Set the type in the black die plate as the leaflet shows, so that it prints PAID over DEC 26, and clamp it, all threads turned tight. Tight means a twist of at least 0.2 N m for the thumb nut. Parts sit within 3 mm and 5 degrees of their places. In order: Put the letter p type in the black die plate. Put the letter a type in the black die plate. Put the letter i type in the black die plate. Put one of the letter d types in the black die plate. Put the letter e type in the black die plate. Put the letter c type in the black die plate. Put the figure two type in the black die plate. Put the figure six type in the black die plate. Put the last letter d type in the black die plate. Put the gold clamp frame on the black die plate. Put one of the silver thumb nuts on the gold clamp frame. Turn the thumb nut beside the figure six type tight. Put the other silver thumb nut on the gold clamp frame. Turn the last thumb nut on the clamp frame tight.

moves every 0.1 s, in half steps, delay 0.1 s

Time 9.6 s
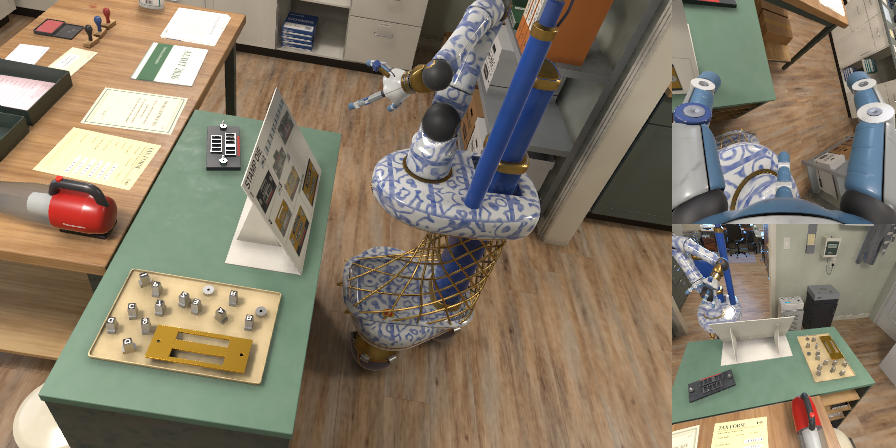C544 R552691579450561561567483572142t500418647i571541647m429541647e626631606

hold
R500494500
R500484500e500484500
R500468500e500466500
R500456500e500456500
R500446500e502458501
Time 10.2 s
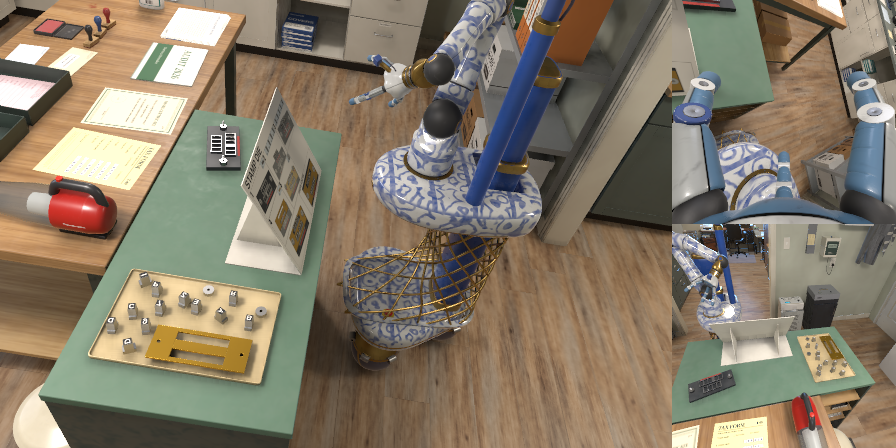C544 R552686579450561561567483572142t500418647i571541647m429541647e626627606

R500450500e502458501
R500454500e500458500
R500460500e500458500
R500460500e500458500
R500460500e500458500
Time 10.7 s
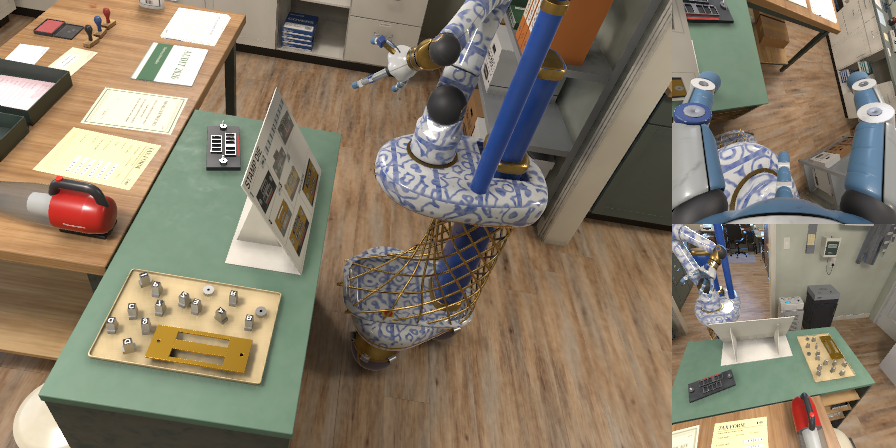C544 R552674579450561561567483572142t500418647i571541647m429541647e626616606

R500458500e500458500
R500464500e498458499
R500478500e497462498
hold
hold
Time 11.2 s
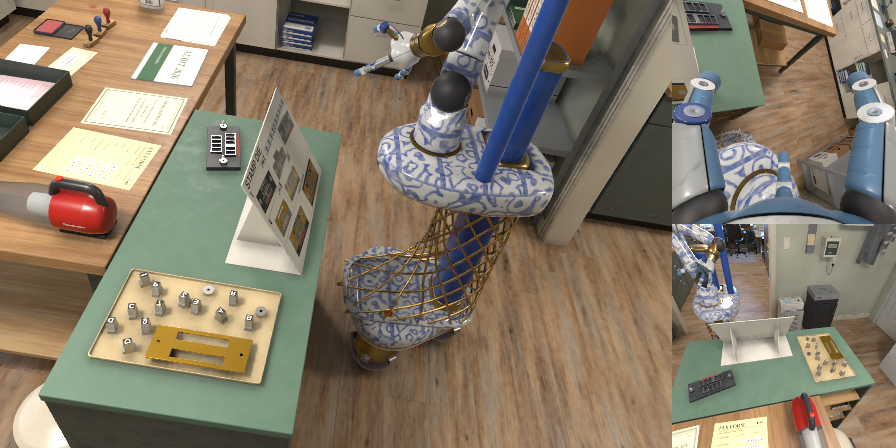C544 R552665579450561561567483572142t500418647i571541647m429541647e626605606

hold
hold
hold
B500501500
B500503500
B501507499
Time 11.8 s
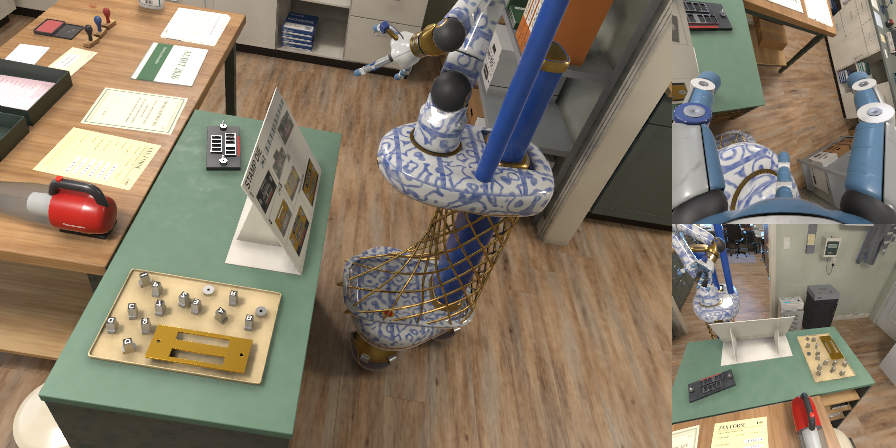C544 R552666578450561561567483572142t500418647i571541647m429541647e626605606

B502512499
B502517499
B503521499
B503524498
B504528498
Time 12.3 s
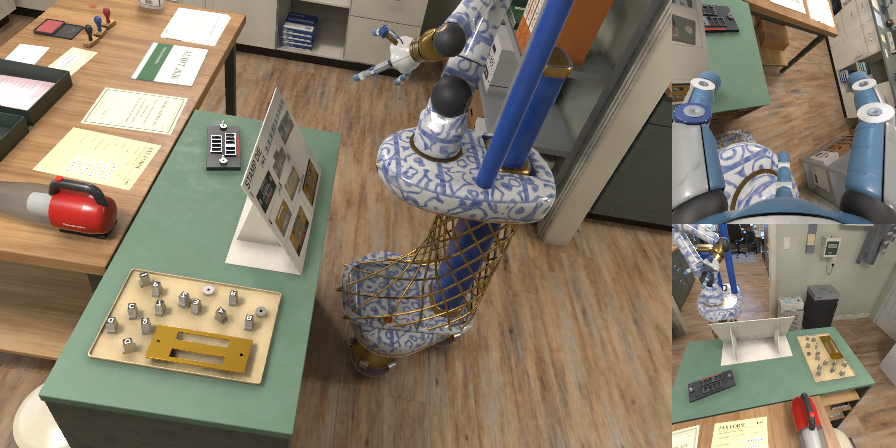C544 R551665570450561561567483572142t500418647i571541647m429541647e625605599

B504532498
B505537498
B505540497
B506542497
B506546497
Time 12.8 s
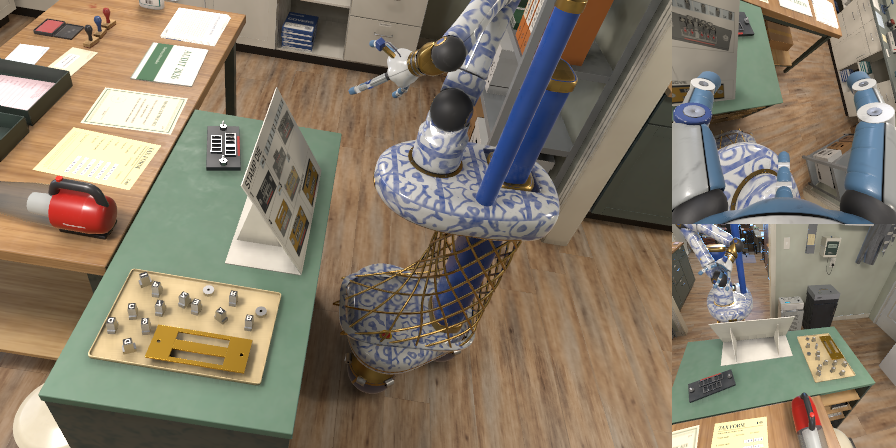C544 R548665552451561562568483571142t500418647i571541647m429541647e622605581

B506549497
B507551496
B507552496
B507555496
B508557496
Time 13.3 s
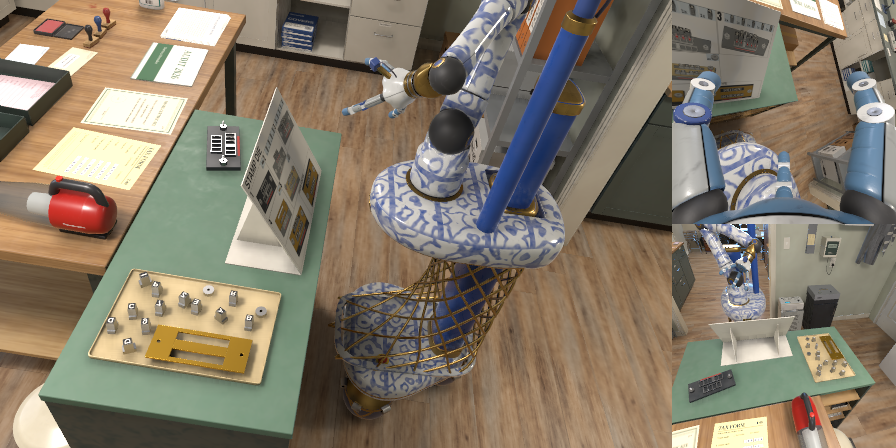C544 R543666527452561562569483570142t500418647i571541647m429541647e618605555

B508558496
B508558496
B508560496
B508560496
B508560496
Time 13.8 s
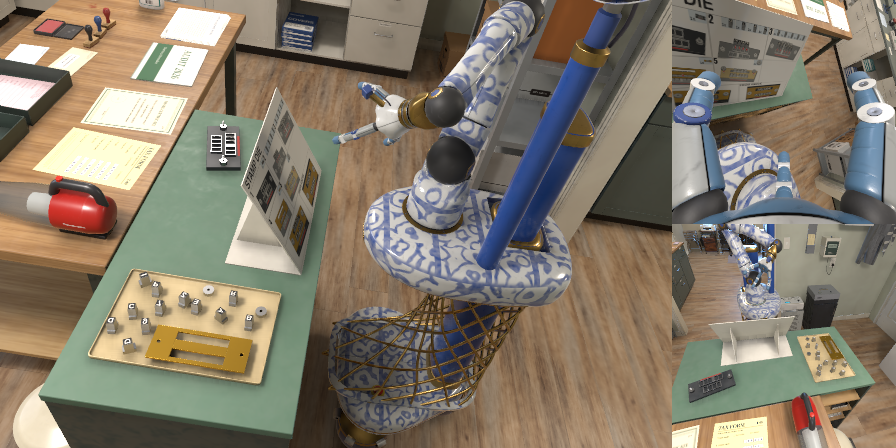C544 R537665497453561563570483569142t500418647i571541647m429541647e613605524

B508560496
B508559496
B508558496
B507557496
B507556496
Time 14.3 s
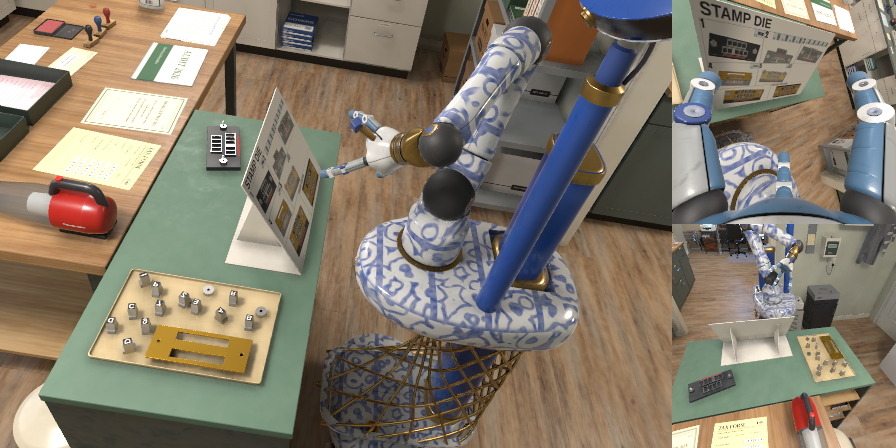C544 R531665467453561564571483568142t500418647i571541647m429541647e607605493

B507553496
B507551496
B507549496
B506546497
B506543497
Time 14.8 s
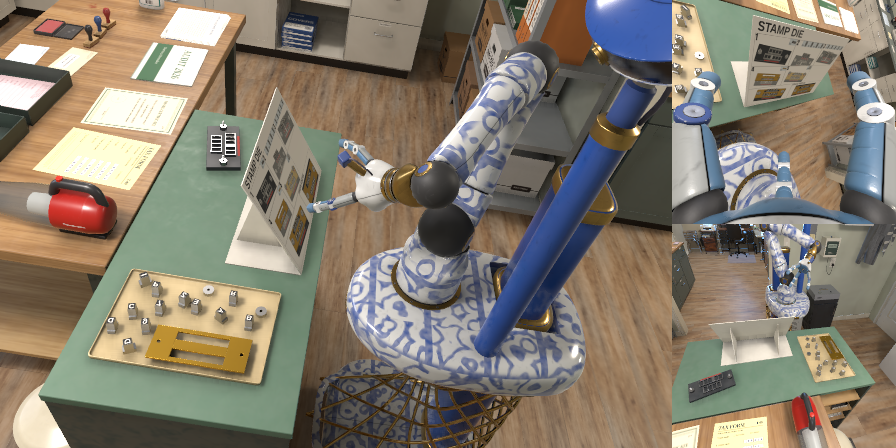C544 R525665441454561564572483567142t500418647i571541647m429541647e602605466

B505540497
B505537497
B504533498
B504529498
B503525498
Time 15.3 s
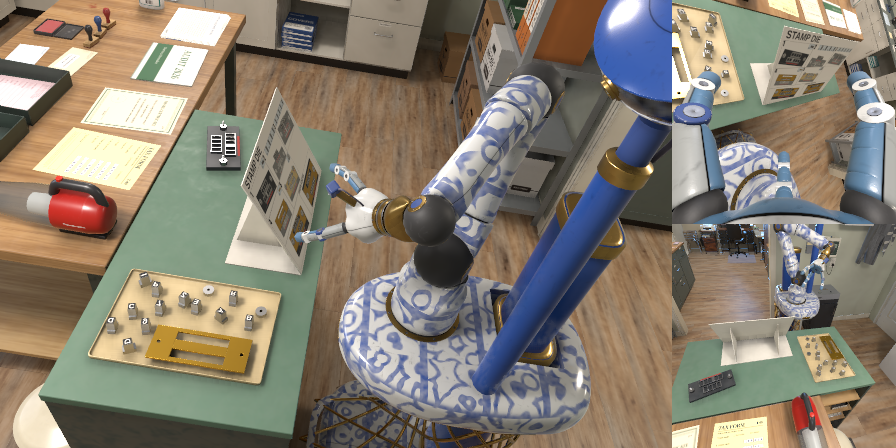C544 R521665422455561565573483567142t500418647i571541647m429541647e598605445

B503521499
B502517499
B502512499
B501508500
hold
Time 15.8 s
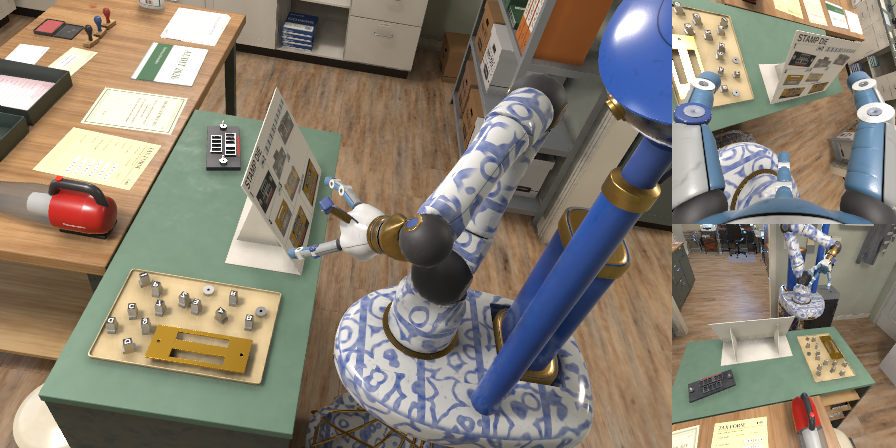C544 R519665413455561565573483566142t500418647i571541647m429541647e595605435

hold
hold
hold
hold
hold
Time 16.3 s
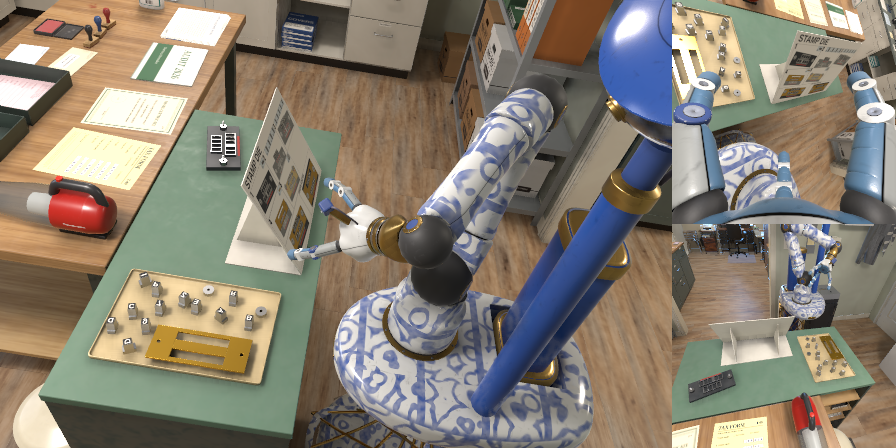C544 R519665413455561565573483566142t500418647i571541647m429541647e595605434

hold
R496500499499500502500
R486500495496498505500
R471498488493498510500
R452496481488496513500e499492482
R434492475484494518500e498492476
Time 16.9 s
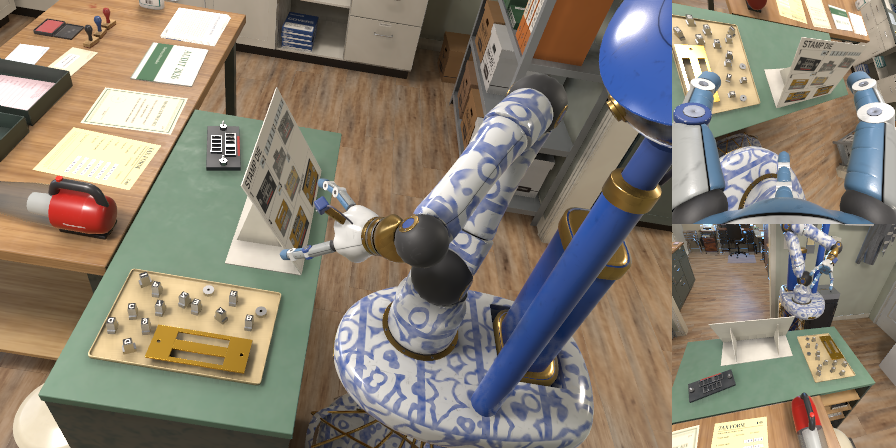C544 R514665411452562562573489568142t500418647i571541647m429541647e595604433

R416488472479490524500e498490473
R400482469475488529500e495490471
R389476468473486532500e493488467
R377470467472482534500e488488463
R373464469471478535500e485488464
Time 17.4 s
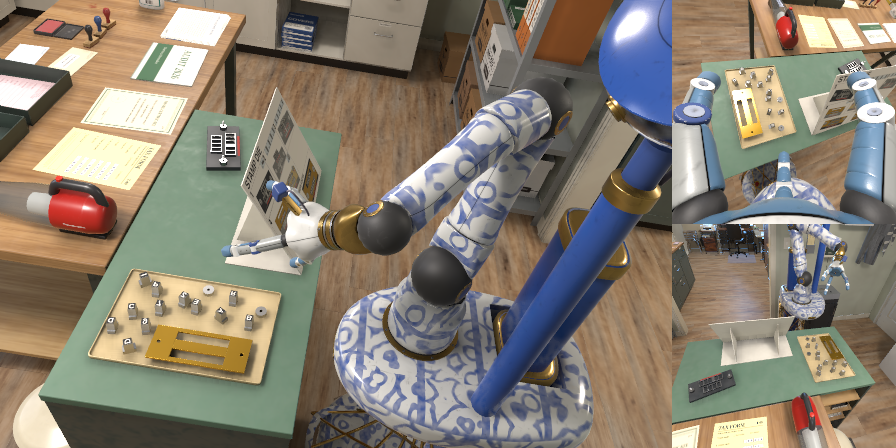C544 R489661402434560545566519572142t500418647i571541647m429541647e592601424

R369458474471474535500e481490463
R373456479472470534500e475490463
R381458485474466531500e469490464
R393464492475464523500e464492468
R410474502478464516500e459494471
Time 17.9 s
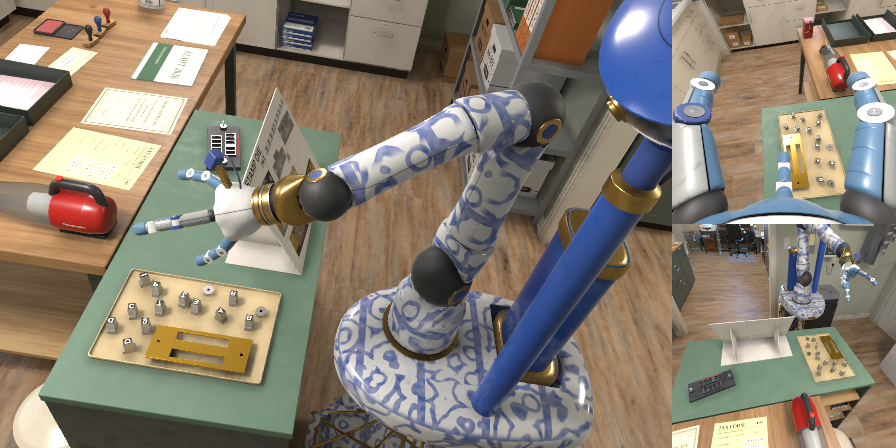C544 R454651395412546512539553575142t500418647i571541647m429541647e584598413

R429486511478462509500e455494476
R448500519480462500500e453496482
R468510529482462491500e451498488
R489526537486464482500
R505544539504458478500
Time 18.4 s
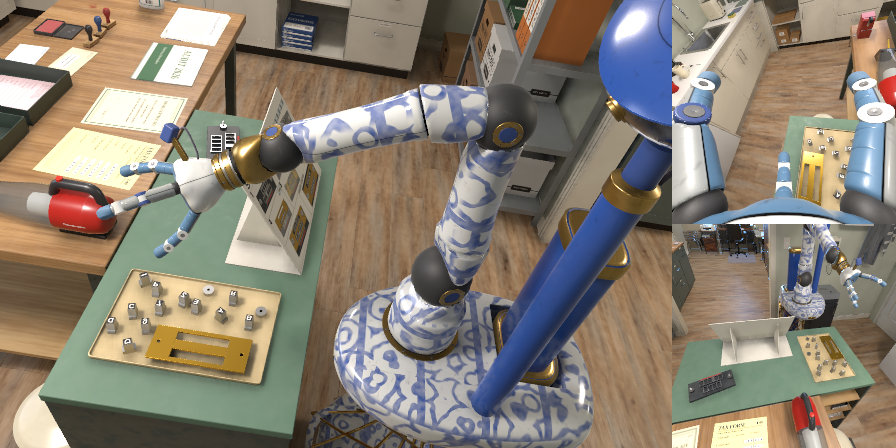C544 R439652399416547472514568572142t500418647i571541647m429541647e569596407

R513564535533444480500
R519576535552434481500e428510508
R524578541552434481500e435512519
R533570550543440483500e444514528
R539562552533446483500e453514529
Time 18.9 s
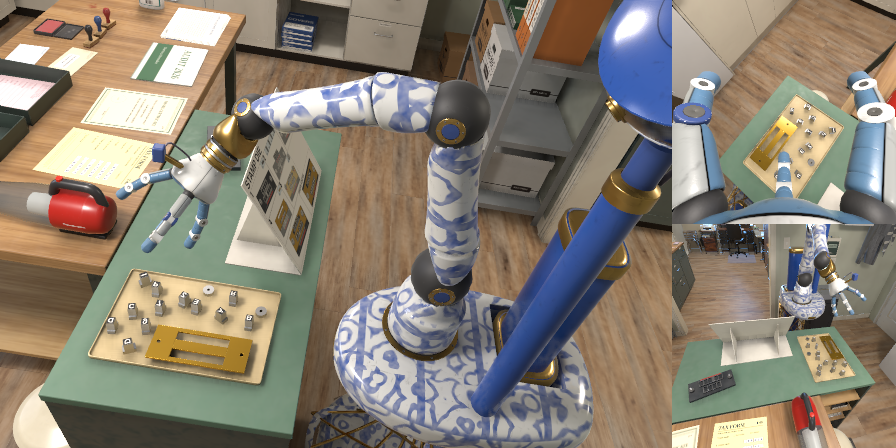C544 R445669408443570457482540590142t500418647i571541647m429541647e555598409

R538550549525456484500e461512528
R533540545518466486500e471510525
R526528535514474488500e480508520
R517518523509482492500
R509508512
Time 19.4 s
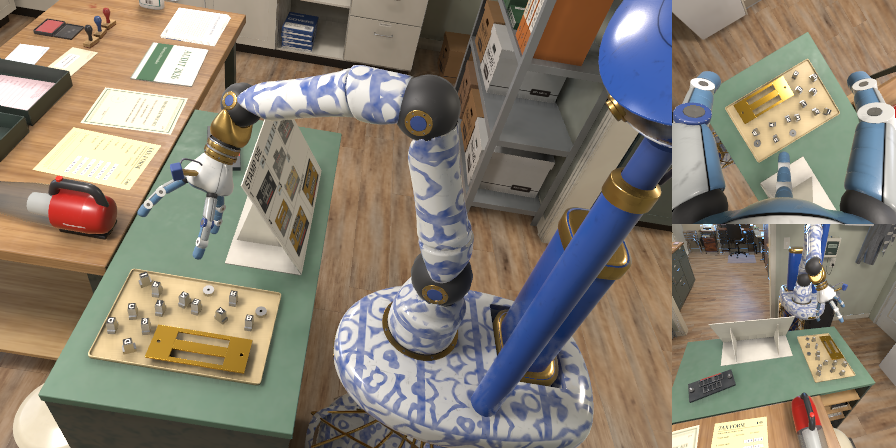C544 R454680419466583456456527586142t500418647i571541647m429541647e547601416

hold
hold
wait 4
R499502502t500506500i495497500m505497500
R496508502t500511500i490494500m510494500
R492516504501498498500t500512500i490494500m510494500
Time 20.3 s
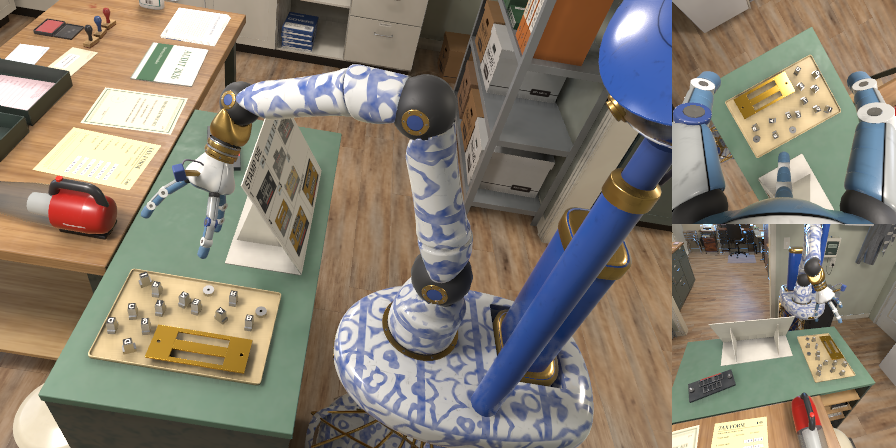C544 R454681419468584456454527585142t500419647i570540647m430540647e545601417

R488522509503496500500t500510500i491495500m509495500
R484530511506494502500t500507500i491495500m509495500
R483536512509490502500t500505500i491495500m509495500
R480538513512486501500t500505500i491495500m509495500
R479538514516482502500t500506500i491495500m509495500
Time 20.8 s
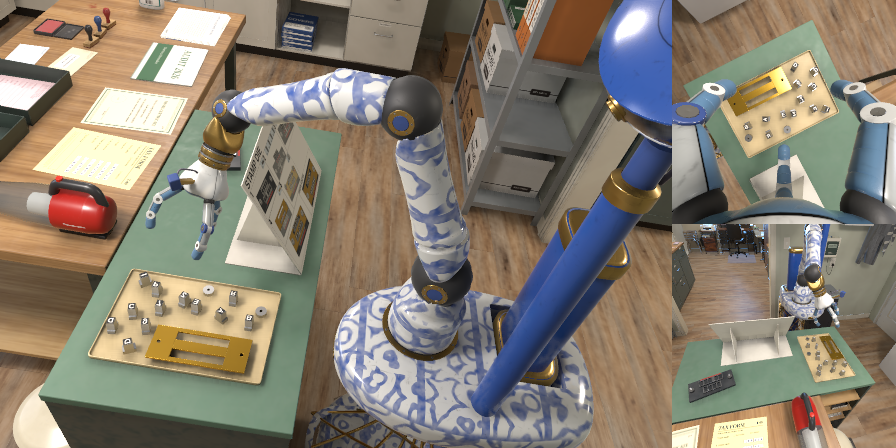C544 R451688422470585458450524583112t500435647i555532647m445531647e540604419

R480538513519478502500t500507500i490494500m510494500
R482538511522476501500t500508500i490494500m510494500
R479538511522476501500t500508500i490494500m510494500
R480538513520474500500t500508500i490494500m510494500
R480536513520474500500t500508500i490494500m510494500
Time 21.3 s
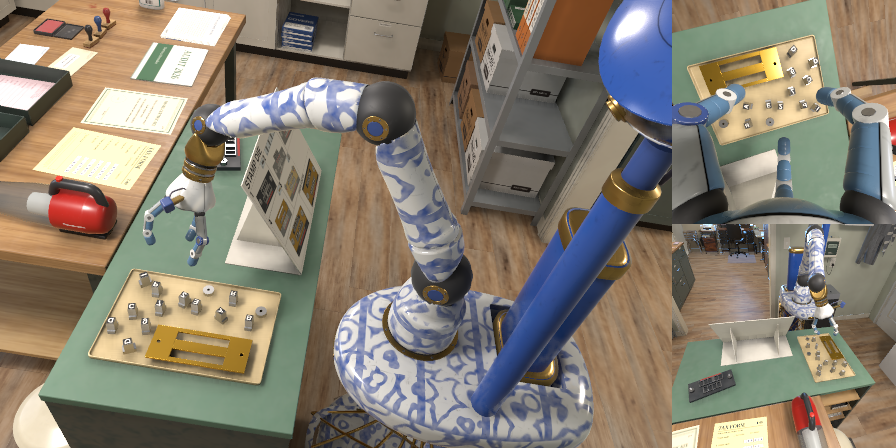C544 R446698425476591467434510574084t500445647i541524647m459524647e531608420

R480538513521474499500t500508500i489494500m510494500
R479538511520472497500t500511500i495497500m505497500
R479538511518472496500t500512500i495497500m505497500
R480538513518472496500t500512500
R480538513518472496500t500503499i494496498m506496498
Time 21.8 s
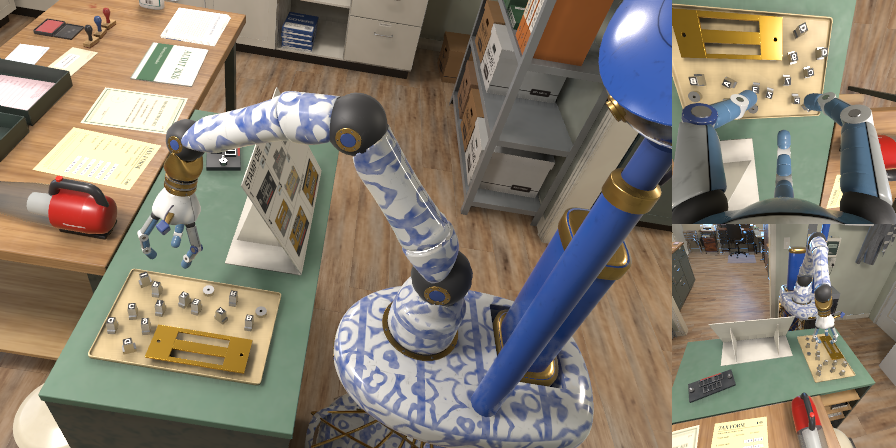C544 R441709429485596478417500556057t500459647i530517647m470517647e521615421

R480538510518472496500t500509497i487492495m513492495
R480540510516472495500t500502499i499499499m501499499
R481540508516472495500t500503500i504503501m496503501
R483540510515472494500
R484540505515474494500t500500501
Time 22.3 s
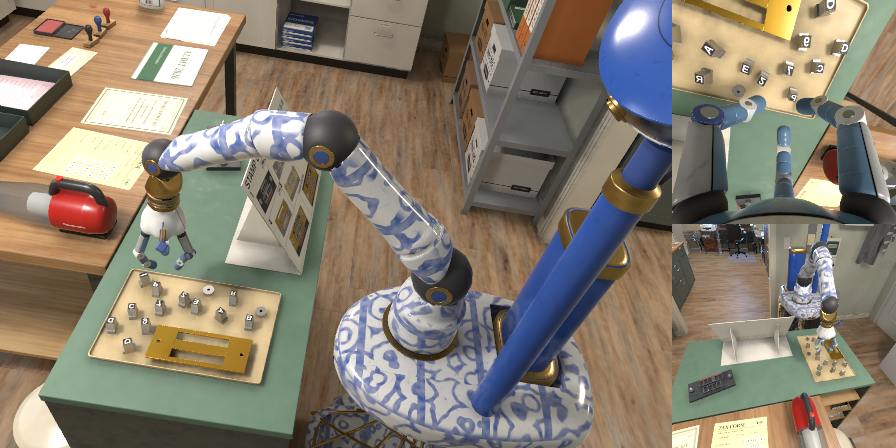C544 R435721432494599491404497529044t500468646i525514646m475514646e510625420

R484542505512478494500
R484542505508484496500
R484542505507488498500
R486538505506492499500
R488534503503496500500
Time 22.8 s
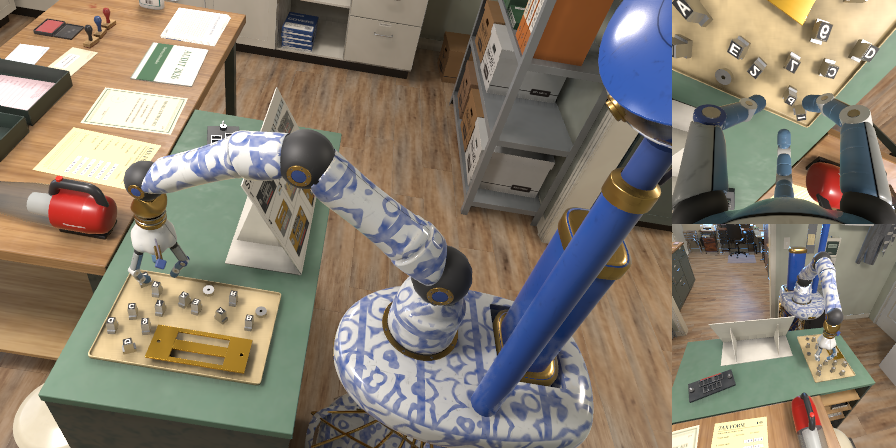C544 R432731434500600499401500513048t500468647i528516646m472516646e504633419

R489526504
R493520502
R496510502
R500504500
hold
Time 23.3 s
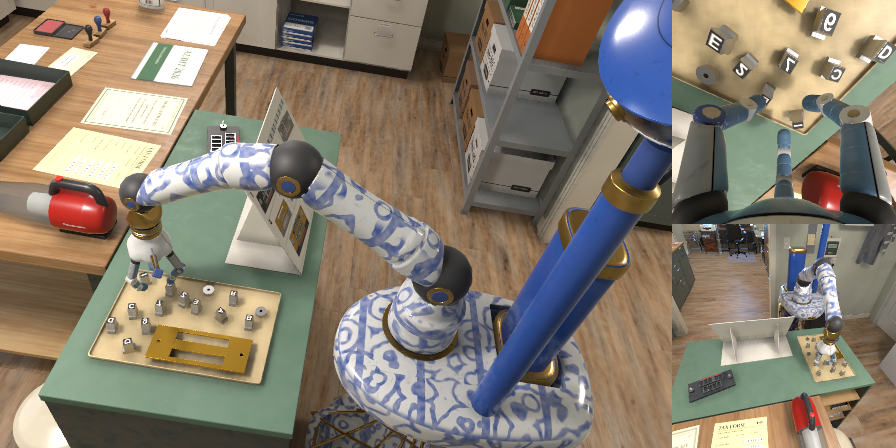C544 R429737434500600500401500512048t500468647i528516646m472516646e501638419

R500500500
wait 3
R503490500
R506480499
R511466498
R515454496
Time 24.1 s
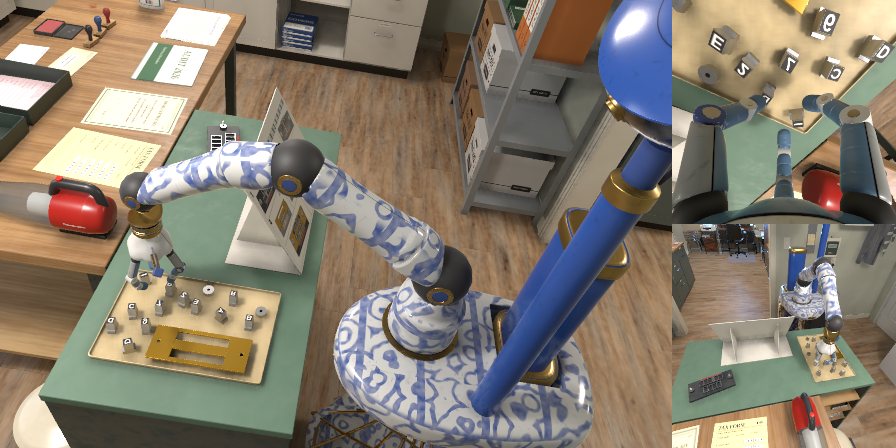C544 R430736434500600500401500512048t500468647i528516646m472516646e501637419

R515454496
R511462498
R506476499
R503486500
hold
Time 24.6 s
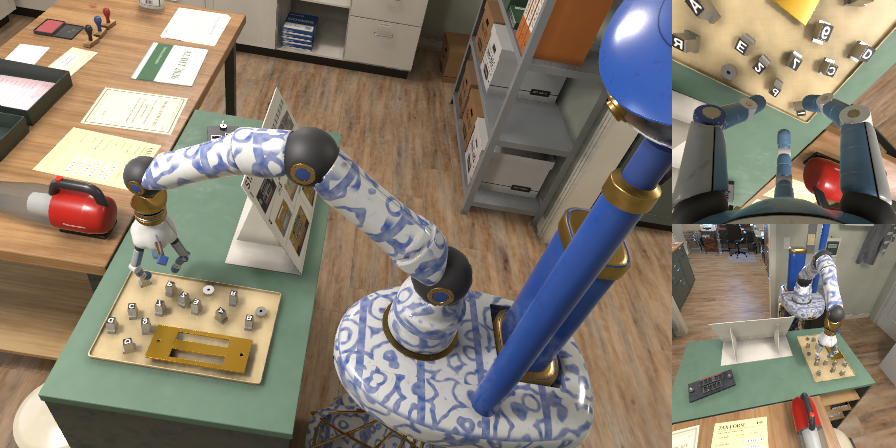C544 R433726434500600500401500512048t500468647i528516646m472516646e506630418

hold
hold
R502496501
R503492502
R511492506500502500500
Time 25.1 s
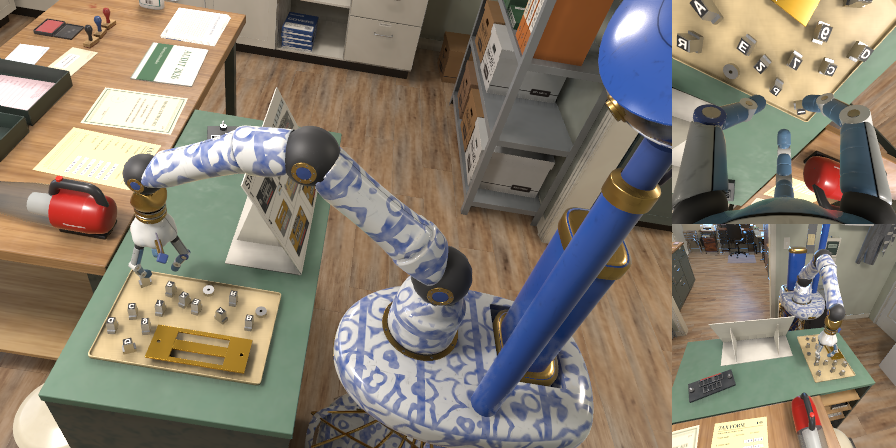C544 R433725434500600500401500512048t500468647i528516646m472516646e506629418

R516500509500504500500
R516526509500510500500
R514550508500516500500
R508560503500516500500
R503554502500512500500
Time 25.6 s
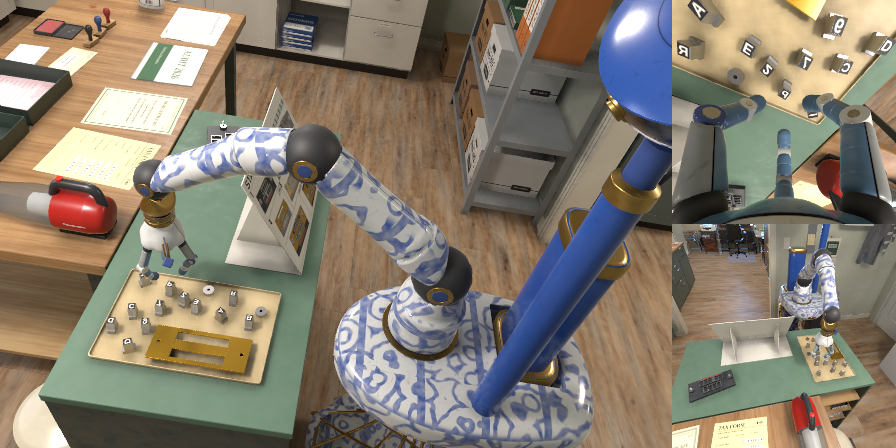C544 R436731436500600500402500520048t500468647i528516646m472516646e507629419

R500534500500506500500
R500518500
hold
hold
hold
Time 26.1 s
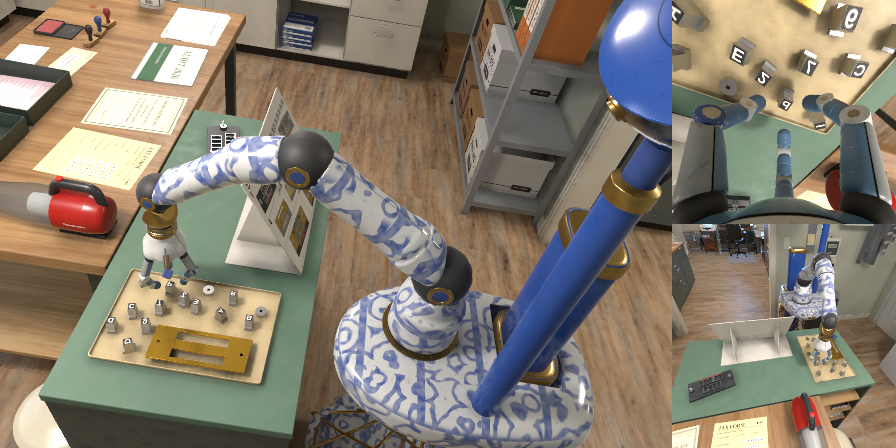C544 R437738436500600500403500524048t500468647i528516646m472516646e504633419

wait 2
R500504500t500505500i496498500m504498500
R501510498500502500500
R501518498t500505500i496498500m504498500
R501522498t500505500i496498500m504498500
R500524500t500505500i496498500m504498500
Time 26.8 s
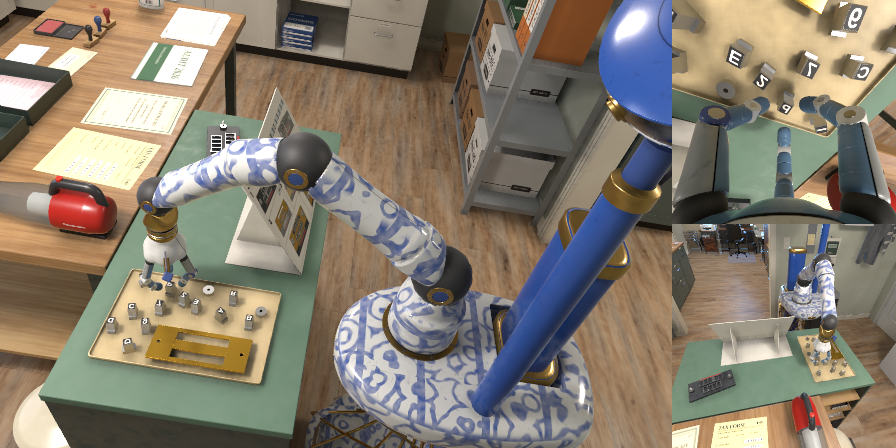C544 R437740436500600500403500525040t500473647i524514646m476514646e504633419

R500522500t500505500i496498500m504498500
R500516500t500505500i496497500m504497500
R500512500t500505500i496497500m504497500
Rt500505500m504497500
Rt500505500i496498500m504498500
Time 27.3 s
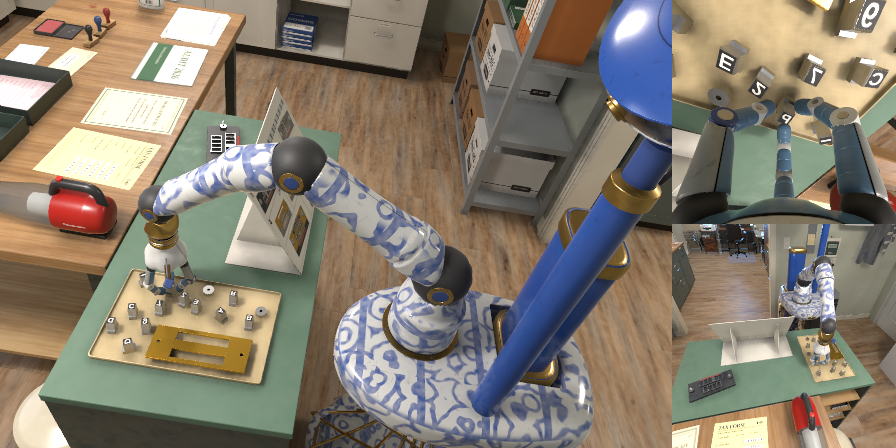C544 R437745436500600500403500525026t500481647i519511646m481511646e502636419

Rt500505500i496498500m504498500
Rt500505500i496498500m504498500
Rt500505500i496497500m501500500
Rt500505500i501500500m500500499
Rt500502499i496498498m504498498
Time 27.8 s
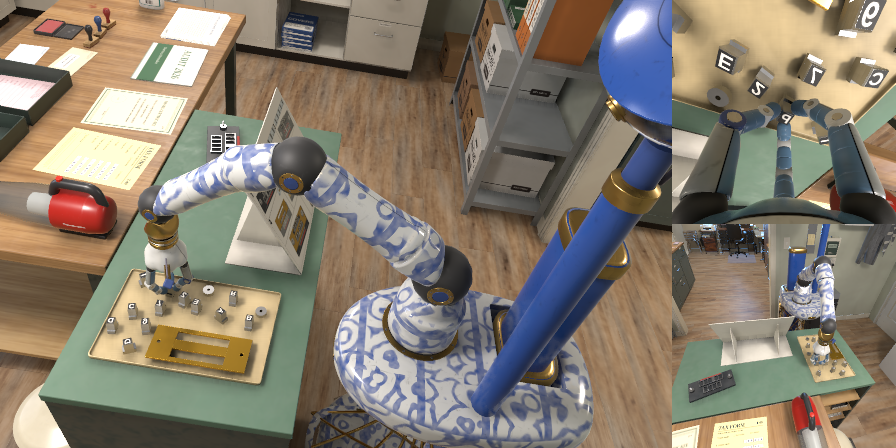C544 R437745436500600500403500525017t500487647i516509647m484509647e502636419

R500496500t500504497i492496496m509494496
R500490500m509495496
R500480500t500504498i491496496m509496497
R502466501499502502500i491498496
R500440503501508506500
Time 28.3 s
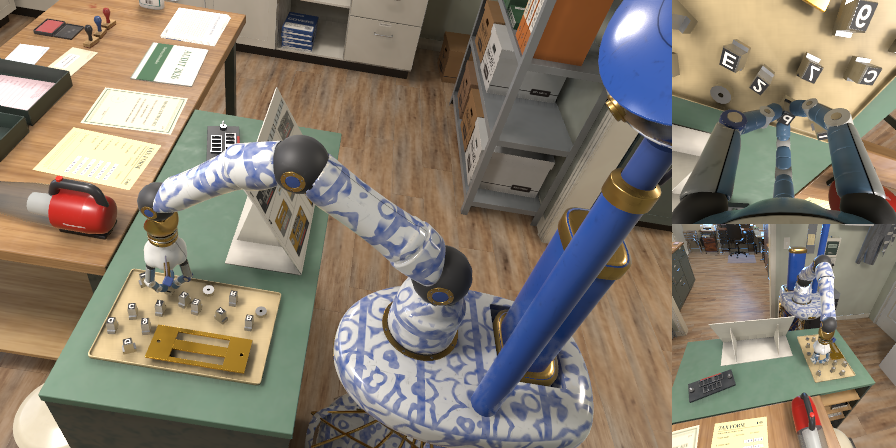C544 R437742436500600500403500525014t500489646i515507646m485508646e502635419

R498418506505516514500
R493426512505528526500m509498496
R488446519505540536500
R485462526503546542500
R483470530499544544500
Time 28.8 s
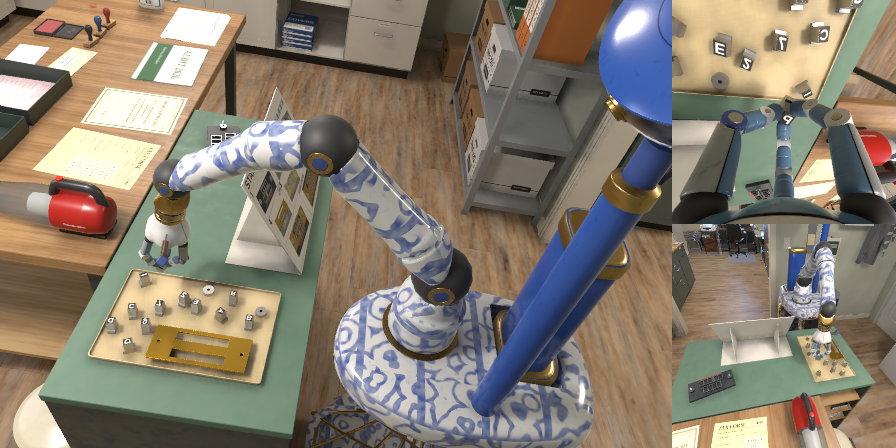C544 R434726439479598506414479547014t500489646i515508646m485508647e512622416

R479476534496542545500
R478480536494538541500
R480486533497526528500
R483490525499512514500
R489496514
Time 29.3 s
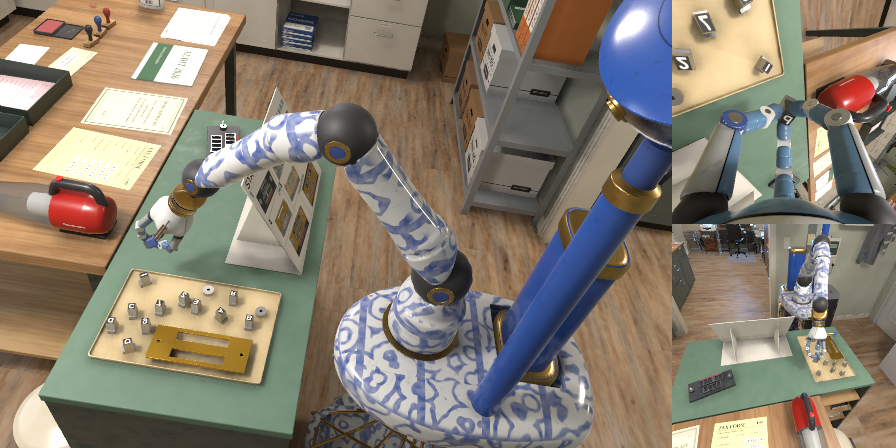C544 R428720448453587515444458571014t500490646i515508646m485508647e519616416

R496498505500500503500
hold
hold
hold
Rt500502499i491499497 B500497500
B500491500
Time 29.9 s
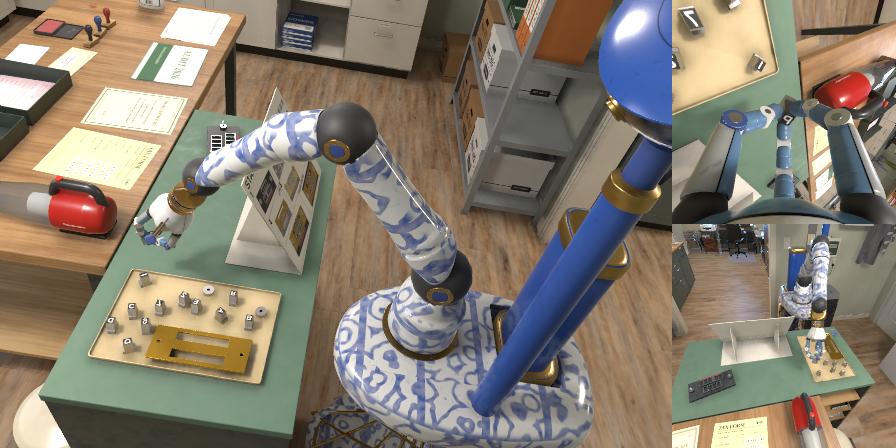C544 R427720449451586515446456572014t500490646i515508646m485508647e519617417

B500484500
B500477500
Ri491498496 B500471500
B500465500
B500459500
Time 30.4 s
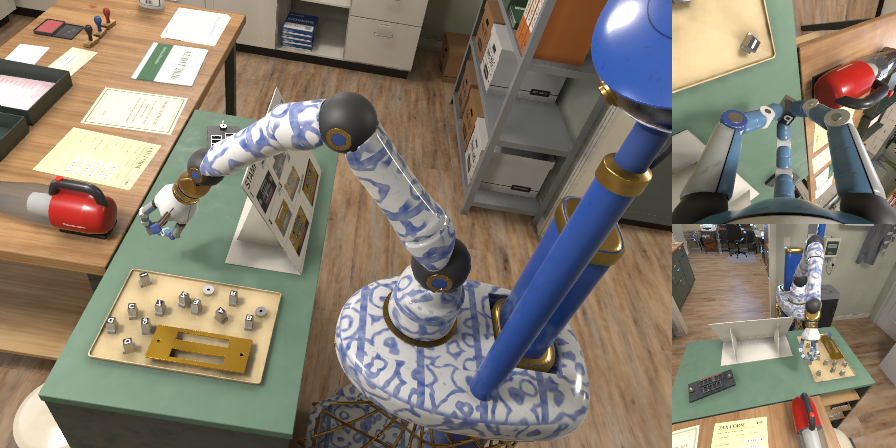C544 R428720459451586515446456572014t500489646i515508647m485508647e520617427

Rm510498496 B500454500
B500450500
B499446500
B499443500
B500440500
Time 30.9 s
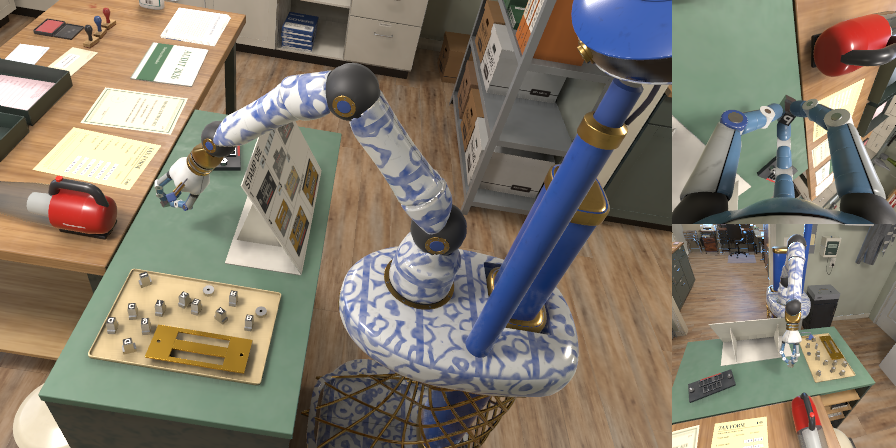C544 R431720484451586515446456572014t500489646i515508647m485508647e522617451

Rt500501499 B500439499
B500438500
B500438500
B500439500
B499440500
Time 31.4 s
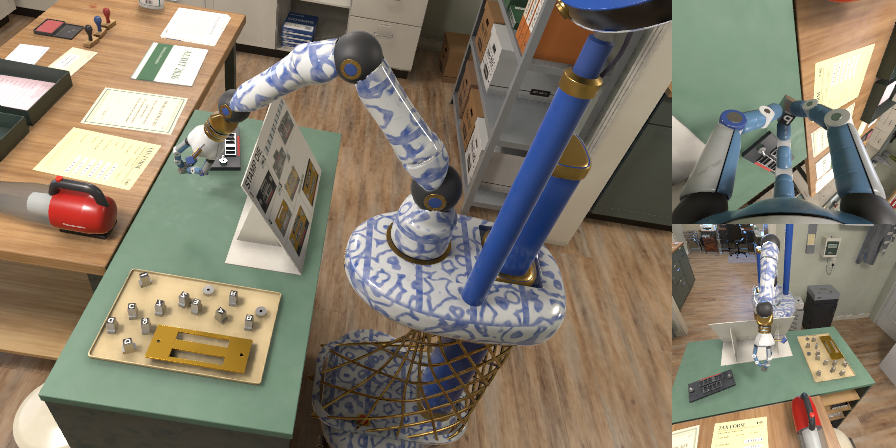C544 R434720516451586515446456572014t500489646i515508647m485508647e526617484

B499442500
B500445500
B500448500
B500453500
B500459500
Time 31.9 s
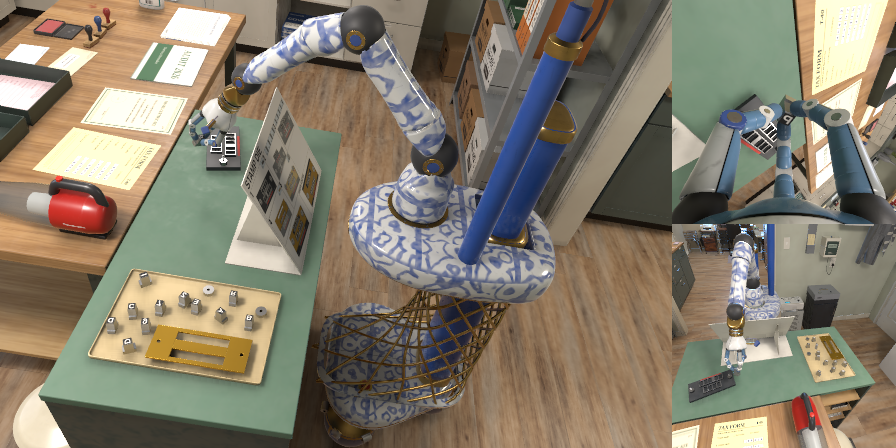C544 R438720548451586515446457572014t500489646i515508646m485508647e530617518

B500464500
B500469499
B500475499
B500482500
B500490500
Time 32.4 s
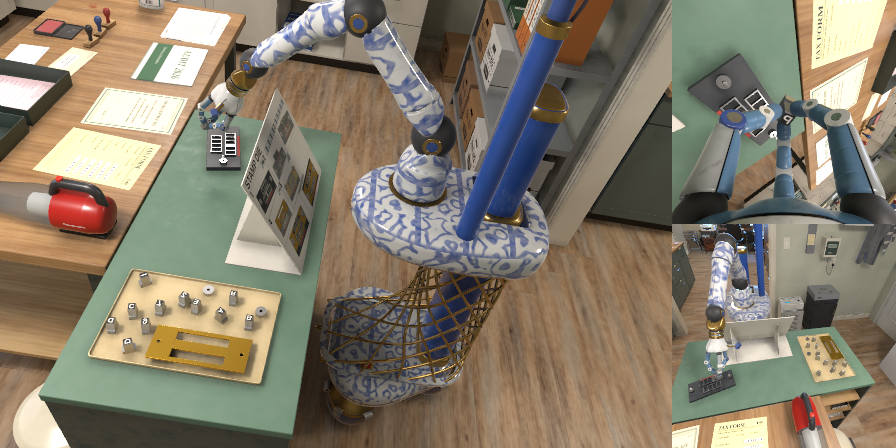C544 R440720564451586515446457572014t500489646i515508646m485508647e531617532

hold
hold
R500498500
R500498513498502499500t500501500
R500496523495506496500
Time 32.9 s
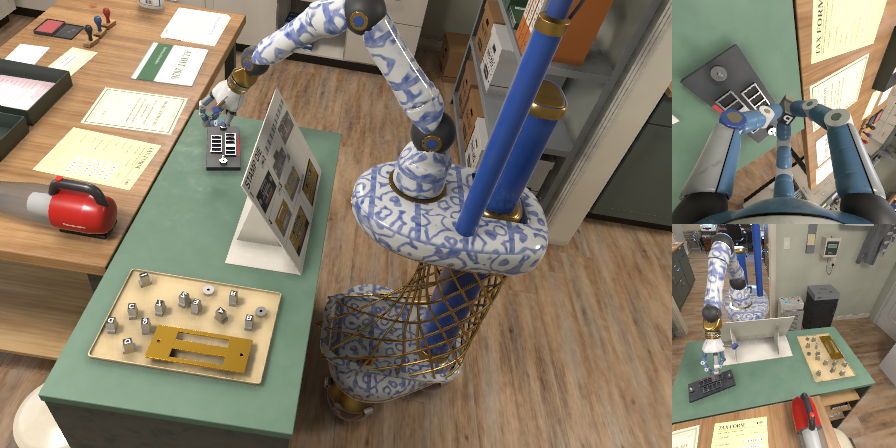C544 R440720567451586515446456572014t500489646i515508646m485508647e531617534

R500494533488514489500
R500496540483522480500
R497502543478530473500
R496508542477536470500
R497516540479538469500
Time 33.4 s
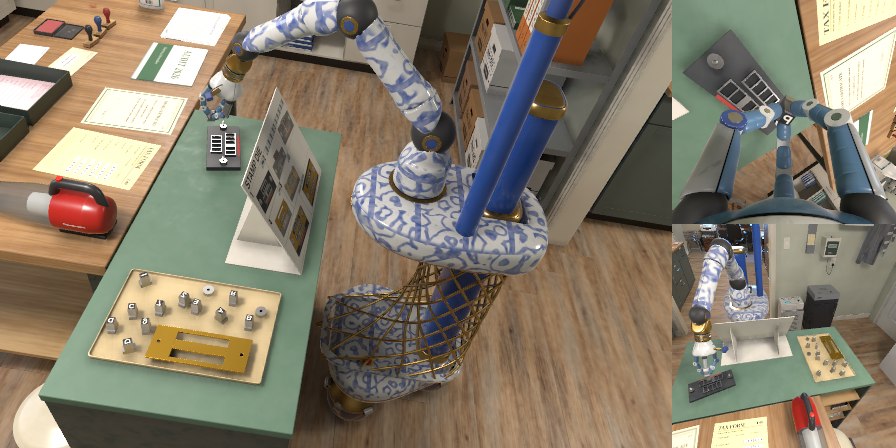C544 R440720575465593511453473584014t500489646i515508647m485508647e526622537

R496522535483536470500
R498528526487534470500
R498532516489530474500
R498534509492522481500
R500532507494514488500
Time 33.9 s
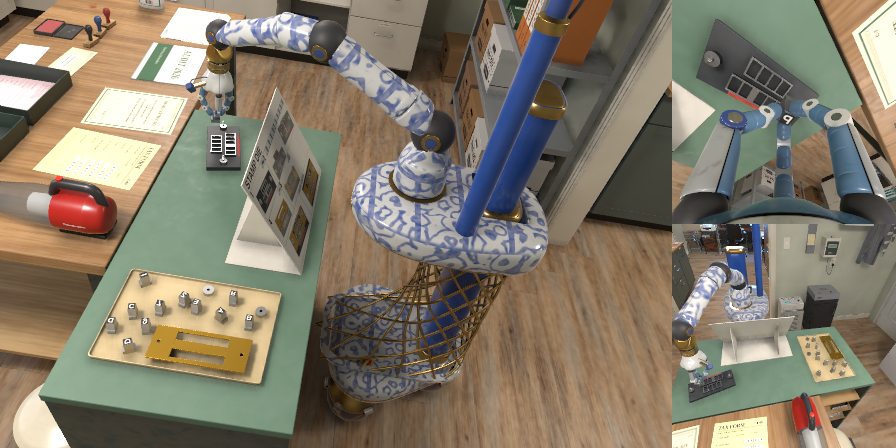C544 R440726583494600502478497598014t500489646i515508647m485508647e513642544

R500522503
R499512502501502498500
R500504500
R500500500500500500500
hold
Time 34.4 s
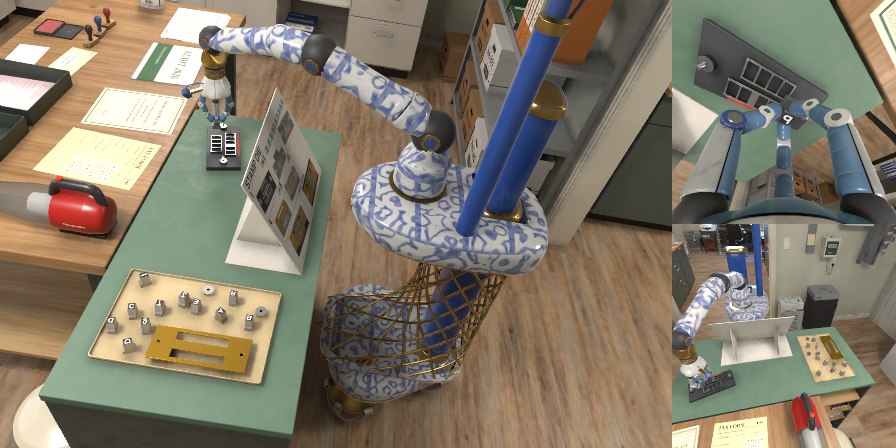C544 R440731584500600500485500599014t500489646i515508647m485508647e510650546

hold
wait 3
R500502500
R498508499
R497516498
R497522498
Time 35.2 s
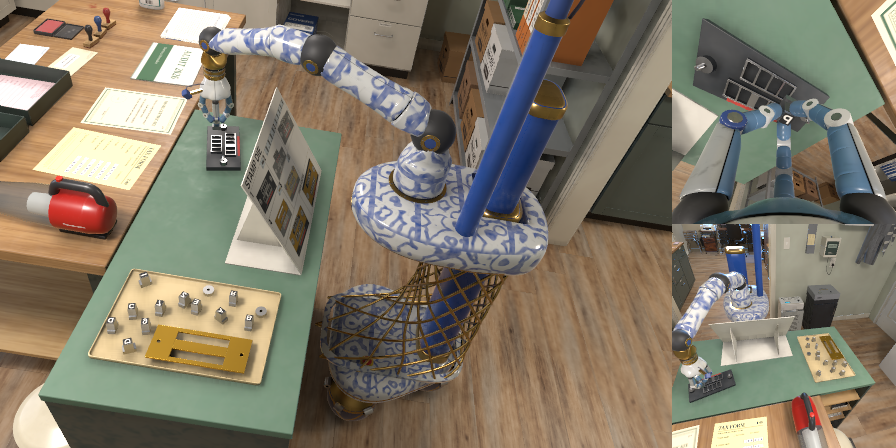C544 R440733583500600500485500599014t500489646i515508647m485508647e510651547

R498526499
R500528500
R501524498
R500520500
R500516500
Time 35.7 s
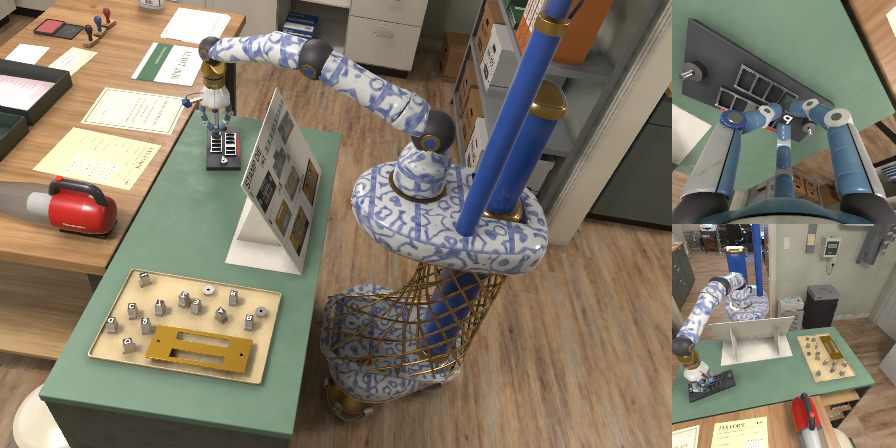C544 R439739583500600500485500599014t500489646i515508647m485508647e509654547

R500514500
R500510500
R500506500
hold
R500502500
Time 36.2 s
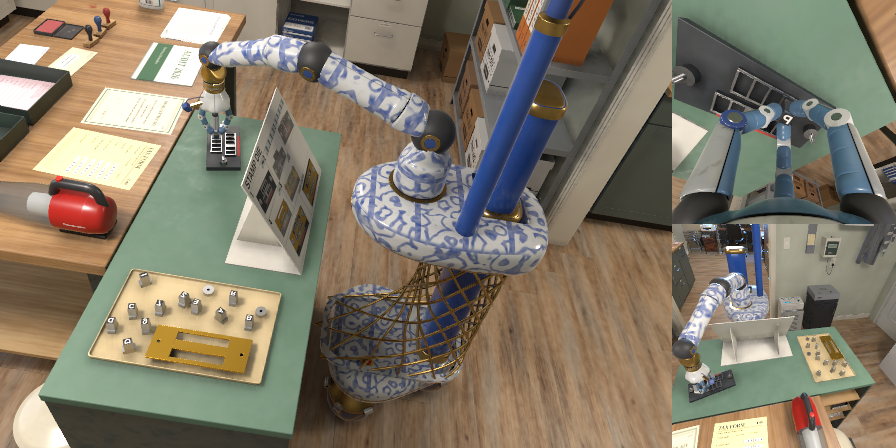C544 R439742583500600500485500599014t500489646i515508646m485508646e508656547

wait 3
Rt500501500i495499498m505499498
Rt500499500i499500500m501500500
Ri501501500m499501500
Rt500498500i501501500m499501500
R500498500t500497500i502502500m498502500
R500492500t500497500i502502500m498502500
R502482501t500489500i507505500m493505500
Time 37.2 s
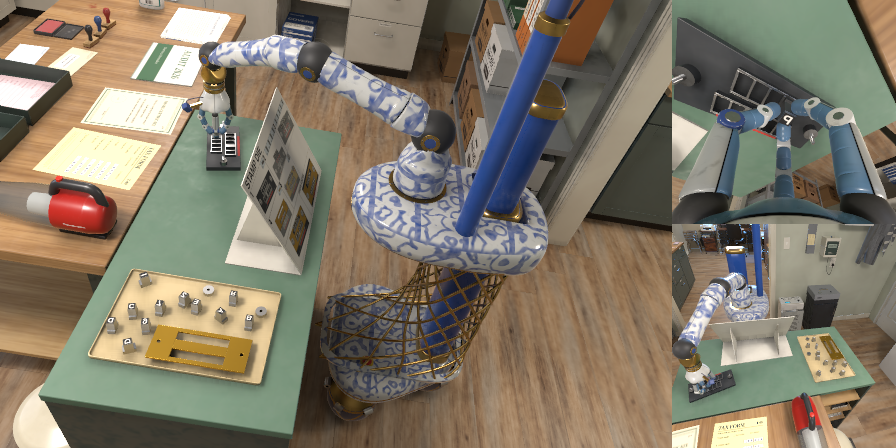C544 R439742583500600500485500599019t500486646i517509647m483509647e508656547

R501472496t500484500i511507500m489507500
R501458466500498503500t500485500i510506500m489506500
R499452432502494507500i506503500m494503500
R497454405505488514500t500496500i502501500
R497464392505480519500
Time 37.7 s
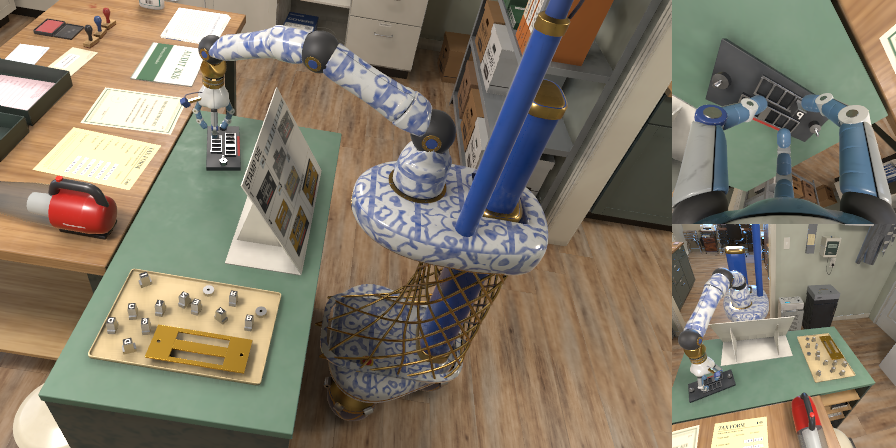C544 R439733574496600501482498598047t500469646i528516647m472516647e510646541

R498472390507474523500
R498476393509468527500
R497480395510462530500
R496484396511456528500
R496486396512452527500
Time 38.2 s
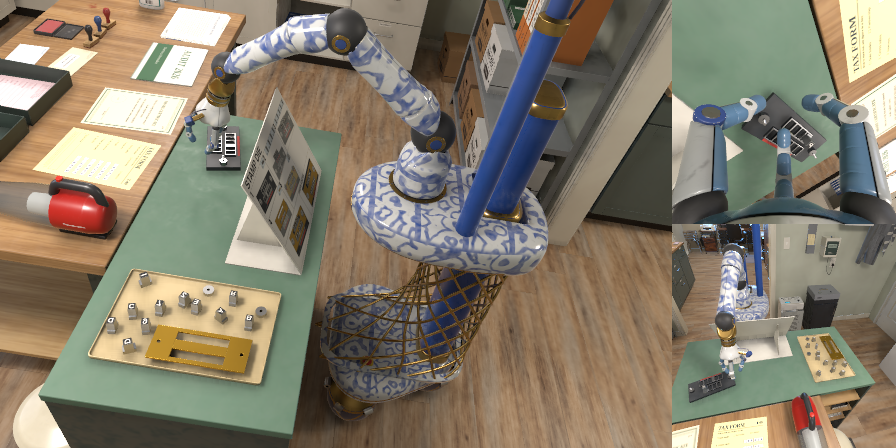C544 R438726545471596505457483589048t500468646i528516647m472516647e522625525

R494490395514450528500
R491490393515450524500
R489490389515448519500
R487492385516446512500
R488494383517446508500
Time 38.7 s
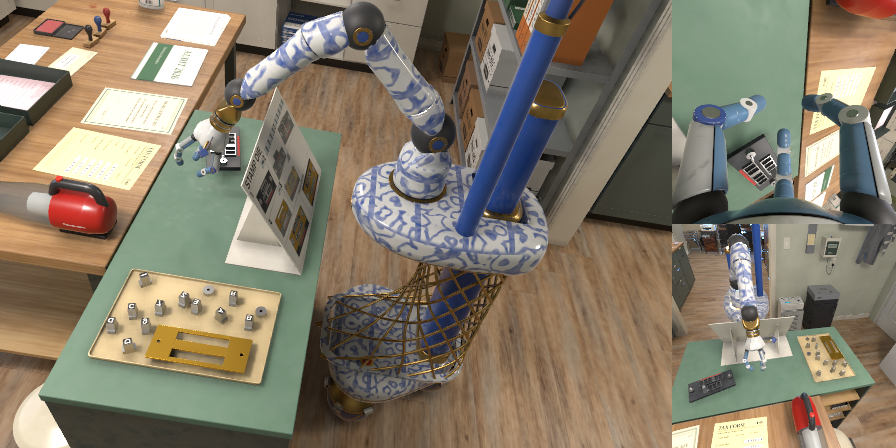C544 R435723516450587499428460557048t500468646i528516647m472516647e529617518

R485494384518446506500
R487496382519446505500
R491496383519446505500
R498498383519446505500
R505502384519446502500
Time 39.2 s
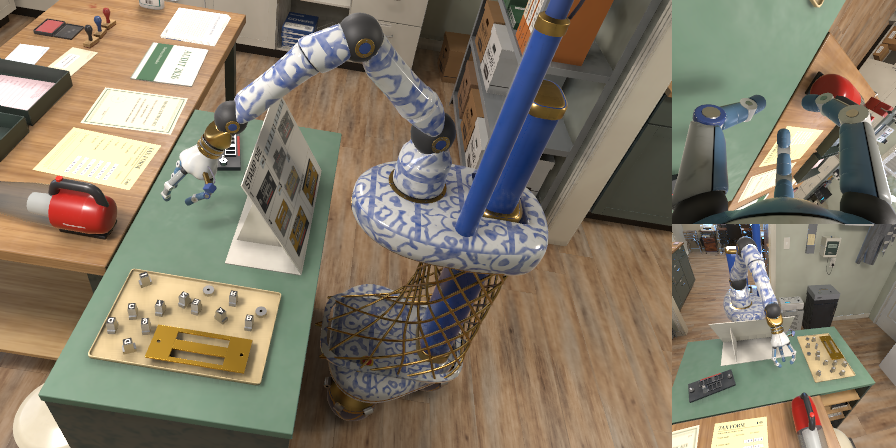C544 R432722485450586488414450509048t500468646i528516647m472516647e528620509

R511502386520446497500
R521506390521448489500
R527508395522450484500
R534510403523452480500
R542512411524454475500
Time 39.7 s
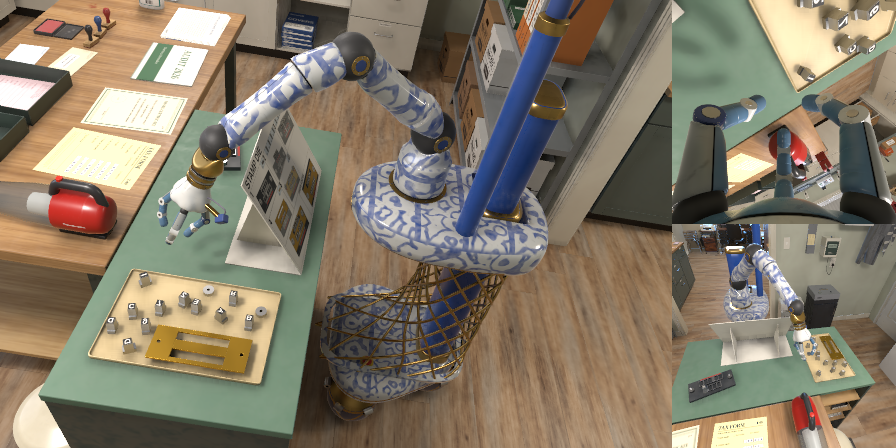C544 R438724455464592484418461457048t500468646i528516647m472516647e525626500

R550516417522458474500
R558520421519462475500
R565522421519468475500
R568526424518472476500
R568532426515480481500
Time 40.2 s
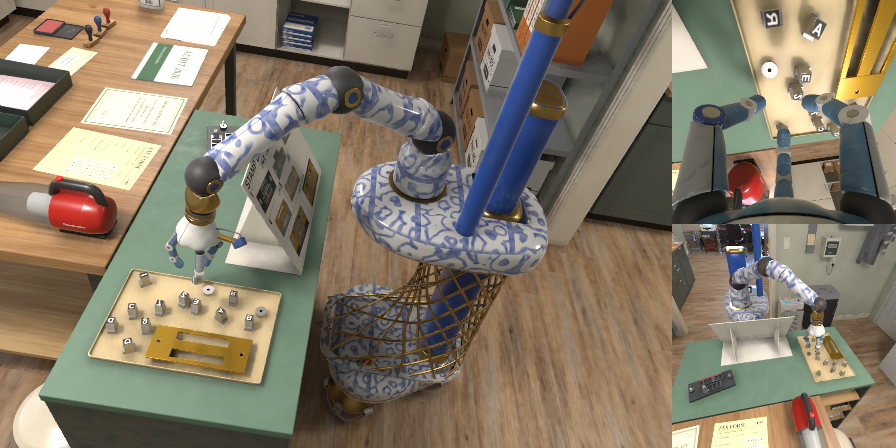C544 R456730432493600496436492424048t500468646i528516647m472516647e520642484

R562534434510486487500
R549534449503492492500
R531530466501496496500
R516522482
R505512494
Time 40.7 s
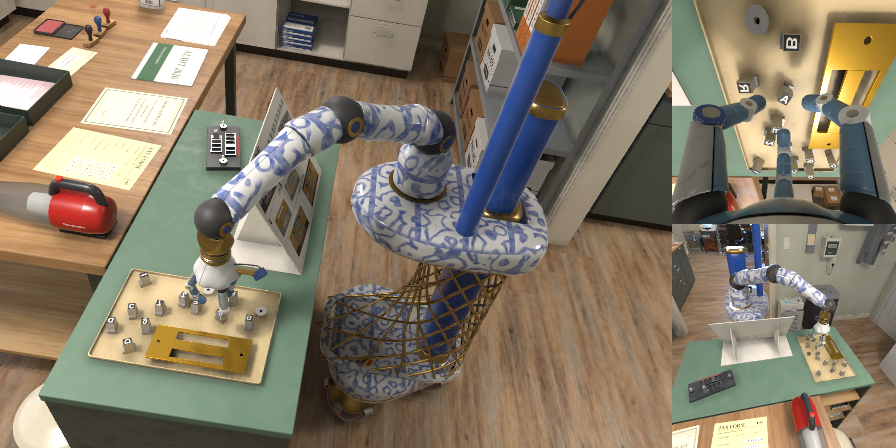C544 R467738420500600500441500419048t500468646i528516647m472516647e522649475

hold
hold
R500500500
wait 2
R503504502t500505500i495497500m505498500
R506508502500502500500
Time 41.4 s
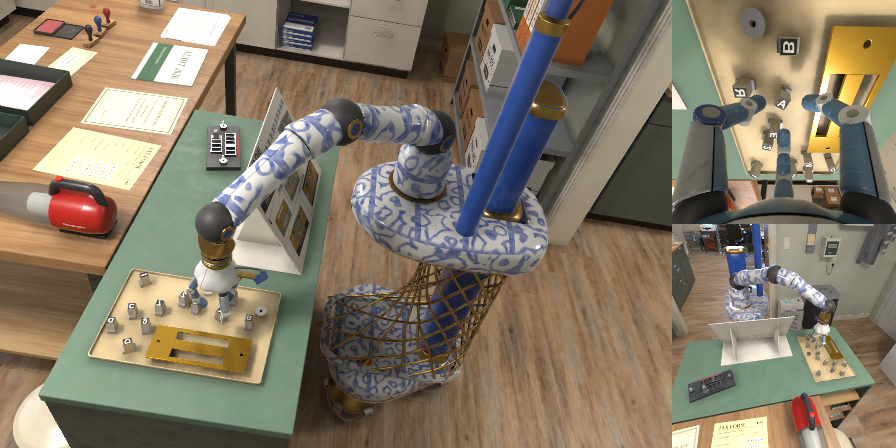C544 R467739420500600500441500419048t500468646i528516647m472516647e522650475

R505514504m505498500
R505520504500502500500t500504500i495497500m504497500
R503522502t500504500i495497500m504497500
R502520501t500504500i495497500m504497500
R502516501t500504500i495497500m505497500
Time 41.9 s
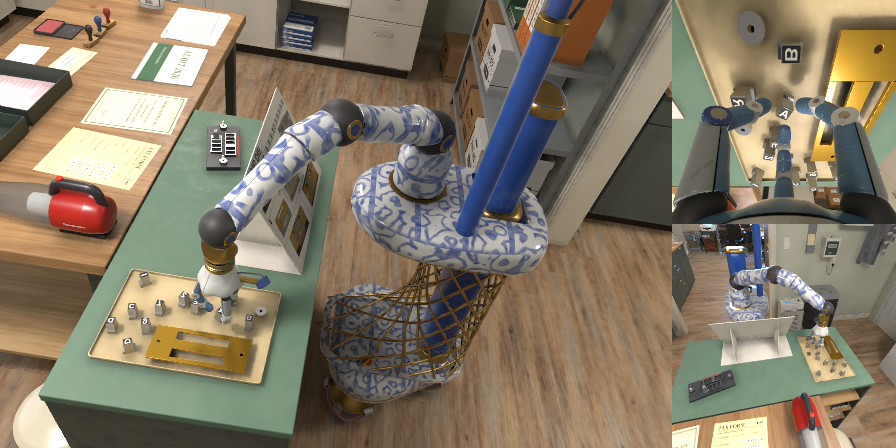C544 R469743421500600500440500420032t500476646i520511647m479512647e521650475

R500510500t500504500i495497500m505497500
Rt500504500i495497500m505497500
Rt500504500i495497500m505497500
Rt500504500i499500499m501500499
Rt500504500i499500499m500500499
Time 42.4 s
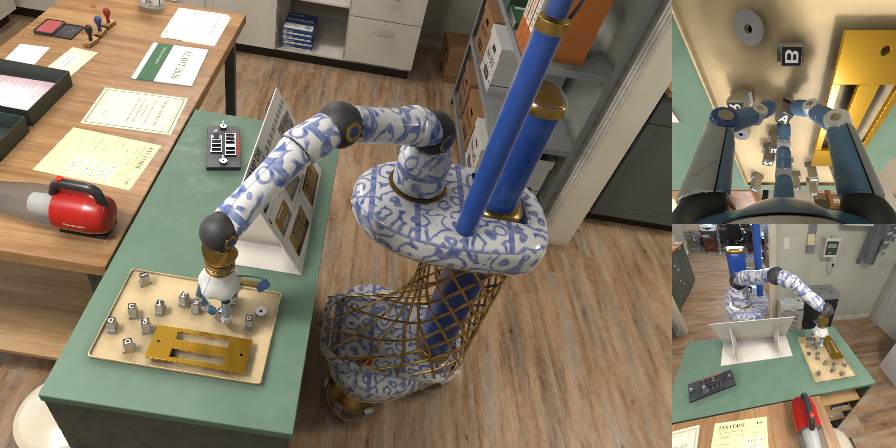C544 R469745421500600500440500420020t500481646i515508648m484509647e521651475

Rt500504500m500501499
Rt500504500
Rt500504500
hold
R500498500t500502499i495497498m505497498
R500494500t500504498i491495496m509495496
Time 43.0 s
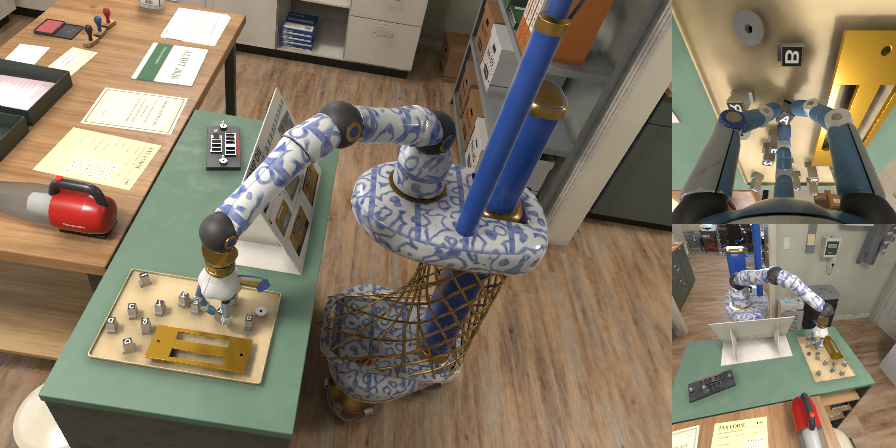C544 R469745421500600500440500420017t500487647i515508647m483510647e521651475

R500486500
R500476500t500504498
R495458506
R484434518499502502500i492497497
R465426536496506505500t500504498
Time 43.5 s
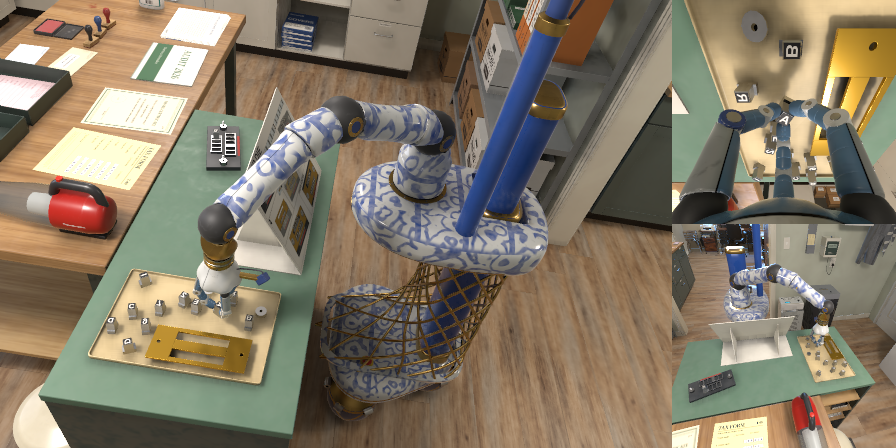C544 R468738422500600500440500420015t500488646i514507647m484508646e522649476

R443438562494510508500
R429454574489518514500
R426464577486524522500
R432468576482530527500
R438472576479536527500
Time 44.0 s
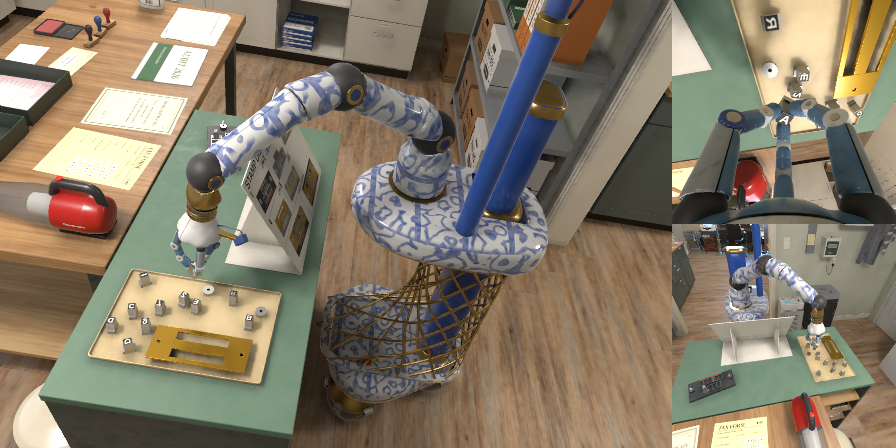C544 R451725438486599491429484431015t500488646i514507647m484508646e521637488

R444476578478540526500
R452480584475544526500i491498496m508497497
R461484591475548523500
R468490601474552521500
R475496609475554513500
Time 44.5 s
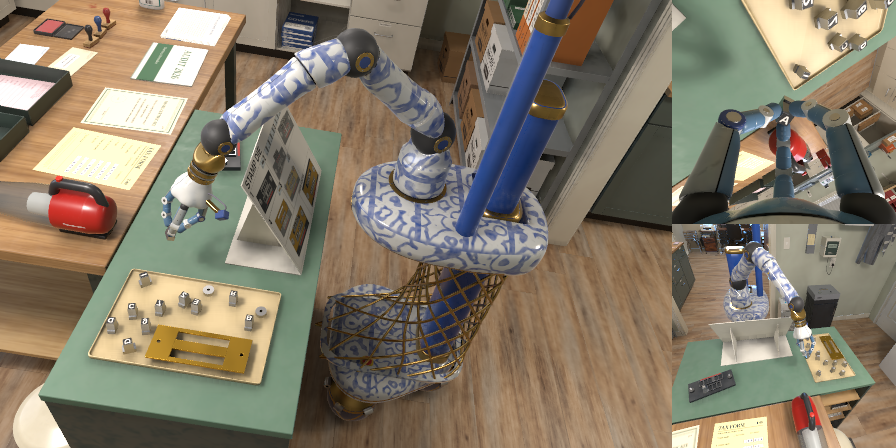C544 R437719460459590483416455470015t500488646i514508647m484508647e526624500

R484498614478554506500
R492502617480554500500
R499506617480556497500
R506512618479556494500
R511512618481556495500
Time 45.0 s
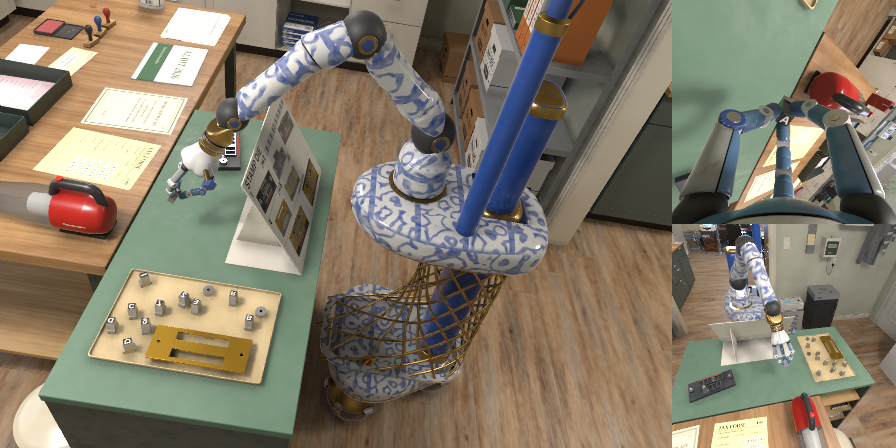C544 R433720491449585489415452524015t500488646i514508647m484508647e530618509

R513512615482554494500
R513514615482554491500
R513512615482556487500
R511512614483556482500
R511510608485554476500m509498496
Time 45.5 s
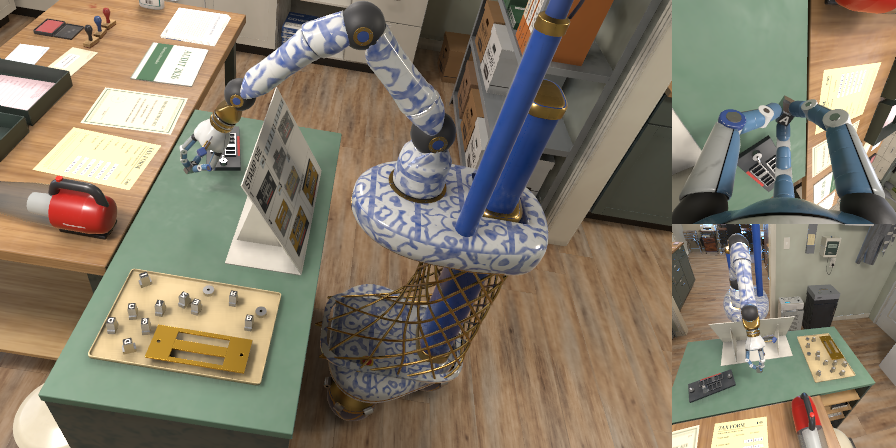C544 R436724522454589500437467570015t500488646i514508647m484508647e530617518

R509508604486550472500
R505506602489548469500
R505506602490544467500
R504506604491538468500
R503504608492532471500
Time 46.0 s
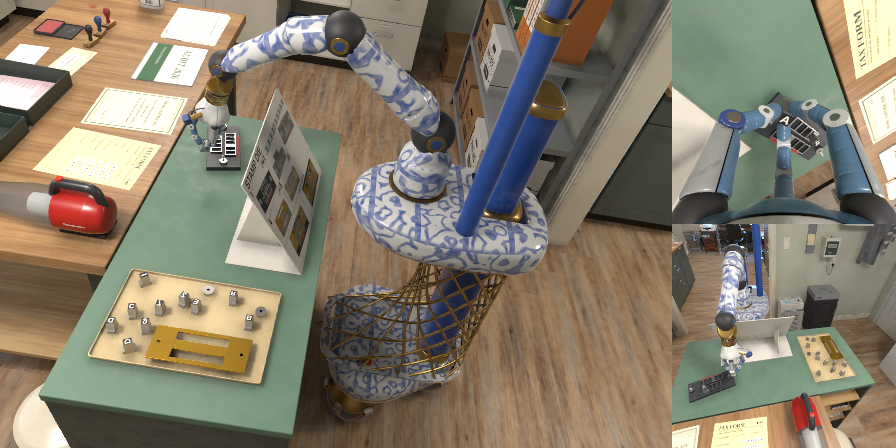C544 R439726549481598504468490594015t500488646i514508647m484509646e521626524

R503506608494528475500
R503512602495520481500
R503520585497512488500
R501528561499506494500
R501526536
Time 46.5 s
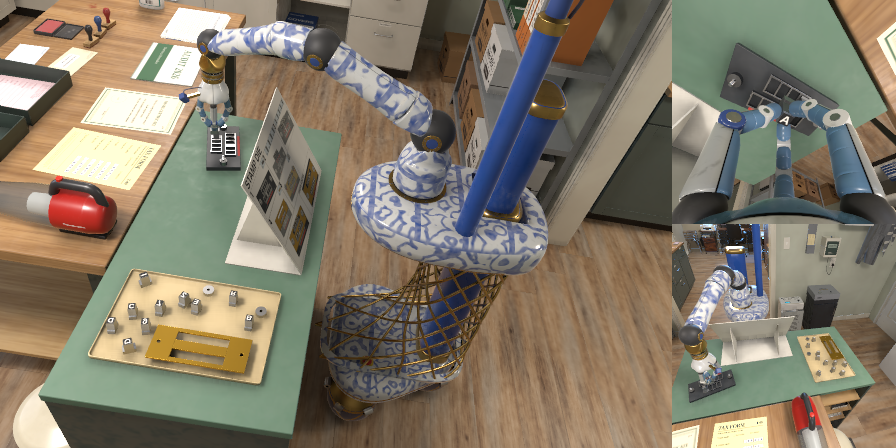C544 R440731576500600500486500599015t500488646i514508647m484509646e510646541

R501516516500500500500
R499508504
hold
hold
hold
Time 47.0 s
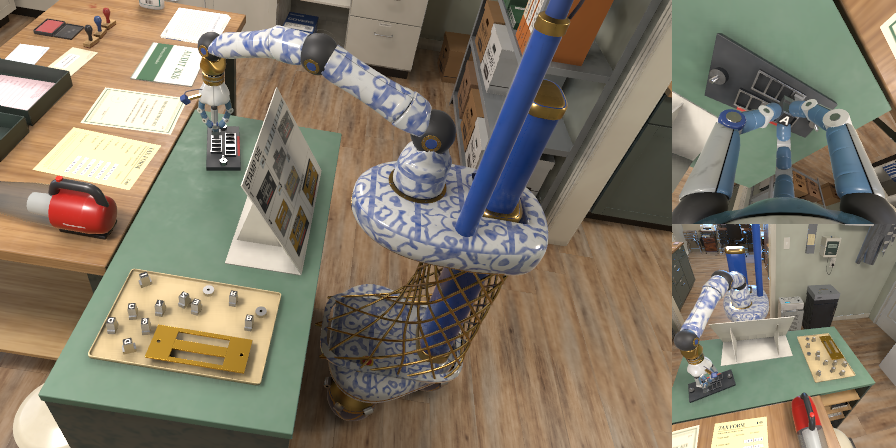C544 R440733578500600500486500599015t500488646i514508647m484509646e510648543

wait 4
R502504501
R502508501
R500516500
R499522502
R499526502
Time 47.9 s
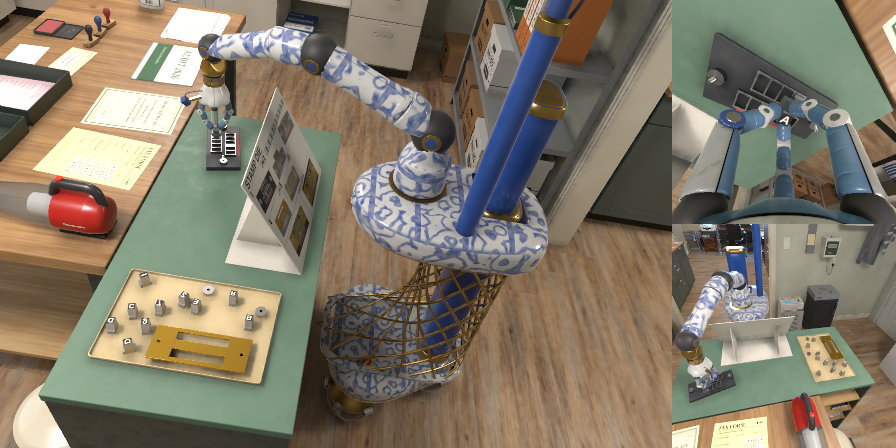C544 R440735578500600500486500599015t500488646i514508647m484509646e509649543

R500526500
R501520498
R500516500
R500512500
R500508500
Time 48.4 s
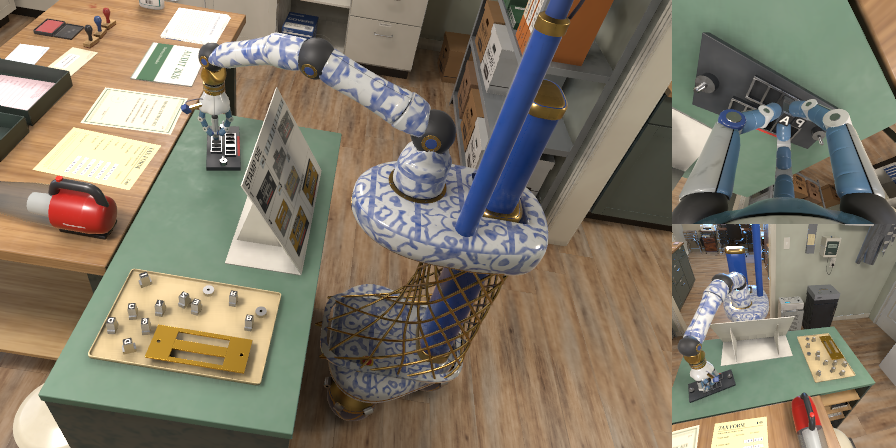C544 R440741578500600500486500599015t500488646i514508647m484509646e508652543

R500504500t500502499m509498497
hold
hold
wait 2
R500502500t500501499i495499498m505499498
R500502500500498500500t500501500i499500500m501500500
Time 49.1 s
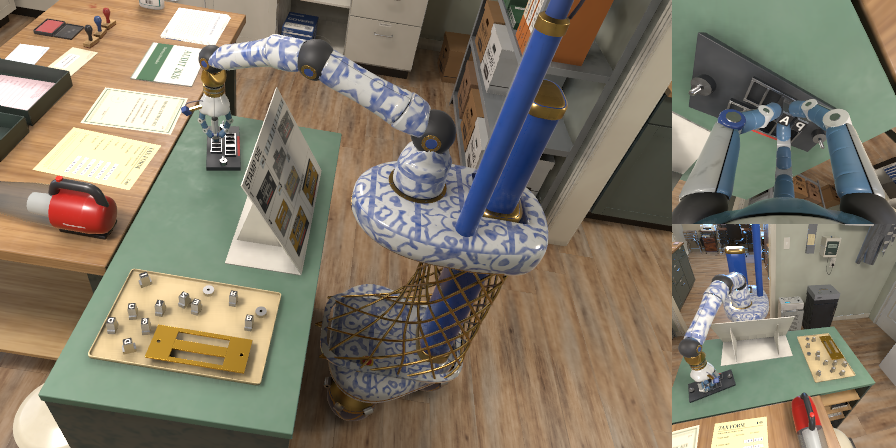C544 R440742578500600500486500599015t500488646i514508647m484509647e508652543

R500500500500500500500t500499500i501501500m499501500
Rt500498500i501501500m498501500
R500498500t500497500i502501500m498501500
R500494500t500497500i502502500m498502500
R500484500t500490501i507504500m493504500
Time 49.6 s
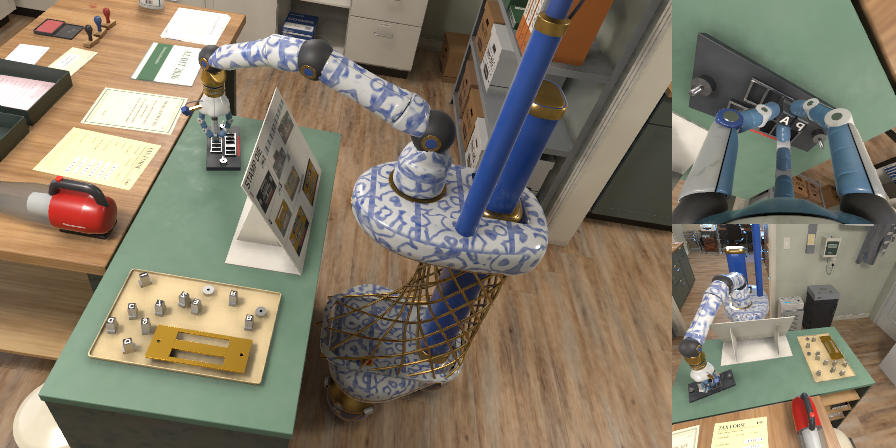C544 R440742578500600500486500599020t500485646i516509647m482510647e508652543

R501476496t500485501i511507500m489507500
R497464478499498504500t500486501i510506500
R493454457502494511500t500491500m495503500
R490456440503490522500
R489464429504486531500
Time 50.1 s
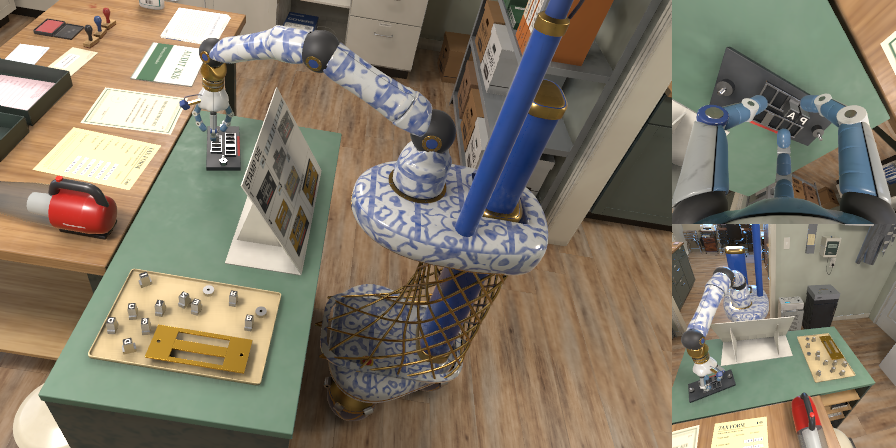C544 R438734572494600501483498599047t500469647i527515647m472516647e510645540

R487472425505482534500
R488476423508480536500
R488480423509482534500
R489480422509484534500
R488482420509486532500
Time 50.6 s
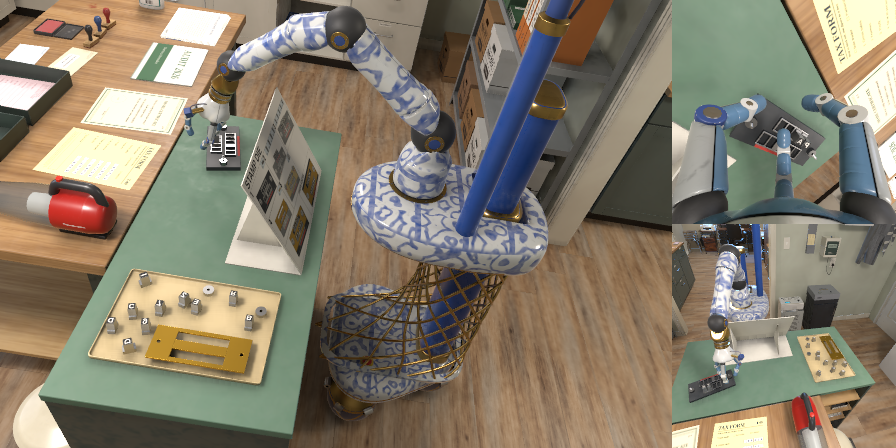C544 R434727552463593504471484594048t500468647i527516647m472516647e522625529

R487482425508488526500
R489486442505492514500
R493492467502498504500
R497498488500500503500
hold
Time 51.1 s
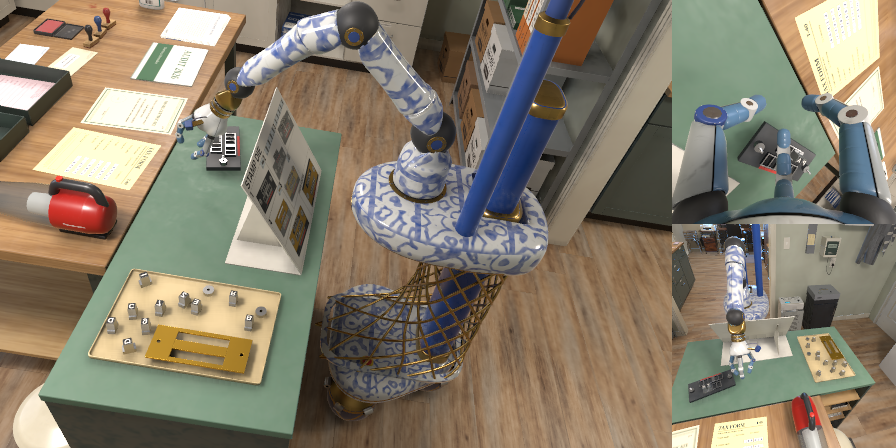C544 R431723538449586505468475591048t500468647i527516647m472516647e527619522

R500498500500500500500
hold
R500500500
hold
hold
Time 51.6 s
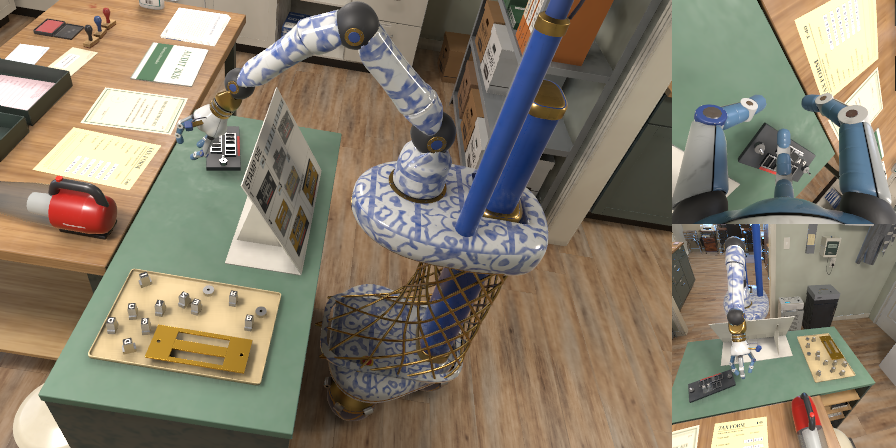C544 R432723538448585505468475591048t500468647i527516647m472516647e527619522

hold
R500500503
hold
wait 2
B500502500
B500508500
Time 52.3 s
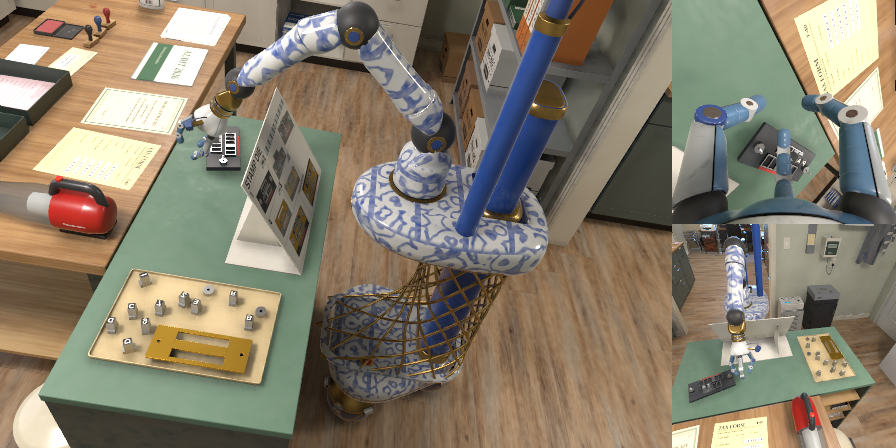C544 R432723538448585505468475591048t500468647i527516647m472516647e527619522

B500517500
B500526500
B500535500
B500542500
B500547500
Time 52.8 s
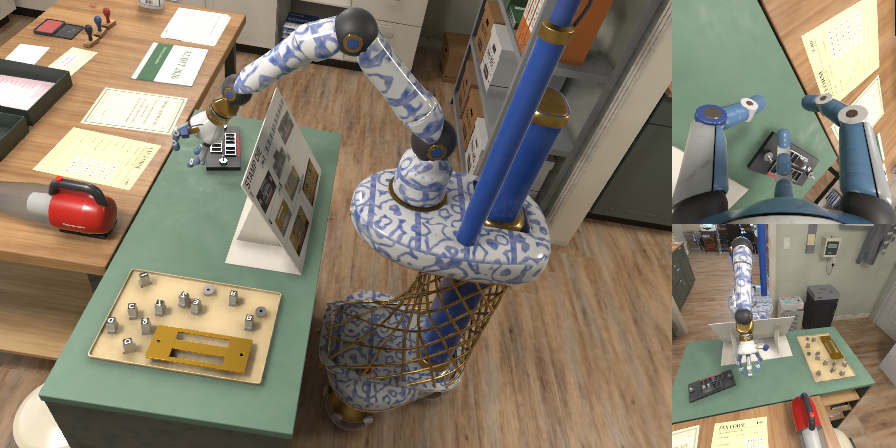C544 R430723528448585505467475591048t500468647i527516647m472516647e526619512

B500550500
B500551500
B500552499
B500550500
B500546500
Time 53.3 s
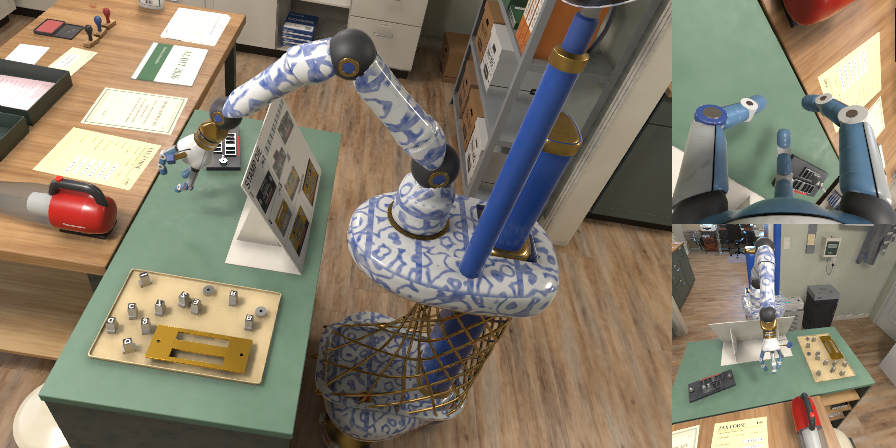C544 R427723499448585506468475591048t500468647i527516647m472516647e522619481

B500541500
B500534500
B500526500
B500516500
hold
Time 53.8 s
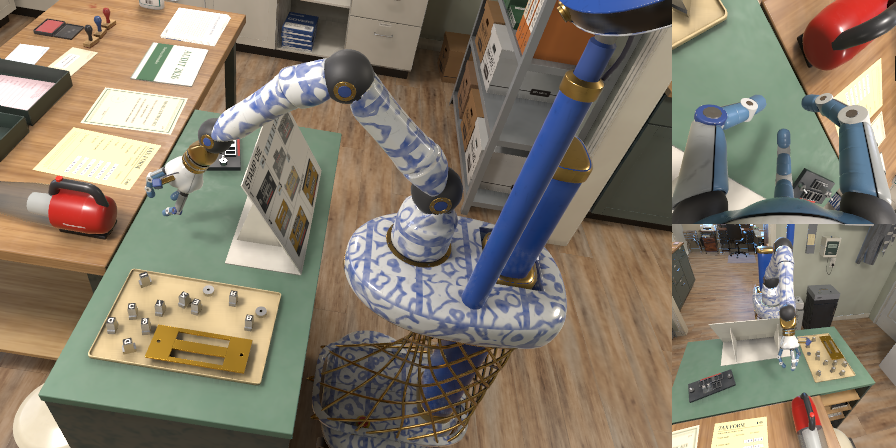C544 R425723481448585506468474591048t500468647i527516647m472516647e521619466

hold
hold
hold
hold
hold
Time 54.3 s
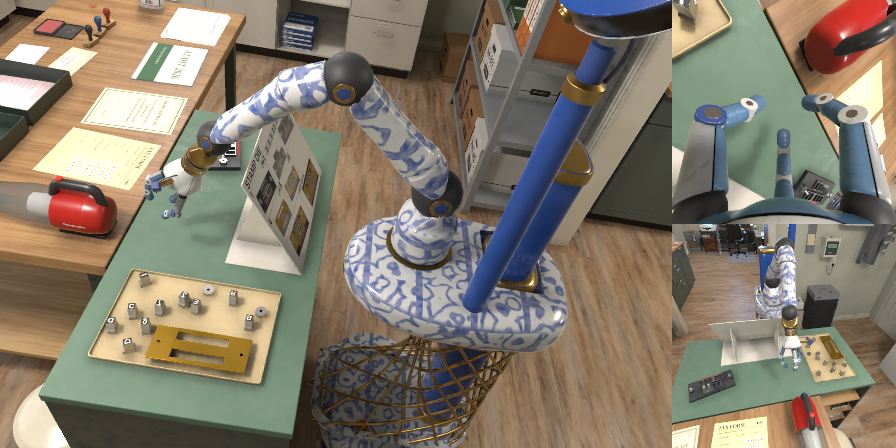C544 R425723480448585505468475591048t500468647i527516647m472516647e521619464

R498502486
R496504469501500496500
R493506447501496486500
R488508430501494476500
R486514422500492467500
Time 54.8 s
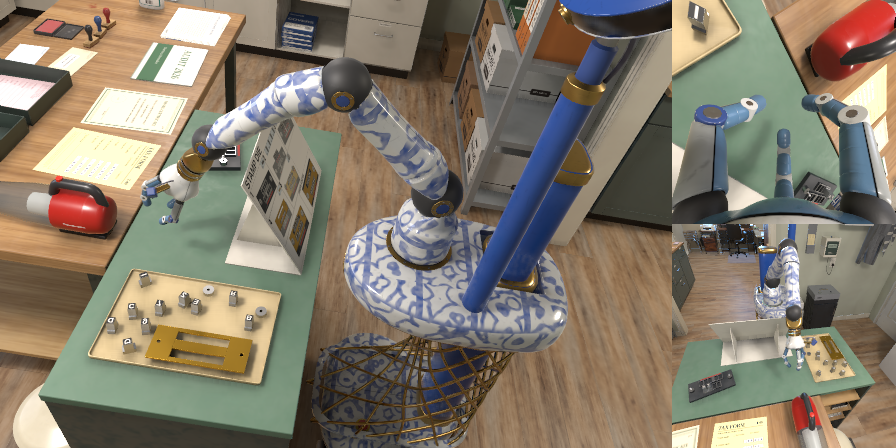C544 R425724474452588505465476591048t500468647i527516647m472516647e519621459

R485516421499492464500
R485518424499492462500
R487520425499490462500
R487526428499490464500
R488532436497492470500
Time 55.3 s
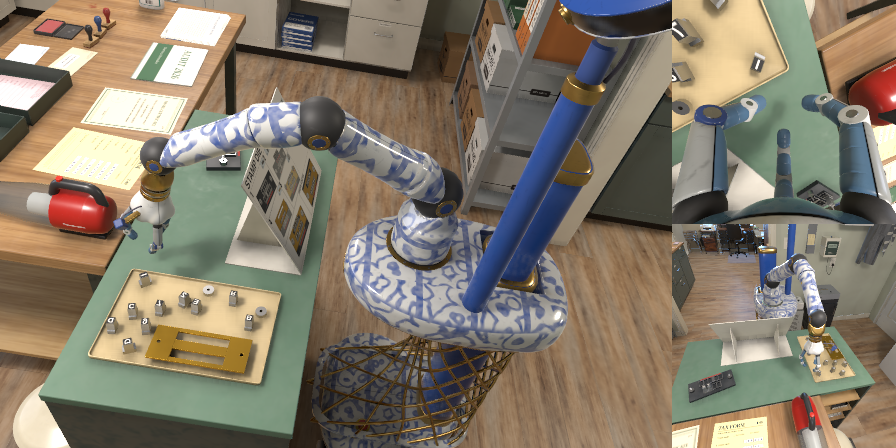C544 R422729453483598502452490587048t500468647i527516647m472516647e508637449

R492538451497496478500
R495538466497498488500
R499526482498498496500
R500514493
R498504499
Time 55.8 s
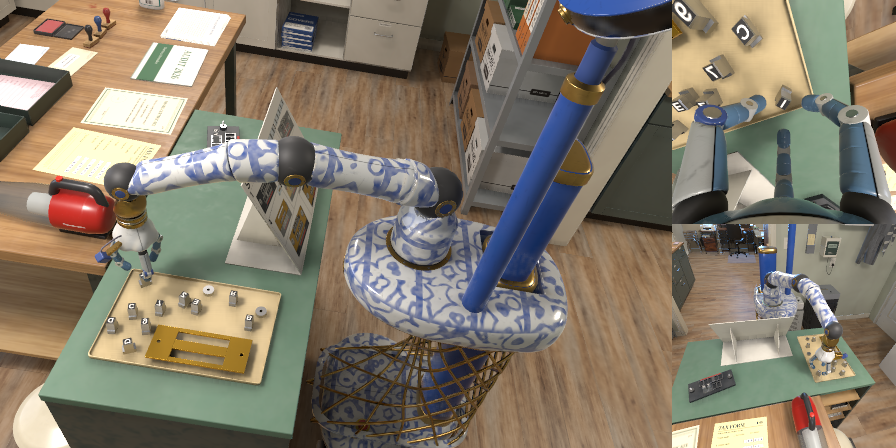C544 R421738442500600500448500585048t500468647i527516647m472516647e500656447

hold
hold
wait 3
R500500500
R500500497
hold
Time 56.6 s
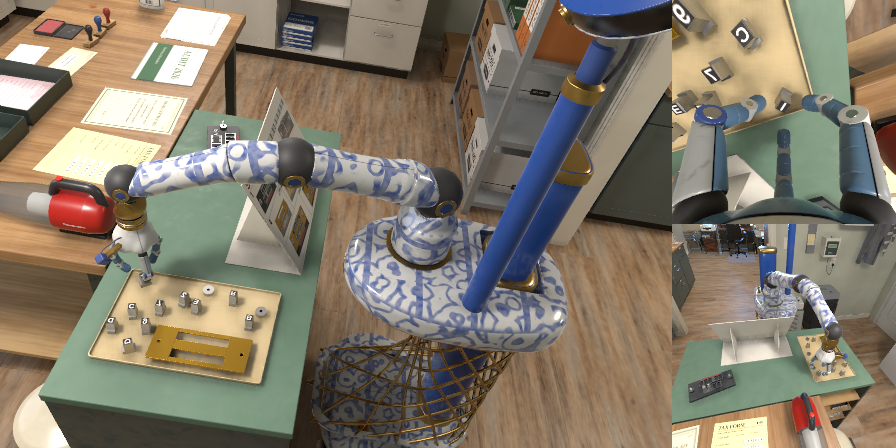C544 R420738441500600500448500585048t500468647i527516647m472516647e500656447

hold
hold
R502504501t500506500i495497500m505497500
R503508500
R504514498500498500500t500506500i495497500m505497500
R502518497t500506500i495497500m505497500
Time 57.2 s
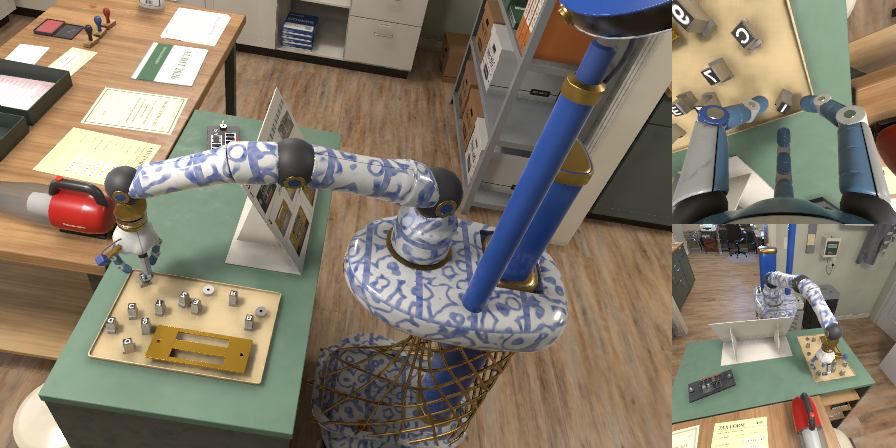C544 R421739441500600500448500585041t500472647i524514647m475514647e500656447

R501520498t500506500i495497500m505497500
R500520500t500506500i495497500m505497500
R500514500t500506500i495497500m505497500
R500510500t500506500i495497500m505497500
Rt500506500i495497500m505497500
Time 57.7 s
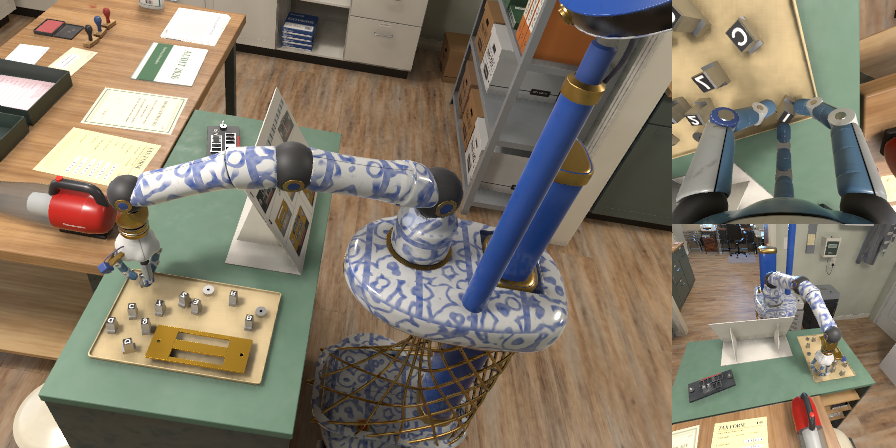C544 R421744441500600500447500585025t500481647i518510647m482510647e499658446

Rt500506500i494497500m506497500
Rt500506499i499499499m501500499
Rt500506500i499500499
Rt500501499i495498498m505498498
Rt500503498i490495496m510495496
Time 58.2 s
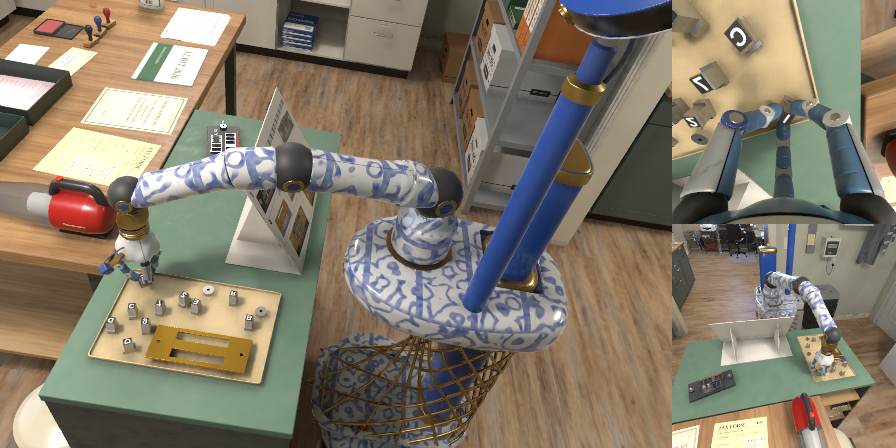C544 R421745441500600500447500585016t500489647i515508648m484509647e499659446

Rt500504497i488494495m512493495
R500496500m511495495
R500490500i490497496m510496496
R500482500m510497496
R502470504
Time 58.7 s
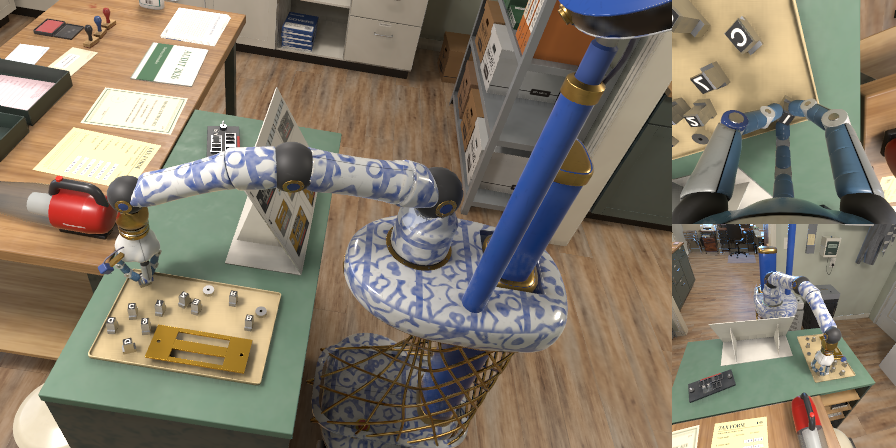C544 R421744440500600500447500585013t500489646i514507647m485507647e499658446

R504448515
R507432530502502504500
R511438556502506517500
R516456578501510528500
R520470586502512534500
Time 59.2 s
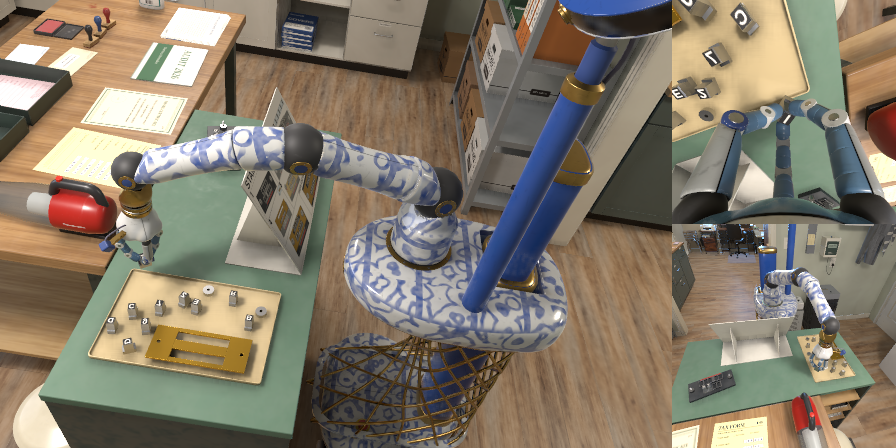C544 R422732447494600501449496586013t500490646i514507647m485507647e504645448

R519474585502514537500
R520478580501514538500
R520480580501514538500
R519480585502514534500
R517480583499510527500i489497495m511497496
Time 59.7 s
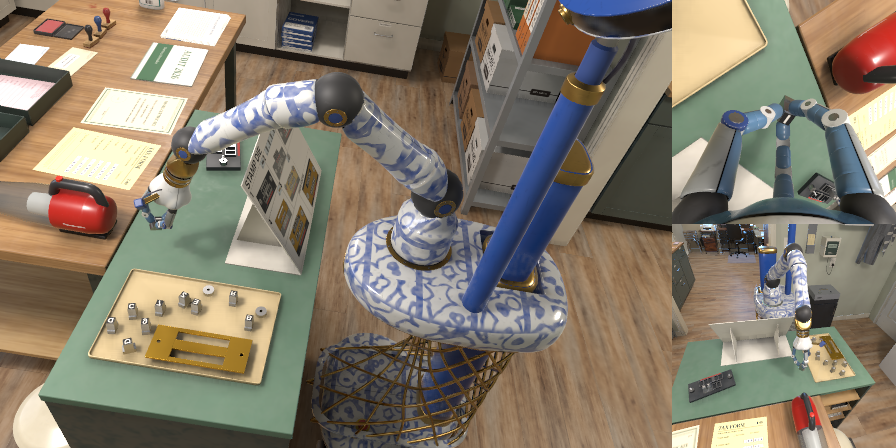C544 R426725469461592504464481591013t500490646i514507647m485507647e518623455

R513484562500506517500
R508490539
R502496514
R500500503500500500500
hold
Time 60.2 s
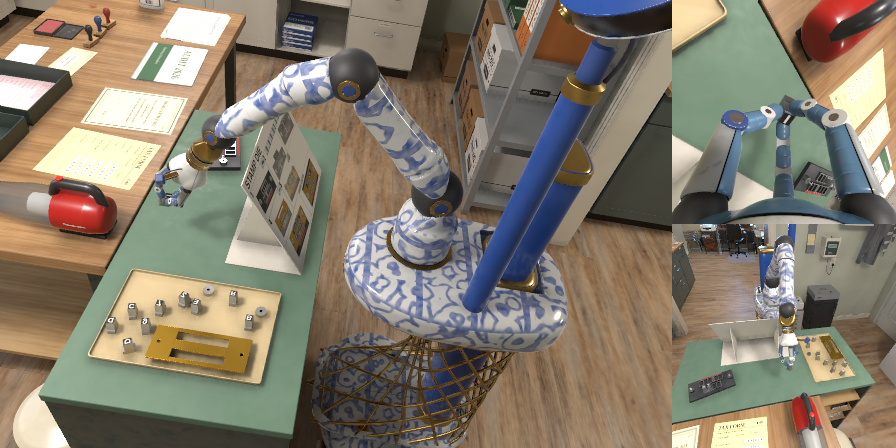C544 R428721483449586507472476593013t500490646i514507647m485508647e523618465

hold
hold
B500494500
B500482500
B500469500
B500459500
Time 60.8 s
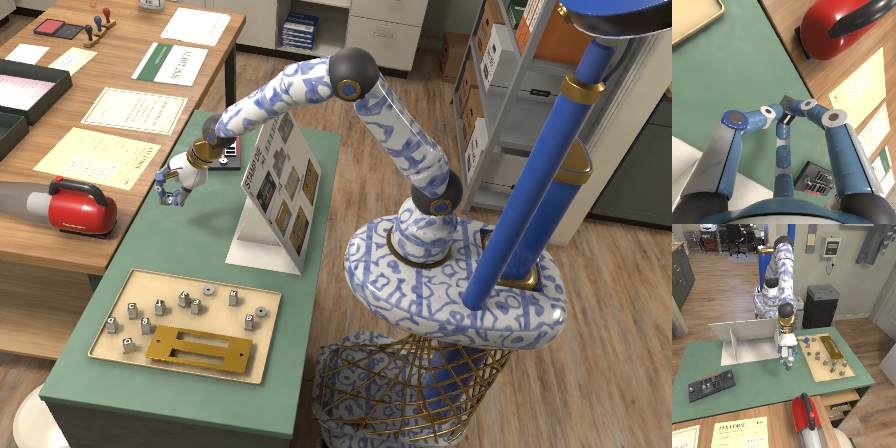C544 R428722486449586507472476593013t500490646i514507647m485508647e523618468

B500452500
B500448500
R500498503t500503498i489498495 B500448500
B500451500
B500458500
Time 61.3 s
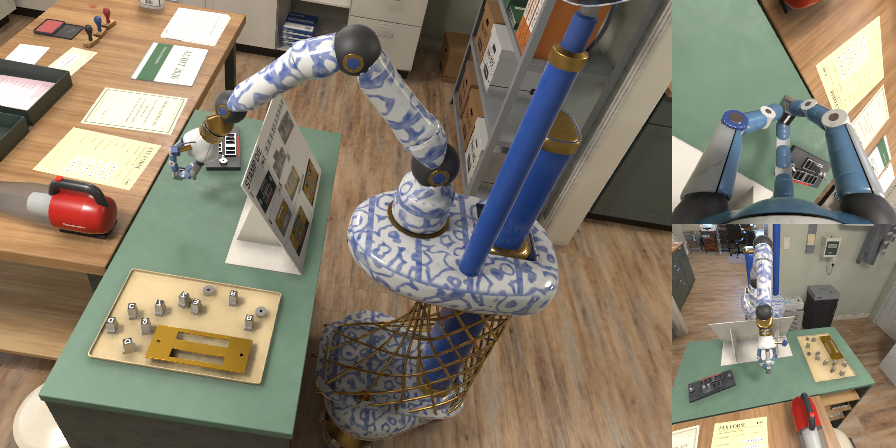C544 R431722512449586507472476593013t500490646i514507647m485508648e526618493

B500467500
B500479500
hold
hold
hold
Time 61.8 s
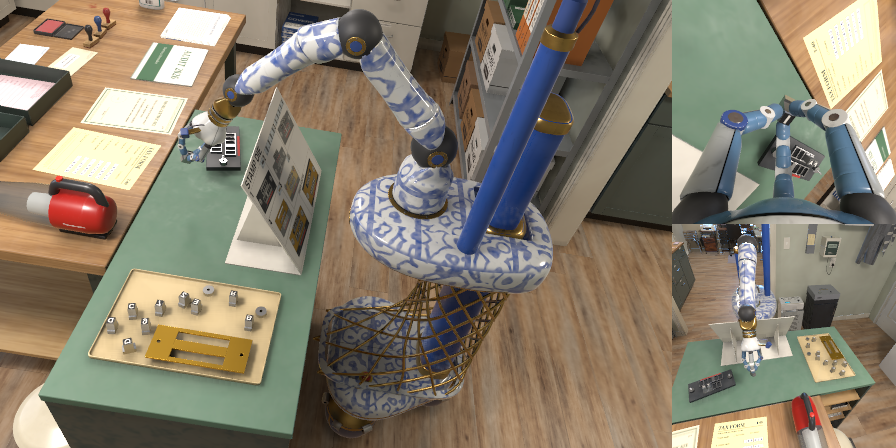C544 R433721526449586507472476593013t500490646i514507647m485508648e527618507

hold
hold
hold
hold
Rt500502499m512498495
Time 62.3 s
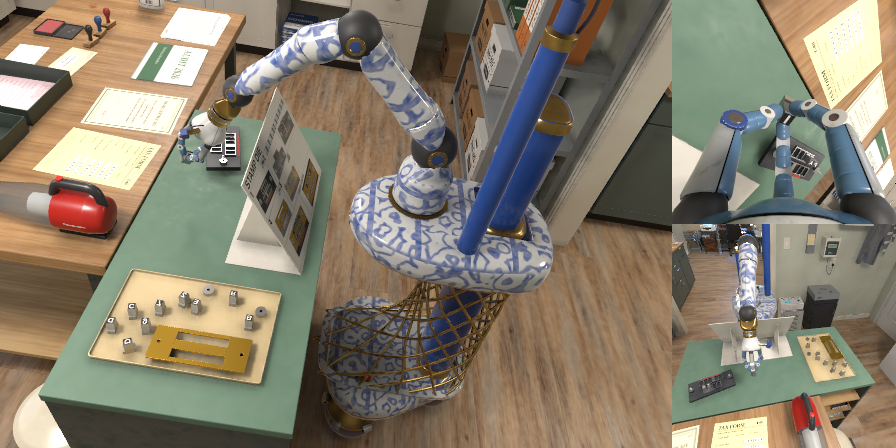C544 R433721526449586507472476593013t500490646i514507647m485508648e527618507

hold
hold
R504500515
R506500535500502497500
R510500563497504488500
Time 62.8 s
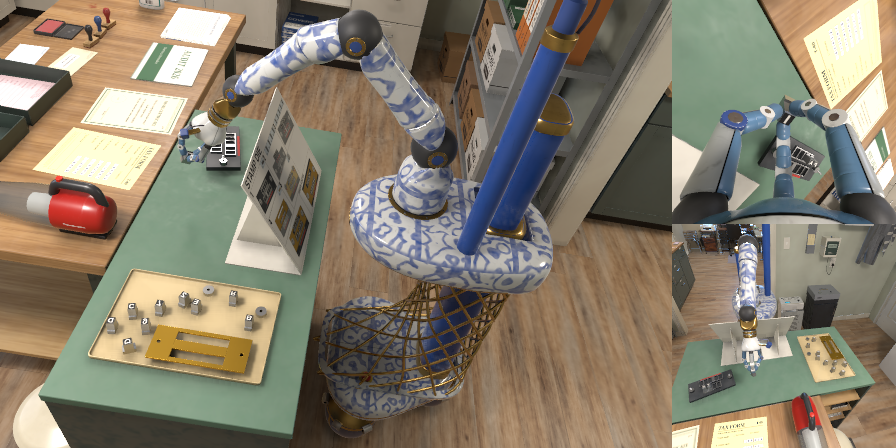C544 R433722527449586507472476593013t500489646i514507647m485508647e527618508

R513500585493508477500
R515502596490512470500
R515506596489514464500
R515510596491514463500
R515514596493516462500m512497495
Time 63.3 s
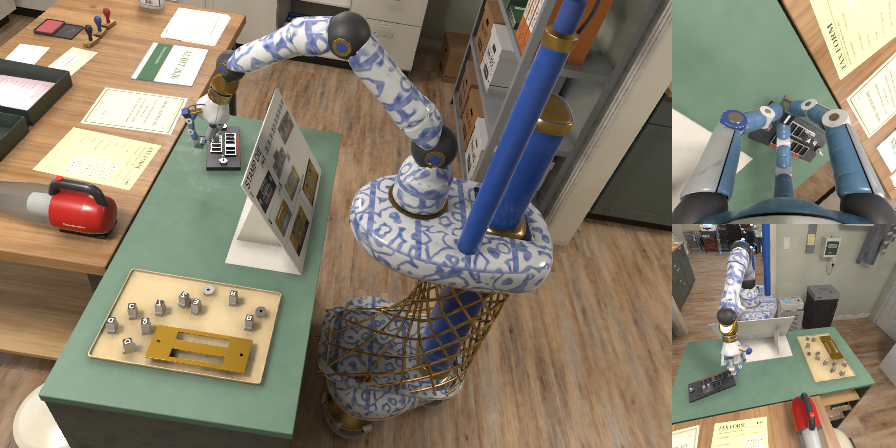C544 R436723548469595504476488596013t500490646i514507647m485508647e521624517

R513520592494516465500
R513528582496512469500
R510534566497508478500
R507536543498504489500
R503528522500502497500
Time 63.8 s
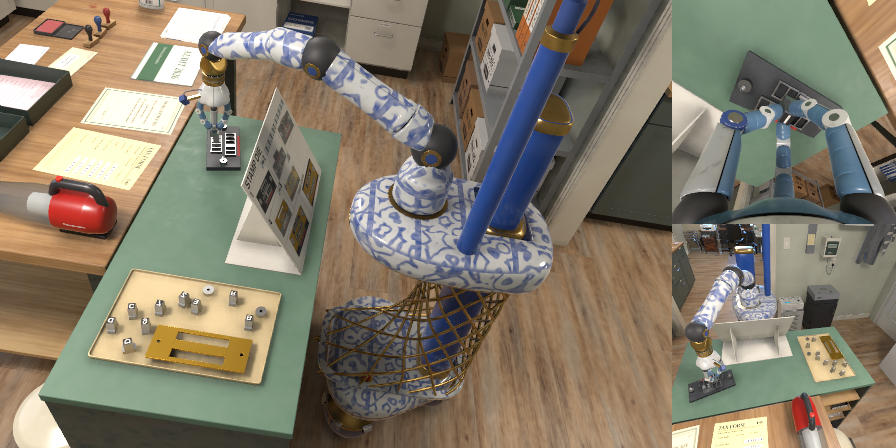C544 R440729570498600500485500599013t500490646i514507647m485508647e510646531

R500516507
hold
hold
hold
hold
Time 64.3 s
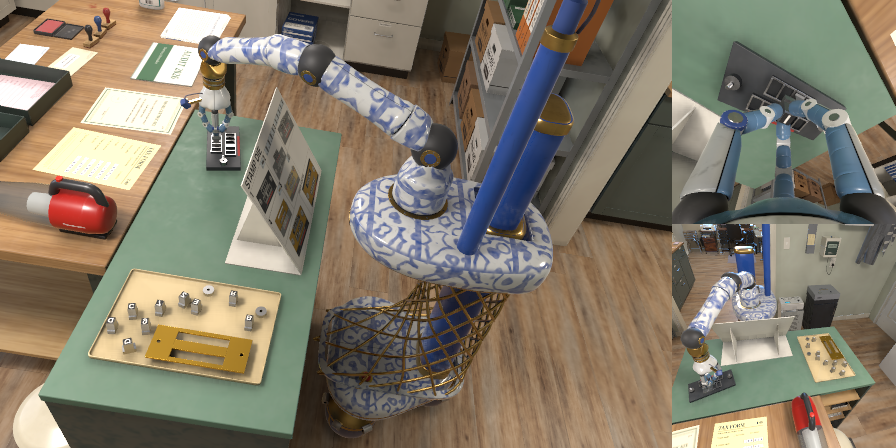C544 R441733573500600500486500599013t500490646i514507647m485508647e509651533

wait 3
R500504500503500500500
R501508498t500502500
R500516497507502498500
R498520496511502498500
R498524496t500502499
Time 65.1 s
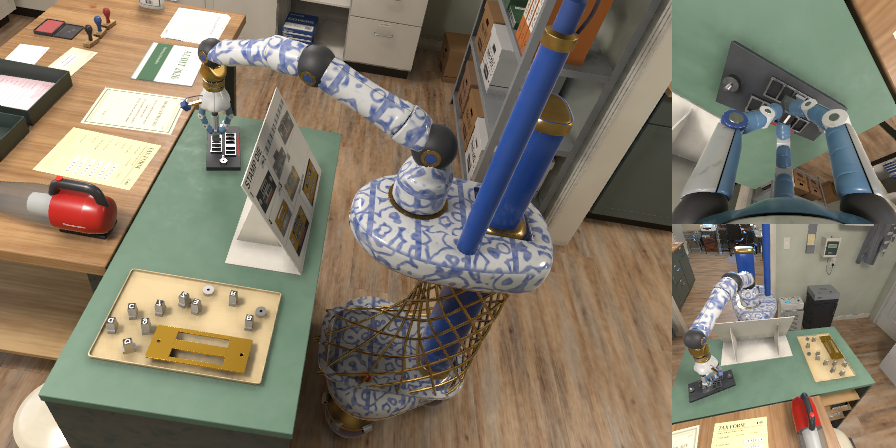C544 R441735573500600502487498599013t500489646i514507647m485508647e508651532

R500524500
R499520502
R500516500
R501512498
R500514500i489498496
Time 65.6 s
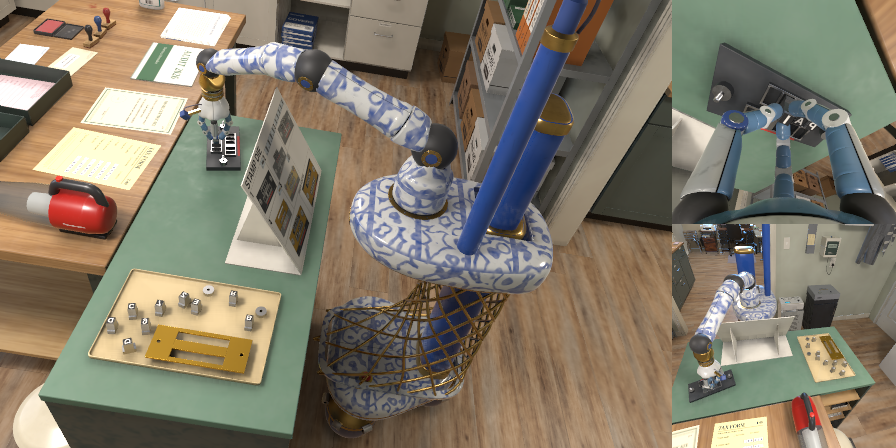C544 R441740573501600506487494599013t500489646i514507647m485507647e507653531

hold
hold
hold
hold
hold
R502502501
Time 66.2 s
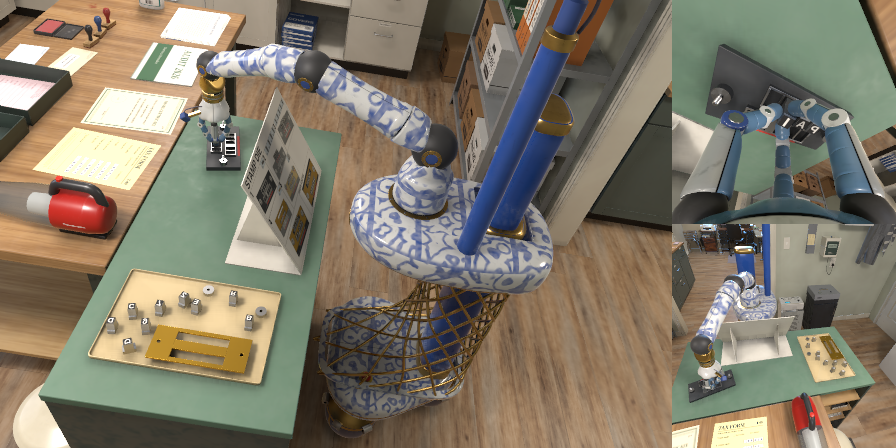C544 R441742573501600506487494599012t500489646i514506647m485506647e507653530

R502496501
R500486500
R500478500
R500474500
R500478500
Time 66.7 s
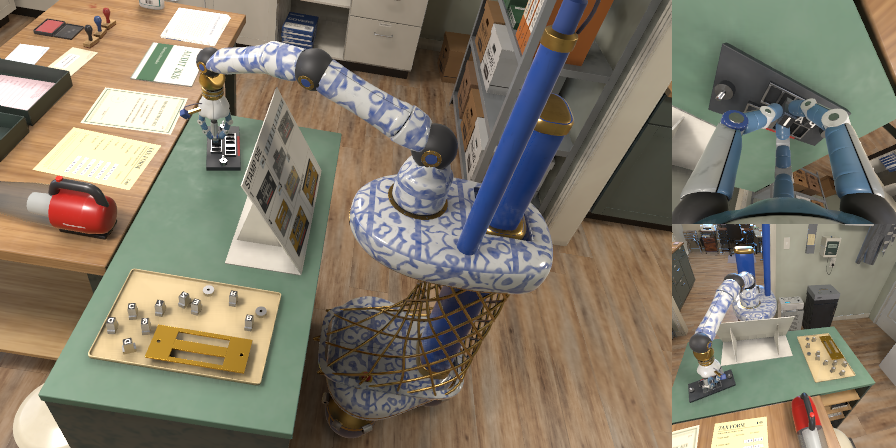C544 R441739573501600506487494599013t500490646i514507647m485507647e507652530

R500484500
hold
R500496500
hold
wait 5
R502500501497500500500
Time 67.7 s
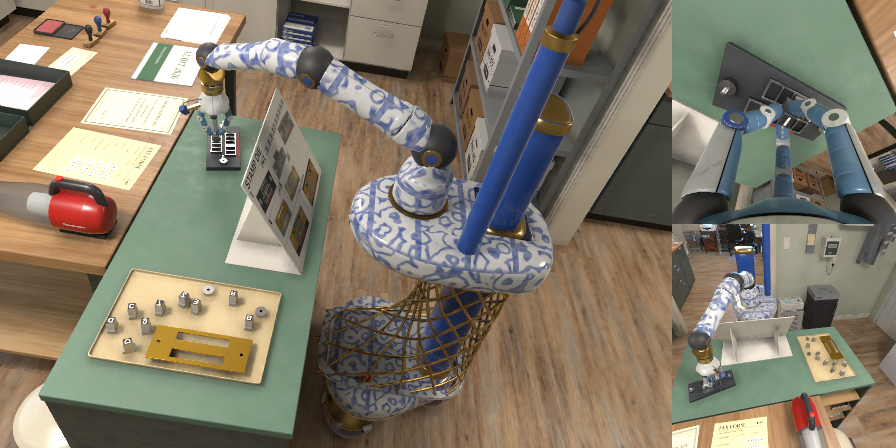C544 R440736573501600506487494599013t500490646i514507647m485507647e508651530

R502500501494500501500
R500502503489500502500
R500502503484500501500
R500502503487500500500
R500500500493500500500t500502499
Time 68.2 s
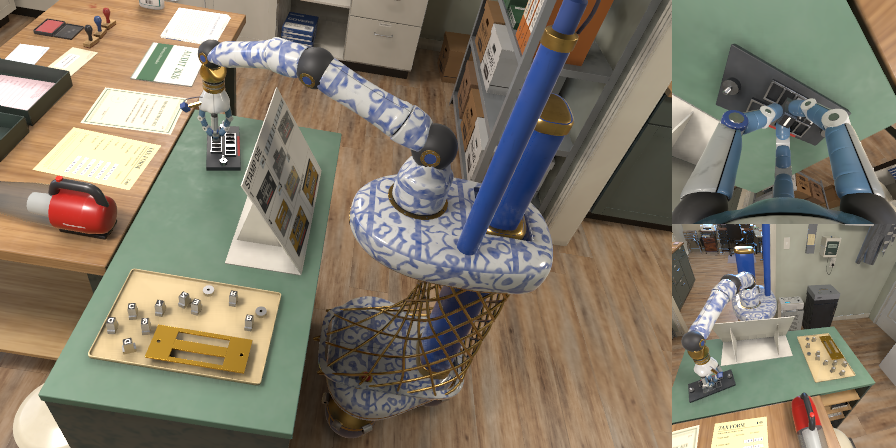C544 R441736573500600497487503599013t500490646i514507647m485507647e508653534

hold
hold
R502500501
Rm512498495
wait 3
R500502500
R500506500
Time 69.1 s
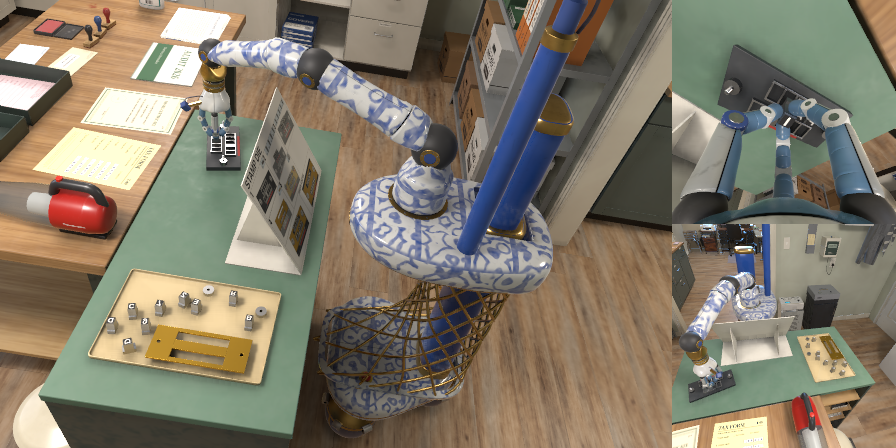C544 R441737573500600495487505599013t500490646i514507647m485507647e509654536

R500510500499498502500
R500514500
R500516500
R498516499
R500514500
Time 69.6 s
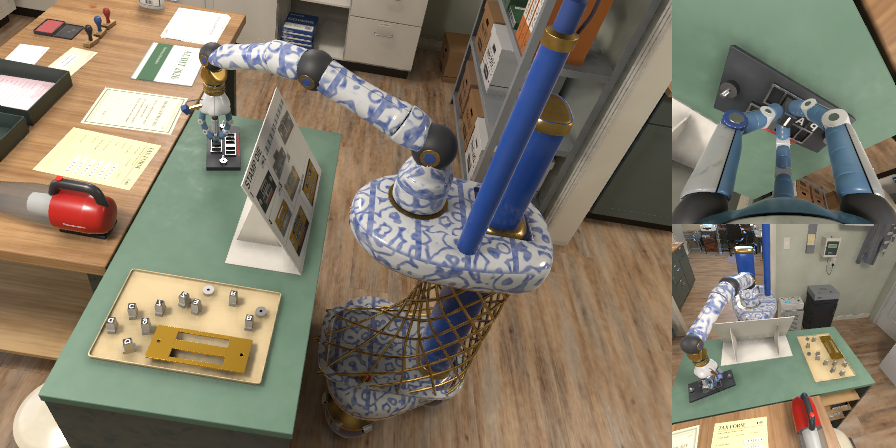C544 R441740573500600495486505599013t500490646i514507647m485507647e508656536

R500512500
R500510500
R500508500
hold
hold
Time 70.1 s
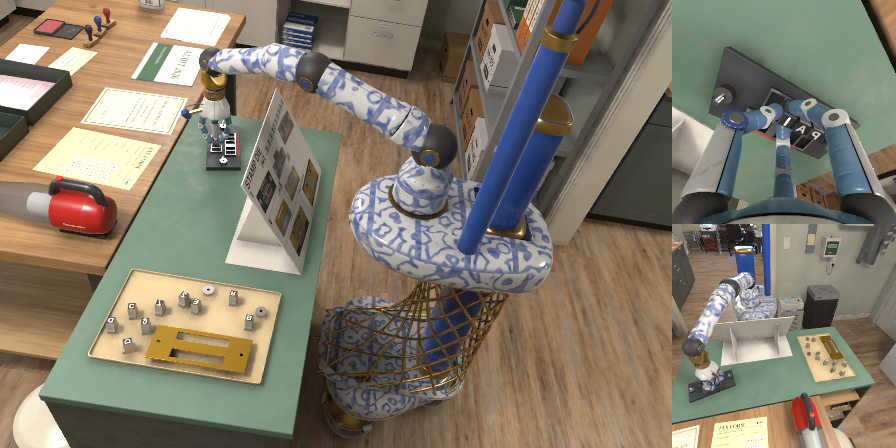C544 R440743573500600495486505599013t500490646i514507647m485507647e508657536

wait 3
R500502500500498500500t500501500i494499498m506499498
Rt500499500i499500500m501500500
Ri501501500m499501500
R500500500t500498500i501501500m499501500
R500496500t500497500i502501500m498501500
R500492500t500497500i502502500m498502500
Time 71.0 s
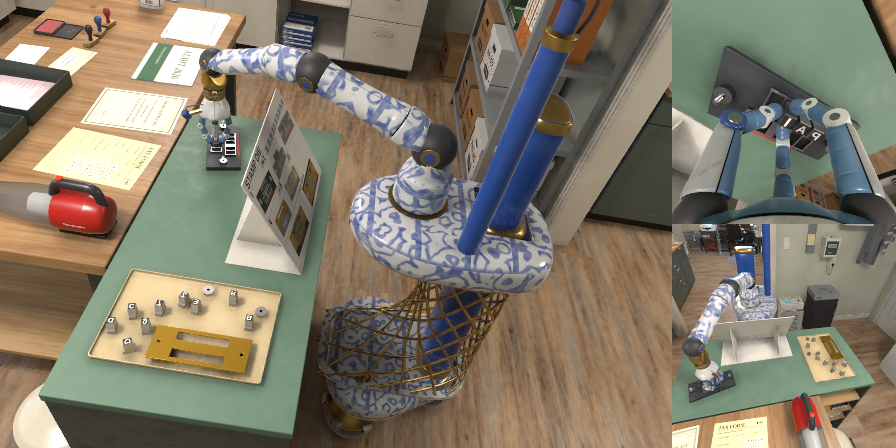C544 R440743573500600495485505599015t500489646i516507648m483508647e508657536

R500482500t500490500i506504499m493505499
R500470497500498500500t500485500i510507499m490507499
R498454476502486504500t500483500i511507499m489507499
R493440452504468511500i507505500m494505500
R491446433507442520500
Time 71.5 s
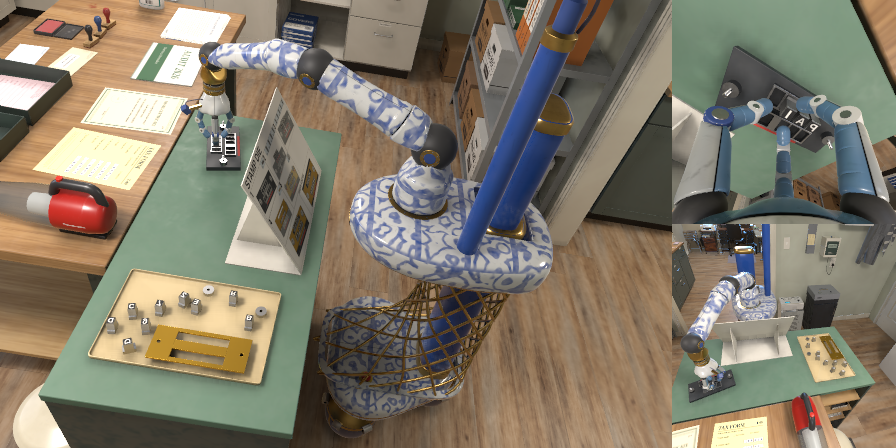C544 R440737571499600495481504598039t500474646i524513647m475514647e509652535

R490462427511422526500m500501500
R491472426517412528500
R490478427522412527500
R490482424528414526500
R490484424531414526500
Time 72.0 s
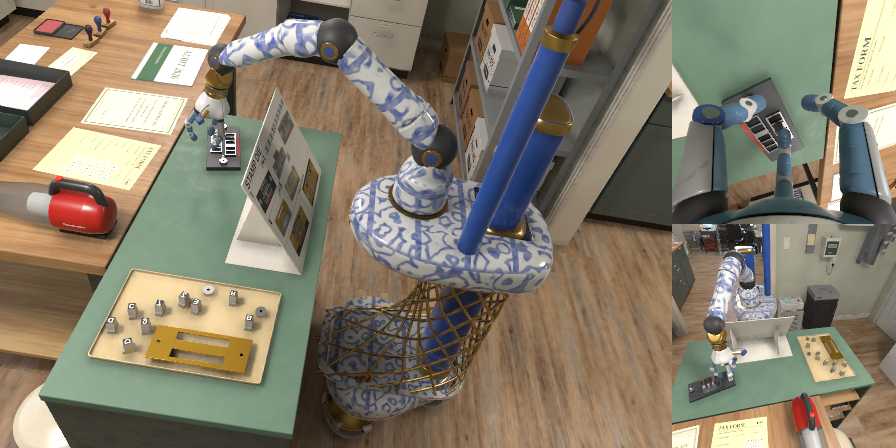C544 R437727553477597500425482564048t500468646i527515647m472516647e519629525

R490484424535416524500
R490486424537420523500
R487486418537430521500
R487486415532442517500
R489490432520466510500
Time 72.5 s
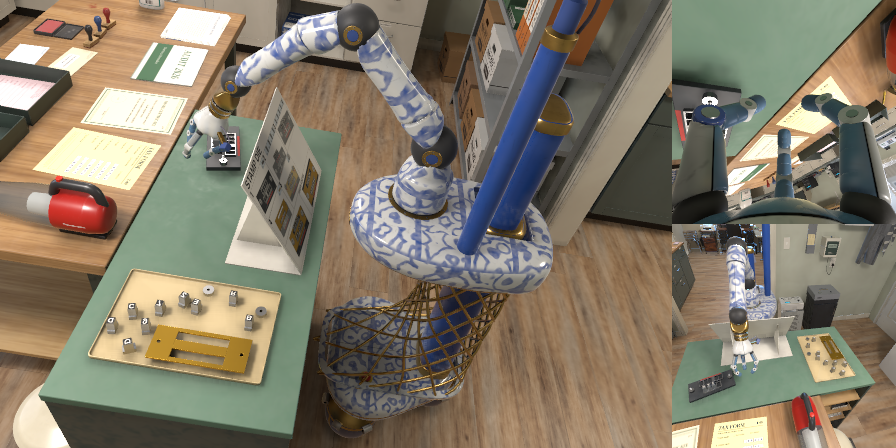C544 R433723530452588505413454482048t500468646i527515647m472516647e528618517

R493494460509486504500
R498498483
hold
hold
hold
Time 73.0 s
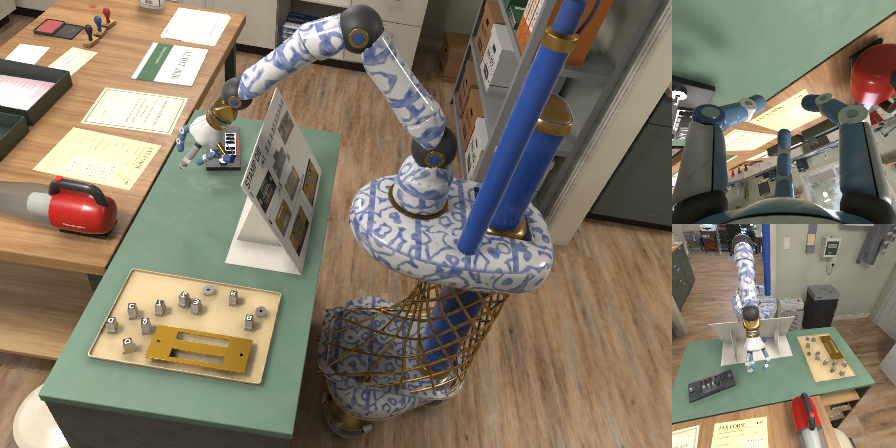C544 R432721522449586505417452470048t500468646i527515647m472516647e528617513

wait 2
B500504500
B500511500
B500520500
B500527500
B500534500
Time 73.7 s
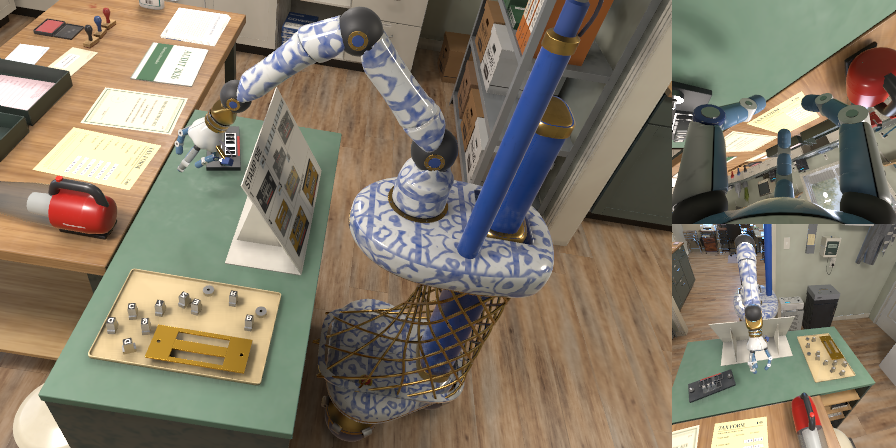C544 R432721518449586505417452470048t500468646i527515647m472516647e528617509

B500541500
B500546500
B500550500
B500552500
B500554500
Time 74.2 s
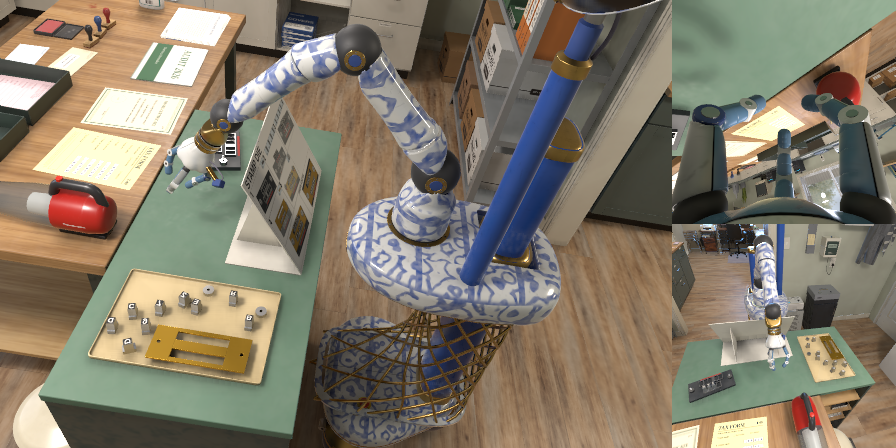C544 R429721496449586505417452470048t500468646i527515647m472516647e525617487

B500555500
B500554500
B500551500
B500547500
B500541500
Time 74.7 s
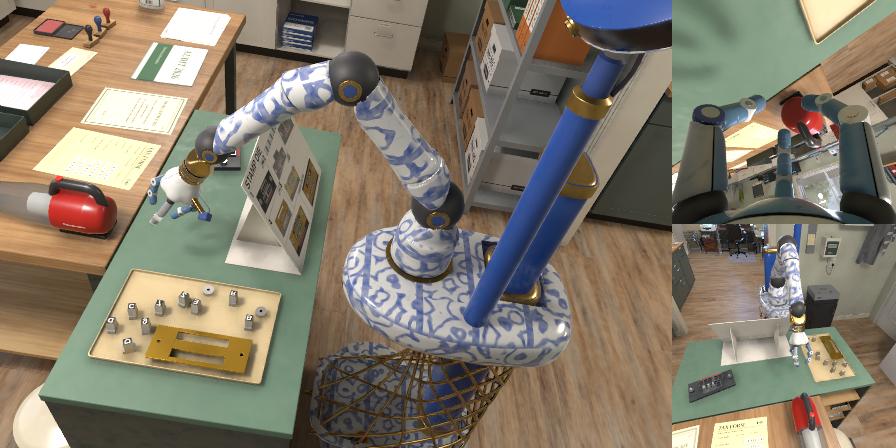C544 R426721468449586505417452470048t500468646i527515647m472516647e522617459

B500535500
B500529500
B500521500
B500512500
hold
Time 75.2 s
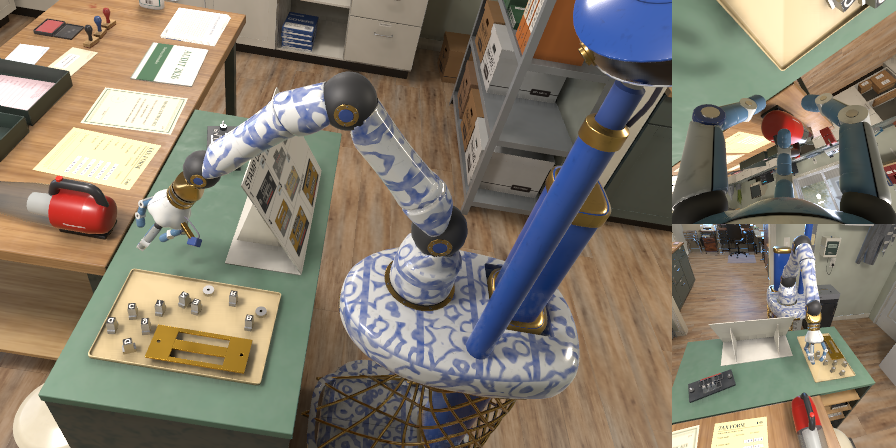C544 R424721450449586506417452470048t500468646i527515647m472516647e520617441

hold
hold
hold
R499500484501498498500
R498502466505492496500
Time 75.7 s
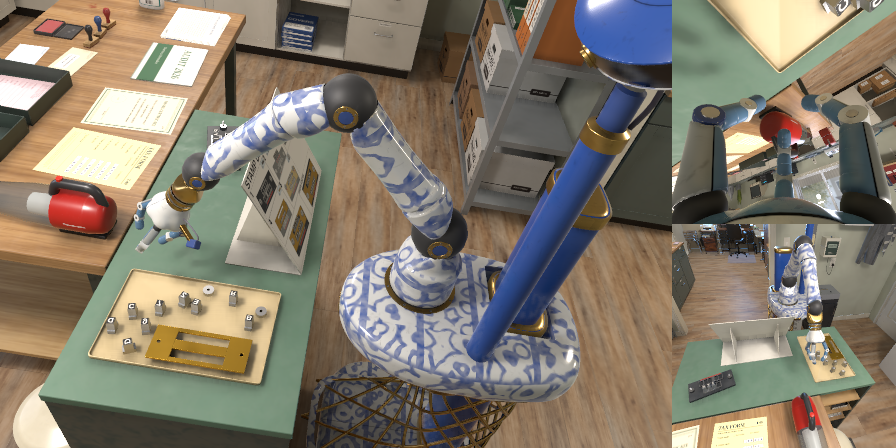C544 R424721449449586505417452470048t500468646i527515647m472516647e520617440

R497506438514474488500
R495508421523452480500
R492510414531432473500
R493510417531420469500
R493512417528414466500
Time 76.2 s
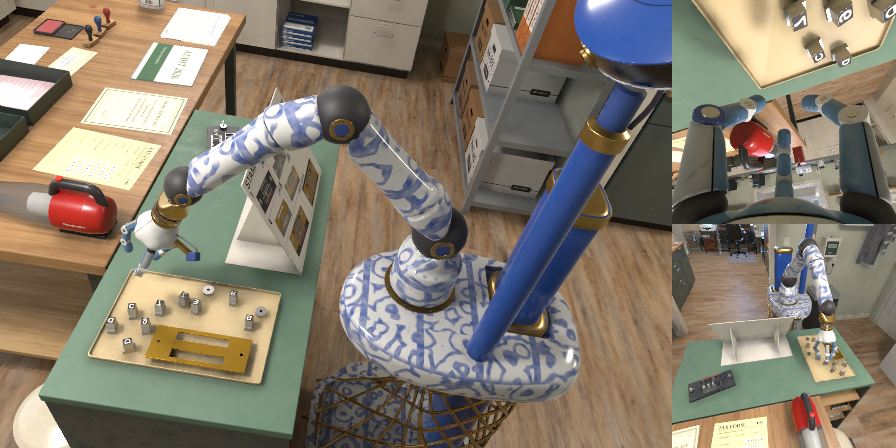C544 R424723433459591504427470438048t500468646i527516647m472516647e517620434

R493516420525414467500
R493518420520412467500
R493522420514410468500
R494528422509416472500
R496536426505426474500
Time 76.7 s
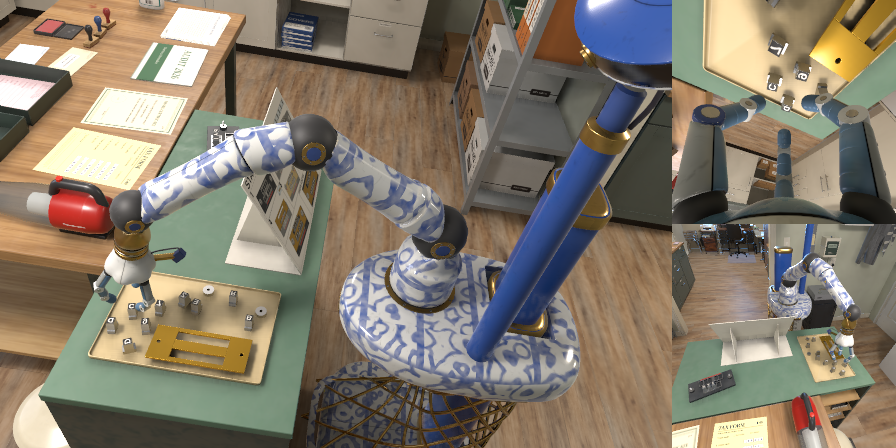C544 R423728411486599501494501400048t500468646i527516647m472516647e504635432

R498542440502446481500
R497544460499470492500
R499532479500488497500
R499516492
hold
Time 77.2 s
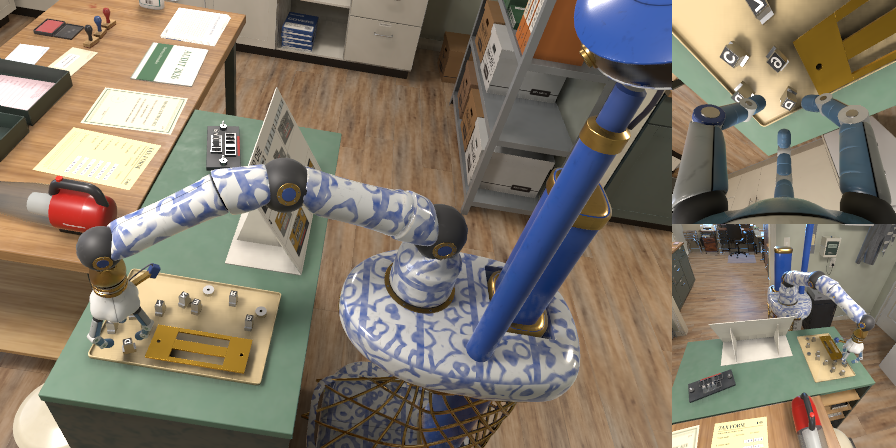C544 R423738398500600500536500407048t500468646i527516647m472516647e496653425

R500502500
hold
hold
hold
R503502500t500502500i497498500m502498500
R503508500t500504500i495497500m504497500
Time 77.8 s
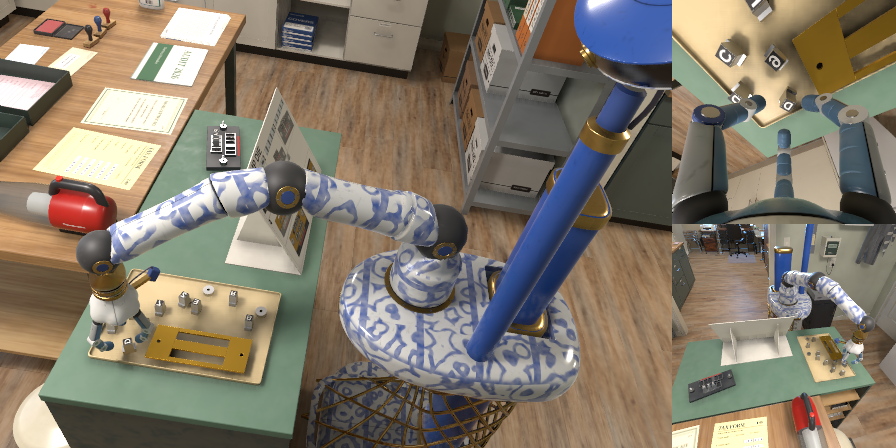C544 R422739398500600500536500407048t500468646i527516647m472516647e496653425

R506516499
R506522499t500504500i495497500m504498500
R503522500t500504500i495497500m504498500
R500518500t500504500i495497500m504498500
R500514500t500504501i495497500m504498500
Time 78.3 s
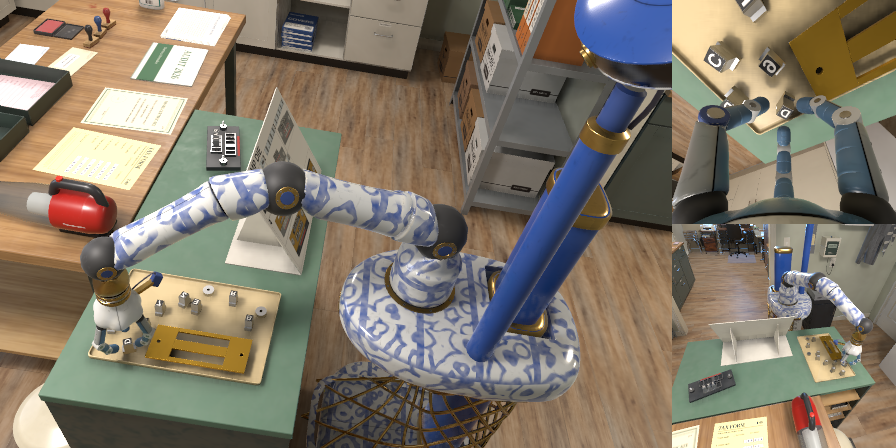C544 R424743397500600500536500407036t500473646i521512647m477513647e496654425

R500510500499502502500t500504501i495497500m504498500
R500506500t500504500i495497500m504498500
R500502500500500500500t500506500i495497500m504498500
Rt500506500i495497500m504497500
Rt500505500i499499499m502499500
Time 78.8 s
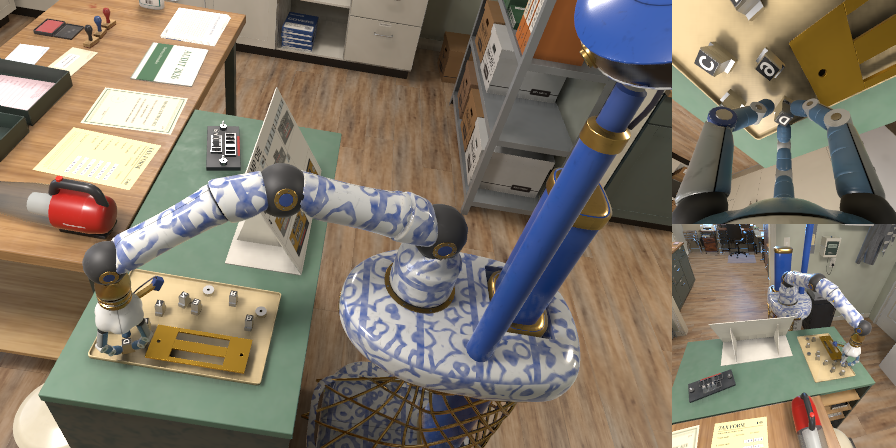C544 R423746397500600500535500406023t500480647i515508647m482510647e495655425

Rt500506500i499500499m500500499
Rt500506500m500501500
Rt500501499i497499499m502499499
R500494500t500502498i493496497m508496497
R500490500t500503497i490495495m511494495
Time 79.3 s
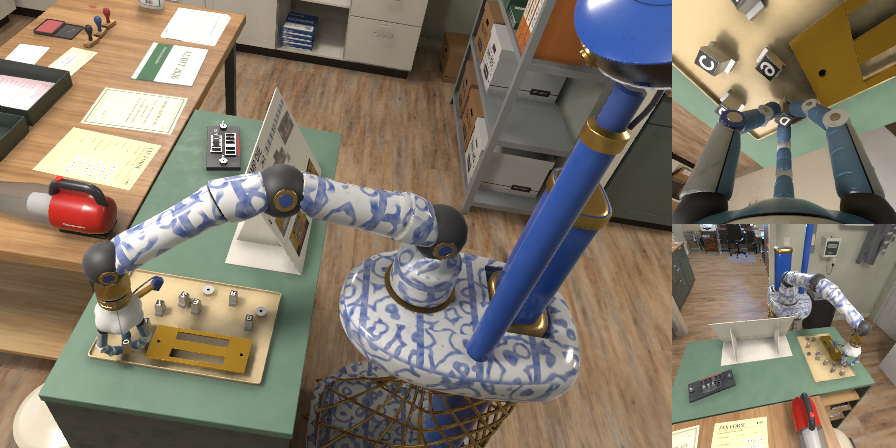C544 R423746397500600500535500406018t500487647i514508647m482510647e495655425

R502478501i491496496m510495496
R502466504500502500500m508496496
R501440516500508503500t500504498
R501418531500520507500i492498497m508496497
R505428556496548515500
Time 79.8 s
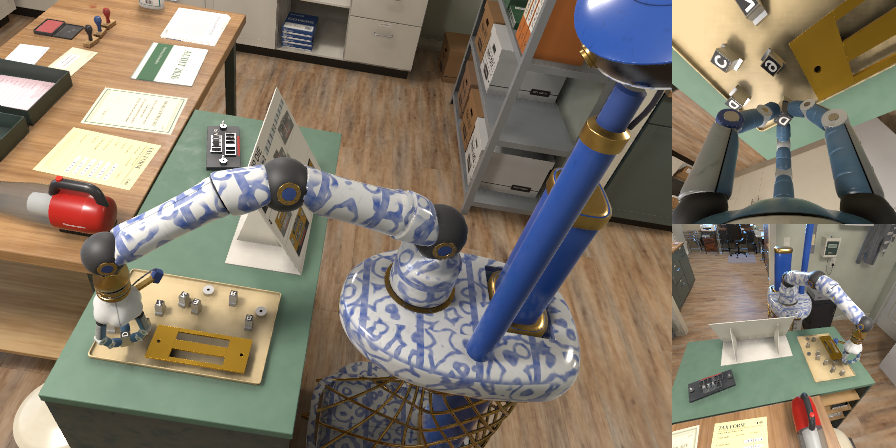C544 R423738399499600500533501406016t500486646i513506647m483509646e497650426

R504454574495576524500
R505472579491590528500
R508478576485594529500
R508480576480594530500
R505484576475594529500
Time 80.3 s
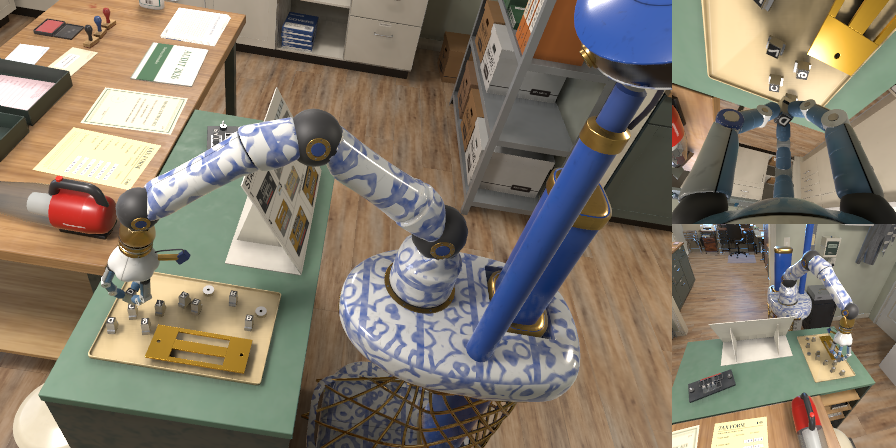C544 R424726416479598501468494405016t500486646i513506647m483509647e509629433

R506488575471592531500
R506488575467588533500
R506488582465578529500
R505490586469566524500
R504494568481540515500
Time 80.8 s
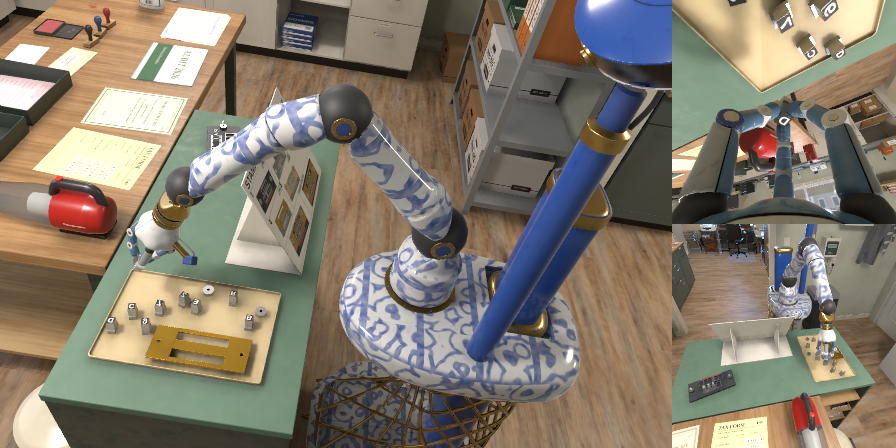C544 R424722437454589504417459463016t500486646i513506647m483509647e519618435

R503494542491516508500i491498496m509497496
R501496521
R501498506500500500500
R501500498
hold
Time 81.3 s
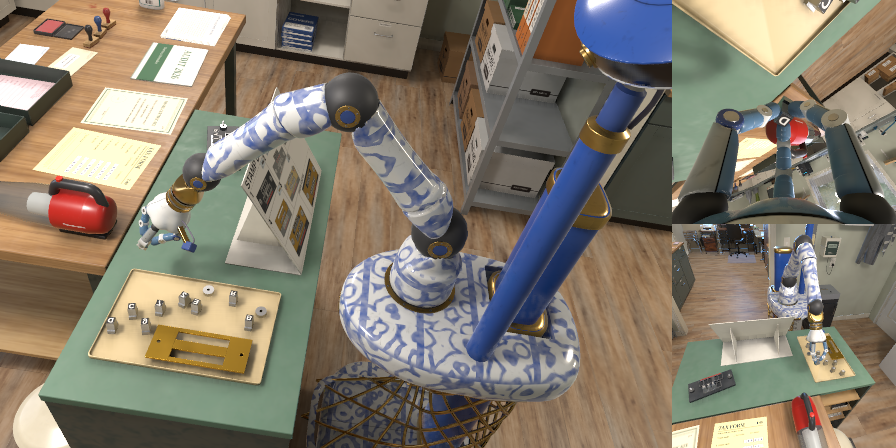C544 R425721448449586504415450484016t500486646i513507647m483509647e521617440

hold
B500495500
B500486500
B500476500
B500467500
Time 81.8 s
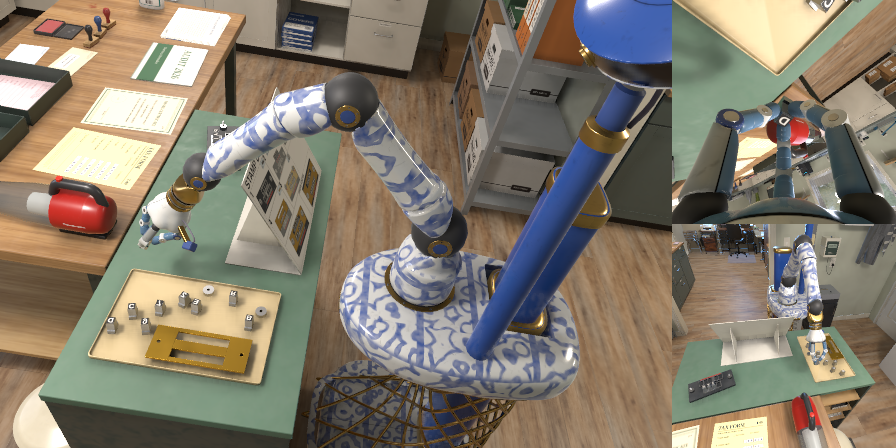C544 R425721450449586505415450483016t500486646i513507647m483509647e521617442

B500459500
B500452500
Rt500503499 B500448500
B500443501
B500441501
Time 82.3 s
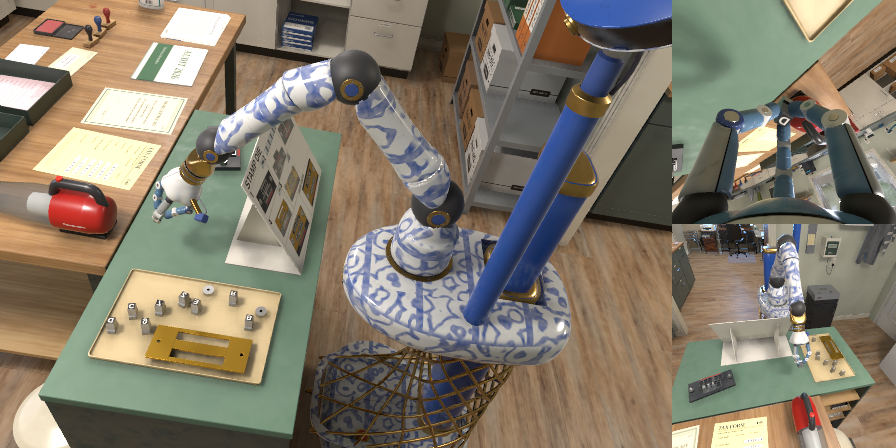C544 R427721472449586505415450483016t500486646i513507647m483509647e523617465

B500441500
B500444500
B500447500
B500453500
B500460500
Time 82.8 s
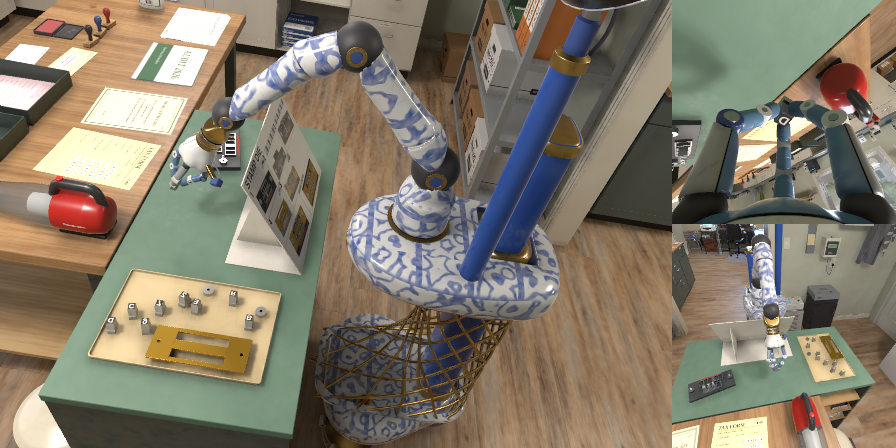C544 R431721502449586504415450483016t500486646i513506647m483509647e527617494

B500469501
B500477500
B500487500
hold
hold
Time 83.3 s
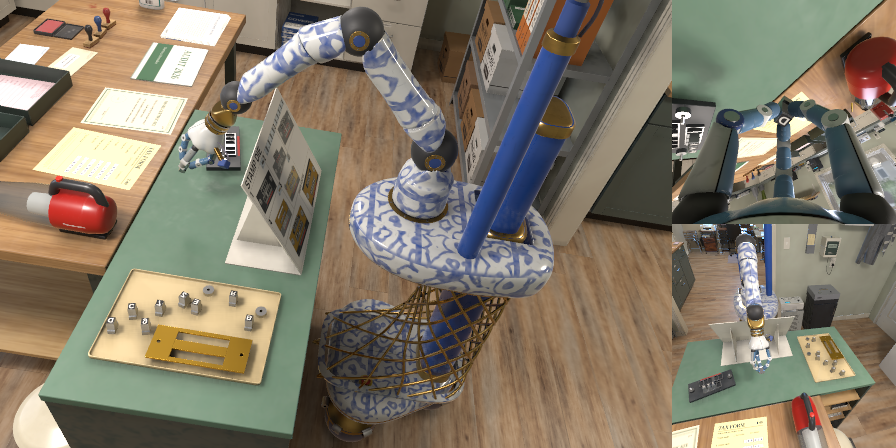C544 R432721517449586504415450483016t500486646i513506647m483509647e528617509

hold
hold
hold
hold
hold
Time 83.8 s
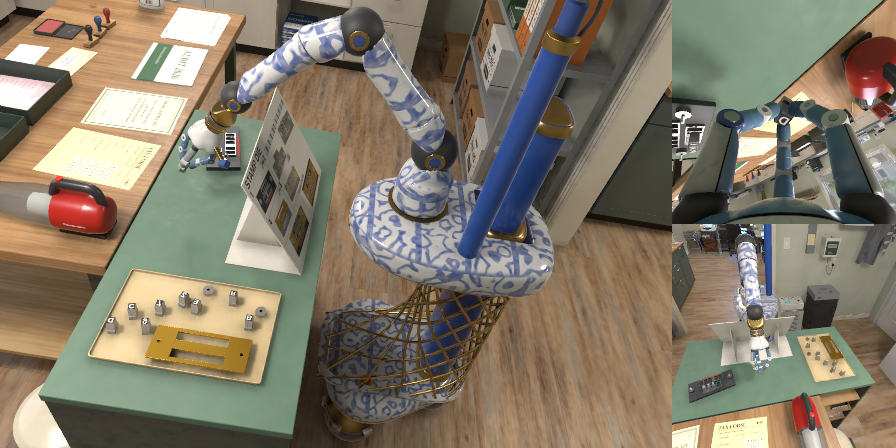C544 R432721517449586504415450483016t500486646i513506647m483509647e528617509

hold
R504500515498502499500t500502499i491499496m510497495
R506500535495508496500
R511500561486526492500
R514500578474546485500m510497496
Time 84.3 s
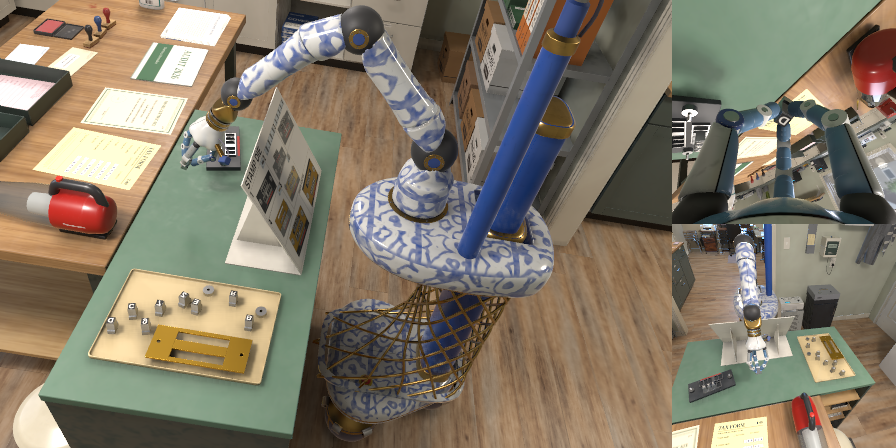C544 R433721522451587504413451489016t500486646i513507647m484509646e528617511

R513502585466564479500
R513504585464578475500
R513506582468584473500
R511506581472586474500
R511510581478588473500
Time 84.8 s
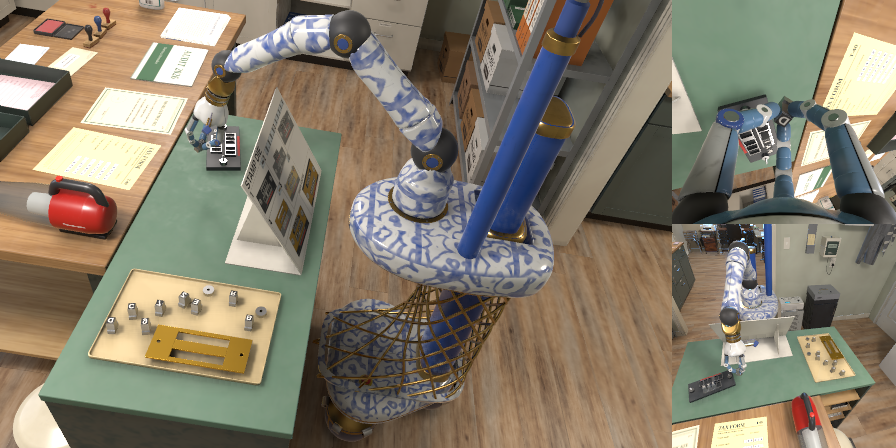C544 R437723544473596502421476557016t500486646i513507647m483509646e523623518

R512514580481588473500
R512520580487584475500
R512526574493572477500
R510534560498550483500
R507538540499528492500
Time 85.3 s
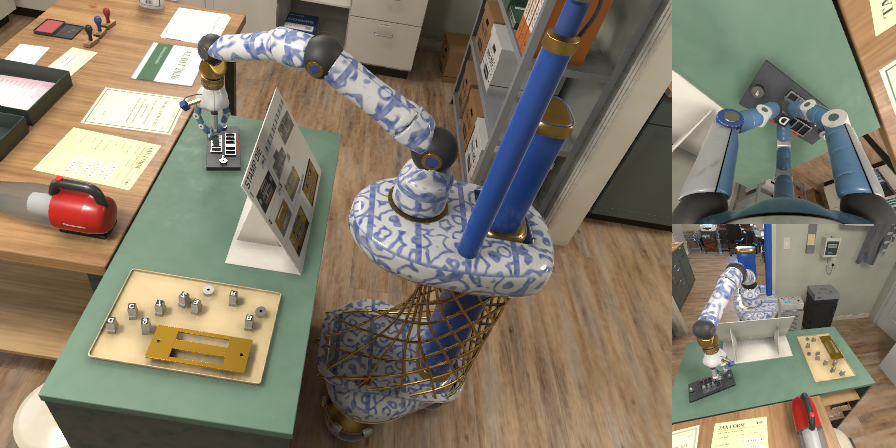C544 R440728564498600500478500597016t500486646i513507647m483509646e512641526

R503530522
R503516510
R500504503502500501500
R500500500
hold
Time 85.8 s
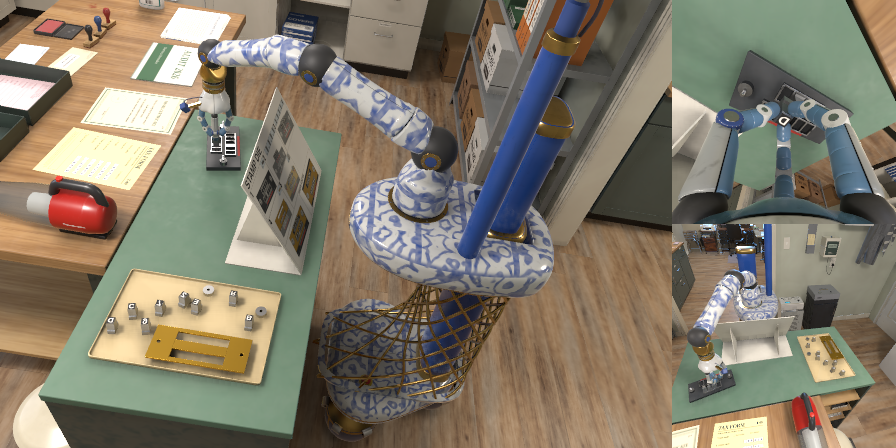C544 R441733568500600500486500599016t500486646i513507647m483509646e509649529

hold
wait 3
R500504500500498500500
R500510500500496500500
R499516502501492498500
R497522500500490500500
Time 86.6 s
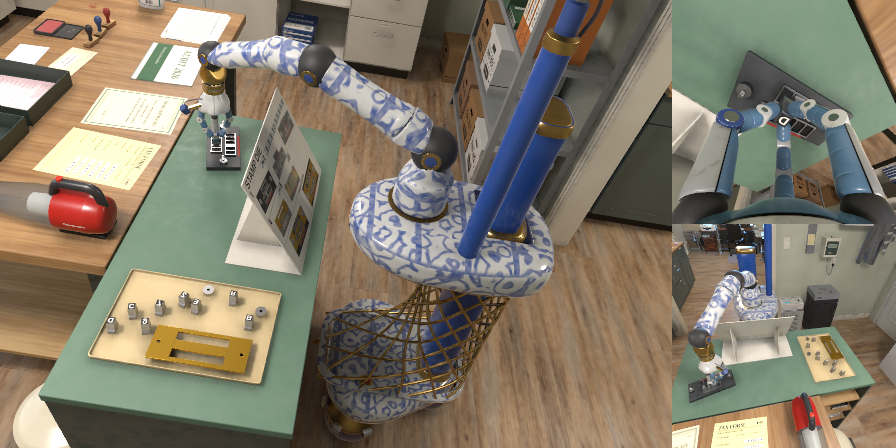C544 R441735568500600500484500599016t500486646i513507647m483509646e509649529

R497526500
R500524500500498500500
R500520500
R500516500
R500512500
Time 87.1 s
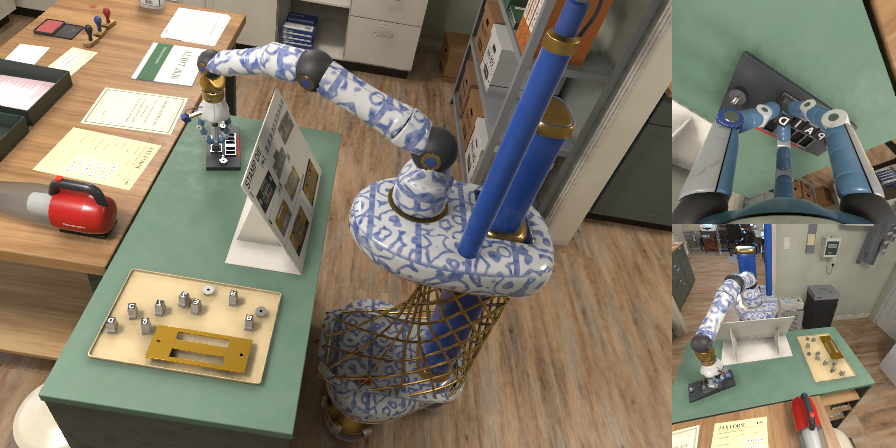C544 R441741569500600500480500598016t500486646i513507647m483509646e508652530

R500508500
R500504500
hold
R500500500
hold
hold
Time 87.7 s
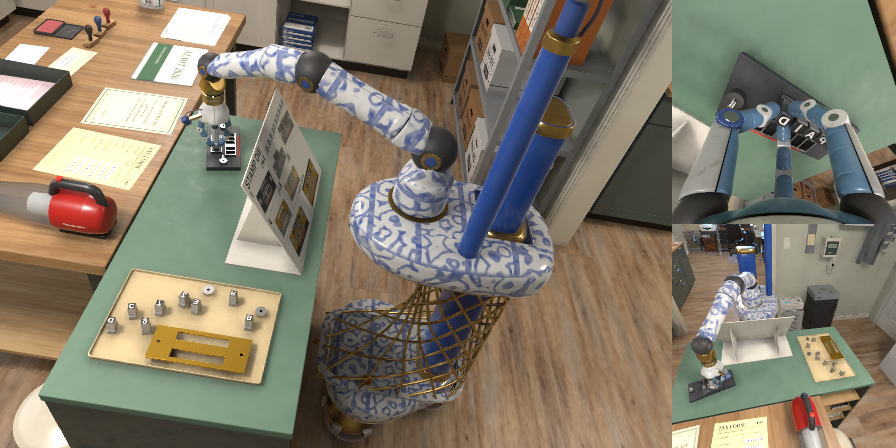C544 R441743569500600500480500598016t500486646i513507647m483509646e508654530

R500500500500498500500t500501499i495499498m505498498
Rt500499500i499500500m501500500
Ri501501500m499501500
R500500500500502500500t500498500i502501500m499501500
R500496500t500497500i502501500m498501500
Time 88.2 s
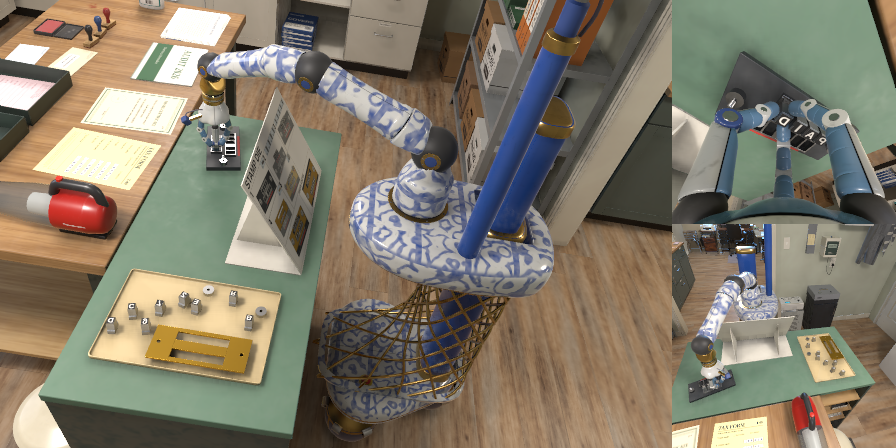C544 R441743569500600500480500598019t500485646i514507647m482510647e508654530

R500492500t500497500i502502500m498502500
R500482500t500491501i508505500m493505500
R499472494t500486501i512508500m489507500
R497456468500498503500t500487500i511507500m491505500
R494446435502496507500m496502500
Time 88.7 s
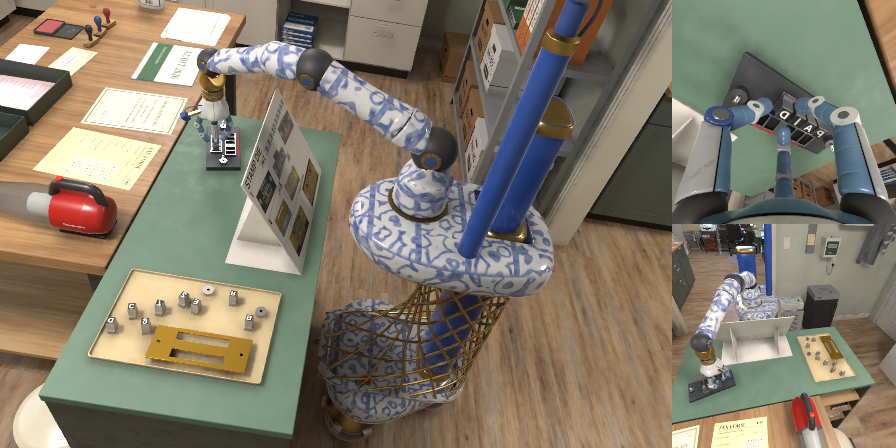C544 R441738568500600500480500598039t500473647i523513647m474515647e508652530

R492448411505492516500
R491458400509488524500
R492466398510484530500
R492472401509482532500
R493478404509478532500
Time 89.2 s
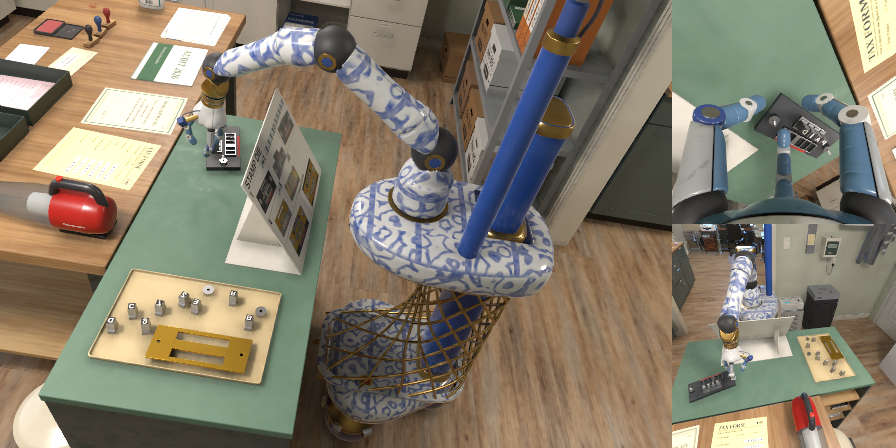C544 R438727544479598506471488595048t500468646i527516647m472516647e516630514

R494484402509474532500
R493486397509472532500
R492488391507470528500
R489492386505468519500
R488494383504468511500
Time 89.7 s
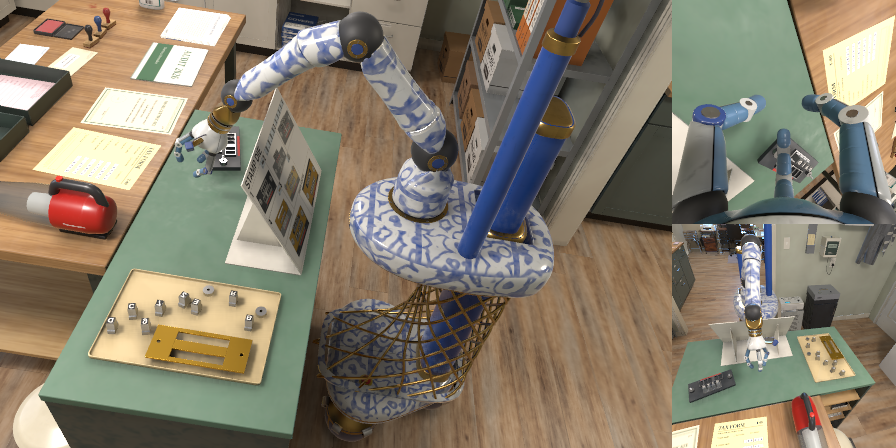C544 R435723516452588504454471584048t500468646i527516647m472516647e527617504

R488494380504468505500
R490496377506468502500
R495500378504468501500
R499502379506468499500
R505504384506468492500
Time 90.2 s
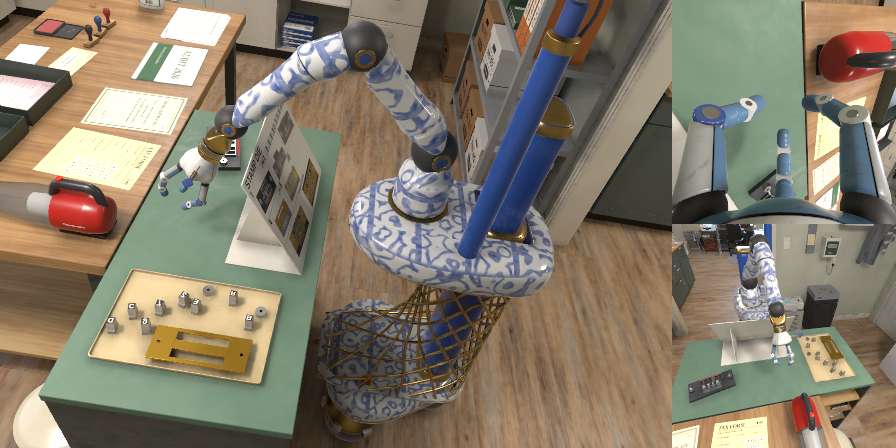C544 R433722484450586494433466566048t500468646i527516647m472516647e529617494

R511508383506468485500
R515510391510470477500
R521512400512472471500
R527514408513476467500
R531518413513478467500
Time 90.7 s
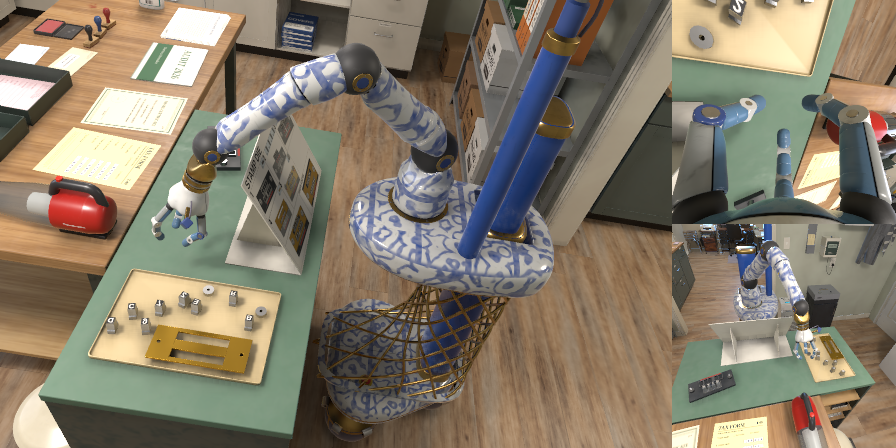C544 R439725452472596491411478540048t500468646i527516647m472516647e524625479

R537522415514480468500
R542526414513484470500
R544530415509488474500
R542536421507492480500
R533536440506494489500
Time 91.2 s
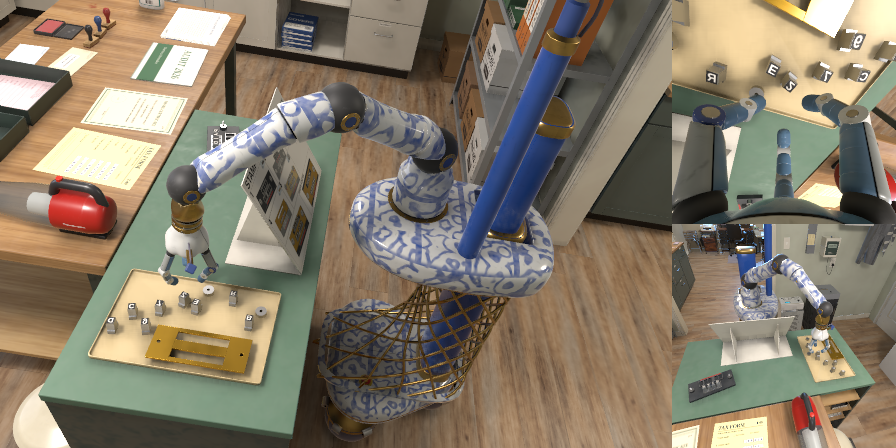C544 R449732432496600498403497526048t500468646i527516647m472516647e520637468

R521534459
R511524478
R505514494498500499500
R501504498
hold
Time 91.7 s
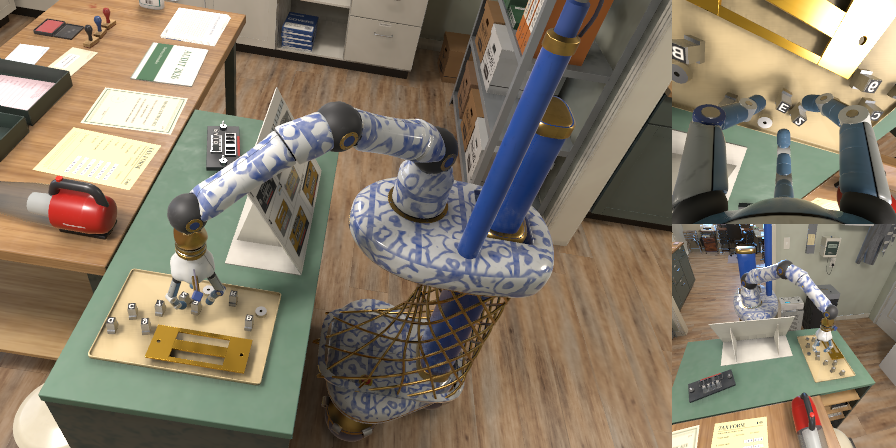C544 R454738425500600500403500524048t500468646i527516647m472516647e519644462

hold
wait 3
R500504503t500502501i497498500m503499500
R502510504t500504501i495497500m505497500
R504518505t500505500
R502522504t500506500i495497500m505497500
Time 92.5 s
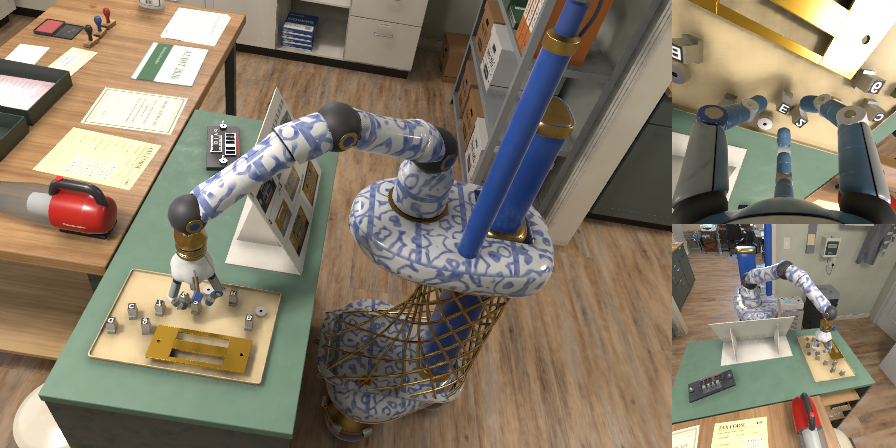C544 R454740425500600500403500524042t500470647i525514647m475514647e519644462

R500522503t500506500i495497500m505497500
R502518501t500506500i495497500m505497500
R500514500t500506500i495497500m505497500
R500510500t500506500i495497500m505497500
Rt500506500i495497500m505497500
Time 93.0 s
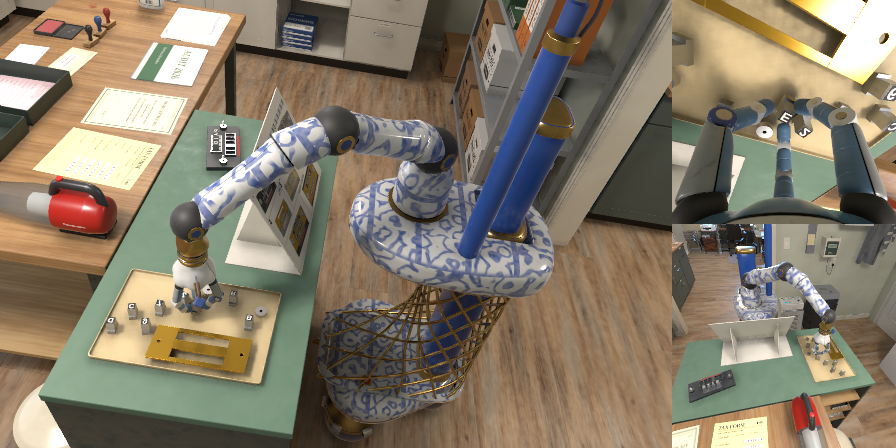C544 R454745426500600500403500524026t500479647i518510647m482510647e518646462

Rt500506500i495497500m505497500
R500500500t500506500i499499500m503499500
Rt500506500i499500499m501500499
Rt500502500i497499499m503499499
Rt500503498i492496497m508496497
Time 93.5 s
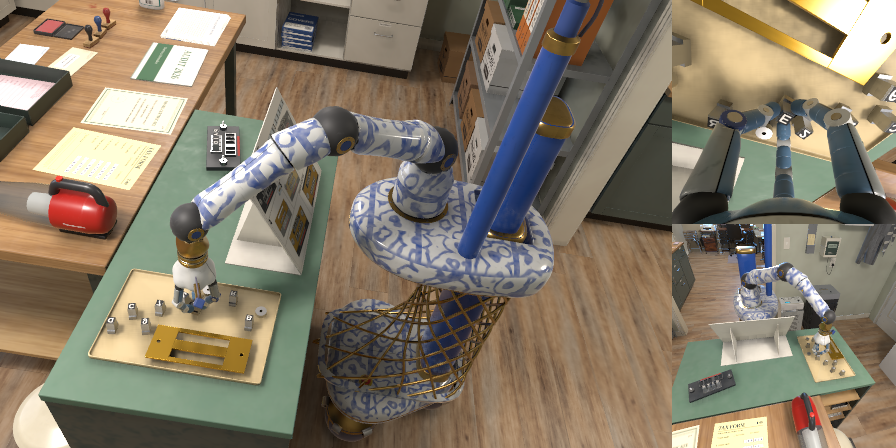C544 R454745426500600500403500524016t500487647i515508647m485508647e518646462

Rt500504497i489494495m511494495
Rt500505497
R500498500t500504498i491496496m508497496
R500494500i492497497
R500484500
R502474501t500503498i492498497m507498497
R497454510
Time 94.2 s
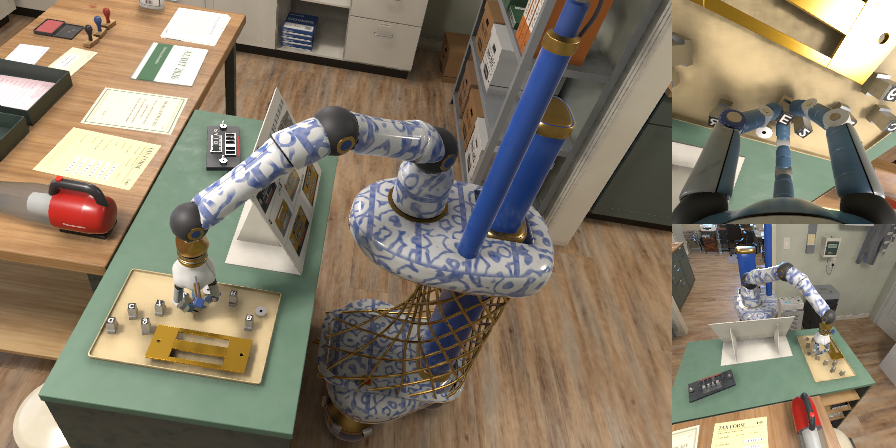C544 R454744426500600500403500524015t500487647i515507647m485507647e518646462

R488432526m508498497
R473428552498496506500t500504498i491497496
R458446581495488514500i490496495m509497496
R451464598494482521500m510496496
R451474601495476526500
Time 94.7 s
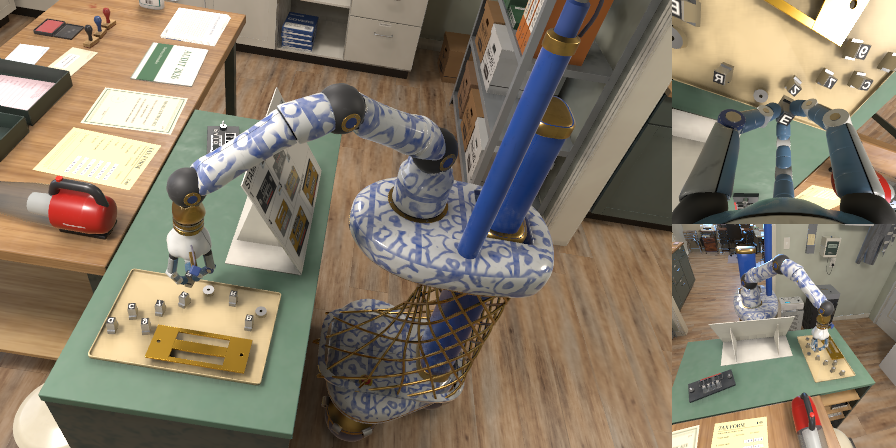C544 R449730436495600497402496520015t500487646i515508647m485508647e520636470

R458478599497470533500m510497496
R466480597502466537500
R475484599507462538500
R481486601512460537500
R486488608520458533500
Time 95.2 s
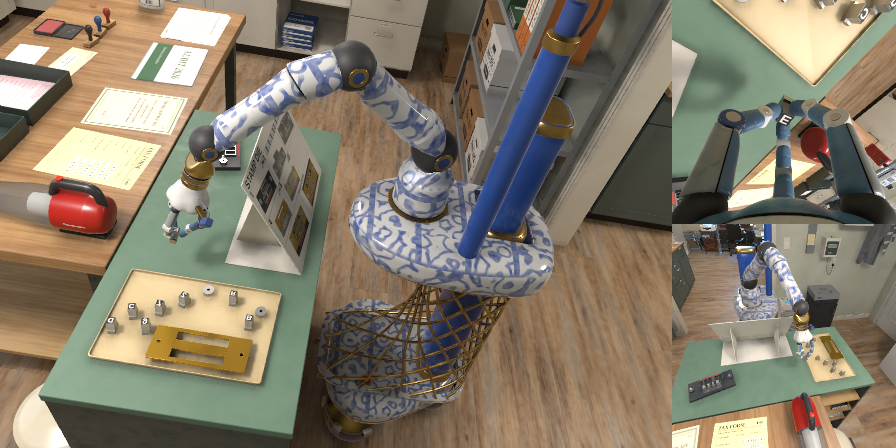C544 R437724462467594491406466493015t500487646i515507647m485507647e524622487

R491490614528458529500
R496492618533456520500
R502494620537456511500
R505496622540458503500
R511496621541458499500
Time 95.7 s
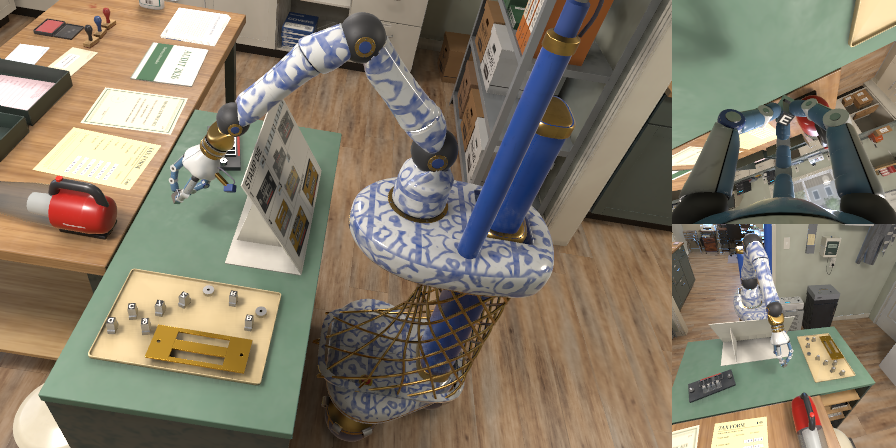C544 R434722492449586496428455448015t500487646i515507647m485507647e529616503

R514498621540458497500
R517498623539458495500
R518500622537458488500
R515500619535458481500
R516502618529458472500
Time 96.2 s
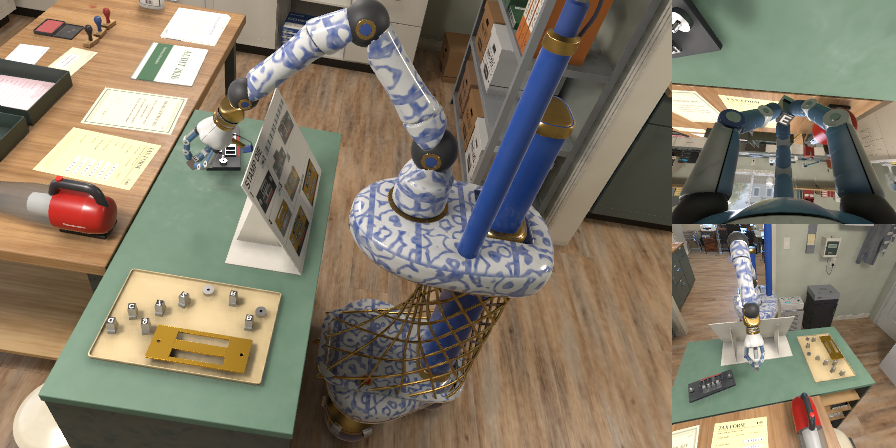C544 R438721525452587507455482412015t500487646i515507647m485507647e532615519

R517502610521458466500i490498496
R516504608515460461500
R517508606509462462500
R520510603502466464500
R521514604497470465500
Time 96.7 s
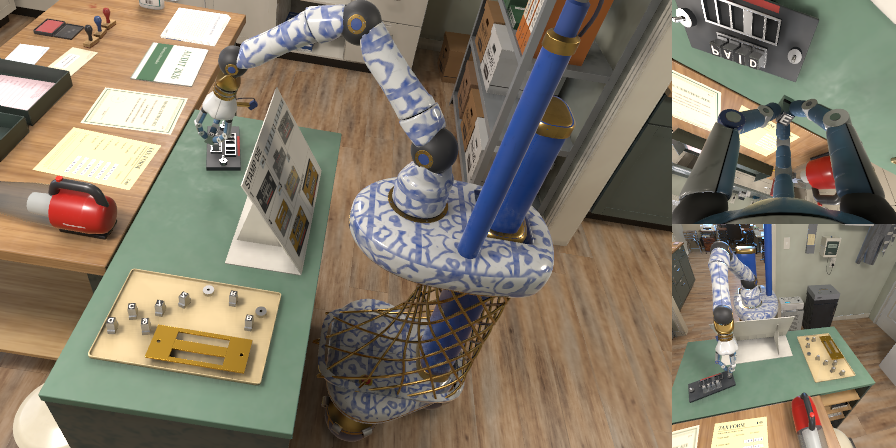C544 R442723554477597508491506401015t500487646i514508647m485507647e530626539

R524520604493476470500
R525526599493482477500
R522530584496488485500
R515534559499494492500
R509530534
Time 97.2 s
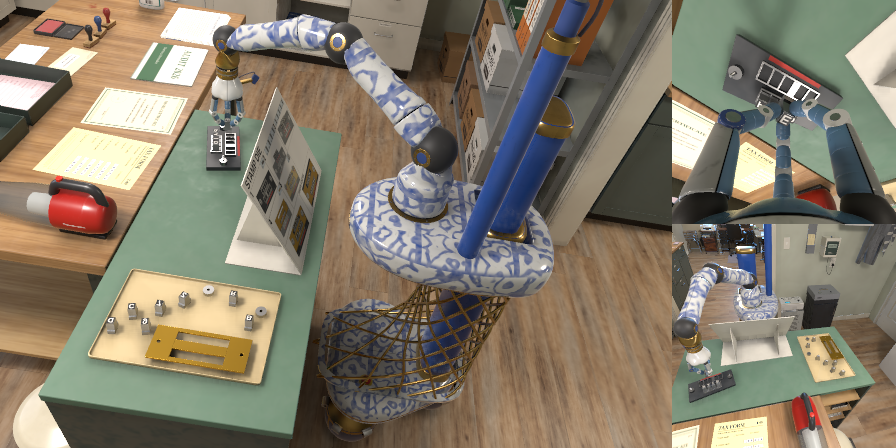C544 R449728580499600500513500401015t500487646i514508647m485507647e524646553

R504520515
R501508506
R500502500t500503499i490497496m511498495
hold
hold
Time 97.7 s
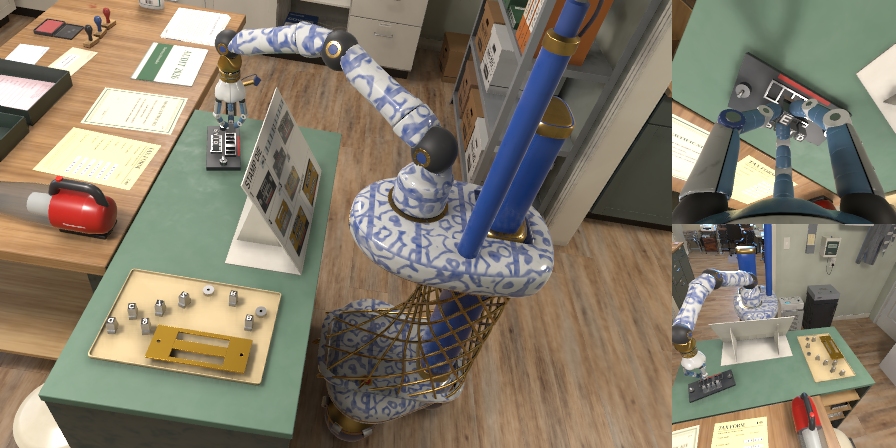C544 R450733585500600500514500401015t500487646i514508647m485507647e523650554

hold
hold
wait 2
R498502499497498500500
R497508498
R496516499496498499500
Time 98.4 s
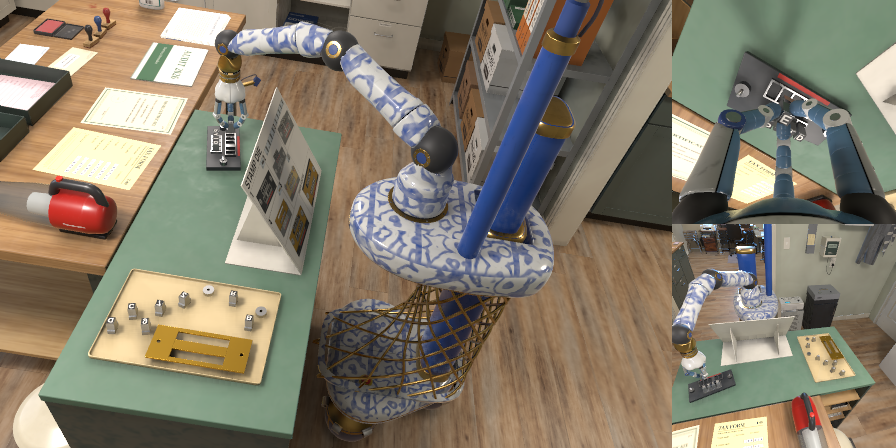C544 R450734584500600499514499401015t500487646i515508647m485508647e523651555

R497524498494498498500
R498526499
R498524499498500499500
R500518500
R500516500
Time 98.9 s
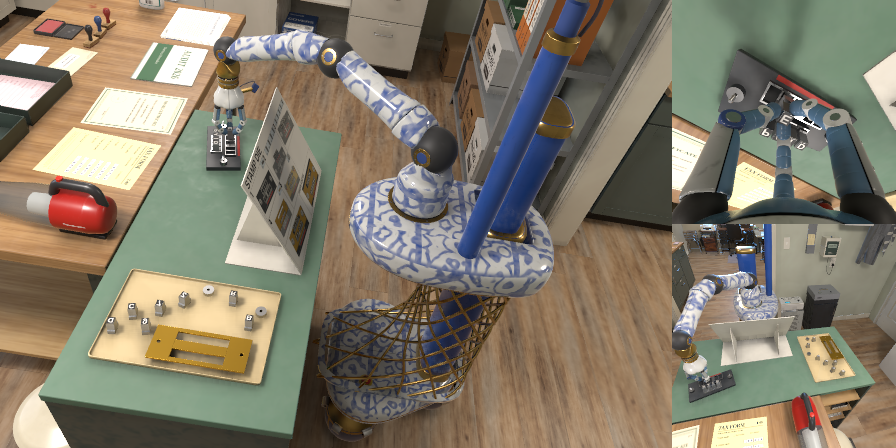C544 R449740584501600496515496401015t500487646i515508647m485508647e521656555

R500512500
R500508500
R500506500
hold
Ri489497495
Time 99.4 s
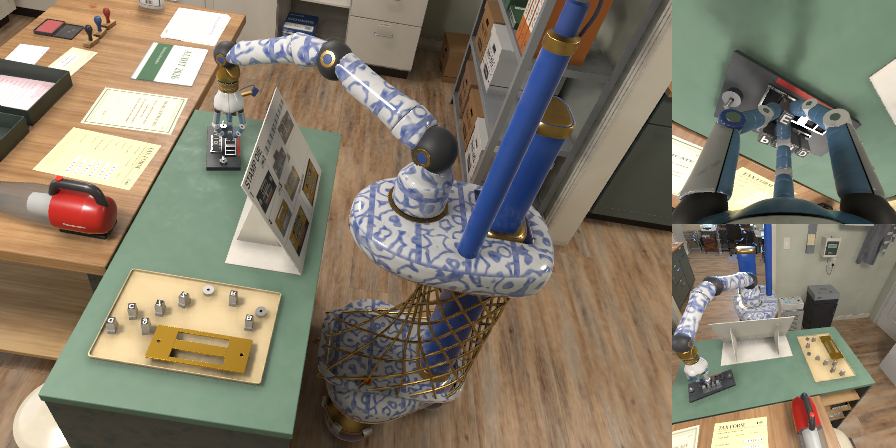C544 R449742584501600496515496401015t500487646i515508647m486508647e520658555

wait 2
R500500500500498500500t500501499i494499498m505499498
Rt500501500i500500501m501500500
Rt500499500i501500500m499501500
Rt500498500i501501500m499501500
R500498500t500497500i502501499m498501500
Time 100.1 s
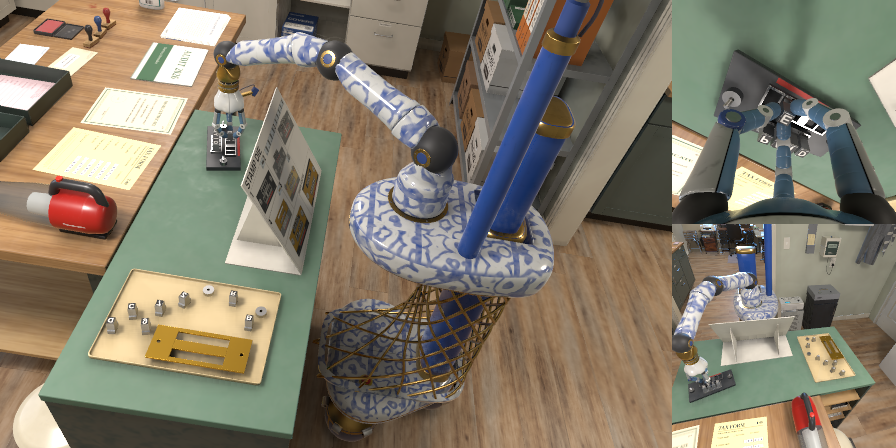C544 R449742584501600496516496401016t500487646i516508648m485508647e520658556

R500494500500502500500t500497500i502502500m497502500
R500486500t500491500i507505499m492505499
R500474497t500486500i510507499m489507499
R495458481500504503500t500486500m490506500
R490446460501510506500
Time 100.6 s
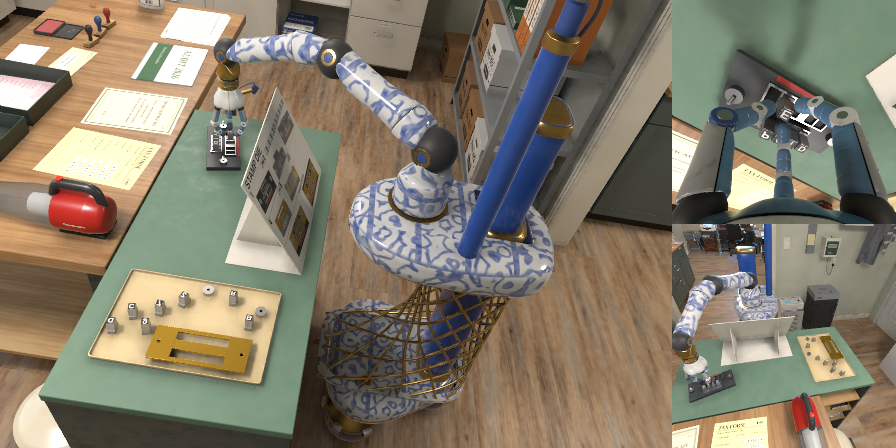C544 R449739584501600496515496401032t500478646i522512647m478512646e521656555

R483448437504522515500
R478458420503534525500t500498500
R476468412501542531500
R478474410499544532500
R479480411496544532500
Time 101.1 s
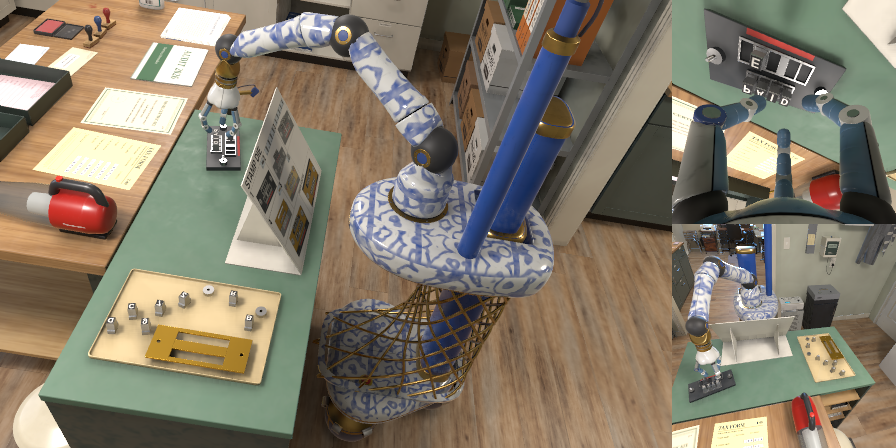C544 R443727565482598501488499401048t500468646i528516647m472516647e528632545

R478482410493544535500
R478484410491544536500
R476486412489540534500
R475488411489532527500
R475488413491522521500
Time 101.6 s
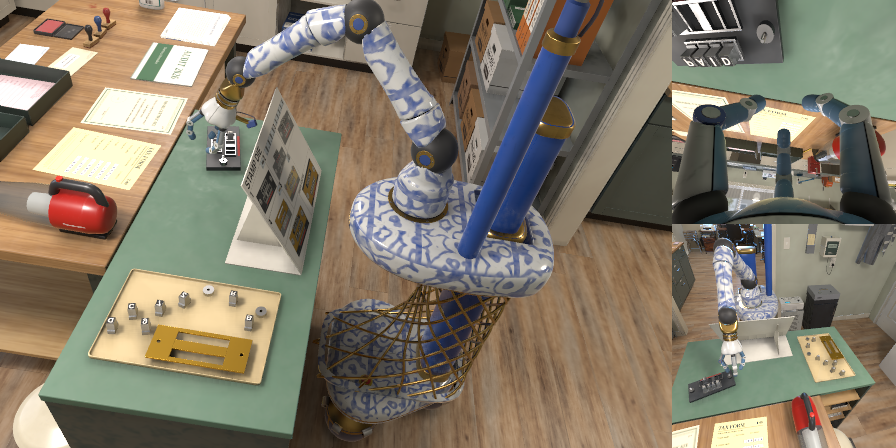C544 R437723544457590507455486412048t500468646i528516647m472516647e531620531

R481490435495512514500
R491494463
R497498488500502500500
R498500496
hold
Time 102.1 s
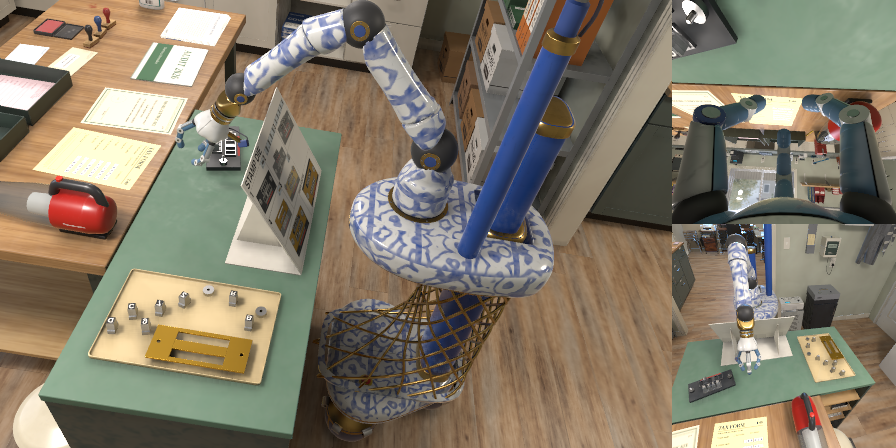C544 R433721530449586509447477418048t500468646i528516647m472516647e530617519

hold
hold
hold
B500502500
B500509500
B500519500
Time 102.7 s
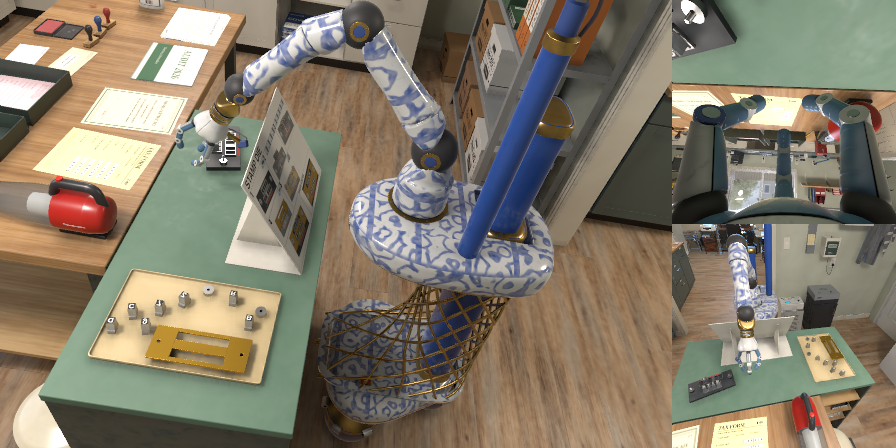C544 R433721529449586509447477418048t500468646i528516647m472516647e529617519

B500528500
B500536500
B500543500
B500549500
B500552500
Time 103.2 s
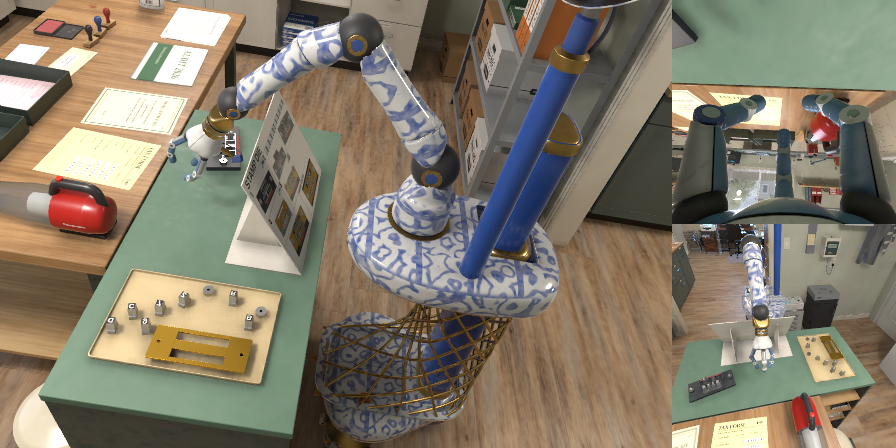C544 R431721511449586509447477418048t500468646i528516647m472516647e528617503

B500552500
B500551500
B501547500
B501542500
B500534500
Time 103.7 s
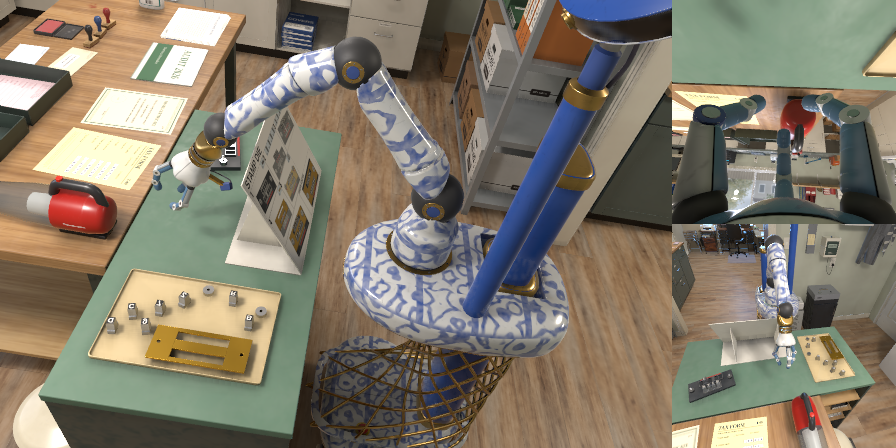C544 R428721485449586509447477418048t500468646i528516647m472516647e525617477

B500525500
B500516501
hold
hold
hold
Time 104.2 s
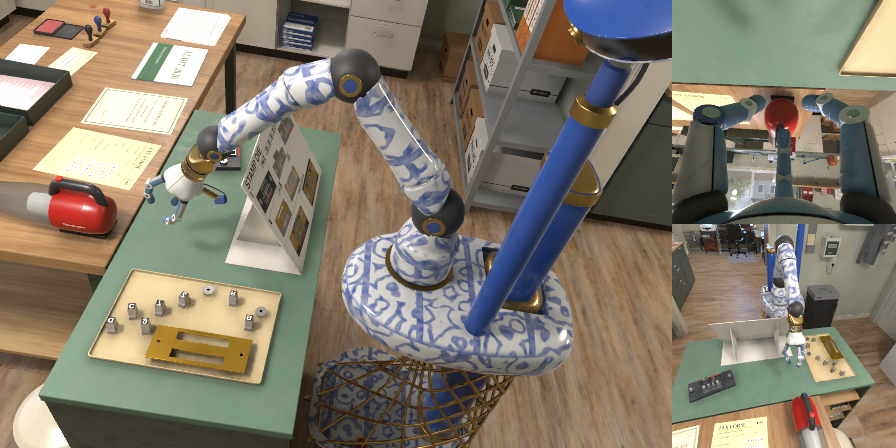C544 R427721475449586509447478418048t500468646i528516647m472516647e523617465

hold
hold
hold
R498500486
R496502469498502499500
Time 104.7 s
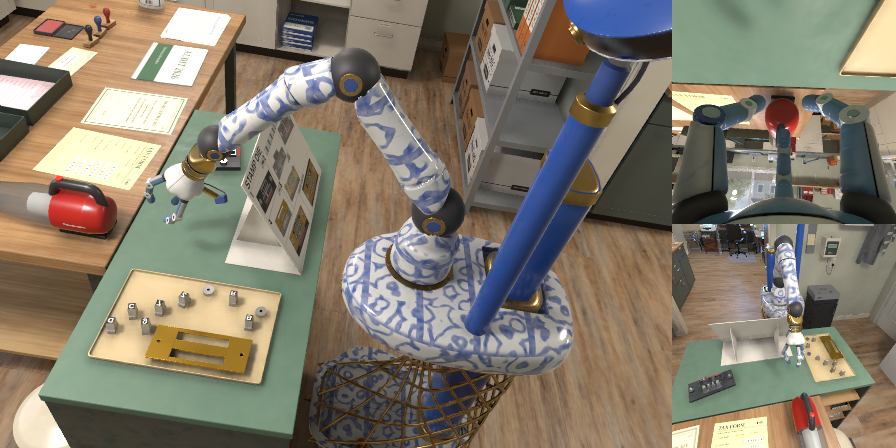C544 R427721475449586509447477418048t500468646i528516647m472516647e523617465

R492506441493510492500
R488508420487520488500
R483508407480532480500
R483510404478540473500
R484514402477544470500
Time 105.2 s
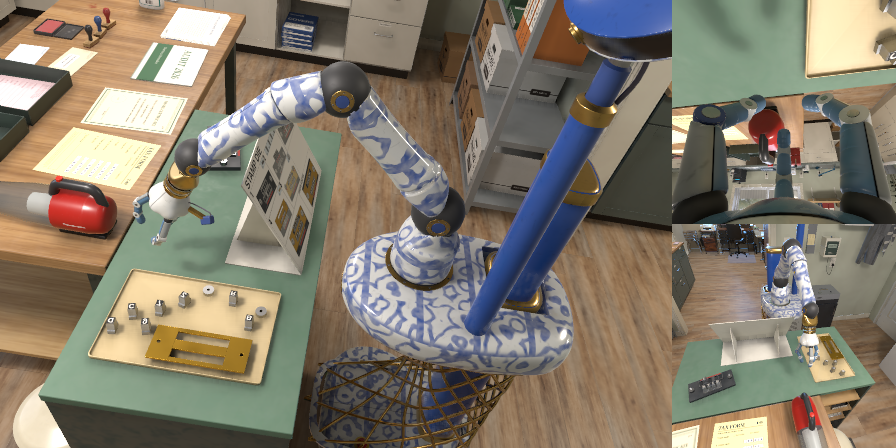C544 R425723457462592507431476432048t500468646i528516647m472516647e519620456

R484518402480546470500
R484520405483546470500
R484526408486546472500
R485532414489540474500
R488538420491532478500
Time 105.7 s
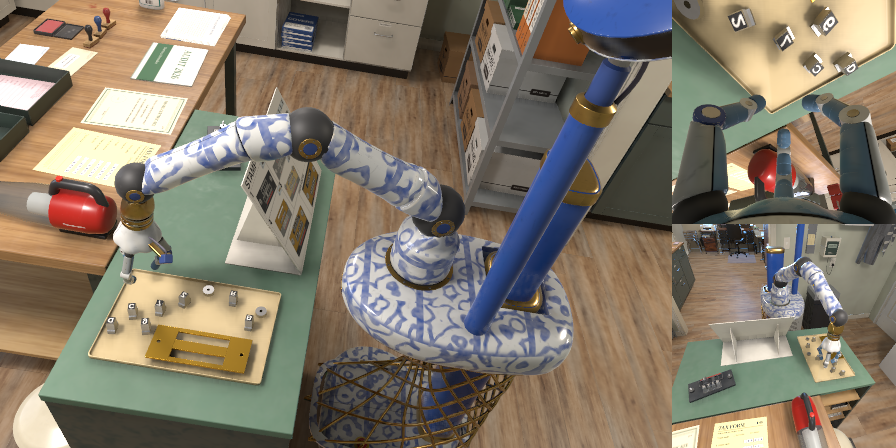C544 R422730429493600502404494473048t500468646i528516647m472516647e502642441

R491540443495520486500
R495540464499510494500
R496526482
R498514496
hold
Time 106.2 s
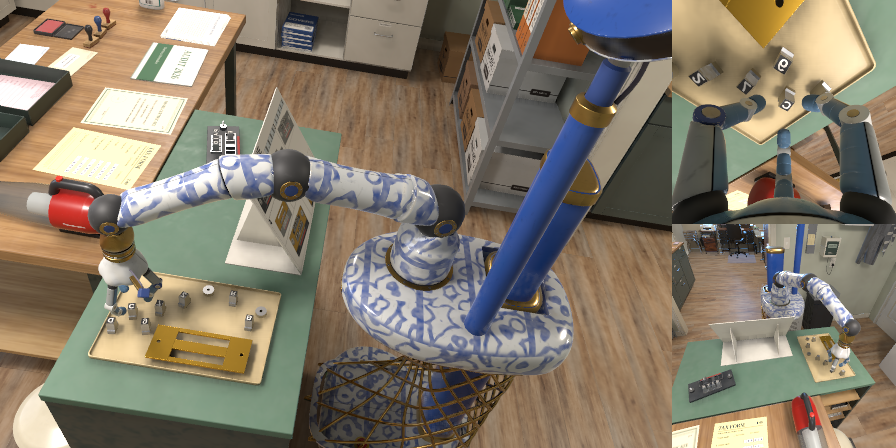C544 R420738420500600501401500483048t500468646i528516647m472516647e498655436

hold
hold
R500500500
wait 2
R498504499498502499500t500503500i498499500m503498500
R500508497498504499500t500505500i496498500m505497500
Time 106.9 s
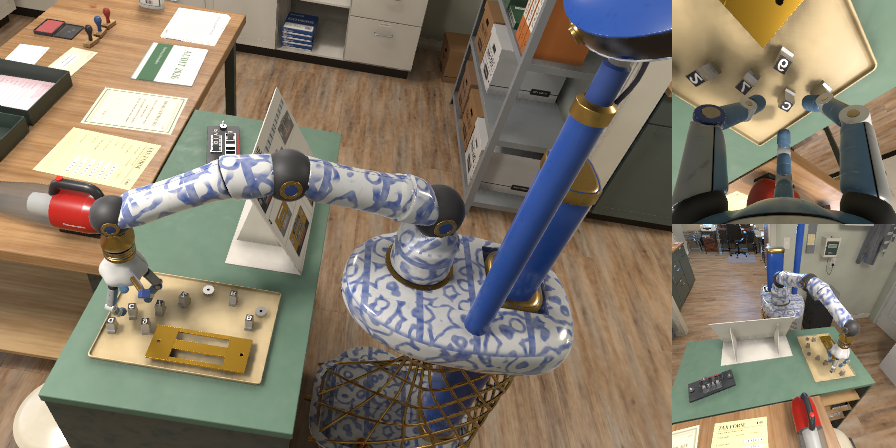C544 R420739420500600501402500483048t500468646i528516647m472516647e498655436

R500516497500504500500
R500520497500504500500t500505500i496498500m505497500
R500520497t500505500i496498500m505497500
R500518500t500505500i496498500m505497500
R500514500t500505500i496498500m505497500
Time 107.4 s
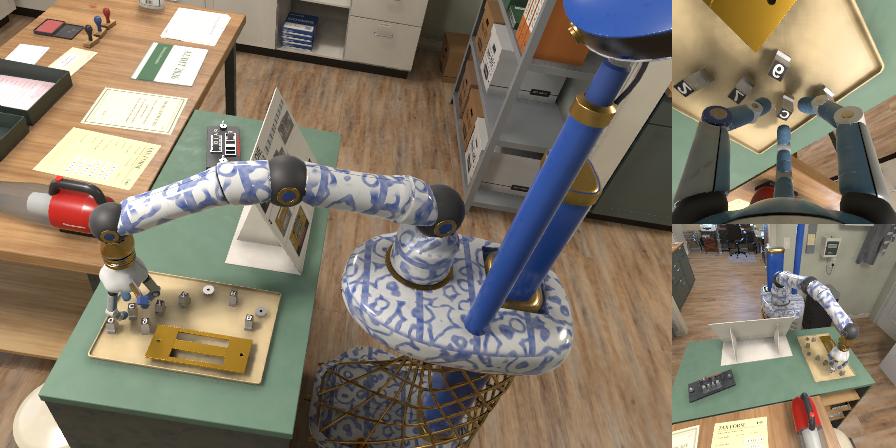C544 R420743419501600500401501486034t500476646i522513647m479512647e497658435

R500510500t500505500i496497500m505497500
Rt500505500i496497500m505497500
Rt500505500i496497500m505497500
R502500501t500505500i496498500m506497499
Rt500505500i495498500m506497499
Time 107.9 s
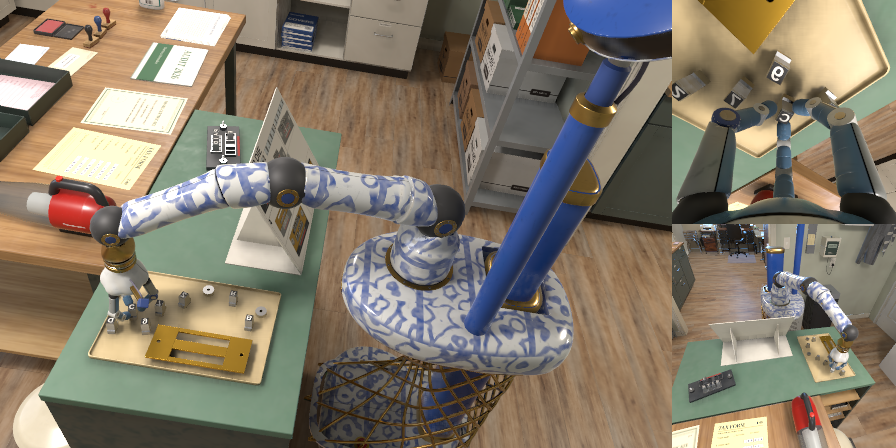C544 R420745419500600500401500486020t500483646i517510647m485508647e496659435

Rt500505500i499500500m501500499
Rt500501499i497498498m504498498
Rt500504498i492496496m508496496
R500496500t500504497i491495495m510495495
R500490500i491496496m509496496
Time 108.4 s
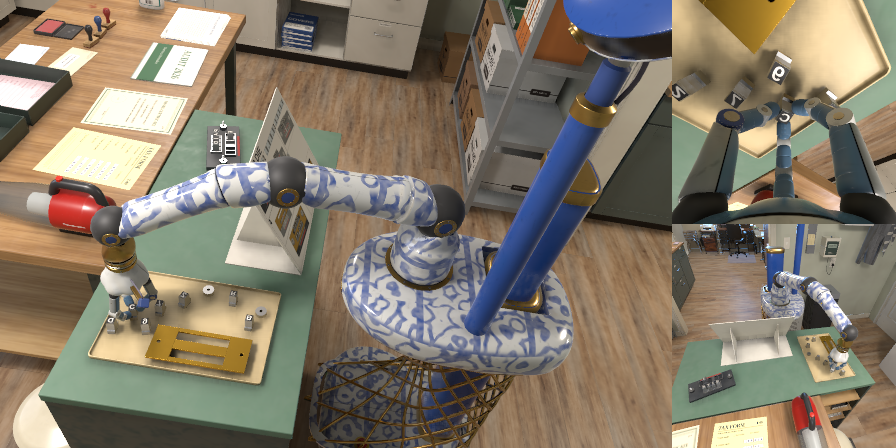C544 R420745419500600500401500486016t500486646i517509647m487507647e496659435

R500482500
R500470503i492497497
R504448515499502502500
R507434533500506503500
R512440567502520511500
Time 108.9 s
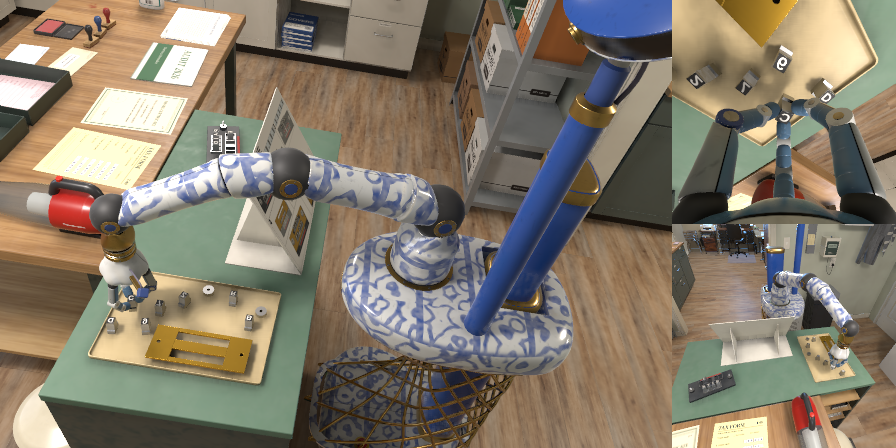C544 R420737421499600500401499487016t500486646i517509647m487507647e498655436

R518458592501536521500
R523468603501548528500
R522472600499552532500
R521476599495554534500
R521478599492554534500
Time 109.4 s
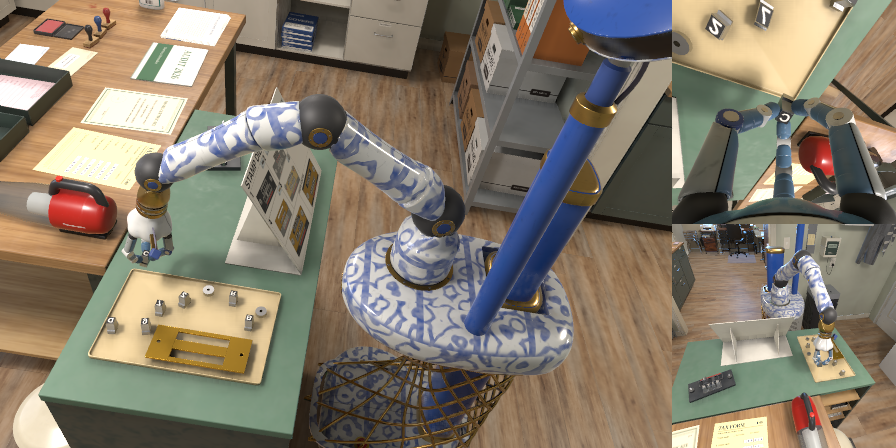C544 R424727445478597504406477524016t500486646i517509647m487507647e509630444

R521480599489554534500
R520480596486550535500
R520480596487540530500
R519482597490530523500
R514486571495518514500
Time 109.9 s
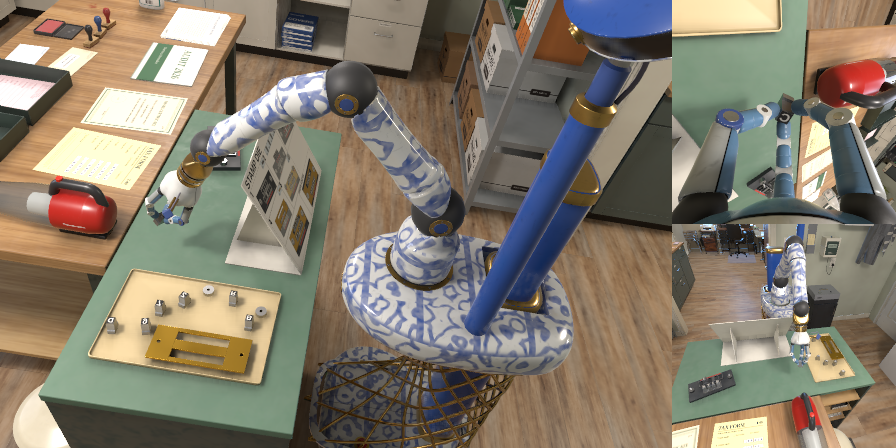C544 R429722472453588509435458564016t500486646i517509647m487507647e521617452

R507492540
R504496515
Ri491497496m508497496
R500500500
hold
hold
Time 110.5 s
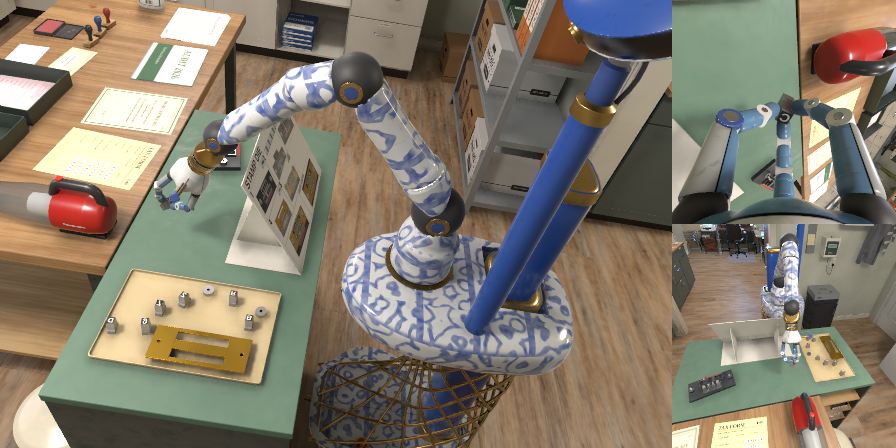C544 R430720480450586511441457568016t500486646i516509647m487507647e524616458

hold
B500498500
B500490500
B500478500
B500466500
B500458500
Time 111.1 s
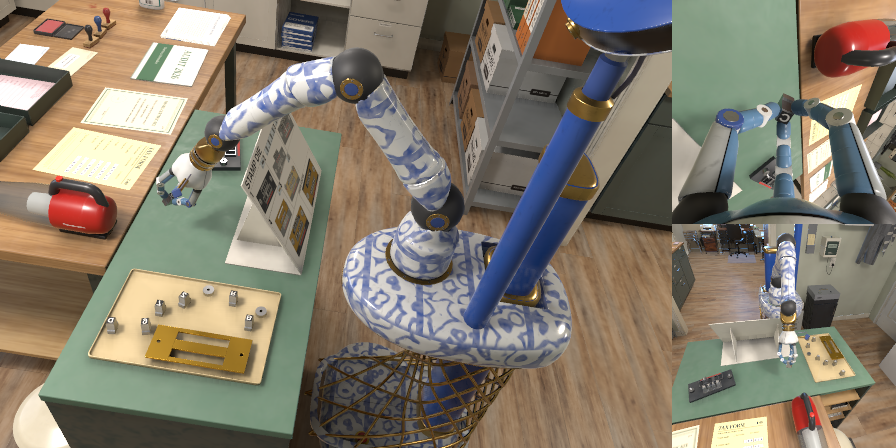C544 R431720486450586511441457568016t500486646i516509647m487507647e524616462

B500451500
B500448500
B500446501
B500448501
B500452500
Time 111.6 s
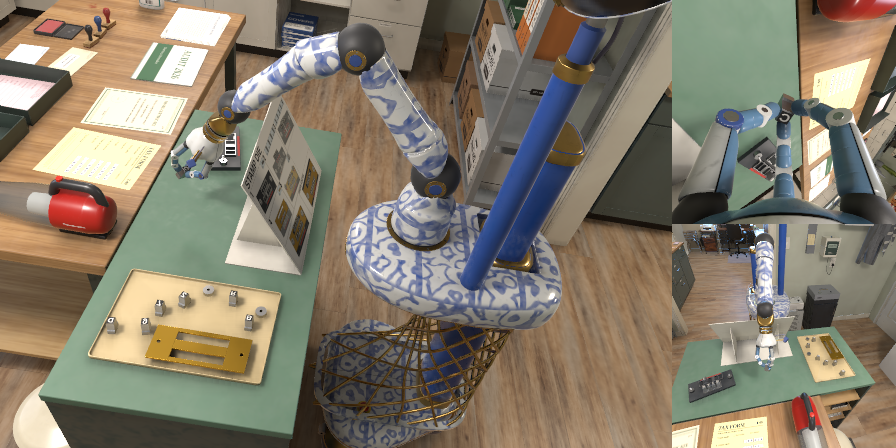C544 R433720512450586511440457568016t500486646i516509647m487507647e527616488

B500460500
B500469500
B499480500
hold
hold
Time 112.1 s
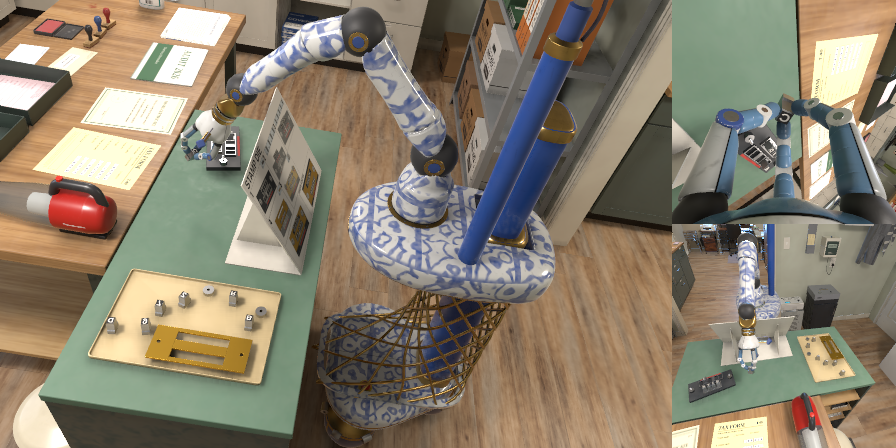C544 R435720529450586510440457568016t500486646i516509647m487507647e529616507

hold
hold
hold
hold
hold
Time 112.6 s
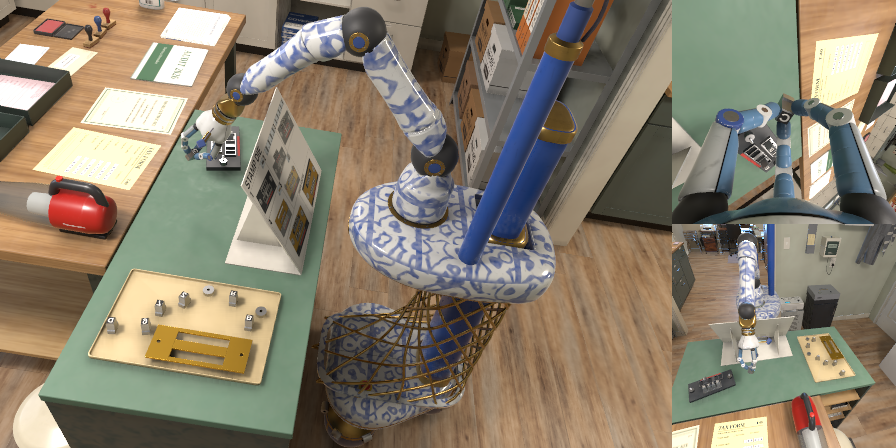C544 R435720529450586511440457568016t500486646i516509647m487507647e529616507

hold
R503500512
R509502527498502499500
R516504552493510492500
R521506571488518486500
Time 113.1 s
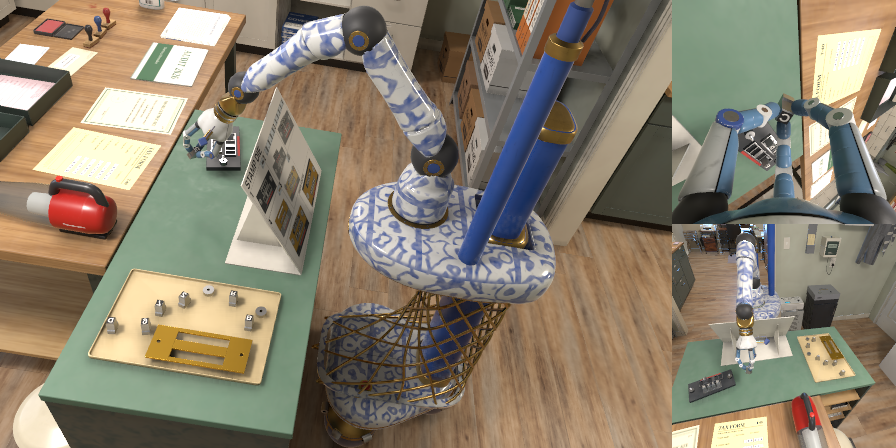C544 R437721532451587510441458569016t500486646i516509647m487507647e529616509

R523506583483526480500
R523508585479534474500i491498496m509498496
R523510585480538470500
R522512584481540468500
R522514584483540470500
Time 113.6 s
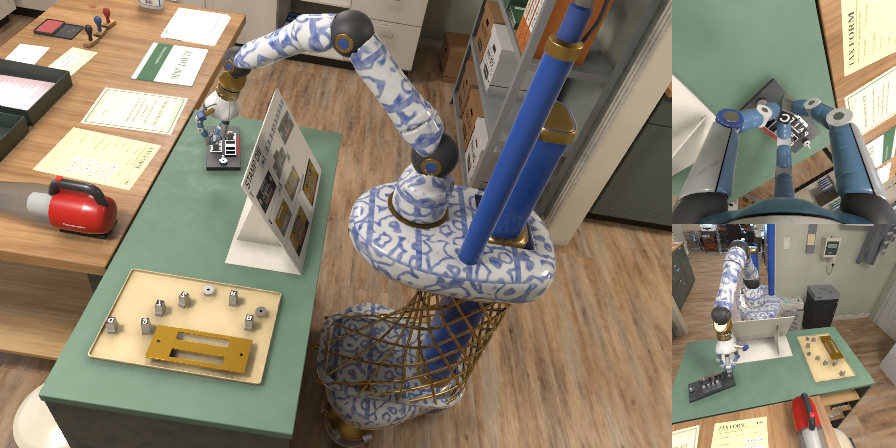C544 R443723554474596506457483589016t500486646i516509646m487507647e525622518

R520516583487540470500
R521522579492534474500
R520526570494528478500
R516528555497518488500
R511528536499508494500
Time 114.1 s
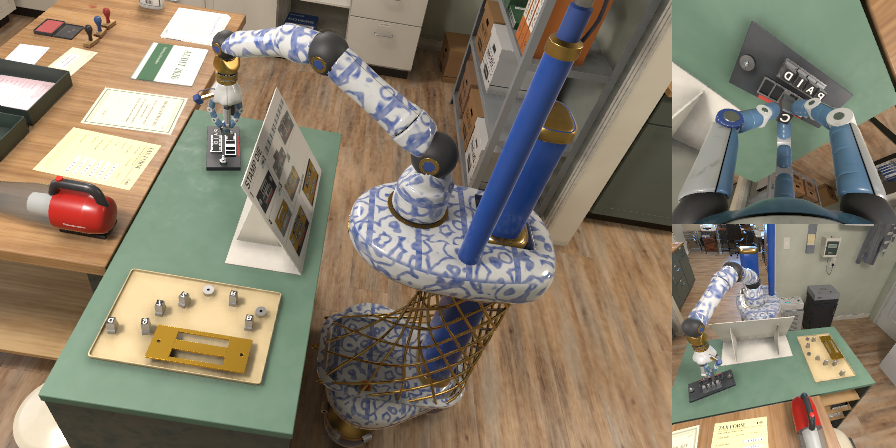C544 R449729574498600500484500599016t500486646i516509646m487508647e515641529

R507520518
R502512507
hold
hold
hold
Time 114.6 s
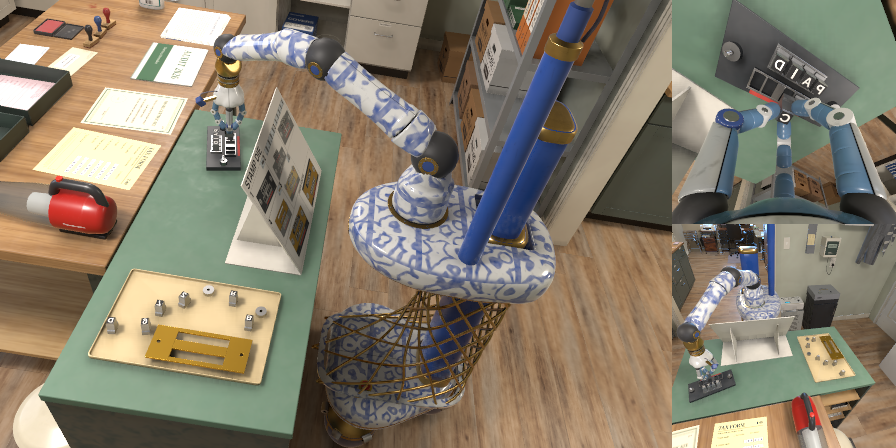C544 R450733578500600500486500599016t500486646i516509646m487508647e513646533

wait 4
R500500503500502500500t500503499
R504502505500504500500
R504510508500506500500
R504518505500506500500
R502524504
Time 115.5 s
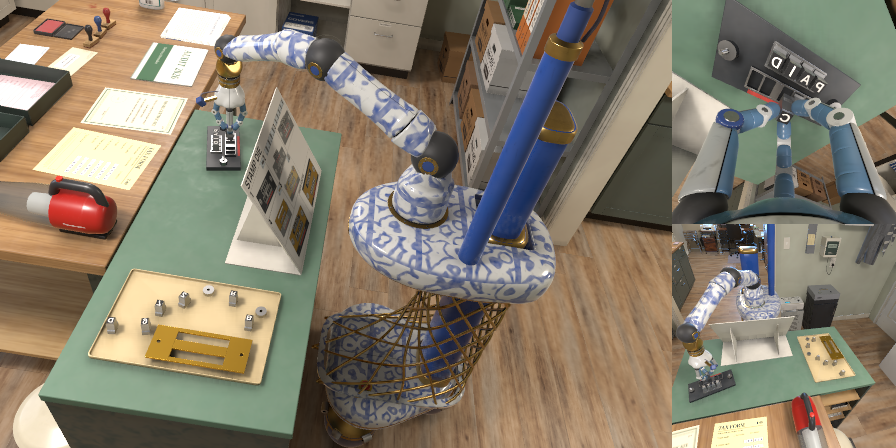C544 R450734579500600500489500599016t500486646i516509646m487507647e513646533

R502526501
R500522500
R500518500
R500514500
R500512500
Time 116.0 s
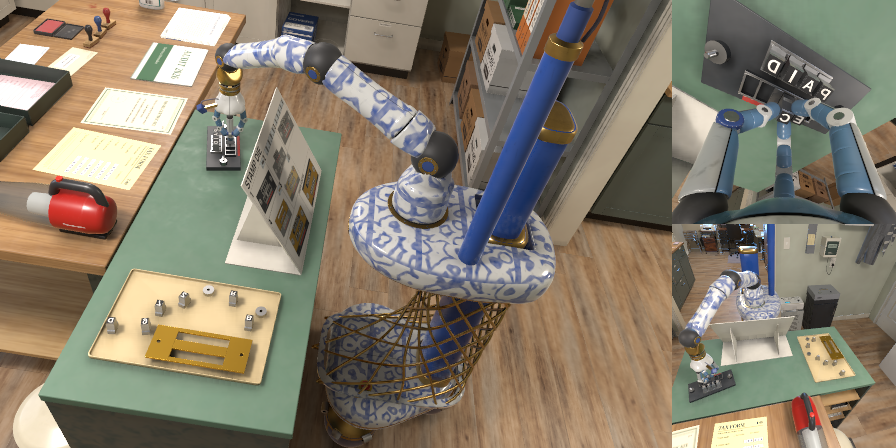C544 R451741579500600500490500599016t500486646i516509646m487507647e512649534

R500510500
R500506500
R500502500
hold
R500500500
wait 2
Rt500501499i495499498m504499498
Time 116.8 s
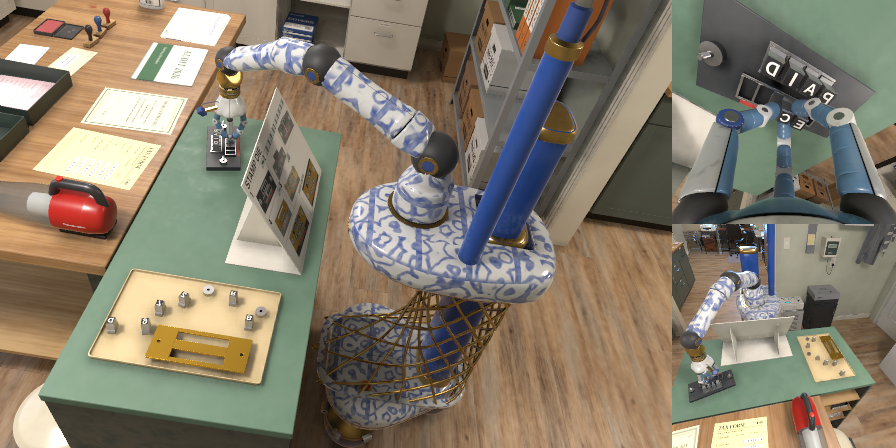C544 R450742579500600500490500599016t500486646i516509646m487507647e512650534

R500500500500498500500t500501500i499500500m501500500
R500500500500500500500t500499500i501500500m499500500
Rt500498500i501501500m499501500
R500498500t500497500i502501500m498501500
R500492500t500497500i503502500m498502500
R500482500t500491501i508505500m492505500
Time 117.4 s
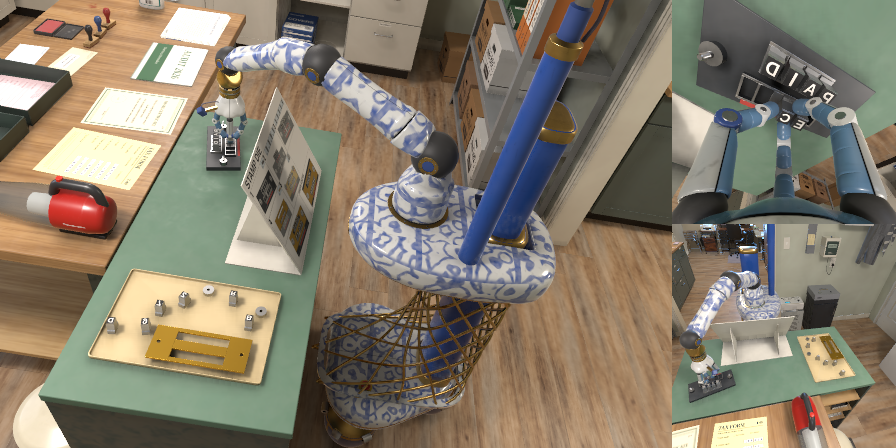C544 R450742579500600500490500599020t500484646i518510647m485508647e512650534

R499470494t500486501i511507500m488507500
R490456467502494504500t500487500i509505500
R481448435505486506500i504502500
R475450411508472513500
R472458401513458520500
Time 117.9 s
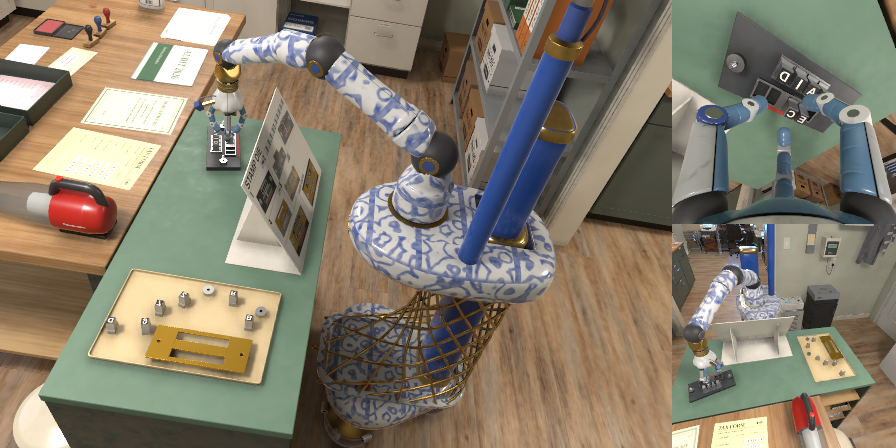C544 R448734572497600502485498599047t500469647i529516647m474515647e514642529

R474468402517444523500i499500500
R477474407521436526500
R480480410522428524500
R484484412527422521500
R485488414531418519500
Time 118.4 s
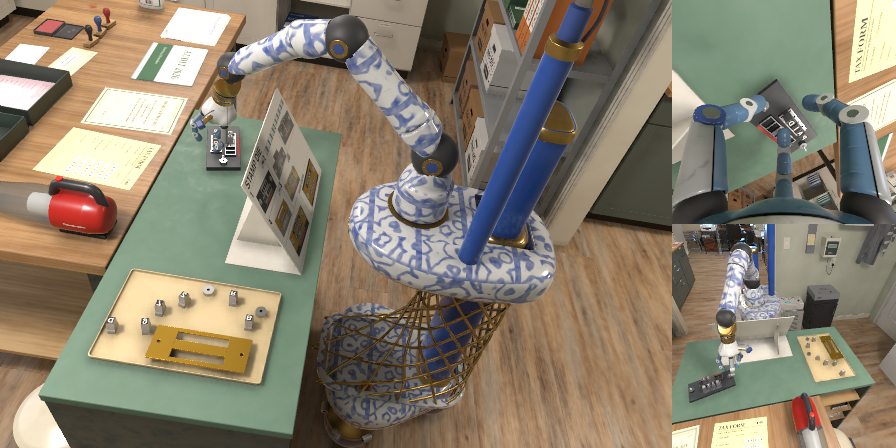C544 R441725548472596510441475577048t500468646i528516647m473516647e523623515

R486490412532418517500
R488492410536416512500
R487492408538414506500
R486494406539414502500
R486496406538414499500
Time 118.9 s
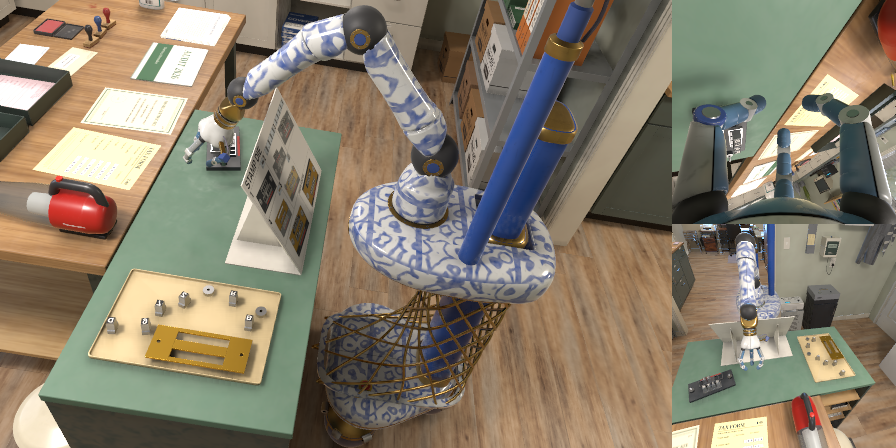C544 R438722524452587509413451504048t500468646i528516647m473516647e530616509

R488498406538414496500
R490498404538414496500
R491500406540416497500
R493502404541414499500
R494504405540414497500
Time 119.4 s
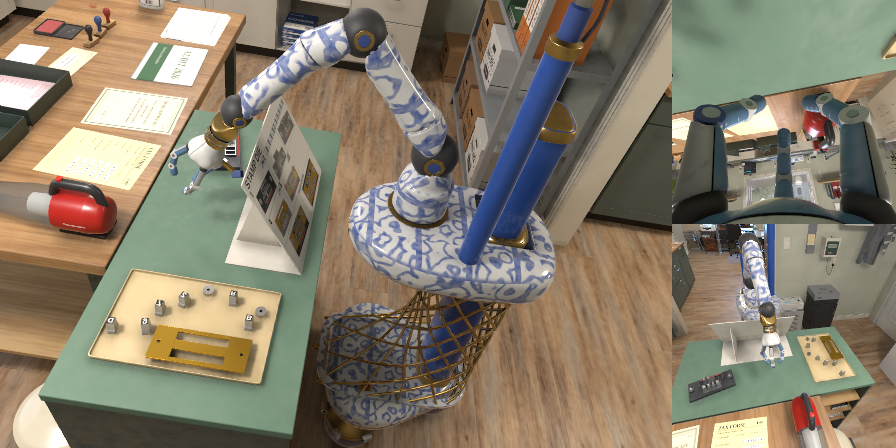C544 R435722498449586500442466426048t500468646i528516647m473516647e529616505

R496504406538414496500
R499504409537416491500
R500506410536416485500
R502510414533418480500
R504512415530418477500
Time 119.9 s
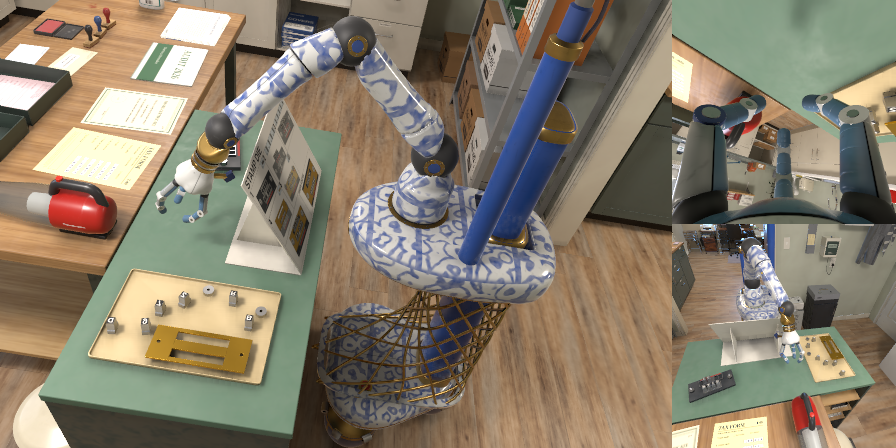C544 R434723473458590494515500401048t500468646i528516647m473516647e523621504

R508514413527422475500
R515518411523426473500
R520522410519434472500
R524528408516442472500
R526534407513454477500
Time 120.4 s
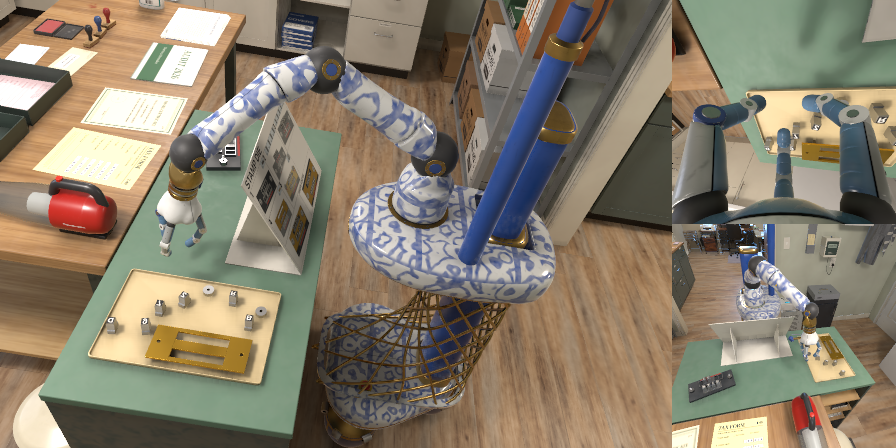C544 R438727450485599495576508436048t500468646i528516647m473516647e510637498

R526538412509466482500
R521538433506480489500
R514536455504492495500
R507526478
R503514492
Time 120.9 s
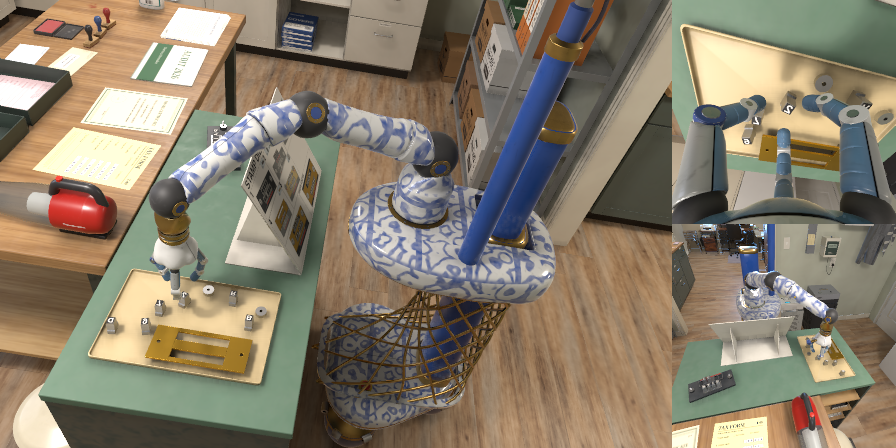C544 R445737431501600500591500459048t500468646i528516647m473516647e505652481

R500504500499500502500
hold
hold
hold
hold
R503504500t500504500i495497500m505497500
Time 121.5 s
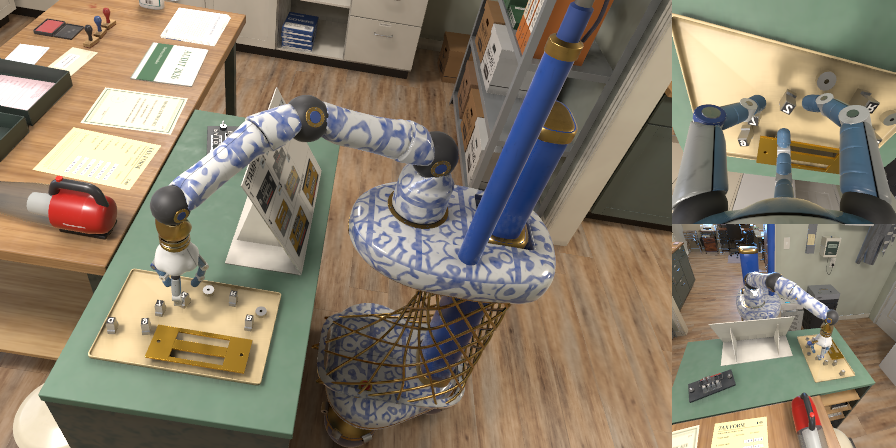C544 R445739430500600500591500459048t500468646i528516647m473516647e504653481

R504510498
R504514498500498500500t500504501m505497500
R504518498t500504501i495497500m505497500
R504518498t500505500i495497500m505497500
R501518498t500506500m505497500
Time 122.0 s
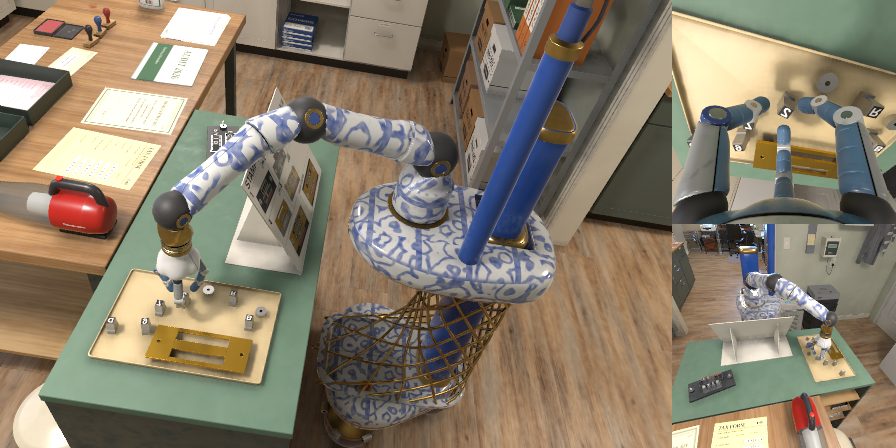C544 R446742429500600500592500460035t500474647i522513647m479512647e504654481

R500514500t500506500i495497500m506497500
R500510500t500506500i495497500m506497500
Rt500506500i495497500m506497500
Rt500506499i495497499m506497499
Rt500506499i499500499m501499499
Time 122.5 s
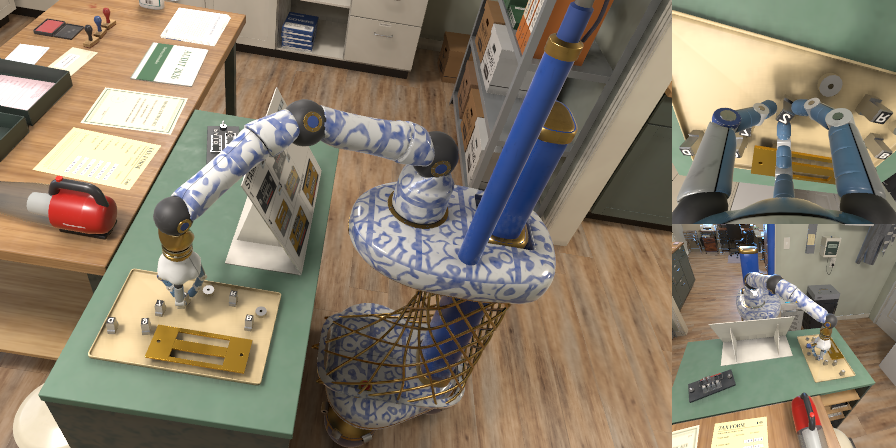C544 R446745429500600500592500460020t500483647i517509647m485508648e504656480

Rt500506500m501500499
Rt500501500i497499499m504499499
Rt500502498i492495497m509496496
Rt500503497i489494495m511494495
R502498501
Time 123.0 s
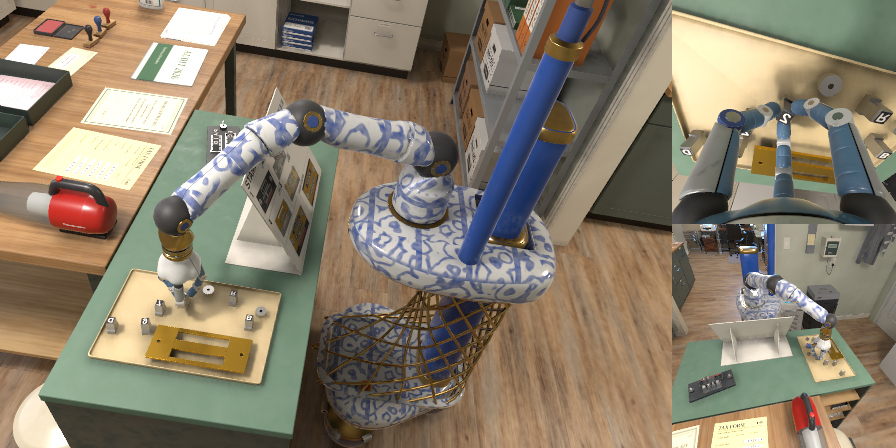C544 R446745429500600500592500460016t500486646i516508647m486507647e504656480

R502492501i490497496m510496496
R500480500m510497496
R499468502i491497497
R495444514499502502500
R489424534498506503500
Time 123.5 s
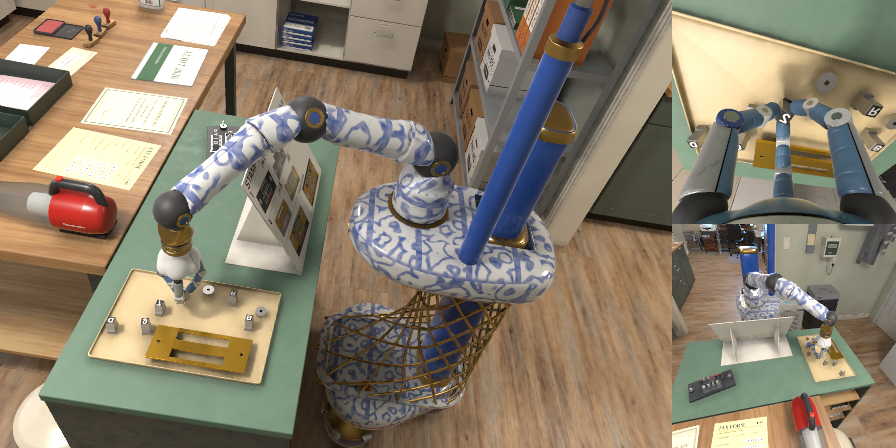C544 R446740429500600500592500460015t500486646i516508647m486507647e504654481

R479432567496518509500e512446560
R470452593492532517500
R468468599486548525500
R473476592484558528500
R479482587478566529500
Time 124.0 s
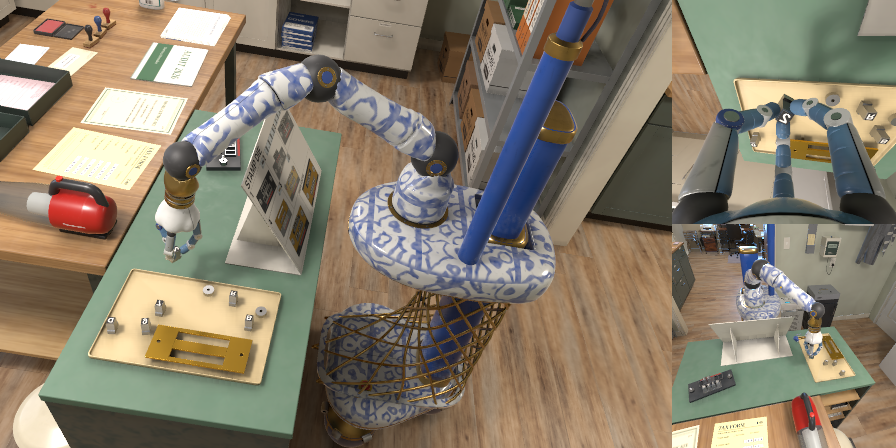C544 R439726449484599495576509435015t500486646i516508647m486507647e509638496

R483484585475572526500
R490486586471578525500
R496490582467580523500
R499492584464584518500
R498492589462586514500
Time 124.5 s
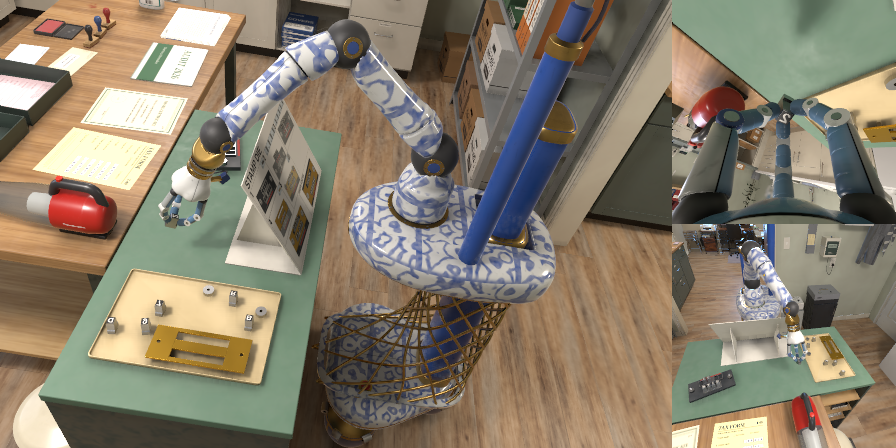C544 R434723471457590492514498401015t500486646i516508647m486507647e522622505

R501492591461588508500
R504494591460586503500
R506496592460588500500
R507498593460588500500
R511498591459588501500i490497496m510498496
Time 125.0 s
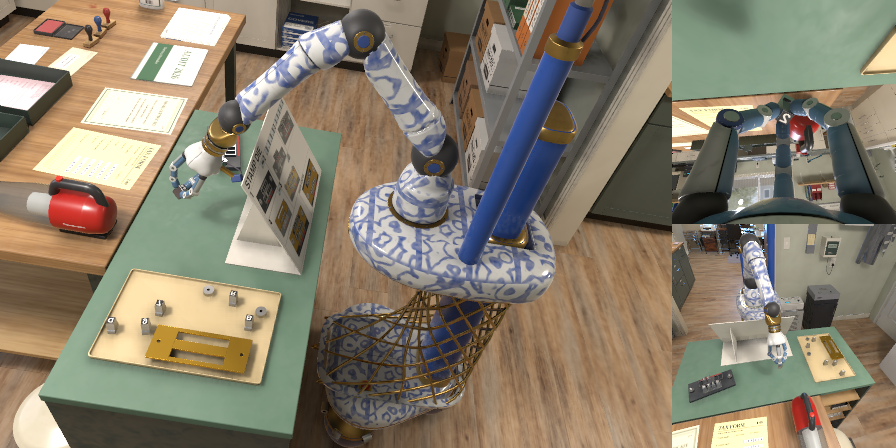C544 R434722496449586499440464428015t500486646i516508647m486507647e528616505

R513500592459588501500
R513500592462586501500
R511500591463586499500
R514500591461586495500
R515502589462586491500
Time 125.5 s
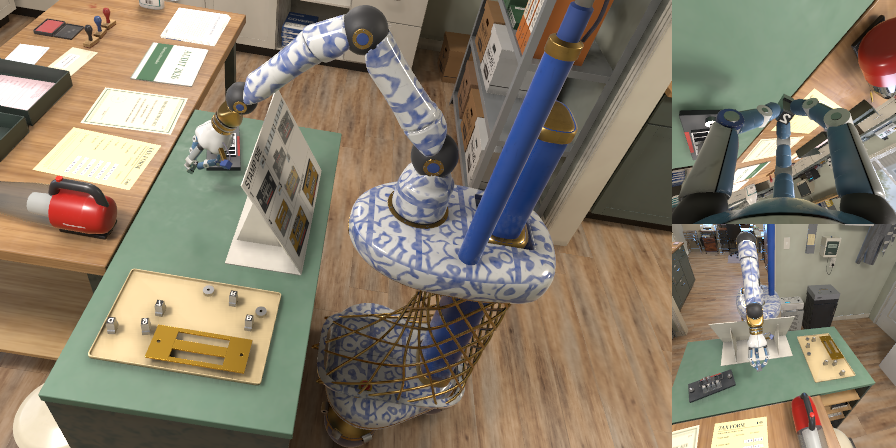C544 R437722521453588508413452509015t500487646i516508647m487507647e530615508

R515502586465586486500
R516502582467584480500
R518504582471580478500
R520506586475576476500
R524510588478570473500
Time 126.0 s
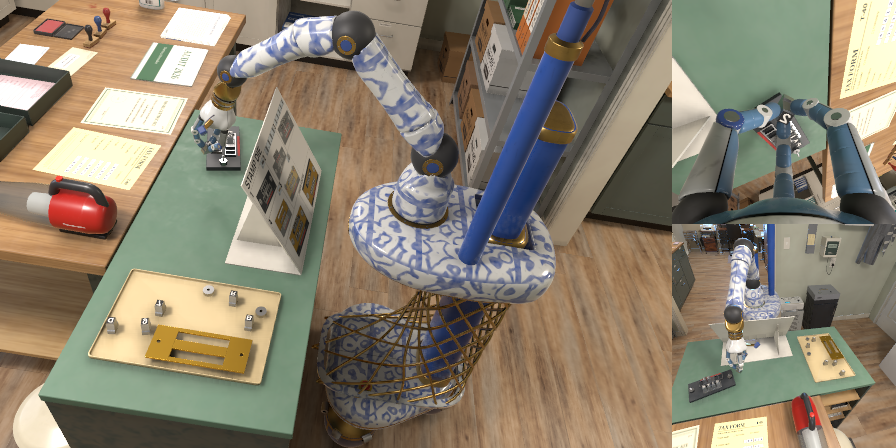C544 R442723544475596508443478580015t500487646i516508647m487507647e525621512

R525514589482560471500
R528520592488548476500t500502499i489498495
R529526587492536481500
R525532567496522489500
R516534545496510495500
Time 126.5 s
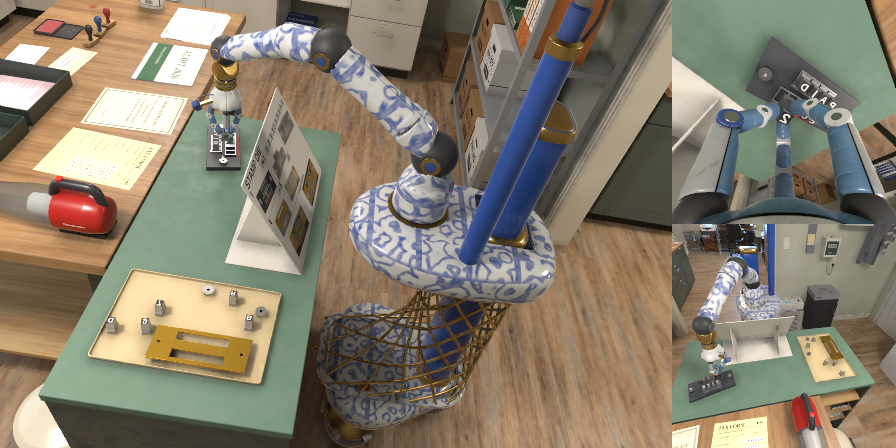C544 R450729567499600501483499599015t500486646i516508647m486507647e515636524

R509524522
R504514508
R500504503502500501500
R500500500
Rm511498495
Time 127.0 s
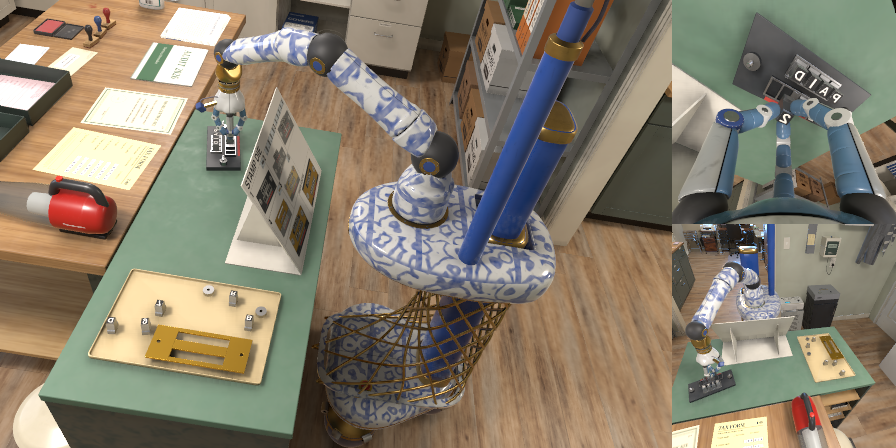C544 R451733571500600500486500599015t500486646i516508647m486507647e514641528

hold
hold
R500500500
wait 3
R500502500
R502508501
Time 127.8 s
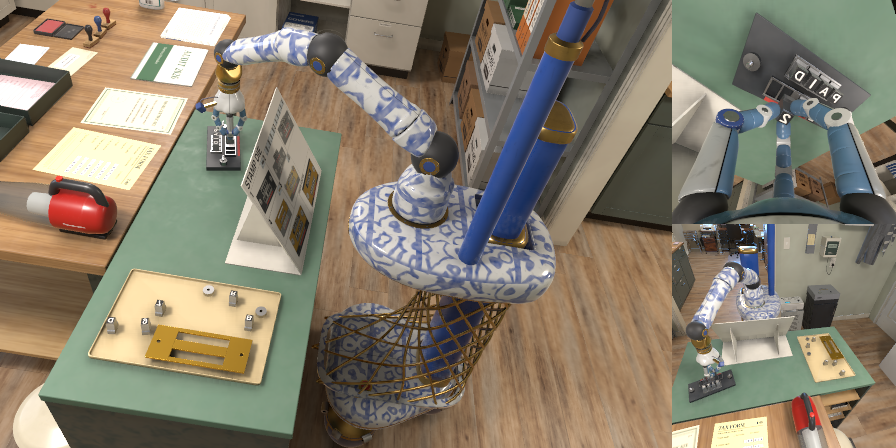C544 R451734571500600500486500599015t500486646i516508647m486507647e514641528

R500516503500498500500
R500522503
R502526501
R500524500
R500520500
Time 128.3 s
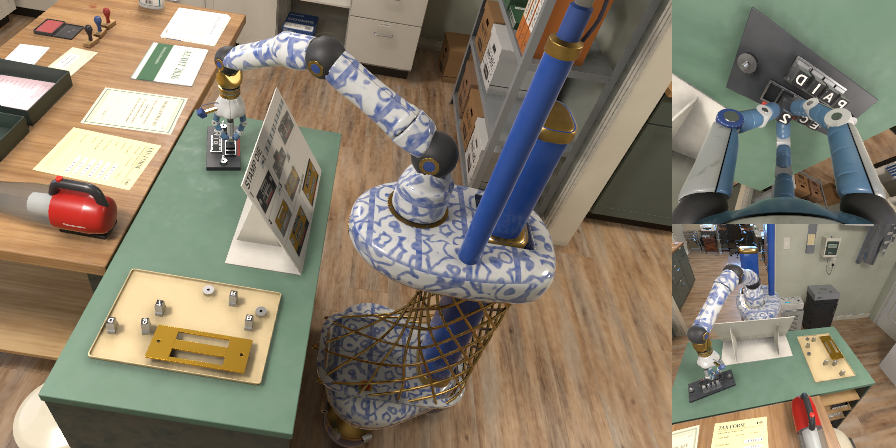C544 R452739572500600500485500599015t500486646i516508647m486507647e513643529

R500516500
R501512498
R500508500
R500506500
hold
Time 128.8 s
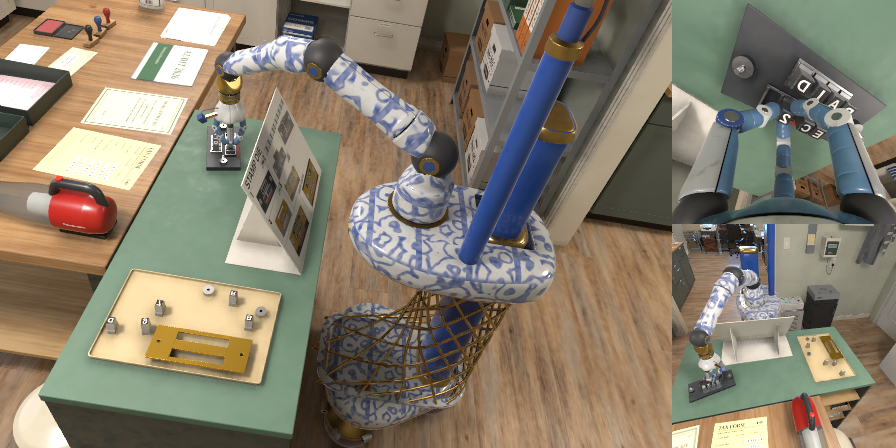C544 R451742572500600500485500599015t500486646i515508647m486507647e512645529

hold
hold
Rt500502500
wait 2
R500502500500498500500t500501499i495499498m506499498
Rt500500499i499500500m501500500
Rt500499500i501500500m499500500
R500500500t500498500i501501500m499501500
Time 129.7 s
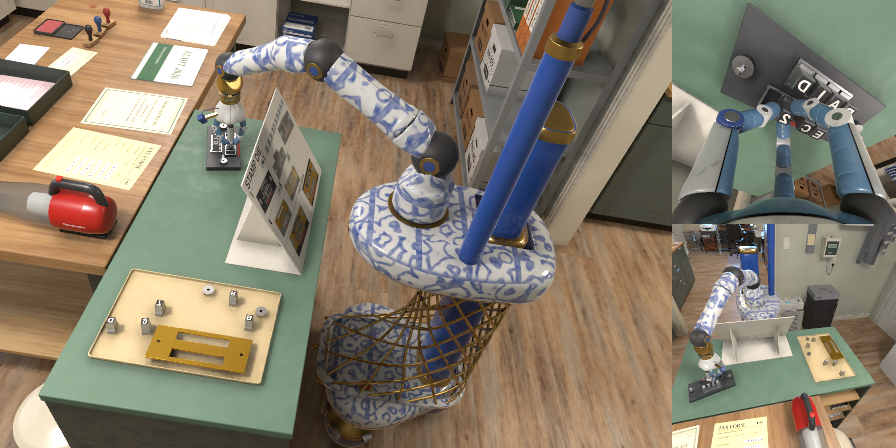C544 R452742572500600501484499599016t500486646i516508647m486507647e512645529

R500498500t500497500i502501500m498502500
R500494500t500497500i503502500m498502500
R500484500t500491500i508505500m492506499
R498472496t500486500i511507499m489508499
R494456475499488502500t500487500m489507499
R486444452501472506500i505504500m493504500
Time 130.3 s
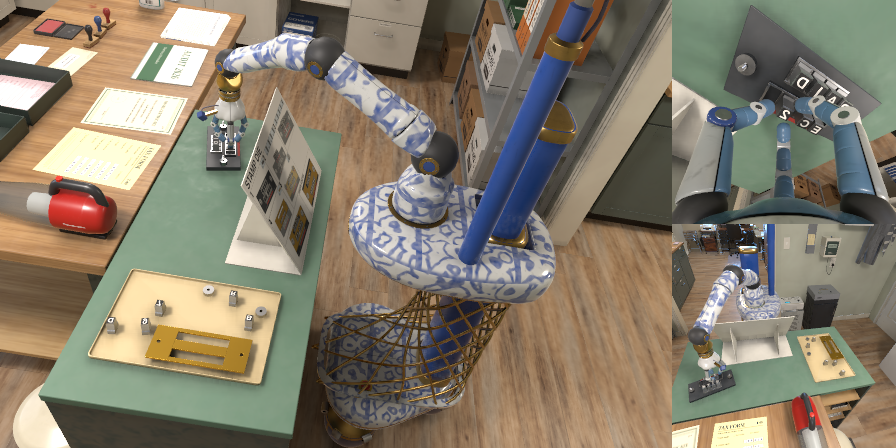C544 R451739571500600500484500599033t500477646i523512647m479512647e513643529

R481450433503446512500
R480464424506422515500
R478476426510408517500
R480480430512406517500
R481482433517406518500
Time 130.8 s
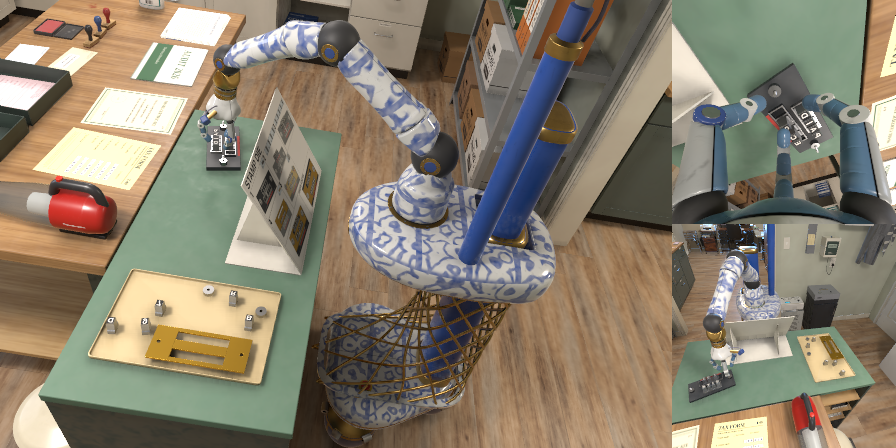C544 R446729555488599502435491576048t500468646i528516647m472516647e520629522

R481484433520406517500
R480486430524406518500
R482488431527408518500
R482490431531408519500
R480490430535410517500
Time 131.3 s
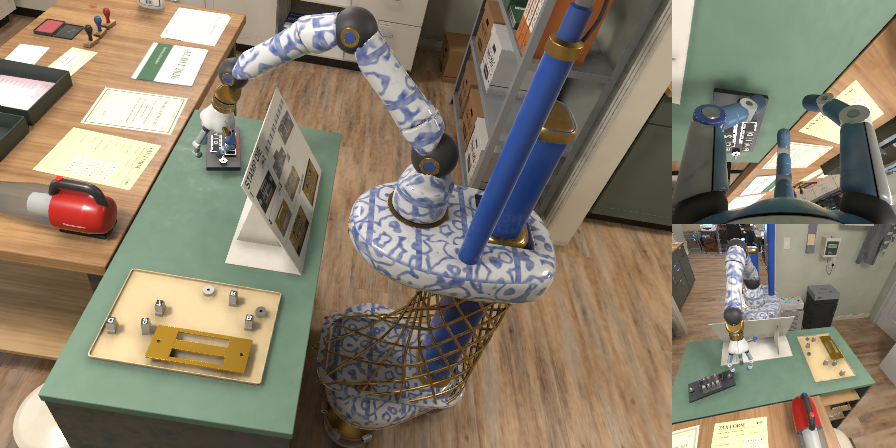C544 R441724536469595502405469497048t500468646i528516647m472516647e527620519

R480488427538412516500
R480490424540416517500
R476490419536430515500
R476490416529448512500
R480492434517470508500
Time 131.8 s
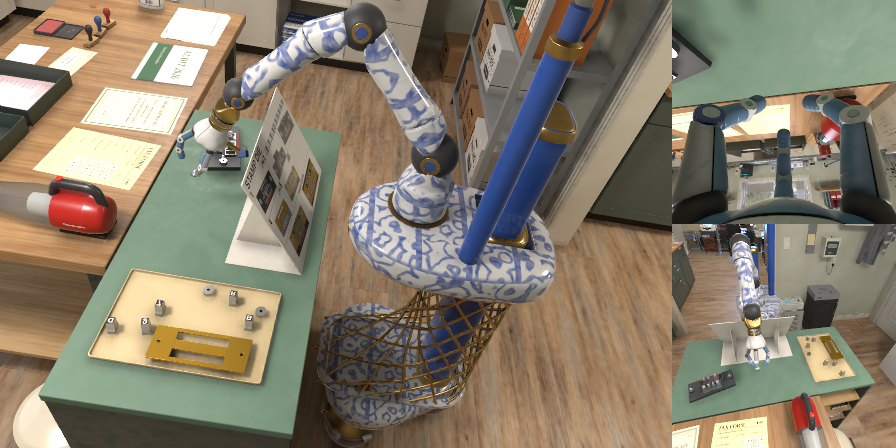C544 R435722517452588503443471423048t500468646i528516647m472516647e530617514

R489494462506488502500
R496496485
R498498496500500500500
R500500500
hold
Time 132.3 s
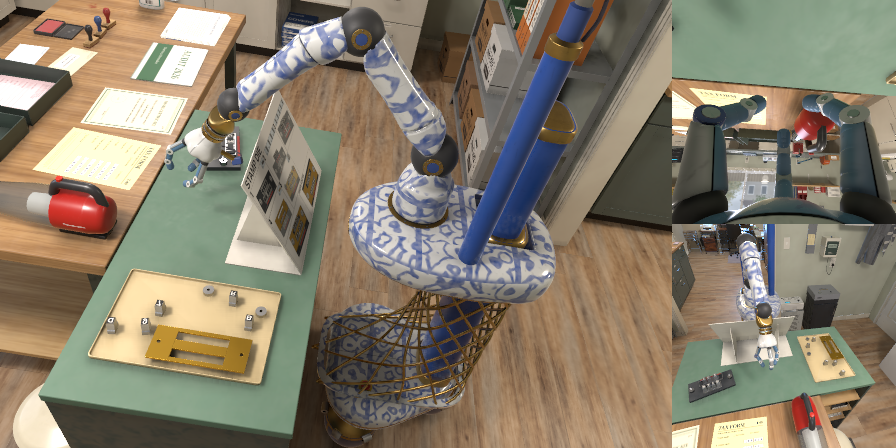C544 R432720507449586503455476414048t500468646i528516647m472516647e529616508

hold
B500506500
B500518500
B500530500
B500538500
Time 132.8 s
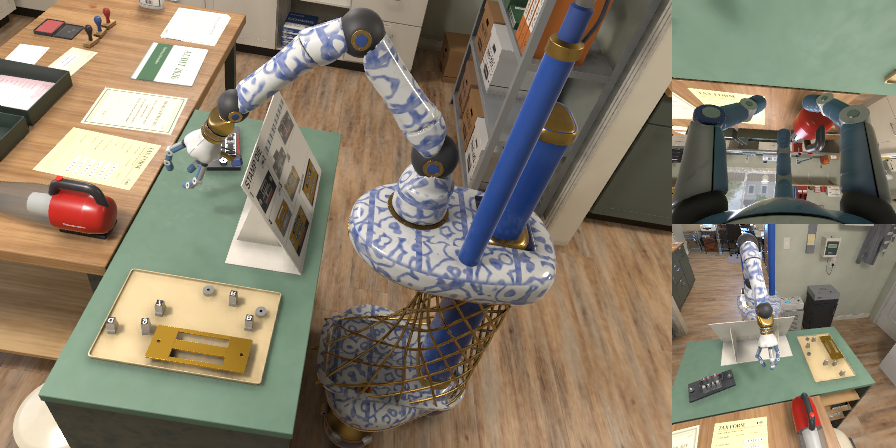C544 R432721504449586503455476414048t500468646i528516647m472516647e528616505

B501543500
B501543500
B500540500
B500532500
B500522500
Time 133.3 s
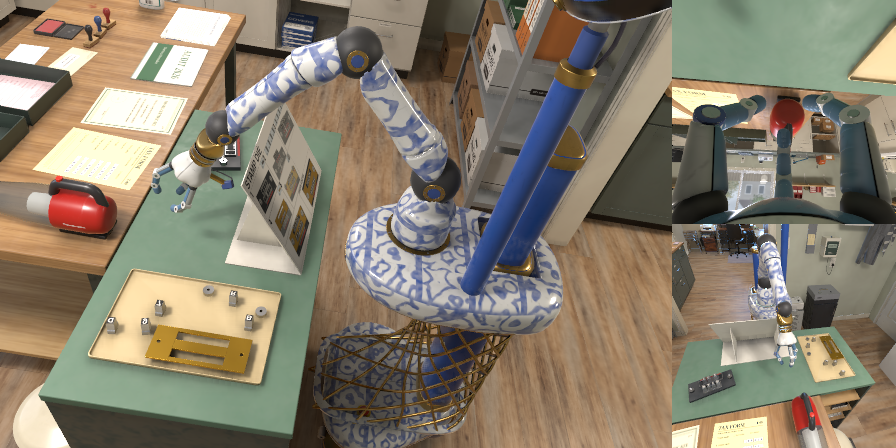C544 R429721482449586503455476414048t500468646i528516647m472516647e526616484

hold
hold
hold
hold
hold
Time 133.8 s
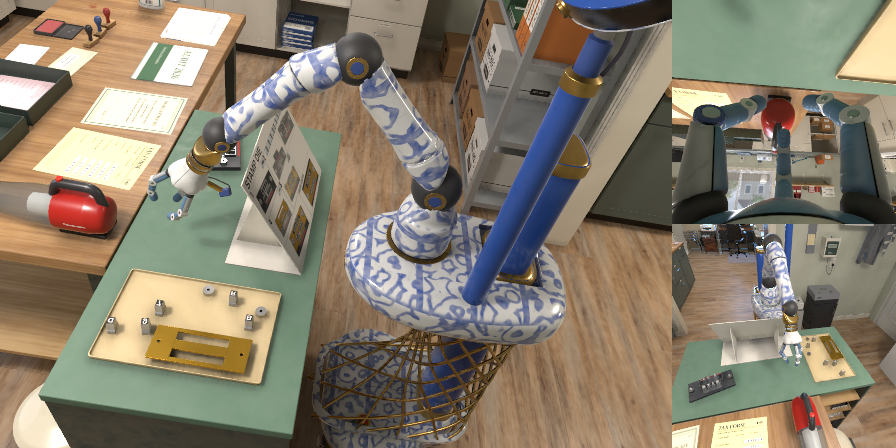C544 R429721477449586503455476414048t500468646i528516647m472516647e525616478

hold
hold
hold
R501500486500498500500
R499502469504494498500
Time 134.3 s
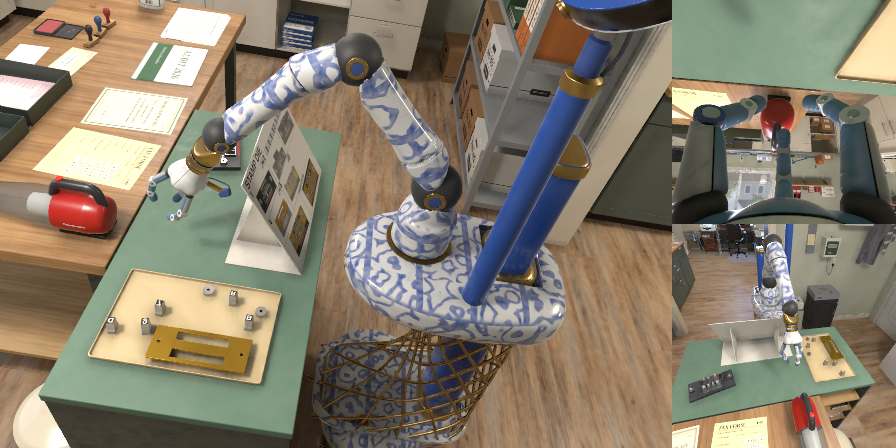C544 R429721477449586503455476414048t500468646i528516647m472516647e525616478

R498504440512480494500
R498508420521462489500
R498508413532440481500
R497510418535424477500
R496510422537416475500
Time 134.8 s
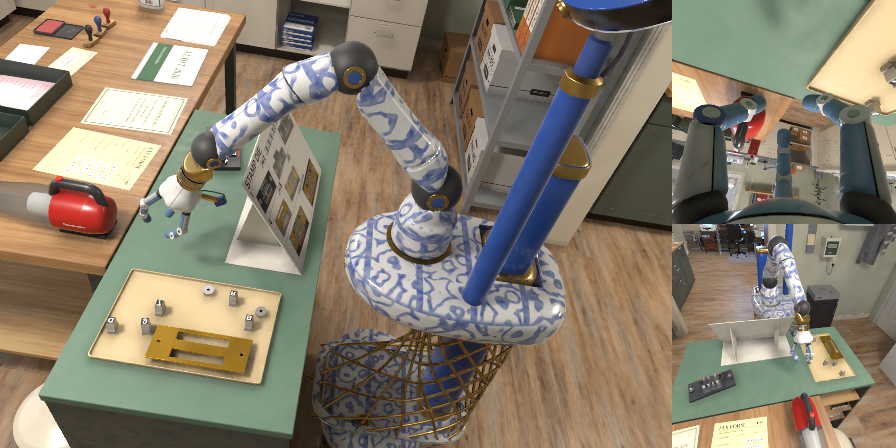C544 R429722461456590502480493402048t500468646i528516647m472516647e522619472

R496510422534412475500
R496510422529412475500
R496512422525410477500
R496514422521410476500
R496516422518408476500
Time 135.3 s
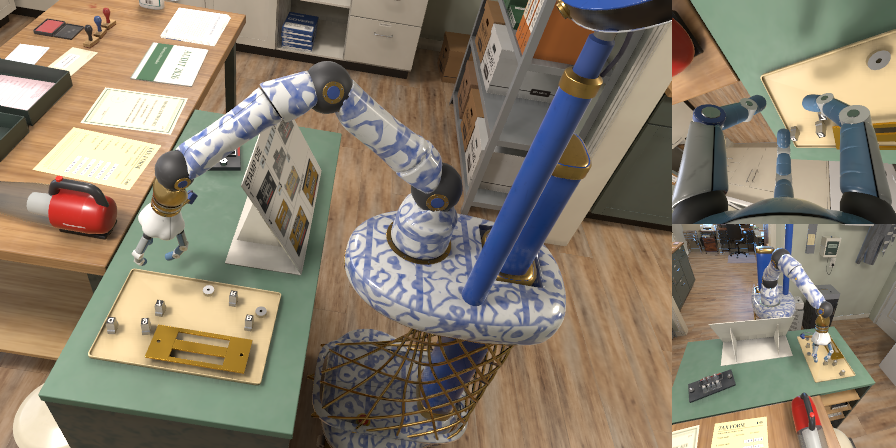C544 R429725440475597501558516420048t500468646i528516647m472516647e511630471

R497520425514408475500
R498522423510408477500
R498528420505418481500
R498534423504434485500
R499540442502458491500
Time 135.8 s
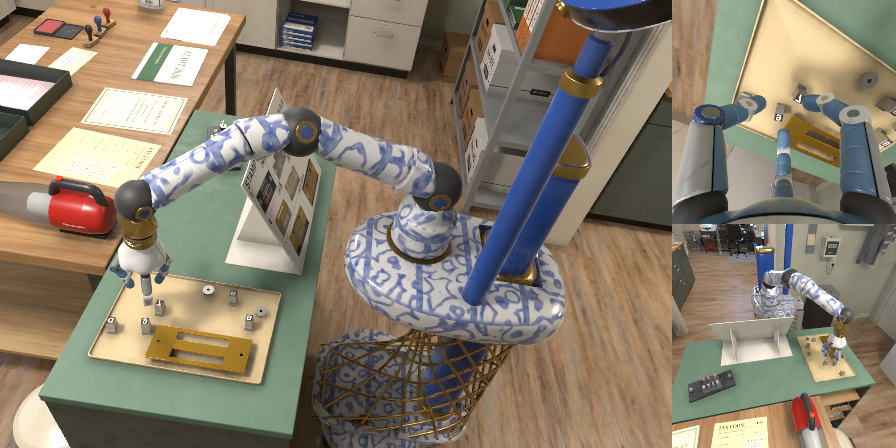C544 R429730419496600500599504491048t500468646i528516647m472516647e500651460

R499538462501478496500
R499526482
R499514492499498502500
R500506497499500502500
hold
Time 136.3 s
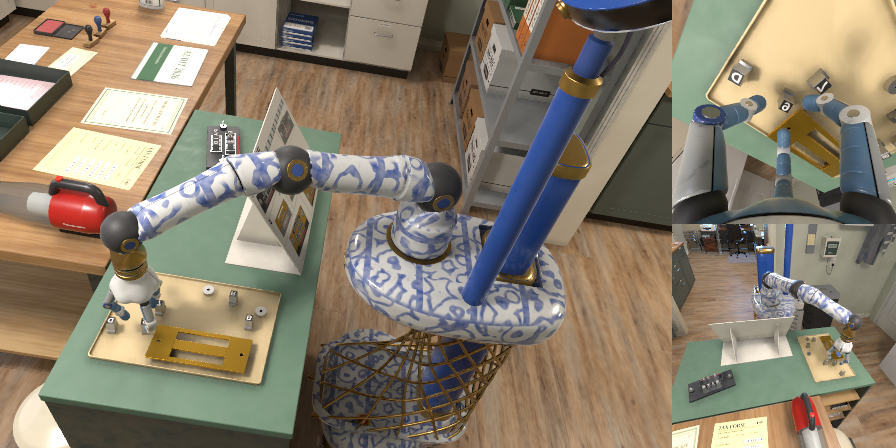C544 R429739410500600500599500512048t500468646i528516647m472516647e498663450

hold
R499498502
hold
hold
hold
R502504501500498500500t500504501i496497500m505498500
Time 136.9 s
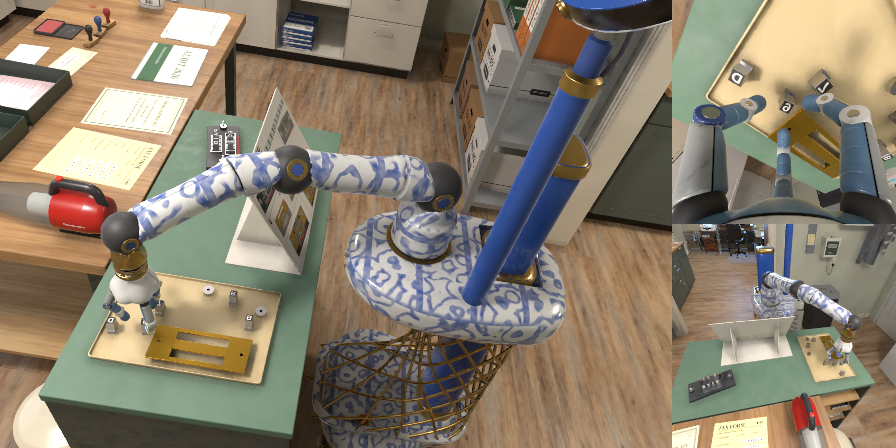C544 R429739410500600500599500512048t500468646i528516647m472516647e498663450

R502508501500496500500
R500514503500494500500t500504500i496497500m505498500
R500518503500494500500t500506500i495497500m505497500
R502520501t500506500i495498500m505497500
R502518501t500505500i495498500m505497500
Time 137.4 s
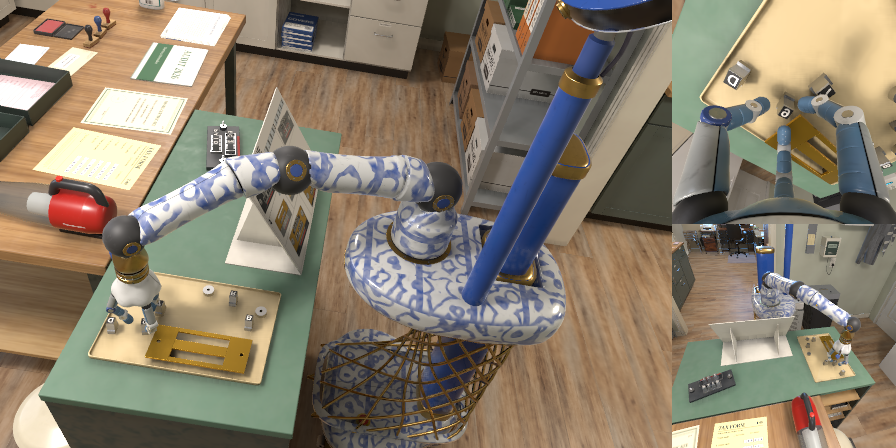C544 R429742410500600500599500516036t500475647i523513647m478513647e498664451

R500514500t500506500i495497500m505497500
R500508500t500506500i495497500m505497500
R501504498i495497500m505497500
Rt500506500i495497500m505497500
R500500500t500506500i499499500m501499500
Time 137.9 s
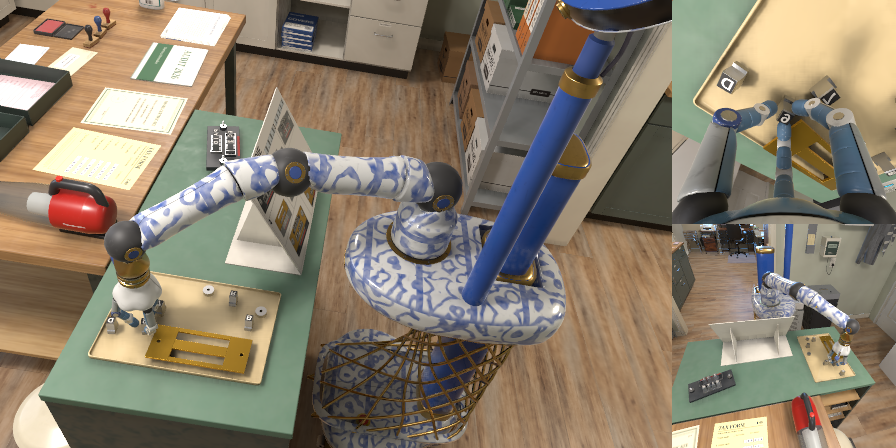C544 R429745410500600500599500516020t500483647i516509647m484509647e498665451

Rt500506499
Rt500506500m500500499
Rt500502498i493497497m507496497
Rt500504498i489494495m511494495
R500496500
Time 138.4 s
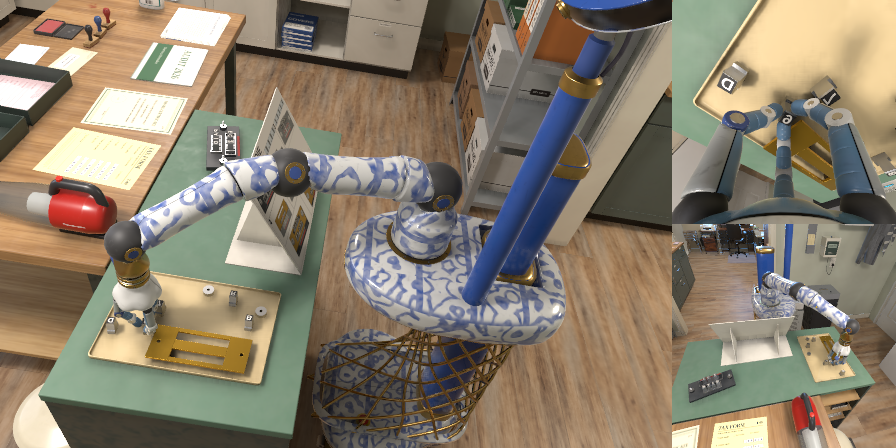C544 R429745410500600500599500516015t500489647i516508647m485508647e498666451

R500490500t500503498i490496496m510497496
R500478500i491498496
R502466504
R500446523499502502500
R499432547499506504500m510498496
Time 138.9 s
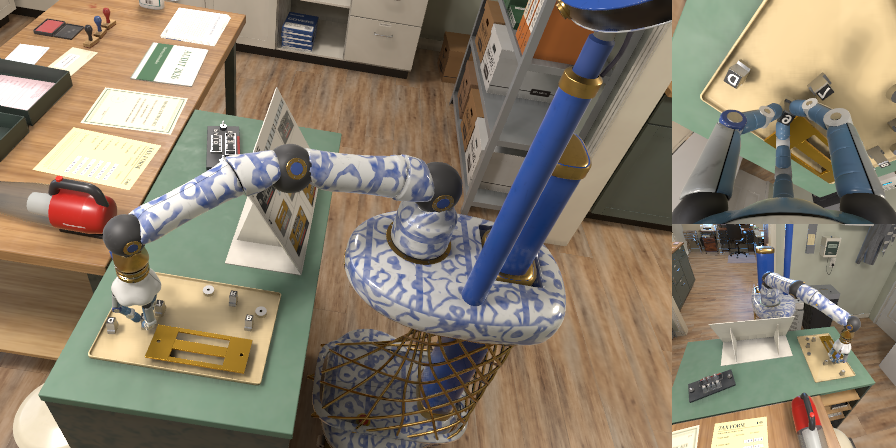C544 R429740411500600500599500516013t500489646i515507647m486507647e498663451

R498444582497520510500
R500466606492536517500
R501482611487552523500
R501486604485562529500
R504488594481572528500i490498496
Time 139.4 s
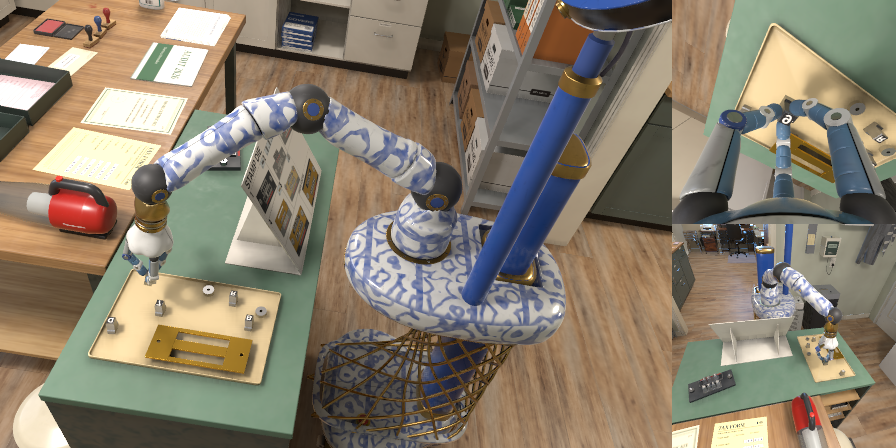C544 R428729434484599496597515484013t500489646i515507647m486507647e504642471

R505490589478578526500
R504492588473582525500t500502499
R502492584469586524500m510498496
R503490582466588522500
R503490585463588519500
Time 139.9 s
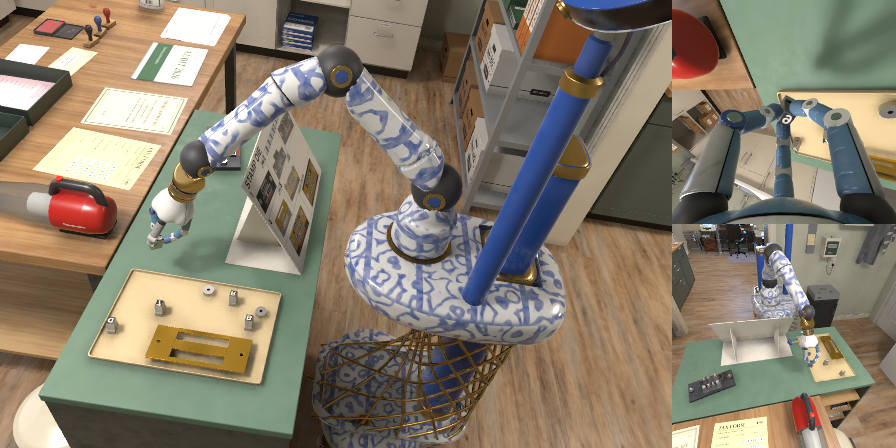C544 R428727457458591497554522419013t500489646i515508647m486507647e517624479

R504490588461590515500
R504490588460590510500
R505488589458590506500i490498496
R507490590456590505500
R511492591458590506500
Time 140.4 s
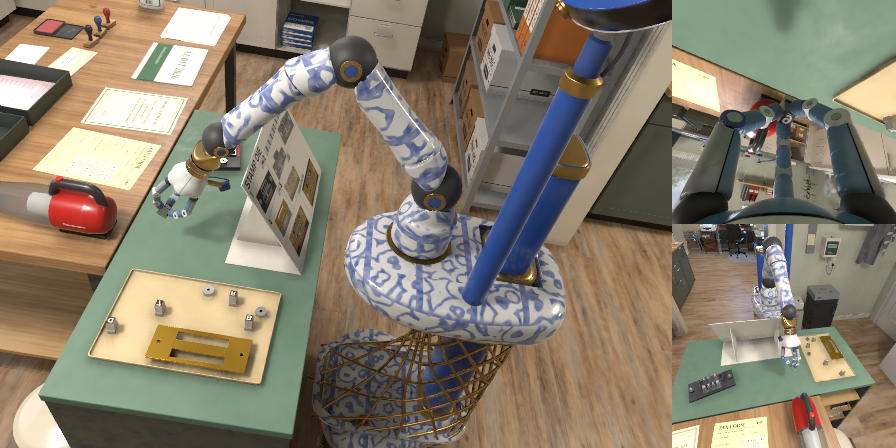C544 R428724481449586504474489404013t500489646i515508647m486507647e523618479

R516494588458590506500
R520496586458590509500t500501500
R522500587458590509500
R524502588458588506500m510499496
R524502588459590504500
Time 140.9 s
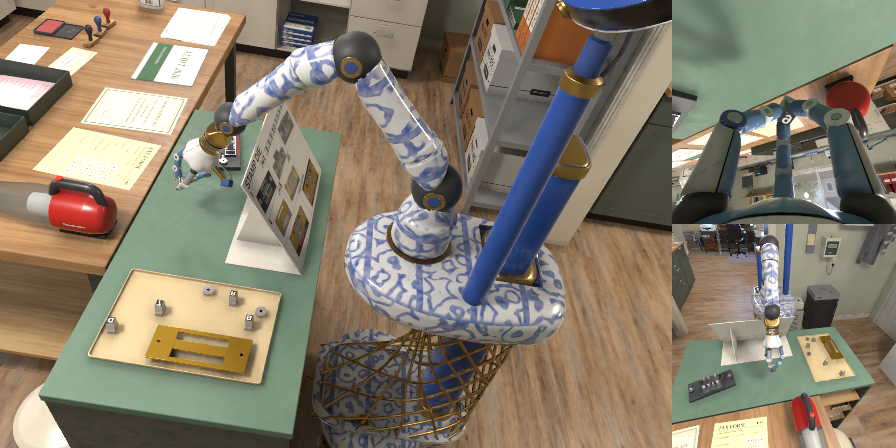C544 R433724505451586512416458465014t500489646i515508647m486507647e525617482

R526502585460590500500
R526502582459588494500
R524502584462588491500
R523504583465586486500
R524504581468584483500
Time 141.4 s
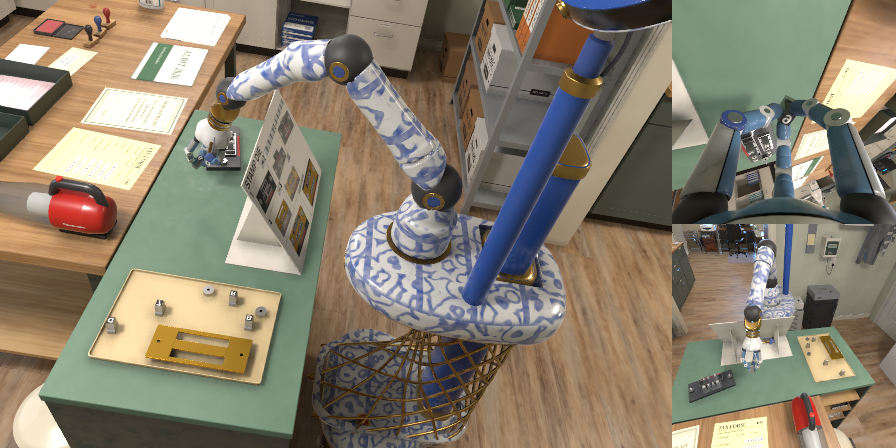C544 R440725528467593514422465552014t500489646i515508647m486507647e522621486

R524504584472582481500
R527506591476574479500
R530510596480566477500
R531516599483552480500
R529522595488538483500
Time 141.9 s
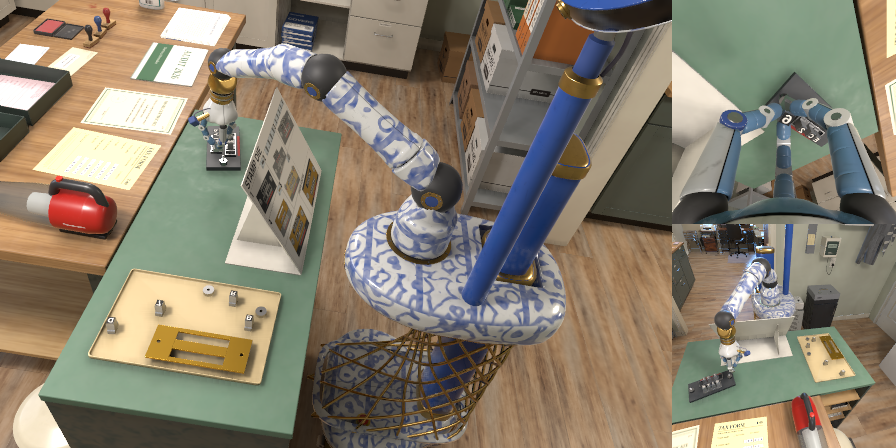C544 R447727551493600505471493595014t500489646i515508647m486508647e512638497

R525526577493524490500
R519526552498512496500
R509520527i489499496
R502512511
hold
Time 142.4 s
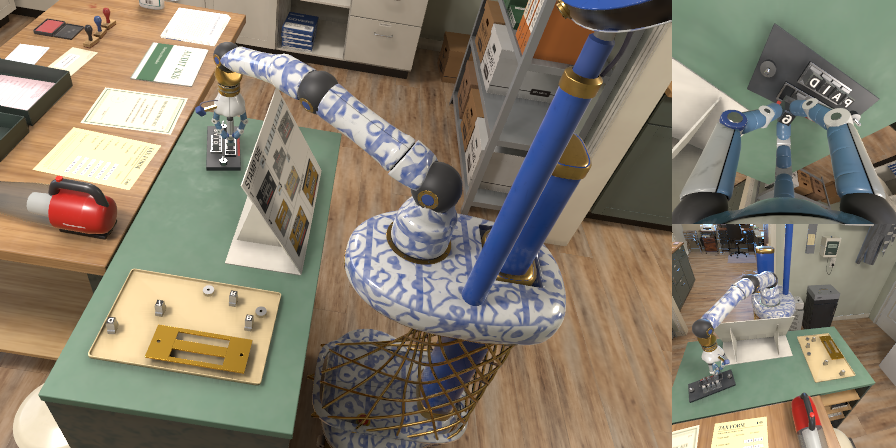C544 R452733566500600500486500599014t500489646i515508647m486508647e511655511

R500500500
hold
hold
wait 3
R500504500
R498508499
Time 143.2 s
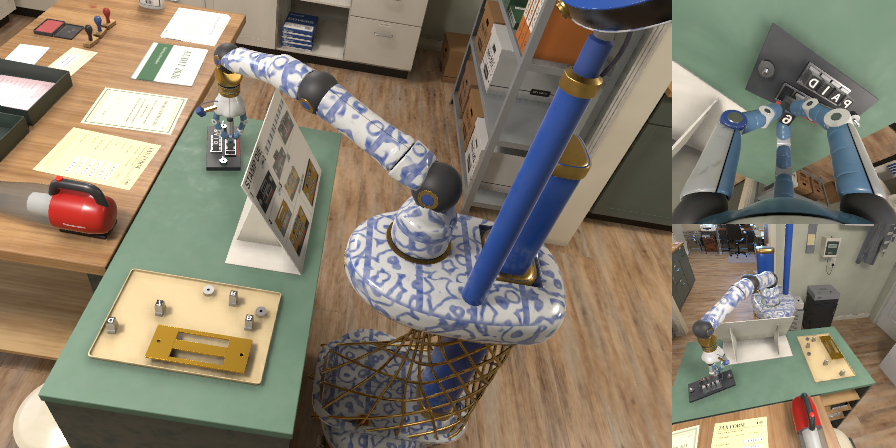C544 R452733566500600501486499599014t500489646i515508647m486508647e511656512

R498516499
R500522497
R500526497
R498522499500498500500
R500518500
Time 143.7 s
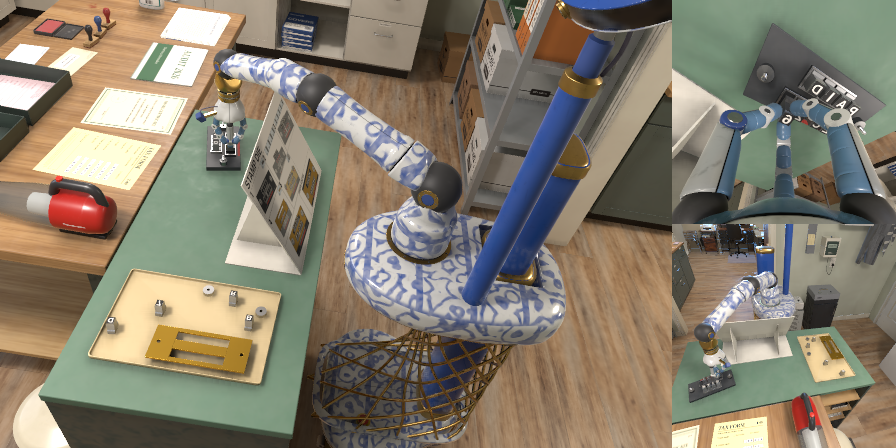C544 R452738566500600501486500599014t500489646i515508647m486508647e510658512

R502516501
R500512500
R500508500
R500504500
R500502500
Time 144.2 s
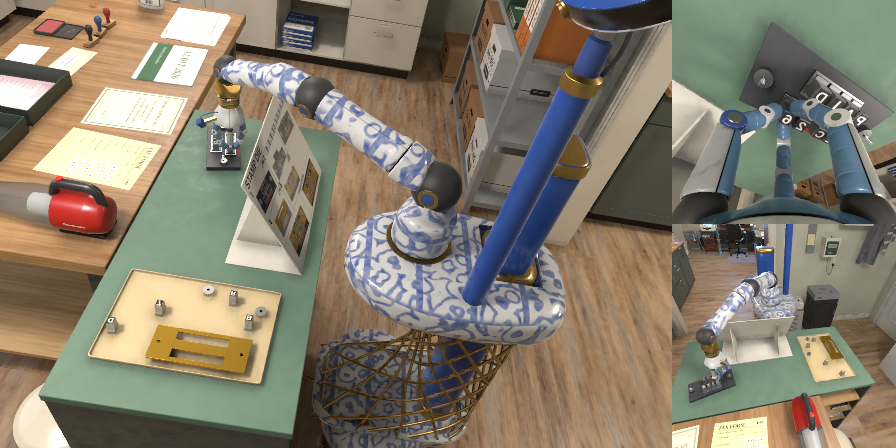C544 R452742566500600500485500599014t500489646i515508647m486508647e510660512

Ri490498496
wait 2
Ri495499498m505499498
Rt500501500i499500500m501500500
Rt500499500i501501500m499500500
Rt500498500i501501500m499501500
R500498500t500497500i502501500m498501500
R500492500t500496500i503502500m498502500
R500482500t500489500i508505499m493505499
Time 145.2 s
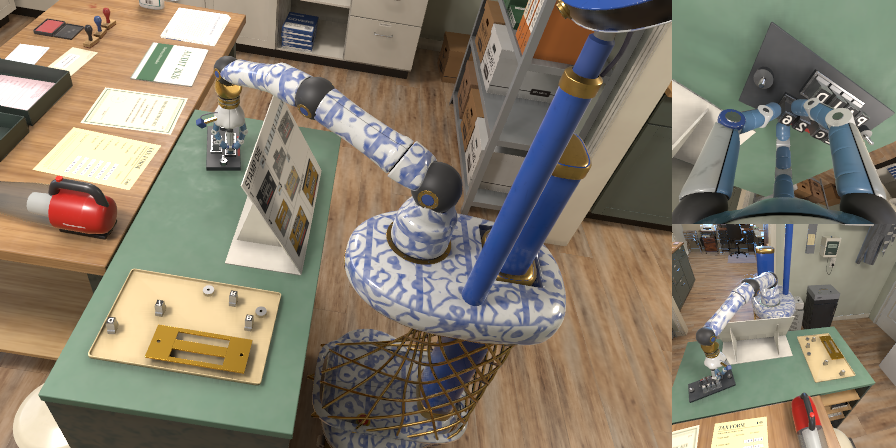C544 R452742566500600500485500599018t500487646i517509647m483508647e510660512

R498474496499500502500t500484500i511507499m490507499
R485464471501492506500t500485501i510506500m490507500
R472458444504482511500t500490500i506504500m494504500
R466462426510470520500m497502500
R464470422515458526500
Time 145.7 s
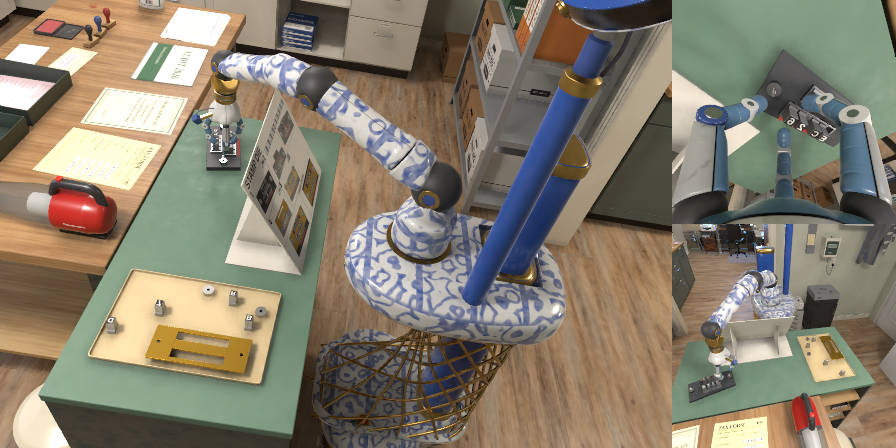C544 R448734558494600502476496597047t500469647i528516646m473516647e510651507

R465476421520452530500
R465478421523452530500
R465480421525454529500
R462482421527454528500
R462480418527460523500
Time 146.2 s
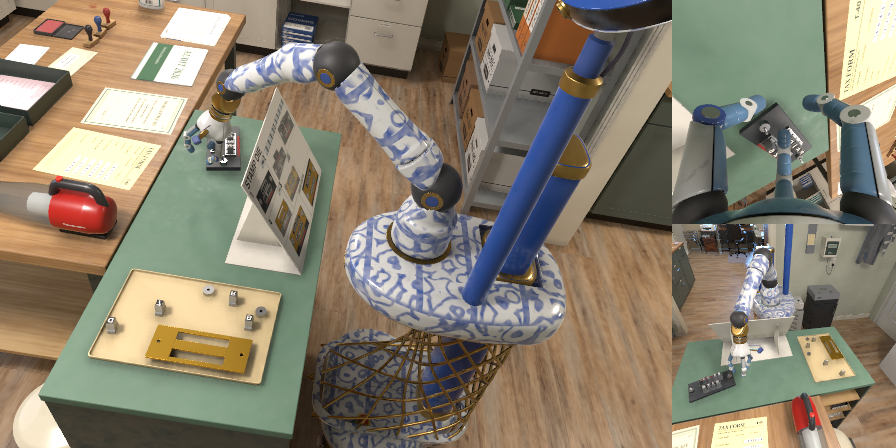C544 R437728537464592513444467576049t500468646i528516646m472516647e517628492

R462482421523470520500
R470486440513482512500
R482492464
R492496484
hold
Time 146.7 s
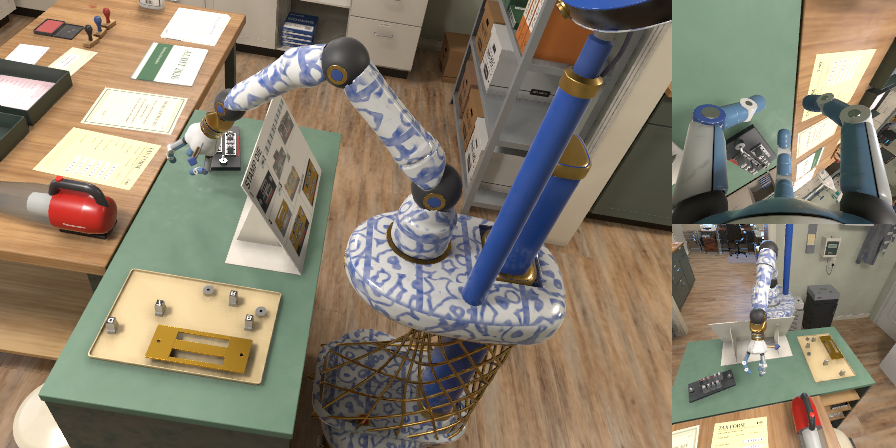C544 R430724522450585518436450558049t500468646i528516646m472516647e520622484

hold
hold
hold
B500502500
B500509500
B500518500
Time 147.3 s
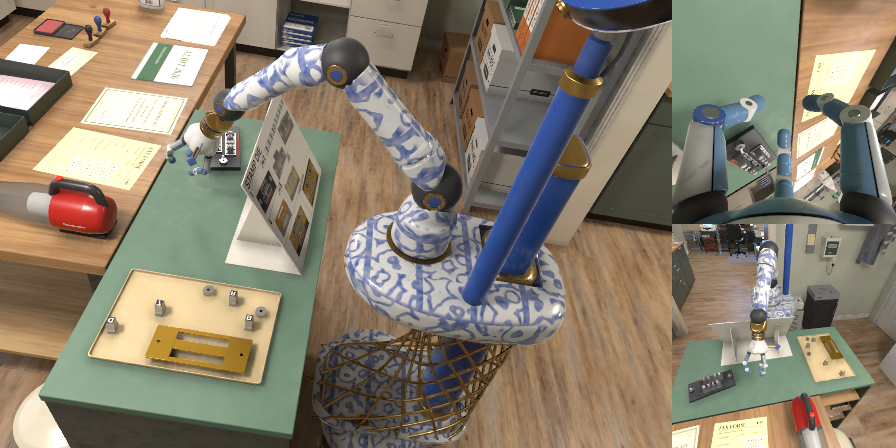C544 R430724522450585517436451558049t500468646i528516646m472516647e520622484

B500527500
B500535500
B500542500
B501547500
B501551500
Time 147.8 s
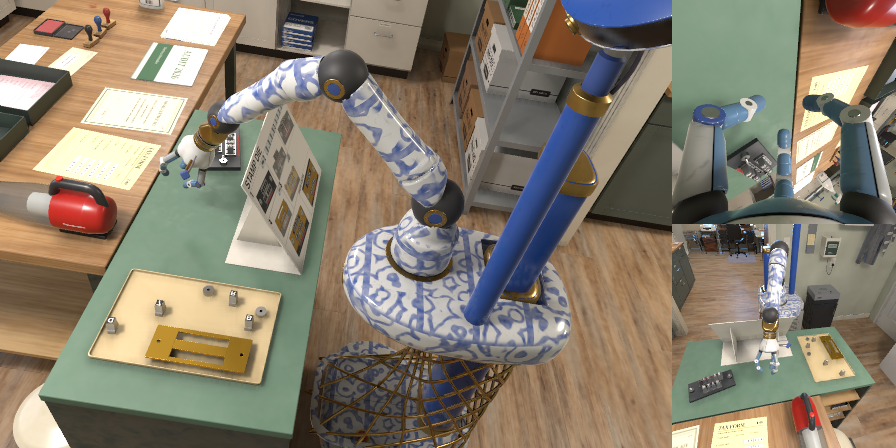C544 R428724506450585517436451558049t500468646i528516646m472516647e519622469

B500555500
B500555500
B500553500
B500551500
B500546500
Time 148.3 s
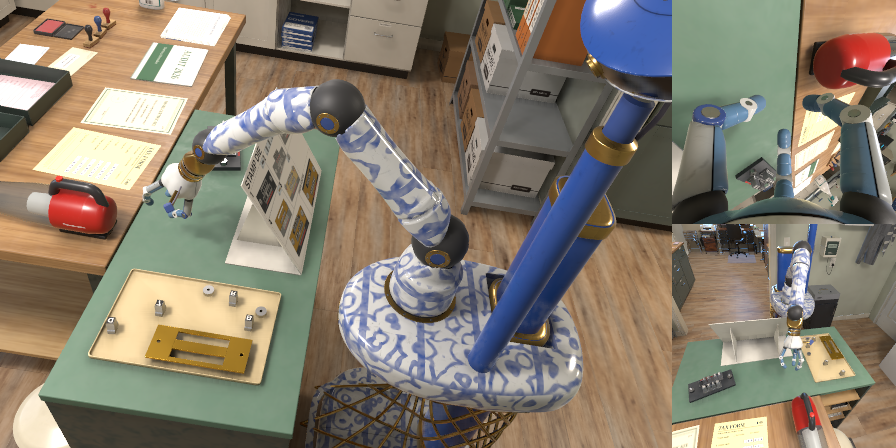C544 R425724478450585517436451558049t500468646i528516646m472516647e516622441

B501540500
B501532500
B500524500
B500515500
hold
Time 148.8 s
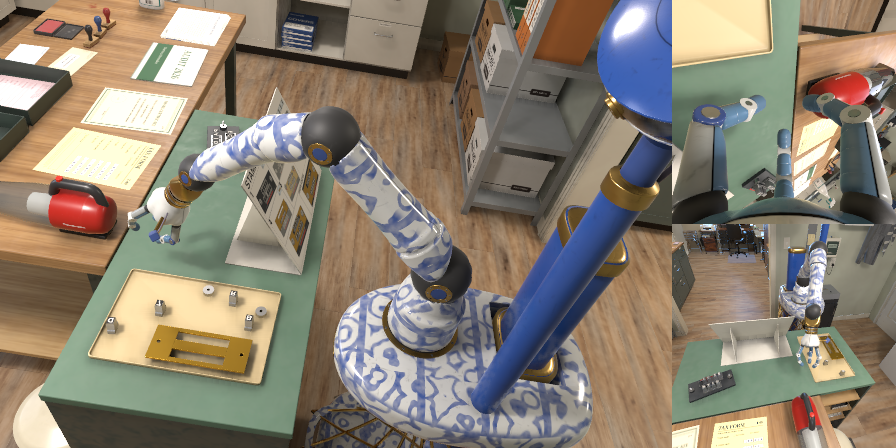C544 R423724459451585518436451558049t500468646i528516646m472516647e513622421

hold
hold
hold
hold
hold
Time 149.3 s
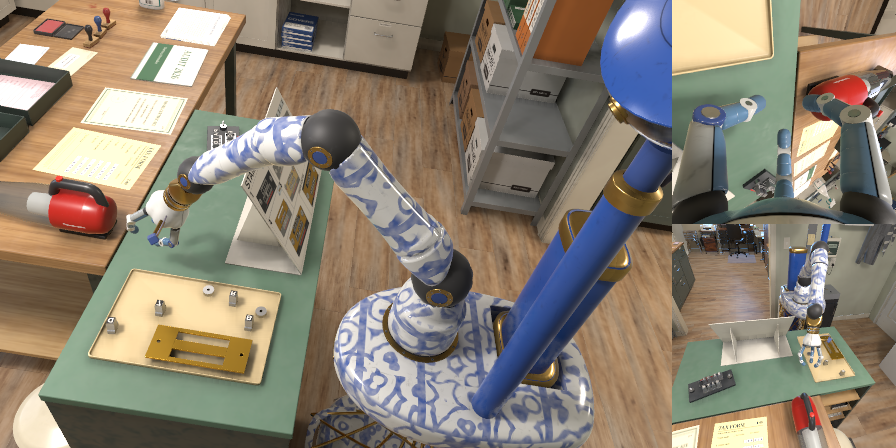C544 R423724457450585517436451558049t500468646i528516646m472516647e513622420

hold
hold
R497502488
R493504472500498497500
R487508450503490490500
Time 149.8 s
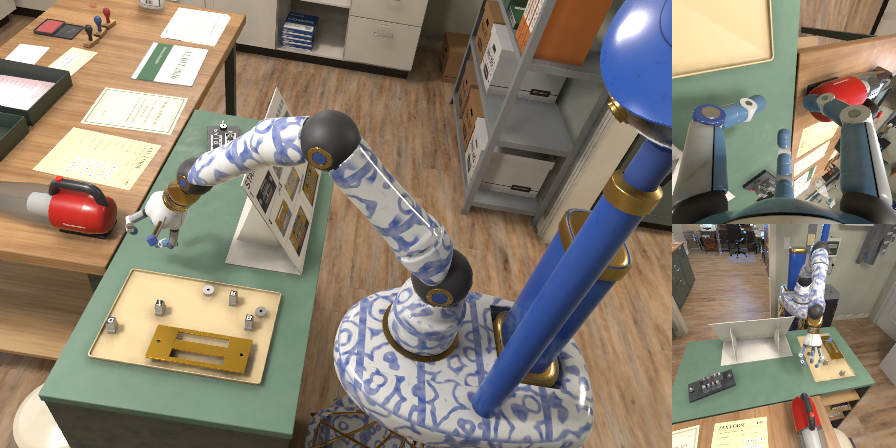C544 R422725456451585517435451558049t500468646i528516646m472516647e513622419

R484512432505480481500
R479514421505472471500
R478514420505464466500
R479516421503460462500
R478516423501460463500
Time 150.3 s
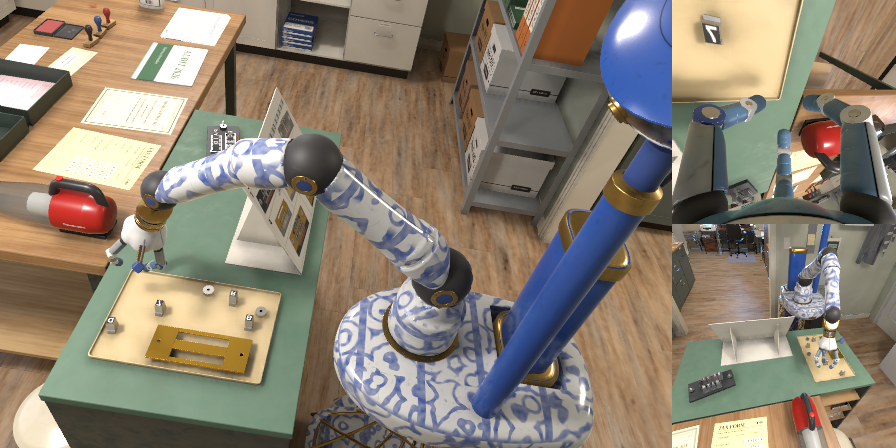C544 R418728437468594511414466538049t500468646i528516646m472516647e507627410

R478518423499458464500
R480520424498458466500
R480522427495464471500
R482526431493470477500
R487526445495480486500
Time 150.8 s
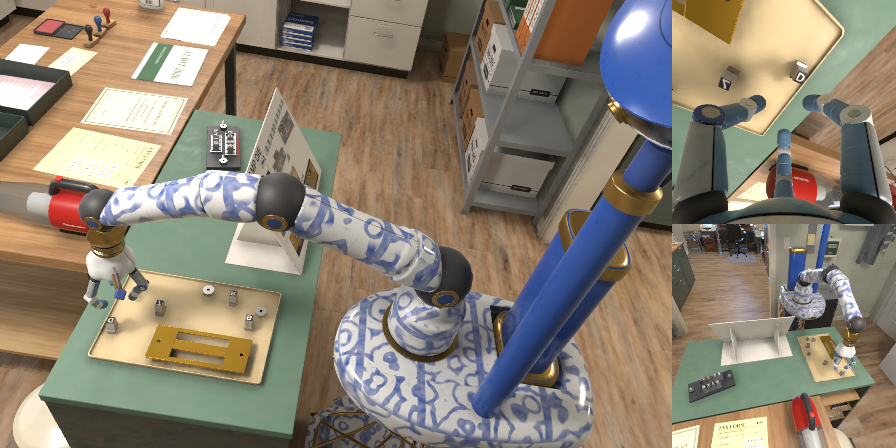C544 R413733417495600502400495504049t500468646i528516646m472516647e495645407

R491524458498490493500
R494518478
R498512493
R498504499
hold
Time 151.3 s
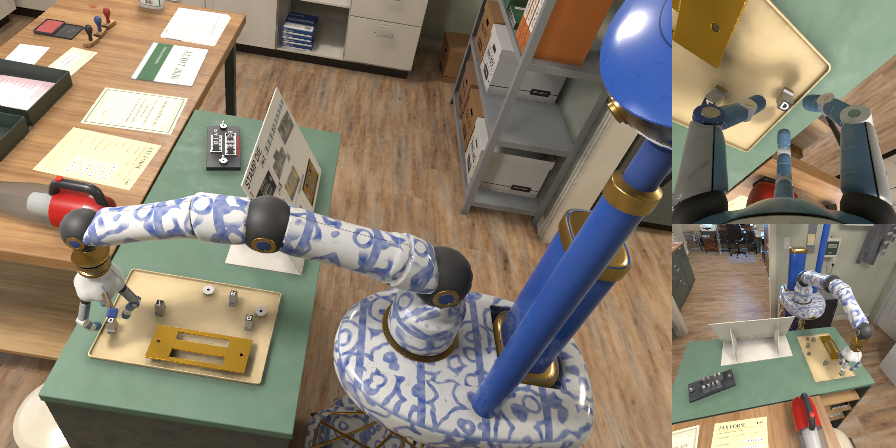C544 R412738409500600500400500497049t500468646i528516646m472516647e491657405

hold
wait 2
R502504501t500504500i496498500m504498500
R502510501
R500516500t500504500m504498500
R499520502t500504500i496498500m504497500
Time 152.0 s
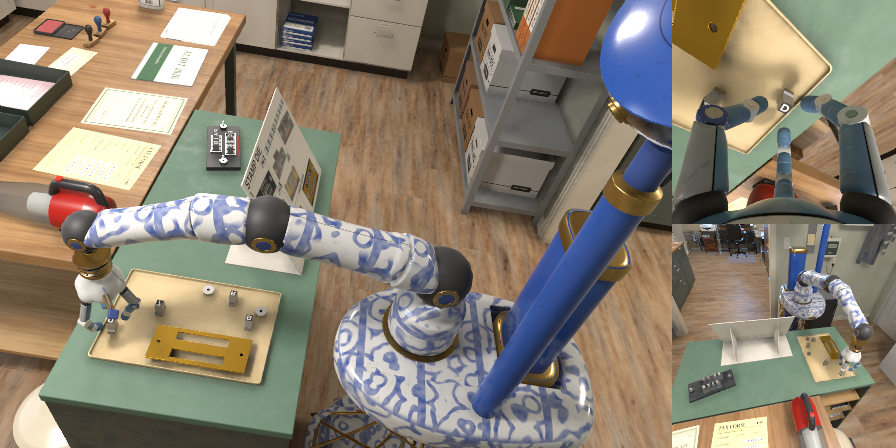C544 R412740409500600500400500497042t500471646i525515646m475515647e491657405

R499522502t500504500i497498500m504497500
R500520500t500504500i497498500m504498500
R500516500t500504500i497498500m504498500
R500510500t500504500i497498500m504498500
R500504500t500504500i497498500m504498500
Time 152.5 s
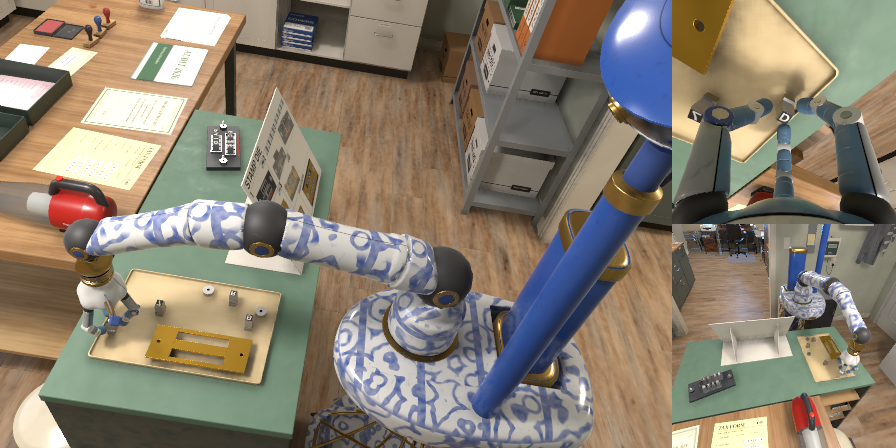C544 R412745409500600500400500497031t500477646i521512646m480511647e490660405

Rt500504500i496498500m504498500
Rt500504500i496498500m504497500
R500500500t500504500i496498500m504497500
Rt500504500i496498500m505497500
Rt500504500i501500500m500500499
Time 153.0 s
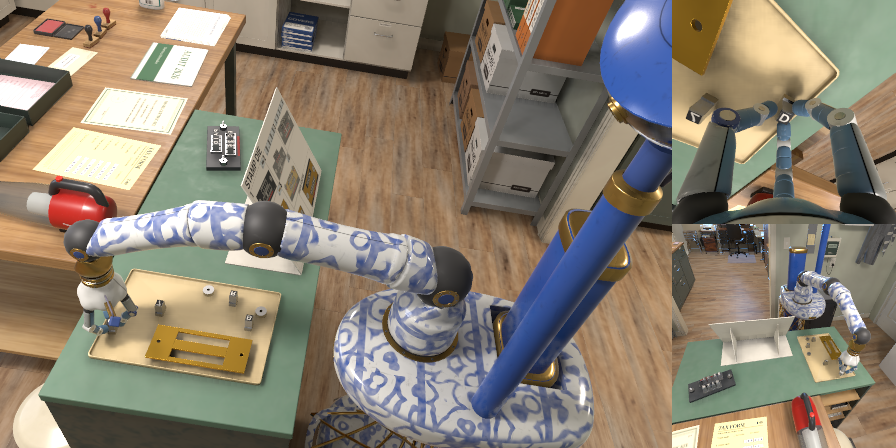C544 R412745409500600500400500497020t500483646i517510647m485508647e490660405

Rt500504500i501500500m500501499
Rt500504500
Rt500501499i494497498m506497498
Rt500503498i491495496m510494496
hold
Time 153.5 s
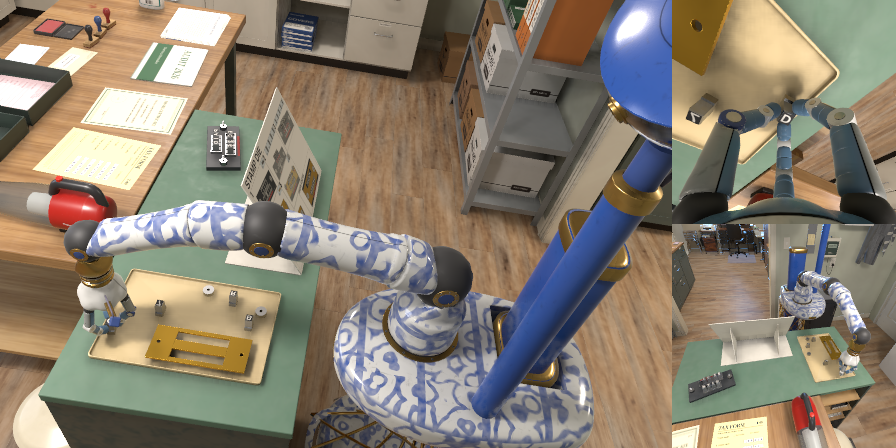C544 R412745409500600500400500497017t500487646i517509647m485508646e490660405

Ri492497497
Rm508497497
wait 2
R502496501
R502490501
R500480500
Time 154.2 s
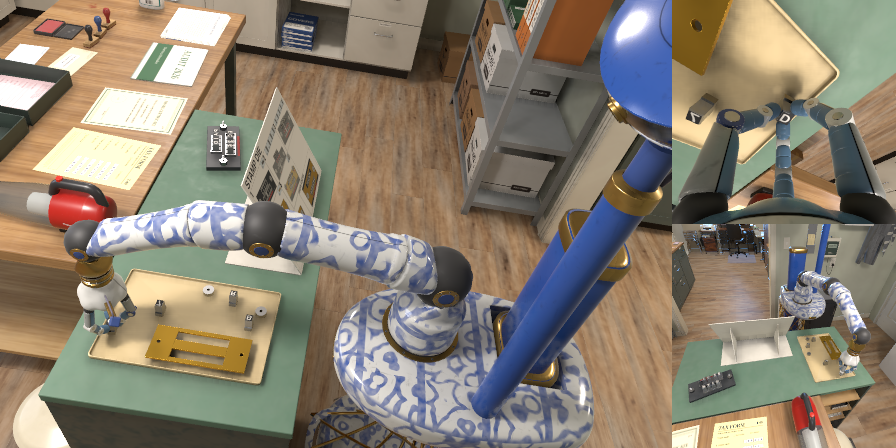C544 R412745409500600500400500497015t500487646i516508646m486507646e490660405

R500470503
R505448514500498500500
R510432530501492506500
R519440552506472515500
R526458568513454525500
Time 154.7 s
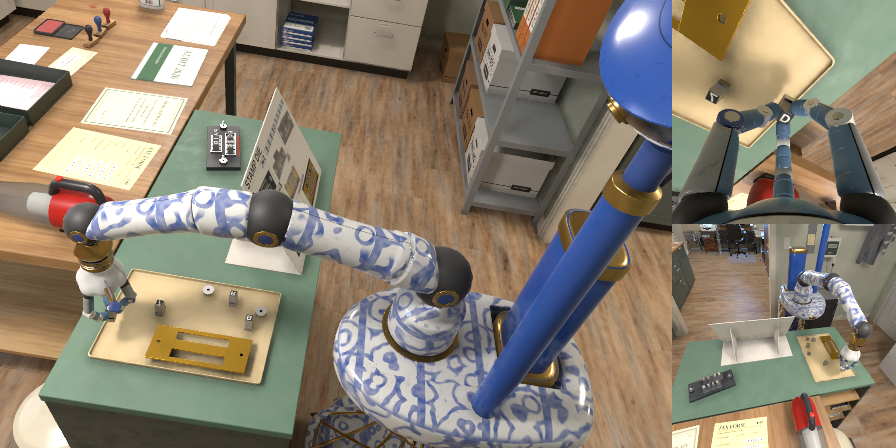C544 R413733414496600501400496492015t500487646i516508646m486507647e495646407

R530470573519444532500
R530474570521442531500
R528478569527442528500
R527480571529444527500
R527480573531450526500
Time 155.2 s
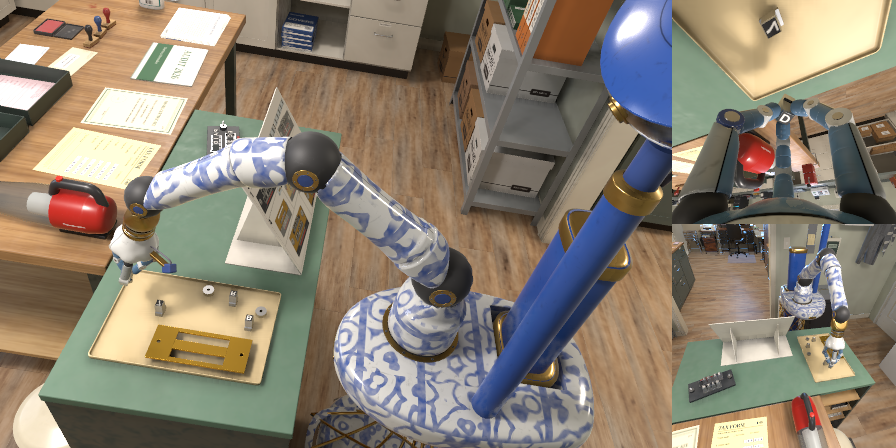C544 R418727431469595509418478447015t500487646i516508646m486507647e508627413

R528482572529458522500
R521486556518474513500i492499497
R512490534508490506500
R505496516
Ri492498497
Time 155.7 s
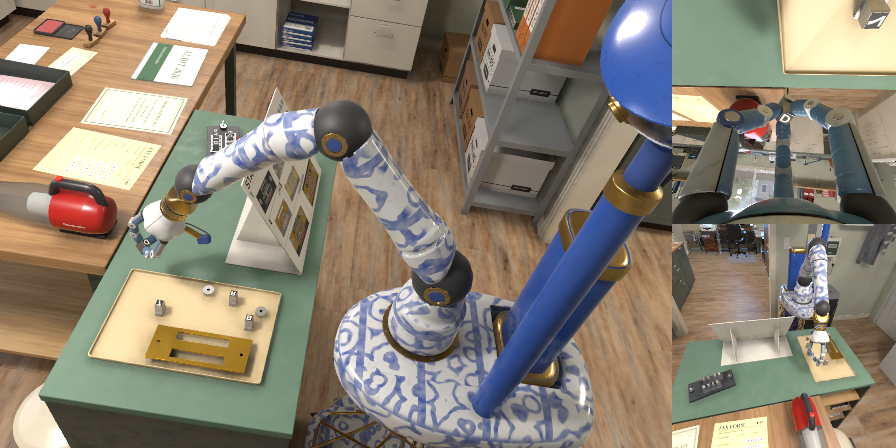C544 R424722447450586514443480421015t500487646i516509646m486507647e518619423

hold
hold
B500499500
Rm508498497 B500494500
B500486500
B500478500
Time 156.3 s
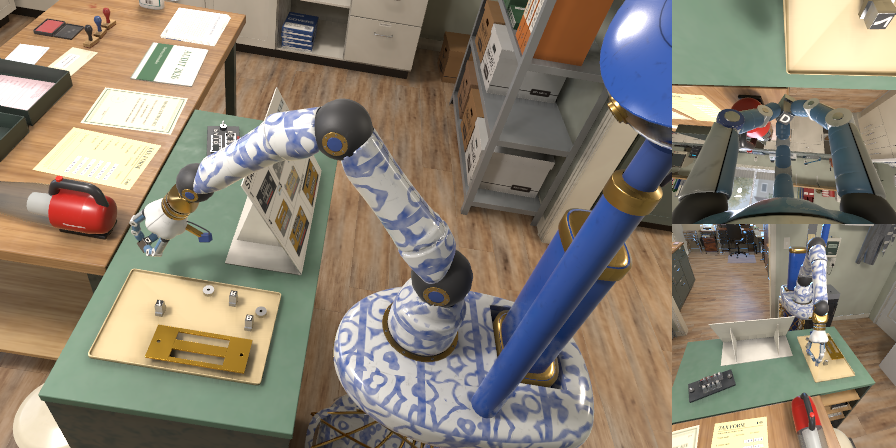C544 R424722448450586515442480421015t500487646i516509646m486507647e518619424

B500471500
B500464500
B500458500
B499453500
B499449500
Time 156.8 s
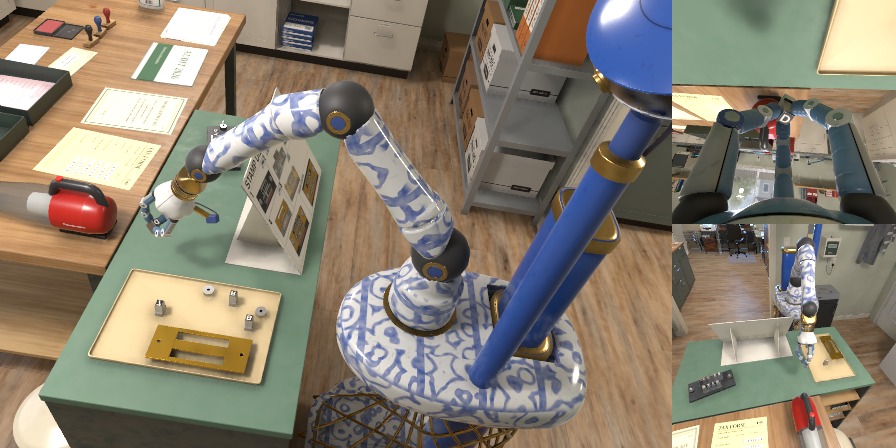C544 R425722465450586515442480421015t500487646i516509646m486507647e519619440

B500445500
B500442500
B500440501
B500439501
R500498500 B499440500
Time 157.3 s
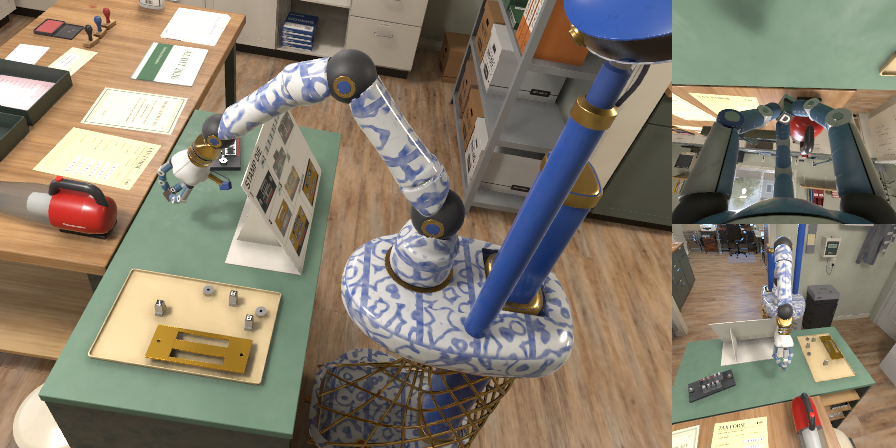C544 R429722494450586514442480421015t500487646i516509646m486507647e523619469

B499441500
B500444500
B500447500
B500451500
B500456500
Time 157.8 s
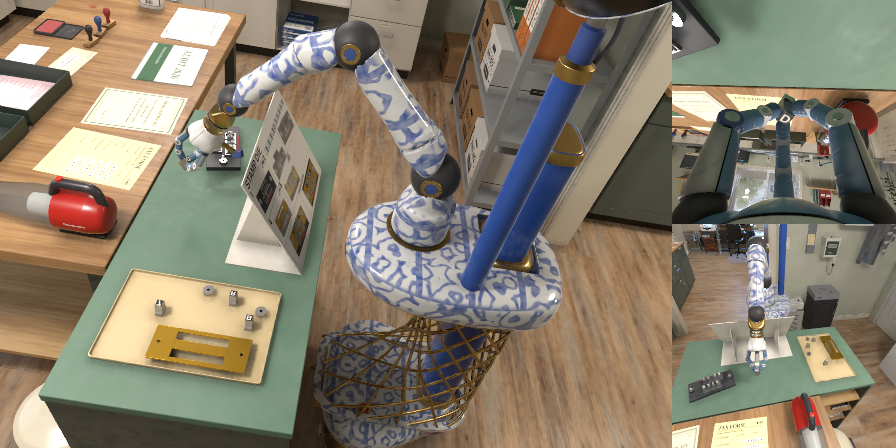C544 R432722524450586514442480421015t500487646i516509646m486507647e526619500

Rt499503499 B500462500
Rt499503499 B499468500
Rt499503499 B499475500
B500482500
B500490500
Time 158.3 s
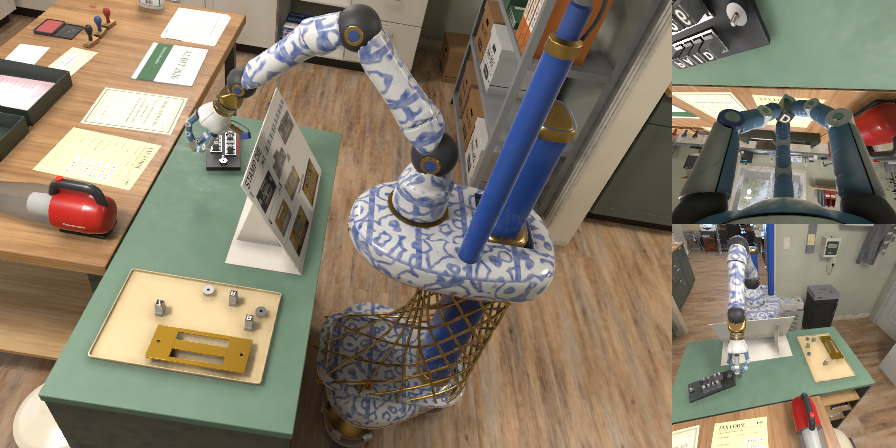C544 R434722543450586514442480421015t500487646i516509646m486507647e528619519

hold
hold
hold
hold
hold
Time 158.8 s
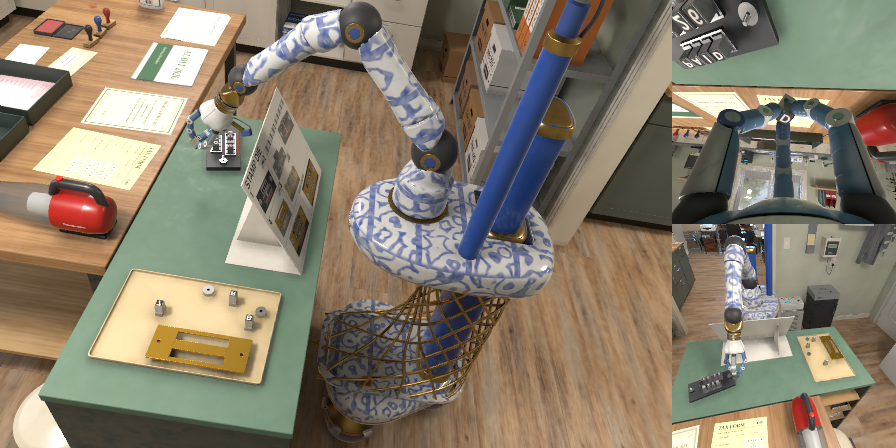C544 R434722546450586514442480421015t500487646i516509646m486507647e528619521

hold
R506500515501498498500
R512500534501496496500
R518502559504484485500
R524504578509468472500
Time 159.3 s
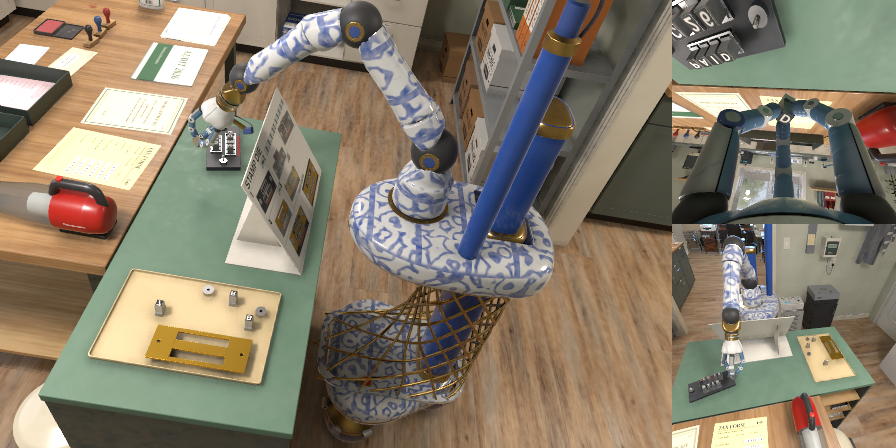C544 R435722549451586514443481420015t500487646i516509646m486507647e529619524

R526506588511456463500
R528508589509450459500
R525510587506446459500
R525512587503446460500
R524518584499448462500
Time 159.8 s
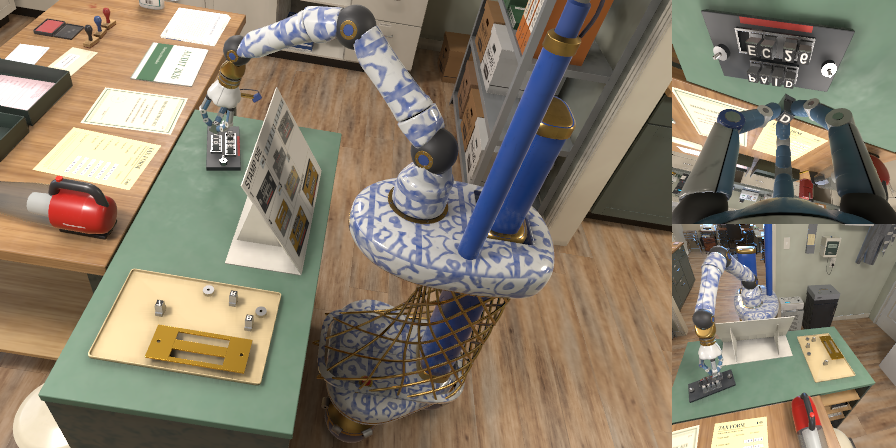C544 R443725573479598505482501402015t500487646i516509646m486507647e526635545

R523526575497454468500t499502499
R520534560497466478500
R514536541498480489500
R507526523499492494500
R503514510
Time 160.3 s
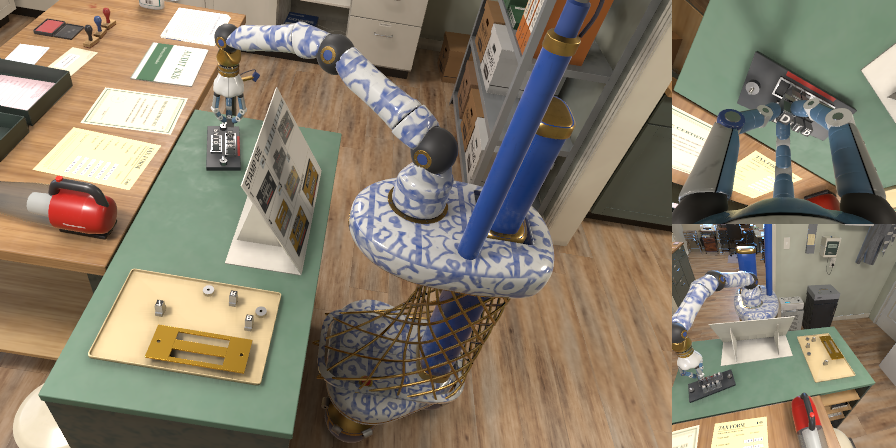C544 R448732588499600499513499401015t500487646i516509646m486507647e520653552

hold
hold
hold
R498500499m509498497
hold
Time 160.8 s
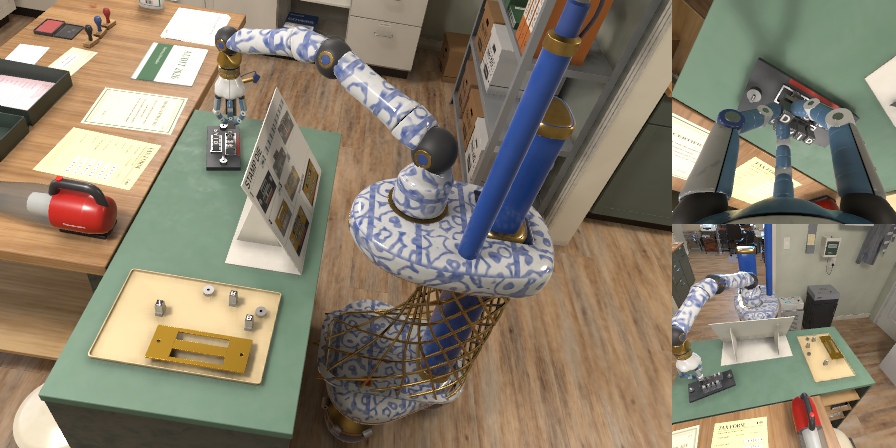C544 R449734589500600499514499401015t500487646i516509646m486507647e519655552

hold
hold
R500502500
R500508500500498503500
R500516500498498506500
R500520500496496509500
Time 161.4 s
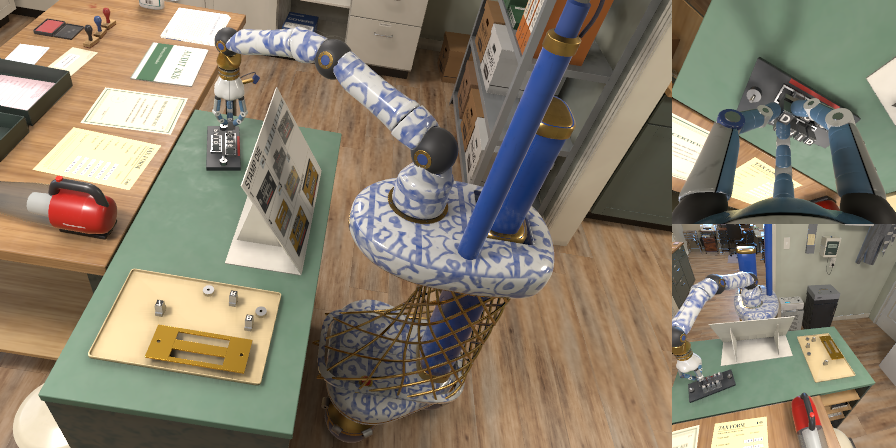C544 R448735589499600499514499401015t500487646i516509647m486507647e520655553

R499522502
R500522500
R498520499
R500516500
R500512500
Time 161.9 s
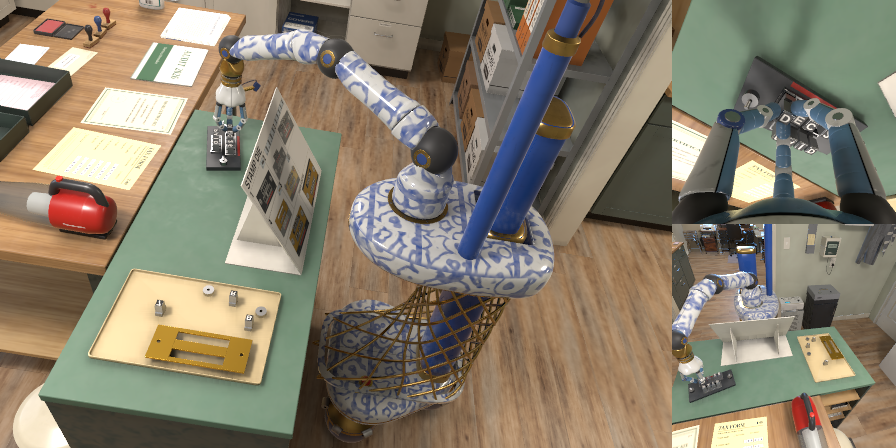C544 R448740589496600497516498401015t500487646i516509647m486507647e521656554

R500508500
R500504500
R500502500
Rt499502499
R500502500t499502499
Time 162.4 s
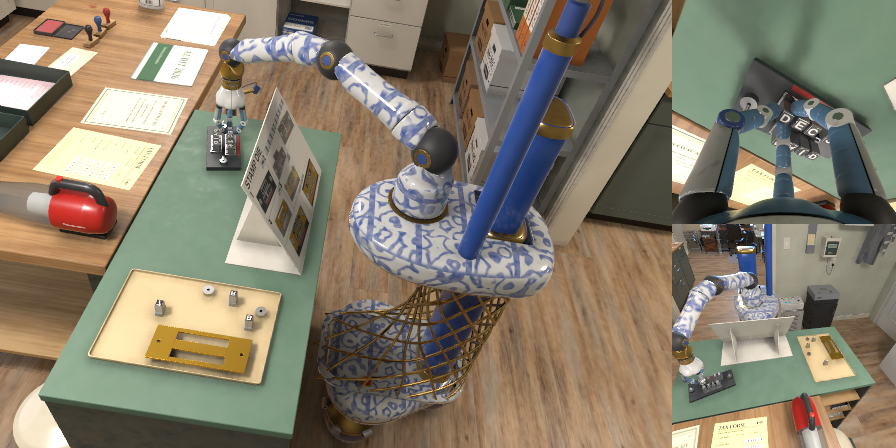C544 R448742589495600497516498401015t500487646i516509647m486507647e521657555

Rt499502499
Rt499502499
Rt499502499
Rt499502499
Ri494499497m506499497
Rt500501500i498500499m502500499
R500502500500498500500t500499500i501500500m499500500
Rt500498500i501501500m499501500
R500500500500502500500t500497500i502501500m498501500
R500496500t500497500i502502500m498502500
R500490500t500494500i505503500m494504500
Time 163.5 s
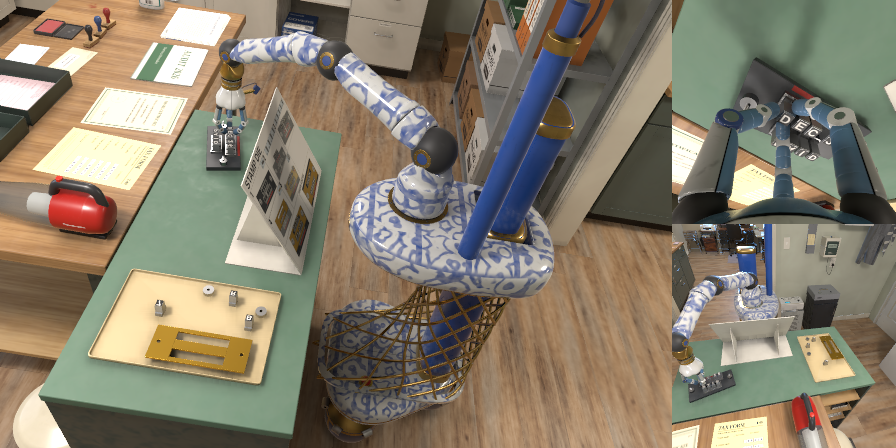C544 R448743589495600497516498401019t500485646i517510646m485507647e521657555

R501480498t500488500i509505500m491506500
R499468492t500484500i513508500m487508499
R494456458500504503500t500481500i515509500m485509499
R488450420502508507500t500481500i516510500m484510499
R484452392506518512500t500481500i517510500m484510500
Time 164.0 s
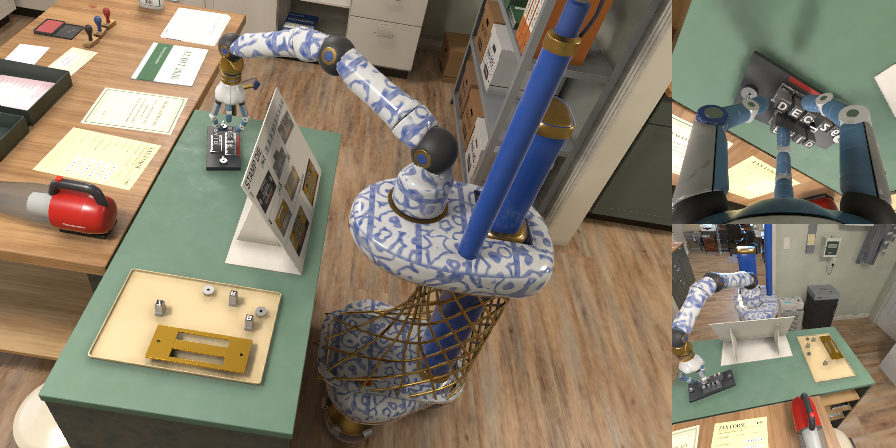C544 R447736586494600497515498401049t500468646i530517647m472515646e522651553

R483462384505528516500t500482500i517510500m484510500
R482470381503536522500t500482500i517510500m483510500
R483474384499544527500t500482500i517510500m483510500
R484478385494552531500t500482500i515509500m484509500
R485482388487558533500i509505499
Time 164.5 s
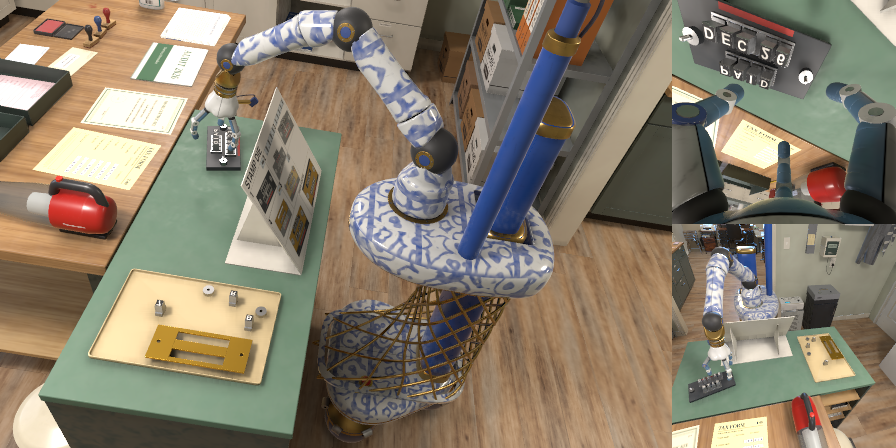C544 R443727556478597506486503401106t500440646i554532647m448530647e527627536

R485486388480562533500t500493500i503502499
R485488388473564532500
R483490387465564529500t500501500
R483492387459562524500t500501500
R483494384455562516500
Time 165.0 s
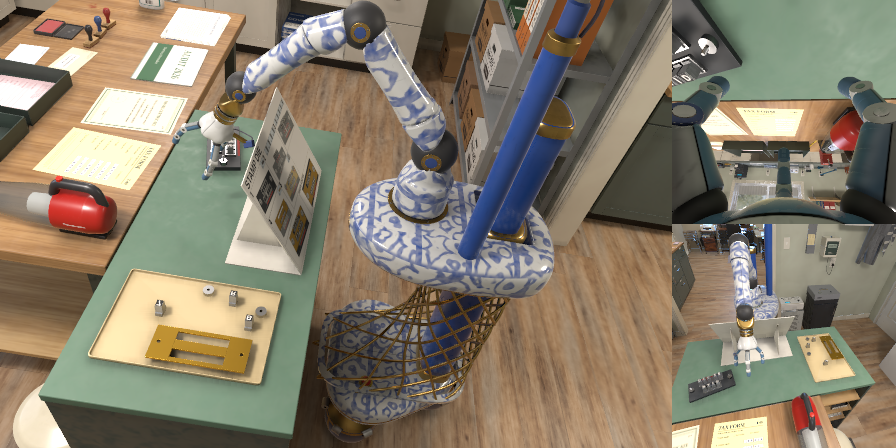C544 R438723526455589507438475426128t500427647i562536646m438536647e530616515

R484494382452562511500
R483496384451562505500
R483496387450562503500
R485498384450562500500
R488498383450560497500
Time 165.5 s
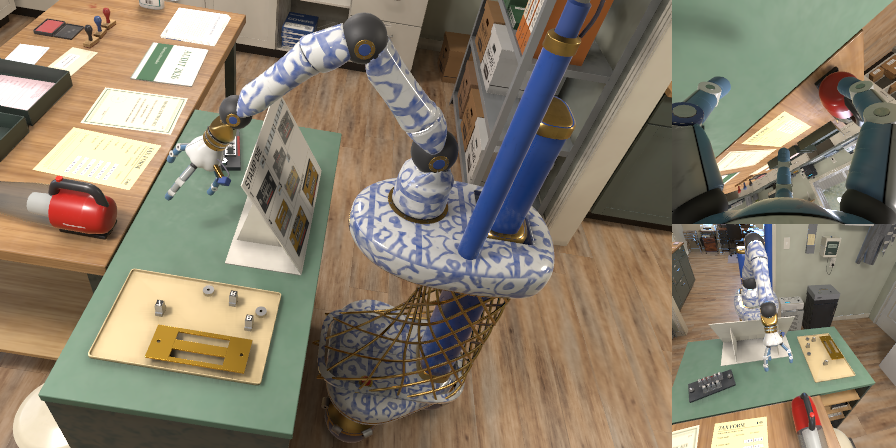C544 R434721496449586498414449489128t500428646i562536646m438536647e529616498

R494498382449560494500
R498498383450562493500
R504500382454562485500
R508502383459562479500
R515504388463562472500
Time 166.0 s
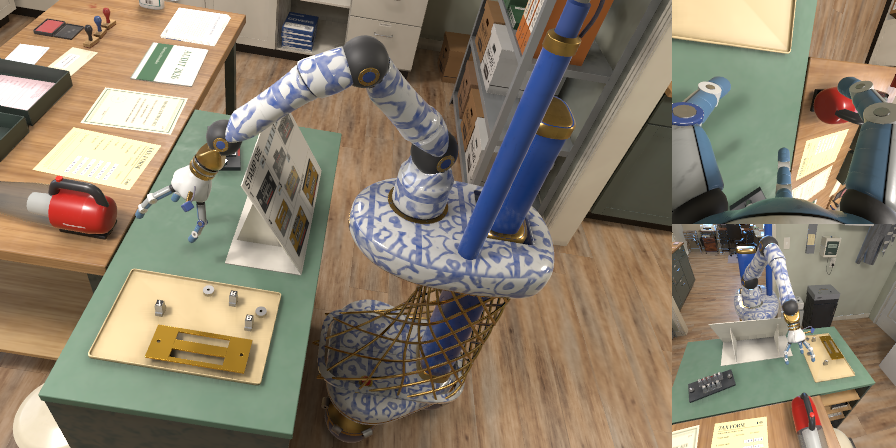C544 R433721464452587488425467557128t500428646i562536646m438536647e529620480

R521504390469562469500
R529504396477562465500
R535506398483562462500
R542510401492558464500
R548514403498552466500
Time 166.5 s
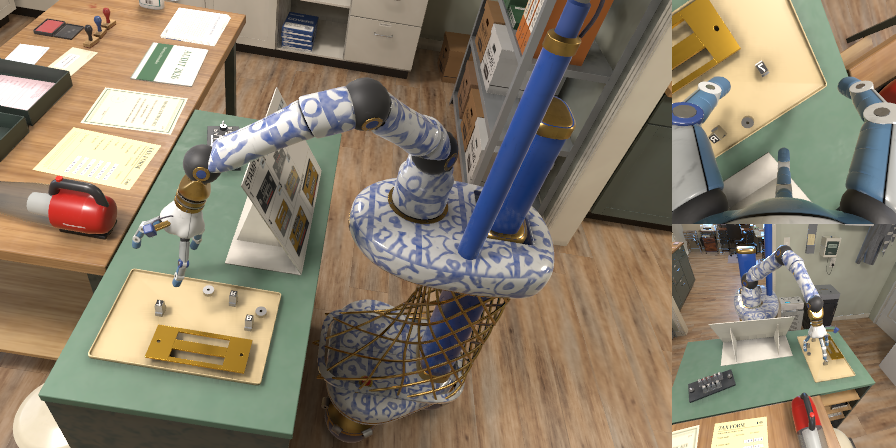C544 R440723436473595488467503594128t500428646i562536646m438536647e530631459

R553518400504546468500
R555526401506538472500
R554538408507528480500
R548548421505520486500
R534554443503512492500
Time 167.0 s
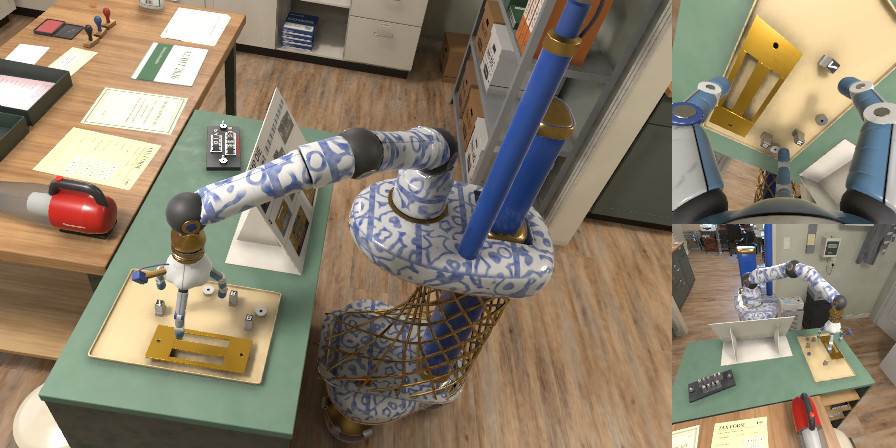C544 R454729410496600498506502600128t500428646i562536646m438536647e529649446

R519550469501506496500
R507534488
R501516496
R500506500
hold
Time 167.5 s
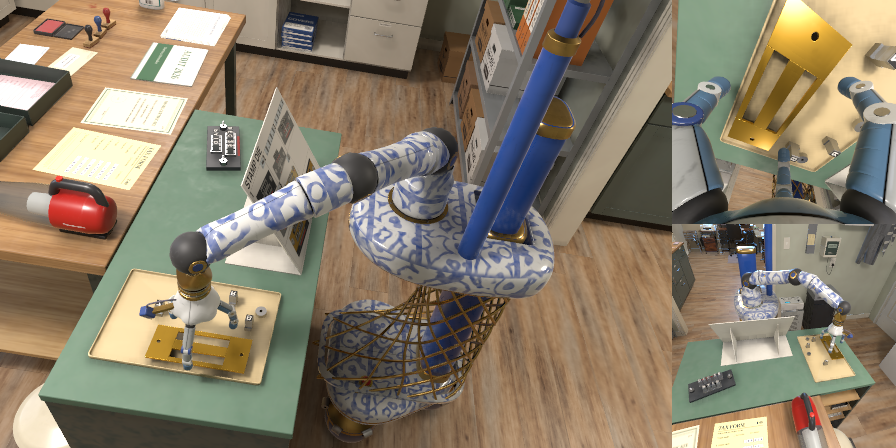C544 R459739402500600500512500599128t500428646i562536646m438536647e528658442

hold
hold
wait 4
R500500503
hold
hold
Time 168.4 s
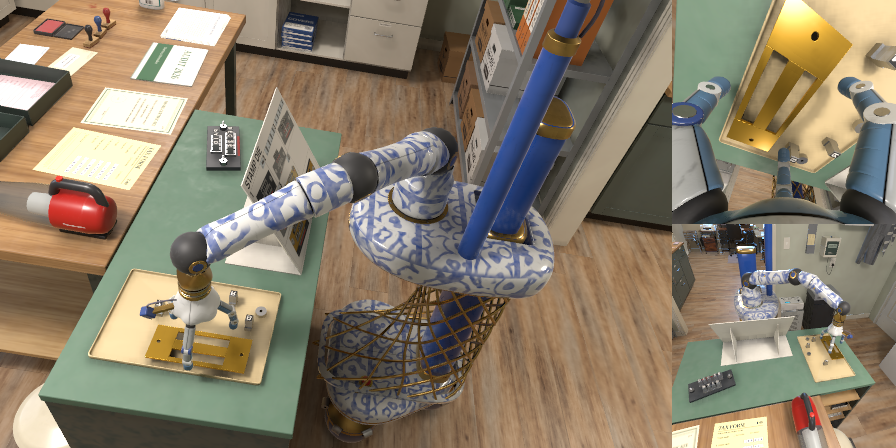C544 R459740402500600500512500599128t500428646i562536646m438536647e528658442

hold
R503500502
R506500505
R508508506
R508518506e507502490
R505526504501502498500
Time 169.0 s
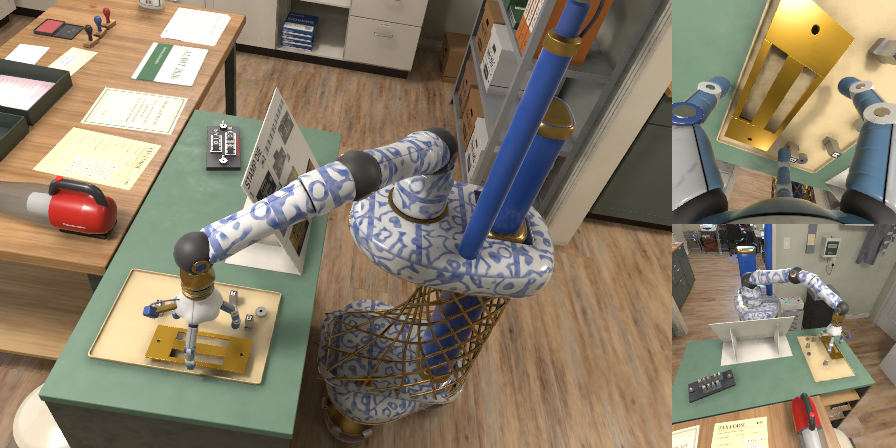C544 R461741403500600500512500599128t500428646i562536646m438536647e529656442

R502528501
R500524500500500500500
R500518500
R500512500
R500508500
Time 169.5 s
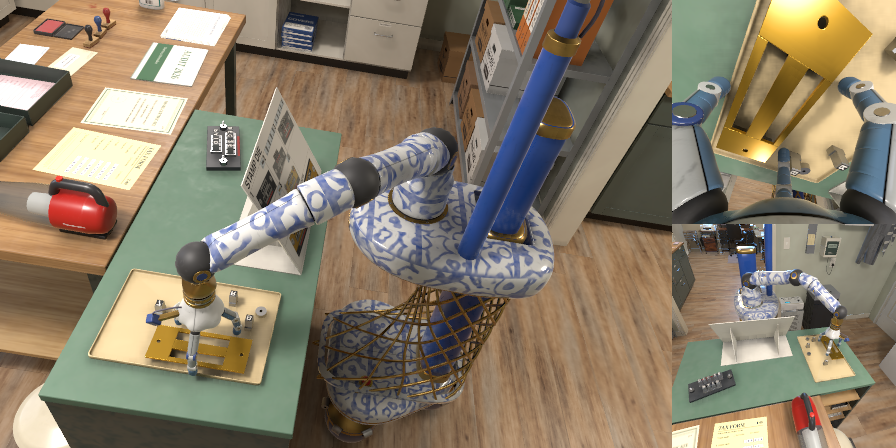C544 R461747403500600500512500599128t500428646i562536646m438536647e529660440

R500504500
hold
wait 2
Rt500505500i495497500m504498500
hold
Ri495497500m504498500
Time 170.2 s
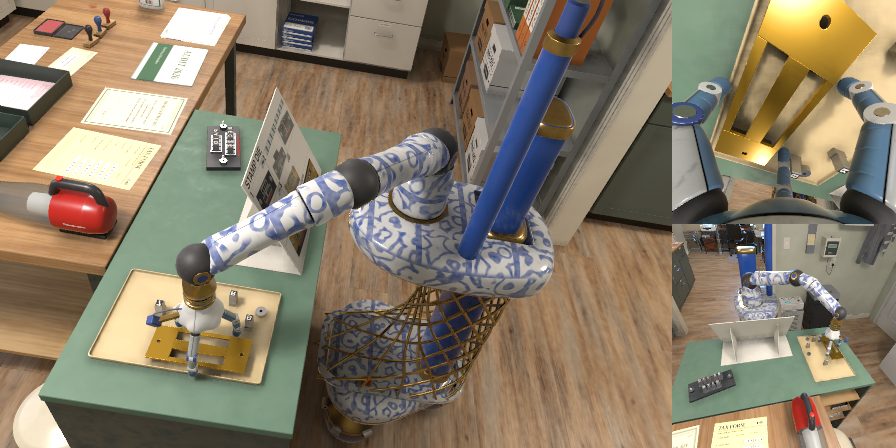C544 R461748403500600500512500599124t500430647i560535646m439535647e529660440

Rt500502500i495497500m504498500
Rt500502500i495497500m504498500
Rt500502500i495496500m504498500
Rt500503500i495496500m504497500
Rt500503500i495497500m505497500
Rt500504500i495497500
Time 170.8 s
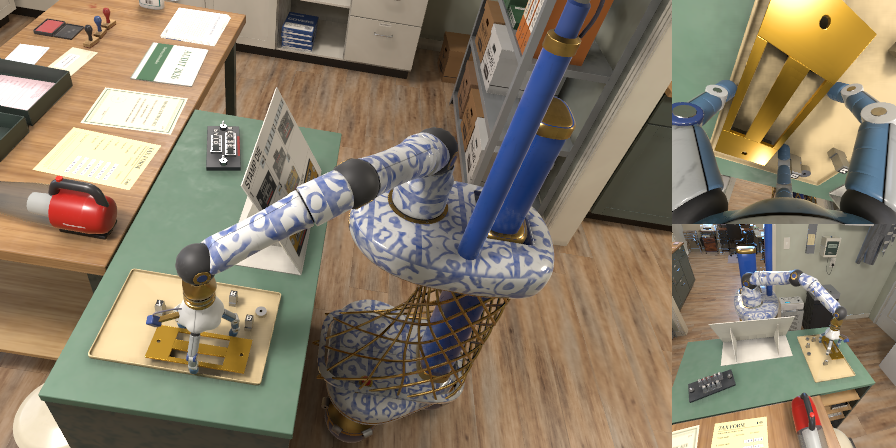C544 R461748403500600500512500599109t500435646i552530646m446531647e529660440

Rt500499500i495497500m505498500
Ri495496500m505497500
Ri495496501
R500500500i495496501m500499500
hold
Ri496497500
Ri496497500
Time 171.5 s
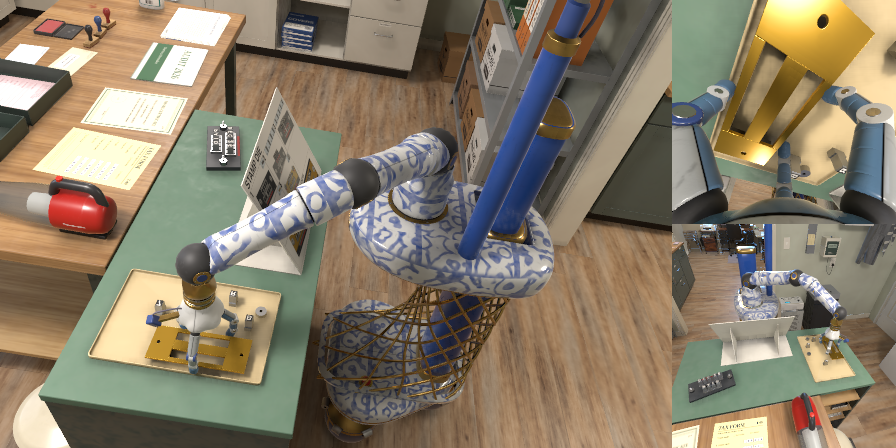C544 R461748404500600500512500599102t500434646i545528647m451529646e529660440

hold
Ri496496500
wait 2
Rt500509500m504497500
Rt500517501i489492499m513492500
Rt500523500i480486497m522487498
Rt500524499i477484495m522486497
Ri482484495m516486497
Ri490484497m508486498
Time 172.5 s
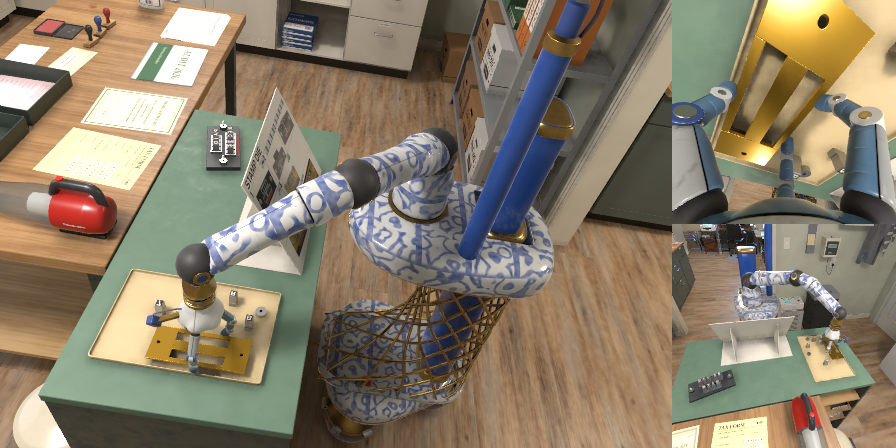C544 R461748403500600500512500599084t500437646i533527646m464527646e529660440

Ri495483497m505485498
Ri496482497m504484498
Ri496481497
R500496500
R500494500i497481498m503484498
R500484500
R500472500i498481498m502484498
R491456516499500502500
R474438541498498503500i498481497m500483498
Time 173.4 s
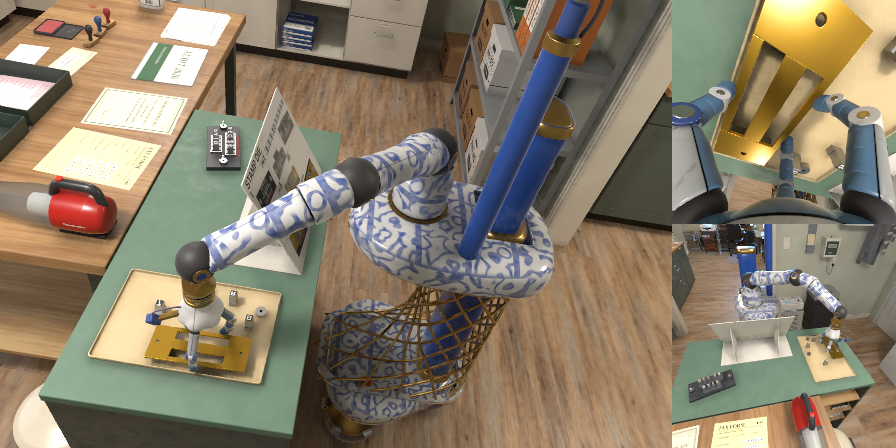C544 R461746403500600500512500599084t500435646i533525646m464526646e529659441

R458434569495494506500
R445444586492488514500
R442454594490484520500i499482497m499483498
R442460594489478527500
R447464593493474532500
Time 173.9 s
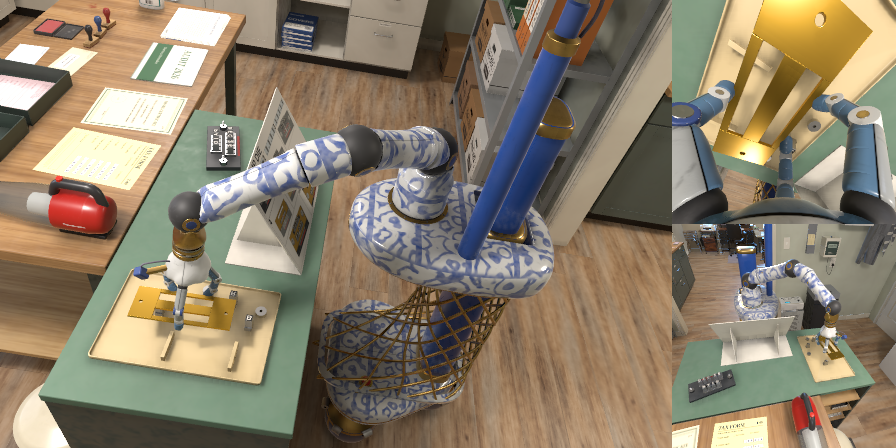C544 R449732421491599494504506600085t500435646i533524646m463525646e528644449

R453468595496470535500e511436546
R460472595501468536500e509440552
R465476602507466538500
R472478607513464535500
R480480613520464530500
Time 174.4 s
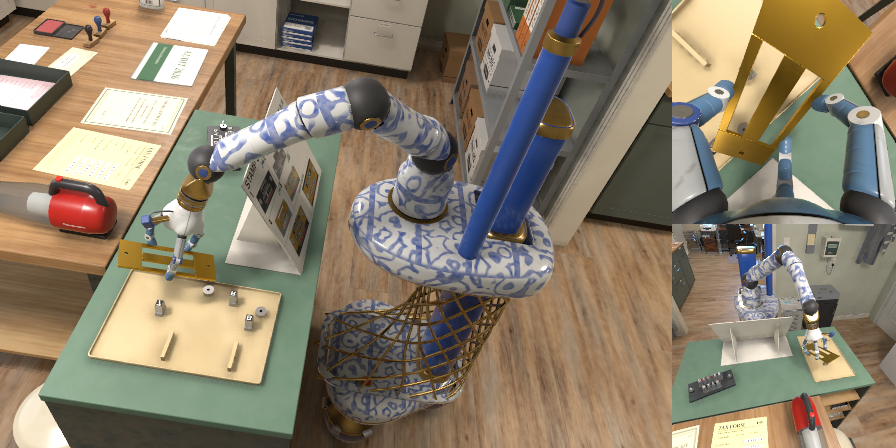C544 R435725449460591486471502596085t500434645i533524646m462524646e530625467

R486484618525464524500
R491488621530464517500
R496490625533464510500
R503492625535464504500
R510496623534466501500
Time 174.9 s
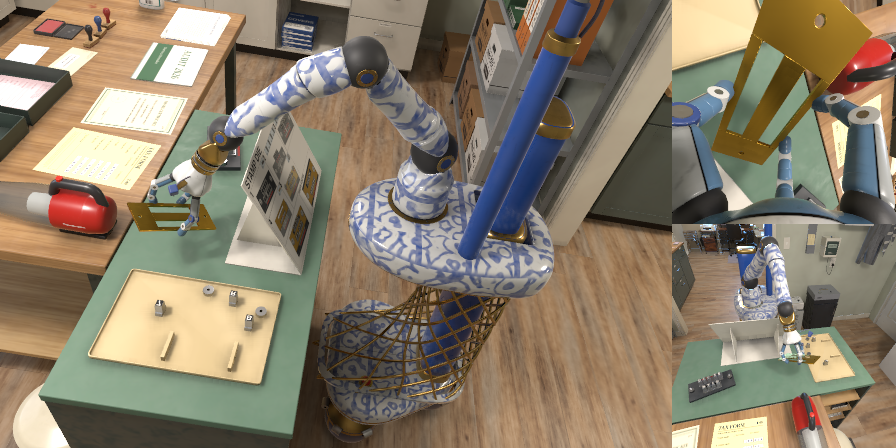C544 R431722477449586491445475580085t500434645i532524646m462523646e529619483

R513498622534466501500
R514500621535464497500
R514500621534464491500
R514500621532464484500
R513502618527466478500
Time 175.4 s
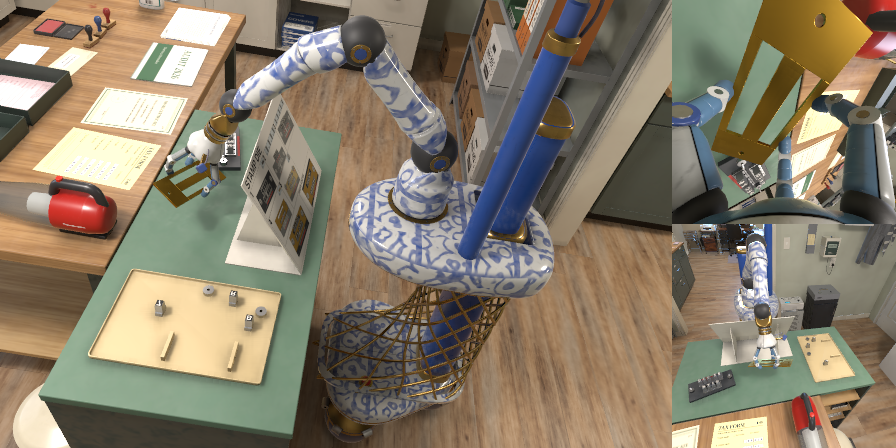C544 R434722510451587502423455546085t500434645i532524646m462523646e528616499

R512502617523466473500
R510502613518466466500
R508502612512466464500
R508506612507470465500
R510510613501472466500
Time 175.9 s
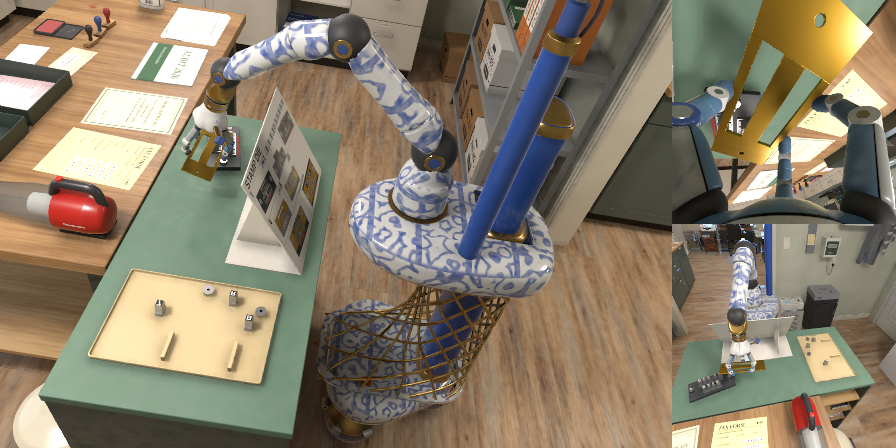C544 R437723540473596506404472509085t500434645i533524646m462523646e522623513

R508514612497476468500
R508522609495482474500
R508534602496488482500
R505542579498492489500
R503544550499496494500
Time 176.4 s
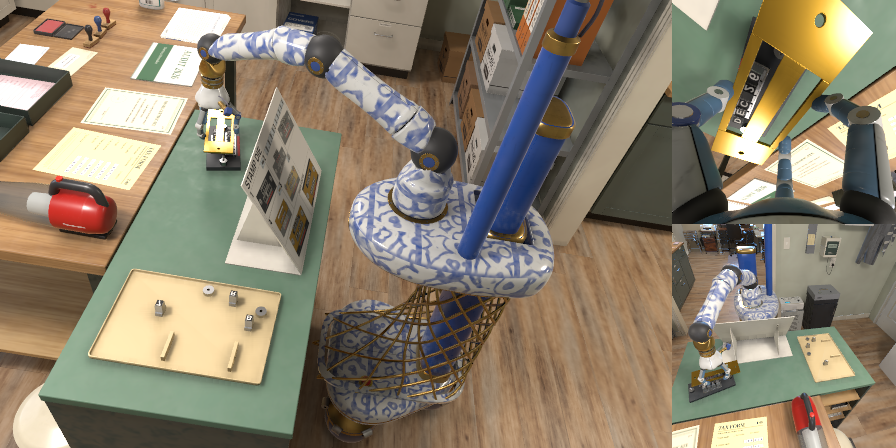C544 R440730569498600500401498489085t500434645i532524646m462523646e512646533

R500536523
R500520507500500500500
R500506500
R501500498
hold
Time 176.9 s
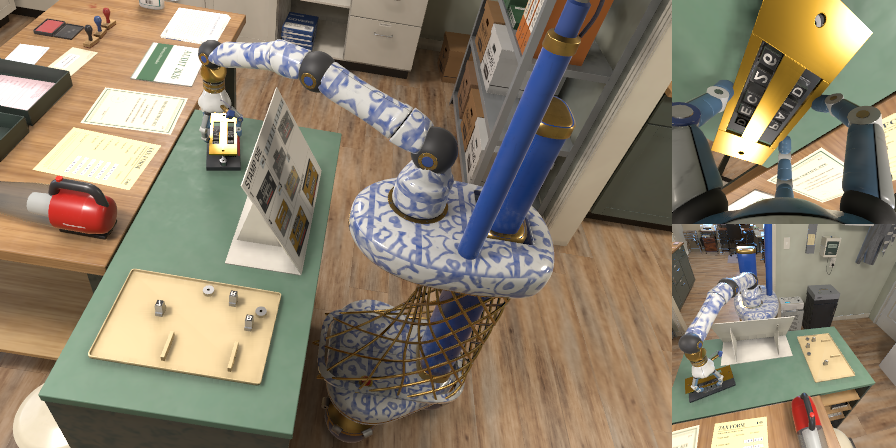C544 R440738576500600499401500487085t500434645i532524646m462523646e510657538

R500496500
hold
hold
hold
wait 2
R500496500499498502500
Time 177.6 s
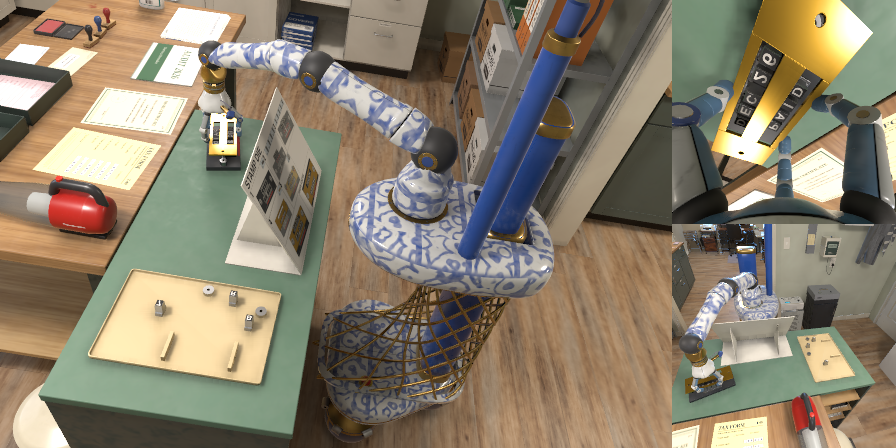C544 R440738576500600500401500487085t500434645i532524646m462523646e510657538

R502496501496496502500
R502496501495496504500
R500496503496498502500
hold
hold
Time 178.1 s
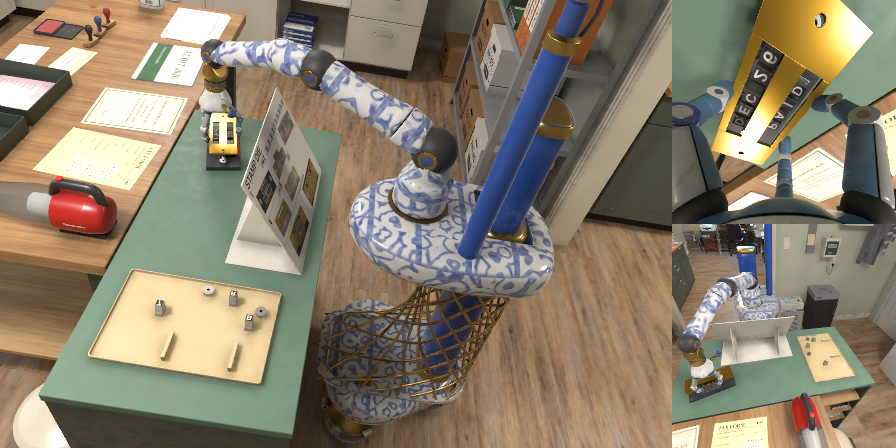C544 R440738577498600497401497485085t500434645i532524646m462523646e511657540

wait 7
R502498497
Ri501482498m501485498
R501496498
hold
hold
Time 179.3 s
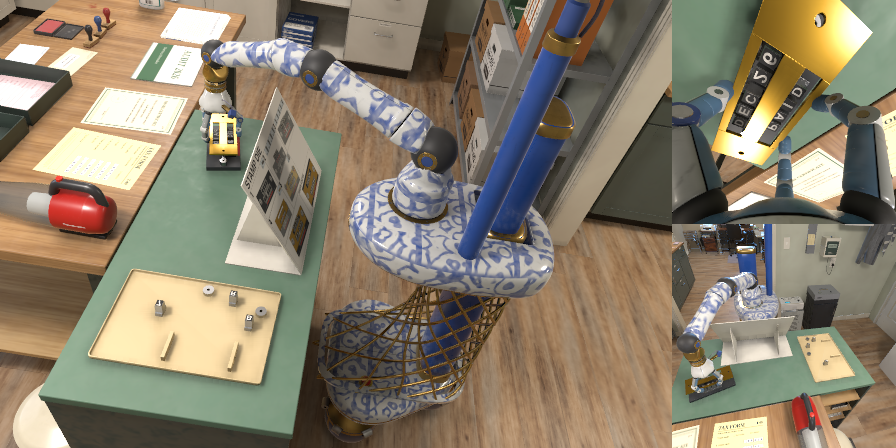C544 R440738576498600497401497485085t500434645i533524646m462523646e511657540

R502498501
R502500501
R502506501
R500510500
R500512500
R500512500
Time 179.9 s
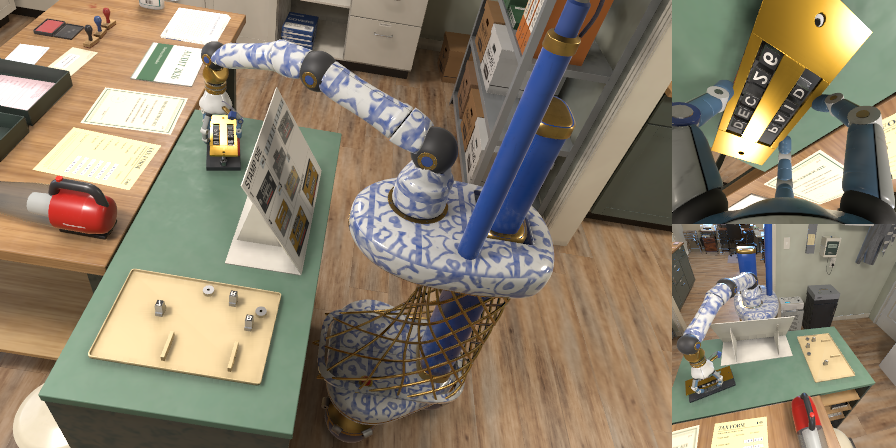C544 R440740577498600496401497485085t500434645i533524646m462523646e510658540

R501512498
R501512498
R500512500
R500508500
R502504501
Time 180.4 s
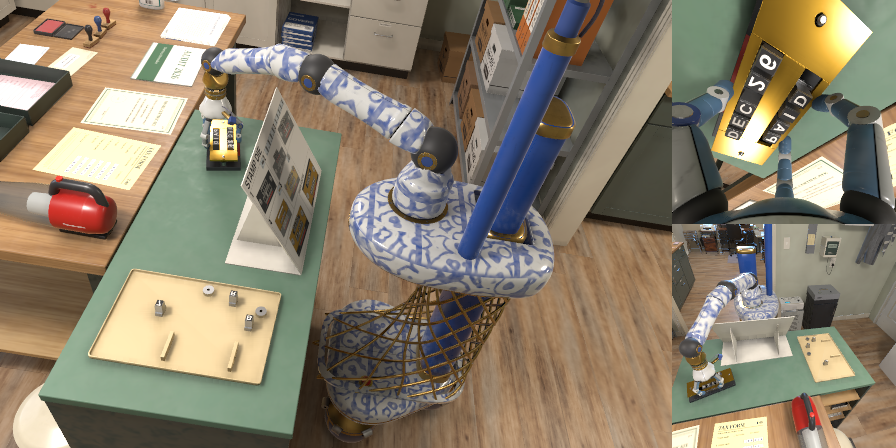C544 R440745577498600496401497485085t500434645i533524646m462523646e510661540

R503502500
hold
R500498500
hold
hold
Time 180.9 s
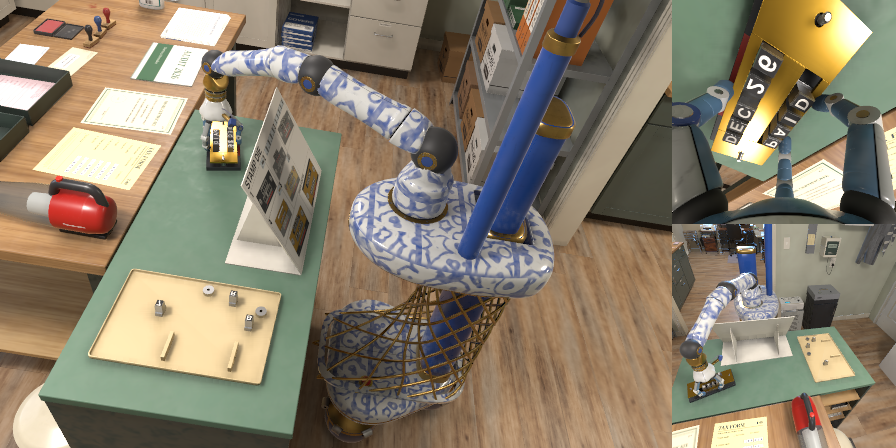C544 R440746577498600497401497485085t500434645i533524646m462523646e510661540

hold
R501500498499500502500t500513501i498493499m502495499
Rt500499500i500500501m500500501
Ri501500500m499500500
Rt500498500i502500500m498500500
Rt500499500i503500500m497500500
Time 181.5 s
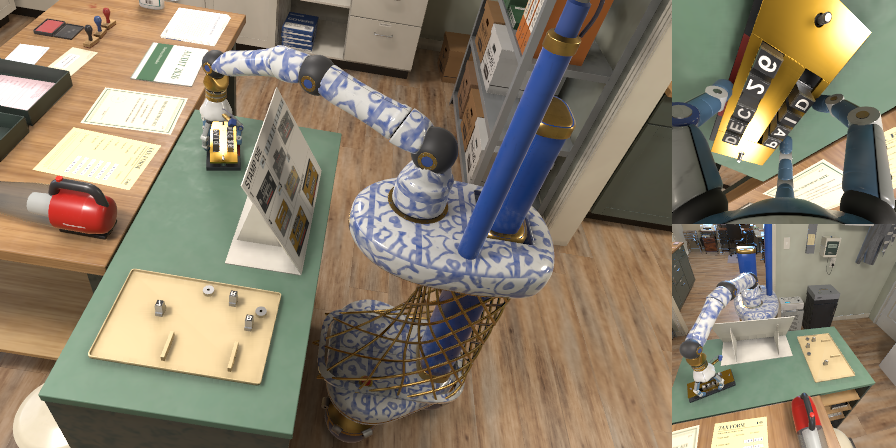C544 R440746577497600496401497485088t500431645i533525646m462525647e510661541

Rt500498500i504501500m496500500
Rt500495500i515505500m486505500
Rt500492500i526510499m478510499
Rt500495501i524509500m478510499
Rt500499501i514506499m489506499
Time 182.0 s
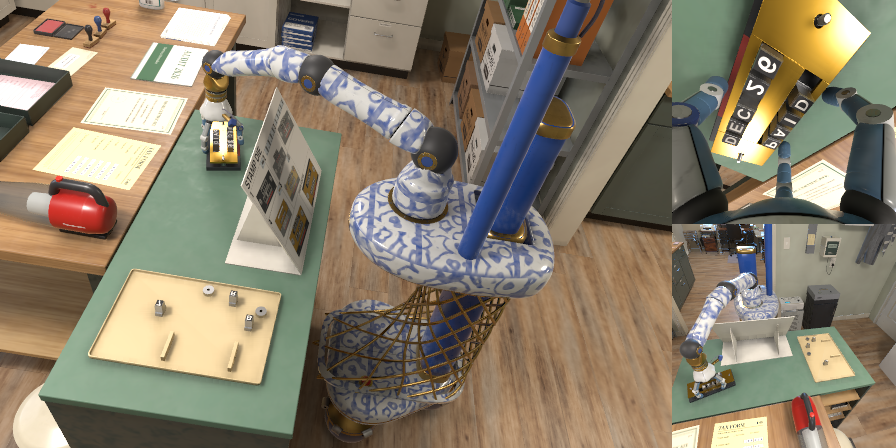C544 R440746577497600496401497485116t500424645i551532647m446531647e510661541

Rt500503501i504501500
Rt500504501m501500500
Rt500505501
Rt500505500
R500496500
R500490500501500498500
R500478500502500497500
R500466500505500496500
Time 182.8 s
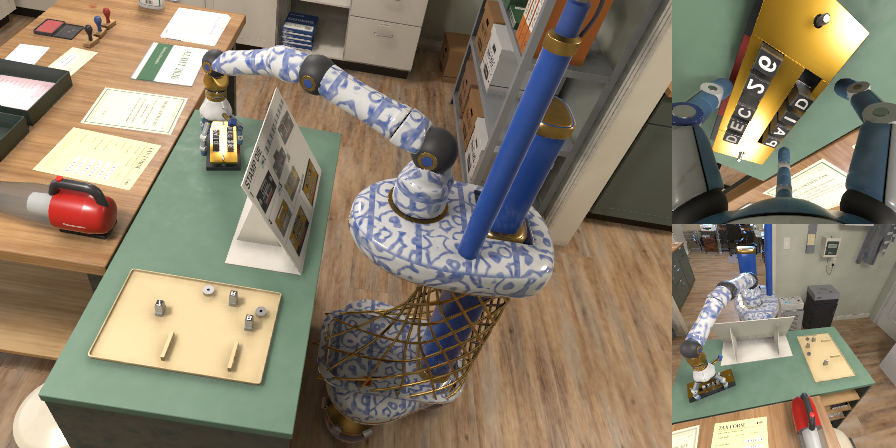C544 R440745577498600496401497485123t500431646i559534646m439535646e510661540

R500462500507500498500
R501468498
R500480500501500498500
R500492500
hold
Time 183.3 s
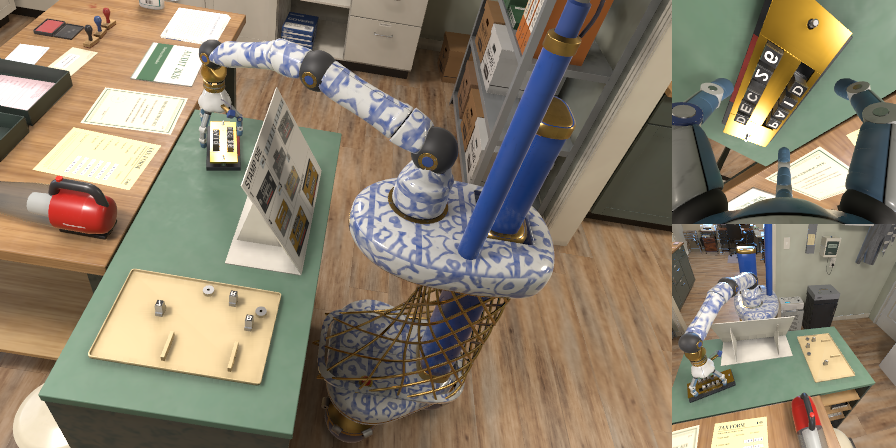C544 R440737577500600500401500485122t500431646i559534646m440535646e510657539

hold
R501496498t500504500i495497500m506496500
R500492497t500510500i490494500m511494500
R500486487t500510500i489494500m512493500
R496484472502500501500t500509500i489494500m512493500
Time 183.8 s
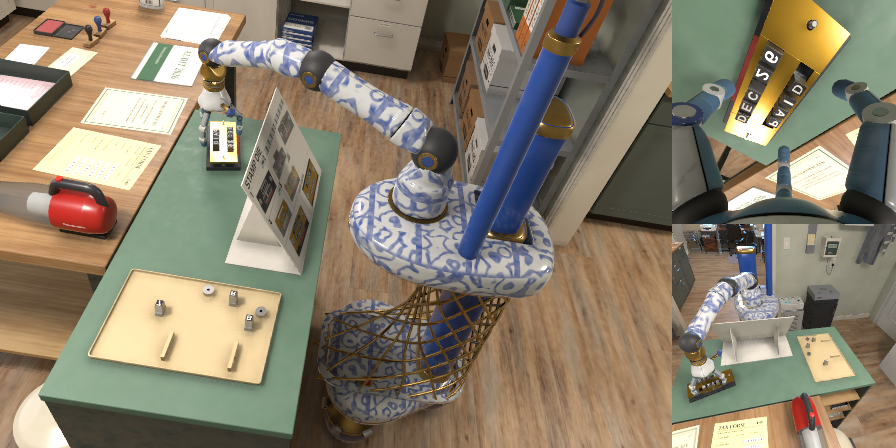C544 R440737576500600500401500485113t500435646i555532646m444532646e510657538

R493486440502500504500t500506500i489494500m511493500
R490490407503498510500t500505500i489494500m511494500
R490492387505496516500t500505500i490494500m511494500
R491492383507496523500t500507500i490494500m511494500
R490490384507496528500t500509500i490494500m510494500e531422426
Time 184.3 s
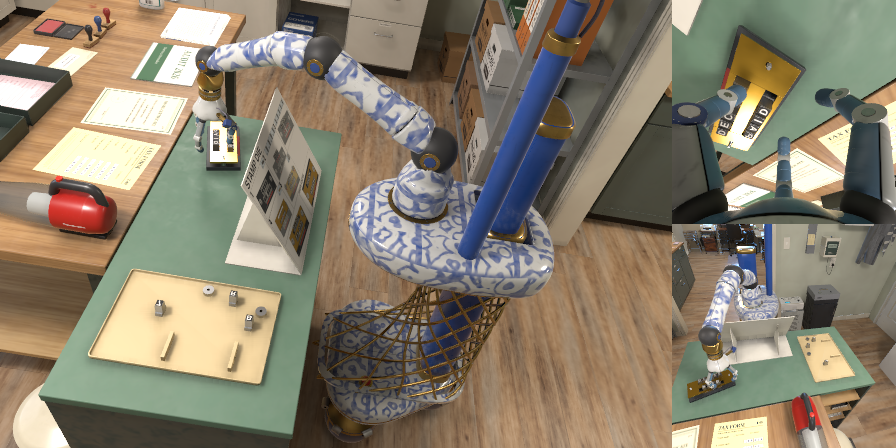C544 R438734558493600503402493484081t500446646i539523646m461523646e512641527

R490486387504494531500t500511500i490494500m510494500e534432433
R492482388501492531500t500512500i490494500m510494500
R492478388501492531500t500512500i496497500m504498500
R489478389500492530500t500512500i496497500m504498500
R489476389497490528500t500511500i497498500
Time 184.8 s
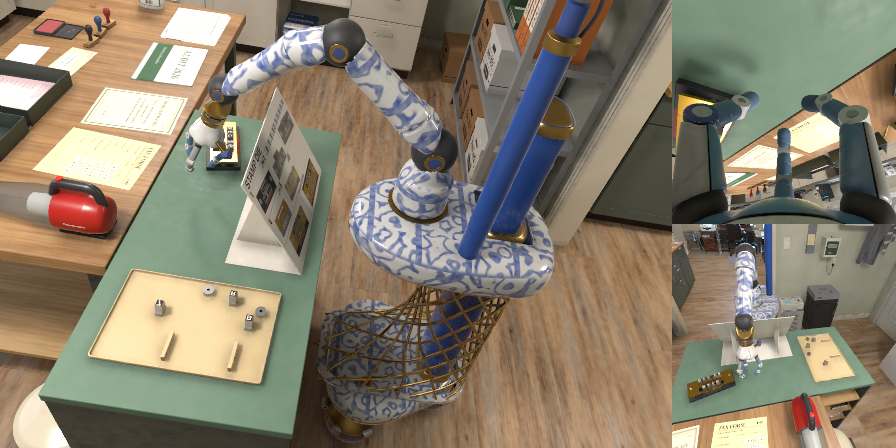C544 R435729525463593506409465478048t500464646i526515647m475515646e523621507

R489474386496488522500t500502499i493496498m506496498
R488472383495488516500t500501500i498499500m501499500
R486470379493490510500t500501500i498499500m501499500
R488468380492490504500t500509498i493496497m507496498
R492470381492488501500t500501501i501501501m499501501
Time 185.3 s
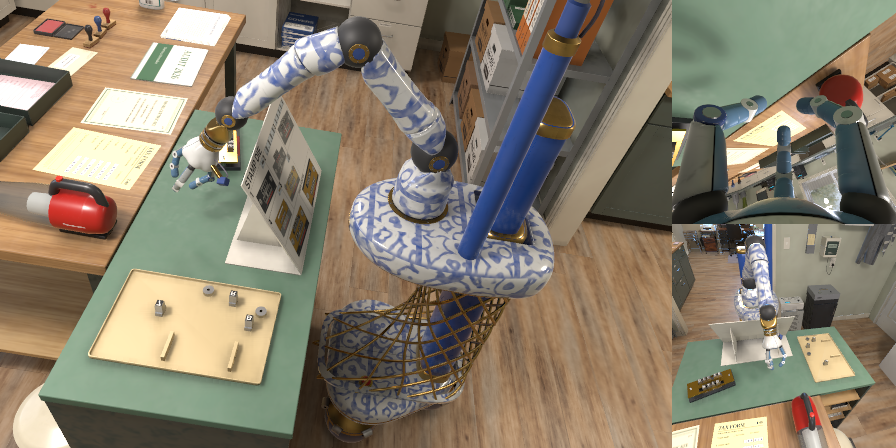C544 R431723497449586499418451472038t500470646i522512646m478513646e527617498

R498472380492488501500t500501500i499500500m501499500
R506476379493488500500i505503502m496503502
R516480379492488497500
R531486383493490492500t500500501
R545494388497490488500
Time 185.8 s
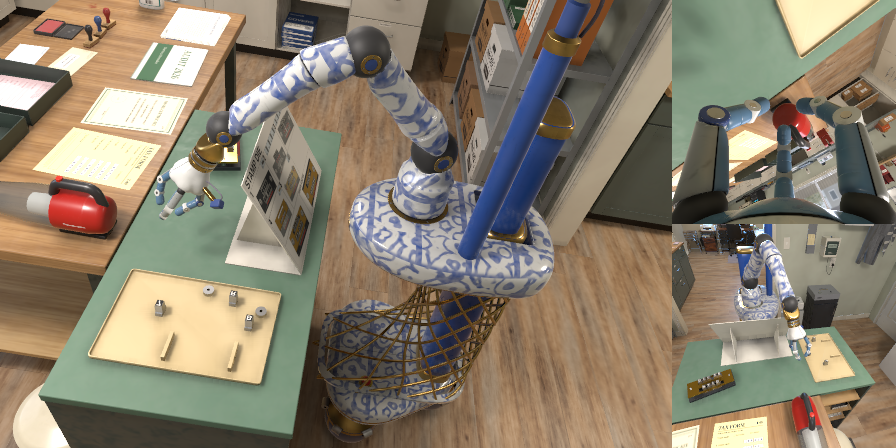C544 R432716465450586488421449467036t500473646i522513646m478513646e530617487

R559502399500490480500m499500500
R571510413504490475500
R581518433507492470500
R588526446510492467500
R593532457511492468500
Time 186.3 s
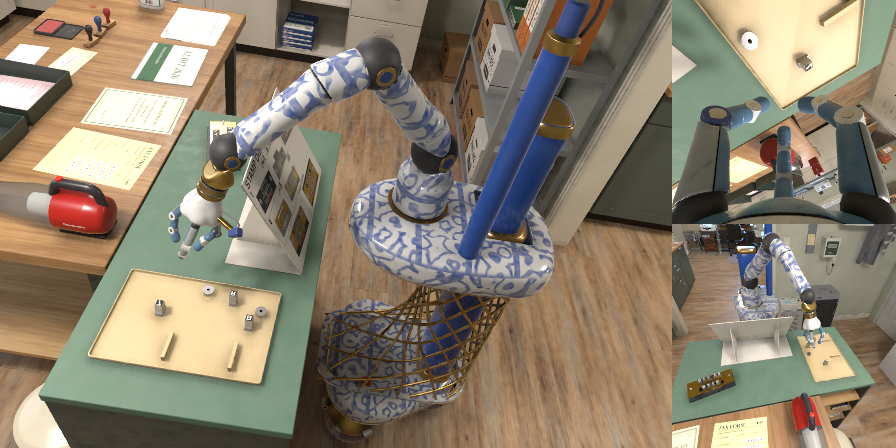C544 R449717440468594486416465459038t500473647i523513647m477513647e534617476

R595536464513494470500
R598542467515496471500e513510462
R599546469514496475500e513510460
R593552470510496480500
R582554474508498486500
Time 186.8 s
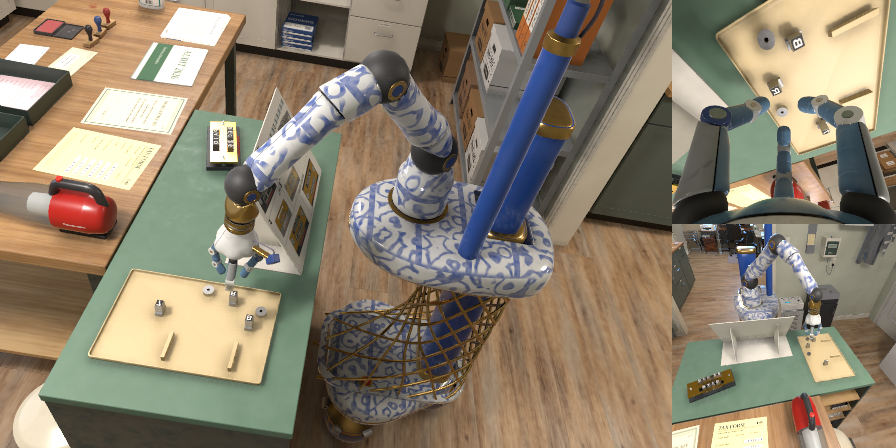C544 R476727430493600496413492452038t500473647i523513647m477513647e538618467

R559552482
R537544488502500497500
R519530495
R507518498
hold
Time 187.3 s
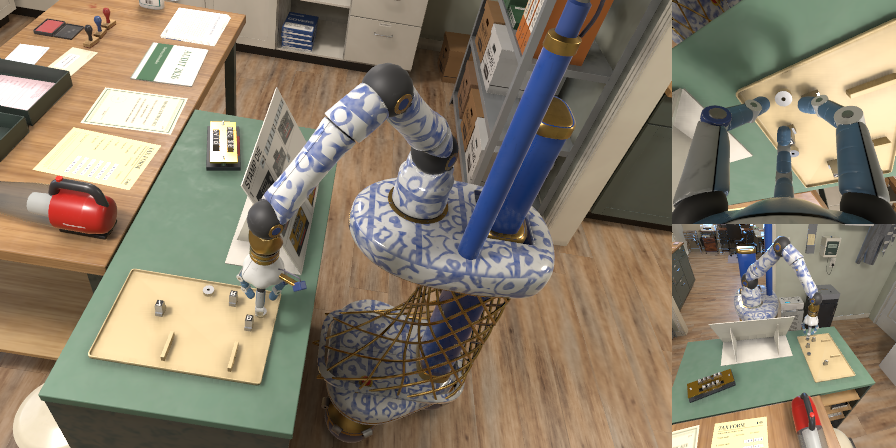C544 R490740426500600500413500451038t500473647i523513647m477513647e539621461

hold
hold
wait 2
R499506502
R499514502
R499524502
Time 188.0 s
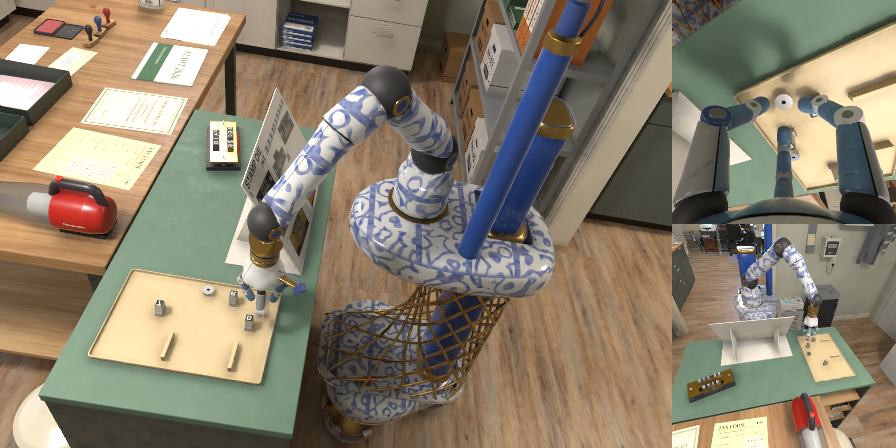C544 R490741426500600500413500451038t500473647i523513647m477513647e538622461

R499532502498500499500
R499532502
R499526502
R500518503
R502512501
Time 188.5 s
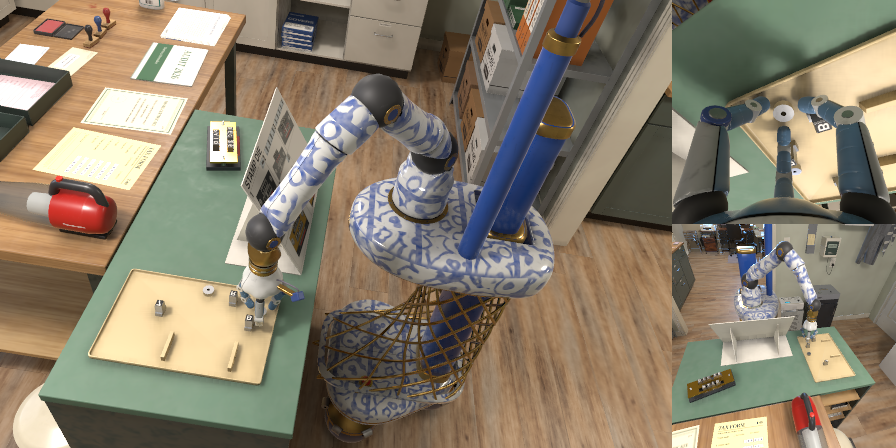C544 R490749427500600500413500451038t500473647i523513647m477513647e535626459

R500508500
hold
hold
Rt500506500i496498500m505497500
hold
Ri496498500
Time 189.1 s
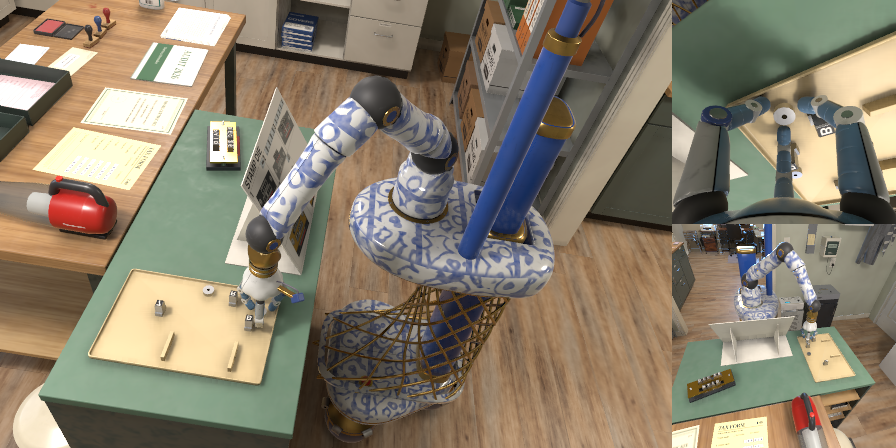C544 R490750427501600500413500451035t500475647i522513647m478512647e534627459

Rt500506500i496497500m505497500
Rt500506500i496497500m505497500
Ri496497500m505497500
Rt500501500i495498500m503499500
Rt500503498i496498498m504498498
Rt500507497i492496496m508495496
Rt500511495i489494494m512493493
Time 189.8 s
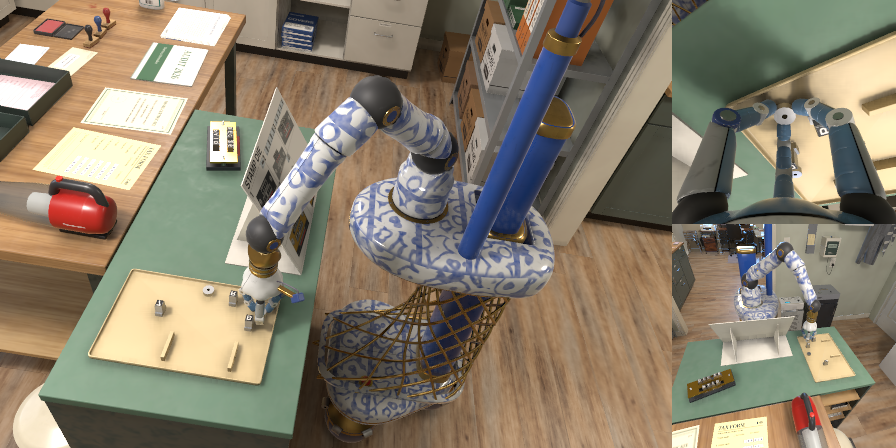C544 R490749427500600500413500451022t500481647i517509647m484509647e534627459

Rt500510496
Rt500509496
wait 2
R500498500
R500492500
R500482500
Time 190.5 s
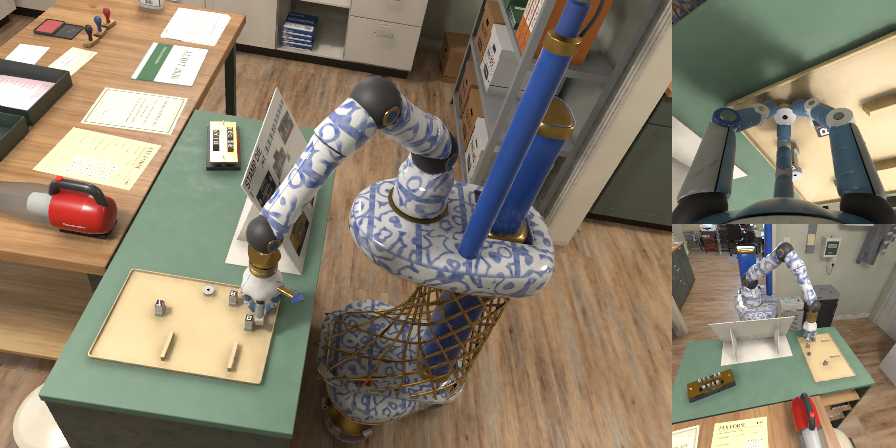C544 R490750427500600500413500451020t500483646i516509646m485509646e534627459

R496470502
R475452506499498502500
R450436513499496504500
R423440519496490509500
R403450522492484514500
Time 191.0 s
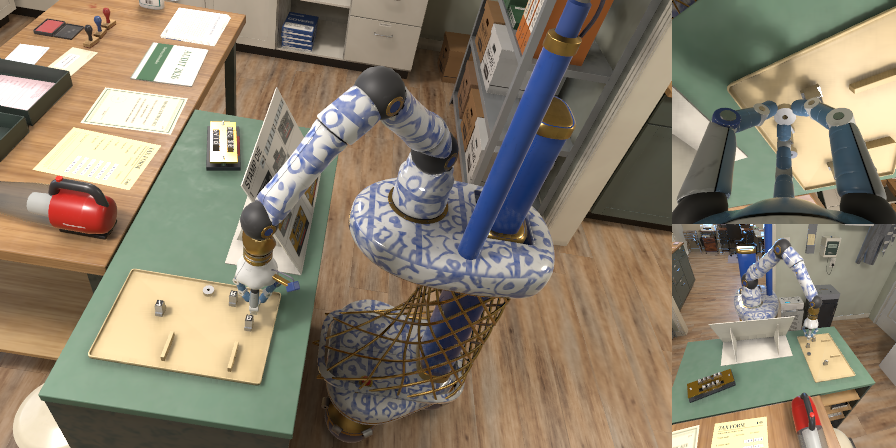C544 R485740428499600499413498450020t500483646i516509646m485509646e536623463

R395460523491478521500
R400466522491472528500
R406470522492466534500
R408470526495462536500
R411472531501460538500
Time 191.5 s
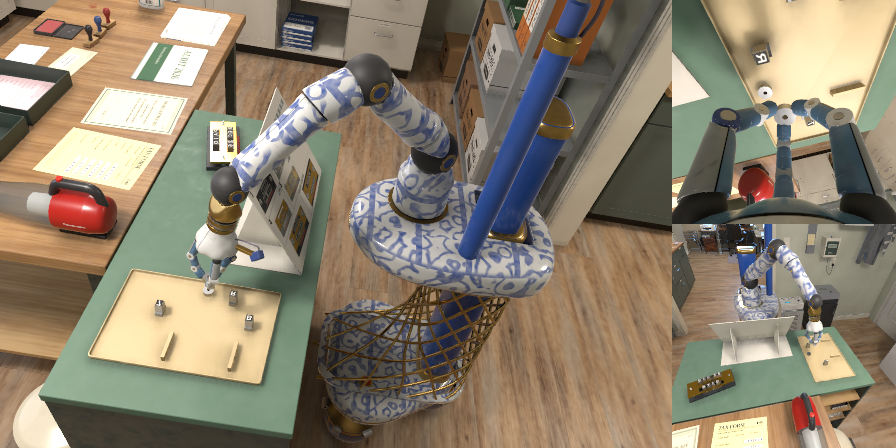C544 R458729433480597489429478433020t500483646i516509646m485509646e530622472

R416474542505458539500
R424476558512456537500
R433478575519456535500
R448484591527456528500
R465488606531456521500
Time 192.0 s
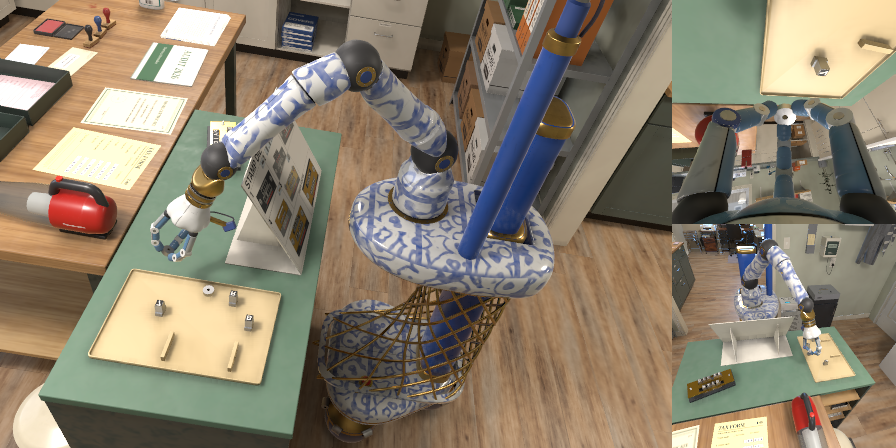C544 R435722446455588483470467411020t500483646i516509646m485509646e526621483

R481494614536456515500
R496500618540456510500
R510504616541456506500
R519504617540456503500
R525506617540456500500
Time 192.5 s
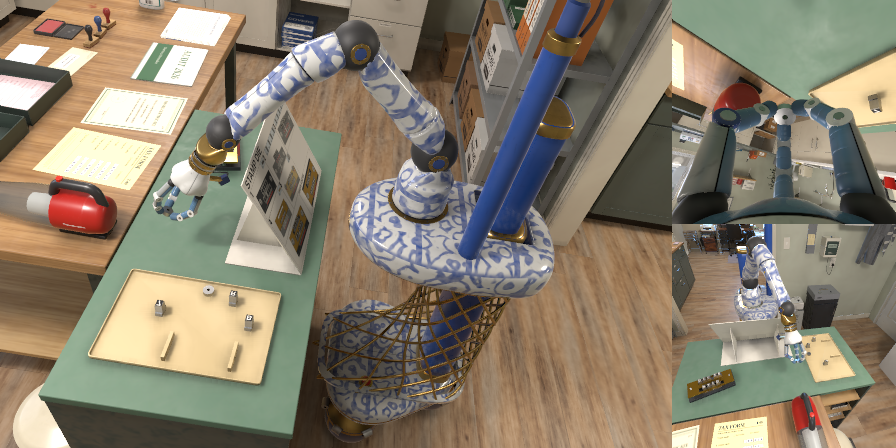C544 R431721478449586492517500401020t500483646i516509646m485509646e526618502

R526508615539456495500
R525510612538456483500
R524510611534456475500e501512571
R522510607527456471500e496522572
R521508601523458467500
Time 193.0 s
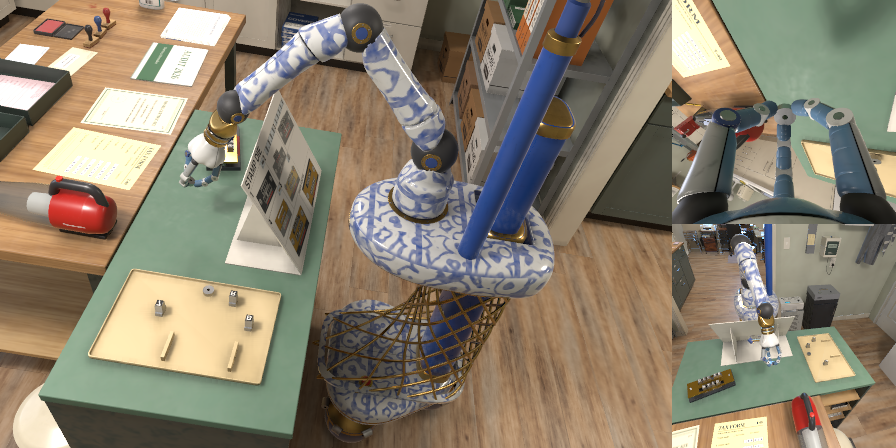C544 R438724506459591501553525419020t500483646i516509646m485509646e528618517

R520510603517460465500
R520512603509462464500
R519514604504468468500
R519518607500474470500
R518524602498480476500
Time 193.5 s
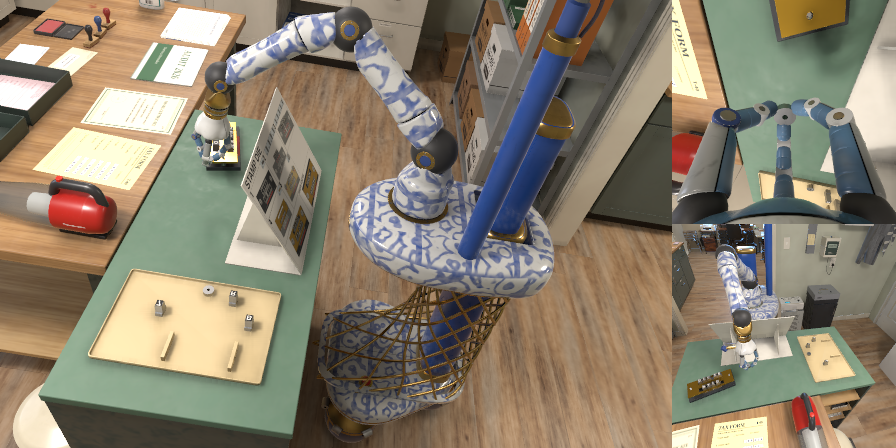C544 R443727533486599502584513447020t500483646i516509646m485509646e525628535

R517530593498486483500
R512534570500492490500i489495494
R509534544501496496500
R504524521
R501512508
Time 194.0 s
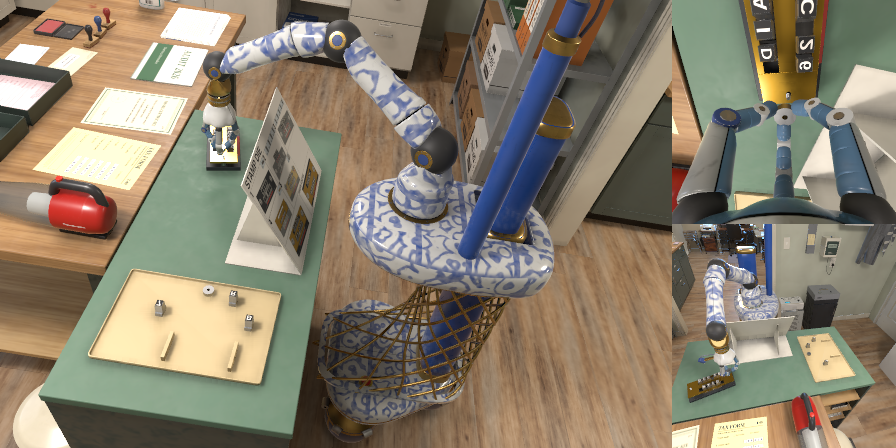C544 R447735554500600499590499457020t500483646i516509646m485509646e522640545

R500506500
hold
hold
R500498500
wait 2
R501500498
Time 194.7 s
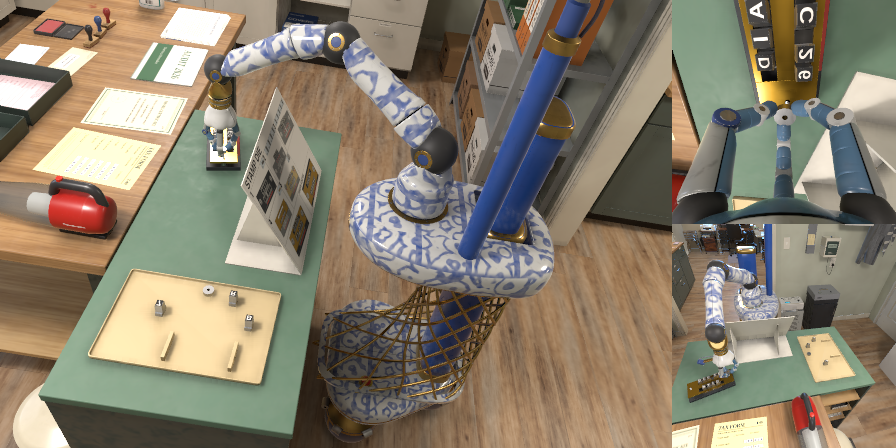C544 R447736555500600500590500457020t500483646i516509646m484509646e522641545

R501502498
R503506500
R503510500
R503512500
R501514498
R501514498
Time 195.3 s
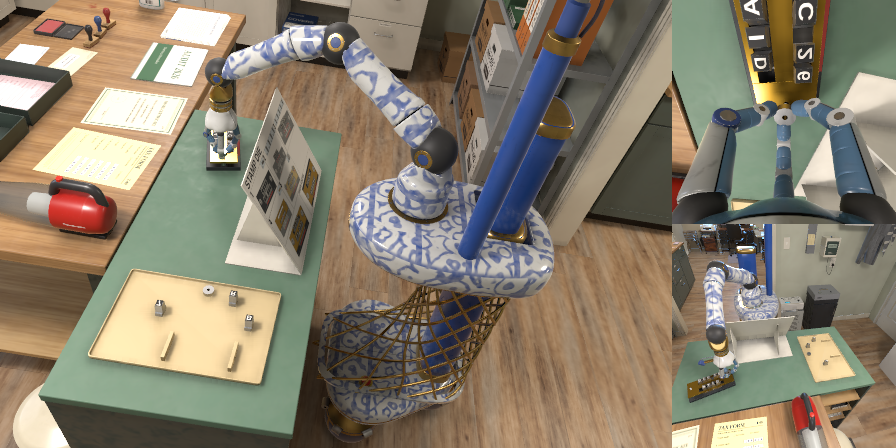C544 R448739555500600500590500457020t500483646i516509646m484509646e522642546

R500512500
R500508500
R500506500
R500504500
R500502500
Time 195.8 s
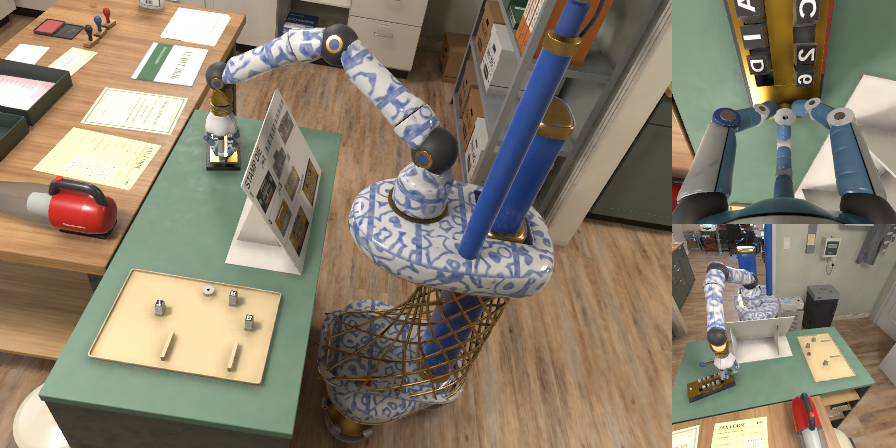C544 R448742555500600500590500457020t500483646i516509646m485509646e521643546

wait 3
R500502500500522500500
R500502500500550500500
R498502499500582500500
R498502499500606503500
R500500497500618503500
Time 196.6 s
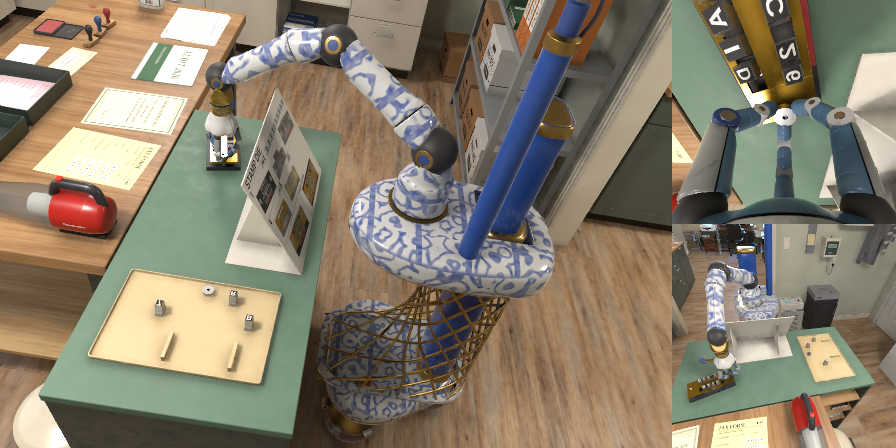C544 R448742555500600500571500430020t500483646i517508646m485509646e520642544

R501500498499622502500m509492495
R500500497499622502500
R500500497500620500500
R498500496500620500500
R497500498499620502500i488498495
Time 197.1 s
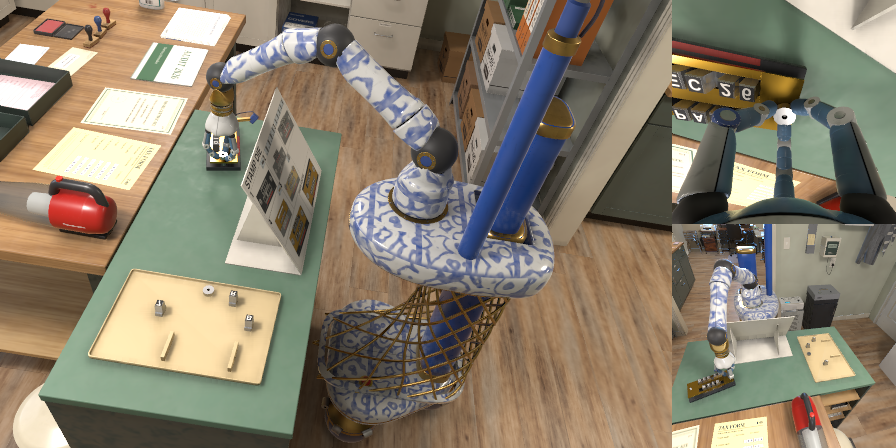C544 R448742555500600500471500404020t500482646i517507646m485509646e518639537

R497500498500622503500
R497500498500622503500
R497500498499620502500
R497500498499620502500
R497500498500620503500
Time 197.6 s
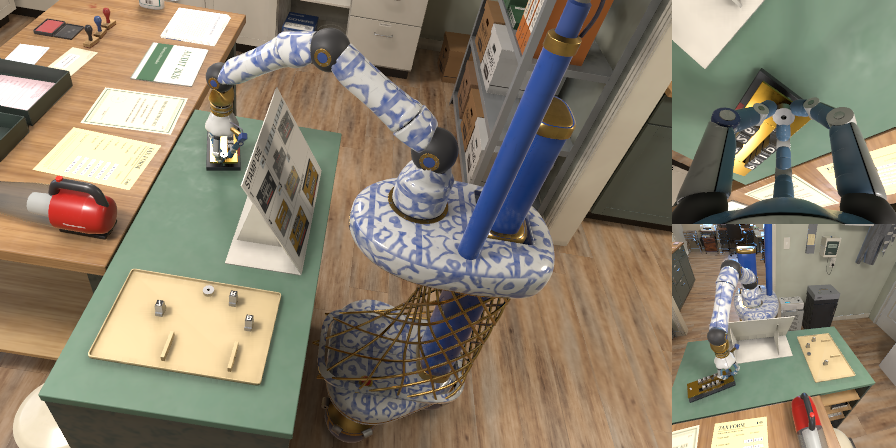C544 R449742555500600500401500483020t500482647i516508645m484508646e515639530

R497500498500622503500i490498496
R497500498500620503500
R497500498500620503500
R497500498500620503500
R497500498499622502500
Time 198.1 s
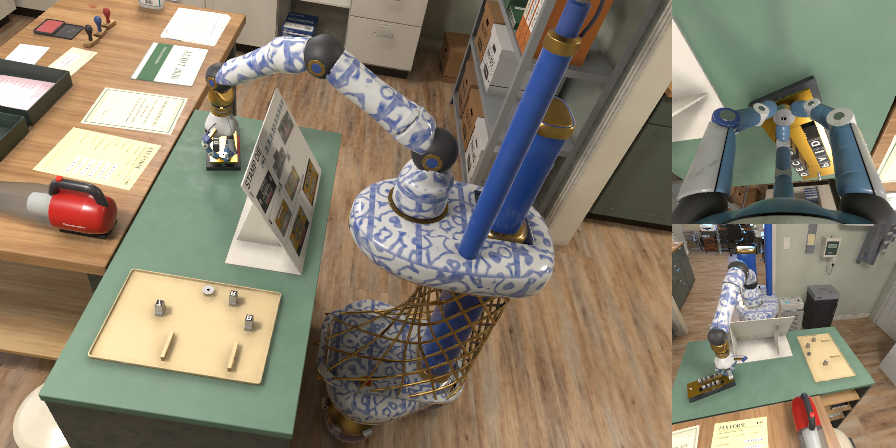C544 R449742555500600500449500586020t500483646i515509645m483508646e511640521

R497500498499620502500
R498500499500620503500i491495496
R500500497500620503500
R500500497500620503500
R500500497500620500500
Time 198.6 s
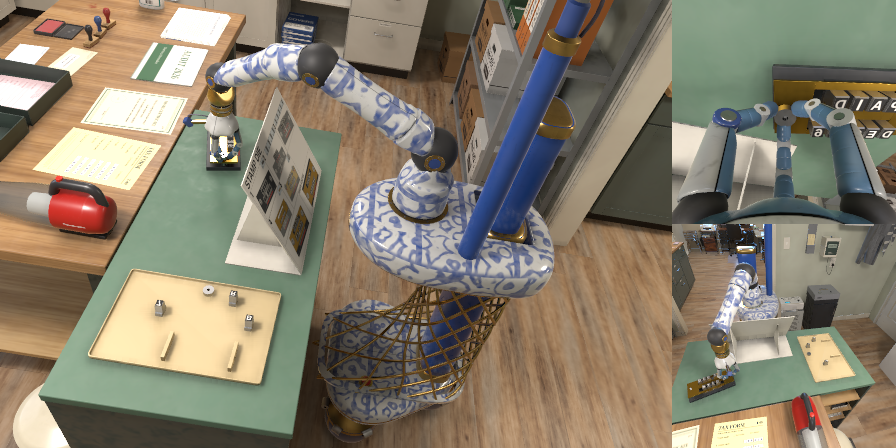C544 R448742555500600500544500590020t500484646i516510646m484510647e509642515

R500500497500622500500
R500500497500622500500
R500500497500616503500
R500500497500596503500
R501500496500570500500i487496495m510491495
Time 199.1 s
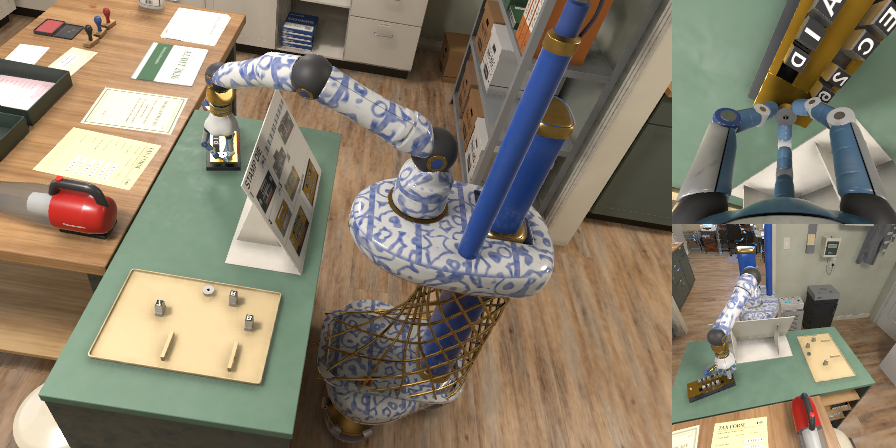C544 R448742555500600500600500502020t500484646i517509646m485510646e506645509

R499500494500538500500
R499500494500514500500
hold
hold
Rt500507497i490498496m506493496
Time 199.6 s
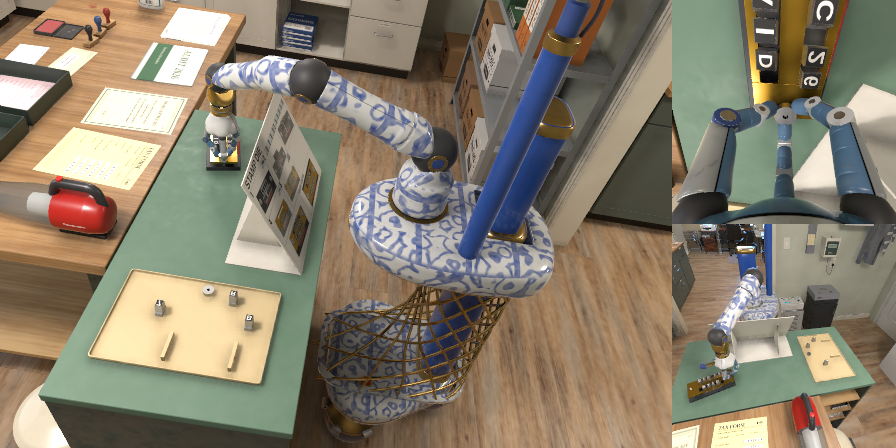C544 R448742555500600500595500468020t500483646i518508647m486509646e506647507

Rt500502499i496499499m502498499
R501498496498496499500t500499500i501500500m499500500
R501494496498490499500t500499500i501501500m499501500
R500490497500476500500t500499500i501502500m498501500
R498488499500458500500t500498500i501502500m497502500
R500488500500428500500t500494500i503503499m494503500e506488509
R500492500500400500500t500493500i505504499m493504500e508486513
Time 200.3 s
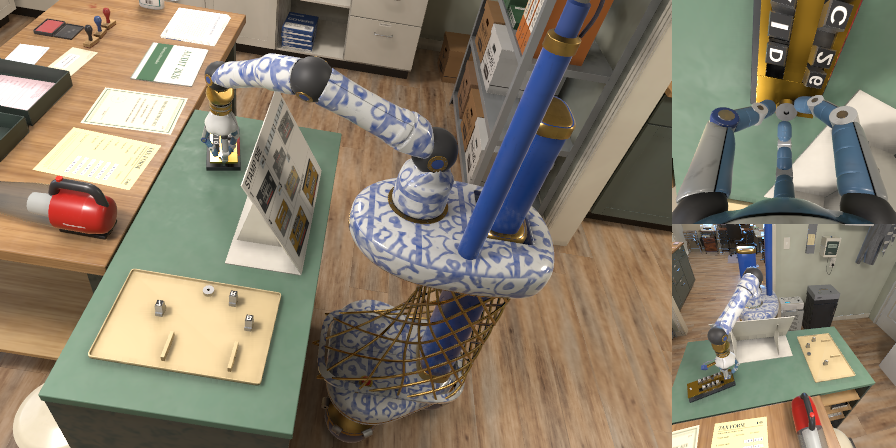C544 R448740555500600500599500485026t500480647i521510647m484510646e506645508

R502496501500386500500i504503499m494503500
R502498501500384497500i501502500
R500500503500382497500i499500500
R499498502500382500500m499500500
R500498500500384500500
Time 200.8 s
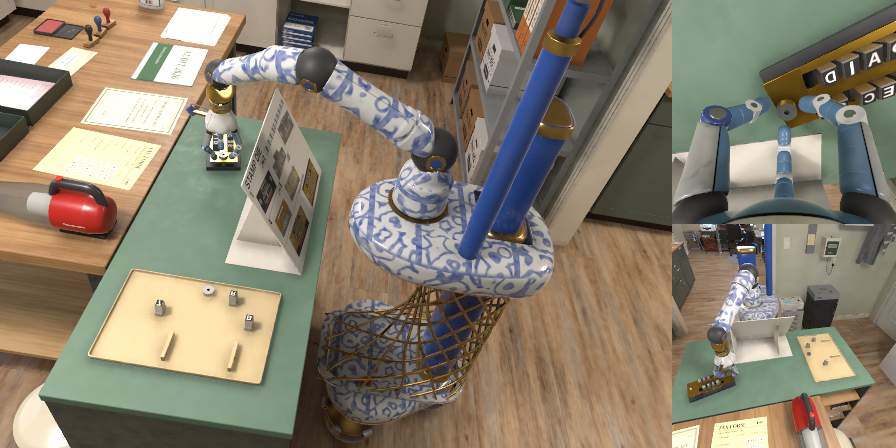C544 R448740555500600500565500576038t500473647i525514646m477514646e508642513

R502500501501384498500
R499500502500384497500
R500500500500384497500
R500498500498382499500
R502498501498384499500
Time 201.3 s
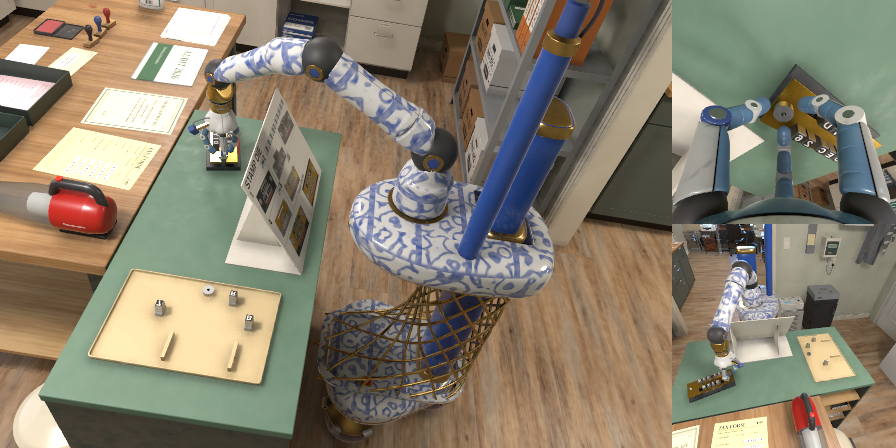C544 R448739555500600500464500593038t500473647i524513646m477514646e511639520

R500498503500384500500
R500500500501384498500
R501500498500384497500
R500500500500382497500
R499500502498382499500
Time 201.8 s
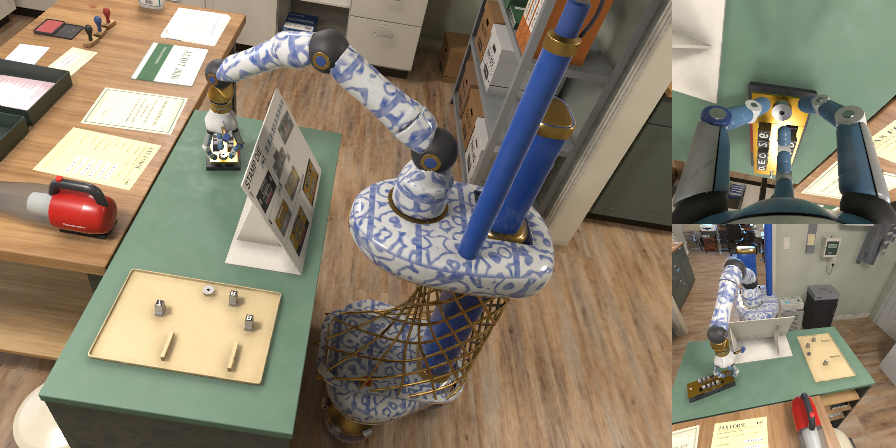C544 R448739555500600500401500513038t500473647i524513646m477514646e514638527

R500500500501384498500
R502500501501384498500
R502500501500384497500
R500500500500384497500
R500500500500384500500
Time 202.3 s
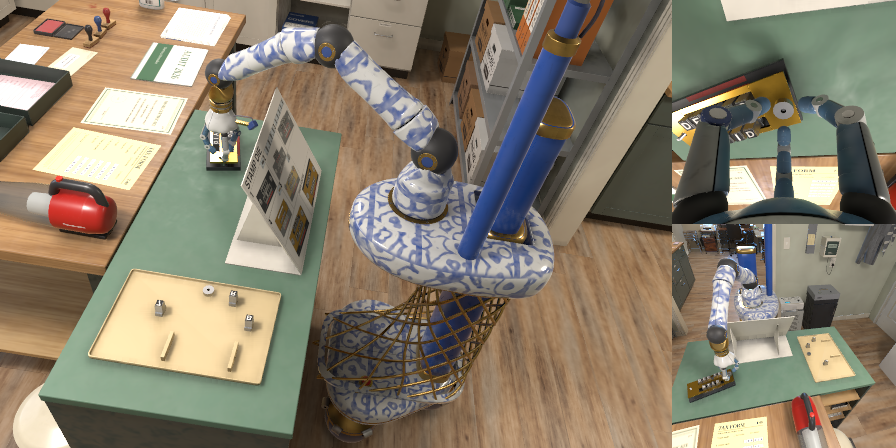C544 R448739555500600500442500419038t500473647i524513646m477514646e517638534

R500500500500384500500
R502498501501382498500
R500500500500382497500
R500502500500386497500
R500506500500400500500
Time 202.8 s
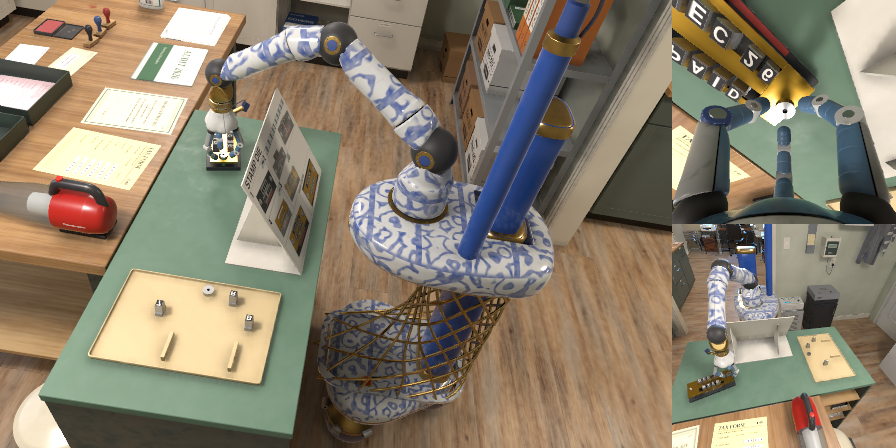C544 R448739555500600500544500410038t500473647i524513646m477514646e520640541

R500510500500420500500
R500512500500444500500
R500512500500468500500
R500506500500486500500
hold
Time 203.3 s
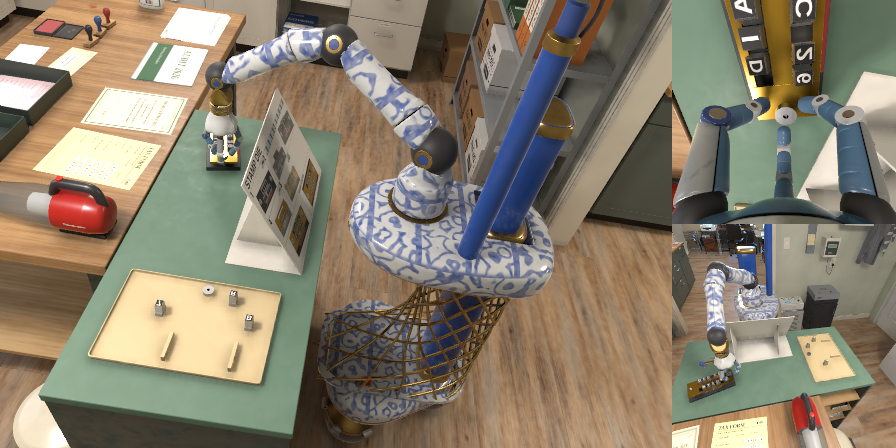C544 R448742555500600500590500456038t500473647i524513646m477514646e521643546

hold
R500500500500500500500
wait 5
R503498500t500505500i496498500m504498500
R503498500500502500500
R502498501t500505500i496498500m504498500
R502498501500502500500t500505500i496498500m504498500
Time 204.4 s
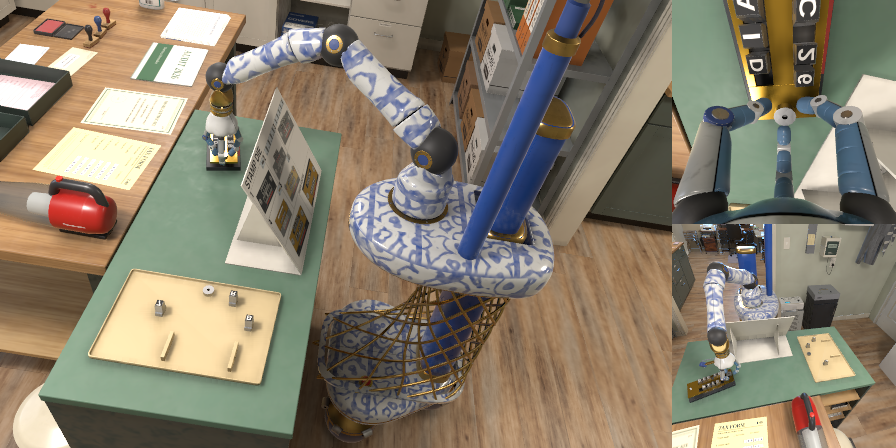C544 R448742555500600500590500457032t500477647i521512646m479512646e521643546

R502498501500504500500t500505500i496498500m504498500
R502498501500504500500t500505500i496498500m504498500
R500500500500508500500t500501500i496498500m504497500
R500500500500516500500i496498500m500499500
R500500500500536500500t500504498i497498498m504497498
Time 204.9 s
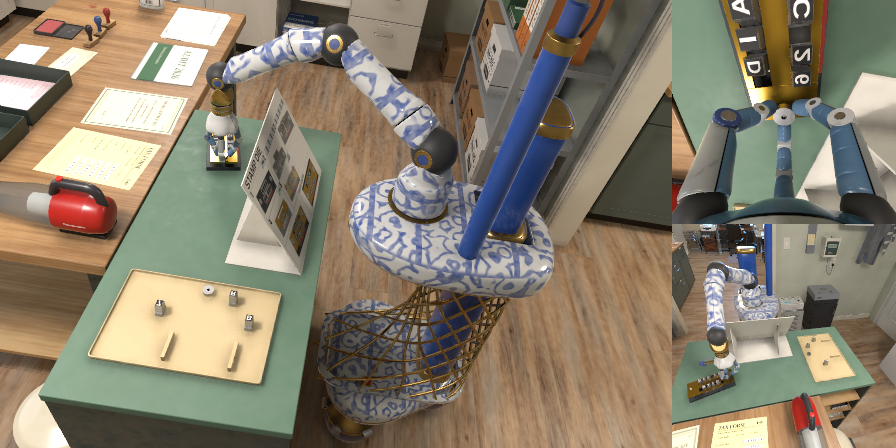C544 R449741555500600500588500453023t500482647i517510647m483510647e521642546

R500500500500558500500t500508496i493496496m507495496
R500500500500584503500t500511495i490495494m511492494
R500500500500604503500
R500498500499614502500i490495495
R500498500499618502500m509492495
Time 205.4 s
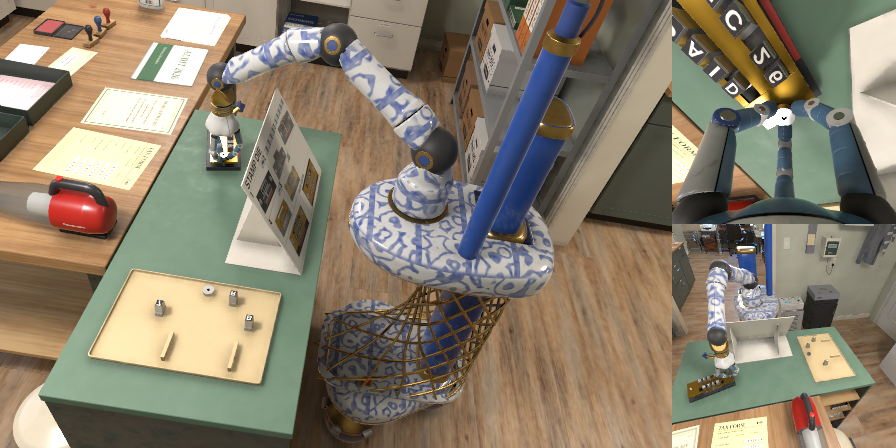C544 R449742555500600500545500411020t500483646i516509646m485511646e520641542

R500498500500618500500
R500498500500618500500
R498498499500616503500
R500498500500616503500
R500498500499616502500m508491495
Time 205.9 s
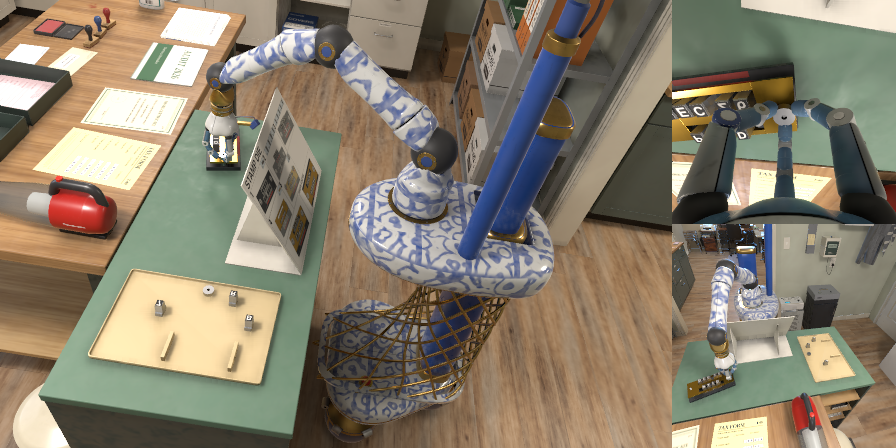C544 R449742555500600500442500418020t500483646i516509646m485511646e517639535

R499498502500618500500
R499498502500618500500
R500498500500616503500
R500498500500616503500
R499498502499618502500
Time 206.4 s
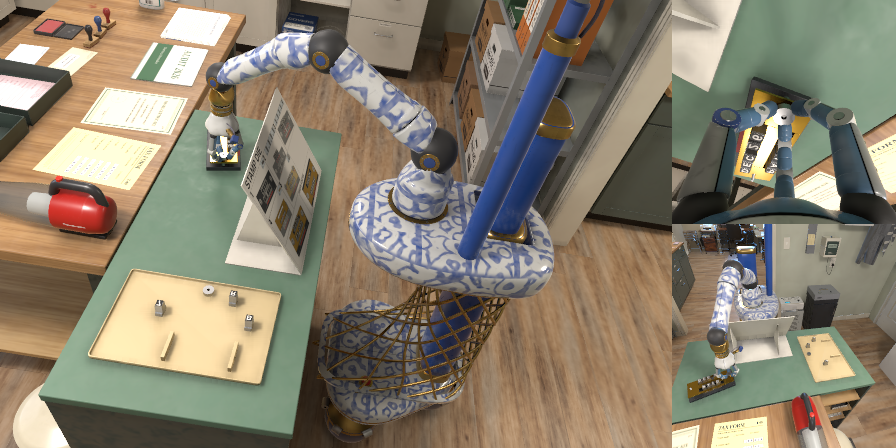C544 R449742555500600500401500512020t500483646i516509646m485510646e514639528

R499500502499616502500
R500498500502616501500
R500498500502616501500
R500500500500616500500
R500500500499616502500
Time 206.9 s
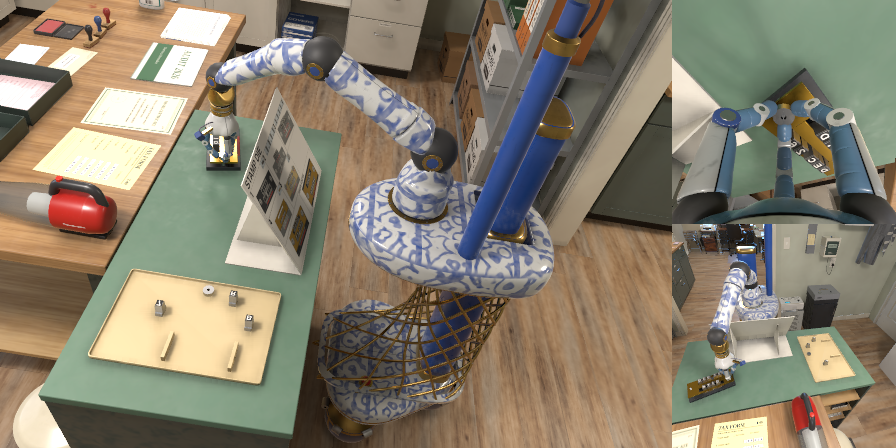C544 R448742555500600500464500593020t500483646i515509646m484510646e511640520

R500500500500618503500m508491495
R500498500502618501500
R500500500500618500500e489514469
R500500500500616500500
R501500498502616501500
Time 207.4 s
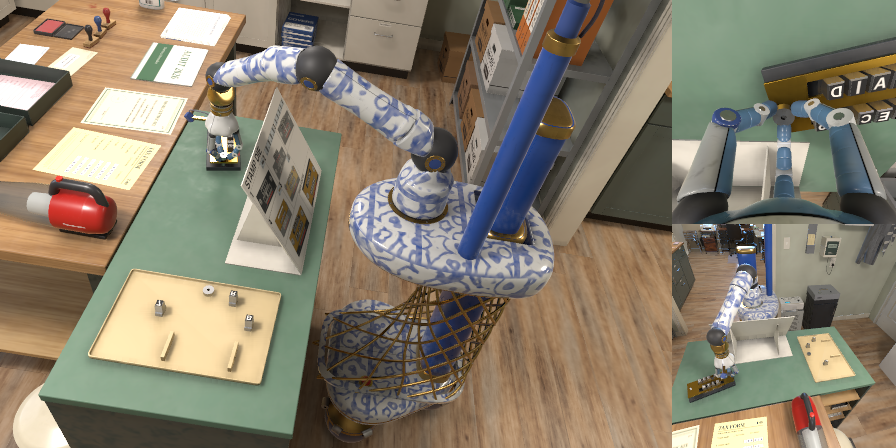C544 R448742556500600500565500576020t500483646i515509646m484510646e508643514

R501500498502616501500
R501500498502612501500
R498500499500594500500
R498500499500570500500
R498500499500538500500
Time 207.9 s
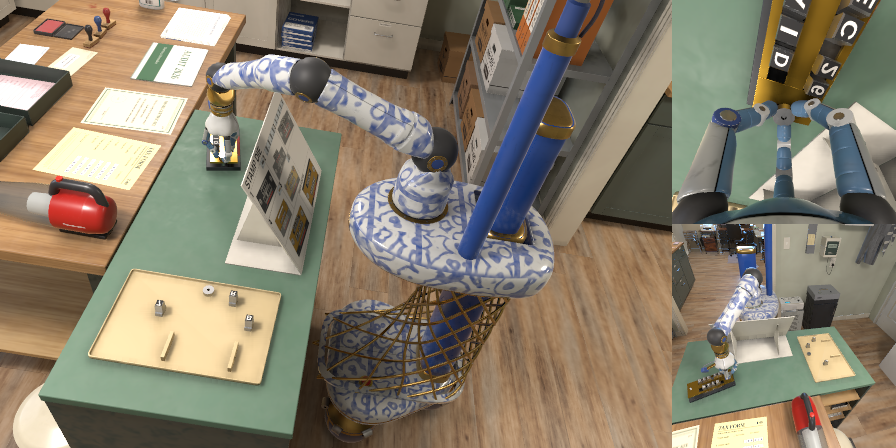C544 R449742556500600500599500485020t500483646i515509646m484510646e506647508

hold
R500500497500502500500
hold
hold
Rt500507498i493495497m507493496
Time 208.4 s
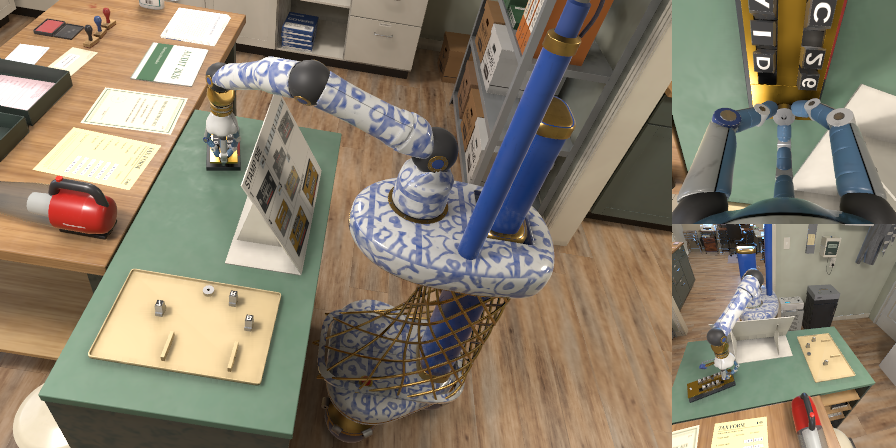C544 R449742556500600500595500468020t500483646i516509646m484510646e505647507

R498498499500496500500t500502499i498498499m502497499
R498496499500494500500t500499500i501500500m499500500
R500494500500490500500i501501500m499501500
R501490498500476500500t500498500i501501500m498501500
R500488500500458500500t500497500i501501500m498501500
R500490500500428500500t500493499i504502499m495503500
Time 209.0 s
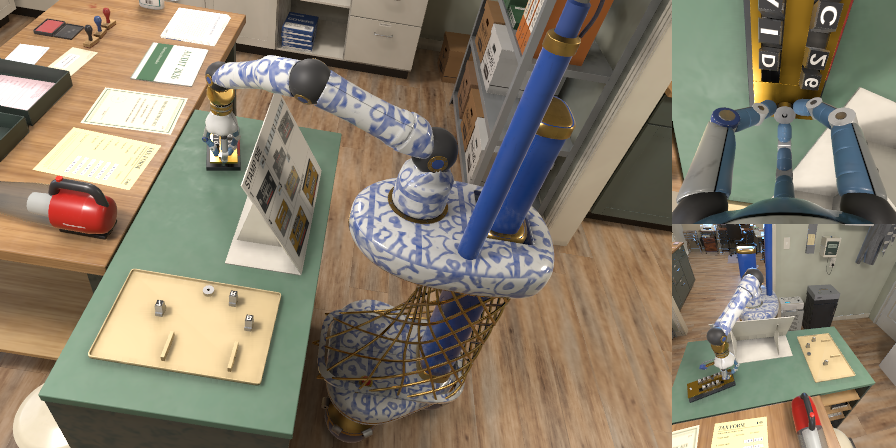C544 R448741556500600500597500477024t500481647i518511647m483511646e506646507

R500492500501400498500t500493500i506503500m495502500
R502494501500386497500i504502500
R500496500498382499500m497501500
R502500501498384499500i501500500e510488520
R502500501500384500500
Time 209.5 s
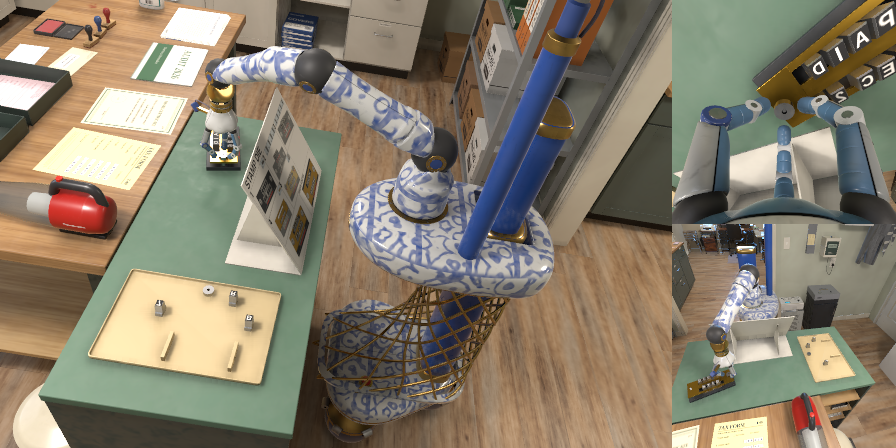C544 R448739555500600500580500560037t500474647i523513646m478513646e508642512

R500500500500384500500
R500498500501384498500
R500498500501382498500
R500500500500382497500
R500500503500384497500
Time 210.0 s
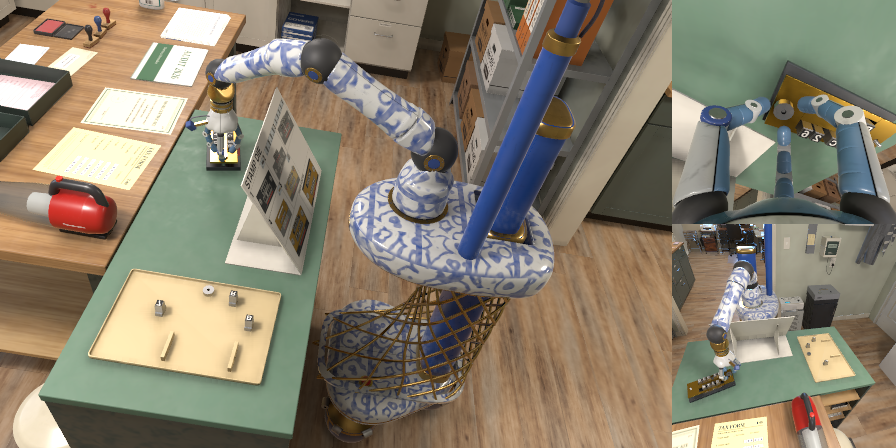C544 R448739555500600501485499599038t500473647i523513646m477514646e511639518

R500498500498384499500
R500498500498384499500
R500500500500384500500
R500500500501384498500
R501500498500382497500
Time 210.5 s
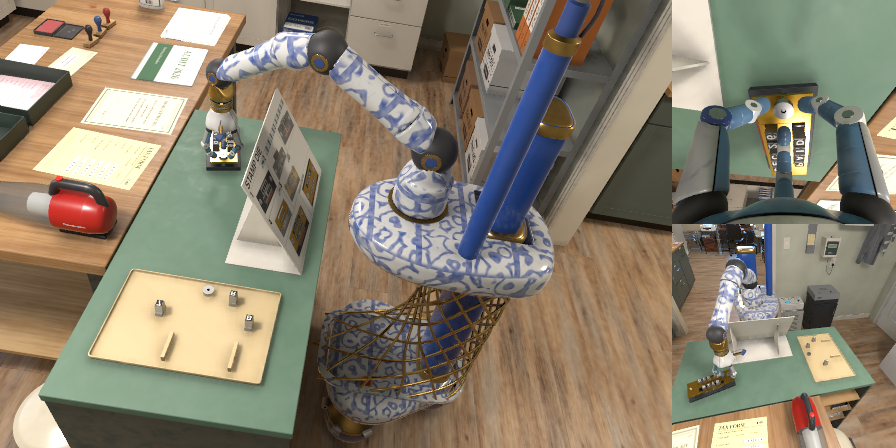C544 R448739555500600500406500534038t500473647i523513646m477514646e514638525

R500500500500384497500
R502500501500384497500
R502500501501384498500
R500500500500382500500
R500500500498382499500
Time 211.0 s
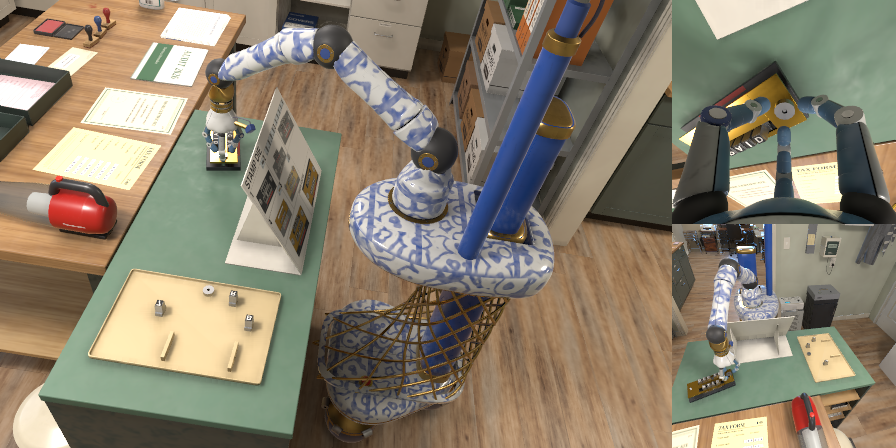C544 R449739555500600500433500426038t500473647i523513646m477514646e517638534

R500500500500384497500
R500500500501384498500
R500498500501384498500
R500498500501382498500
R500500500498386499500
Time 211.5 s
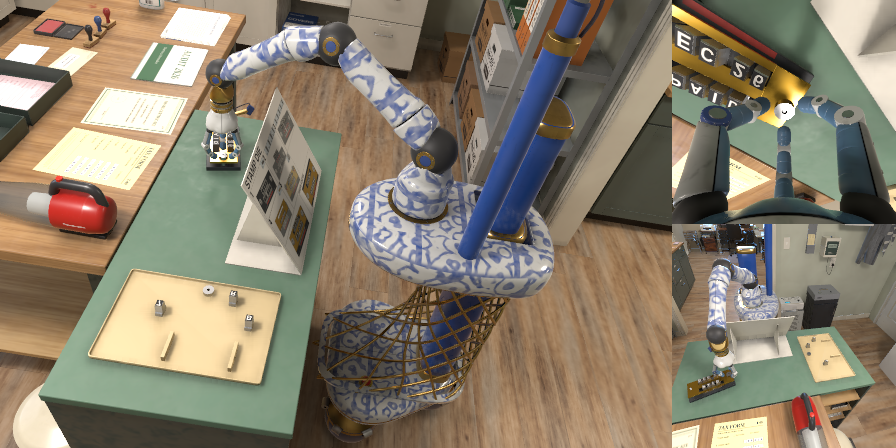C544 R449739555500600500524500403038t500473647i523513646m477514646e519639540

R503506500498400499500
R500512500500418500500
R500514500500444500500
R500512500500468500500
R500506500500486500500
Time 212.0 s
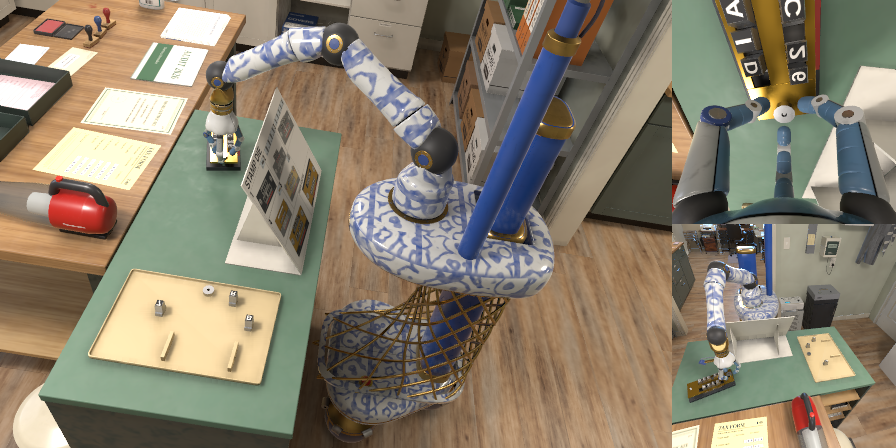C544 R449741555500600500588500452038t500473647i523513646m477514646e521642545

hold
hold
Rt500503500i498499500m502499500
Rt500505500i496498500m504498500
R500498500500502500500t500505500
R500498500500504500500t500505500i496498500m504498500
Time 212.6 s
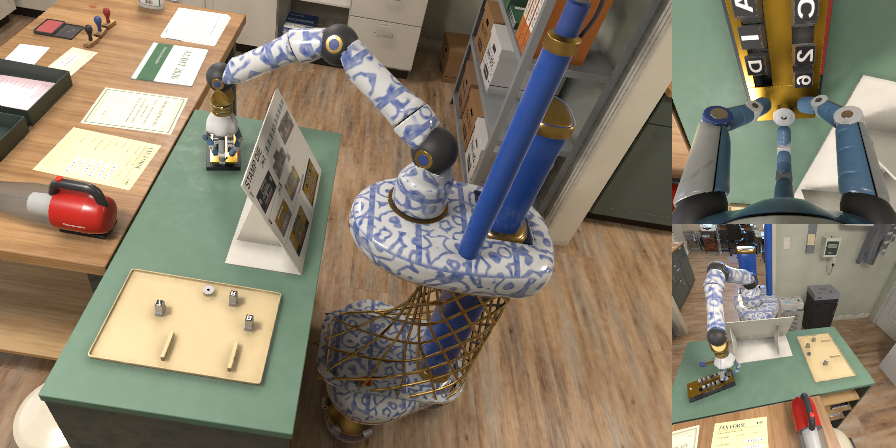C544 R449742555500600500590500457034t500476647i522512646m478513646e521643546

Rt500505500i496498500m504498500
R500500500500504500500t500505500i496498500m504498500
R500500500500508500500t500505500i496498500m504497500
R500500500500516500500t500500499i496498500m500499500
R500500500500536500500t500502499i499499499m501499499
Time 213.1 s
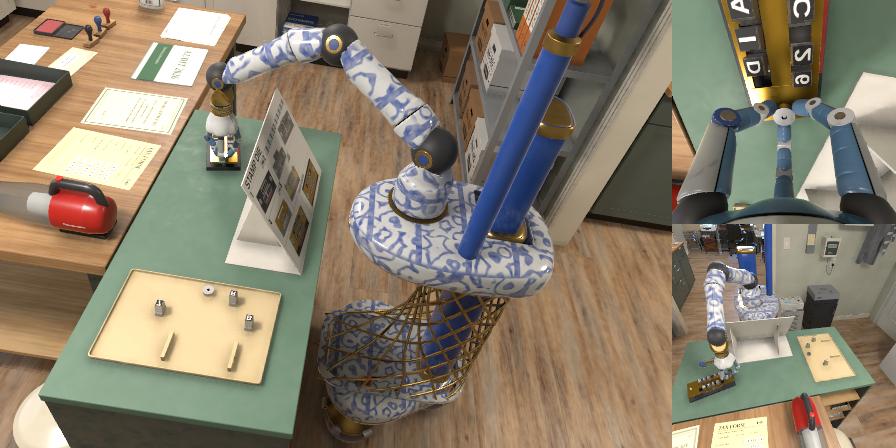C544 R448742555500600500588500453023t500482647i517510647m483511647e521642545

R502500501502558501500t500505497i495497497m505497497
R501500498500584503500t500509497i492496496m508495496
R501500498499606502500i491496496m509494496
R501500498499614502500t500509497i489497496m509493496
R501498498500616500500t500509496i488497495m510493495
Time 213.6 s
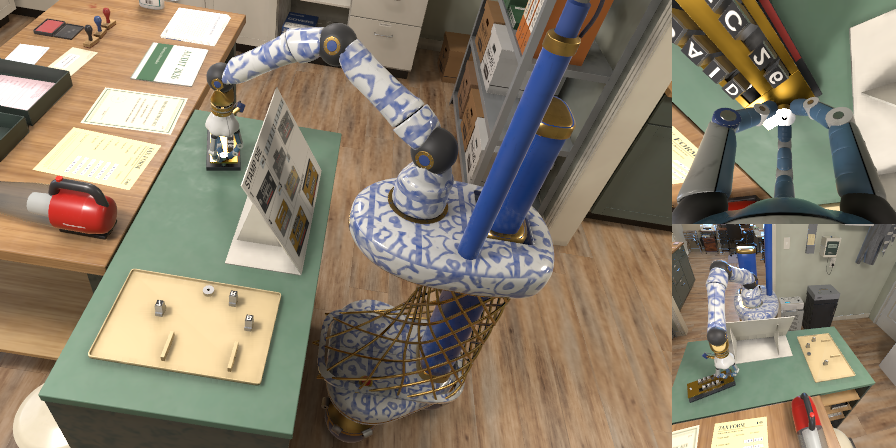C544 R449742555500600500545500411020t500483647i516507646m484510646e519641542

R501498498500616500500m509492495
R498500499499616502500i489498495
R498500499500618503500
R498498499500618503500
R498498499499616502500
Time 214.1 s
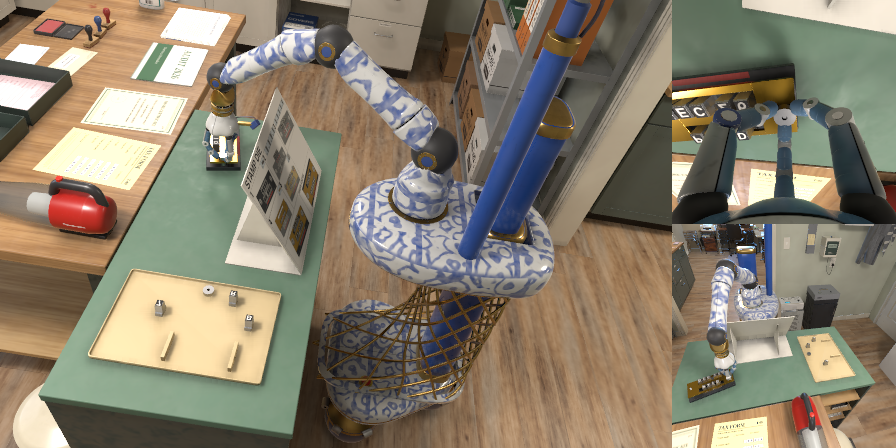C544 R449742555500600500443500418020t500483646i516507646m484510646e517639535

R497500500499616502500
R497500500500618500500
R497498500500618500500
R497498500500616503500
R499500502500616503500i489499496
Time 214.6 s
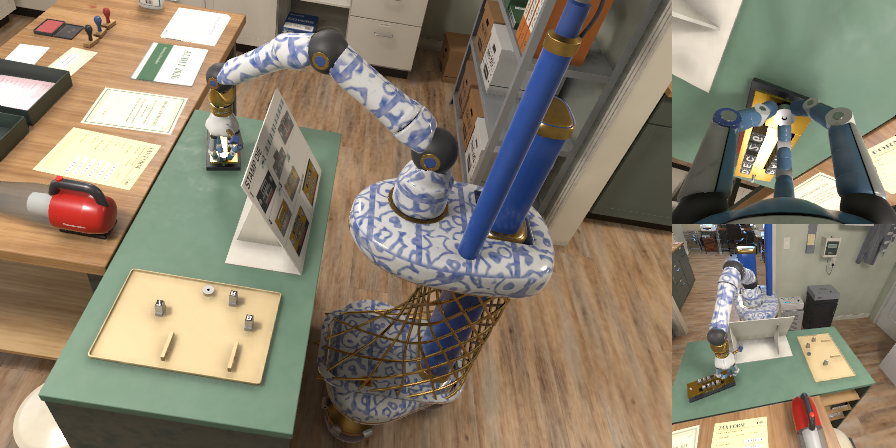C544 R449742555501600500401501512020t500483647i516507646m484510646e514639527

R499500502500618503500e485506466
R499500502502616501500
R499500502502618501500
R500500503499618502500
R500500503499616502500
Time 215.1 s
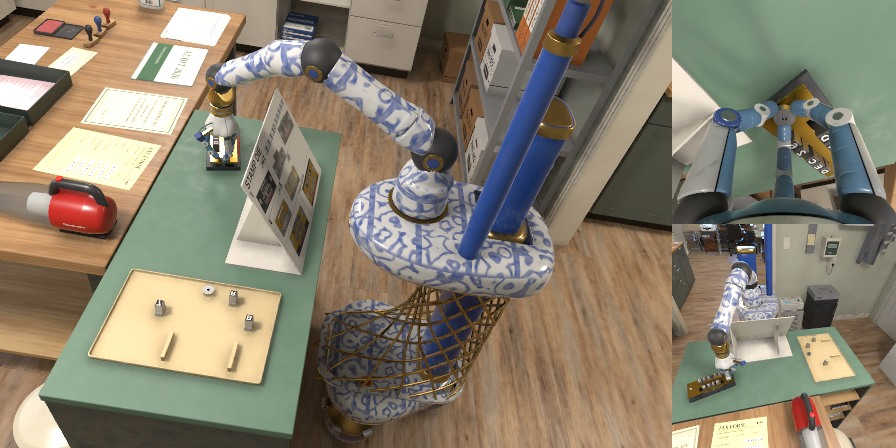C544 R449742555500600500464500593020t500483646i515508646m484510646e510641519

R502500501502616501500
R502500501502616501500
R502500501500618500500
R502500501500618500500
R503500500500618500500
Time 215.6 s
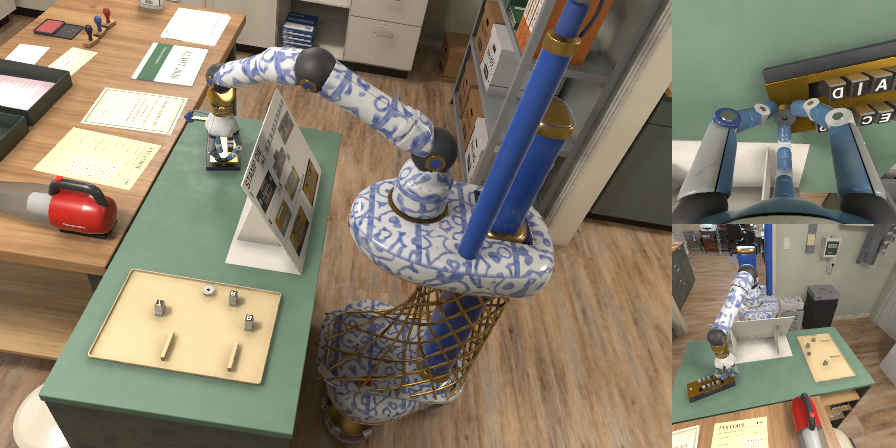C544 R448742555500600500565500576020t500483646i515508646m484510646e508643513

R503500500502616501500
R503500500502614501500i488498495m510492495
R504500498500594500500
R502500497500570500500
R502500497500538500500
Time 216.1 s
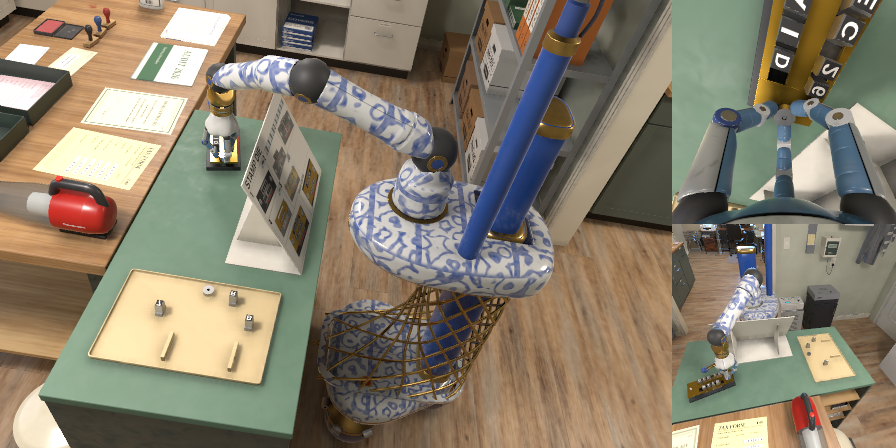C544 R448742556500600500598500479020t500483646i515508646m484510646e505647507

hold
hold
Rt500507497i491499496m507494496
Rt500502499i497500499m503498499
R502498497498496499500t500499500i501500500m499500500
R502494497498490499500t500499500i501501500m499501500
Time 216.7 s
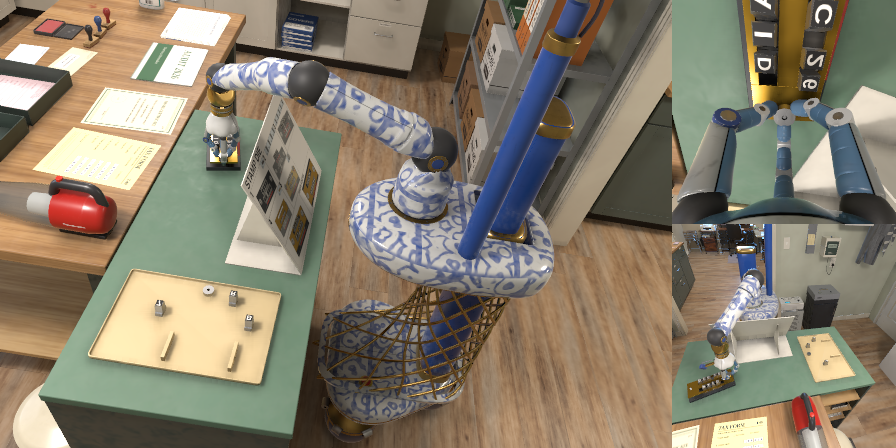C544 R448742556500600500595500469021t500482647i516508646m484510646e505648507

R501490498500476500500t500499500i501501500m498501500
R501488498500460500500t500499500i501502500m498502500
R500490500500428500500t500494499i504503499m495503500
R500492500500398500500t500492499i506504500m495503500
R502496501501386498500t500494499i505503500
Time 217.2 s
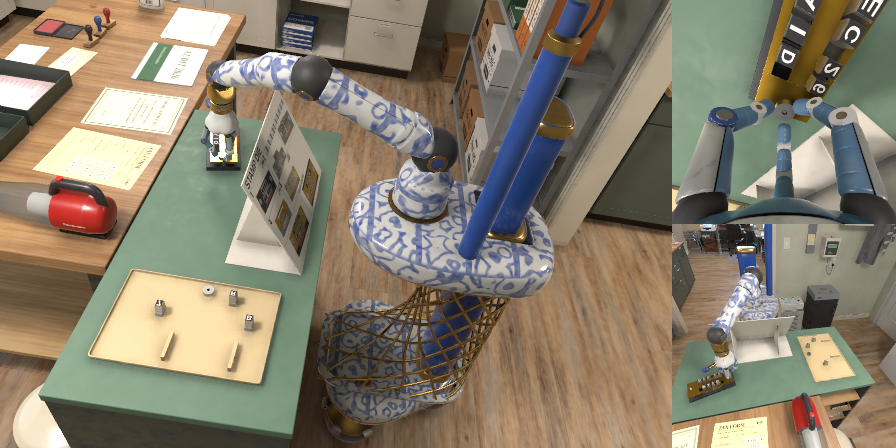C544 R448740555500600500599500510029t500477647i519511646m480512646e506645508

R500498500500384497500t500497500e507490518
R500498500500384497500
R500500500500384500500
R502498501500382500500
R500498500500384497500
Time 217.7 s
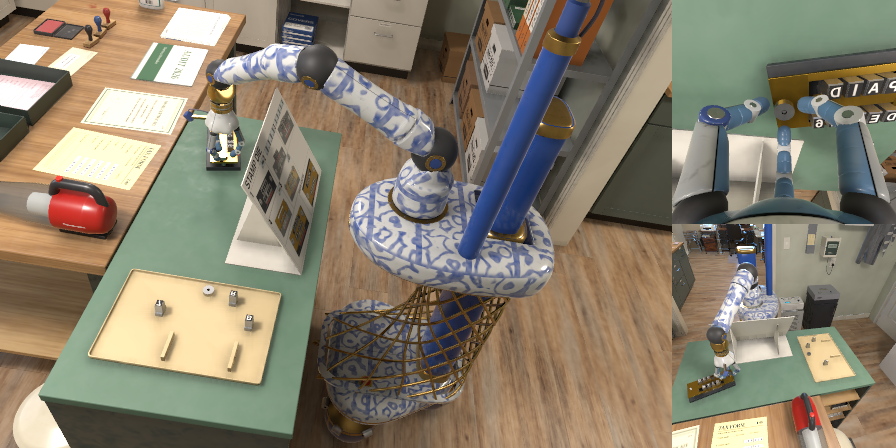C544 R449740555500600500539500592038t500473646i523513646m477514646e509641513

R498500499500382497500
R499500502498384499500
R502498501498384499500
R502498501500384500500
R500500500500384500500
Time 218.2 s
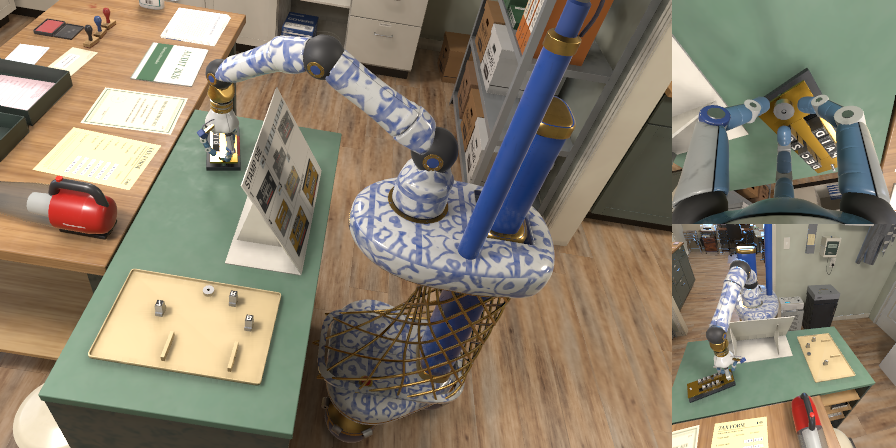C544 R449740555500600500428500570038t500473646i523513646m477514646e512638522

R500500500501384498500
R500500500500382497500
R500500500500382497500
R500500500500384497500
R500498500501384498500
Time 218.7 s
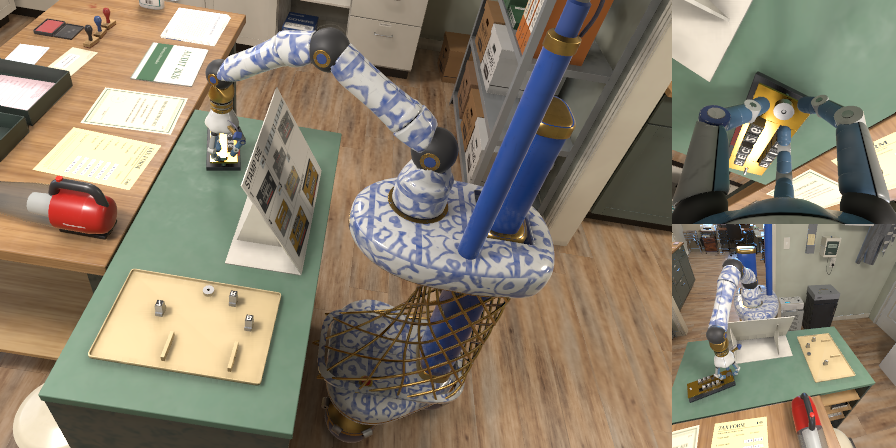C544 R449740555500600500402500480038t500473646i523513646m477514646e515638528

R500500500500384500500
R500500500498382499500
R500500500500384497500
R500500500501384498500
R501498498501384498500
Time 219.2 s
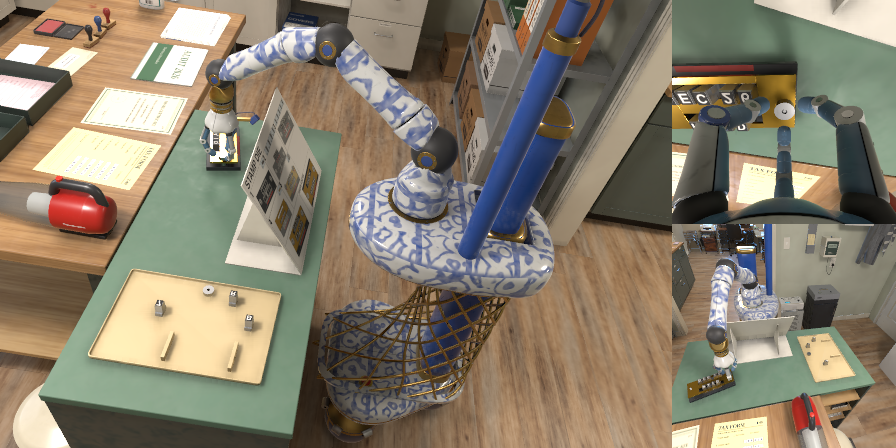C544 R448740555500600500471500404038t500473646i523513646m477514646e517638535

R502498501501384498500
R502500501498384499500
R500502500498386499500
R500506500501400498500
R500510500501420498500
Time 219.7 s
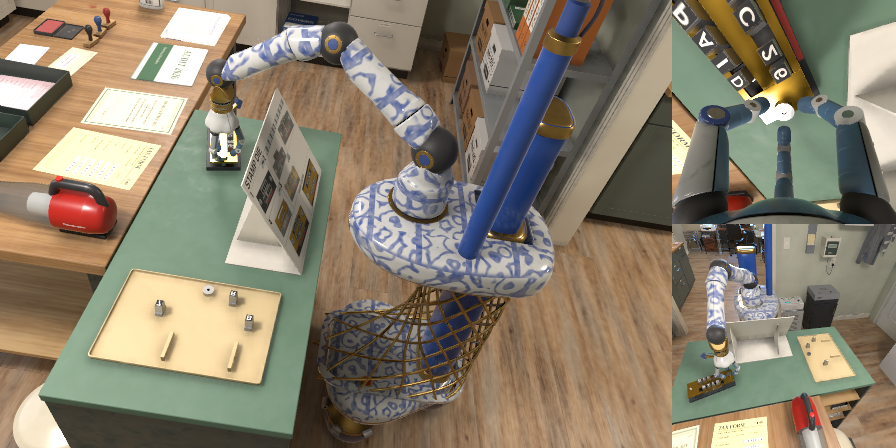C544 R449740555500600500569500427038t500473646i523513646m477514646e520640542

R500512500500444500500
R500512500500466500500
R500508500500486500500
R500502500500496500500
hold
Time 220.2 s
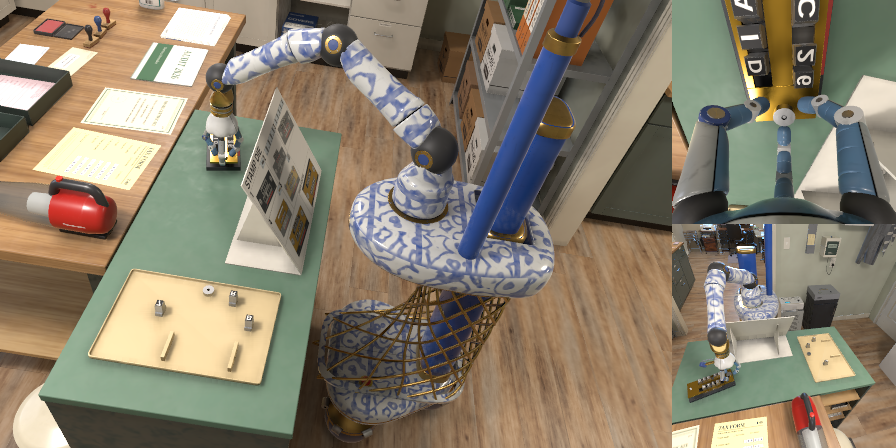C544 R449742555500600500590500457038t500473646i523513646m477514646e521642545

hold
Rt500504500i496498500m504497500
R500500500500502500500
Rt500504500i496498500
R500500500500502500500t500504500i496498500m504498500
R500498500500504500500t500504500i496498500m504498500
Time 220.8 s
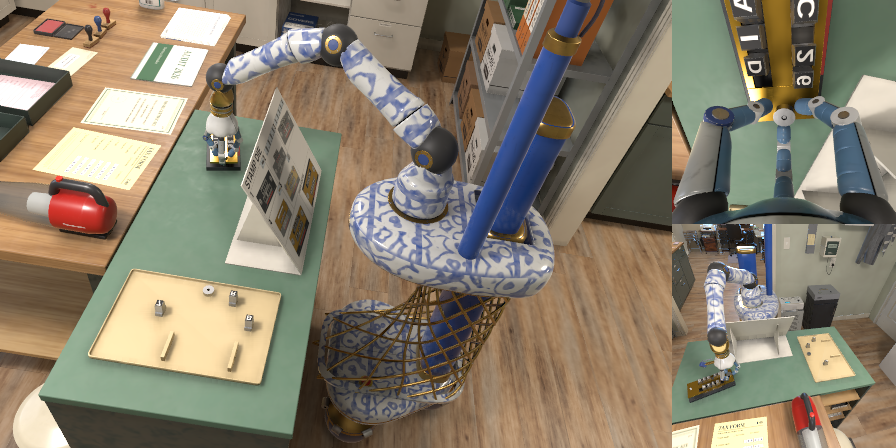C544 R449742555500600500590500457030t500477646i520511646m481511646e521642545

R500498500500504500500t500504500i496498500m504498500
R500500500500508500500t500504500i496498500m504498500
R500500500500516500500t500504500i500500499m501500500
R500500500499536502500t500501500i499499499m501499499
R500500500499558502500t500503498i494497497m505496497
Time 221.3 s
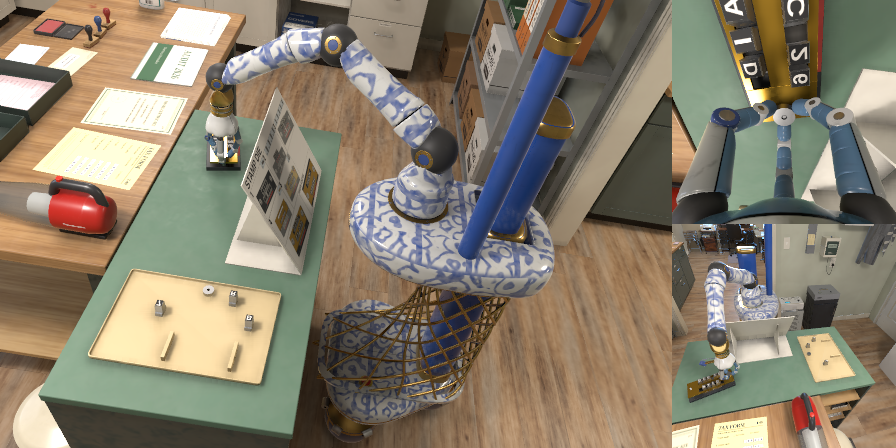C544 R448742555500600500585500447023t500482647i518510647m483510647e520642545

R501500498500584500500t500505497i489495496m510493495
R500500500502606501500t500508496i488494495m511491494
R500498500500616503500m511492494
R500498500499616502500i489495495
R500498500499616502500m510492495
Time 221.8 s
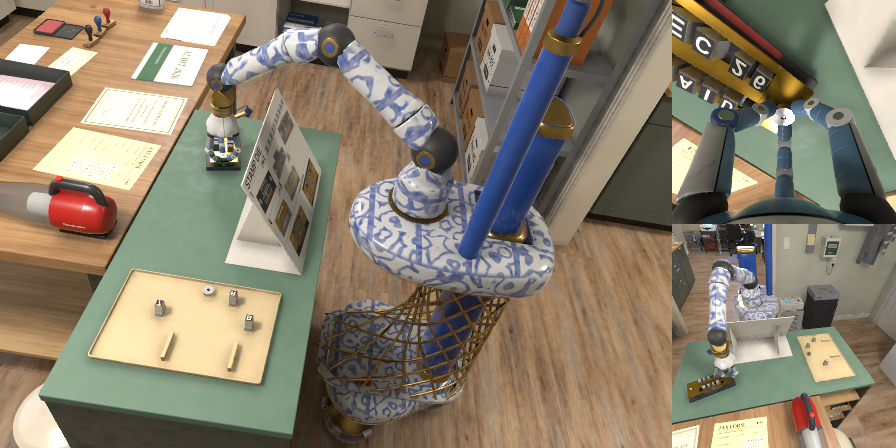C544 R449742555500600500514500401020t500482646i516508646m485510646e519640540

R500498500500616500500
R500498500502618501500
R499498502500618503500
R502498501499618502500
R502498501499618502500i489496495m509491494
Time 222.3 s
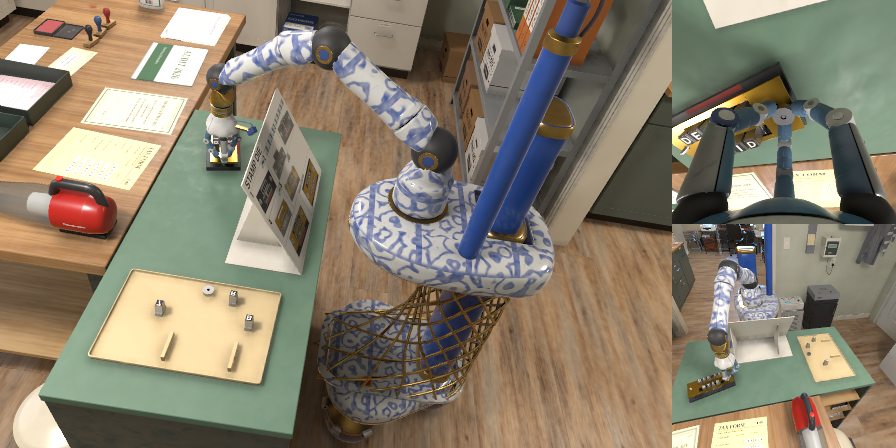C544 R449743555500600500420500441020t500482646i516508646m485510647e516639533

R500500500500616500500
R500498500500616500500e487504465
R502498501500616500500
R502500501502618501500
R502500501500618503500
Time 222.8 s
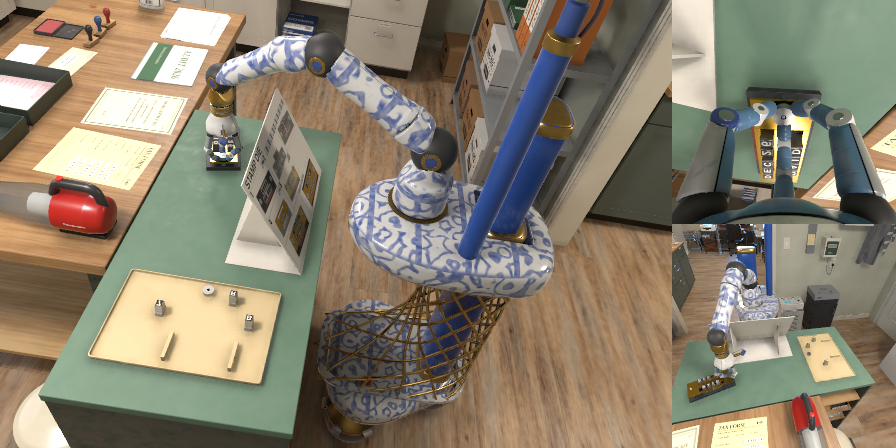C544 R449743555500600500410501543020t500482646i515509646m485509646e512640525

R501498498500616503500
R501500498500616500500
R501500498500618500500
R501500498500618503500
R501500498500616503500
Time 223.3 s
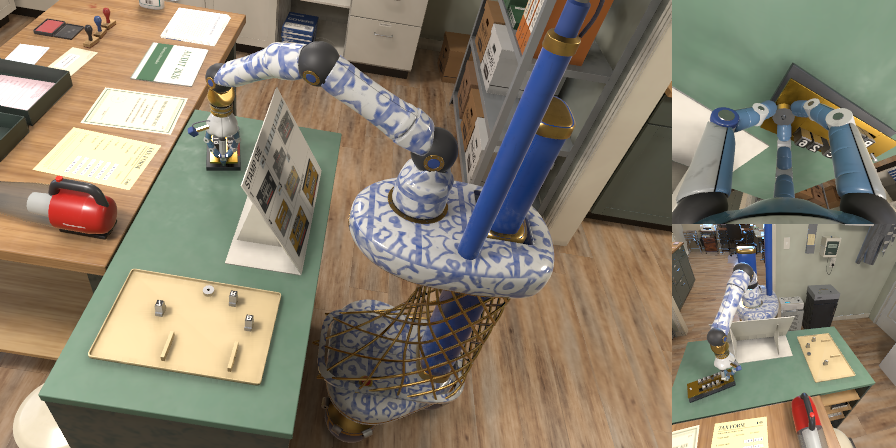C544 R449743556500600500496500600020t500482646i515509646m485509646e509641518

R501500498500616500500
R501500498500618500500
R501500498500616503500
R501500498500616503500
R498500499500616500500i490495496m509490495
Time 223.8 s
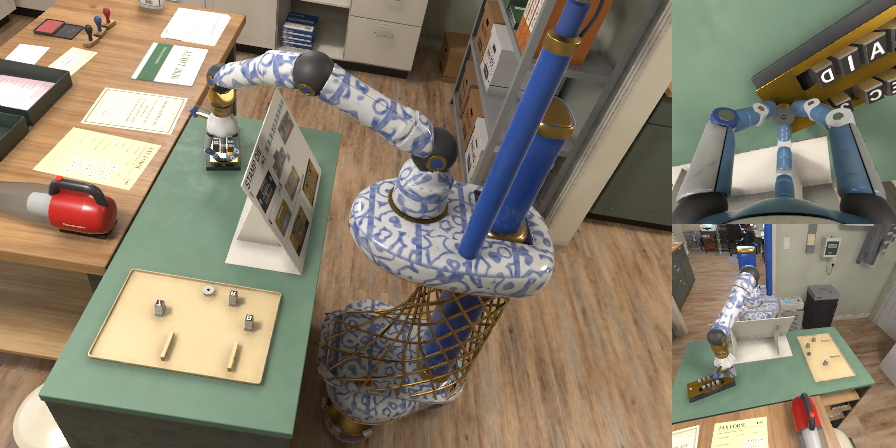C544 R449743556499600500586500552020t500482646i515509646m485509646e507644511

R498500499500614500500
R500500500500594500500i491497496m507490495
R500500500500570500500i490495495m508490494
R498500499500538500500
Rm510491494
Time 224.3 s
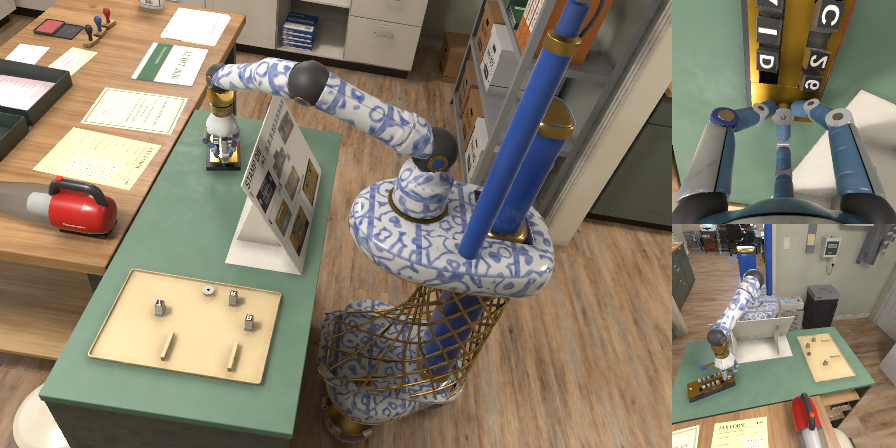C544 R449743556500600500595500469020t500482646i515509646m484508646e505648507

R498500499500502500500i492496496m508492495
Ri490495496m509491495
hold
Rt500506498i493496497m507493496
Rt500502499i498499499m503498499
R500500500499498502500t500499500i501500500m499500500
R500498500499494502500t500499500i501501500m499501500
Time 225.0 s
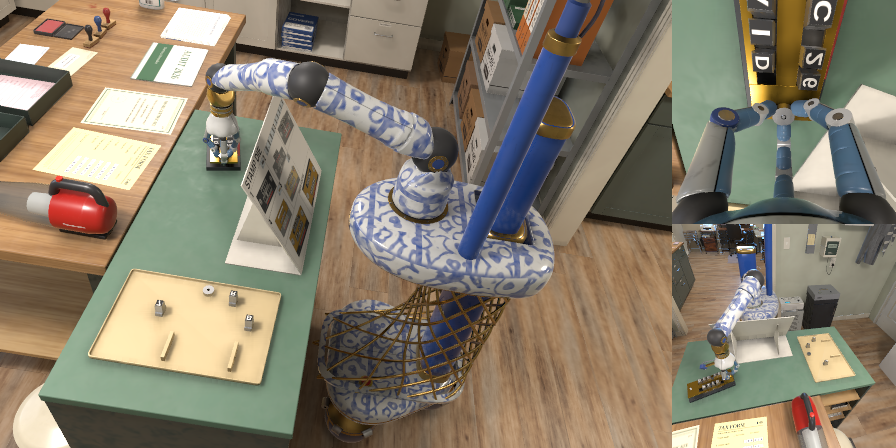C544 R449743556500600500595500468022t500481646i516509646m484510647e505648507

R500494500500490500500t500498500i502501500m498501500
R500490500500478500500t500498500i502501500m498501500
R500488500500460500500t500494500i506503500m495503500
R500490500500430500500i507503500m495503500e505490504
R500492500501404498500t500495500i505503500e507488510
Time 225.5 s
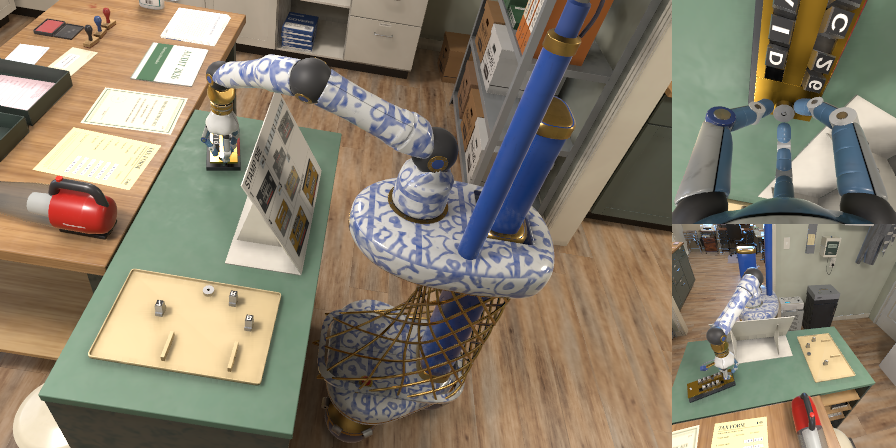C544 R449741556500600500600500492030t500477646i520512647m480512647e506646507

R500494500501392498500i502501500m497501500e510484517
R502496501500388500500
R500498500498388499500
R500500500500390497500
R500500500501390498500
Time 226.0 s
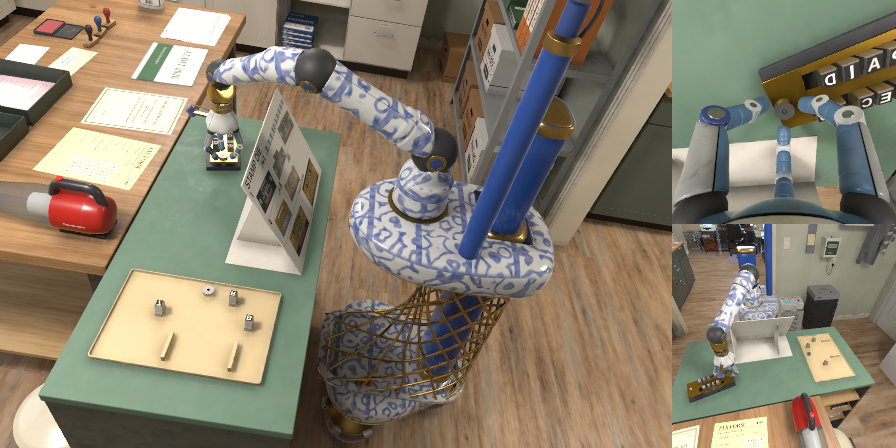C544 R449740555500600500561500579038t500473646i524513647m477513647e508643512

R500498500500388500500
R502498501498388499500
R500500500498388499500
R500500500500388500500
R500498500501390498500
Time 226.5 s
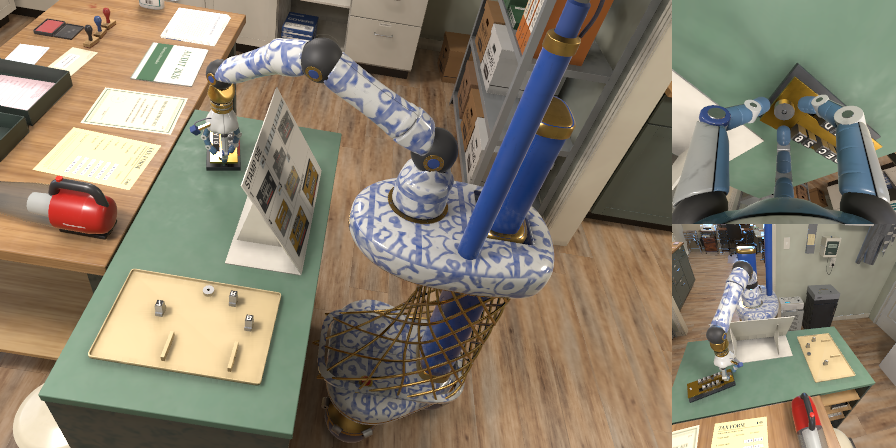C544 R449740555500600500464500593038t500473646i524513647m477513647e511639518

R500498500500388497500
R500500500500388497500
R500500500500390500500
R500498500500390500500
R502498501500390497500
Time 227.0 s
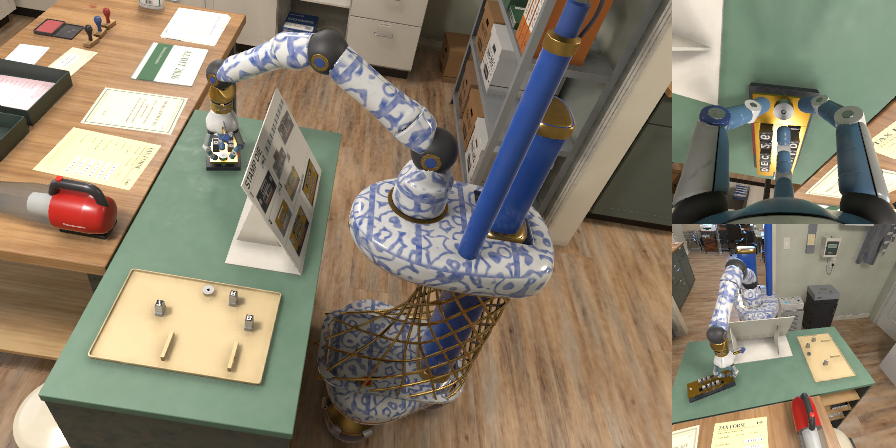C544 R449740555499600500400499507038t500473646i524513647m477513647e514637526

R502500501500390497500
R500506500501402498500
R500512500500420500500
R500514500500444500500
R500510500500468500500
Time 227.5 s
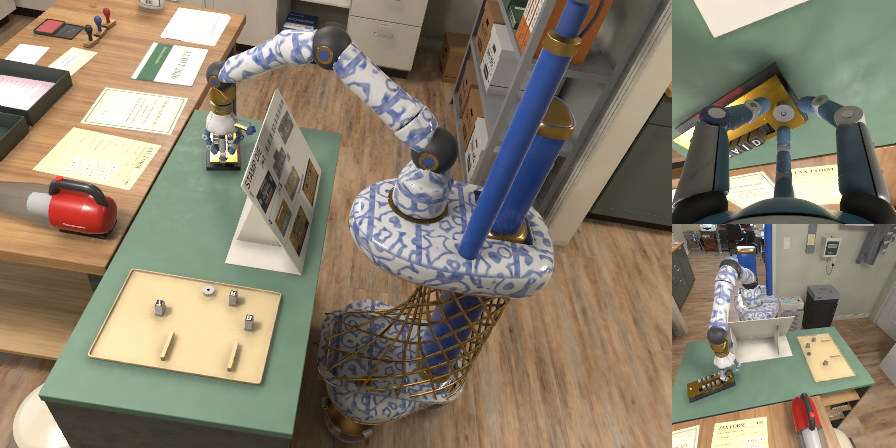C544 R449741555500600500423500436038t500473646i524513647m477513647e516638531

R500506500500486500500
hold
hold
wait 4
Rt500504500i495497500m505498500
R500500497
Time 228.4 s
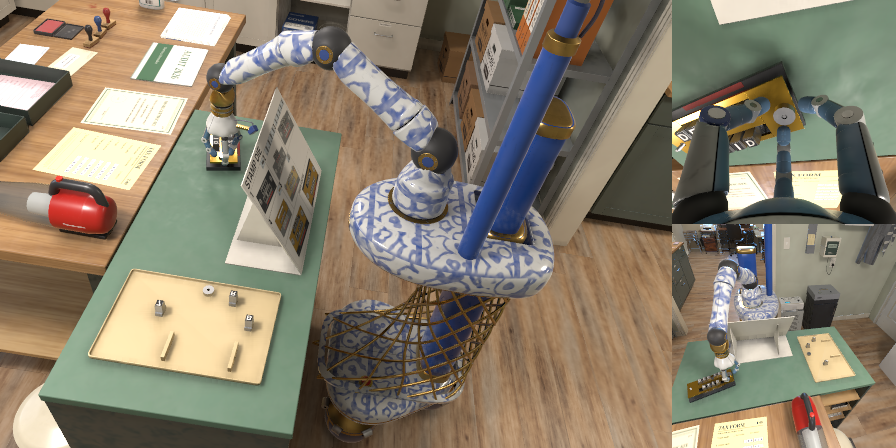C544 R449742555500600500430500428038t500473646i524513647m477513647e516639533

R500500497500502500500t500504500m505498500
Rt500504500i495497500m505497500
R501500498500504500500t500504501i495497500m506497500
R501500498500504500500t500504500i495497500m506497499
R500502500500508500500t500501500i497499500m507497499
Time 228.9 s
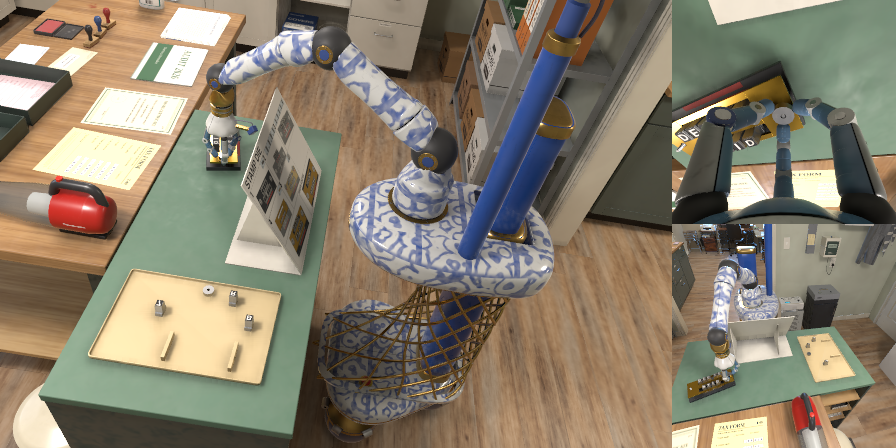C544 R449742555499600500428500430024t500479647i516509647m482509647e516639532

R500500500500516500500t500502499i498499499m503499499
R500500500500536500500t500506498i493496497m507496497
R500500500500558500500t500510496i488494493m511493494
R500500500500580500500i487494494m511492494
R500500500499596502500t500509496i487495493m511491493
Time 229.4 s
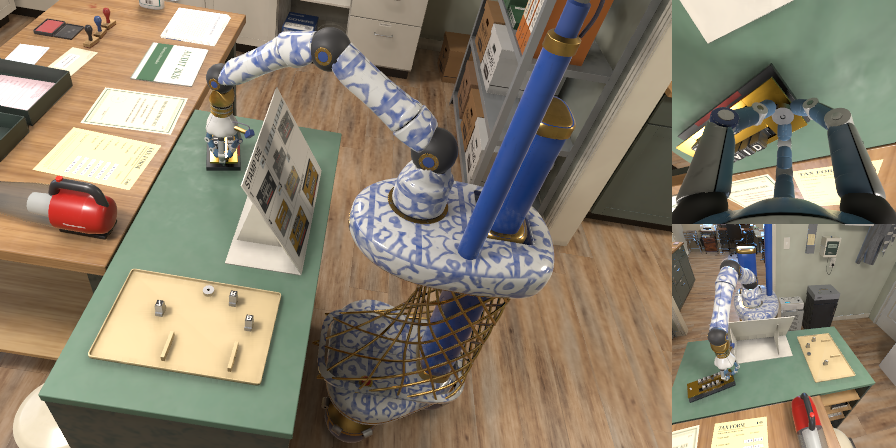C544 R449742555500600500410500457020t500481646i516508647m485510647e514639529

R500500500499602502500t500509496i486494493m512490493
R500500500499604502500i486495493e486504469
R502500501500604500500
R503500500500604500500
R501500498499604502500
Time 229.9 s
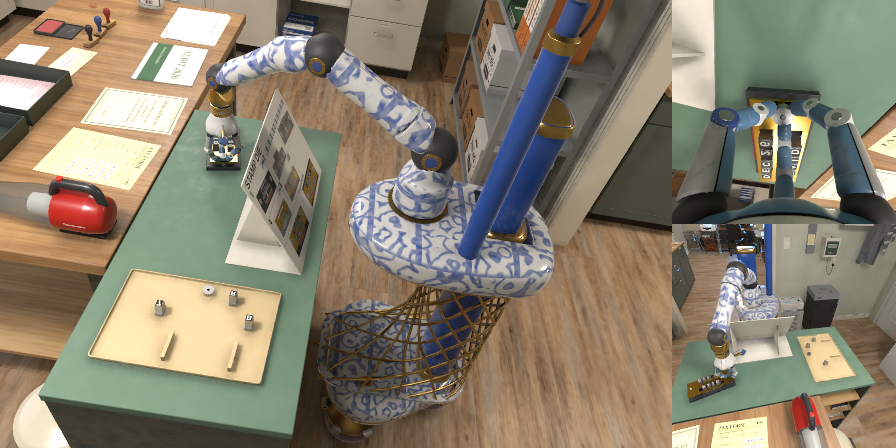C544 R448743555500600500408500540020t500482646i515508646m485509647e512640524

R501500498500602503500
R501500498502588501500
R501500498500570500500i485496493m510488493
R501500498500542500500
Ri484498493m508485493
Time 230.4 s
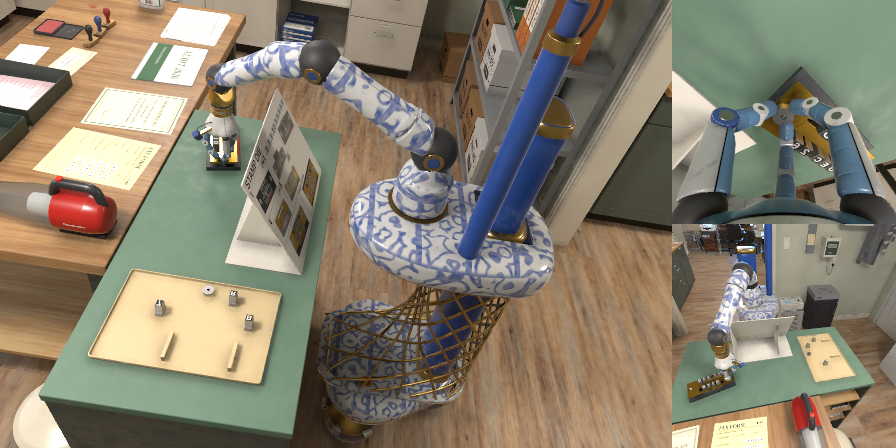C544 R448743556500600500472500596020t500482646i516507646m487512646e510641518

hold
hold
R502500497500508500500t500514493i477493487m516481487
R502500497499520502500t500521488i471487480m524477479
R502500497497534500500t500522488i471486480
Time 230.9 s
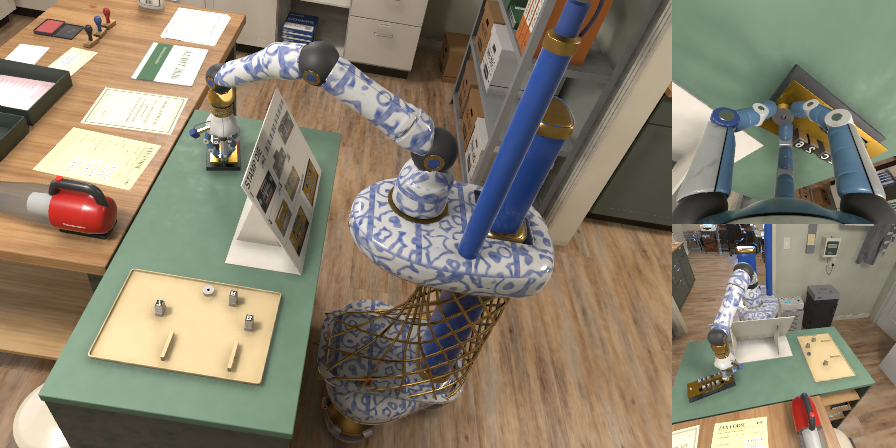C544 R448743556500600501477499597019t500482646i514509646m486511647e510641517

R502500497498544499500m524476479
R502500497500548500500
R501500496500550500500
R501500496500550500500
R501500496500550500500
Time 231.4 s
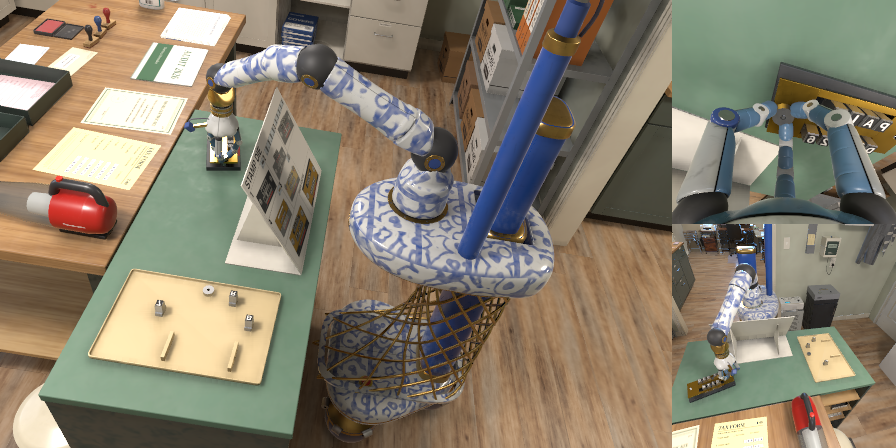C544 R449743556500600500516500599018t500482646i513509646m487511646e509642515

R501500496500550500500m522474480
R501500496499550502500
R500500497499550502500
R498500496500548500500t501522488i470489480m519472480
R498500496501532498500
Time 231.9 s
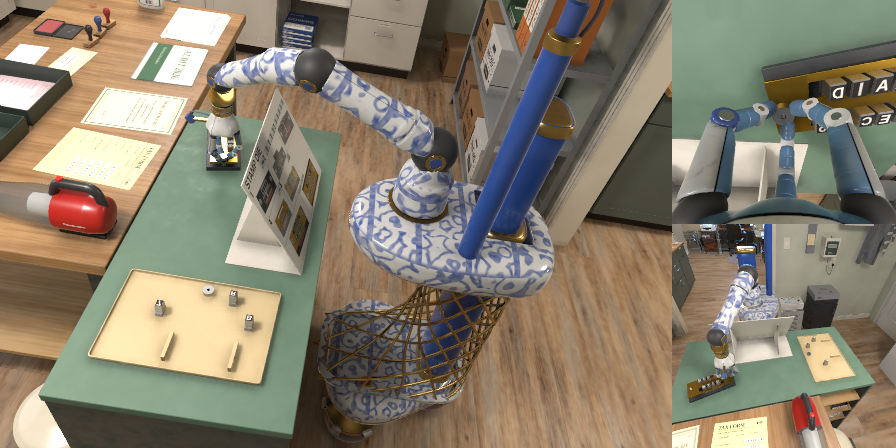C544 R449743556500600499558501582018t500482646i515507646m489512646e508643513

hold
Rt501522488i469491480m517470480
hold
R498500496500502500500
R498500496500510500500
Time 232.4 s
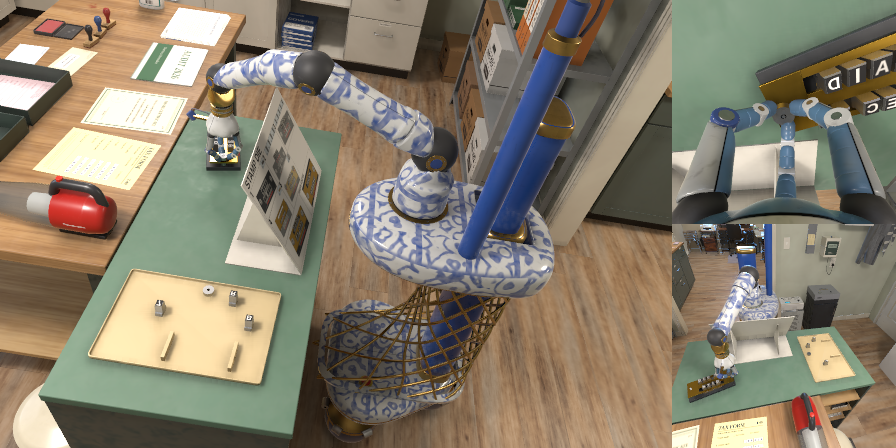C544 R449743556500600500568500573018t500482646i515507646m490512645e507644512

R498500496500518500500t501522488i468492480m516468480
R498500496500520500500
R498500496500520500500t501522488
R498500496500514500500t501522488i468493480m516467479
Rt501522488
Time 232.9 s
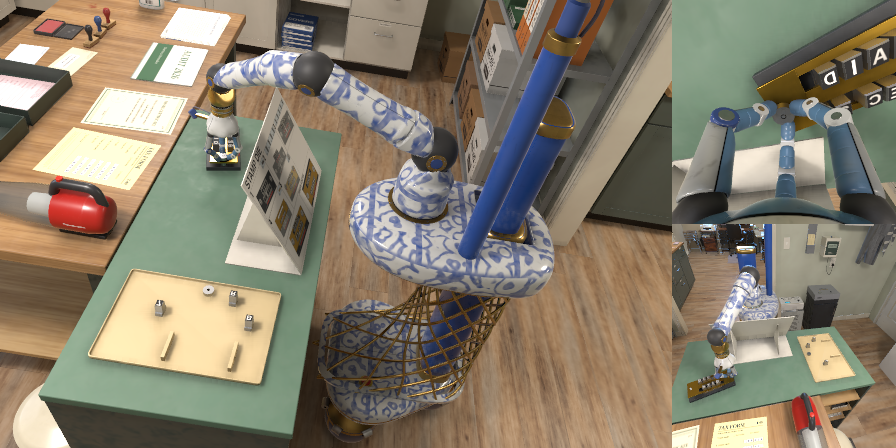C544 R449743556500600500577500564018t500482646i515507646m490512646e507644511

Rt502522488
Rt502522488m515467480
Rt501517491i476491486m514475485
Rt500506498i491498497m506493497
Rt500499500i501500500m499500500
Rt500499500m498500500
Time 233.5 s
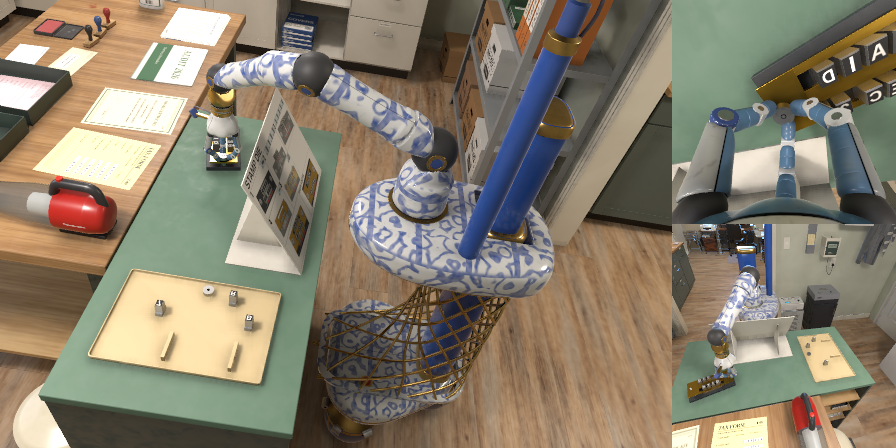C544 R449743556500600500578500562020t500481646i516508647m490513646e507644511

R498500499t500498500i501501500m497499500
R500496497t500498500i501501500m497499500
R500492497t500494500i505503500m493501500
R500482497t500493500i507505499m490501500
R498472493t500495500i506505499m490500500
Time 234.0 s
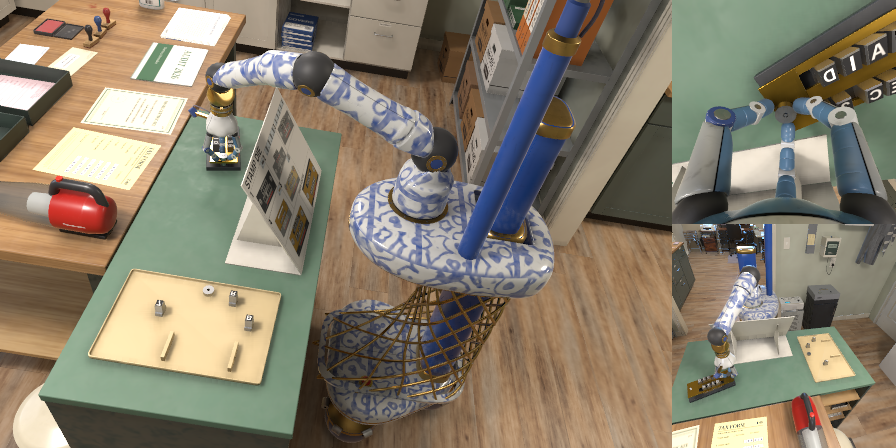C544 R449742555500600500579500562029t500477646i520510647m484515646e507644511

R490460467501496506500i503503500m494499500
R480450440503490512500
R476450419507480520500i499500500
R474458412511474528500i499500500
R475468413511466531500
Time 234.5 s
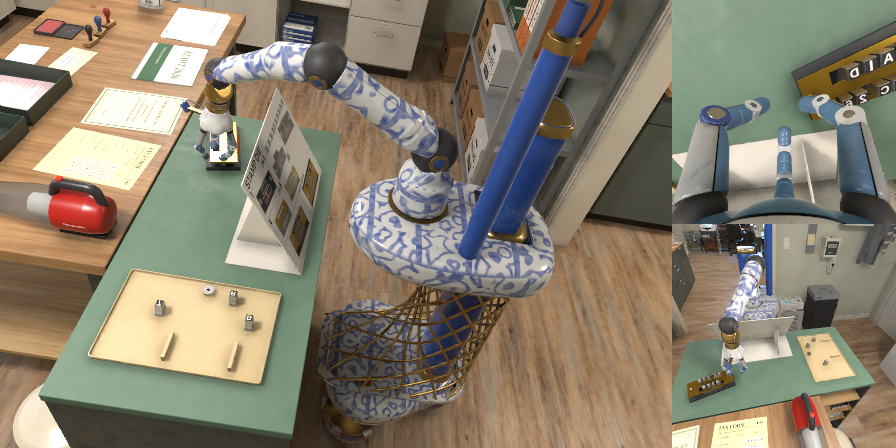C544 R444730542488599503572506570039t500473646i524514646m477514646e512634503

R478476416513460532500
R478480416515454534500
R481482413517450533500m500499500
R481486406518446529500
R479488396519442522500
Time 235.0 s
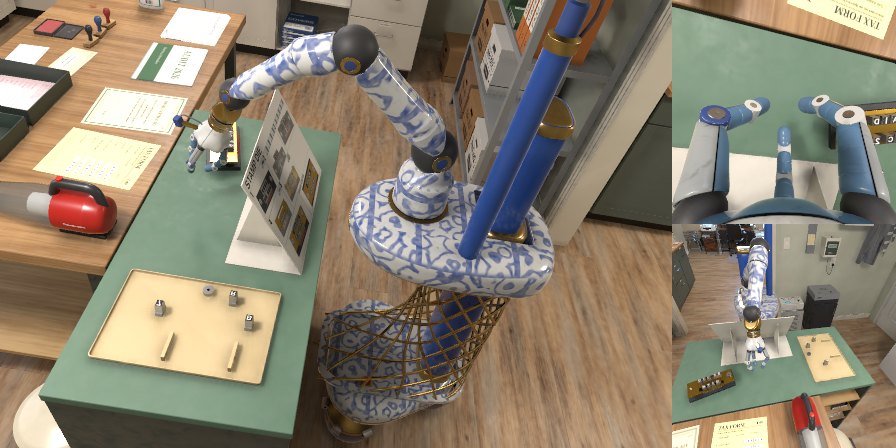C544 R438724519457590505535511593038t500473646i523514646m477514646e525620494

R478490390520440513500
R479492389522438507500
R484498385523438503500
R491502386523438503500
R501506386524438498500
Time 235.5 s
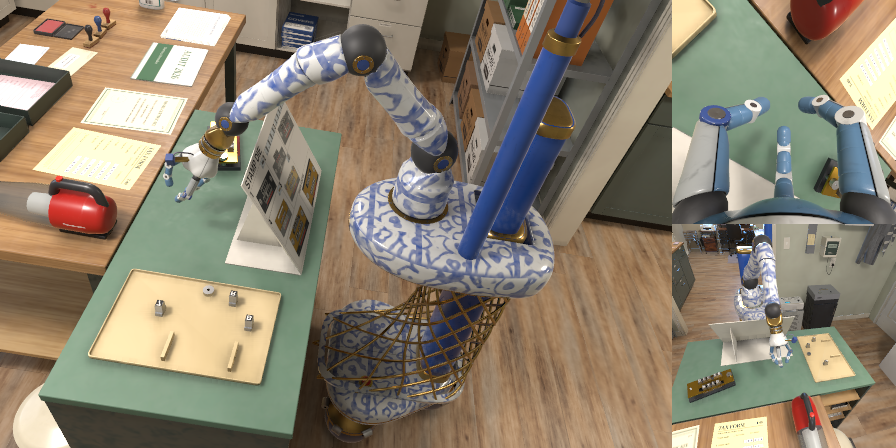C544 R433723486449586495474490596038t500473646i523514646m477513646e528618489

R511508390523440493500
R523514400522442481500
R532516411522446474500
R538518423521452469500
R543522430520456467500
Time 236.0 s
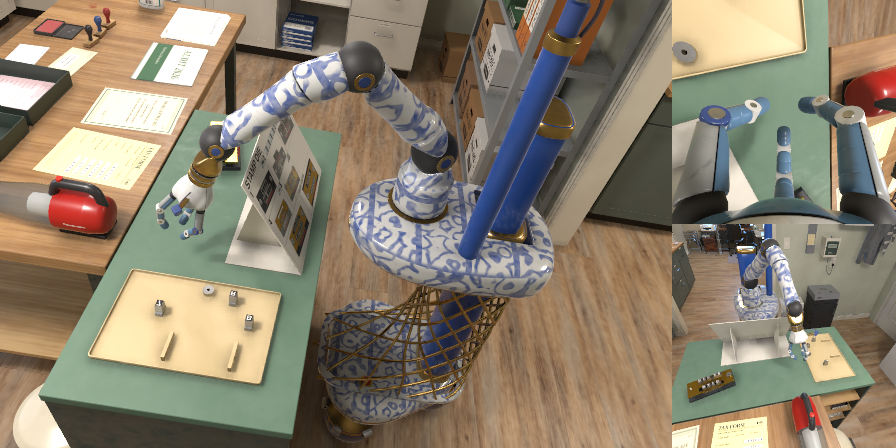C544 R439726462466594491431482570038t500473646i523514646m477513646e527621480

R548526433518462466500
R551528436515466466500
R552534434512474471500
R552538439509480479500
R542540451505488486500
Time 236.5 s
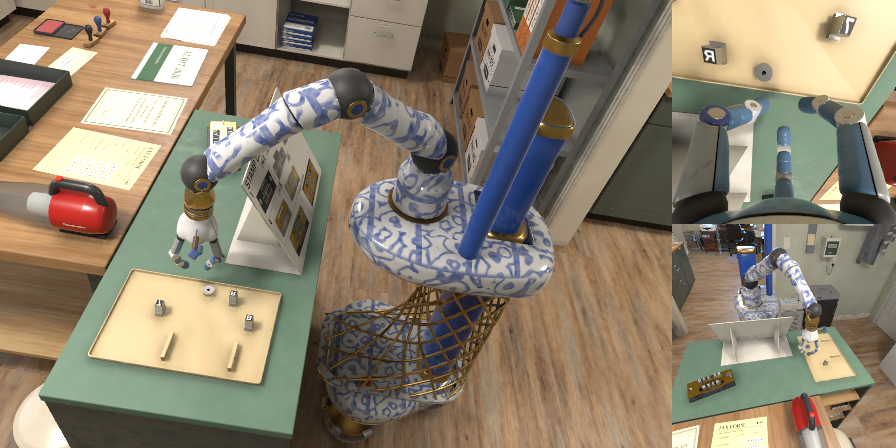C544 R453734445495600498410496543038t500473646i523514646m477513646e523630471

R530536467503494492500
R515526484
R505514494
hold
hold
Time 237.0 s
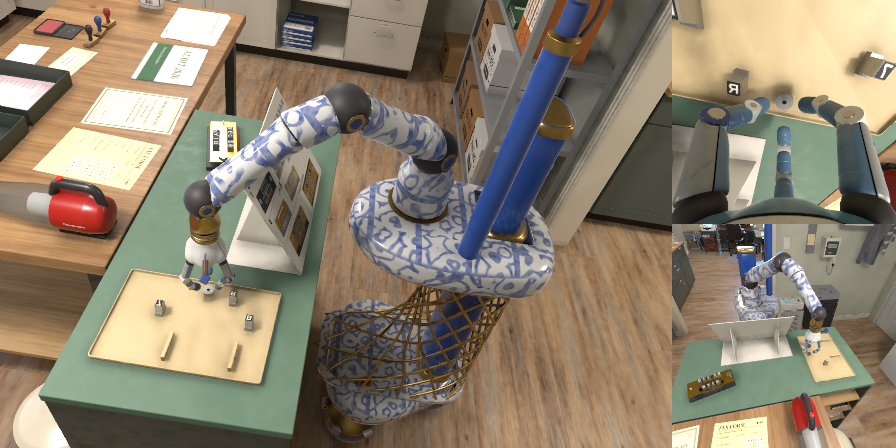C544 R458741438500600500408500539038t500473646i523514646m477513646e522635465

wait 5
R499500502
hold
hold
hold
R500506500
R499514502
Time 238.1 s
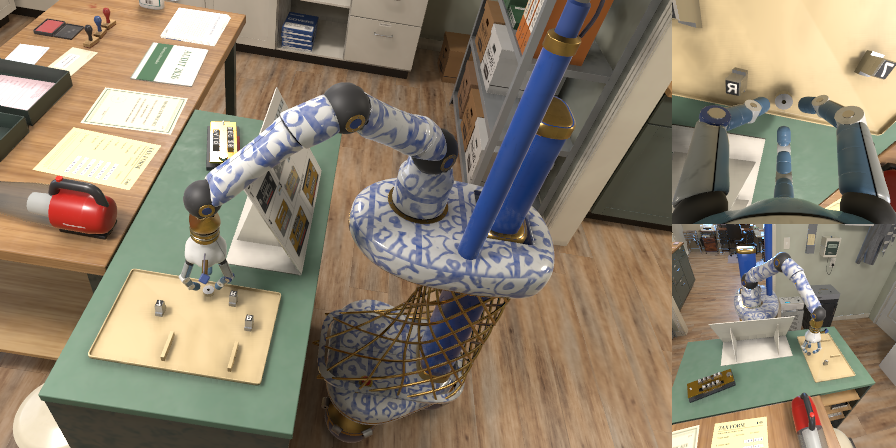C544 R458741439500600500408500539038t500473646i523514646m477513646e522635465

R499524502
R499528502
R500528500
R502526501
R502518501
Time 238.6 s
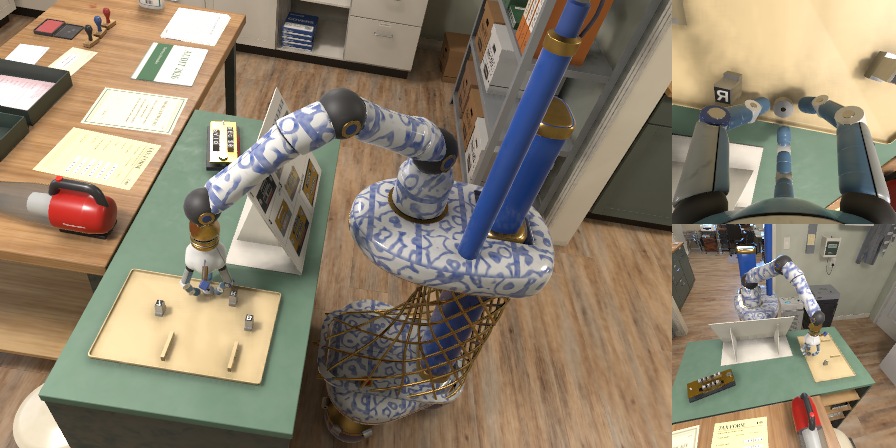C544 R458747439500600500408500539038t500473646i523514646m477513646e520638465

R501516498
Rm498501502
Rm498502503
R501514498
Rm498502504
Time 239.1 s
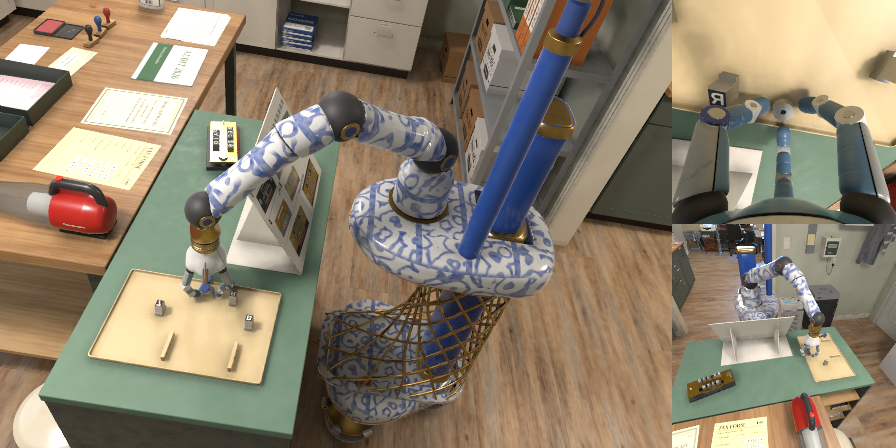C544 R458749439500600501408499539037t500473646i523514646m477512644e520639464

Rm498503504
Rm497503505
Rt500502500i498499500m498502503
Rt500504500i496498500m501500502
Rt500504500m502500501
Rt500504500i496498500
Rt500504500i496497500
Rt500504500m501500502
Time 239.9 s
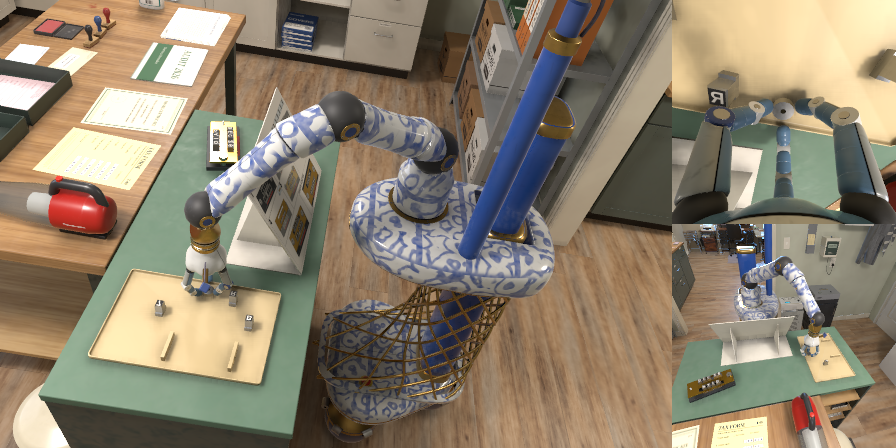C544 R458749440500600502408499539030t500478646i519512646m479512644e520640464

Rt500504500i496497500
Rt500499500i500499500
Rt500502499i497498498m500501501
Rt500506497i493496496m504498499
Rt500509496i489493494m508496498
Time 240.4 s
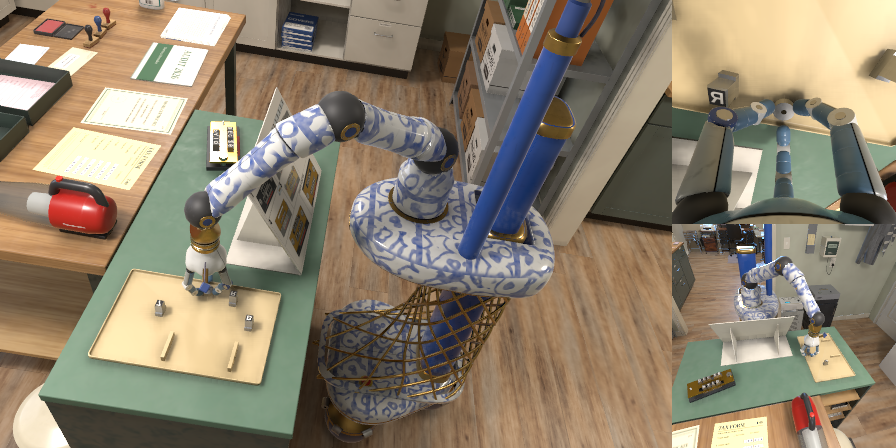C544 R458749440500600502408499539027t500480646i517510646m478512644e520639464

Ri490493495
hold
Ri494492497
hold
hold
R500502500
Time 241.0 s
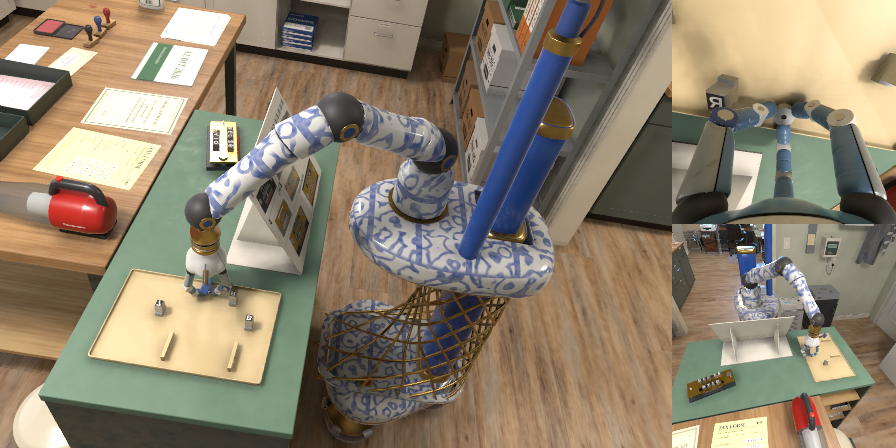C544 R458750439500600500408500539021t500482645i514510645m483509643e519640464

R501496498
R503486500
R499472504t500505498i495492497m502499499
R485452524500494503500t500504499i497493498m500501500
R468440546500482507500
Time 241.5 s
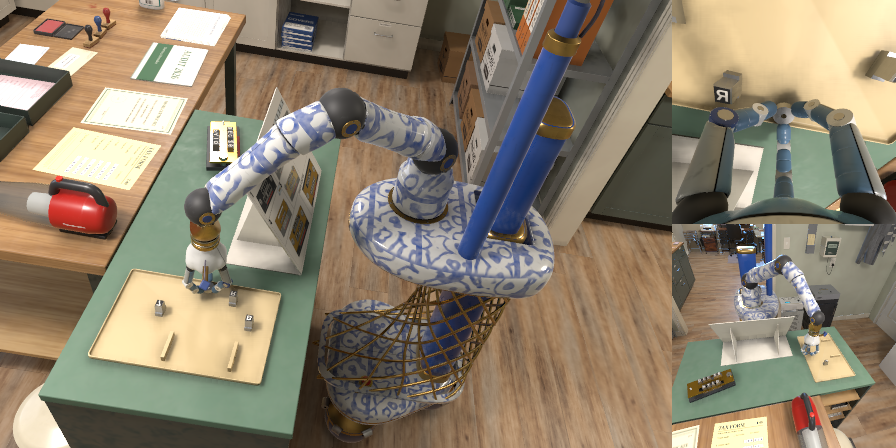C544 R458746440500600500408500538021t500482645i515509646m483509644e520638465

R456448565501460516500
R450460575503440522500t500505498m501499500
R449468577508428529500i496495498
R449472577511424531500i495494497
R450474575516422532500t500506497m502499499
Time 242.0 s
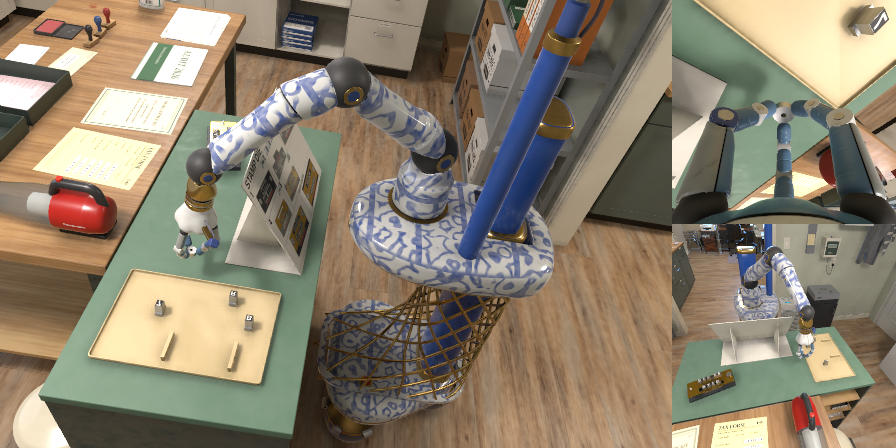C544 R445734457481598498402481491022t500481646i516509646m483510644e522628477

R450474575521424531500t500507497i493493496m503498498
R450474575527426533500m504498498
R450476575527430533500t500508497i492492495
R448476579527440528500
R448476579523454523500i492491495m501499500
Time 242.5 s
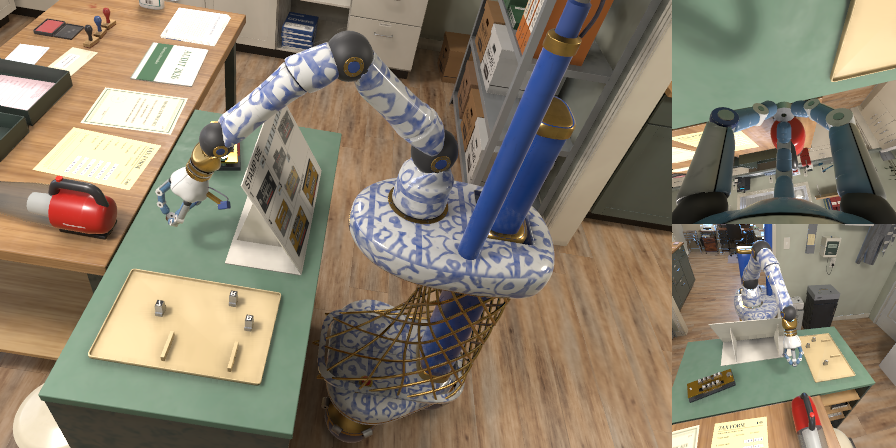C544 R430727477454589496439465429019t500482646i515509646m486508643e522622493

R460482560515474514500
R476488535505490506500
R489494514t500507497i494492496m498501501
Rt500504498i497494498m495503502
Rt500503499i498495499m494504503
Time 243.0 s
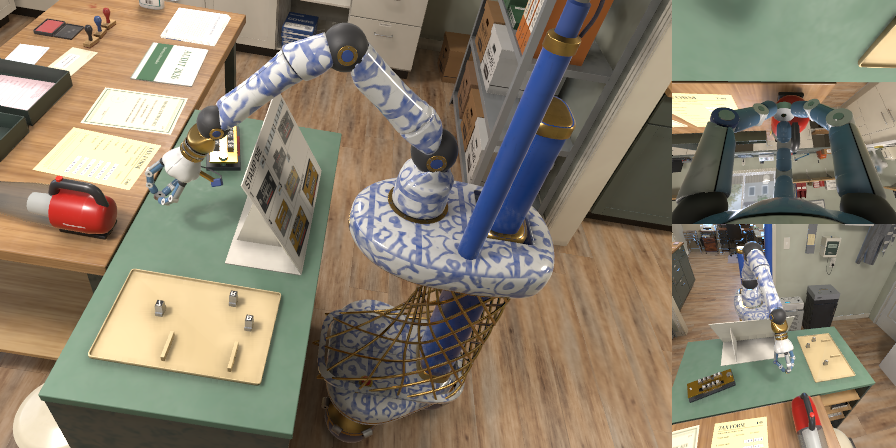C544 R422724488448585495455467417019t500482646i515509646m486508643e521623503

Rt500504499m497502502
Ri497496498 B500499500
B500492500
B500480500
B500467500
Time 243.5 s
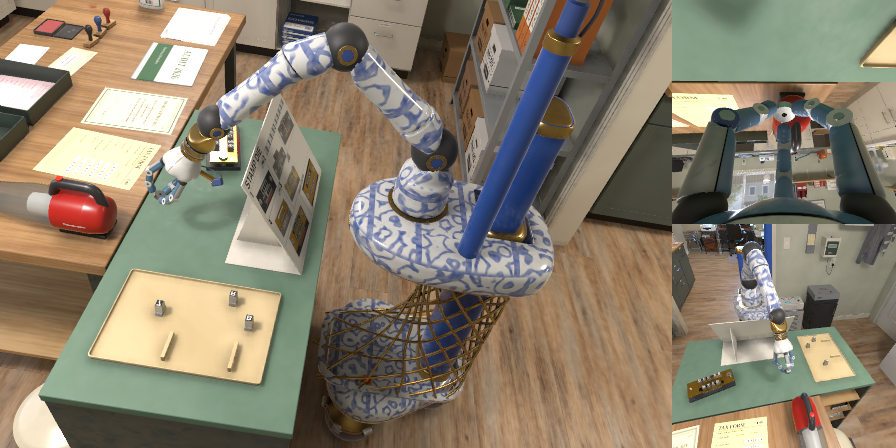C544 R422724490448585495455467417023t500482646i516509646m482511645e521623504

B500458500
B500451500
B499450500
B499452500
B500460500
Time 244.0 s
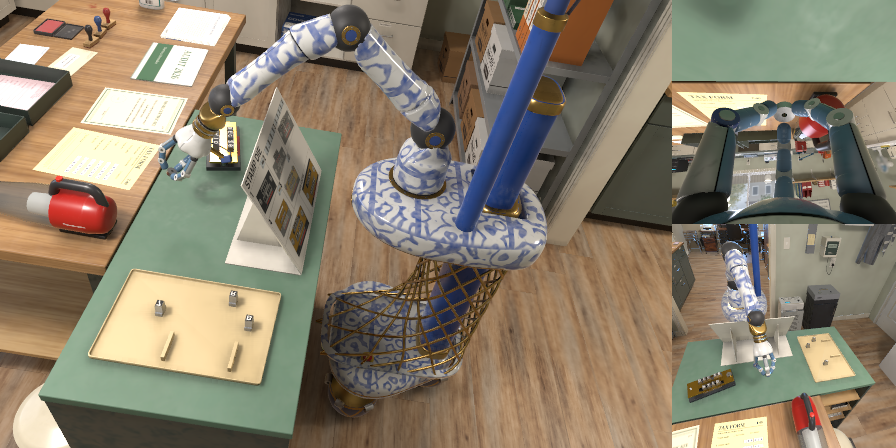C544 R425724514447585495455467417022t500482646i516509646m482511645e523623526

B500471500
B500485499
hold
hold
hold
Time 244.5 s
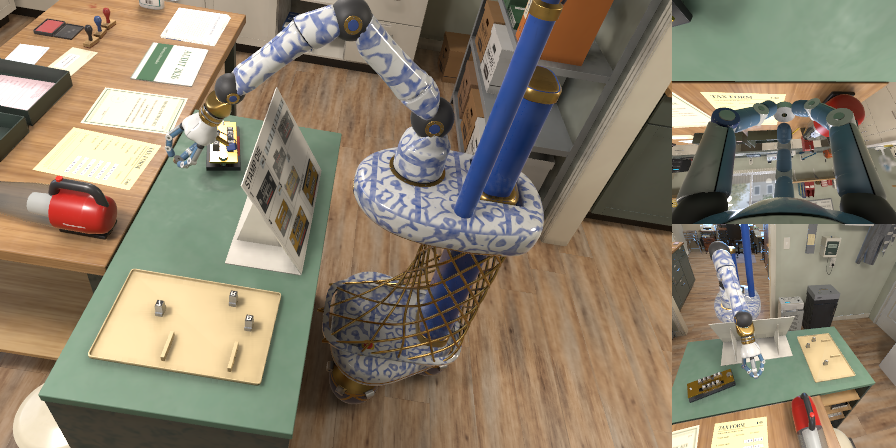C544 R426724524447585495455467417022t500482646i516509646m482511645e525623539

hold
R503496512
R507494530501496498500
R512488560508488496500
R519486585516476492500
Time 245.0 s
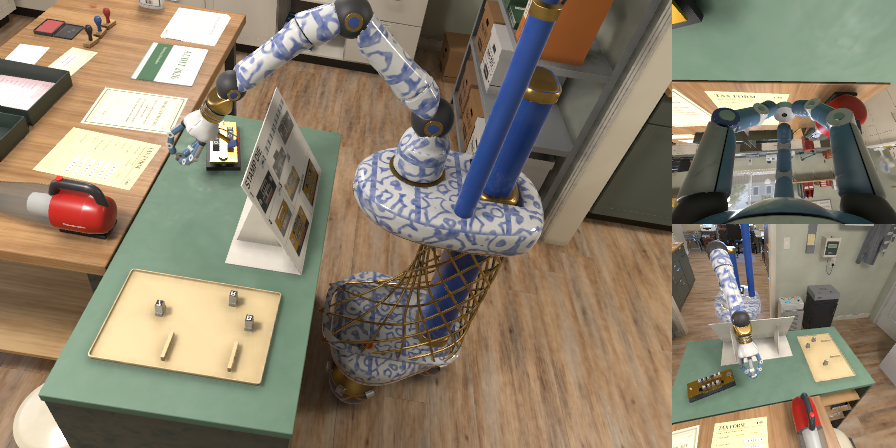C544 R427722531449586495458470415022t500482646i516509646m482511645e526622544

R522484597524460485500
R521484604530444480500i495495497
R521486604533434477500t500505498i494495497m502499499
R520490603531430476500i493494496m503498498
R519494600528428476500t500506497i493493496m504498498
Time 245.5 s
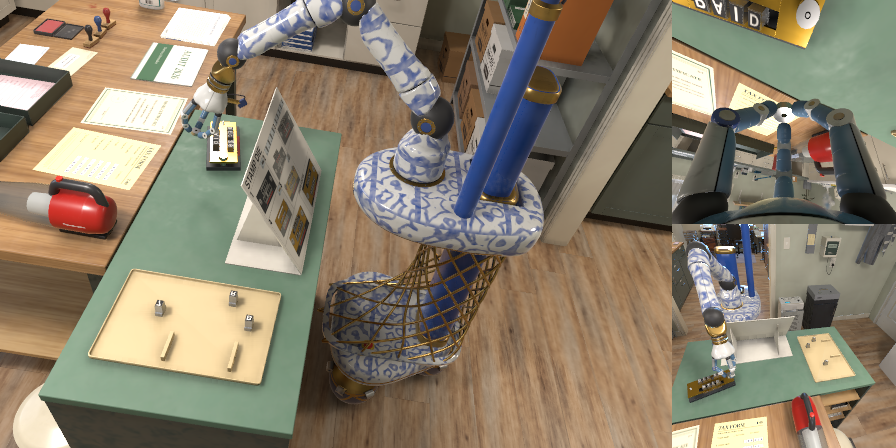C544 R433719554463593496497495400022t500482646i515510646m483510645e529624561

R519498600525426477500t500507497i492492496m504498498
R521502599521426476500t500508496
R521508599519426475500i492491495
R519518597517426475500t500509496i492490495
R518530592511428476500m501499500
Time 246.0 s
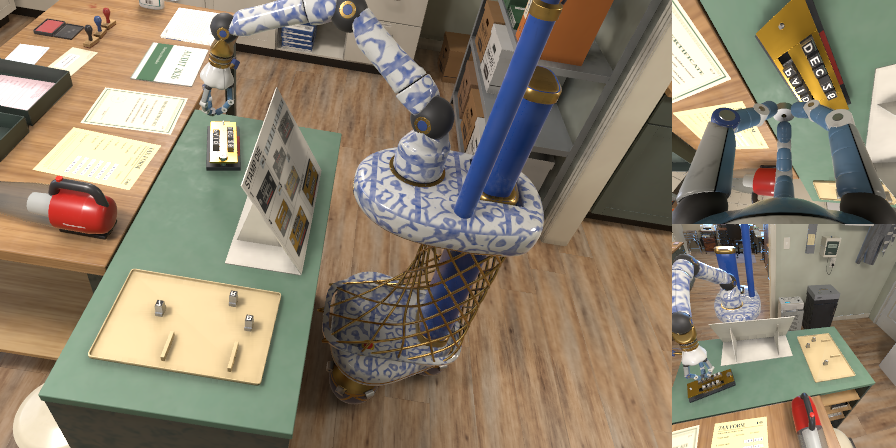C544 R438720581486599498562507422018t500483646i514510646m486509643e527635577

R517548580507440480500
R515562566505456486500
R509560542504474491500
R504550521502488494500
R501532506501496498500
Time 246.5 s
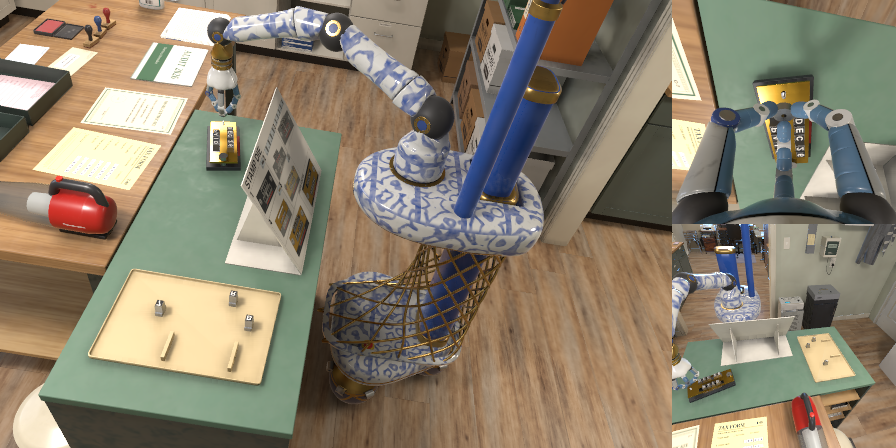C544 R442733598500600499589500454018t500483646i514510646m486508643e521652583

R502518501t500507497i495491496m497502501
Rt500504499i497493498m494503502
hold
Ri497494498m498501501
hold
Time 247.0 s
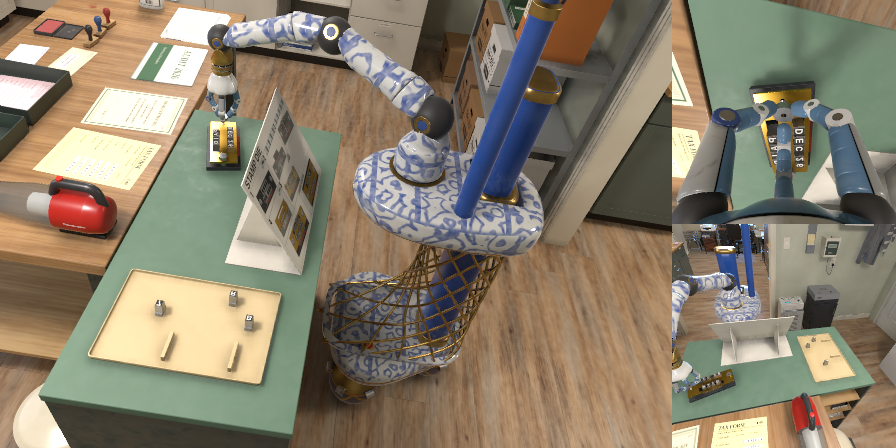C544 R442737598500600500589500455022t500482647i515509646m481511645e520654584

hold
R499498502497500500500m501499500
R499496502494500501500
R499496502490500500500
R498494503486500499500
R499496504482500497500
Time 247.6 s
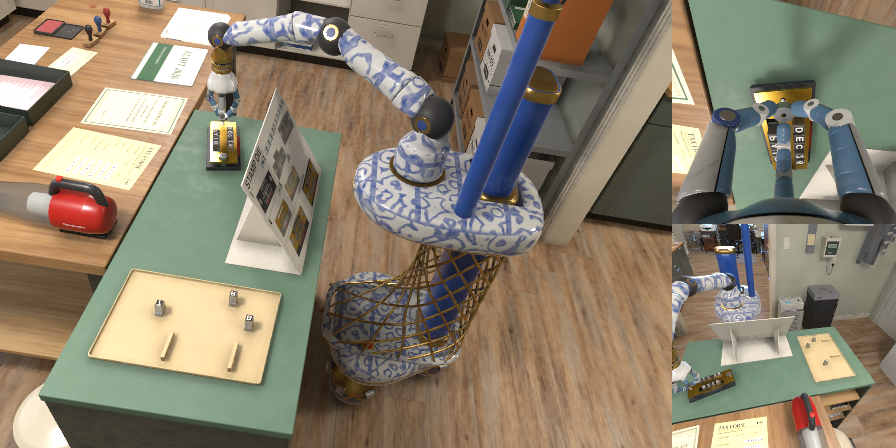C544 R442736599500600496589498455021t500482647i515509646m482510645e520656584

R499498504481500498500
R499500504486500499500
R499500504490500500500
R500500500493500500500
R500500500496500499500
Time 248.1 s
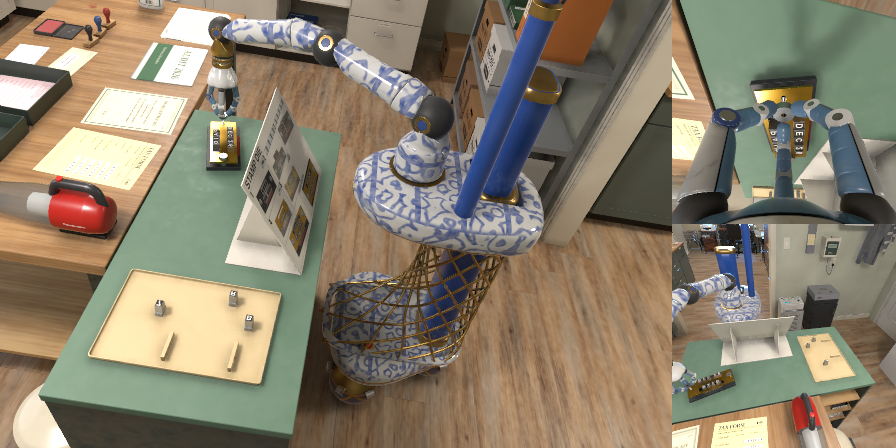C544 R442735599501598482589491456021t500482647i515509646m483510645e518665585

hold
hold
hold
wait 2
R502500501
R502502501
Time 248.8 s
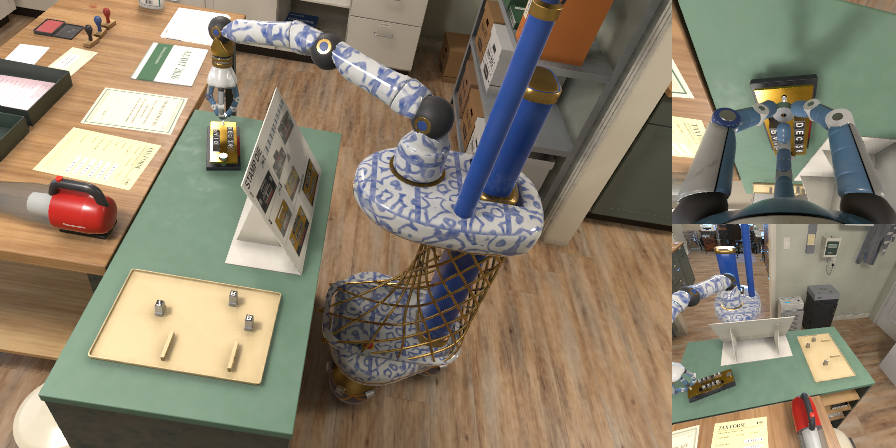C544 R442735599502598480589490456021t500482647i515509646m483510645e517666584

R500504500
R500508500
R500510500
R502510501
R500510500
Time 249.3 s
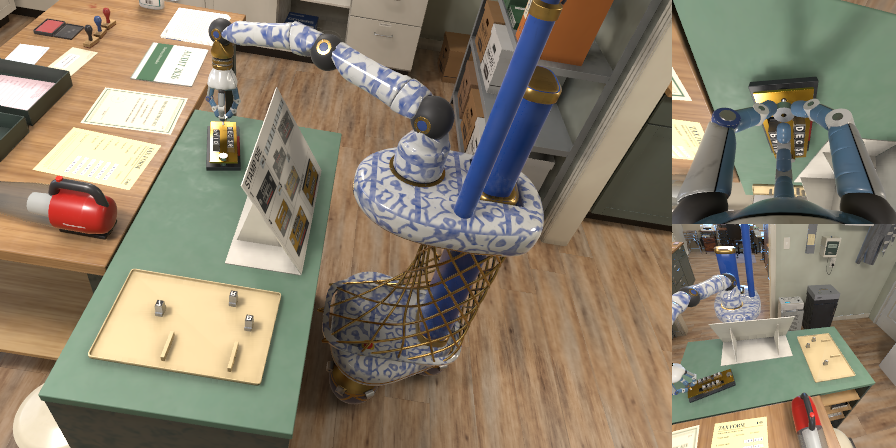C544 R442737599502598480589490456021t500482647i515509646m483510645e517667584

R500510500
R500510500m499501500
R500508500t500506497m501500499
Rt500505498m500501500
hold
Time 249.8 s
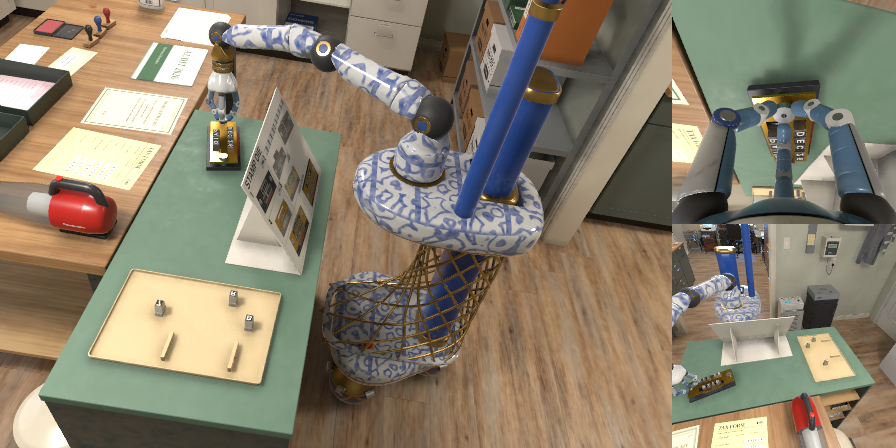C544 R442740599502598480589490456021t500482646i515509646m482510645e517668585

hold
R502500501i496495498m501499500
hold
Rm500499500
R500500500i496494498
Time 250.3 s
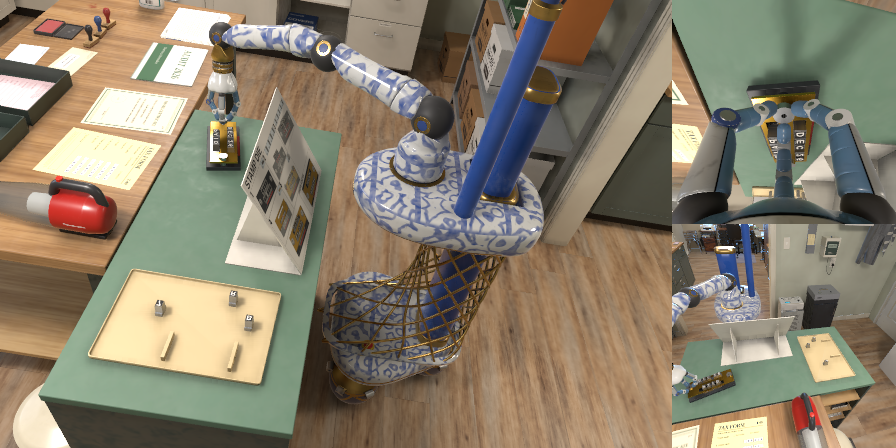C544 R442740599502598480589490456022t500482646i515510647m482510645e517668585

Rt500506497i495493497m502499499
Rt500505498i496494497
Rt500501499i499498499m501500499
R500498500t500499500i501501500m499501500
Rt500498500i501502500m498501501
R500500500503500500500t500498500i502502500m497502501
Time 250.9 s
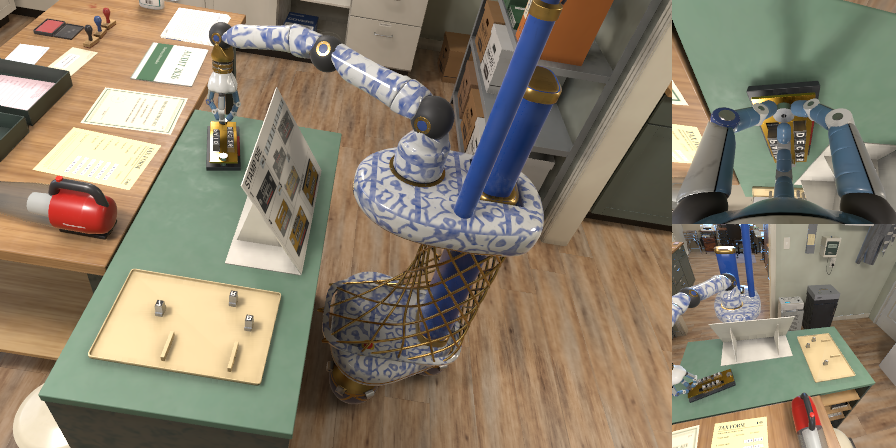C544 R442740600502598480589490456022t500482646i516509647m482510645e517668585

R500500497507500500500t500497500i503502500m496502501
R500500497512500501500t500493500i507504500m494503500
R501500498516500502500t500493500m495503501
R500500497518500503500i505502500m497502501
R501500496516500502500m500500501
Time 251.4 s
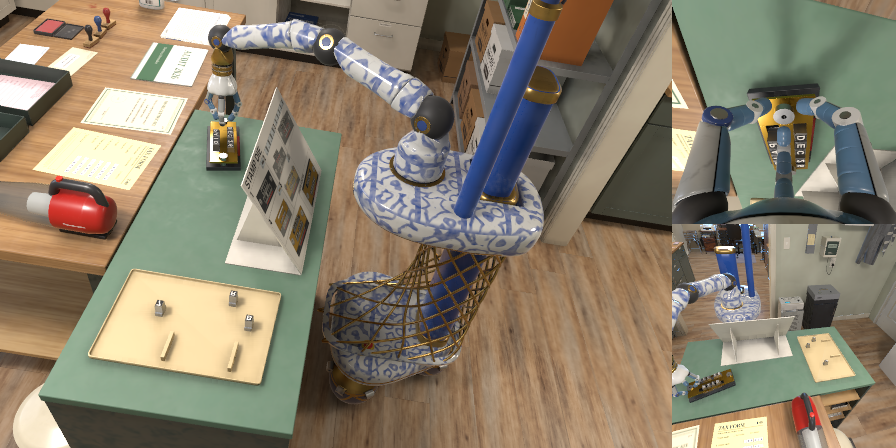C544 R442740599501599490589495455037t500474646i522514647m476514646e518663585

R501500496514500501500
R500500497512500501500
R500498497507500500500
R500500500
hold
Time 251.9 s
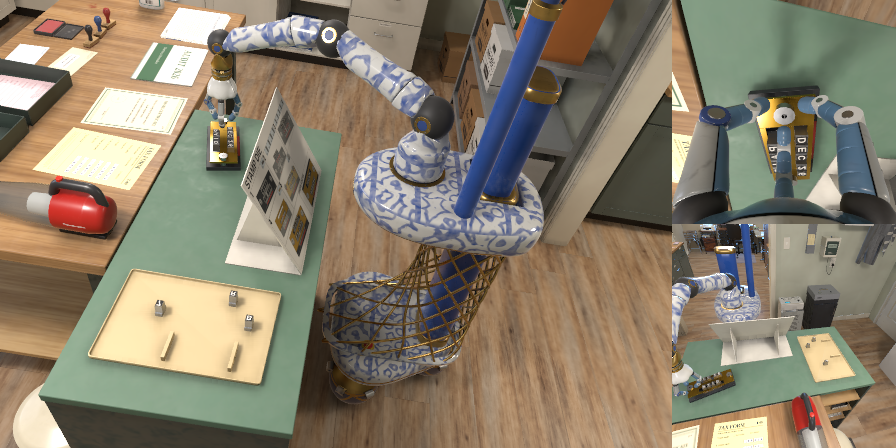C544 R442741599500600500589500455038t500473646i523514647m477513646e519657584

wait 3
Rt500504500i496497500m504498500
R501500498
R501502498t500504500i496497500m504498500
Rt500504500i495497500m504497500
Rt500504500i495497500m504497500
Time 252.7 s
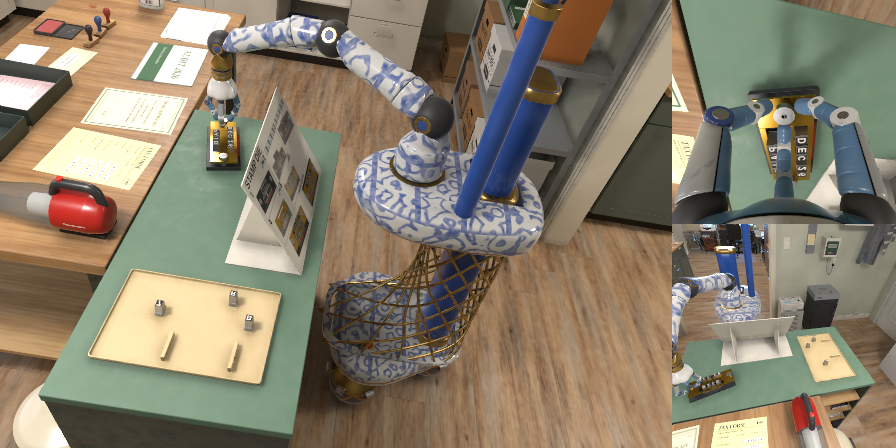C544 R442741599500600500589500455029t500477646i519511647m480511647e519657583

Rt500504500m504497500
Rt500504500i495497500m501500500
Rt500504500i499500499
R500502500t500501499i497498498m504498498
R500504500t500504498i493496496m509495496
Rt500505497i490494495m510494495
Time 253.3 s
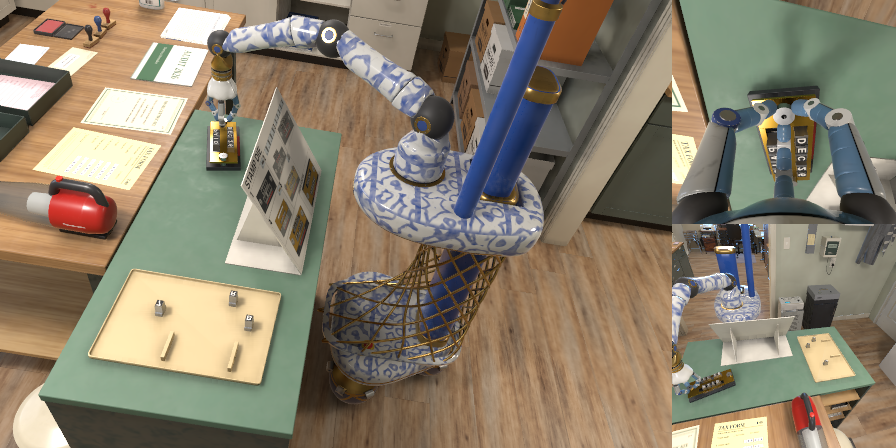C544 R442741599500600500589500455023t500482647i516509647m482510647e519657584

Ri491495496m509495496
Rt500506498i490495496m510494496
Rt500506497i489494495m511494495
R500500500500504500500t500507497m512493495
R499500502500522500500
R499500502502548501500i489494494
R500500500502580501500i488494494
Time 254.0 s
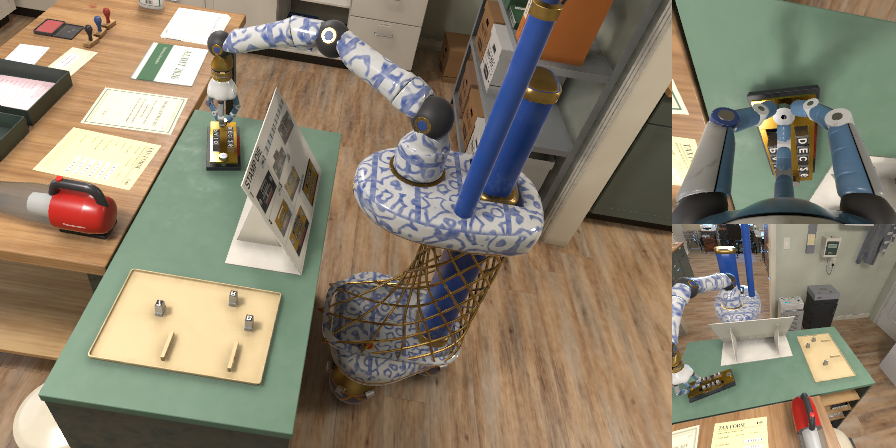C544 R442741599500600499586500449020t500482646i515508646m484510647e519657583

R500500500500606503500
R499500502499618502500
R499500502499620502500
R500500500500618503500
R500500500500620503500
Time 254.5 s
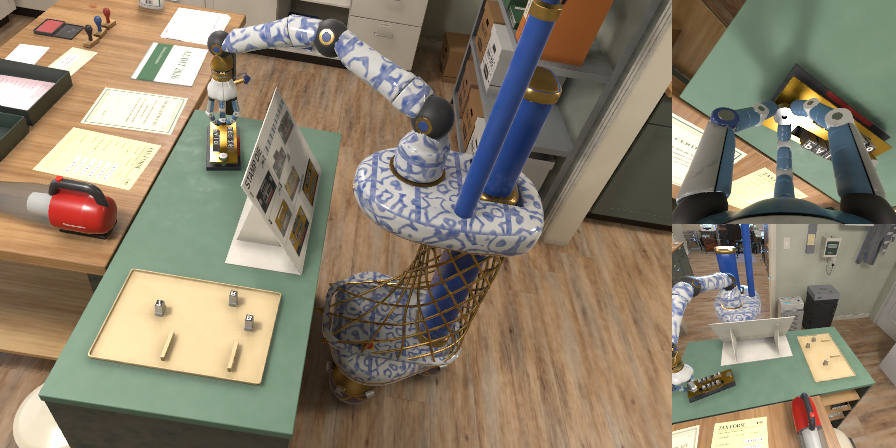C544 R442741599500600499512499401020t500482646i516508646m484510647e518655580

R500500500499620502500
R499500502500620500500
R499500502500620500500
R500500500500620503500i487495494m510492494e494496491
R500500500500620503500
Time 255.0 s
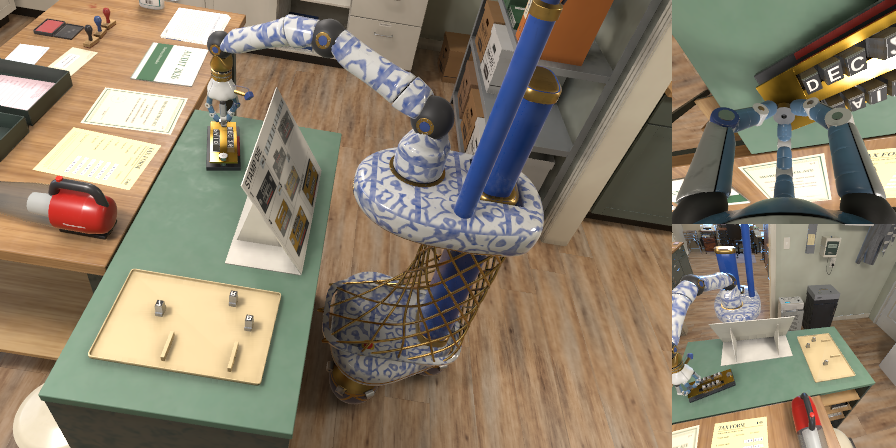C544 R442741599500600500416500445020t500482646i516508646m485510647e516653576

R500500500499618502500
R500500500499618502500
R500500500500620503500
R500500500502620501500
R500500500500620500500
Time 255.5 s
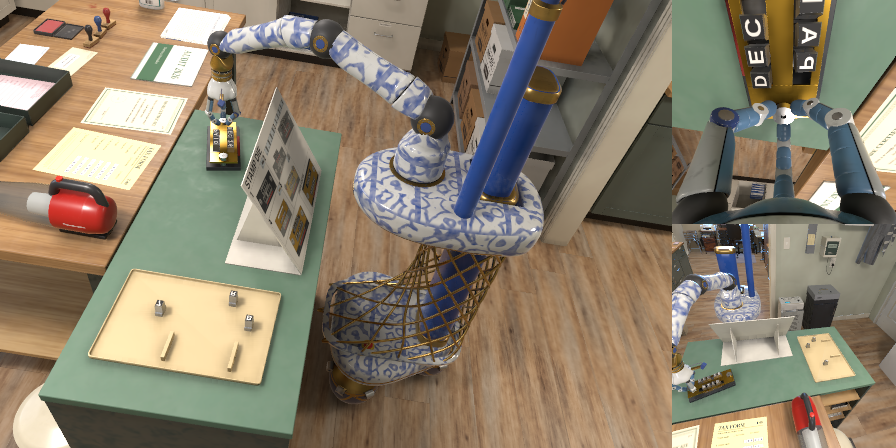C544 R442742599500600500413500550020t500482646i516508646m484509646e514652572

R500500500499620502500
R500500500500620503500
R498498499500620503500
R500500497500620503500
R500500497502620501500
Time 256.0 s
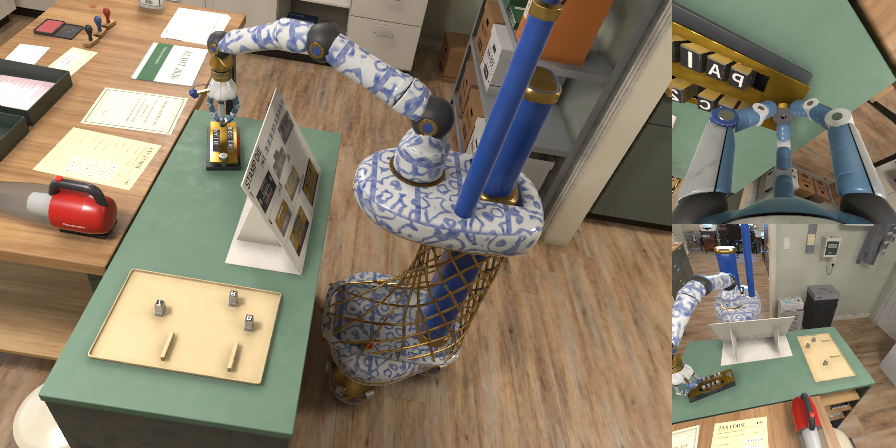C544 R442742599500600500505500600020t500482646i515508646m483509647e512653567

R501498498500620500500
R498500499499618502500
R498500499500618503500
R500498497500618503500
R500500497500616500500
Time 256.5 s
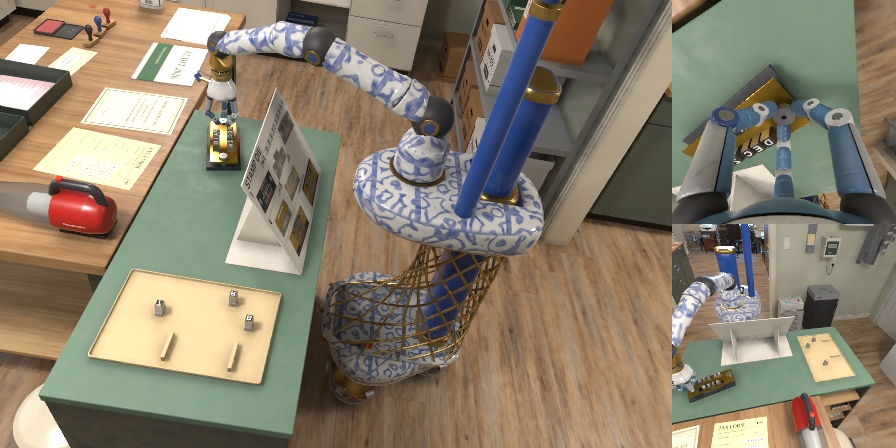C544 R442742599500600500591500541020t500482646i515509646m484509646e510654563

R500500497500596500500
R500500497500570500500
R500498497500538500500
hold
hold
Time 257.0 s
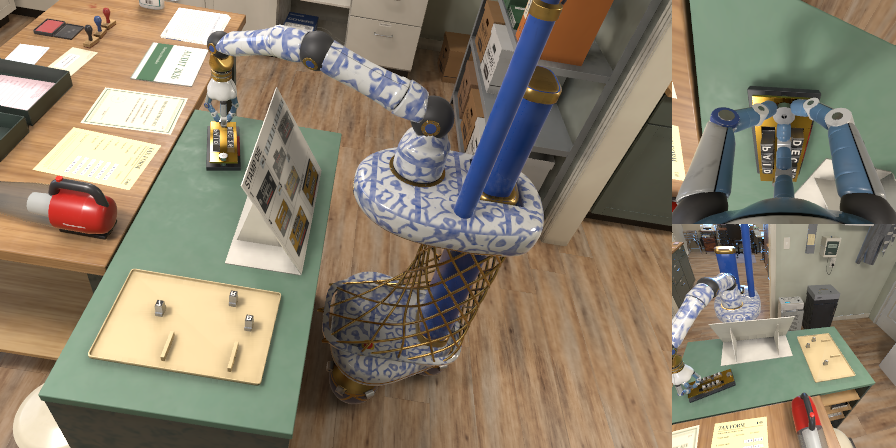C544 R442742599500600500594500467020t500482646i516508647m484509646e509655560

hold
Rt500504499i493498498m505496498
Rt500501500i499500500m501500500
R498496499500496500500t500499500i501500500m499500500
R498494499500490500500t500498500i501501500m498501500
R500490500500476500500t500497499i501501499
R502488501500460500500t500497500i501501499m497502500
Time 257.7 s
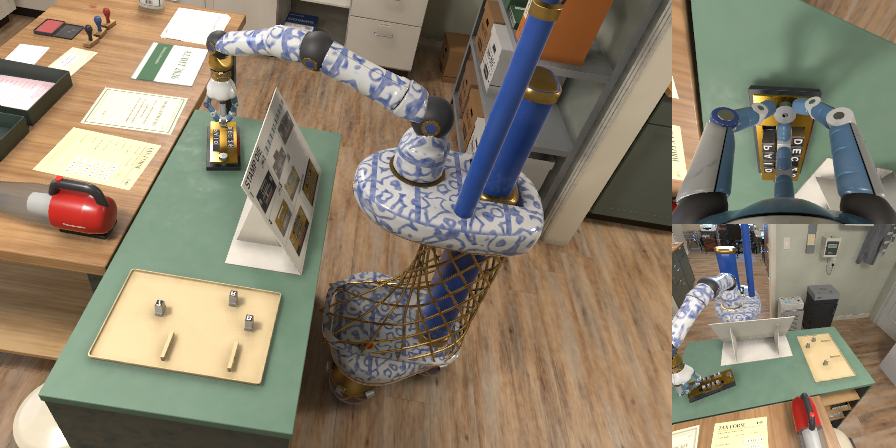C544 R442741599500600500596500471025t500480646i519510648m483510647e509654560

R502488501500428500500t500494500i505503499m494503500
R500492500500400500500m495503500
R500496500501386498500i504503500
R502498501500384497500t500498500
R500500500500384497500
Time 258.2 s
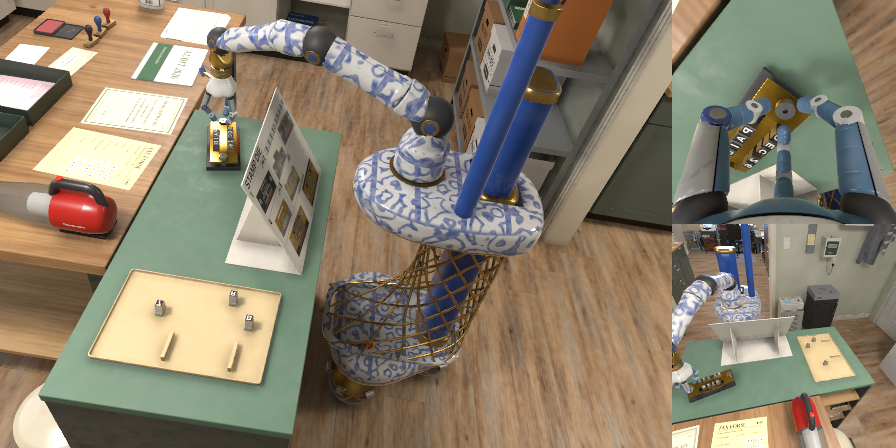C544 R442739599500600500592500539036t500474646i523513647m478513647e511652562

R500500500498382499500
R500500500498382499500
R502500501501384498500
R500498500501384498500
R500498500500384497500
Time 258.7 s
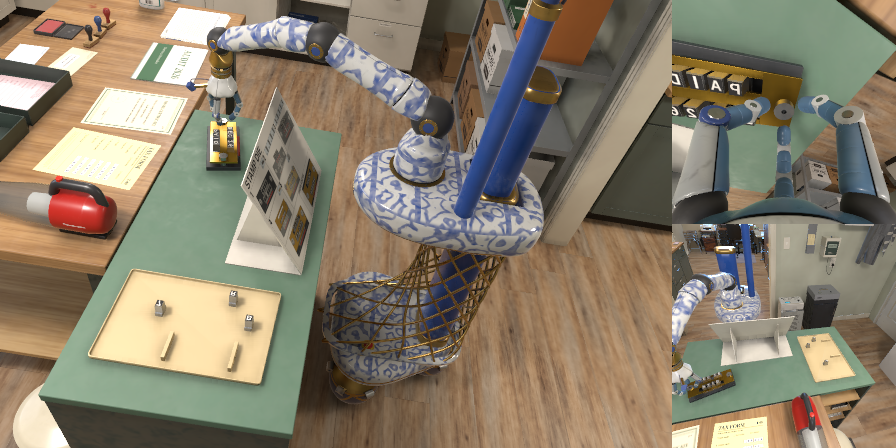C544 R442739599500600500509500600038t500473646i524514647m477513647e512651566

R502500501498382499500
R502500501498382499500
R500498500501382498500e510500523
R500500500501384498500
R500500500500384497500
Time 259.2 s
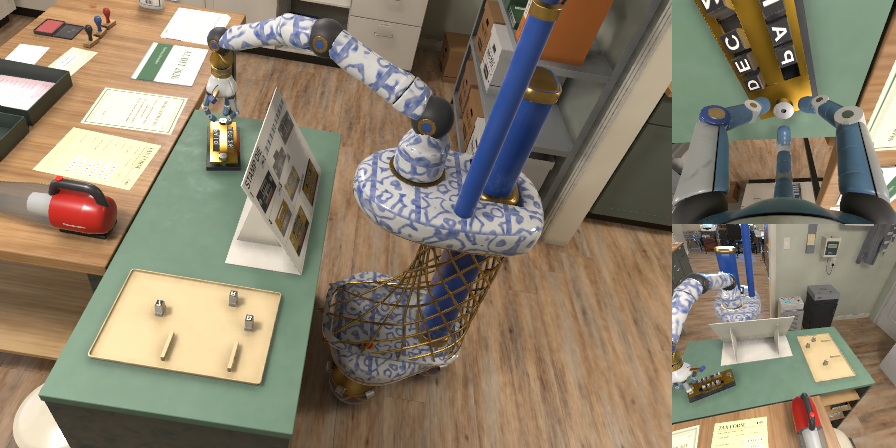C544 R442739599500600500417500555038t500473646i524514647m477513647e515651571

R500498500500384497500
R500500500500384497500
R500500500500382497500
R502500501500384500500
R500500500500384500500
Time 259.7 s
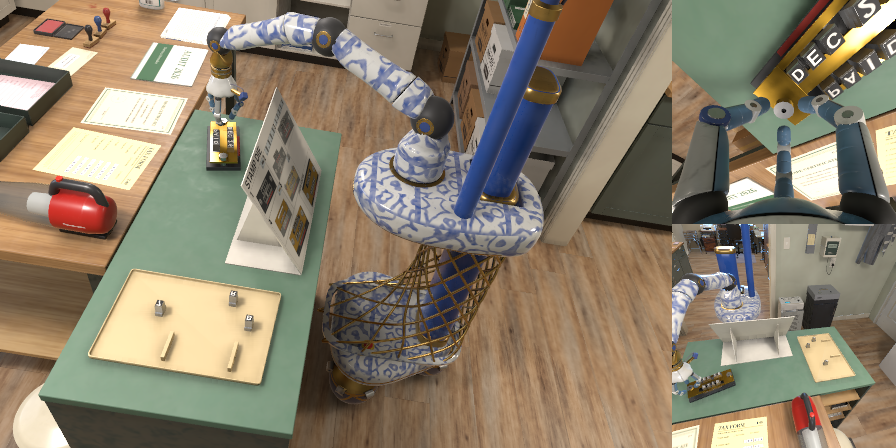C544 R442739599500600500412500453038t500473646i524514647m477513647e516652575

R502500501501384498500
R500500500500382497500
R500500500500382497500
R500500500501382498500
R500500500501384498500
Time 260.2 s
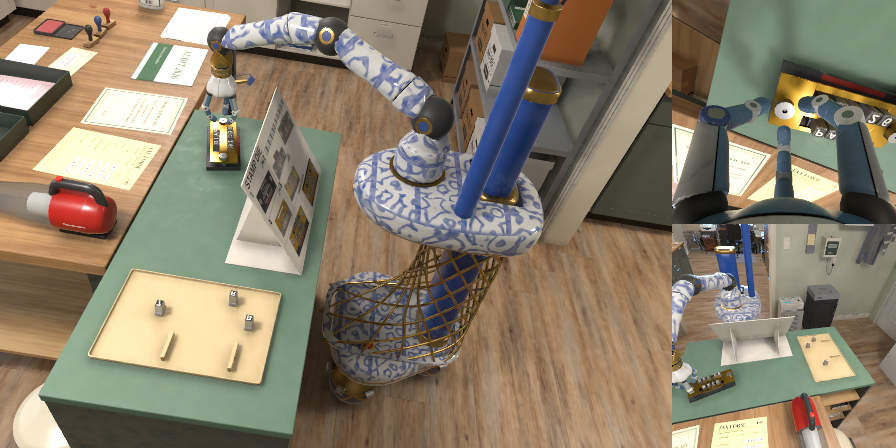C544 R442739599500600500500500400038t500473646i524514647m477513647e518653579

R500500500501386498500
R500506500500400500500
R502510501498418499500
R500512500501444498500
R500512500500466500500
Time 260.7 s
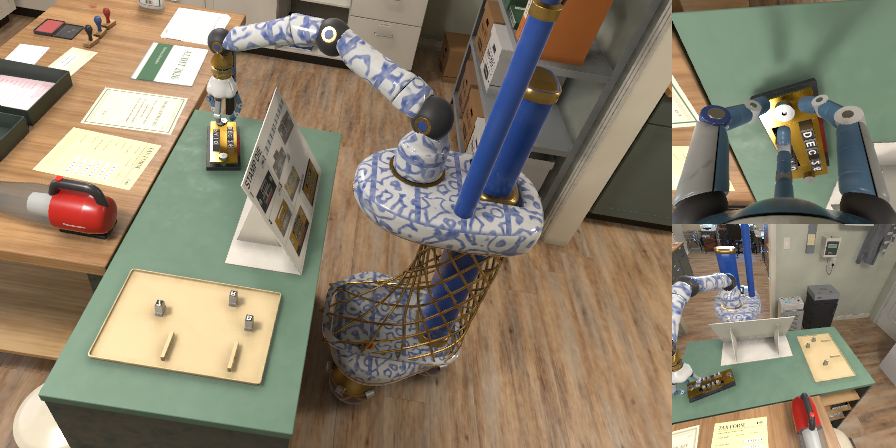C544 R442740599500600500581500442038t500473646i524514647m477513647e519656583

R501506498500484500500
hold
R500500500
hold
hold
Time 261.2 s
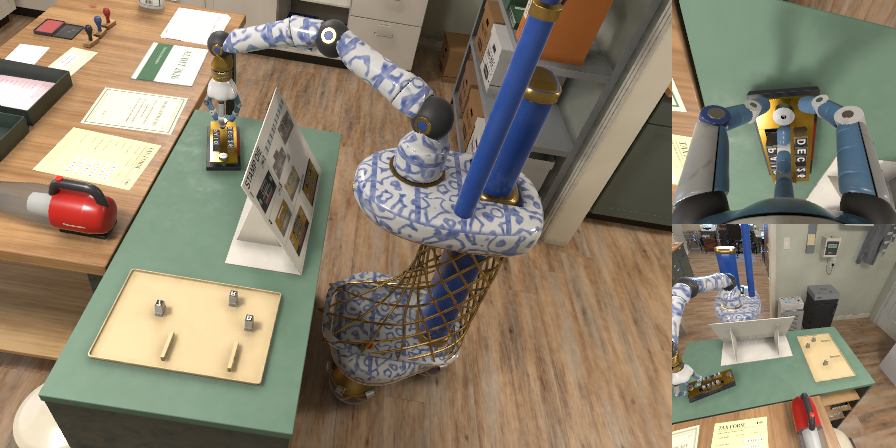C544 R442741599500600500590500456038t500473646i524514647m477513647e519657583

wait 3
R500498500500502500500t500504501i495497500m504498500
hold
R500498500500502500500t500504500m504498500
R500500500500502500500t500506500i495497500m504497500
R500500500500504500500t500506500i495497500m504497500
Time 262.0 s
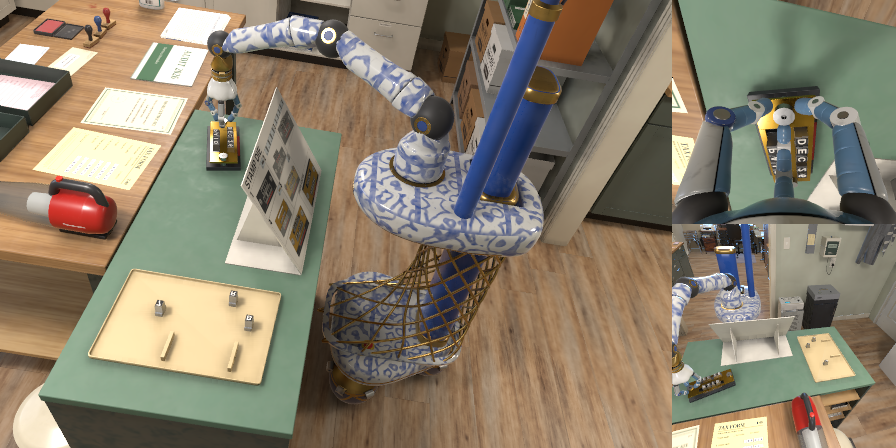C544 R442741599500600500589500454030t500477647i519511647m480511647e519657583

R500500500500504500500i495497500m504497500
R500498500500508500500t500501500i495497500m501500500
R500498500500516500500t500503499i497498499m503498499
R500500500500534500500t500507497i493496496m507496496
R500500500499558502500t500508496i491496495m509494495
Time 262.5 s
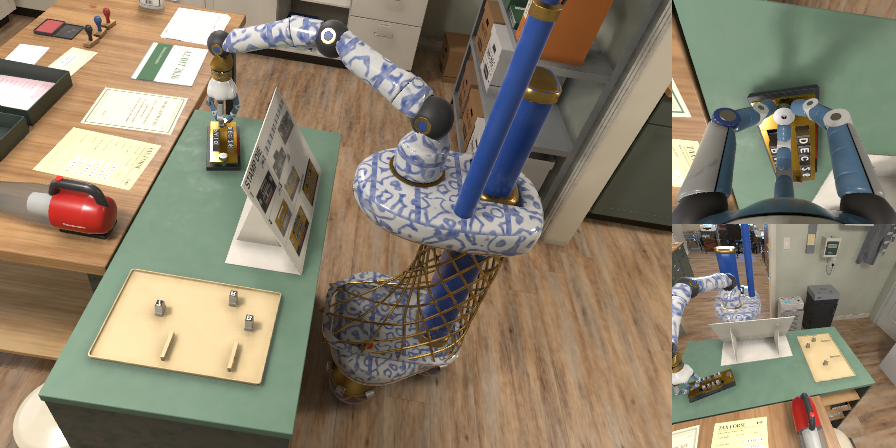C544 R442741599500600500585500448022t500481647i516509648m482510647e519656583

R500500500500584503500
R500498500500606503500i490497495m508493496e496492495
R500498500499616502500t500507497i489497495m509492495
R500498500499618502500t500508497i488496494m510491495
R498498499502618501500i487496494m510490494
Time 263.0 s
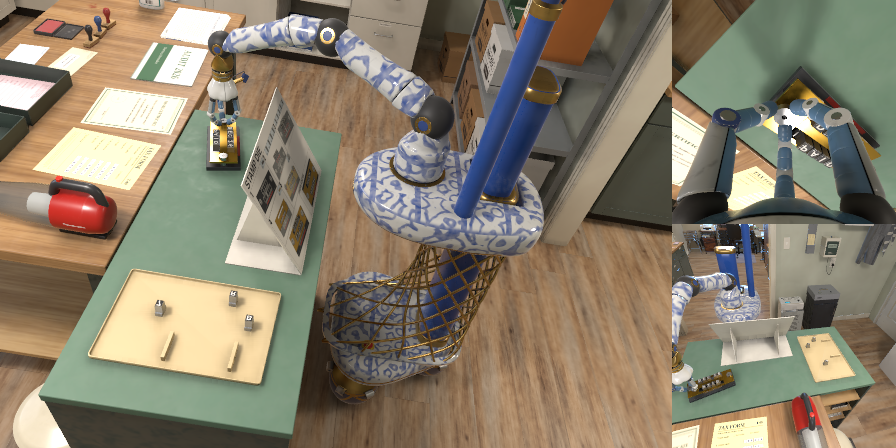C544 R442742599500600499522500403020t500483646i516507647m484511646e518655581

R497498500502616501500
R497498500500616503500i487497494
R499498502500618503500t500509496
R499498502499616502500
R498498503499618502500
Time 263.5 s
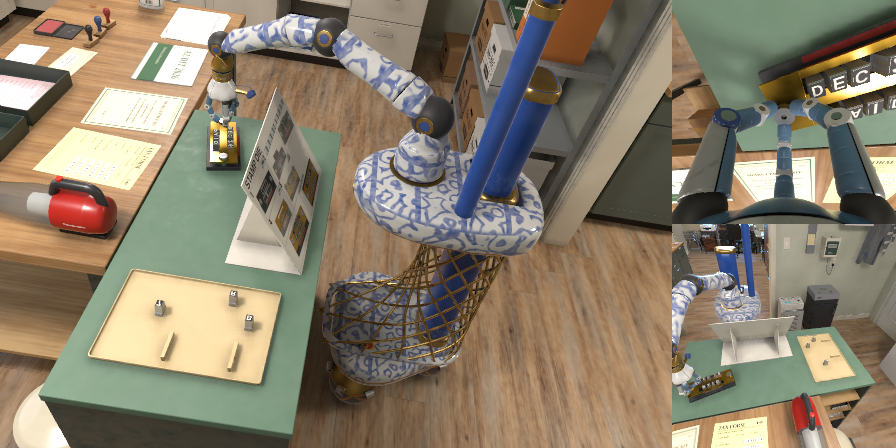C544 R442742599500600500425500434020t500483647i515507646m484510646e516653576

R498498503500618503500
R498498503500616503500
R498498503500616503500
R499498504500618503500i486498494m509491495
R500498503502618501500
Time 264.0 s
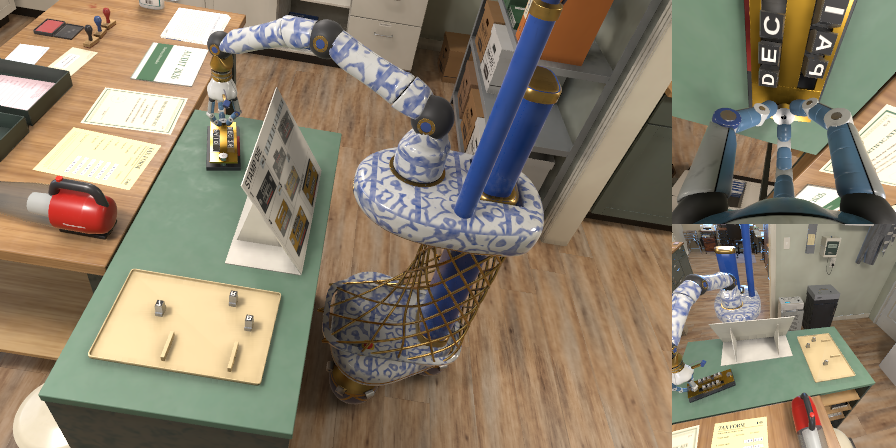C544 R442742598500600500406500534020t500482647i515507646m484509646e514652572

R500498503502618501500
R502498504500616503500
R502498504500618503500
R502498504500618500500
R502498504500618500500
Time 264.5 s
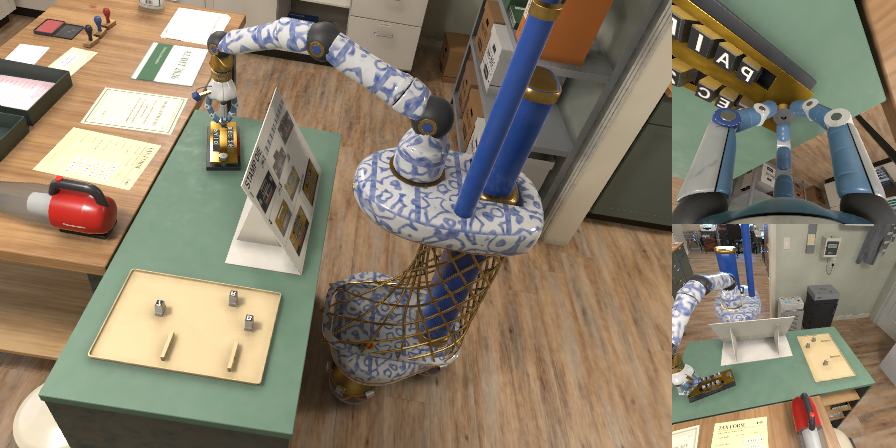C544 R442742599500600500486500599020t500483647i515508646m483509647e512652567

R503498502502616501500
R503498502502618501500
R503500502500618503500
R503500500500616503500i488498495m511492494
R503498500500616500500
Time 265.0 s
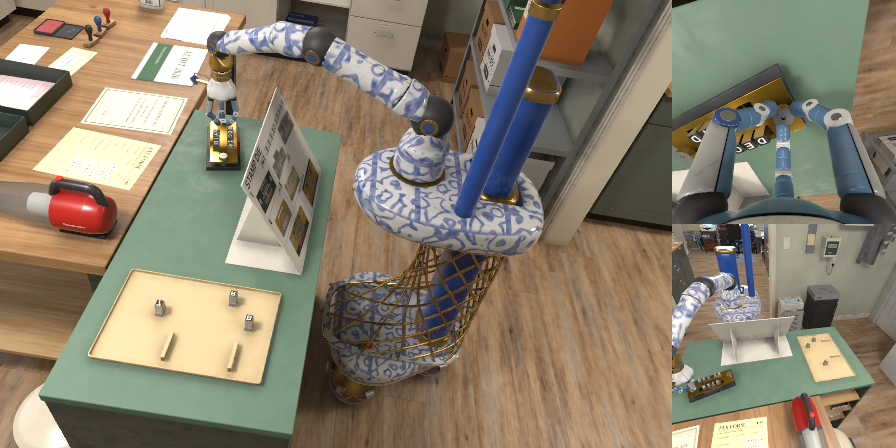C544 R442742599500600500581500558020t500483647i514508646m483509647e510653563

R503500500500614500500
R503500500500594500500
R501498498500570500500
R501500498500538500500
hold
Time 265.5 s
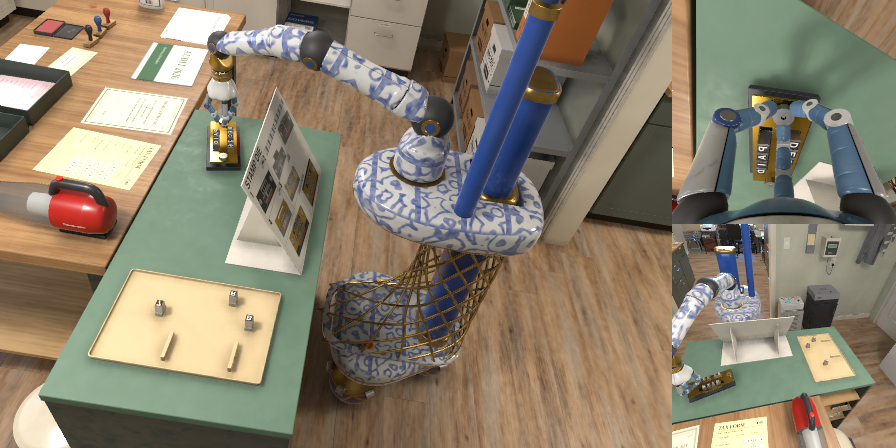C544 R442742600500600500596500472020t500483647i514508646m483509647e509655560

Rt500508497i489498495m510492495
R501498498500500500500t500509496i488498494m511492494
hold
Rt500507497i491498496m509494496
Rt500502499i497499499m503498499
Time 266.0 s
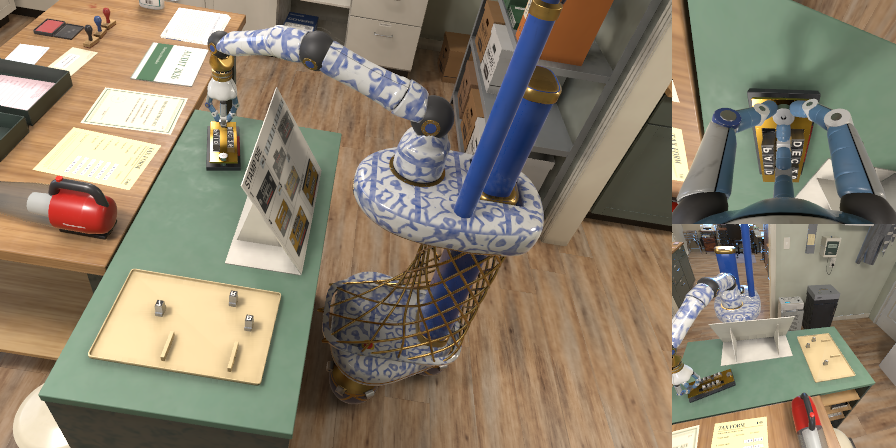C544 R442742600500600500594500466020t500482647i514508646m483509647e509655560

R501498498500496500500t500499500i501500500m499500500
R501496498500494500500t500499500i501501500m499501500
R500494500500490500500t500498500i501502500m498501500
R500490500501478498500t500498500i501502500m498501500
R500488500501460498500t500495500i505503500m495503500
R500490500500428500500t500493500i507504500m495503500
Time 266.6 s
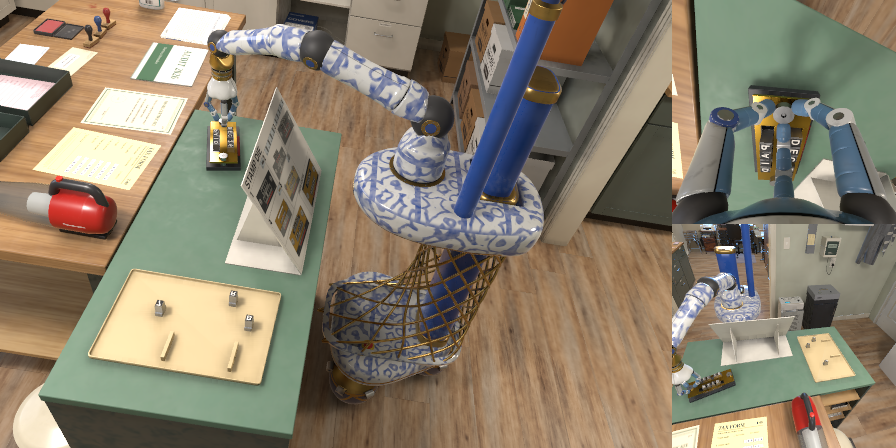C544 R442741599500600500597500474025t500479647i517510647m481510647e509654560

R500492500498400499500
R500496500500388497500
R500498500501384498500
R500498500500382500500
R502498501500384500500
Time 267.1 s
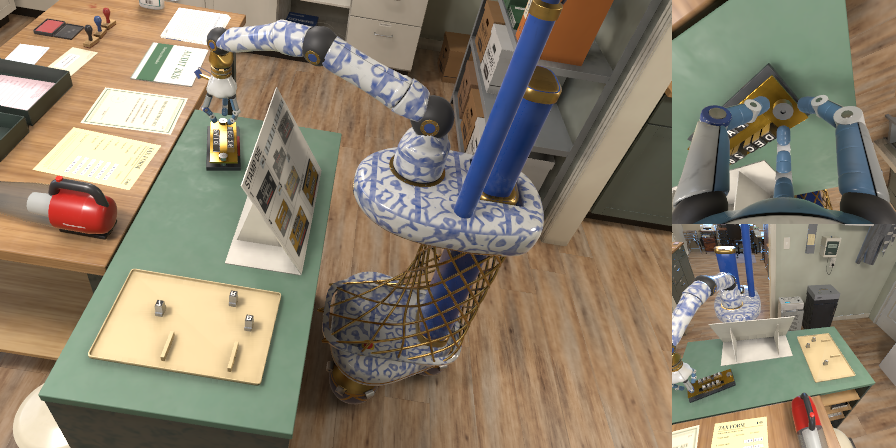C544 R442739599500600500582500558039t500473647i523513647m476513647e511652563

R502500501500382497500e511496521
R500500500500384497500
R500500500500384497500
R500500500501382498500
R500498500498382499500
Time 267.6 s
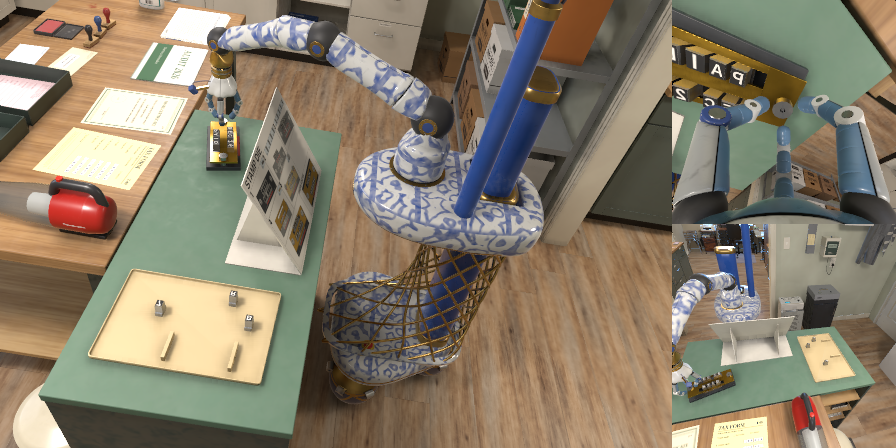C544 R442739599500600500489500599039t500472647i523514647m476513647e513651567

R500498500498384499500
R500500500500384497500
R500500500501384498500
R500500500501382498500
R502500501500384497500
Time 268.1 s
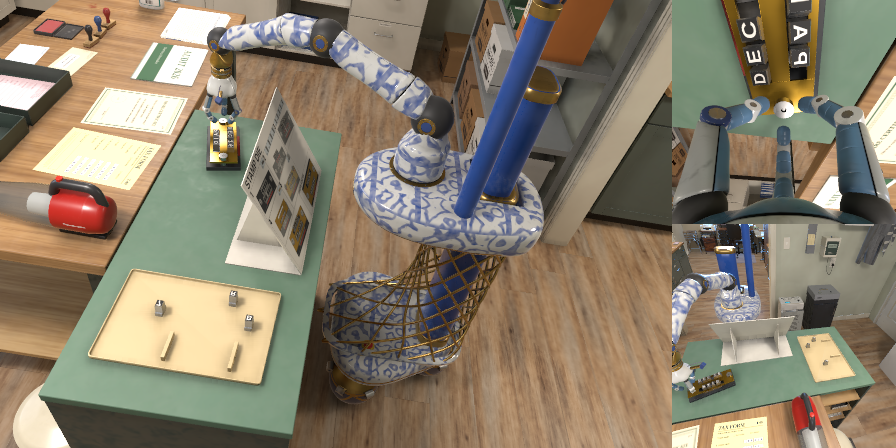C544 R442739599500600500407500536039t500472647i523514647m476513647e515651572

R500500500500384497500
R500500500500384497500
R501500498500382497500
R500500500498382499500
R500500500500382500500
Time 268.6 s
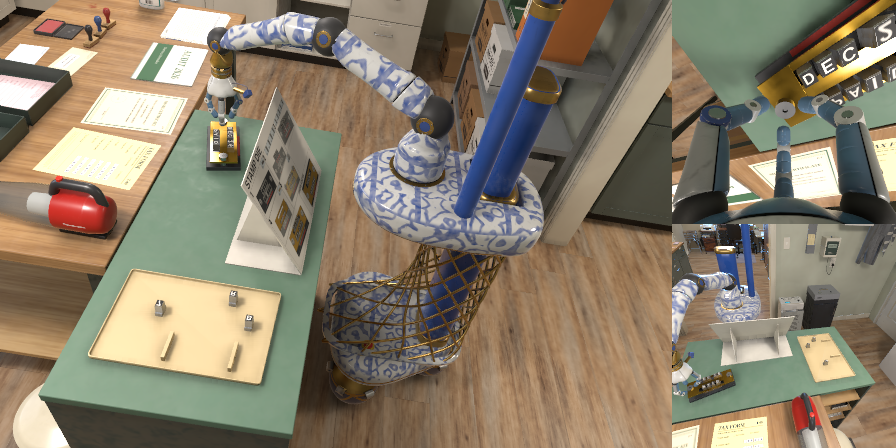C544 R442739599500600500424500435039t500472647i523514647m476513647e516652576

R500498500501384498500
R500498500501384498500
R500500500500384497500e510512520
R500500500500382497500
R500500500500386500500
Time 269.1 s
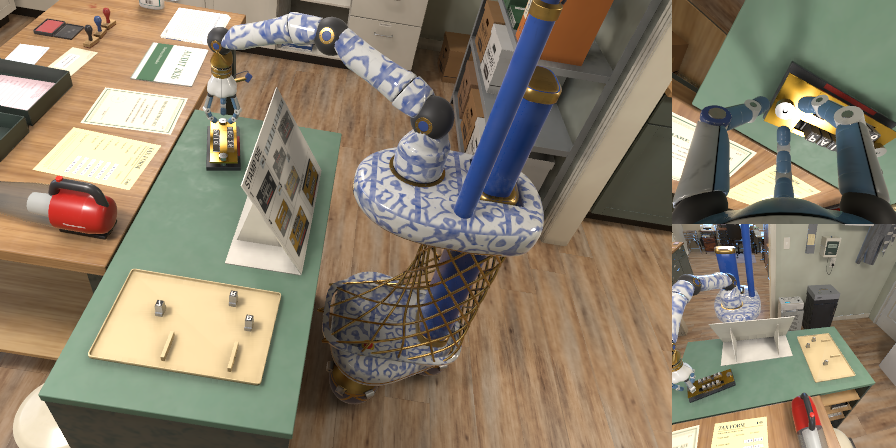C544 R442739599500600500521500402039t500472647i523514647m476513647e518654580

R500506500500400500500
R502510501501420498500
R500514500501444498500
R500512497500466500500
R500506500500484500500
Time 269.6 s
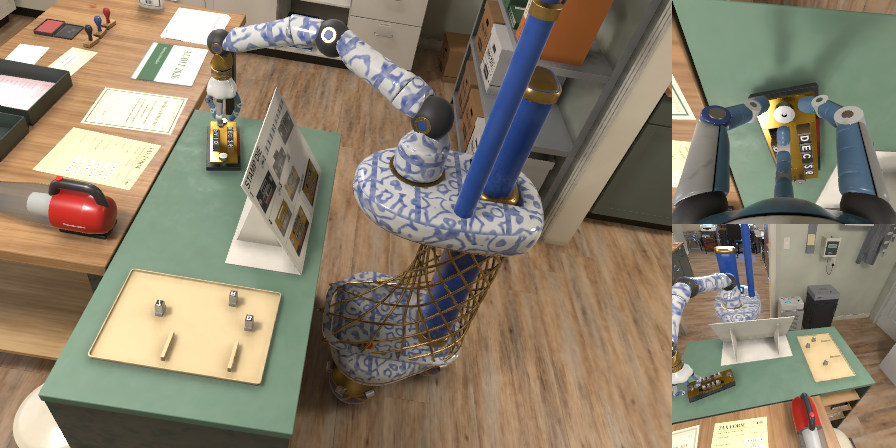C544 R442741599500600500586500449039t500472647i523514647m476513647e519656583

hold
hold
hold
Rt500506500i495497500m506497500
R500500500500502500500
Rt500506500i495497500
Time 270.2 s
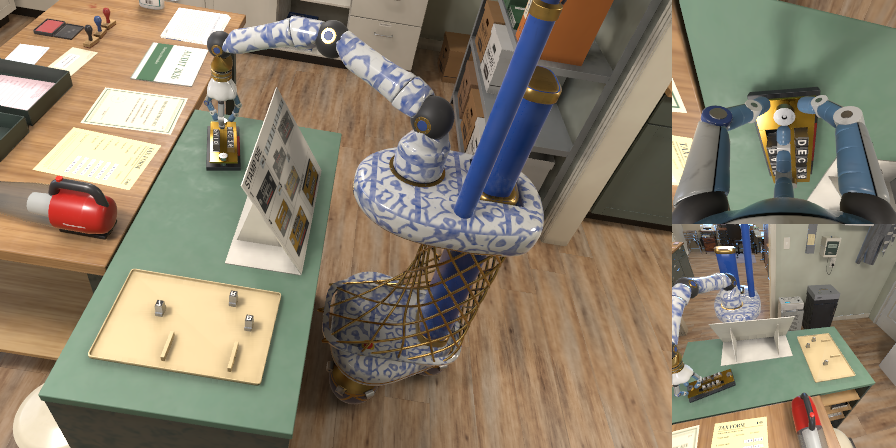C544 R442742599500600500589500455034t500475647i522513647m478512647e519657583

R501500498500504500500t500506499i495497499m506497499
Rt500506500i495497500m506497500
R500498500500504500500t500506500i495497500
R499498502500508500500t500501499i499499499m502499499
R500500500499516502500t500504498i494497497m506496496
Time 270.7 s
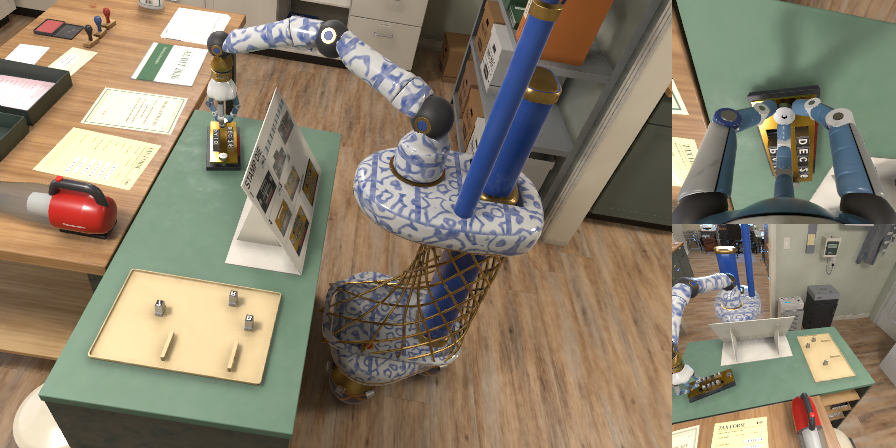C544 R442741599500600500588500452022t500482648i517510648m483510648e519657583

R502500501499536502500t500507496i490494494m511493493
R502500501500558500500t500508496i488494494m512492493
R500498500500584500500t500508496
R500498500500606503500
R500498500500616503500i489496495m511492494
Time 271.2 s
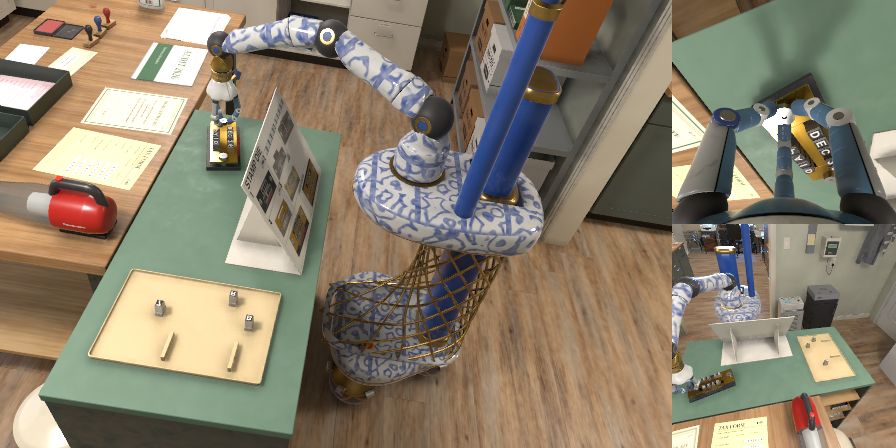C544 R442742599500600500552500415020t500483646i516508646m485510647e518656582

R500498500499618502500
R499498502499618502500
R499498502502618501500
R499498502502616501500
R499498502499616502500
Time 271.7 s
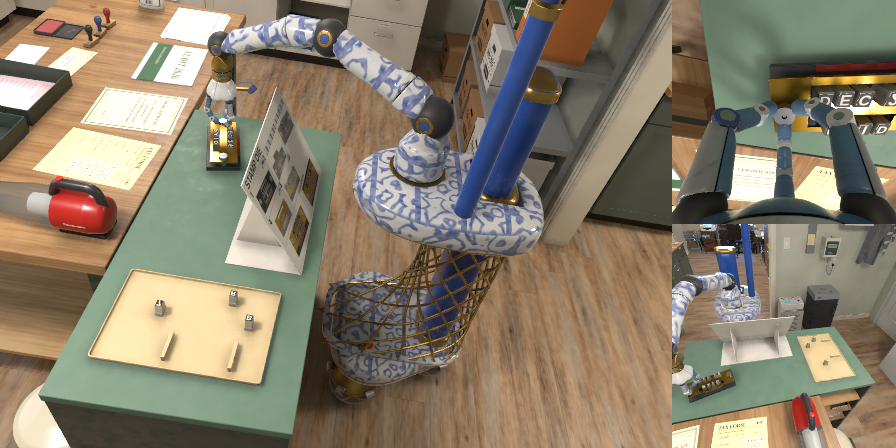C544 R442742599500600500450500414020t500483646i517509646m485510647e517654578

R499498502499618502500
R499498502500618503500
R499498502500618503500i487497495m509492495
R499498502500618503500
R499498502500616500500
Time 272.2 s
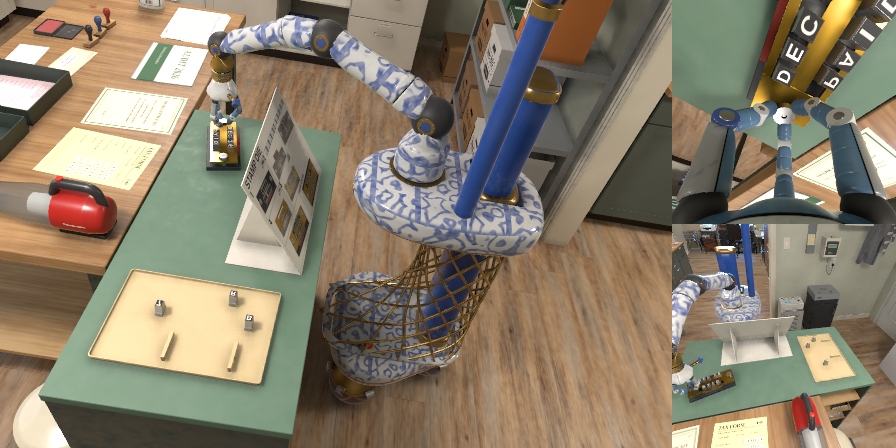C544 R442742599500600500400500504020t500482646i517508646m485509646e515652573

R500498503500616500500
R500498503500618503500
R500498503500618503500e497496490
R502498501502618501500
R502500501500618500500
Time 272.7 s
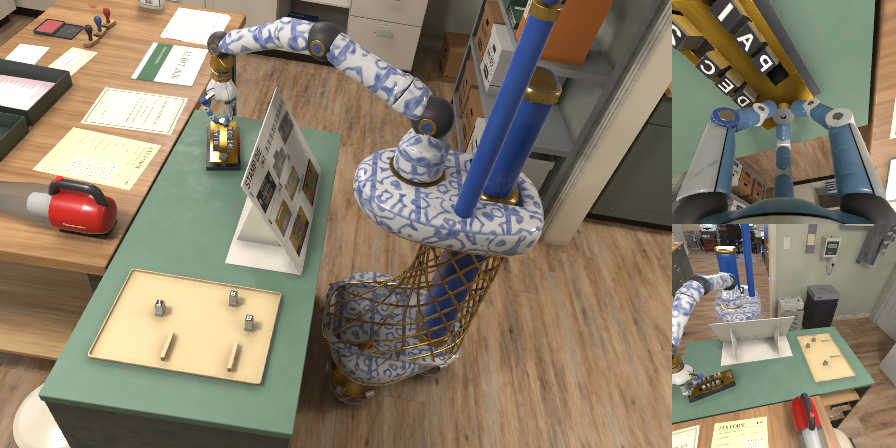C544 R442742599500600500466500594020t500482646i516509646m484508647e513653569

R502498501500616503500
R502498501500618503500
R502498501502618501500
R502500501500618500500
R502500501499616502500i490496495m511493494
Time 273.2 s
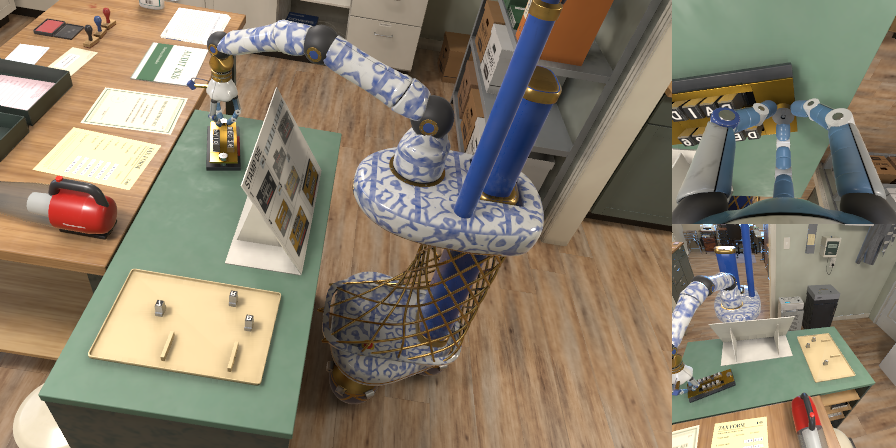C544 R442742599500600500559500581020t500482646i515509646m484508647e511653565

R502498501500616503500
R500500500502616501500
R500500500500614500500
R500498500500594500500
R500498500500570500500
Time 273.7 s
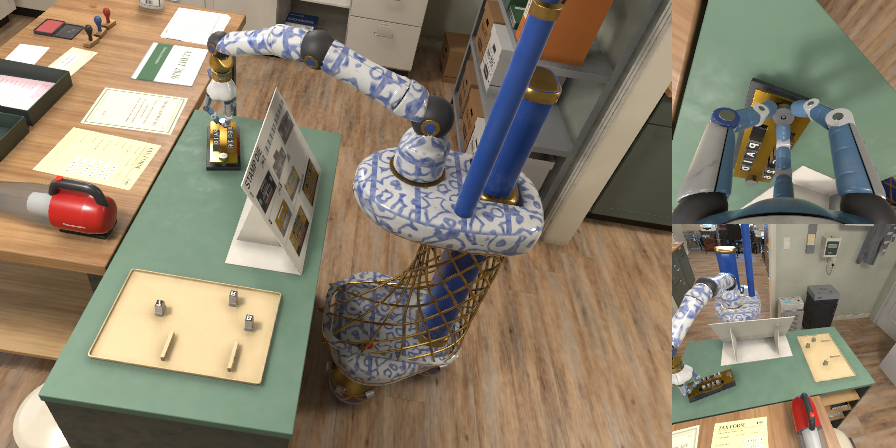C544 R442742599500600499599500490020t500482646i515509646m483508647e509655561

R500500500502538501500
hold
R500498500500502500500
hold
hold
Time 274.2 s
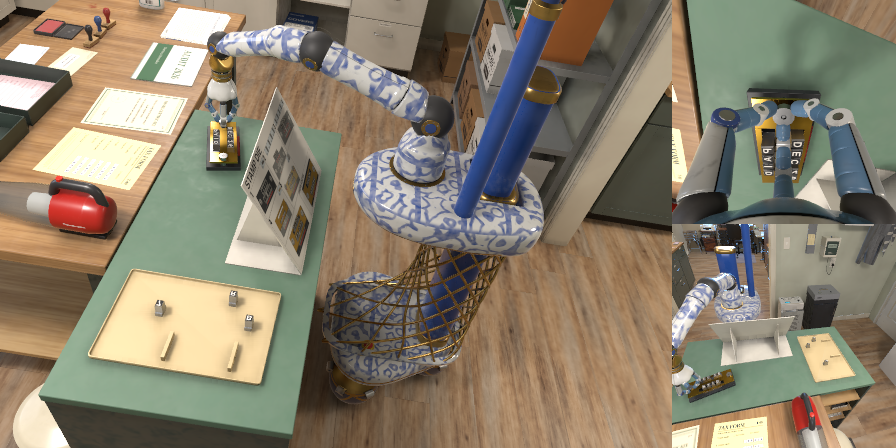C544 R442742599500600500594500466020t500482646i515509646m484508647e509655560

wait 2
Rt500504499i495498498m506497497
R500498500500498500500t500499500i499500500m501500500
R500496500500496500500i501500500m499500500
R500492500500492500500t500498500i501501500m499501500
R500490500500478500500t500498500i502501500m498501500
R500488500500460500500t500497500i502501500m498501500
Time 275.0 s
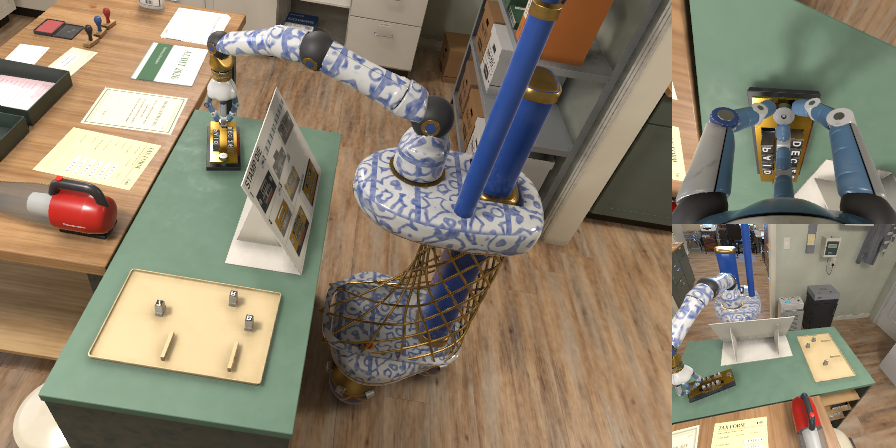C544 R442742599500600500595500469024t500481646i517510647m482509647e509655560

R500490500500428500500t500494500i506503500m494503500
R501492498501400498500t500494500
R502496501501386498500m497503499
R502498501500384497500
R500500500500384497500i501501500
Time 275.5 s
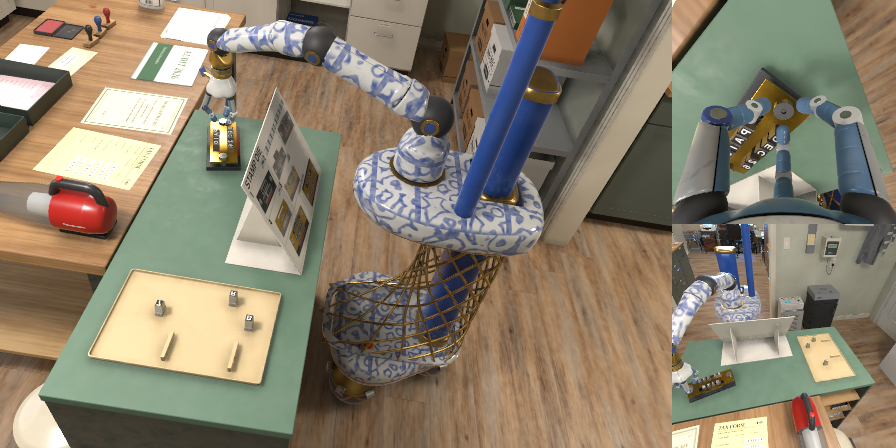C544 R442739599500600500592500539036t500474647i522513647m477512647e511652562

R500500500498382499500
R500498500498384499500
R502498501501384498500
R500500500501384498500
R500500500500382497500
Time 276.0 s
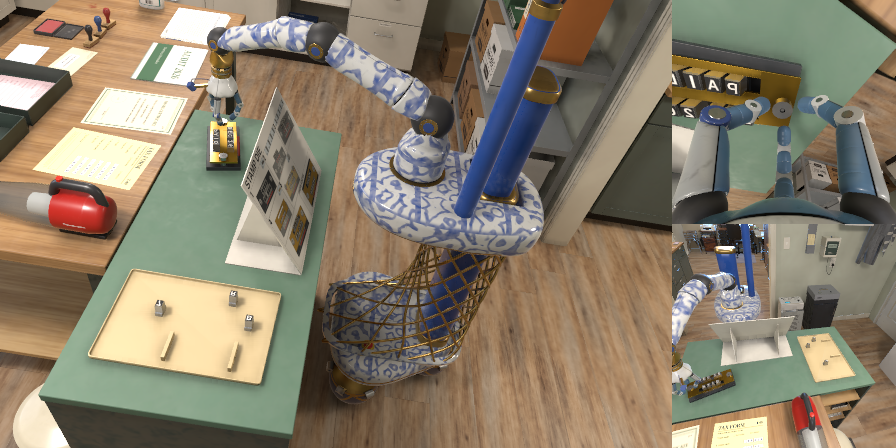C544 R442739599500600500510500600038t500473647i523514647m477513646e512651566

R500500500498382499500
R500500500498384499500
R500498500501384498500
R500500500501384498500
R500500500500382497500
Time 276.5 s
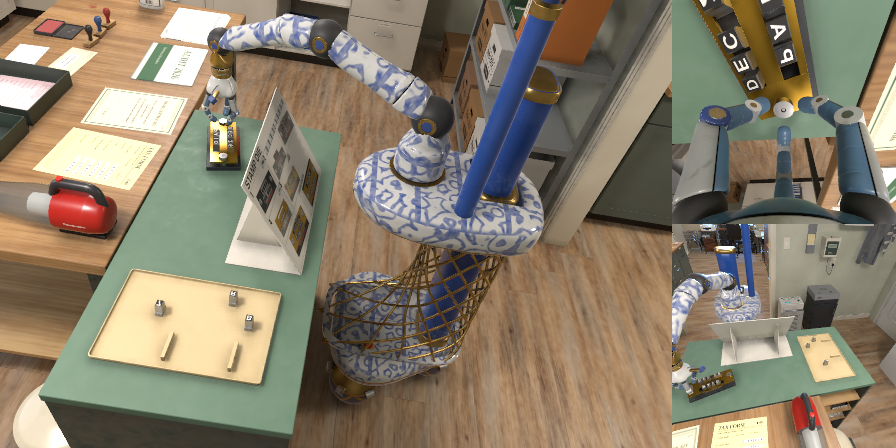C544 R442739599500600500417500556038t500473647i523514647m477513646e514651570

R500500500500382497500
R500500500500384497500
R501500498500384497500e511506521
R500500500501384498500
R502500501501384498500
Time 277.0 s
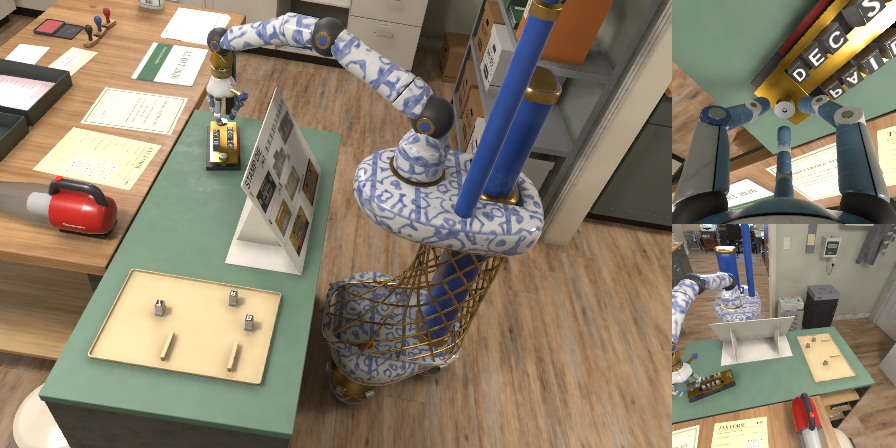C544 R442739599500600500412500453038t500473647i523514647m477513646e516652575

R500500500500382497500
R500500500500382497500
R500500500498384499500
R501498498498384499500
R500498500501384498500
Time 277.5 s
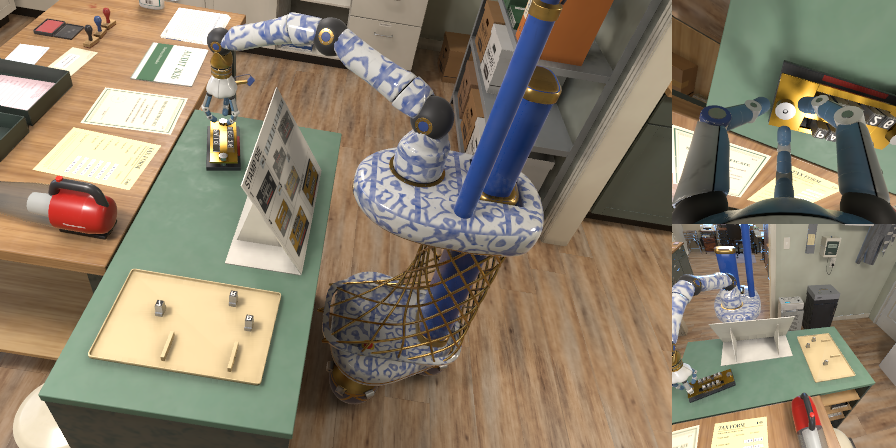C544 R442739599500600500500500400038t500473647i523514647m477513646e518654579

R500500500501386498500
R500506500500400500500
R500512500500418500500
R500512500500444500500
R500512500500466500500
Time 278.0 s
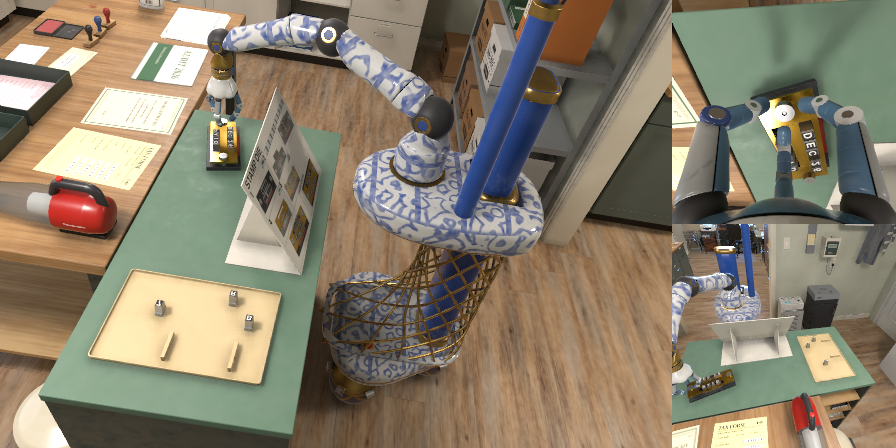C544 R442740599500600500581500442038t500473647i523514647m477513646e519656582

R500506500
R500502500500496500500
hold
hold
R500498500500502500500t500503500i497498500m502499500
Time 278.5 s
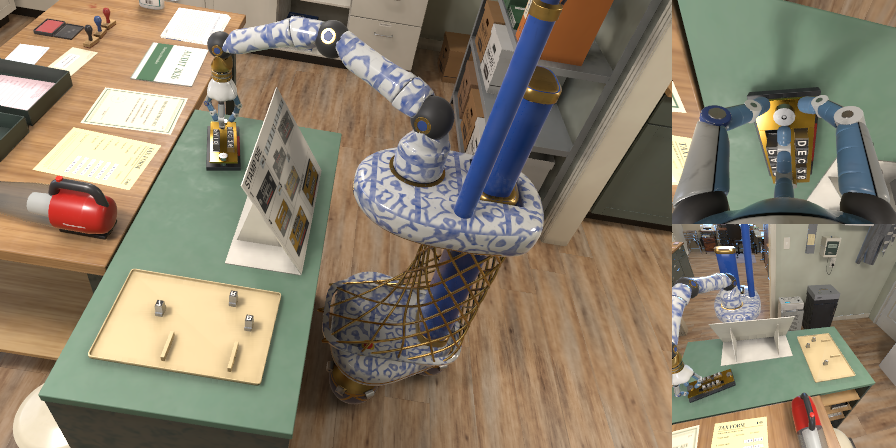C544 R442742599500600500590500456038t500473647i523514647m477513646e519657583

Rt500505500i496497500m504498500
R500500500500502500500i496497500
R500500500500504500500t500505500i495497500m504498500
Rt500505500i495498500m504498500
R500498500500504500500t500505500i495498500m504498500
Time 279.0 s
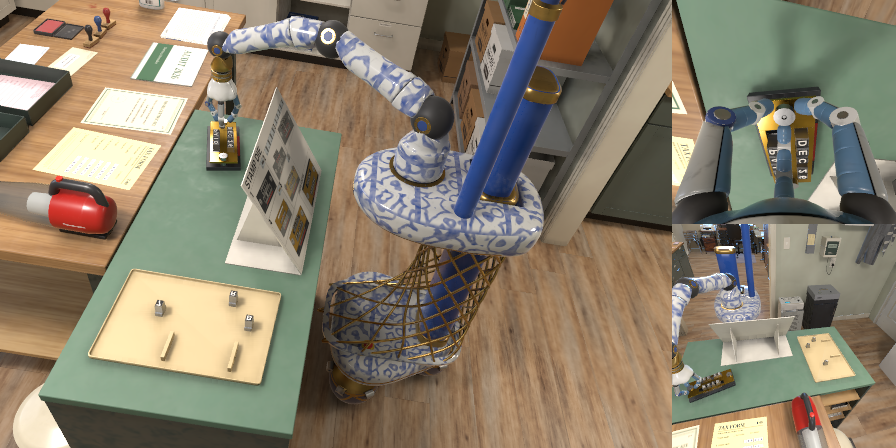C544 R442742599500600500589500454028t500478647i519511647m481512646e519657583

R500500500500508500500t500505500i495497500m504497500
R500500500500516500500t500505500i500500499m499500500
R500500500500534500500t500503498i495497497m504497498
R500500500500558500500t500505497i490495495m508494496
R501500498500586503500t500508496i486493494m512492494
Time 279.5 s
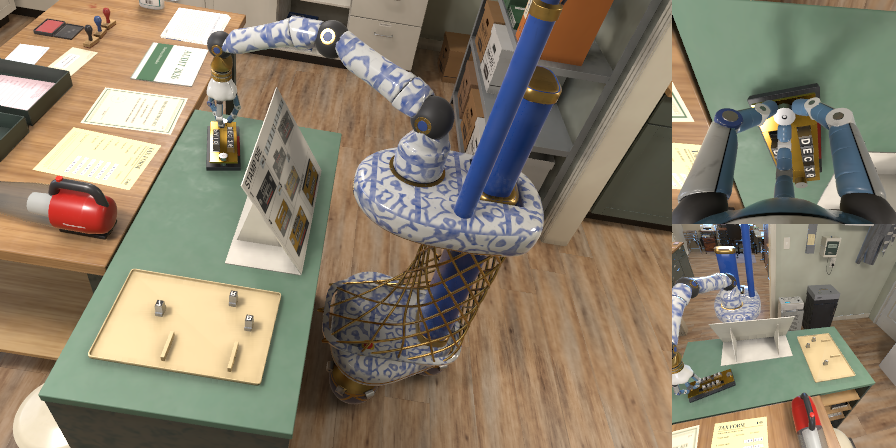C544 R442742599500600500578500437022t500483647i517509647m483511647e518657582

R500500500500606503500t500508496i487494494
R500500500499614502500m510493495
R499498502500616500500
R500498500500618500500e494498491
R500498500500618503500
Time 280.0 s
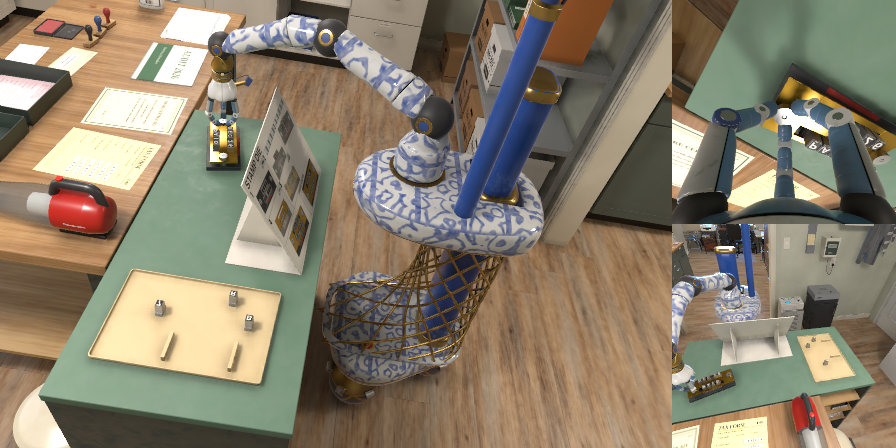C544 R442742599500600500501500400020t500483646i516509647m484511646e517655579

R499500502500618503500
R499498502500616503500
R499500502499616502500
R499498502499616502500i487495494m508492495
R499498502502618501500
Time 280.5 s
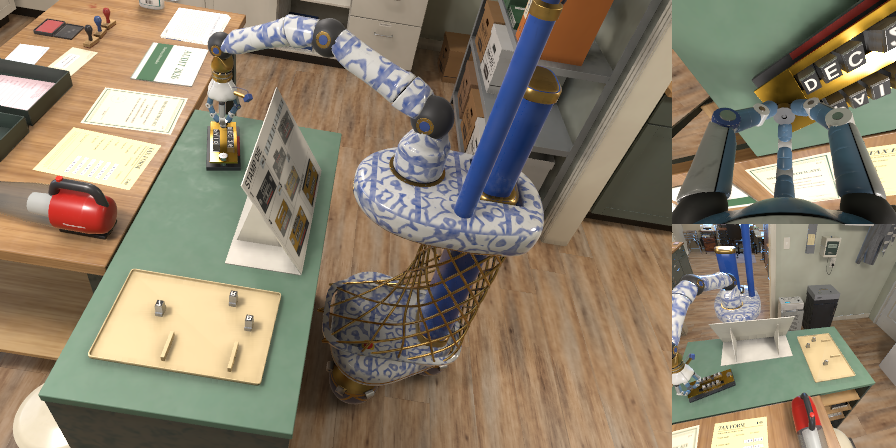C544 R442742599500600500412500452020t500483646i516508647m485510646e516653576

R499500502502618501500
R499498502500616503500
R500498503500616503500
R500500503499618502500
R500500503499618502500
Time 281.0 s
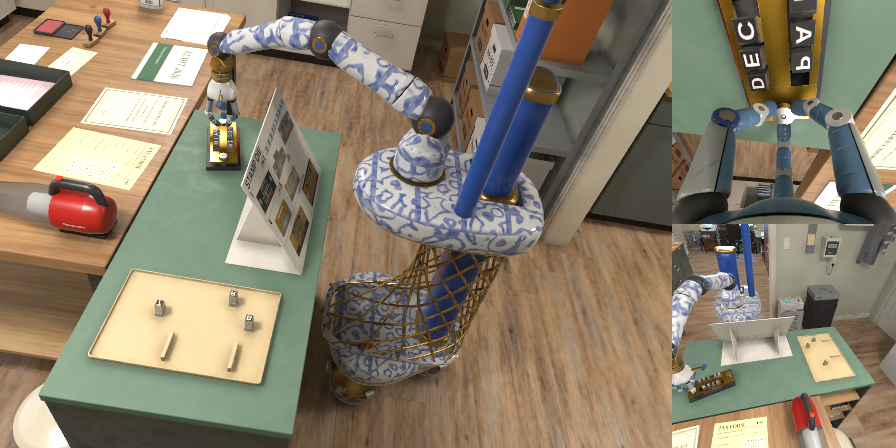C544 R442742599500600500416500554020t500482646i516508646m484509646e514652571

R500498503502618501500
R502498501502618501500
R502500501502616501500i489496495m509494495
R502500501499616502500
R502500501499616502500
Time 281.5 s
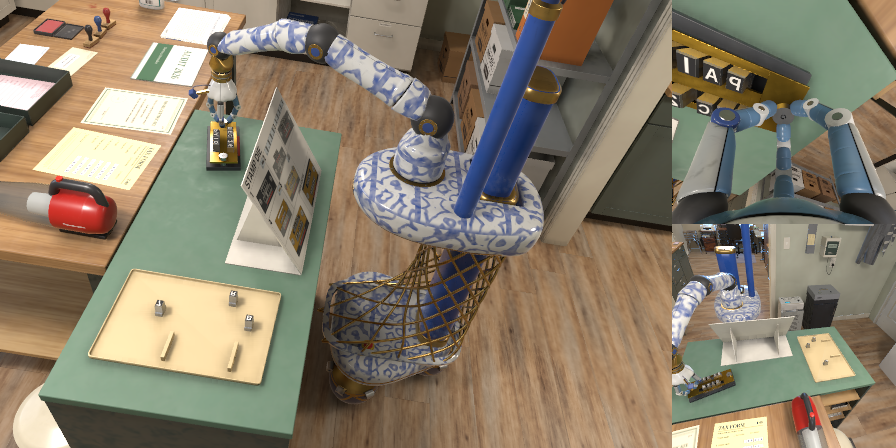C544 R442742599500600500509500600020t500482646i515508646m484509646e512653566

R502500501502618501500
R500500500502618501500
R500500500502616501500
R500500500499616502500
R500500500499612502500
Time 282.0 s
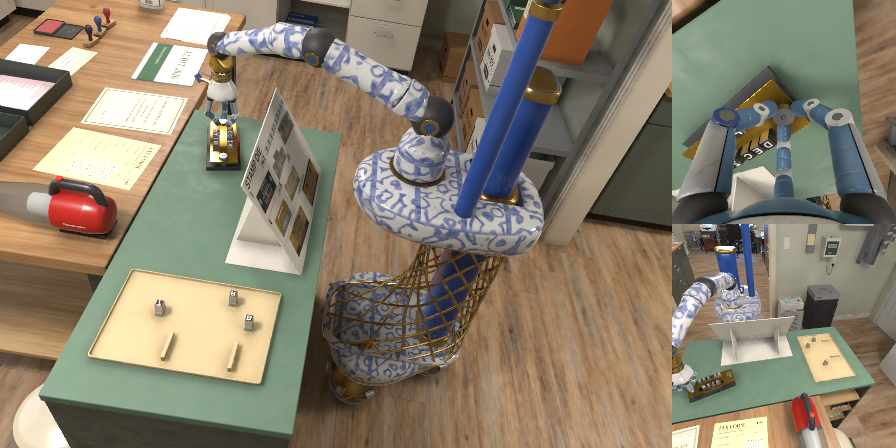C544 R442743599500600500592500539020t500482646i515509646m483509646e510654562

R500500500500594500500
R500500500502570501500
R500500500502538501500i490494495
R500500500500514500500
hold
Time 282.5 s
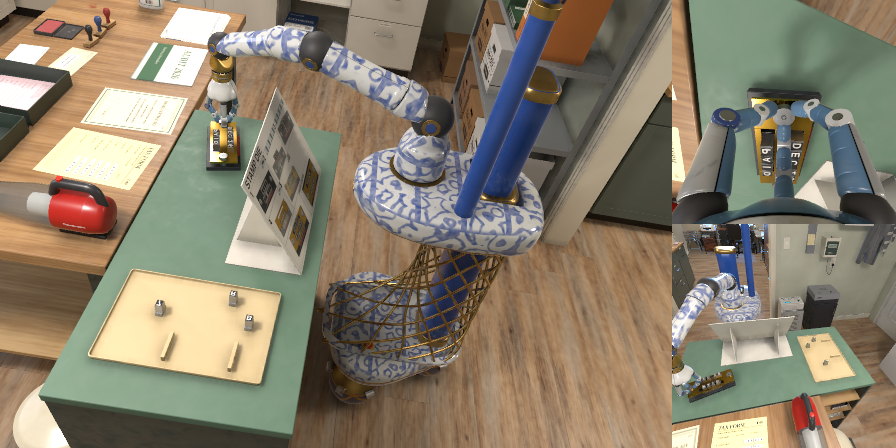C544 R442743599500600500594500467020t500483646i515509646m483510646e509655560

hold
Rt500506497i492495496m508495496
R500498500500498500500t500502499i497498499m503498499
R500496500500496500500t500499500i501500500m499500500
R500492500500492500500t500499500i501501500m499501500
R500490500500478500500t500498500i501501500m498501500
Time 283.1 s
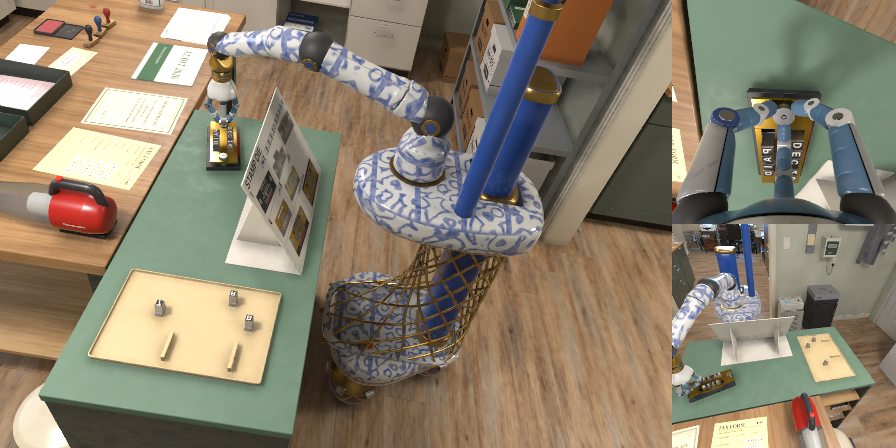C544 R442742599500600500594500467022t500482646i516509647m483510646e509655560

R500488500500460500500t500498500i502501500m498501500
R500490500500430500500t500494500i505503500m495503500
R500492500501404498500t500493500i506503500
R501494498501390498500
R500498500500388497500
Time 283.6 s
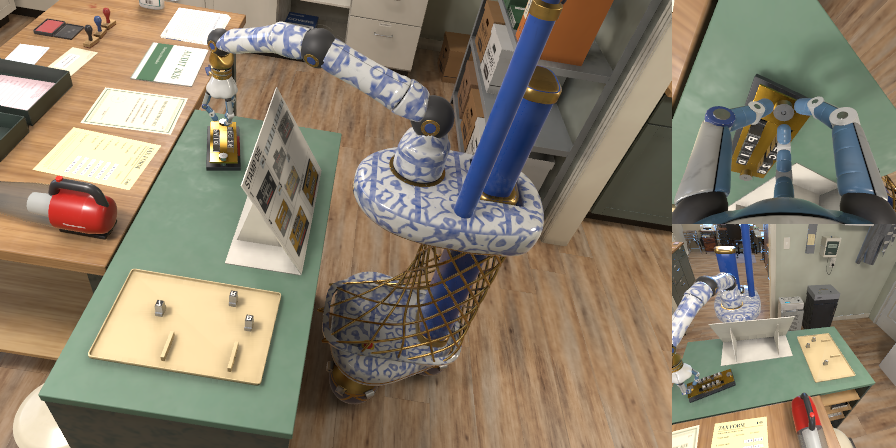C544 R442740599500600500599500517033t500476646i521512647m478513646e510653561

R500498500500388497500
R500500500498388499500
R500498500500388500500
R502498501500388500500
R502500501500388497500
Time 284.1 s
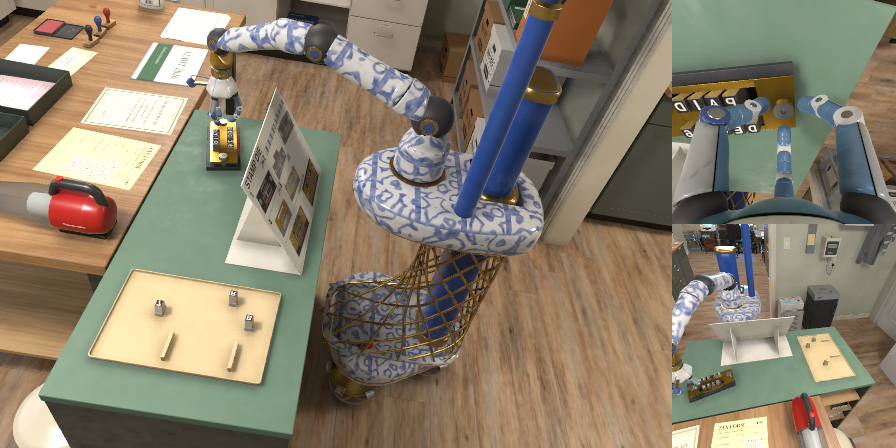C544 R442740599500600500536500593038t500473646i523513647m477514647e512652565

R500500500500388497500
R500500500500388497500
R500498500500388500500
R500500500500388500500
R500500500500388497500
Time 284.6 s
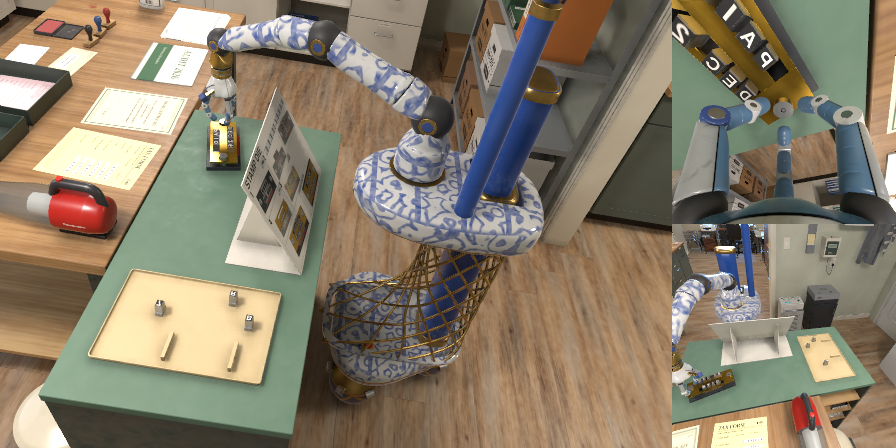C544 R442739599500600500438500579038t500473646i523513647m477514647e513651569

R500500500500388497500
R500500500500388497500e511504521
R500498500501390498500
R500498500501390498500
R501500498500388497500
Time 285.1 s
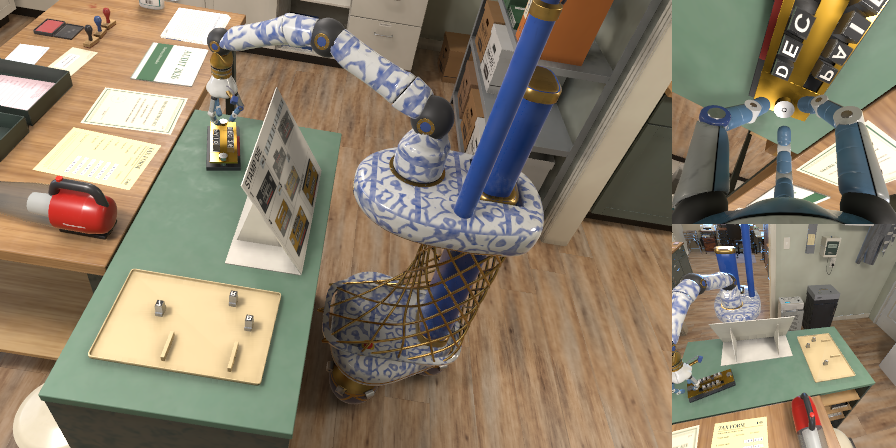C544 R442739599500600500401500488038t500473646i523513647m477514647e516652574

R501500498500388497500
R500500500498388499500
R500500500498390499500
R500504500501404498500
R500510500501420498500
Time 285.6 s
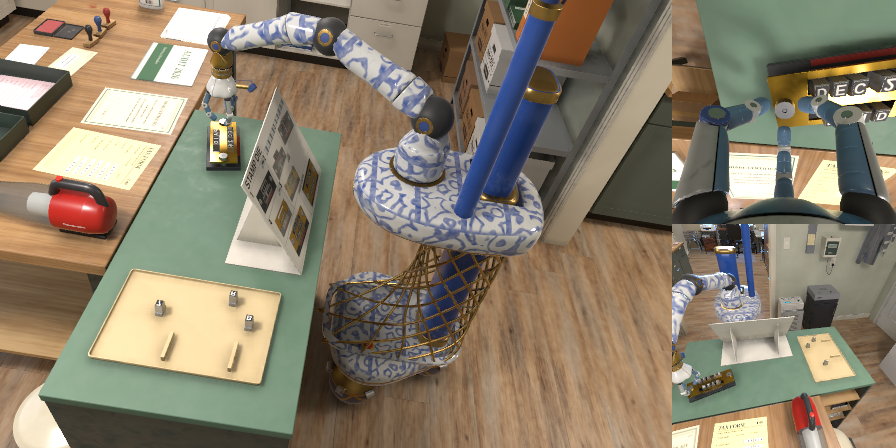C544 R442739599500600499459499409038t500473646i523513647m477514647e517653578

R500514500500444500500
R500512500500466500500
R500506500
R500500500500496500500
hold
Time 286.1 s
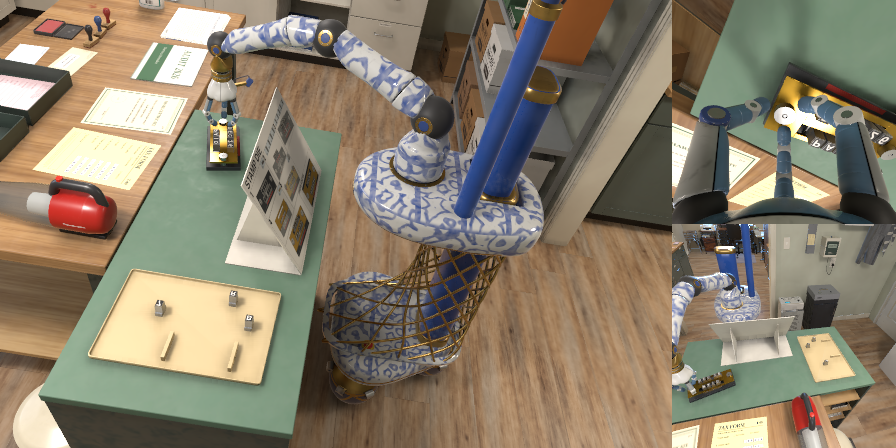C544 R442742599500600500504500400038t500473646i523513647m477514647e517655579

hold
R500500500
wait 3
Rt500504500i495497499m504497500
R501500498500502500500
Rt500504500
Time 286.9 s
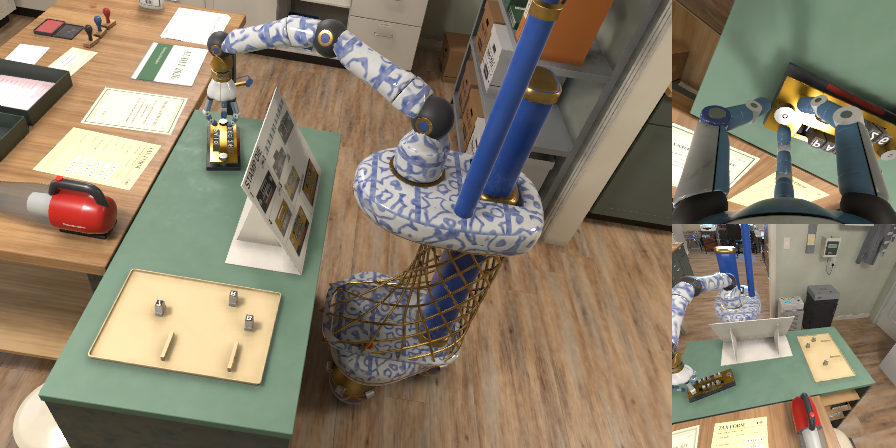C544 R442742599500600500504500400034t500475646i522512647m478513647e517655579

R501502498500502500500t500504500i496498500m504498500
R501502498500504500500t500504500i496498500m504498500
R500500500500504500500t500504500m504498500
R502498501500508500500t500504500i496498500m504498500
R502500501500516500500t500499500i499500500m502499500
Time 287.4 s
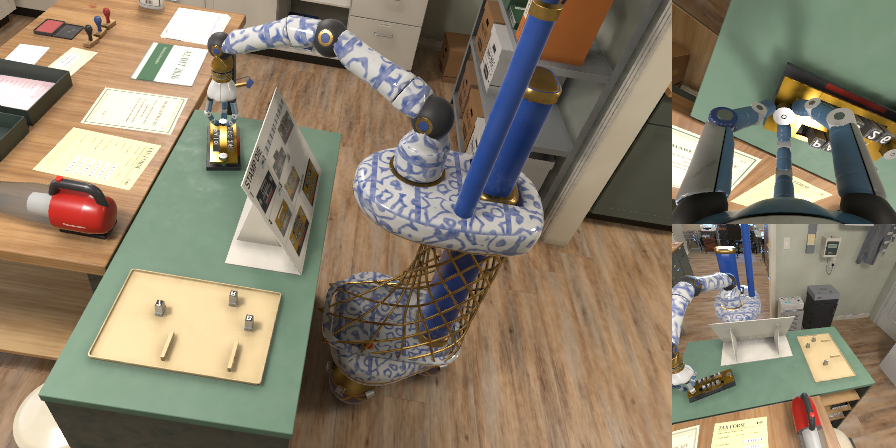C544 R442742599500600500501500400023t500480647i517510647m483510647e517655579

R500500500500536500500t500503499i495497498m505497498
R500500500500556500500t500506497i491495495m510494495
R500500500500580503500t500510496i487493493m513492493
R500498500500596503500
R500498500499604502500i487495494
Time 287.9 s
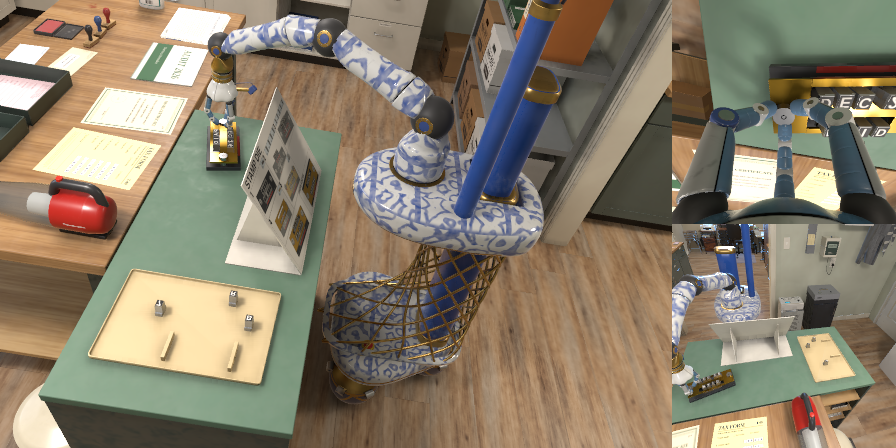C544 R442742599500600500452500412020t500482646i516507646m485510647e517654578

R500498500499604502500i487497494m511490493
R500498500502604501500
R500498500502604501500t500507497i486497494
R502498501499606502500
R502498501499602502500
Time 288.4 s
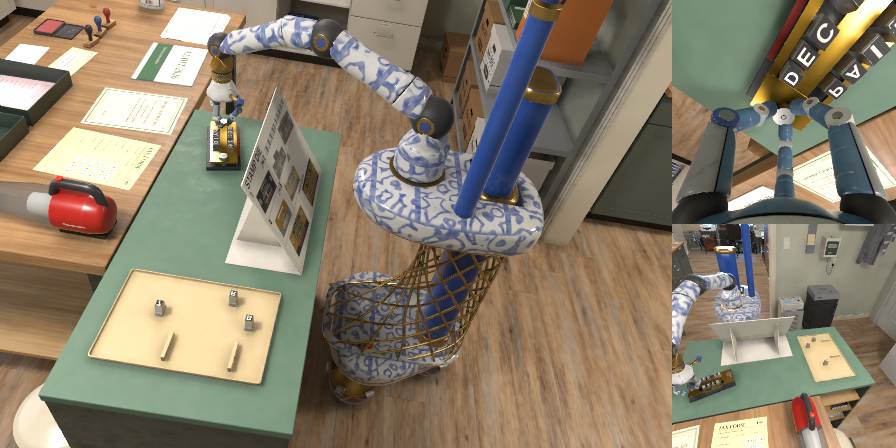C544 R442742598500600500400500498020t500483646i516507646m485511646e515652573

R502498501500590500500
R500498500502572501500i485499494m510489494
R502498501502542501500t500506497i487501495m507489495
Rt500507497i485501494m508488494
Ri484501494m508487494
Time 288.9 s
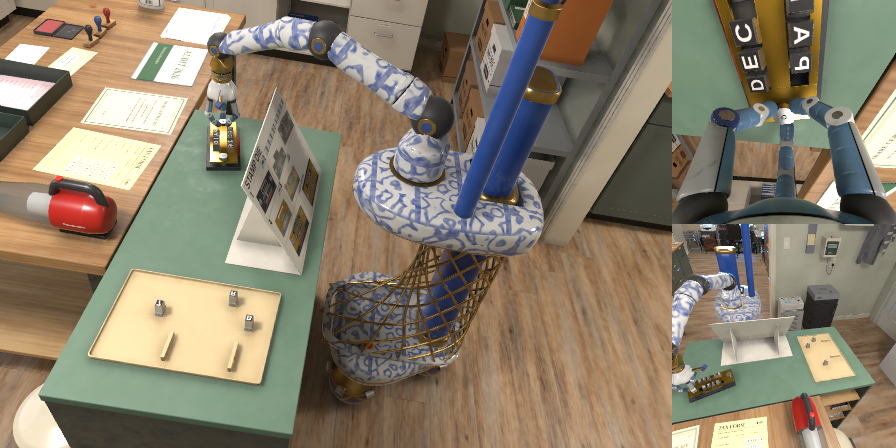C544 R442743599500600500412500548020t500483646i517506646m486512646e514652570

hold
R502498501500502500500t500510495i480499491m511485491
R502498501500510500500t500517491i472494484m519480484
R502498501500520500500t500520488i468491480m523477480
R502498501500534500500
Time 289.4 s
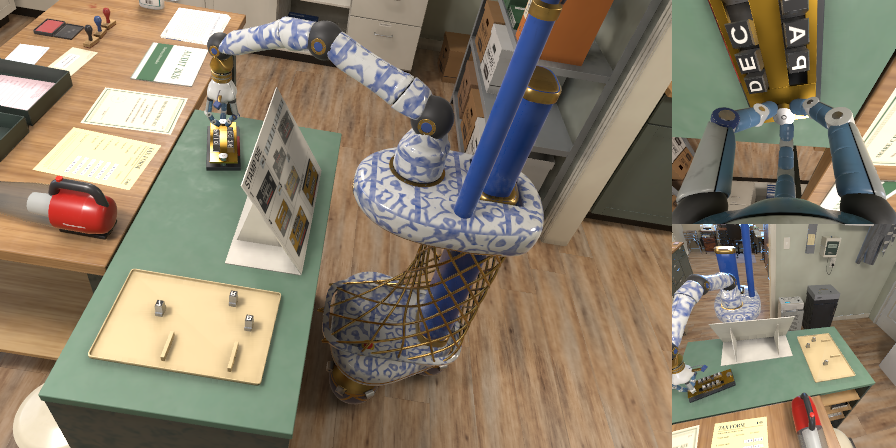C544 R442743599500600500415500553019t500483645i516507646m487512646e514652570

R502498501500544500500i469492480
R502498501499550502500
R503498500499550502500m521477482
R503498500502550501500i472488482m520477482
R503498500502550501500
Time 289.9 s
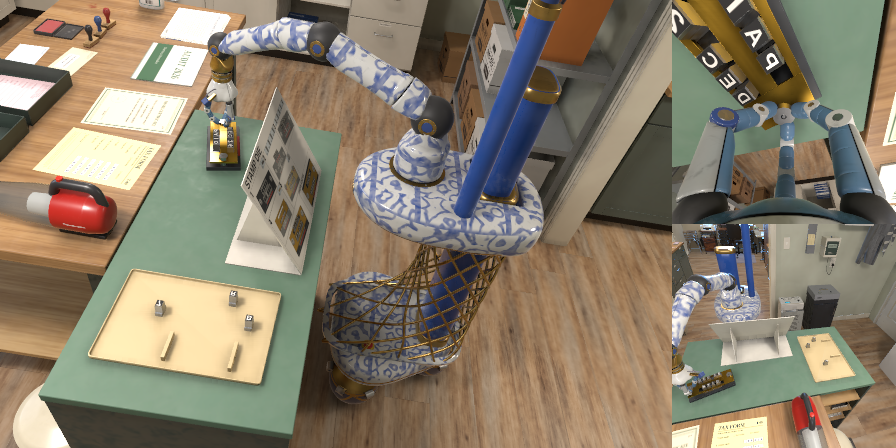C544 R442743599500600500447500585018t500483645i514510645m489512645e513652568

R501498498500550500500
R501498498500552500500i472488481m518475482
R501498498500552500500
R501498498500548500500t501521489i470489481m516473483
R500498497500532500500
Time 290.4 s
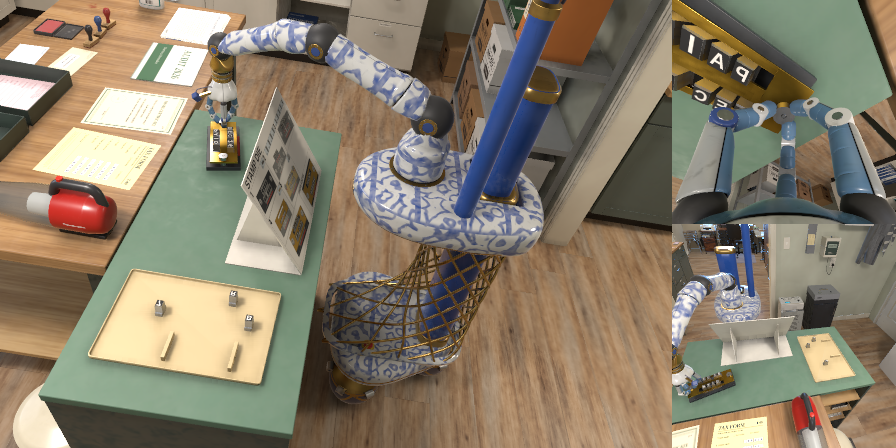C544 R442743599500600500485500599018t500482645i516507646m491513645e512653567

Ri469491481m514472483
R501498498t501523488i470492481m514470482
hold
Rt501517492i479495488m515477486
Rt500506498i493498497m506493497
Rt500499500i501500500m500501500
Rt500499500i501501500m499500500
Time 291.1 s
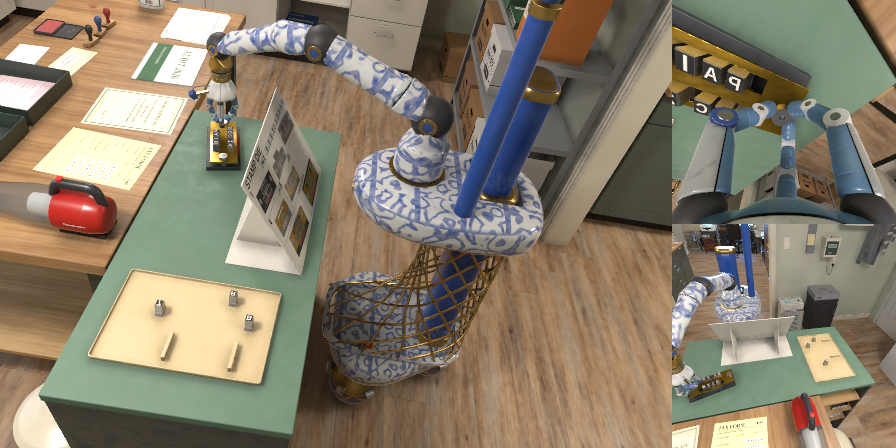C544 R442743599500600500494500600018t500481646i514506645m489514646e512653566

Rt500498500i500501500m498500500
Rt500498499i500501499m497499499
Rt500494500i505504500m492501500
Rt500493500i507506499m489501500
Rt500495501i507507500m489499501
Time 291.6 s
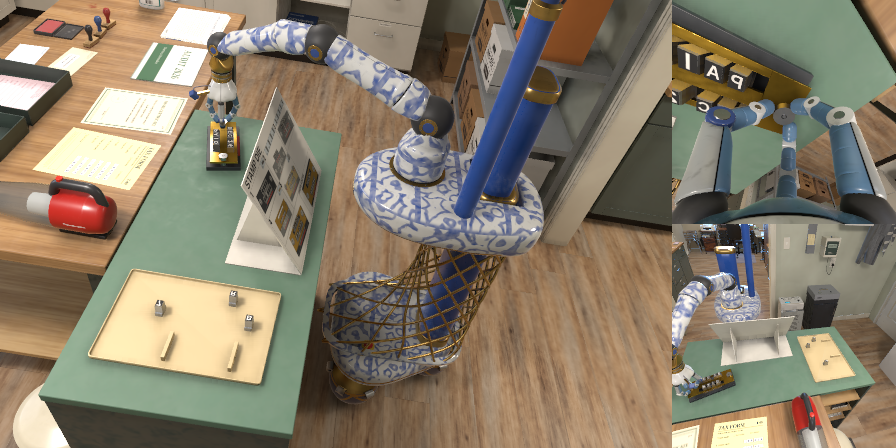C544 R442743599500600500494500600026t500478646i518508646m486516646e512653566

Ri504504501m494498501
Ri501501501
hold
Rm500499500
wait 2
R499492502500496500500
R499484502500490500500
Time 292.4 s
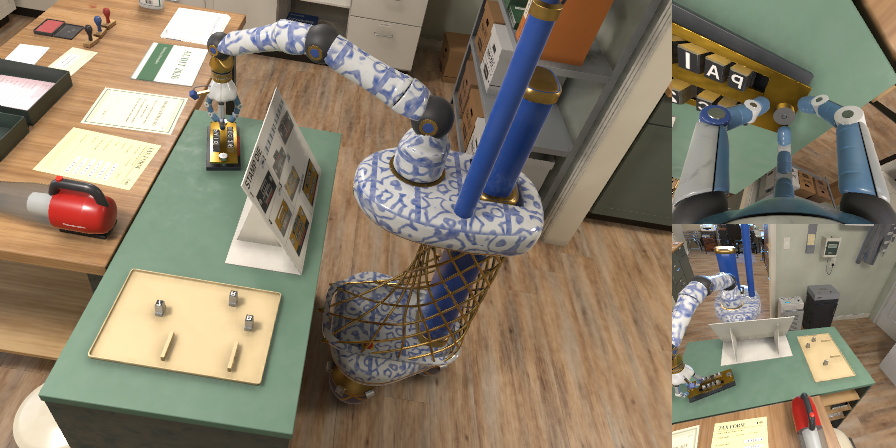C544 R442743599500600500494500600039t500473647i523513647m476514647e512653566

R497482500500478500500
R497484500500462500500
R499490502500444500500
R499496502500428500500
R500498500501424498500
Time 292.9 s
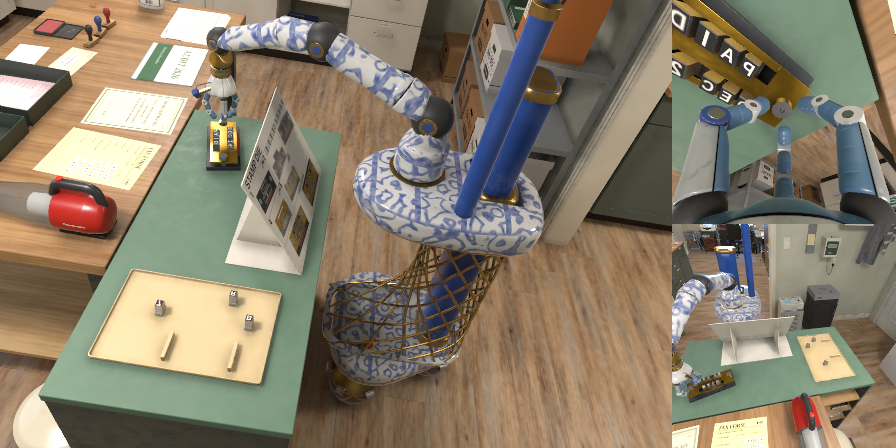C544 R442739599500600500467500594038t500473647i523513647m476514647e513652567

R500500500501428498500
R500500500498446499500
R502500501498466499500e505502514
R500500500500484500500
hold
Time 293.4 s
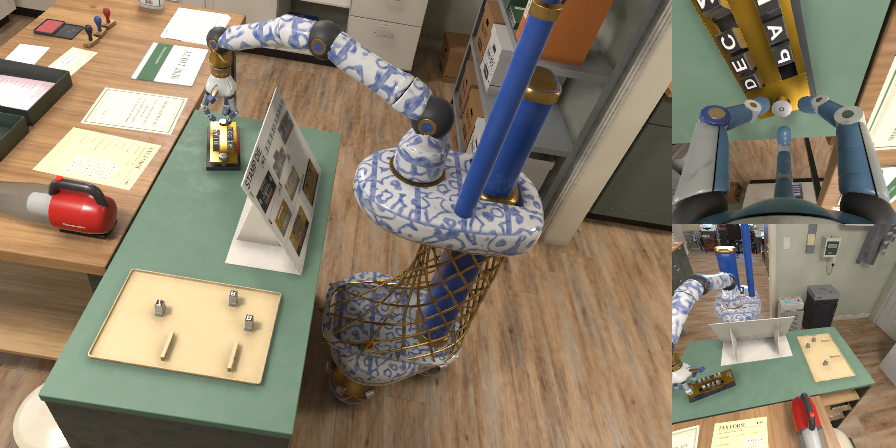C544 R442739599500600500422500563038t500473647i523513647m476514647e514652570

hold
hold
hold
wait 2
R503500500
R505502496
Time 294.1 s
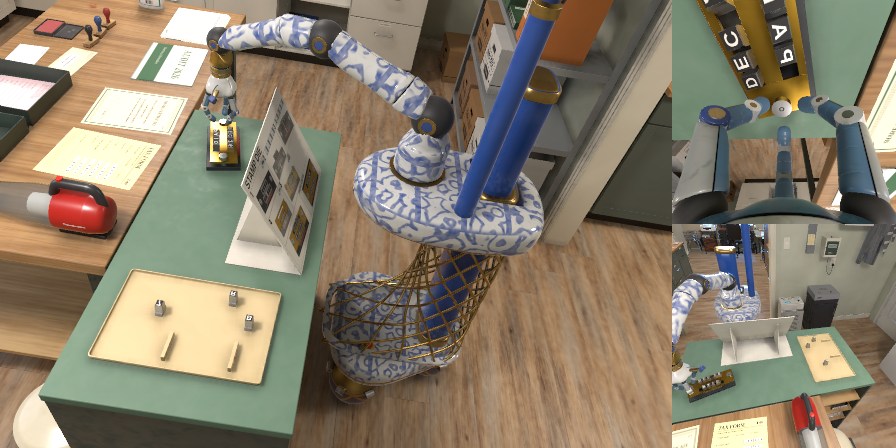C544 R442739599500600500421500561038t500473647i523513647m476514647e514651570

R504508498
R501514498
R500516500
R500512500
R500506500
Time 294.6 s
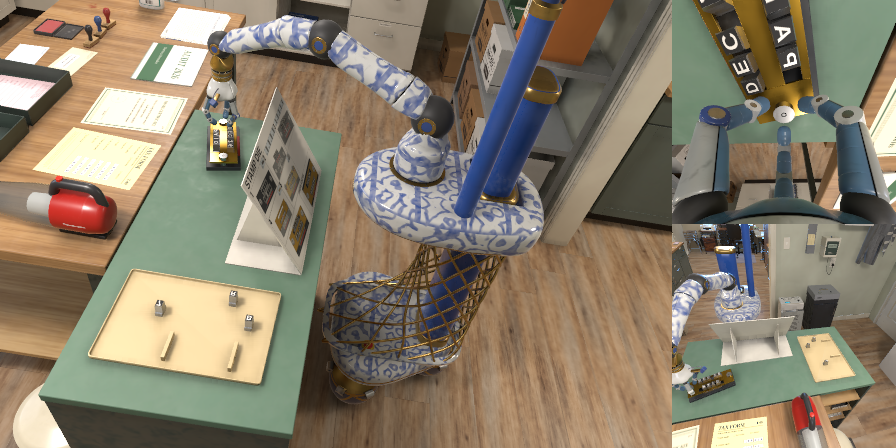C544 R442742599500600500421500561038t500473647i523513647m476514647e514652570

hold
hold
Rt500503500i498499500m503498500
R500500500500502500500t500505500i496498500m505497500
Rt500505500i496498500
R500500500500502500500t500505500i496498500m505497500
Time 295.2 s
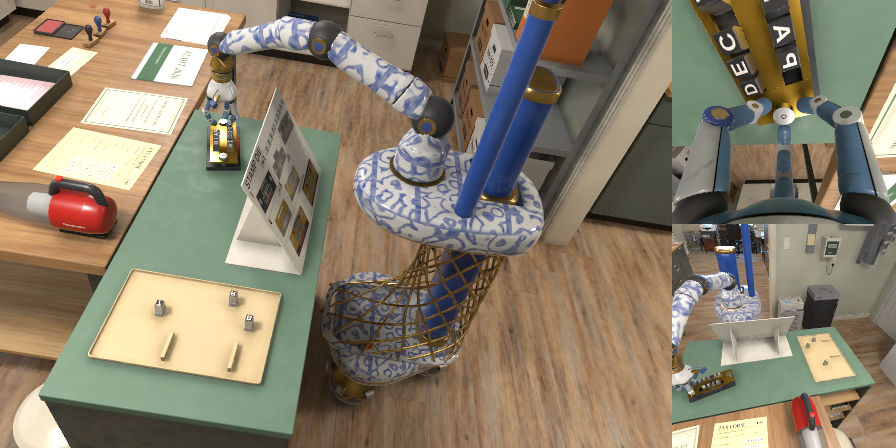C544 R442742599500600500421500562032t500476647i521512647m479512647e514652570

R500500500500504500500t500505500i496498500m505497500
R502500501500504500500t500505500i496498500m505497500
R502498501500508500500t500503500i496498500m505497500
R500498500500514500500t500499500i496498500m501499500
R500500500500526500500t500505497i494497497m506496496
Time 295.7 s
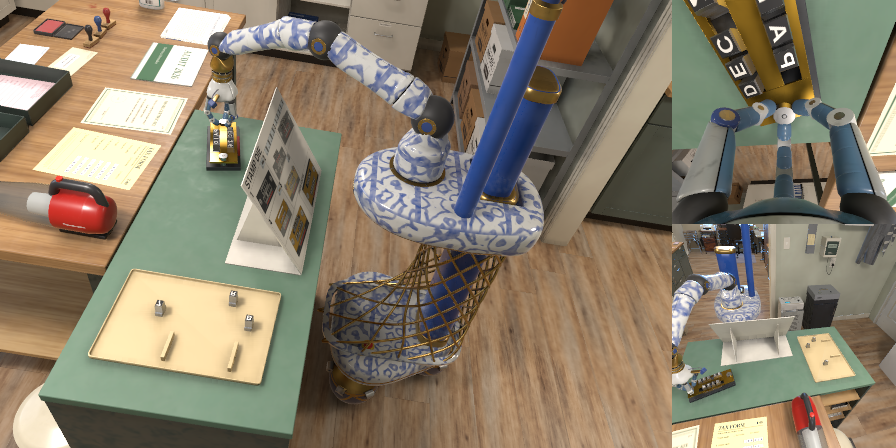C544 R442742599500600500425500566023t500481647i517510647m484510648e514652570

R500500500500534500500t500515493i484491490m517489489
R500500500500538500500t500522489i475487484m526484482
R500500500500540500500t500517492i479491488m521486487
R500498500502540501500m519485487
R500498500502540501500t500518491i475493486m520482485
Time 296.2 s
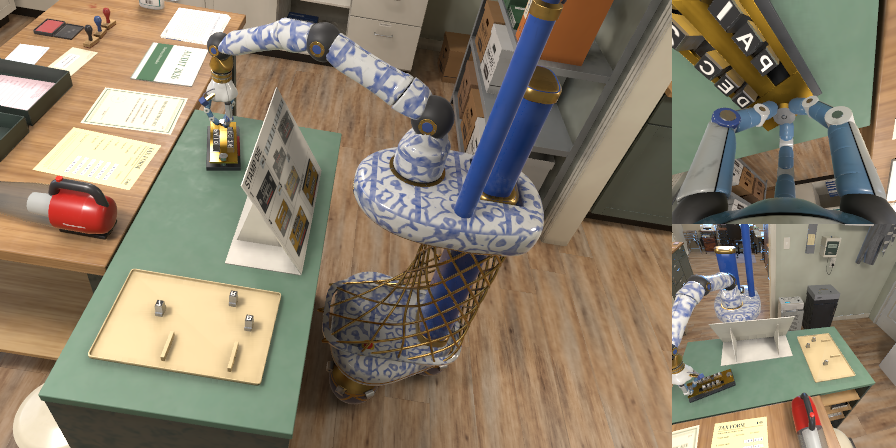C544 R442743599500600500450500587019t500483646i517505646m488512646e513653569

R500498500499540502500t500520490i472493484m521479483
R500498500499540502500t500522488i468493481m523476480
R500498500500540500500i468494481m522474480
R500498500502538501500i467496481m520473481
R499498502502524501500m518471481
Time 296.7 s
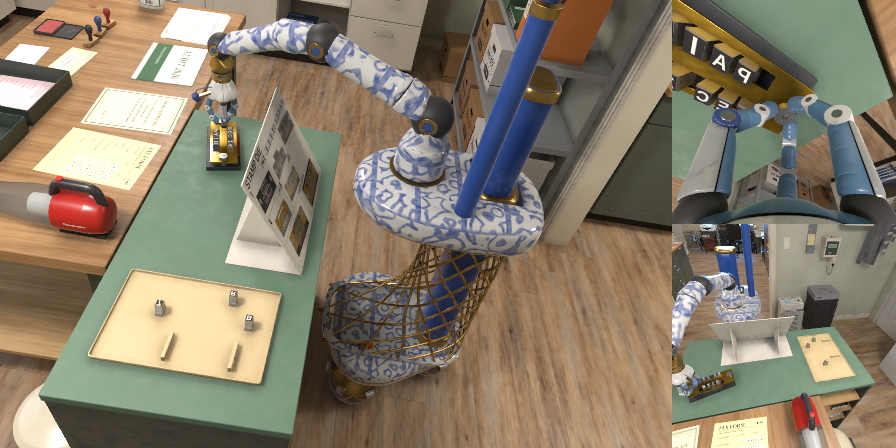C544 R442743599500600500483500599019t500483646i518503645m491515645e512653567

R497498500500510500500i466497481m517470481
Rt501522487i467497481m516469481
hold
Rt501523487i469496482m516467480
R503498500
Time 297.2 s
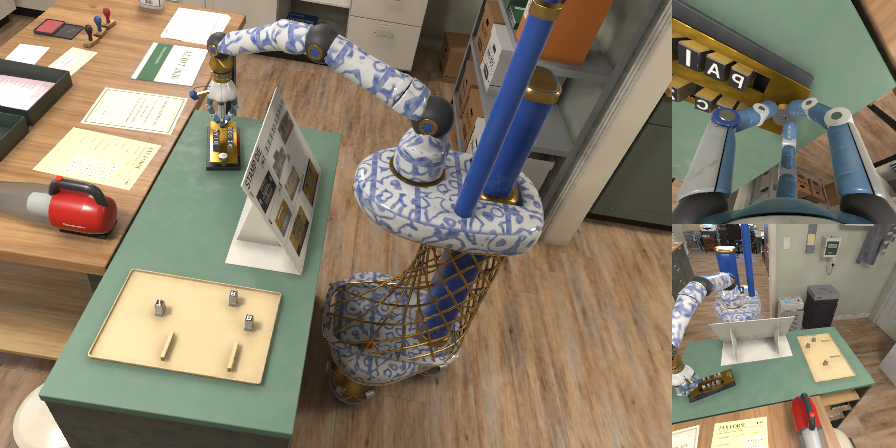C544 R442743599500600500490500600018t500482646i514506645m490514646e512653567

R503498500500508500500t501524486i471496483m517466478
R504498498500520500500
R506498499500530500500t501524486i473497484m517465478
R506498499500532500500
R507498498500532500500t501523487i474498485
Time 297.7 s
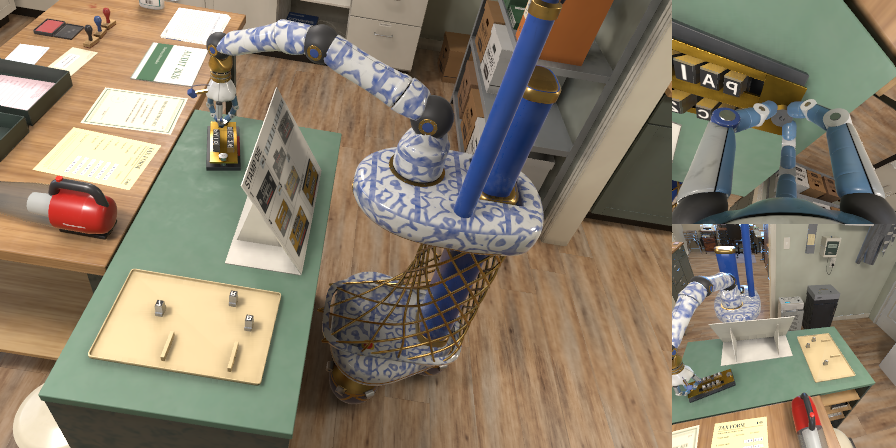C544 R441743599500600500505500600017t500483646i512506645m490514646e512653567

R507498498500534500500
R507498498500528500500t501524487i474499486
Rt501523487i474500486
Rt501523486i473501485
Rt501523486i473502485
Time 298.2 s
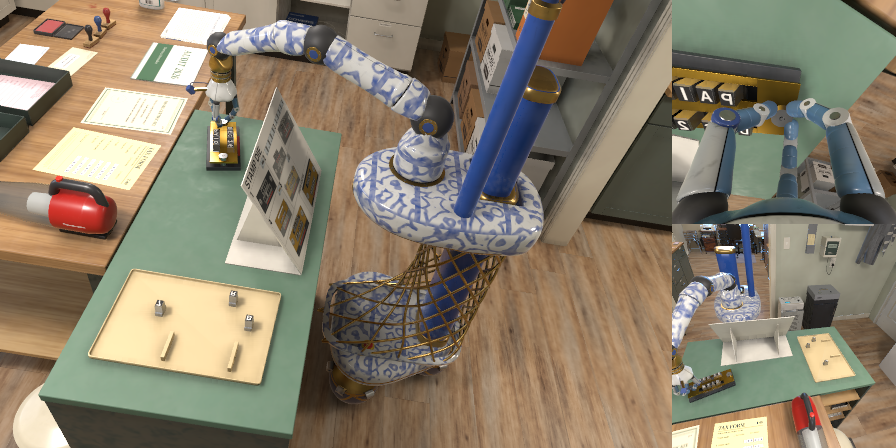C544 R441743599500600500524500597017t500483646i513505644m492516646e511653566

Rt501523486
Rt501512494i485500493m509479490
Rt500500501i500499500m500499500
Rt500499500i501500500m499500500
R505498496t500498500i500502500m498500500
Rt500498499i500502499m497500500
Rt500498499i500503499m496500500
Rt500493500i505507500m489502500
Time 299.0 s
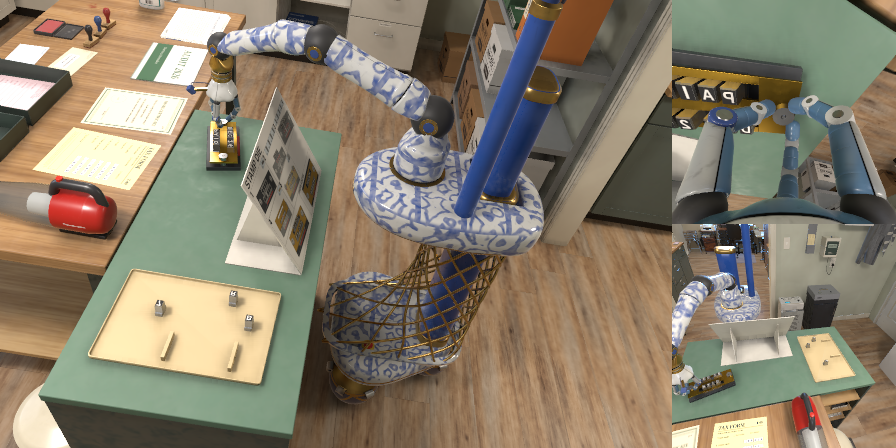C544 R442742599500600500525500597024t500480646i518505645m491518646e511653565

Ri506509501m486499501
Ri507510502m489497501
Ri503504501m494496500
Rm498497500
Rm499498500
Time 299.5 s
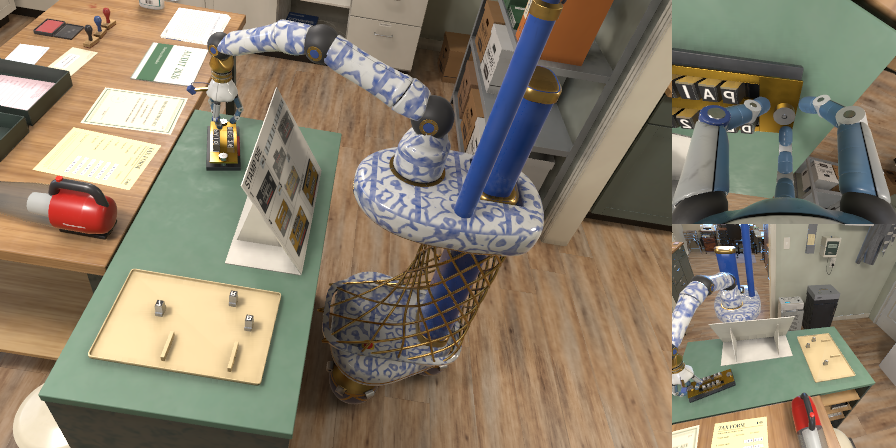C544 R442743599500600500525500597039t500473646i524514646m477515646e511653565

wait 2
R499492502500496500500
R499486502500490500500
R496482502500478500500
R496484502500462500500
R499490502501442498500
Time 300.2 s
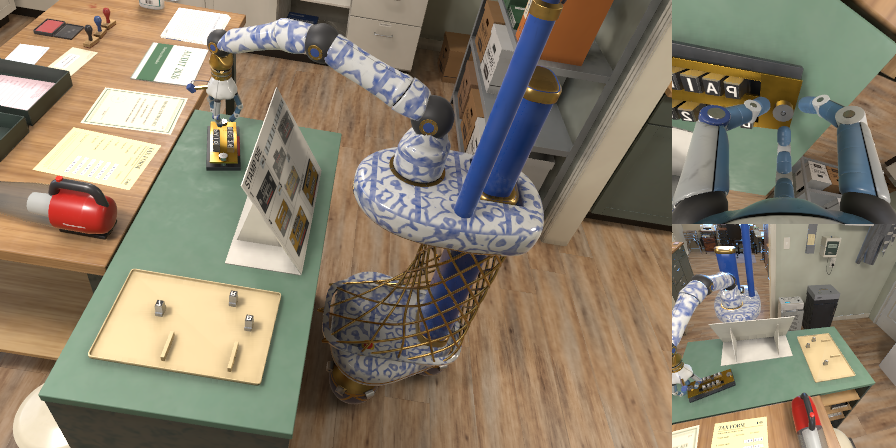C544 R442740599500600500517500599039t500473646i524514646m476514646e512652566

R500496500501426498500
R500500500498420499500
R500500500498418499500
R502500501501422498500
R502500501501428498500
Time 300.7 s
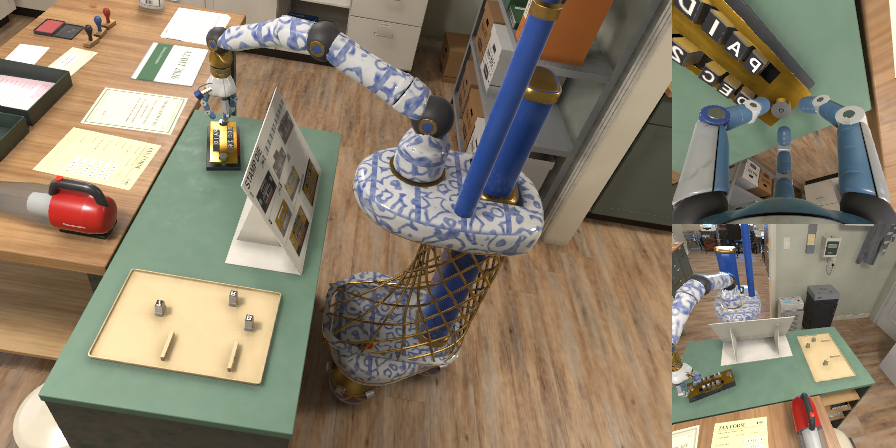C544 R441739599500600500454500589039t500473646i524514646m476514646e513652568

R500500500498446499500
R500500500498466499500
R500500500500484500500
hold
hold
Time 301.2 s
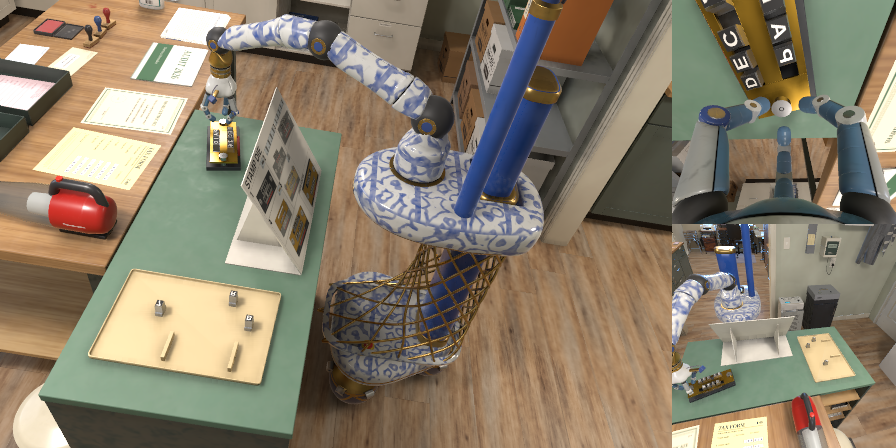C544 R441739599500600500421500561039t500473646i524514646m476514646e514652570

hold
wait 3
R504500498
R507502498
R504508498
R500514500
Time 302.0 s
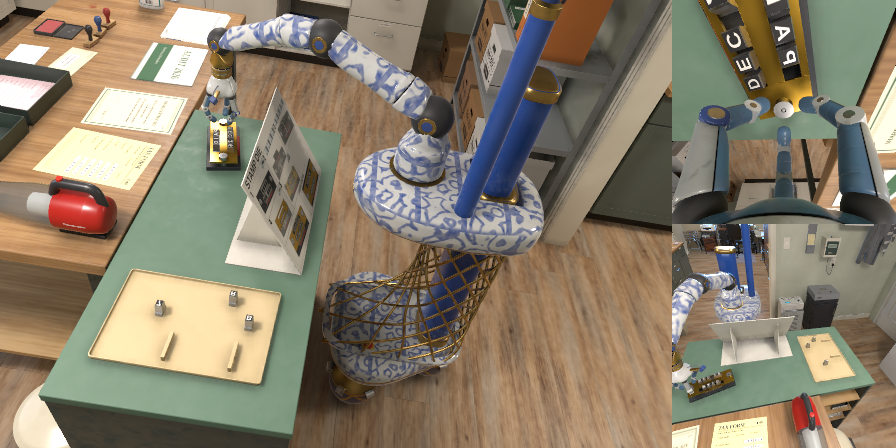C544 R442739599500600500421500561039t500473646i524514646m476514646e514651570

R500514500
R500512500
hold
R500502500
hold
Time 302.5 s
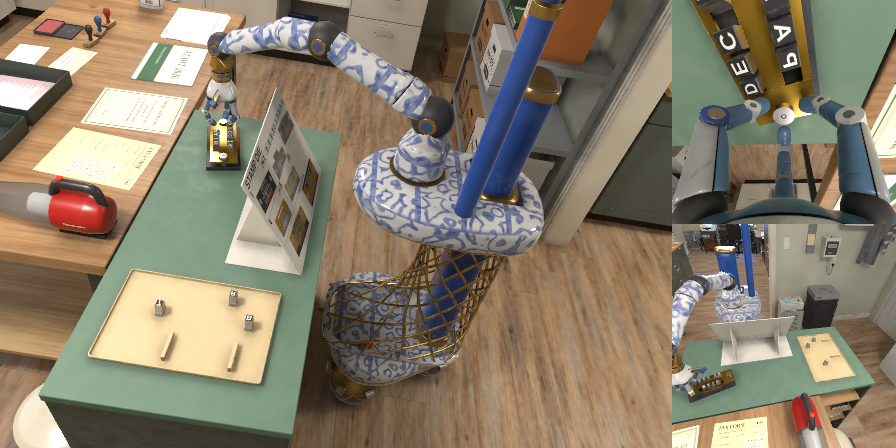C544 R442742599500600500421500561039t500473646i524514646m476514646e513652570

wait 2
Rt500504500i496498500m504498500
R500500500500502500500
Ri496498500m504497500
R500500500500502500500t500504500i496497500m504497500
R500498500500504500500t500504500i496497500m504497500
R500498500500506500500m504498500
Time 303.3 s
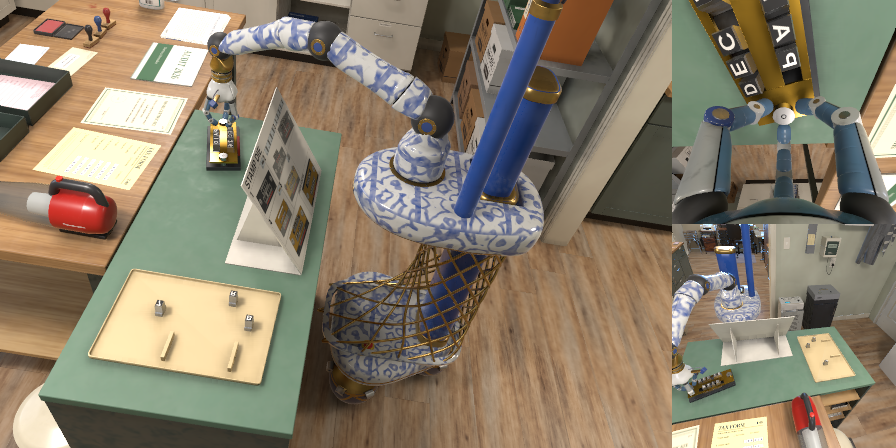C544 R442742599500600500422500562029t500477646i520512646m481511647e513652570

R500500500500508500500t500504500i496498500m504498500
R500500500500514500500t500499500i496498500m504498500
R500500500500524500500t500501500i499500500m501500500
R500500500500534500500t500509496i489494494m511493494
R501502498500538500500t500518492i479489487m521487486
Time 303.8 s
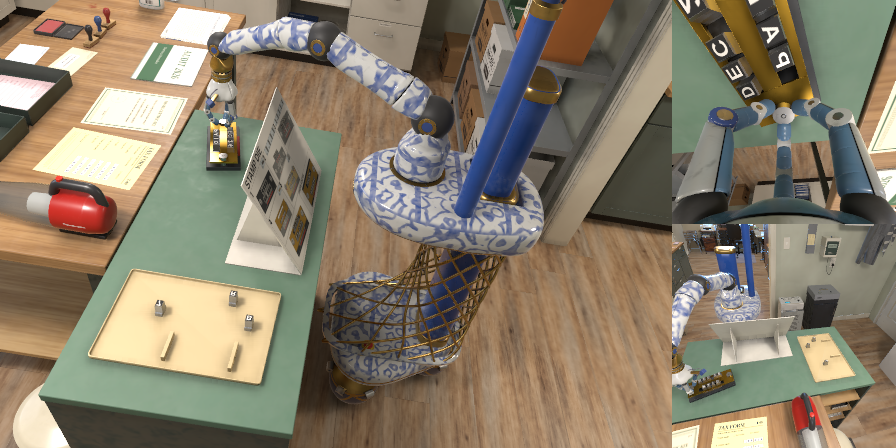C544 R442742599500600500430500571023t500479647i517509647m484510647e513652569

R501500498500540500500t500520490i475487484m524485483
R500498500502540501500t500514493i479491488m519487488
R500498500502540501500t500516492i475491486m520484486
R500498500499540502500t500518490i472492483m521481483
R500498500499540502500t500520489i469492481m523478481
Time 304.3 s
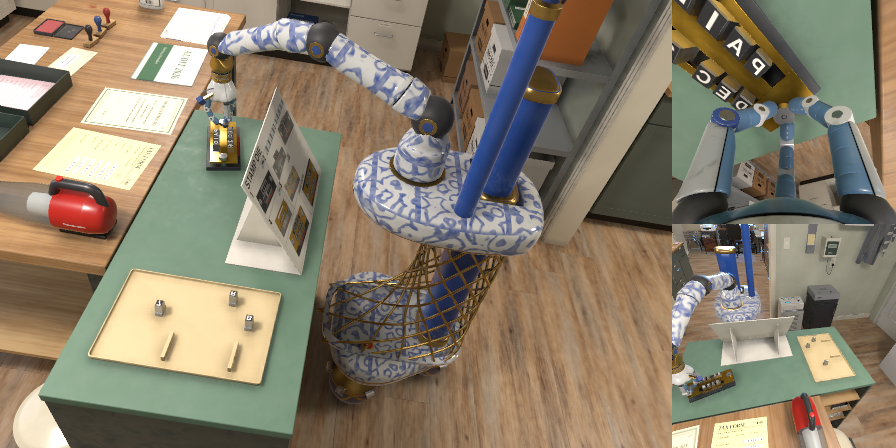C544 R442743599500600500460500591019t500483646i517504646m488512646e512652568

R500498500500540500500
R500498500500538500500i468493481m520476482
R498498499502524501500t500521488m517475482
Ri467494480m516473483
R498498499500502500500i467495481m515472483
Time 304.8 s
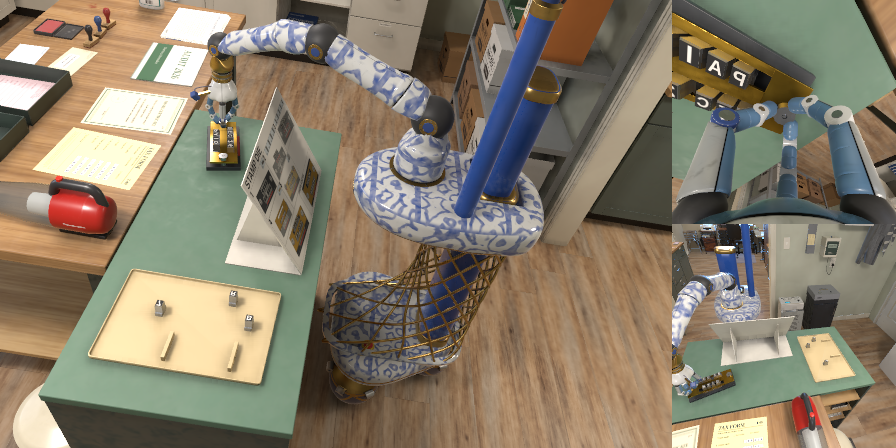C544 R442743599500600500490500599019t500483646i517504646m492515645e512653567

Rt501521488m515471483
R500498500t501521488i468496481m515470482
R502498501500504500500t501521488m516469481
R503498500500514500500t501521488i470497482m516468480
R506498499500526500500t501521488i472496483
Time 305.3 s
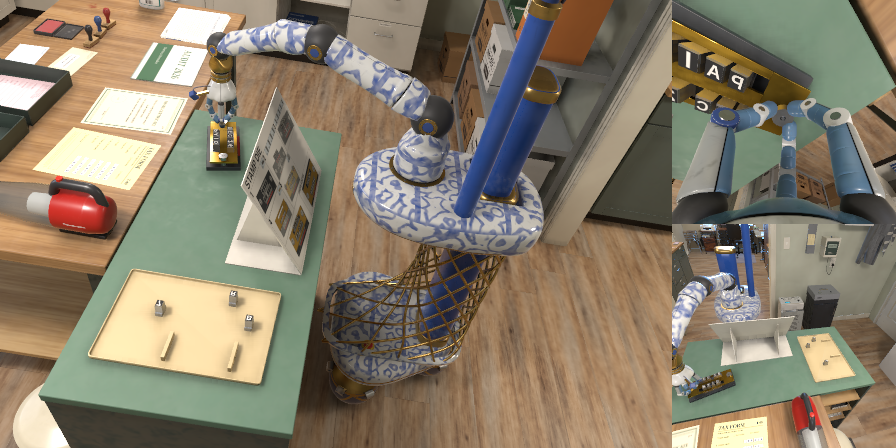C544 R441743599500600500491500600017t500483646i513505645m489514646e512653567

R506498499500532500500
R507498498500532500500t501521488i473498485m516467480
R507498498500532500500
R507498498500532500500t501522487i473500485m515465479
hold
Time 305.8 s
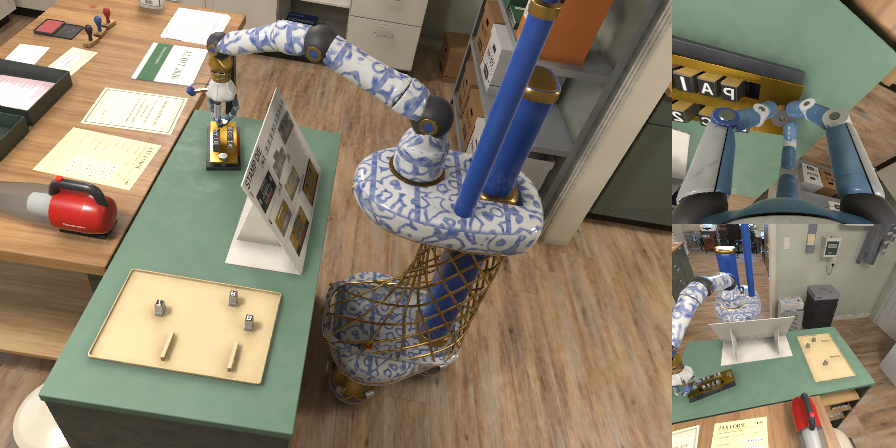C544 R441743599500600500516500599016t500483646i513504644m490515645e511653566

R508498496501508498500t501522487i473502486
hold
R507498498t501522487i473503486
Rt501522487
Rt501522487i473504485
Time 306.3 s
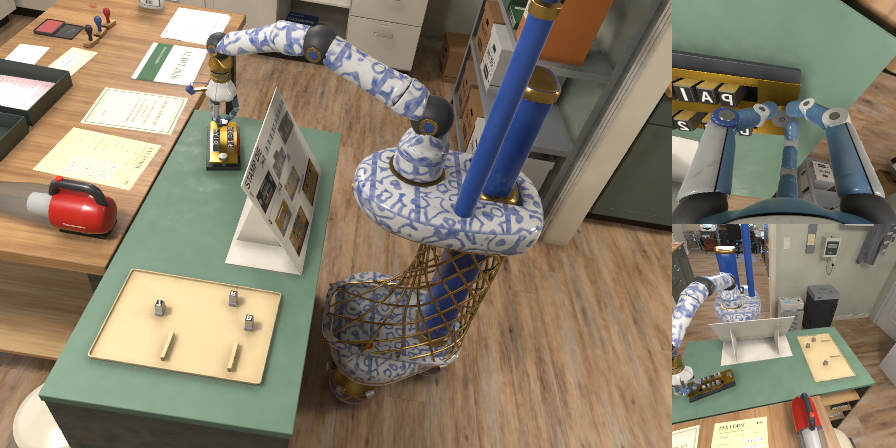C544 R441743599500600501524500597016t500483645i513504644m491516645e511653565

Rt501517491i479500489m511471486
Rt500506497i493500497m505490496
Rt500499500i501500500m499500500
Rt500499500i501501500m498500500
Rt500498500i500502500m497500500
Rt500498500i500502500m497499500
Rt500494500i504506500m492501500
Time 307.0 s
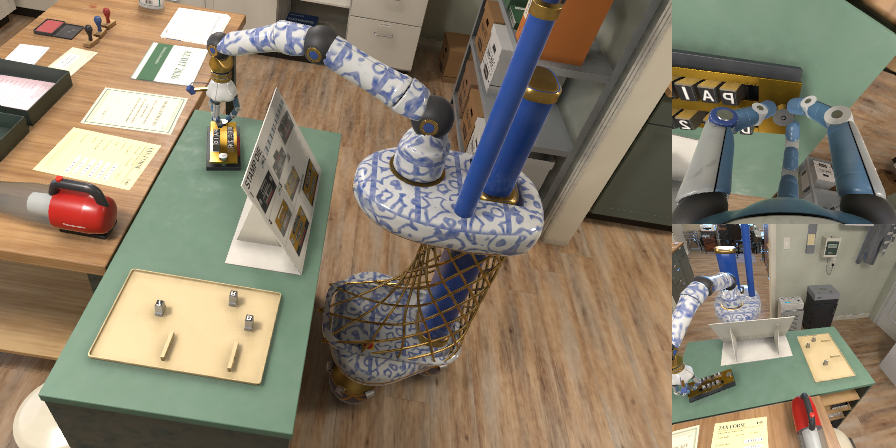C544 R442743599500600500525500597022t500481646i517504645m491519645e511653565

Rt500493501i506509501m488499501
Ri507510501m488497501
Ri505506501m493496501
Ri502502500
Rm499498500
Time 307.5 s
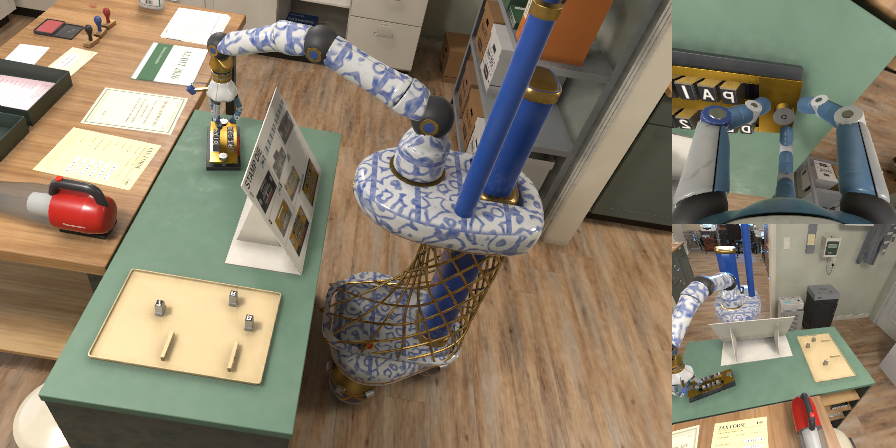C544 R442743599500600500525499597038t500474646i524514646m478516646e511653565

Ri499500500
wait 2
R500492500500496500500
R497486500500490500500
R496482502500478500500
R496484502500464500500
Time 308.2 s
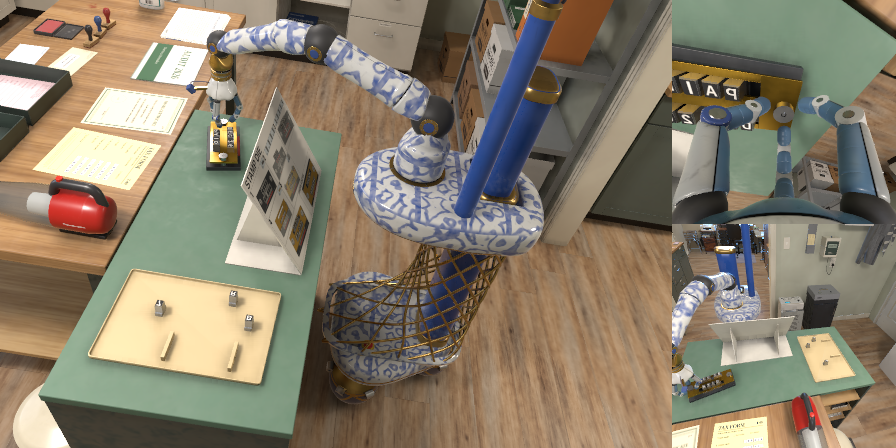C544 R442741599500600500520500598038t500474647i523514646m477514646e511652565

R499488502498442499500
R500496500498426499500
R502500501501418498500
R500500500501418498500
R500500500498420499500
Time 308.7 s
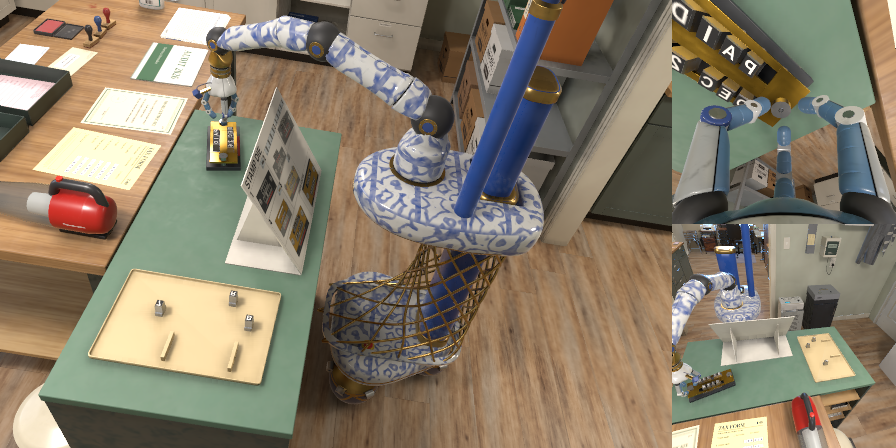C544 R441739599500600501461499592038t500474647i523514646m477514646e512652567

R500500500498426499500
R502500501500446500500
R500500500500468500500
R500500500500486500500
hold
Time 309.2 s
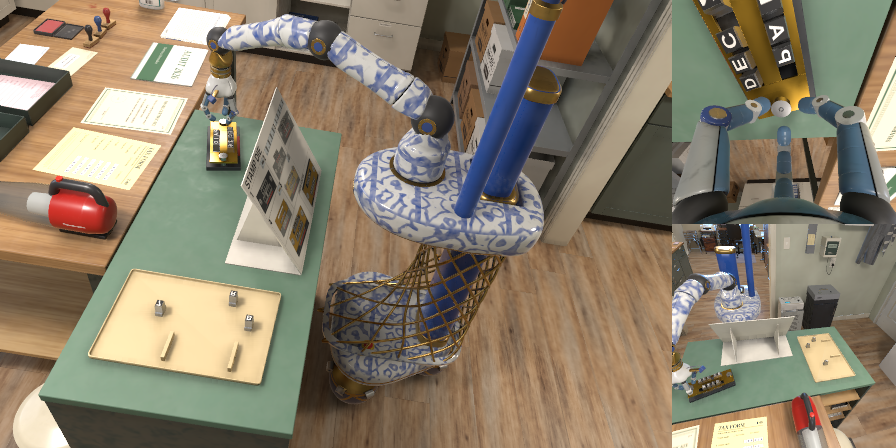C544 R441739599500600500421500562038t500474647i523514646m477514646e513652570

hold
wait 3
R504500498
R507502498
R504508498
R501514498
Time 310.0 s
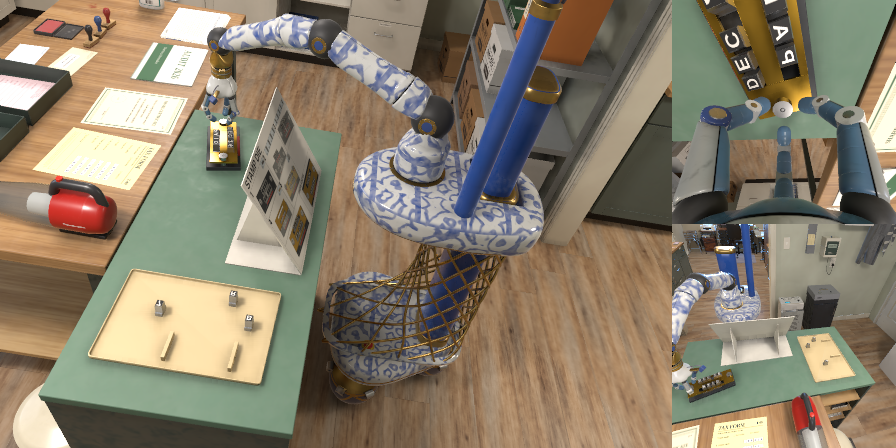C544 R442739599500600500421500562038t500474647i523514646m477514646e514651569

R500514500
R500512500
hold
R500502500
hold
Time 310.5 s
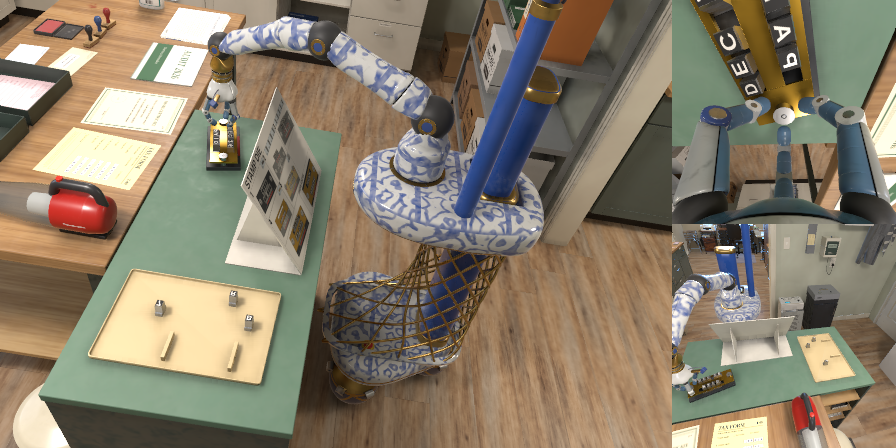C544 R442742599500600500421500562038t500474647i523514646m477514646e513652570

hold
Rt500505500i497498500m503498500
hold
R500500500500502500500t500505500i497498500m503498500
Rt500505500i497498500m504498500
R500500500500502500500t500505500i497498500m504498500
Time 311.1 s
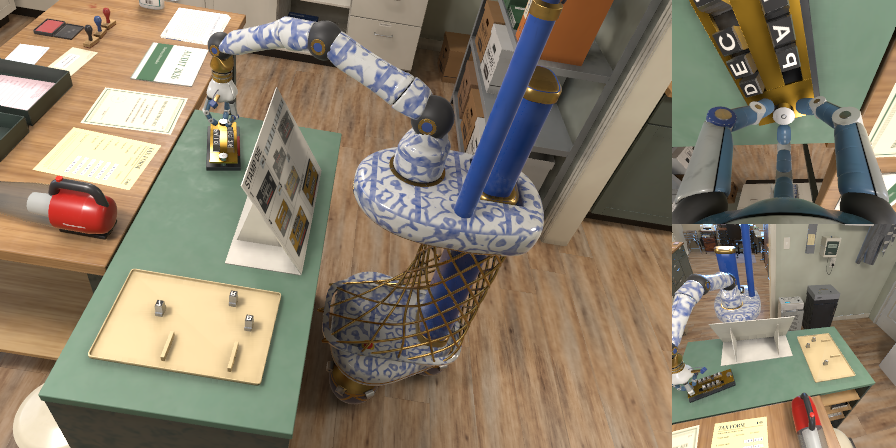C544 R442742599500600500422500562030t500479647i520512646m480512646e513652570

R500498500500504500500t500505500i497498500
R500498500500510500500t500500499i497498500m504498500
R500500500500516500500t500499499i497498500m504498500
R500500500500524500500i496498500m504497500
R500500500500534500500t500502500i499500500m501499500
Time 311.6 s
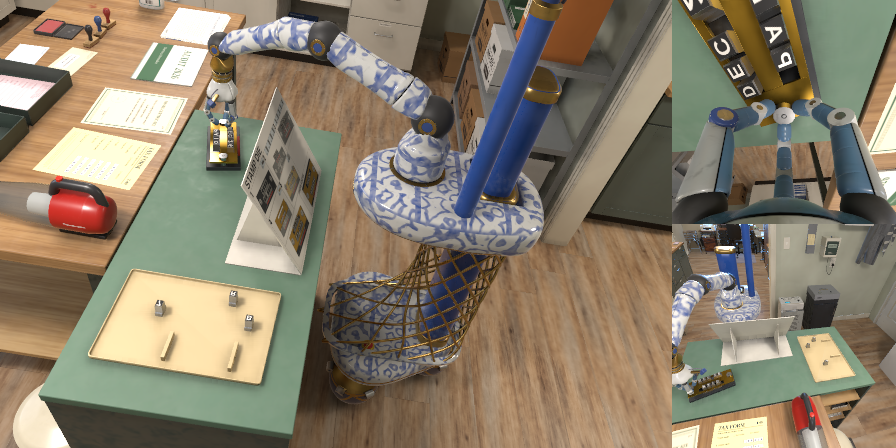C544 R442742599500600500428500569023t500480647i517510647m484510647e513652569

R500500500500538500500t500511496i489494494m511493494
R501502498500540500500t500519491i479489486m521487486
R501500498500540500500t500523487i472485480m527483479
R500500500500540500500m526482480
R500498500500540500500i472488481m524481481
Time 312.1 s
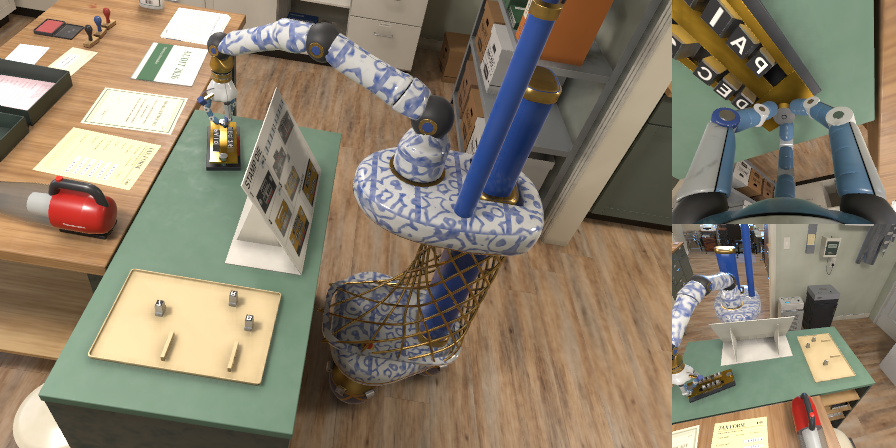C544 R442743599500600500456500590019t500483646i517506645m488512645e512653568

R500498500500540503500i471489481m522480482
R498498499500540503500i470490482m520478483
R498498499500536500500i470491482m519477483
R498498499500524500500i469492482m518475483
Ri468494481m516474483
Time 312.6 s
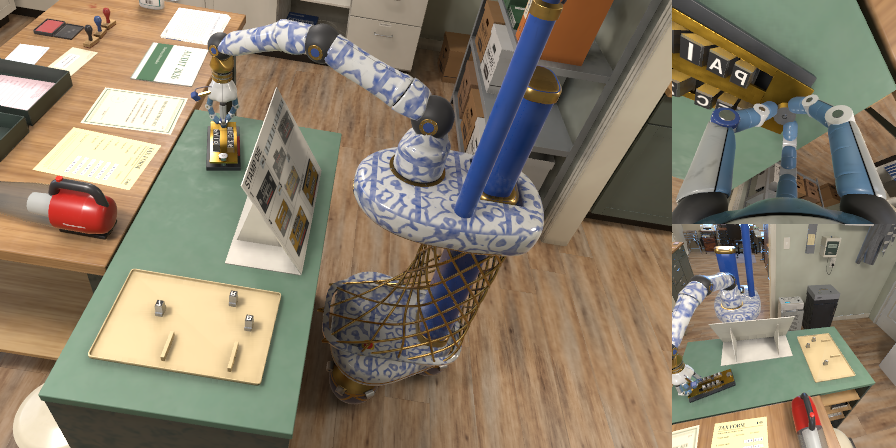C544 R443743599500600500489500599019t500483645i518504645m492515645e512653566

Ri468495482m515472483
hold
R499498502500502500500t501521488i468496482m515471483
R500498500500514500500t501521488m515470482
R500498500502526501500t501522488i469497482m515469482
R503498500502532501500
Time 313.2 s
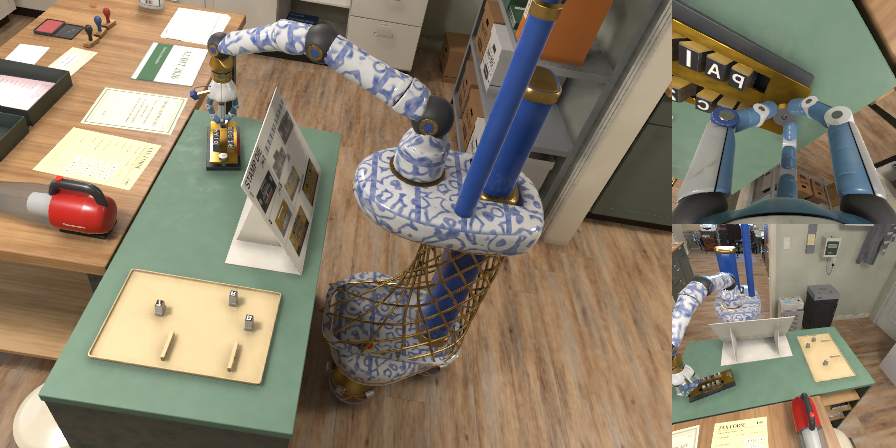C544 R442743599500600500494500600018t500483646i516504645m491515645e512653566

R506498499500534500500t501522488i472499484m515468481
R504498498500534500500t501522488i473500485m515467481
R505498496500530500500t501522487m514466480
R507498498500520500500t501522487i474502486m513465480
Rt501523487i474503486
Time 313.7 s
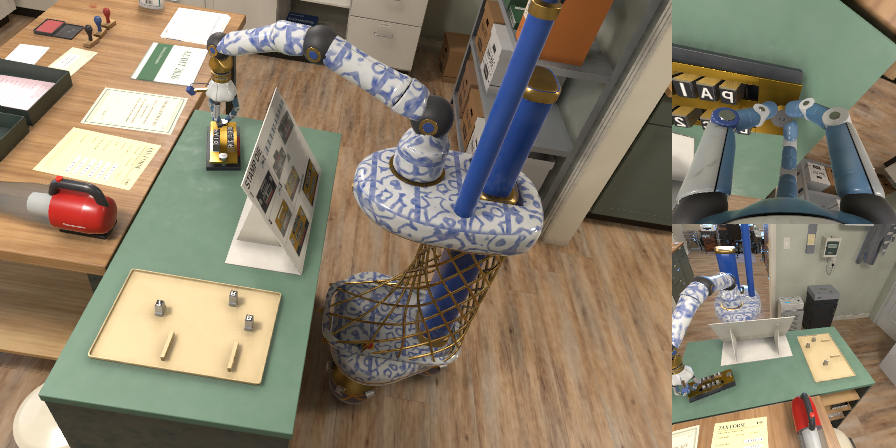C544 R441743599499600500522500598016t500483645i513503644m491516645e511653565

Rt501523487
Rt501523487i474504487
R507498498500504497500t501523487
R507498498498512499500t501523487i473505487
R507498498500520500500t501523487i473505486
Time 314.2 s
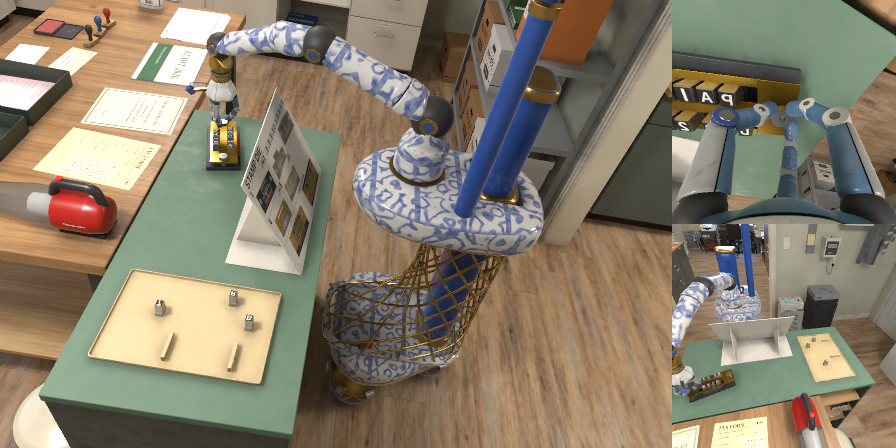C544 R441743599500600500526500597016t500483645i513504644m491516645e511653565

R507498498500524500500t501522487
R507498498500522500500t502522487i472506486
R507498498498514499500t502522487
Rt502522487m511462481
R507498498501504498500t502522487
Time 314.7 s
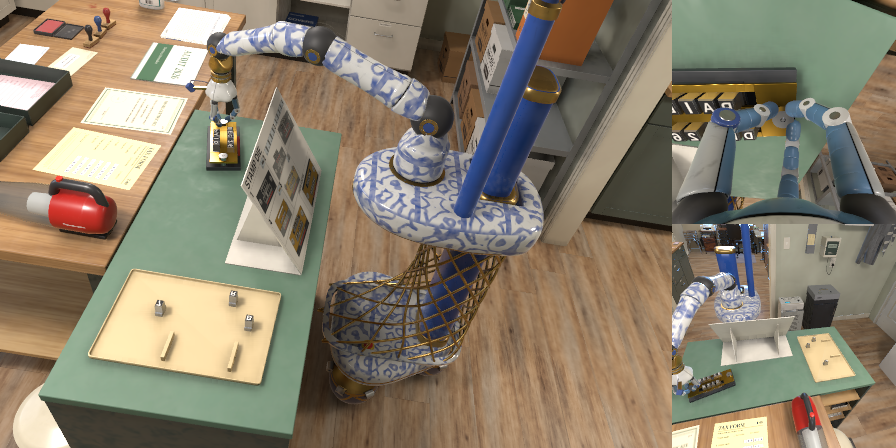C544 R441743599499600500539501592017t500484645i513503644m493518644e511653564

Rt502522487
Rt502522487
Rt501517491i478502489m514472484
Rt500506498i493500498m505493497
R507496498498500499500t500499500i500501500m499500500
R507496498498502499500t500499500i500502500m498500500
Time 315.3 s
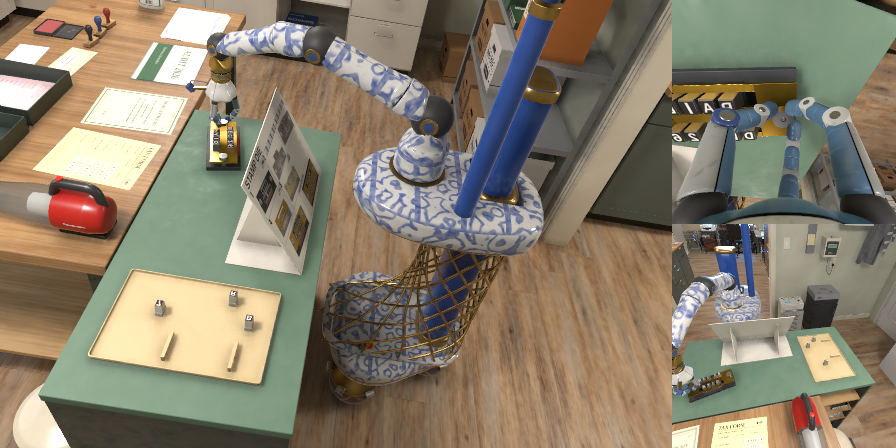C544 R442743599500600500539500592018t500483645i515502644m494519644e511653564

Rt500498499i500502499m497500500
R504496501t500498499i500503499m497500500
R504492501t500494500i503506500m492501501
R503482500t500488501i510511501m484500502
R501472498502498501500t500485502i516515501m481500502
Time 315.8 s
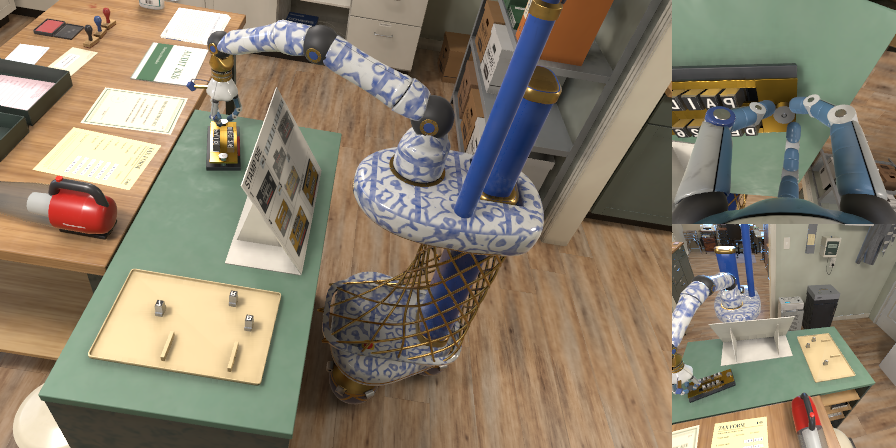C544 R442741599500600500540500592031t500476645i520508645m486520645e511652564

R507450498505484506500i512511501m484499501
R515432494508464513500i506506501m490499501e540412487
R527428488514446521500t500497500i501501501m495499500e560388483
R535434487519432525500m498499500e577382481
R545444481525428524500e585392481
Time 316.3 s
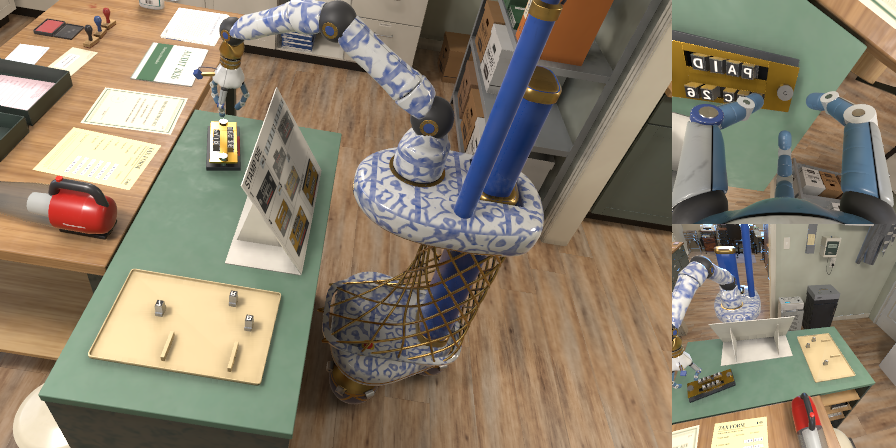C544 R446727597486599506511495599056t500465647i532518647m470519647e519635561

R551450479530428523500e590404483
R553456477533432520500
R553460477534438515500
R547466481527454511500
R540470483518472506500
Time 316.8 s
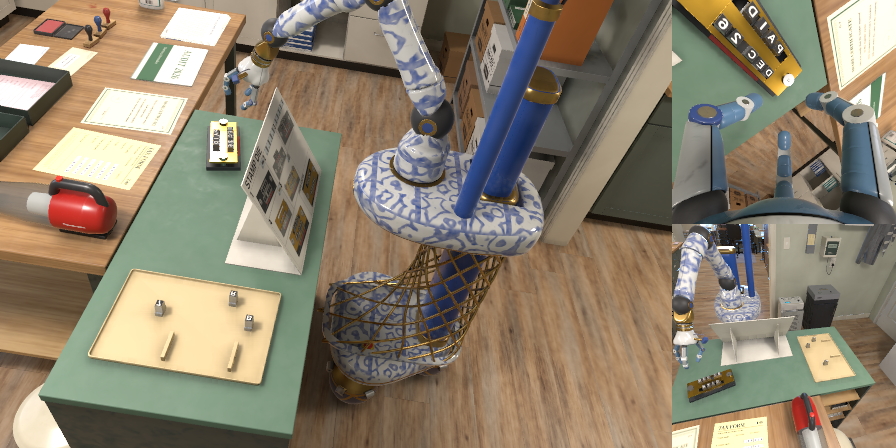C544 R458714592460590517457465583056t500464647i532518647m469518646e542611556

R527478488508486503500
R513488492
hold
R500500500
hold
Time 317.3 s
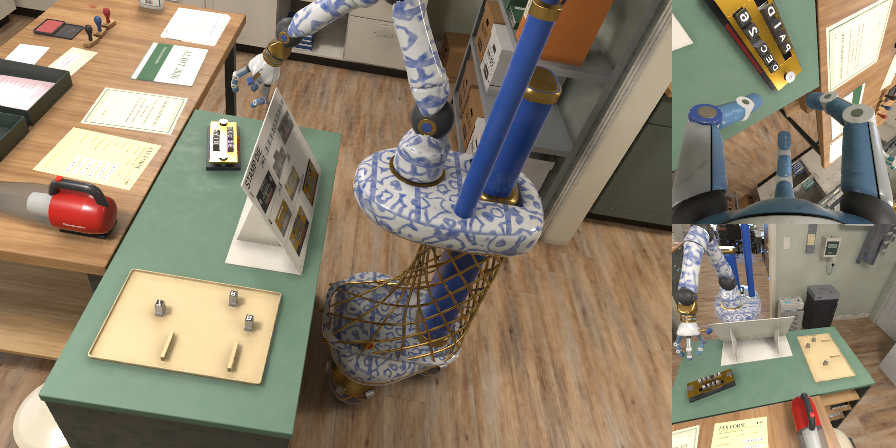C544 R463710590456588518450459577056t500464647i532518647m469518646e551606554

hold
hold
hold
hold
hold
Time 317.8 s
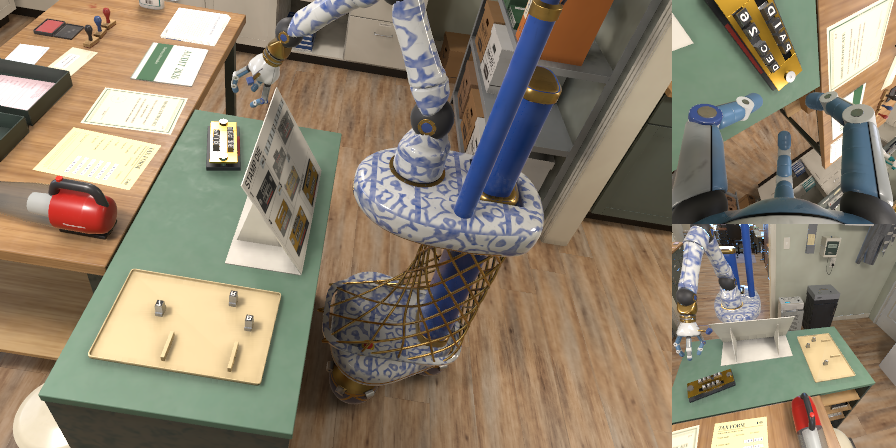C544 R463710590457588518450460577056t500464647i532518647m469518646e551606554

hold
hold
hold
hold
hold
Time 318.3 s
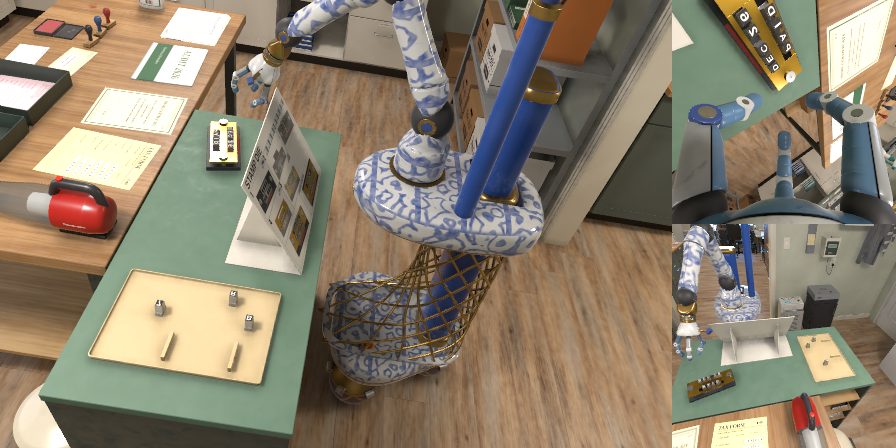C544 R463710590457588518450460577056t500464647i532518647m469518646e551606554

done
